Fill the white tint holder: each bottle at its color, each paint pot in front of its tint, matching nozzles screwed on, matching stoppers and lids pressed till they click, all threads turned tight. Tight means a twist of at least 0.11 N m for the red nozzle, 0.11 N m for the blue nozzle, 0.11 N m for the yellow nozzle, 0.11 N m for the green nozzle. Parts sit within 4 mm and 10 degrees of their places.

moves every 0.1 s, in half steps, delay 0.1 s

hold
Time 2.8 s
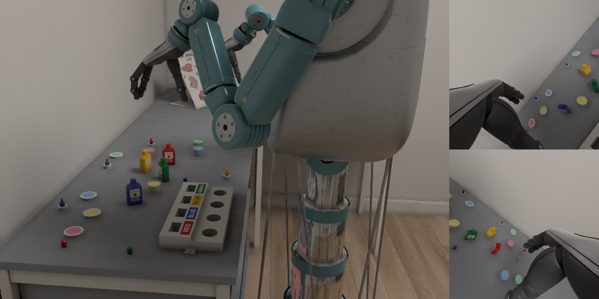C520 R498571610500600500404500527096t515488623i524605624m506606625e588549619 L462562514500600500596500473096t515512623i521394624m504394625e509567465

hold
Ri501500500
Ri502500500m501500500
Rm502500500
Rm502500500
hold
Ri501500500
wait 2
B500500502
B499499508
B497497517
B496496525
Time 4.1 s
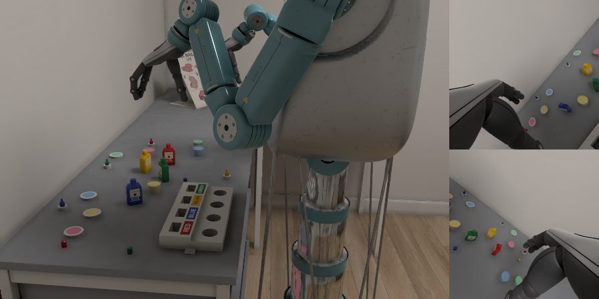C520 R497571609500600500403500525096t515488623i524605624m506606625e587549619 L462562513500600500597500475096t515512623i521394624m504394625e510567464

B494494533
B493493540
B493492547
B492491554
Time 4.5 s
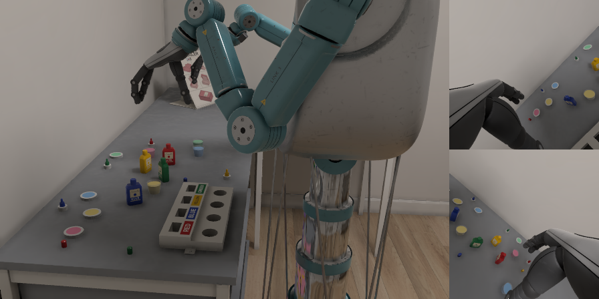C520 R489571604500600500401500514096t515488623i524605624m506606625e578549623 L465562503500600500599500486096t515512623i521394624m504394625e517567461

B491490560
B490489565
B489489569
B488488573
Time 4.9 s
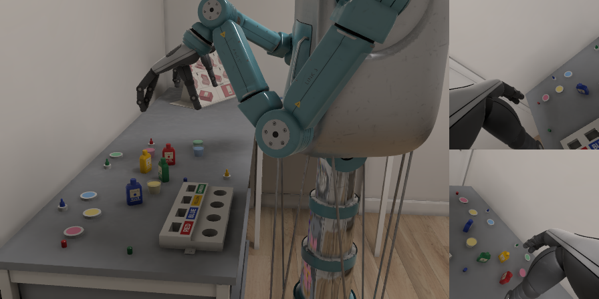C520 R476571591500600500400500495096t515488623i524605624m506606625e561549627 L472562488500600500600500505096t515512623i521394624m504394625e530567456

B488487576
B488486578
B488486580
B488486580
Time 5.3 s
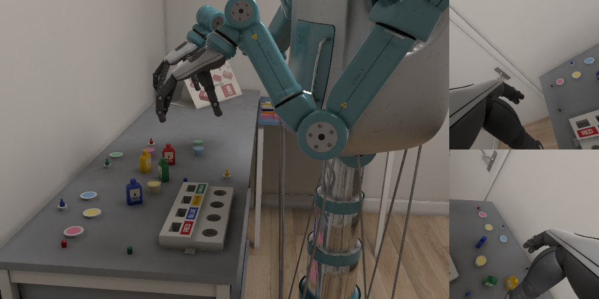C520 R464571572500600500404500472096t515488623i524605624m506606625e539549627 L485562471500600500596500528096t515512623i521394624m504394625e548567454

B488487580
B488487579
B488487576
B489487573
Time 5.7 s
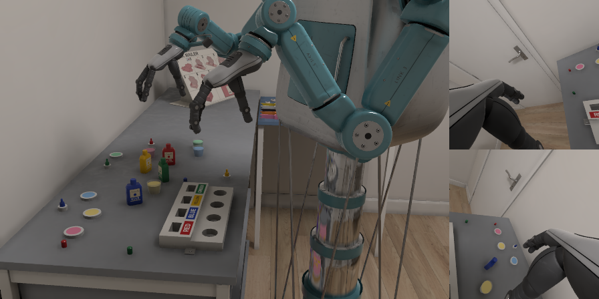C520 R457571550500600500414500449096t515488623i524605624m506606625e515549622 L502562457500600500586500551096t515512623i521394624m504394625e568567457

B489488570
B490489566
B491490560
B491491554
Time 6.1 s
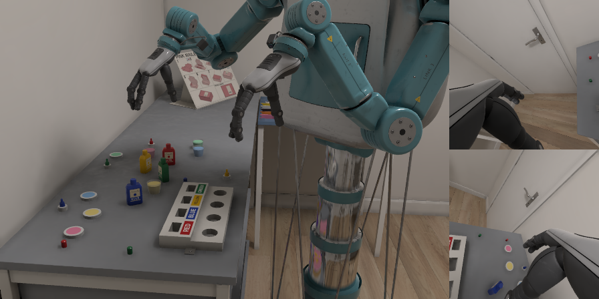C520 R455571530500600500427500432096t515488623i524605624m506606625e496549612 L519562449500600500573500568096t515512623i521394624m504394625e584567463

B492492548
B494494541
B495495533
B496496526
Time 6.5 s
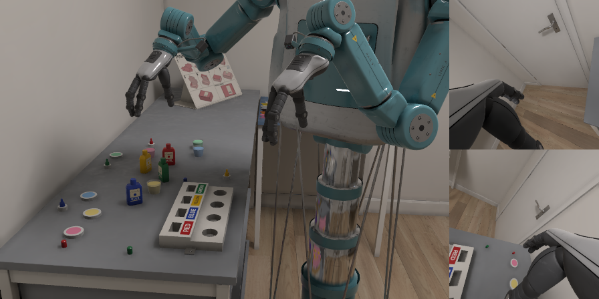C520 R456571517500600500437500422096t515488623i524605624m506606625e485549604 L531562446500600500563500578096t515512623i521394624m504394625e594567469

B497497518
B498498510
hold
hold
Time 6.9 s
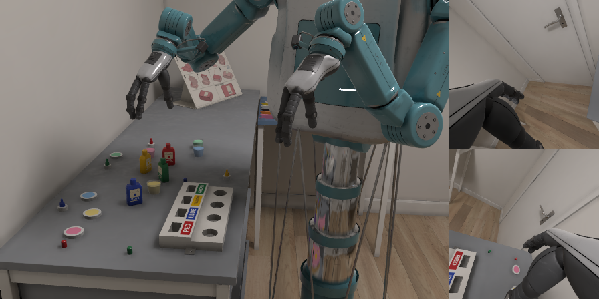C520 R457571513500600500441500419096t515488623i524605624m506606625e481549600 L535562445500600500559500581096t515512623i521394624m504394625e598567472

hold
hold
hold
R491512511t500504501i500492501m500495500
R478528524t500510501i500486501m500489500
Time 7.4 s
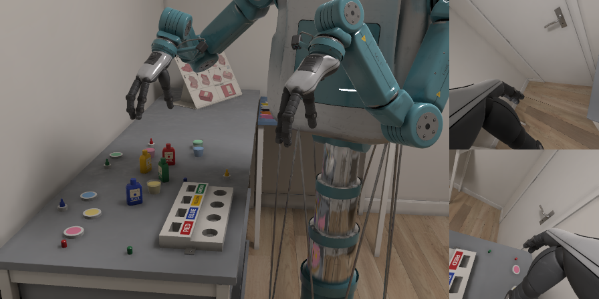C520 R457571513500600500441500419096t515488623i524605624m506606625e481549600 L535562445500600500559500581096t515512623i521394624m504394625e597567472

R465546539498500502500t500511501i500486501m500488500
R456558551496500504500t500513500i500489500m500488500
R449566560496500504500t500512500i500489500m500488500
R447570562496500504500t500512500i500489500m500488500
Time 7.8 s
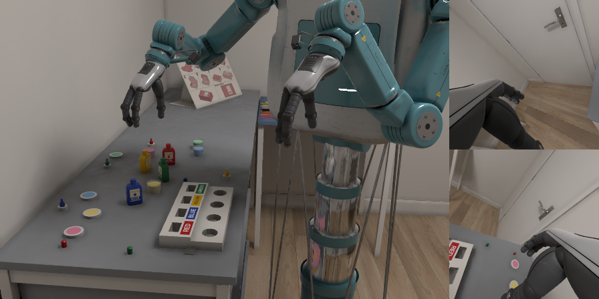C520 R451579520499600498441498419077t515500624i524590626m506594625e487549608 L535562445500600500559500581096t515512623i521394624m504394625e597567472

R450568558494500506500t500513500i500489500m500488500
R454560553t500512500i500488500m500488500
R465546541498500504500t500511500i500493500m500488500
R476532528t500509500i500494500m500495500
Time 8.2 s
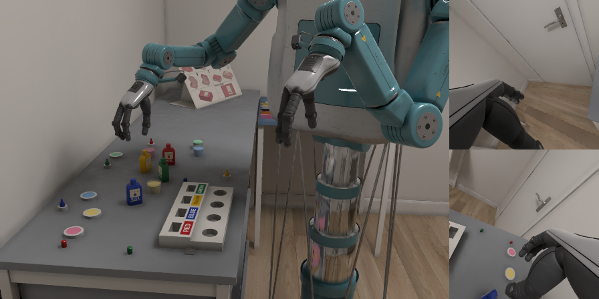C520 R440593532497600495442494419049t515514624i524577626m506579625e495548615 L535562445500600500559500581096t515512623i521394624m504394625e597567472

R487516515t500502500i500496500m500495500
R496504504500500500500t500503500i500497500m500497500
Rt500503499i500497499m500497499
Rt501516497i499492498m500492498
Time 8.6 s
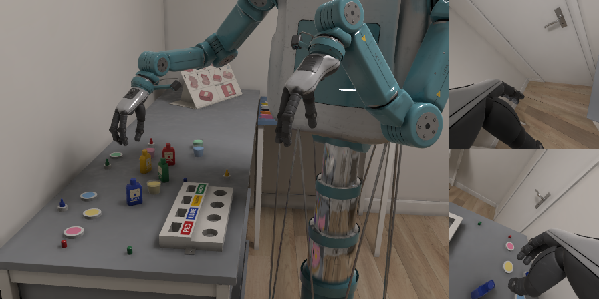C520 R436597536496600494442493419035t515521624i524570626m506572625e496547616 L535562445500600500559500581096t515512623i521394624m504394625e597567472

Rt500502500i500499500m500499500
R500504500t501509498i499496499m500495499 L500504500
R500516500t499493501i500505501m500503501e498514500 L500516500e500516500
R500532500e496528502 L500534500e496534502
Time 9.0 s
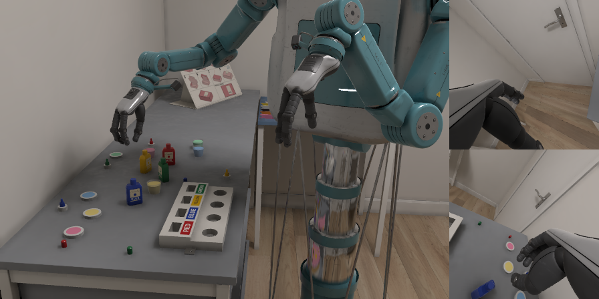C520 R436598536496600494442493419023t516529623i523566625m506567625e496547616 L535562445500600500559500581096t515512623i521394624m504394625e598567472

R500548500i501504501e496538502 L500548500e495548508
R500554500t500497501e498540500 L498554500e499552516
R500552500e498540500 L500552500e497550516
R500546500e498538500 L502546500e493548512
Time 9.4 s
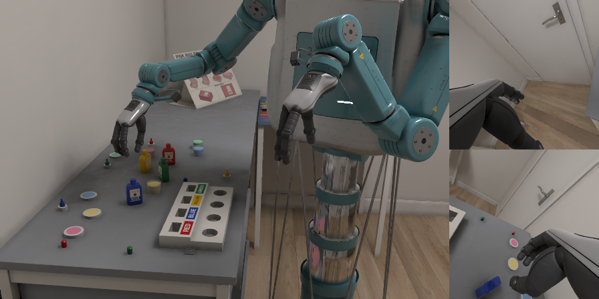C520 R436607536496600494442493419030t515524624i524570625m506569625e496555616 L534572445500600500559500581096t515512623i521394624m504394625e597576474

R500542500e498538500 L500542500e491546509
R500542500e498538500 L500542500e491546511
R500536500e498536502 L500536500e487544509
R500522500e496528504 L500524500e484534503
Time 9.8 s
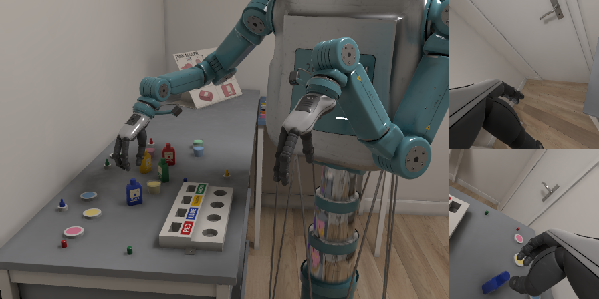C520 R436617536496600494442493419031t515524624i524570625m506569625e495563616 L535581445500600500559500581096t515512623i521394624m504394625e596586476

L500508500
hold
hold
hold
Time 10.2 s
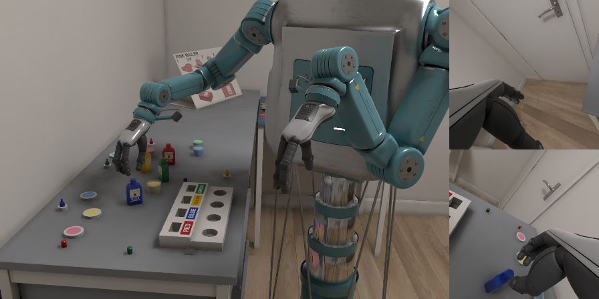C520 R436619536496600494442493419031t515524624i524570625m506569625e495566616 L535584445500600500559500581096t515512623i521394624m504394625e594590476

hold
R500508498500508500500
R500518498500518500500 L500500500
R500528498500524500500
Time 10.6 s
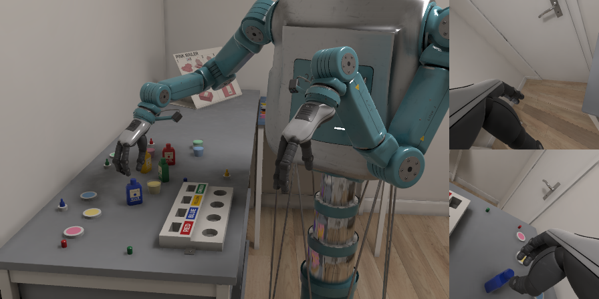C520 R436620536496600494440493420031t515524624i524570625m506569625e495567616 L535584445500600500559500581096t515512623i521394624m504394625e594590477

R500534500500522500500
R500530500500514500500
R502522500
R500510500
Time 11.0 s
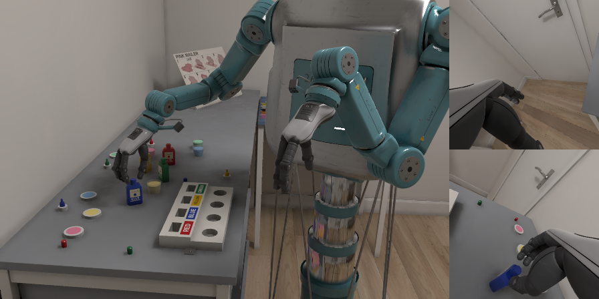C520 R436626536495600495429493430031t515524624i524570625m506569625e501574612 L535584445500600500559500581096t515512623i521394624m504394625e594590476

R500504500
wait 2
Rt500504500i500497500m500498500
Rt500506500i500495500m500495500
Ri500495500
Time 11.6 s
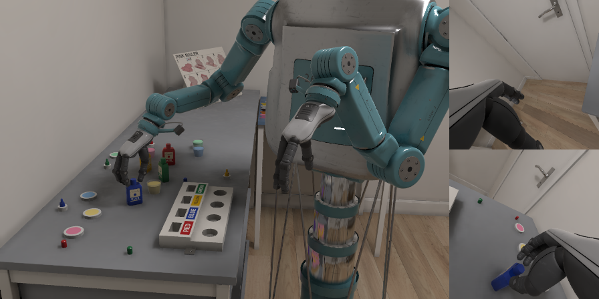C520 R436628536495600495429493430030t515524624i524569625m506569625e501575612 L535584445500600500559500581096t515512623i521394624m504394625e594590477

Rt500505500i500494500m500495500
Rt500504500i500495500m500495500
Rt500504500i500494500m500495500
Rt500504500i500494500m500495500
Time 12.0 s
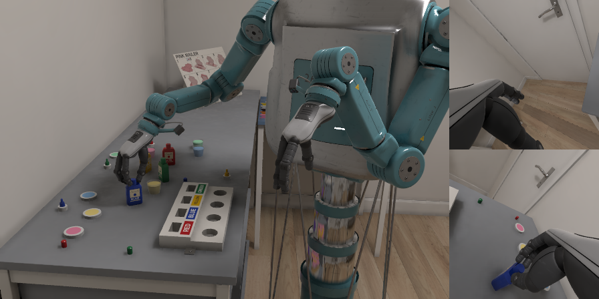C520 R436628536495600495429493430017t515531624i524562626m506563625e501575612 L535584445500600500559500581096t515512623i521394624m504394625e594590477

Rt500505500i500494500m500495500
Rt500500499i499499500m500495500
Rt500505498i499497499m500499499
Rt501510497i499496498m500498498
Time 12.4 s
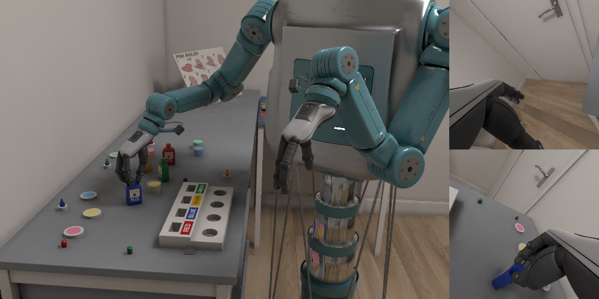C520 R436627536495600495429493430012t515532625i525558626m506558626e501575612 L535584445500600500559500581096t515512623i521394624m504394625e594590477

Rt501514496i499494498m500497498
R500498500t501508498i499496499m500498499
R500486498500496500500m500497499
R502468498500488500500t501507498i499495498m500496498
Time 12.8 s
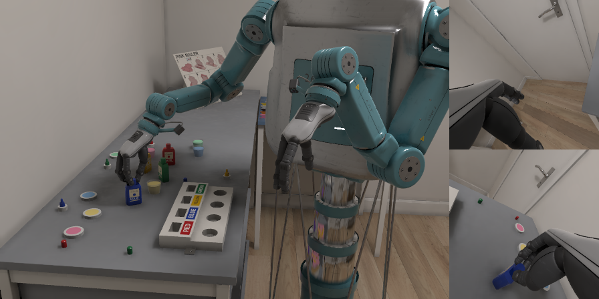C520 R437627536495600495429493430009t515534624i524558626m506559625e501575612 L535584445500600500559500581096t515512623i521394624m504394625e594590477

R511450491500476500500t501508498i499494498
R524442480500464500500t501510497i499493497m500495498
R545450463500454500500t501511497
R562466450500448500500t501512497i498493498m500495498
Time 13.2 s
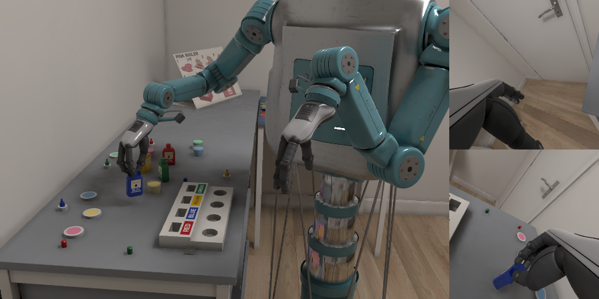C520 R439618534496600494441493419009t515534624i524558626m506558625e495567616 L535584445500600500559500581096t515512623i521394624m504394625e594590477

R575482439500444500500t501513496
R579492434500442498500i498493498m500494498
R581498432498442498500
R581500432498442498500
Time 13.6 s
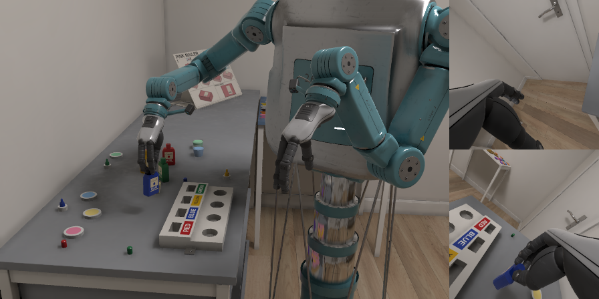C520 R454613522498600494478493403008t515535624i524558626m506558625e485560615 L535584445500600500559500581096t515512623i521394624m504394625e594590477

R573500439500448500500e455504455
R560502450500456500500
R543512465498468500500
R524520480498480498500
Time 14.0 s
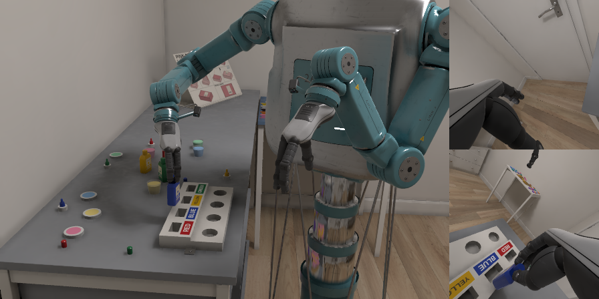C520 R470614509501600494515494401008t515535624i524558626m507558625e476560606 L535584445500600500559500581096t515512623i521394624m504394625e594590476

R511516491500490498500
R502506498500496500500
hold
hold
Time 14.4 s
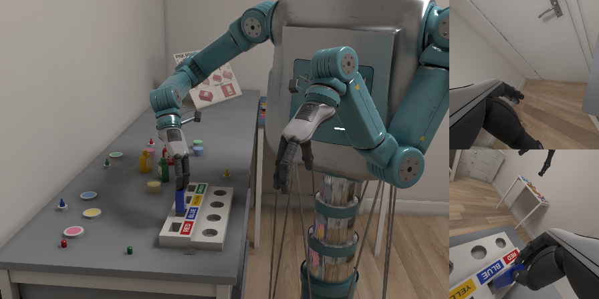C520 R473617507502600493525493403008t515535624i524558626m507558625e475562603 L535584445500600500559500581096t515512623i521394624m504394625e594590476

hold
R498504500504502498500
R498510500508504499500
R500520500
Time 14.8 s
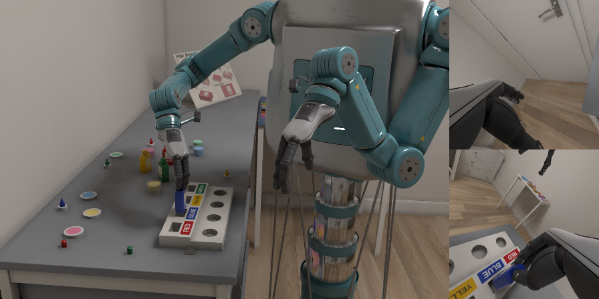C520 R473617507502600495524495403008t515535624i524558626m507558625e475562602 L535584445500600500559500581096t515512623i521394624m504394625e594590476

R500528500
R500530500
R500528500
R500522500
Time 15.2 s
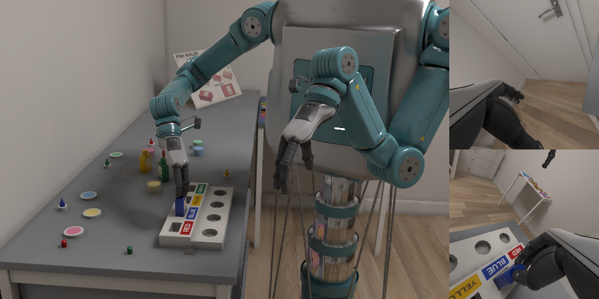C520 R473623507502600497523496403008t515535624i524558626m507558625e476565601 L535584445500600500559500581096t515512623i521394624m504394625e594590476

R500516500
hold
hold
R500502500
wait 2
Rt501506499i499496499m500497499
Rt500499500i500499500m500499500
Ri500501500m500501500
Rt500499500i500502500m500502500
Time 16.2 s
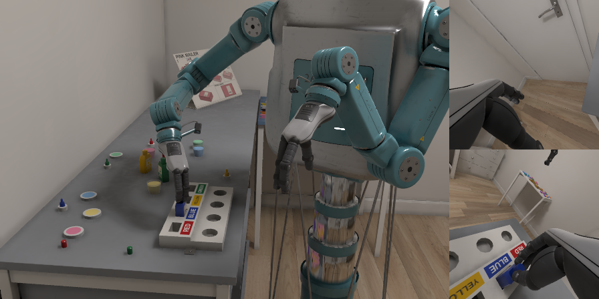C520 R473625507502600497523496403010t515533624i524558626m507559626e477566600 L535584445500600500559500581096t515512623i521394624m504394625e594590476

Rt500498500i500503500m500503500
R500498500t500497500i500503500m500503500
R500482502500502500500t500490500i500510500m500509500
R500462506m500509500
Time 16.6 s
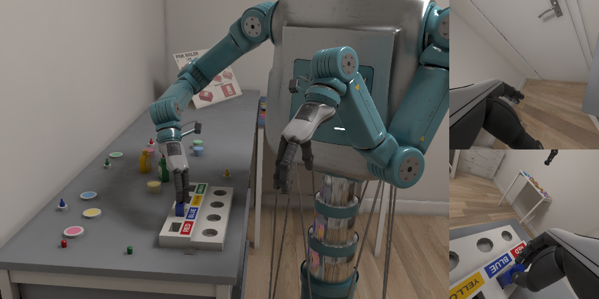C520 R473625507502600497523496403016t515531624i524561626m507562626e477566600 L535584445500600500559500581096t515512623i521394624m504394625e594590476

R494448522500504500500t500494500i500507499m500507500
R491442539498506500500e495444544
R489454565498508500500e523454564
R485472589500508500500e551466574
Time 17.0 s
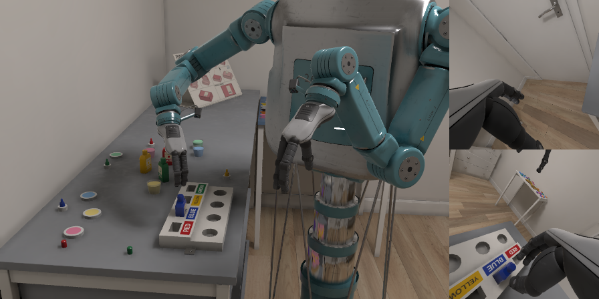C520 R471614513502600496519495402031t515524624i524569625m507570626e475558606 L535584445500600500559500581096t515512623i521394624m504394625e594590477

R480488609500508500500e578478580
R475496622500510500500
R472502632500512500500e618508563
R472502634500512500500e630538538
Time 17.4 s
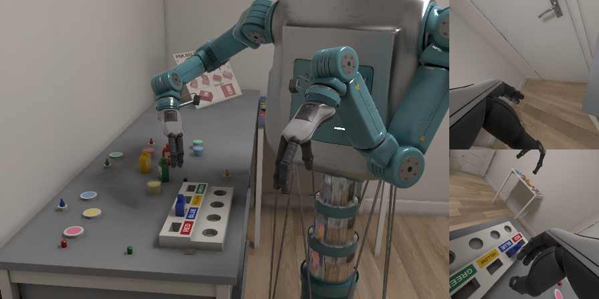C520 R467611536502600495513495401031t515524624i524570625m507570626e490553622 L535584445500600500559500581096t515512623i521394624m504394625e594590477

R474502634500510500500e623552513
R476502633500510500500e598538501
R476504631500510500500e572522499
R476504631502512500500e550514498
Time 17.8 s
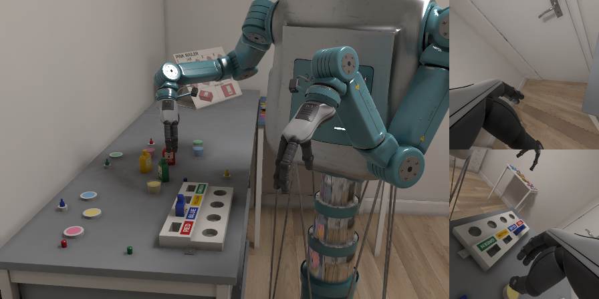C520 R461611564501600494505494400031t515524624i524570625m507570626e514561627 L535584445500600500559500581096t515512623i521394624m504394625e594590477

R476504631500512500500e535514495
R476504631500510500500e516502499
R476504629500510500500
R479506621500510500500
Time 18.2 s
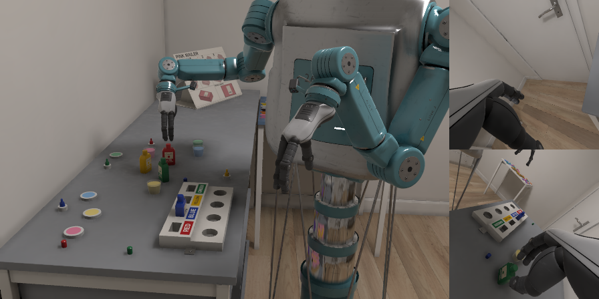C520 R455611591500600493497493400031t515524624i524570625m507570626e522563627 L535584445500600500559500581096t515512623i521394624m504394625e594590477

R483520599500508500500
R486534575500508500500
R493540544
R497540520
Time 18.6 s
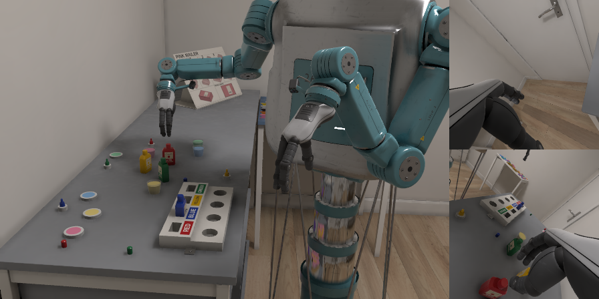C520 R452616610499600492491492401031t515524624i524570625m507570626e519561628 L535584445500600500559500581096t515512623i521394624m504394625e594590477

R500526506502502500500
R500512500
hold
hold
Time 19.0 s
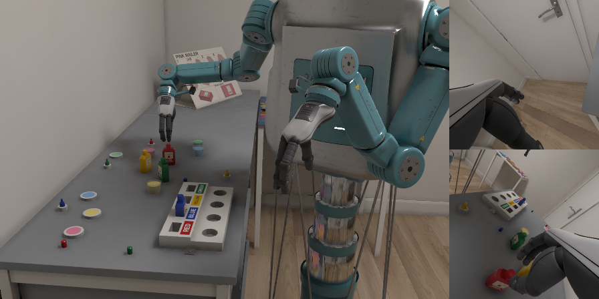C520 R452620612499600493490493401031t515524624i524570625m507570626e518562627 L535584445500600500559500581096t515512623i521394624m504394625e594590477

hold
R502506500
R502514500
R500522500
R500528500
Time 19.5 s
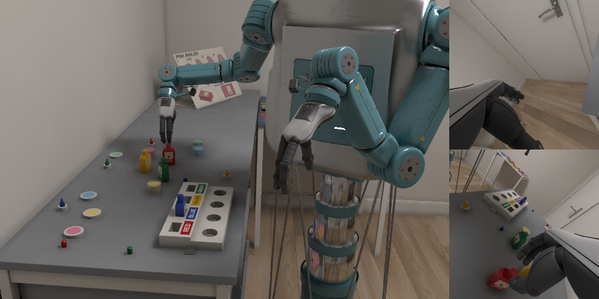C520 R452622612499600493490493401031t515524624i524570625m507570626e518563626 L535584445500600500559500581096t515512623i521394624m504394625e594590477

R500526500
R500518500
R500510500
hold
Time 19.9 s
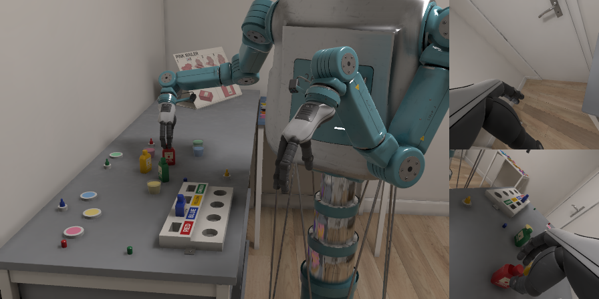C520 R452627612499600493490493401031t515524624i524570625m507570626e517565625 L535584445500600500559500581096t515512623i521394624m504394625e594590477

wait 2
Rt500506500i500496500m500494500
hold
Ri500496500m500494500
Rt500505500i499496500m500494500
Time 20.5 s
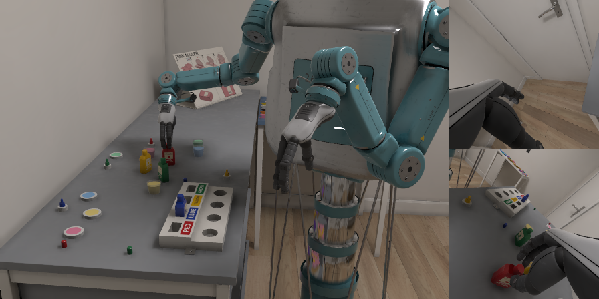C520 R452627612499600493490493401024t515527624i524567625m507566626e517565625 L535584445500600500559500581096t515512623i521394624m504394625e594590477

Rt500504500i500496500m500494500
Rt500504500i500496500m500494500
Rt500504500i500496500m500494499
Rt500499500i500496500m500499499
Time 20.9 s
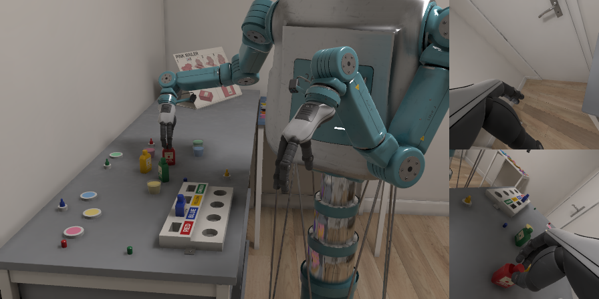C520 R452627612499600493490493401014t515532625i524562625m507560626e517565625 L535584445500600500559500581096t515512623i521394624m504394625e594590477

Ri500496500
Rt500500499i500495500
Ri500495500
Rt500501500i500495500
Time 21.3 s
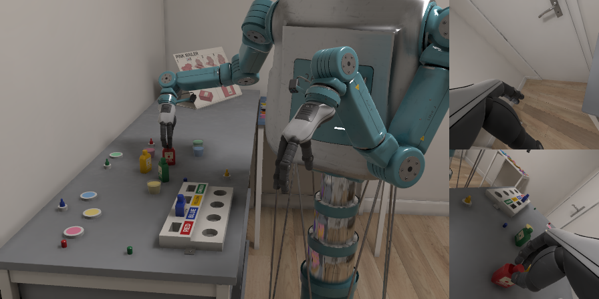C520 R452627612499600493490493401012t515531625i524558625m507559625e517565625 L535584445500600500559500581096t515512623i521394624m504394625e594590477

Rt500505499i499499499m500498499
Rt501510498i499498499m499497499
Rt502514496i498497498m499495498
Rt501510497m499496499
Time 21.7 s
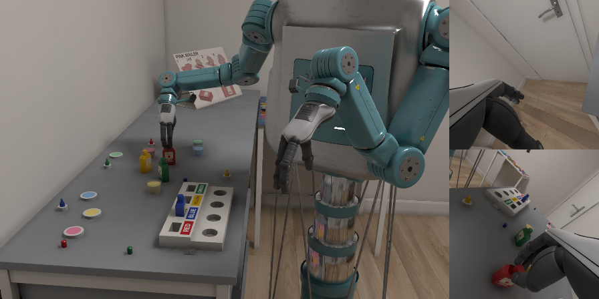C520 R452627612499600493490493401010t515532624i524557625m507558625e517565625 L535584445500600500559500581096t515512623i521394624m504394625e594590477

R500490500500498500500i499495498
R500472500500496500500t501508498i499494498
R500448496500490500500
R501424488500482500500
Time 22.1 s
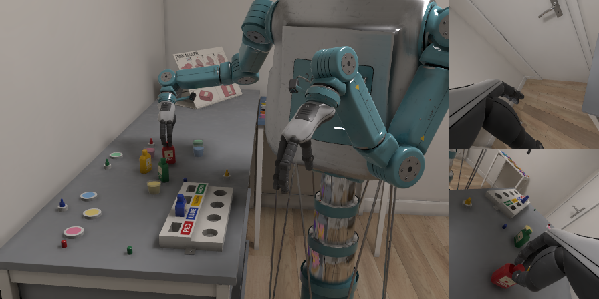C520 R452625612499600493491493401009t515534624i524557625m506558625e517564626 L535584445500600500559500581096t515512623i521394624m504394625e594590477

R504412472500476500500
R506414452500474498500
R509428428498472498500t501511497m500495498
R513450407498472500500t501512497i499494498e484488505
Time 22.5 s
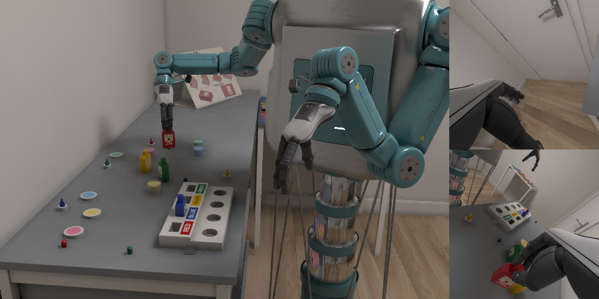C520 R453608606500600494507494400009t515533624i524557625m506558625e516558629 L535584445500600500559500581096t515512623i521394624m504394625e594590477

R516472389498470500500t501512496m500494497
R519488375500468500500i499493497
R518496367498466500500
R518500365498466500500
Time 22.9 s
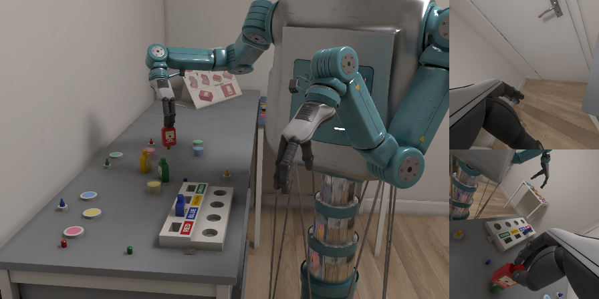C520 R456600583502600494529494404008t515534624i524556625m506558625e511557629 L535584445500600500559500581096t515512623i521394624m504394625e594591476

R518500365498466500500
R518500365498466500500
R518500363498466500500e397484454
R518500363498466500500
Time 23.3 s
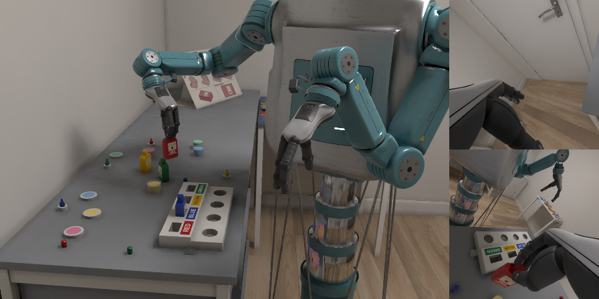C520 R461600555504600494552493415008t515534624i524556625m506557625e496558623 L535584445500600500559500581096t515512623i521394624m504394625e594590476

R517500377498468500500
R514500399498474500500
R510500417498480500500
R508500422498482500500e451504434
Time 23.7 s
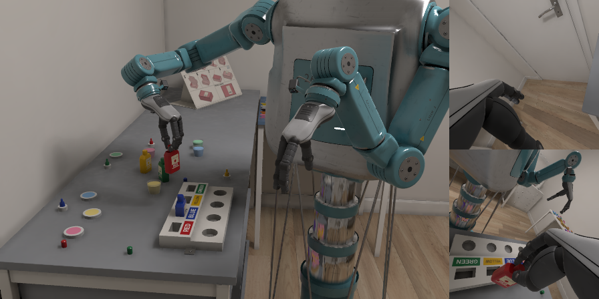C520 R465600530505600496570493429008t515534624i524556625m506557625e474552610 L535584445500600500559500581096t515512623i521394624m504394625e594590476

R506500418498480500500e468544417
R509500410498478500500
R513502407498478500500
R514512399498474502500
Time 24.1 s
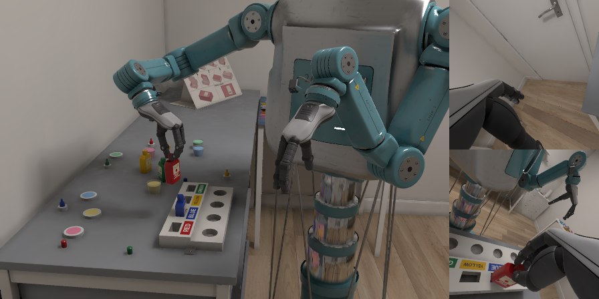C520 R467601513507600496580493440008t515534624i524556625m506557625e466558592 L535584445500600500559500581096t515512623i521394624m504394625e594590477

R514526393498472502500
R513546411500474500500
R510560443500478500500
R504558472498484502500
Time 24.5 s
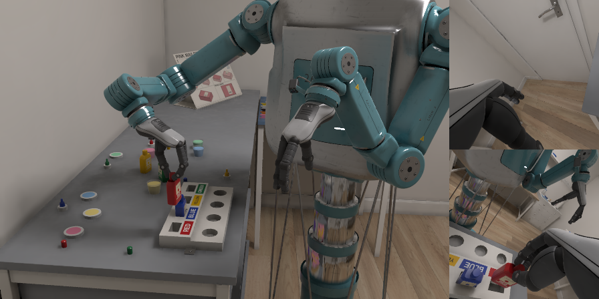C520 R470606492507600497590492457008t515534624i524556625m506557625e465567567 L535584445500600500559500581096t515512623i521394624m504394625e594590476

R501546490498490502500
R500524498
R500508500500498500500t499508498i498497499m500496498
hold
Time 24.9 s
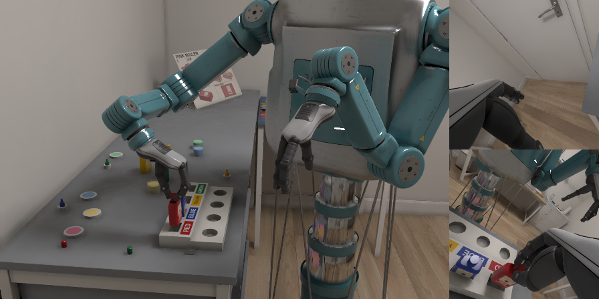C520 R471616488507600498593492465008t515534624i524556625m506557625e467570560 L535584445500600500559500581096t515512623i521394624m504394625e594590476

hold
R500504502496496504500
R502512502493490508500
R502520502
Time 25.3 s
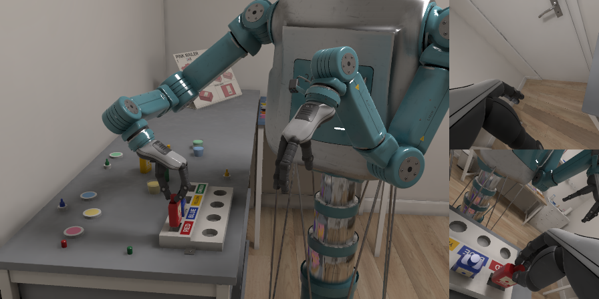C520 R471616488506600497594493467009t514533624i523556625m506558625e467570560 L535584445500600500559500581096t515512623i521394624m504394625e594590476

R500528500
R500532500
R500530500
R500524502
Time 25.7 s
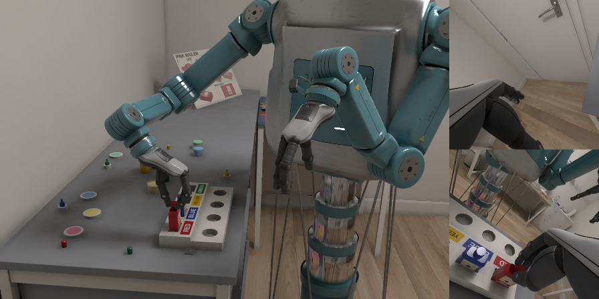C520 R471622488504600495595494470009t514533624i523556625m506558625e469572560 L535584445500600500559500581096t515512623i521394624m504394625e594590476

R500516500
R500508500
hold
hold
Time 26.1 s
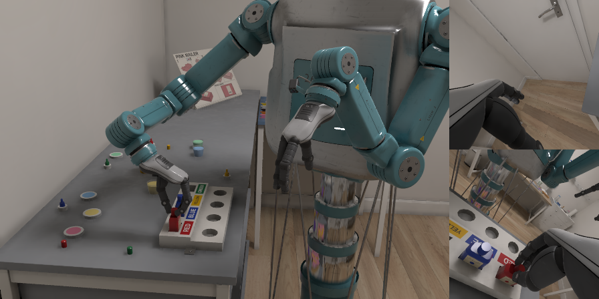C520 R471626489504600495595494470009t514533624i523556625m506558625e469573560 L535584445500600500559500581096t515512623i521394624m504394625e594590477

Rt500504499i500498499m500498499
Rt501500500i500499500m500499500
Rt500499500i500501500m500501500
Rt500498500i500502500m500502500
Rt500498500i500503500m500503500
R500498500t500497500i500503500m500503500
R500482500498504500500t500492500i500510500m500509500
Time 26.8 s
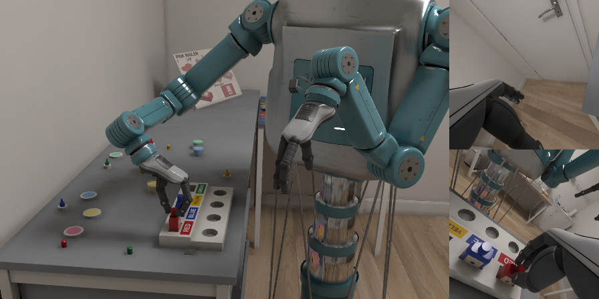C520 R471626489504600495595495470014t514531624i524559625m506560625e469573560 L535584445500600500559500581096t515512623i521394624m504394625e594590476

R500464504498512500500t501494500i500510500
R495450518500524500500m500507500
R489444533502536498500
R480454559500544498500t500499500
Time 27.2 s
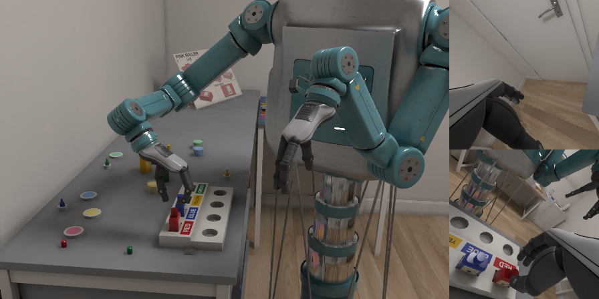C520 R470617491503600494591495458029t515525624i524569625m506569625e468571565 L535584445500600500559500581096t515512623i521394624m504394625e594590476

R474470580500548498500
R469486592500550498500
R469496594500548498500e509432625
R469500592500544498500
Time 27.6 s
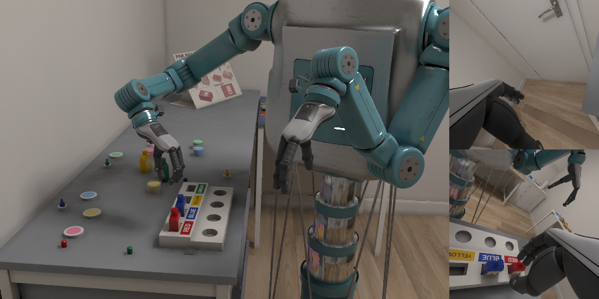C520 R464612508502600493570494429031t515524624i524569625m506570625e468564588 L535584445500600500559500581096t515512623i521394624m504394625e594590477

R472500584500540500500e523434592
R476502578500536500500e547478574
R473502588502538498500e573512570
R466502606502542498500e589520571
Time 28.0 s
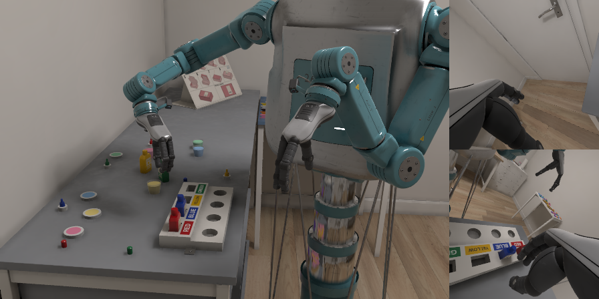C520 R458612525501600492547493412031t515524624i524569625m506570625e473552609 L535584445500600500559500581096t515512623i521394624m504394625e594590477

R459502619502542500500
R459502623502540500500
R459502623502534498500
R461504623502530498500
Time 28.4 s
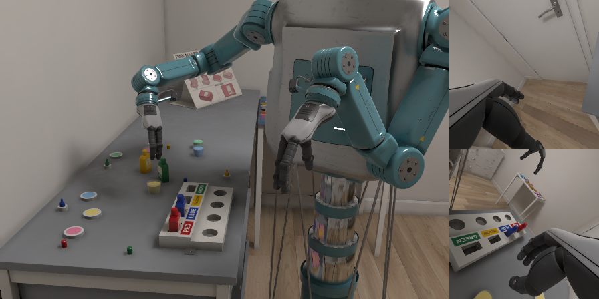C520 R450611550499600493519493402031t515524624i524569625m506570625e492556622 L535584445500600500559500581096t515512623i521394624m504394625e594591476

R461504621500526498500
R459502621500522498500
R461504617502518498500e524510502
R464506612502516498500
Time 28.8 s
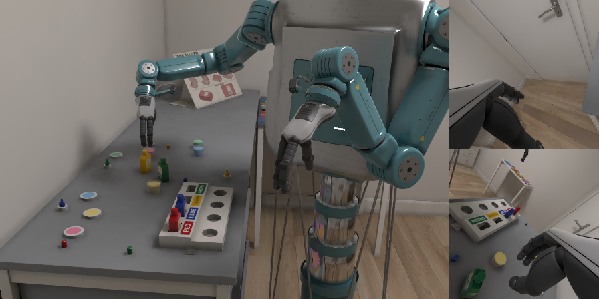C520 R441611575499600493501493400031t515524624i524569625m506570625e503556627 L535584445500600500559500581096t515512623i521394624m504394625e594591476

R469514596500514498500
R476528574500510500500
R484538547502506500500
R492540521
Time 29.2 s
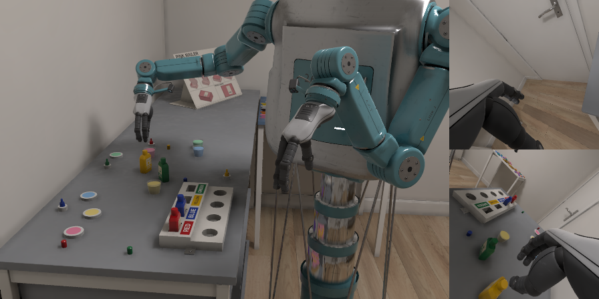C520 R435615594499600492492492401031t515524624i524569625m506570625e503558626 L535584445500600500559500581096t515512623i521394624m504394625e594590477

R497530508502502500500
R500516502
hold
hold
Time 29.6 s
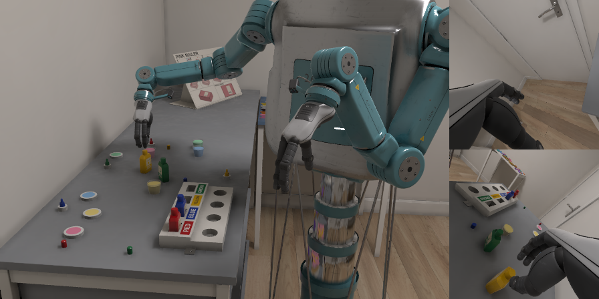C520 R434620595499600493490493401031t515524624i524569625m506570625e502560625 L535584445500600500559500581096t515512623i521394624m504394625e594590476

hold
R500506498
R500514498
R500524500498500498500
R500528500
R498524500
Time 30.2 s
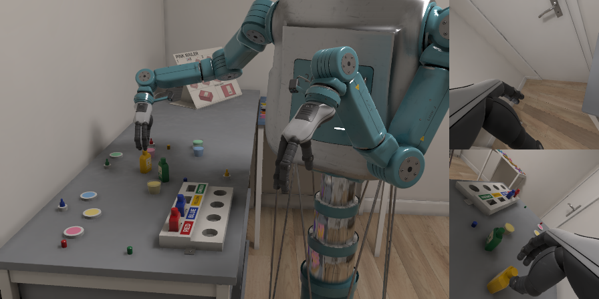C520 R434623595499600493490493401031t515524624i524569625m506570625e502561624 L535584445500600500559500581096t515512623i521394624m504394625e594590476

R500518498
R500510500
hold
hold
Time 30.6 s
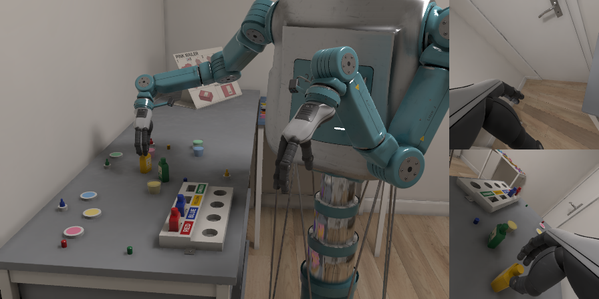C520 R434627595500600493490493401031t515524624i524569625m506570625e501563622 L535584445500600500559500581096t515512623i521394624m504394625e594590476

hold
Rt500505500i500496500m500496500
hold
Rt500505500m500496500
Rt500505500i500496500m500496500
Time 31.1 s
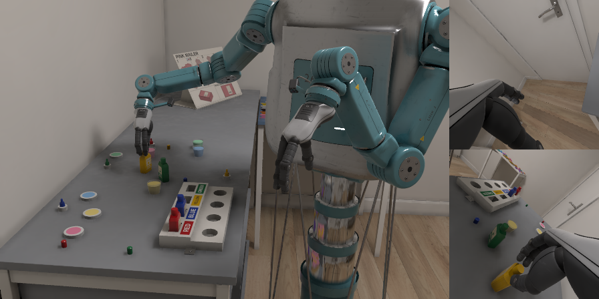C520 R434627595500600493490493401024t515528624i524566625m506566625e501563622 L535584445500600500559500581096t515512623i521394624m504394625e594590476

Rt500504500i500496500m500496500
Rt500504500i500496500m500496500
Rt500504500i500496500m500496500
Rt500504500i500496500m500496500
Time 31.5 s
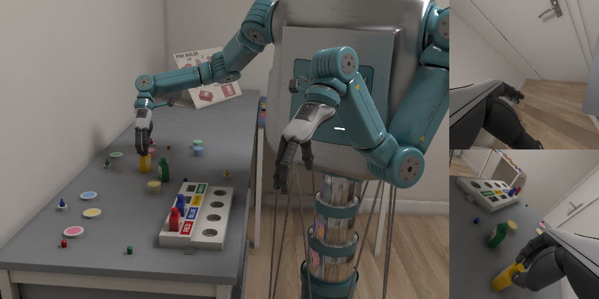C520 R434627595500600493490493401015t515532624i524562625m506562625e501563622 L535584445500600500559500581096t515512623i521394624m504394625e594590476

Rt500505500i500496500m500496500
Rt500505500i500501500m501500500
Rt500504499i500499500m500499500
Rt501508497i499496498m500497498
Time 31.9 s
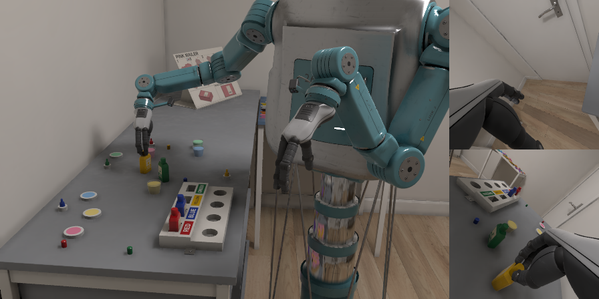C520 R434627595500600493490493401011t515534625i524561626m506560626e501563622 L535584445500600500559500581096t515512623i521394624m504394625e594590476

Rt501512496i499492498m499493497
Rt501512496
R500492500t501512496
R500476500t501513496m500494498
R502450496500496500500
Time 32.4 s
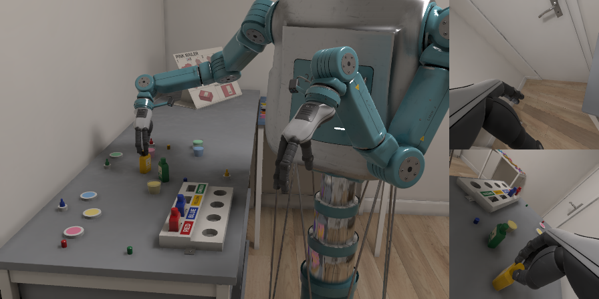C520 R434627595500600493490493401009t515535624i524559625m506559625e501562622 L535584445500600500559500581096t515512623i521394624m504394625e594590476

R507426488500494500500i498493498
R514416475500492500500e514468523
R525420456500492500500
R537436435500492500500e524504506
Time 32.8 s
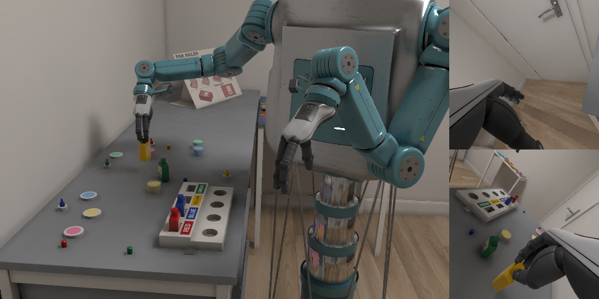C520 R436613593500600493494493400008t515536624i524559626m506559625e503557626 L535584445500600500559500581096t515512623i521394624m504394625e594590477

R548456417500492500500e526520498
R555474402498490500500e518518495
R562490390498490498500e512512497
R565498385498490498500
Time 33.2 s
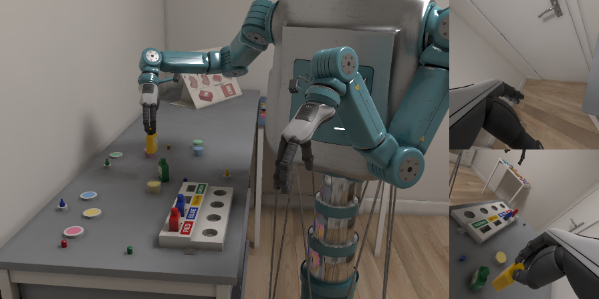C520 R445603576500600493501493400008t515536624i524559626m506559625e508559627 L535584445500600500559500581096t515512623i521394624m504394625e594590476

R565500385498488500500
R565500385498488500500
R565500385498490500500
R563504388498490500500
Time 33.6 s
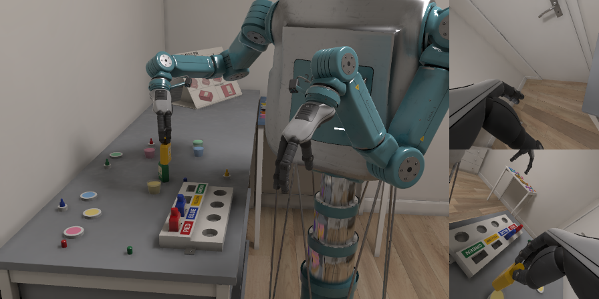C520 R459602552501600493508493401008t515536624i524559626m506559625e507561625 L535584445500600500559500581096t515512623i521394624m504394625e594591476

R558514396498490500500
R548530415498490500500
R535550438500492500500
R519556463500494500500
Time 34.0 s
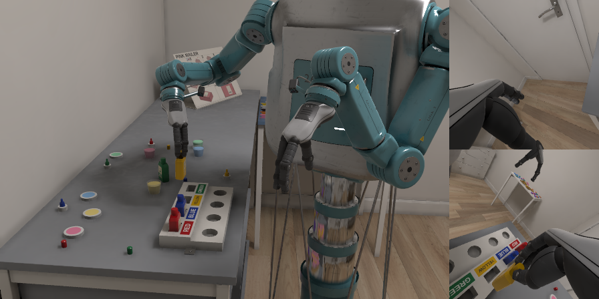C520 R472606531501600493515493401008t515536624i524559626m506559625e498565620 L535584445500600500559500581096t515512623i521394624m504394625e594591476

R507552482498496500500
R502536494
hold
hold
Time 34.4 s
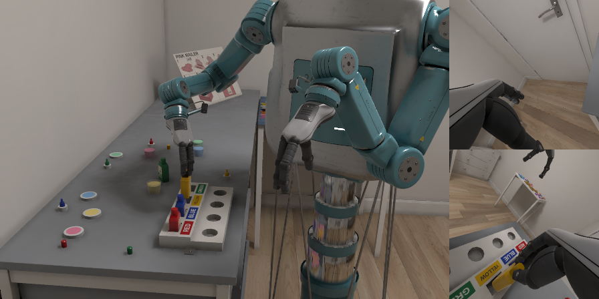C520 R475616525502600493518493402008t515536624i524559626m506559625e497568616 L535584445500600500559500581096t515512623i521394624m504394625e594591476

hold
R498506504500502498500
R496512506500504496500
R498522504
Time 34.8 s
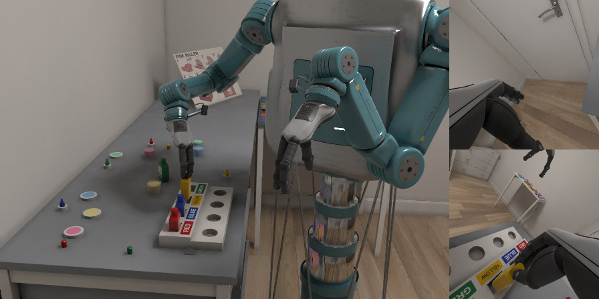C520 R474617526502600493518493402008t515536624i524559626m506559625e497568616 L535584445500600500559500581096t515512623i521394624m504394625e594591476

R500528500
R500530500
R500530500
R500524500
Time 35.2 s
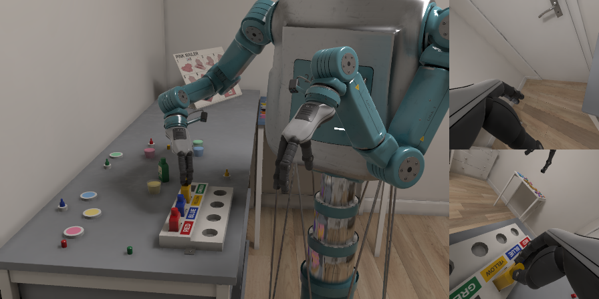C520 R474623526503600493517492402008t515536624i524559626m506559625e499570615 L535584445500600500559500581096t515512623i521394624m504394625e594591476

R500516500
hold
hold
R500504500500500498500t501509497i499494498m500496498
Rt500503499i500498499m500499499
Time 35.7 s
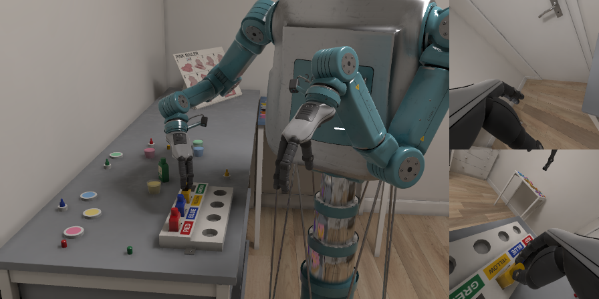C520 R474625526503600493517492402008t515536624i524559626m506559625e499571615 L535584445500600500559500581096t515512623i521394624m504394625e594591476

Rt500499500i500501500m500501500
Rt500499500i500502500m500501500
Rt500498500i500502500m500502500
R500500502t500497500i500503500m500503500
R500484502500496500500t500493500i500505500m500506500
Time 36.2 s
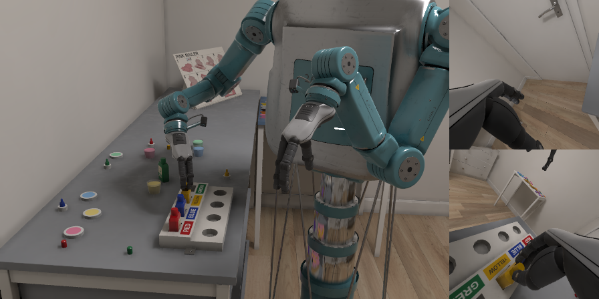C520 R474625526504600493516492402012t515534624i524562626m506561625e499571615 L535584445500600500559500581096t515512623i521394624m504394625e594591476

R498464506500492500500t500488500i500508500m500510500
R490452523500486502500t500491500m500507500
R480454547500482502500t500495500
R466472576500474500500
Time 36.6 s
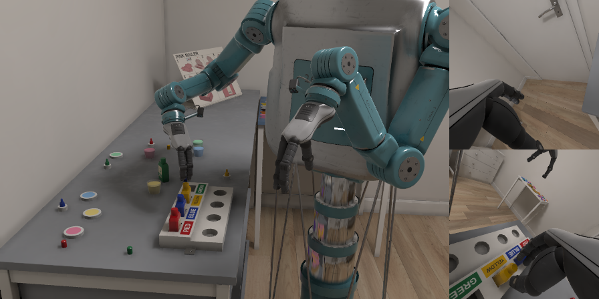C520 R473618529503600493524492403030t515524624i524569626m506570625e497567617 L535584445500600500559500581096t515512623i521394624m504394625e594591476

R456488599500468500500
R449498613500466500500
R447500618502464502500
R447500620502464502500
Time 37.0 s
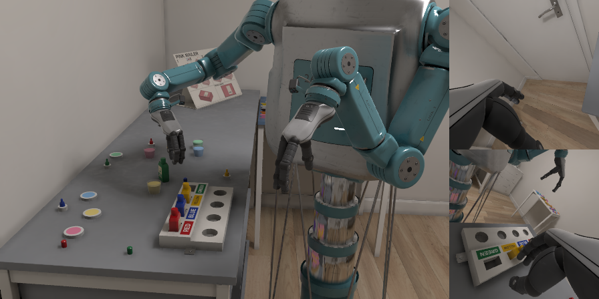C520 R463615550505600493545492411031t515523624i524570626m506570625e496559622 L535584445500600500559500581096t515512623i521394624m504394625e594591476

R449502617502466502500
R458508599502470500500
R466512578502474500500
R478524549502482500500
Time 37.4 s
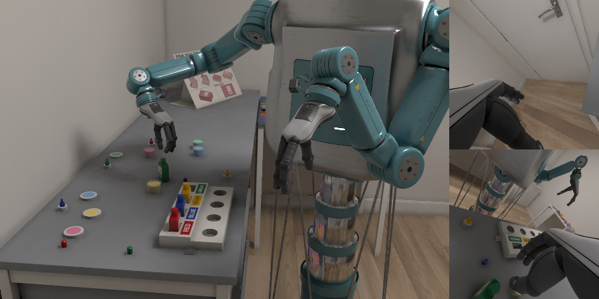C520 R454616573505600494565492424031t515523624i524570626m506570625e493555623 L535584445500600500559500581096t515512623i521394624m504394625e594591476

R490532523502488500500
R497522508
R498508502
hold
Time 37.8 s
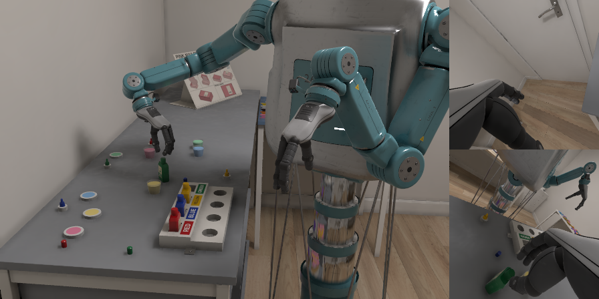C520 R451620577505600495570492429031t515523624i524570626m506570625e490555622 L535584445500600500559500581096t515512623i521394624m504394625e594591476

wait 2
R502508500
R504516500500500502500
R502524500
R502526500
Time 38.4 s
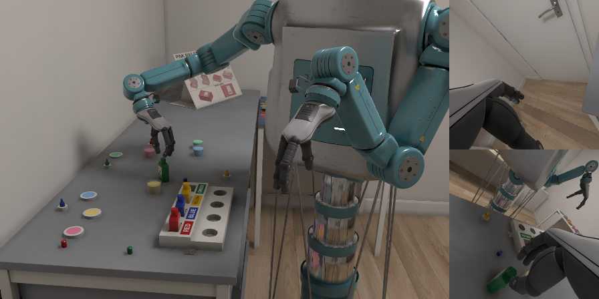C520 R452622578505600495570493429031t515523624i524570626m506570625e490555621 L535584445500600500559500581096t515512623i521394624m504394625e594591476

R502524500
R500518500
R500510500
hold
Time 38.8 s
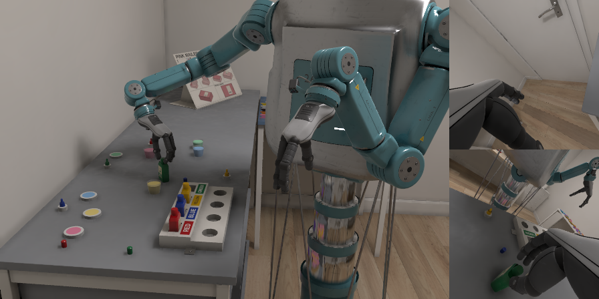C520 R452627578505600495570493429031t515523624i524570626m506570625e490557620 L535584445500600500559500581096t515512623i521394624m504394625e594591476

hold
hold
Rt500505500i500494500m500495500
hold
Rt500505500i500494500
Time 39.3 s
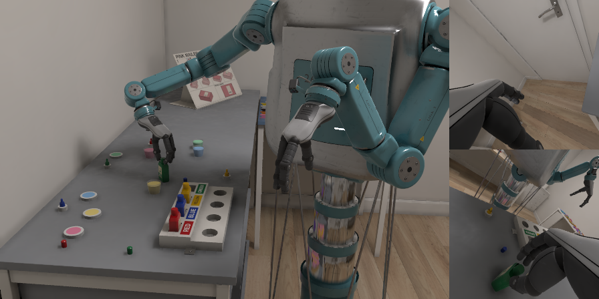C520 R452627578504600495570493429027t515525624i524567626m506568625e490557620 L535584445500600500559500581096t515512623i521394624m504394625e594591476

Rt500504500i500494500m500495500
Rt500504500i500494500m500495500
Rt500504500i500494500
Rt500504500i499493499m500495500
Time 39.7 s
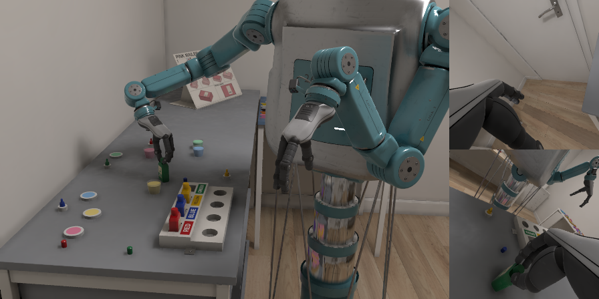C520 R452627578504600495570493429015t515531624i524560626m506562625e490557620 L535584445500600500559500581096t515512623i521394624m504394625e594591476

Rt500504500i500493499m500495500
Rt500500499i500498499m500495500
Rt500503499i499498499m500500499
Rt501509498i499497499m500498499
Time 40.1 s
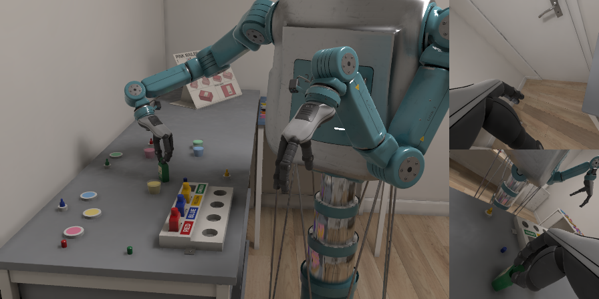C520 R452627578504600495570493429011t515531625i525556625m506558626e490557620 L535584445500600500559500581096t515512623i521394624m504394625e594591476

Rt501514497i498495499m500497498
R500492500500502500500t501510497
R500476500500504500500t501509497m500495498
R507456490500510500500i499494498
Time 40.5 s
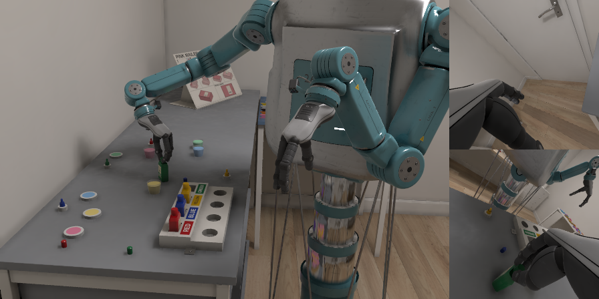C520 R452626578504600495569494428009t515534624i524556626m506559625e491557620 L535584445500600500559500581096t515512623i521394624m504394625e594591476

R518442477500518500500
R531444456500526500500e538492523
R547460435500530500500t501511497i499494498e545500519
R562478416498532500500t501512497m500495498e547512514
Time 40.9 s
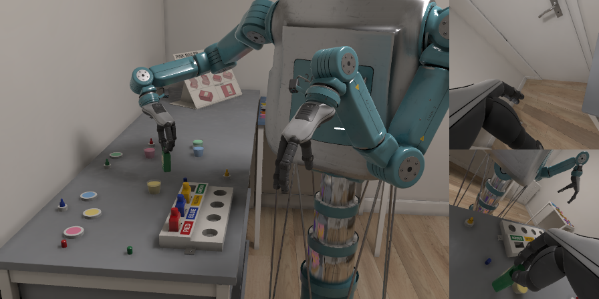C520 R457615571503600495558494419008t515533624i524556626m506558625e496555625 L535584445500600500559500581096t515512623i521394624m504394625e594590476

R571492403498536500500t501513496i498493497m500494497
R571498403498536498500
R563500414498532498500
R547506437498524500500
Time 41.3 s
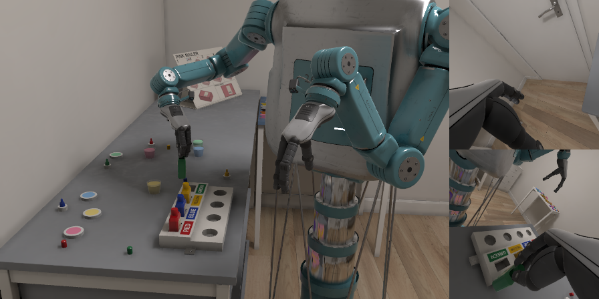C520 R471613552502600494536494407008t515534624i524555625m507558625e506558627 L535584445500600500559500581096t515512623i521394624m504394625e594591476

R527518460498516500500
R513520481498508500500
hold
R500502498
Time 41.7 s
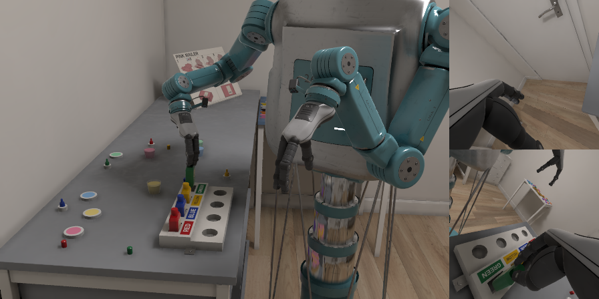C520 R477616544502600494526493404008t515534624i524555625m507558625e509562625 L535584445500600500559500581096t515512623i521394624m504394625e594591476

hold
R500500500
R500500500500494498500
R500500500503464492500
R498502500505436484500
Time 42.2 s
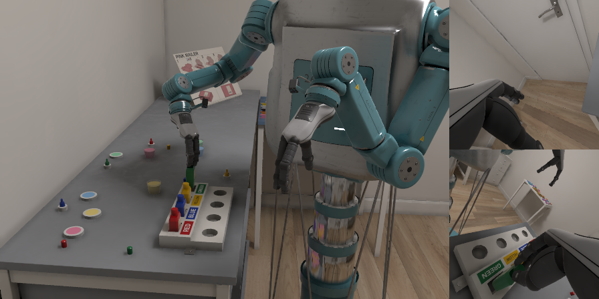C520 R477616544502600493528493404008t515534624i524555625m507558625e509562625 L535584445500600500559500581096t515512623i521394624m504394625e594591476

R494506500505448488500
R496510500
R502518502
R502522502
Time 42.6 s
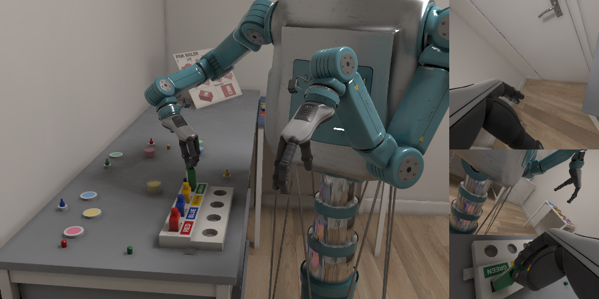C520 R476618544510599498556493418008t515534624i524555625m507558625e494560621 L534584445500600500559500581096t515512623i521394624m504394625e594591476

R500516500
hold
R502512502
Ri499495498
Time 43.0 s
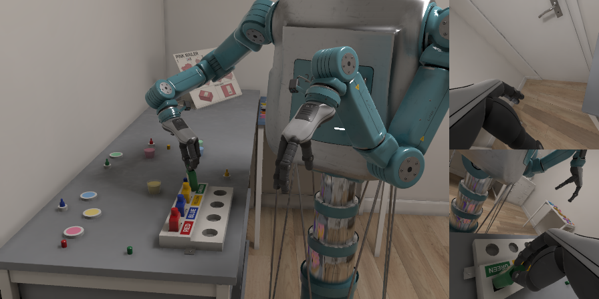C520 R476619544510599498556492418008t515533624i524555625m507557624e494560620 L535584445500600500559500581096t515512623i521394624m504394625e594591476

hold
R502510502
R502504502
R502498500
R502490500
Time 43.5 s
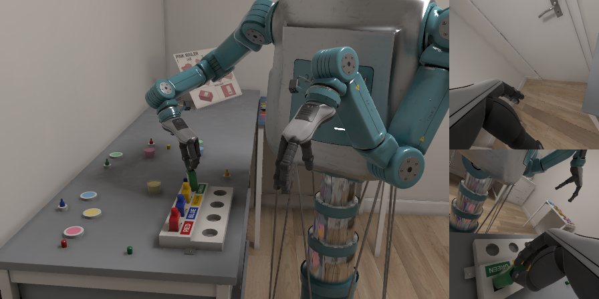C520 R476619544510599498556493418008t515533624i524555625m507558624e494560620 L535584445500600500559500581096t515512623i521394624m504394625e594591476

R502484500t501512497i499496499m499495499
R500484500t500510498m499496499
R500490500i499496499
R500496500t500509498
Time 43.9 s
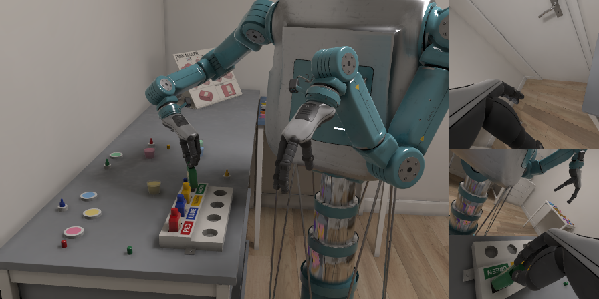C520 R476617544510599498556493417008t515534624i524556626m506558625e494560621 L535584445500600500559500581096t515512623i521394624m504394625e594591476

hold
hold
R502504500500496502500
R502510500502492504500
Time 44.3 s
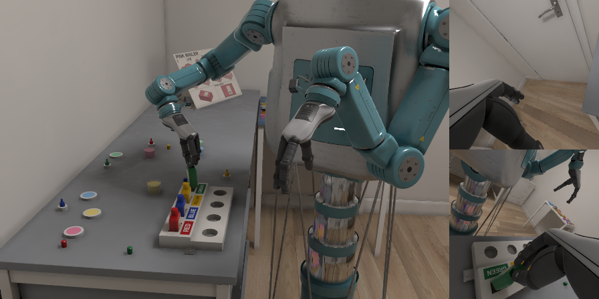C520 R476616544510599498556493418008t515534625i524556626m506558625e494559621 L535584445500600500559500581096t515512623i521394624m504394625e594591476

R500520500502492502500
R500524500
R500518500
Rt501510497m500495498
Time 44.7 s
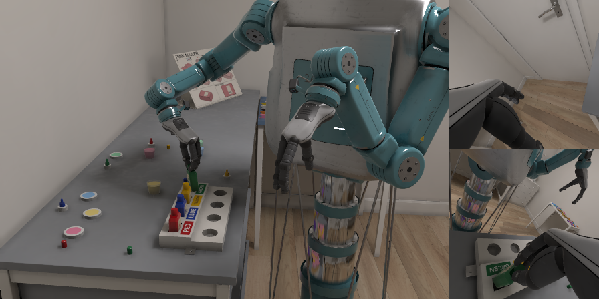C520 R476619544509600499560494420008t515534625i524555625m506558625e493560620 L535584445500600500559500581096t515512623i521394624m504394625e594591476

Rt501512496i499495498
Rt501513495m500494497
hold
R504508502
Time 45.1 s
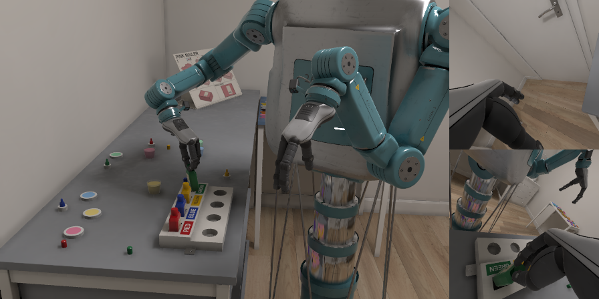C520 R476620544508600499560494420008t515533624i524554625m506558625e493560620 L535584445500600500559500581096t515512623i521394624m504394625e594591476

R504502502m500495498
R502496502
R502488502
R500484500t501511497i499496499
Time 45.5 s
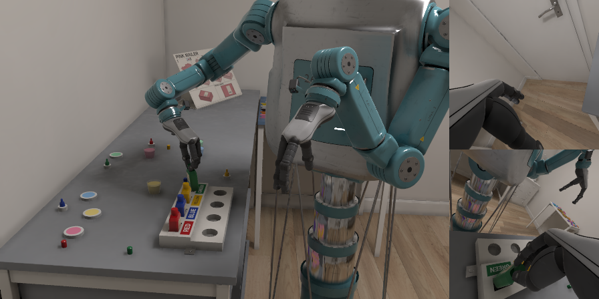C520 R477619545509600499560494420007t515534624i524555625m506558625e493560620 L535584445500600500559500581096t515512623i521394624m504394625e594591476

R500486500t501509498i499497499m500496499
R500490500
hold
Ri498496499m500495498
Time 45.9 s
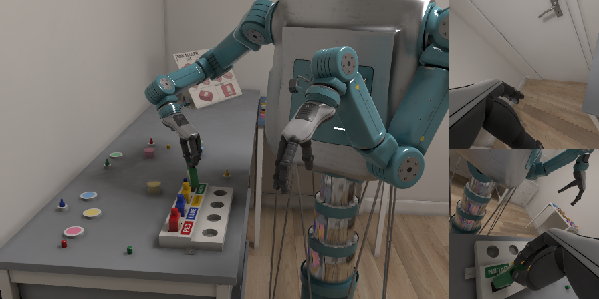C520 R477616545509600499560494420008t515534624i525556626m506559625e493559621 L535584445500600500559500581096t515512623i521394624m504394625e594591476

hold
hold
R500506500500494504500
R500512498502488506500
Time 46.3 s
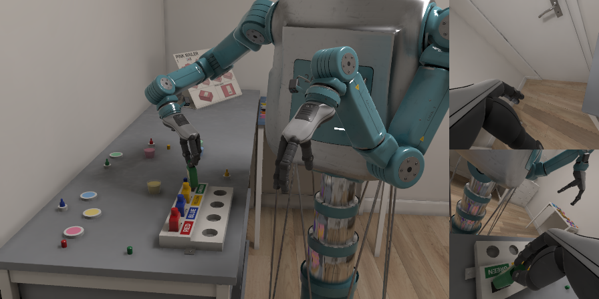C520 R477617545509600499560494420008t515534624i524556626m506559625e493559621 L535584445500600500559500581096t515512623i521394624m504394625e594591476

R500520498502492506500
R500524500
R500518500
Rt500510497i499495498m500495498
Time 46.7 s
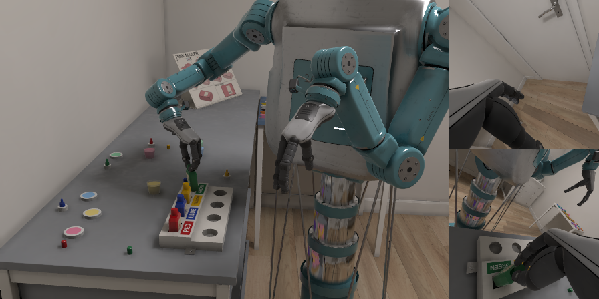C520 R476620544505600500564497423008t515533624i524555626m506558625e492559620 L535584445500600500559500581096t515512623i521394624m504394625e594590476

Rt500512496
Rt501514496i499494498m500495498
hold
R502508502
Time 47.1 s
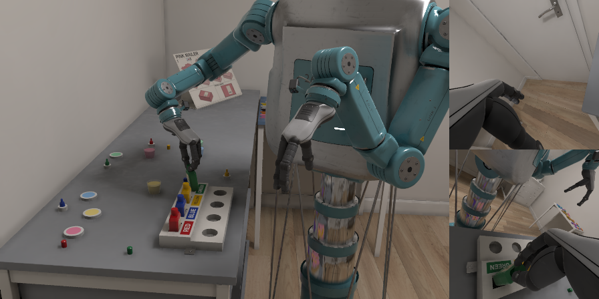C520 R476620544505600500564497423008t515533624i524555625m506558624e491560619 L535584445500600500559500581096t515512623i521394624m504394625e594591476

R502504502
R502498502
R502490502
R500484502t500510497i499495498
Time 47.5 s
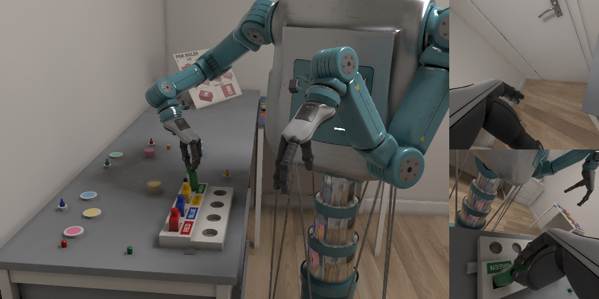C520 R477619544505600500564497423007t515534624i524555626m506558625e492559620 L535584445500600500559500581096t515512623i521394624m504394625e594591476

R500484500t500508497i499496498m500495498
R500490500
hold
Rm500496499
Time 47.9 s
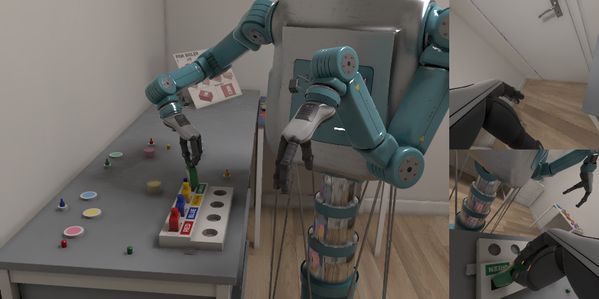C520 R477617544505600500564497423008t515534624i524555625m506558625e492558620 L535584445500600500559500581096t515512623i521394624m504394625e594591476

hold
hold
R500500500500510502500
R502500500500522506500
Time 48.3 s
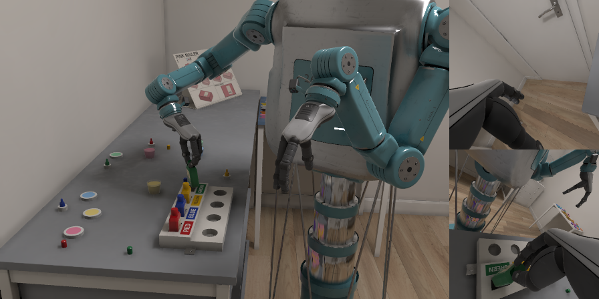C520 R477617544505600500563497423008t515534624i524555625m506559625e492558620 L535584445500600500559500581096t515512623i521394624m504394625e594591476

R502498500499528508500
R504498500499532510500
R502502500499534510500
R502502500499534508500
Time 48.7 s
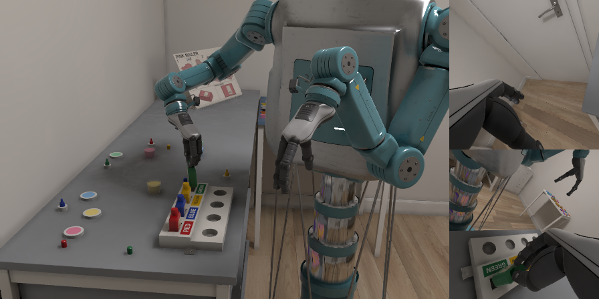C520 R477617544499600499545500411008t515534624i524555625m506559625e499560623 L535584445500600500559500581096t515512623i521394624m504394625e594591476

R502504500499530508500
R502506500499526508500
R502508500
R502512500500504502500
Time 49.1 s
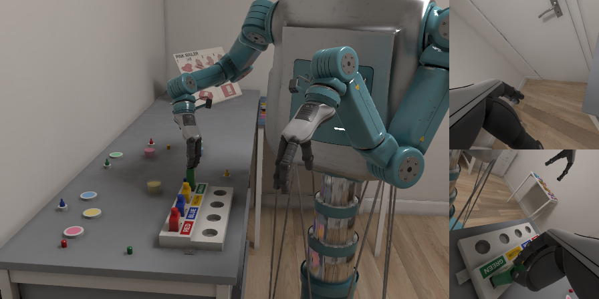C520 R477618544493600500526501403008t515534624i524555625m506559625e509562626 L535584445500600500559500581096t515512623i521394624m504394625e594591476

R500518500
R500522500
R500516500t500508498m500495498
hold
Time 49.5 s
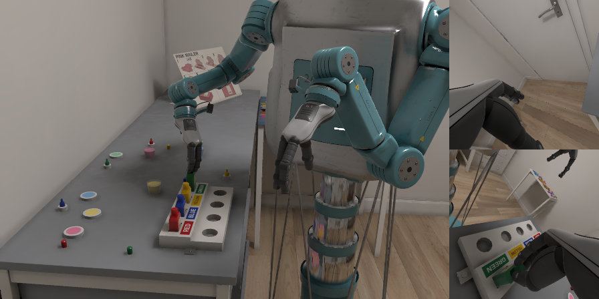C520 R477621545493600500526502403008t515534624i524555625m506559625e511563625 L535584445500600500559500581096t515512623i521394624m504394625e594591476

hold
hold
R500510500
R500520500
R500520500
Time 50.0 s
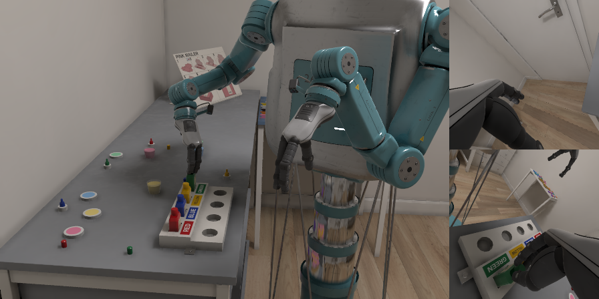C520 R477622544493600500526502403008t515534624i524555625m506558625e511563625 L535584445500600500559500581096t515512623i521394624m504394625e594591476

R500514500
hold
R500502500
hold
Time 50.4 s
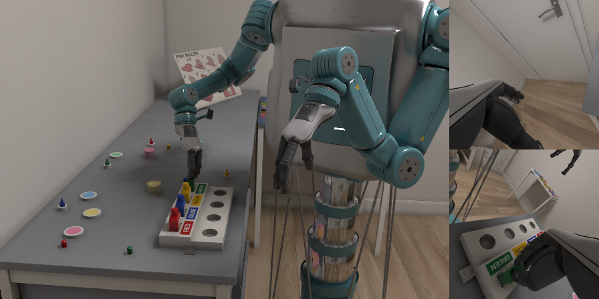C520 R477626544493600500526502403008t515534624i524555625m506558625e511564624 L535584445500600500559500581096t515512623i521394624m504394625e594591476

hold
Rt500504499i499498499m500497499
Rt501500500i500499500m500499500
Rt500499500i500501500m500501500
Rt500498500i500502500m500502500
Rt500498500i500503500m500503500
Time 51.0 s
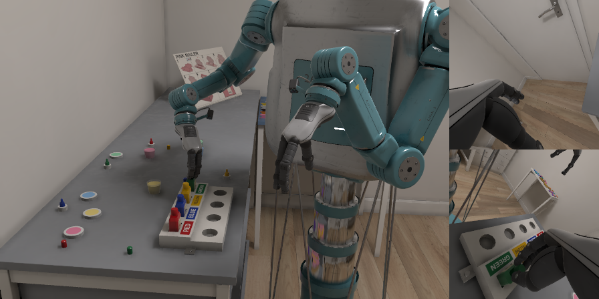C520 R477626544493600500526502403011t515532624i525556626m506559626e511564624 L535584445500600500559500581096t515512623i521394624m504394625e594591476

R500498500t500497500i500503500m500503500
R500480502500504500500t500492500i500512500m500509500
R497464508500508498500t500487500i500516500m500513500
R488460527500512498500t500483500i499519500m500517500
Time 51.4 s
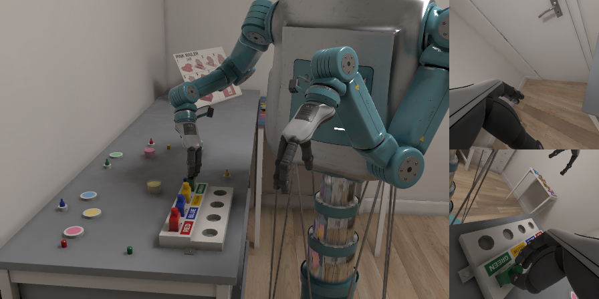C520 R477623545493600500524502403022t515527624i524563625m506565626e511564625 L535584445500600500559500581096t515512623i521394624m504394625e594591476

R472466548500516498500i499515500m500514500
R458480575500522498500t500493500m500508500e556506504
R449494598500526498500e569526491
R443502612500530498500e555516494
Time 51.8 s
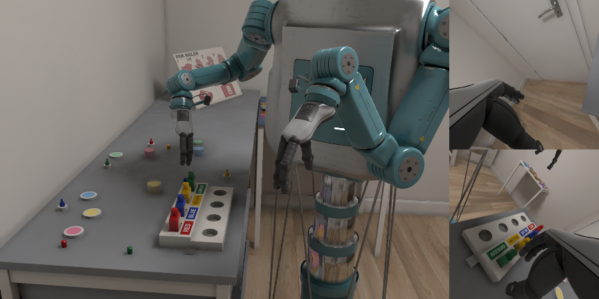C520 R470617557495600501511501401053t515513624i524581625m506581626e518561627 L535584445500600500559500581096t515512623i521394624m504394625e594590476

R437502618500532498500e533514490
R435502621500532498500e517512491
R437502622500532498500
R437502620500532498500
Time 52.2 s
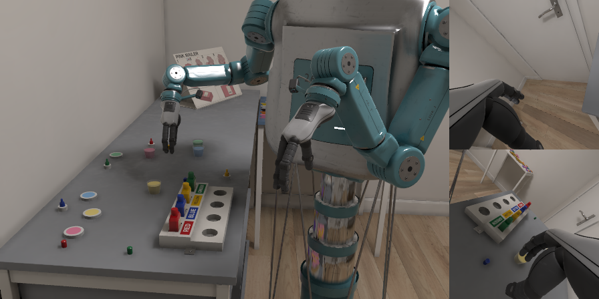C520 R457617582497600501488500401054t515513624i524581625m506581626e526565626 L535584445500600500559500581096t515512623i521394624m504394625e594590477

R437500620500532498500
R437500620500532498500
R437502620500530498500
R439510614502530498500
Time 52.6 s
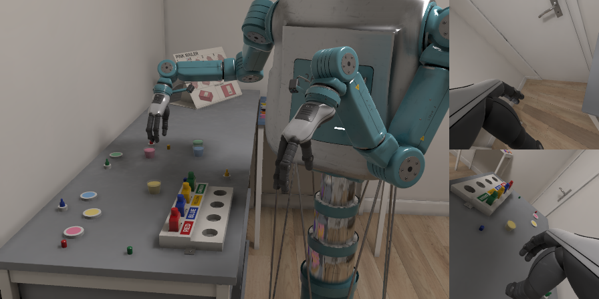C520 R444617607499600500465500406054t515513624i524581625m506581626e521563627 L535584445500600500559500581096t515512623i521394624m504394625e594590477

R444522602502528500500
R456542579500526500500
R470558554500522498500
R484558529502516498500
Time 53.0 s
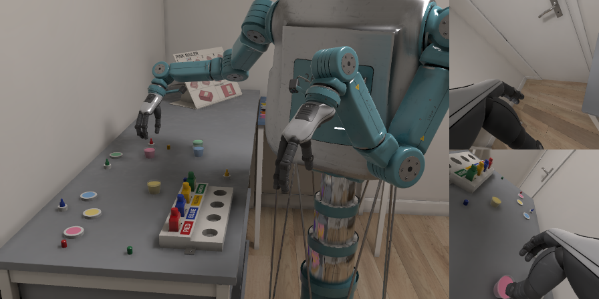C520 R434623627500600499447499415054t515513624i524581625m506581626e509562626 L535584445500600500559500581096t515512623i521394624m504394625e594590477

R493546512504510500500
R498526502
hold
hold
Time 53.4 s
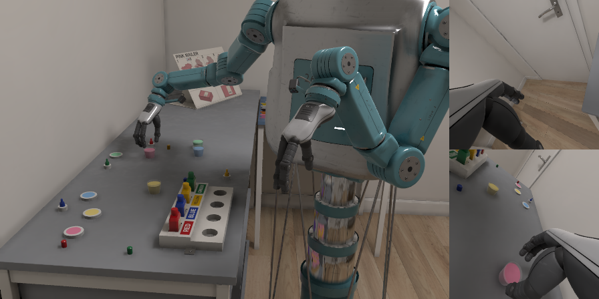C520 R432631629500600500442500418054t515513624i524581625m506581626e505564622 L535584445500600500559500581096t515512623i521394624m504394625e594590477

hold
R500508502
R498516502
R498524500
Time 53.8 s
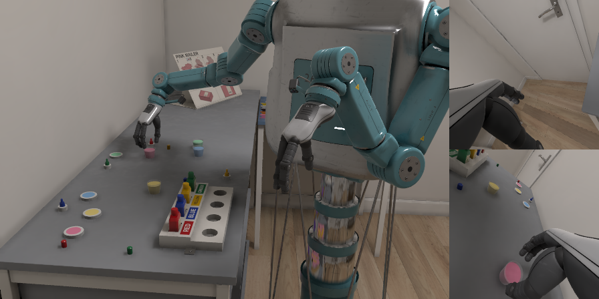C520 R432632630500600500442500418054t515513624i524581625m506581626e504564622 L535584445500600500559500581096t515512623i521394624m504394625e594590477

R498528500500502500500
R500526502
R500520500
hold
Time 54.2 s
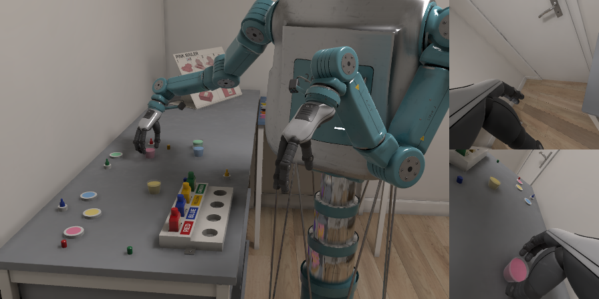C520 R432638630500600500442500419054t515513624i524581625m506581626e502566620 L535584445500600500559500581096t515512623i521394624m504394625e594590477

R500504500
hold
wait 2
Rt500506500i500495500m500495500
hold
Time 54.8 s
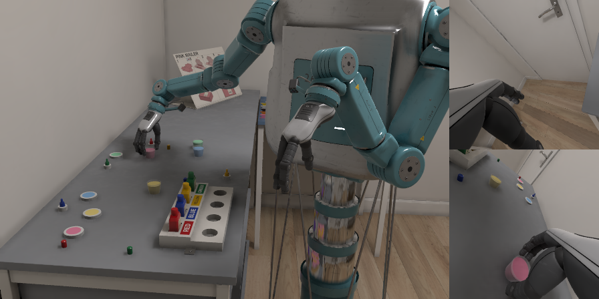C520 R432639630500600500442500419053t515513624i524581625m506581626e501566619 L535584445500600500559500581096t515512623i521394624m504394625e594590477

Ri500495500m500495500
Rt500505500i500495500m500495500
Rt500504500i500495500m500495500
Rt500504500i500495500m500494500
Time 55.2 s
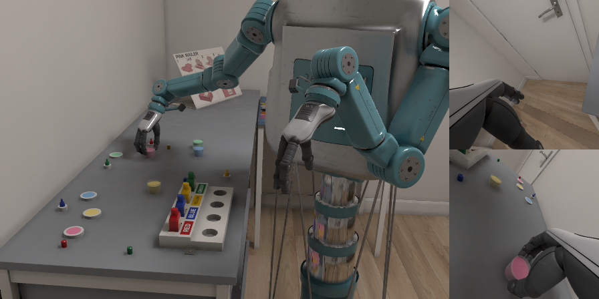C520 R432639630500600500442500419040t515519625i523575625m506574626e501566619 L535584445500600500559500581096t515512623i521394624m504394625e594590477

Rt500504500i500495500m500494500
Rt500501500i500499500m500499500
Rt500505499i500498499m500499499
Rt501510498i500497499m500497498
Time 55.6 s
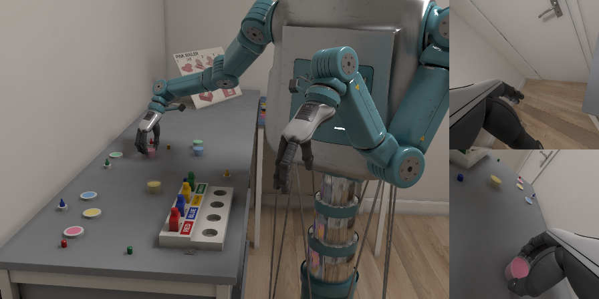C520 R432639630500600500442500419036t515520625i524572626m506571626e501566619 L535584445500600500559500581096t515512623i521394624m504394625e594590477

Rt501512498i500495499m500495498
Rt501510498
R500490500t500510498i499494499m500494499
R500476500
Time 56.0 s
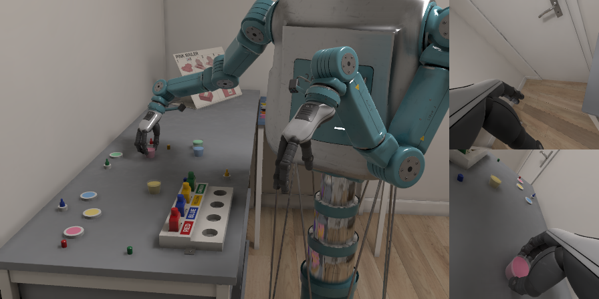C520 R432638630500600500442500419033t515523624i524571625m506571625e501566619 L535584445500600500559500581096t515512623i521394624m504394625e594590477

R500454496
R503430490
R506418476
R509416459
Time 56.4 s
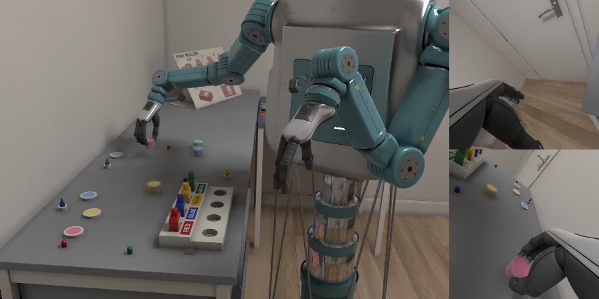C520 R432627628500600500442500419033t515522624i524571625m506570626e506564623 L535584445500600500559500581096t515512623i521394624m504394625e594590477

R513428437e547484522
R516448415e543492513
R522468397e540502505
R527484384
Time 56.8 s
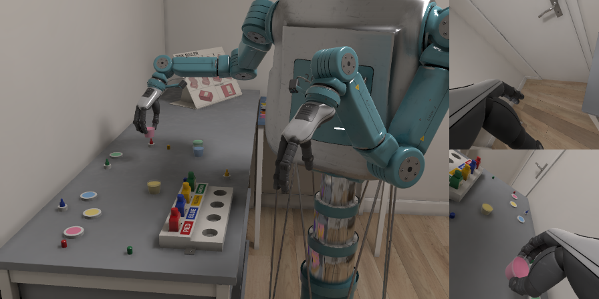C520 R435614613500600501441501419033t515522624i524571625m506570626e516561627 L535584445500600500559500581096t515512623i521394624m504394625e594590476

R529496376
R529498374
R533500376
R535500376498498500500
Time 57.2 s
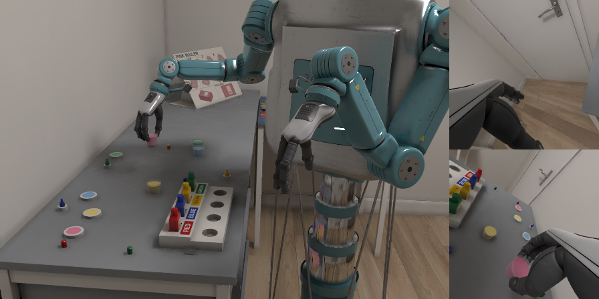C520 R442613588500600501441501419033t515522624i524571625m506570626e522564626 L535584445500600500559500581096t515512623i521394624m504394625e594590476

R539500377
R541498379
R545498381
R547500381e489544461
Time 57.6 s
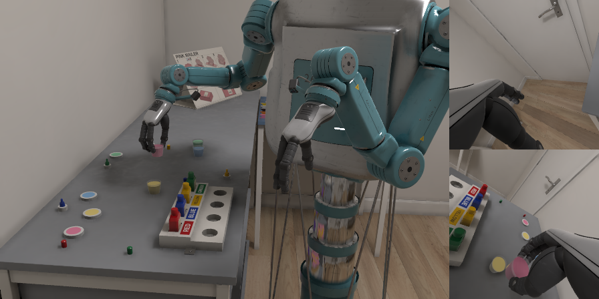C520 R451613562500600501442500418033t515522624i524571625m506570626e522569623 L535584445500600500559500581096t515512623i521394624m504394625e594590476

R551500381e486552451
R553498384e484552445
R557500386
R559500386
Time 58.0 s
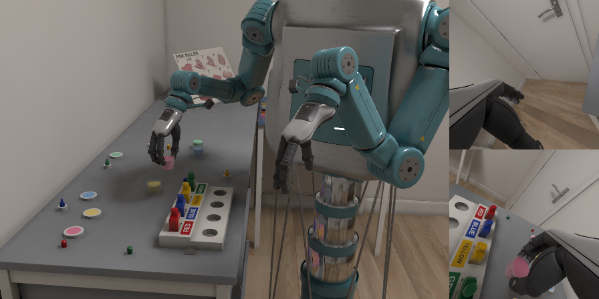C520 R462613537500600500442500419033t515522624i524571625m506570626e519579613 L535584445500600500559500581096t515512623i521394624m504394625e594591476

R561500388
R563498388
R566500389e507548400
R568502391
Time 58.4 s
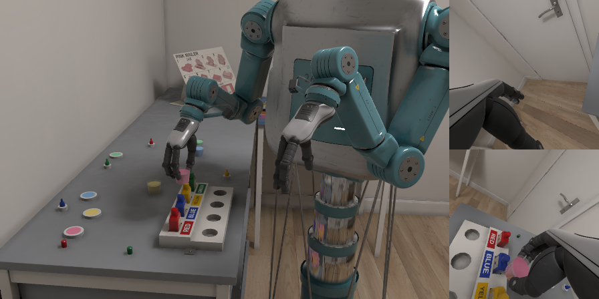C520 R475613513500600500442500419033t515522624i524571625m506570626e516590596 L535584445500600500559500581096t515512623i521394624m504394625e594590476

R566510397e506528414
R561524404e493516435
R550544425e483506463
R534560448e493502485
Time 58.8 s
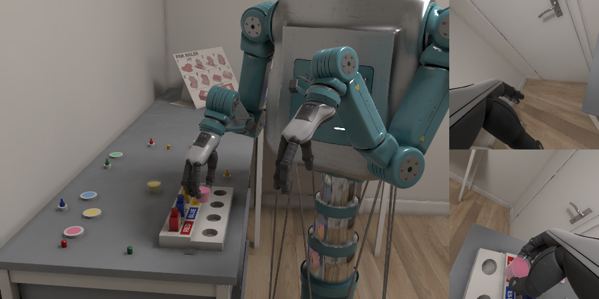C520 R489616492500600500442500419033t515522624i524571625m506570626e518596578 L535584445500600500559500581096t515512623i521394624m504394625e594590476

R518564471e506500500
R509554489
R504534498
hold
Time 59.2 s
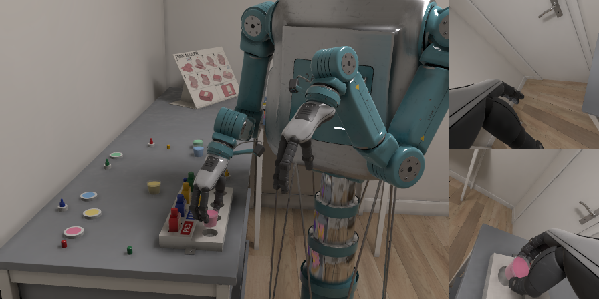C520 R492628486500600500442500418033t515522624i524571625m506570626e518596576 L535584445500600500559500581096t515512623i521394624m504394625e594590477

R500504500t502510498
hold
hold
R498502500500500502500
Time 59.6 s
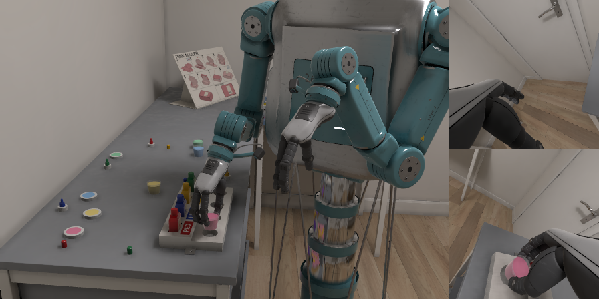C520 R492629486500600500442500418033t516522624i524571625m506570626e518596576 L535584445500600500559500581096t515512623i521394624m504394625e594590477

R498508500500500506500
R500518500
R500524500
R500526502
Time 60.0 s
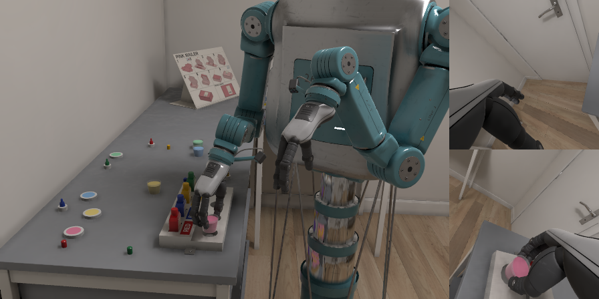C520 R492632486497600500442498418033t516522624i524571625m506570626e519596577 L535584445500600500559500581096t515512623i521394624m504394625e594590477

R500524500
R500520500t500510498m500495498
R500514500
hold
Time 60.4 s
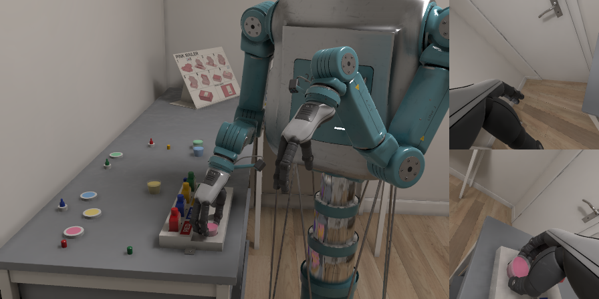C520 R492636486498600500442499418033t516522624i524571625m506570625e519596578 L535584445500600500559500581096t515512623i521394624m504394625e594590477

hold
R500502500502500500500t500507499i499496500m500496499
Rt500502500i500499500m500499500
Rt500499500i500501500m500501500
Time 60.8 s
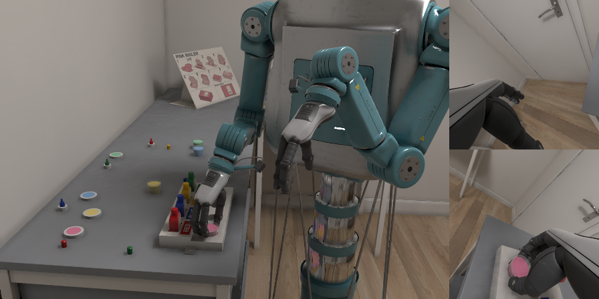C520 R492637486498600501442499418033t516522624i524571626m506570625e519596578 L535584445500600500559500581096t515512623i521394624m504394625e594590477

Rt500498500m500501500
Rt500498500i500502500m500502500
R500498500t500497500i500502500m500502500
R500482502t500493500i500506500m500507500
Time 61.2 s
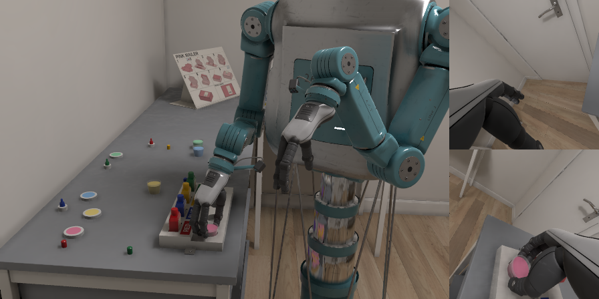C520 R492637486498600501442499418037t516521624i524573625m506572626e519596577 L535584445500600500559500581096t515512623i521394624m504394625e594590477

R498462504498498500500t500490500i500509500m500509500
R493440514500496500500t500493500i500507500
R486426527500496500500i500503500
R474430552500494500500t499499500
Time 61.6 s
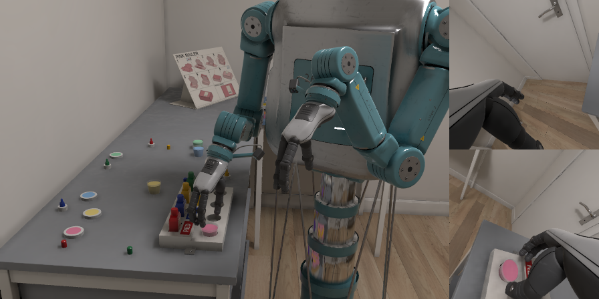C520 R491627488498600500444499417054t516512624i524581626m506581626e518596578 L535584445500600500559500581096t515512623i521394624m504394625e594590477

R462446577500494498500
R453466599500494498500
R448484610500492500500
R449494617502492500500
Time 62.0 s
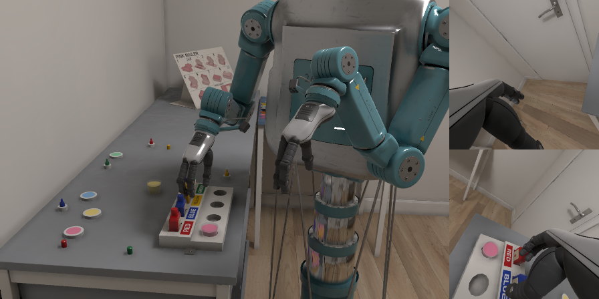C520 R482617506498600500447499415055t515512624i524581626m506582626e511591592 L535584445500600500559500581096t515512623i521394624m504394625e594590477

R451498619502492500500
R455500621500494500500
R459500623500494500500
R465502626500494500500e536396583
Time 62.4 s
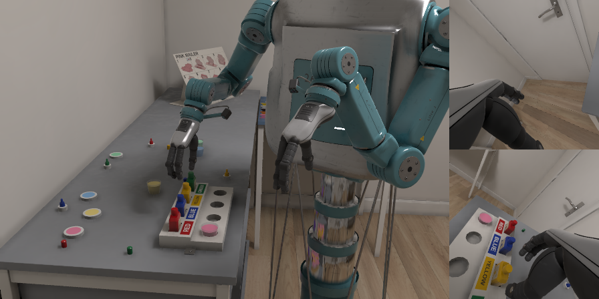C520 R472617531499600500452499412055t515512624i524581626m506582626e509572618 L535584445500600500559500581096t515512623i521394624m504394625e594590477

R470502628502492500500e562422559
R476502631502494500500e584452536
R482500631502494500500e593478517
R490500630502492500500e592500499
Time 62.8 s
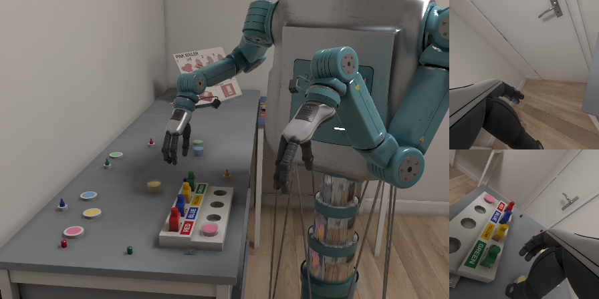C520 R466617558499600500457499410055t515512624i524581626m506582626e520554631 L535584445500600500559500581096t515512623i521394624m504394625e594591476

R498500630500492500500e588520482
R506500629500492500500e576536470
R513502627500492498500e557548462
R519502626502490498500e537542467
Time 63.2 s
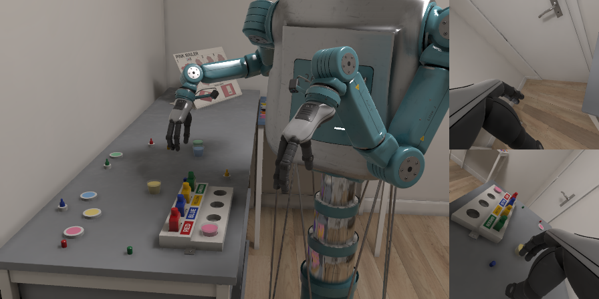C520 R466616586498600500462499408055t515512624i524581626m506582626e539557629 L535584445500600500559500581096t515512623i521394624m504394625e594590477

R523504626502490498500e519512487
R525504626502492498500e508488505
R527504624502492498500e496496504
R528514614502492498500e486506501
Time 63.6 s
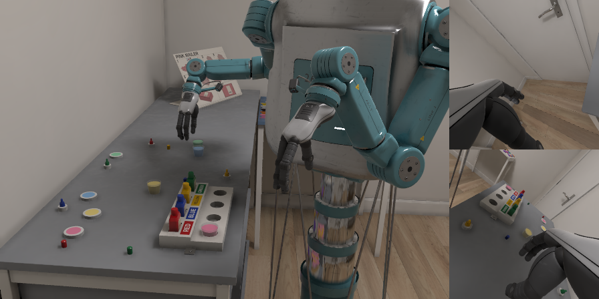C520 R471617613499600500467499406055t515512624i524581626m506582626e544561626 L535584445500600500559500581096t515512623i521394624m504394625e594590477

R527526600500492498500e476516496
R520544576e470518496
R514558551502494498500e470516496
R506556527
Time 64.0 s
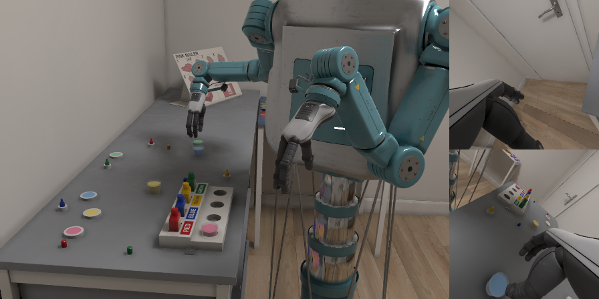C520 R475623632499600499471499404055t515512624i524581626m506582626e541563625 L535584445500600500559500581096t515512623i521394624m504394625e594590477

R501544510
R500526500502498500500
hold
hold
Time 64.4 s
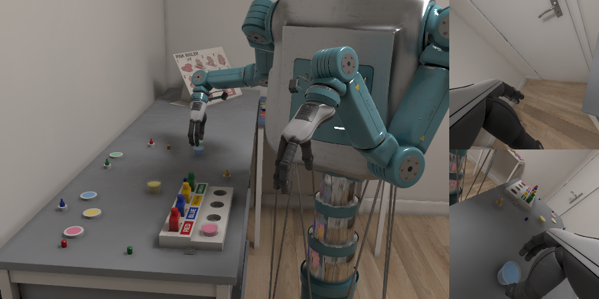C520 R476631635499600500473500404055t515512624i524581626m506582626e537566624 L535584445500600500559500581096t515512623i521394624m504394625e594590477

hold
R500506500
R500516500500500498500
R500526500
R500530498
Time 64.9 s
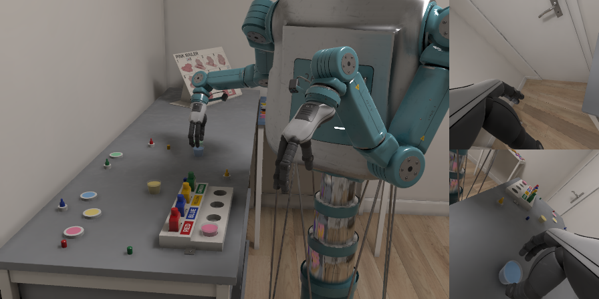C520 R476633635500600500473500404055t515512624i524581626m506582626e536566624 L535584445500600500559500581096t515512623i521394624m504394625e594590477

R500526500
R500520500
hold
R500504500
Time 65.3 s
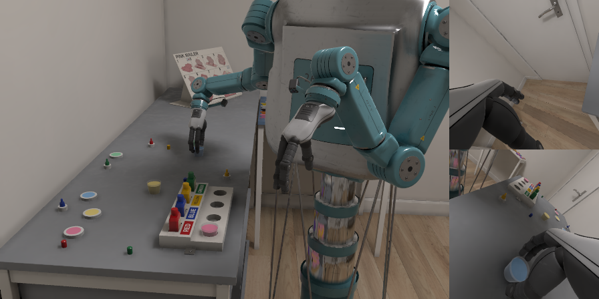C520 R476638635500600500473500404055t515512624i524581626m506582626e534568623 L535584445500600500559500581096t515512623i521394624m504394625e594590477

hold
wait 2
Rt500506500i500495500m500495500
hold
Ri500495500m500495500
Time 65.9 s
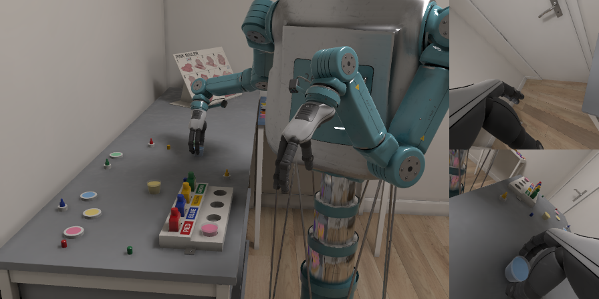C520 R476639635500600500473500404050t515514624i524579626m506580626e534568623 L535584445500600500559500581096t515512623i521394624m504394625e594590477

Rt500504500i500495500m500494500
Rt500504500i500494500m500494500
Ri500494500m500494500
Rt500504500i500494500m500494500
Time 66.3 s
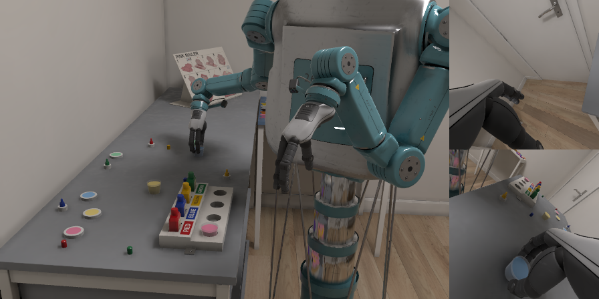C520 R476638635500600500473500404038t515519624i524572626m506573626e534568623 L535584445500600500559500581096t515512623i521394624m504394625e594590477

Rt500499500i500499500m500499500
Rt500504499i500498499m500498499
Rt501509498i499497499m500498498
Rt501512498i499496499m500496498
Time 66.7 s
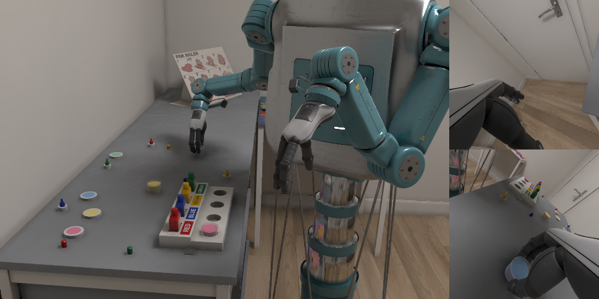C520 R476639635500600500473500404036t515519624i524570625m506570626e534568623 L535584445500600500559500581096t515512623i521394624m504394625e594590477

Ri499496499
R500490500i499494499m500495499
R500474500500498500500
R498452496500494500500
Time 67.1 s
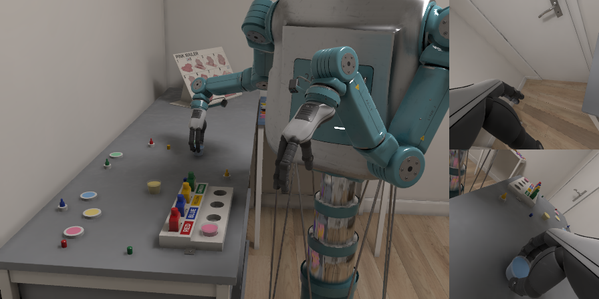C520 R476637635500600500474500404033t515522624i524570625m506570625e534568623 L535584445500600500559500581096t515512623i521394624m504394625e594590477

R497428488500486500500
R494416473500482500500
R489416453500480500500
R485430431498480500500
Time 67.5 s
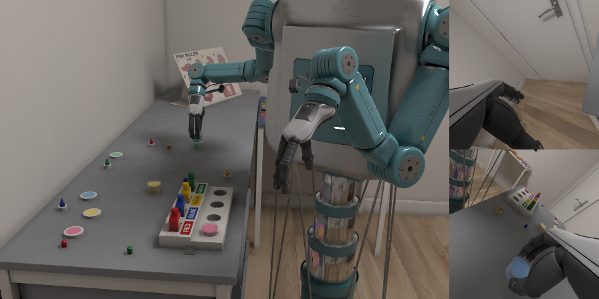C520 R475622631500600501484501401033t515521624i524570625m506570625e537563626 L535584445500600500559500581096t515512623i521394624m504394625e594590477

R481450408498480500500
R478472390498480500500
R477488378498480500500
R479498372500482500500
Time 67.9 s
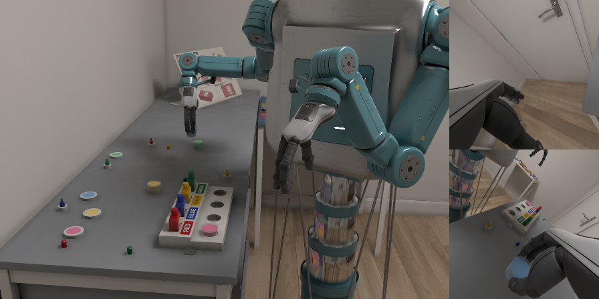C520 R471613610500600501499501400033t515521624i524570625m506570625e537562626 L535584445500600500559500581096t515512623i521394624m504394625e594590477

R484500368500484500500
R490500369498488500500
R498500369498490500500
R506500368498494500500
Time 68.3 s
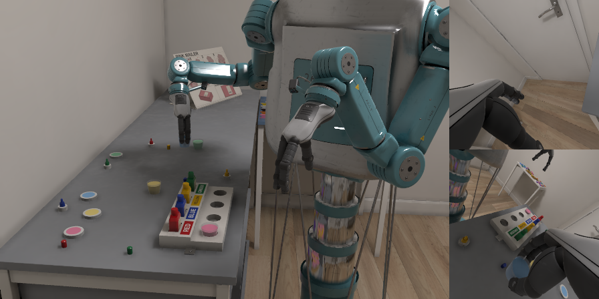C520 R469613582500600501509501400033t515521624i524570625m506570625e531568623 L535584445500600500559500581096t515512623i521394624m504394625e594590477

R514500369498496500500
R522498371
R528498372498502500500
R535500374498506500500e479546452
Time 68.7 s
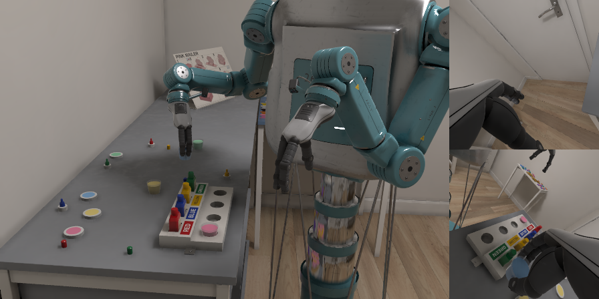C520 R472613555501600501512501401033t515521624i524570625m506570625e524574618 L535584445500600500559500581096t515512623i521394624m504394625e594590477

R543500375498508500500e486550443
R549500377498510500500e491548437
R553500380498512500500e497548430
R555510386498514500500e510546423
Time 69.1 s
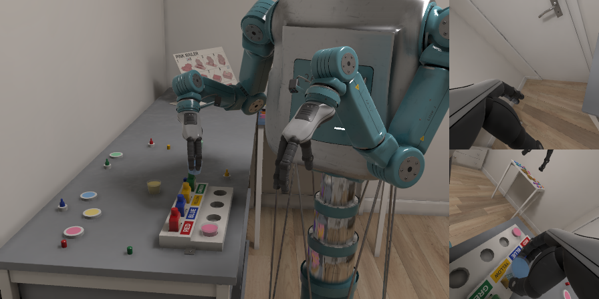C520 R482613528500600501506501400033t515521624i524570625m506570625e520584606 L535584445500600500559500581096t515512623i521394624m504394625e594590476

R554524394500516500500t499509499i500495499e526542422
R547542413500514500500e528526444
R533558440498512500500e522510478
R518564467498510500500e520502498
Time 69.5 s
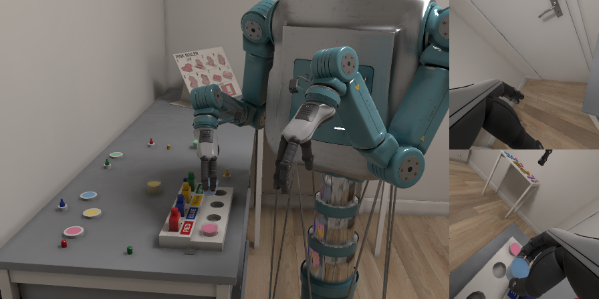C520 R492619508500600501495501400033t514521624i524570625m506570625e524593591 L535584445500600500559500581096t515512623i521394624m504394625e594590477

R509556487500508500500e514498507
R502536496e501496512
R500516502
hold
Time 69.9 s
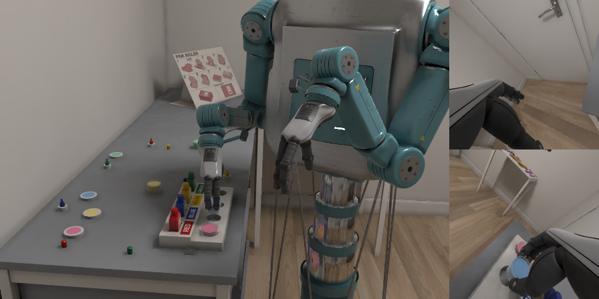C520 R494629505500600501490501400033t514521624i524569625m506570625e526593591 L535584445500600500559500581096t515512623i521394624m504394625e594590477

Rt502509498
hold
R498502500
R498506498498500496500
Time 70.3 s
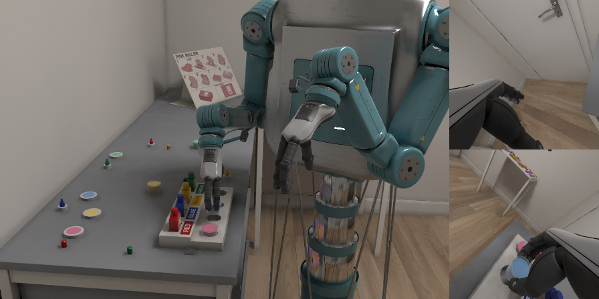C520 R494629505500600501490501400033t515521624i524570625m506570625e526592591 L535584445500600500559500581096t515512623i521394624m504394625e594590477

R496510498499500490500
R498516498
R498522500
R500526500
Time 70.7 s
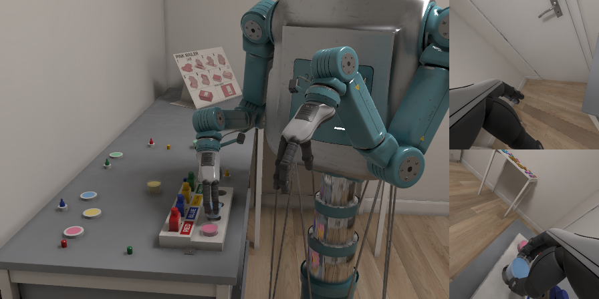C520 R494632504505600500491501400033t515521624i524570625m506570625e524592591 L535584445500600500559500581096t515512623i521394624m504394625e594590477

R500526500
R500520500
R500514500
hold
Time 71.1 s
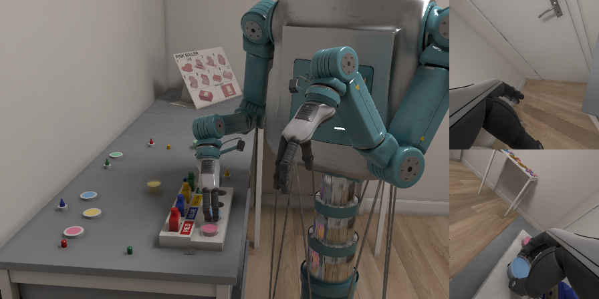C520 R494637504505600500490501400033t515521624i524570625m506570625e525592591 L535584445500600500559500581096t515512623i521394624m504394625e594590477

hold
Rt500507499i499496499m500497499
Rt500502500i500499500m500499500
Rt500499500i500501500m500501500
Rt500499500i500502500
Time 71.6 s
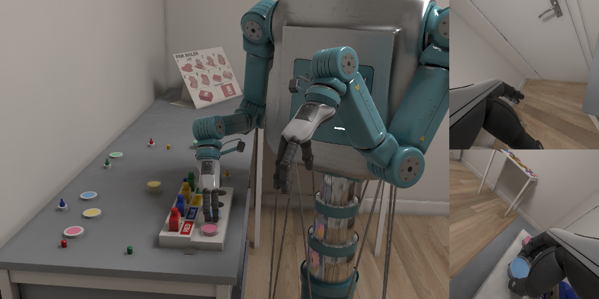C520 R494637504505600500490500400034t515521624i524569625m506569625e525592591 L535584445500600500559500581096t515512623i521394624m504394625e594590477

Rt500499500i500502500m500503500
R500500500t500498500i500503500m500503500
R500482502t500495500i500508500m500509501
R498460504t500492500i500511500m500512501
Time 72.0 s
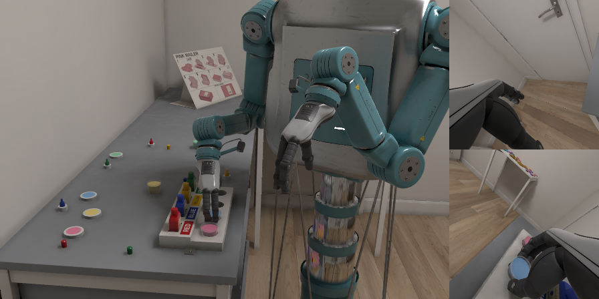C520 R494637505505600500490500400038t515518624i524571625m506571624e525592591 L535584445500600500559500581096t515512623i521394624m504394625e594590477

R487438513t500494500i500508500m500509500
R474428526t500498500m500504500
R456436547500500502500e472484530
R441454566e472476546
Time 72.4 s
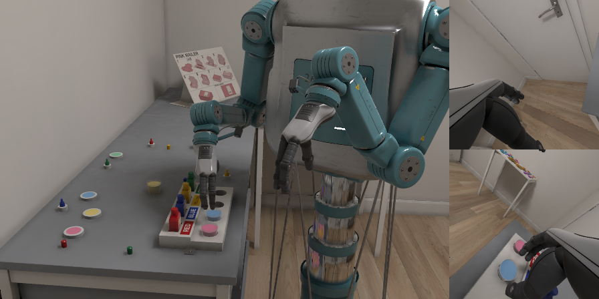C520 R491625507505600500490500400055t515512624i524581625m506582625e521591593 L535584445500600500559500581096t515512623i521394624m504394625e594590477

R432474577500500502500e472468556
R428490581e476464556
R424498583500500502500e482464551
R423500585e485466543
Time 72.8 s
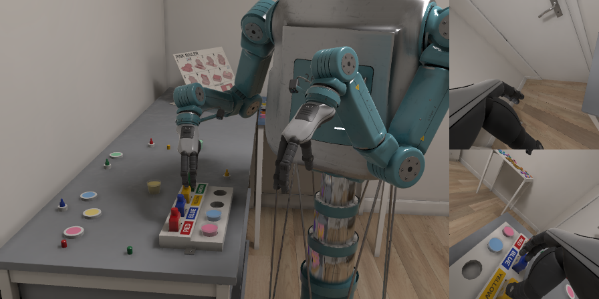C520 R477619523503600500490500400054t515513624i524581625m506582625e515585604 L535584445500600500559500581096t515512623i521394624m504394625e594590477

R423500585502502502500e485470537
R426502583502502504500
R428508581
R430516577
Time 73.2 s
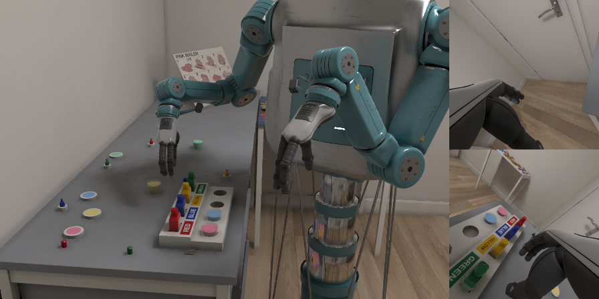C520 R461619540501600499490500401054t515513624i524581625m506582625e512578612 L535584445500600500559500581096t515512623i521394624m504394625e594590477

R443534562500500502500
R461550545
R478552524502500502500
R491544509
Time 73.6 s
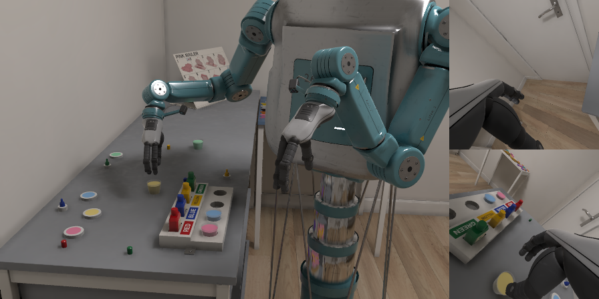C520 R449625554501600499490499401054t515513624i524581625m506582625e509576614 L535584445500600500559500581096t515512623i521394624m504394625e594590477

R498526502
hold
hold
hold
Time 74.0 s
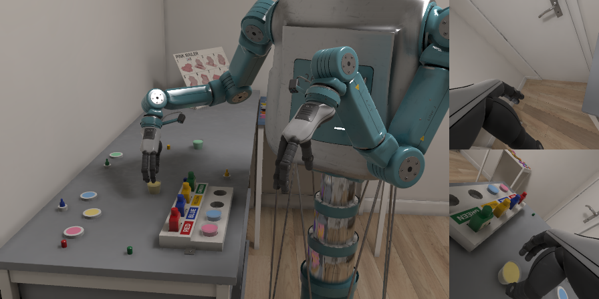C520 R447631555500600500490500400054t515513624i524581625m506582625e509577612 L535584445500600500559500581096t515512623i521394624m504394625e594590477

R502506498
R502516498
R502524498
R502530500
R500526500
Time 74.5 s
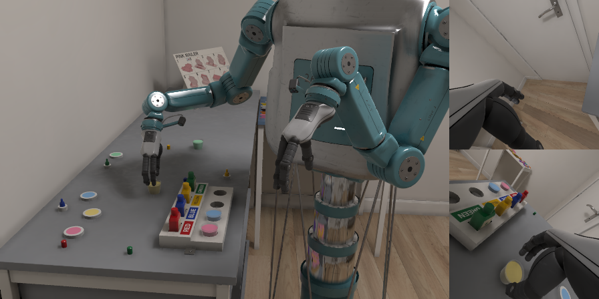C520 R448634555500600500490500401054t515513624i524581625m506582625e509578612 L535584445500600500559500581096t515512623i521394624m504394625e594590477

R500520500
hold
R500504500
hold
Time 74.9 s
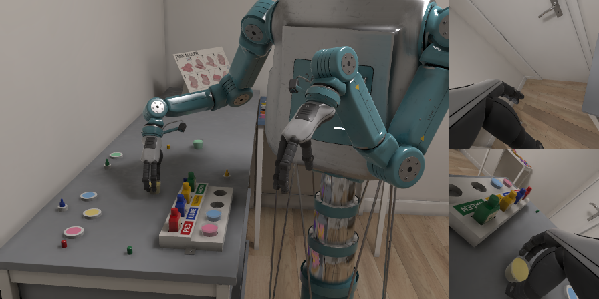C520 R448638555500600500490500401054t515513624i524581625m506582625e509579610 L535584445500600500559500581096t515512623i521394624m504394625e594590477

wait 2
Rt500506500i500495500m500495500
hold
Ri500495500m500495500
Rt500504500i500495500m500495500
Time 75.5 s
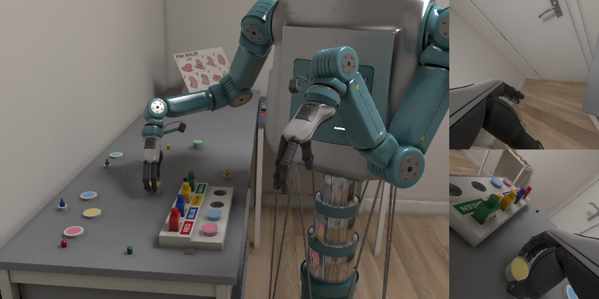C520 R448639555500600500490500401045t515517624i524577625m506577625e509579610 L535584445500600500559500581096t515512623i521394624m504394625e594590477

Rt500504500i500495500m500495500
Ri500495500m500495500
Rt500504500i500495500m500495500
Rt500499500i500495500m500501500
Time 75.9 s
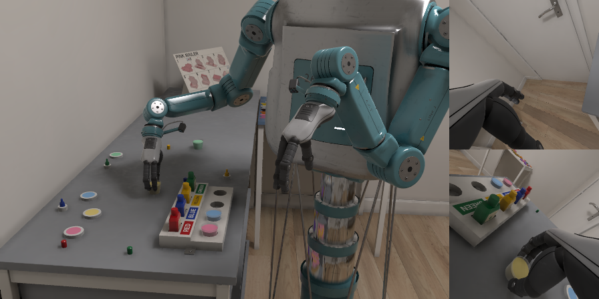C520 R448639555500600500490500401037t515520624i524572625m506573625e509579610 L535584445500600500559500581096t515512623i521394624m504394625e594590477

Rt500501500i499499500m500499500
Rt500506499i499499499m500498499
Rt501511498i499498499m500495498
Ri500497499
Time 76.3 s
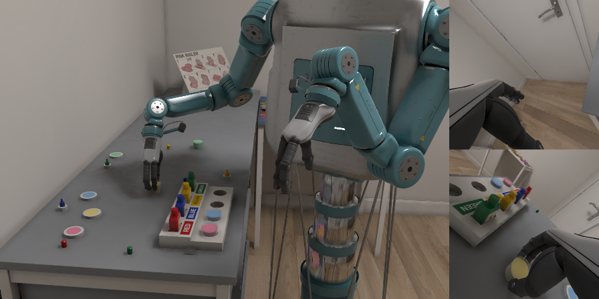C520 R448639555500600500490500401036t515520624i524571625m506572625e509579610 L535584445500600500559500581096t515512623i521394624m504394625e594590477

R500490500500498500500i500495500
R500476500500496500500
R504454498500494500500t500508499i499495499m500496499
R511432493500488500500e495484516
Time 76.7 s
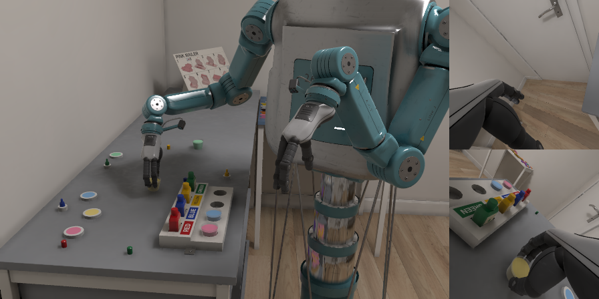C520 R448635555500600500492500400034t515522624i524570626m506571625e509578611 L535584445500600500559500581096t515512623i521394624m504394625e594590477

R521418486500484500500
R538420475500482500500t501509498m500496499
R557434462500480500500
R572452451500480500500
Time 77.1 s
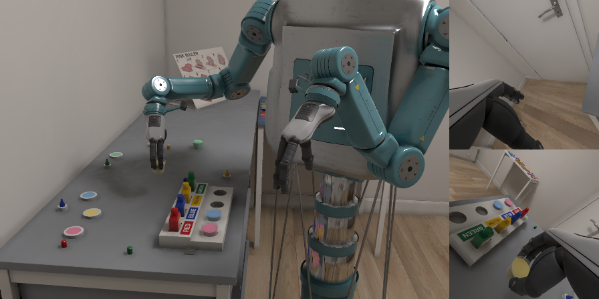C520 R454619551499600500503500400034t515522624i524570625m506571625e508574615 L535584445500600500559500581096t515512623i521394624m504394625e594590477

R582472444500480500500
R589488442500478498500
R591498443500478498500
R591502441498480500500
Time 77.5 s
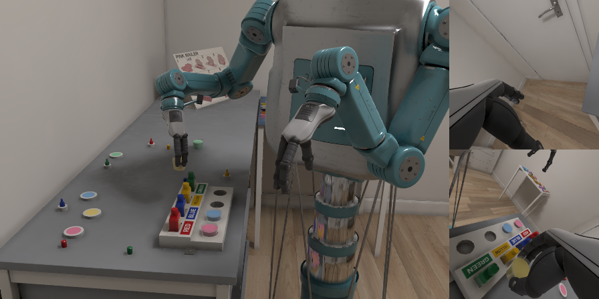C520 R472614539499600501519501402034t515522624i524570625m506571625e509574616 L535584445500600500559500581096t515512623i521394624m504394625e594590477

R589508440498480500500e510524479
R584520444498480498500
R570538453500480498500
R551556466500482500500
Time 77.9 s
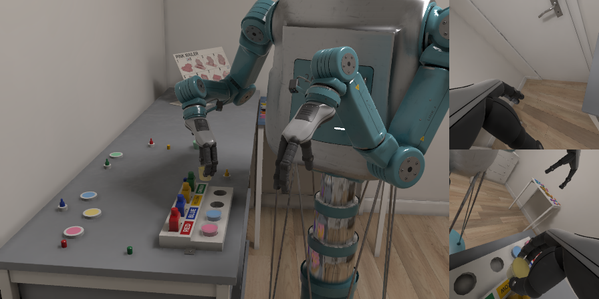C520 R490617527500600500533500406033t515522624i524570625m506571625e511578612 L535584445500600500559500581096t515512623i521394624m504394625e594590476

R532560480500486500500
R515550491498490500500
R504532498
R500514500
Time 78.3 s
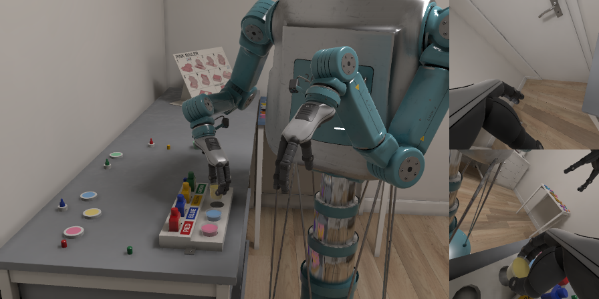C520 R496628524499600500542500409033t515522624i524570625m506571625e512581609 L535584445500600500559500581096t515512623i521394624m504394625e594590477

hold
hold
R498504498503500492500
R496510498503500486500
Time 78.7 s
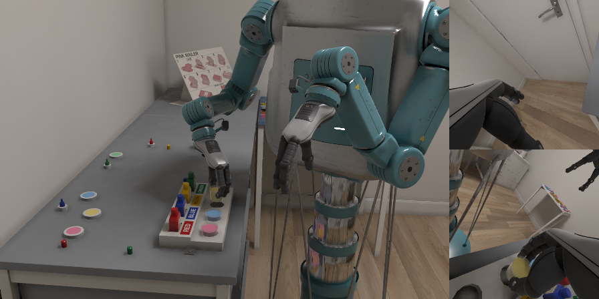C520 R496629524500600500542500409033t515522624i524570625m506571625e513581609 L535584445500600500559500581096t515512623i521394624m504394625e594590477

R496518500503500488500
R500524500e505508492
R502526500e511508493
R500524500e510506495
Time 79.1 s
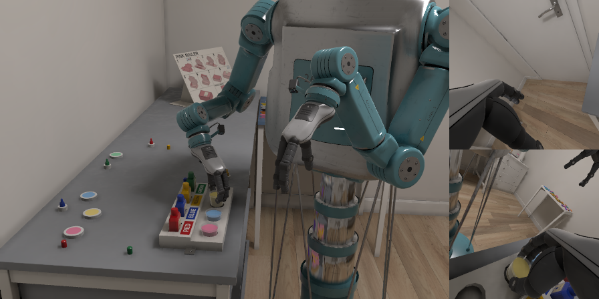C520 R496633523507600502542499409033t515522624i524570625m506571625e511582607 L535584445500600500559500581096t515512623i521394624m504394625e594590476

R498520500
R500514500
hold
R500502500
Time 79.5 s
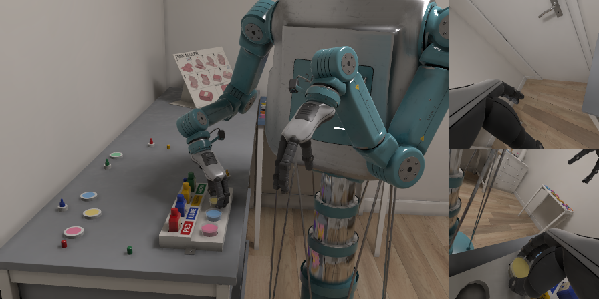C520 R496637523506600502542499409033t515522624i524570625m506571625e512583606 L535584445500600500559500581096t515512623i521394624m504394625e594590477

Rt500509499i500495499m500496500
hold
hold
Rt500505500i500498500m500498500
Rt500500499i499500500m500500499
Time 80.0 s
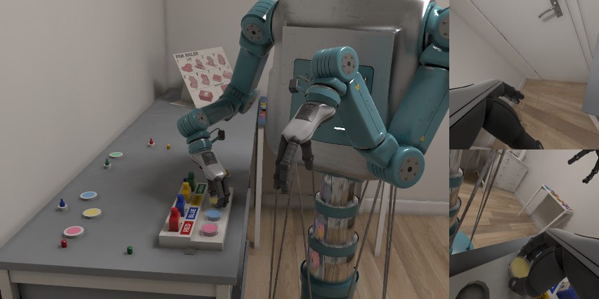C520 R496637523506600501542499409033t515522624i524570625m506571625e512583606 L535584445500600500559500581096t515512623i521394624m504394625e594590477

Rt500499500i499501500m500501500
Rt500498500i500502500m500502500
Rt500498500i500502500m500503500
R500500502t500497500i500503500m500504500
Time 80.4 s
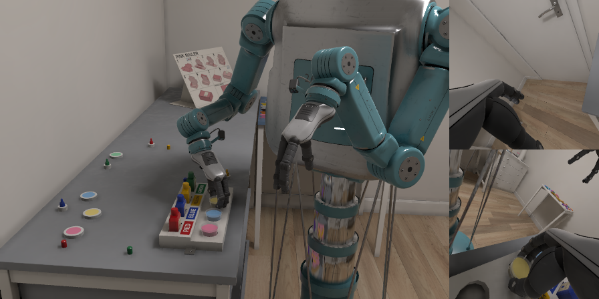C520 R496637523506600502542499409036t515521624i524572625m506572625e512583606 L535584445500600500559500581096t515512623i521394624m504394625e594590476

R500484502500502500500t500491500i500508500m500509500
R500464504500506500500t500490500i500508500m500510500
R497446520500510500500t500494500m500506500
R495442540500514500500t500498500
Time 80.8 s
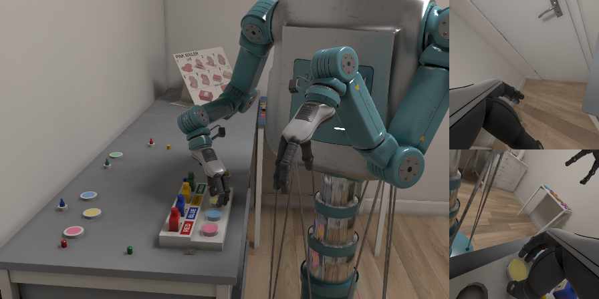C520 R496633524506600501540499408050t515514624i524578625m506580625e512583607 L535584445500600500559500581096t515512623i521394624m504394625e594590476

R491454566500518502500
R487470591500522502500e561446565
R484486611500524502500e581438564
R481496623500526502500e588432555
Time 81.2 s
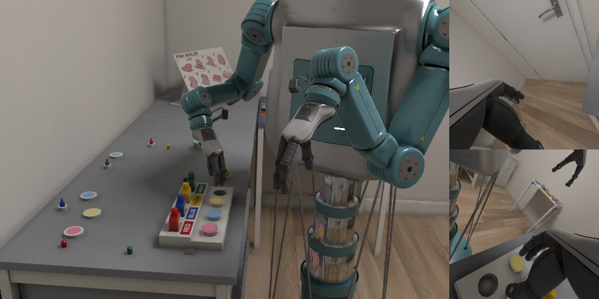C520 R494623537505600500528499404055t515512624i524581625m506582625e520574618 L535584445500600500559500581096t515512623i521394624m504394625e594590477

R478500629502528502500e600450528
R478502631502528502500e607482494
R480502629502528500500e589486489
R482502627502526500500e560474498
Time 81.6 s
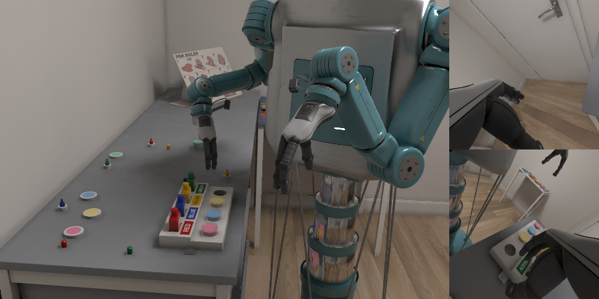C520 R489623563504600499508499400055t515512624i524581625m506582625e541564625 L535584445500600500559500581096t515512623i521394624m504394625e594590476

R480502629502526502500
R480502629502528502500
R480502629502528502500e518496495
R480502627502528502500e509510491
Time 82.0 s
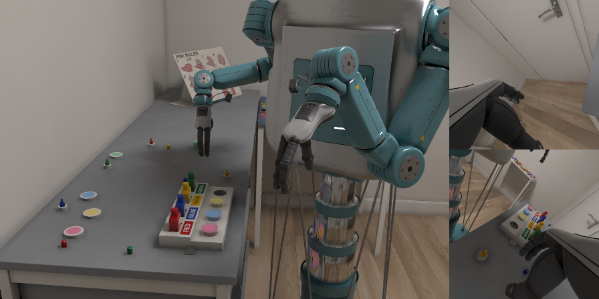C520 R485623591503600499488499401055t515512624i524581625m506582625e550558625 L535584445500600500559500581096t515512623i521394624m504394625e594590477

R480502627502528502500e495520490
R480500627502526500500e482514499
R481500625502526500500e469504510
R479502625502526500500
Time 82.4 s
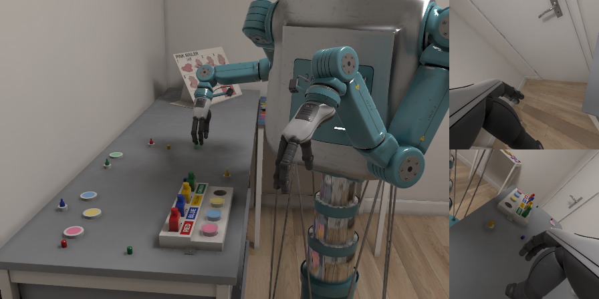C520 R481623618501600499469499405055t515512624i524581625m506582625e550561624 L535584445500600500559500581096t515512623i521394624m504394625e594590477

R479502623504526500500e451502514
R481506617504526500500e445504512
R485518593502522500500e445504510
R487530567502516500500
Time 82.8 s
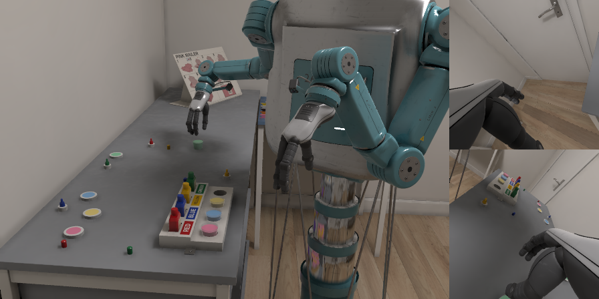C520 R476623644501600499451499413055t515512624i524581625m506582625e540561627 L535584445500600500559500581096t515512623i521394624m504394625e594590477

R491538539504512500500
R495538516504508500500
R500526504
hold
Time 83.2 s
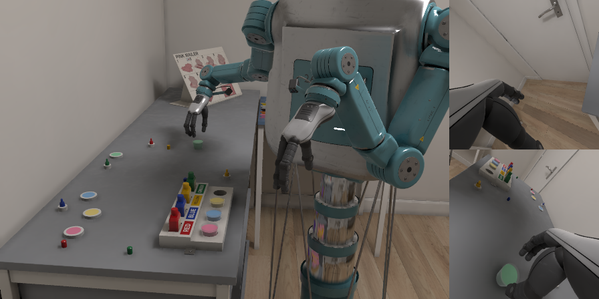C520 R475630654500600500443500418055t515512624i524581625m506582625e532562627 L535584445500600500559500581096t515512623i521394624m504394625e594591476

hold
hold
hold
R500508500500502500500
R500516500
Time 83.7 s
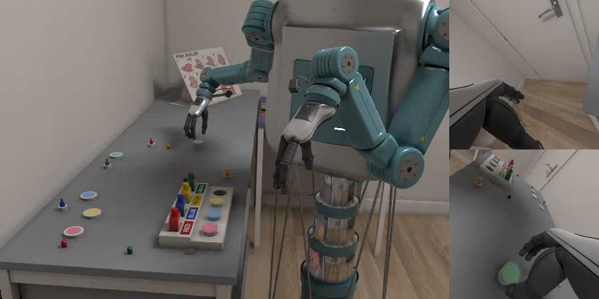C520 R475631654500600501442500418055t515512624i524581625m506582625e531563627 L535584445500600500559500581096t515512623i521394624m504394625e594591476

R500524498
R500530498498500498500
R500528500
R500520500500500500500
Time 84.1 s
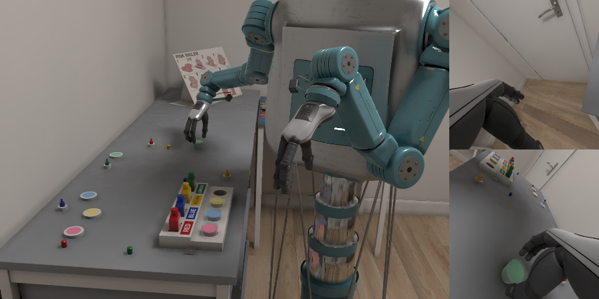C520 R475636654500600500442500419055t515512624i524581625m506582625e529564626 L535584445500600500559500581096t515512623i521394624m504394625e594591476

R500510500
hold
hold
hold
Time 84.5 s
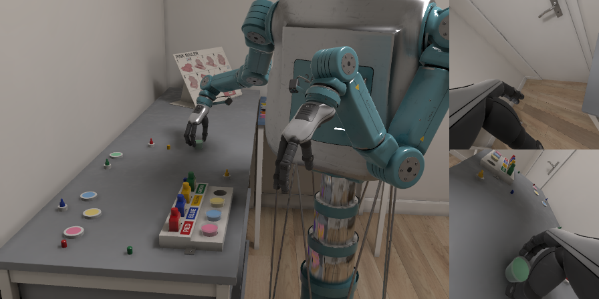C520 R475639654500600500442500419055t515512624i524581625m506582625e527565626 L535584445500600500559500581096t515512623i521394624m504394625e594591476

Rt500506500i500495500m500496500
hold
Rt500506500i500495500m500496500
Rt500504500i500495500m500496500
Rt500503500i500495500m500496500
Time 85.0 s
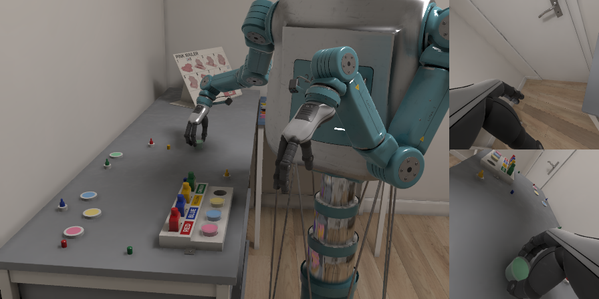C520 R475639654500600500442500419045t515517624i524576625m506578625e527565626 L535584445500600500559500581096t515512623i521394624m504394625e594591476

Rt500503500i500495500m500496500
Rt500503500i500495500m500496500
Rt500499500i499500500m500496500
Ri500501500m500496501
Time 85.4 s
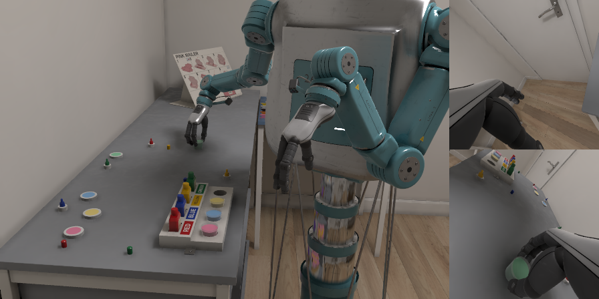C520 R475639654500600500442500419038t515519624i524571626m506573625e527565626 L535584445500600500559500581096t515512623i521394624m504394625e594591476

Rm500496500
Rt500503500i500498500m501500500
Rt500508499i500495499m500499499
R500492500t500506499i500496499m500501499
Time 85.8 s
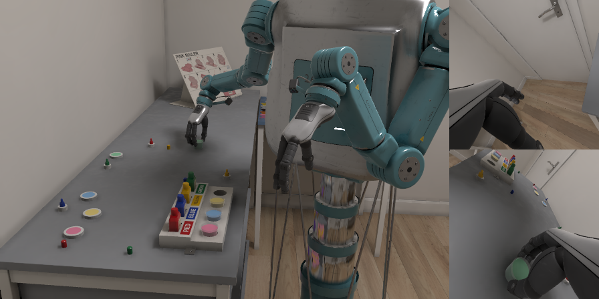C520 R475639654500600500442500419038t515518624i524571625m506571625e527565626 L535584445500600500559500581096t515512623i521394624m504394625e594591476

R500476500500498500500m500498499
R501458492500492500500t501505500i499497500
R503442480500484500500t501506500i499496500m500496500
R509440459500478500500
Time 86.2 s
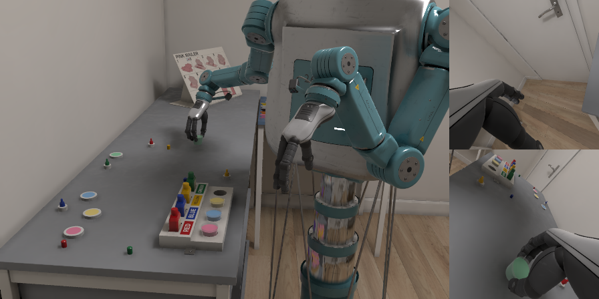C520 R475632653500600500445500416035t515520624i524570625m506572625e530564627 L535584445500600500559500581096t515512623i521394624m504394625e594591476

R513448435500474500500t500507499
R519466409498470500500t500509499i500495499m500497499e552516478
R522484389498466500500t500510498m500496499e549528468
R523494379498466500500e545526467
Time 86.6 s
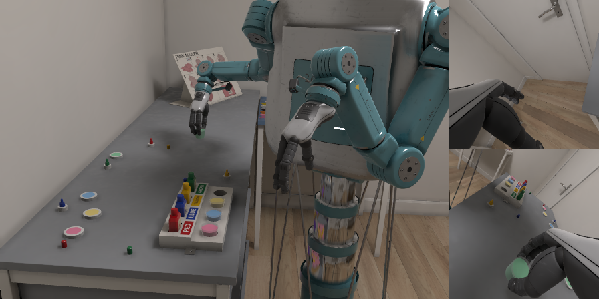C520 R478623637500600500463501407034t515521624i524569626m506571625e541563625 L535584445500600500559500581096t515512623i521394624m504394625e594590476

R523498375498464500500t501511498i499493499m500494498
R524500373498464500500
R526502374498464500500
R524502373498464500500
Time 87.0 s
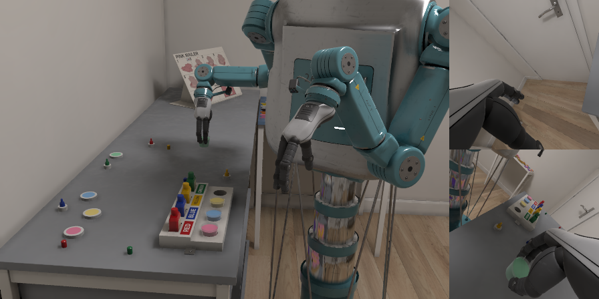C520 R483622611500600501488501401033t515521624i524569626m506570625e549567619 L535584445500600500559500581096t515512623i521394624m504394625e594590477

R524500373498462500500e505508492
R524500373498464500500
R525500376498464500500
R523500375498464500500
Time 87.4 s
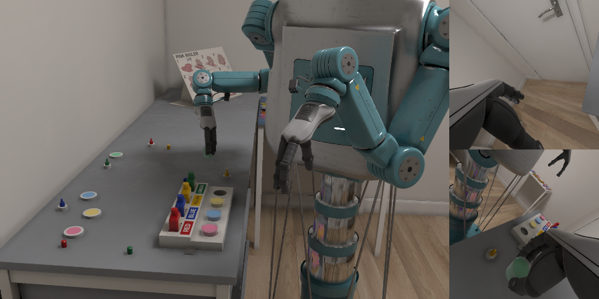C520 R489623584500600501515501401033t515521624i524569626m507570625e551570616 L535584445500600500559500581096t515512623i521394624m504394625e594590476

R523500375498464500500e458522495
R523500377498464500500e437514509
R525500382498466500500e428520503
R522504397498470500500e433532483
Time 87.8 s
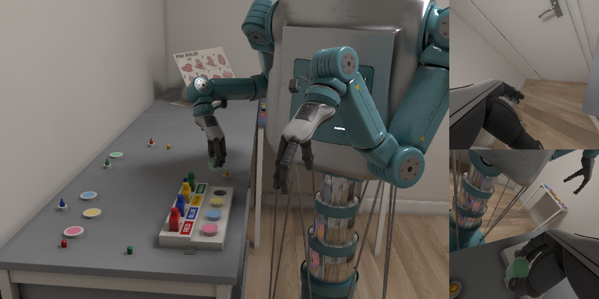C520 R494623558500600501540501408033t515521624i524569626m506570625e543574616 L535584445500600500559500581096t515512623i521394624m504394625e594590477

R516514419500476500500e448536470
R510524447500482500500
R504532472498488498500
R501528490498492498500
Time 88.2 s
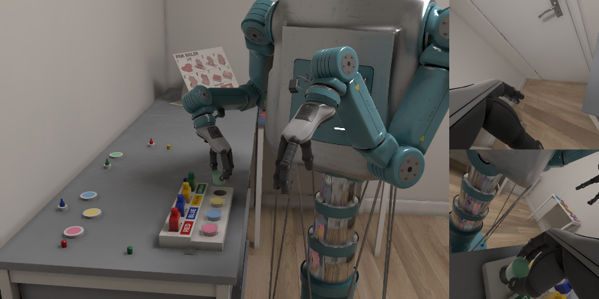C520 R497626543500600501555501416033t515521624i524569626m506570625e531581611 L535584445500600500559500581096t515512623i521394624m504394625e594590476

R500514498
hold
hold
R502504498
R502510498
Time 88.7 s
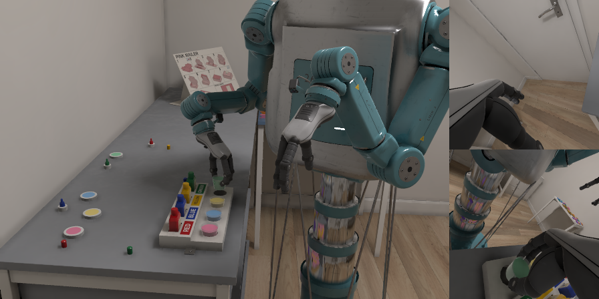C520 R497629542500600500557500418033t515521624i524569626m506570625e530582610 L535584445500600500559500581096t515512623i521394624m504394625e594590477

R502518498500500498500
R502524500
R500526500
R500524500
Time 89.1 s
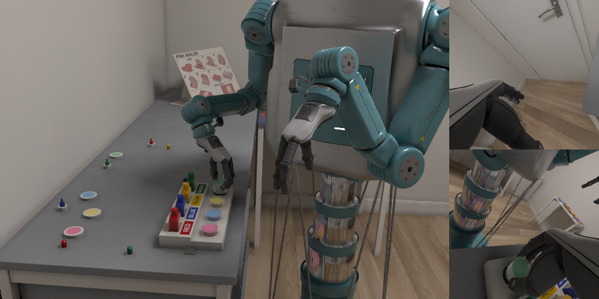C520 R498633542501600500557500418033t515521624i524569626m506570625e530582609 L535584445500600500559500581096t515512623i521394624m504394625e594590477

R500518500
R500512500
R500506500
hold
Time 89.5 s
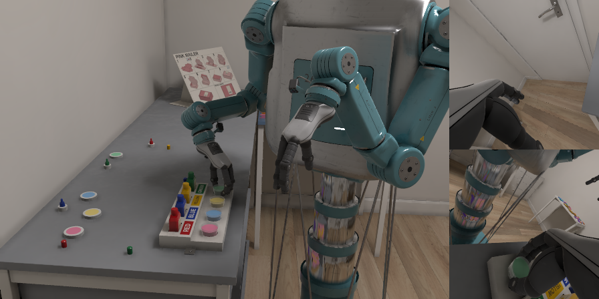C520 R498637542501600500557500418033t515521624i524569626m506570625e530583609 L535584445500600500559500581096t515512623i521394624m504394625e594590477

R500502500
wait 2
Rt501506499i500497499m500498499
Rt500501500i500500501m500500501
Rt500499500i500501500m500501500
Rt500498500i500502500m500502500
Rt500498500i500503500m500502500
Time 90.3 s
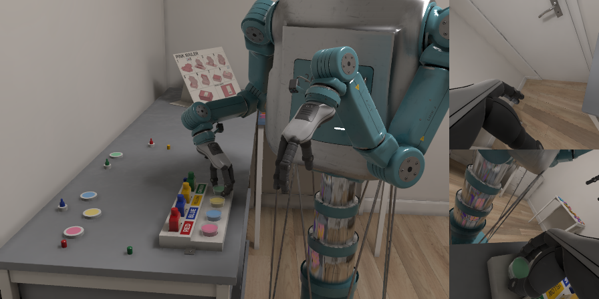C520 R498637542501600500557500418035t515519624i524569626m507571626e530583609 L535584445500600500559500581096t515512623i521394624m504394625e594590476

R500500500t500498500i500504500m500503500
R498482502500506500500t500491500i500513500m500508500
R496462506500514500500t500491500i499515499m500508500e518494503
R491448517500524500500t500495500i500508499e529488510
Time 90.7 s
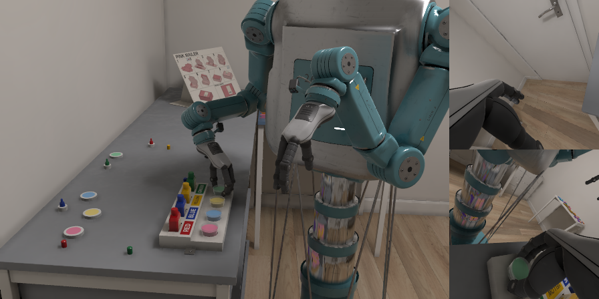C520 R498635542501600500555500417043t515517624i524574626m507575625e531582609 L535584445500600500559500581096t515512623i521394624m504394625e594590476

R481444537500534500500m500503500e534478523
R465456562500544500500t500501500i500498500e531458544
R452472583500550500500t500501500e535452545
R440488600500556500500
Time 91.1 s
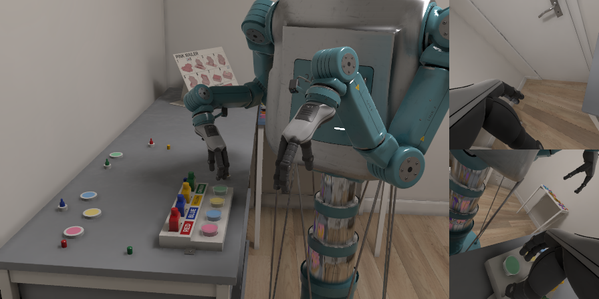C520 R494625549501600500534500406055t515511624i524582625m507581625e537577614 L535584445500600500559500581096t515512623i521394624m504394625e594590476

R436498610500562500500
R433500613500564502500
R433500613502564502500
R435502613502564500500
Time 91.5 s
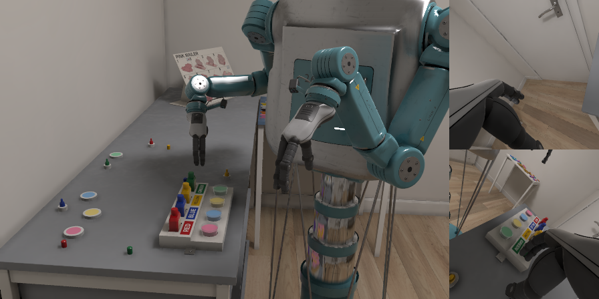C520 R480623572501600499491499400054t515512624i524582625m507581625e545571618 L535584445500600500559500581096t515512623i521394624m504394625e594590476

R435502613500564500500e504504494
R433502615500564500500e494508496
R433502613502564500500e484508499
R433502613502562500500
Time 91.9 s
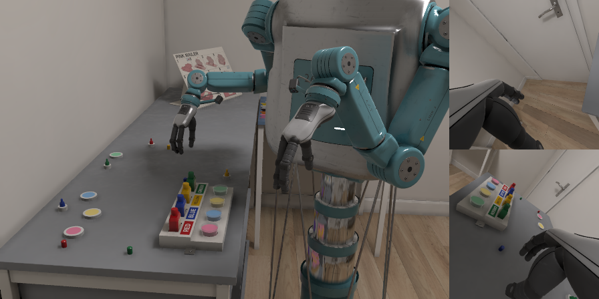C520 R466623596501600498447499415054t515512624i524582625m507581625e546571618 L535584445500600500559500581096t515512623i521394624m504394625e594590477

R431502613502562502500
R431502613502564500500
R432500611502564500500
R432500611502564500500
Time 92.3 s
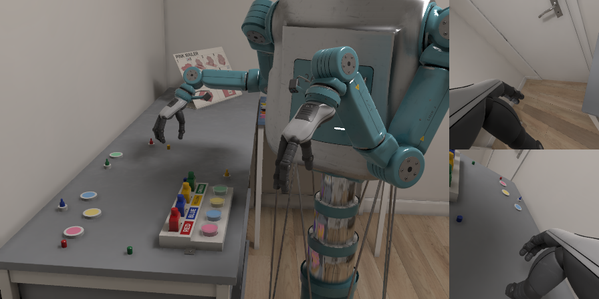C520 R452623620500600498415499448054t515512624i524582625m507581625e540571619 L535584445500600500559500581096t515512623i521394624m504394625e594590476

R433502613502564500500
R434504609502562500500
R436506602504558500500
R448518582504552500500
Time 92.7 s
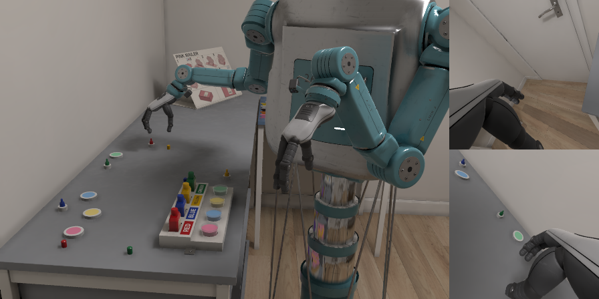C520 R438623644500600498400500492054t515512624i524582625m507581625e527571621 L535584445500600500559500581096t515512623i521394624m504394625e594590477

R461532561504542500500
R477540534502530500500
R489540513502520500500
R496526502
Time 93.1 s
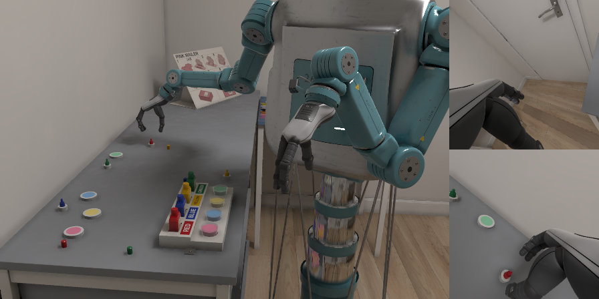C520 R430628658499600499403500523054t515512624i524582625m507581625e516571620 L535584445500600500559500581096t515512623i521394624m504394625e594590477

hold
hold
hold
R498512500t500506500i500494500m500495500
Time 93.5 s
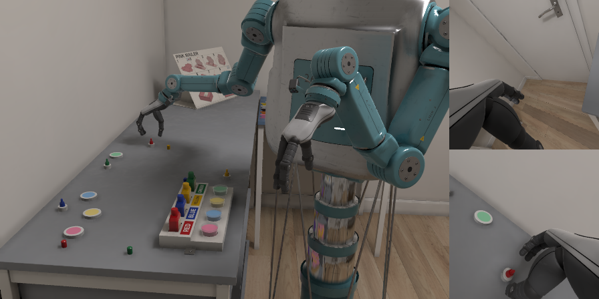C520 R429632658499600500404499527054t515512624i524582625m507581625e515572619 L535584445500600500559500581096t515512623i521394624m504394625e594590477

R498524500500500498500t500510500i500490500
R496536500t500505500i500495500m500495500
R496544500t500504500i500495500m500495500
R498542500502500500500t500503500i500497500m500495500
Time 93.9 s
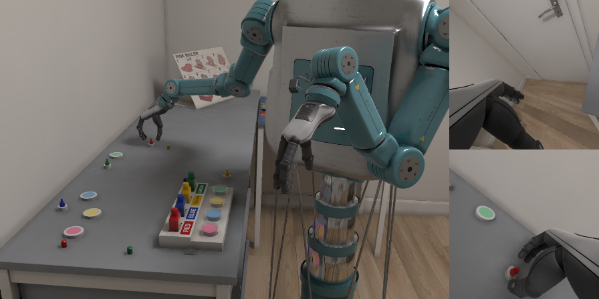C520 R429637658500600500404500527041t515519624i524574625m507576625e513573618 L535584445500600500559500581096t515512623i521394624m504394625e594590477

R500530500t500502500i500499500m500499500
R500516500t501506499i500497500m500498499
Rt501500500i500499500m500499500
Rt500504500i500498500m500497500
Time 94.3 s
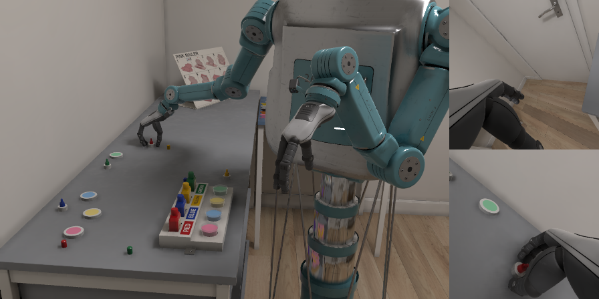C520 R429643658500600501404500527035t515522624i524572625m507573625e510574616 L535584445500600500559500581096t515512623i521394624m504394625e594590477

Rt500507499i500496499m500496499
R502502500t501510498i499495499m500495499
Rt501514497i499493499m500493498
Rt501512497i499494499m500494499
Ri500494499m500494499
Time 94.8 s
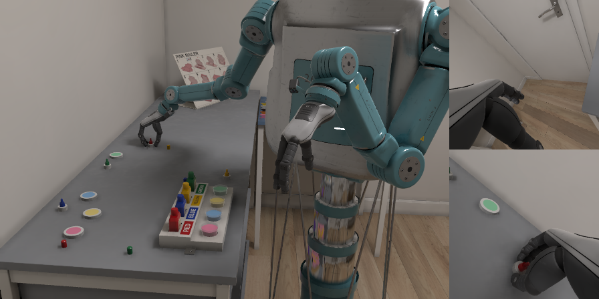C520 R429643658500600501404500527021t516531623i523567624m506567624e510574616 L535584445500600500559500581096t515512623i521394624m504394625e594590476

Rt500508498i500494499
R500492500500498500500t500509498i500494499m499494499
R500476500500492500500i499494499
R500452496500480500500t501511497i499494499m500494498
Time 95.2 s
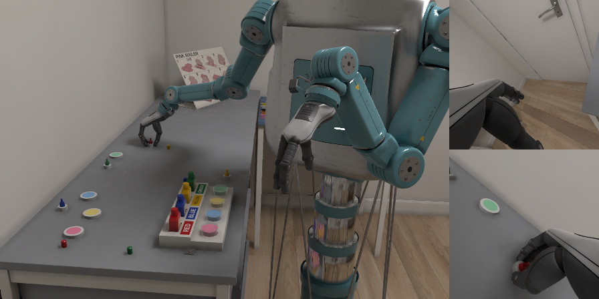C520 R429642658500600501404500526018t516532623i524565625m506565624e510574616 L535584445500600500559500581096t515512623i521394624m504394625e594590477

R501430490500466500500i499493499m500493498
R506418476500454500500t501512497
R509414459498446500500
R515426435498442500500
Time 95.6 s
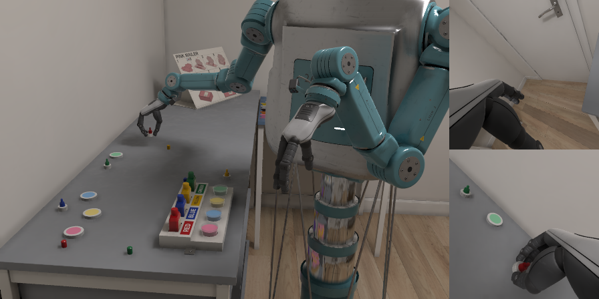C520 R429629656500600501400500504018t516532623i524564625m506565625e514569621 L535584445500600500559500581096t515512623i521394624m504394625e594590477

R521446413500438500500
R526470396500436500500
R529488386498434498500
R529498380498432498500
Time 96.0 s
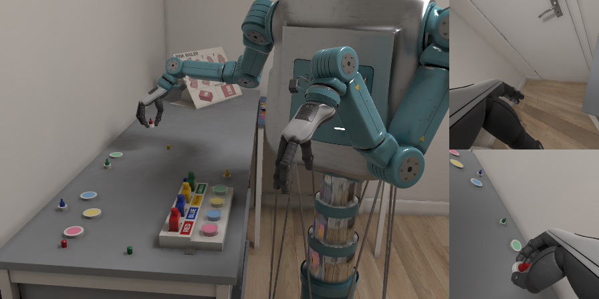C520 R434617639499600501408500461018t516532624i524564625m506565625e521567624 L535584445500600500559500581096t515512623i521394624m504394625e594590477

R529500378498430500500
R529502376498430500500
R529502376498430500500
R527502376498430498500
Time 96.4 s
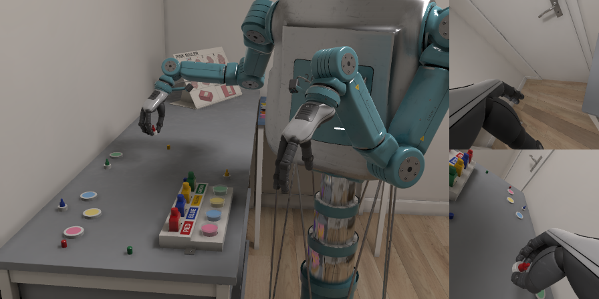C520 R440617613499600501438500421018t516532624i524564625m506565625e522568624 L535584445500600500559500581096t515512623i521394624m504394625e594590477

R527502378498430498500
R529500378498430500500
R529500378498432500500
R529500376498432498500
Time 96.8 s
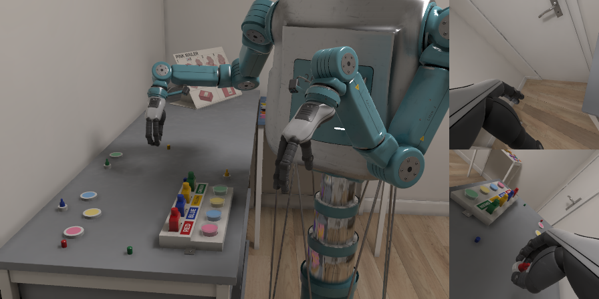C520 R446617588499600501485500401018t516532624i524564625m506565625e516568622 L535584445500600500559500581096t515512623i521394624m504394625e594590477

R527500378498430498500
R527500378498430500500
R529500378498432500500e417506456
R529500378498432500500
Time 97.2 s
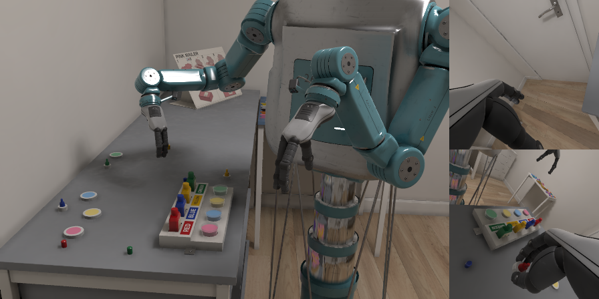C520 R453617562500600500535500406018t516532624i524564625m506565625e502569618 L535584445500600500559500581096t515512623i521394624m504394625e594590477

R527500378498432500500
R527500380500432500500
R527498380500432500500e418512396
R527498380498432500500e435522373
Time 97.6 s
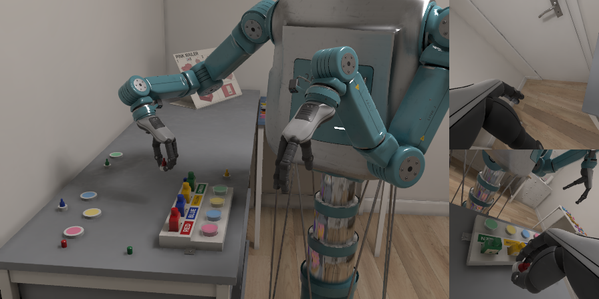C520 R459617536500600500576500435018t516532624i524564625m506565625e482569603 L535584445500600500559500581096t515512623i521394624m504394625e594590477

R529498376498432500500e446518360
R529498376498432500500e446496358
R529498378498434500500e451476356
R526500390498440500500e464466363
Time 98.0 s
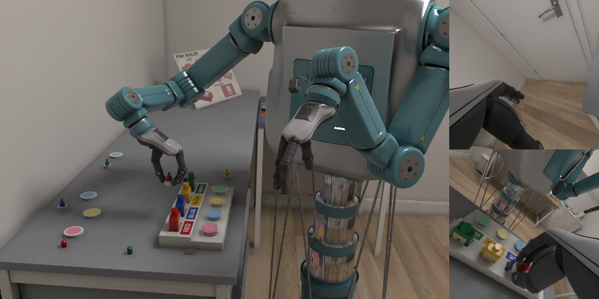C520 R465617511501600500598499480018t516532624i524564625m506565625e470572575 L535584445500600500559500581096t515512623i521394624m504394625e594590476

R523500407498448500500e481466378
R515506431500460502500e495476405
R509514459500472502500e505490438
R505518480500484500500e508500469
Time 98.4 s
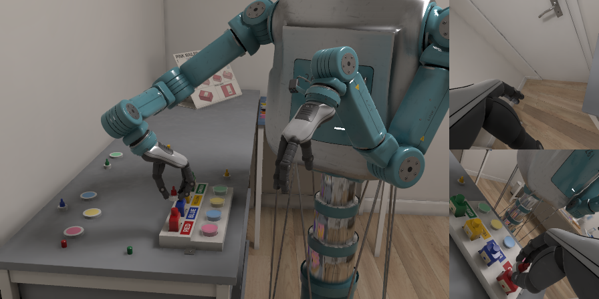C520 R470618491501600500598499518018t516532624i524564625m506565625e465565549 L535584445500600500559500581096t515512623i521394624m504394625e594590476

Re507502488
hold
hold
hold
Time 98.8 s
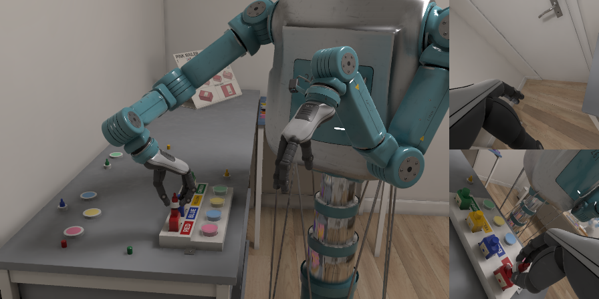C520 R471620488501600500597499525018t516532624i524564625m506565625e466565545 L535584445500600500559500581096t515512623i521394624m504394625e594590477

R498502502496500500500
R496504502494500500500
R496506502494500500500
R498508500t502513496i499493498
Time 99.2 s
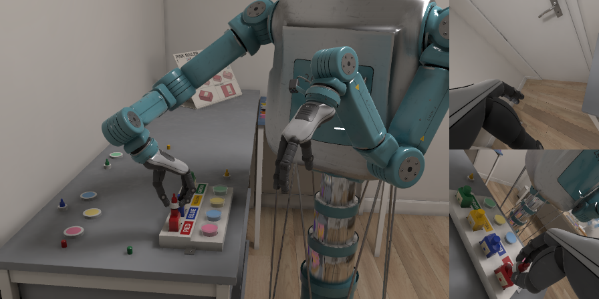C520 R470620488501600497597500525018t516532624i524564625m506565625e466565546 L535584445500600500559500581096t515512623i521394624m504394625e594590476

R500510500
R500512500
R500508500
R500504500500504500500
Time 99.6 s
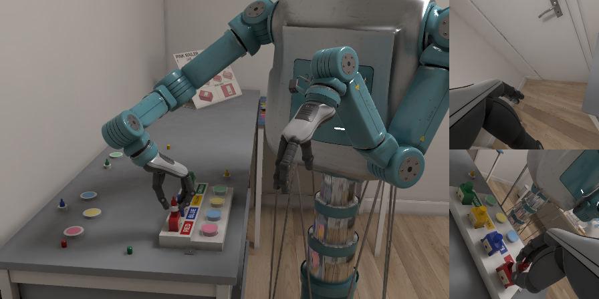C520 R470623488501600496597500525017t517531624i524564625m506564625e466566546 L535584445500600500559500581096t515512623i521394624m504394625e594590476

R500502500500524500500
R500502500500546500500
R502504502500576500500
R502504504500602500500
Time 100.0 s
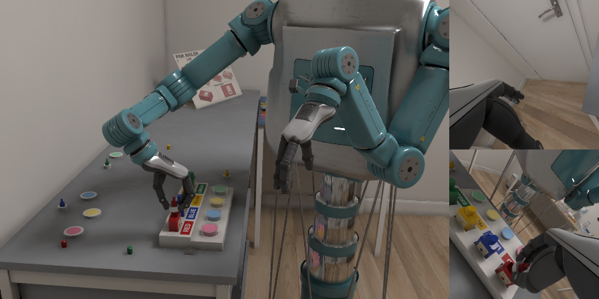C520 R470623488500600496600500502017t516532624i524563625m506564625e466567550 L535584445500600500559500581096t515512623i521394624m504394625e594590476

R500504504500614500500
R500504502498616500500
R500504502498616498500
R502502502498614498500
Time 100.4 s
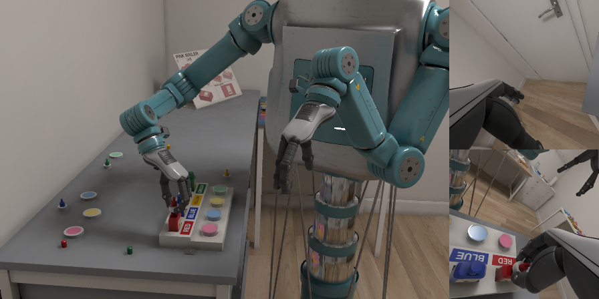C520 R471623489497600497570500429017t516532624i524563625m506565625e468571571 L535584445500600500559500581096t515512623i521394624m504394625e594590477

R502504500498610500500e542524561
R502504498498610500500
R502502498498614500500e585570512
R500502498500616500500
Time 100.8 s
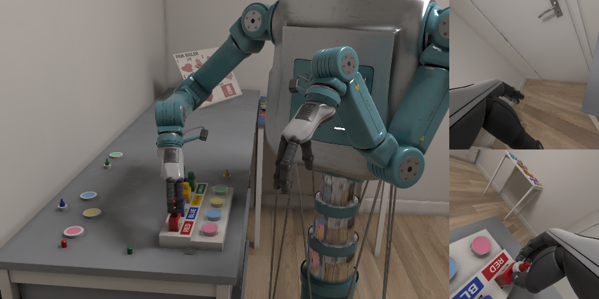C520 R471623489496600499497499400017t516532624i524563625m506565625e476575584 L535584445500600500559500581096t515512623i521394624m504394625e594590477

R498502498500618500500
R498502498500618500500
R500502500500618500500
R502504498502618500500t500512496i498494498e580534400
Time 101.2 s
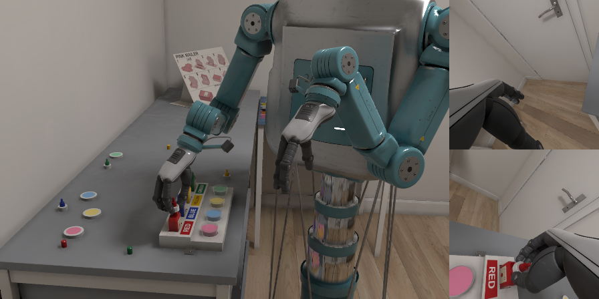C520 R471623488498600501424499436017t516532624i524563625m506565625e498591576 L535584445500600500559500581096t515512623i521394624m504394625e594590476

R500504498502618500500e546514395
R498502498502616502500
R500502500502598502500
R502502498502572500500
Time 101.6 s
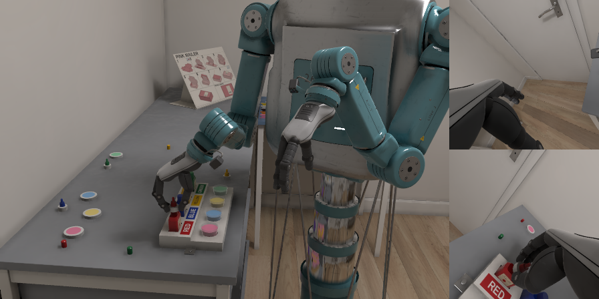C520 R471623488500600502401499513017t515531623i523563625m506564625e511596555 L535584445500600500559500581096t515512623i521394624m504394625e594590477

R502500500502540500500
R500500500500516500500t501511497i499495498m500495498
Rt501508498i500497499m501496499
hold
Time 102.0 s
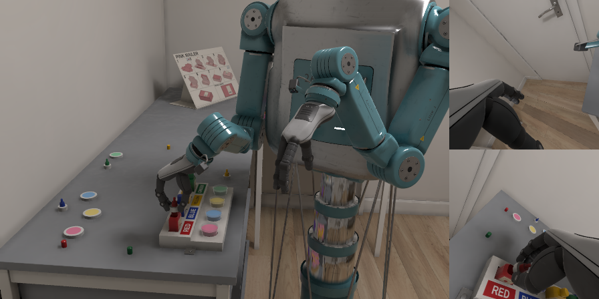C520 R471623488500600502408499538017t515531623i523563625m506565625e516595544 L535584445500600500559500581096t515512623i521394624m504394625e594590477

hold
R500502500t501505499i499498499m500497499
Rt500501500i499500500m499499500
Rt500499500i500501500m499501500
Rt500499500i500501500m500502500
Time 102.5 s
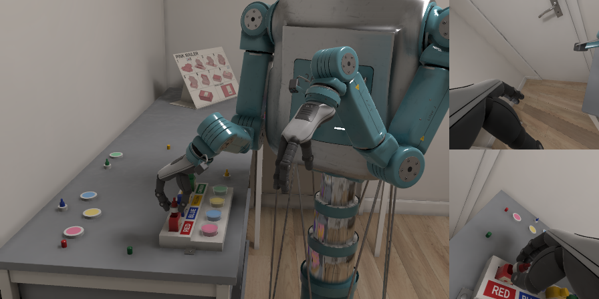C520 R471623488500600502407499538020t516530624i523564625m506565625e516595544 L535584445500600500559500581096t515512623i521394624m504394625e594590477

Rt500498500i500502500m500502500
R500500500500496500500t500497500i500503500m500503500
R500500500500478500500t500497500i500504500m500503500
R500500502500454500500t500497500
R500500502500424500500t500497500
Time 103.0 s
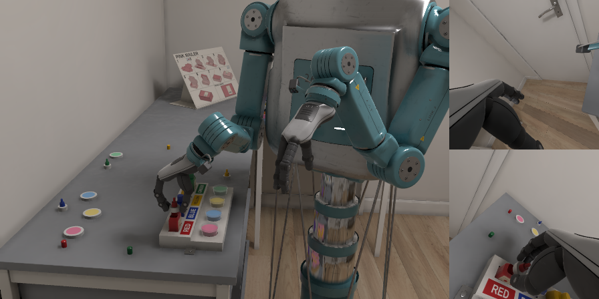C520 R471624488500600503404499528027t515527624i523568625m507569625e515595546 L535584445500600500559500581096t515512623i521394624m504394625e594590477

R502500502500398500500i500502500m500501500
R502500502498386500500e433488617
R502500502498384500500
R500500502498384500500t500499500
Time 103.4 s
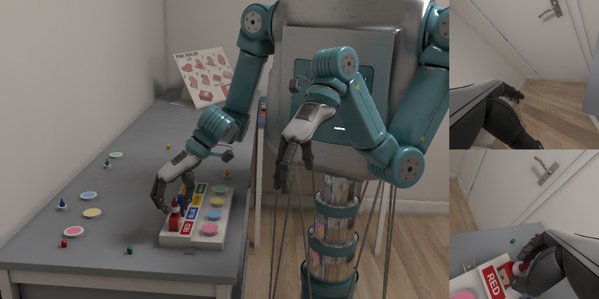C520 R471624488498600502410499456030t515524624i523570625m507570625e506595566 L535584445500600500559500581096t515512623i521394624m504394625e594590477

R500498502498384498500i501500500
R500498502500384498500
R498498502500386498500
R496498502500390498500
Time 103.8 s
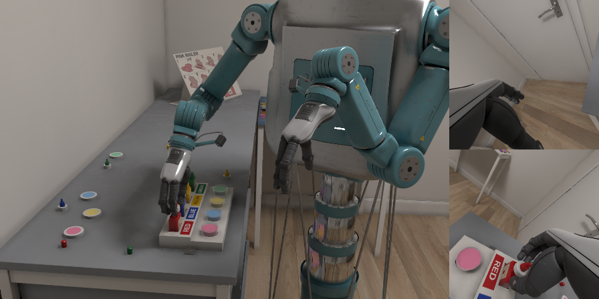C520 R472624489497600501474500403031t515524624i524570625m507570625e485583583 L535584445500600500559500581096t515512623i521394624m504394625e594590477

R494498500498392498500
R494498500500390498500e427432456
R494498500500388498500
R492496497500386498500
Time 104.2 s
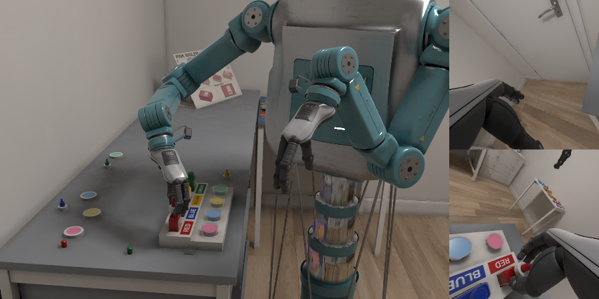C520 R471624489497600500551501414031t515524624i524570625m507570625e467567580 L535584445500600500559500581096t515512623i521394624m504394625e594590477

R498498496500384498500
R498498496502384498500
R498498496504386500500
R498496496502404500500
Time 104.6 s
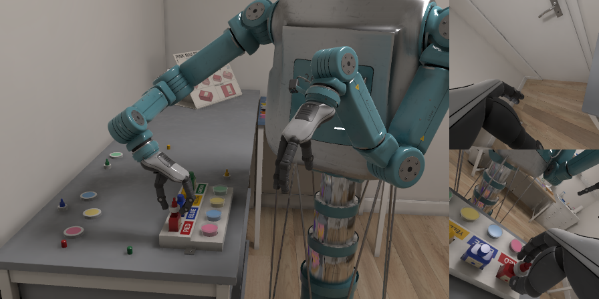C520 R471624489500600498598500480031t515524624i524570625m507570625e464566560 L535584445500600500559500581096t515512623i521394624m504394625e594590477

R500496496502428502500
R500498498502458502500
hold
hold
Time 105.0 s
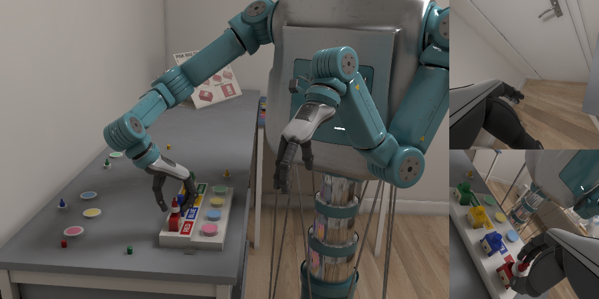C520 R471623488500600499597500525031t515524624i524570625m507570625e465564545 L535584445500600500559500581096t515512623i521394624m504394625e594590477

hold
R500500500502500500500m500498500
R502500500t500504500i500497500m500495500
R502500500502500500500
Ri500497501m500495500
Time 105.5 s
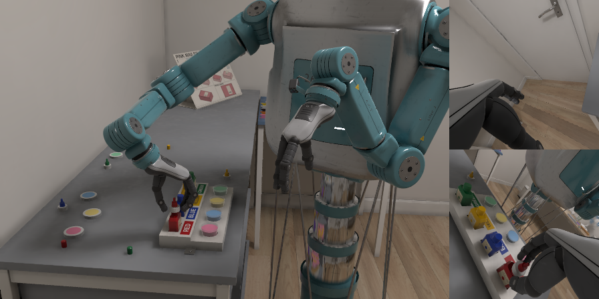C520 R471623488500600500597500525030t515524624i524569625m507569625e465564545 L535584445500600500559500581096t515512623i521394624m504394625e594590477

Rt500503501i500497501m500495500
Ri500496500m500495500
Rt500503500i500494500m500498500
R500500500500504500500t500499500i500494500m500500499
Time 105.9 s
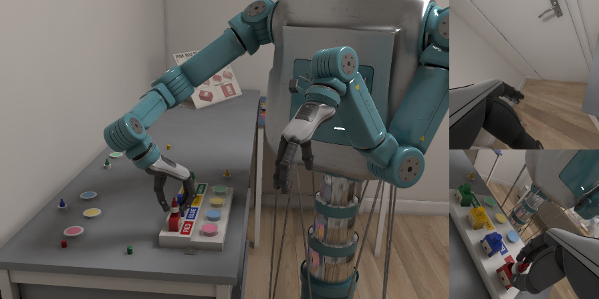C520 R471623488500600500597500525021t515528625i524565626m507563626e465564544 L535584445500600500559500581096t515512623i521394624m504394625e594590477

R498502502500522500500i500495500
R498502502500546500500t500505499i499499499m500497499e491502541
R500502502500578500500t501513497i499497498m500494499
R500502500500602500500t501516496i499497498m499493498
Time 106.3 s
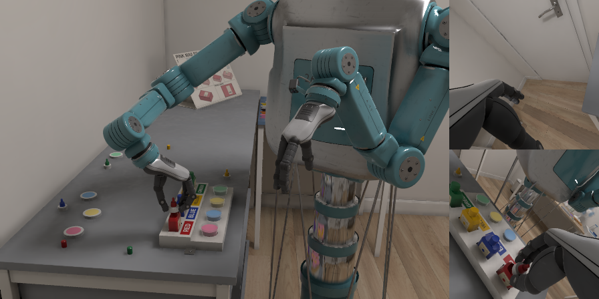C520 R471624488499600501600501509020t515527625i524561626m507563625e464564548 L535584445500600500559500581096t515512623i521394624m504394625e594590477

R500502500498612500500t502515496i499495499m499492497
R498502500498614500500t502515495i499494498m499490496
R498502502498614502500
R500502502500612502500e520506584
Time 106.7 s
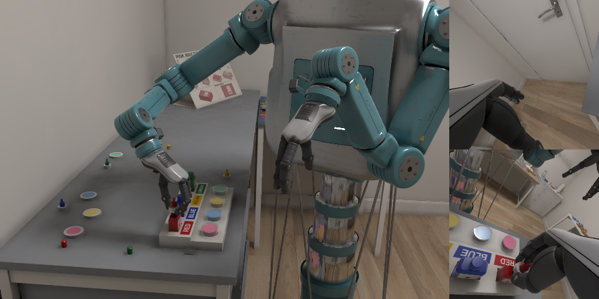C520 R471624488500600501577501437017t515530624i524561625m506563625e464566569 L535584445500600500559500581096t515512623i521394624m504394625e594590477

R502500498498610500500t501515496m500490496e553544566
R502502498498612500500e579574546
R500502502498616500500
R498500502500618502500e599582495
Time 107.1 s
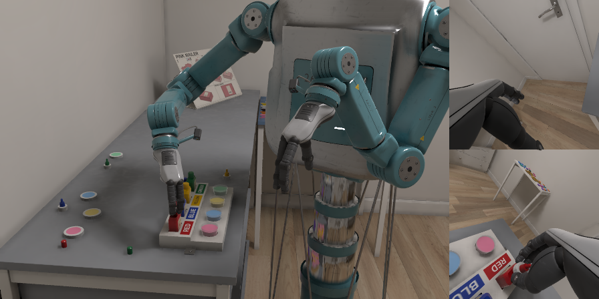C520 R471624488500600501508501400017t516530624i524560625m506563625e474573583 L535584445500600500559500581096t515512623i521394624m504394625e594590477

R496500502500618502500
R498502500500618502500
R500502500502616502500
R502502500502616502500e592546401
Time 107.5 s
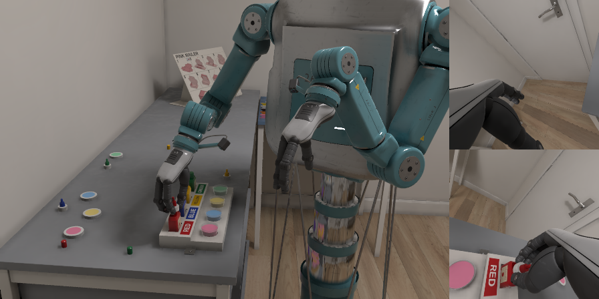C520 R471624488501600500430500428017t516530624i524560625m507563625e495590578 L535584445500600500559500581096t515512623i521394624m504394625e594590477

R502502500502616502500e570526393
R502502500502614502500
R502502500502594500500
R502502500502568500500
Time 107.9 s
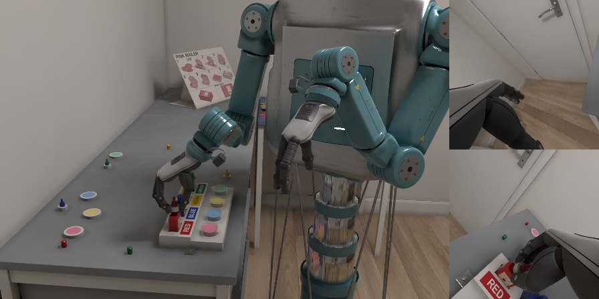C520 R471624489500600500400500504017t516530624i524560625m507563625e511596556 L535584445500600500559500581096t515512623i521394624m504394625e594590476

R502500500502536500500t500513496i499497499
Rt500511497m499491497
R500502500500502500500i499498500m499492497
hold
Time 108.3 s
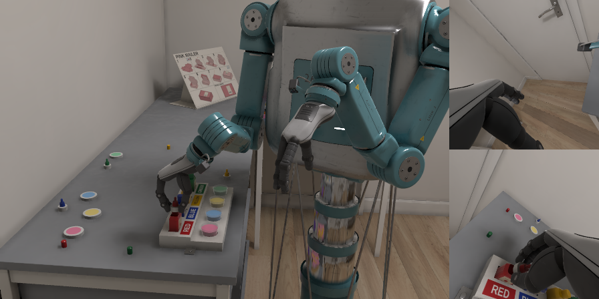C520 R471624488500600501407500535017t516530624i524561625m507563625e516595547 L535584445500600500559500581096t515512623i521394624m504394625e594590477

Ri499497499m500491496
Rt500506498i500498499m500495498
Rt500501500i500500499m500499500
Rt500499500i500501500m500501500
Rt500499500i500502500m500502500
Rt500498500i500502501m500502500
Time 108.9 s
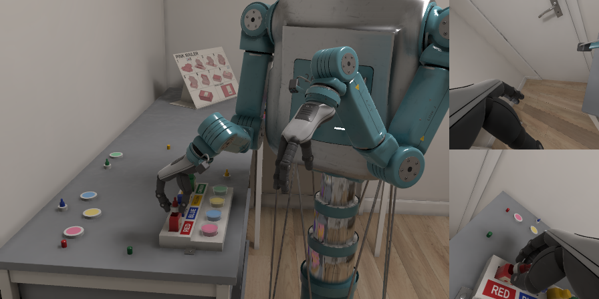C520 R471624488500600501407500536020t515528624i524562625m506565626e516595547 L535584445500600500559500581096t515512623i521394624m504394625e594590477

Rt500498500i500503500m500503500
R500500500500490500500t500494500i500507500m500506500e489502513
R500498500500468500500t500496500m500505500
R498498502500442500500
R498500502500414500500
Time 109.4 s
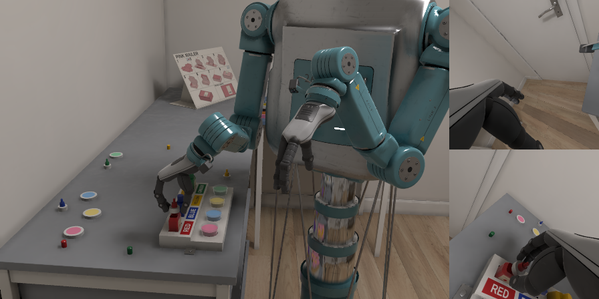C520 R471624488500600501403500526030t515524624i524568625m506570626e514596550 L535584445500600500559500581096t515512623i521394624m504394625e594590476

R500500500500394500500e438488608
R500500500500386500500
R500500500500384498500
R500500500498384498500
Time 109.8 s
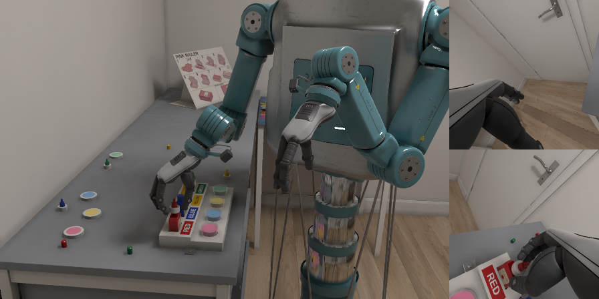C520 R471624489499600502410500456032t515523624i524570625m506571626e502594570 L535584445500600500559500581096t515512623i521394624m504394625e594590477

R500498500498384498500
R500498500500386498500
R498498500500386496500
R496498500498388496500e407416489
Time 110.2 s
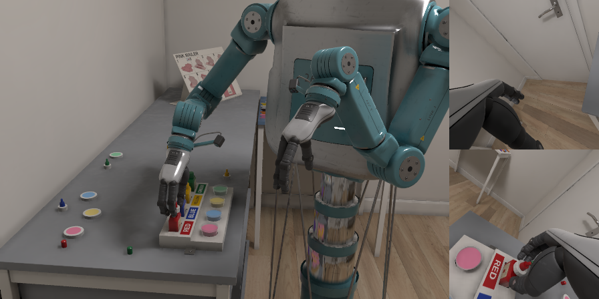C520 R471624489499600502473501404032t515523624i524570625m506571626e481580584 L535584445500600500559500581096t515512623i521394624m504394625e594590477

R494498500498392498500e422426466
R494498500500396498500
R494496498500396498500
R498496496500390498500
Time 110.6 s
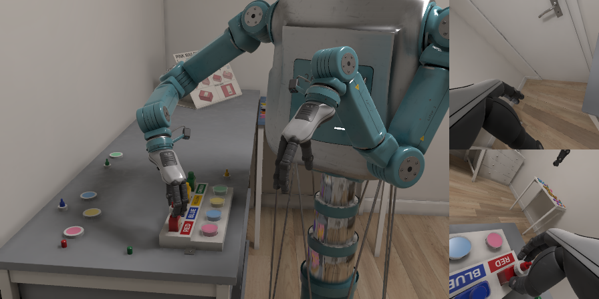C520 R471625489499600501550502413032t515523624i524570625m506571626e465566578 L535584445500600500559500581096t515512623i521394624m504394625e594590477

R500498496500386498500
R500498498500384498500
R500498498500390500500
R500498498500412500500
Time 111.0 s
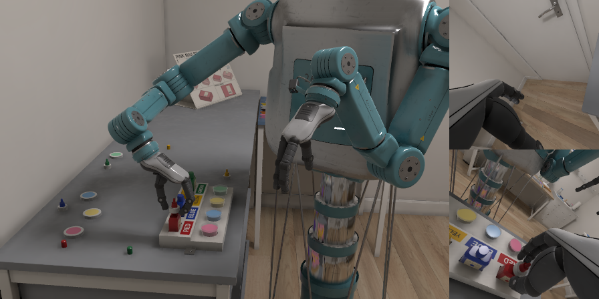C520 R471624489500600500597500477032t515523624i524570625m506571626e464565557 L535584445500600500559500581096t515512623i521394624m504394625e594590477

R500500498502438500500
R500500500502468502500
hold
R500500502500498500500
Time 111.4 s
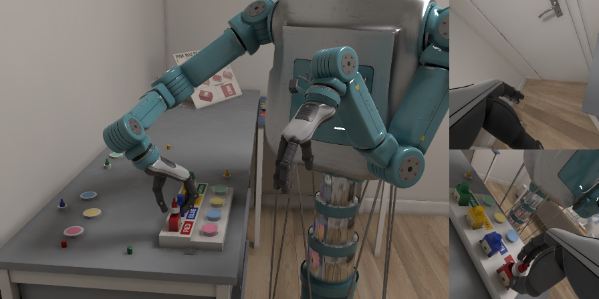C520 R471624488500600500597500524032t515523624i524570625m506571626e465564545 L535584445500600500559500581096t515512623i521394624m504394625e594590477

hold
hold
R500500498t500501500i500501500m500499499
Rt500506500i500496500m500494499
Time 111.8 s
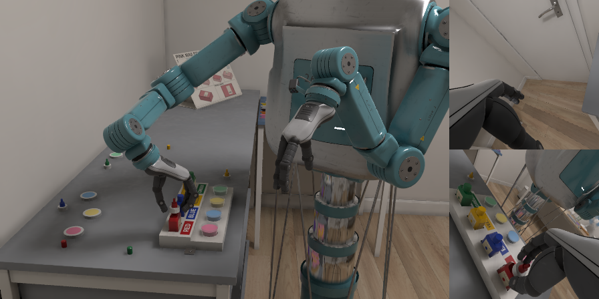C520 R471624489500600500597500525032t515523624i524570625m506571626e465564545 L535584445500600500559500581096t515512623i521394624m504394625e594590477

R500500496500500502500
Rm500496500
Rt500504500i500496500m500496500
Rt500504500i500496500m500496500
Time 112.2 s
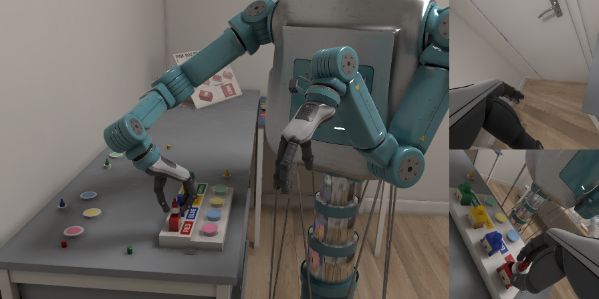C520 R471624488499600500597501525022t515529624i524566625m506565625e465564544 L535584445500600500559500581096t515512623i521394624m504394625e594590477

Rt500501500m500496500
Ri500501500m501500500
R500500500500504500500t500507498i499498499m500498499
R500500500500522500500t501514496i499496499m500496498
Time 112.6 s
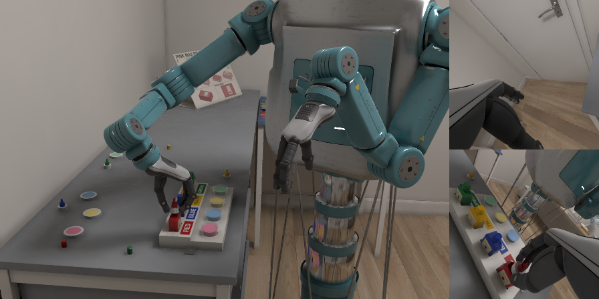C520 R471624488499600500597501525020t515529625i524564625m507564625e465564544 L535584445500600500559500581096t515512623i521394624m504394625e594590477

R500502500500546500500t501517495i499493498m499493497e491502539
R498502502500574500500t502515495
R498502502500594500500i499492498m500492497
R500502502498604500500t502514496
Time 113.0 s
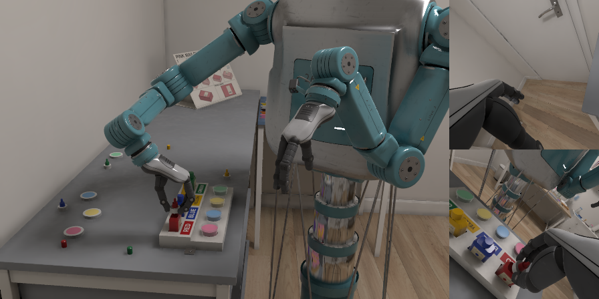C520 R471624488499600501599501484017t515532624i524564625m506563625e464564552 L535584445500600500559500581096t515512623i521394624m504394625e594590477

R500502502498606500500
R500502502498608500500i499493498
R500502500498606500500
R502502500498602500500
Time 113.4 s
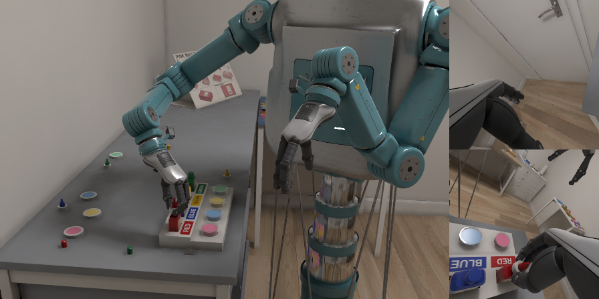C520 R471624488499600501559501420017t515531624i524563625m507563625e464565572 L535584445500600500559500581096t515512623i521394624m504394625e594590477

R502502500498598500500e526518550
R502502500500600500500
R502502500500604500500
R500502498498608502500
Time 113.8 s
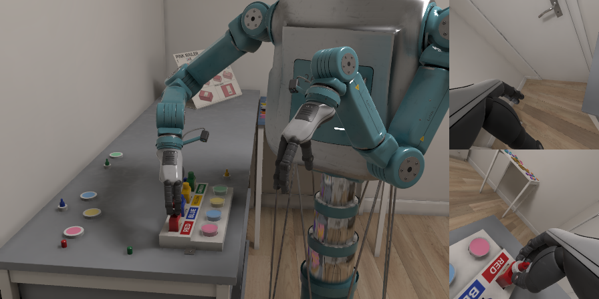C520 R471624488500600501491501400017t515531624i524563625m507563625e469569583 L535584445500600500559500581096t515512623i521394624m504394625e594591476

R500502500500610502500
R500502500500610500500
R500502500500608500500
R500502500500608500500
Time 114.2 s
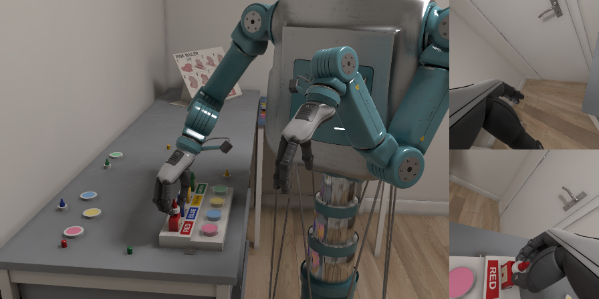C520 R471624488500600500423500436017t515531624i524563625m507563625e486585579 L535584445500600500559500581096t515512623i521394624m504394625e594591476

R500502500502606500500t503515495
R502502498502590500500
R504502498502570500500
R504502500502542500500
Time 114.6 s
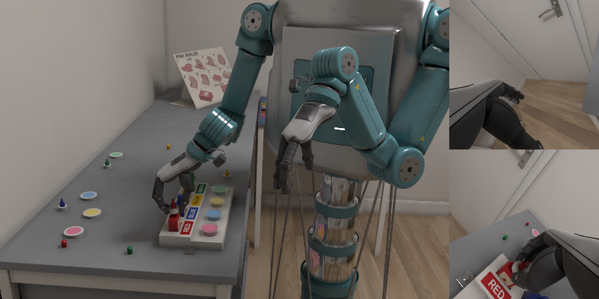C520 R471624488500600499400500500017t515531624i524563625m507563625e502594561 L535584445500600500559500581096t515512623i521394624m504394625e594590476

R502502500
R500502500502502500500
hold
hold
Rt502509498i499496499m499496499
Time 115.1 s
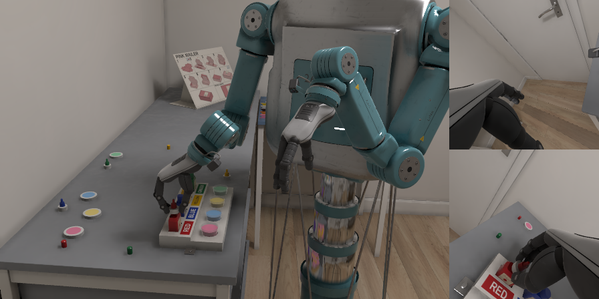C520 R471624488499600500401499512017t515531624i524563625m507563625e506595555 L535584445500600500559500581096t515512623i521394624m504394625e594590476

Rt500501500i500499500m500499500
Rt500499500i500501500m500501500
Rt500499500i500502500m501502500
Rt500499500i500503500m500502500
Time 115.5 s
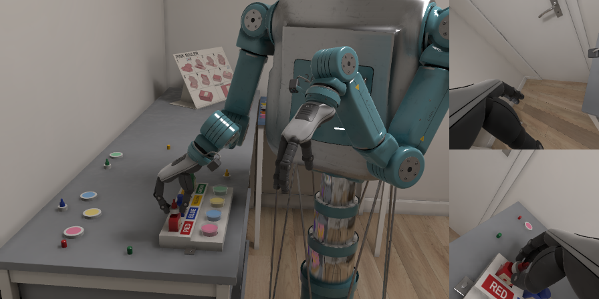C520 R471624488499600500401499512020t515529624i524564625m507564625e506595555 L535584445500600500559500581096t515512623i521394624m504394625e594591476

R500500500500496500500t500498500i500503500m500503500
R500500500500478500500t500495500i500504500m500505500
R500500500500454500500t500495500e470492546
R500500500500422500500i500503500m500503500
R500500500500398500500
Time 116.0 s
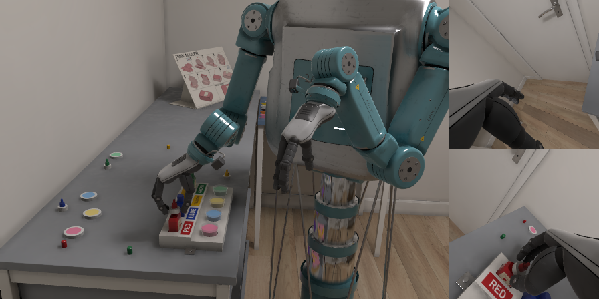C520 R471625488499600500400499495029t515525624i524569625m507569625e503594560 L535584445500600500559500581096t515512623i521394624m504394625e594590476

R500500500500386498500e412448598
R500500500500382498500
R500498502500382498500i499500500
R500498500500384498500
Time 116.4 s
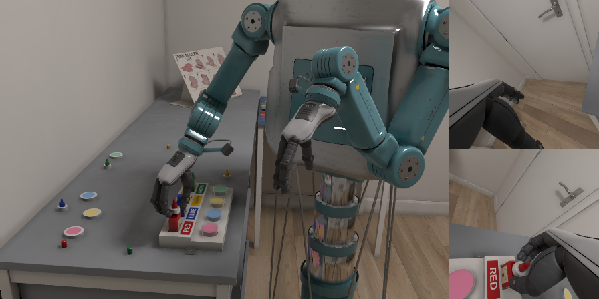C520 R471625488499600501433500426031t515524624i524570625m507570625e486584579 L535584445500600500559500581096t515512623i521394624m504394625e594590477

R500498500500392498500
R498498500498400498500
R496498500498406498500
R496498500500408498500
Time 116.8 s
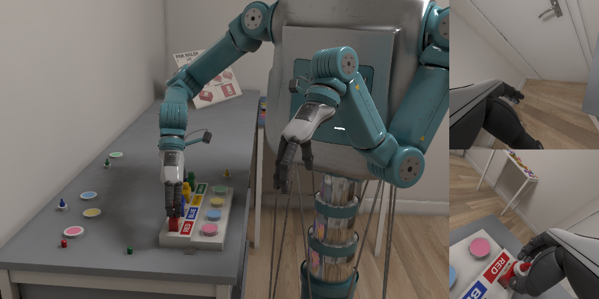C520 R472625488499600501506501400032t515523624i523570625m507570625e469568583 L535584445500600500559500581096t515512623i521394624m504394625e594590477

R496498498500406498500
R498498498500396498500
R500498498500386498500
R502498498500382498500
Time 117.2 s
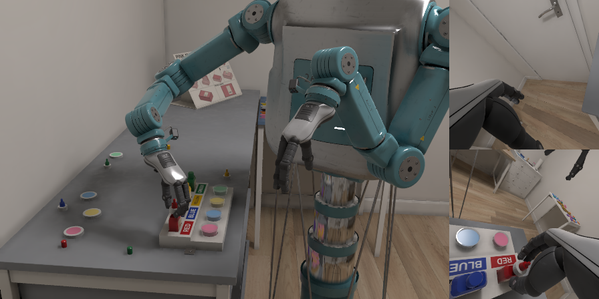C520 R471625489499600501569501428032t515523624i523570625m507570625e463564572 L535584445500600500559500581096t515512623i521394624m504394625e594590477

R502498498500386500500
R500498498502408500500e501484410
R500498498502434500500
R500500500502464500500
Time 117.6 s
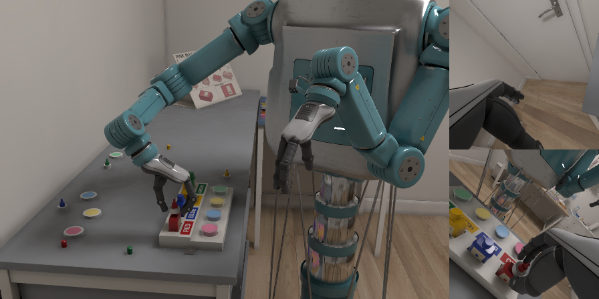C520 R471624488500600500600500498032t515523624i523570625m507570625e463563551 L535584445500600500559500581096t515512623i521394624m504394625e594590477

hold
R500500500500498502500
hold
hold
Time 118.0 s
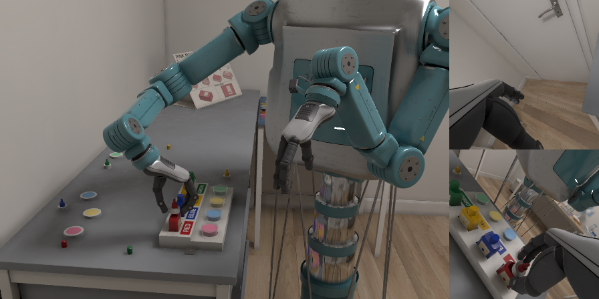C520 R471624488500600500599500514032t515523624i523570625m507570625e464562547 L535584445500600500559500581096t515512623i521394624m504394625e594590477

Rt500505500i500496500m500495500
R500500498
Ri500496500
Rt500504500i500496500m500495500
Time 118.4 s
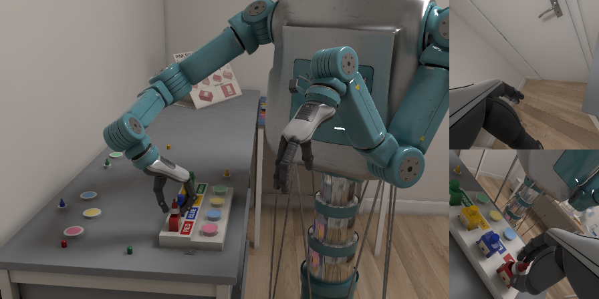C520 R471624488499600500599501514024t515527624i523567625m507566625e464562547 L535584445500600500559500581096t515512623i521394624m504394625e594590477

Rt500504500i500496500m500495500
Rt500504500i500496500m500495500
Rt500501500i501500500m500499500
R500500500500504500500t501512497i499496499m499495498
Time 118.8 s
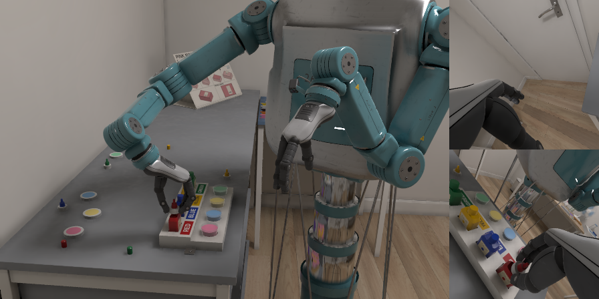C520 R471624488499600500599501514020t515528625i524564626m507563626e464562547 L535584445500600500559500581096t515512623i521394624m504394625e594590477

R498500500500522500500t502522492i499491497m499491495
R498502500498546500500t503529488i498487495m499487493
R500502502498570500500t503526489i498487495
R500502502500588500500t503526490i498486495m499485494
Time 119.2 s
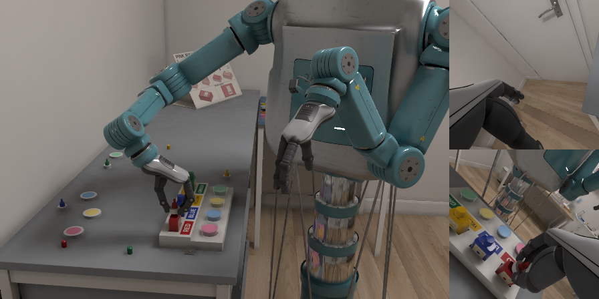C520 R471624488499600500600501491016t515532624i524563625m506562625e463563551 L535584445500600500559500581096t515512623i521394624m504394625e594590477

R500502502500596500500
R498500502498598500500e497492592
R498502502498598500500t504527489i497487496
R500502502498598500500
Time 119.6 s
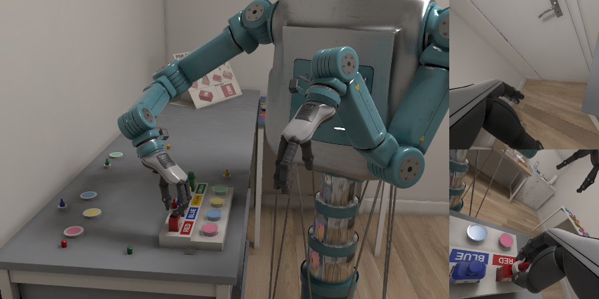C520 R470625488499600501570501429016t515531624i525563625m506562625e462563569 L535584445500600500559500581096t515512623i521394624m504394625e594590477

R500502502498594500500
R500502500498586498500
R500502500500574498500
R500502500500562500500
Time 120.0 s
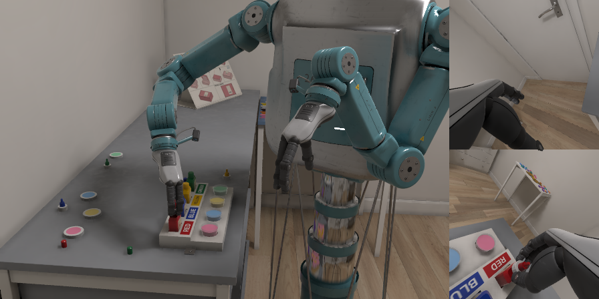C520 R471625488500600500513500401016t515532624i524563625m506562625e464562582 L535584445500600500559500581096t515512623i521394624m504394625e594590476

R500502500500552500500
R498500500500544500500t504524491i498488496m500487494
R498500500500534500500t506526490i498487496m500486494
R498500500500528500500i497486495
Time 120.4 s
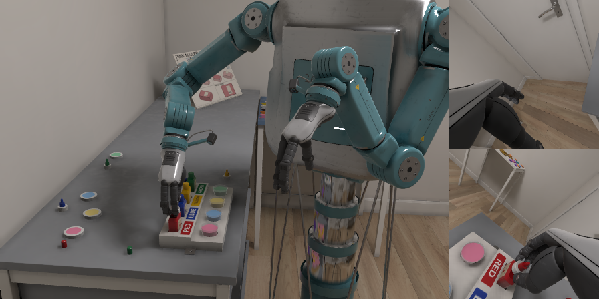C520 R471625488500600500478500403015t512532624i524562625m506562625e469567584 L535584445500600500559500581096t515512623i521394624m504394625e594590476

R500500500500522500500
R498500500500516502500t508526490m499486493
R498500500500508502500
hold
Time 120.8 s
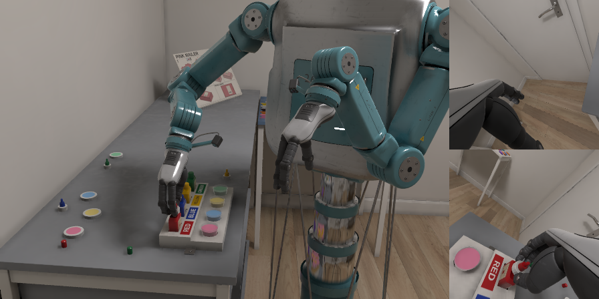C520 R471625488499600500464500407015t512532624i524562625m507562625e472571584 L535584445500600500559500581096t515512623i521394624m504394625e594590476

hold
Rt510527490
hold
hold
hold
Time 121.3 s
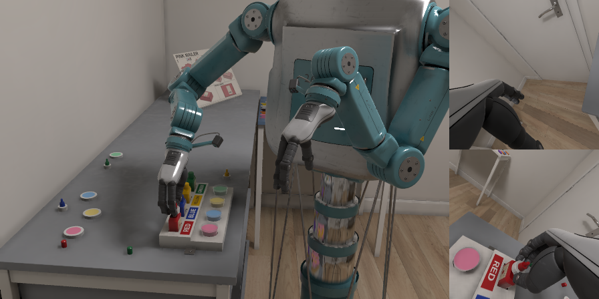C520 R471625488499600500464500407015t512532624i524562625m507562625e472571584 L535584445500600500559500581096t515512623i521394624m504394625e594590476

R500500500500508500500
R500500500500512500500
R500500500500514500500t510527489
R498500500500514500500
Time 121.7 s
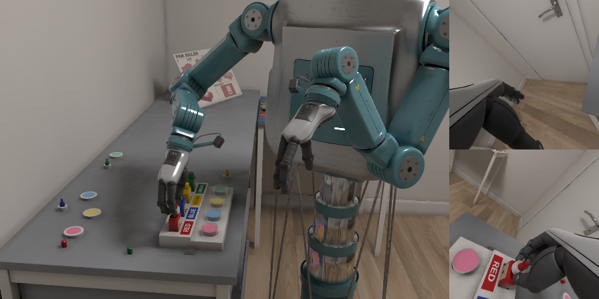C520 R471625488499600500460500409015t512532624i524562625m507562625e473572583 L535584445500600500559500581096t515512623i521394624m504394625e594590476

hold
R500500500500504500500
hold
Rt511527489i497485495
hold
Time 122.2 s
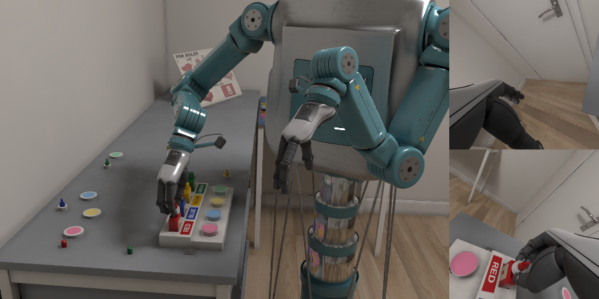C520 R471625488500600500455500411015t513532624i524562625m507562625e474574583 L535584445500600500559500581096t515512623i521394624m504394625e594590476

hold
R500500500500510500500
R500500500500518500500
R500500500500520500500
R500500500500518500500t512527489i496485494
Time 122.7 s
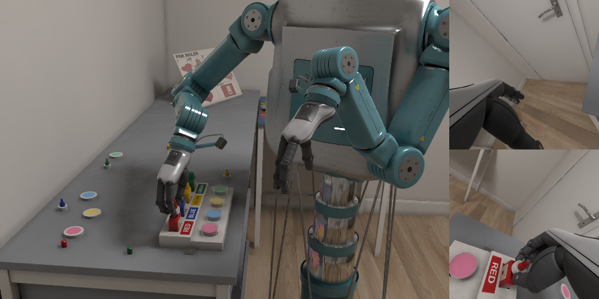C520 R471625488500600500450500413015t513532624i525562625m507561625e475575582 L535584445500600500559500581096t515512623i521394624m504394625e594590476

R500500500500512500500
hold
hold
Rt509527489i497482493m499492497
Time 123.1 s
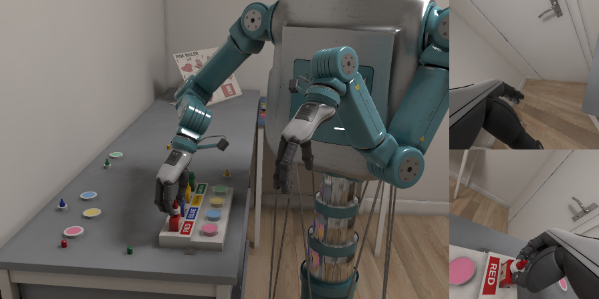C520 R470625489500600500443500418014t516532624i523564626m506558623e477577582 L535584445500600500559500581096t515512623i521394624m504394625e594590476

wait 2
R500502498500506500500
R500502498500512500500
R502500498500516500500t508527489m500495497
R502500498500514500500
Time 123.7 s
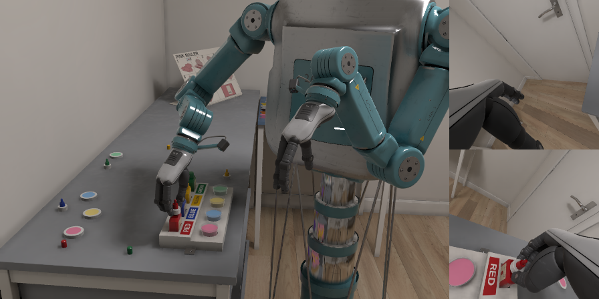C520 R470625488500600500440500420013t516532624i523564625m506556623e477578581 L535584445500600500559500581096t515512623i521394624m504394625e594590476

hold
R500502498500504500500i498481493m500498499
hold
R500502498i499480493m500500501
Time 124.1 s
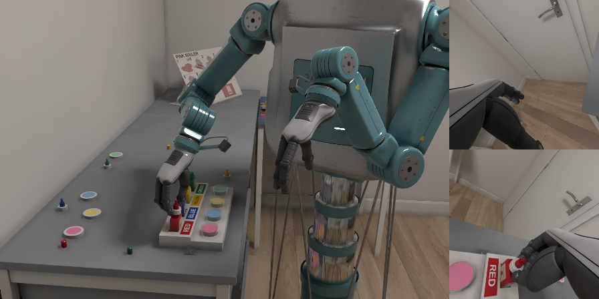C520 R471624489500600500435500424010t516534623i522565625m506553621e479579580 L535584445500600500559500581096t515512623i521394624m504394625e594590476

hold
hold
Rt507524490i497481493m500495497
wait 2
Rt503512496i499490497m500501500
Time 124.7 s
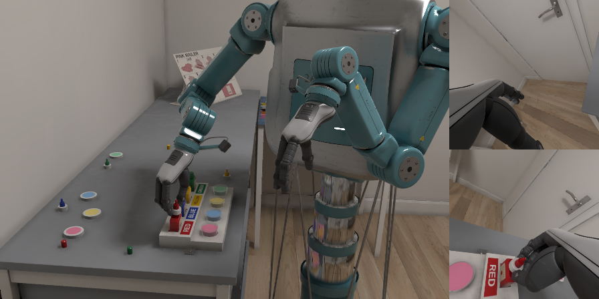C520 R470624489500600500435500424009t516534623i523565626m506550620e479579580 L535584445500600500559500581096t515512623i521394624m504394625e594590476

Rt501500500i501500500m500503502
Rt500499500i501501500m500504502
Rt501499500i500502500m500504502
Rt501499500i500502500m500504501
R500500498t501498500i500503500m500504501
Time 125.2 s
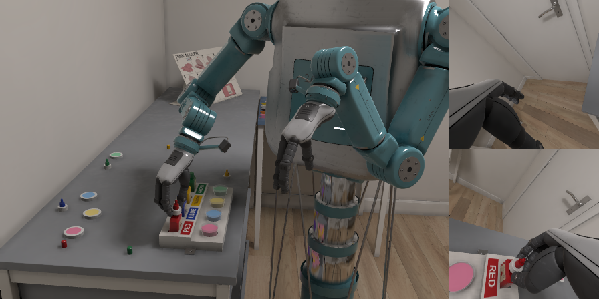C520 R471624488500600500435500424014t516531624i524567626m506553622e479579580 L535584445500600500559500581096t515512623i521394624m504394625e594590476

R498484500t500491500i500507500m500516502
R494466504500502500500t500490500i500505500m501520503
R475462512500504500500t499493500i500502499
R452470521500506500500t499498500m501506501
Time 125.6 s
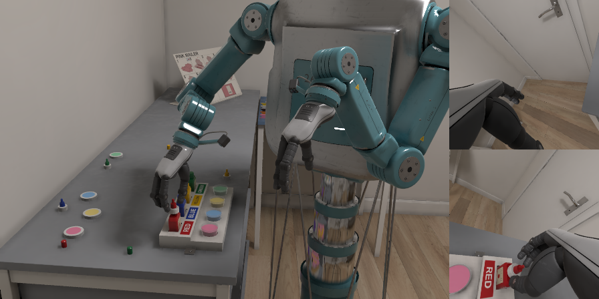C520 R470620489500600500434500425033t516523624i524573626m506569624e478578580 L535584445500600500559500581096t515512623i521394624m504394625e594590476

R425484535500506500500i500499500m500500501
R404496545500508500500
R390500552500508500500
R386500554500510500500i500499500m500499500
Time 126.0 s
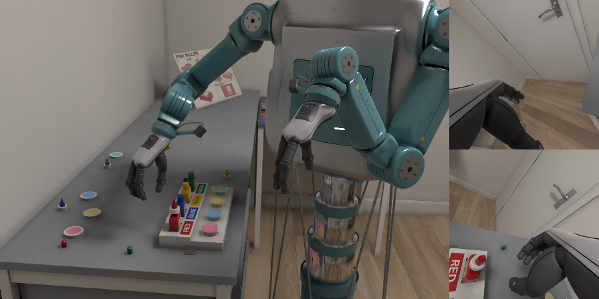C520 R453617497500600500430500428035t515522624i524572626m506572625e473571587 L535584445500600500559500581096t515512623i521394624m504394625e594590476

R382500553500510502500e476446532
R382500555500510502500
R382498555500510500500
R384500555500510500500
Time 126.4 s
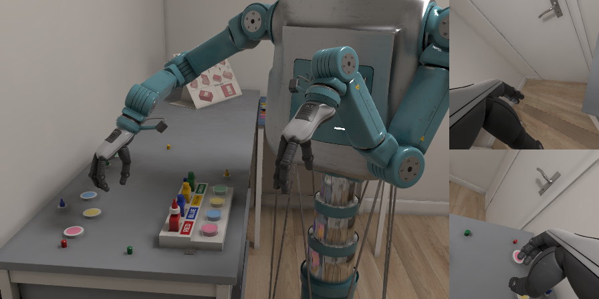C520 R428617508500600500425500433034t515522624i524571625m506571625e468560593 L535584445500600500559500581096t515512623i521394624m504394625e594590477

R382500553500510502500
R384502553500510502500
R392512550500508500500
R404528545500508500500
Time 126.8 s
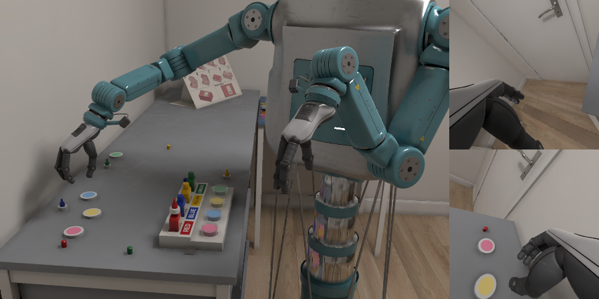C520 R403617519500600500421500439034t515522624i524571625m506571625e464555593 L535584445500600500559500581096t515512623i521394624m504394625e594590477

R429548533500508502500
R454562521502506502500
R477558510502504500500
R492544503502504500500
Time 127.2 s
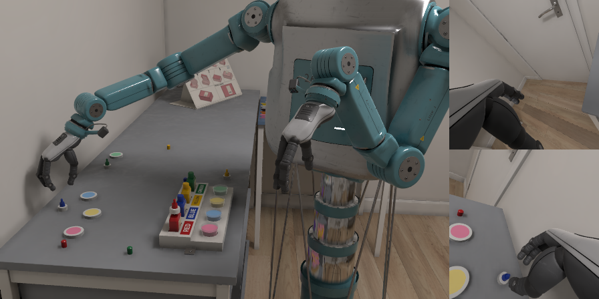C520 R389627526500600500418500443034t515522624i524571625m506571625e463559584 L535584445500600500559500581096t515512623i521394624m504394625e594590477

R500526502
hold
R500502500
hold
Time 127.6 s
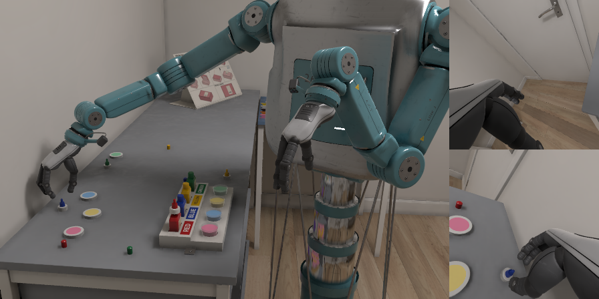C520 R389632526500600500417500444034t515522624i524571625m506571625e464562580 L535584445500600500559500581096t515512623i521394624m504394625e594590477

hold
R500510500
R500522500
R500536498498498500500
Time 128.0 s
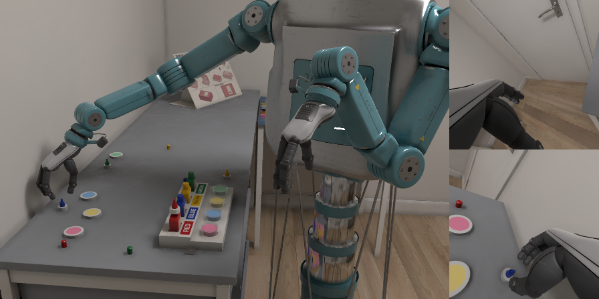C520 R388633526500600500417500444034t515522624i524571625m506571625e464563580 L535584445500600500559500581096t515512623i521394624m504394625e594590477

R500544498
R500540498
R500530498
R500516500
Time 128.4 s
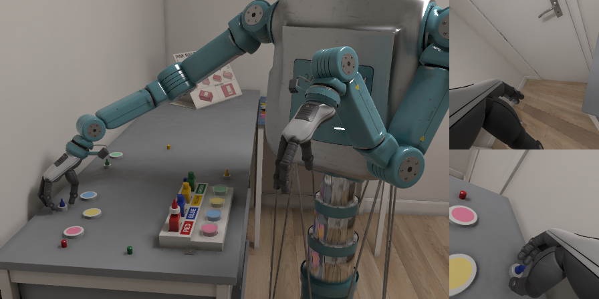C520 R389642525500600499418500443034t515522624i524571625m506571625e465566574 L535584445500600500559500581096t515512623i521394624m504394625e594590477

hold
hold
Rt500502501i500497500m500497500
Rt500504501i500495500m500495500
Ri500495500m500495500
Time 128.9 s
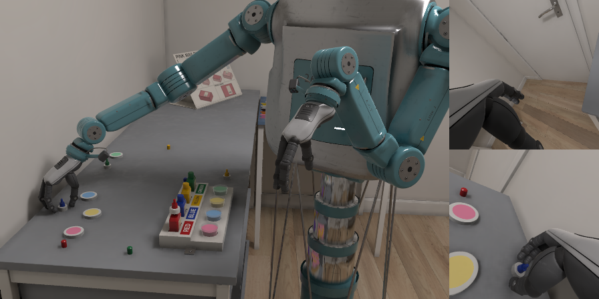C520 R388643526500600500418500443032t515523624i524570625m506570625e465567573 L535584445500600500559500581096t515512623i521394624m504394625e594590477

Rt500505500i500495500m500495500
Rt500506500i500495500m500495500
Rt500506500i500495500m500495500
Rt500505500i500494500m500495500
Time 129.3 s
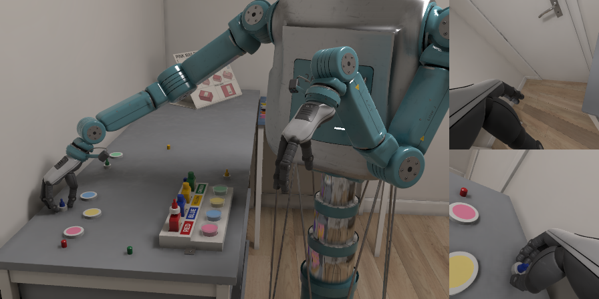C520 R388643526500600500418500443021t515528625i524564626m506564626e465567573 L535584445500600500559500581096t515512623i521394624m504394625e594590477

Rt500503499i500499499m500499499
Rt500509497i499497498m500497498
Rt501515495i499495498m500494497
R500498500t501518495i499492498m500492497
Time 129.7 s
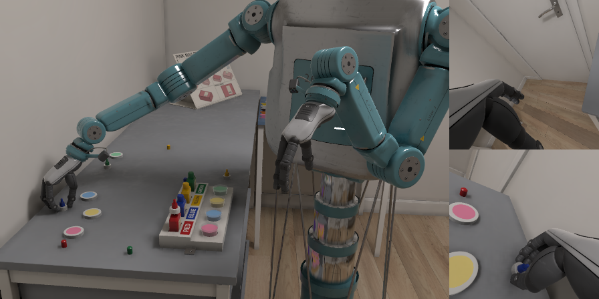C520 R388643526500600500418500443018t515529625i524563625m506563625e465567573 L535584445500600500559500581096t515512623i521394624m504394625e594590477

R500486500500496500500t501516495
R500470500500486500500
R504450500500468500500
R510434499500452500500
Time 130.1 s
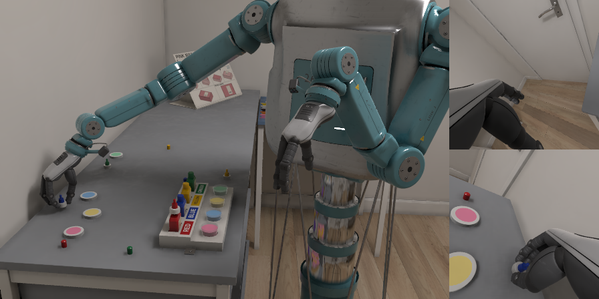C520 R389638526500600500422500437017t515531624i525562625m507563625e465565575 L535584445500600500559500581096t515512623i521394624m504394625e594590477

R522426496500440500500
R535426491500434500500
R551434488500432500500
R563448485500432498500
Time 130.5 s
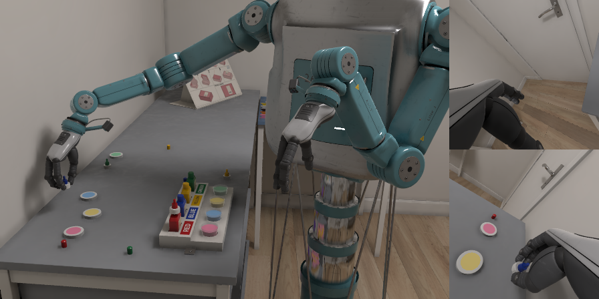C520 R394623524499600500456499410017t515531624i525562625m507563625e462559581 L535584445500600500559500581096t515512623i521394624m504394625e594590477

R575468484500430498500
R582480482500430498500
R586492480500432498500
R586498480500432498500
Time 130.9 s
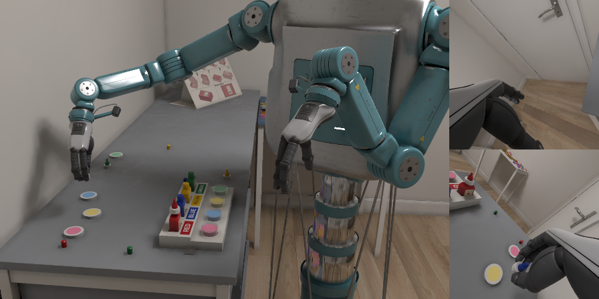C520 R410617521499600500505500400017t515531624i525562625m507563625e462557585 L535584445500600500559500581096t515512623i521394624m504394625e594590477

R586500480500432498500
R586500480500432498500
R586500480500432498500t502515495i498492497m499491496e495504482
R586502480500432498500e494504477
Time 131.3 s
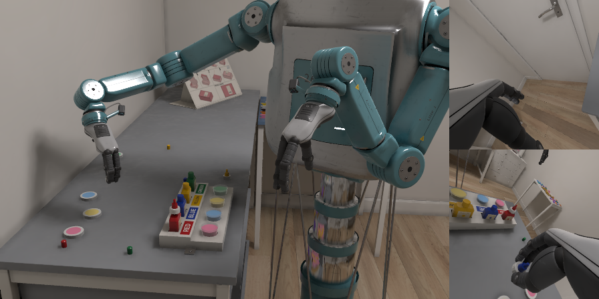C520 R428617517500600500552500415017t515531624i525562625m507563625e463558584 L535584445500600500559500581096t515512623i521394624m504394625e594590477

R584500480502432500500
R584500480502432500500
R584500480500432498500
R586500480500432498500
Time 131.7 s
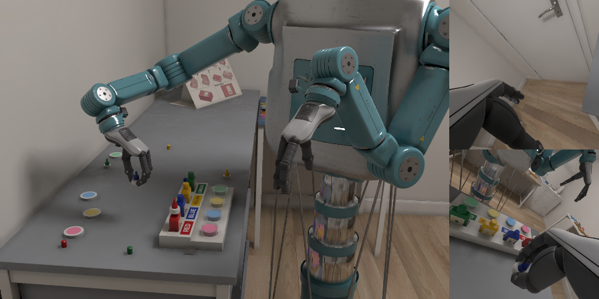C520 R446617513499600500587501451017t516530624i524562625m506563625e462560580 L535584445500600500559500581096t515512623i521394624m504394625e594590476

R584500480500432498500
R584500480500434498500
R578502482500438500500
R567504485502446500500
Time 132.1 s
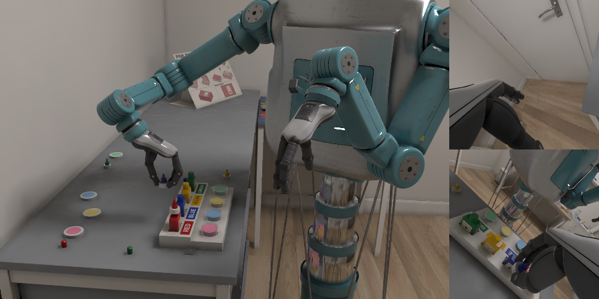C520 R464617509500600500600500498017t516530624i524562625m506563625e463563571 L535584445500600500559500581096t515512623i521394624m504394625e594590476

R547512489502460500500
R525518494500474498500e502504478
R510514497e499498490
R502506500
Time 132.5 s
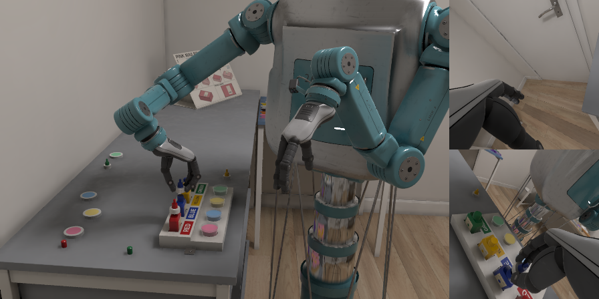C520 R473620507500600501597500525017t516530624i524562625m506563625e464566564 L535584445500600500559500581096t515512623i521394624m504394625e594590477

R500502500500500500500
hold
hold
R498502502
R498504502
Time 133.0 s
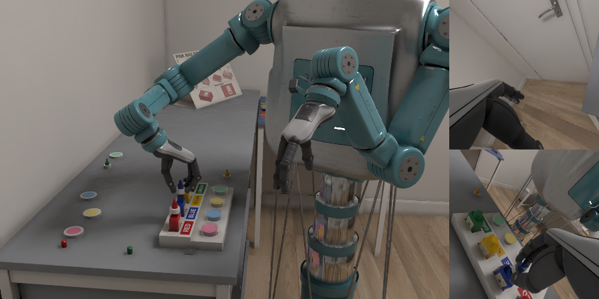C520 R473620507500600501597500525017t516530624i524562625m506563625e464566564 L535584445500600500559500581096t515512623i521394624m504394625e594590477

R498506502
R498508500
R500510500
R500510500
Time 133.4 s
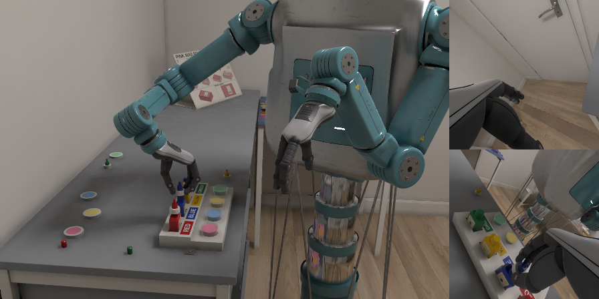C520 R472621507500600501597500525017t516530624i524562625m506563625e464566564 L535584445500600500559500581096t515512623i521394624m504394625e594590477

R500508500
R500506500500504500500
R500502500500522500500
R500502500498546500500
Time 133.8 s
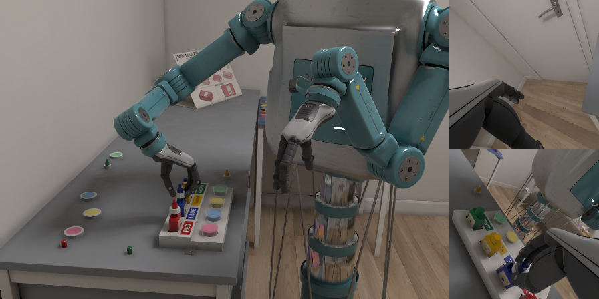C520 R472623507500600501598499522017t516530624i524562625m506563625e465567564 L535584445500600500559500581096t515512623i521394624m504394625e594590477

R500502502498578500500
R500502502500602500500
R500502502500614500500t501515496m500493498
R500502502498616500500
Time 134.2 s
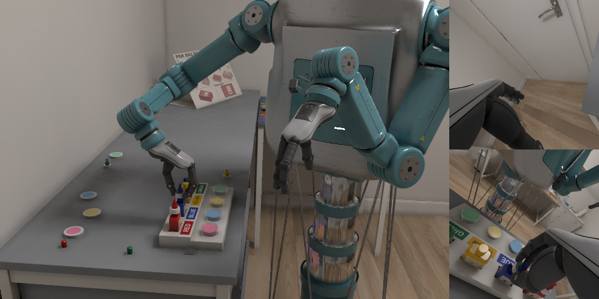C520 R472623507500600500593500463017t516530624i524562625m506563625e466566577 L535584445500600500559500581096t515512623i521394624m504394625e594590477

R500502502498616500500
R502502500498616500500e534488583
R504502498498614498500e573540566
R502502498498612500500e605578546
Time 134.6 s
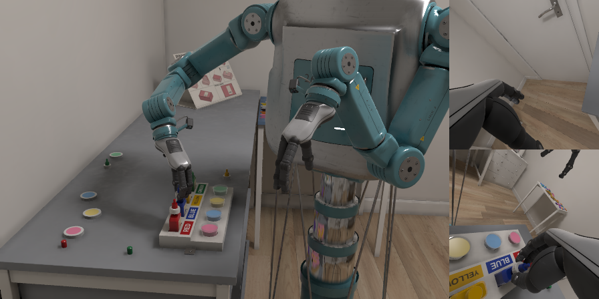C520 R473623507500600500535500406017t515530624i524562625m507563625e470562596 L535584445500600500559500581096t515512623i521394624m504394625e594590477

R500502500498614502500
R500502500498616502500e641604487
R498502500498618500500
R498502500500620500500
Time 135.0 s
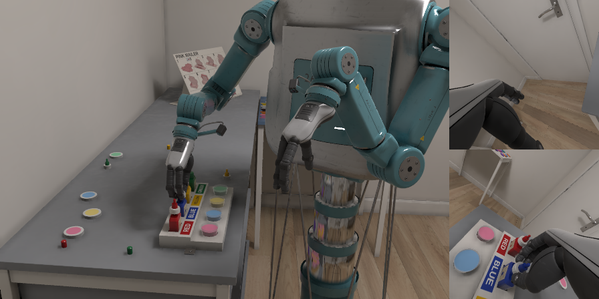C520 R473623507500600499455499411017t515530624i524561625m507563625e494580601 L535584445500600500559500581096t515512623i521394624m504394625e594590477

R498502500502618500500
R502502500502618500500e576548395
R502502498502618500500e507526406
R498502500500614502500e493516401
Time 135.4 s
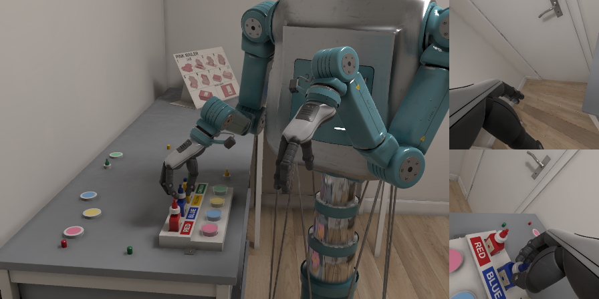C520 R473623507499600499403499475017t515530624i524561625m507563625e519595582 L535584445500600500559500581096t515512623i521394624m504394625e594590476

R498500500500594502500t503516495m499492497
R502500498502570500500
R502500498502540500500
hold
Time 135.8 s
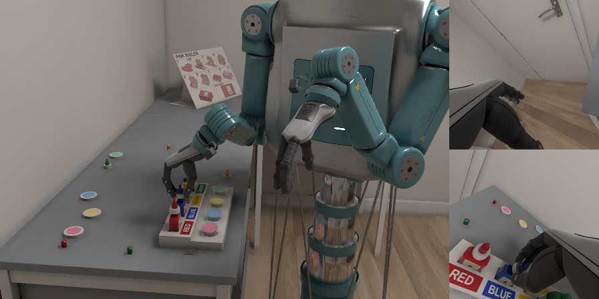C520 R473623507499600500407499536017t515530624i524561625m506563625e521598564 L535584445500600500559500581096t515512623i521394624m504394625e594590477

hold
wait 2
Rt501509498i499496499m500496498
Rt500501500i500499500m500499500
Rt500499500i500501500m500501500
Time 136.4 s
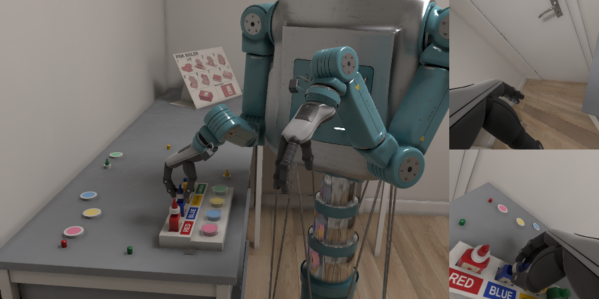C520 R473623507498600500408498538018t515529625i524562625m506563625e522598562 L535584445500600500559500581096t515512623i521394624m504394625e594590477

Rt500499500i500502500m500502500
Rt500498500i500502500m500502500
R500502500500496500500t500498500i500503500m500503500
R500502500500478500500t500494500i500506500m500506500e486498527
R500500500500454500500t500496500
R500500502500424498500
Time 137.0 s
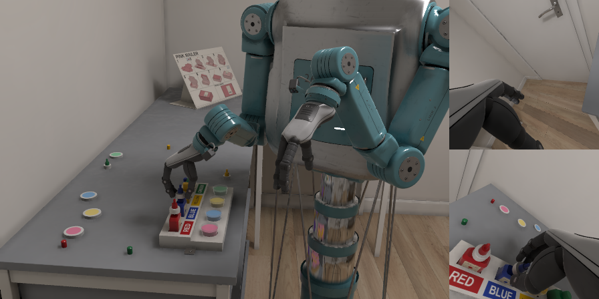C520 R473624506498600500405498532025t515526625i524566625m506567625e521598564 L535584445500600500559500581096t515512623i521394624m504394625e594590477

R500500502500398498500e441474616
R500500502500386500500
R500498502500384500500i500501500
R500498500500384498500e384412604
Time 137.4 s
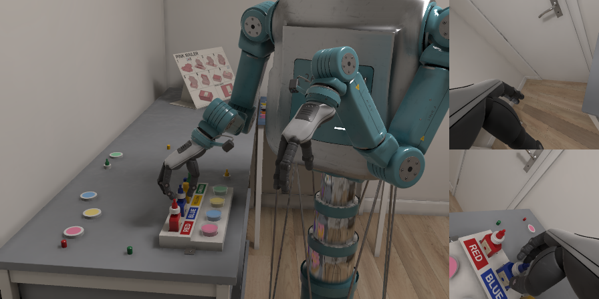C520 R473624507498600500406499466032t515523625i524570625m506571625e510593586 L535584445500600500559500581096t515512623i521394624m504394625e594590477

R502500500500384498500
R500500500500384498500
R500500500498384498500
R496498500498394498500
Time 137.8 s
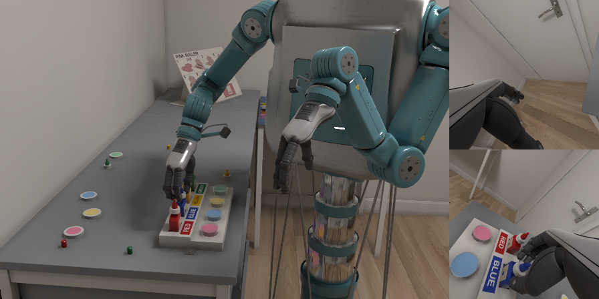C520 R473624507499600501464500407032t515523625i524570625m506571625e484572602 L535584445500600500559500581096t515512623i521394624m504394625e594590477

R494498502500404498500
R494498502500408498500e439446455
R494498500500408498500
R494498498500406500500
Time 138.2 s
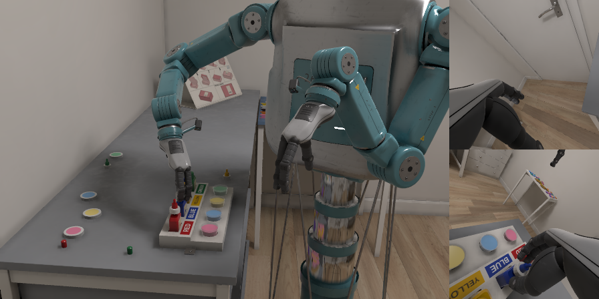C520 R473624507499600501536501407032t515523625i524570625m506571625e466554596 L535584445500600500559500581096t515512623i521394624m504394625e594590477

R500498496500398498500
R500498498500390500500
R500498498500384500500
R498498498500386500500
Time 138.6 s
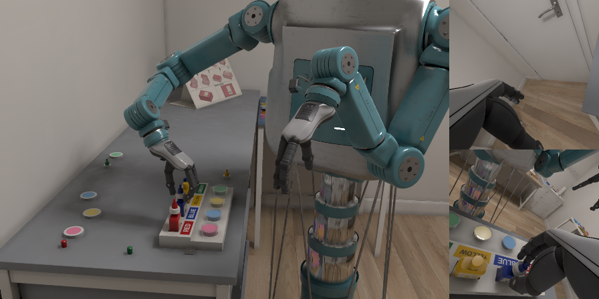C520 R473624507500600500589500454032t515523625i524570625m506571625e463560582 L535584445500600500559500581096t515512623i521394624m504394625e594590477

R498500498502408500500
R498500498502434502500
R498500500502466502500
R500500500500488502500
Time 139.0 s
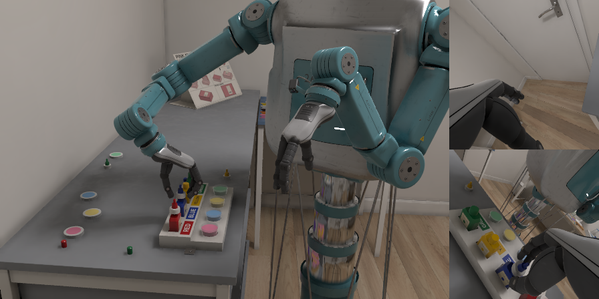C520 R473623507500600500598500520032t515523625i524570625m506571625e462563565 L535584445500600500559500581096t515512623i521394624m504394625e594590476

hold
hold
hold
R498500500502500500500t500506500i500496500m501495500
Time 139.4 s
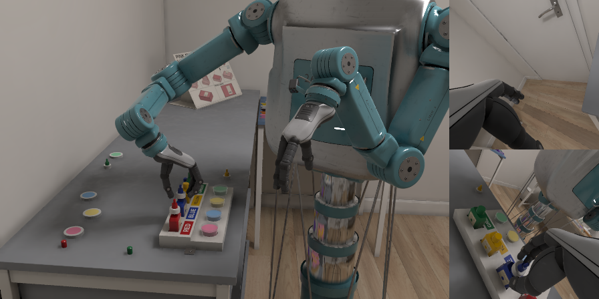C520 R473623507500600500597500525032t515523625i524570625m506571625e462563564 L535584445500600500559500581096t515512623i521394624m504394625e594590476

R500500502
Rt500506500i500496500m500495500
Rt500505500i500496500m500495500
Rt500505500i500496500m500495500
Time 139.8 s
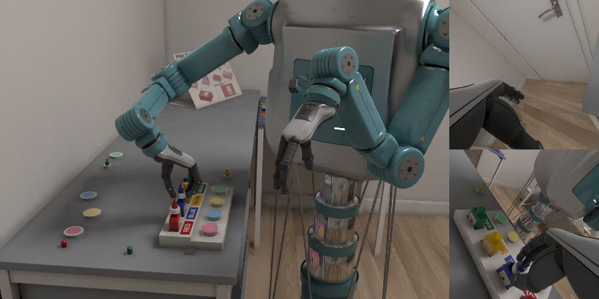C520 R473623507500600500597500526022t515529625i524566625m506566625e462563564 L535584445500600500559500581096t515512623i521394624m504394625e594590477

Rt500500499i500496500m500499500
Ri500496500
R498500500500504500500t500506499i499499500m500497499
R498502500500524500500t501513497i499498499m500494498
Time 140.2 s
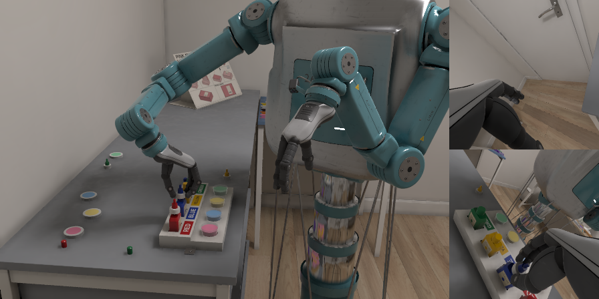C520 R473623507500600500597500525021t515528624i524563625m506564626e462563564 L535584445500600500559500581096t515512623i521394624m504394625e594590477

R500502500500548500500t502516497i499497499m500493498
R500502502500576500500t502513497
R500502502500600500500t502513496i499495498m499492497e502480586
R500502502500612500500t502514496i499494498
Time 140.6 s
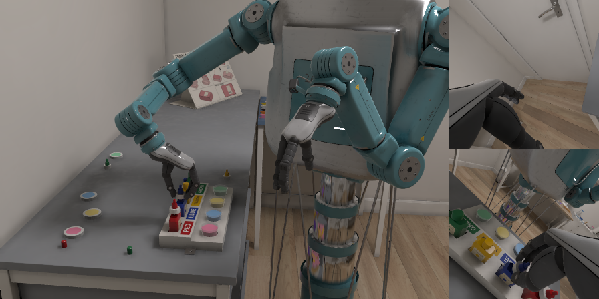C520 R472624507500600501599501483017t515531625i524564625m507564626e463563572 L535584445500600500559500581096t515512623i521394624m504394625e594590477

R500502500498612500500t502516495i499493498m499491496
R500502500498606502500
R500502500500600502500
R500502500498594500500m500491497e520484554
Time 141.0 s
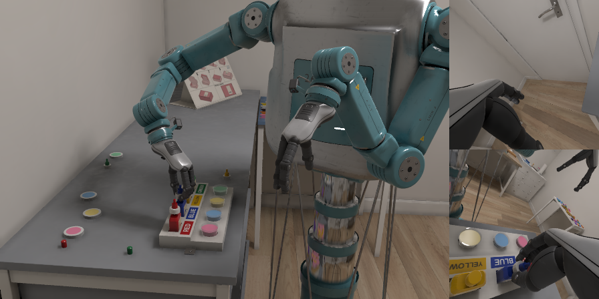C520 R472624507499600501557502418017t515532624i524563625m506564625e464556590 L535584445500600500559500581096t515512623i521394624m504394625e594590477

R502502500498590500500e542524549
R504502500498592500500e561558541
R500502500500602502500
R498502500500610502500
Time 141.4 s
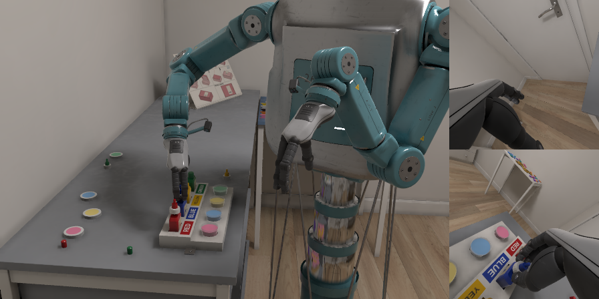C520 R473624507500600501494501400017t515532624i524563625m506564625e471559601 L535584445500600500559500581096t515512623i521394624m504394625e594590477

R498502500500616502500
R498502500500618502500
R498502500500616502500
R500502500502614500500
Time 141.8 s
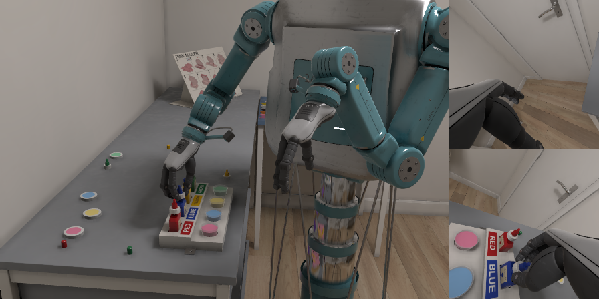C520 R472624507500600500422500437017t515532624i524563625m506564626e494582597 L535584445500600500559500581096t515512623i521394624m504394625e594591476

R502502500502614500500
R504502498502610500500
R504502498502588500500
R502502498502562500500
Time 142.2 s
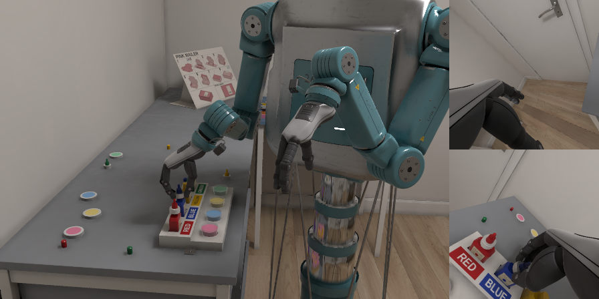C520 R473624507500600500401500512017t515532624i524563625m506564626e515596575 L535584445500600500559500581096t515512623i521394624m504394625e594591476

R502502498502532500500
hold
R500502500
hold
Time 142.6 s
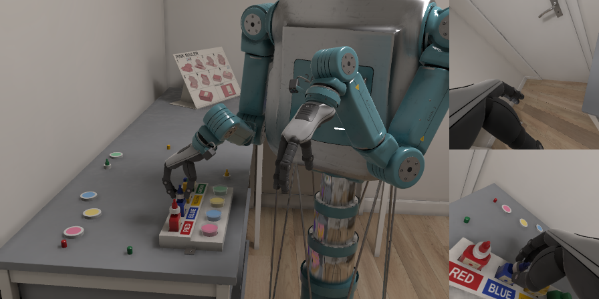C520 R473624507500600500405500532017t515532624i524563625m506564626e519598565 L535584445500600500559500581096t515512623i521394624m504394625e594591476

Rt502515495
Rt501507498i499497499m500496498
Rt500499500i500501500m500501500
hold
Rt500499500i500502500m500502500
Rt500499500i500502500m500502500
Rt500497500i500504500m500504500
R500500500500486500500t500493500i500506500m500505500e489496519
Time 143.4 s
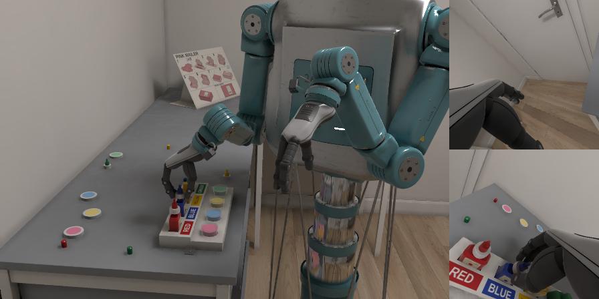C520 R473624507500600501405500532021t515529625i524565625m507566626e519598565 L535584445500600500559500581096t515512623i521394624m504394625e594591476

R500500500500464500500i500504500
R498500502500436500500t501496500
R498500500500410500500e446476602
R498498500500392500500
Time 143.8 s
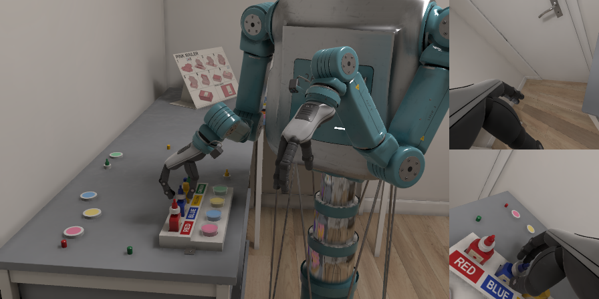C520 R473624507500600501400500507032t515523625i524570625m507571626e515596573 L535584445500600500559500581096t515512623i521394624m504394625e594590477

R500498500498386498500
R500498500498386498500e394416602
R500498500498386498500
R500500498500386498500
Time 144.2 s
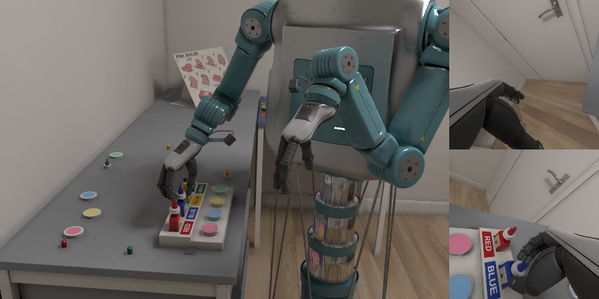C520 R472624507499600501426500433033t515523625i524570625m507571626e497584596 L535584445500600500559500581096t515512623i521394624m504394625e594590477

R500500498500386498500
R500498498498394498500
R496496500498406498500e410400471
R492498501498416498500e435432461
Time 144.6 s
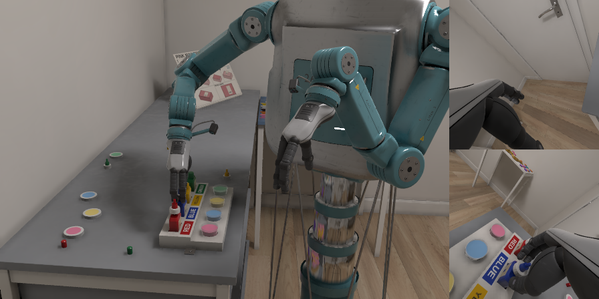C520 R473624507499600502498502400033t515523625i524570625m507571626e472561601 L535584445500600500559500581096t515512623i521394624m504394625e594590477

R490498501500416500500
R496498498500412498500
R502498496500404498500
R502498498500394498500
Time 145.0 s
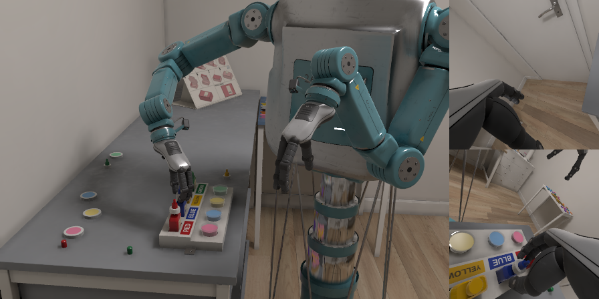C520 R472624507499600501557502418033t515523625i524570625m507571626e463554592 L535584445500600500559500581096t515512623i521394624m504394625e594591476

R502498498500388498500
R502500498500386498500
R500500498500398500500
R498500498500420502500
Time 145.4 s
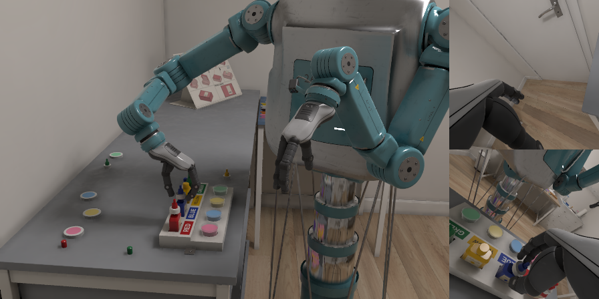C520 R473624507500600500599500483033t515523625i524570625m507571626e462562574 L535584445500600500559500581096t515512623i521394624m504394625e594591476

R500500500502446502500
hold
R500500500502494500500
R498500500500500500500
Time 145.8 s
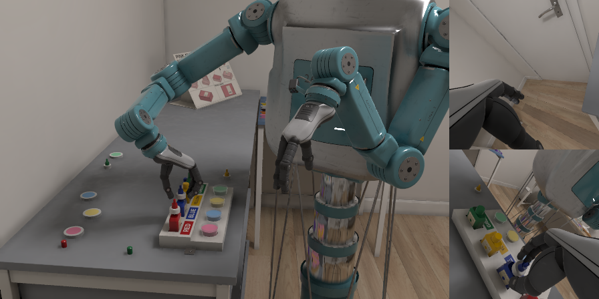C520 R473624507500600500597500524033t515523625i524570625m507571626e462563564 L535584445500600500559500581096t515512623i521394624m504394625e594591476

hold
R500500500t500504500i499498500m500497500
R502500500t500507500i499495500m500494500
hold
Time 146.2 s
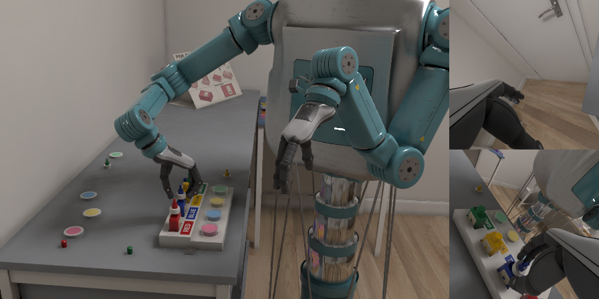C520 R472624507500600500597500525030t515524625i524569625m507570626e462563564 L535584445500600500559500581096t515512623i521394624m504394625e594591476

R502500502498500500500t500506500i500496500m500494500
Rt500505500i500496500m500494500
R500500500t500500499i500496500m500494499
Rt500499499i500498500m500499499
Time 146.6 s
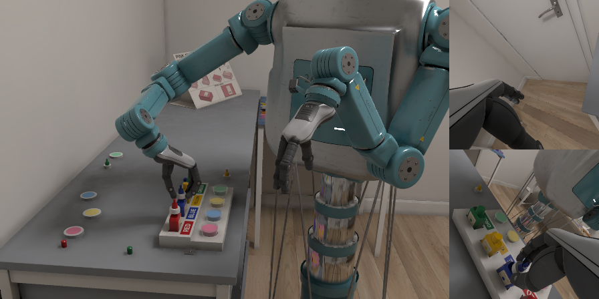C520 R473624507500600500597500525020t515529625i524565625m507564626e462563565 L535584445500600500559500581096t515512623i521394624m504394625e594591476

Rt500508498m500497498
R500500500500502502500t501516496i500497499m499495498
R500500500500520500500t501520495i499495498m499492497
R500500500500544500500t501517495i499493498
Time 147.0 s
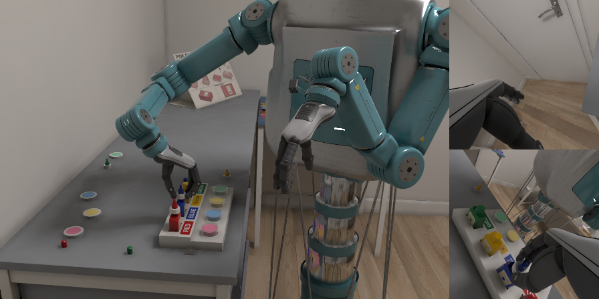C520 R473624507499600500597501522018t515531624i524564626m506563626e462563565 L535584445500600500559500581096t515512623i521394624m504394625e594591476

R500502502500574500500m500491496
R500502502500596500500e502480584
R500502502500608500500i499493498
R500502502498610500500
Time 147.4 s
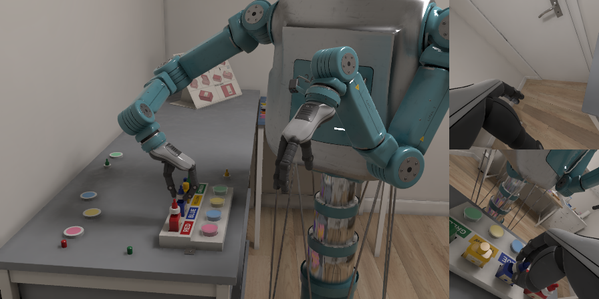C520 R473624507499600500594501466017t515531624i524564625m506563625e462562576 L535584445500600500559500581096t515512623i521394624m504394625e594591476

R500502502498606500500
R500502500498602500500
R502502500498596500500e520484556
R504502498498590500500e542524549
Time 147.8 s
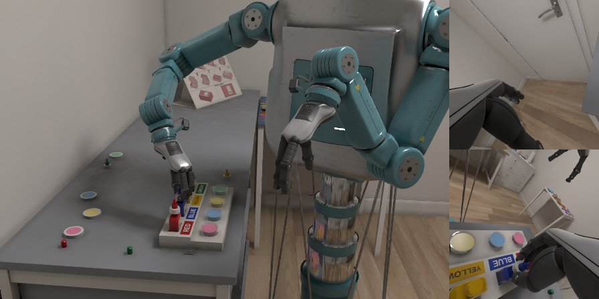C520 R473624507499600501544501410017t515531624i524563625m506563625e464554593 L535584445500600500559500581096t515512623i521394624m504394625e594591476

R504502498498590498500e573570544
R502502500498600500500t503516495e600600534
R498502502500610500500
R496502502500614500500
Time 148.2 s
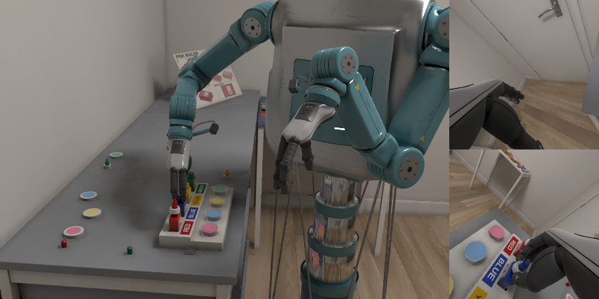C520 R473624507500600500478500403017t515531624i524563625m506563625e477565602 L535584445500600500559500581096t515512623i521394624m504394625e594591476

R498502500500614502500
R500502500500614502500
R502502500500614500500
R502502500502612498500
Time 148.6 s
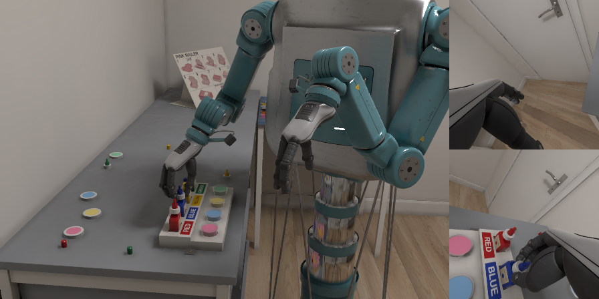C520 R473624507500600499413499450017t515531624i524563625m507563625e504588594 L535584445500600500559500581096t515512623i521394624m504394625e594591476

R504502498502606498500e553536386
R504502496502586500500
R502500496502562500500e515510431
R502500498502532500500
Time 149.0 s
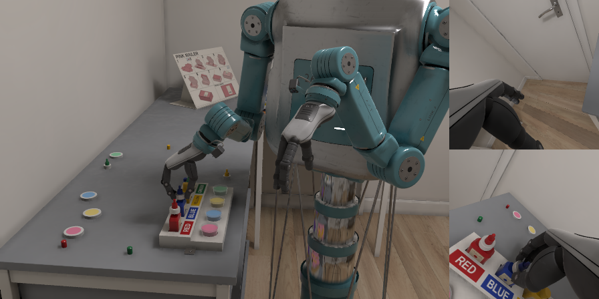C520 R473624507500600499402500517017t515531624i524563625m507563625e518597572 L535584445500600500559500581096t515512623i521394624m504394625e594590476

hold
R500500500500500500500
hold
Rt503515496m499492498
Rt501507498i499497499m500496499
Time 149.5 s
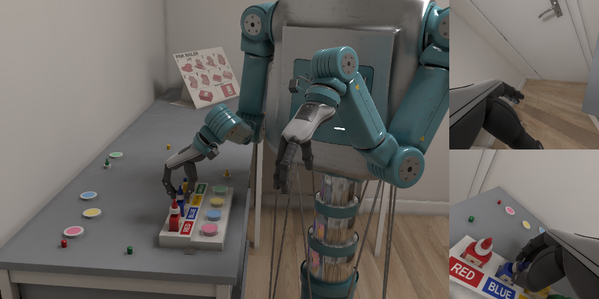C520 R473624507499600500403500526017t515531624i524563625m507563625e519597568 L535584445500600500559500581096t515512623i521394624m504394625e594590477

Rt500499500i500501500m501500500
Rm500501500
Rt500499500i500502500m500502500
Rt500499500i500502500m500502500
Rt500497500i500504500m500504500
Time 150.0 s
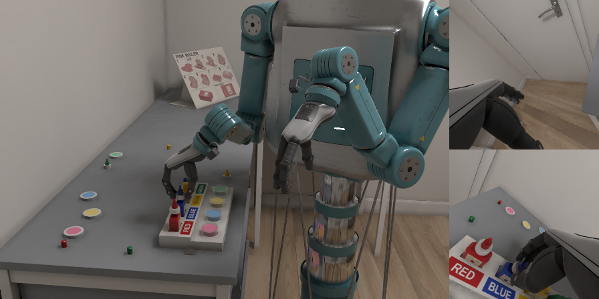C520 R473624507499600500403500526021t515529625i524565625m507565626e519597568 L535584445500600500559500581096t515512623i521394624m504394625e594590477

R500502500500486500500t500493500i500505500m500505500
R500500500500466500500t500495500
R500500502500438500500i500502500
R498500502500410500500
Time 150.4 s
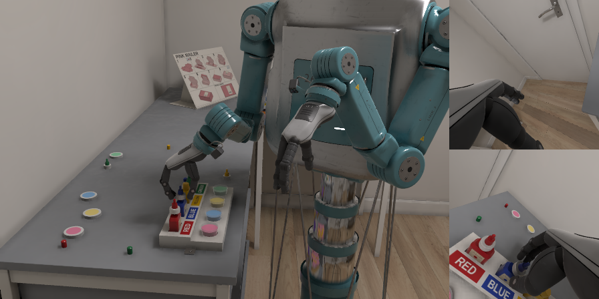C520 R473624507499600500400500509031t515523625i524570625m507570626e517597571 L535584445500600500559500581096t515512623i521394624m504394625e594590477

R498500502500394500500e419452612
R498500500500390500500
R500500500500390500500
R500498500500390498500
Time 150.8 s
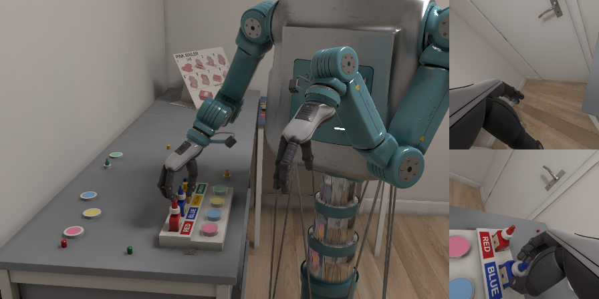C520 R473625507499600501422500438032t515523625i524570625m507570626e502588592 L535584445500600500559500581096t515512623i521394624m504394625e594591477

R500498498500390498500e370380546
R498500498498390498500
R496500500498398498500
R494498502500410498500
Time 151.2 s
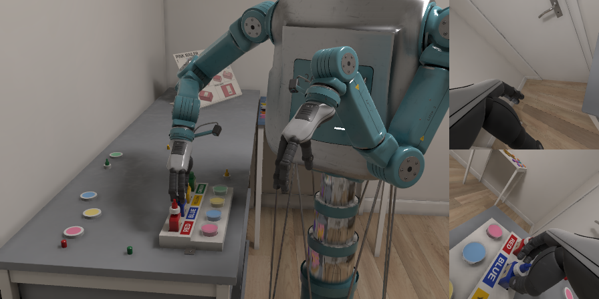C520 R473625507499600501490501400032t515523625i524570625m507570626e477565602 L535584445500600500559500581096t515512623i521394624m504394625e594590477

R494498502500416500500
R494498500500414500500
R496498498500410500500
R500498496500402498500
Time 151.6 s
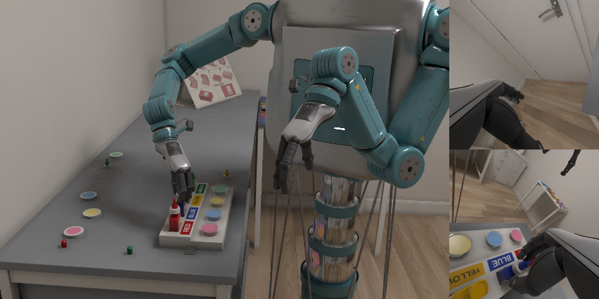C520 R472625507499600501551501414032t515523625i524570625m507570626e465555595 L535584445500600500559500581096t515512623i521394624m504394625e594590477

R502498496500396498500
R502498498500392500500
R502500498500390500500
R502500498502404500500
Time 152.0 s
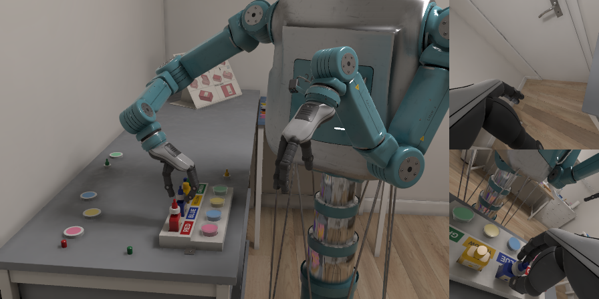C520 R472624507499600499596500472032t515523625i524570625m507570626e463562580 L535584445500600500559500581096t515512623i521394624m504394625e594590476

R500500500502426500500e493500433
R500500500502454502500
R498500500500480502500
R500500500
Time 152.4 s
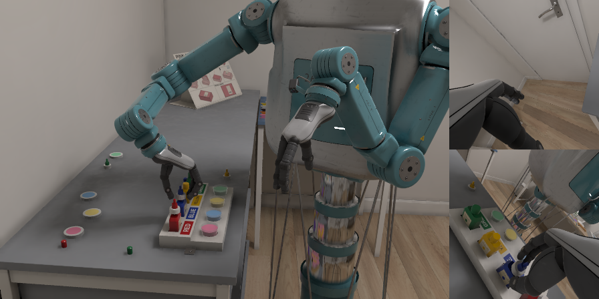C520 R473624507500600500598500519032t515523625i524570625m507570626e462563566 L535584445500600500559500581096t515512623i521394624m504394625e594590477

hold
R500500500
Rt500505500i500497500m500495499
Rt500506500i500495500m500494499
R502500502502500500500t500506500m500494500
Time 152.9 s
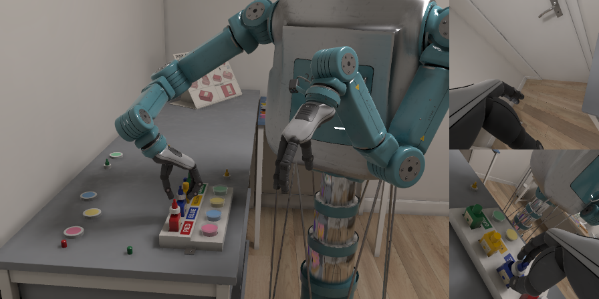C520 R473624507499600500598501519031t515524625i524570625m507569626e462563565 L535584445500600500559500581096t515512623i521394624m504394625e594590477

Rt500505500i500495500m500495500
Rt500505500i500495500m500495500
Rt500499500i500495500m500499500
Rt500502499i500499500m500499499
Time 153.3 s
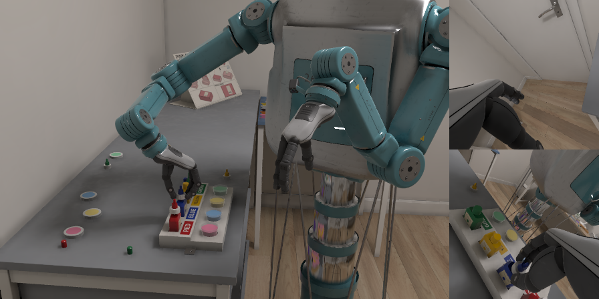C520 R473624507499600500598501519020t515529625i524564625m507563626e462563565 L535584445500600500559500581096t515512623i521394624m504394625e594590477

Rt501514495i499495498m499494497
R500502500500506500500t503526491i498491496m499489495
R500502500500524500500t503526491i498489496m499488495
R498502500500548500500
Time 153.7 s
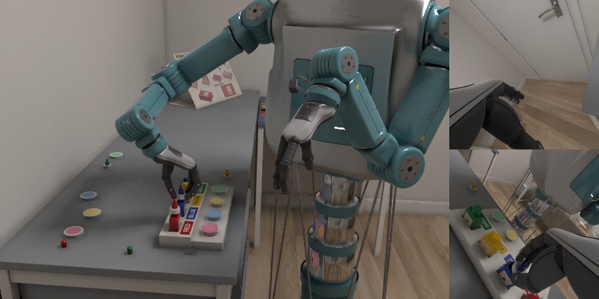C520 R473624507499600501598500518017t515531624i524563625m506563625e462563566 L535584445500600500559500581096t515512623i521394624m504394625e594590477

R498502500500574500500t503523492
R500502502498592500500t503524491i498488496m500488495
R500502502498600500500t503527489i497487495m500486494
R500502502498602500500
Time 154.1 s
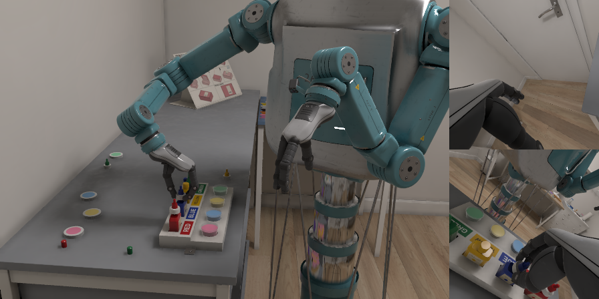C520 R473625507499600501595501469016t515532624i524563625m506562625e463561578 L535584445500600500559500581096t515512623i521394624m504394625e594590477

R498502502500600500500i497487496
R498502502500598500500t504527489
R500502502500592500500
R502502500498586500500e525504544
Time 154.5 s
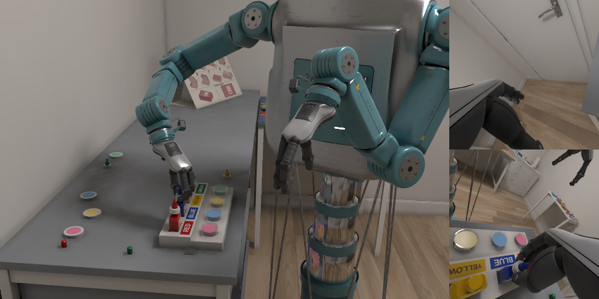C520 R472625507500600501550501413016t514532624i524563625m507562625e464555593 L535584445500600500559500581096t515512623i521394624m504394625e594590477

R500502500498574502500e541536537
R500502500500564502500
R498502502500552500500t509527490i498489496
R498502502500544500500
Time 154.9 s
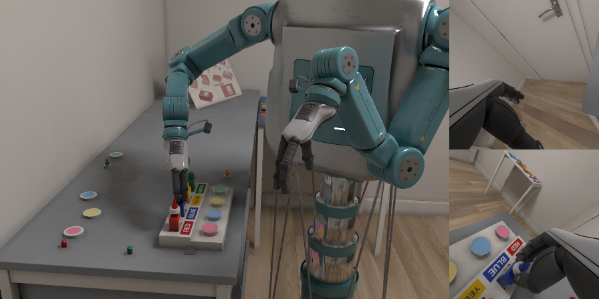C520 R473625507500600500498500400015t510532624i524561625m507563625e471559601 L535584445500600500559500581096t515512623i521394624m504394625e594591476

R496500502500536500500
R496500502500528500500t512527490
R498500500502520502500
R498500500502516502500
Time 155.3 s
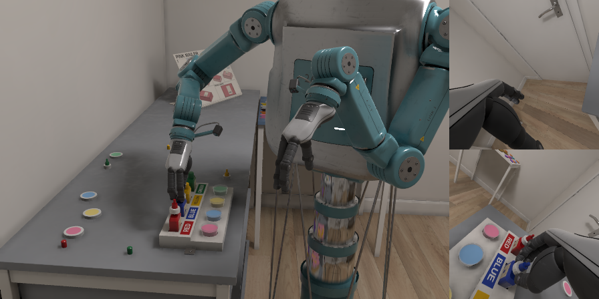C520 R473625507500600500472500404015t510532623i525562625m507563625e478565603 L535584445500600500559500581096t515512623i521394624m504394625e594591476

R498500500500510500500t513527489i497487495m498485493
hold
hold
Ri497484494m500491496
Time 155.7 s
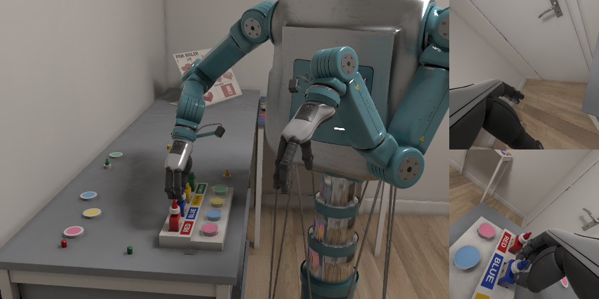C520 R472625507500600500465500406013t513533624i525564625m506559624e480568603 L535584445500600500559500581096t515512623i521394624m504394625e594591476

hold
hold
hold
R502502500500508500500
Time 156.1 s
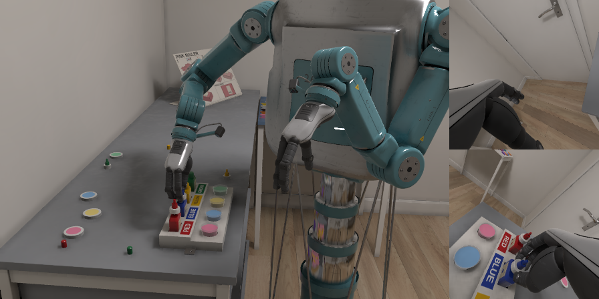C520 R472625507500600500465500406013t513533623i525564625m506559624e480568602 L535584445500600500559500581096t515512623i521394624m504394625e594591476

R502500500500512500500
R502500500500514500500
R500502500500514500500t511525489i495482493
hold
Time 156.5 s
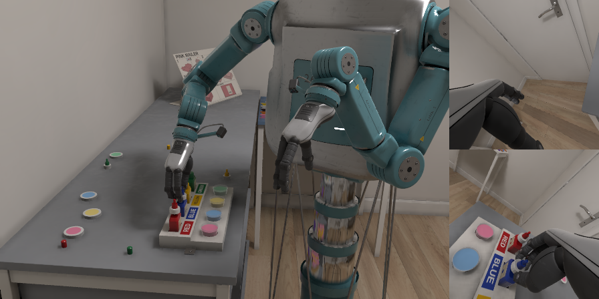C520 R472625507500600500460500409013t513534623i526564625m506559624e482570602 L535584445500600500559500581096t515512623i521394624m504394625e594591476

R502500498502504500500
Rt511525490m500494497
Ri498480493m500499500
hold
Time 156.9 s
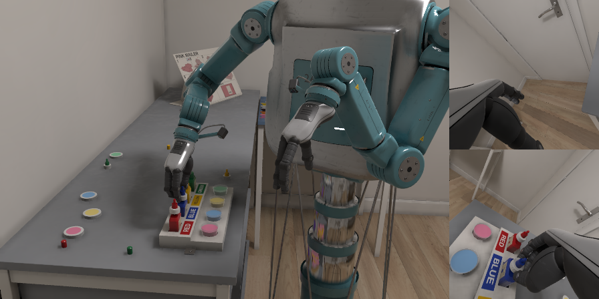C520 R472625507500600501456500410010t514535623i523565625m506554622e483571602 L535584445500600500559500581096t515512623i521394624m504394625e594591476

hold
Rt505512496i498490497
Rt499500500i499500500m500500499
Rt500499500i499501500m500501500
Rt500498500i499501500m500502500
Rt501498500i499502500m500503500
Rt501498500i499502500m500503500
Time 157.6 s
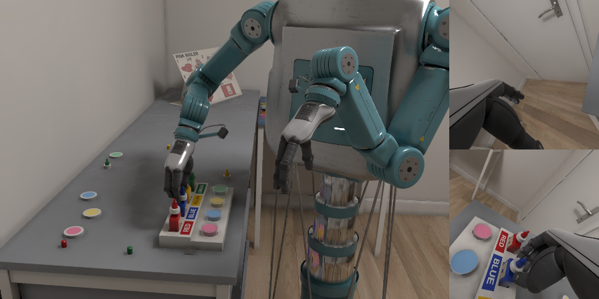C520 R472625507500600501456501410014t513532623i524568626m506556622e483571602 L535584445500600500559500581096t515512623i521394624m504394625e594591476

Rt501490501i500508500m500513502
Rt501490501i500506500m501517503
R500500500t501492501i500503500m501518503
Rt501497500i500498499m501507501
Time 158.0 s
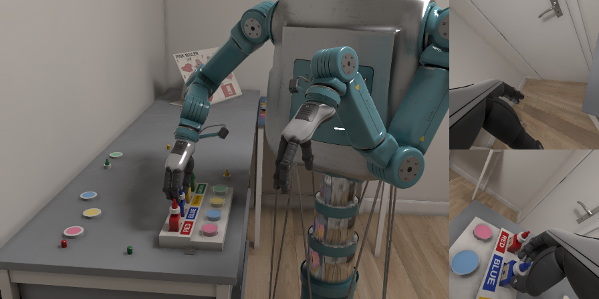C520 R473625507500600501456501410033t514524624i523574626m506569624e483572602 L535584445500600500559500581096t515512623i521394624m504394625e594591476

Rm500500501
hold
hold
Rm500499500
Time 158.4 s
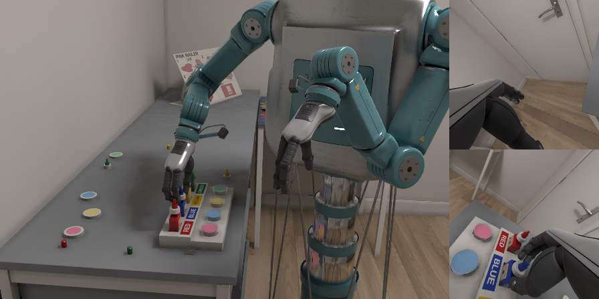C520 R473625507500600501456501410034t515523624i523572625m506572626e483571602 L535584445500600500559500581096t515512623i521394624m504394625e594591476

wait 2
R500480500
R500458502
R497444512500498500500
R492444529500496500500
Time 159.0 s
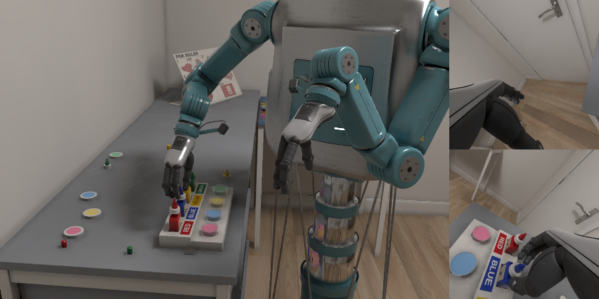C520 R473621507500600501456500410034t515523624i523572625m506572626e482570602 L535584445500600500559500581096t515512623i521394624m504394625e594591476

R486460555500494500500e484422555
R484478575500492500500e513424573
R485490587500488498500e550446580
R485496597500486500500e582466580
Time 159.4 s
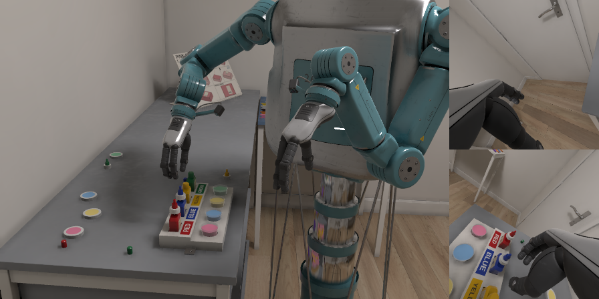C520 R470612518500600500460500409034t515523624i523572625m506572626e479556613 L535584445500600500559500581096t515512623i521394624m504394625e594590477

R488500607500484500500e599470576
R495502614502480500500e603470566
R510502613502474502500e606472552
R526500610502468502500e613480541
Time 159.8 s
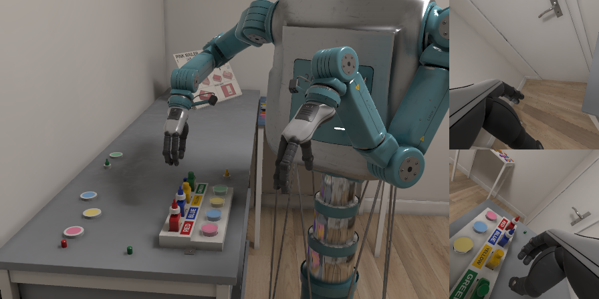C520 R468611540501600500471500404034t515523624i523572625m506572626e499549629 L535584445500600500559500581096t515512623i521394624m504394625e594590477

R546500604502462500500e619500523
R563502595500456500500e620514507
R576504584500450500500e613518496
R587508575500446500500e593514487
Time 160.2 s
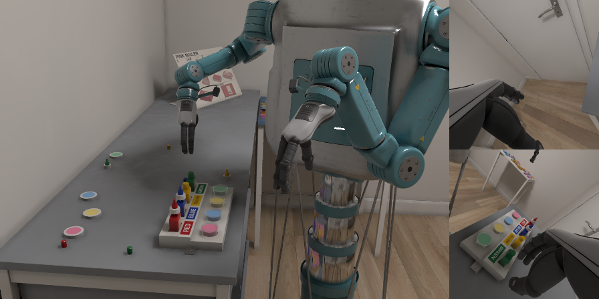C520 R476611562500600500497500400034t515523624i523572625m506572626e524548634 L535584445500600500559500581096t515512623i521394624m504394625e594590477

R589522565502442498500e582524480
R588542557502438498500e564534473
R575560544502438498500e543548467
R554574530500440498500e519564461
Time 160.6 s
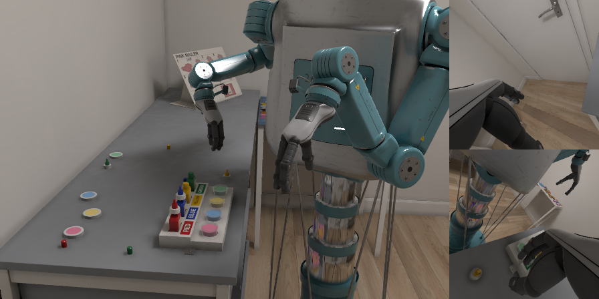C520 R494616577499600500536500407034t515523624i523572625m506572626e543552631 L535584445500600500559500581096t515512623i521394624m504394625e594590477

R533574516500448498500e499560466
R516562505502462498500e481540481
R506540500502476498500
R500518500
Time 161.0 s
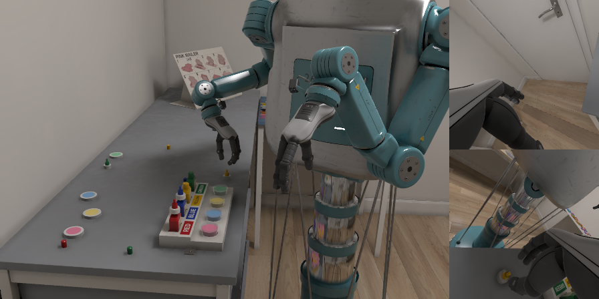C520 R502630581500600499567500426034t515523624i523572625m506572626e545562624 L535584445500600500559500581096t515512623i521394624m504394625e594590477

hold
hold
hold
R500510498
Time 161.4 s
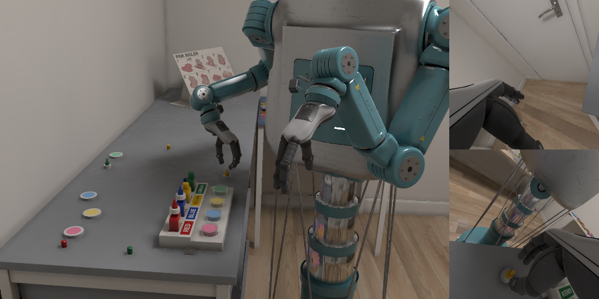C520 R502632581500600500570499429034t515523624i523572625m506572626e543563624 L535584445500600500559500581096t515512623i521394624m504394625e594590477

R500522498502500502500
R500536500
R500544498
R500540500
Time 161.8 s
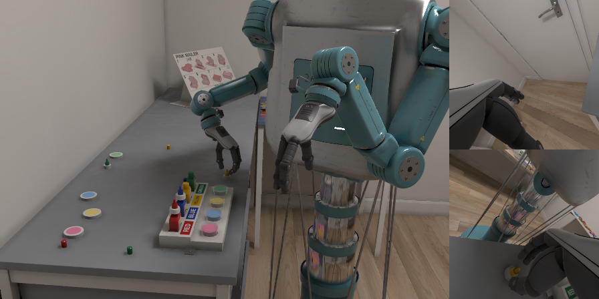C520 R502638581499600500570501429034t515523624i523572625m506572626e542565623 L535584445500600500559500581096t515512623i521394624m504394625e594590477

R500528500
R500516500
hold
hold
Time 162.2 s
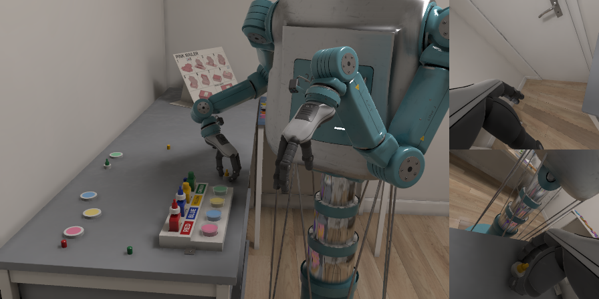C520 R502643581499600500570501429034t515523624i523572625m506571625e541567622 L535584445500600500559500581096t515512623i521394624m504394625e594590477

Rt500502500i500499500m500497500
Rt500504500i500497500m500495500
hold
Rt500504500i500497500m500495500
Rt500503500i500497500m500495500
Rt500503500i500497500m500495500
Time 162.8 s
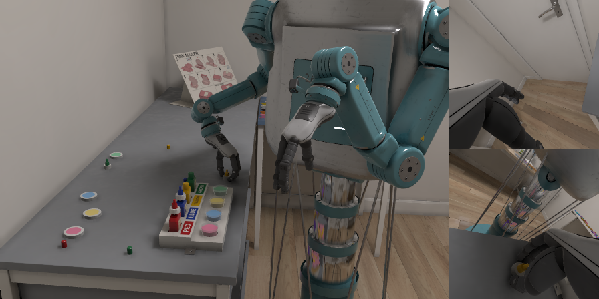C520 R502643581499600500570501429026t515526624i523569625m506566625e541567622 L535584445500600500559500581096t515512623i521394624m504394625e594590477

Rt500503500i500497500m500495500
Rt500499500i500497500m500499500
Ri500497500m500501500
Ri500497501
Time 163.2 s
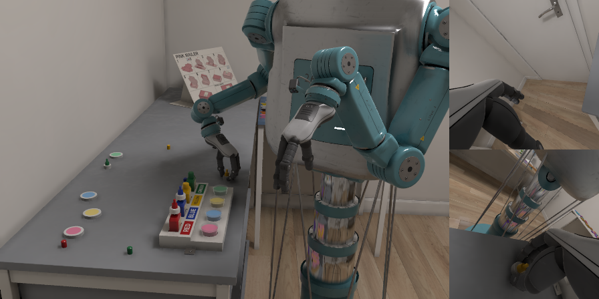C520 R503643581499600500570501429021t515527624i523565625m506562626e542567622 L535584445500600500559500581096t515512623i521394624m504394625e594590477

Ri500497500
Ri500496500
Ri500494500
Rt500503500i500499500m500499500
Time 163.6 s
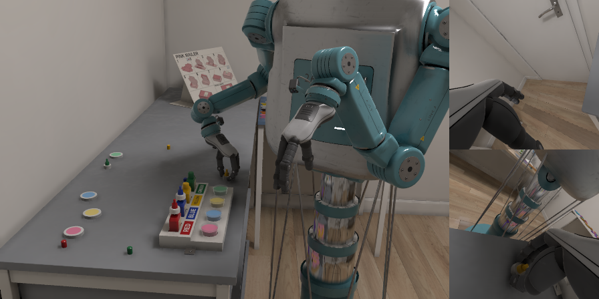C520 R503643581499600500570501429022t515526624i524562625m506564625e542567622 L535584445500600500559500581096t515512623i521394624m504394625e594590477

Rt501509498i500497498m500496498
Rt501516496i499495497m500493497
R500498500t501516495i499493497
R500482500500496500500t501515496i498492498m499494498
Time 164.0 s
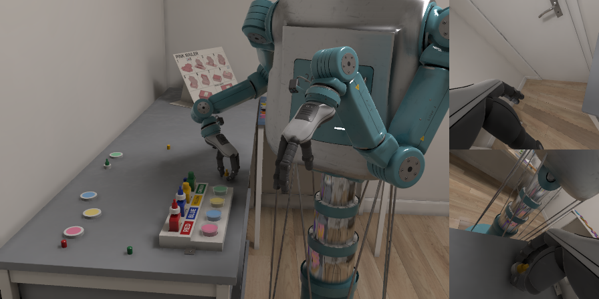C520 R502643581499600500570501429018t515528624i524562625m507562624e541567622 L535584445500600500559500581096t515512623i521394624m504394625e594590477

R498462498500490500500t501514496
R495436492500478500500e481484517
R491418483500466500500
R483414465500458500500
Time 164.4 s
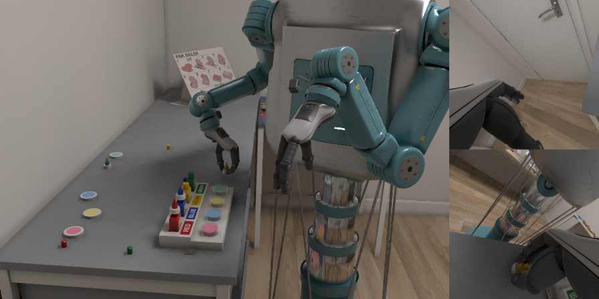C520 R502635580499600500576501435017t515529624i523562625m506562625e540565624 L535584445500600500559500581096t515512623i521394624m504394625e594590477

R472422444500456498500
R460442421500454498500e365516488
R451464404500450498500e330512469
R448482396498450500500e311494448
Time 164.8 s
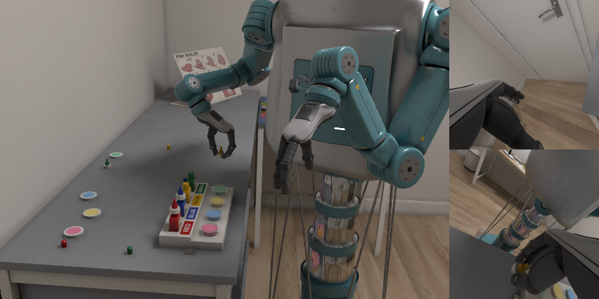C520 R497619569499600500592501462017t515529624i523562625m506562625e520565625 L535584445500600500559500581096t515512623i521394624m504394625e594590477

R446494394498450500500e307472425
R451500402498456500500e330460411
R454500416500462500500e381480407
R458500423498466500500
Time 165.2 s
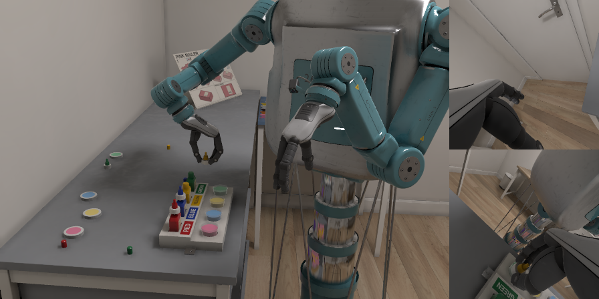C520 R486617548500600501600500497017t515529624i523562625m506561625e481561611 L535584445500600500559500581096t515512623i521394624m504394625e594590477

R460500423498464500500e455532400
R462500419498464500500e456520394
R467506433498470500500e462504413
R479516458498478500500e476498444
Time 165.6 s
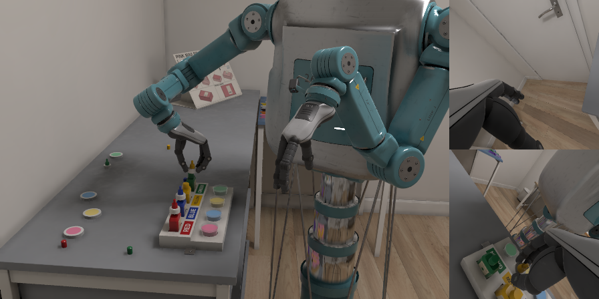C520 R477617531500600501597500523017t515529624i523562625m506561625e469565589 L535584445500600500559500581096t515512623i521394624m504394625e594590476

R491518481500488500500e488498471
hold
hold
hold
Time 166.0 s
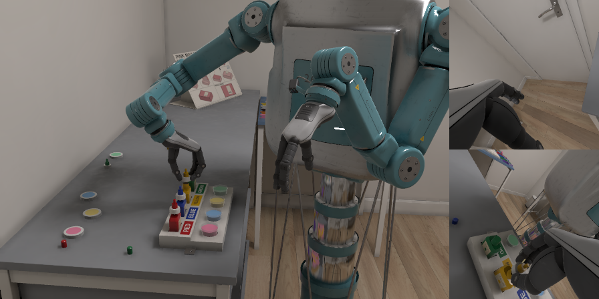C520 R475620526500600501594499533017t515529624i523562625m506561625e465564581 L535584445500600500559500581096t515512623i521394624m504394625e594591476

R498502500498500502500
R496504500e496490504
R496506500498500500500e492488501
R498510500e494492500
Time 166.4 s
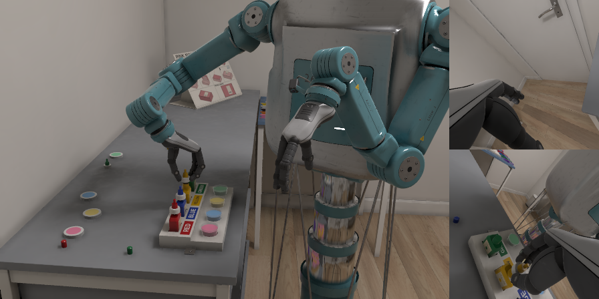C520 R474620526499600499594501533017t515529624i523562625m506561625e465564582 L535584445500600500559500581096t515512623i521394624m504394625e594590477

R500512500
R500510500
hold
R500506500500504500500
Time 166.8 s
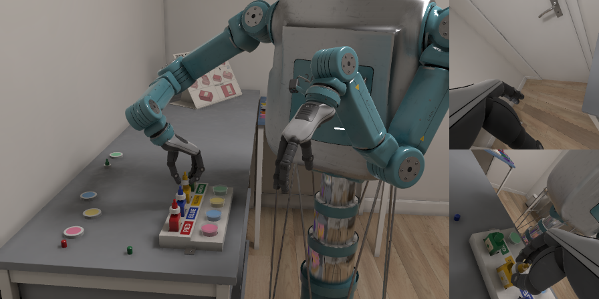C520 R474622526500600499594500533017t515529624i523561625m506561624e465563581 L535584445500600500559500581096t515512623i521394624m504394625e594590476

R500506500500522500500
R500504500500546500500
R500504500500576500500
R502506500498602500500e518470580
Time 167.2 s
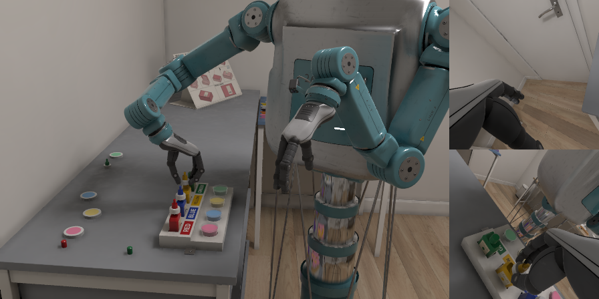C520 R474622525500600499599500511017t515529624i523561625m506561624e465562585 L535584445500600500559500581096t515512623i521394624m504394625e594590477

R500506502498614500500
R498504502498614500500
R498504500500612500500
R496506502500608500500
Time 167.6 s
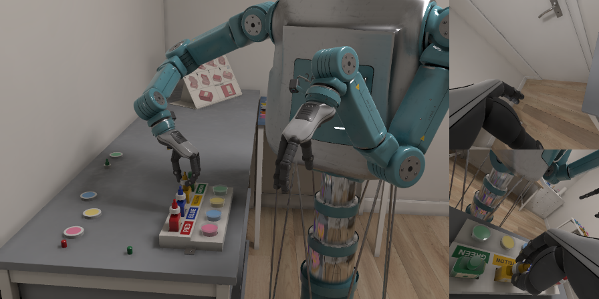C520 R474623526499600499577501436017t514529624i523561625m506561624e468552602 L535584445500600500559500581096t515512623i521394624m504394625e594590477

R498506502498596500500e499430534
R504504498496582498500e531496538
R506504498496578498500e580568556
R502504502498586500500e618608557
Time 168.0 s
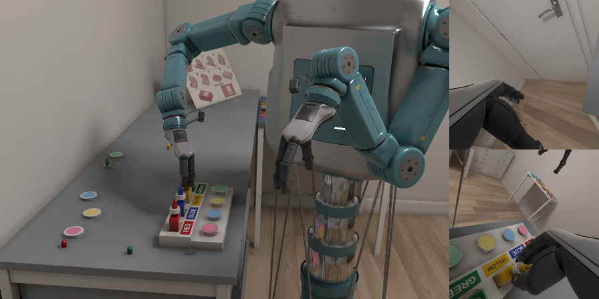C520 R474623525499600499521500402017t514529624i523561625m506561624e470541611 L535584445500600500559500581096t515512623i521394624m504394625e594590477

R498502502500596500500e624608537
R496498500500602500500e630612510
R496500500498606502500
R498500500498610502500e657630444
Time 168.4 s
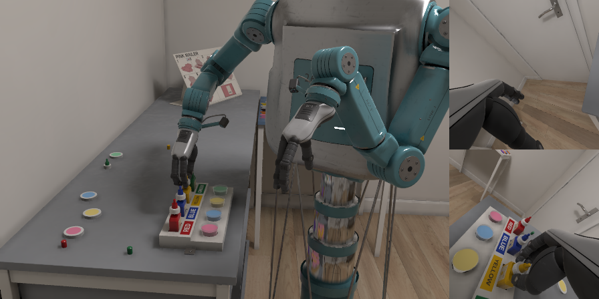C520 R474624526499600500454500411017t514529624i523561625m506561624e494563619 L535584445500600500559500581096t515512623i521394624m504394625e594590477

R500500500500614500500
R500500498500614500500i499491497
R502500498500614498500e575572379
R502500498500604500500e511546403
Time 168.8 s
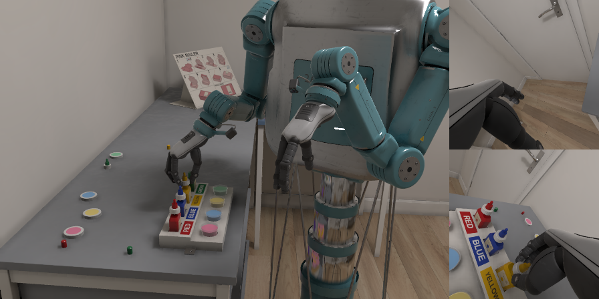C520 R474624525500600499404499473017t514529624i524561625m506561625e525588602 L535584445500600500559500581096t515512623i521394624m504394625e594591476

R500500500500582502500e494530423
R500500500500554500500
hold
R500498500502506500500
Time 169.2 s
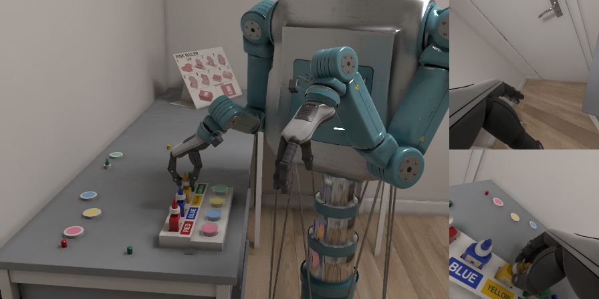C520 R474624525499600499403500525017t514529624i524561625m506561625e528595585 L535584445500600500559500581096t515512623i521394624m504394625e594591476

Rt504513497
hold
Rt503511498i498493498m500496499
Rt500504499i499497499m500499500
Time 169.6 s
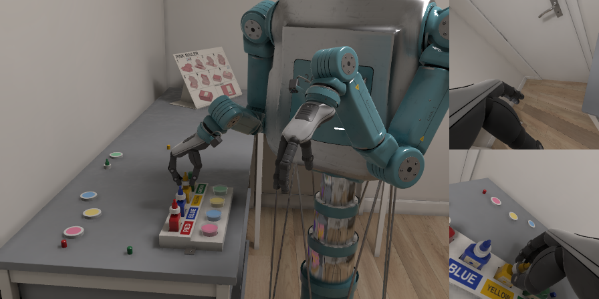C520 R474623526499600500403499525017t515529624i524561625m506561624e528595584 L535584445500600500559500581096t515512623i521394624m504394625e594591476

Rt499500500i500501500m500501500
Rt499499500m500501500
Rt500499500i500502500m500502500
Rt500498500i500502500m500503500
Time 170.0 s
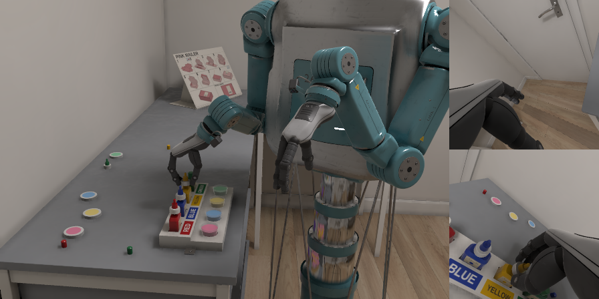C520 R474623526499600500403499525020t514527624i524562625m506563625e528595584 L535584445500600500559500581096t515512623i521394624m504394625e594591476

R500502500500498500500t500495500i500506500m500506500
R500500500500480500500i500507500m500506500
R500500500500456500500t501496500
R498500500500426500500t501499500m501502500e453460595
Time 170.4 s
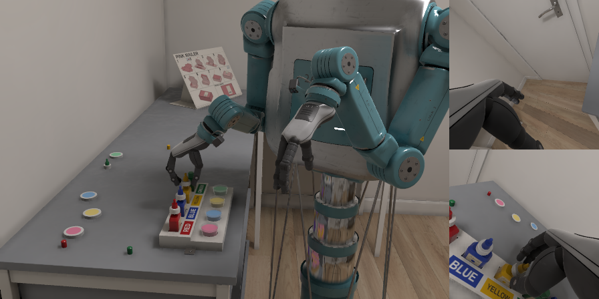C520 R474623525499600500401499515030t514523624i524568625m506569625e528595585 L535584445500600500559500581096t515512623i521394624m504394625e594591476

R498500500500402500500t501501500m501501500
R500500500500388500500e398406627
R502500500500386500500
R502500500500388500500
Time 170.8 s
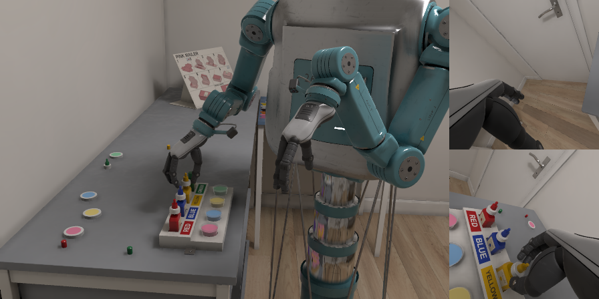C520 R474624525499600500415499447032t515523624i524570625m507570625e513582608 L535584445500600500559500581096t515512623i521394624m504394625e594590477

R500500500500390500500
R500498500500392498500e353352507
R500498500500394498500e364362470
R498498498498408498500e384380445
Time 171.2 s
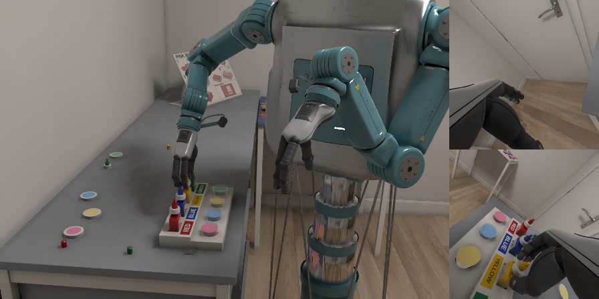C520 R475624526499600500479500402032t515524624i524570625m507570625e484553618 L535584445500600500559500581096t515512623i521394624m504394625e594590477

R498498496498430500500e412410437
R494498500500444502500
R494500504502448502500
R494500502502442500500
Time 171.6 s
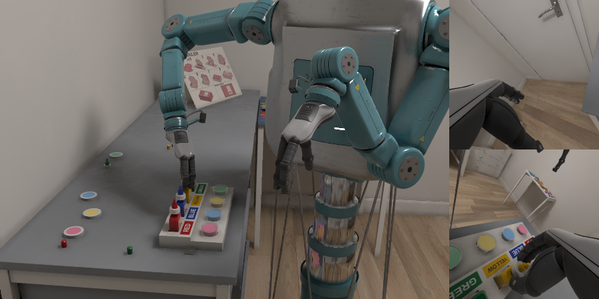C520 R474623525498600500530500404032t515524624i524570625m507570625e465534607 L535584445500600500559500581096t515512623i521394624m504394625e594590477

R502500500500424498500
R504498498500406498500
R504498498500394500500
R502500498500388500500
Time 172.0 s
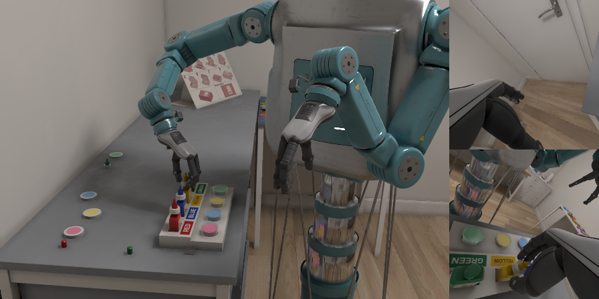C520 R474623526499600499577500437032t515524624i524570625m507570625e467546604 L535584445500600500559500581096t515512623i521394624m504394625e594590477

R500500500502386500500
R498500500502388502500e485544411
R498500500502408502500
R498500500502436502500
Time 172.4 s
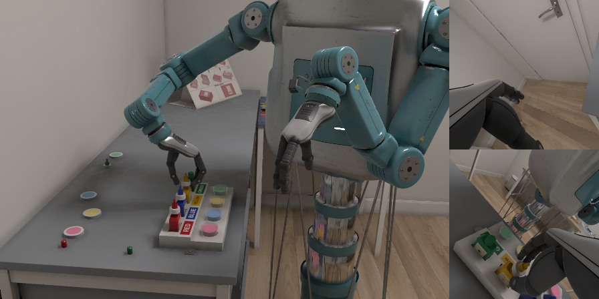C520 R474623525500600498599500512032t515524624i524570625m507570625e465560588 L535584445500600500559500581096t515512623i521394624m504394625e594590477

R500502502502466502500
hold
R498500500
hold
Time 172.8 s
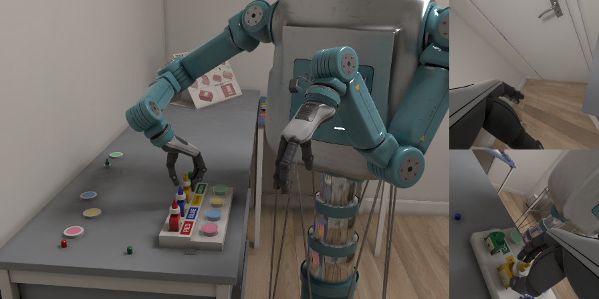C520 R474623525499600499594501533032t515524624i524570625m507570625e464562581 L535584445500600500559500581096t515512623i521394624m504394625e594590477

hold
R502500500t500505500i500495500m500496500
R504500498502500500500
Ri500495500m500496500
Rt500504500i500494500m500496500
Rt500504500i500495500m500496500
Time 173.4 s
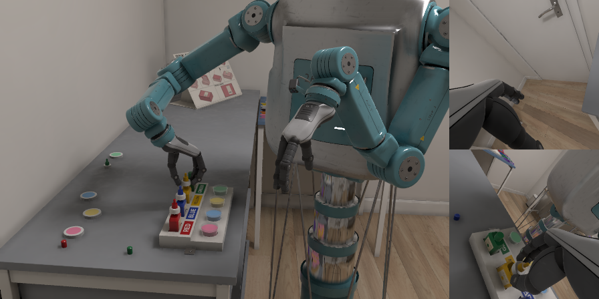C520 R474623525499600500594501533023t515528624i524566626m507566625e464563580 L535584445500600500559500581096t515512623i521394624m504394625e594590477

Ri500499500m500496500
Rt500499500m500495500
R500500500500504500500t501504499i499496499m500499500
R500502500500522500500t501510497i499492498m499497498
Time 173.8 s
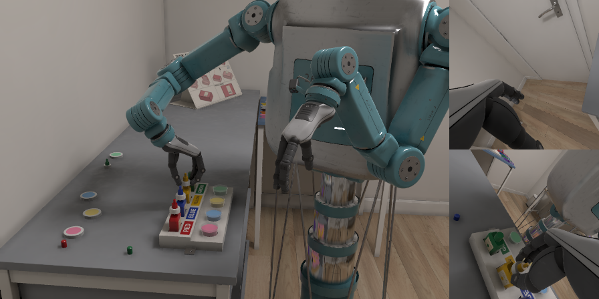C520 R474623525499600500594500533020t515529625i524564626m507563626e464563580 L535584445500600500559500581096t515512623i521394624m504394625e594590477

R500502502500546500500t501513497m499497498
R500502502498578500500
R500502500498602500500t502512497i499493498m500495498
R500502500498614500500t503513496i499492498m500494498
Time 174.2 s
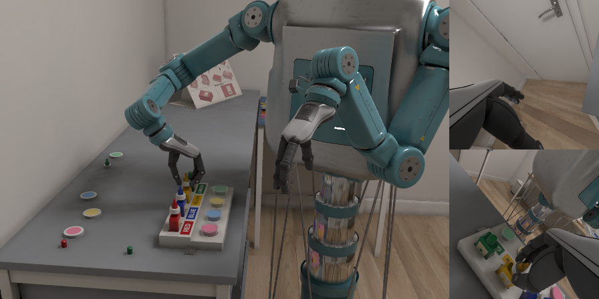C520 R474623525499600500600501501017t514530624i524562626m506563625e465560588 L535584445500600500559500581096t515512623i521394624m504394625e594590477

R500502500500616500500t503515496e504418581
R500502500500606500500t503516495i498491497m500493497
R498502502498594500500
R498502502498582502500
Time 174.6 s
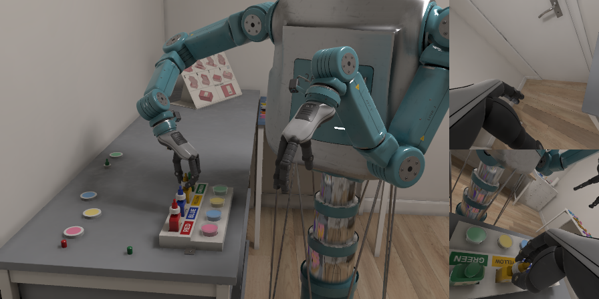C520 R474624525499600501569501428017t514530624i525562626m506563625e466545603 L535584445500600500559500581096t515512623i521394624m504394625e594590477

R500502500498564502500
R502502500498550500500
R502500500498546498500e504492506
R502500498500546498500
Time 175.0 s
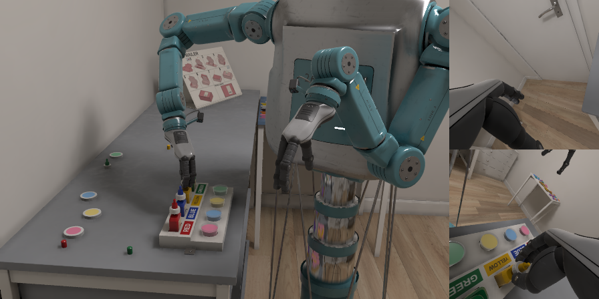C520 R474624526499600500527501404017t514530624i524562625m506562625e464532605 L535584445500600500559500581096t515512623i521394624m504394625e594590477

R502502500500554500500
R498502502500574500500e584594562
R496502502500594502500e622634561
R498502500500606502500
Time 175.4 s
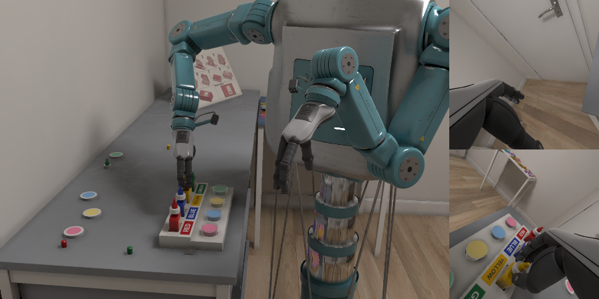C520 R475624525500600500486500401017t514530624i524562625m506562624e473542613 L535584445500600500559500581096t515512623i521394624m504394625e594590477

R500500498500610502500t504515496m500494498
R502500498500594500500
R502500498500570500500
R502502498500540500500
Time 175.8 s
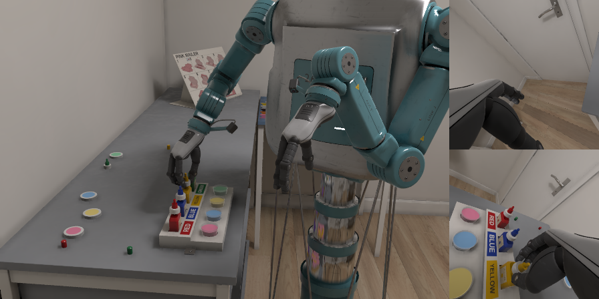C520 R474624526500600500423500436017t514530624i524562625m507562625e502573614 L535584445500600500559500581096t515512623i521394624m504394625e594590477

hold
hold
hold
hold
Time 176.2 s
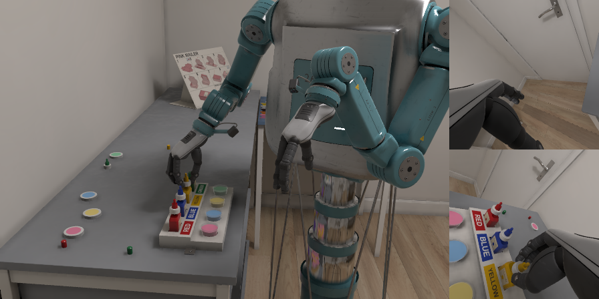C520 R475624526500600500413500451017t515530624i524562625m507562625e509579610 L535584445500600500559500581096t515512623i521394624m504394625e594590477

hold
Re518510495
Re547522485
R500500500e568530477
Re572530471
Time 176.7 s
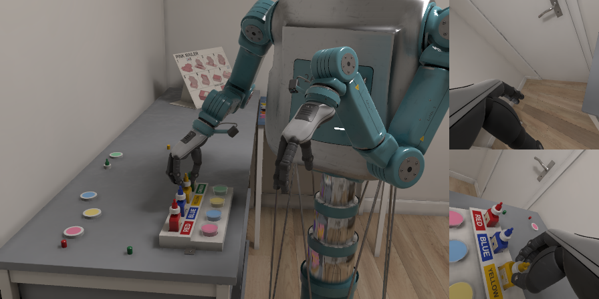C520 R475624525500600500413500451017t515530624i524562625m507562625e513581609 L535584445500600500559500581096t515512623i521394624m504394625e594590477

Re573528467
Re571524461
Re569522457
Re557516460
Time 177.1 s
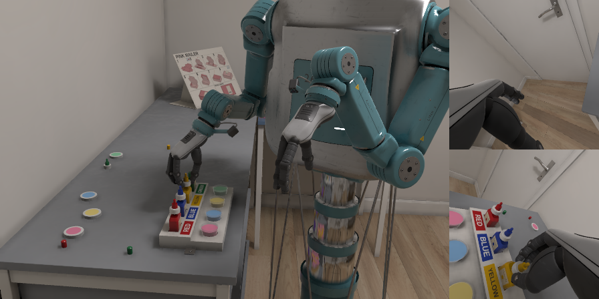C520 R475624525500600500413500451017t515530624i524562625m507562625e528587602 L535584445500600500559500581096t515512623i521394624m504394625e594590477

hold
hold
hold
Rt503514496i498492498m499495498
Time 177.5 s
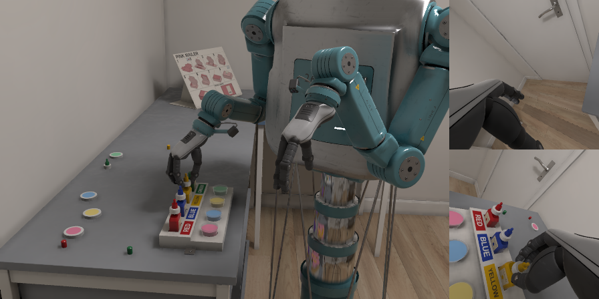C520 R475624525500600500413500451017t515530624i524562625m507562625e535589597 L535584445500600500559500581096t515512623i521394624m504394625e594590477

Rt501506498i499497499m500498499e489498507
Rt500499500i500501500m500501500e483496513
Re483496513
Rt500498500i500502500m500502500
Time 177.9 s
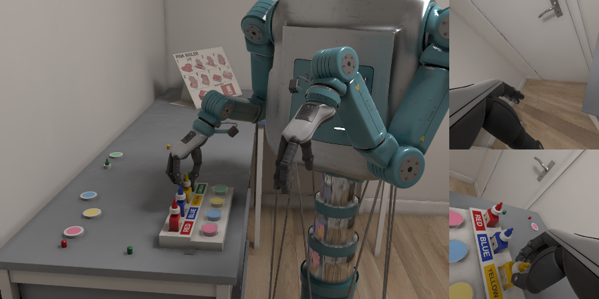C520 R475624525500600500413500451019t515529624i524563626m507563625e534589599 L535584445500600500559500581096t515512623i521394624m504394625e594590477

R500500500500496500500t500498500i500502500m500502500
R500500500500478500500t500496500i500505500m500505500
R500500500500454500500t501495500i500506500m500506500
R500502502500422500500t501497500
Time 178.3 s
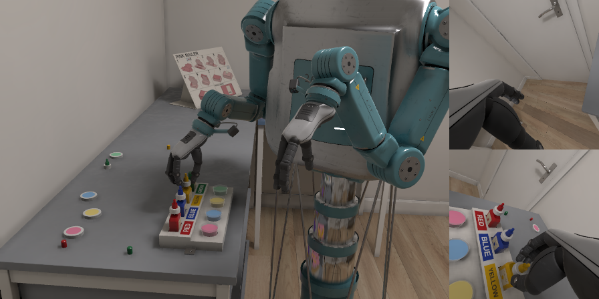C520 R475624525500600500416500445024t514527624i524565626m507566625e530587602 L535584445500600500559500581096t515512623i521394624m504394625e594590477

R500502502500398500500
R500500502500386498500e327384565
R500498500500384498500
R500498498500386498500e326370487
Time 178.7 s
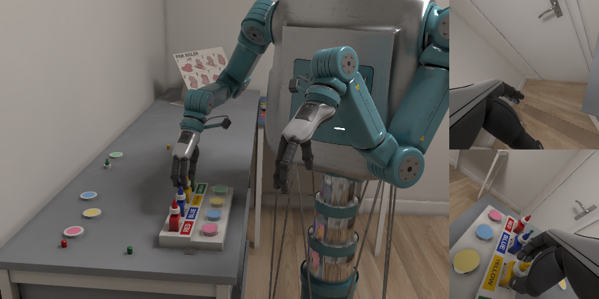C520 R475624526499600501469501405032t515524624i524570626m507570625e503570617 L535584445500600500559500581096t515512623i521394624m504394625e594590477

R496500500500392498500e361398457
R494498502500394500500e410454443
R496498502498390500500
R498498500498386498500
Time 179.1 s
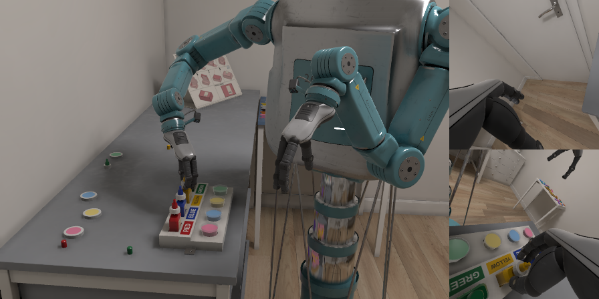C520 R475624526499600501547502412032t515523624i524570626m507571625e474550610 L535584445500600500559500581096t515512623i521394624m504394625e594590477

R500498498500384498500
R500498496502382500500
R500500498502382500500
R498500498502400500500
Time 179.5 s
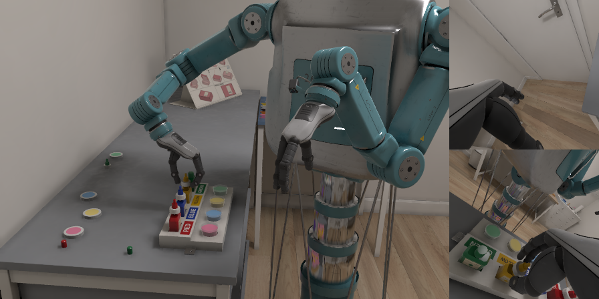C520 R474624526500600500597500476032t515523624i524570626m507571625e468560594 L535584445500600500559500581096t515512623i521394624m504394625e594590477

R498500498502426500500
R500500498502456500500
hold
hold
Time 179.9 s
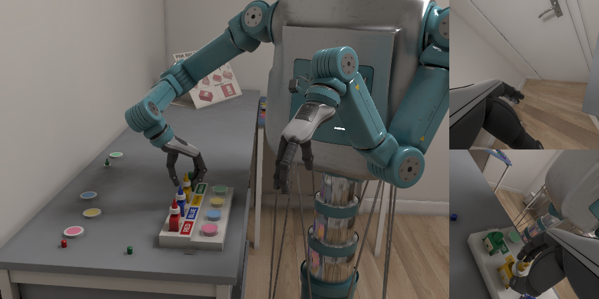C520 R474623525500600500595500532032t515523624i524570626m507571625e466565581 L535584445500600500559500581096t515512623i521394624m504394625e594590477

R502500502500500502500t500501500i500498500
Rt500505500i500494500m500496500
hold
Rt500505500i500494500m500496500
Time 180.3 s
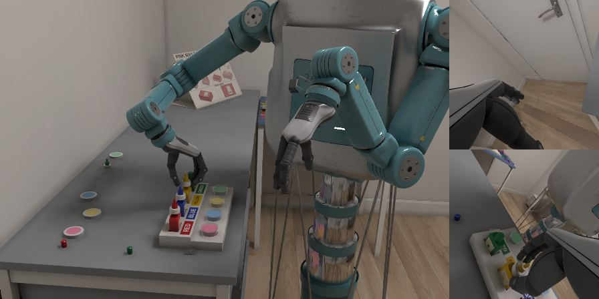C520 R474623526499600500594501533030t515525624i524568626m507570625e466565581 L535584445500600500559500581096t515512623i521394624m504394625e594590477

Rt500504500i500494500m500496500
Rt500504500i500494500m500496500
Rt500499500i499499499m500496500
R500500500498504500500t500501500i499497499m499500500
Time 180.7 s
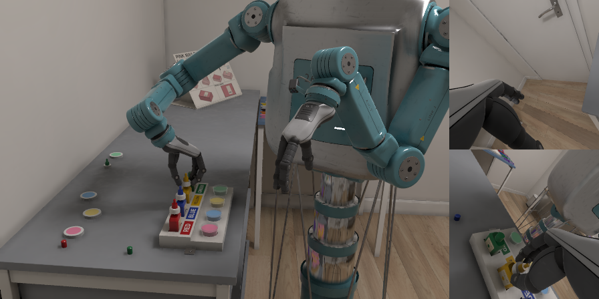C520 R474623526499600500594501533020t515529625i525562626m507565625e466565581 L535584445500600500559500581096t515512623i521394624m504394625e594590477

R500500500498522500500t500507498i499495498m500498499
R500502500500546500500t501514496i499492498m500496498
R500504502500572500500t502518495i499491498m500494498
R500502502498594500500
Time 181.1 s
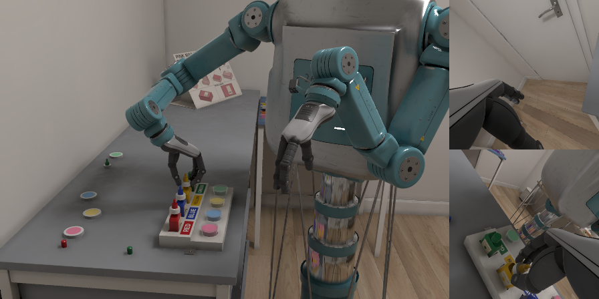C520 R474624526499600500599501517018t514529624i524561625m506564625e466564585 L535584445500600500559500581096t515512623i521394624m504394625e594590477

R500502500498604500500t503515496m499493498e510450583
R500502500498604500500
R498502500498604500500m500493497
R496502502500604500500
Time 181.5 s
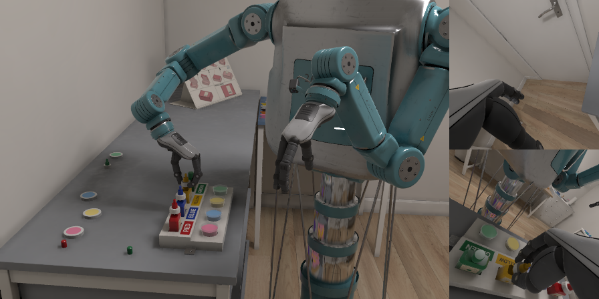C520 R475624526499600500585501448016t514531624i525560626m506564625e468554601 L535584445500600500559500581096t515512623i521394624m504394625e594590477

R498502502500596500500e503434540
R502502500498586500500e519470538
R504502498498582500500e561534549
R502502500498588500500
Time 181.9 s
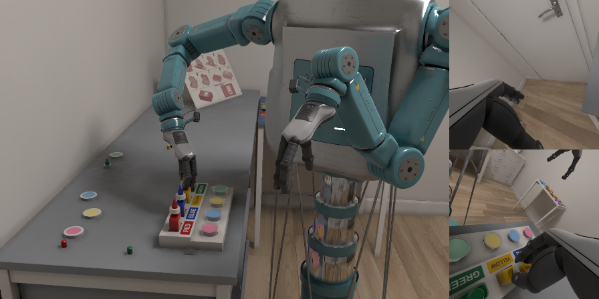C520 R475624526500600501532501405016t514530624i525560626m507564625e470542611 L535584445500600500559500581096t515512623i521394624m504394625e594591476

R498502502498596502500
R496502502500602502500
R496502500500606500500
R498502500500606500500
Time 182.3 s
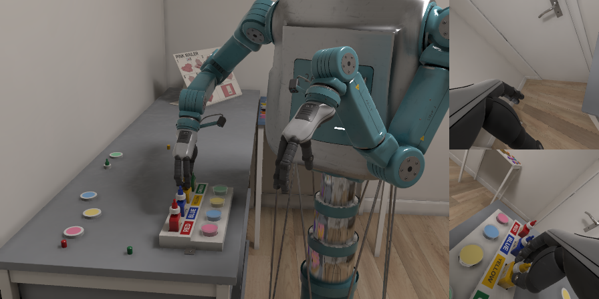C520 R475624526500600499466499406016t514531624i525560626m507564625e499566619 L535584445500600500559500581096t515512623i521394624m504394625e594590477

R500502500500600500500
R502502500502582500500
R502502500502556500500e561540436
R500502500502528502500
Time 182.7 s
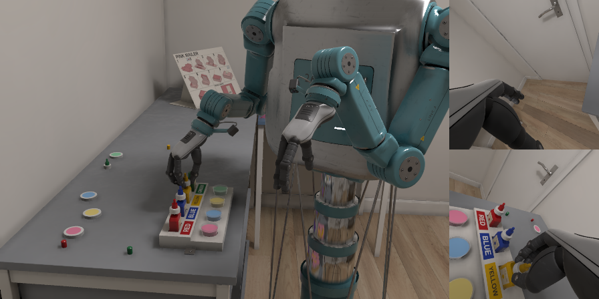C520 R475624526500600499413500451016t514531624i525560626m507564625e528586603 L535584445500600500559500581096t515512623i521394624m504394625e594590477

Rt503512496m499495498
Rt504514496m499494498
Rt504515496i497491497
Rt503513496i498492497m500494498
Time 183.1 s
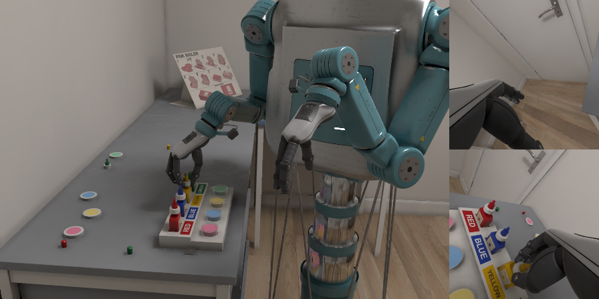C520 R475624526499600500407499463016t515531624i525560626m506564625e532589599 L535584445500600500559500581096t515512623i521394624m504394625e594590477

Rt501506499i499496499m500498499
Rt499500500i501500500m500501500
Rt499499500i500501500m500502500
Rt499498500i500502500m500502500
Rt500498500i500502500m500502500
Rt500496500i500504500m500504500
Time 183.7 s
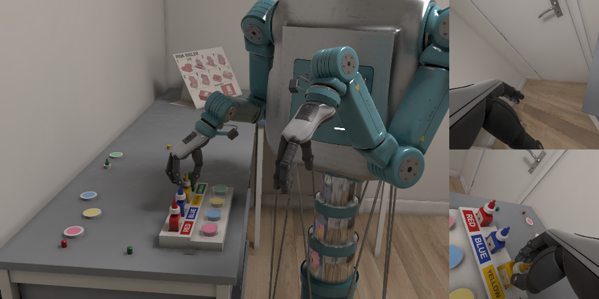C520 R475624526499600500407499462021t515528624i525563626m506566625e532589599 L535584445500600500559500581096t515512623i521394624m504394625e594590477

R500500500500484500500t500495500i500510499m500505500
R500500500500462500500t500496500i499508499m500503500
R498500502500434500500i499505500e414446578
R498500500500412500500i499500500
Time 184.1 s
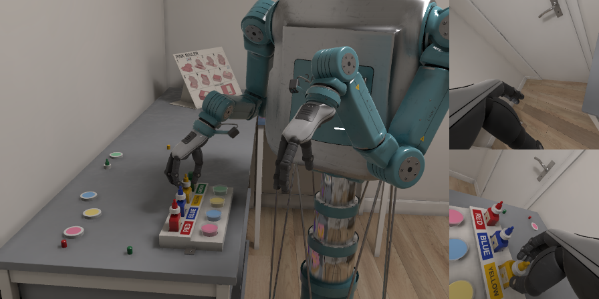C520 R475624526499600500416499446032t515524624i525571625m506570625e528586603 L535584445500600500559500581096t515512623i521394624m504394625e594590477

R500500500500398498500
R500500500500394498500
R500498500500398498500e334364518
R500498500500404498500e349370481
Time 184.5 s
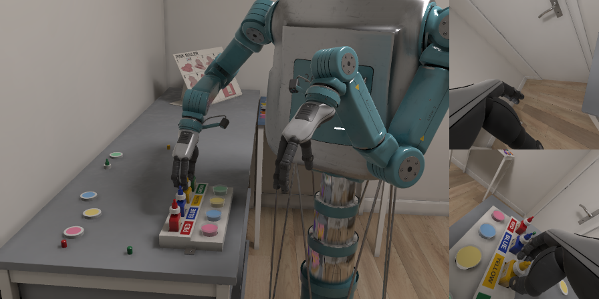C520 R475624526499600501474500403032t515523624i524570625m506570625e498565619 L535584445500600500559500581096t515512623i521394624m504394625e594590477

R500498498498410498500
R496500500500418500500e394406440
R490500501502426502500
R496500502500418500500
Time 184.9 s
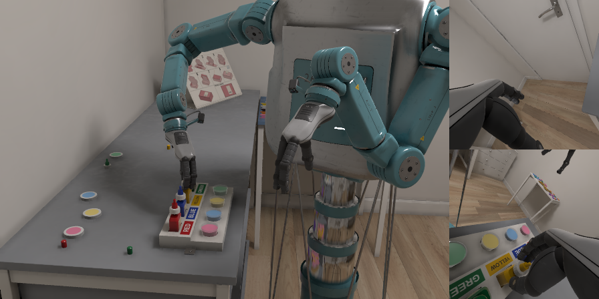C520 R474624526499600501536501407032t515523624i524570625m506570625e470541610 L535584445500600500559500581096t515512623i521394624m504394625e594590477

R502498500498404498500
R502498498500396498500
R500498496500394500500
R500500498502394500500
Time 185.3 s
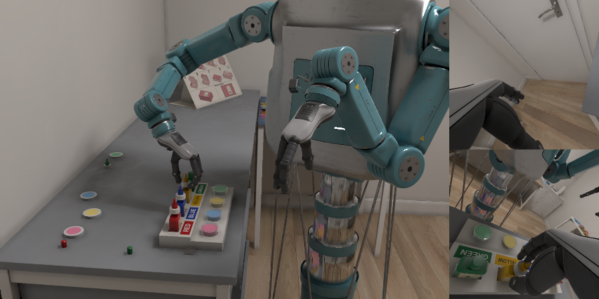C520 R474624526499600500587500451032t515523624i524570625m506570625e468552602 L535584445500600500559500581096t515512623i521394624m504394625e594590477

R500500498502394500500
R498500498502406502500
R498500500502428502500
R500500500502456502500
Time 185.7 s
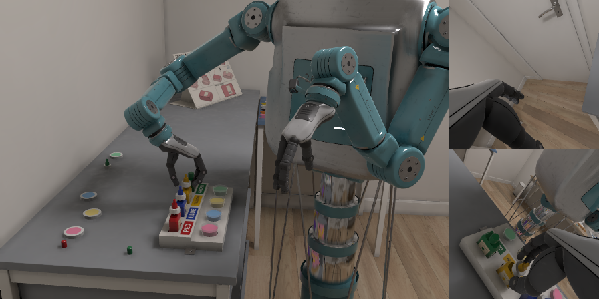C520 R474624526500600499598500520032t515523624i524570625m506570625e466563585 L535584445500600500559500581096t515512623i521394624m504394625e594590477

R500500500502480500500
R500502500
hold
hold
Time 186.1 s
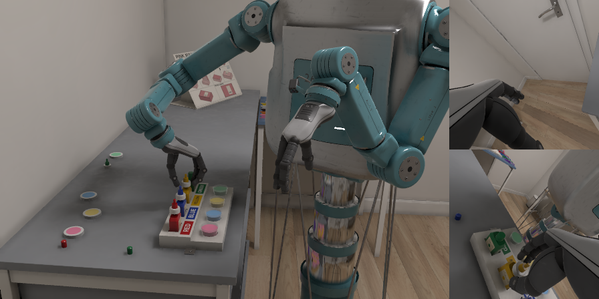C520 R474624526500600500594500534032t515523624i524570625m506570625e465564581 L535584445500600500559500581096t515512623i521394624m504394625e594590477

R502500500t500504500i500497500m501498500
R502498500498500502500t500505500i500495500m501496500
Rt500505500i500495500
R500500500t500505500i500495500m500496500
Rt500504500i500495500m500496500
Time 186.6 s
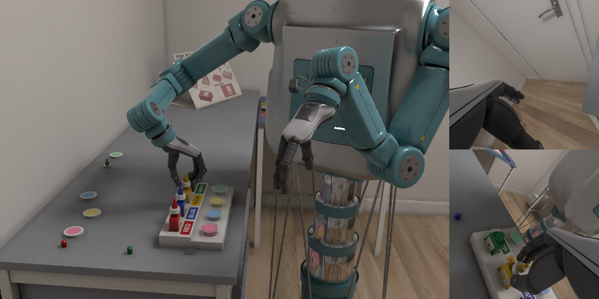C520 R474624526499600499594501534024t515527624i524566625m507567625e465564581 L535584445500600500559500581096t515512623i521394624m504394625e594590477

Rt500504500i500495500m500496500
Rt500501499i500499499m499500500
R500500500500504500500t501507498i499498499m499499499
R500502500500524500500t501513496i499495498m499496498
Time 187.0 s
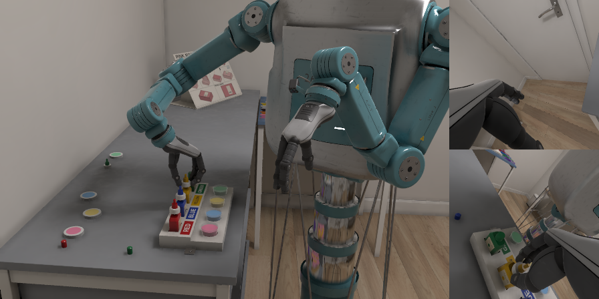C520 R474624526499600499594501534020t515529625i524563626m507564625e465564581 L535584445500600500559500581096t515512623i521394624m504394625e594590477

R500502500500546498500t501516495i499493498m500494497
R500502500500574498500e502472554
R500502500500596500500i498492498m500493498
R500502502498606500500t502513496
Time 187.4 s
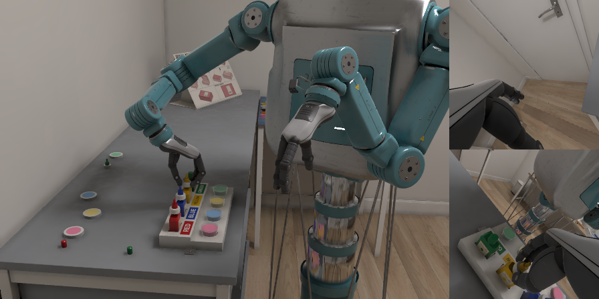C520 R475624526500600500600500502017t514532624i524563625m506564624e466561588 L535584445500600500559500581096t515512623i521394624m504394625e594590477

R500500502498608500500
R498502500498608500500
R498502500498604502500
R498502500498588502500
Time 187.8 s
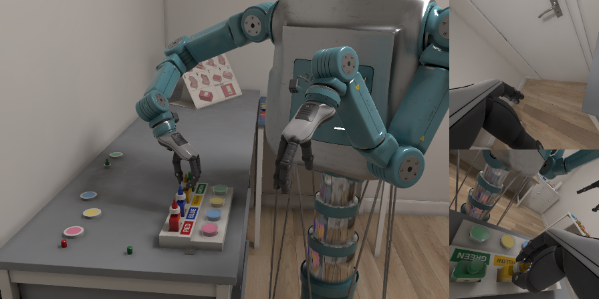C520 R475624526499600500572501431017t514531624i524563625m506564625e467548604 L535584445500600500559500581096t515512623i521394624m504394625e594590477

R500502500498568500500e491448507
R502502498498558498500e512490521
R504502498498560498500e551544546
R500502502500572500500e588586563
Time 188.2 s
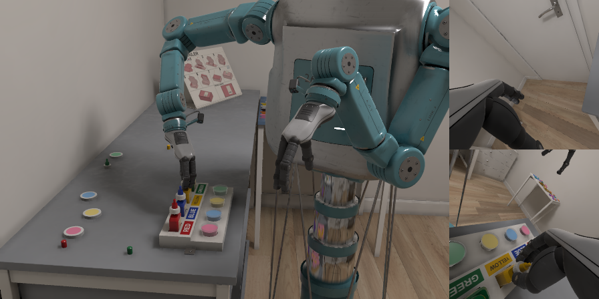C520 R475624526499600500526500403017t514531624i523563625m506564625e466536608 L535584445500600500559500581096t515512623i521394624m504394625e594590477

R496502504500582500500e612606557
R496500502500590502500
R498500500500596502500e654640506
R498502500500600500500
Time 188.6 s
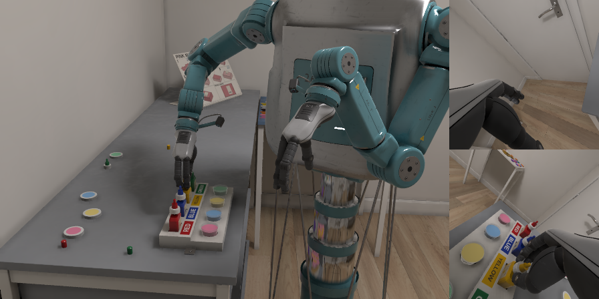C520 R475624526500600500470499405017t514531624i523562625m506564625e489557619 L535584445500600500559500581096t515512623i521394624m504394625e594590477

R498502500500604500500
R500502498500596500500
R502502498500576500500
R502500500502548500500
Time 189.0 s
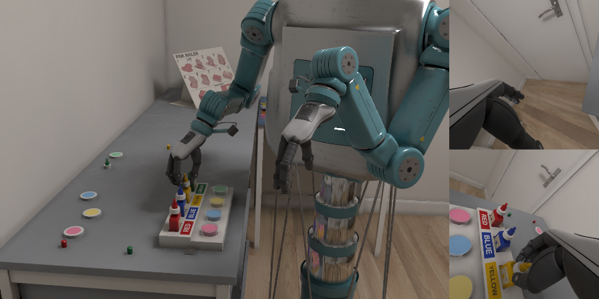C520 R475624526500600499414499449017t514531624i523562625m506564625e519583608 L535584445500600500559500581096t515512623i521394624m504394625e594591476

R500500500502522500500
hold
hold
Rt503510497i499495498m500495498
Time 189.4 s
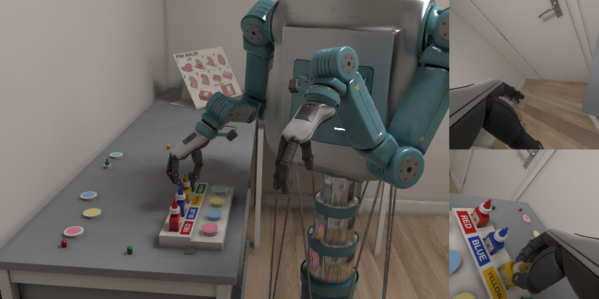C520 R475624526500600500405500469017t514531624i523562625m506564625e526588600 L535584445500600500559500581096t515512623i521394624m504394625e594591476

Rt501503499i500498499m500498499
Rt500499500i500501500m500501500
Ri500501500m500502500
Rt500499500i500502500m500502500
R500502500500496500500t500498500i500503500m500503500
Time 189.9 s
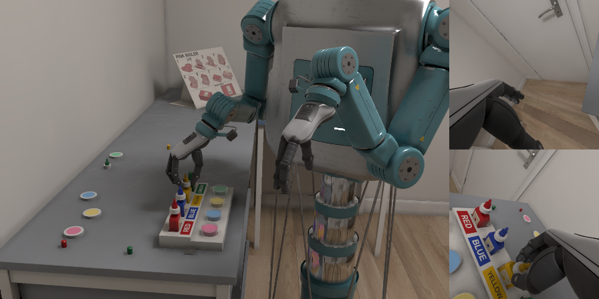C520 R475624526500600500405500469020t514529624i524564625m506565625e526588600 L535584445500600500559500581096t515512623i521394624m504394625e594591476

R500502502500478500500t500495500i500506500m500505500
R500500502500454500500t500495500m500504500
R498498500500426502500t501496500e410430579
R498500500500406500500
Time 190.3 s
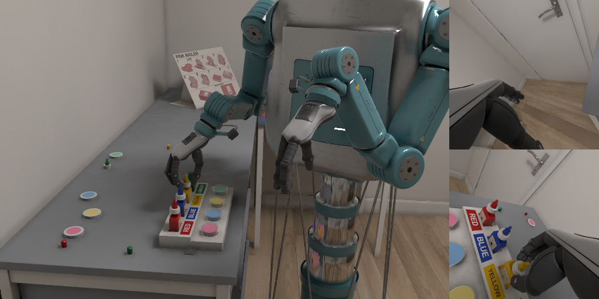C520 R475625526500600500411500454029t514525624i524569625m506570625e522585606 L535584445500600500559500581096t515512623i521394624m504394625e594591476

R500500502500398500500
R500500500500398500500
R502500500500400498500e352370497
R500500500500404498500e372386468
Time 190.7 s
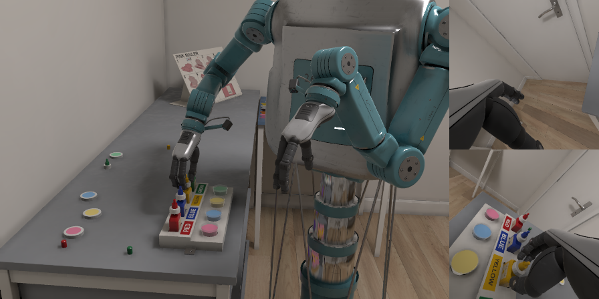C520 R475625526498600500463499407031t515524624i524570625m506570625e492561619 L535584445500600500559500581096t515512623i521394624m504394625e594590477

R500498498500412498500e384394445
R496498500500424500500e406412439
R492500501500432502500
R494500502500426500500
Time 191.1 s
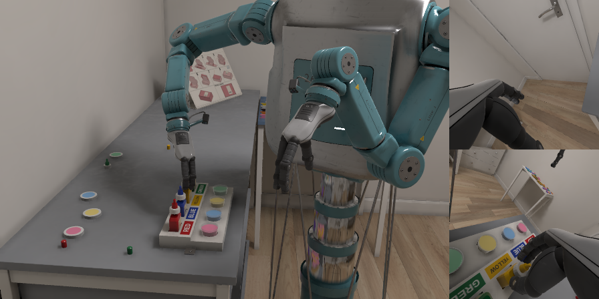C520 R475625526499600500526500404031t515524624i524570625m506570625e468539610 L535584445500600500559500581096t515512623i521394624m504394625e594590477

R500498500500408498500
R504498498500396498500
R502498496500392500500
R500500498502392500500
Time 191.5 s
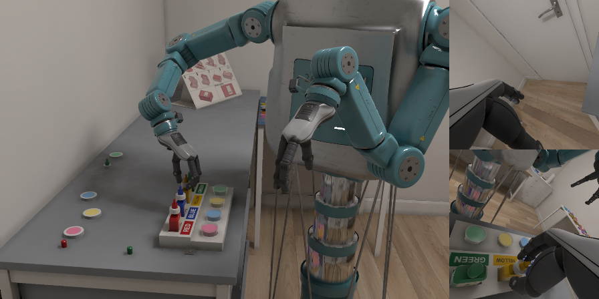C520 R474624526499600500578500437032t515524624i524570625m506570625e468550603 L535584445500600500559500581096t515512623i521394624m504394625e594590477

R500500498502392500500
R500500498502404502500e486534423
R500500500502424502500
R500500500502452502500
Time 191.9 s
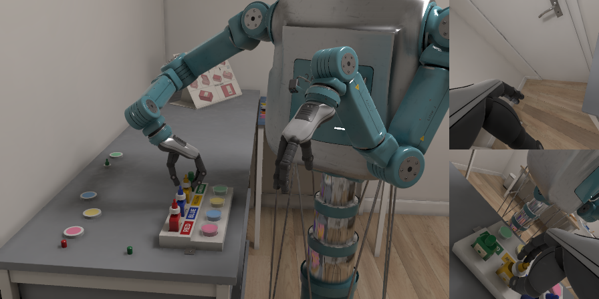C520 R474624526500600499600500508032t515524624i524570625m506570625e465561587 L535584445500600500559500581096t515512623i521394624m504394625e594590477

R500500500502478500500
hold
hold
hold
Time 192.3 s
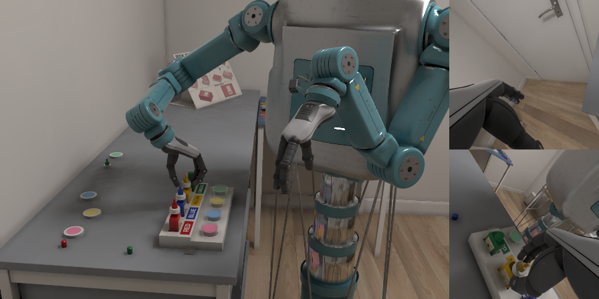C520 R474624526500600500595500530032t515524624i524570625m506570625e465563582 L535584445500600500559500581096t515512623i521394624m504394625e594590477

hold
Re514520501
Re524534500
Re528538498
Re526532498
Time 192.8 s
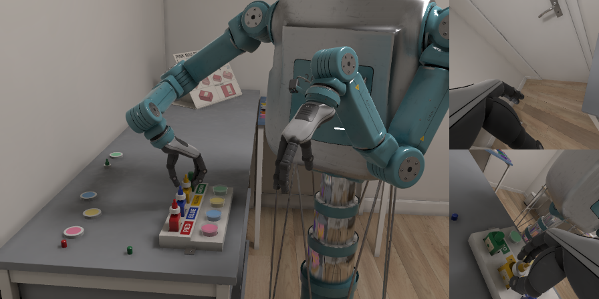C520 R474624526500600500595500530032t515524624i524570625m506570625e467567582 L535584445500600500559500581096t515512623i521394624m504394625e594590477

hold
hold
hold
R500500498t500502500i500498500m500498500
R502500498t500504500i500496500m500496500e494494500
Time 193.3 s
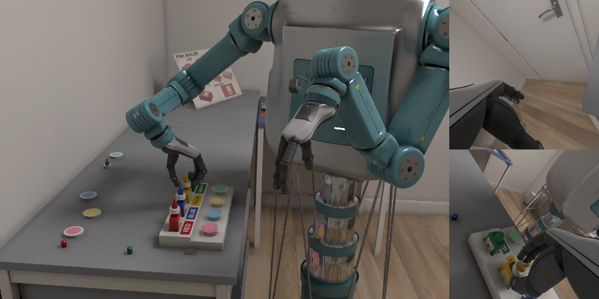C520 R474624526499600500595500530032t515524624i524570625m506570625e471571581 L535584445500600500559500581096t515512623i521394624m504394625e594590477

Ri500496500e492490501
Ri500496500m500496500
Rt500503500i500496500m500496500e492488501
Ri500496500m500496500
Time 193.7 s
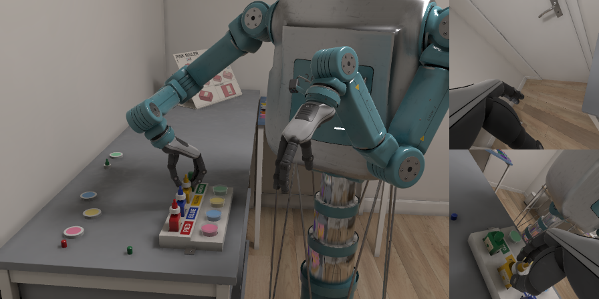C520 R474624525499600500595501530024t515527624i524566625m506566625e469569581 L535584445500600500559500581096t515512623i521394624m504394625e594590477

Rt500503500i500495500m500496500e490488501
R500500500500504500500t500498500i500499500m500496500
R498500500500522500500t500504499i500498499m500499499
R500502500498546500500t501516495i499493497m500495497
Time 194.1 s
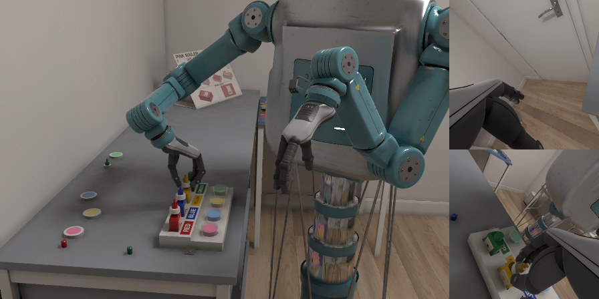C520 R475624525499600500596501529020t515528624i524563626m506563625e468567582 L535584445500600500559500581096t515512623i521394624m504394625e594590477

R500502502498578500500t503527491i498489496m500490495e507476561
R500502502500604500500t504527490i498488496m499488495
R498500502500616500500i498488496m499487495
R498500500498620500500i498487496
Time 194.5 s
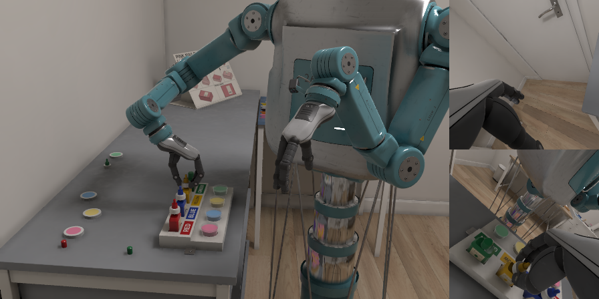C520 R474625526499600500597501477016t514531623i524562625m506563624e469563593 L535584445500600500559500581096t515512623i521394624m504394625e594590477

R498502500498620500500e538456587
R500500502498618500500e550474576
R500500502498606500500
R502500500498590500500e581536544
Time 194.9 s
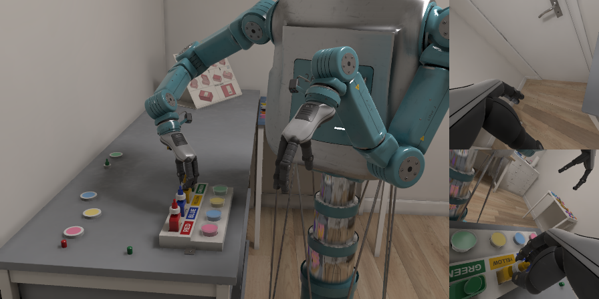C520 R474625526500600501546501411015t515531623i525562625m506561624e477555611 L535584445500600500559500581096t515512623i521394624m504394625e594590477

R500500500498576500500
R500500502500564500500
R498500502500552502500
R498500500500542502500t508524491i496487495m500487494
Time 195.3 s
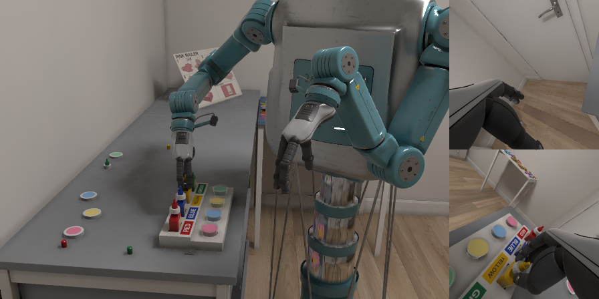C520 R475625526500600500490500400015t512532623i525561625m506562625e494564618 L535584445500600500559500581096t515512623i521394624m504394625e594590477

R498500500500534500500
R498500500502526500500
R498500502502520500500t511525491
R500500502500516500500
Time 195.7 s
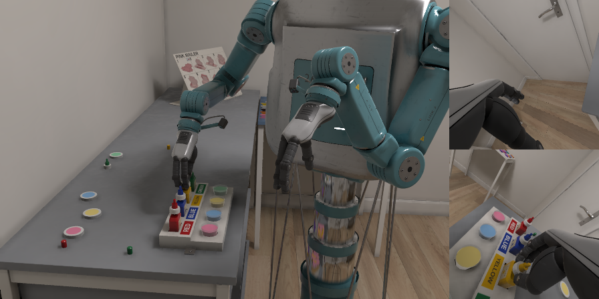C520 R475625526500600500465500406016t511531623i524561625m507563625e506572617 L535584445500600500559500581096t515512623i521394624m504394625e594590477

R500500502500510500500
hold
hold
hold
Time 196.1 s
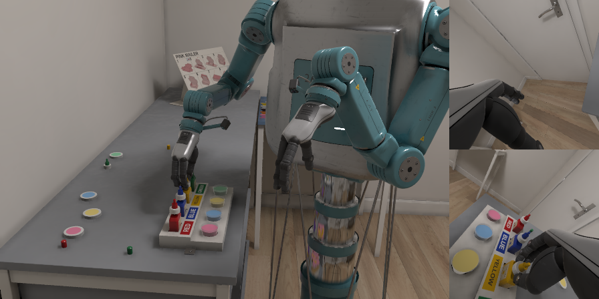C520 R475625526500600500458500409016t512531623i524562625m507563625e509574616 L535584445500600500559500581096t515512623i521394624m504394625e594590477

Rt512525490
hold
hold
R500500500500506500500
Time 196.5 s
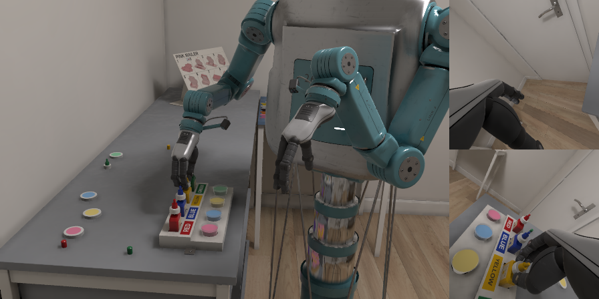C520 R474625526500600500458500409016t514531624i524562625m507562625e509574616 L535584445500600500559500581096t515512623i521394624m504394625e594590477

R500500500500512500500
R500500500500514500500
R500500500502514500500
hold
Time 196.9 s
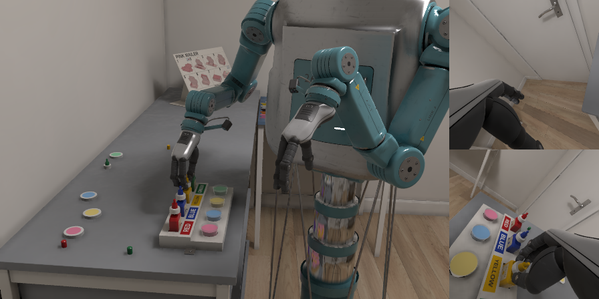C520 R475625526500600500452500412016t514531624i524562625m507562625e512576615 L535584445500600500559500581096t515512623i521394624m504394625e594590477

hold
hold
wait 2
R500500502500510500500
R500500502500518500500
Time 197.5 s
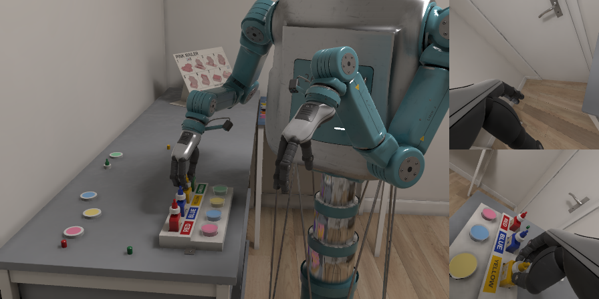C520 R475625526500600500449500414016t514531624i524562625m507562625e514577614 L535584445500600500559500581096t515512623i521394624m504394625e594590477

R500500500500520500500
R500500500500520500500
hold
Rt512526490i497486495
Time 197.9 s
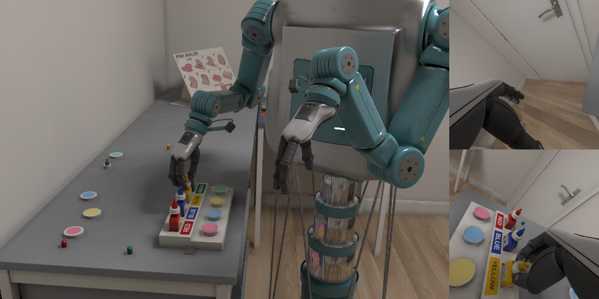C520 R475625526500600500439500421016t513531623i524562625m507562625e519580611 L535584445500600500559500581096t515512623i521394624m504394625e594590477

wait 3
Rt507513496i498493498m499494497
Rt499500500i500499500m500499500
Rt500499500i500501500m500501500
Rt500499500i500502500m500501500
Rt501499500i500503500m500502500
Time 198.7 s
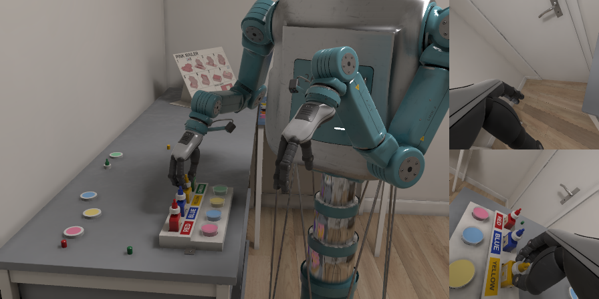C520 R474625526500600500438500421020t512529624i524564625m506563625e520581611 L535584445500600500559500581096t515512623i521394624m504394625e594590477

R500496500t501498500i500503500m500503500
R498482502500502500500t502493500i500507500m500507500
R494466506500504500500
R480464521500506500500m500505500
R463470539500508500500t501499500
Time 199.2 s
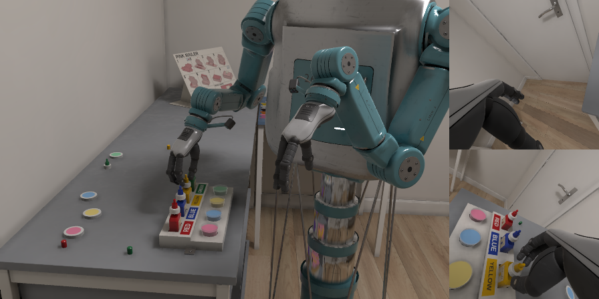C520 R474621526500600500437500422031t514524624i524570625m506569625e519581611 L535584445500600500559500581096t515512623i521394624m504394625e594590477

R443484562500510500500
R426496579500512500500
R415500590500514500500
R411500594500516500500
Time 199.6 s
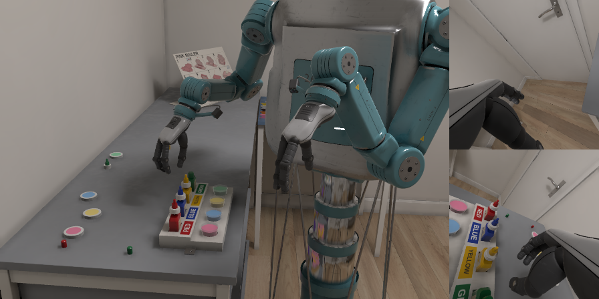C520 R463617538500600500431500427034t515522624i524572625m506571625e517574618 L535584445500600500559500581096t515512623i521394624m504394625e594590477

R409500595500516500500
R409500595502516502500
R409500595502516502500
R409500595500516500500
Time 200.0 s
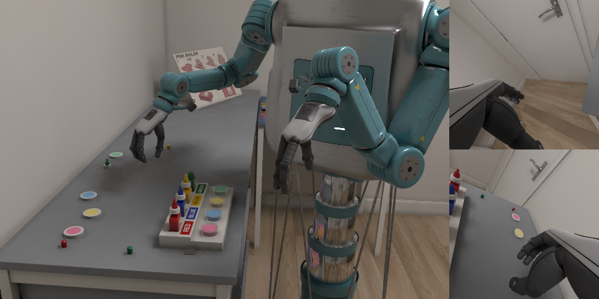C520 R443617558500600500424500435034t515523624i524572625m506571625e513565624 L535584445500600500559500581096t515512623i521394624m504394625e594590477

R408500597500516500500
R408500597502514502500
R409500595502514502500
R411502594500516500500
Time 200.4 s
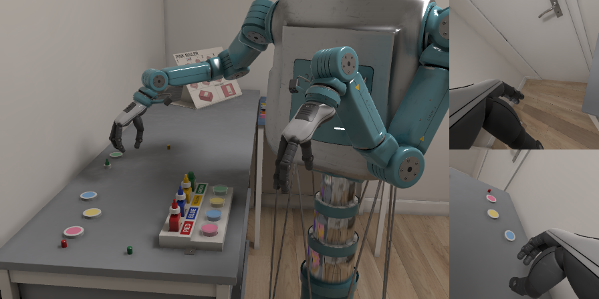C520 R424617579500600500417500444034t515523624i524572625m506571625e506560626 L535584445500600500559500581096t515512623i521394624m504394625e594590477

R417512588500516500500
R426526579502514502500
R443546560502512502500
R463560539502510500500
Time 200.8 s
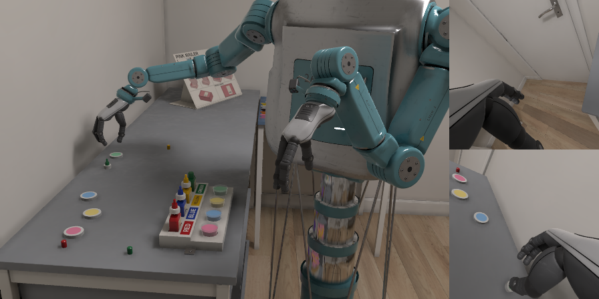C520 R406619597500600499412499453034t515523624i524572625m506571625e495558622 L535584445500600500559500581096t515512623i521394624m504394625e594590477

R482560521502508500500
R493546508502506500500
R498526502
hold
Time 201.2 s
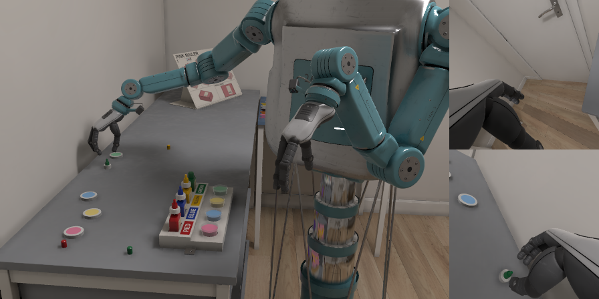C520 R400631603500600500409500459034t515523624i524572625m506571625e490562616 L535584445500600500559500581096t515512623i521394624m504394625e594590477

hold
hold
R500510500
R500524498
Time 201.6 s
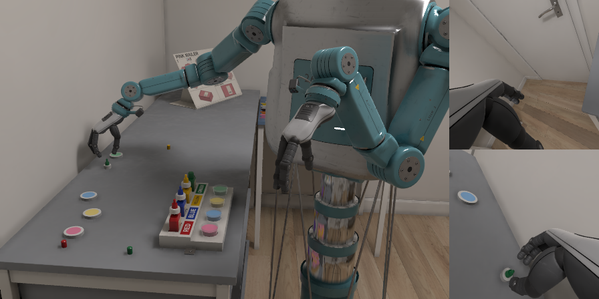C520 R400632603500600500409500459034t515523624i524572625m506571625e490563616 L535584445500600500559500581096t515512623i521394624m504394625e594590477

R500538498
R500546498500498500500
R500540500
R500530500
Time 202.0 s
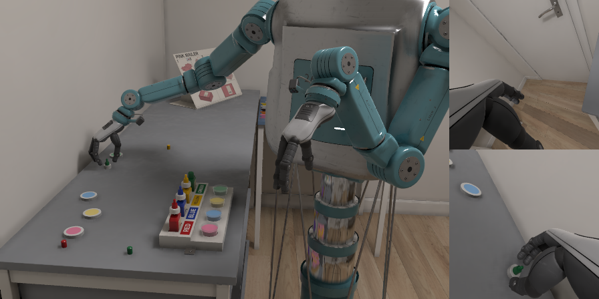C520 R400640602500600500409500458034t515523624i524572625m506571625e488566612 L535584445500600500559500581096t515512623i521394624m504394625e594590477

R500516500
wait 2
Rt500502500i499497500m500498500
Rt500504500i499495500m500496500
Rm500496500
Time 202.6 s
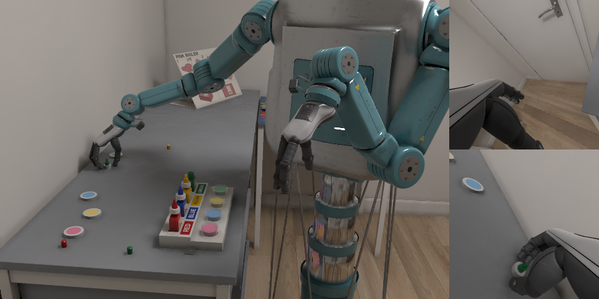C520 R400643602500600500409500458032t515523624i524571625m506570625e487568609 L535584445500600500559500581096t515512623i521394624m504394625e594590477

Rt500503500i500495500m500496500
Rt500503501i500495500m500495500
Ri500495500
Rt500503500i500495500m500495500
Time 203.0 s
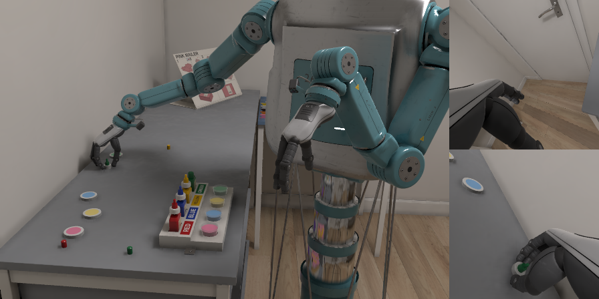C520 R400643602500600500409500458023t515527624i524565626m506565625e487568609 L535584445500600500559500581096t515512623i521394624m504394625e594590477

Rt500501500i500495500m500495500
Rt500503499i500498499m500499499
Rt501510498i499497499m500498499
Rt502516496i499495498m500496498
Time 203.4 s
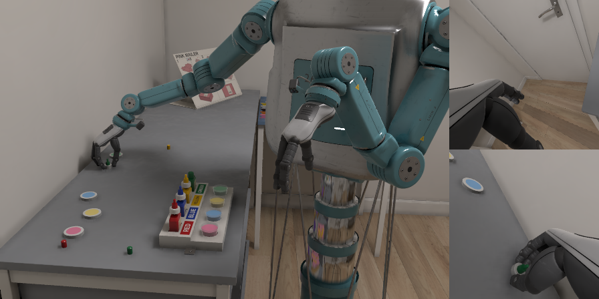C520 R400643602500600500409500458020t515527625i524562626m506563625e487568609 L535584445500600500559500581096t515512623i521394624m504394625e594590477

Rt502518495i499493498m500494498
R498498500i499491497m500492497
R500486500500494500500
R500468498500486500500t501515496
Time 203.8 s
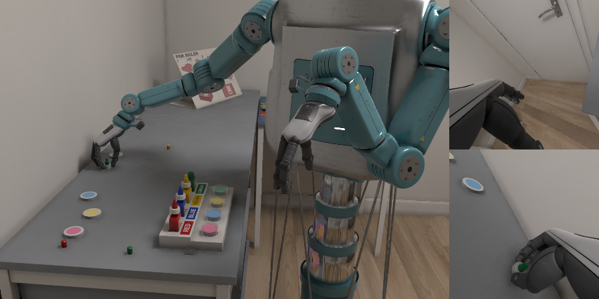C520 R400642602500600500409500458017t515530624i524562625m507563625e487568609 L535584445500600500559500581096t515512623i521394624m504394625e594590477

R504448496500468500500m499492497
R508434495500450500500
R517426487500436500500
R528426478500432500500
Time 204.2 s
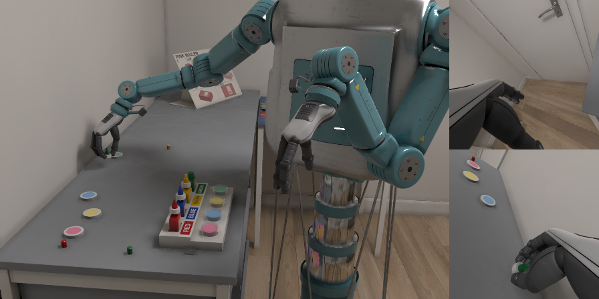C520 R402631601500600500424500435017t515530624i524561625m506563625e486564613 L535584445500600500559500581096t515512623i521394624m504394625e594590477

R541436467500430500500
R553450460500430498500
R560466452500430498500
R564482449498430498500
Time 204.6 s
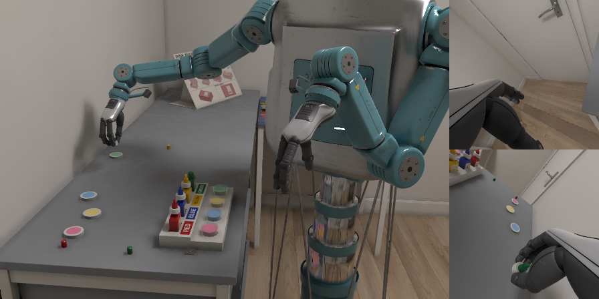C520 R411618594499600501466500406017t515530624i524561625m506563625e485558616 L535584445500600500559500581096t515512623i521394624m504394625e594590477

R568494447498428498500
R570498447500428498500e496494502
R570502445500430498500e496492502
R570502445500430498500e494494500
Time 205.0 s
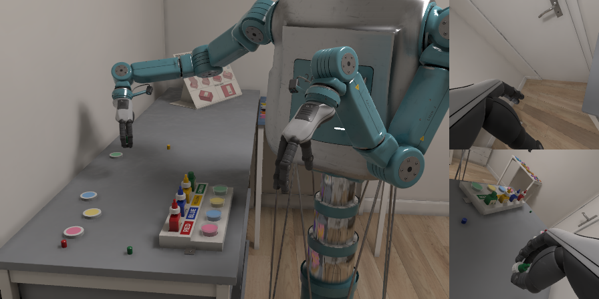C520 R425617583499600500517501401017t515530624i524561625m506563625e486557617 L535584445500600500559500581096t515512623i521394624m504394625e594590477

R568502447500430498500e490496495
R568500447500430498500e488494495
R568500445498430498500e484492493
R570502447500430498500
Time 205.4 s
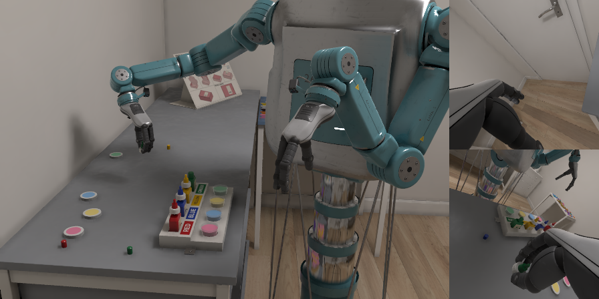C520 R440617572500600501563501423017t515530624i524561625m506563625e484556617 L535584445500600500559500581096t515512623i521394624m504394625e594591476

R568500447500430500500
R566500447498432500500
R566500447498432498500
R568500445500432498500
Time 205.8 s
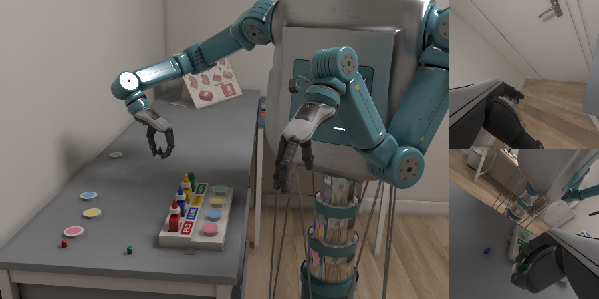C520 R454617561499600500593501464017t515530624i524561625m506563625e480554614 L535584445500600500559500581096t515512623i521394624m504394625e594591476

R568500447500430500500
R566500449500432500500
R562500450500436498500e470516448
R558504454500442498500e476522446
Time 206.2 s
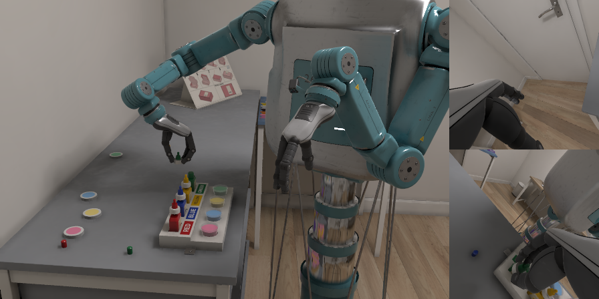C520 R469617550499600501599501514017t515530624i524561625m506563625e472554606 L535584445500600500559500581096t515512623i521394624m504394625e594591476

R540512469498456498500e485520459
R523520484498474498500e490514473
R508516495500488500500e495506488
R502506498
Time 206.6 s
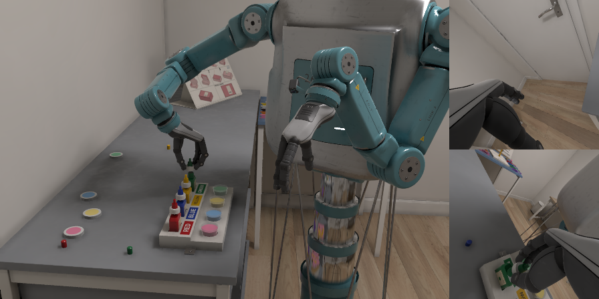C520 R476620544500600500591500541017t515530624i524561625m506563625e468557597 L535584445500600500559500581096t515512623i521394624m504394625e594590477

hold
hold
hold
R500502504496500494500
R499504508493500489500
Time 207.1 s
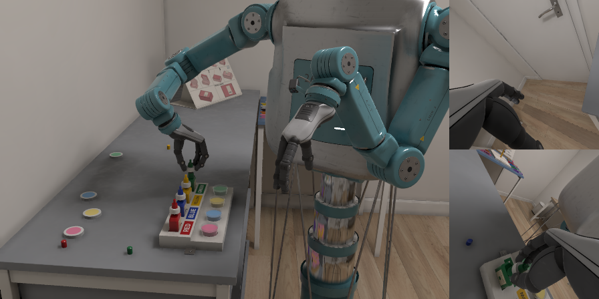C520 R476620544500600500591500541017t515530624i524561625m506563625e468558597 L535584445500600500559500581096t515512623i521394624m504394625e594590477

R500506506
R500508502
R502510498
R500510500
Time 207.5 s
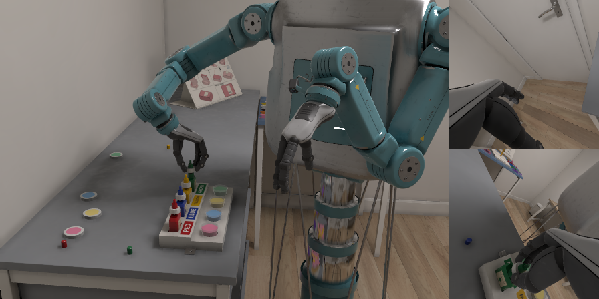C520 R476621545504600497591497541017t515530624i524561625m506563625e468557598 L535584445500600500559500581096t515512623i521394624m504394625e594590477

R500506500
R500504500500504500500
R500502500500522500500
R500502502500544500500
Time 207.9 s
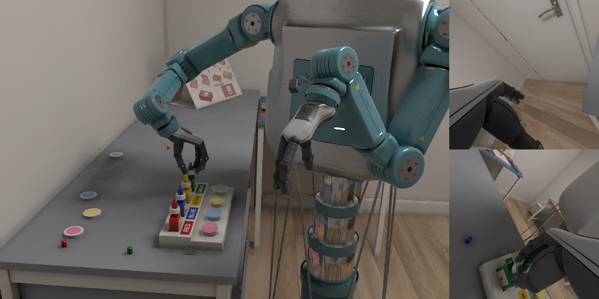C520 R476623545504600497591497541017t515530624i524561625m506563625e469558598 L535584445500600500559500581096t515512623i521394624m504394625e594590477

R502502502500568500500
R502502502500584500500e506438553
R502502500500588500500
R502502498498584500500e542480559
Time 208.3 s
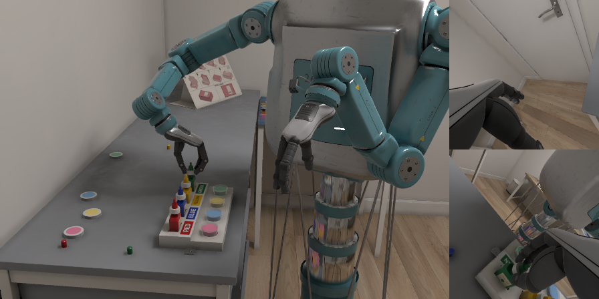C520 R476623545502600496600497496017t514530624i524561625m506563625e470550606 L535584445500600500559500581096t515512623i521394624m504394625e594590477

R502502500498580500500e571520564
R502502502500590500500
R502502502500602500500
R502502502500610500500e630540558
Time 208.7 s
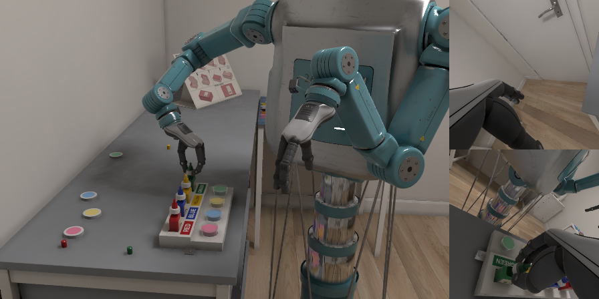C520 R477623544499600495579497439017t514530624i524561625m506563625e482549619 L535584445500600500559500581096t515512623i521394624m504394625e594590477

R502502502500612500500e645550543
R502502500500612500500t504515496e647554521
R500502498500610500500e655566496
R500502498500610500500
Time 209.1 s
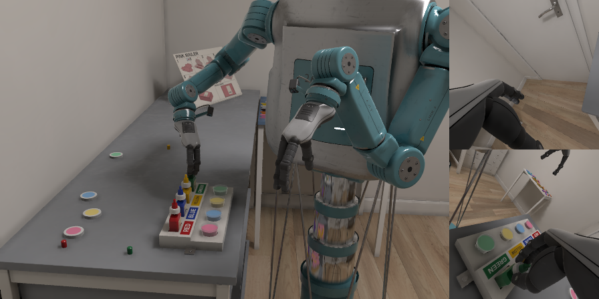C520 R477623545496600497510498401016t514530624i524561625m506563625e510558628 L535584445500600500559500581096t515512623i521394624m504394625e594590477

R500502498500610500500
R502502496500594500500e633570418
R500502496502572500500e581542438
R500502498502540500500
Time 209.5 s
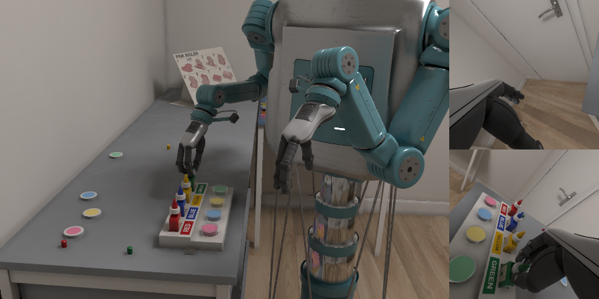C520 R477623544496600500439497421017t515530624i524561625m506563625e542574616 L535584445500600500559500581096t515512623i521394624m504394625e594591476

R500502500500516500500t502511497i498494498m500493497
Rm500494497
hold
Rt502513496m500493497
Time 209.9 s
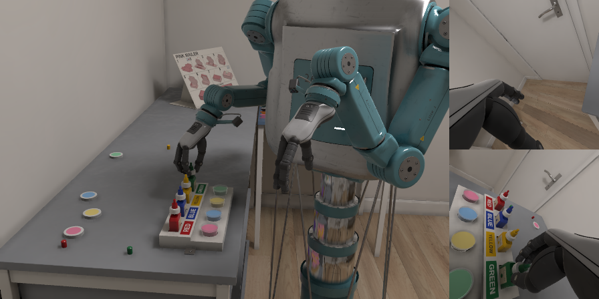C520 R477623544496600501425498434017t515530624i524561625m506562625e547576611 L535584445500600500559500581096t515512623i521394624m504394625e594590477

Rt501508498i499496499m500496499e493496508
Rt500501500i500499500m500499500
Rt500499500i500501500m500501500e489492513
Rt500498500i500501500m500501500
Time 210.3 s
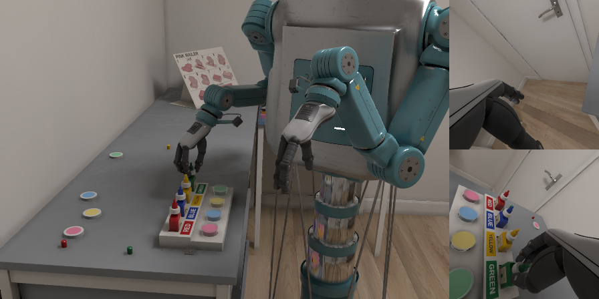C520 R477623544496600501425498433018t515529624i524562625m506563625e546576612 L535584445500600500559500581096t515512623i521394624m504394625e594590477

Rt500498500i500502500m500502500
Rt500497500i500503500m500503500
R500500500500490500500t500495500i500507500m500506500
R500500500500470500500t500496500
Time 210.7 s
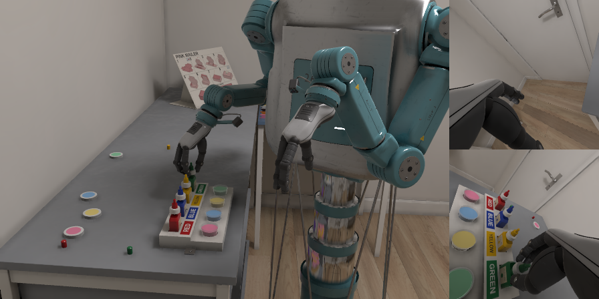C520 R477623544496600501425498433023t515527625i524564625m506565625e545575614 L535584445500600500559500581096t515512623i521394624m504394625e594590477

R498500502500446498500e419456560
R498500502500418498500e385438568
R500500502500398498500e361428556
R498500502500390498500e357436529
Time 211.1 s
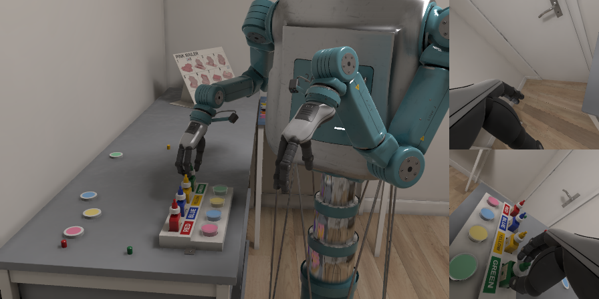C520 R477623545496600500455499410032t515523625i524570625m506570625e529567624 L535584445500600500559500581096t515512623i521394624m504394625e594590477

R498498500498390498500e365452502
R498498498498390498500e369464480
R500498498500388498500
R498498498500388498500
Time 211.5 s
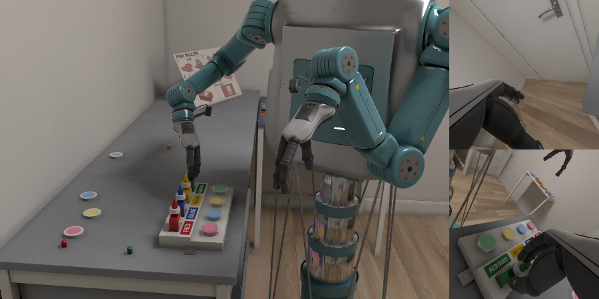C520 R477623545498600498533499406032t515523625i524570625m506570625e501556626 L535584445500600500559500581096t515512623i521394624m504394625e594590477

R498500498500392498500
R500500500502400500500
R500498500502404500500
R498498500502404500500
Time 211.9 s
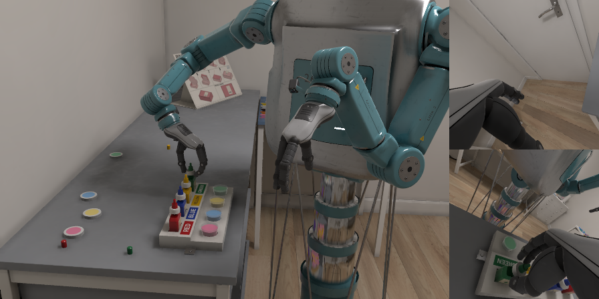C520 R477623544500600498590499457032t515523625i524570625m506570625e477550613 L535584445500600500559500581096t515512623i521394624m504394625e594590477

R498500500500402500500
R500500498500414502500
R500500496502432502500
R500500496502458502500
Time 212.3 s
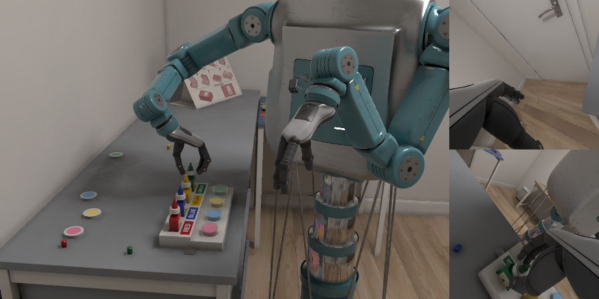C520 R476623545501600499597499524032t515523625i524570625m506570625e469556600 L535584445500600500559500581096t515512623i521394624m504394625e594590477

R500500498
R500500500500498500500
hold
hold
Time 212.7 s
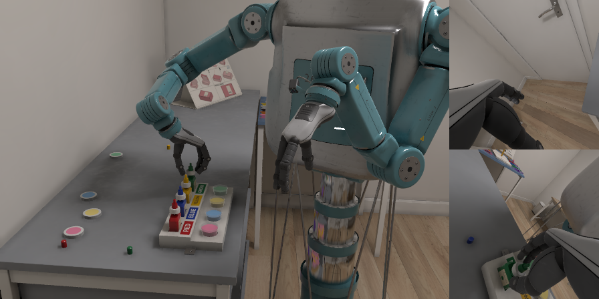C520 R476623544500600500591500542032t515523625i524570625m506570625e468558597 L535584445500600500559500581096t515512623i521394624m504394625e594590477

Rt500505500i500496500m500496500
R502500498t500506500i500495500m500495500
Rt500506500i500495500
Rt500505500i500495500m500495500
Rt500505500i500495500m500495500
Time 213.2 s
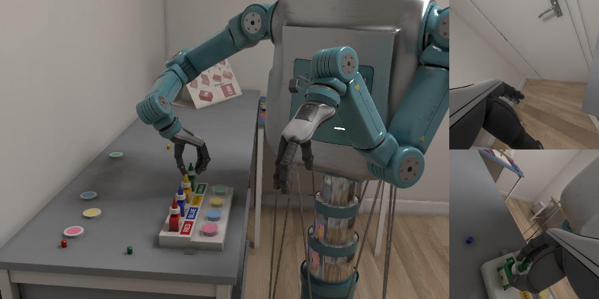C520 R476623544500600500591500541023t515528625i524566625m506566625e468559596 L535584445500600500559500581096t515512623i521394624m504394625e594590477

Rt500499500i500494500m500495500
Rt501504498i500498499m500499499
R500500500500504500500t501511497i499497498m500497498
R500500500500522500500t502518495i499495498m500496498
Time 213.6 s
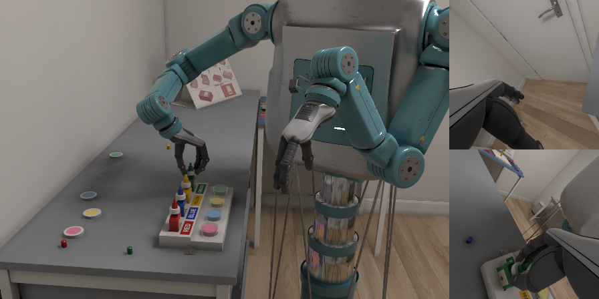C520 R477623544500600500591500541020t515527625i524562626m506562626e468559596 L535584445500600500559500581096t515512623i521394624m504394625e594590477

R500502502500546500500t502517495i499493498m500494498
R500502502500574500500
R500502502500594500500i498491498m500493497
R500502500500596500500t502514496
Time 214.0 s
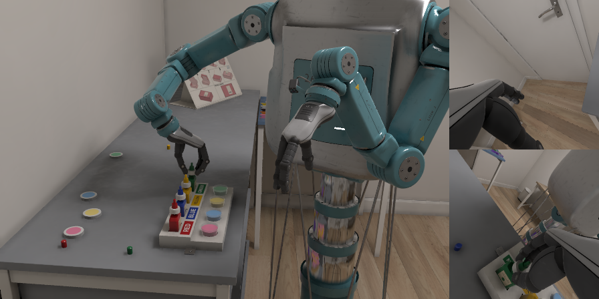C520 R477623544500600500599500511017t515532624i525564625m506564625e469554602 L535584445500600500559500581096t515512623i521394624m504394625e594590477

R500502498500590500500e534468559
R500502498500590500500e569512565
R500502502500598500500
R500502504500606502500
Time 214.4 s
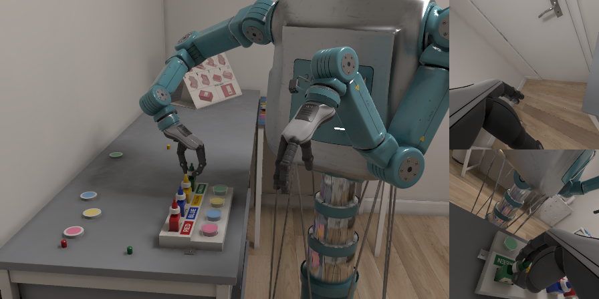C520 R477624544500600500584500446017t515531624i524563626m506563625e477548615 L535584445500600500559500581096t515512623i521394624m504394625e594590477

R500502504500610502500
R500502502500610500500e623532545
R500502500500610500500
R500502500500608502500e654574500
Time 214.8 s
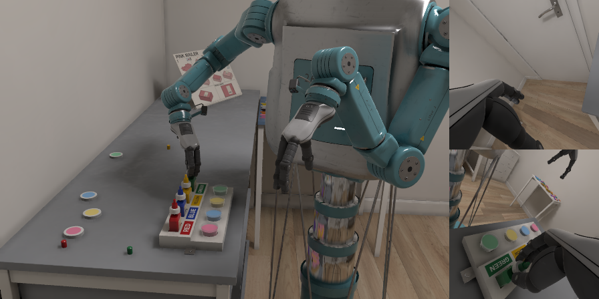C520 R477624545500600501521501402017t514531624i524563626m506563625e500553627 L535584445500600500559500581096t515512623i521394624m504394625e594590477

R502502500500608502500
R502500498500600500500
R502500498500580500500e619566433
R500500498500552500500e566536455
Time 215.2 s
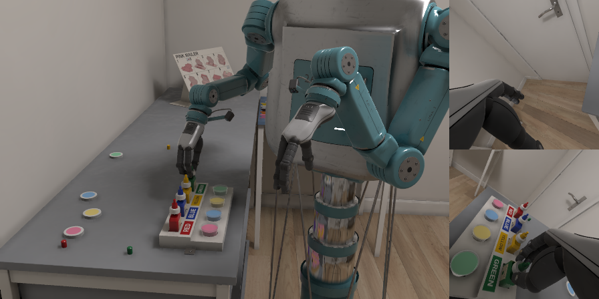C520 R477624545500600500447500415017t514531624i524563626m506563625e532570622 L535584445500600500559500581096t515512623i521394624m504394625e594591476

R500500500500524500500
R500502500
hold
R500500500t504515496i498492497
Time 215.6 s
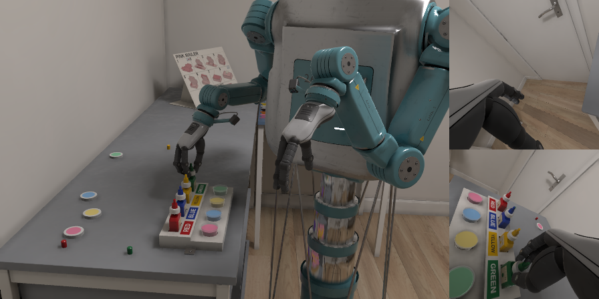C520 R477624544500600500428500430017t514531624i524563626m506563625e541574616 L535584445500600500559500581096t515512623i521394624m504394625e594590477

Rt503512497i499493498m500495499
Rt501505499i500497499m500498499
Rt499500500i500501500m500501500
Rt499499500
Rt500498500i499502500m500502500
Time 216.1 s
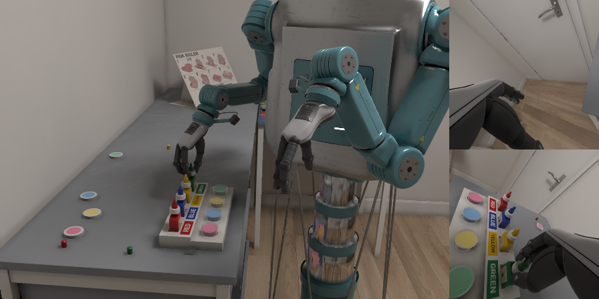C520 R477624544500600500428500430019t514530625i524564626m506564625e541574616 L535584445500600500559500581096t515512623i521394624m504394625e594590477

Rt500498500i500502500m500502500
R500500500500498500500t500495500i500506500m500506500
R500500500500480500500t500495500i500506500m500506500
R500500500500458500500t501496500i500504500
R500500500500428500500m500501501
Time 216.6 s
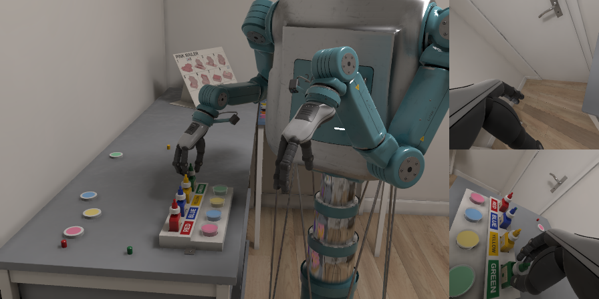C520 R477624544500600500432500426029t514525625i524569626m506569625e539573618 L535584445500600500559500581096t515512623i521394624m504394625e594591477

R500502500500404500500e341404562
R498502500500394500500m500499500e352424527
R498500500500392500500e386466493
R500496498500392500500e398484474
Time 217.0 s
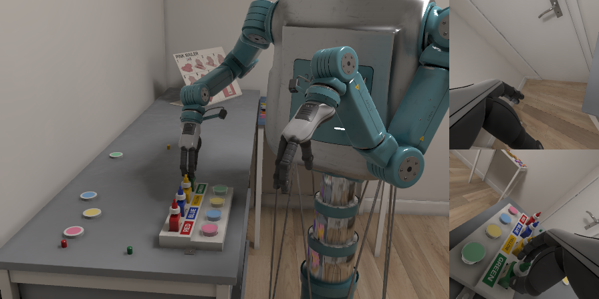C520 R477624545500600501489501401032t515524625i524571626m506570626e511557629 L535584445500600500559500581096t515512623i521394624m504394625e594590477

R502496498498390498500
R500498498498390498500
R500500498500392500500
R500500498500394500500
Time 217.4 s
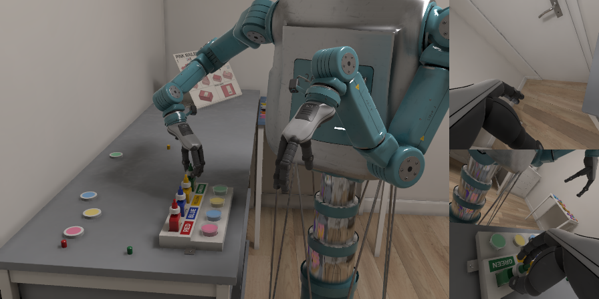C520 R477624544500600500564500423032t515523625i524571626m506570625e488553621 L535584445500600500559500581096t515512623i521394624m504394625e594590477

R500498502500394500500e425500428
R498498502500394500500
R500500500500394500500
R500498498500410500500
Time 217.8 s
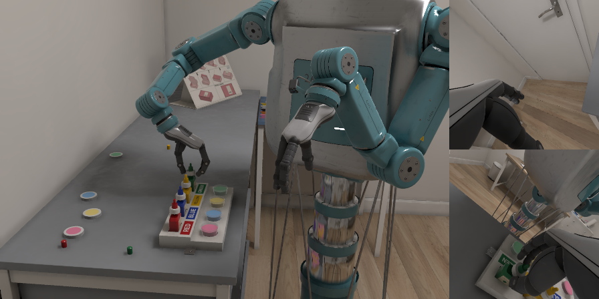C520 R477624545500600500599500490032t515523625i524571626m506570625e471552606 L535584445500600500559500581096t515512623i521394624m504394625e594590477

R500498498500432500500
R500500500502460500500
R500500500
hold
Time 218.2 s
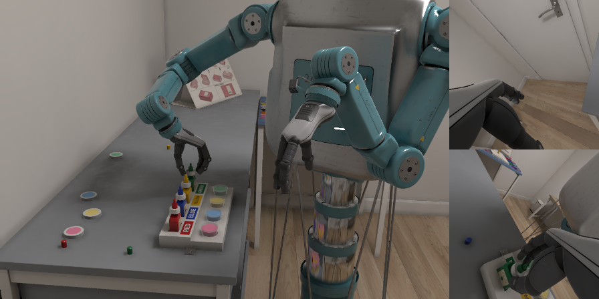C520 R477623545500600500591500541032t515523625i524571626m506570625e469559597 L535584445500600500559500581096t515512623i521394624m504394625e594590477

hold
Rt500505500i500494500m500496500
R500502498498500500500t500506500
Ri500494500m500495500
Rt500505500i500493500m500495500
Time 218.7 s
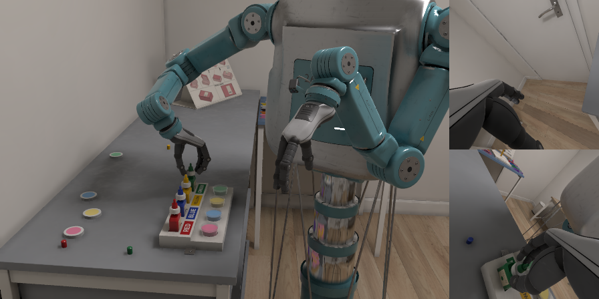C520 R477623544500600500591500541025t515527625i524567626m506567625e469559597 L535584445500600500559500581096t515512623i521394624m504394625e594590477

Rt500505500i500494500m500495500
Rt500500499i500498499m500495500
Rt500504499i499497499m500499500
R500500500500504500500t501511497i499494498m500498498
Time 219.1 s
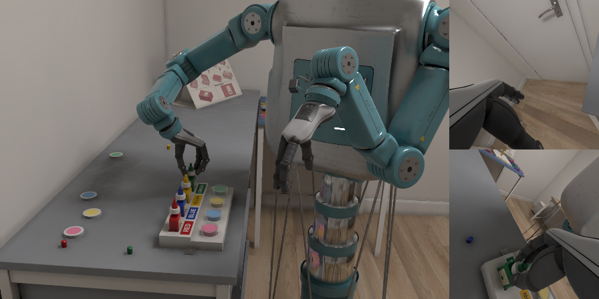C520 R477624544500600500591500541019t515528625i524562626m506563626e469559597 L535584445500600500559500581096t515512623i521394624m504394625e594590477

R500500500500522500500t502517496i499492498m500496498
R498500502500546500500t501513496i499493498m500496498
R500502502500574500500m500495498
R500502502500592500500t502512497
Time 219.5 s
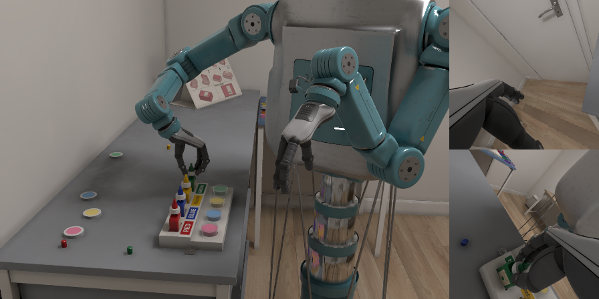C520 R476624544500600500597500526017t514530624i525562626m507563625e469557599 L535584445500600500559500581096t515512623i521394624m504394625e594590477

R500502500500592500500i498493498e504426552
R500502500500582500500t503514496i498492498m499494498e511438547
R500502498498580500500t504517495i498491497m499493497e548492556
R500502500498590500500e587530571
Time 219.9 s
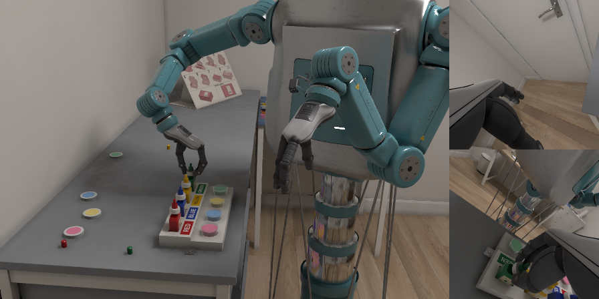C520 R476624544500600500593500463017t514530624i524562626m506563625e471544610 L535584445500600500559500581096t515512623i521394624m504394625e594590477

R500502504500602500500
R500502504500606500500m500494498e618536563
R500502502500606500500e633548548
R502502500500608500500
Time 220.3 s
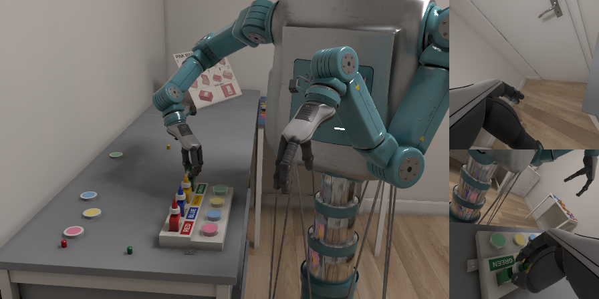C520 R476624544500600500547500412017t514530624i524561626m506562624e491550624 L535584445500600500559500581096t515512623i521394624m504394625e594591477

R502502500500608500500e648562509
R502502500500606500500
R500502500500600500500e664590446
R500500500500582500500
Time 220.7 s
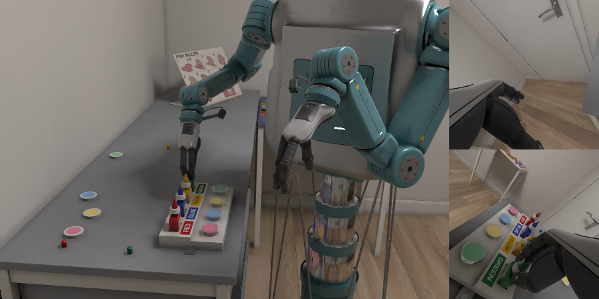C520 R477624545500600500471500404017t515531624i524562626m506563625e521563626 L535584445500600500559500581096t515512623i521394624m504394625e594590477

R502500498500558500500e586546446
R500502498500530500500t503513496i498492497m500495498
Rt502511497i499493498m500496499
hold
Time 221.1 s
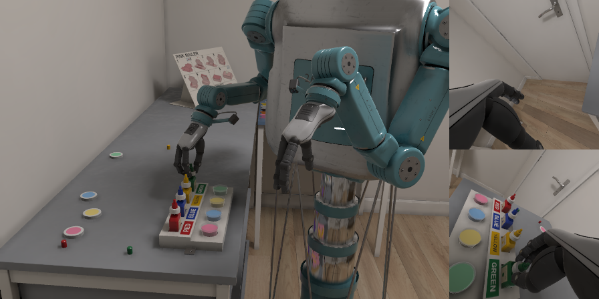C520 R477624544500600499433499426017t515530624i524562626m506563625e541574616 L535584445500600500559500581096t515512623i521394624m504394625e594590477

R502500500
hold
hold
Rt502510497i498493498
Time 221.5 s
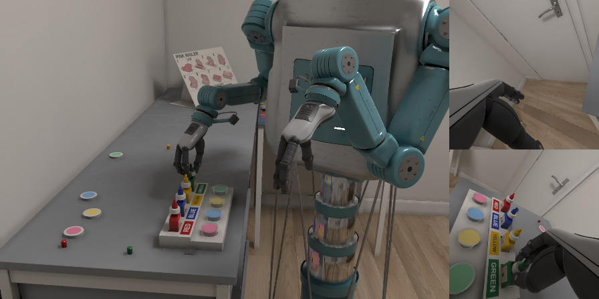C520 R477624544500600499432500426017t515530624i525562626m506563625e541574616 L535584445500600500559500581096t515512623i521394624m504394625e594590477

Rt501504499i499497499m500498499
Rt500499500i500501500m500501500
Rt500499500
Rt500498500i500502500m500502500
R500500500500496500500t500498500i500502500m500502500
R500500500500478500500t500496500i500505500m500505500
R498500500500454500500t500495500i500507500m500506500
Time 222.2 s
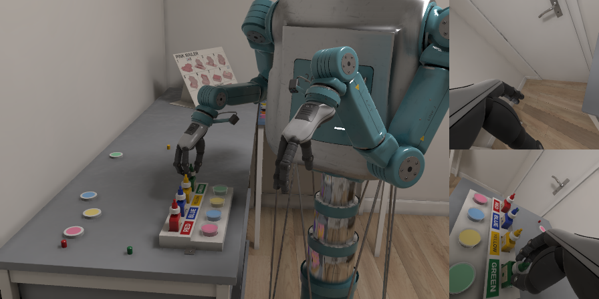C520 R477624544500600499433500425022t515528624i525565626m506565625e540574616 L535584445500600500559500581096t515512623i521394624m504394625e594590477

R498500500500426500500i499505500
R498500500500406500500m500502500e341410556
R498500500500396500500e356432521
R500500500500394500500e386468490
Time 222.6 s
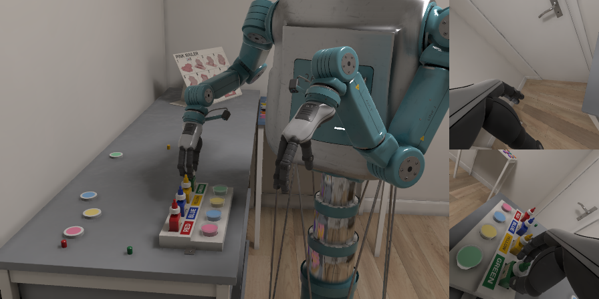C520 R477624545500600500477500403032t515523624i524571626m506571625e516560628 L535584445500600500559500581096t515512623i521394624m504394625e594590477

R500498498498394500500
R502498498498394500500e389476462
R500498498500394500500
R500498498500394500500
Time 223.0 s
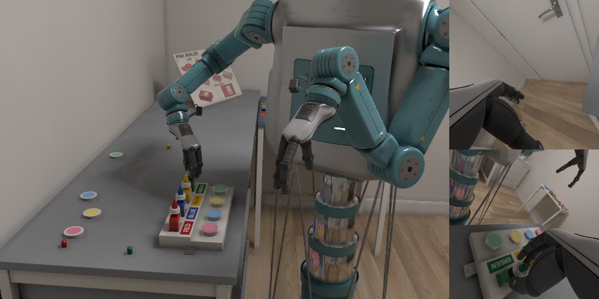C520 R477624544500600500551500414033t515523624i524571626m506571625e492554623 L535584445500600500559500581096t515512623i521394624m504394625e594590477

R500498500500394500500e409486431
R500500500500394500500
R500500500500394500500
R498498500500398500500
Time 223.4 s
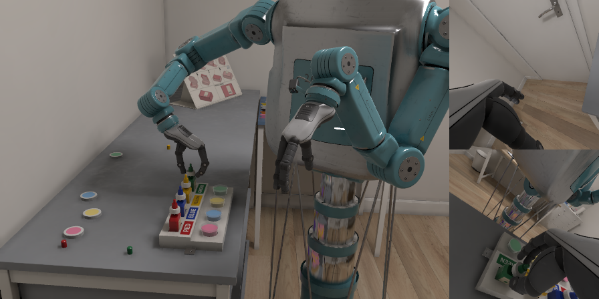C520 R477624544500600500597500475033t515523624i524571626m506571625e473551609 L535584445500600500559500581096t515512623i521394624m504394625e594590477

R500498498500416500500
R500498498500438500500
R500500500500466500500
hold
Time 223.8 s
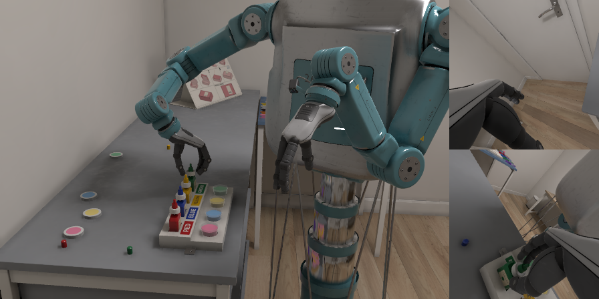C520 R476624544500600500593500536033t515523624i524571626m506571625e469558598 L535584445500600500559500581096t515512623i521394624m504394625e594590477

hold
R502500498500500502500t500503500i500496499m500498500
Rt500506500i500493499m500495500
R500502498i500494500
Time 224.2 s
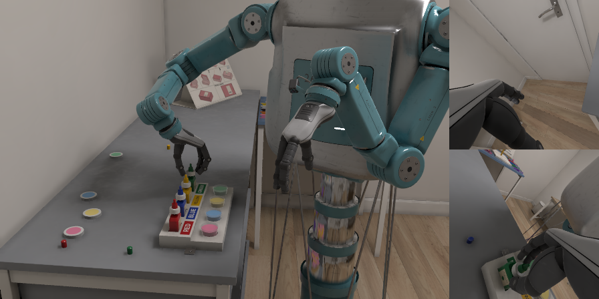C520 R476624544500600500591500541032t515523624i524570626m506570625e469559597 L535584445500600500559500581096t515512623i521394624m504394625e594590477

Rt500505500i500496500m500495500
Rt500504500i500496500m500495500
Rt500499500i500495500m500495500
Ri500499500m501495500
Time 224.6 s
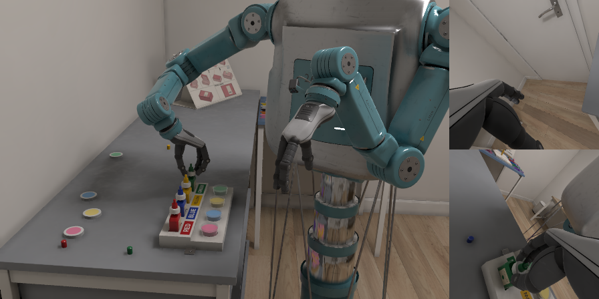C520 R476624544499600500591501541020t515529625i524564625m506564625e469559597 L535584445500600500559500581096t515512623i521394624m504394625e594590477

R500500500500504500500t501505499i500499500m500499500
R500500500500522500500t501513497i499498499m500498499
R500502500500546500500t502518495i499494498m500496497
R500502500500572500500t502517495i499493498m500494497
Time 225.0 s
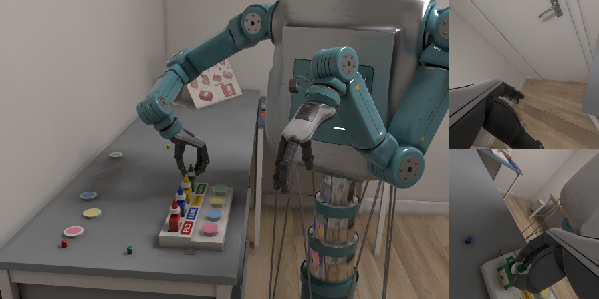C520 R477624544499600500594501535019t515529624i524563626m506563626e469558598 L535584445500600500559500581096t515512623i521394624m504394625e594590477

R500502502500588500500i499491497m500492496
R500502502500592500500e508434555
R500502500498586500500m499492497e520452552
R500502498498588500500e559500563
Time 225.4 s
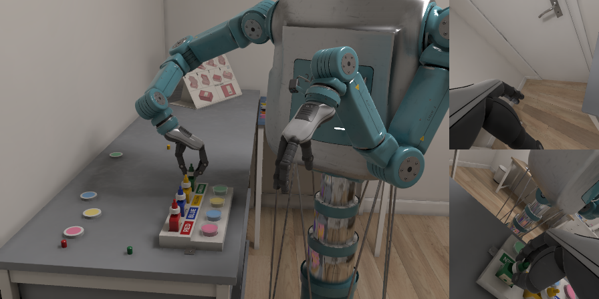C520 R477624544499600501597501477017t514531624i524562625m507563625e470548608 L535584445500600500559500581096t515512623i521394624m504394625e594590477

R500500500498594500500
R500502504500598500500
R500502502500600500500
R500500500500600500500e625546545
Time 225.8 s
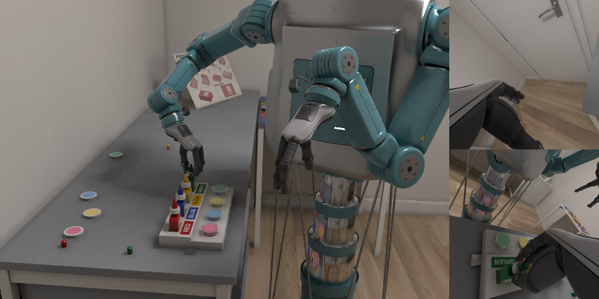C520 R476624544500600500562501421016t514531624i524562625m506562625e485549621 L535584445500600500559500581096t515512623i521394624m504394625e594590477

R502500500498600500500e642562529
R502502500498600500500e648568507
R502502500500600500500
R500500498500590500500t504516496
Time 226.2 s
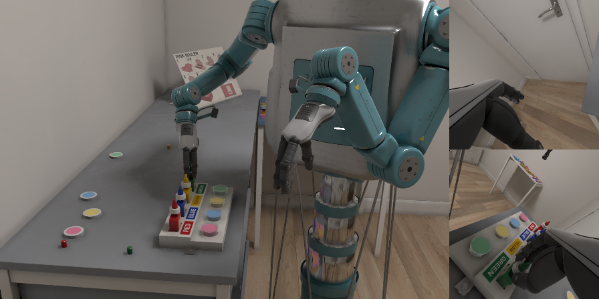C520 R477624544500600500494500400016t514531624i524562625m506562625e513560627 L535584445500600500559500581096t515512623i521394624m504394625e594590477

R502500498500570500500
R502500500500544500500
R500502500500520500500
hold
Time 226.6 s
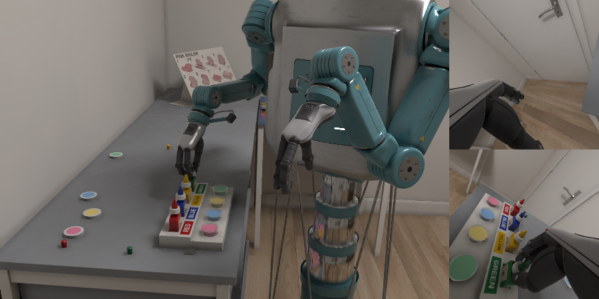C520 R477624544500600500445500417016t515531624i524562625m506562625e536572620 L535584445500600500559500581096t515512623i521394624m504394625e594590477

hold
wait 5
R502502500t502511497i498494499m500496499
Rt501503499i500498499m500499499
Rt500499500i500501500m500501500
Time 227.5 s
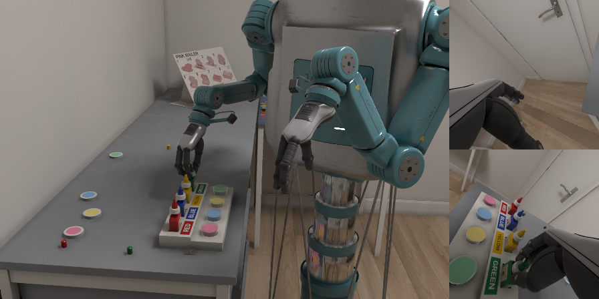C520 R477624544500600500443500418017t515531624i524563626m506562625e537572619 L535584445500600500559500581096t515512623i521394624m504394625e594590477

R500502500t500498500m500501500
Rt500498500i500502500m500502500
R500502500500496500500t500498500i500502500m500502500
R500500500500478500500t500494500i500507500m500507500e469484518
R500500500500454500500
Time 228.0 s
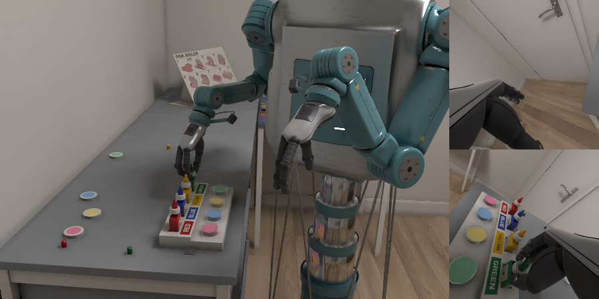C520 R477625544500600500444500417022t515528624i525565625m506565625e536572619 L535584445500600500559500581096t515512623i521394624m504394625e594590477

R498500500500422502500t500496500i499504500
R498500500502398500500m501501500e332412542
R498500500502388500500e333422508
R500498498500386498500
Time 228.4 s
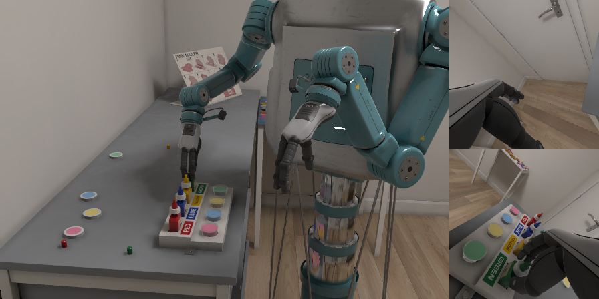C520 R477625545499600501493501400033t515523625i524571625m506571625e512559628 L535584445500600500559500581096t515512623i521394624m504394625e594590477

R502498498500384498500e369464454
R500498498500384500500
R500498498498392500500
R500498500500400498500
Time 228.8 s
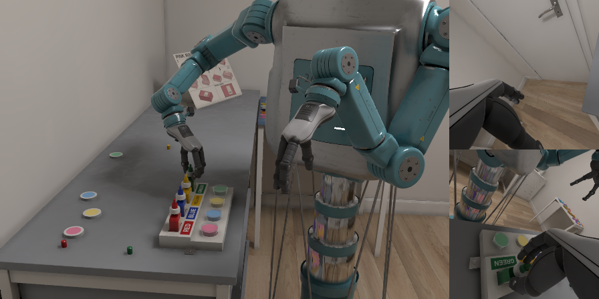C520 R477625544499600500569501428033t514523625i524571625m507570625e483550619 L535584445500600500559500581096t515512623i521394624m504394625e594590477

R500498500500400500500e447522432
R498498500500396500500
R500500498500404500500
R500498498502424500500
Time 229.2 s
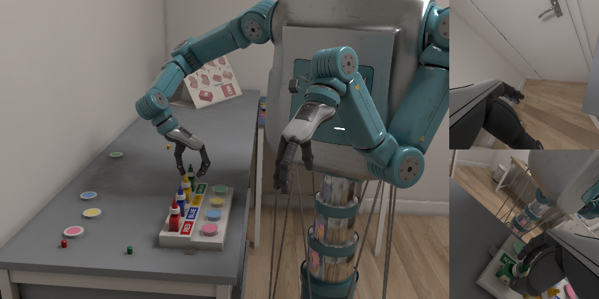C520 R477625544500600500600500495033t514523625i524571625m507570625e471553605 L535584445500600500559500581096t515512623i521394624m504394625e594590477

R500498498502452500500
R500500500500478500500
hold
hold
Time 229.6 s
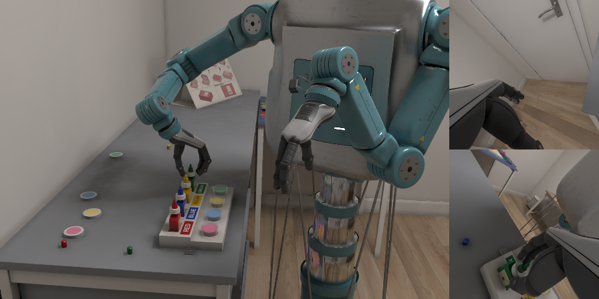C520 R477624544500600500594500533033t514523625i524571625m507570625e469558598 L535584445500600500559500581096t515512623i521394624m504394625e594590477

hold
R500500498t501504500i500497500m500498500
R498498496t501506500i500495500m500496500
Ri500495500m500496500
Rt500505500i500495500m500496500
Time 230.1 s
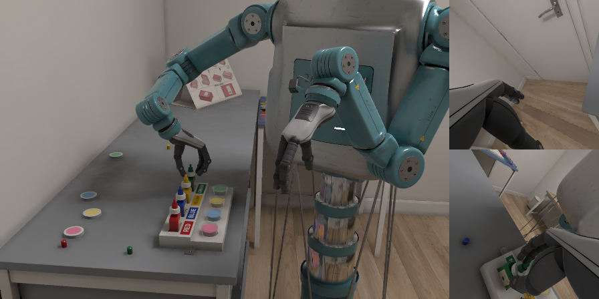C520 R476624544500600500594500533028t515526625i524568625m507569625e469558598 L535584445500600500559500581096t515512623i521394624m504394625e594590477

Rt500505500i500495500m500496500
Ri500495500m500496500
Rt500499500i500500499m500495501
R500500500500504500500t500503499i500498499m499500500
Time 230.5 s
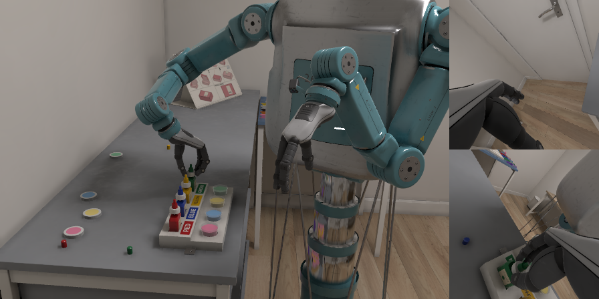C520 R476624544500600500594500533020t515529625i524564626m507564625e469558598 L535584445500600500559500581096t515512623i521394624m504394625e594590477

R500502500500522500500t501514496i499493498m499496498
R500502500500546500500t502524492i498488497m499492496
R500502500500574500500i498489497e513468547
R500502500500594500500t503521493i498489497m500491496
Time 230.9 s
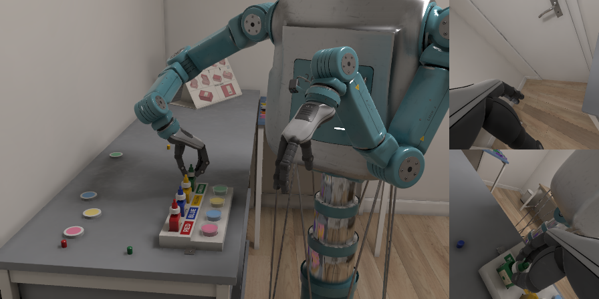C520 R476624544500600500599500517017t514531624i524563625m506563625e469556600 L535584445500600500559500581096t515512623i521394624m504394625e594590477

R498502500500602500500t504522492i498488496m500490495e531456567
R498502500498602500500t505524491i498486495m500489495
R500502500498606502500t505527489i497485494m500488494e579500572
R500502502500612502500t505528489i497485495
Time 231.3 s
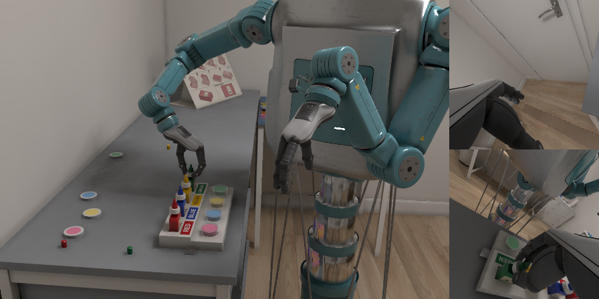C520 R476624544500600500586500449016t514532624i524562625m506563625e476548614 L535584445500600500559500581096t515512623i521394624m504394625e594590477

R500502502500608500500i497486495
R500502502498598500500m499488495e615536543
R500500500498582500500e617552523
R500500500500570500500
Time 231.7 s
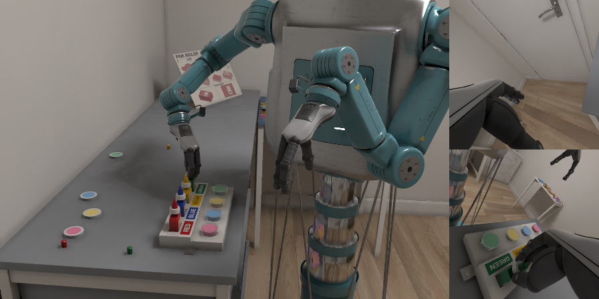C520 R476625544500600500526500403016t514532624i524562625m507563624e497553626 L535584445500600500559500581096t515512623i521394624m504394625e594590477

R500500500500556502500
R500500500500546502500
R498500500500538500500t510527489
R498502500500530500500
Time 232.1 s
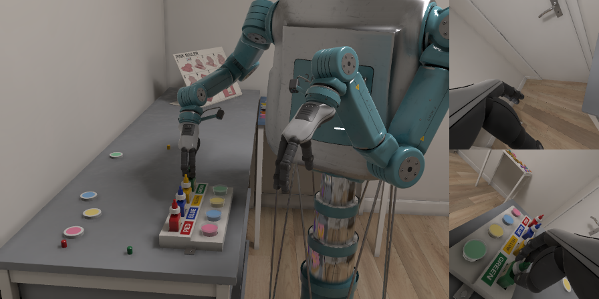C520 R476625544499600500483500401014t510533624i525562625m506563625e516562627 L535584445500600500559500581096t515512623i521394624m504394625e594590477

R498502500500524500500
R498500500500518500500t512527489i496486495
R498500500500512500500
Rt513527489i496485495
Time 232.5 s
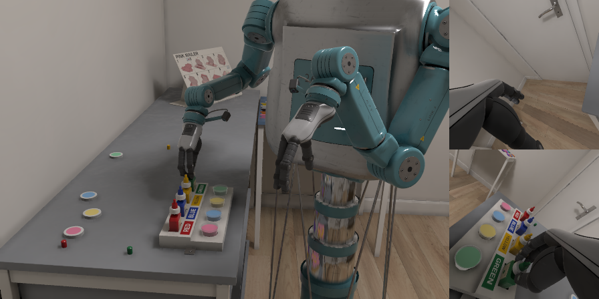C520 R476625544500600500465500406014t510533623i525562625m506563625e524566625 L535584445500600500559500581096t515512623i521394624m504394625e594590477

hold
hold
Rt514527489i496485494
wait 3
Rt508514496i498492498m500493498
Rt499500500i500499500m500499500
Rt500499500i500501500m500501500
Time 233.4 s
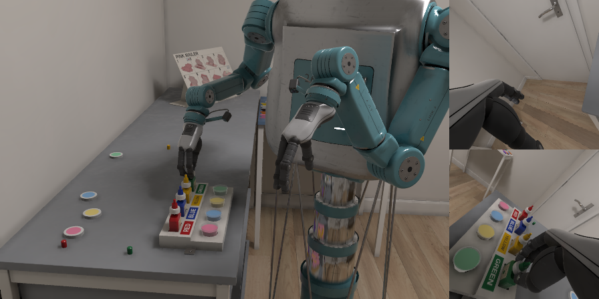C520 R476625544500600500463500407015t511532624i525562625m506563625e525567624 L535584445500600500559500581096t515512623i521394624m504394625e594590477

Rt500499500i500502500m500502500
Rt502499500i500502500
R502498500t502498500i500503500m500503500
R500482500t503490500i499508500m500508500
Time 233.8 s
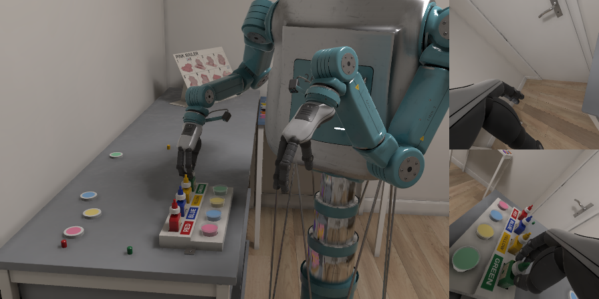C520 R476625544500600500463500407020t510530624i525565626m506565625e525567624 L535584445500600500559500581096t515512623i521394624m504394625e594590477

R496462496500502500500t504485500i499513500m500514500
R481448487502504500500t503483500i499516500m500517500
R464446473500506500500m500511500
R439460455500506500500t501494500
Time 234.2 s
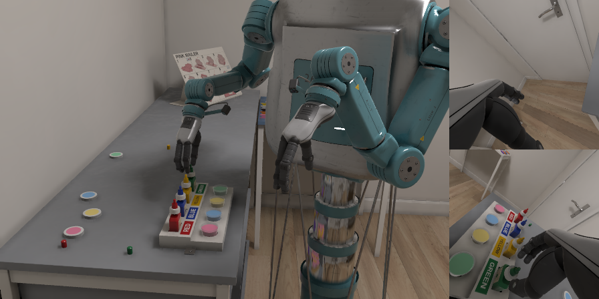C520 R475618543500600500461500408045t514517624i524577626m506578625e523566625 L535584445500600500559500581096t515512623i521394624m504394625e594590477

R420478442500506500500e405538451
R410490437500506500500
R409496435500508500500
R409498435500508500500
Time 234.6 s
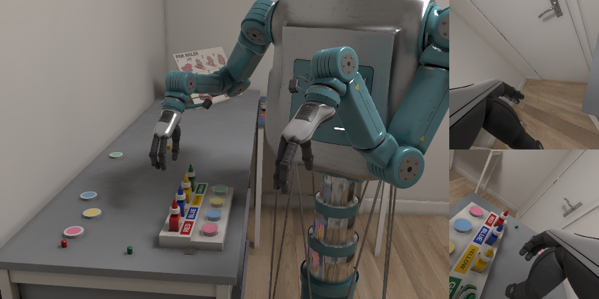C520 R459612532500600500457500410057t515511624i524583626m506583625e504573615 L535584445500600500559500581096t515512623i521394624m504394625e594591477

R409500433500508502500
R409500433500508502500
R409498433498506502500
R409498433498506500500e444504416
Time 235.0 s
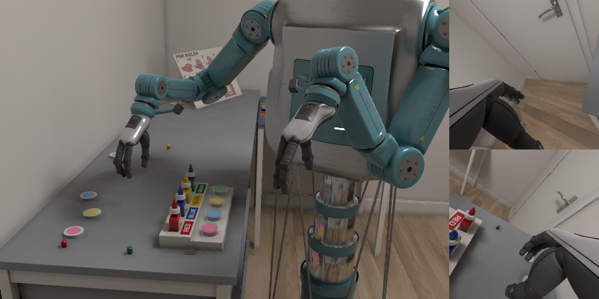C520 R440612518500600501452501412057t515511624i524583626m506583625e486575600 L535584445500600500559500581096t515512623i521394624m504394625e594590477

R411502433498506500500
R413512433500508502500
R416528438500508502500
R428550446498506502500
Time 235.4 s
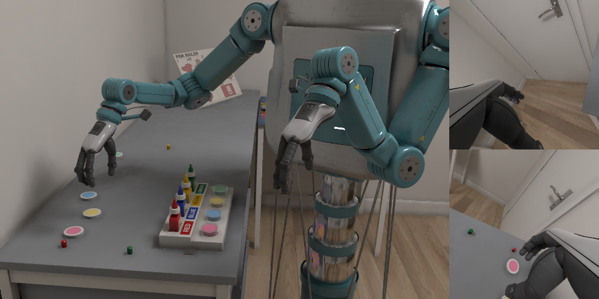C520 R421613504500600501447501415057t515511624i524583626m506583625e474574582 L535584445500600500559500581096t515512623i521394624m504394625e594590477

R443570456498506502500
R462586469500506502500
R479590480500506502500
R493576489
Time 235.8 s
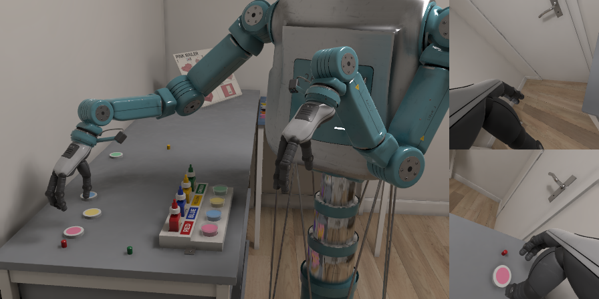C520 R408626495501600501443501418057t515511624i524583626m506583625e471574565 L535584445500600500559500581096t515512623i521394624m504394625e594590477

R500554496498502502500
R502528498
hold
hold
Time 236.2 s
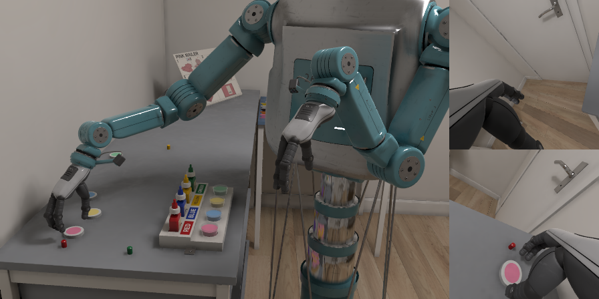C520 R407637493500600500442500419057t515511624i524583626m506583625e473576559 L535584445500600500559500581096t515512623i521394624m504394625e594590477

hold
R500506500
R500514500
R500520500
R500524500
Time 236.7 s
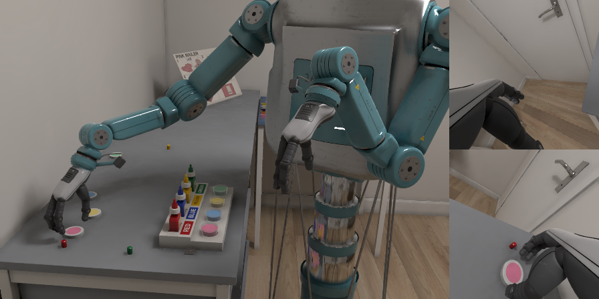C520 R407639493500600500441500419057t515511624i524583626m506583625e473576559 L535584445500600500559500581096t515512623i521394624m504394625e594590477

R500522500
R500518500
hold
hold
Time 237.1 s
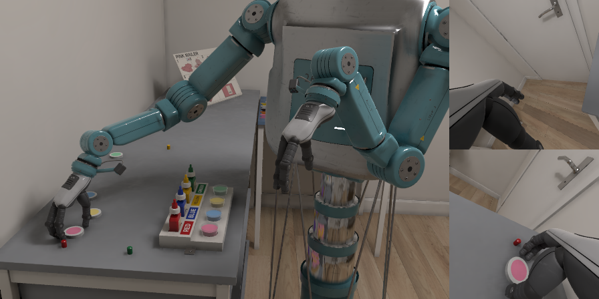C520 R406643493500600500442500419057t515511624i524583626m506583625e473576557 L535584445500600500559500581096t515512623i521394624m504394625e594590477

hold
Rt501507500i500495500m500495500
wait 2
Rt500505500i500495500m500495500
Rt500504500i500495500m500495500
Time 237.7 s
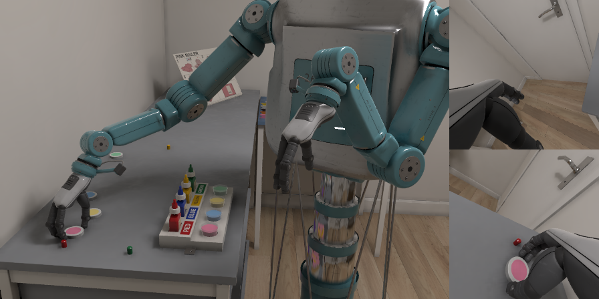C520 R406643493500600500442500419048t515515624i524579626m506578625e473576557 L535584445500600500559500581096t515512623i521394624m504394625e594590477

Rt500504500i500494500m500495500
Rt500499500i500494500m501500500
Rt500501500i500498500m500499500
Rt500505499i499497499m500498499
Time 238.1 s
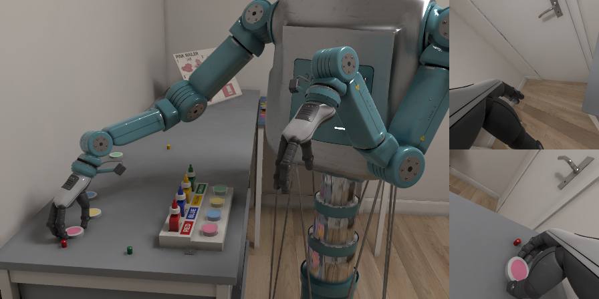C520 R406643493500600500441499419044t515516624i524575626m506575626e473576557 L535584445500600500559500581096t515512623i521394624m504394625e594590477

Rt500508499m500497499
R502496502m500497499
R502478502
R502452500i500497500
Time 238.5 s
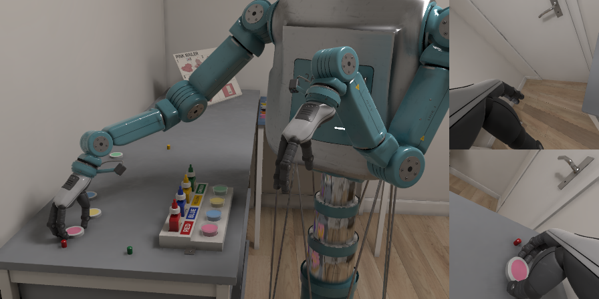C520 R407643493500600500442500419043t515516624i524574625m506574625e473576557 L535584445500600500559500581096t515512623i521394624m504394625e594590477

R506426500
R518408497
R534402497
R554410496
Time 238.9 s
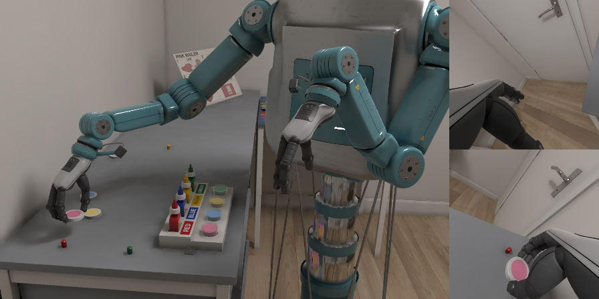C520 R408629493499600500442500419043t515516624i524574626m506574625e473576564 L535584445500600500559500581096t515512623i521394624m504394625e594590477

R573428493
R591454491
R609476490
R623492489
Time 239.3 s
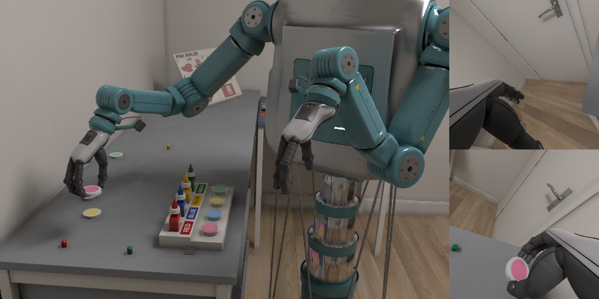C520 R423613492499600500441499419043t515516624i524574626m506574625e475577572 L535584445500600500559500581096t515512623i521394624m504394625e594590477

R631498488500498498500
R633500486
R633502486
R631502488
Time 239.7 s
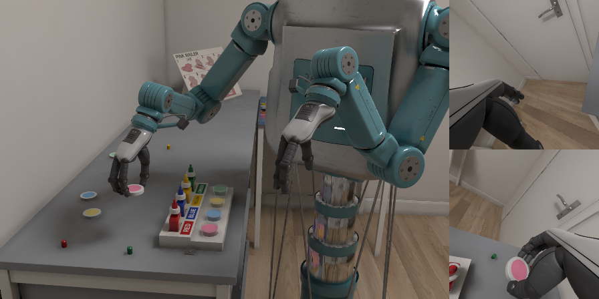C520 R450612490499600500442500419043t515516624i524574626m506574625e484584576 L535584445500600500559500581096t515512623i521394624m504394625e594590477

R631504488
R623516487
R609534488
R587554492
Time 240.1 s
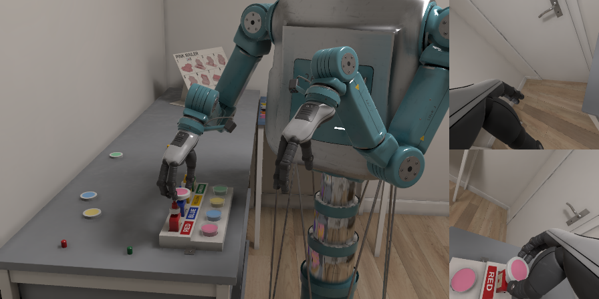C520 R478613487499600500442500419043t515516624i524574626m506574625e497591575 L535584445500600500559500581096t515512623i521394624m504394625e594590477

R559570494
R534570497
R514558499
R504536500
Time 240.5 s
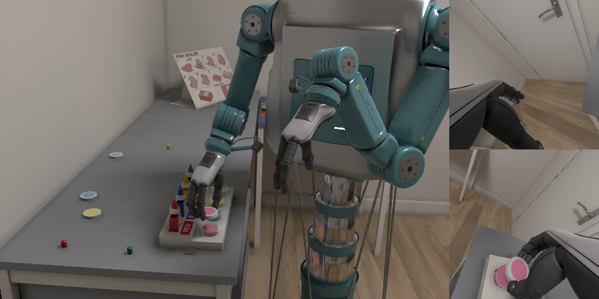C520 R491626486500600500442500419043t515516624i524574626m506574625e507594577 L535584445500600500559500581096t515512623i521394624m504394625e594590477

R500516500
hold
hold
hold
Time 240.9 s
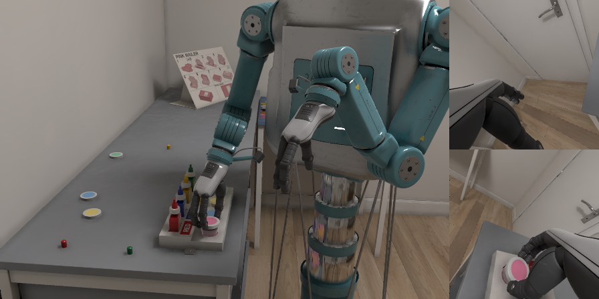C520 R492631486500600500442500418043t515516624i524574626m506574625e508594578 L535584445500600500559500581096t515512623i521394624m504394625e594590477

hold
hold
R498498500
hold
hold
Rt502506500
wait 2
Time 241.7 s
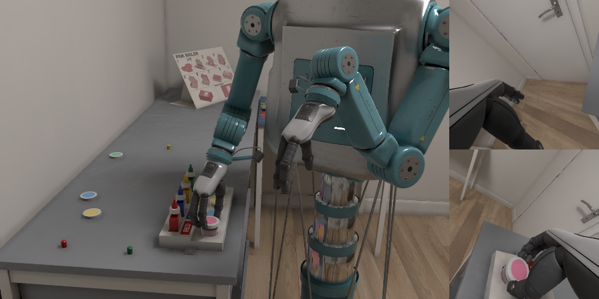C520 R492631486500600500442500418043t515516624i524574626m506574625e508594578 L535584445500600500559500581096t515512623i521394624m504394625e594590477

R500502500498500502500
R500506502496500502500
R500510502496500500500t499506499i499496499
R500512500
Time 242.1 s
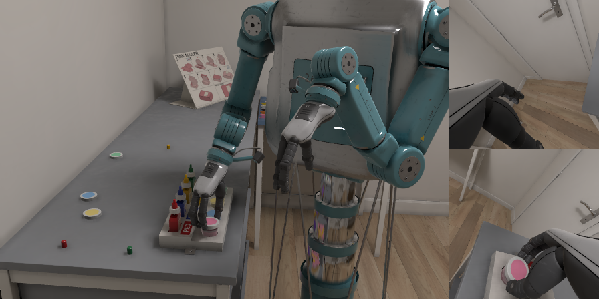C520 R492631486499600499442498418043t516516625i524574626m506574625e508594579 L535584445500600500559500581096t515512623i521394624m504394625e594590477

R500510500
R500508500
hold
R500502500
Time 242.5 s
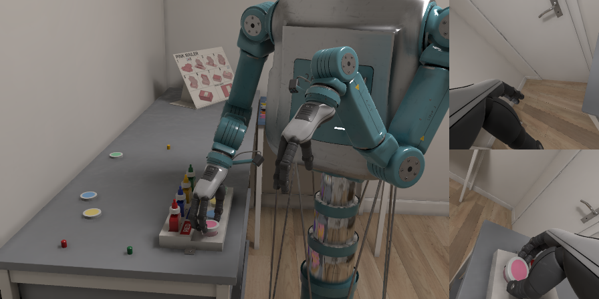C520 R492634486500600498442498418043t515516624i524574625m506574625e509594580 L535584445500600500559500581096t515512623i521394624m504394625e594590477

hold
hold
Rt500503500i500498500m500499500
Rt500500501i500499500m500499500
Rt500499500i500501500m500501500
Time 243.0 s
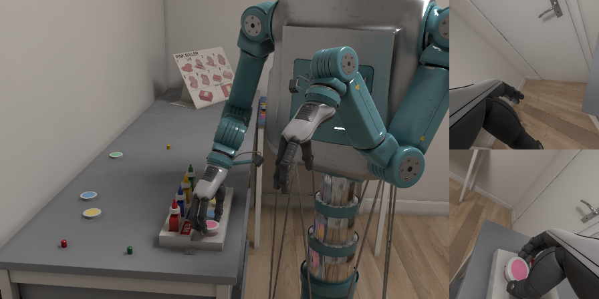C520 R492634486499600498442498418043t515516624i524574625m506574625e509594580 L535584445500600500559500581096t515512623i521394624m504394625e594590477

Rt500498500i500502500m500502500
Rt500498499i500503500m500503500
R500498500t500497500i500503500m500503500
R500482500t500496500i500507500m500506500
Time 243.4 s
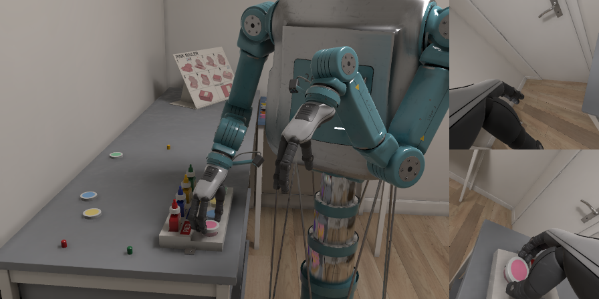C520 R492634486500600498442498418048t515514624i524576625m506577625e509594580 L535584445500600500559500581096t515512623i521394624m504394625e594590477

R498462502t500497500
R492438505500498500500m500504500
R481422513500496500500m500502500
R464422523
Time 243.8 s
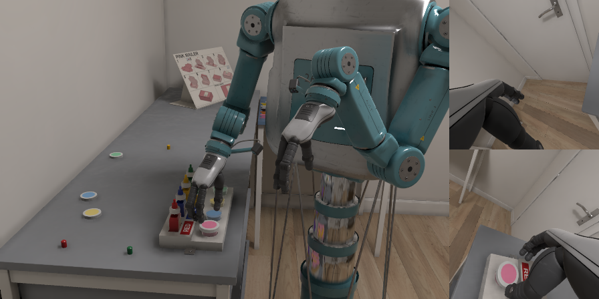C520 R490624487499600497443498418057t515511624i524583625m506582625e507594579 L535584445500600500559500581096t515512623i521394624m504394625e594590477

R445432534502496500500
R426452549502496500500
R411472560502496500500
R401486567500496500500
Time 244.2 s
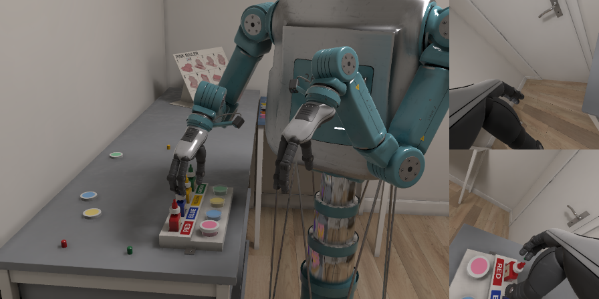C520 R477611495499600498445498416057t515510624i524583625m507583625e497589584 L535584445500600500559500581096t515512623i521394624m504394625e594590477

R395494568500496500500
R392500570500496500500
R392500570502496500500
R392500570502496500500
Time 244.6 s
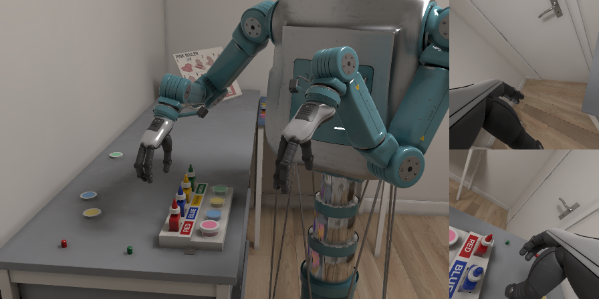C520 R455610510500600498448498415057t515510624i524583625m507583625e488577598 L535584445500600500559500581096t515512623i521394624m504394625e594590477

R393500568500496500500e477454534
R392500570500496500500e480460525
R394500570502496500500e477464514
R395502568502496500500
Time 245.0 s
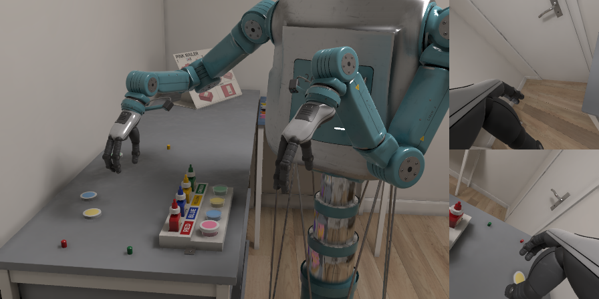C520 R432610525500600499451499413057t515510624i524583625m507583625e483567606 L535584445500600500559500581096t515512623i521394624m504394625e594590477

R399506567502496500500
R407518561502496502500
R418536554502496502500
R433558543502496500500
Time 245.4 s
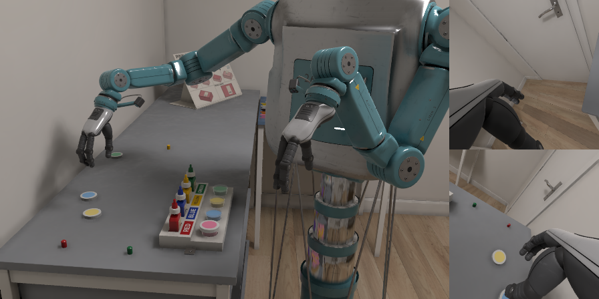C520 R411613538500600500454500411057t515510624i524583625m507583625e477561606 L535584445500600500559500581096t515512623i521394624m504394625e594590477

R449576534502496500500
R468586522
R481584513502498502500
R492568505502498502500
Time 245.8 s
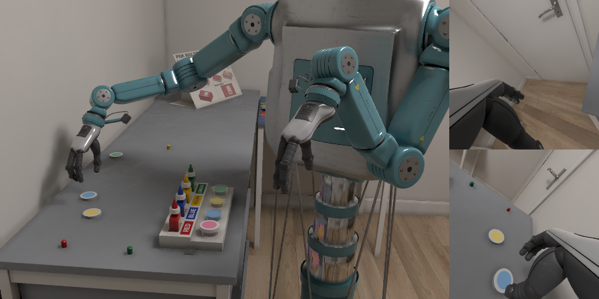C520 R402629544500600500456500410057t515510624i524583625m507583625e473565597 L535584445500600500559500581096t515512623i521394624m504394625e594590477

R498548502
R500524500500498500500
R500508500
hold
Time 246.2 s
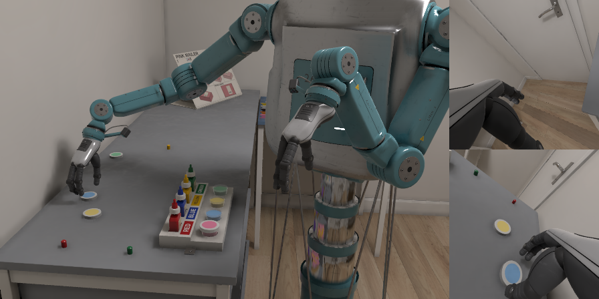C520 R401637545500600500457500410057t515510624i524583625m507583625e473569590 L535584445500600500559500581096t515512623i521394624m504394625e594590477

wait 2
R500506500
R500512500
R498520500500502502500
R498524502
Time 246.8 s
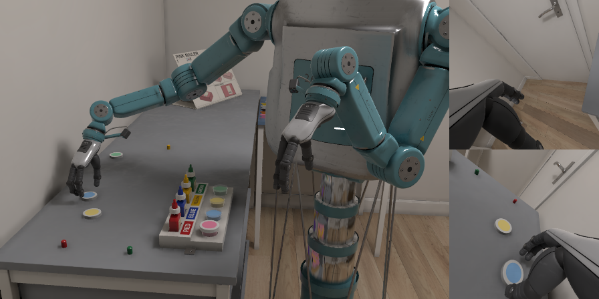C520 R401638545500600500457500410057t515510624i524583625m507583625e473569589 L535584445500600500559500581096t515512623i521394624m504394625e594590477

R500522500500500500500
R500516500
R500510500
hold
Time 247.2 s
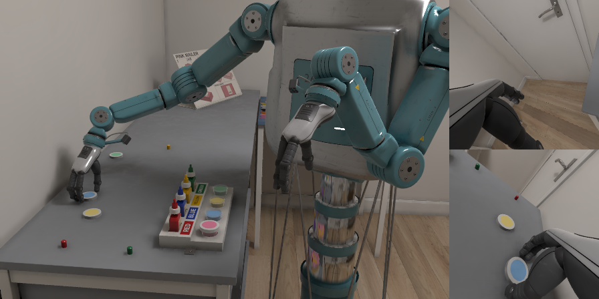C520 R401643545500600500457500410057t515510624i524583625m507583625e473571587 L535584445500600500559500581096t515512623i521394624m504394625e594590477

hold
Rt500501500
hold
Rt500506500i500495500m500495500
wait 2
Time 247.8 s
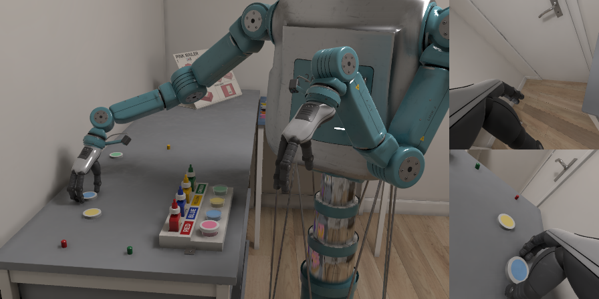C520 R401643545499600500457500410054t515512624i524581625m506581625e473571586 L535584445500600500559500581096t515512623i521394624m504394625e594590477

Rt500505500i500495500m500495500
Ri500495500m500495500
Rt500504500i500495500m500495500
Rt500499500i500495500m500501500
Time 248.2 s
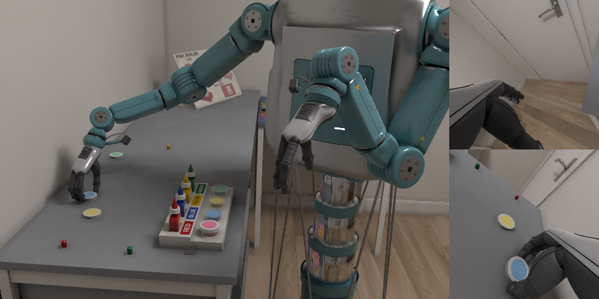C520 R401643545500600500457500410045t515515624i524576626m506575625e472571586 L535584445500600500559500581096t515512623i521394624m504394625e594590477

Ri500495500m500501500
Rt500503500i500499500m500498500
Rt501508499i499498499m500496499
R502494502
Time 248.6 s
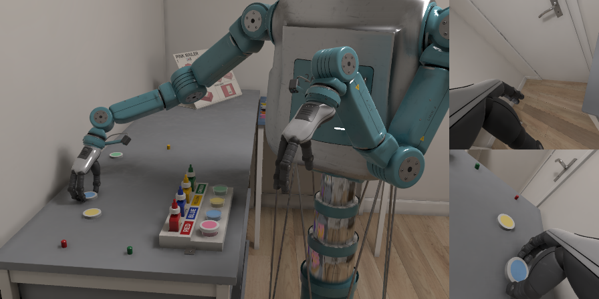C520 R401643545499600500457500410045t515514625i524574626m506575625e472571586 L535584445500600500559500581096t515512623i521394624m504394625e594590477

R502478500500496500500i499497499m500497499
R502450498500492500500
R508424499500484500500t500506500
R519406493500478500500
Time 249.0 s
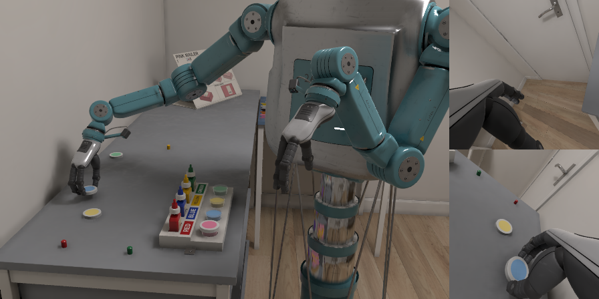C520 R401636544499600500460500408043t516516624i523575625m506574625e473569590 L535584445500600500559500581096t515512623i521394624m504394625e594590477

R533400486500476500500
R552410478500474498500
R568430471500474498500
R585456462500474498500
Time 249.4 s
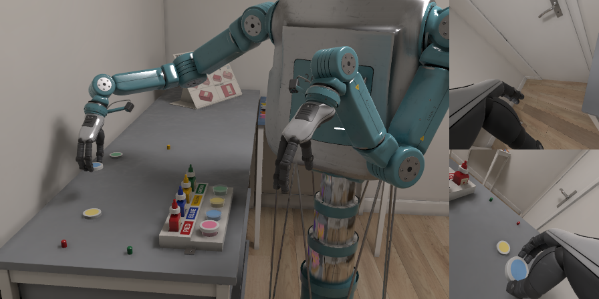C520 R410616541499600500478500402043t515516625i523575625m506574625e473562600 L535584445500600500559500581096t515512623i521394624m504394625e594590477

R602478455500474500500
R614492450498472500500
R620498447498470498500
R622500445500468498500
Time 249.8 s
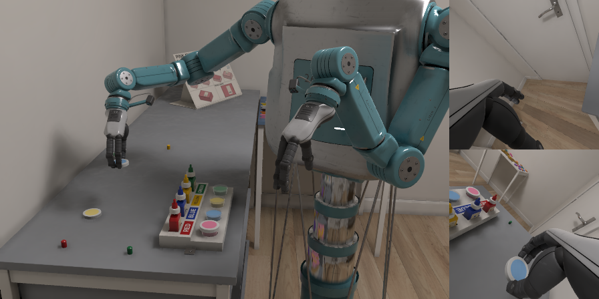C520 R432612532499600500497500400043t515516625i523575625m506574625e478561607 L535584445500600500559500581096t515512623i521394624m504394625e594590477

R622502445500468498500
R622502445498470498500
R622500445498470498500
R622500445498468500500
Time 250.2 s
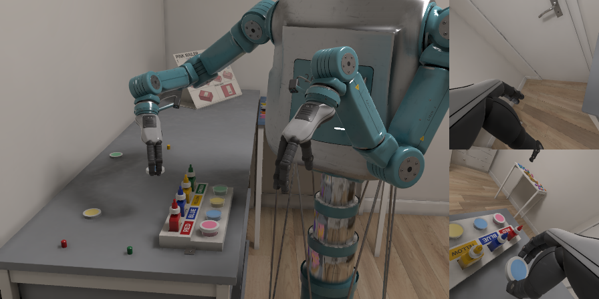C520 R458612520499600500520501402043t515516625i523575625m506574625e480563608 L535584445500600500559500581096t515512623i521394624m504394625e594590477

R622504447500468500500t499506499i500497500
R616516451500470498500
R602532453498472498500
R581552464498474498500
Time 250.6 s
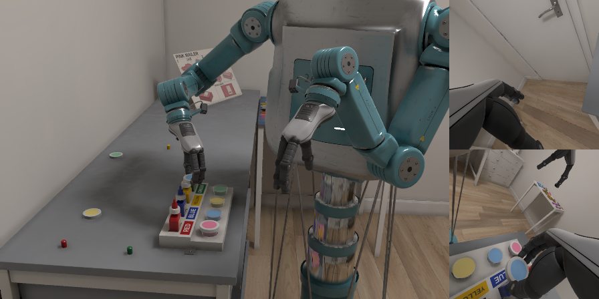C520 R483614509499600500541501409043t515516624i524574625m506574625e480568602 L535584445500600500559500581096t515512623i521394624m504394625e594590477

R556570476500478498500
R531570486500482500500
R515556493498488500500
R504536498500492500500
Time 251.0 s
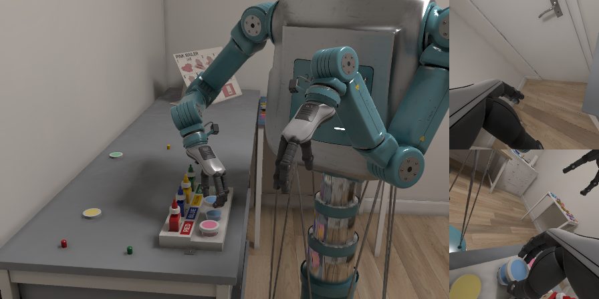C520 R494628505499600500555500416043t514516624i524574625m506574625e483577594 L535584445500600500559500581096t515512623i521394624m504394625e594590477

R500516500
R500504500500500500500
hold
hold
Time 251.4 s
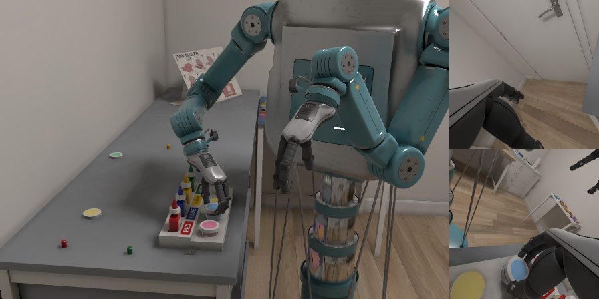C520 R494631504500600500557500418043t514516624i524574625m506574625e484578593 L535584445500600500559500581096t515512623i521394624m504394625e594590477

R498502500
R498506500502500498500
R500510500
R500512500
R500510500
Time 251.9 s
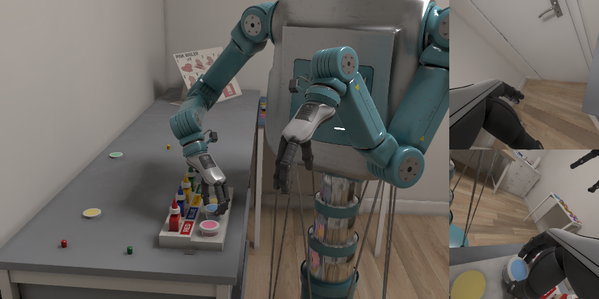C520 R494632505500600501557500418043t514516624i524574625m506574625e484578593 L535584445500600500559500581096t515512623i521394624m504394625e594590477

R500508500
hold
Rt501507500
hold
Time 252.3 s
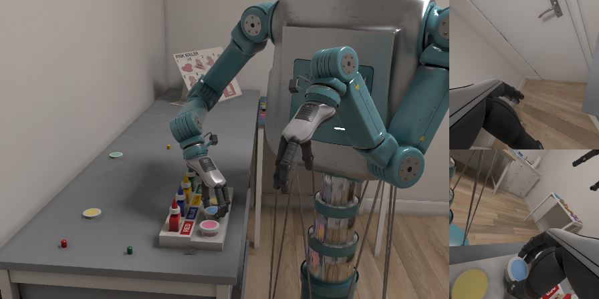C520 R494634505500600501556501417043t515516625i524574625m506574625e485579593 L535584445500600500559500581096t515512623i521394624m504394625e594590477

hold
Rt501503500i500499500m500498500
Rt500500499i500499500m500499500
Rt500499500i500501500m500501500
Rt500498500i500502500m500502500
Rt500498500i500503500m500503500
R500498500t500497500i500503500m500503500
R500480500500502500500t500496500i500506500m500506500e502498504
R496458502500506500500t500497500m500506500e497492508
R482438505500510500500t500499500i500504500e485482513
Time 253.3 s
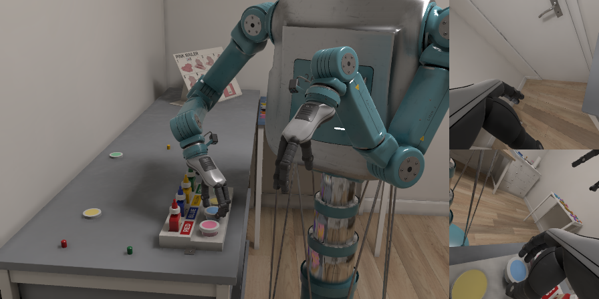C520 R494632504500600501556500417052t515512625i524579625m507578625e485578593 L535584445500600500559500581096t515512623i521394624m504394625e594590477

R461426507500516500500
R435434511500520500500
R409450515500520500500
R386472520500522500500
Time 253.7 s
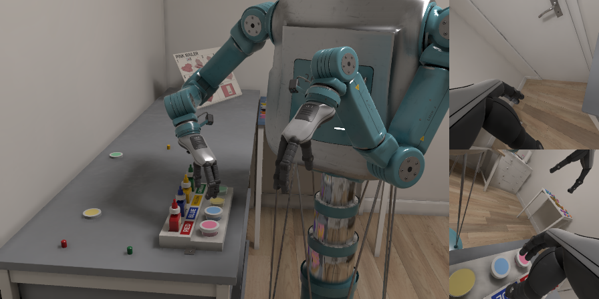C520 R486618506500600501547500412057t515511625i524582625m507583625e480573596 L535584445500600500559500581096t515512623i521394624m504394625e594590477

R372488521500524500500
R366496522500526500500e484484501
R366498522500526500500
R368500522500526500500
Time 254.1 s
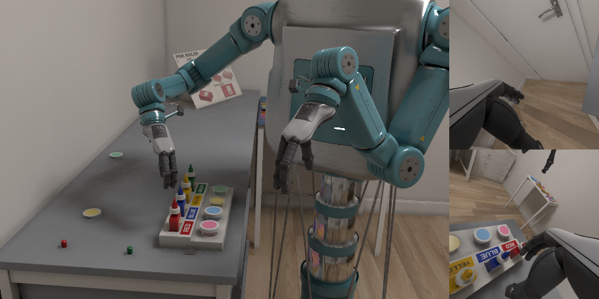C520 R460614510501600500531500405057t515511625i524582625m507583625e475567598 L535584445500600500559500581096t515512623i521394624m504394625e594591477

R366502522500526502500
R370508522500524502500t501500500
R378516523500524502500
R394536518500522502500
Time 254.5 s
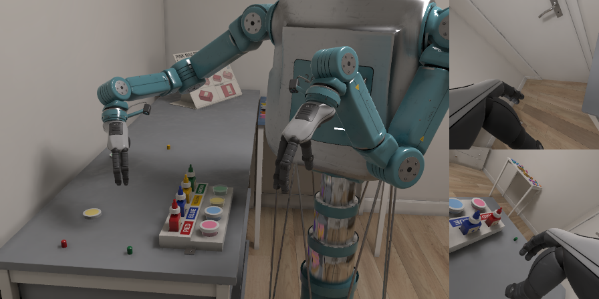C520 R432615515501600500513500401057t515511625i524582625m507583625e470565593 L535584445500600500559500581096t515512623i521394624m504394625e594591476

R415560514502520502500
R443578508502518502500
R466586503502518502500
R484574503502514502500
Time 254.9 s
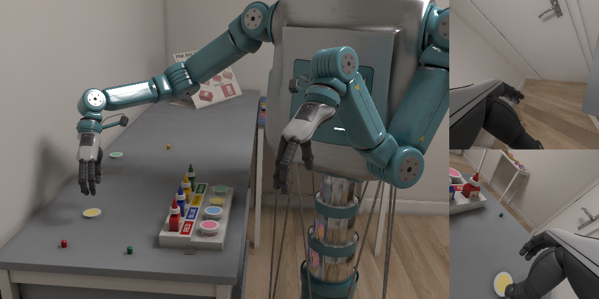C520 R413626518501600499498500400057t515511625i524582625m507583625e468567582 L535584445500600500559500581096t515512623i521394624m504394625e594591476

R496552500500508502500
R500528500
hold
hold
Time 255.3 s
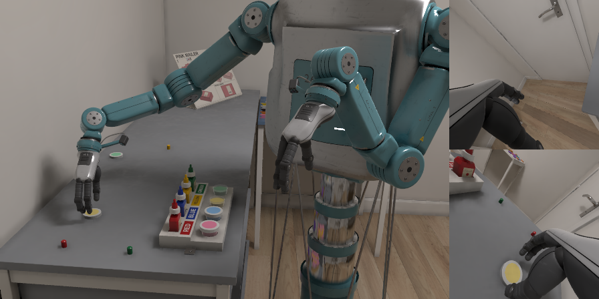C520 R411637518501600499491499400057t515511625i524582625m507583625e469571576 L535584445500600500559500581096t515512623i521394624m504394625e594591476

hold
R500506500
R498512498502502500500
R500518496
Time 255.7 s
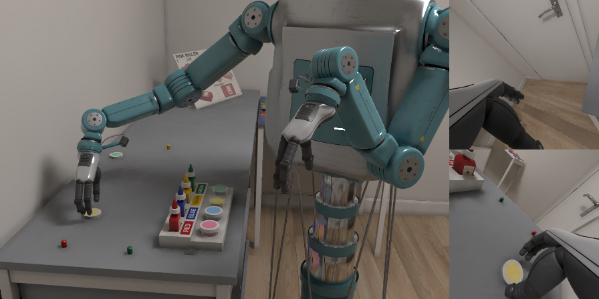C520 R411638518500600500491500400057t515511625i524582625m507583625e469571576 L535584445500600500559500581096t515512623i521394624m504394625e594591476

R500522498
R502522500500500502500
R500516500
R500508500
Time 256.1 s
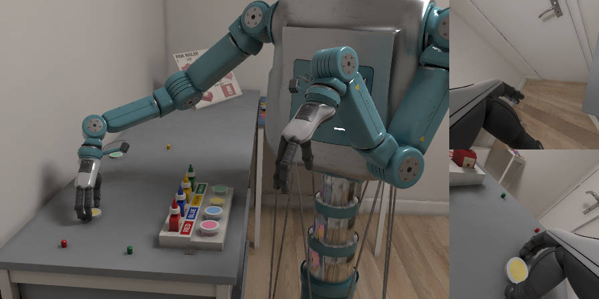C520 R411642518500600500490500401057t515511625i524582625m507583625e470572574 L535584445500600500559500581096t515512623i521394624m504394625e594591476

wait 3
R500502500t500503500i500497500m500497500
Rt500505500i500495500m500495500
hold
Rt500505500i500495500m500495500
Rt500504500i500495500m500495500
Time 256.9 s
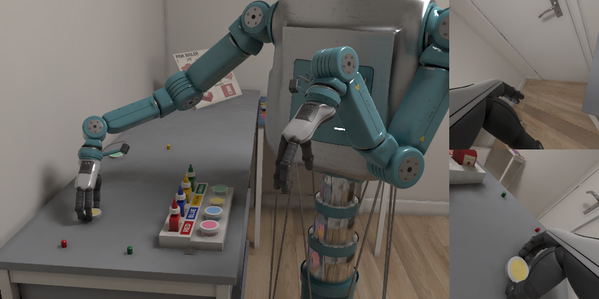C520 R411643518499600500490500401051t515513625i524579625m506579625e470572573 L535584445500600500559500581096t515512623i521394624m504394625e594591476

Rt500504500i500495500m500495500
Rt500504500i500495500m500495500
Rt500500499i500494500m499500500
Rt500502500i500499500m500499500
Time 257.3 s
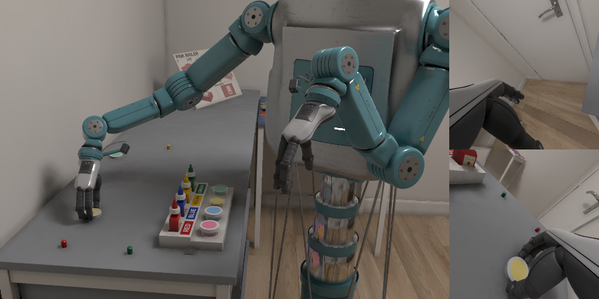C520 R411643518499600500490500401044t515515625i524575626m506574625e470572573 L535584445500600500559500581096t515512623i521394624m504394625e594591476

Rt500506499i499498499m500498499
R500500500t500508499m500497499
R500486500500498500500i499497499m500496499
R500466500500496500500
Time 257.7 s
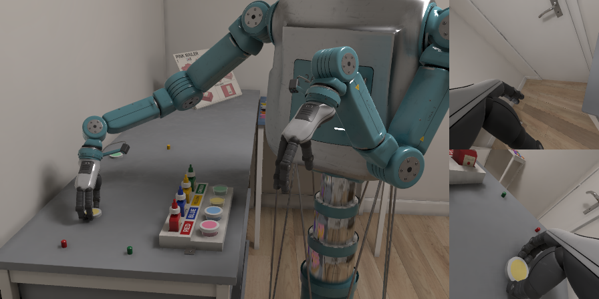C520 R411643518499600500490500401043t515516624i524574625m506574625e470572573 L535584445500600500559500581096t515512623i521394624m504394625e594591476

R504438500500492500500i500496500
R512416501500486500500
R526404502500482500500
R544404503500480498500
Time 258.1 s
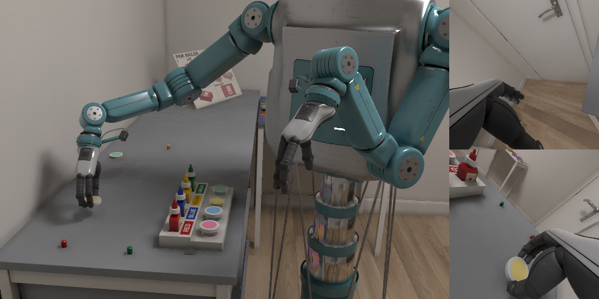C520 R412631518499600500496500400043t515516624i524574625m506574625e469569580 L535584445500600500559500581096t515512623i521394624m504394625e594591476

R564418505500480498500
R580440504500482498500
R600466505500480498500
R616484507500478498500
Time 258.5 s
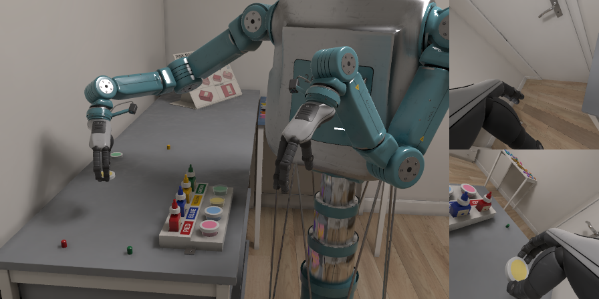C520 R425614519499600500510501400043t515516624i524574626m506574625e469564592 L535584445500600500559500581096t515512623i521394624m504394625e594591476

R626496507500478498500
R632500506498478498500
R632502506498476498500
R632502506500476498500
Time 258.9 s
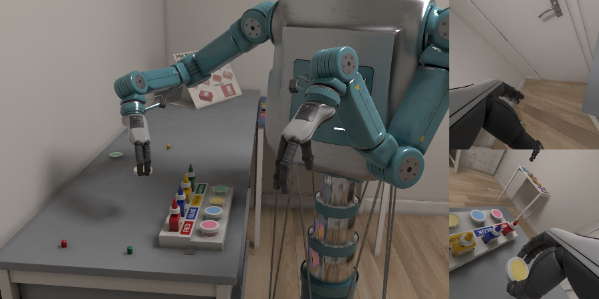C520 R451612520499600501526501403043t515516624i524574626m506574625e476562604 L535584445500600500559500581096t515512623i521394624m504394625e594591476

R632504508500476500500
R630508508500478500500
R616524507500478498500
R598542505500480498500
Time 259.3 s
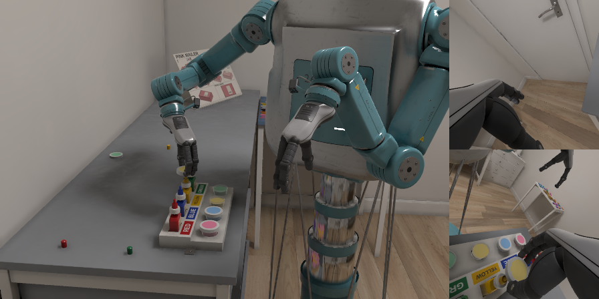C520 R478613522499600500542501409043t515516624i524574626m506574625e484563611 L535584445500600500559500581096t515512623i521394624m504394625e594591476

R570562503500482498500
R546572501500484498500
R524564500498488500500
R510546501498492500500
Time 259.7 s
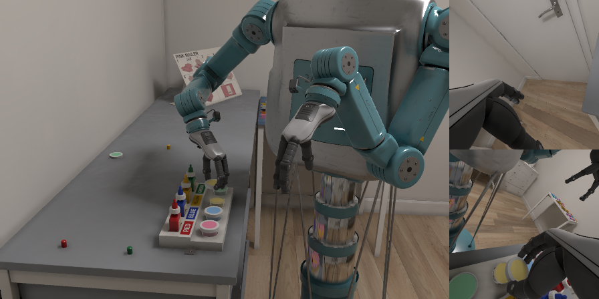C520 R495625523500600501554501416043t515516624i524574626m506574625e489568611 L535584445500600500559500581096t515512623i521394624m504394625e594591476

R502524500500496500500
R498508500
hold
hold
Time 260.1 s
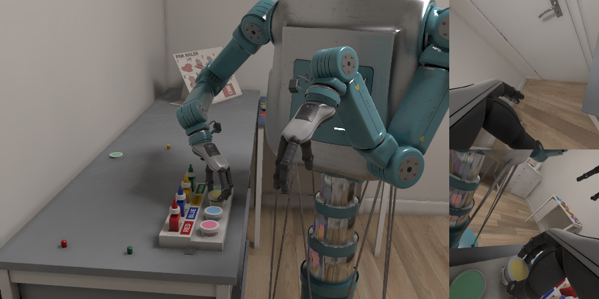C520 R496631523499600500557500418043t515516624i524574626m506574625e490570610 L535584445500600500559500581096t515512623i521394624m504394625e594591476

Rt501506499
R500502500500500498500
R498504500498502494500
R498508500497502492500
R500512500498500496500
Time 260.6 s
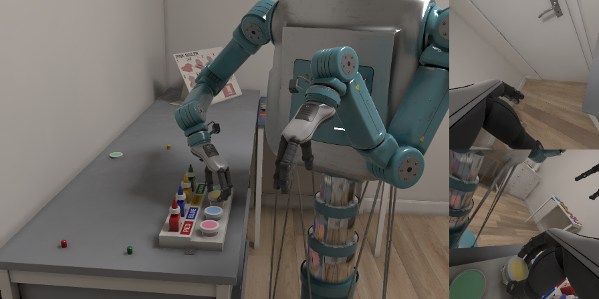C520 R496631523502600499556498417043t516516624i524574626m506573625e490570610 L535584445500600500559500581096t515512623i521394624m504394625e594591476

R500514500
R500510500
R500506500
hold
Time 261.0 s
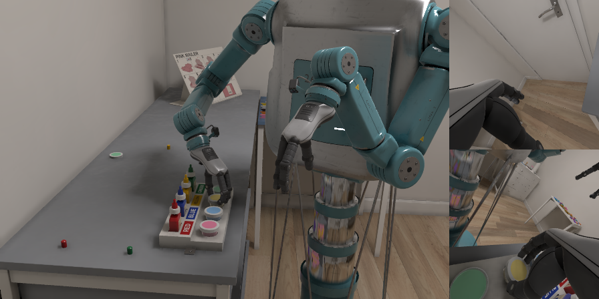C520 R496634523503600499556497418043t516516624i524574626m506573625e491571610 L535584445500600500559500581096t515512623i521394624m504394625e594591476

hold
Rt501505500i500498499m500498499
Rt500502500i500499500m500499500
Rt500499500i500501500m500501500
Rt500499500i500501500m500501500
Rt500498500i500502500m500502500
R500498502t500497500i500503500m500503500
R500482502500504500500t500494500i500507500m500508500e506496506
R498462502500512500500t500496500i500507500
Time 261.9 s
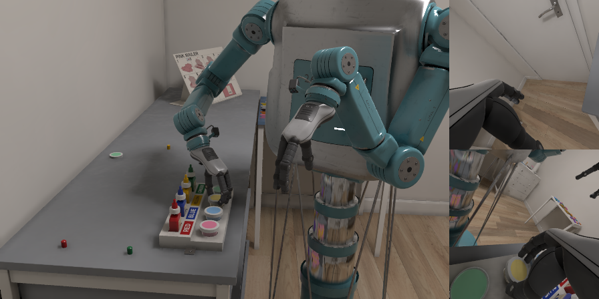C520 R496633523503600499556497417049t516513624i524577625m506576625e491571610 L535584445500600500559500581096t515512623i521394624m504394625e594591476

R493438510500522500500t500499500
R482424521500532500500
R467428540500540500500e536458555
R452440557500544500500e556460558
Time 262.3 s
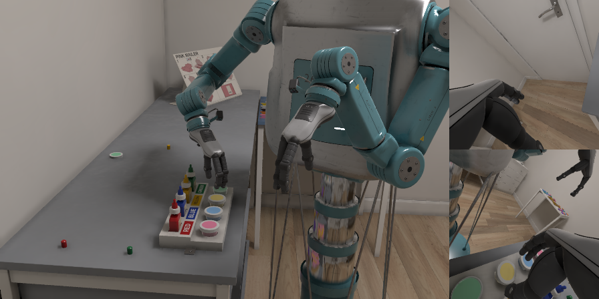C520 R493620526503600498540497408057t516510624i524583625m506583625e492565616 L535584445500600500559500581096t515512623i521394624m504394625e594590477

R434460575502546500500e574464558
R421480588502550500500e593482545
R414492598502554502500e609510522
R414500602502554502500e602528502
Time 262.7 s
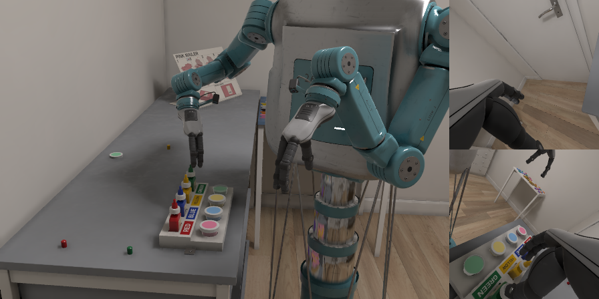C520 R478613542502600498506498400057t516511624i524583625m506583625e507559627 L535584445500600500559500581096t515512623i521394624m504394625e594590477

R414502602502554500500e583538486
R414502600502556500500e555532482
R414502600502556500500e531518488
R414502600502554500500
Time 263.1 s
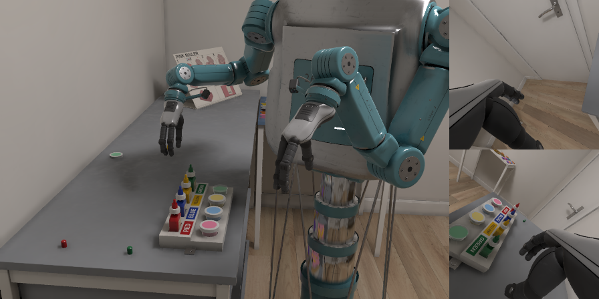C520 R460612563501600498467498406057t516511624i524583625m506583625e524565626 L535584445500600500559500581096t515512623i521394624m504394625e594590477

R412502600502554500500
R412502600502556502500
R414502600502556502500
R414502600502554500500
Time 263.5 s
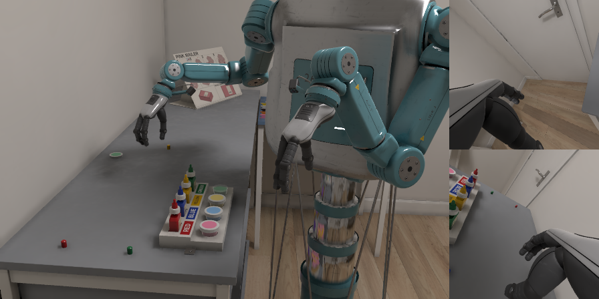C520 R442612584500600498433499426057t516511624i524583625m506583625e524566625 L535584445500600500559500581096t515512623i521394624m504394625e594590477

R412502600502554500500
R412500600502556500500
R412500598502556500500
R414504598502554500500
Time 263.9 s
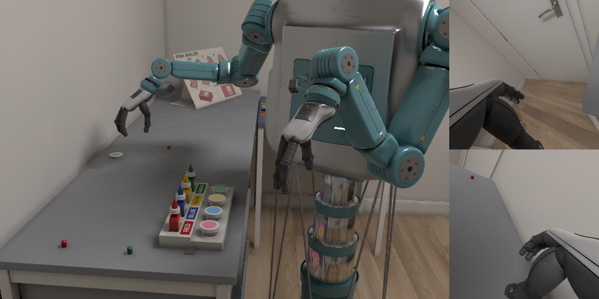C520 R424612605500600499410500457057t516511624i524583625m506583625e517566624 L535584445500600500559500581096t515512623i521394624m504394625e594590477

R419516592502552502500
R426530583502550502500
R441550568502546500500
R454570555502544500500
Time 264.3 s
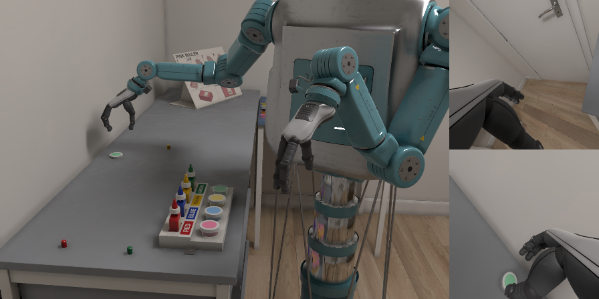C520 R407616623500600499400500493057t516511624i524583625m506583625e504566621 L535584445500600500559500581096t515512623i521394624m504394625e594590477

R469584536502542500500
R480586521502538500500
R491572509502528500500
R498552502502518500500
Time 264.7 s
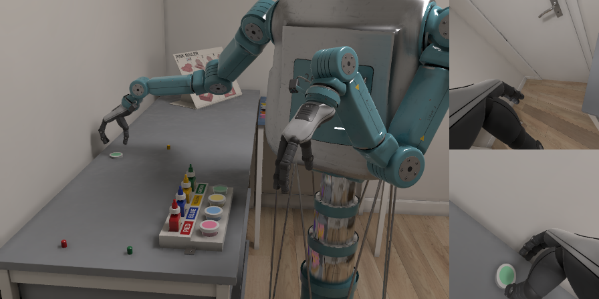C520 R401632630500600499402500521057t516511624i524583625m506583625e495570613 L535584445500600500559500581096t515512623i521394624m504394625e594590477

R500528500
hold
hold
hold
R500506498
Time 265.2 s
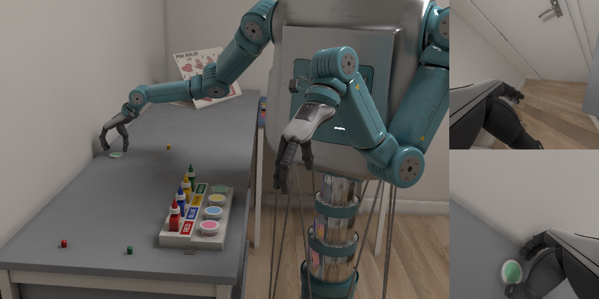C520 R401637630500600500404500527057t516511624i524583625m506583625e493572610 L535584445500600500559500581096t515512623i521394624m504394625e594590477

R500512498
R498520500
R498524500
R498520498
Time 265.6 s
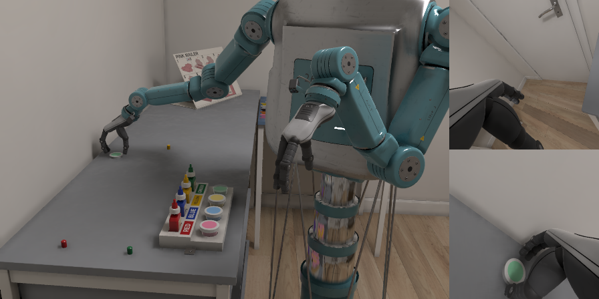C520 R401640630500600500404500526057t516511624i524583625m506583625e492572609 L535584445500600500559500581096t515512623i521394624m504394625e594590477

R500514500
R500508500
hold
R502502500500502500500
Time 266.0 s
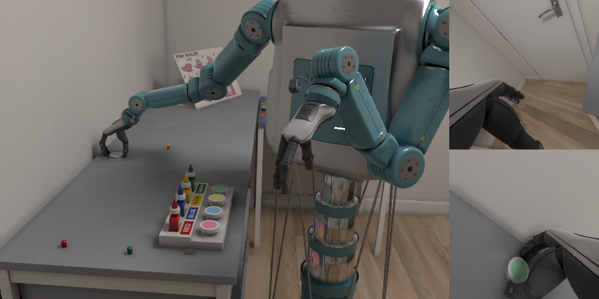C520 R401643630500600500404500526057t516511624i524583625m506582625e491572607 L535584445500600500559500581096t515512623i521394624m504394625e594590477

Ri499500500
hold
hold
Rt499506500i500495500m500495500
R500502500
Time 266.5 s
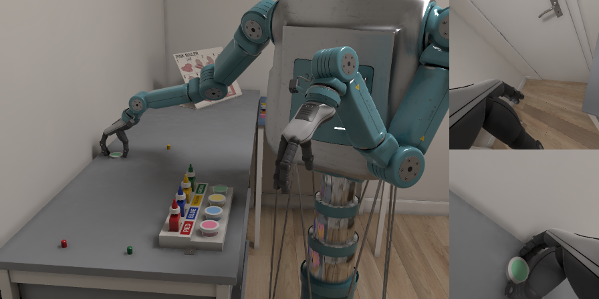C520 R401643630500600500404500527057t516511624i523583625m506583625e491573607 L535584445500600500559500581096t515512623i521394624m504394625e594590477

hold
Rt500504500i500495500m500495500
Rt500504500i500495500m500495500
Ri500495500
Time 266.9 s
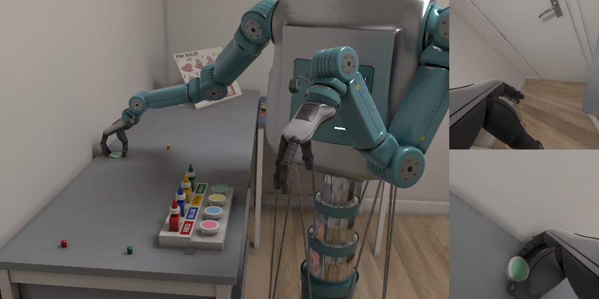C520 R401643630500600500404500527046t515516624i524578625m506577625e491573607 L535584445500600500559500581096t515512623i521394624m504394625e594590477

Rt500499500i500495500m500501500
Ri500495500
Rt500503500i500499500m500498500
Rt501508499i500498499m500496499
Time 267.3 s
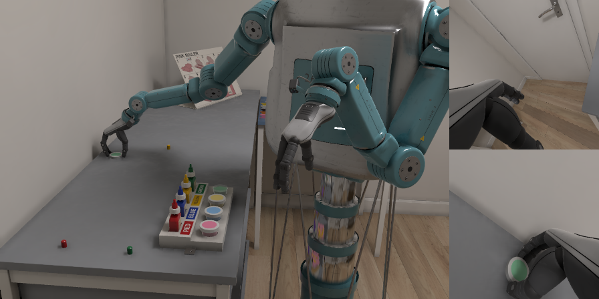C520 R401643630500600500404500527046t515515624i524574626m506577625e491573607 L535584445500600500559500581096t515512623i521394624m504394625e594590477

R502494500500498500500
R500478500500494500500i500497499
R500452498500484500500
R504426494500470500500m500497500
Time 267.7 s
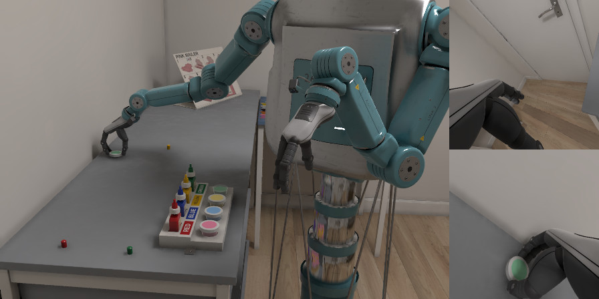C520 R401640630500600500403500524043t515517624i524575625m506575625e492572609 L535584445500600500559500581096t515512623i521394624m504394625e594590477

R515410485500458500500i499497500
R528404474500454500500
R543416461498452500500
R556436448498452500500
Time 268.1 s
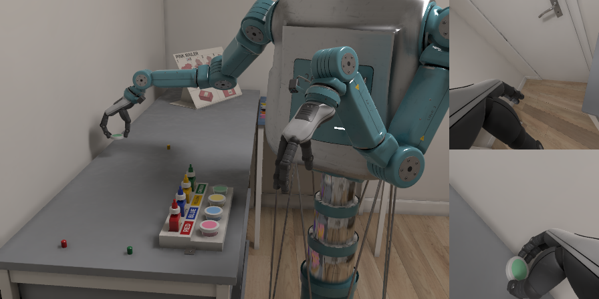C520 R405621626499600501400499495043t515517624i524575625m506575626e499567618 L535584445500600500559500581096t515512623i521394624m504394625e594590477

R571458433498450500500
R586480422500446498500
R595494415500442498500
R597500411498442500500
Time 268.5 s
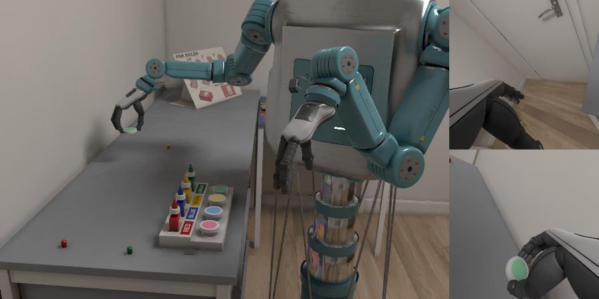C520 R421614611500600501409500458043t515517624i524575625m506575626e512565624 L535584445500600500559500581096t515512623i521394624m504394625e594590477

R597502409496442500500
R597502409498440498500
R597502409498440498500
R599502407498440498500
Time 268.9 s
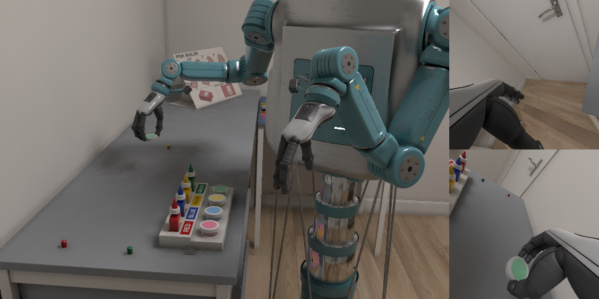C520 R442614593499600501435500424043t515517624i524575625m506575626e524565625 L535584445500600500559500581096t515512623i521394624m504394625e594590477

R599502409498440498500e531510492
R599502409498440498500e523518486
R597500409498440500500e517512489
R597500409498440500500
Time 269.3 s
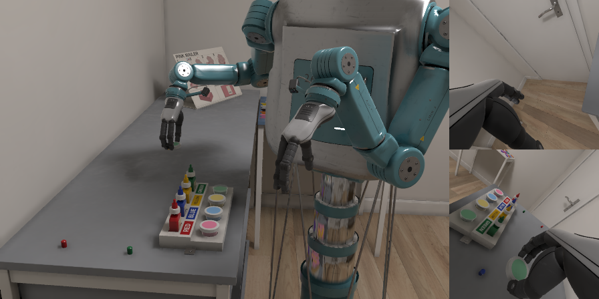C520 R463614574500600500474500404043t515517624i524575625m506575626e531566625 L535584445500600500559500581096t515512623i521394624m504394625e594590477

R597502409500440498500t499505500m500496499
R597504409500442498500
R593512413498442498500
R586526418498444498500
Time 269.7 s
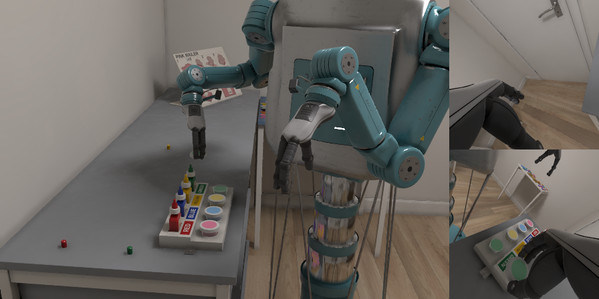C520 R484614555500600500516500401043t514517624i524575625m506575625e531566624 L535584445500600500559500581096t515512623i521394624m504394625e594590477

R569546433498450500500e460530477
R548562453498456500500e464532473
R528566472500466498500e470526476
R513554487500476500500
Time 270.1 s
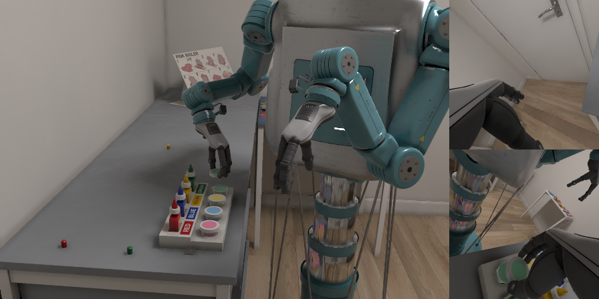C520 R497625543500600500549500413043t514517624i524575625m506575625e523571621 L535584445500600500559500581096t515512623i521394624m504394625e594591477

R504536496500486500500
hold
Rt501506499m500497499
hold
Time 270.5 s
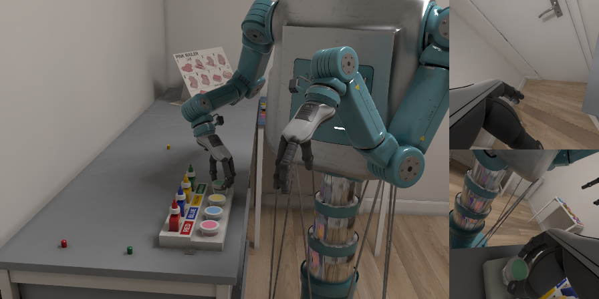C520 R498631542500600500557500418043t514517624i524575625m506575625e519574618 L535584445500600500559500581096t515512623i521394624m504394625e594590477

hold
R500504500492500501500
R500508502488500503500
R502510502492500503500
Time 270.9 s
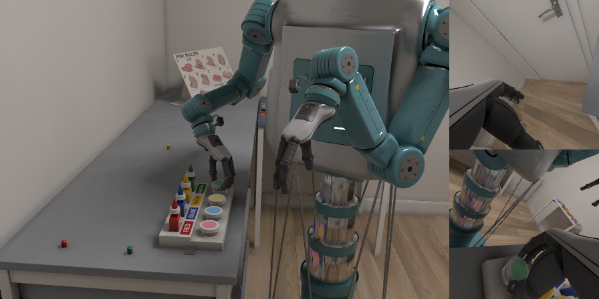C520 R498631542500600497557497418043t515517624i524575625m506575625e520573618 L535584445500600500559500581096t515512623i521394624m504394625e594590477

R502512500
R500512500
R498508500
hold
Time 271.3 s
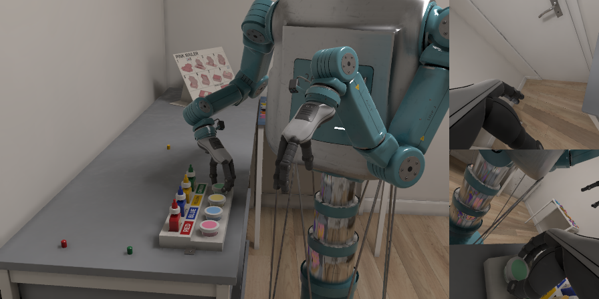C520 R498634542498600494557496418043t515517624i524575625m506575625e522573619 L535584445500600500559500581096t515512623i521394624m504394625e594590477

R500502500
hold
hold
hold
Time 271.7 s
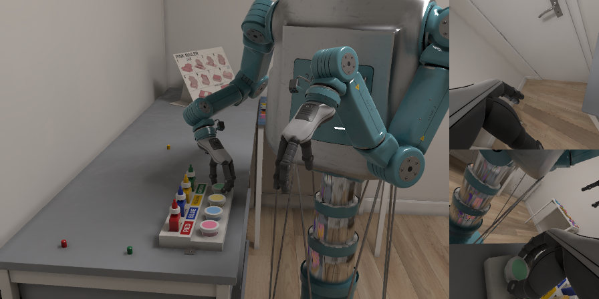C520 R498634542498600494557496418043t515517624i524575625m506575625e522573619 L535584445500600500559500581096t515512623i521394624m504394625e594590477

Rt500503500i500499500m500498500
Rt500499500i500499500m500499500
Ri500501500m500501500
Rt500498500i500502500m500502500
Rt500498500i500503500m500503500
R500498500t500497500i500503500m500503500
R500480500t500496500i500506500m500506500
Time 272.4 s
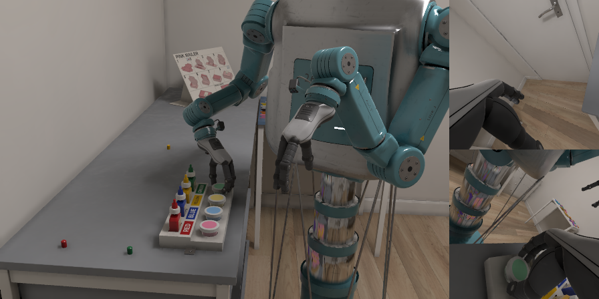C520 R498634542498600494557496418048t515514624i524577625m506577625e522573619 L535584445500600500559500581096t515512623i521394624m504394625e594590477

R498460498
R493438489500502500500
R486424479500504498500e472500498
R471426462502504498500e449516480
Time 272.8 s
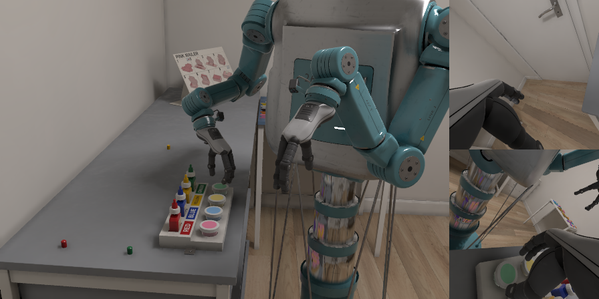C520 R497624540498600494556496417056t514511624i524582625m506582625e520572620 L535584445500600500559500581096t515512623i521394624m504394625e594590477

R458436443502504500500t501500500e423524462
R442456423502506500500e404528441
R430476411502506498500e398530422
R425490400500506498500e403528406
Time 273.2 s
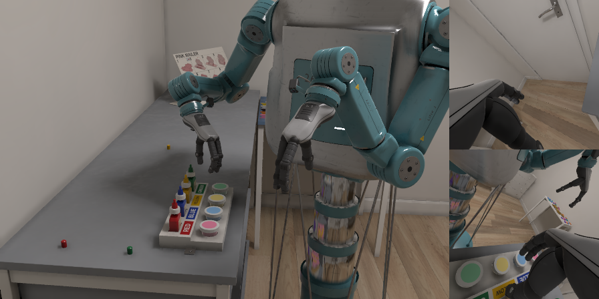C520 R487612527498600496553498415056t515511624i524582625m506583625e506576612 L535584445500600500559500581096t515512623i521394624m504394625e594590477

R424496396500506500500e415522399
R422498396500506500500e428514394
R422500396500506500500e438508391
R422500396500506500500e446502388
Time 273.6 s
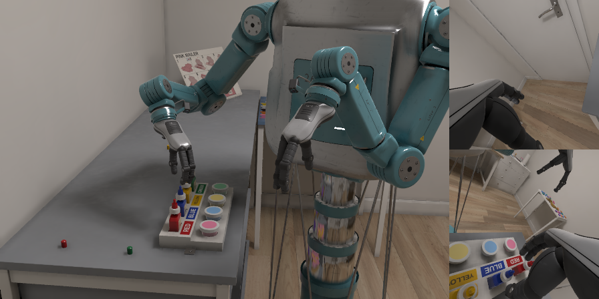C520 R471612506500600498549498413056t515511624i524582625m506583625e487581591 L535584445500600500559500581096t515512623i521394624m504394625e594590477

R424502396500506500500e454496386
R427512400500506500500e466490391
R435524409500504502500
R446546424500504502500
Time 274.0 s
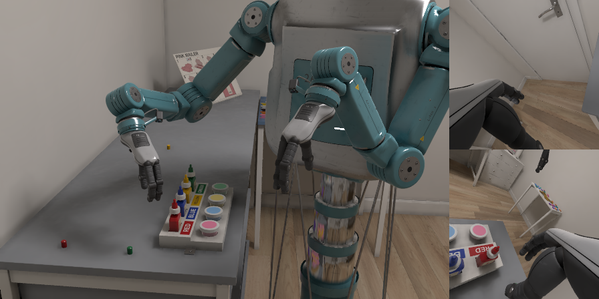C520 R455613484500600499545499411056t515511624i524582625m506583625e476580567 L535584445500600500559500581096t515512623i521394624m504394625e594590477

R458566441500504500500
R473582460500504500500
R484584477500504502500
R495570490
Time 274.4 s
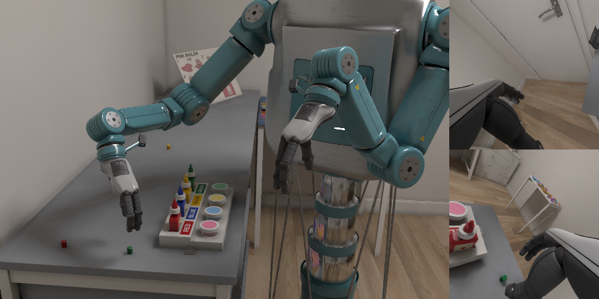C520 R446627473501600500543500410056t515511624i524582625m506583625e475577551 L535584445500600500559500581096t515512623i521394624m504394625e594590477

R500550496500502502500
R500528498
hold
hold
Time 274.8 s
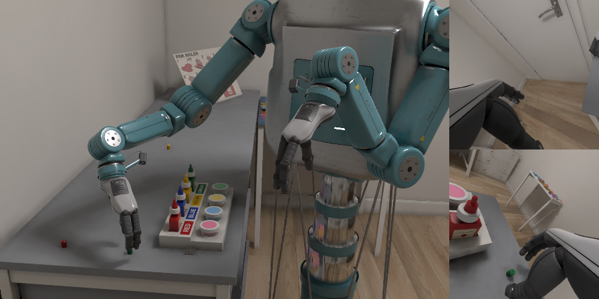C520 R446636472500600500541500409056t515511624i524582625m506583625e477578547 L535584445500600500559500581096t515512623i521394624m504394625e594590477

hold
R502506502t500503500i500497500m500497500
R502514502t500509500i500492500m500492500
R502524500t500512500i500488500m500488500
R500528500t500512500i500488500m500488500
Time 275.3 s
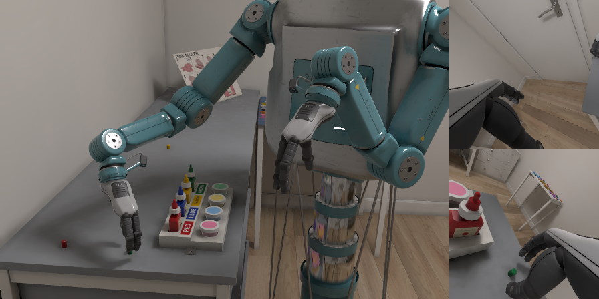C520 R446638473500600500541500409047t515516624i524578626m506578625e477578547 L535584445500600500559500581096t515512623i521394624m504394625e594590477

R500524500t500499500i500499500m500499500
R500516500t500503499i500498499m500498499
R500508500t500499500i500497500m500497500
Rt500503500
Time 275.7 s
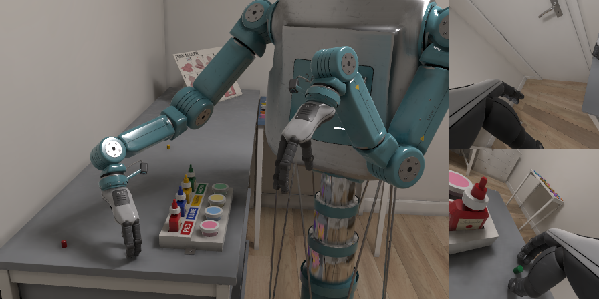C520 R446642473500600500541500409035t515522624i524571625m506571625e478578545 L535584445500600500559500581096t515512623i521394624m504394625e594590477

Rt500503500
Rt500504500
Rt500499500i500499500
Rt500503499i500497499m500497499
Rt500503500i500495500m500495500
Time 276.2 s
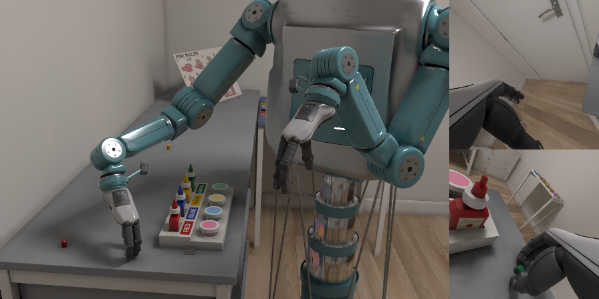C520 R446642473500600500541500409027t515525624i524567626m506567625e478578545 L535584445500600500559500581096t515512623i521394624m504394625e594590477

Ri500495500m500495500
Ri500496500m500496500
Rt500503501i500495500m500495500
Rt500503500i500495500m500495500
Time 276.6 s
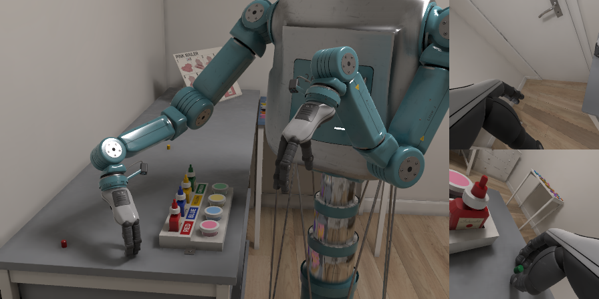C520 R446642473500600500541500409019t516527624i524562625m506562625e478578545 L535584445500600500559500581096t515512623i521394624m504394625e594590477

Rt500504500i500495500m500495500
Rt499505500i500495500m500495500
Ri500495500m500495500
Rt500504500i500495500m500495500
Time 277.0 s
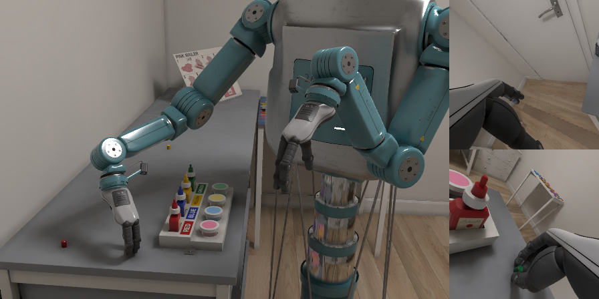C520 R446642473500600500541500409010t516531624i524556625m506556625e478578545 L535584445500600500559500581096t515512623i521394624m504394625e594590477

Rt500501500i500497500m500499500
Rt501505499i499498499m500499499
R500492500t501506498
R500476500t501507498i499498499m500497499
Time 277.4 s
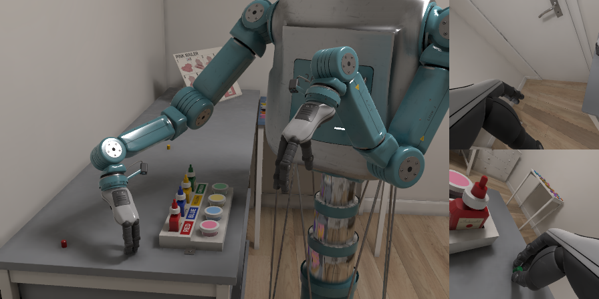C520 R446642473500600500541500409006t515533625i524553626m506554626e478578545 L535584445500600500559500581096t515512623i521394624m504394625e594590477

R502450502t500506499
R503426508t500505499i500496499
R508412521
R515406535
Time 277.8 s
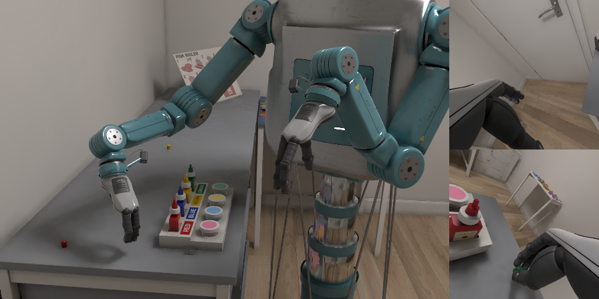C520 R446632473500600500541500409005t515534625i524554626m506554626e477578549 L535584445500600500559500581096t515512623i521394624m504394625e594590477

R522416552i499497499m500496498
R529434570t500506498
R538458585500500498500
R543480597e525510600
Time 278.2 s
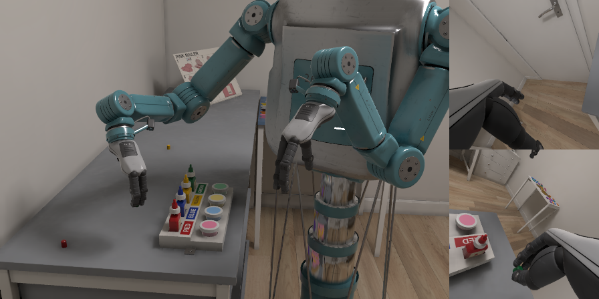C520 R451615484499600500541500409004t515534625i524553626m507554626e475578563 L535584445500600500559500581096t515512623i521394624m504394625e594590477

R544494604
R544500604
R544500604
R544502606e555488598
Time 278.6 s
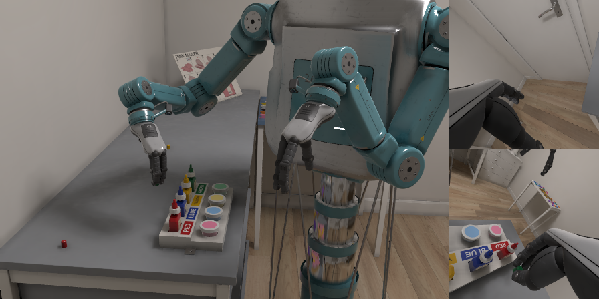C520 R460612505499600500541500409004t515534624i524553626m507554626e481579585 L535584445500600500559500581096t515512623i521394624m504394625e594590477

R544502606e565488593
R544502604e574484588
R543502599e576480578
R541502595e579478568
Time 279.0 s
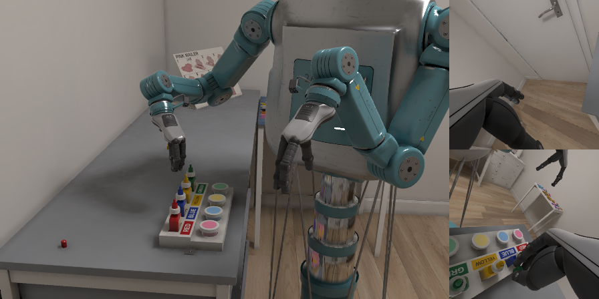C520 R469612527500600499541500409004t515534624i524553626m507554626e494576606 L535584445500600500559500581096t515512623i521394624m504394625e594590477

R532504579
R522508552
R512508527
R503504510
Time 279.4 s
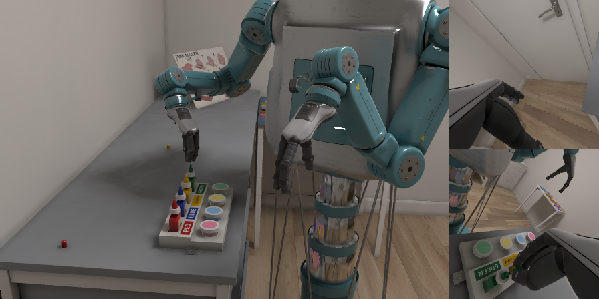C520 R476612543500600499541500409004t515534624i524553626m507554626e509572617 L535584445500600500559500581096t515512623i521394624m504394625e594590477

hold
hold
hold
R500506498498500502500
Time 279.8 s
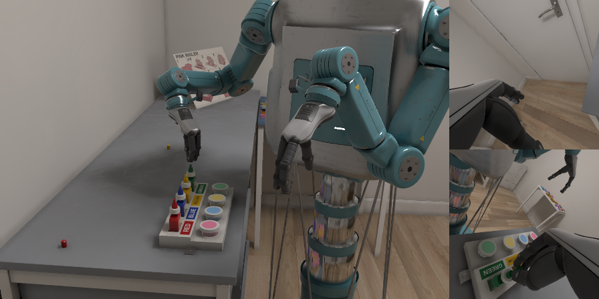C520 R477613545500600500541500409004t515534624i524553626m507554626e510572618 L535584445500600500559500581096t515512623i521394624m504394625e594590477

R500510494
R500516496498500502500
R500518498
R500518500
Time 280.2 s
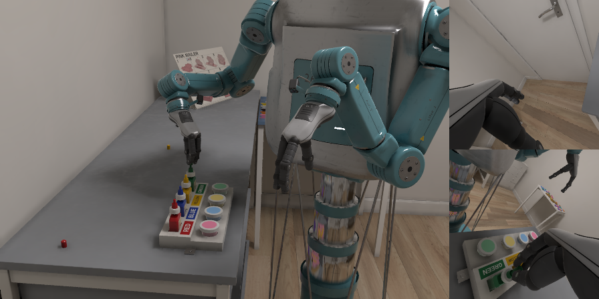C520 R477615544499600498541499409004t515534624i524553626m507554626e511573617 L535584445500600500559500581096t515512623i521394624m504394625e594590477

R500514500
hold
hold
hold
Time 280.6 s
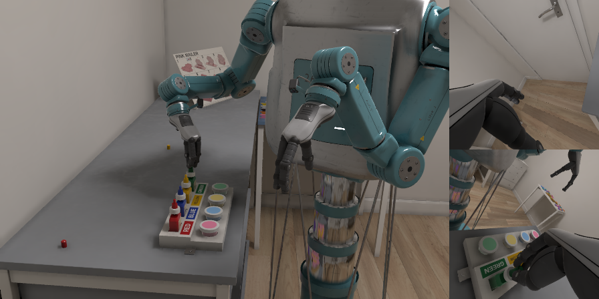C520 R477617544499600498541499409004t515534624i524553626m507553625e511573617 L535584445500600500559500581096t515512623i521394624m504394625e594590477

Rt500503499i499499499m500498499
Rt500499500i500499500m500499500
Ri500501500m500501500
Rt500499500i500502500m500502500
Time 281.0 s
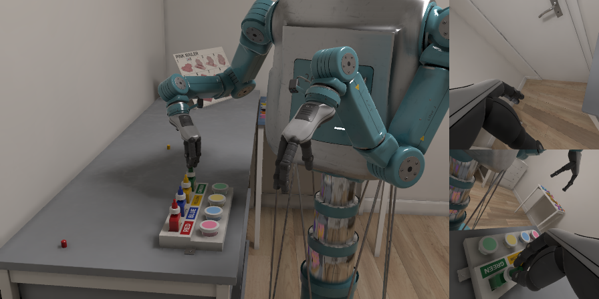C520 R477617544499600498541499409006t515533624i524553626m507553626e511573617 L535584445500600500559500581096t515512623i521394624m504394625e594590477

Rt500498500i500503500m500503500
R500498500t500497500i500504500m500504500
R498482502500504500500t500492500i500512500m500512500
R497468510500508500500t500494500
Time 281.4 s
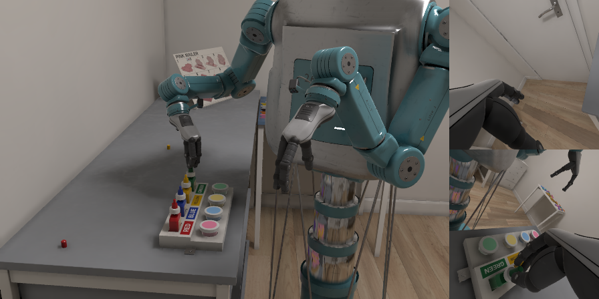C520 R477617544499600498541499409011t515530624i524557626m507557625e511573617 L535584445500600500559500581096t515512623i521394624m504394625e594590477

R492470529500514500500t500497500
R486480553500522500500
R478490581500530500500t500501500
R472498602500538498500
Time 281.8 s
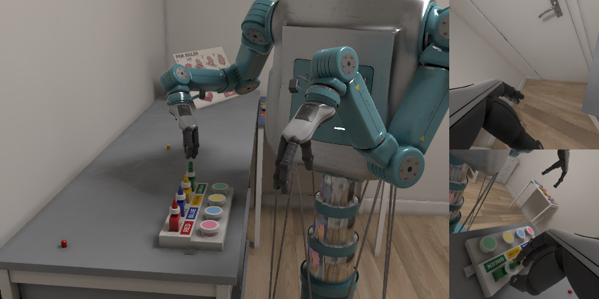C520 R474611552499600498529499404026t515526624i524567626m507567625e516571620 L535584445500600500559500581096t515512623i521394624m504394625e594590477

R469502618502544498500
R467502624502544500500e566486509
R467500626502546500500
R467500626502546500500
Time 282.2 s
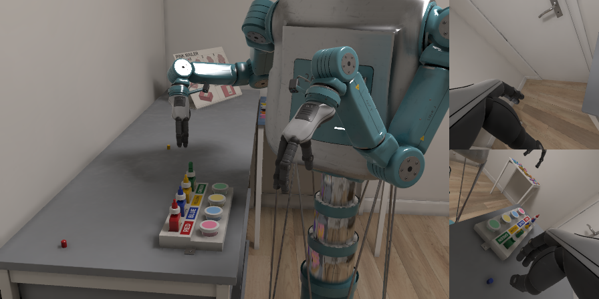C520 R467611577499600499498499400025t515527624i524567626m507567625e530567624 L535584445500600500559500581096t515512623i521394624m504394625e594590477

R464500628502546500500e524496500
R464502628502546500500e511512491
R465502626500546500500e500508494
R467502624500546500500e490498503
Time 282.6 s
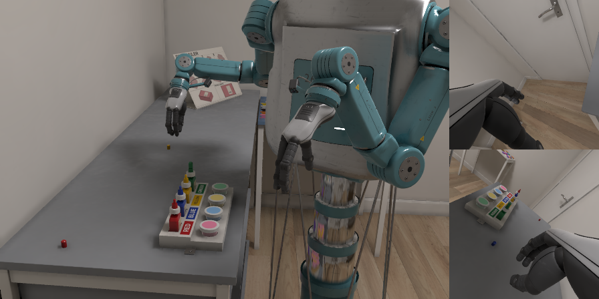C520 R460611604499600499464499407025t515527624i524567626m507567625e536566624 L535584445500600500559500581096t515512623i521394624m504394625e594590477

R467500626502546500500
R465502624502546498500
R465510618502544498500
R468524610502542500500
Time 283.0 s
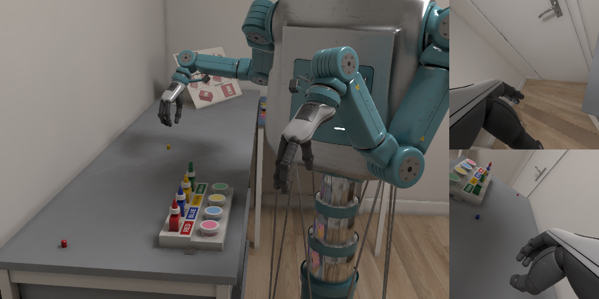C520 R453612630500600499435499424025t515527624i524567626m507567625e532565625 L535584445500600500559500581096t515512623i521394624m504394625e594590477

R473546592502540500500
R479566571502536500500
R482580547502534500500
R488584527502532498500
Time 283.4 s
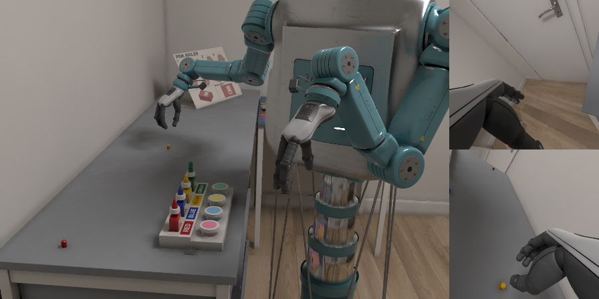C520 R448622649499600499417499445025t515527624i524567626m507567625e525565626 L535584445500600500559500581096t515512623i521394624m504394625e594590477

R493572512502524498500
R496552502502514500500
R498526498502506500500
hold
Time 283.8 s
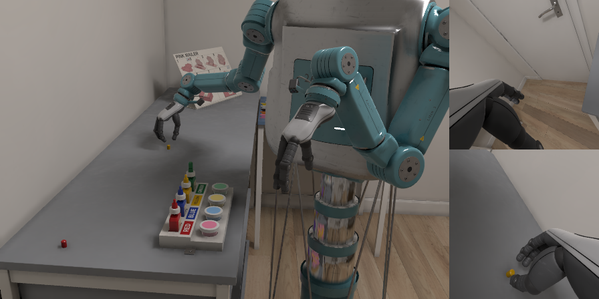C520 R447635651500600499409500458025t515527624i524567626m507567625e521570622 L535584445500600500559500581096t515512623i521394624m504394625e594590477

hold
R498506500
R498514500
R498522500500500502500
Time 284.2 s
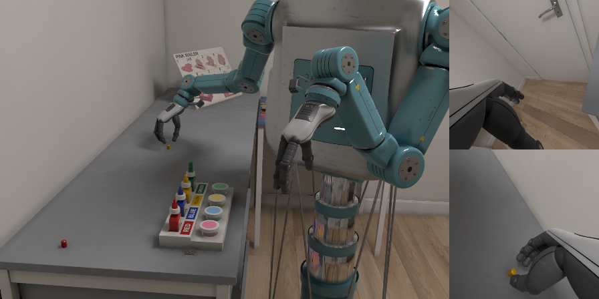C520 R447637651500600500409500458025t515527624i524567626m507567625e521570621 L535584445500600500559500581096t515512623i521394624m504394625e594590477

R498526500
R498522500
R498516500
R500510500
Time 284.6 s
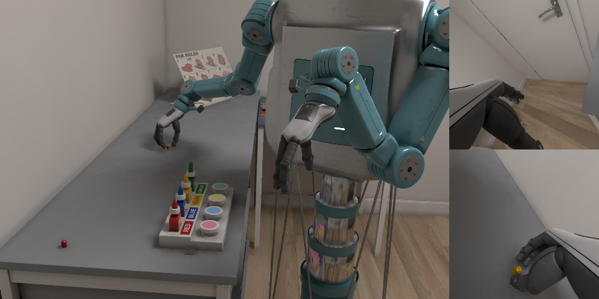C520 R446641651499600500409499458025t515527624i524567626m507567625e518571620 L535584445500600500559500581096t515512623i521394624m504394625e594590477

hold
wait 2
Rt500505500i500494500m500495500
hold
Rt500505500i500494500m500494500
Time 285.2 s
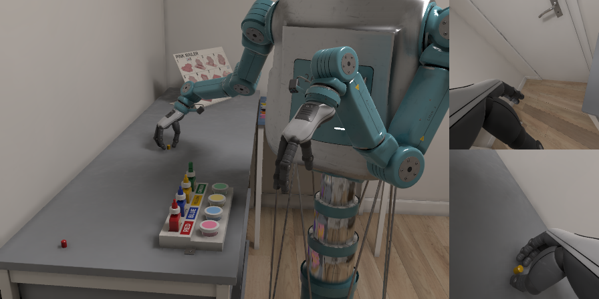C520 R446642651499600500409499458024t515527624i524566626m507566625e517572620 L535584445500600500559500581096t515512623i521394624m504394625e594590477

Rt500504500i500494500m500494500
Rt500504500i500494500m500494500
Rt500504500i500494500m500494500
Rt500505500i499493500m500494500
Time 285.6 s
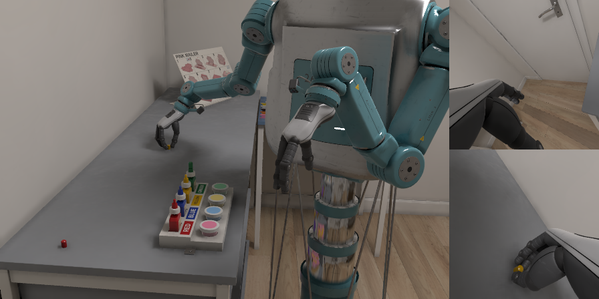C520 R447642651499600500409499458010t515533624i524558626m507559626e517572620 L535584445500600500559500581096t515512623i521394624m504394625e594590477

Rt500503500i499494500m500494500
Rt500503499i499498499m499498499
R500500500t500506498i499498498m499498498
R500492500i499498498
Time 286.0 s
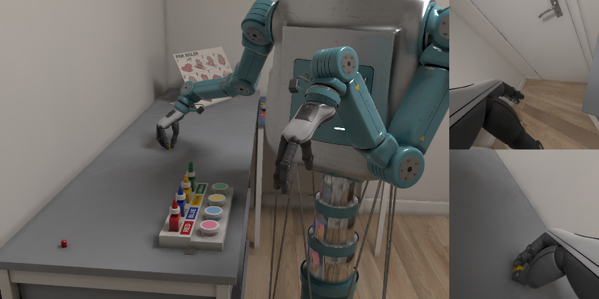C520 R446642651499600500409499458005t515534625i524554627m507554626e517572620 L535584445500600500559500581096t515512623i521394624m504394625e594590477

R500476500500498500500t501506498i500500499m500499499
R500454498500492500500t501505498i500502499
R502432496500484500500
R503414486500476500500i500500499
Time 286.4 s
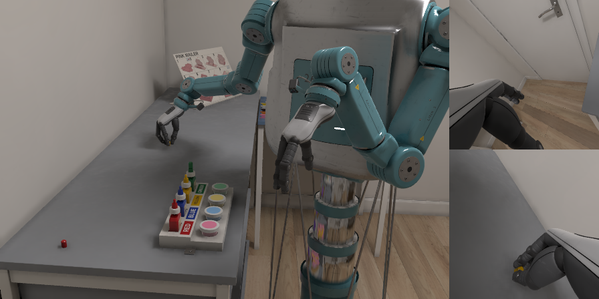C520 R447637651499600500410500456005t514534624i523552626m506555625e520570621 L535584445500600500559500581096t515512623i521394624m504394625e594590477

R506402472500472500500t501504499i500499499
R509408455500472500500i500497499
R515424439498472500500t501504499
R516446421498472500500
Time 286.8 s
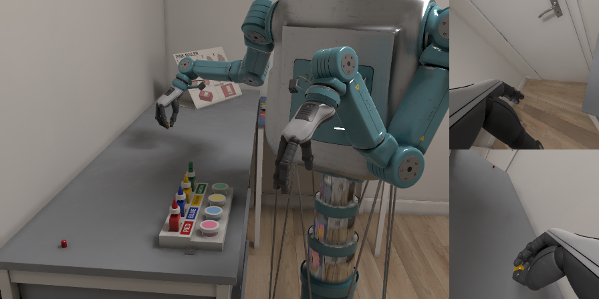C520 R448618645499600501420500440004t515535624i524554626m506555625e526565626 L535584445500600500559500581096t515512623i521394624m504394625e594590477

R519468407498472500500
R522486393498470500500
R525496382498468498500
R525500376498466500500
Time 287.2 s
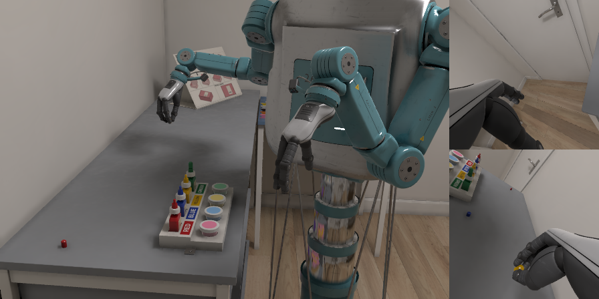C520 R452610626499600501434500425004t515535624i524554626m506555625e533565625 L535584445500600500559500581096t515512623i521394624m504394625e594590477

R525502376498466500500
R525502376498466500500
R525502376498466500500
R525500376498466500500
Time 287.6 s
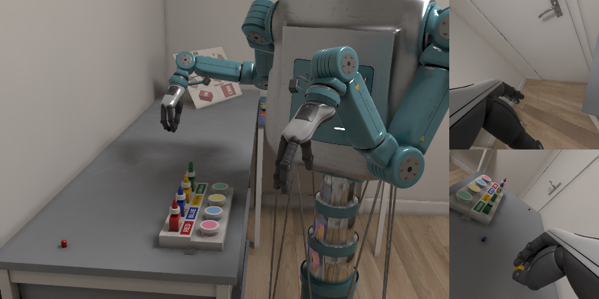C520 R458610600500600500455500411004t515535624i524554626m506555625e536568622 L535584445500600500559500581096t515512623i521394624m504394625e594590477

R526500374498466500500
R525500376498466500500
R525500376498466500500
R525500378500466500500
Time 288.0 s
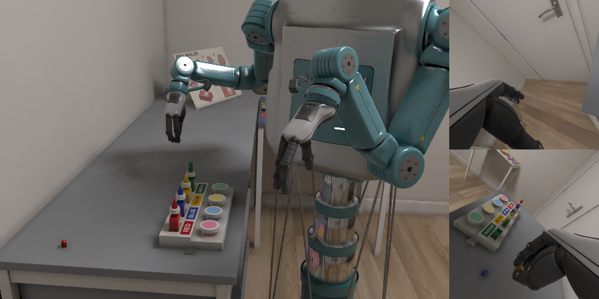C520 R464610574499600500478500402004t515535624i524554626m506555625e532572620 L535584445500600500559500581096t515512623i521394624m504394625e594590477

R525500376500466500500
R525500378498466500500
R525498380498466498500
R522500391498470498500e423526454
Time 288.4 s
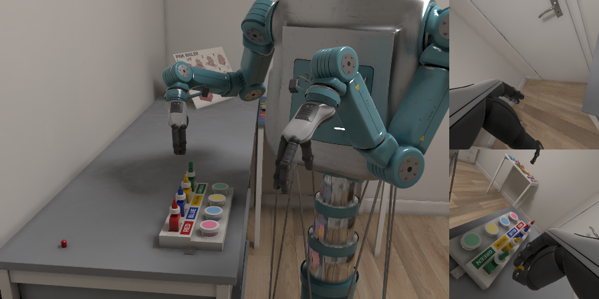C520 R469610547499600500503500400004t515535624i524554626m506555625e518576616 L535584445500600500559500581096t515512623i521394624m504394625e594590477

R519500409498476500500
R515506433498482500500
R509516461498488500500
R503518482500492500500t500503499m500498499
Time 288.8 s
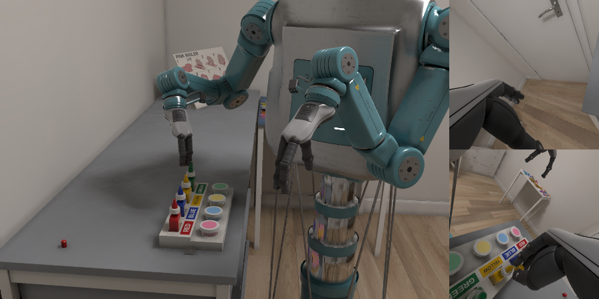C520 R474610528500600500522500402004t515535624i524554626m506555625e504580607 L535584445500600500559500581096t515512623i521394624m504394625e594590477

R500510494i499498499
hold
hold
hold
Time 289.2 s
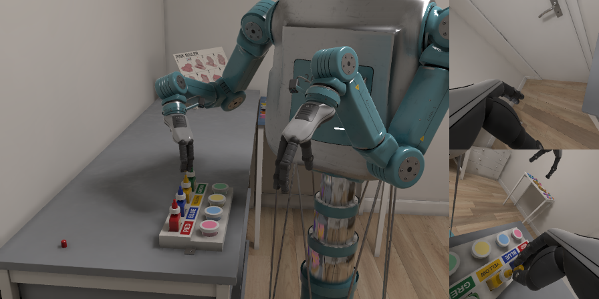C520 R474613525500600500525500403004t515535624i524554625m506555625e503581605 L535584445500600500559500581096t515512623i521394624m504394625e594590477

R504506502494500504500
R508512503490500505500
R506516502492500505500
R502520502
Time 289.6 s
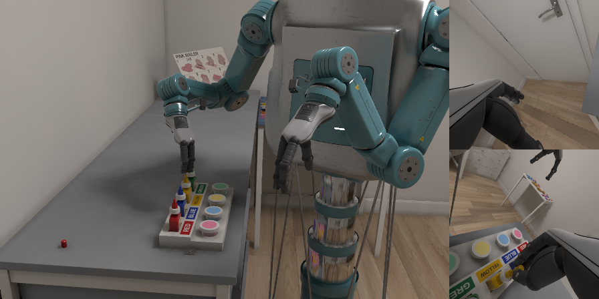C520 R475614526498600496525497403004t515535624i524554625m506555625e506581606 L535584445500600500559500581096t515512623i521394624m504394625e594590477

R500518500
R500514500
hold
hold
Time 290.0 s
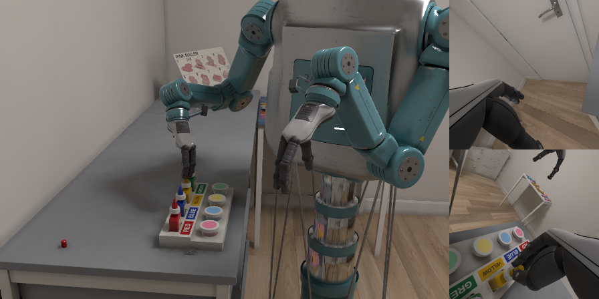C520 R475618526497600495525496403004t515535624i524554625m506555625e509582607 L535584445500600500559500581096t515512623i521394624m504394625e594590477

hold
Rt500502500i500499500m500499500
Rt499500500i500499500m500499500
Rt500499500i500501500m500501500
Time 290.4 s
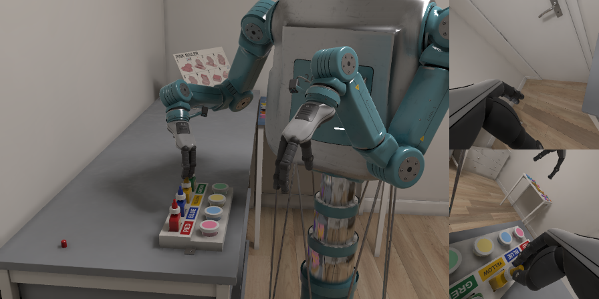C520 R475618526497600495525496403005t515535624i524554626m506555626e509582607 L535584445500600500559500581096t515512623i521394624m504394625e594590477

Rt500498500i500502500m500502500
Rt500498500i500503500m500503500
R500498500t500497500i500504500m500503500
R500482502500502500500t500492500i500511500m500510500
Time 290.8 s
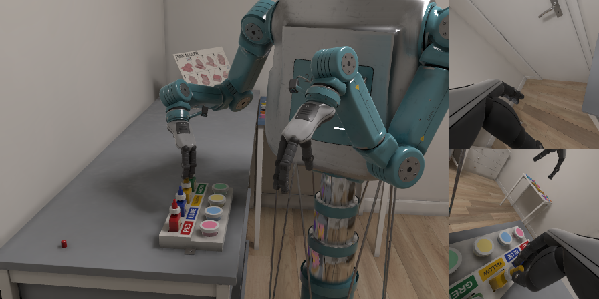C520 R475618526497600495525496403009t515533624i524556626m506558626e509582607 L535584445500600500559500581096t515512623i521394624m504394625e594590477

R497466508t500494500
R496462526502504498500t500496500
R494468548502506498500
R492482574502506498500e537478537
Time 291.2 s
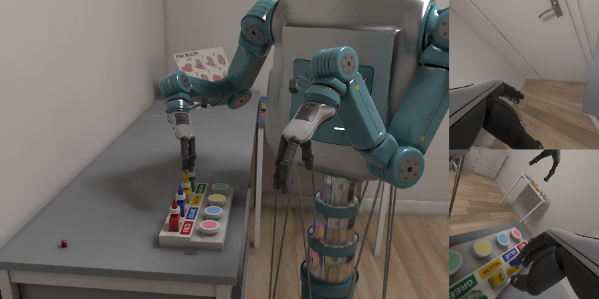C520 R474611529497600496523496403025t515527624i524566626m506567626e508580609 L535584445500600500559500581096t515512623i521394624m504394625e594590477

R491494594502506498500e553476540
R490502604502508498500
R488506605502508498500
R488516601502508498500
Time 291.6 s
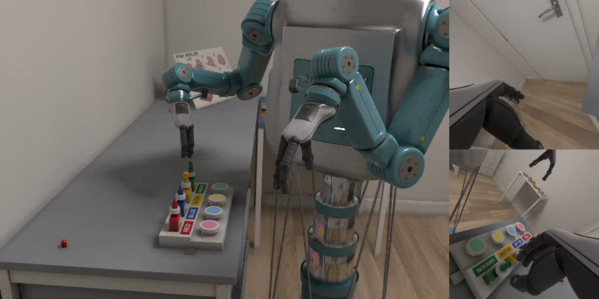C520 R472610549498600497518497402025t515526624i524567626m506567626e518575617 L535584445500600500559500581096t515512623i521394624m504394625e594590477

R489532595502508498500
R490554579504508498500
R493572562504508498500
R497582542504508500500
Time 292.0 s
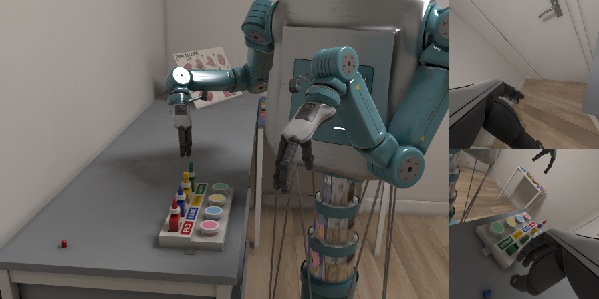C520 R470618568500600498512498401025t515526624i524567626m506567626e527570621 L535584445500600500559500581096t515512623i521394624m504394625e594590477

R498582524502506500500
R499566510502504500500
R498546504
R500524500500502500500
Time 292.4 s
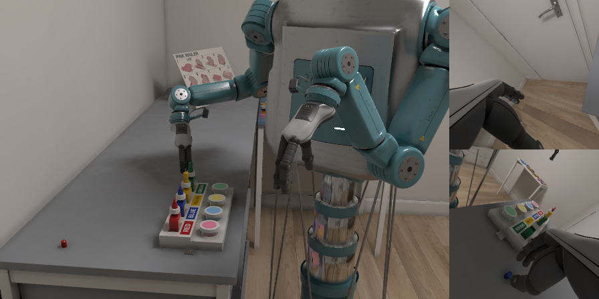C520 R470634573500600499508499400025t515526624i524567626m506567626e530573619 L535584445500600500559500581096t515512623i521394624m504394625e594590477

hold
hold
hold
R498506500502500500500
R498512500
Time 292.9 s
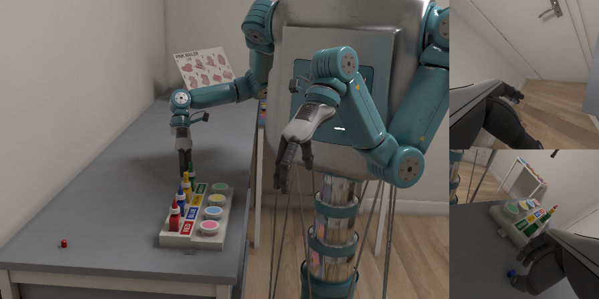C520 R470636573500600499507499400025t515526624i524567626m506567626e530574618 L535584445500600500559500581096t515512623i521394624m504394625e594590477

R498520500
R498524500502498500500
R500522500
R500516500500500500500
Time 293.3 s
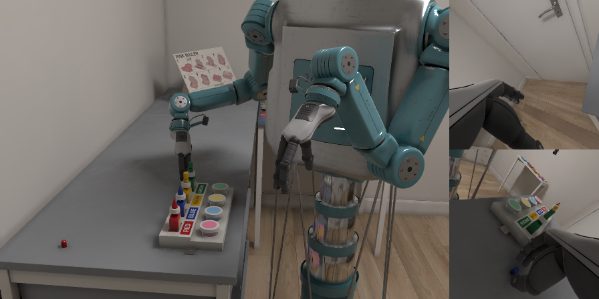C520 R469640573500600500508500400025t515526624i524567626m506567626e529575617 L535584445500600500559500581096t515512623i521394624m504394625e594590477

R500510500
hold
R500500500
hold
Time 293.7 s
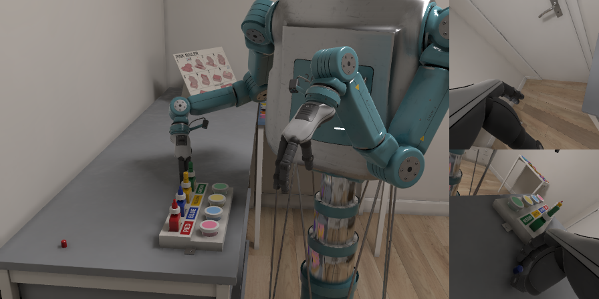C520 R469642573500600500508500400025t515526624i524567626m506567626e529576616 L535584445500600500559500581096t515512623i521394624m504394625e594590477

hold
Rt500505500i500494500m500494500
hold
Rt500505500i500494500m500494500
Rt500504500i500494499m500494499
Rt500504501i500494500m500494500
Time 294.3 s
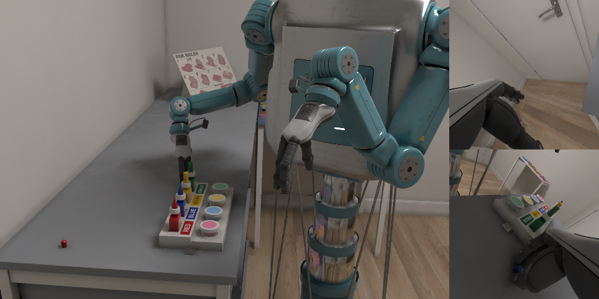C520 R469642573500600500508500400016t515531624i524561626m506562626e529576616 L535584445500600500559500581096t515512623i521394624m504394625e594590477

Rt500504500i500495500m500494500
Rt500504500i500495500m500495500
Rt500502500i500494500m500494500
Rt500504499i499498499m500498499
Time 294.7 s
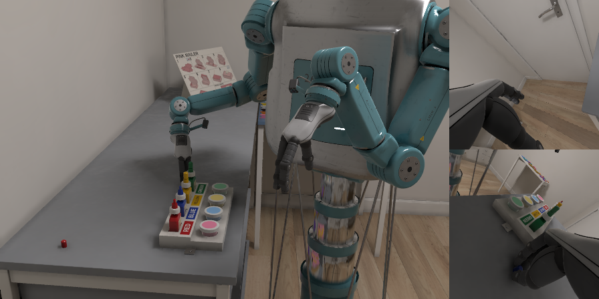C520 R469642573500600500508500400006t515534625i524556626m506555626e529576616 L535584445500600500559500581096t515512623i521394624m504394625e594590477

Rt501507498i499498499m500498498
R500492500i499500499
R500476500
R500452498i499498499
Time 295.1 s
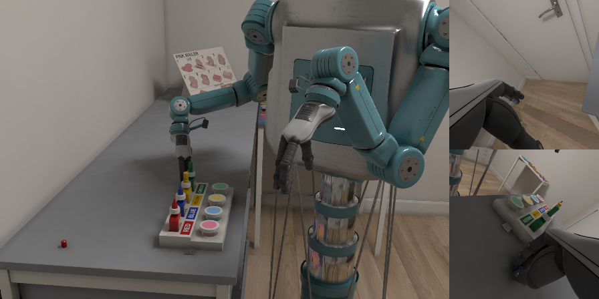C520 R469641573500600500508500400005t515535625i524555626m507555625e529576616 L535584445500600500559500581096t515512623i521394624m504394625e594590477

R500430496e503484514
R499412486
R500402474
R501406460
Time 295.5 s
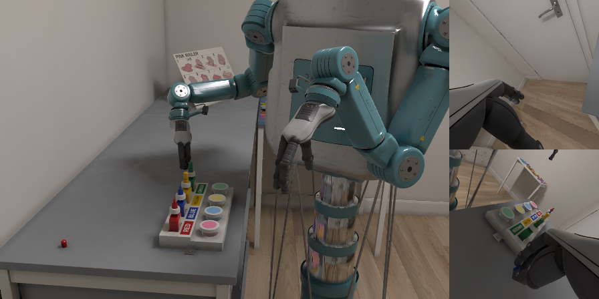C520 R469627571500600500508500400005t515535624i524556626m507555625e530572620 L535584445500600500559500581096t515512623i521394624m504394625e594590477

R504420444
R504440426
R503462410
R504480398
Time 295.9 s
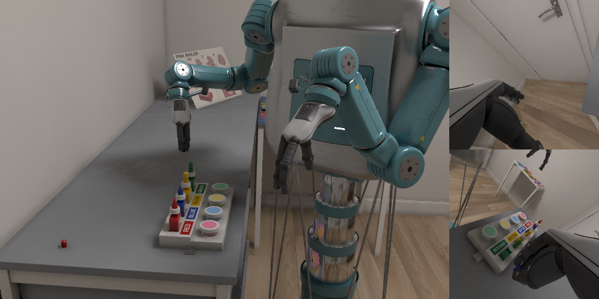C520 R470610560500600501508501400005t515535624i524556626m507555625e524571621 L535584445500600500559500581096t515512623i521394624m504394625e594590477

R504492392
R504498392e435534451
R504500392e436536441
R504500390e437532433
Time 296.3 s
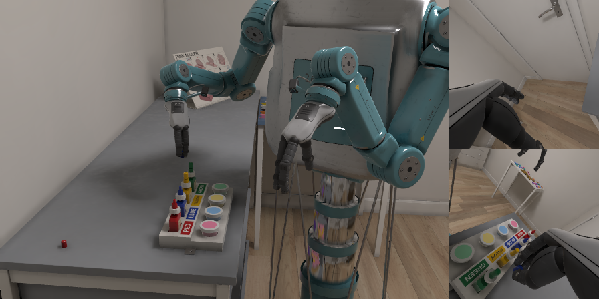C520 R471608538500600501508501400005t515535624i524556626m507555625e510576614 L535584445500600500559500581096t515512623i521394624m504394625e594590477

R504498390e439528427
R505502400t499505498e449526426
R504508416e465524433
R502516440
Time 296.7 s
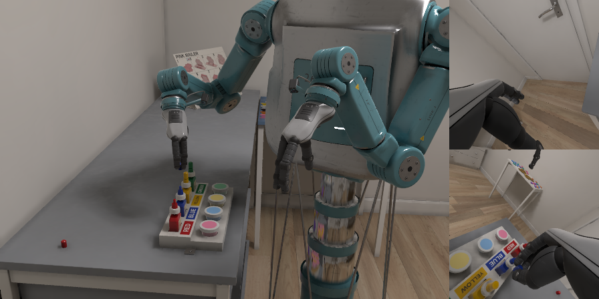C520 R472608515500600501508501400005t515535624i524556626m507555625e497583599 L535584445500600500559500581096t515512623i521394624m504394625e594590477

R502526468
R501526488
hold
R500504500
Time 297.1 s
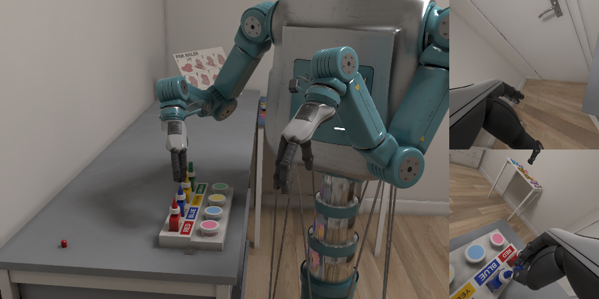C520 R472612507500600501508501400005t515535624i524555626m507555625e496585592 L535584445500600500559500581096t515512623i521394624m504394625e594590477

hold
hold
R502504500496500498500
R502510502492500497500
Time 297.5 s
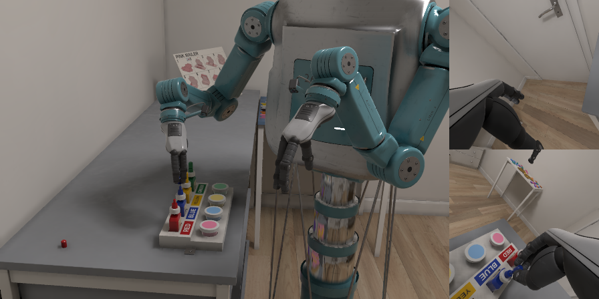C520 R472613507500600500508500400005t515535624i524555626m507555625e496586592 L535584445500600500559500581096t515512623i521394624m504394625e594590477

R502516502494500500500
R500518502
R500518500
R500514500
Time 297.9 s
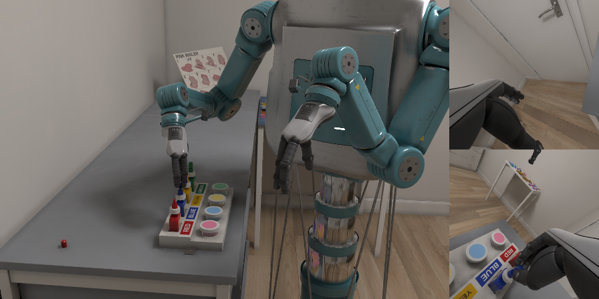C520 R473616507501600497508497400005t515535624i524555626m507555625e499586594 L535584445500600500559500581096t515512623i521394624m504394625e594590477

hold
hold
hold
Rt500502500i500498500m500499500
Rt500501500i500499500m500499500
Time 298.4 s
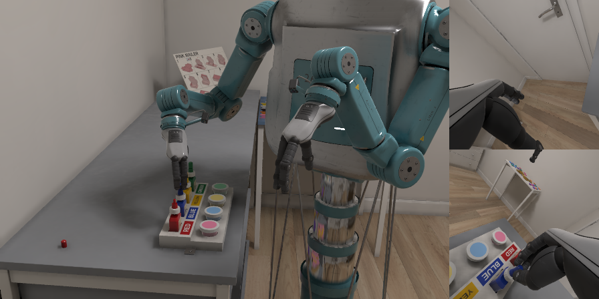C520 R473617507501600497508497400005t515535624i524555626m507555625e499586594 L535584445500600500559500581096t515512623i521394624m504394625e594590477

Rt500499500i500501500m500501500
Rt500498500i500502500m500502500
Rt500498500i500503500m500503500
R498498500t500497500i500504500m500503500
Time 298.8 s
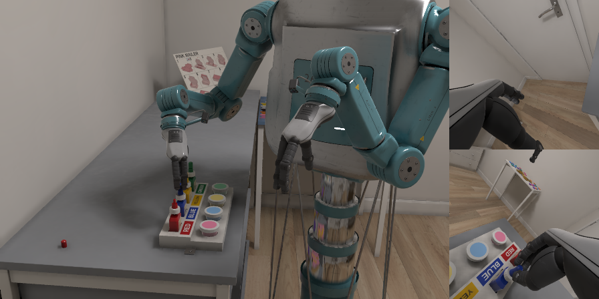C520 R473617507501600497508497400008t514533624i524557626m507557625e499586594 L535584445500600500559500581096t515512623i521394624m504394625e594590477

R494486498500504500500t500492500i500510500m500510500
R486476495500508500500t501494500
R467480485500514500500t501496500
R444488476500522500500
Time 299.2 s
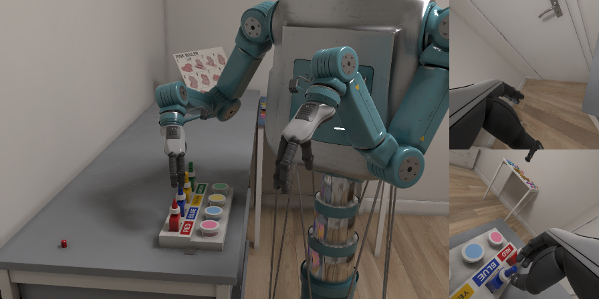C520 R471614506501600497504497400023t515527624i524566626m507566625e498586593 L535584445500600500559500581096t515512623i521394624m504394625e594590477

R418496466502530500500
R399500458502538500500e469508433
R387500453502542500500e468504423
R383500451500544500500e464498419
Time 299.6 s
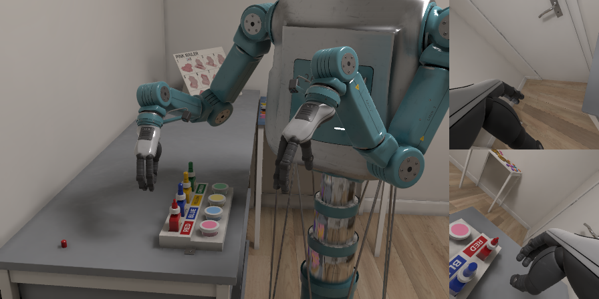C520 R452613498500600498480498402025t515527624i524567626m507567626e492587583 L535584445500600500559500581096t515512623i521394624m504394625e594590477

R379500449500546502500
R381502449502546502500
R383506451502544500500
R389518454502544500500
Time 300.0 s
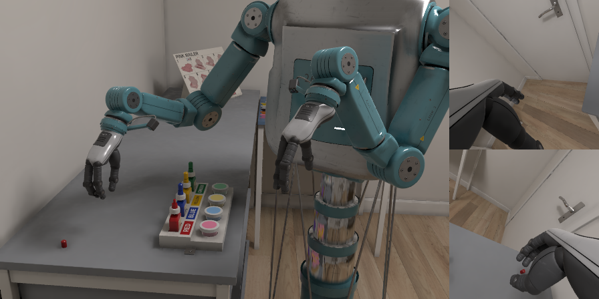C520 R427614488500600499450499414025t515527624i524567626m507567626e484585565 L535584445500600500559500581096t515512623i521394624m504394625e594590477

R405538461500540502500
R424556468500538502500
R449572478502534502500
R469580486502530502500
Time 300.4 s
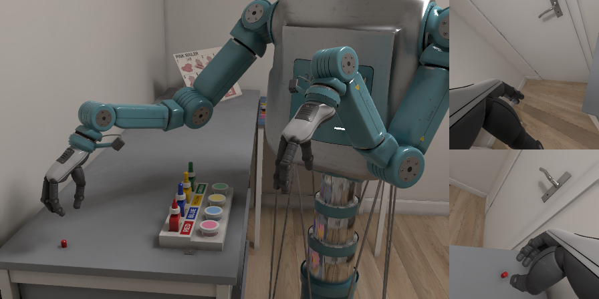C520 R409623480501600500427501432025t515527624i524567626m507567626e478579548 L535584445500600500559500581096t515512623i521394624m504394625e594590477

R484568493500524502500
R496550498500516502500
R500526500
R502510500
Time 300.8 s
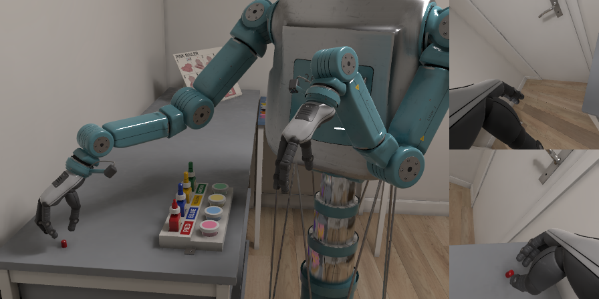C520 R406635479501600500418501443025t515527624i524567626m507567626e478577541 L535584445500600500559500581096t515512623i521394624m504394625e594590477

hold
hold
hold
R500506500
R498514500
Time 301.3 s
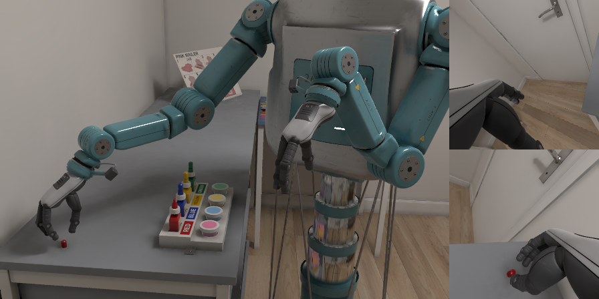C520 R406636479500600500418500443025t515527624i524567626m507567626e479577540 L535584445500600500559500581096t515512623i521394624m504394625e594590477

R498522500
R500526500
R500524500
R500518500
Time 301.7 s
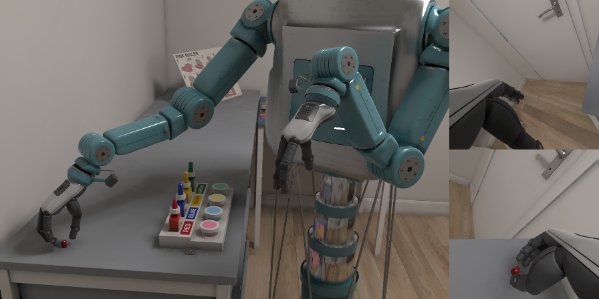C520 R406640479500600500418500443025t515527624i524567626m507567626e479576539 L535584445500600500559500581096t515512623i521394624m504394625e594590477

R500510500
hold
hold
Rt500503500i500495500m500496500
Rt500506500i500493500m500494500
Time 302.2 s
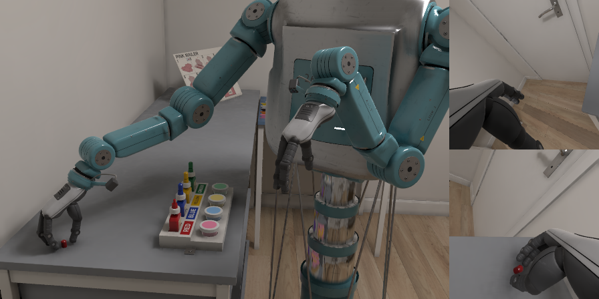C520 R406642479500600500418500443025t515527624i524567626m507567626e478576538 L535584445500600500559500581096t515512623i521394624m504394625e594590477

hold
Rt500505500i500493500m500494500
Rt500504500i500493500m500494500
Rt500504500i500493500m500494500
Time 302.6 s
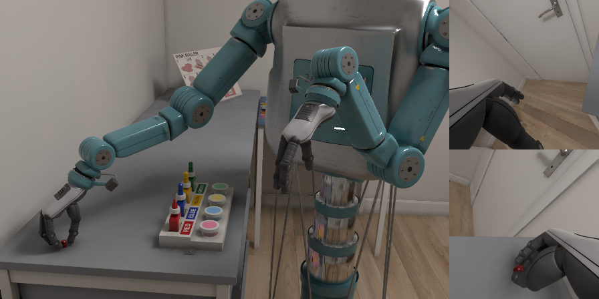C520 R406642479500600500418500443012t515533624i524559626m507560626e478576538 L535584445500600500559500581096t515512623i521394624m504394625e594590477

Rt500504500i500492499m500494499
Rt499500500m500494499
Rt500504499i499497499m499498499
Rt501507498i498498499m499498499
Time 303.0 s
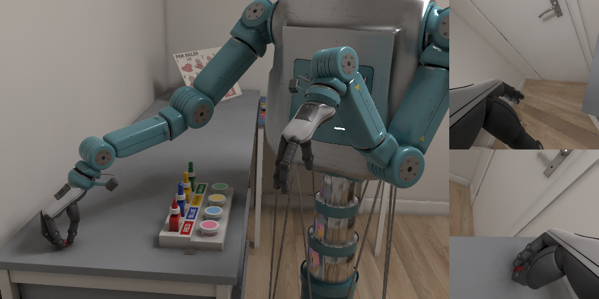C520 R406642479500600500418500443005t515533625i525552626m507554626e478576538 L535584445500600500559500581096t515512623i521394624m504394625e594590477

R500498500
R500482500t501507498i499498499
R500464500
R504438502
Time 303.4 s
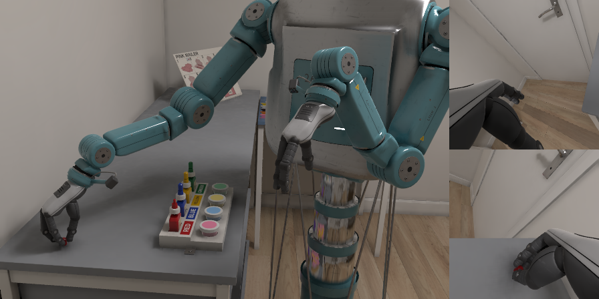C520 R406640479500600500418500443004t515535624i524554626m506555626e479576539 L535584445500600500559500581096t515512623i521394624m504394625e594590477

R512416503
R528406504
R546408505
R568424509500500500500
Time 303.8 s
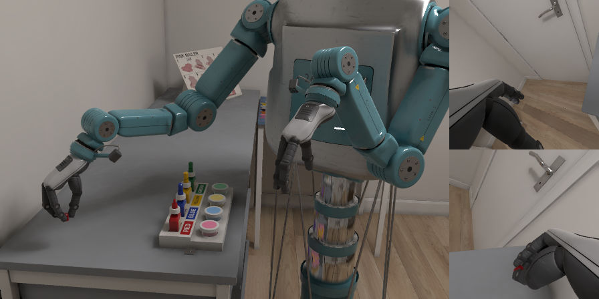C520 R410622480500600500418500443004t515535624i524554626m506555626e480579544 L535584445500600500559500581096t515512623i521394624m504394625e594590477

R585446512
R599470513
R607488514
R613498512
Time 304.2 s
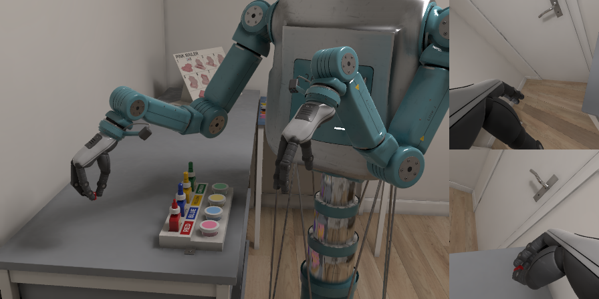C520 R428612482499600500418499443004t515535624i524554626m506555626e488586551 L535584445500600500559500581096t515512623i521394624m504394625e594590477

R613500514
R613502514e556526534
R611502514e545518539
R605504512e543516535
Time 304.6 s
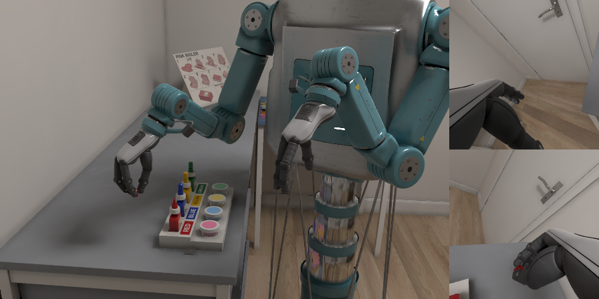C520 R452612486499600500418499443004t515535624i524554626m506555626e500593558 L535584445500600500559500581096t515512623i521394624m504394625e594590477

R595504511e536512531
R572506507e524506524
R544508505e506500521
R520506503e497498512
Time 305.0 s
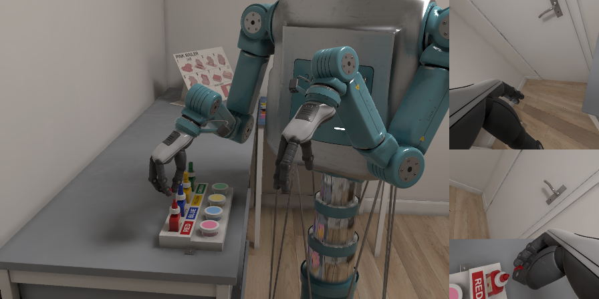C520 R469612488499600500418499443004t515535624i524554626m506555626e508596565 L535584445500600500559500581096t515512623i521394624m504394625e594590477

Re496500504
hold
R500500498t500505499i499496499
hold
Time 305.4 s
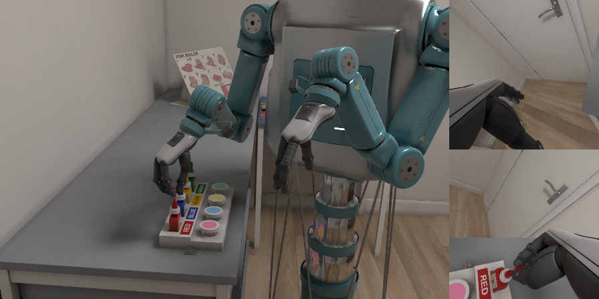C520 R471613488500600500418500443004t515535624i524554626m506555626e508596566 L535584445500600500559500581096t515512623i521394624m504394625e594591477

hold
R502504500498502502500
R504510500496502504500
R502516500
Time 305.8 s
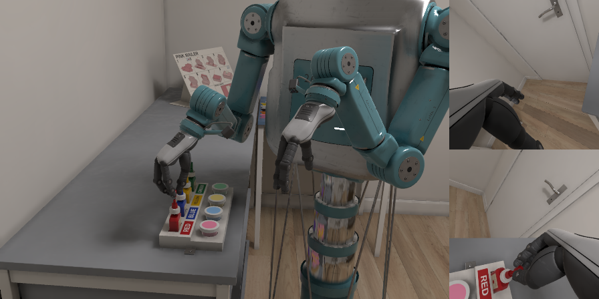C520 R471613488499600499417499444004t515535625i524553626m506555626e508596567 L535584445500600500559500581096t515512623i521394624m504394625e594590477

R500520500
R500518500
R500512500
R500506500
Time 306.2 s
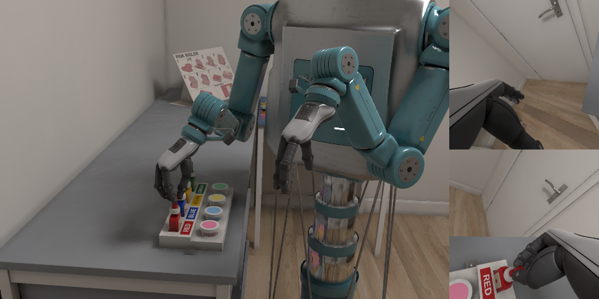C520 R471617488498600498417497444004t515535625i524553626m506555626e510596569 L535584445500600500559500581096t515512623i521394624m504394625e594590477

hold
hold
hold
hold
R500502500
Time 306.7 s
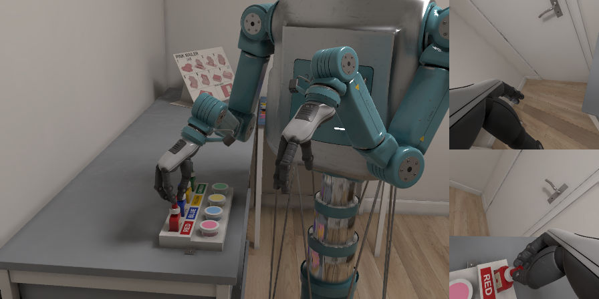C520 R471617488498600498417497444004t515535625i524553626m506555626e510596569 L535584445500600500559500581096t515512623i521394624m504394625e594590477

hold
hold
Rt500503499i500499499m500499499
Rt500499500i500501500m500499500
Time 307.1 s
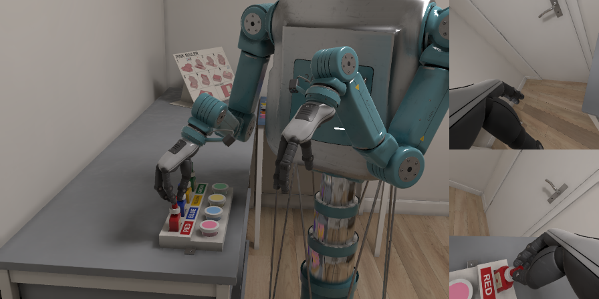C520 R471617488498600498417497444004t515535625i524553626m506555626e510596569 L535584445500600500559500581096t515512623i521394624m504394625e594590477

Rm500501500
Rt500498500i500502500m500502500
Rt500498500i500502500m500503500
Rt500497500i500503500m500504500
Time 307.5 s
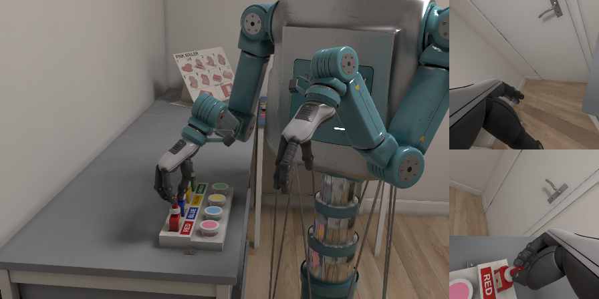C520 R471618488498600498417498444007t514534625i524555626m506556626e510596569 L535584445500600500559500581096t515512623i521394624m504394625e594590477

R500490500t500493500i499511500m500509500
R500480500500494500500t501493500i499511500m500509500
R500476500502472498500t501496500
R500480500504452498500
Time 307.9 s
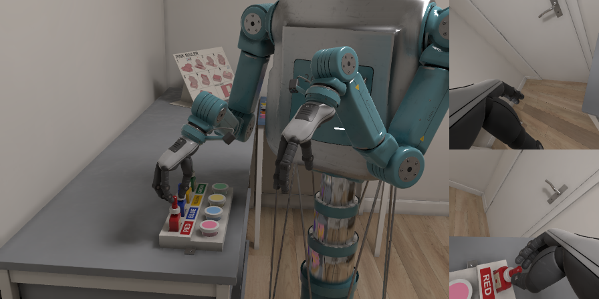C520 R471616488498600498418498443021t514528625i524563626m506564626e509596569 L535584445500600500559500581096t515512623i521394624m504394625e594590477

R498488500502462498500
R498494500
hold
R502500498500500500500
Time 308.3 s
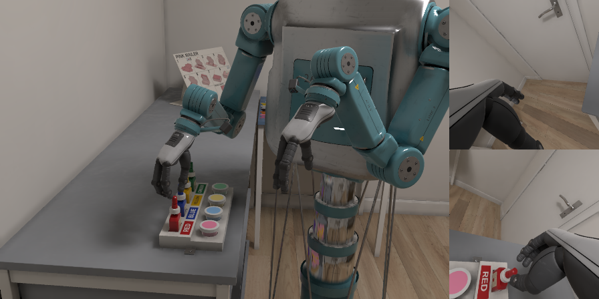C520 R471613488500600500434500425026t515526625i523567626m506567626e502594572 L535584445500600500559500581096t515512623i521394624m504394625e594590477

hold
R508496499500494500500t500507500i501493500m500494500
R522488498500486500500
R544488495500476500500i500492499m500494499
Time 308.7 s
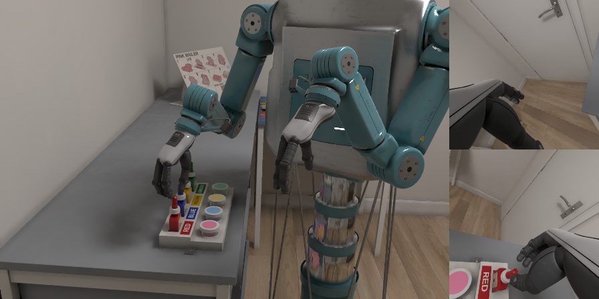C520 R472613488500600500435500424024t515527625i523566626m506566626e502594572 L535584445500600500559500581096t515512623i521394624m504394625e594590477

R567496493500464500500t500506499i500492499m500494499
R573514493502458500500t500505500i500493500m500494500
R565536493502458498500t500505500i500495500
R549558494500458498500t500504500i500494500m500495500
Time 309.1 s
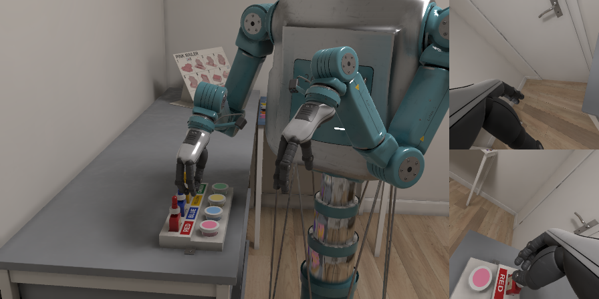C520 R484612487499600500455500411007t515535624i524556626m506558625e502593574 L535584445500600500559500581096t515512623i521394624m504394625e594590477

R530576496500456500500t500505500m500495500
R516576499500462500500t500505500m500495500
R506560500500474498500t500504499i499497499m500498499
R502540500498484498500t500508497i499496498m500496498
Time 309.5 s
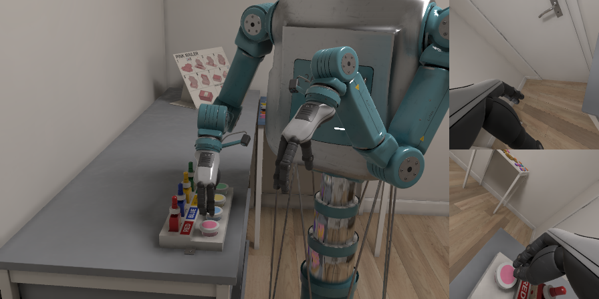C520 R492626486499600501483501401000t515540625i524551626m506552626e500591580 L535584445500600500559500581096t515512623i521394624m504394625e594590477

R500524500t501510496i498495497m500495497
R500518500t500504499i499498499m500498500
R500518500t501505498i499498499m500498499
R500522502t501508498i499496499m499497499
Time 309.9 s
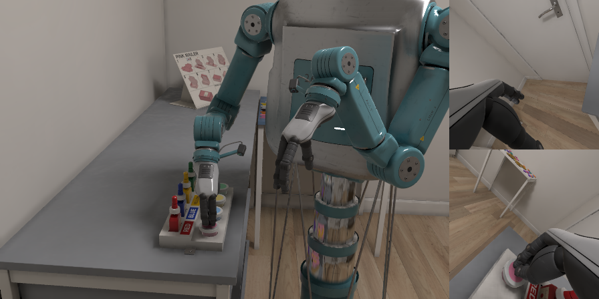C520 R492632486500600499491499400000t515543624i524550625m507551625e499591581 L535584445500600500559500581096t515512623i521394624m504394625e594590477

R500526502t501510497i499495499m499496498
R500526502
R500526502
Rt501508497i499496498m500497498
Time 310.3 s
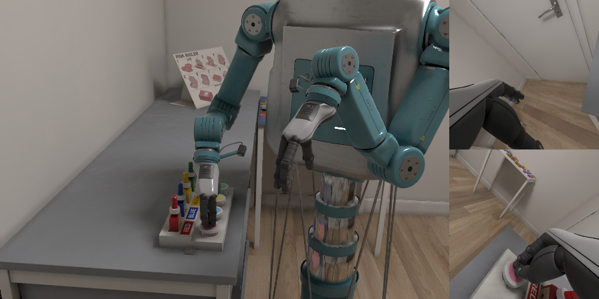C520 R492632486500600499491499400000t515543624i524549625m506550625e499591581 L535584445500600500559500581096t515512623i521394624m504394625e594590477

Ri499497498
Rm500497499
R500526502t501508498
Rt502510497i499498499m500497499
Rt502509497
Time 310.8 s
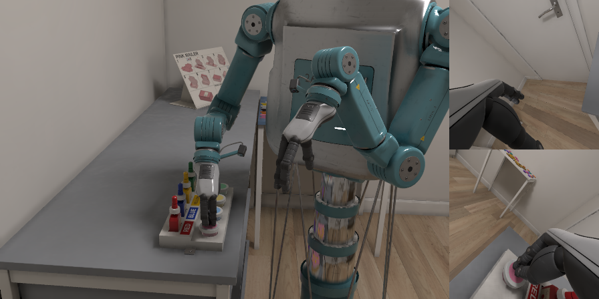C520 R492632486500600499491499400000t514542624i523548625m506550625e499591581 L535584445500600500559500581096t515512623i521394624m504394625e594591477

Rt502507498i499499499m500498499
hold
R498524502
R498514504t502508497m500497498
R498502506
R497490510t502508497
R501480518t502510496i499497498m500496498
R505482536t502511497
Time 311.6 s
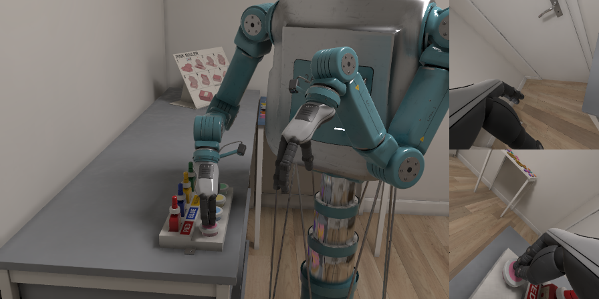C520 R492631487500600500491500400000t514542624i523548625m506550624e498590582 L535584445500600500559500581096t515512623i521394624m504394625e594591476

R506492555
R505498567
R507502567t501503499i501502500m499500500
R506510551t501502499
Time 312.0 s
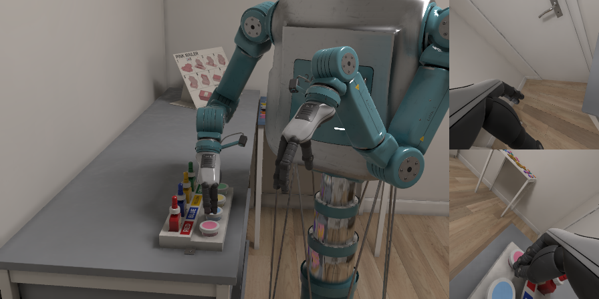C520 R493629497500600500490500400000t514542624i523547625m507550625e498586593 L535584445500600500559500581096t515512623i521394624m504394625e594590477

R504516530i501502500
R503518514i501502500
R502518504
R500516500
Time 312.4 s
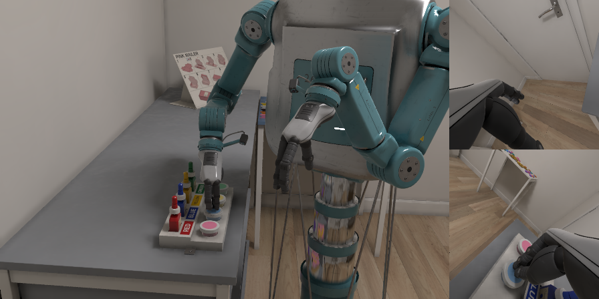C520 R494631505500600500490500400000t514541624i523548625m506551625e500583601 L535584445500600500559500581096t515512623i521394624m504394625e594590477

R500520500502500500500t501506498i500501500m500498499
R500524500t501509496i500499499m500496498
R500526500t502510496
R500526500t502511496
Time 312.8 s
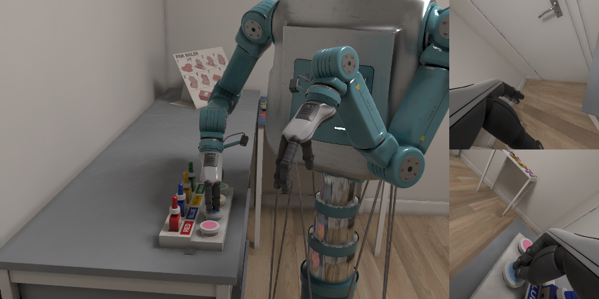C520 R494632505500600500490500400000t514541624i523547625m506550625e500583600 L535584445500600500559500581096t515512623i521394624m504394625e594590477

Ri499499499
hold
Rt503511497
hold
R500518500
R498506500t503511497
R498494504500498500500
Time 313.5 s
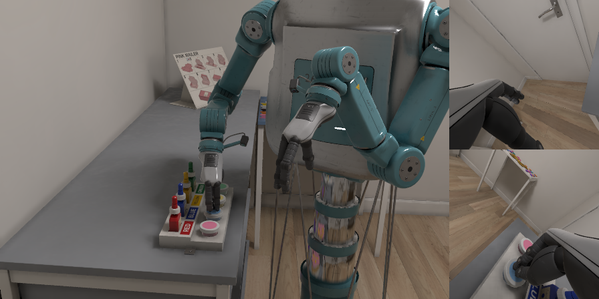C520 R494632505500600500490500400000t513542624i523547624m506550624e500583600 L535584445500600500559500581096t515512623i521394624m504394625e594591477

R499484510500494500500
R504480526498486500500t502508498m500497499
R505488546500476500500i500500499
R505496561500468500500t502505498i500501500m500498499
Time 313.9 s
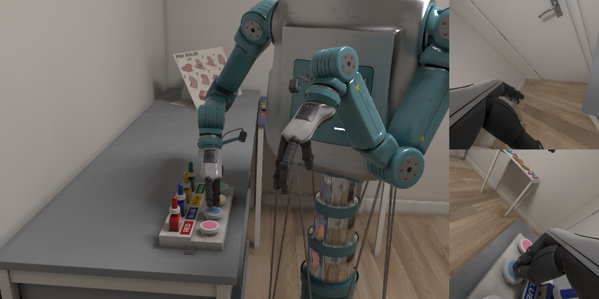C520 R494629507500600500496500400000t514542624i523547624m506550625e497580603 L535584445500600500559500581096t515512623i521394624m504394625e594591476

R507500569500464500500t501502499i501503501m501500500
R508506559500468500500m501500500
R505514538500476500500t501503499m500499500
R502518520500486498500
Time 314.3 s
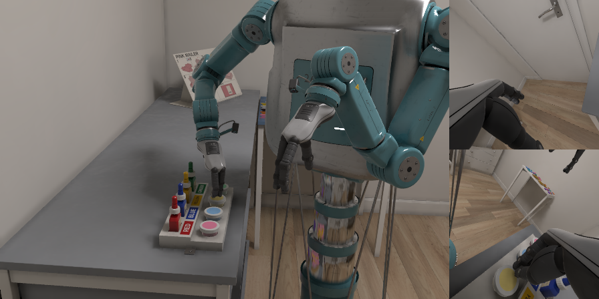C520 R496629520500600500519500402000t514541624i523548625m507551625e487564613 L535584445500600500559500581096t515512623i521394624m504394625e594590477

R501518508m499499499
R500516502
R500518502t501505499i500501500m500499499
R502522502t502510497i499498499m500496498
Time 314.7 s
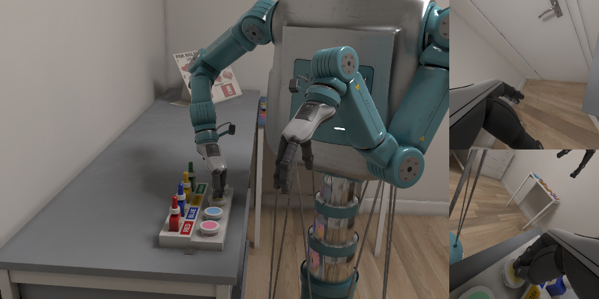C520 R496632523500600500525500403000t514542624i524548625m506551625e484561613 L535584445500600500559500581096t515512623i521394624m504394625e594590477

R502524502t502511496i499497498m500495498
R500526502t502510497i499498499m500496498
Rt503509498i500500499m500497499
Rt503510497i500499499
Rt502508498i500500499
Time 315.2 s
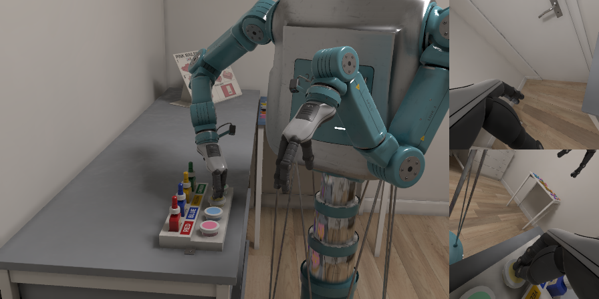C520 R496632523500600500525500403000t513542624i523547624m507550625e484561613 L535584445500600500559500581096t515512623i521394624m504394625e594590477

Rt502506498i500501500m500498499
R500524502i500502500
R500514502i500501500
R498502502t502508498m499497499
R499490508500498500500
R501480516500496500500t502508498
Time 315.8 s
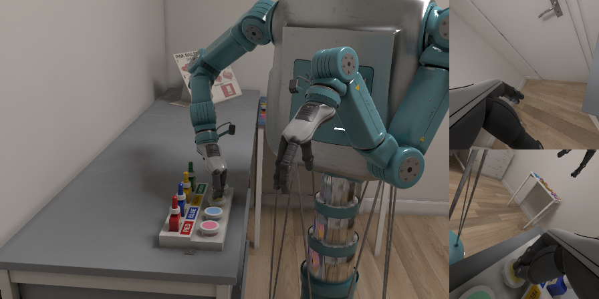C520 R496632523500600501526501403000t513542624i523547625m506551625e484561613 L535584445500600500559500581096t515512623i521394624m504394625e594591476

R505482536498492500500t502507498
R506494557500486500500t502506498
R507500569500482500500m500498499e469414516
R507502567500482500500e467416506
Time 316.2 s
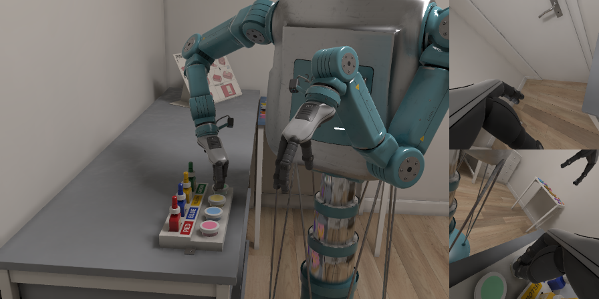C520 R497629532500600500533500406000t513542624i523547625m506551625e480550616 L535584445500600500559500581096t515512623i521394624m504394625e594590476

R506510551500486500500t502507498e471442492
R504518530500492500500t502505499i500501500
R503518514500496500500t502503499i500502500m500499499
R502516506t501502499i501503500
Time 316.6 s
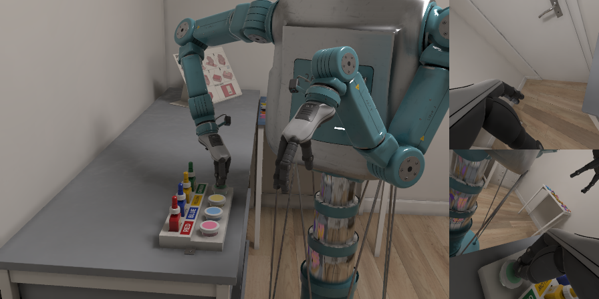C520 R498631541500600500541500409000t513542625i523547625m506551625e474537616 L535584445500600500559500581096t515512623i521394624m504394625e594590477

R500516502
R500520502t502506498i501501500m500498499
R500522504t502510497i500499499m500496498
R500524504t503512497i499498499
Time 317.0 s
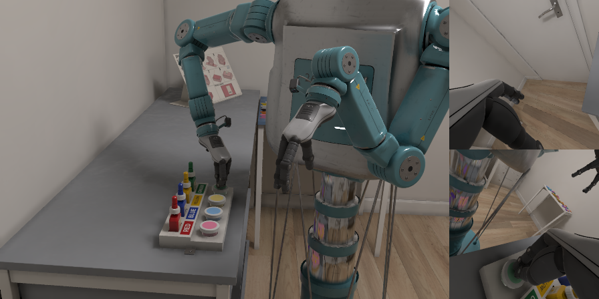C520 R498632541500600500542500409000t513540624i523547624m506550625e474538616 L535584445500600500559500581096t515512623i521394624m504394625e594590477

R500526504t502511497i499500499
R498502500t502508498i500501500m500498499
R498502498500500500500i500502500
R498502496t503508498i500501500
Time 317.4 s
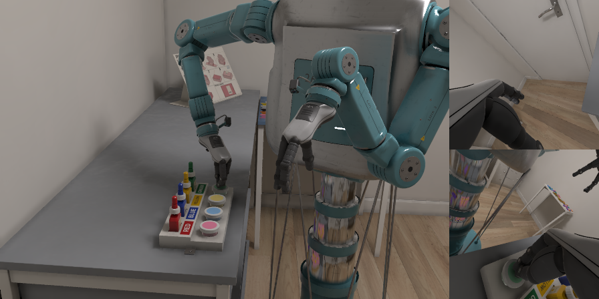C520 R498632541500600501542501409000t513541624i523546624m506550625e474538616 L535584445500600500559500581096t515512623i521394624m504394625e594590477

hold
Rt502508497i501501500
R500502500t502505498i501502500m500499499
Rt501504499i501503501m500499500
Rt501506498i501502500m499498499
Rt501508497i501501500m499497499
hold
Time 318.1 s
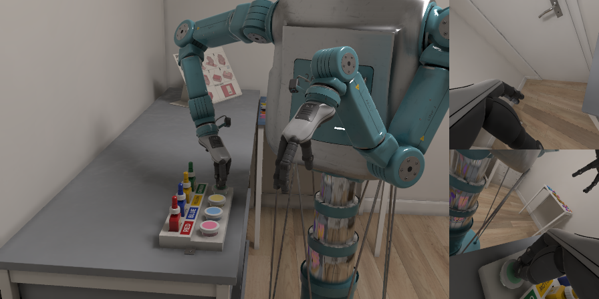C520 R498632541499600500542500409000t513541624i523547625m506551625e474538616 L535584445500600500559500581096t515512623i521394624m504394625e594590477

Rt501507498m500498499
Rt501507498m500498499
hold
Rt501506498i501502500
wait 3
R500500500
R500494500500500498500i500503500m500499499
R500478500500498498500t501504498i501503500
R498462500500494500500t501502499i501504501m500501500e507478513
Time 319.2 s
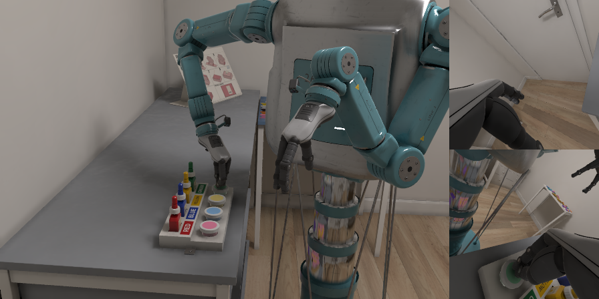C520 R498631541500600500542500409000t513542624i524547624m506551625e473538615 L535584445500600500559500581096t515512623i521394624m504394625e594590477

R492446499500490500500m500499500e558510550
R484434505500490500500t501503499e582522562
R471436508500500500500e578522552
R453450509500518500500e573526538
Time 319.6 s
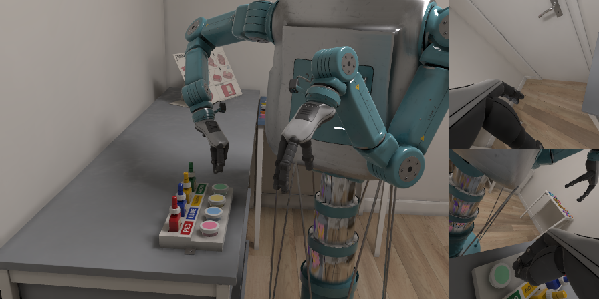C520 R495619541500600500547500412000t513541624i524547625m506551625e482537623 L535584445500600500559500581096t515512623i521394624m504394625e594590477

R443470510500536500500e582542530
R439488509500550500500e593564521
R445498510500556500500e596576507
R453502507500556500500e591578495
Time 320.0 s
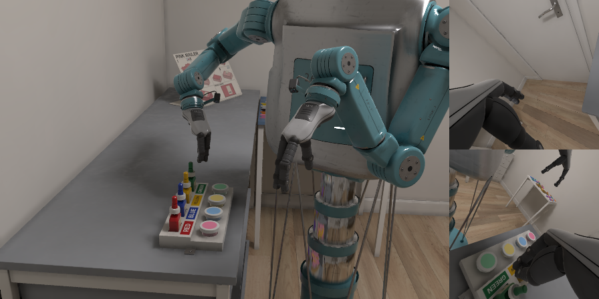C520 R483613543500600500520499402000t513541624i524547625m506551625e499546630 L535584445500600500559500581096t515512623i521394624m504394625e594590477

R465504505502544500500e571568485
R476506502502530500500e552556480
R488510501500516502500e533536482
R496514500
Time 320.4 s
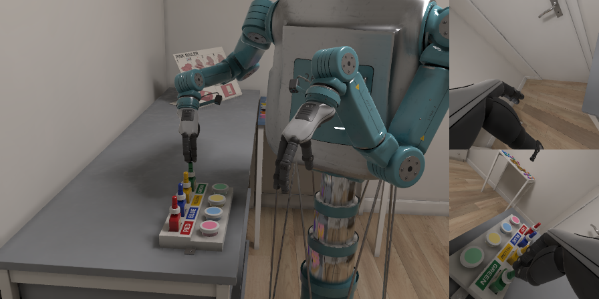C520 R477614544501600500492500400000t513541624i524547625m506551625e515560627 L535584445500600500559500581096t515512623i521394624m504394625e594590477

R500518502t501504499i501502500m500499500
R500522504t502509497i500500499m500498499
R500526504502500498500t502511497i499497499m500498500
R502528504t502508498i500499499m500499500
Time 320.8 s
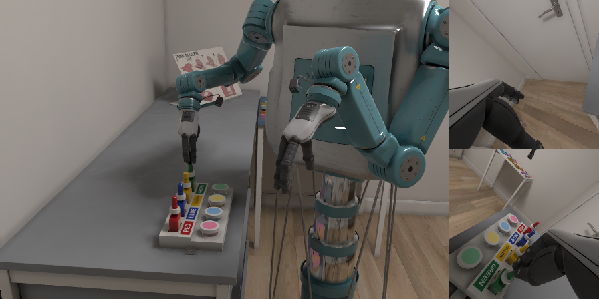C520 R477615543499600499490499400000t513541624i524546624m506549623e517563626 L535584445500600500559500581096t515512623i521394624m504394625e594590477

R502530504
hold
R500528504
hold
hold
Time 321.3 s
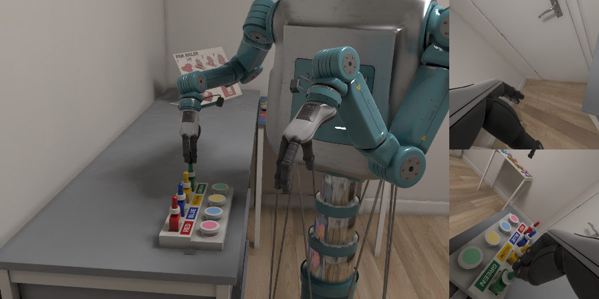C520 R477615543499600500490499401000t513541624i524545624m506549623e517563626 L535584445500600500559500581096t515512623i521394624m504394625e594590477

R498516504
R496504504
R494492498
R497484488t502508498i499502500m500498500
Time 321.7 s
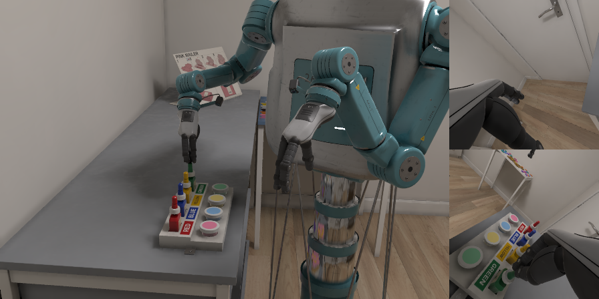C520 R477614544500600500490500401000t513541624i524545624m506550624e517563626 L535584445500600500559500581096t515512623i521394624m504394625e594590477

R497484464
R496492444
R493498433
R493502433t503509497
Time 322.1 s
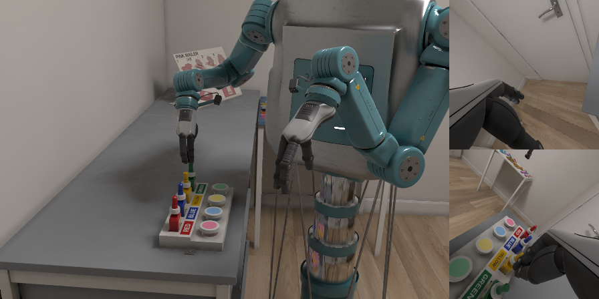C520 R476612535500600500490500400000t513542624i523547624m506551625e510565623 L535584445500600500559500581096t515512623i521394624m504394625e594590477

R496508450i500500499
R498516468
R499518486t502506498i500501500
R500516496t502503499i501502500m500499499
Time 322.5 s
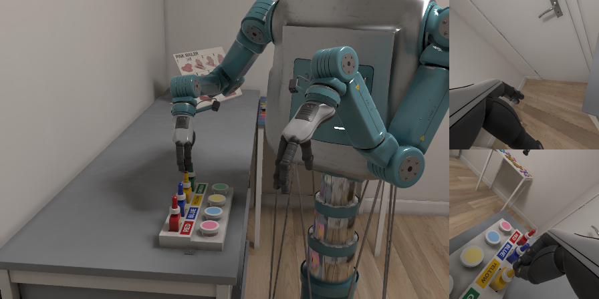C520 R475614526500600500490500400000t513542624i523547624m506550624e502571616 L535584445500600500559500581096t515512623i521394624m504394625e594590477

R502518500t502506498
R502522502t503510497i500500499m500499500
R502524502t503512496i499499499m500498500
R502526504
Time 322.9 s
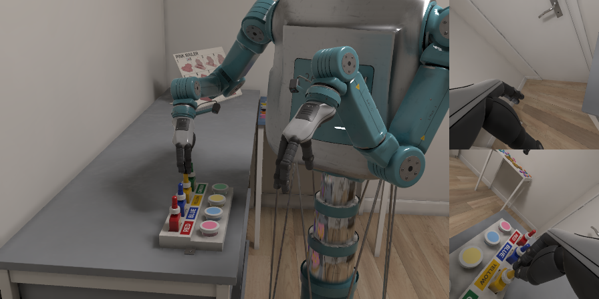C520 R475615525499600499490499400000t513541624i523546624m506548622e502572615 L535584445500600500559500581096t515512623i521394624m504394625e594590477

R504526504t503513496
hold
hold
R502514504
R500502502
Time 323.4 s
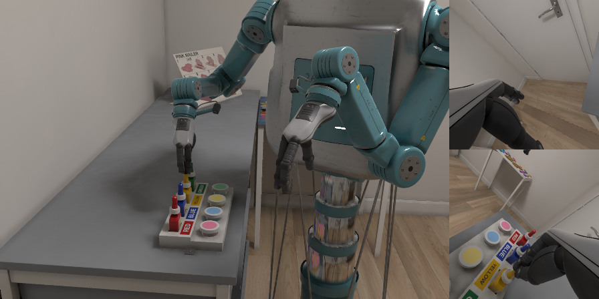C520 R475615525499600499490499400000t513541624i522546624m506548622e502572615 L535584445500600500559500581096t515512623i521394624m504394625e594590477

R498490496t503512496
R497482486t503511497
R497484466t503509497i500500499m500497499
R494492445e468528451
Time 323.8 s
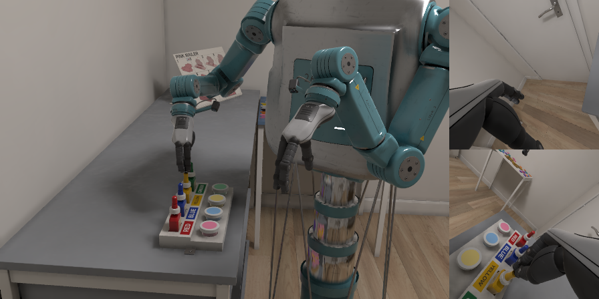C520 R475613524500600500490500400000t513542624i522546624m506550624e500572614 L535584445500600500559500581096t515512623i521394624m504394625e594590477

R491498431t503508497m500498499
R491502431i500501500
R496508450
R498516470t502510497i500500499m499497498
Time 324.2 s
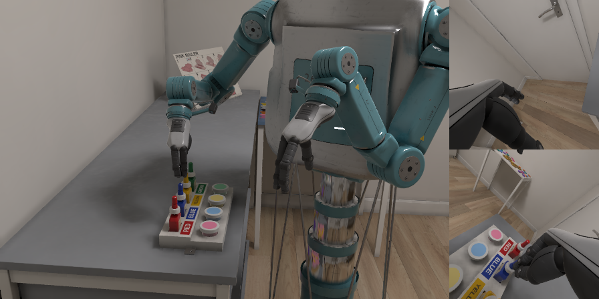C520 R473612511500600500490500400000t513541624i522546624m507550625e493578602 L535584445500600500559500581096t515512623i521394624m504394625e594590477

R499518486t502507498i500501500m500498499
R500516496t502504499i501502500m500499500
R502516500t502506498i501501500m500499500
R502520502t502510497i500500499m500498499
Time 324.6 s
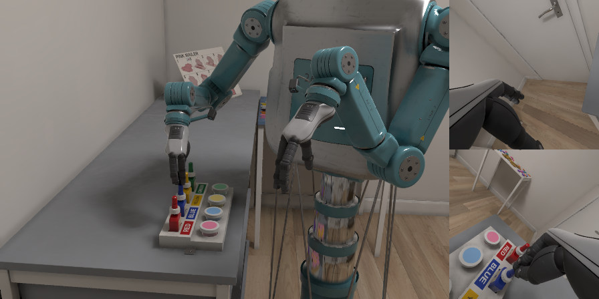C520 R473615507500600500490500400000t513541624i523547624m506550624e492580598 L535584445500600500559500581096t515512623i521394624m504394625e594590477

R502524502
R504526502t503512496i499496498m500496498
Rm500496499
R506524502
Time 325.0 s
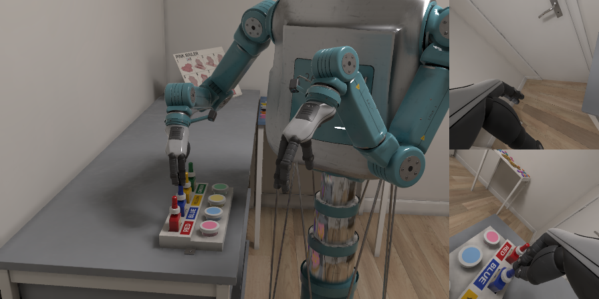C520 R473615506499600499490499400000t513541624i523547624m506550624e492580599 L535584445500600500559500581096t515512623i521394624m504394625e594590477

hold
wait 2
R504524502
hold
R502516502
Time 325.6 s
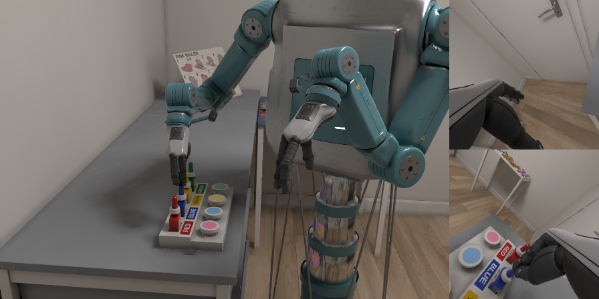C520 R473615506499600499490499400000t514541624i524546624m507549625e492580598 L535584445500600500559500581096t515512623i521394624m504394625e594590477

R500504504
R498492498
R499482490
R498482472t502506499i500503501m499499500
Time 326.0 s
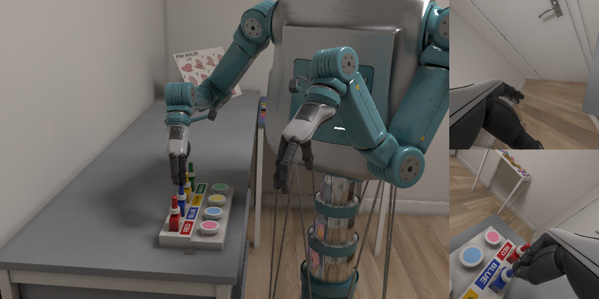C520 R473615506500600500490500400000t514541624i523545624m507549625e491580598 L535584445500600500559500581096t515512623i521394624m504394625e594590477

R496490452
R493496435t502505499
R491500429m500499499
R494506441t502505498
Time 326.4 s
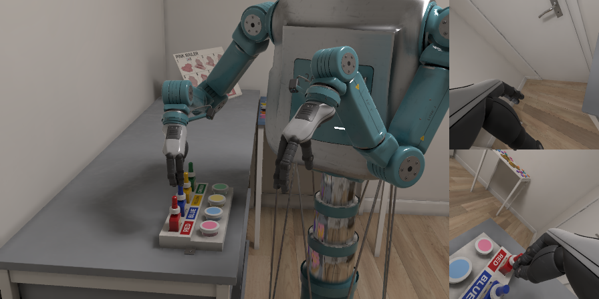C520 R472612497500600500490500400000t514542625i523547625m506550626e487582589 L535584445500600500559500581096t515512623i521394624m504394625e594590477

R497514464t502506498m500498499
R499518484t502504499m500499499
R500518494i500502500
R500516498
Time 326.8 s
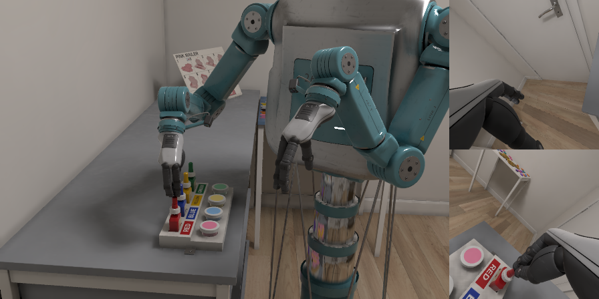C520 R471614488501600500490500400000t514542624i523547625m506550625e486584580 L535584445500600500559500581096t515512623i521394624m504394625e594590477

R502520502t502507498i500501500m500498499
R502524502t502509497i500499499m500497499
R502526502i500497499
R504526502t502508497
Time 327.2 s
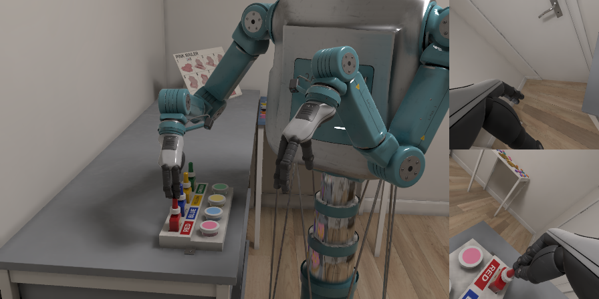C520 R471615488500600499490499400000t513541625i523547624m506550624e487585580 L535584445500600500559500581096t515512623i521394624m504394625e594590477

R506526502
Rt503509497i499497499
hold
hold
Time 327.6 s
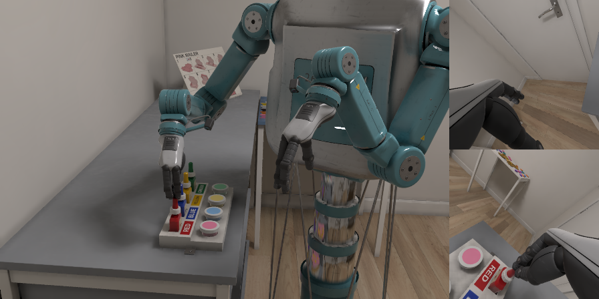C520 R471615488500600499490499401000t513541624i524547624m506550625e487585580 L535584445500600500559500581096t515512623i521394624m504394625e594590477

R502512504t502507498i499499499m500499499e508506501
R500498504t502494501i502511503m501511502
R500478502t501474502i503529503m501524502
R500458502t501463500i502539501m501535501
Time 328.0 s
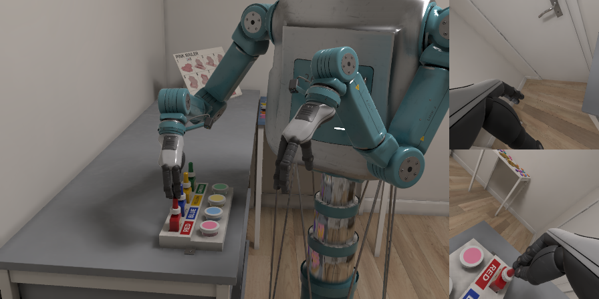C520 R471615488500600500490500400000t514540624i524550625m507554625e487585579 L535584445500600500559500581096t515512623i521394624m504394625e594590477

R499436510i501536499m499528499
R500424524i498520497m499519498
R500432548t500493499m499508499
R501448570
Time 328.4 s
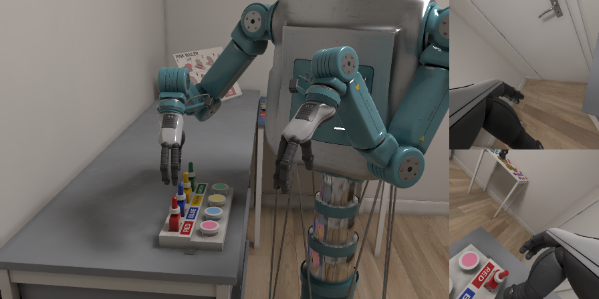C520 R471601492500600500490500400067t515506624i525589626m506587625e483582580 L535584445500600500559500581096t515512623i521394624m504394625e594590477

R501470590e516476583
R502486602i499500500e537476597
R504496609e555476600
R502500608e569478593
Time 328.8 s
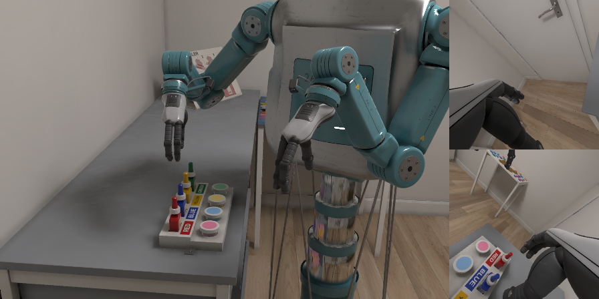C520 R471595511500600499490499400070t515504624i524589625m506589625e486577596 L535584445500600500559500581096t515512623i521394624m504394625e594590477

R501502600e576482578
R501502590e574484562
R501502570
R500502548
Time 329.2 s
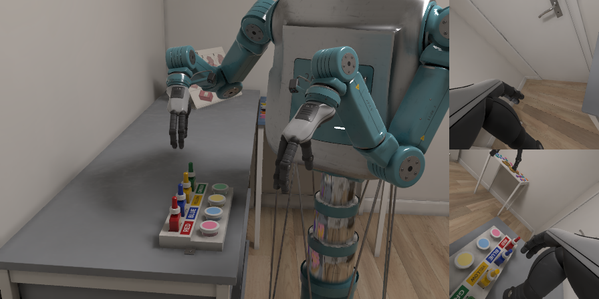C520 R472595531500600499490499400070t515504624i524589625m506589625e501573613 L535584445500600500559500581096t515512623i521394624m504394625e594590477

R500502524
R499502508
hold
hold
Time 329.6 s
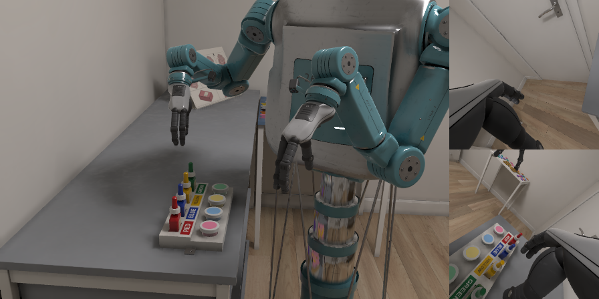C520 R472595536500600500490500400070t515504624i524589625m506589625e506572617 L535584445500600500559500581096t515512623i521394624m504394625e594590477

hold
hold
hold
hold
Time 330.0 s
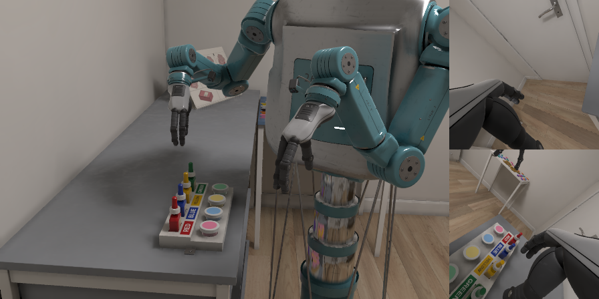C520 R472595536500600500490500400070t515504624i524589625m506589625e506572617 L535584445500600500559500581096t515512623i521394624m504394625e594590477

hold
hold
hold
hold
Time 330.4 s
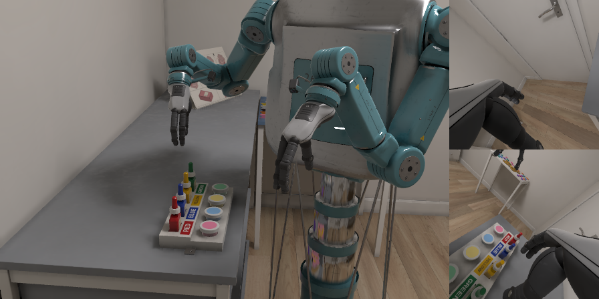C520 R472595536500600500490500400070t515504624i524589625m506589625e506572617 L535584445500600500559500581096t515512623i521394624m504394625e594590477

done
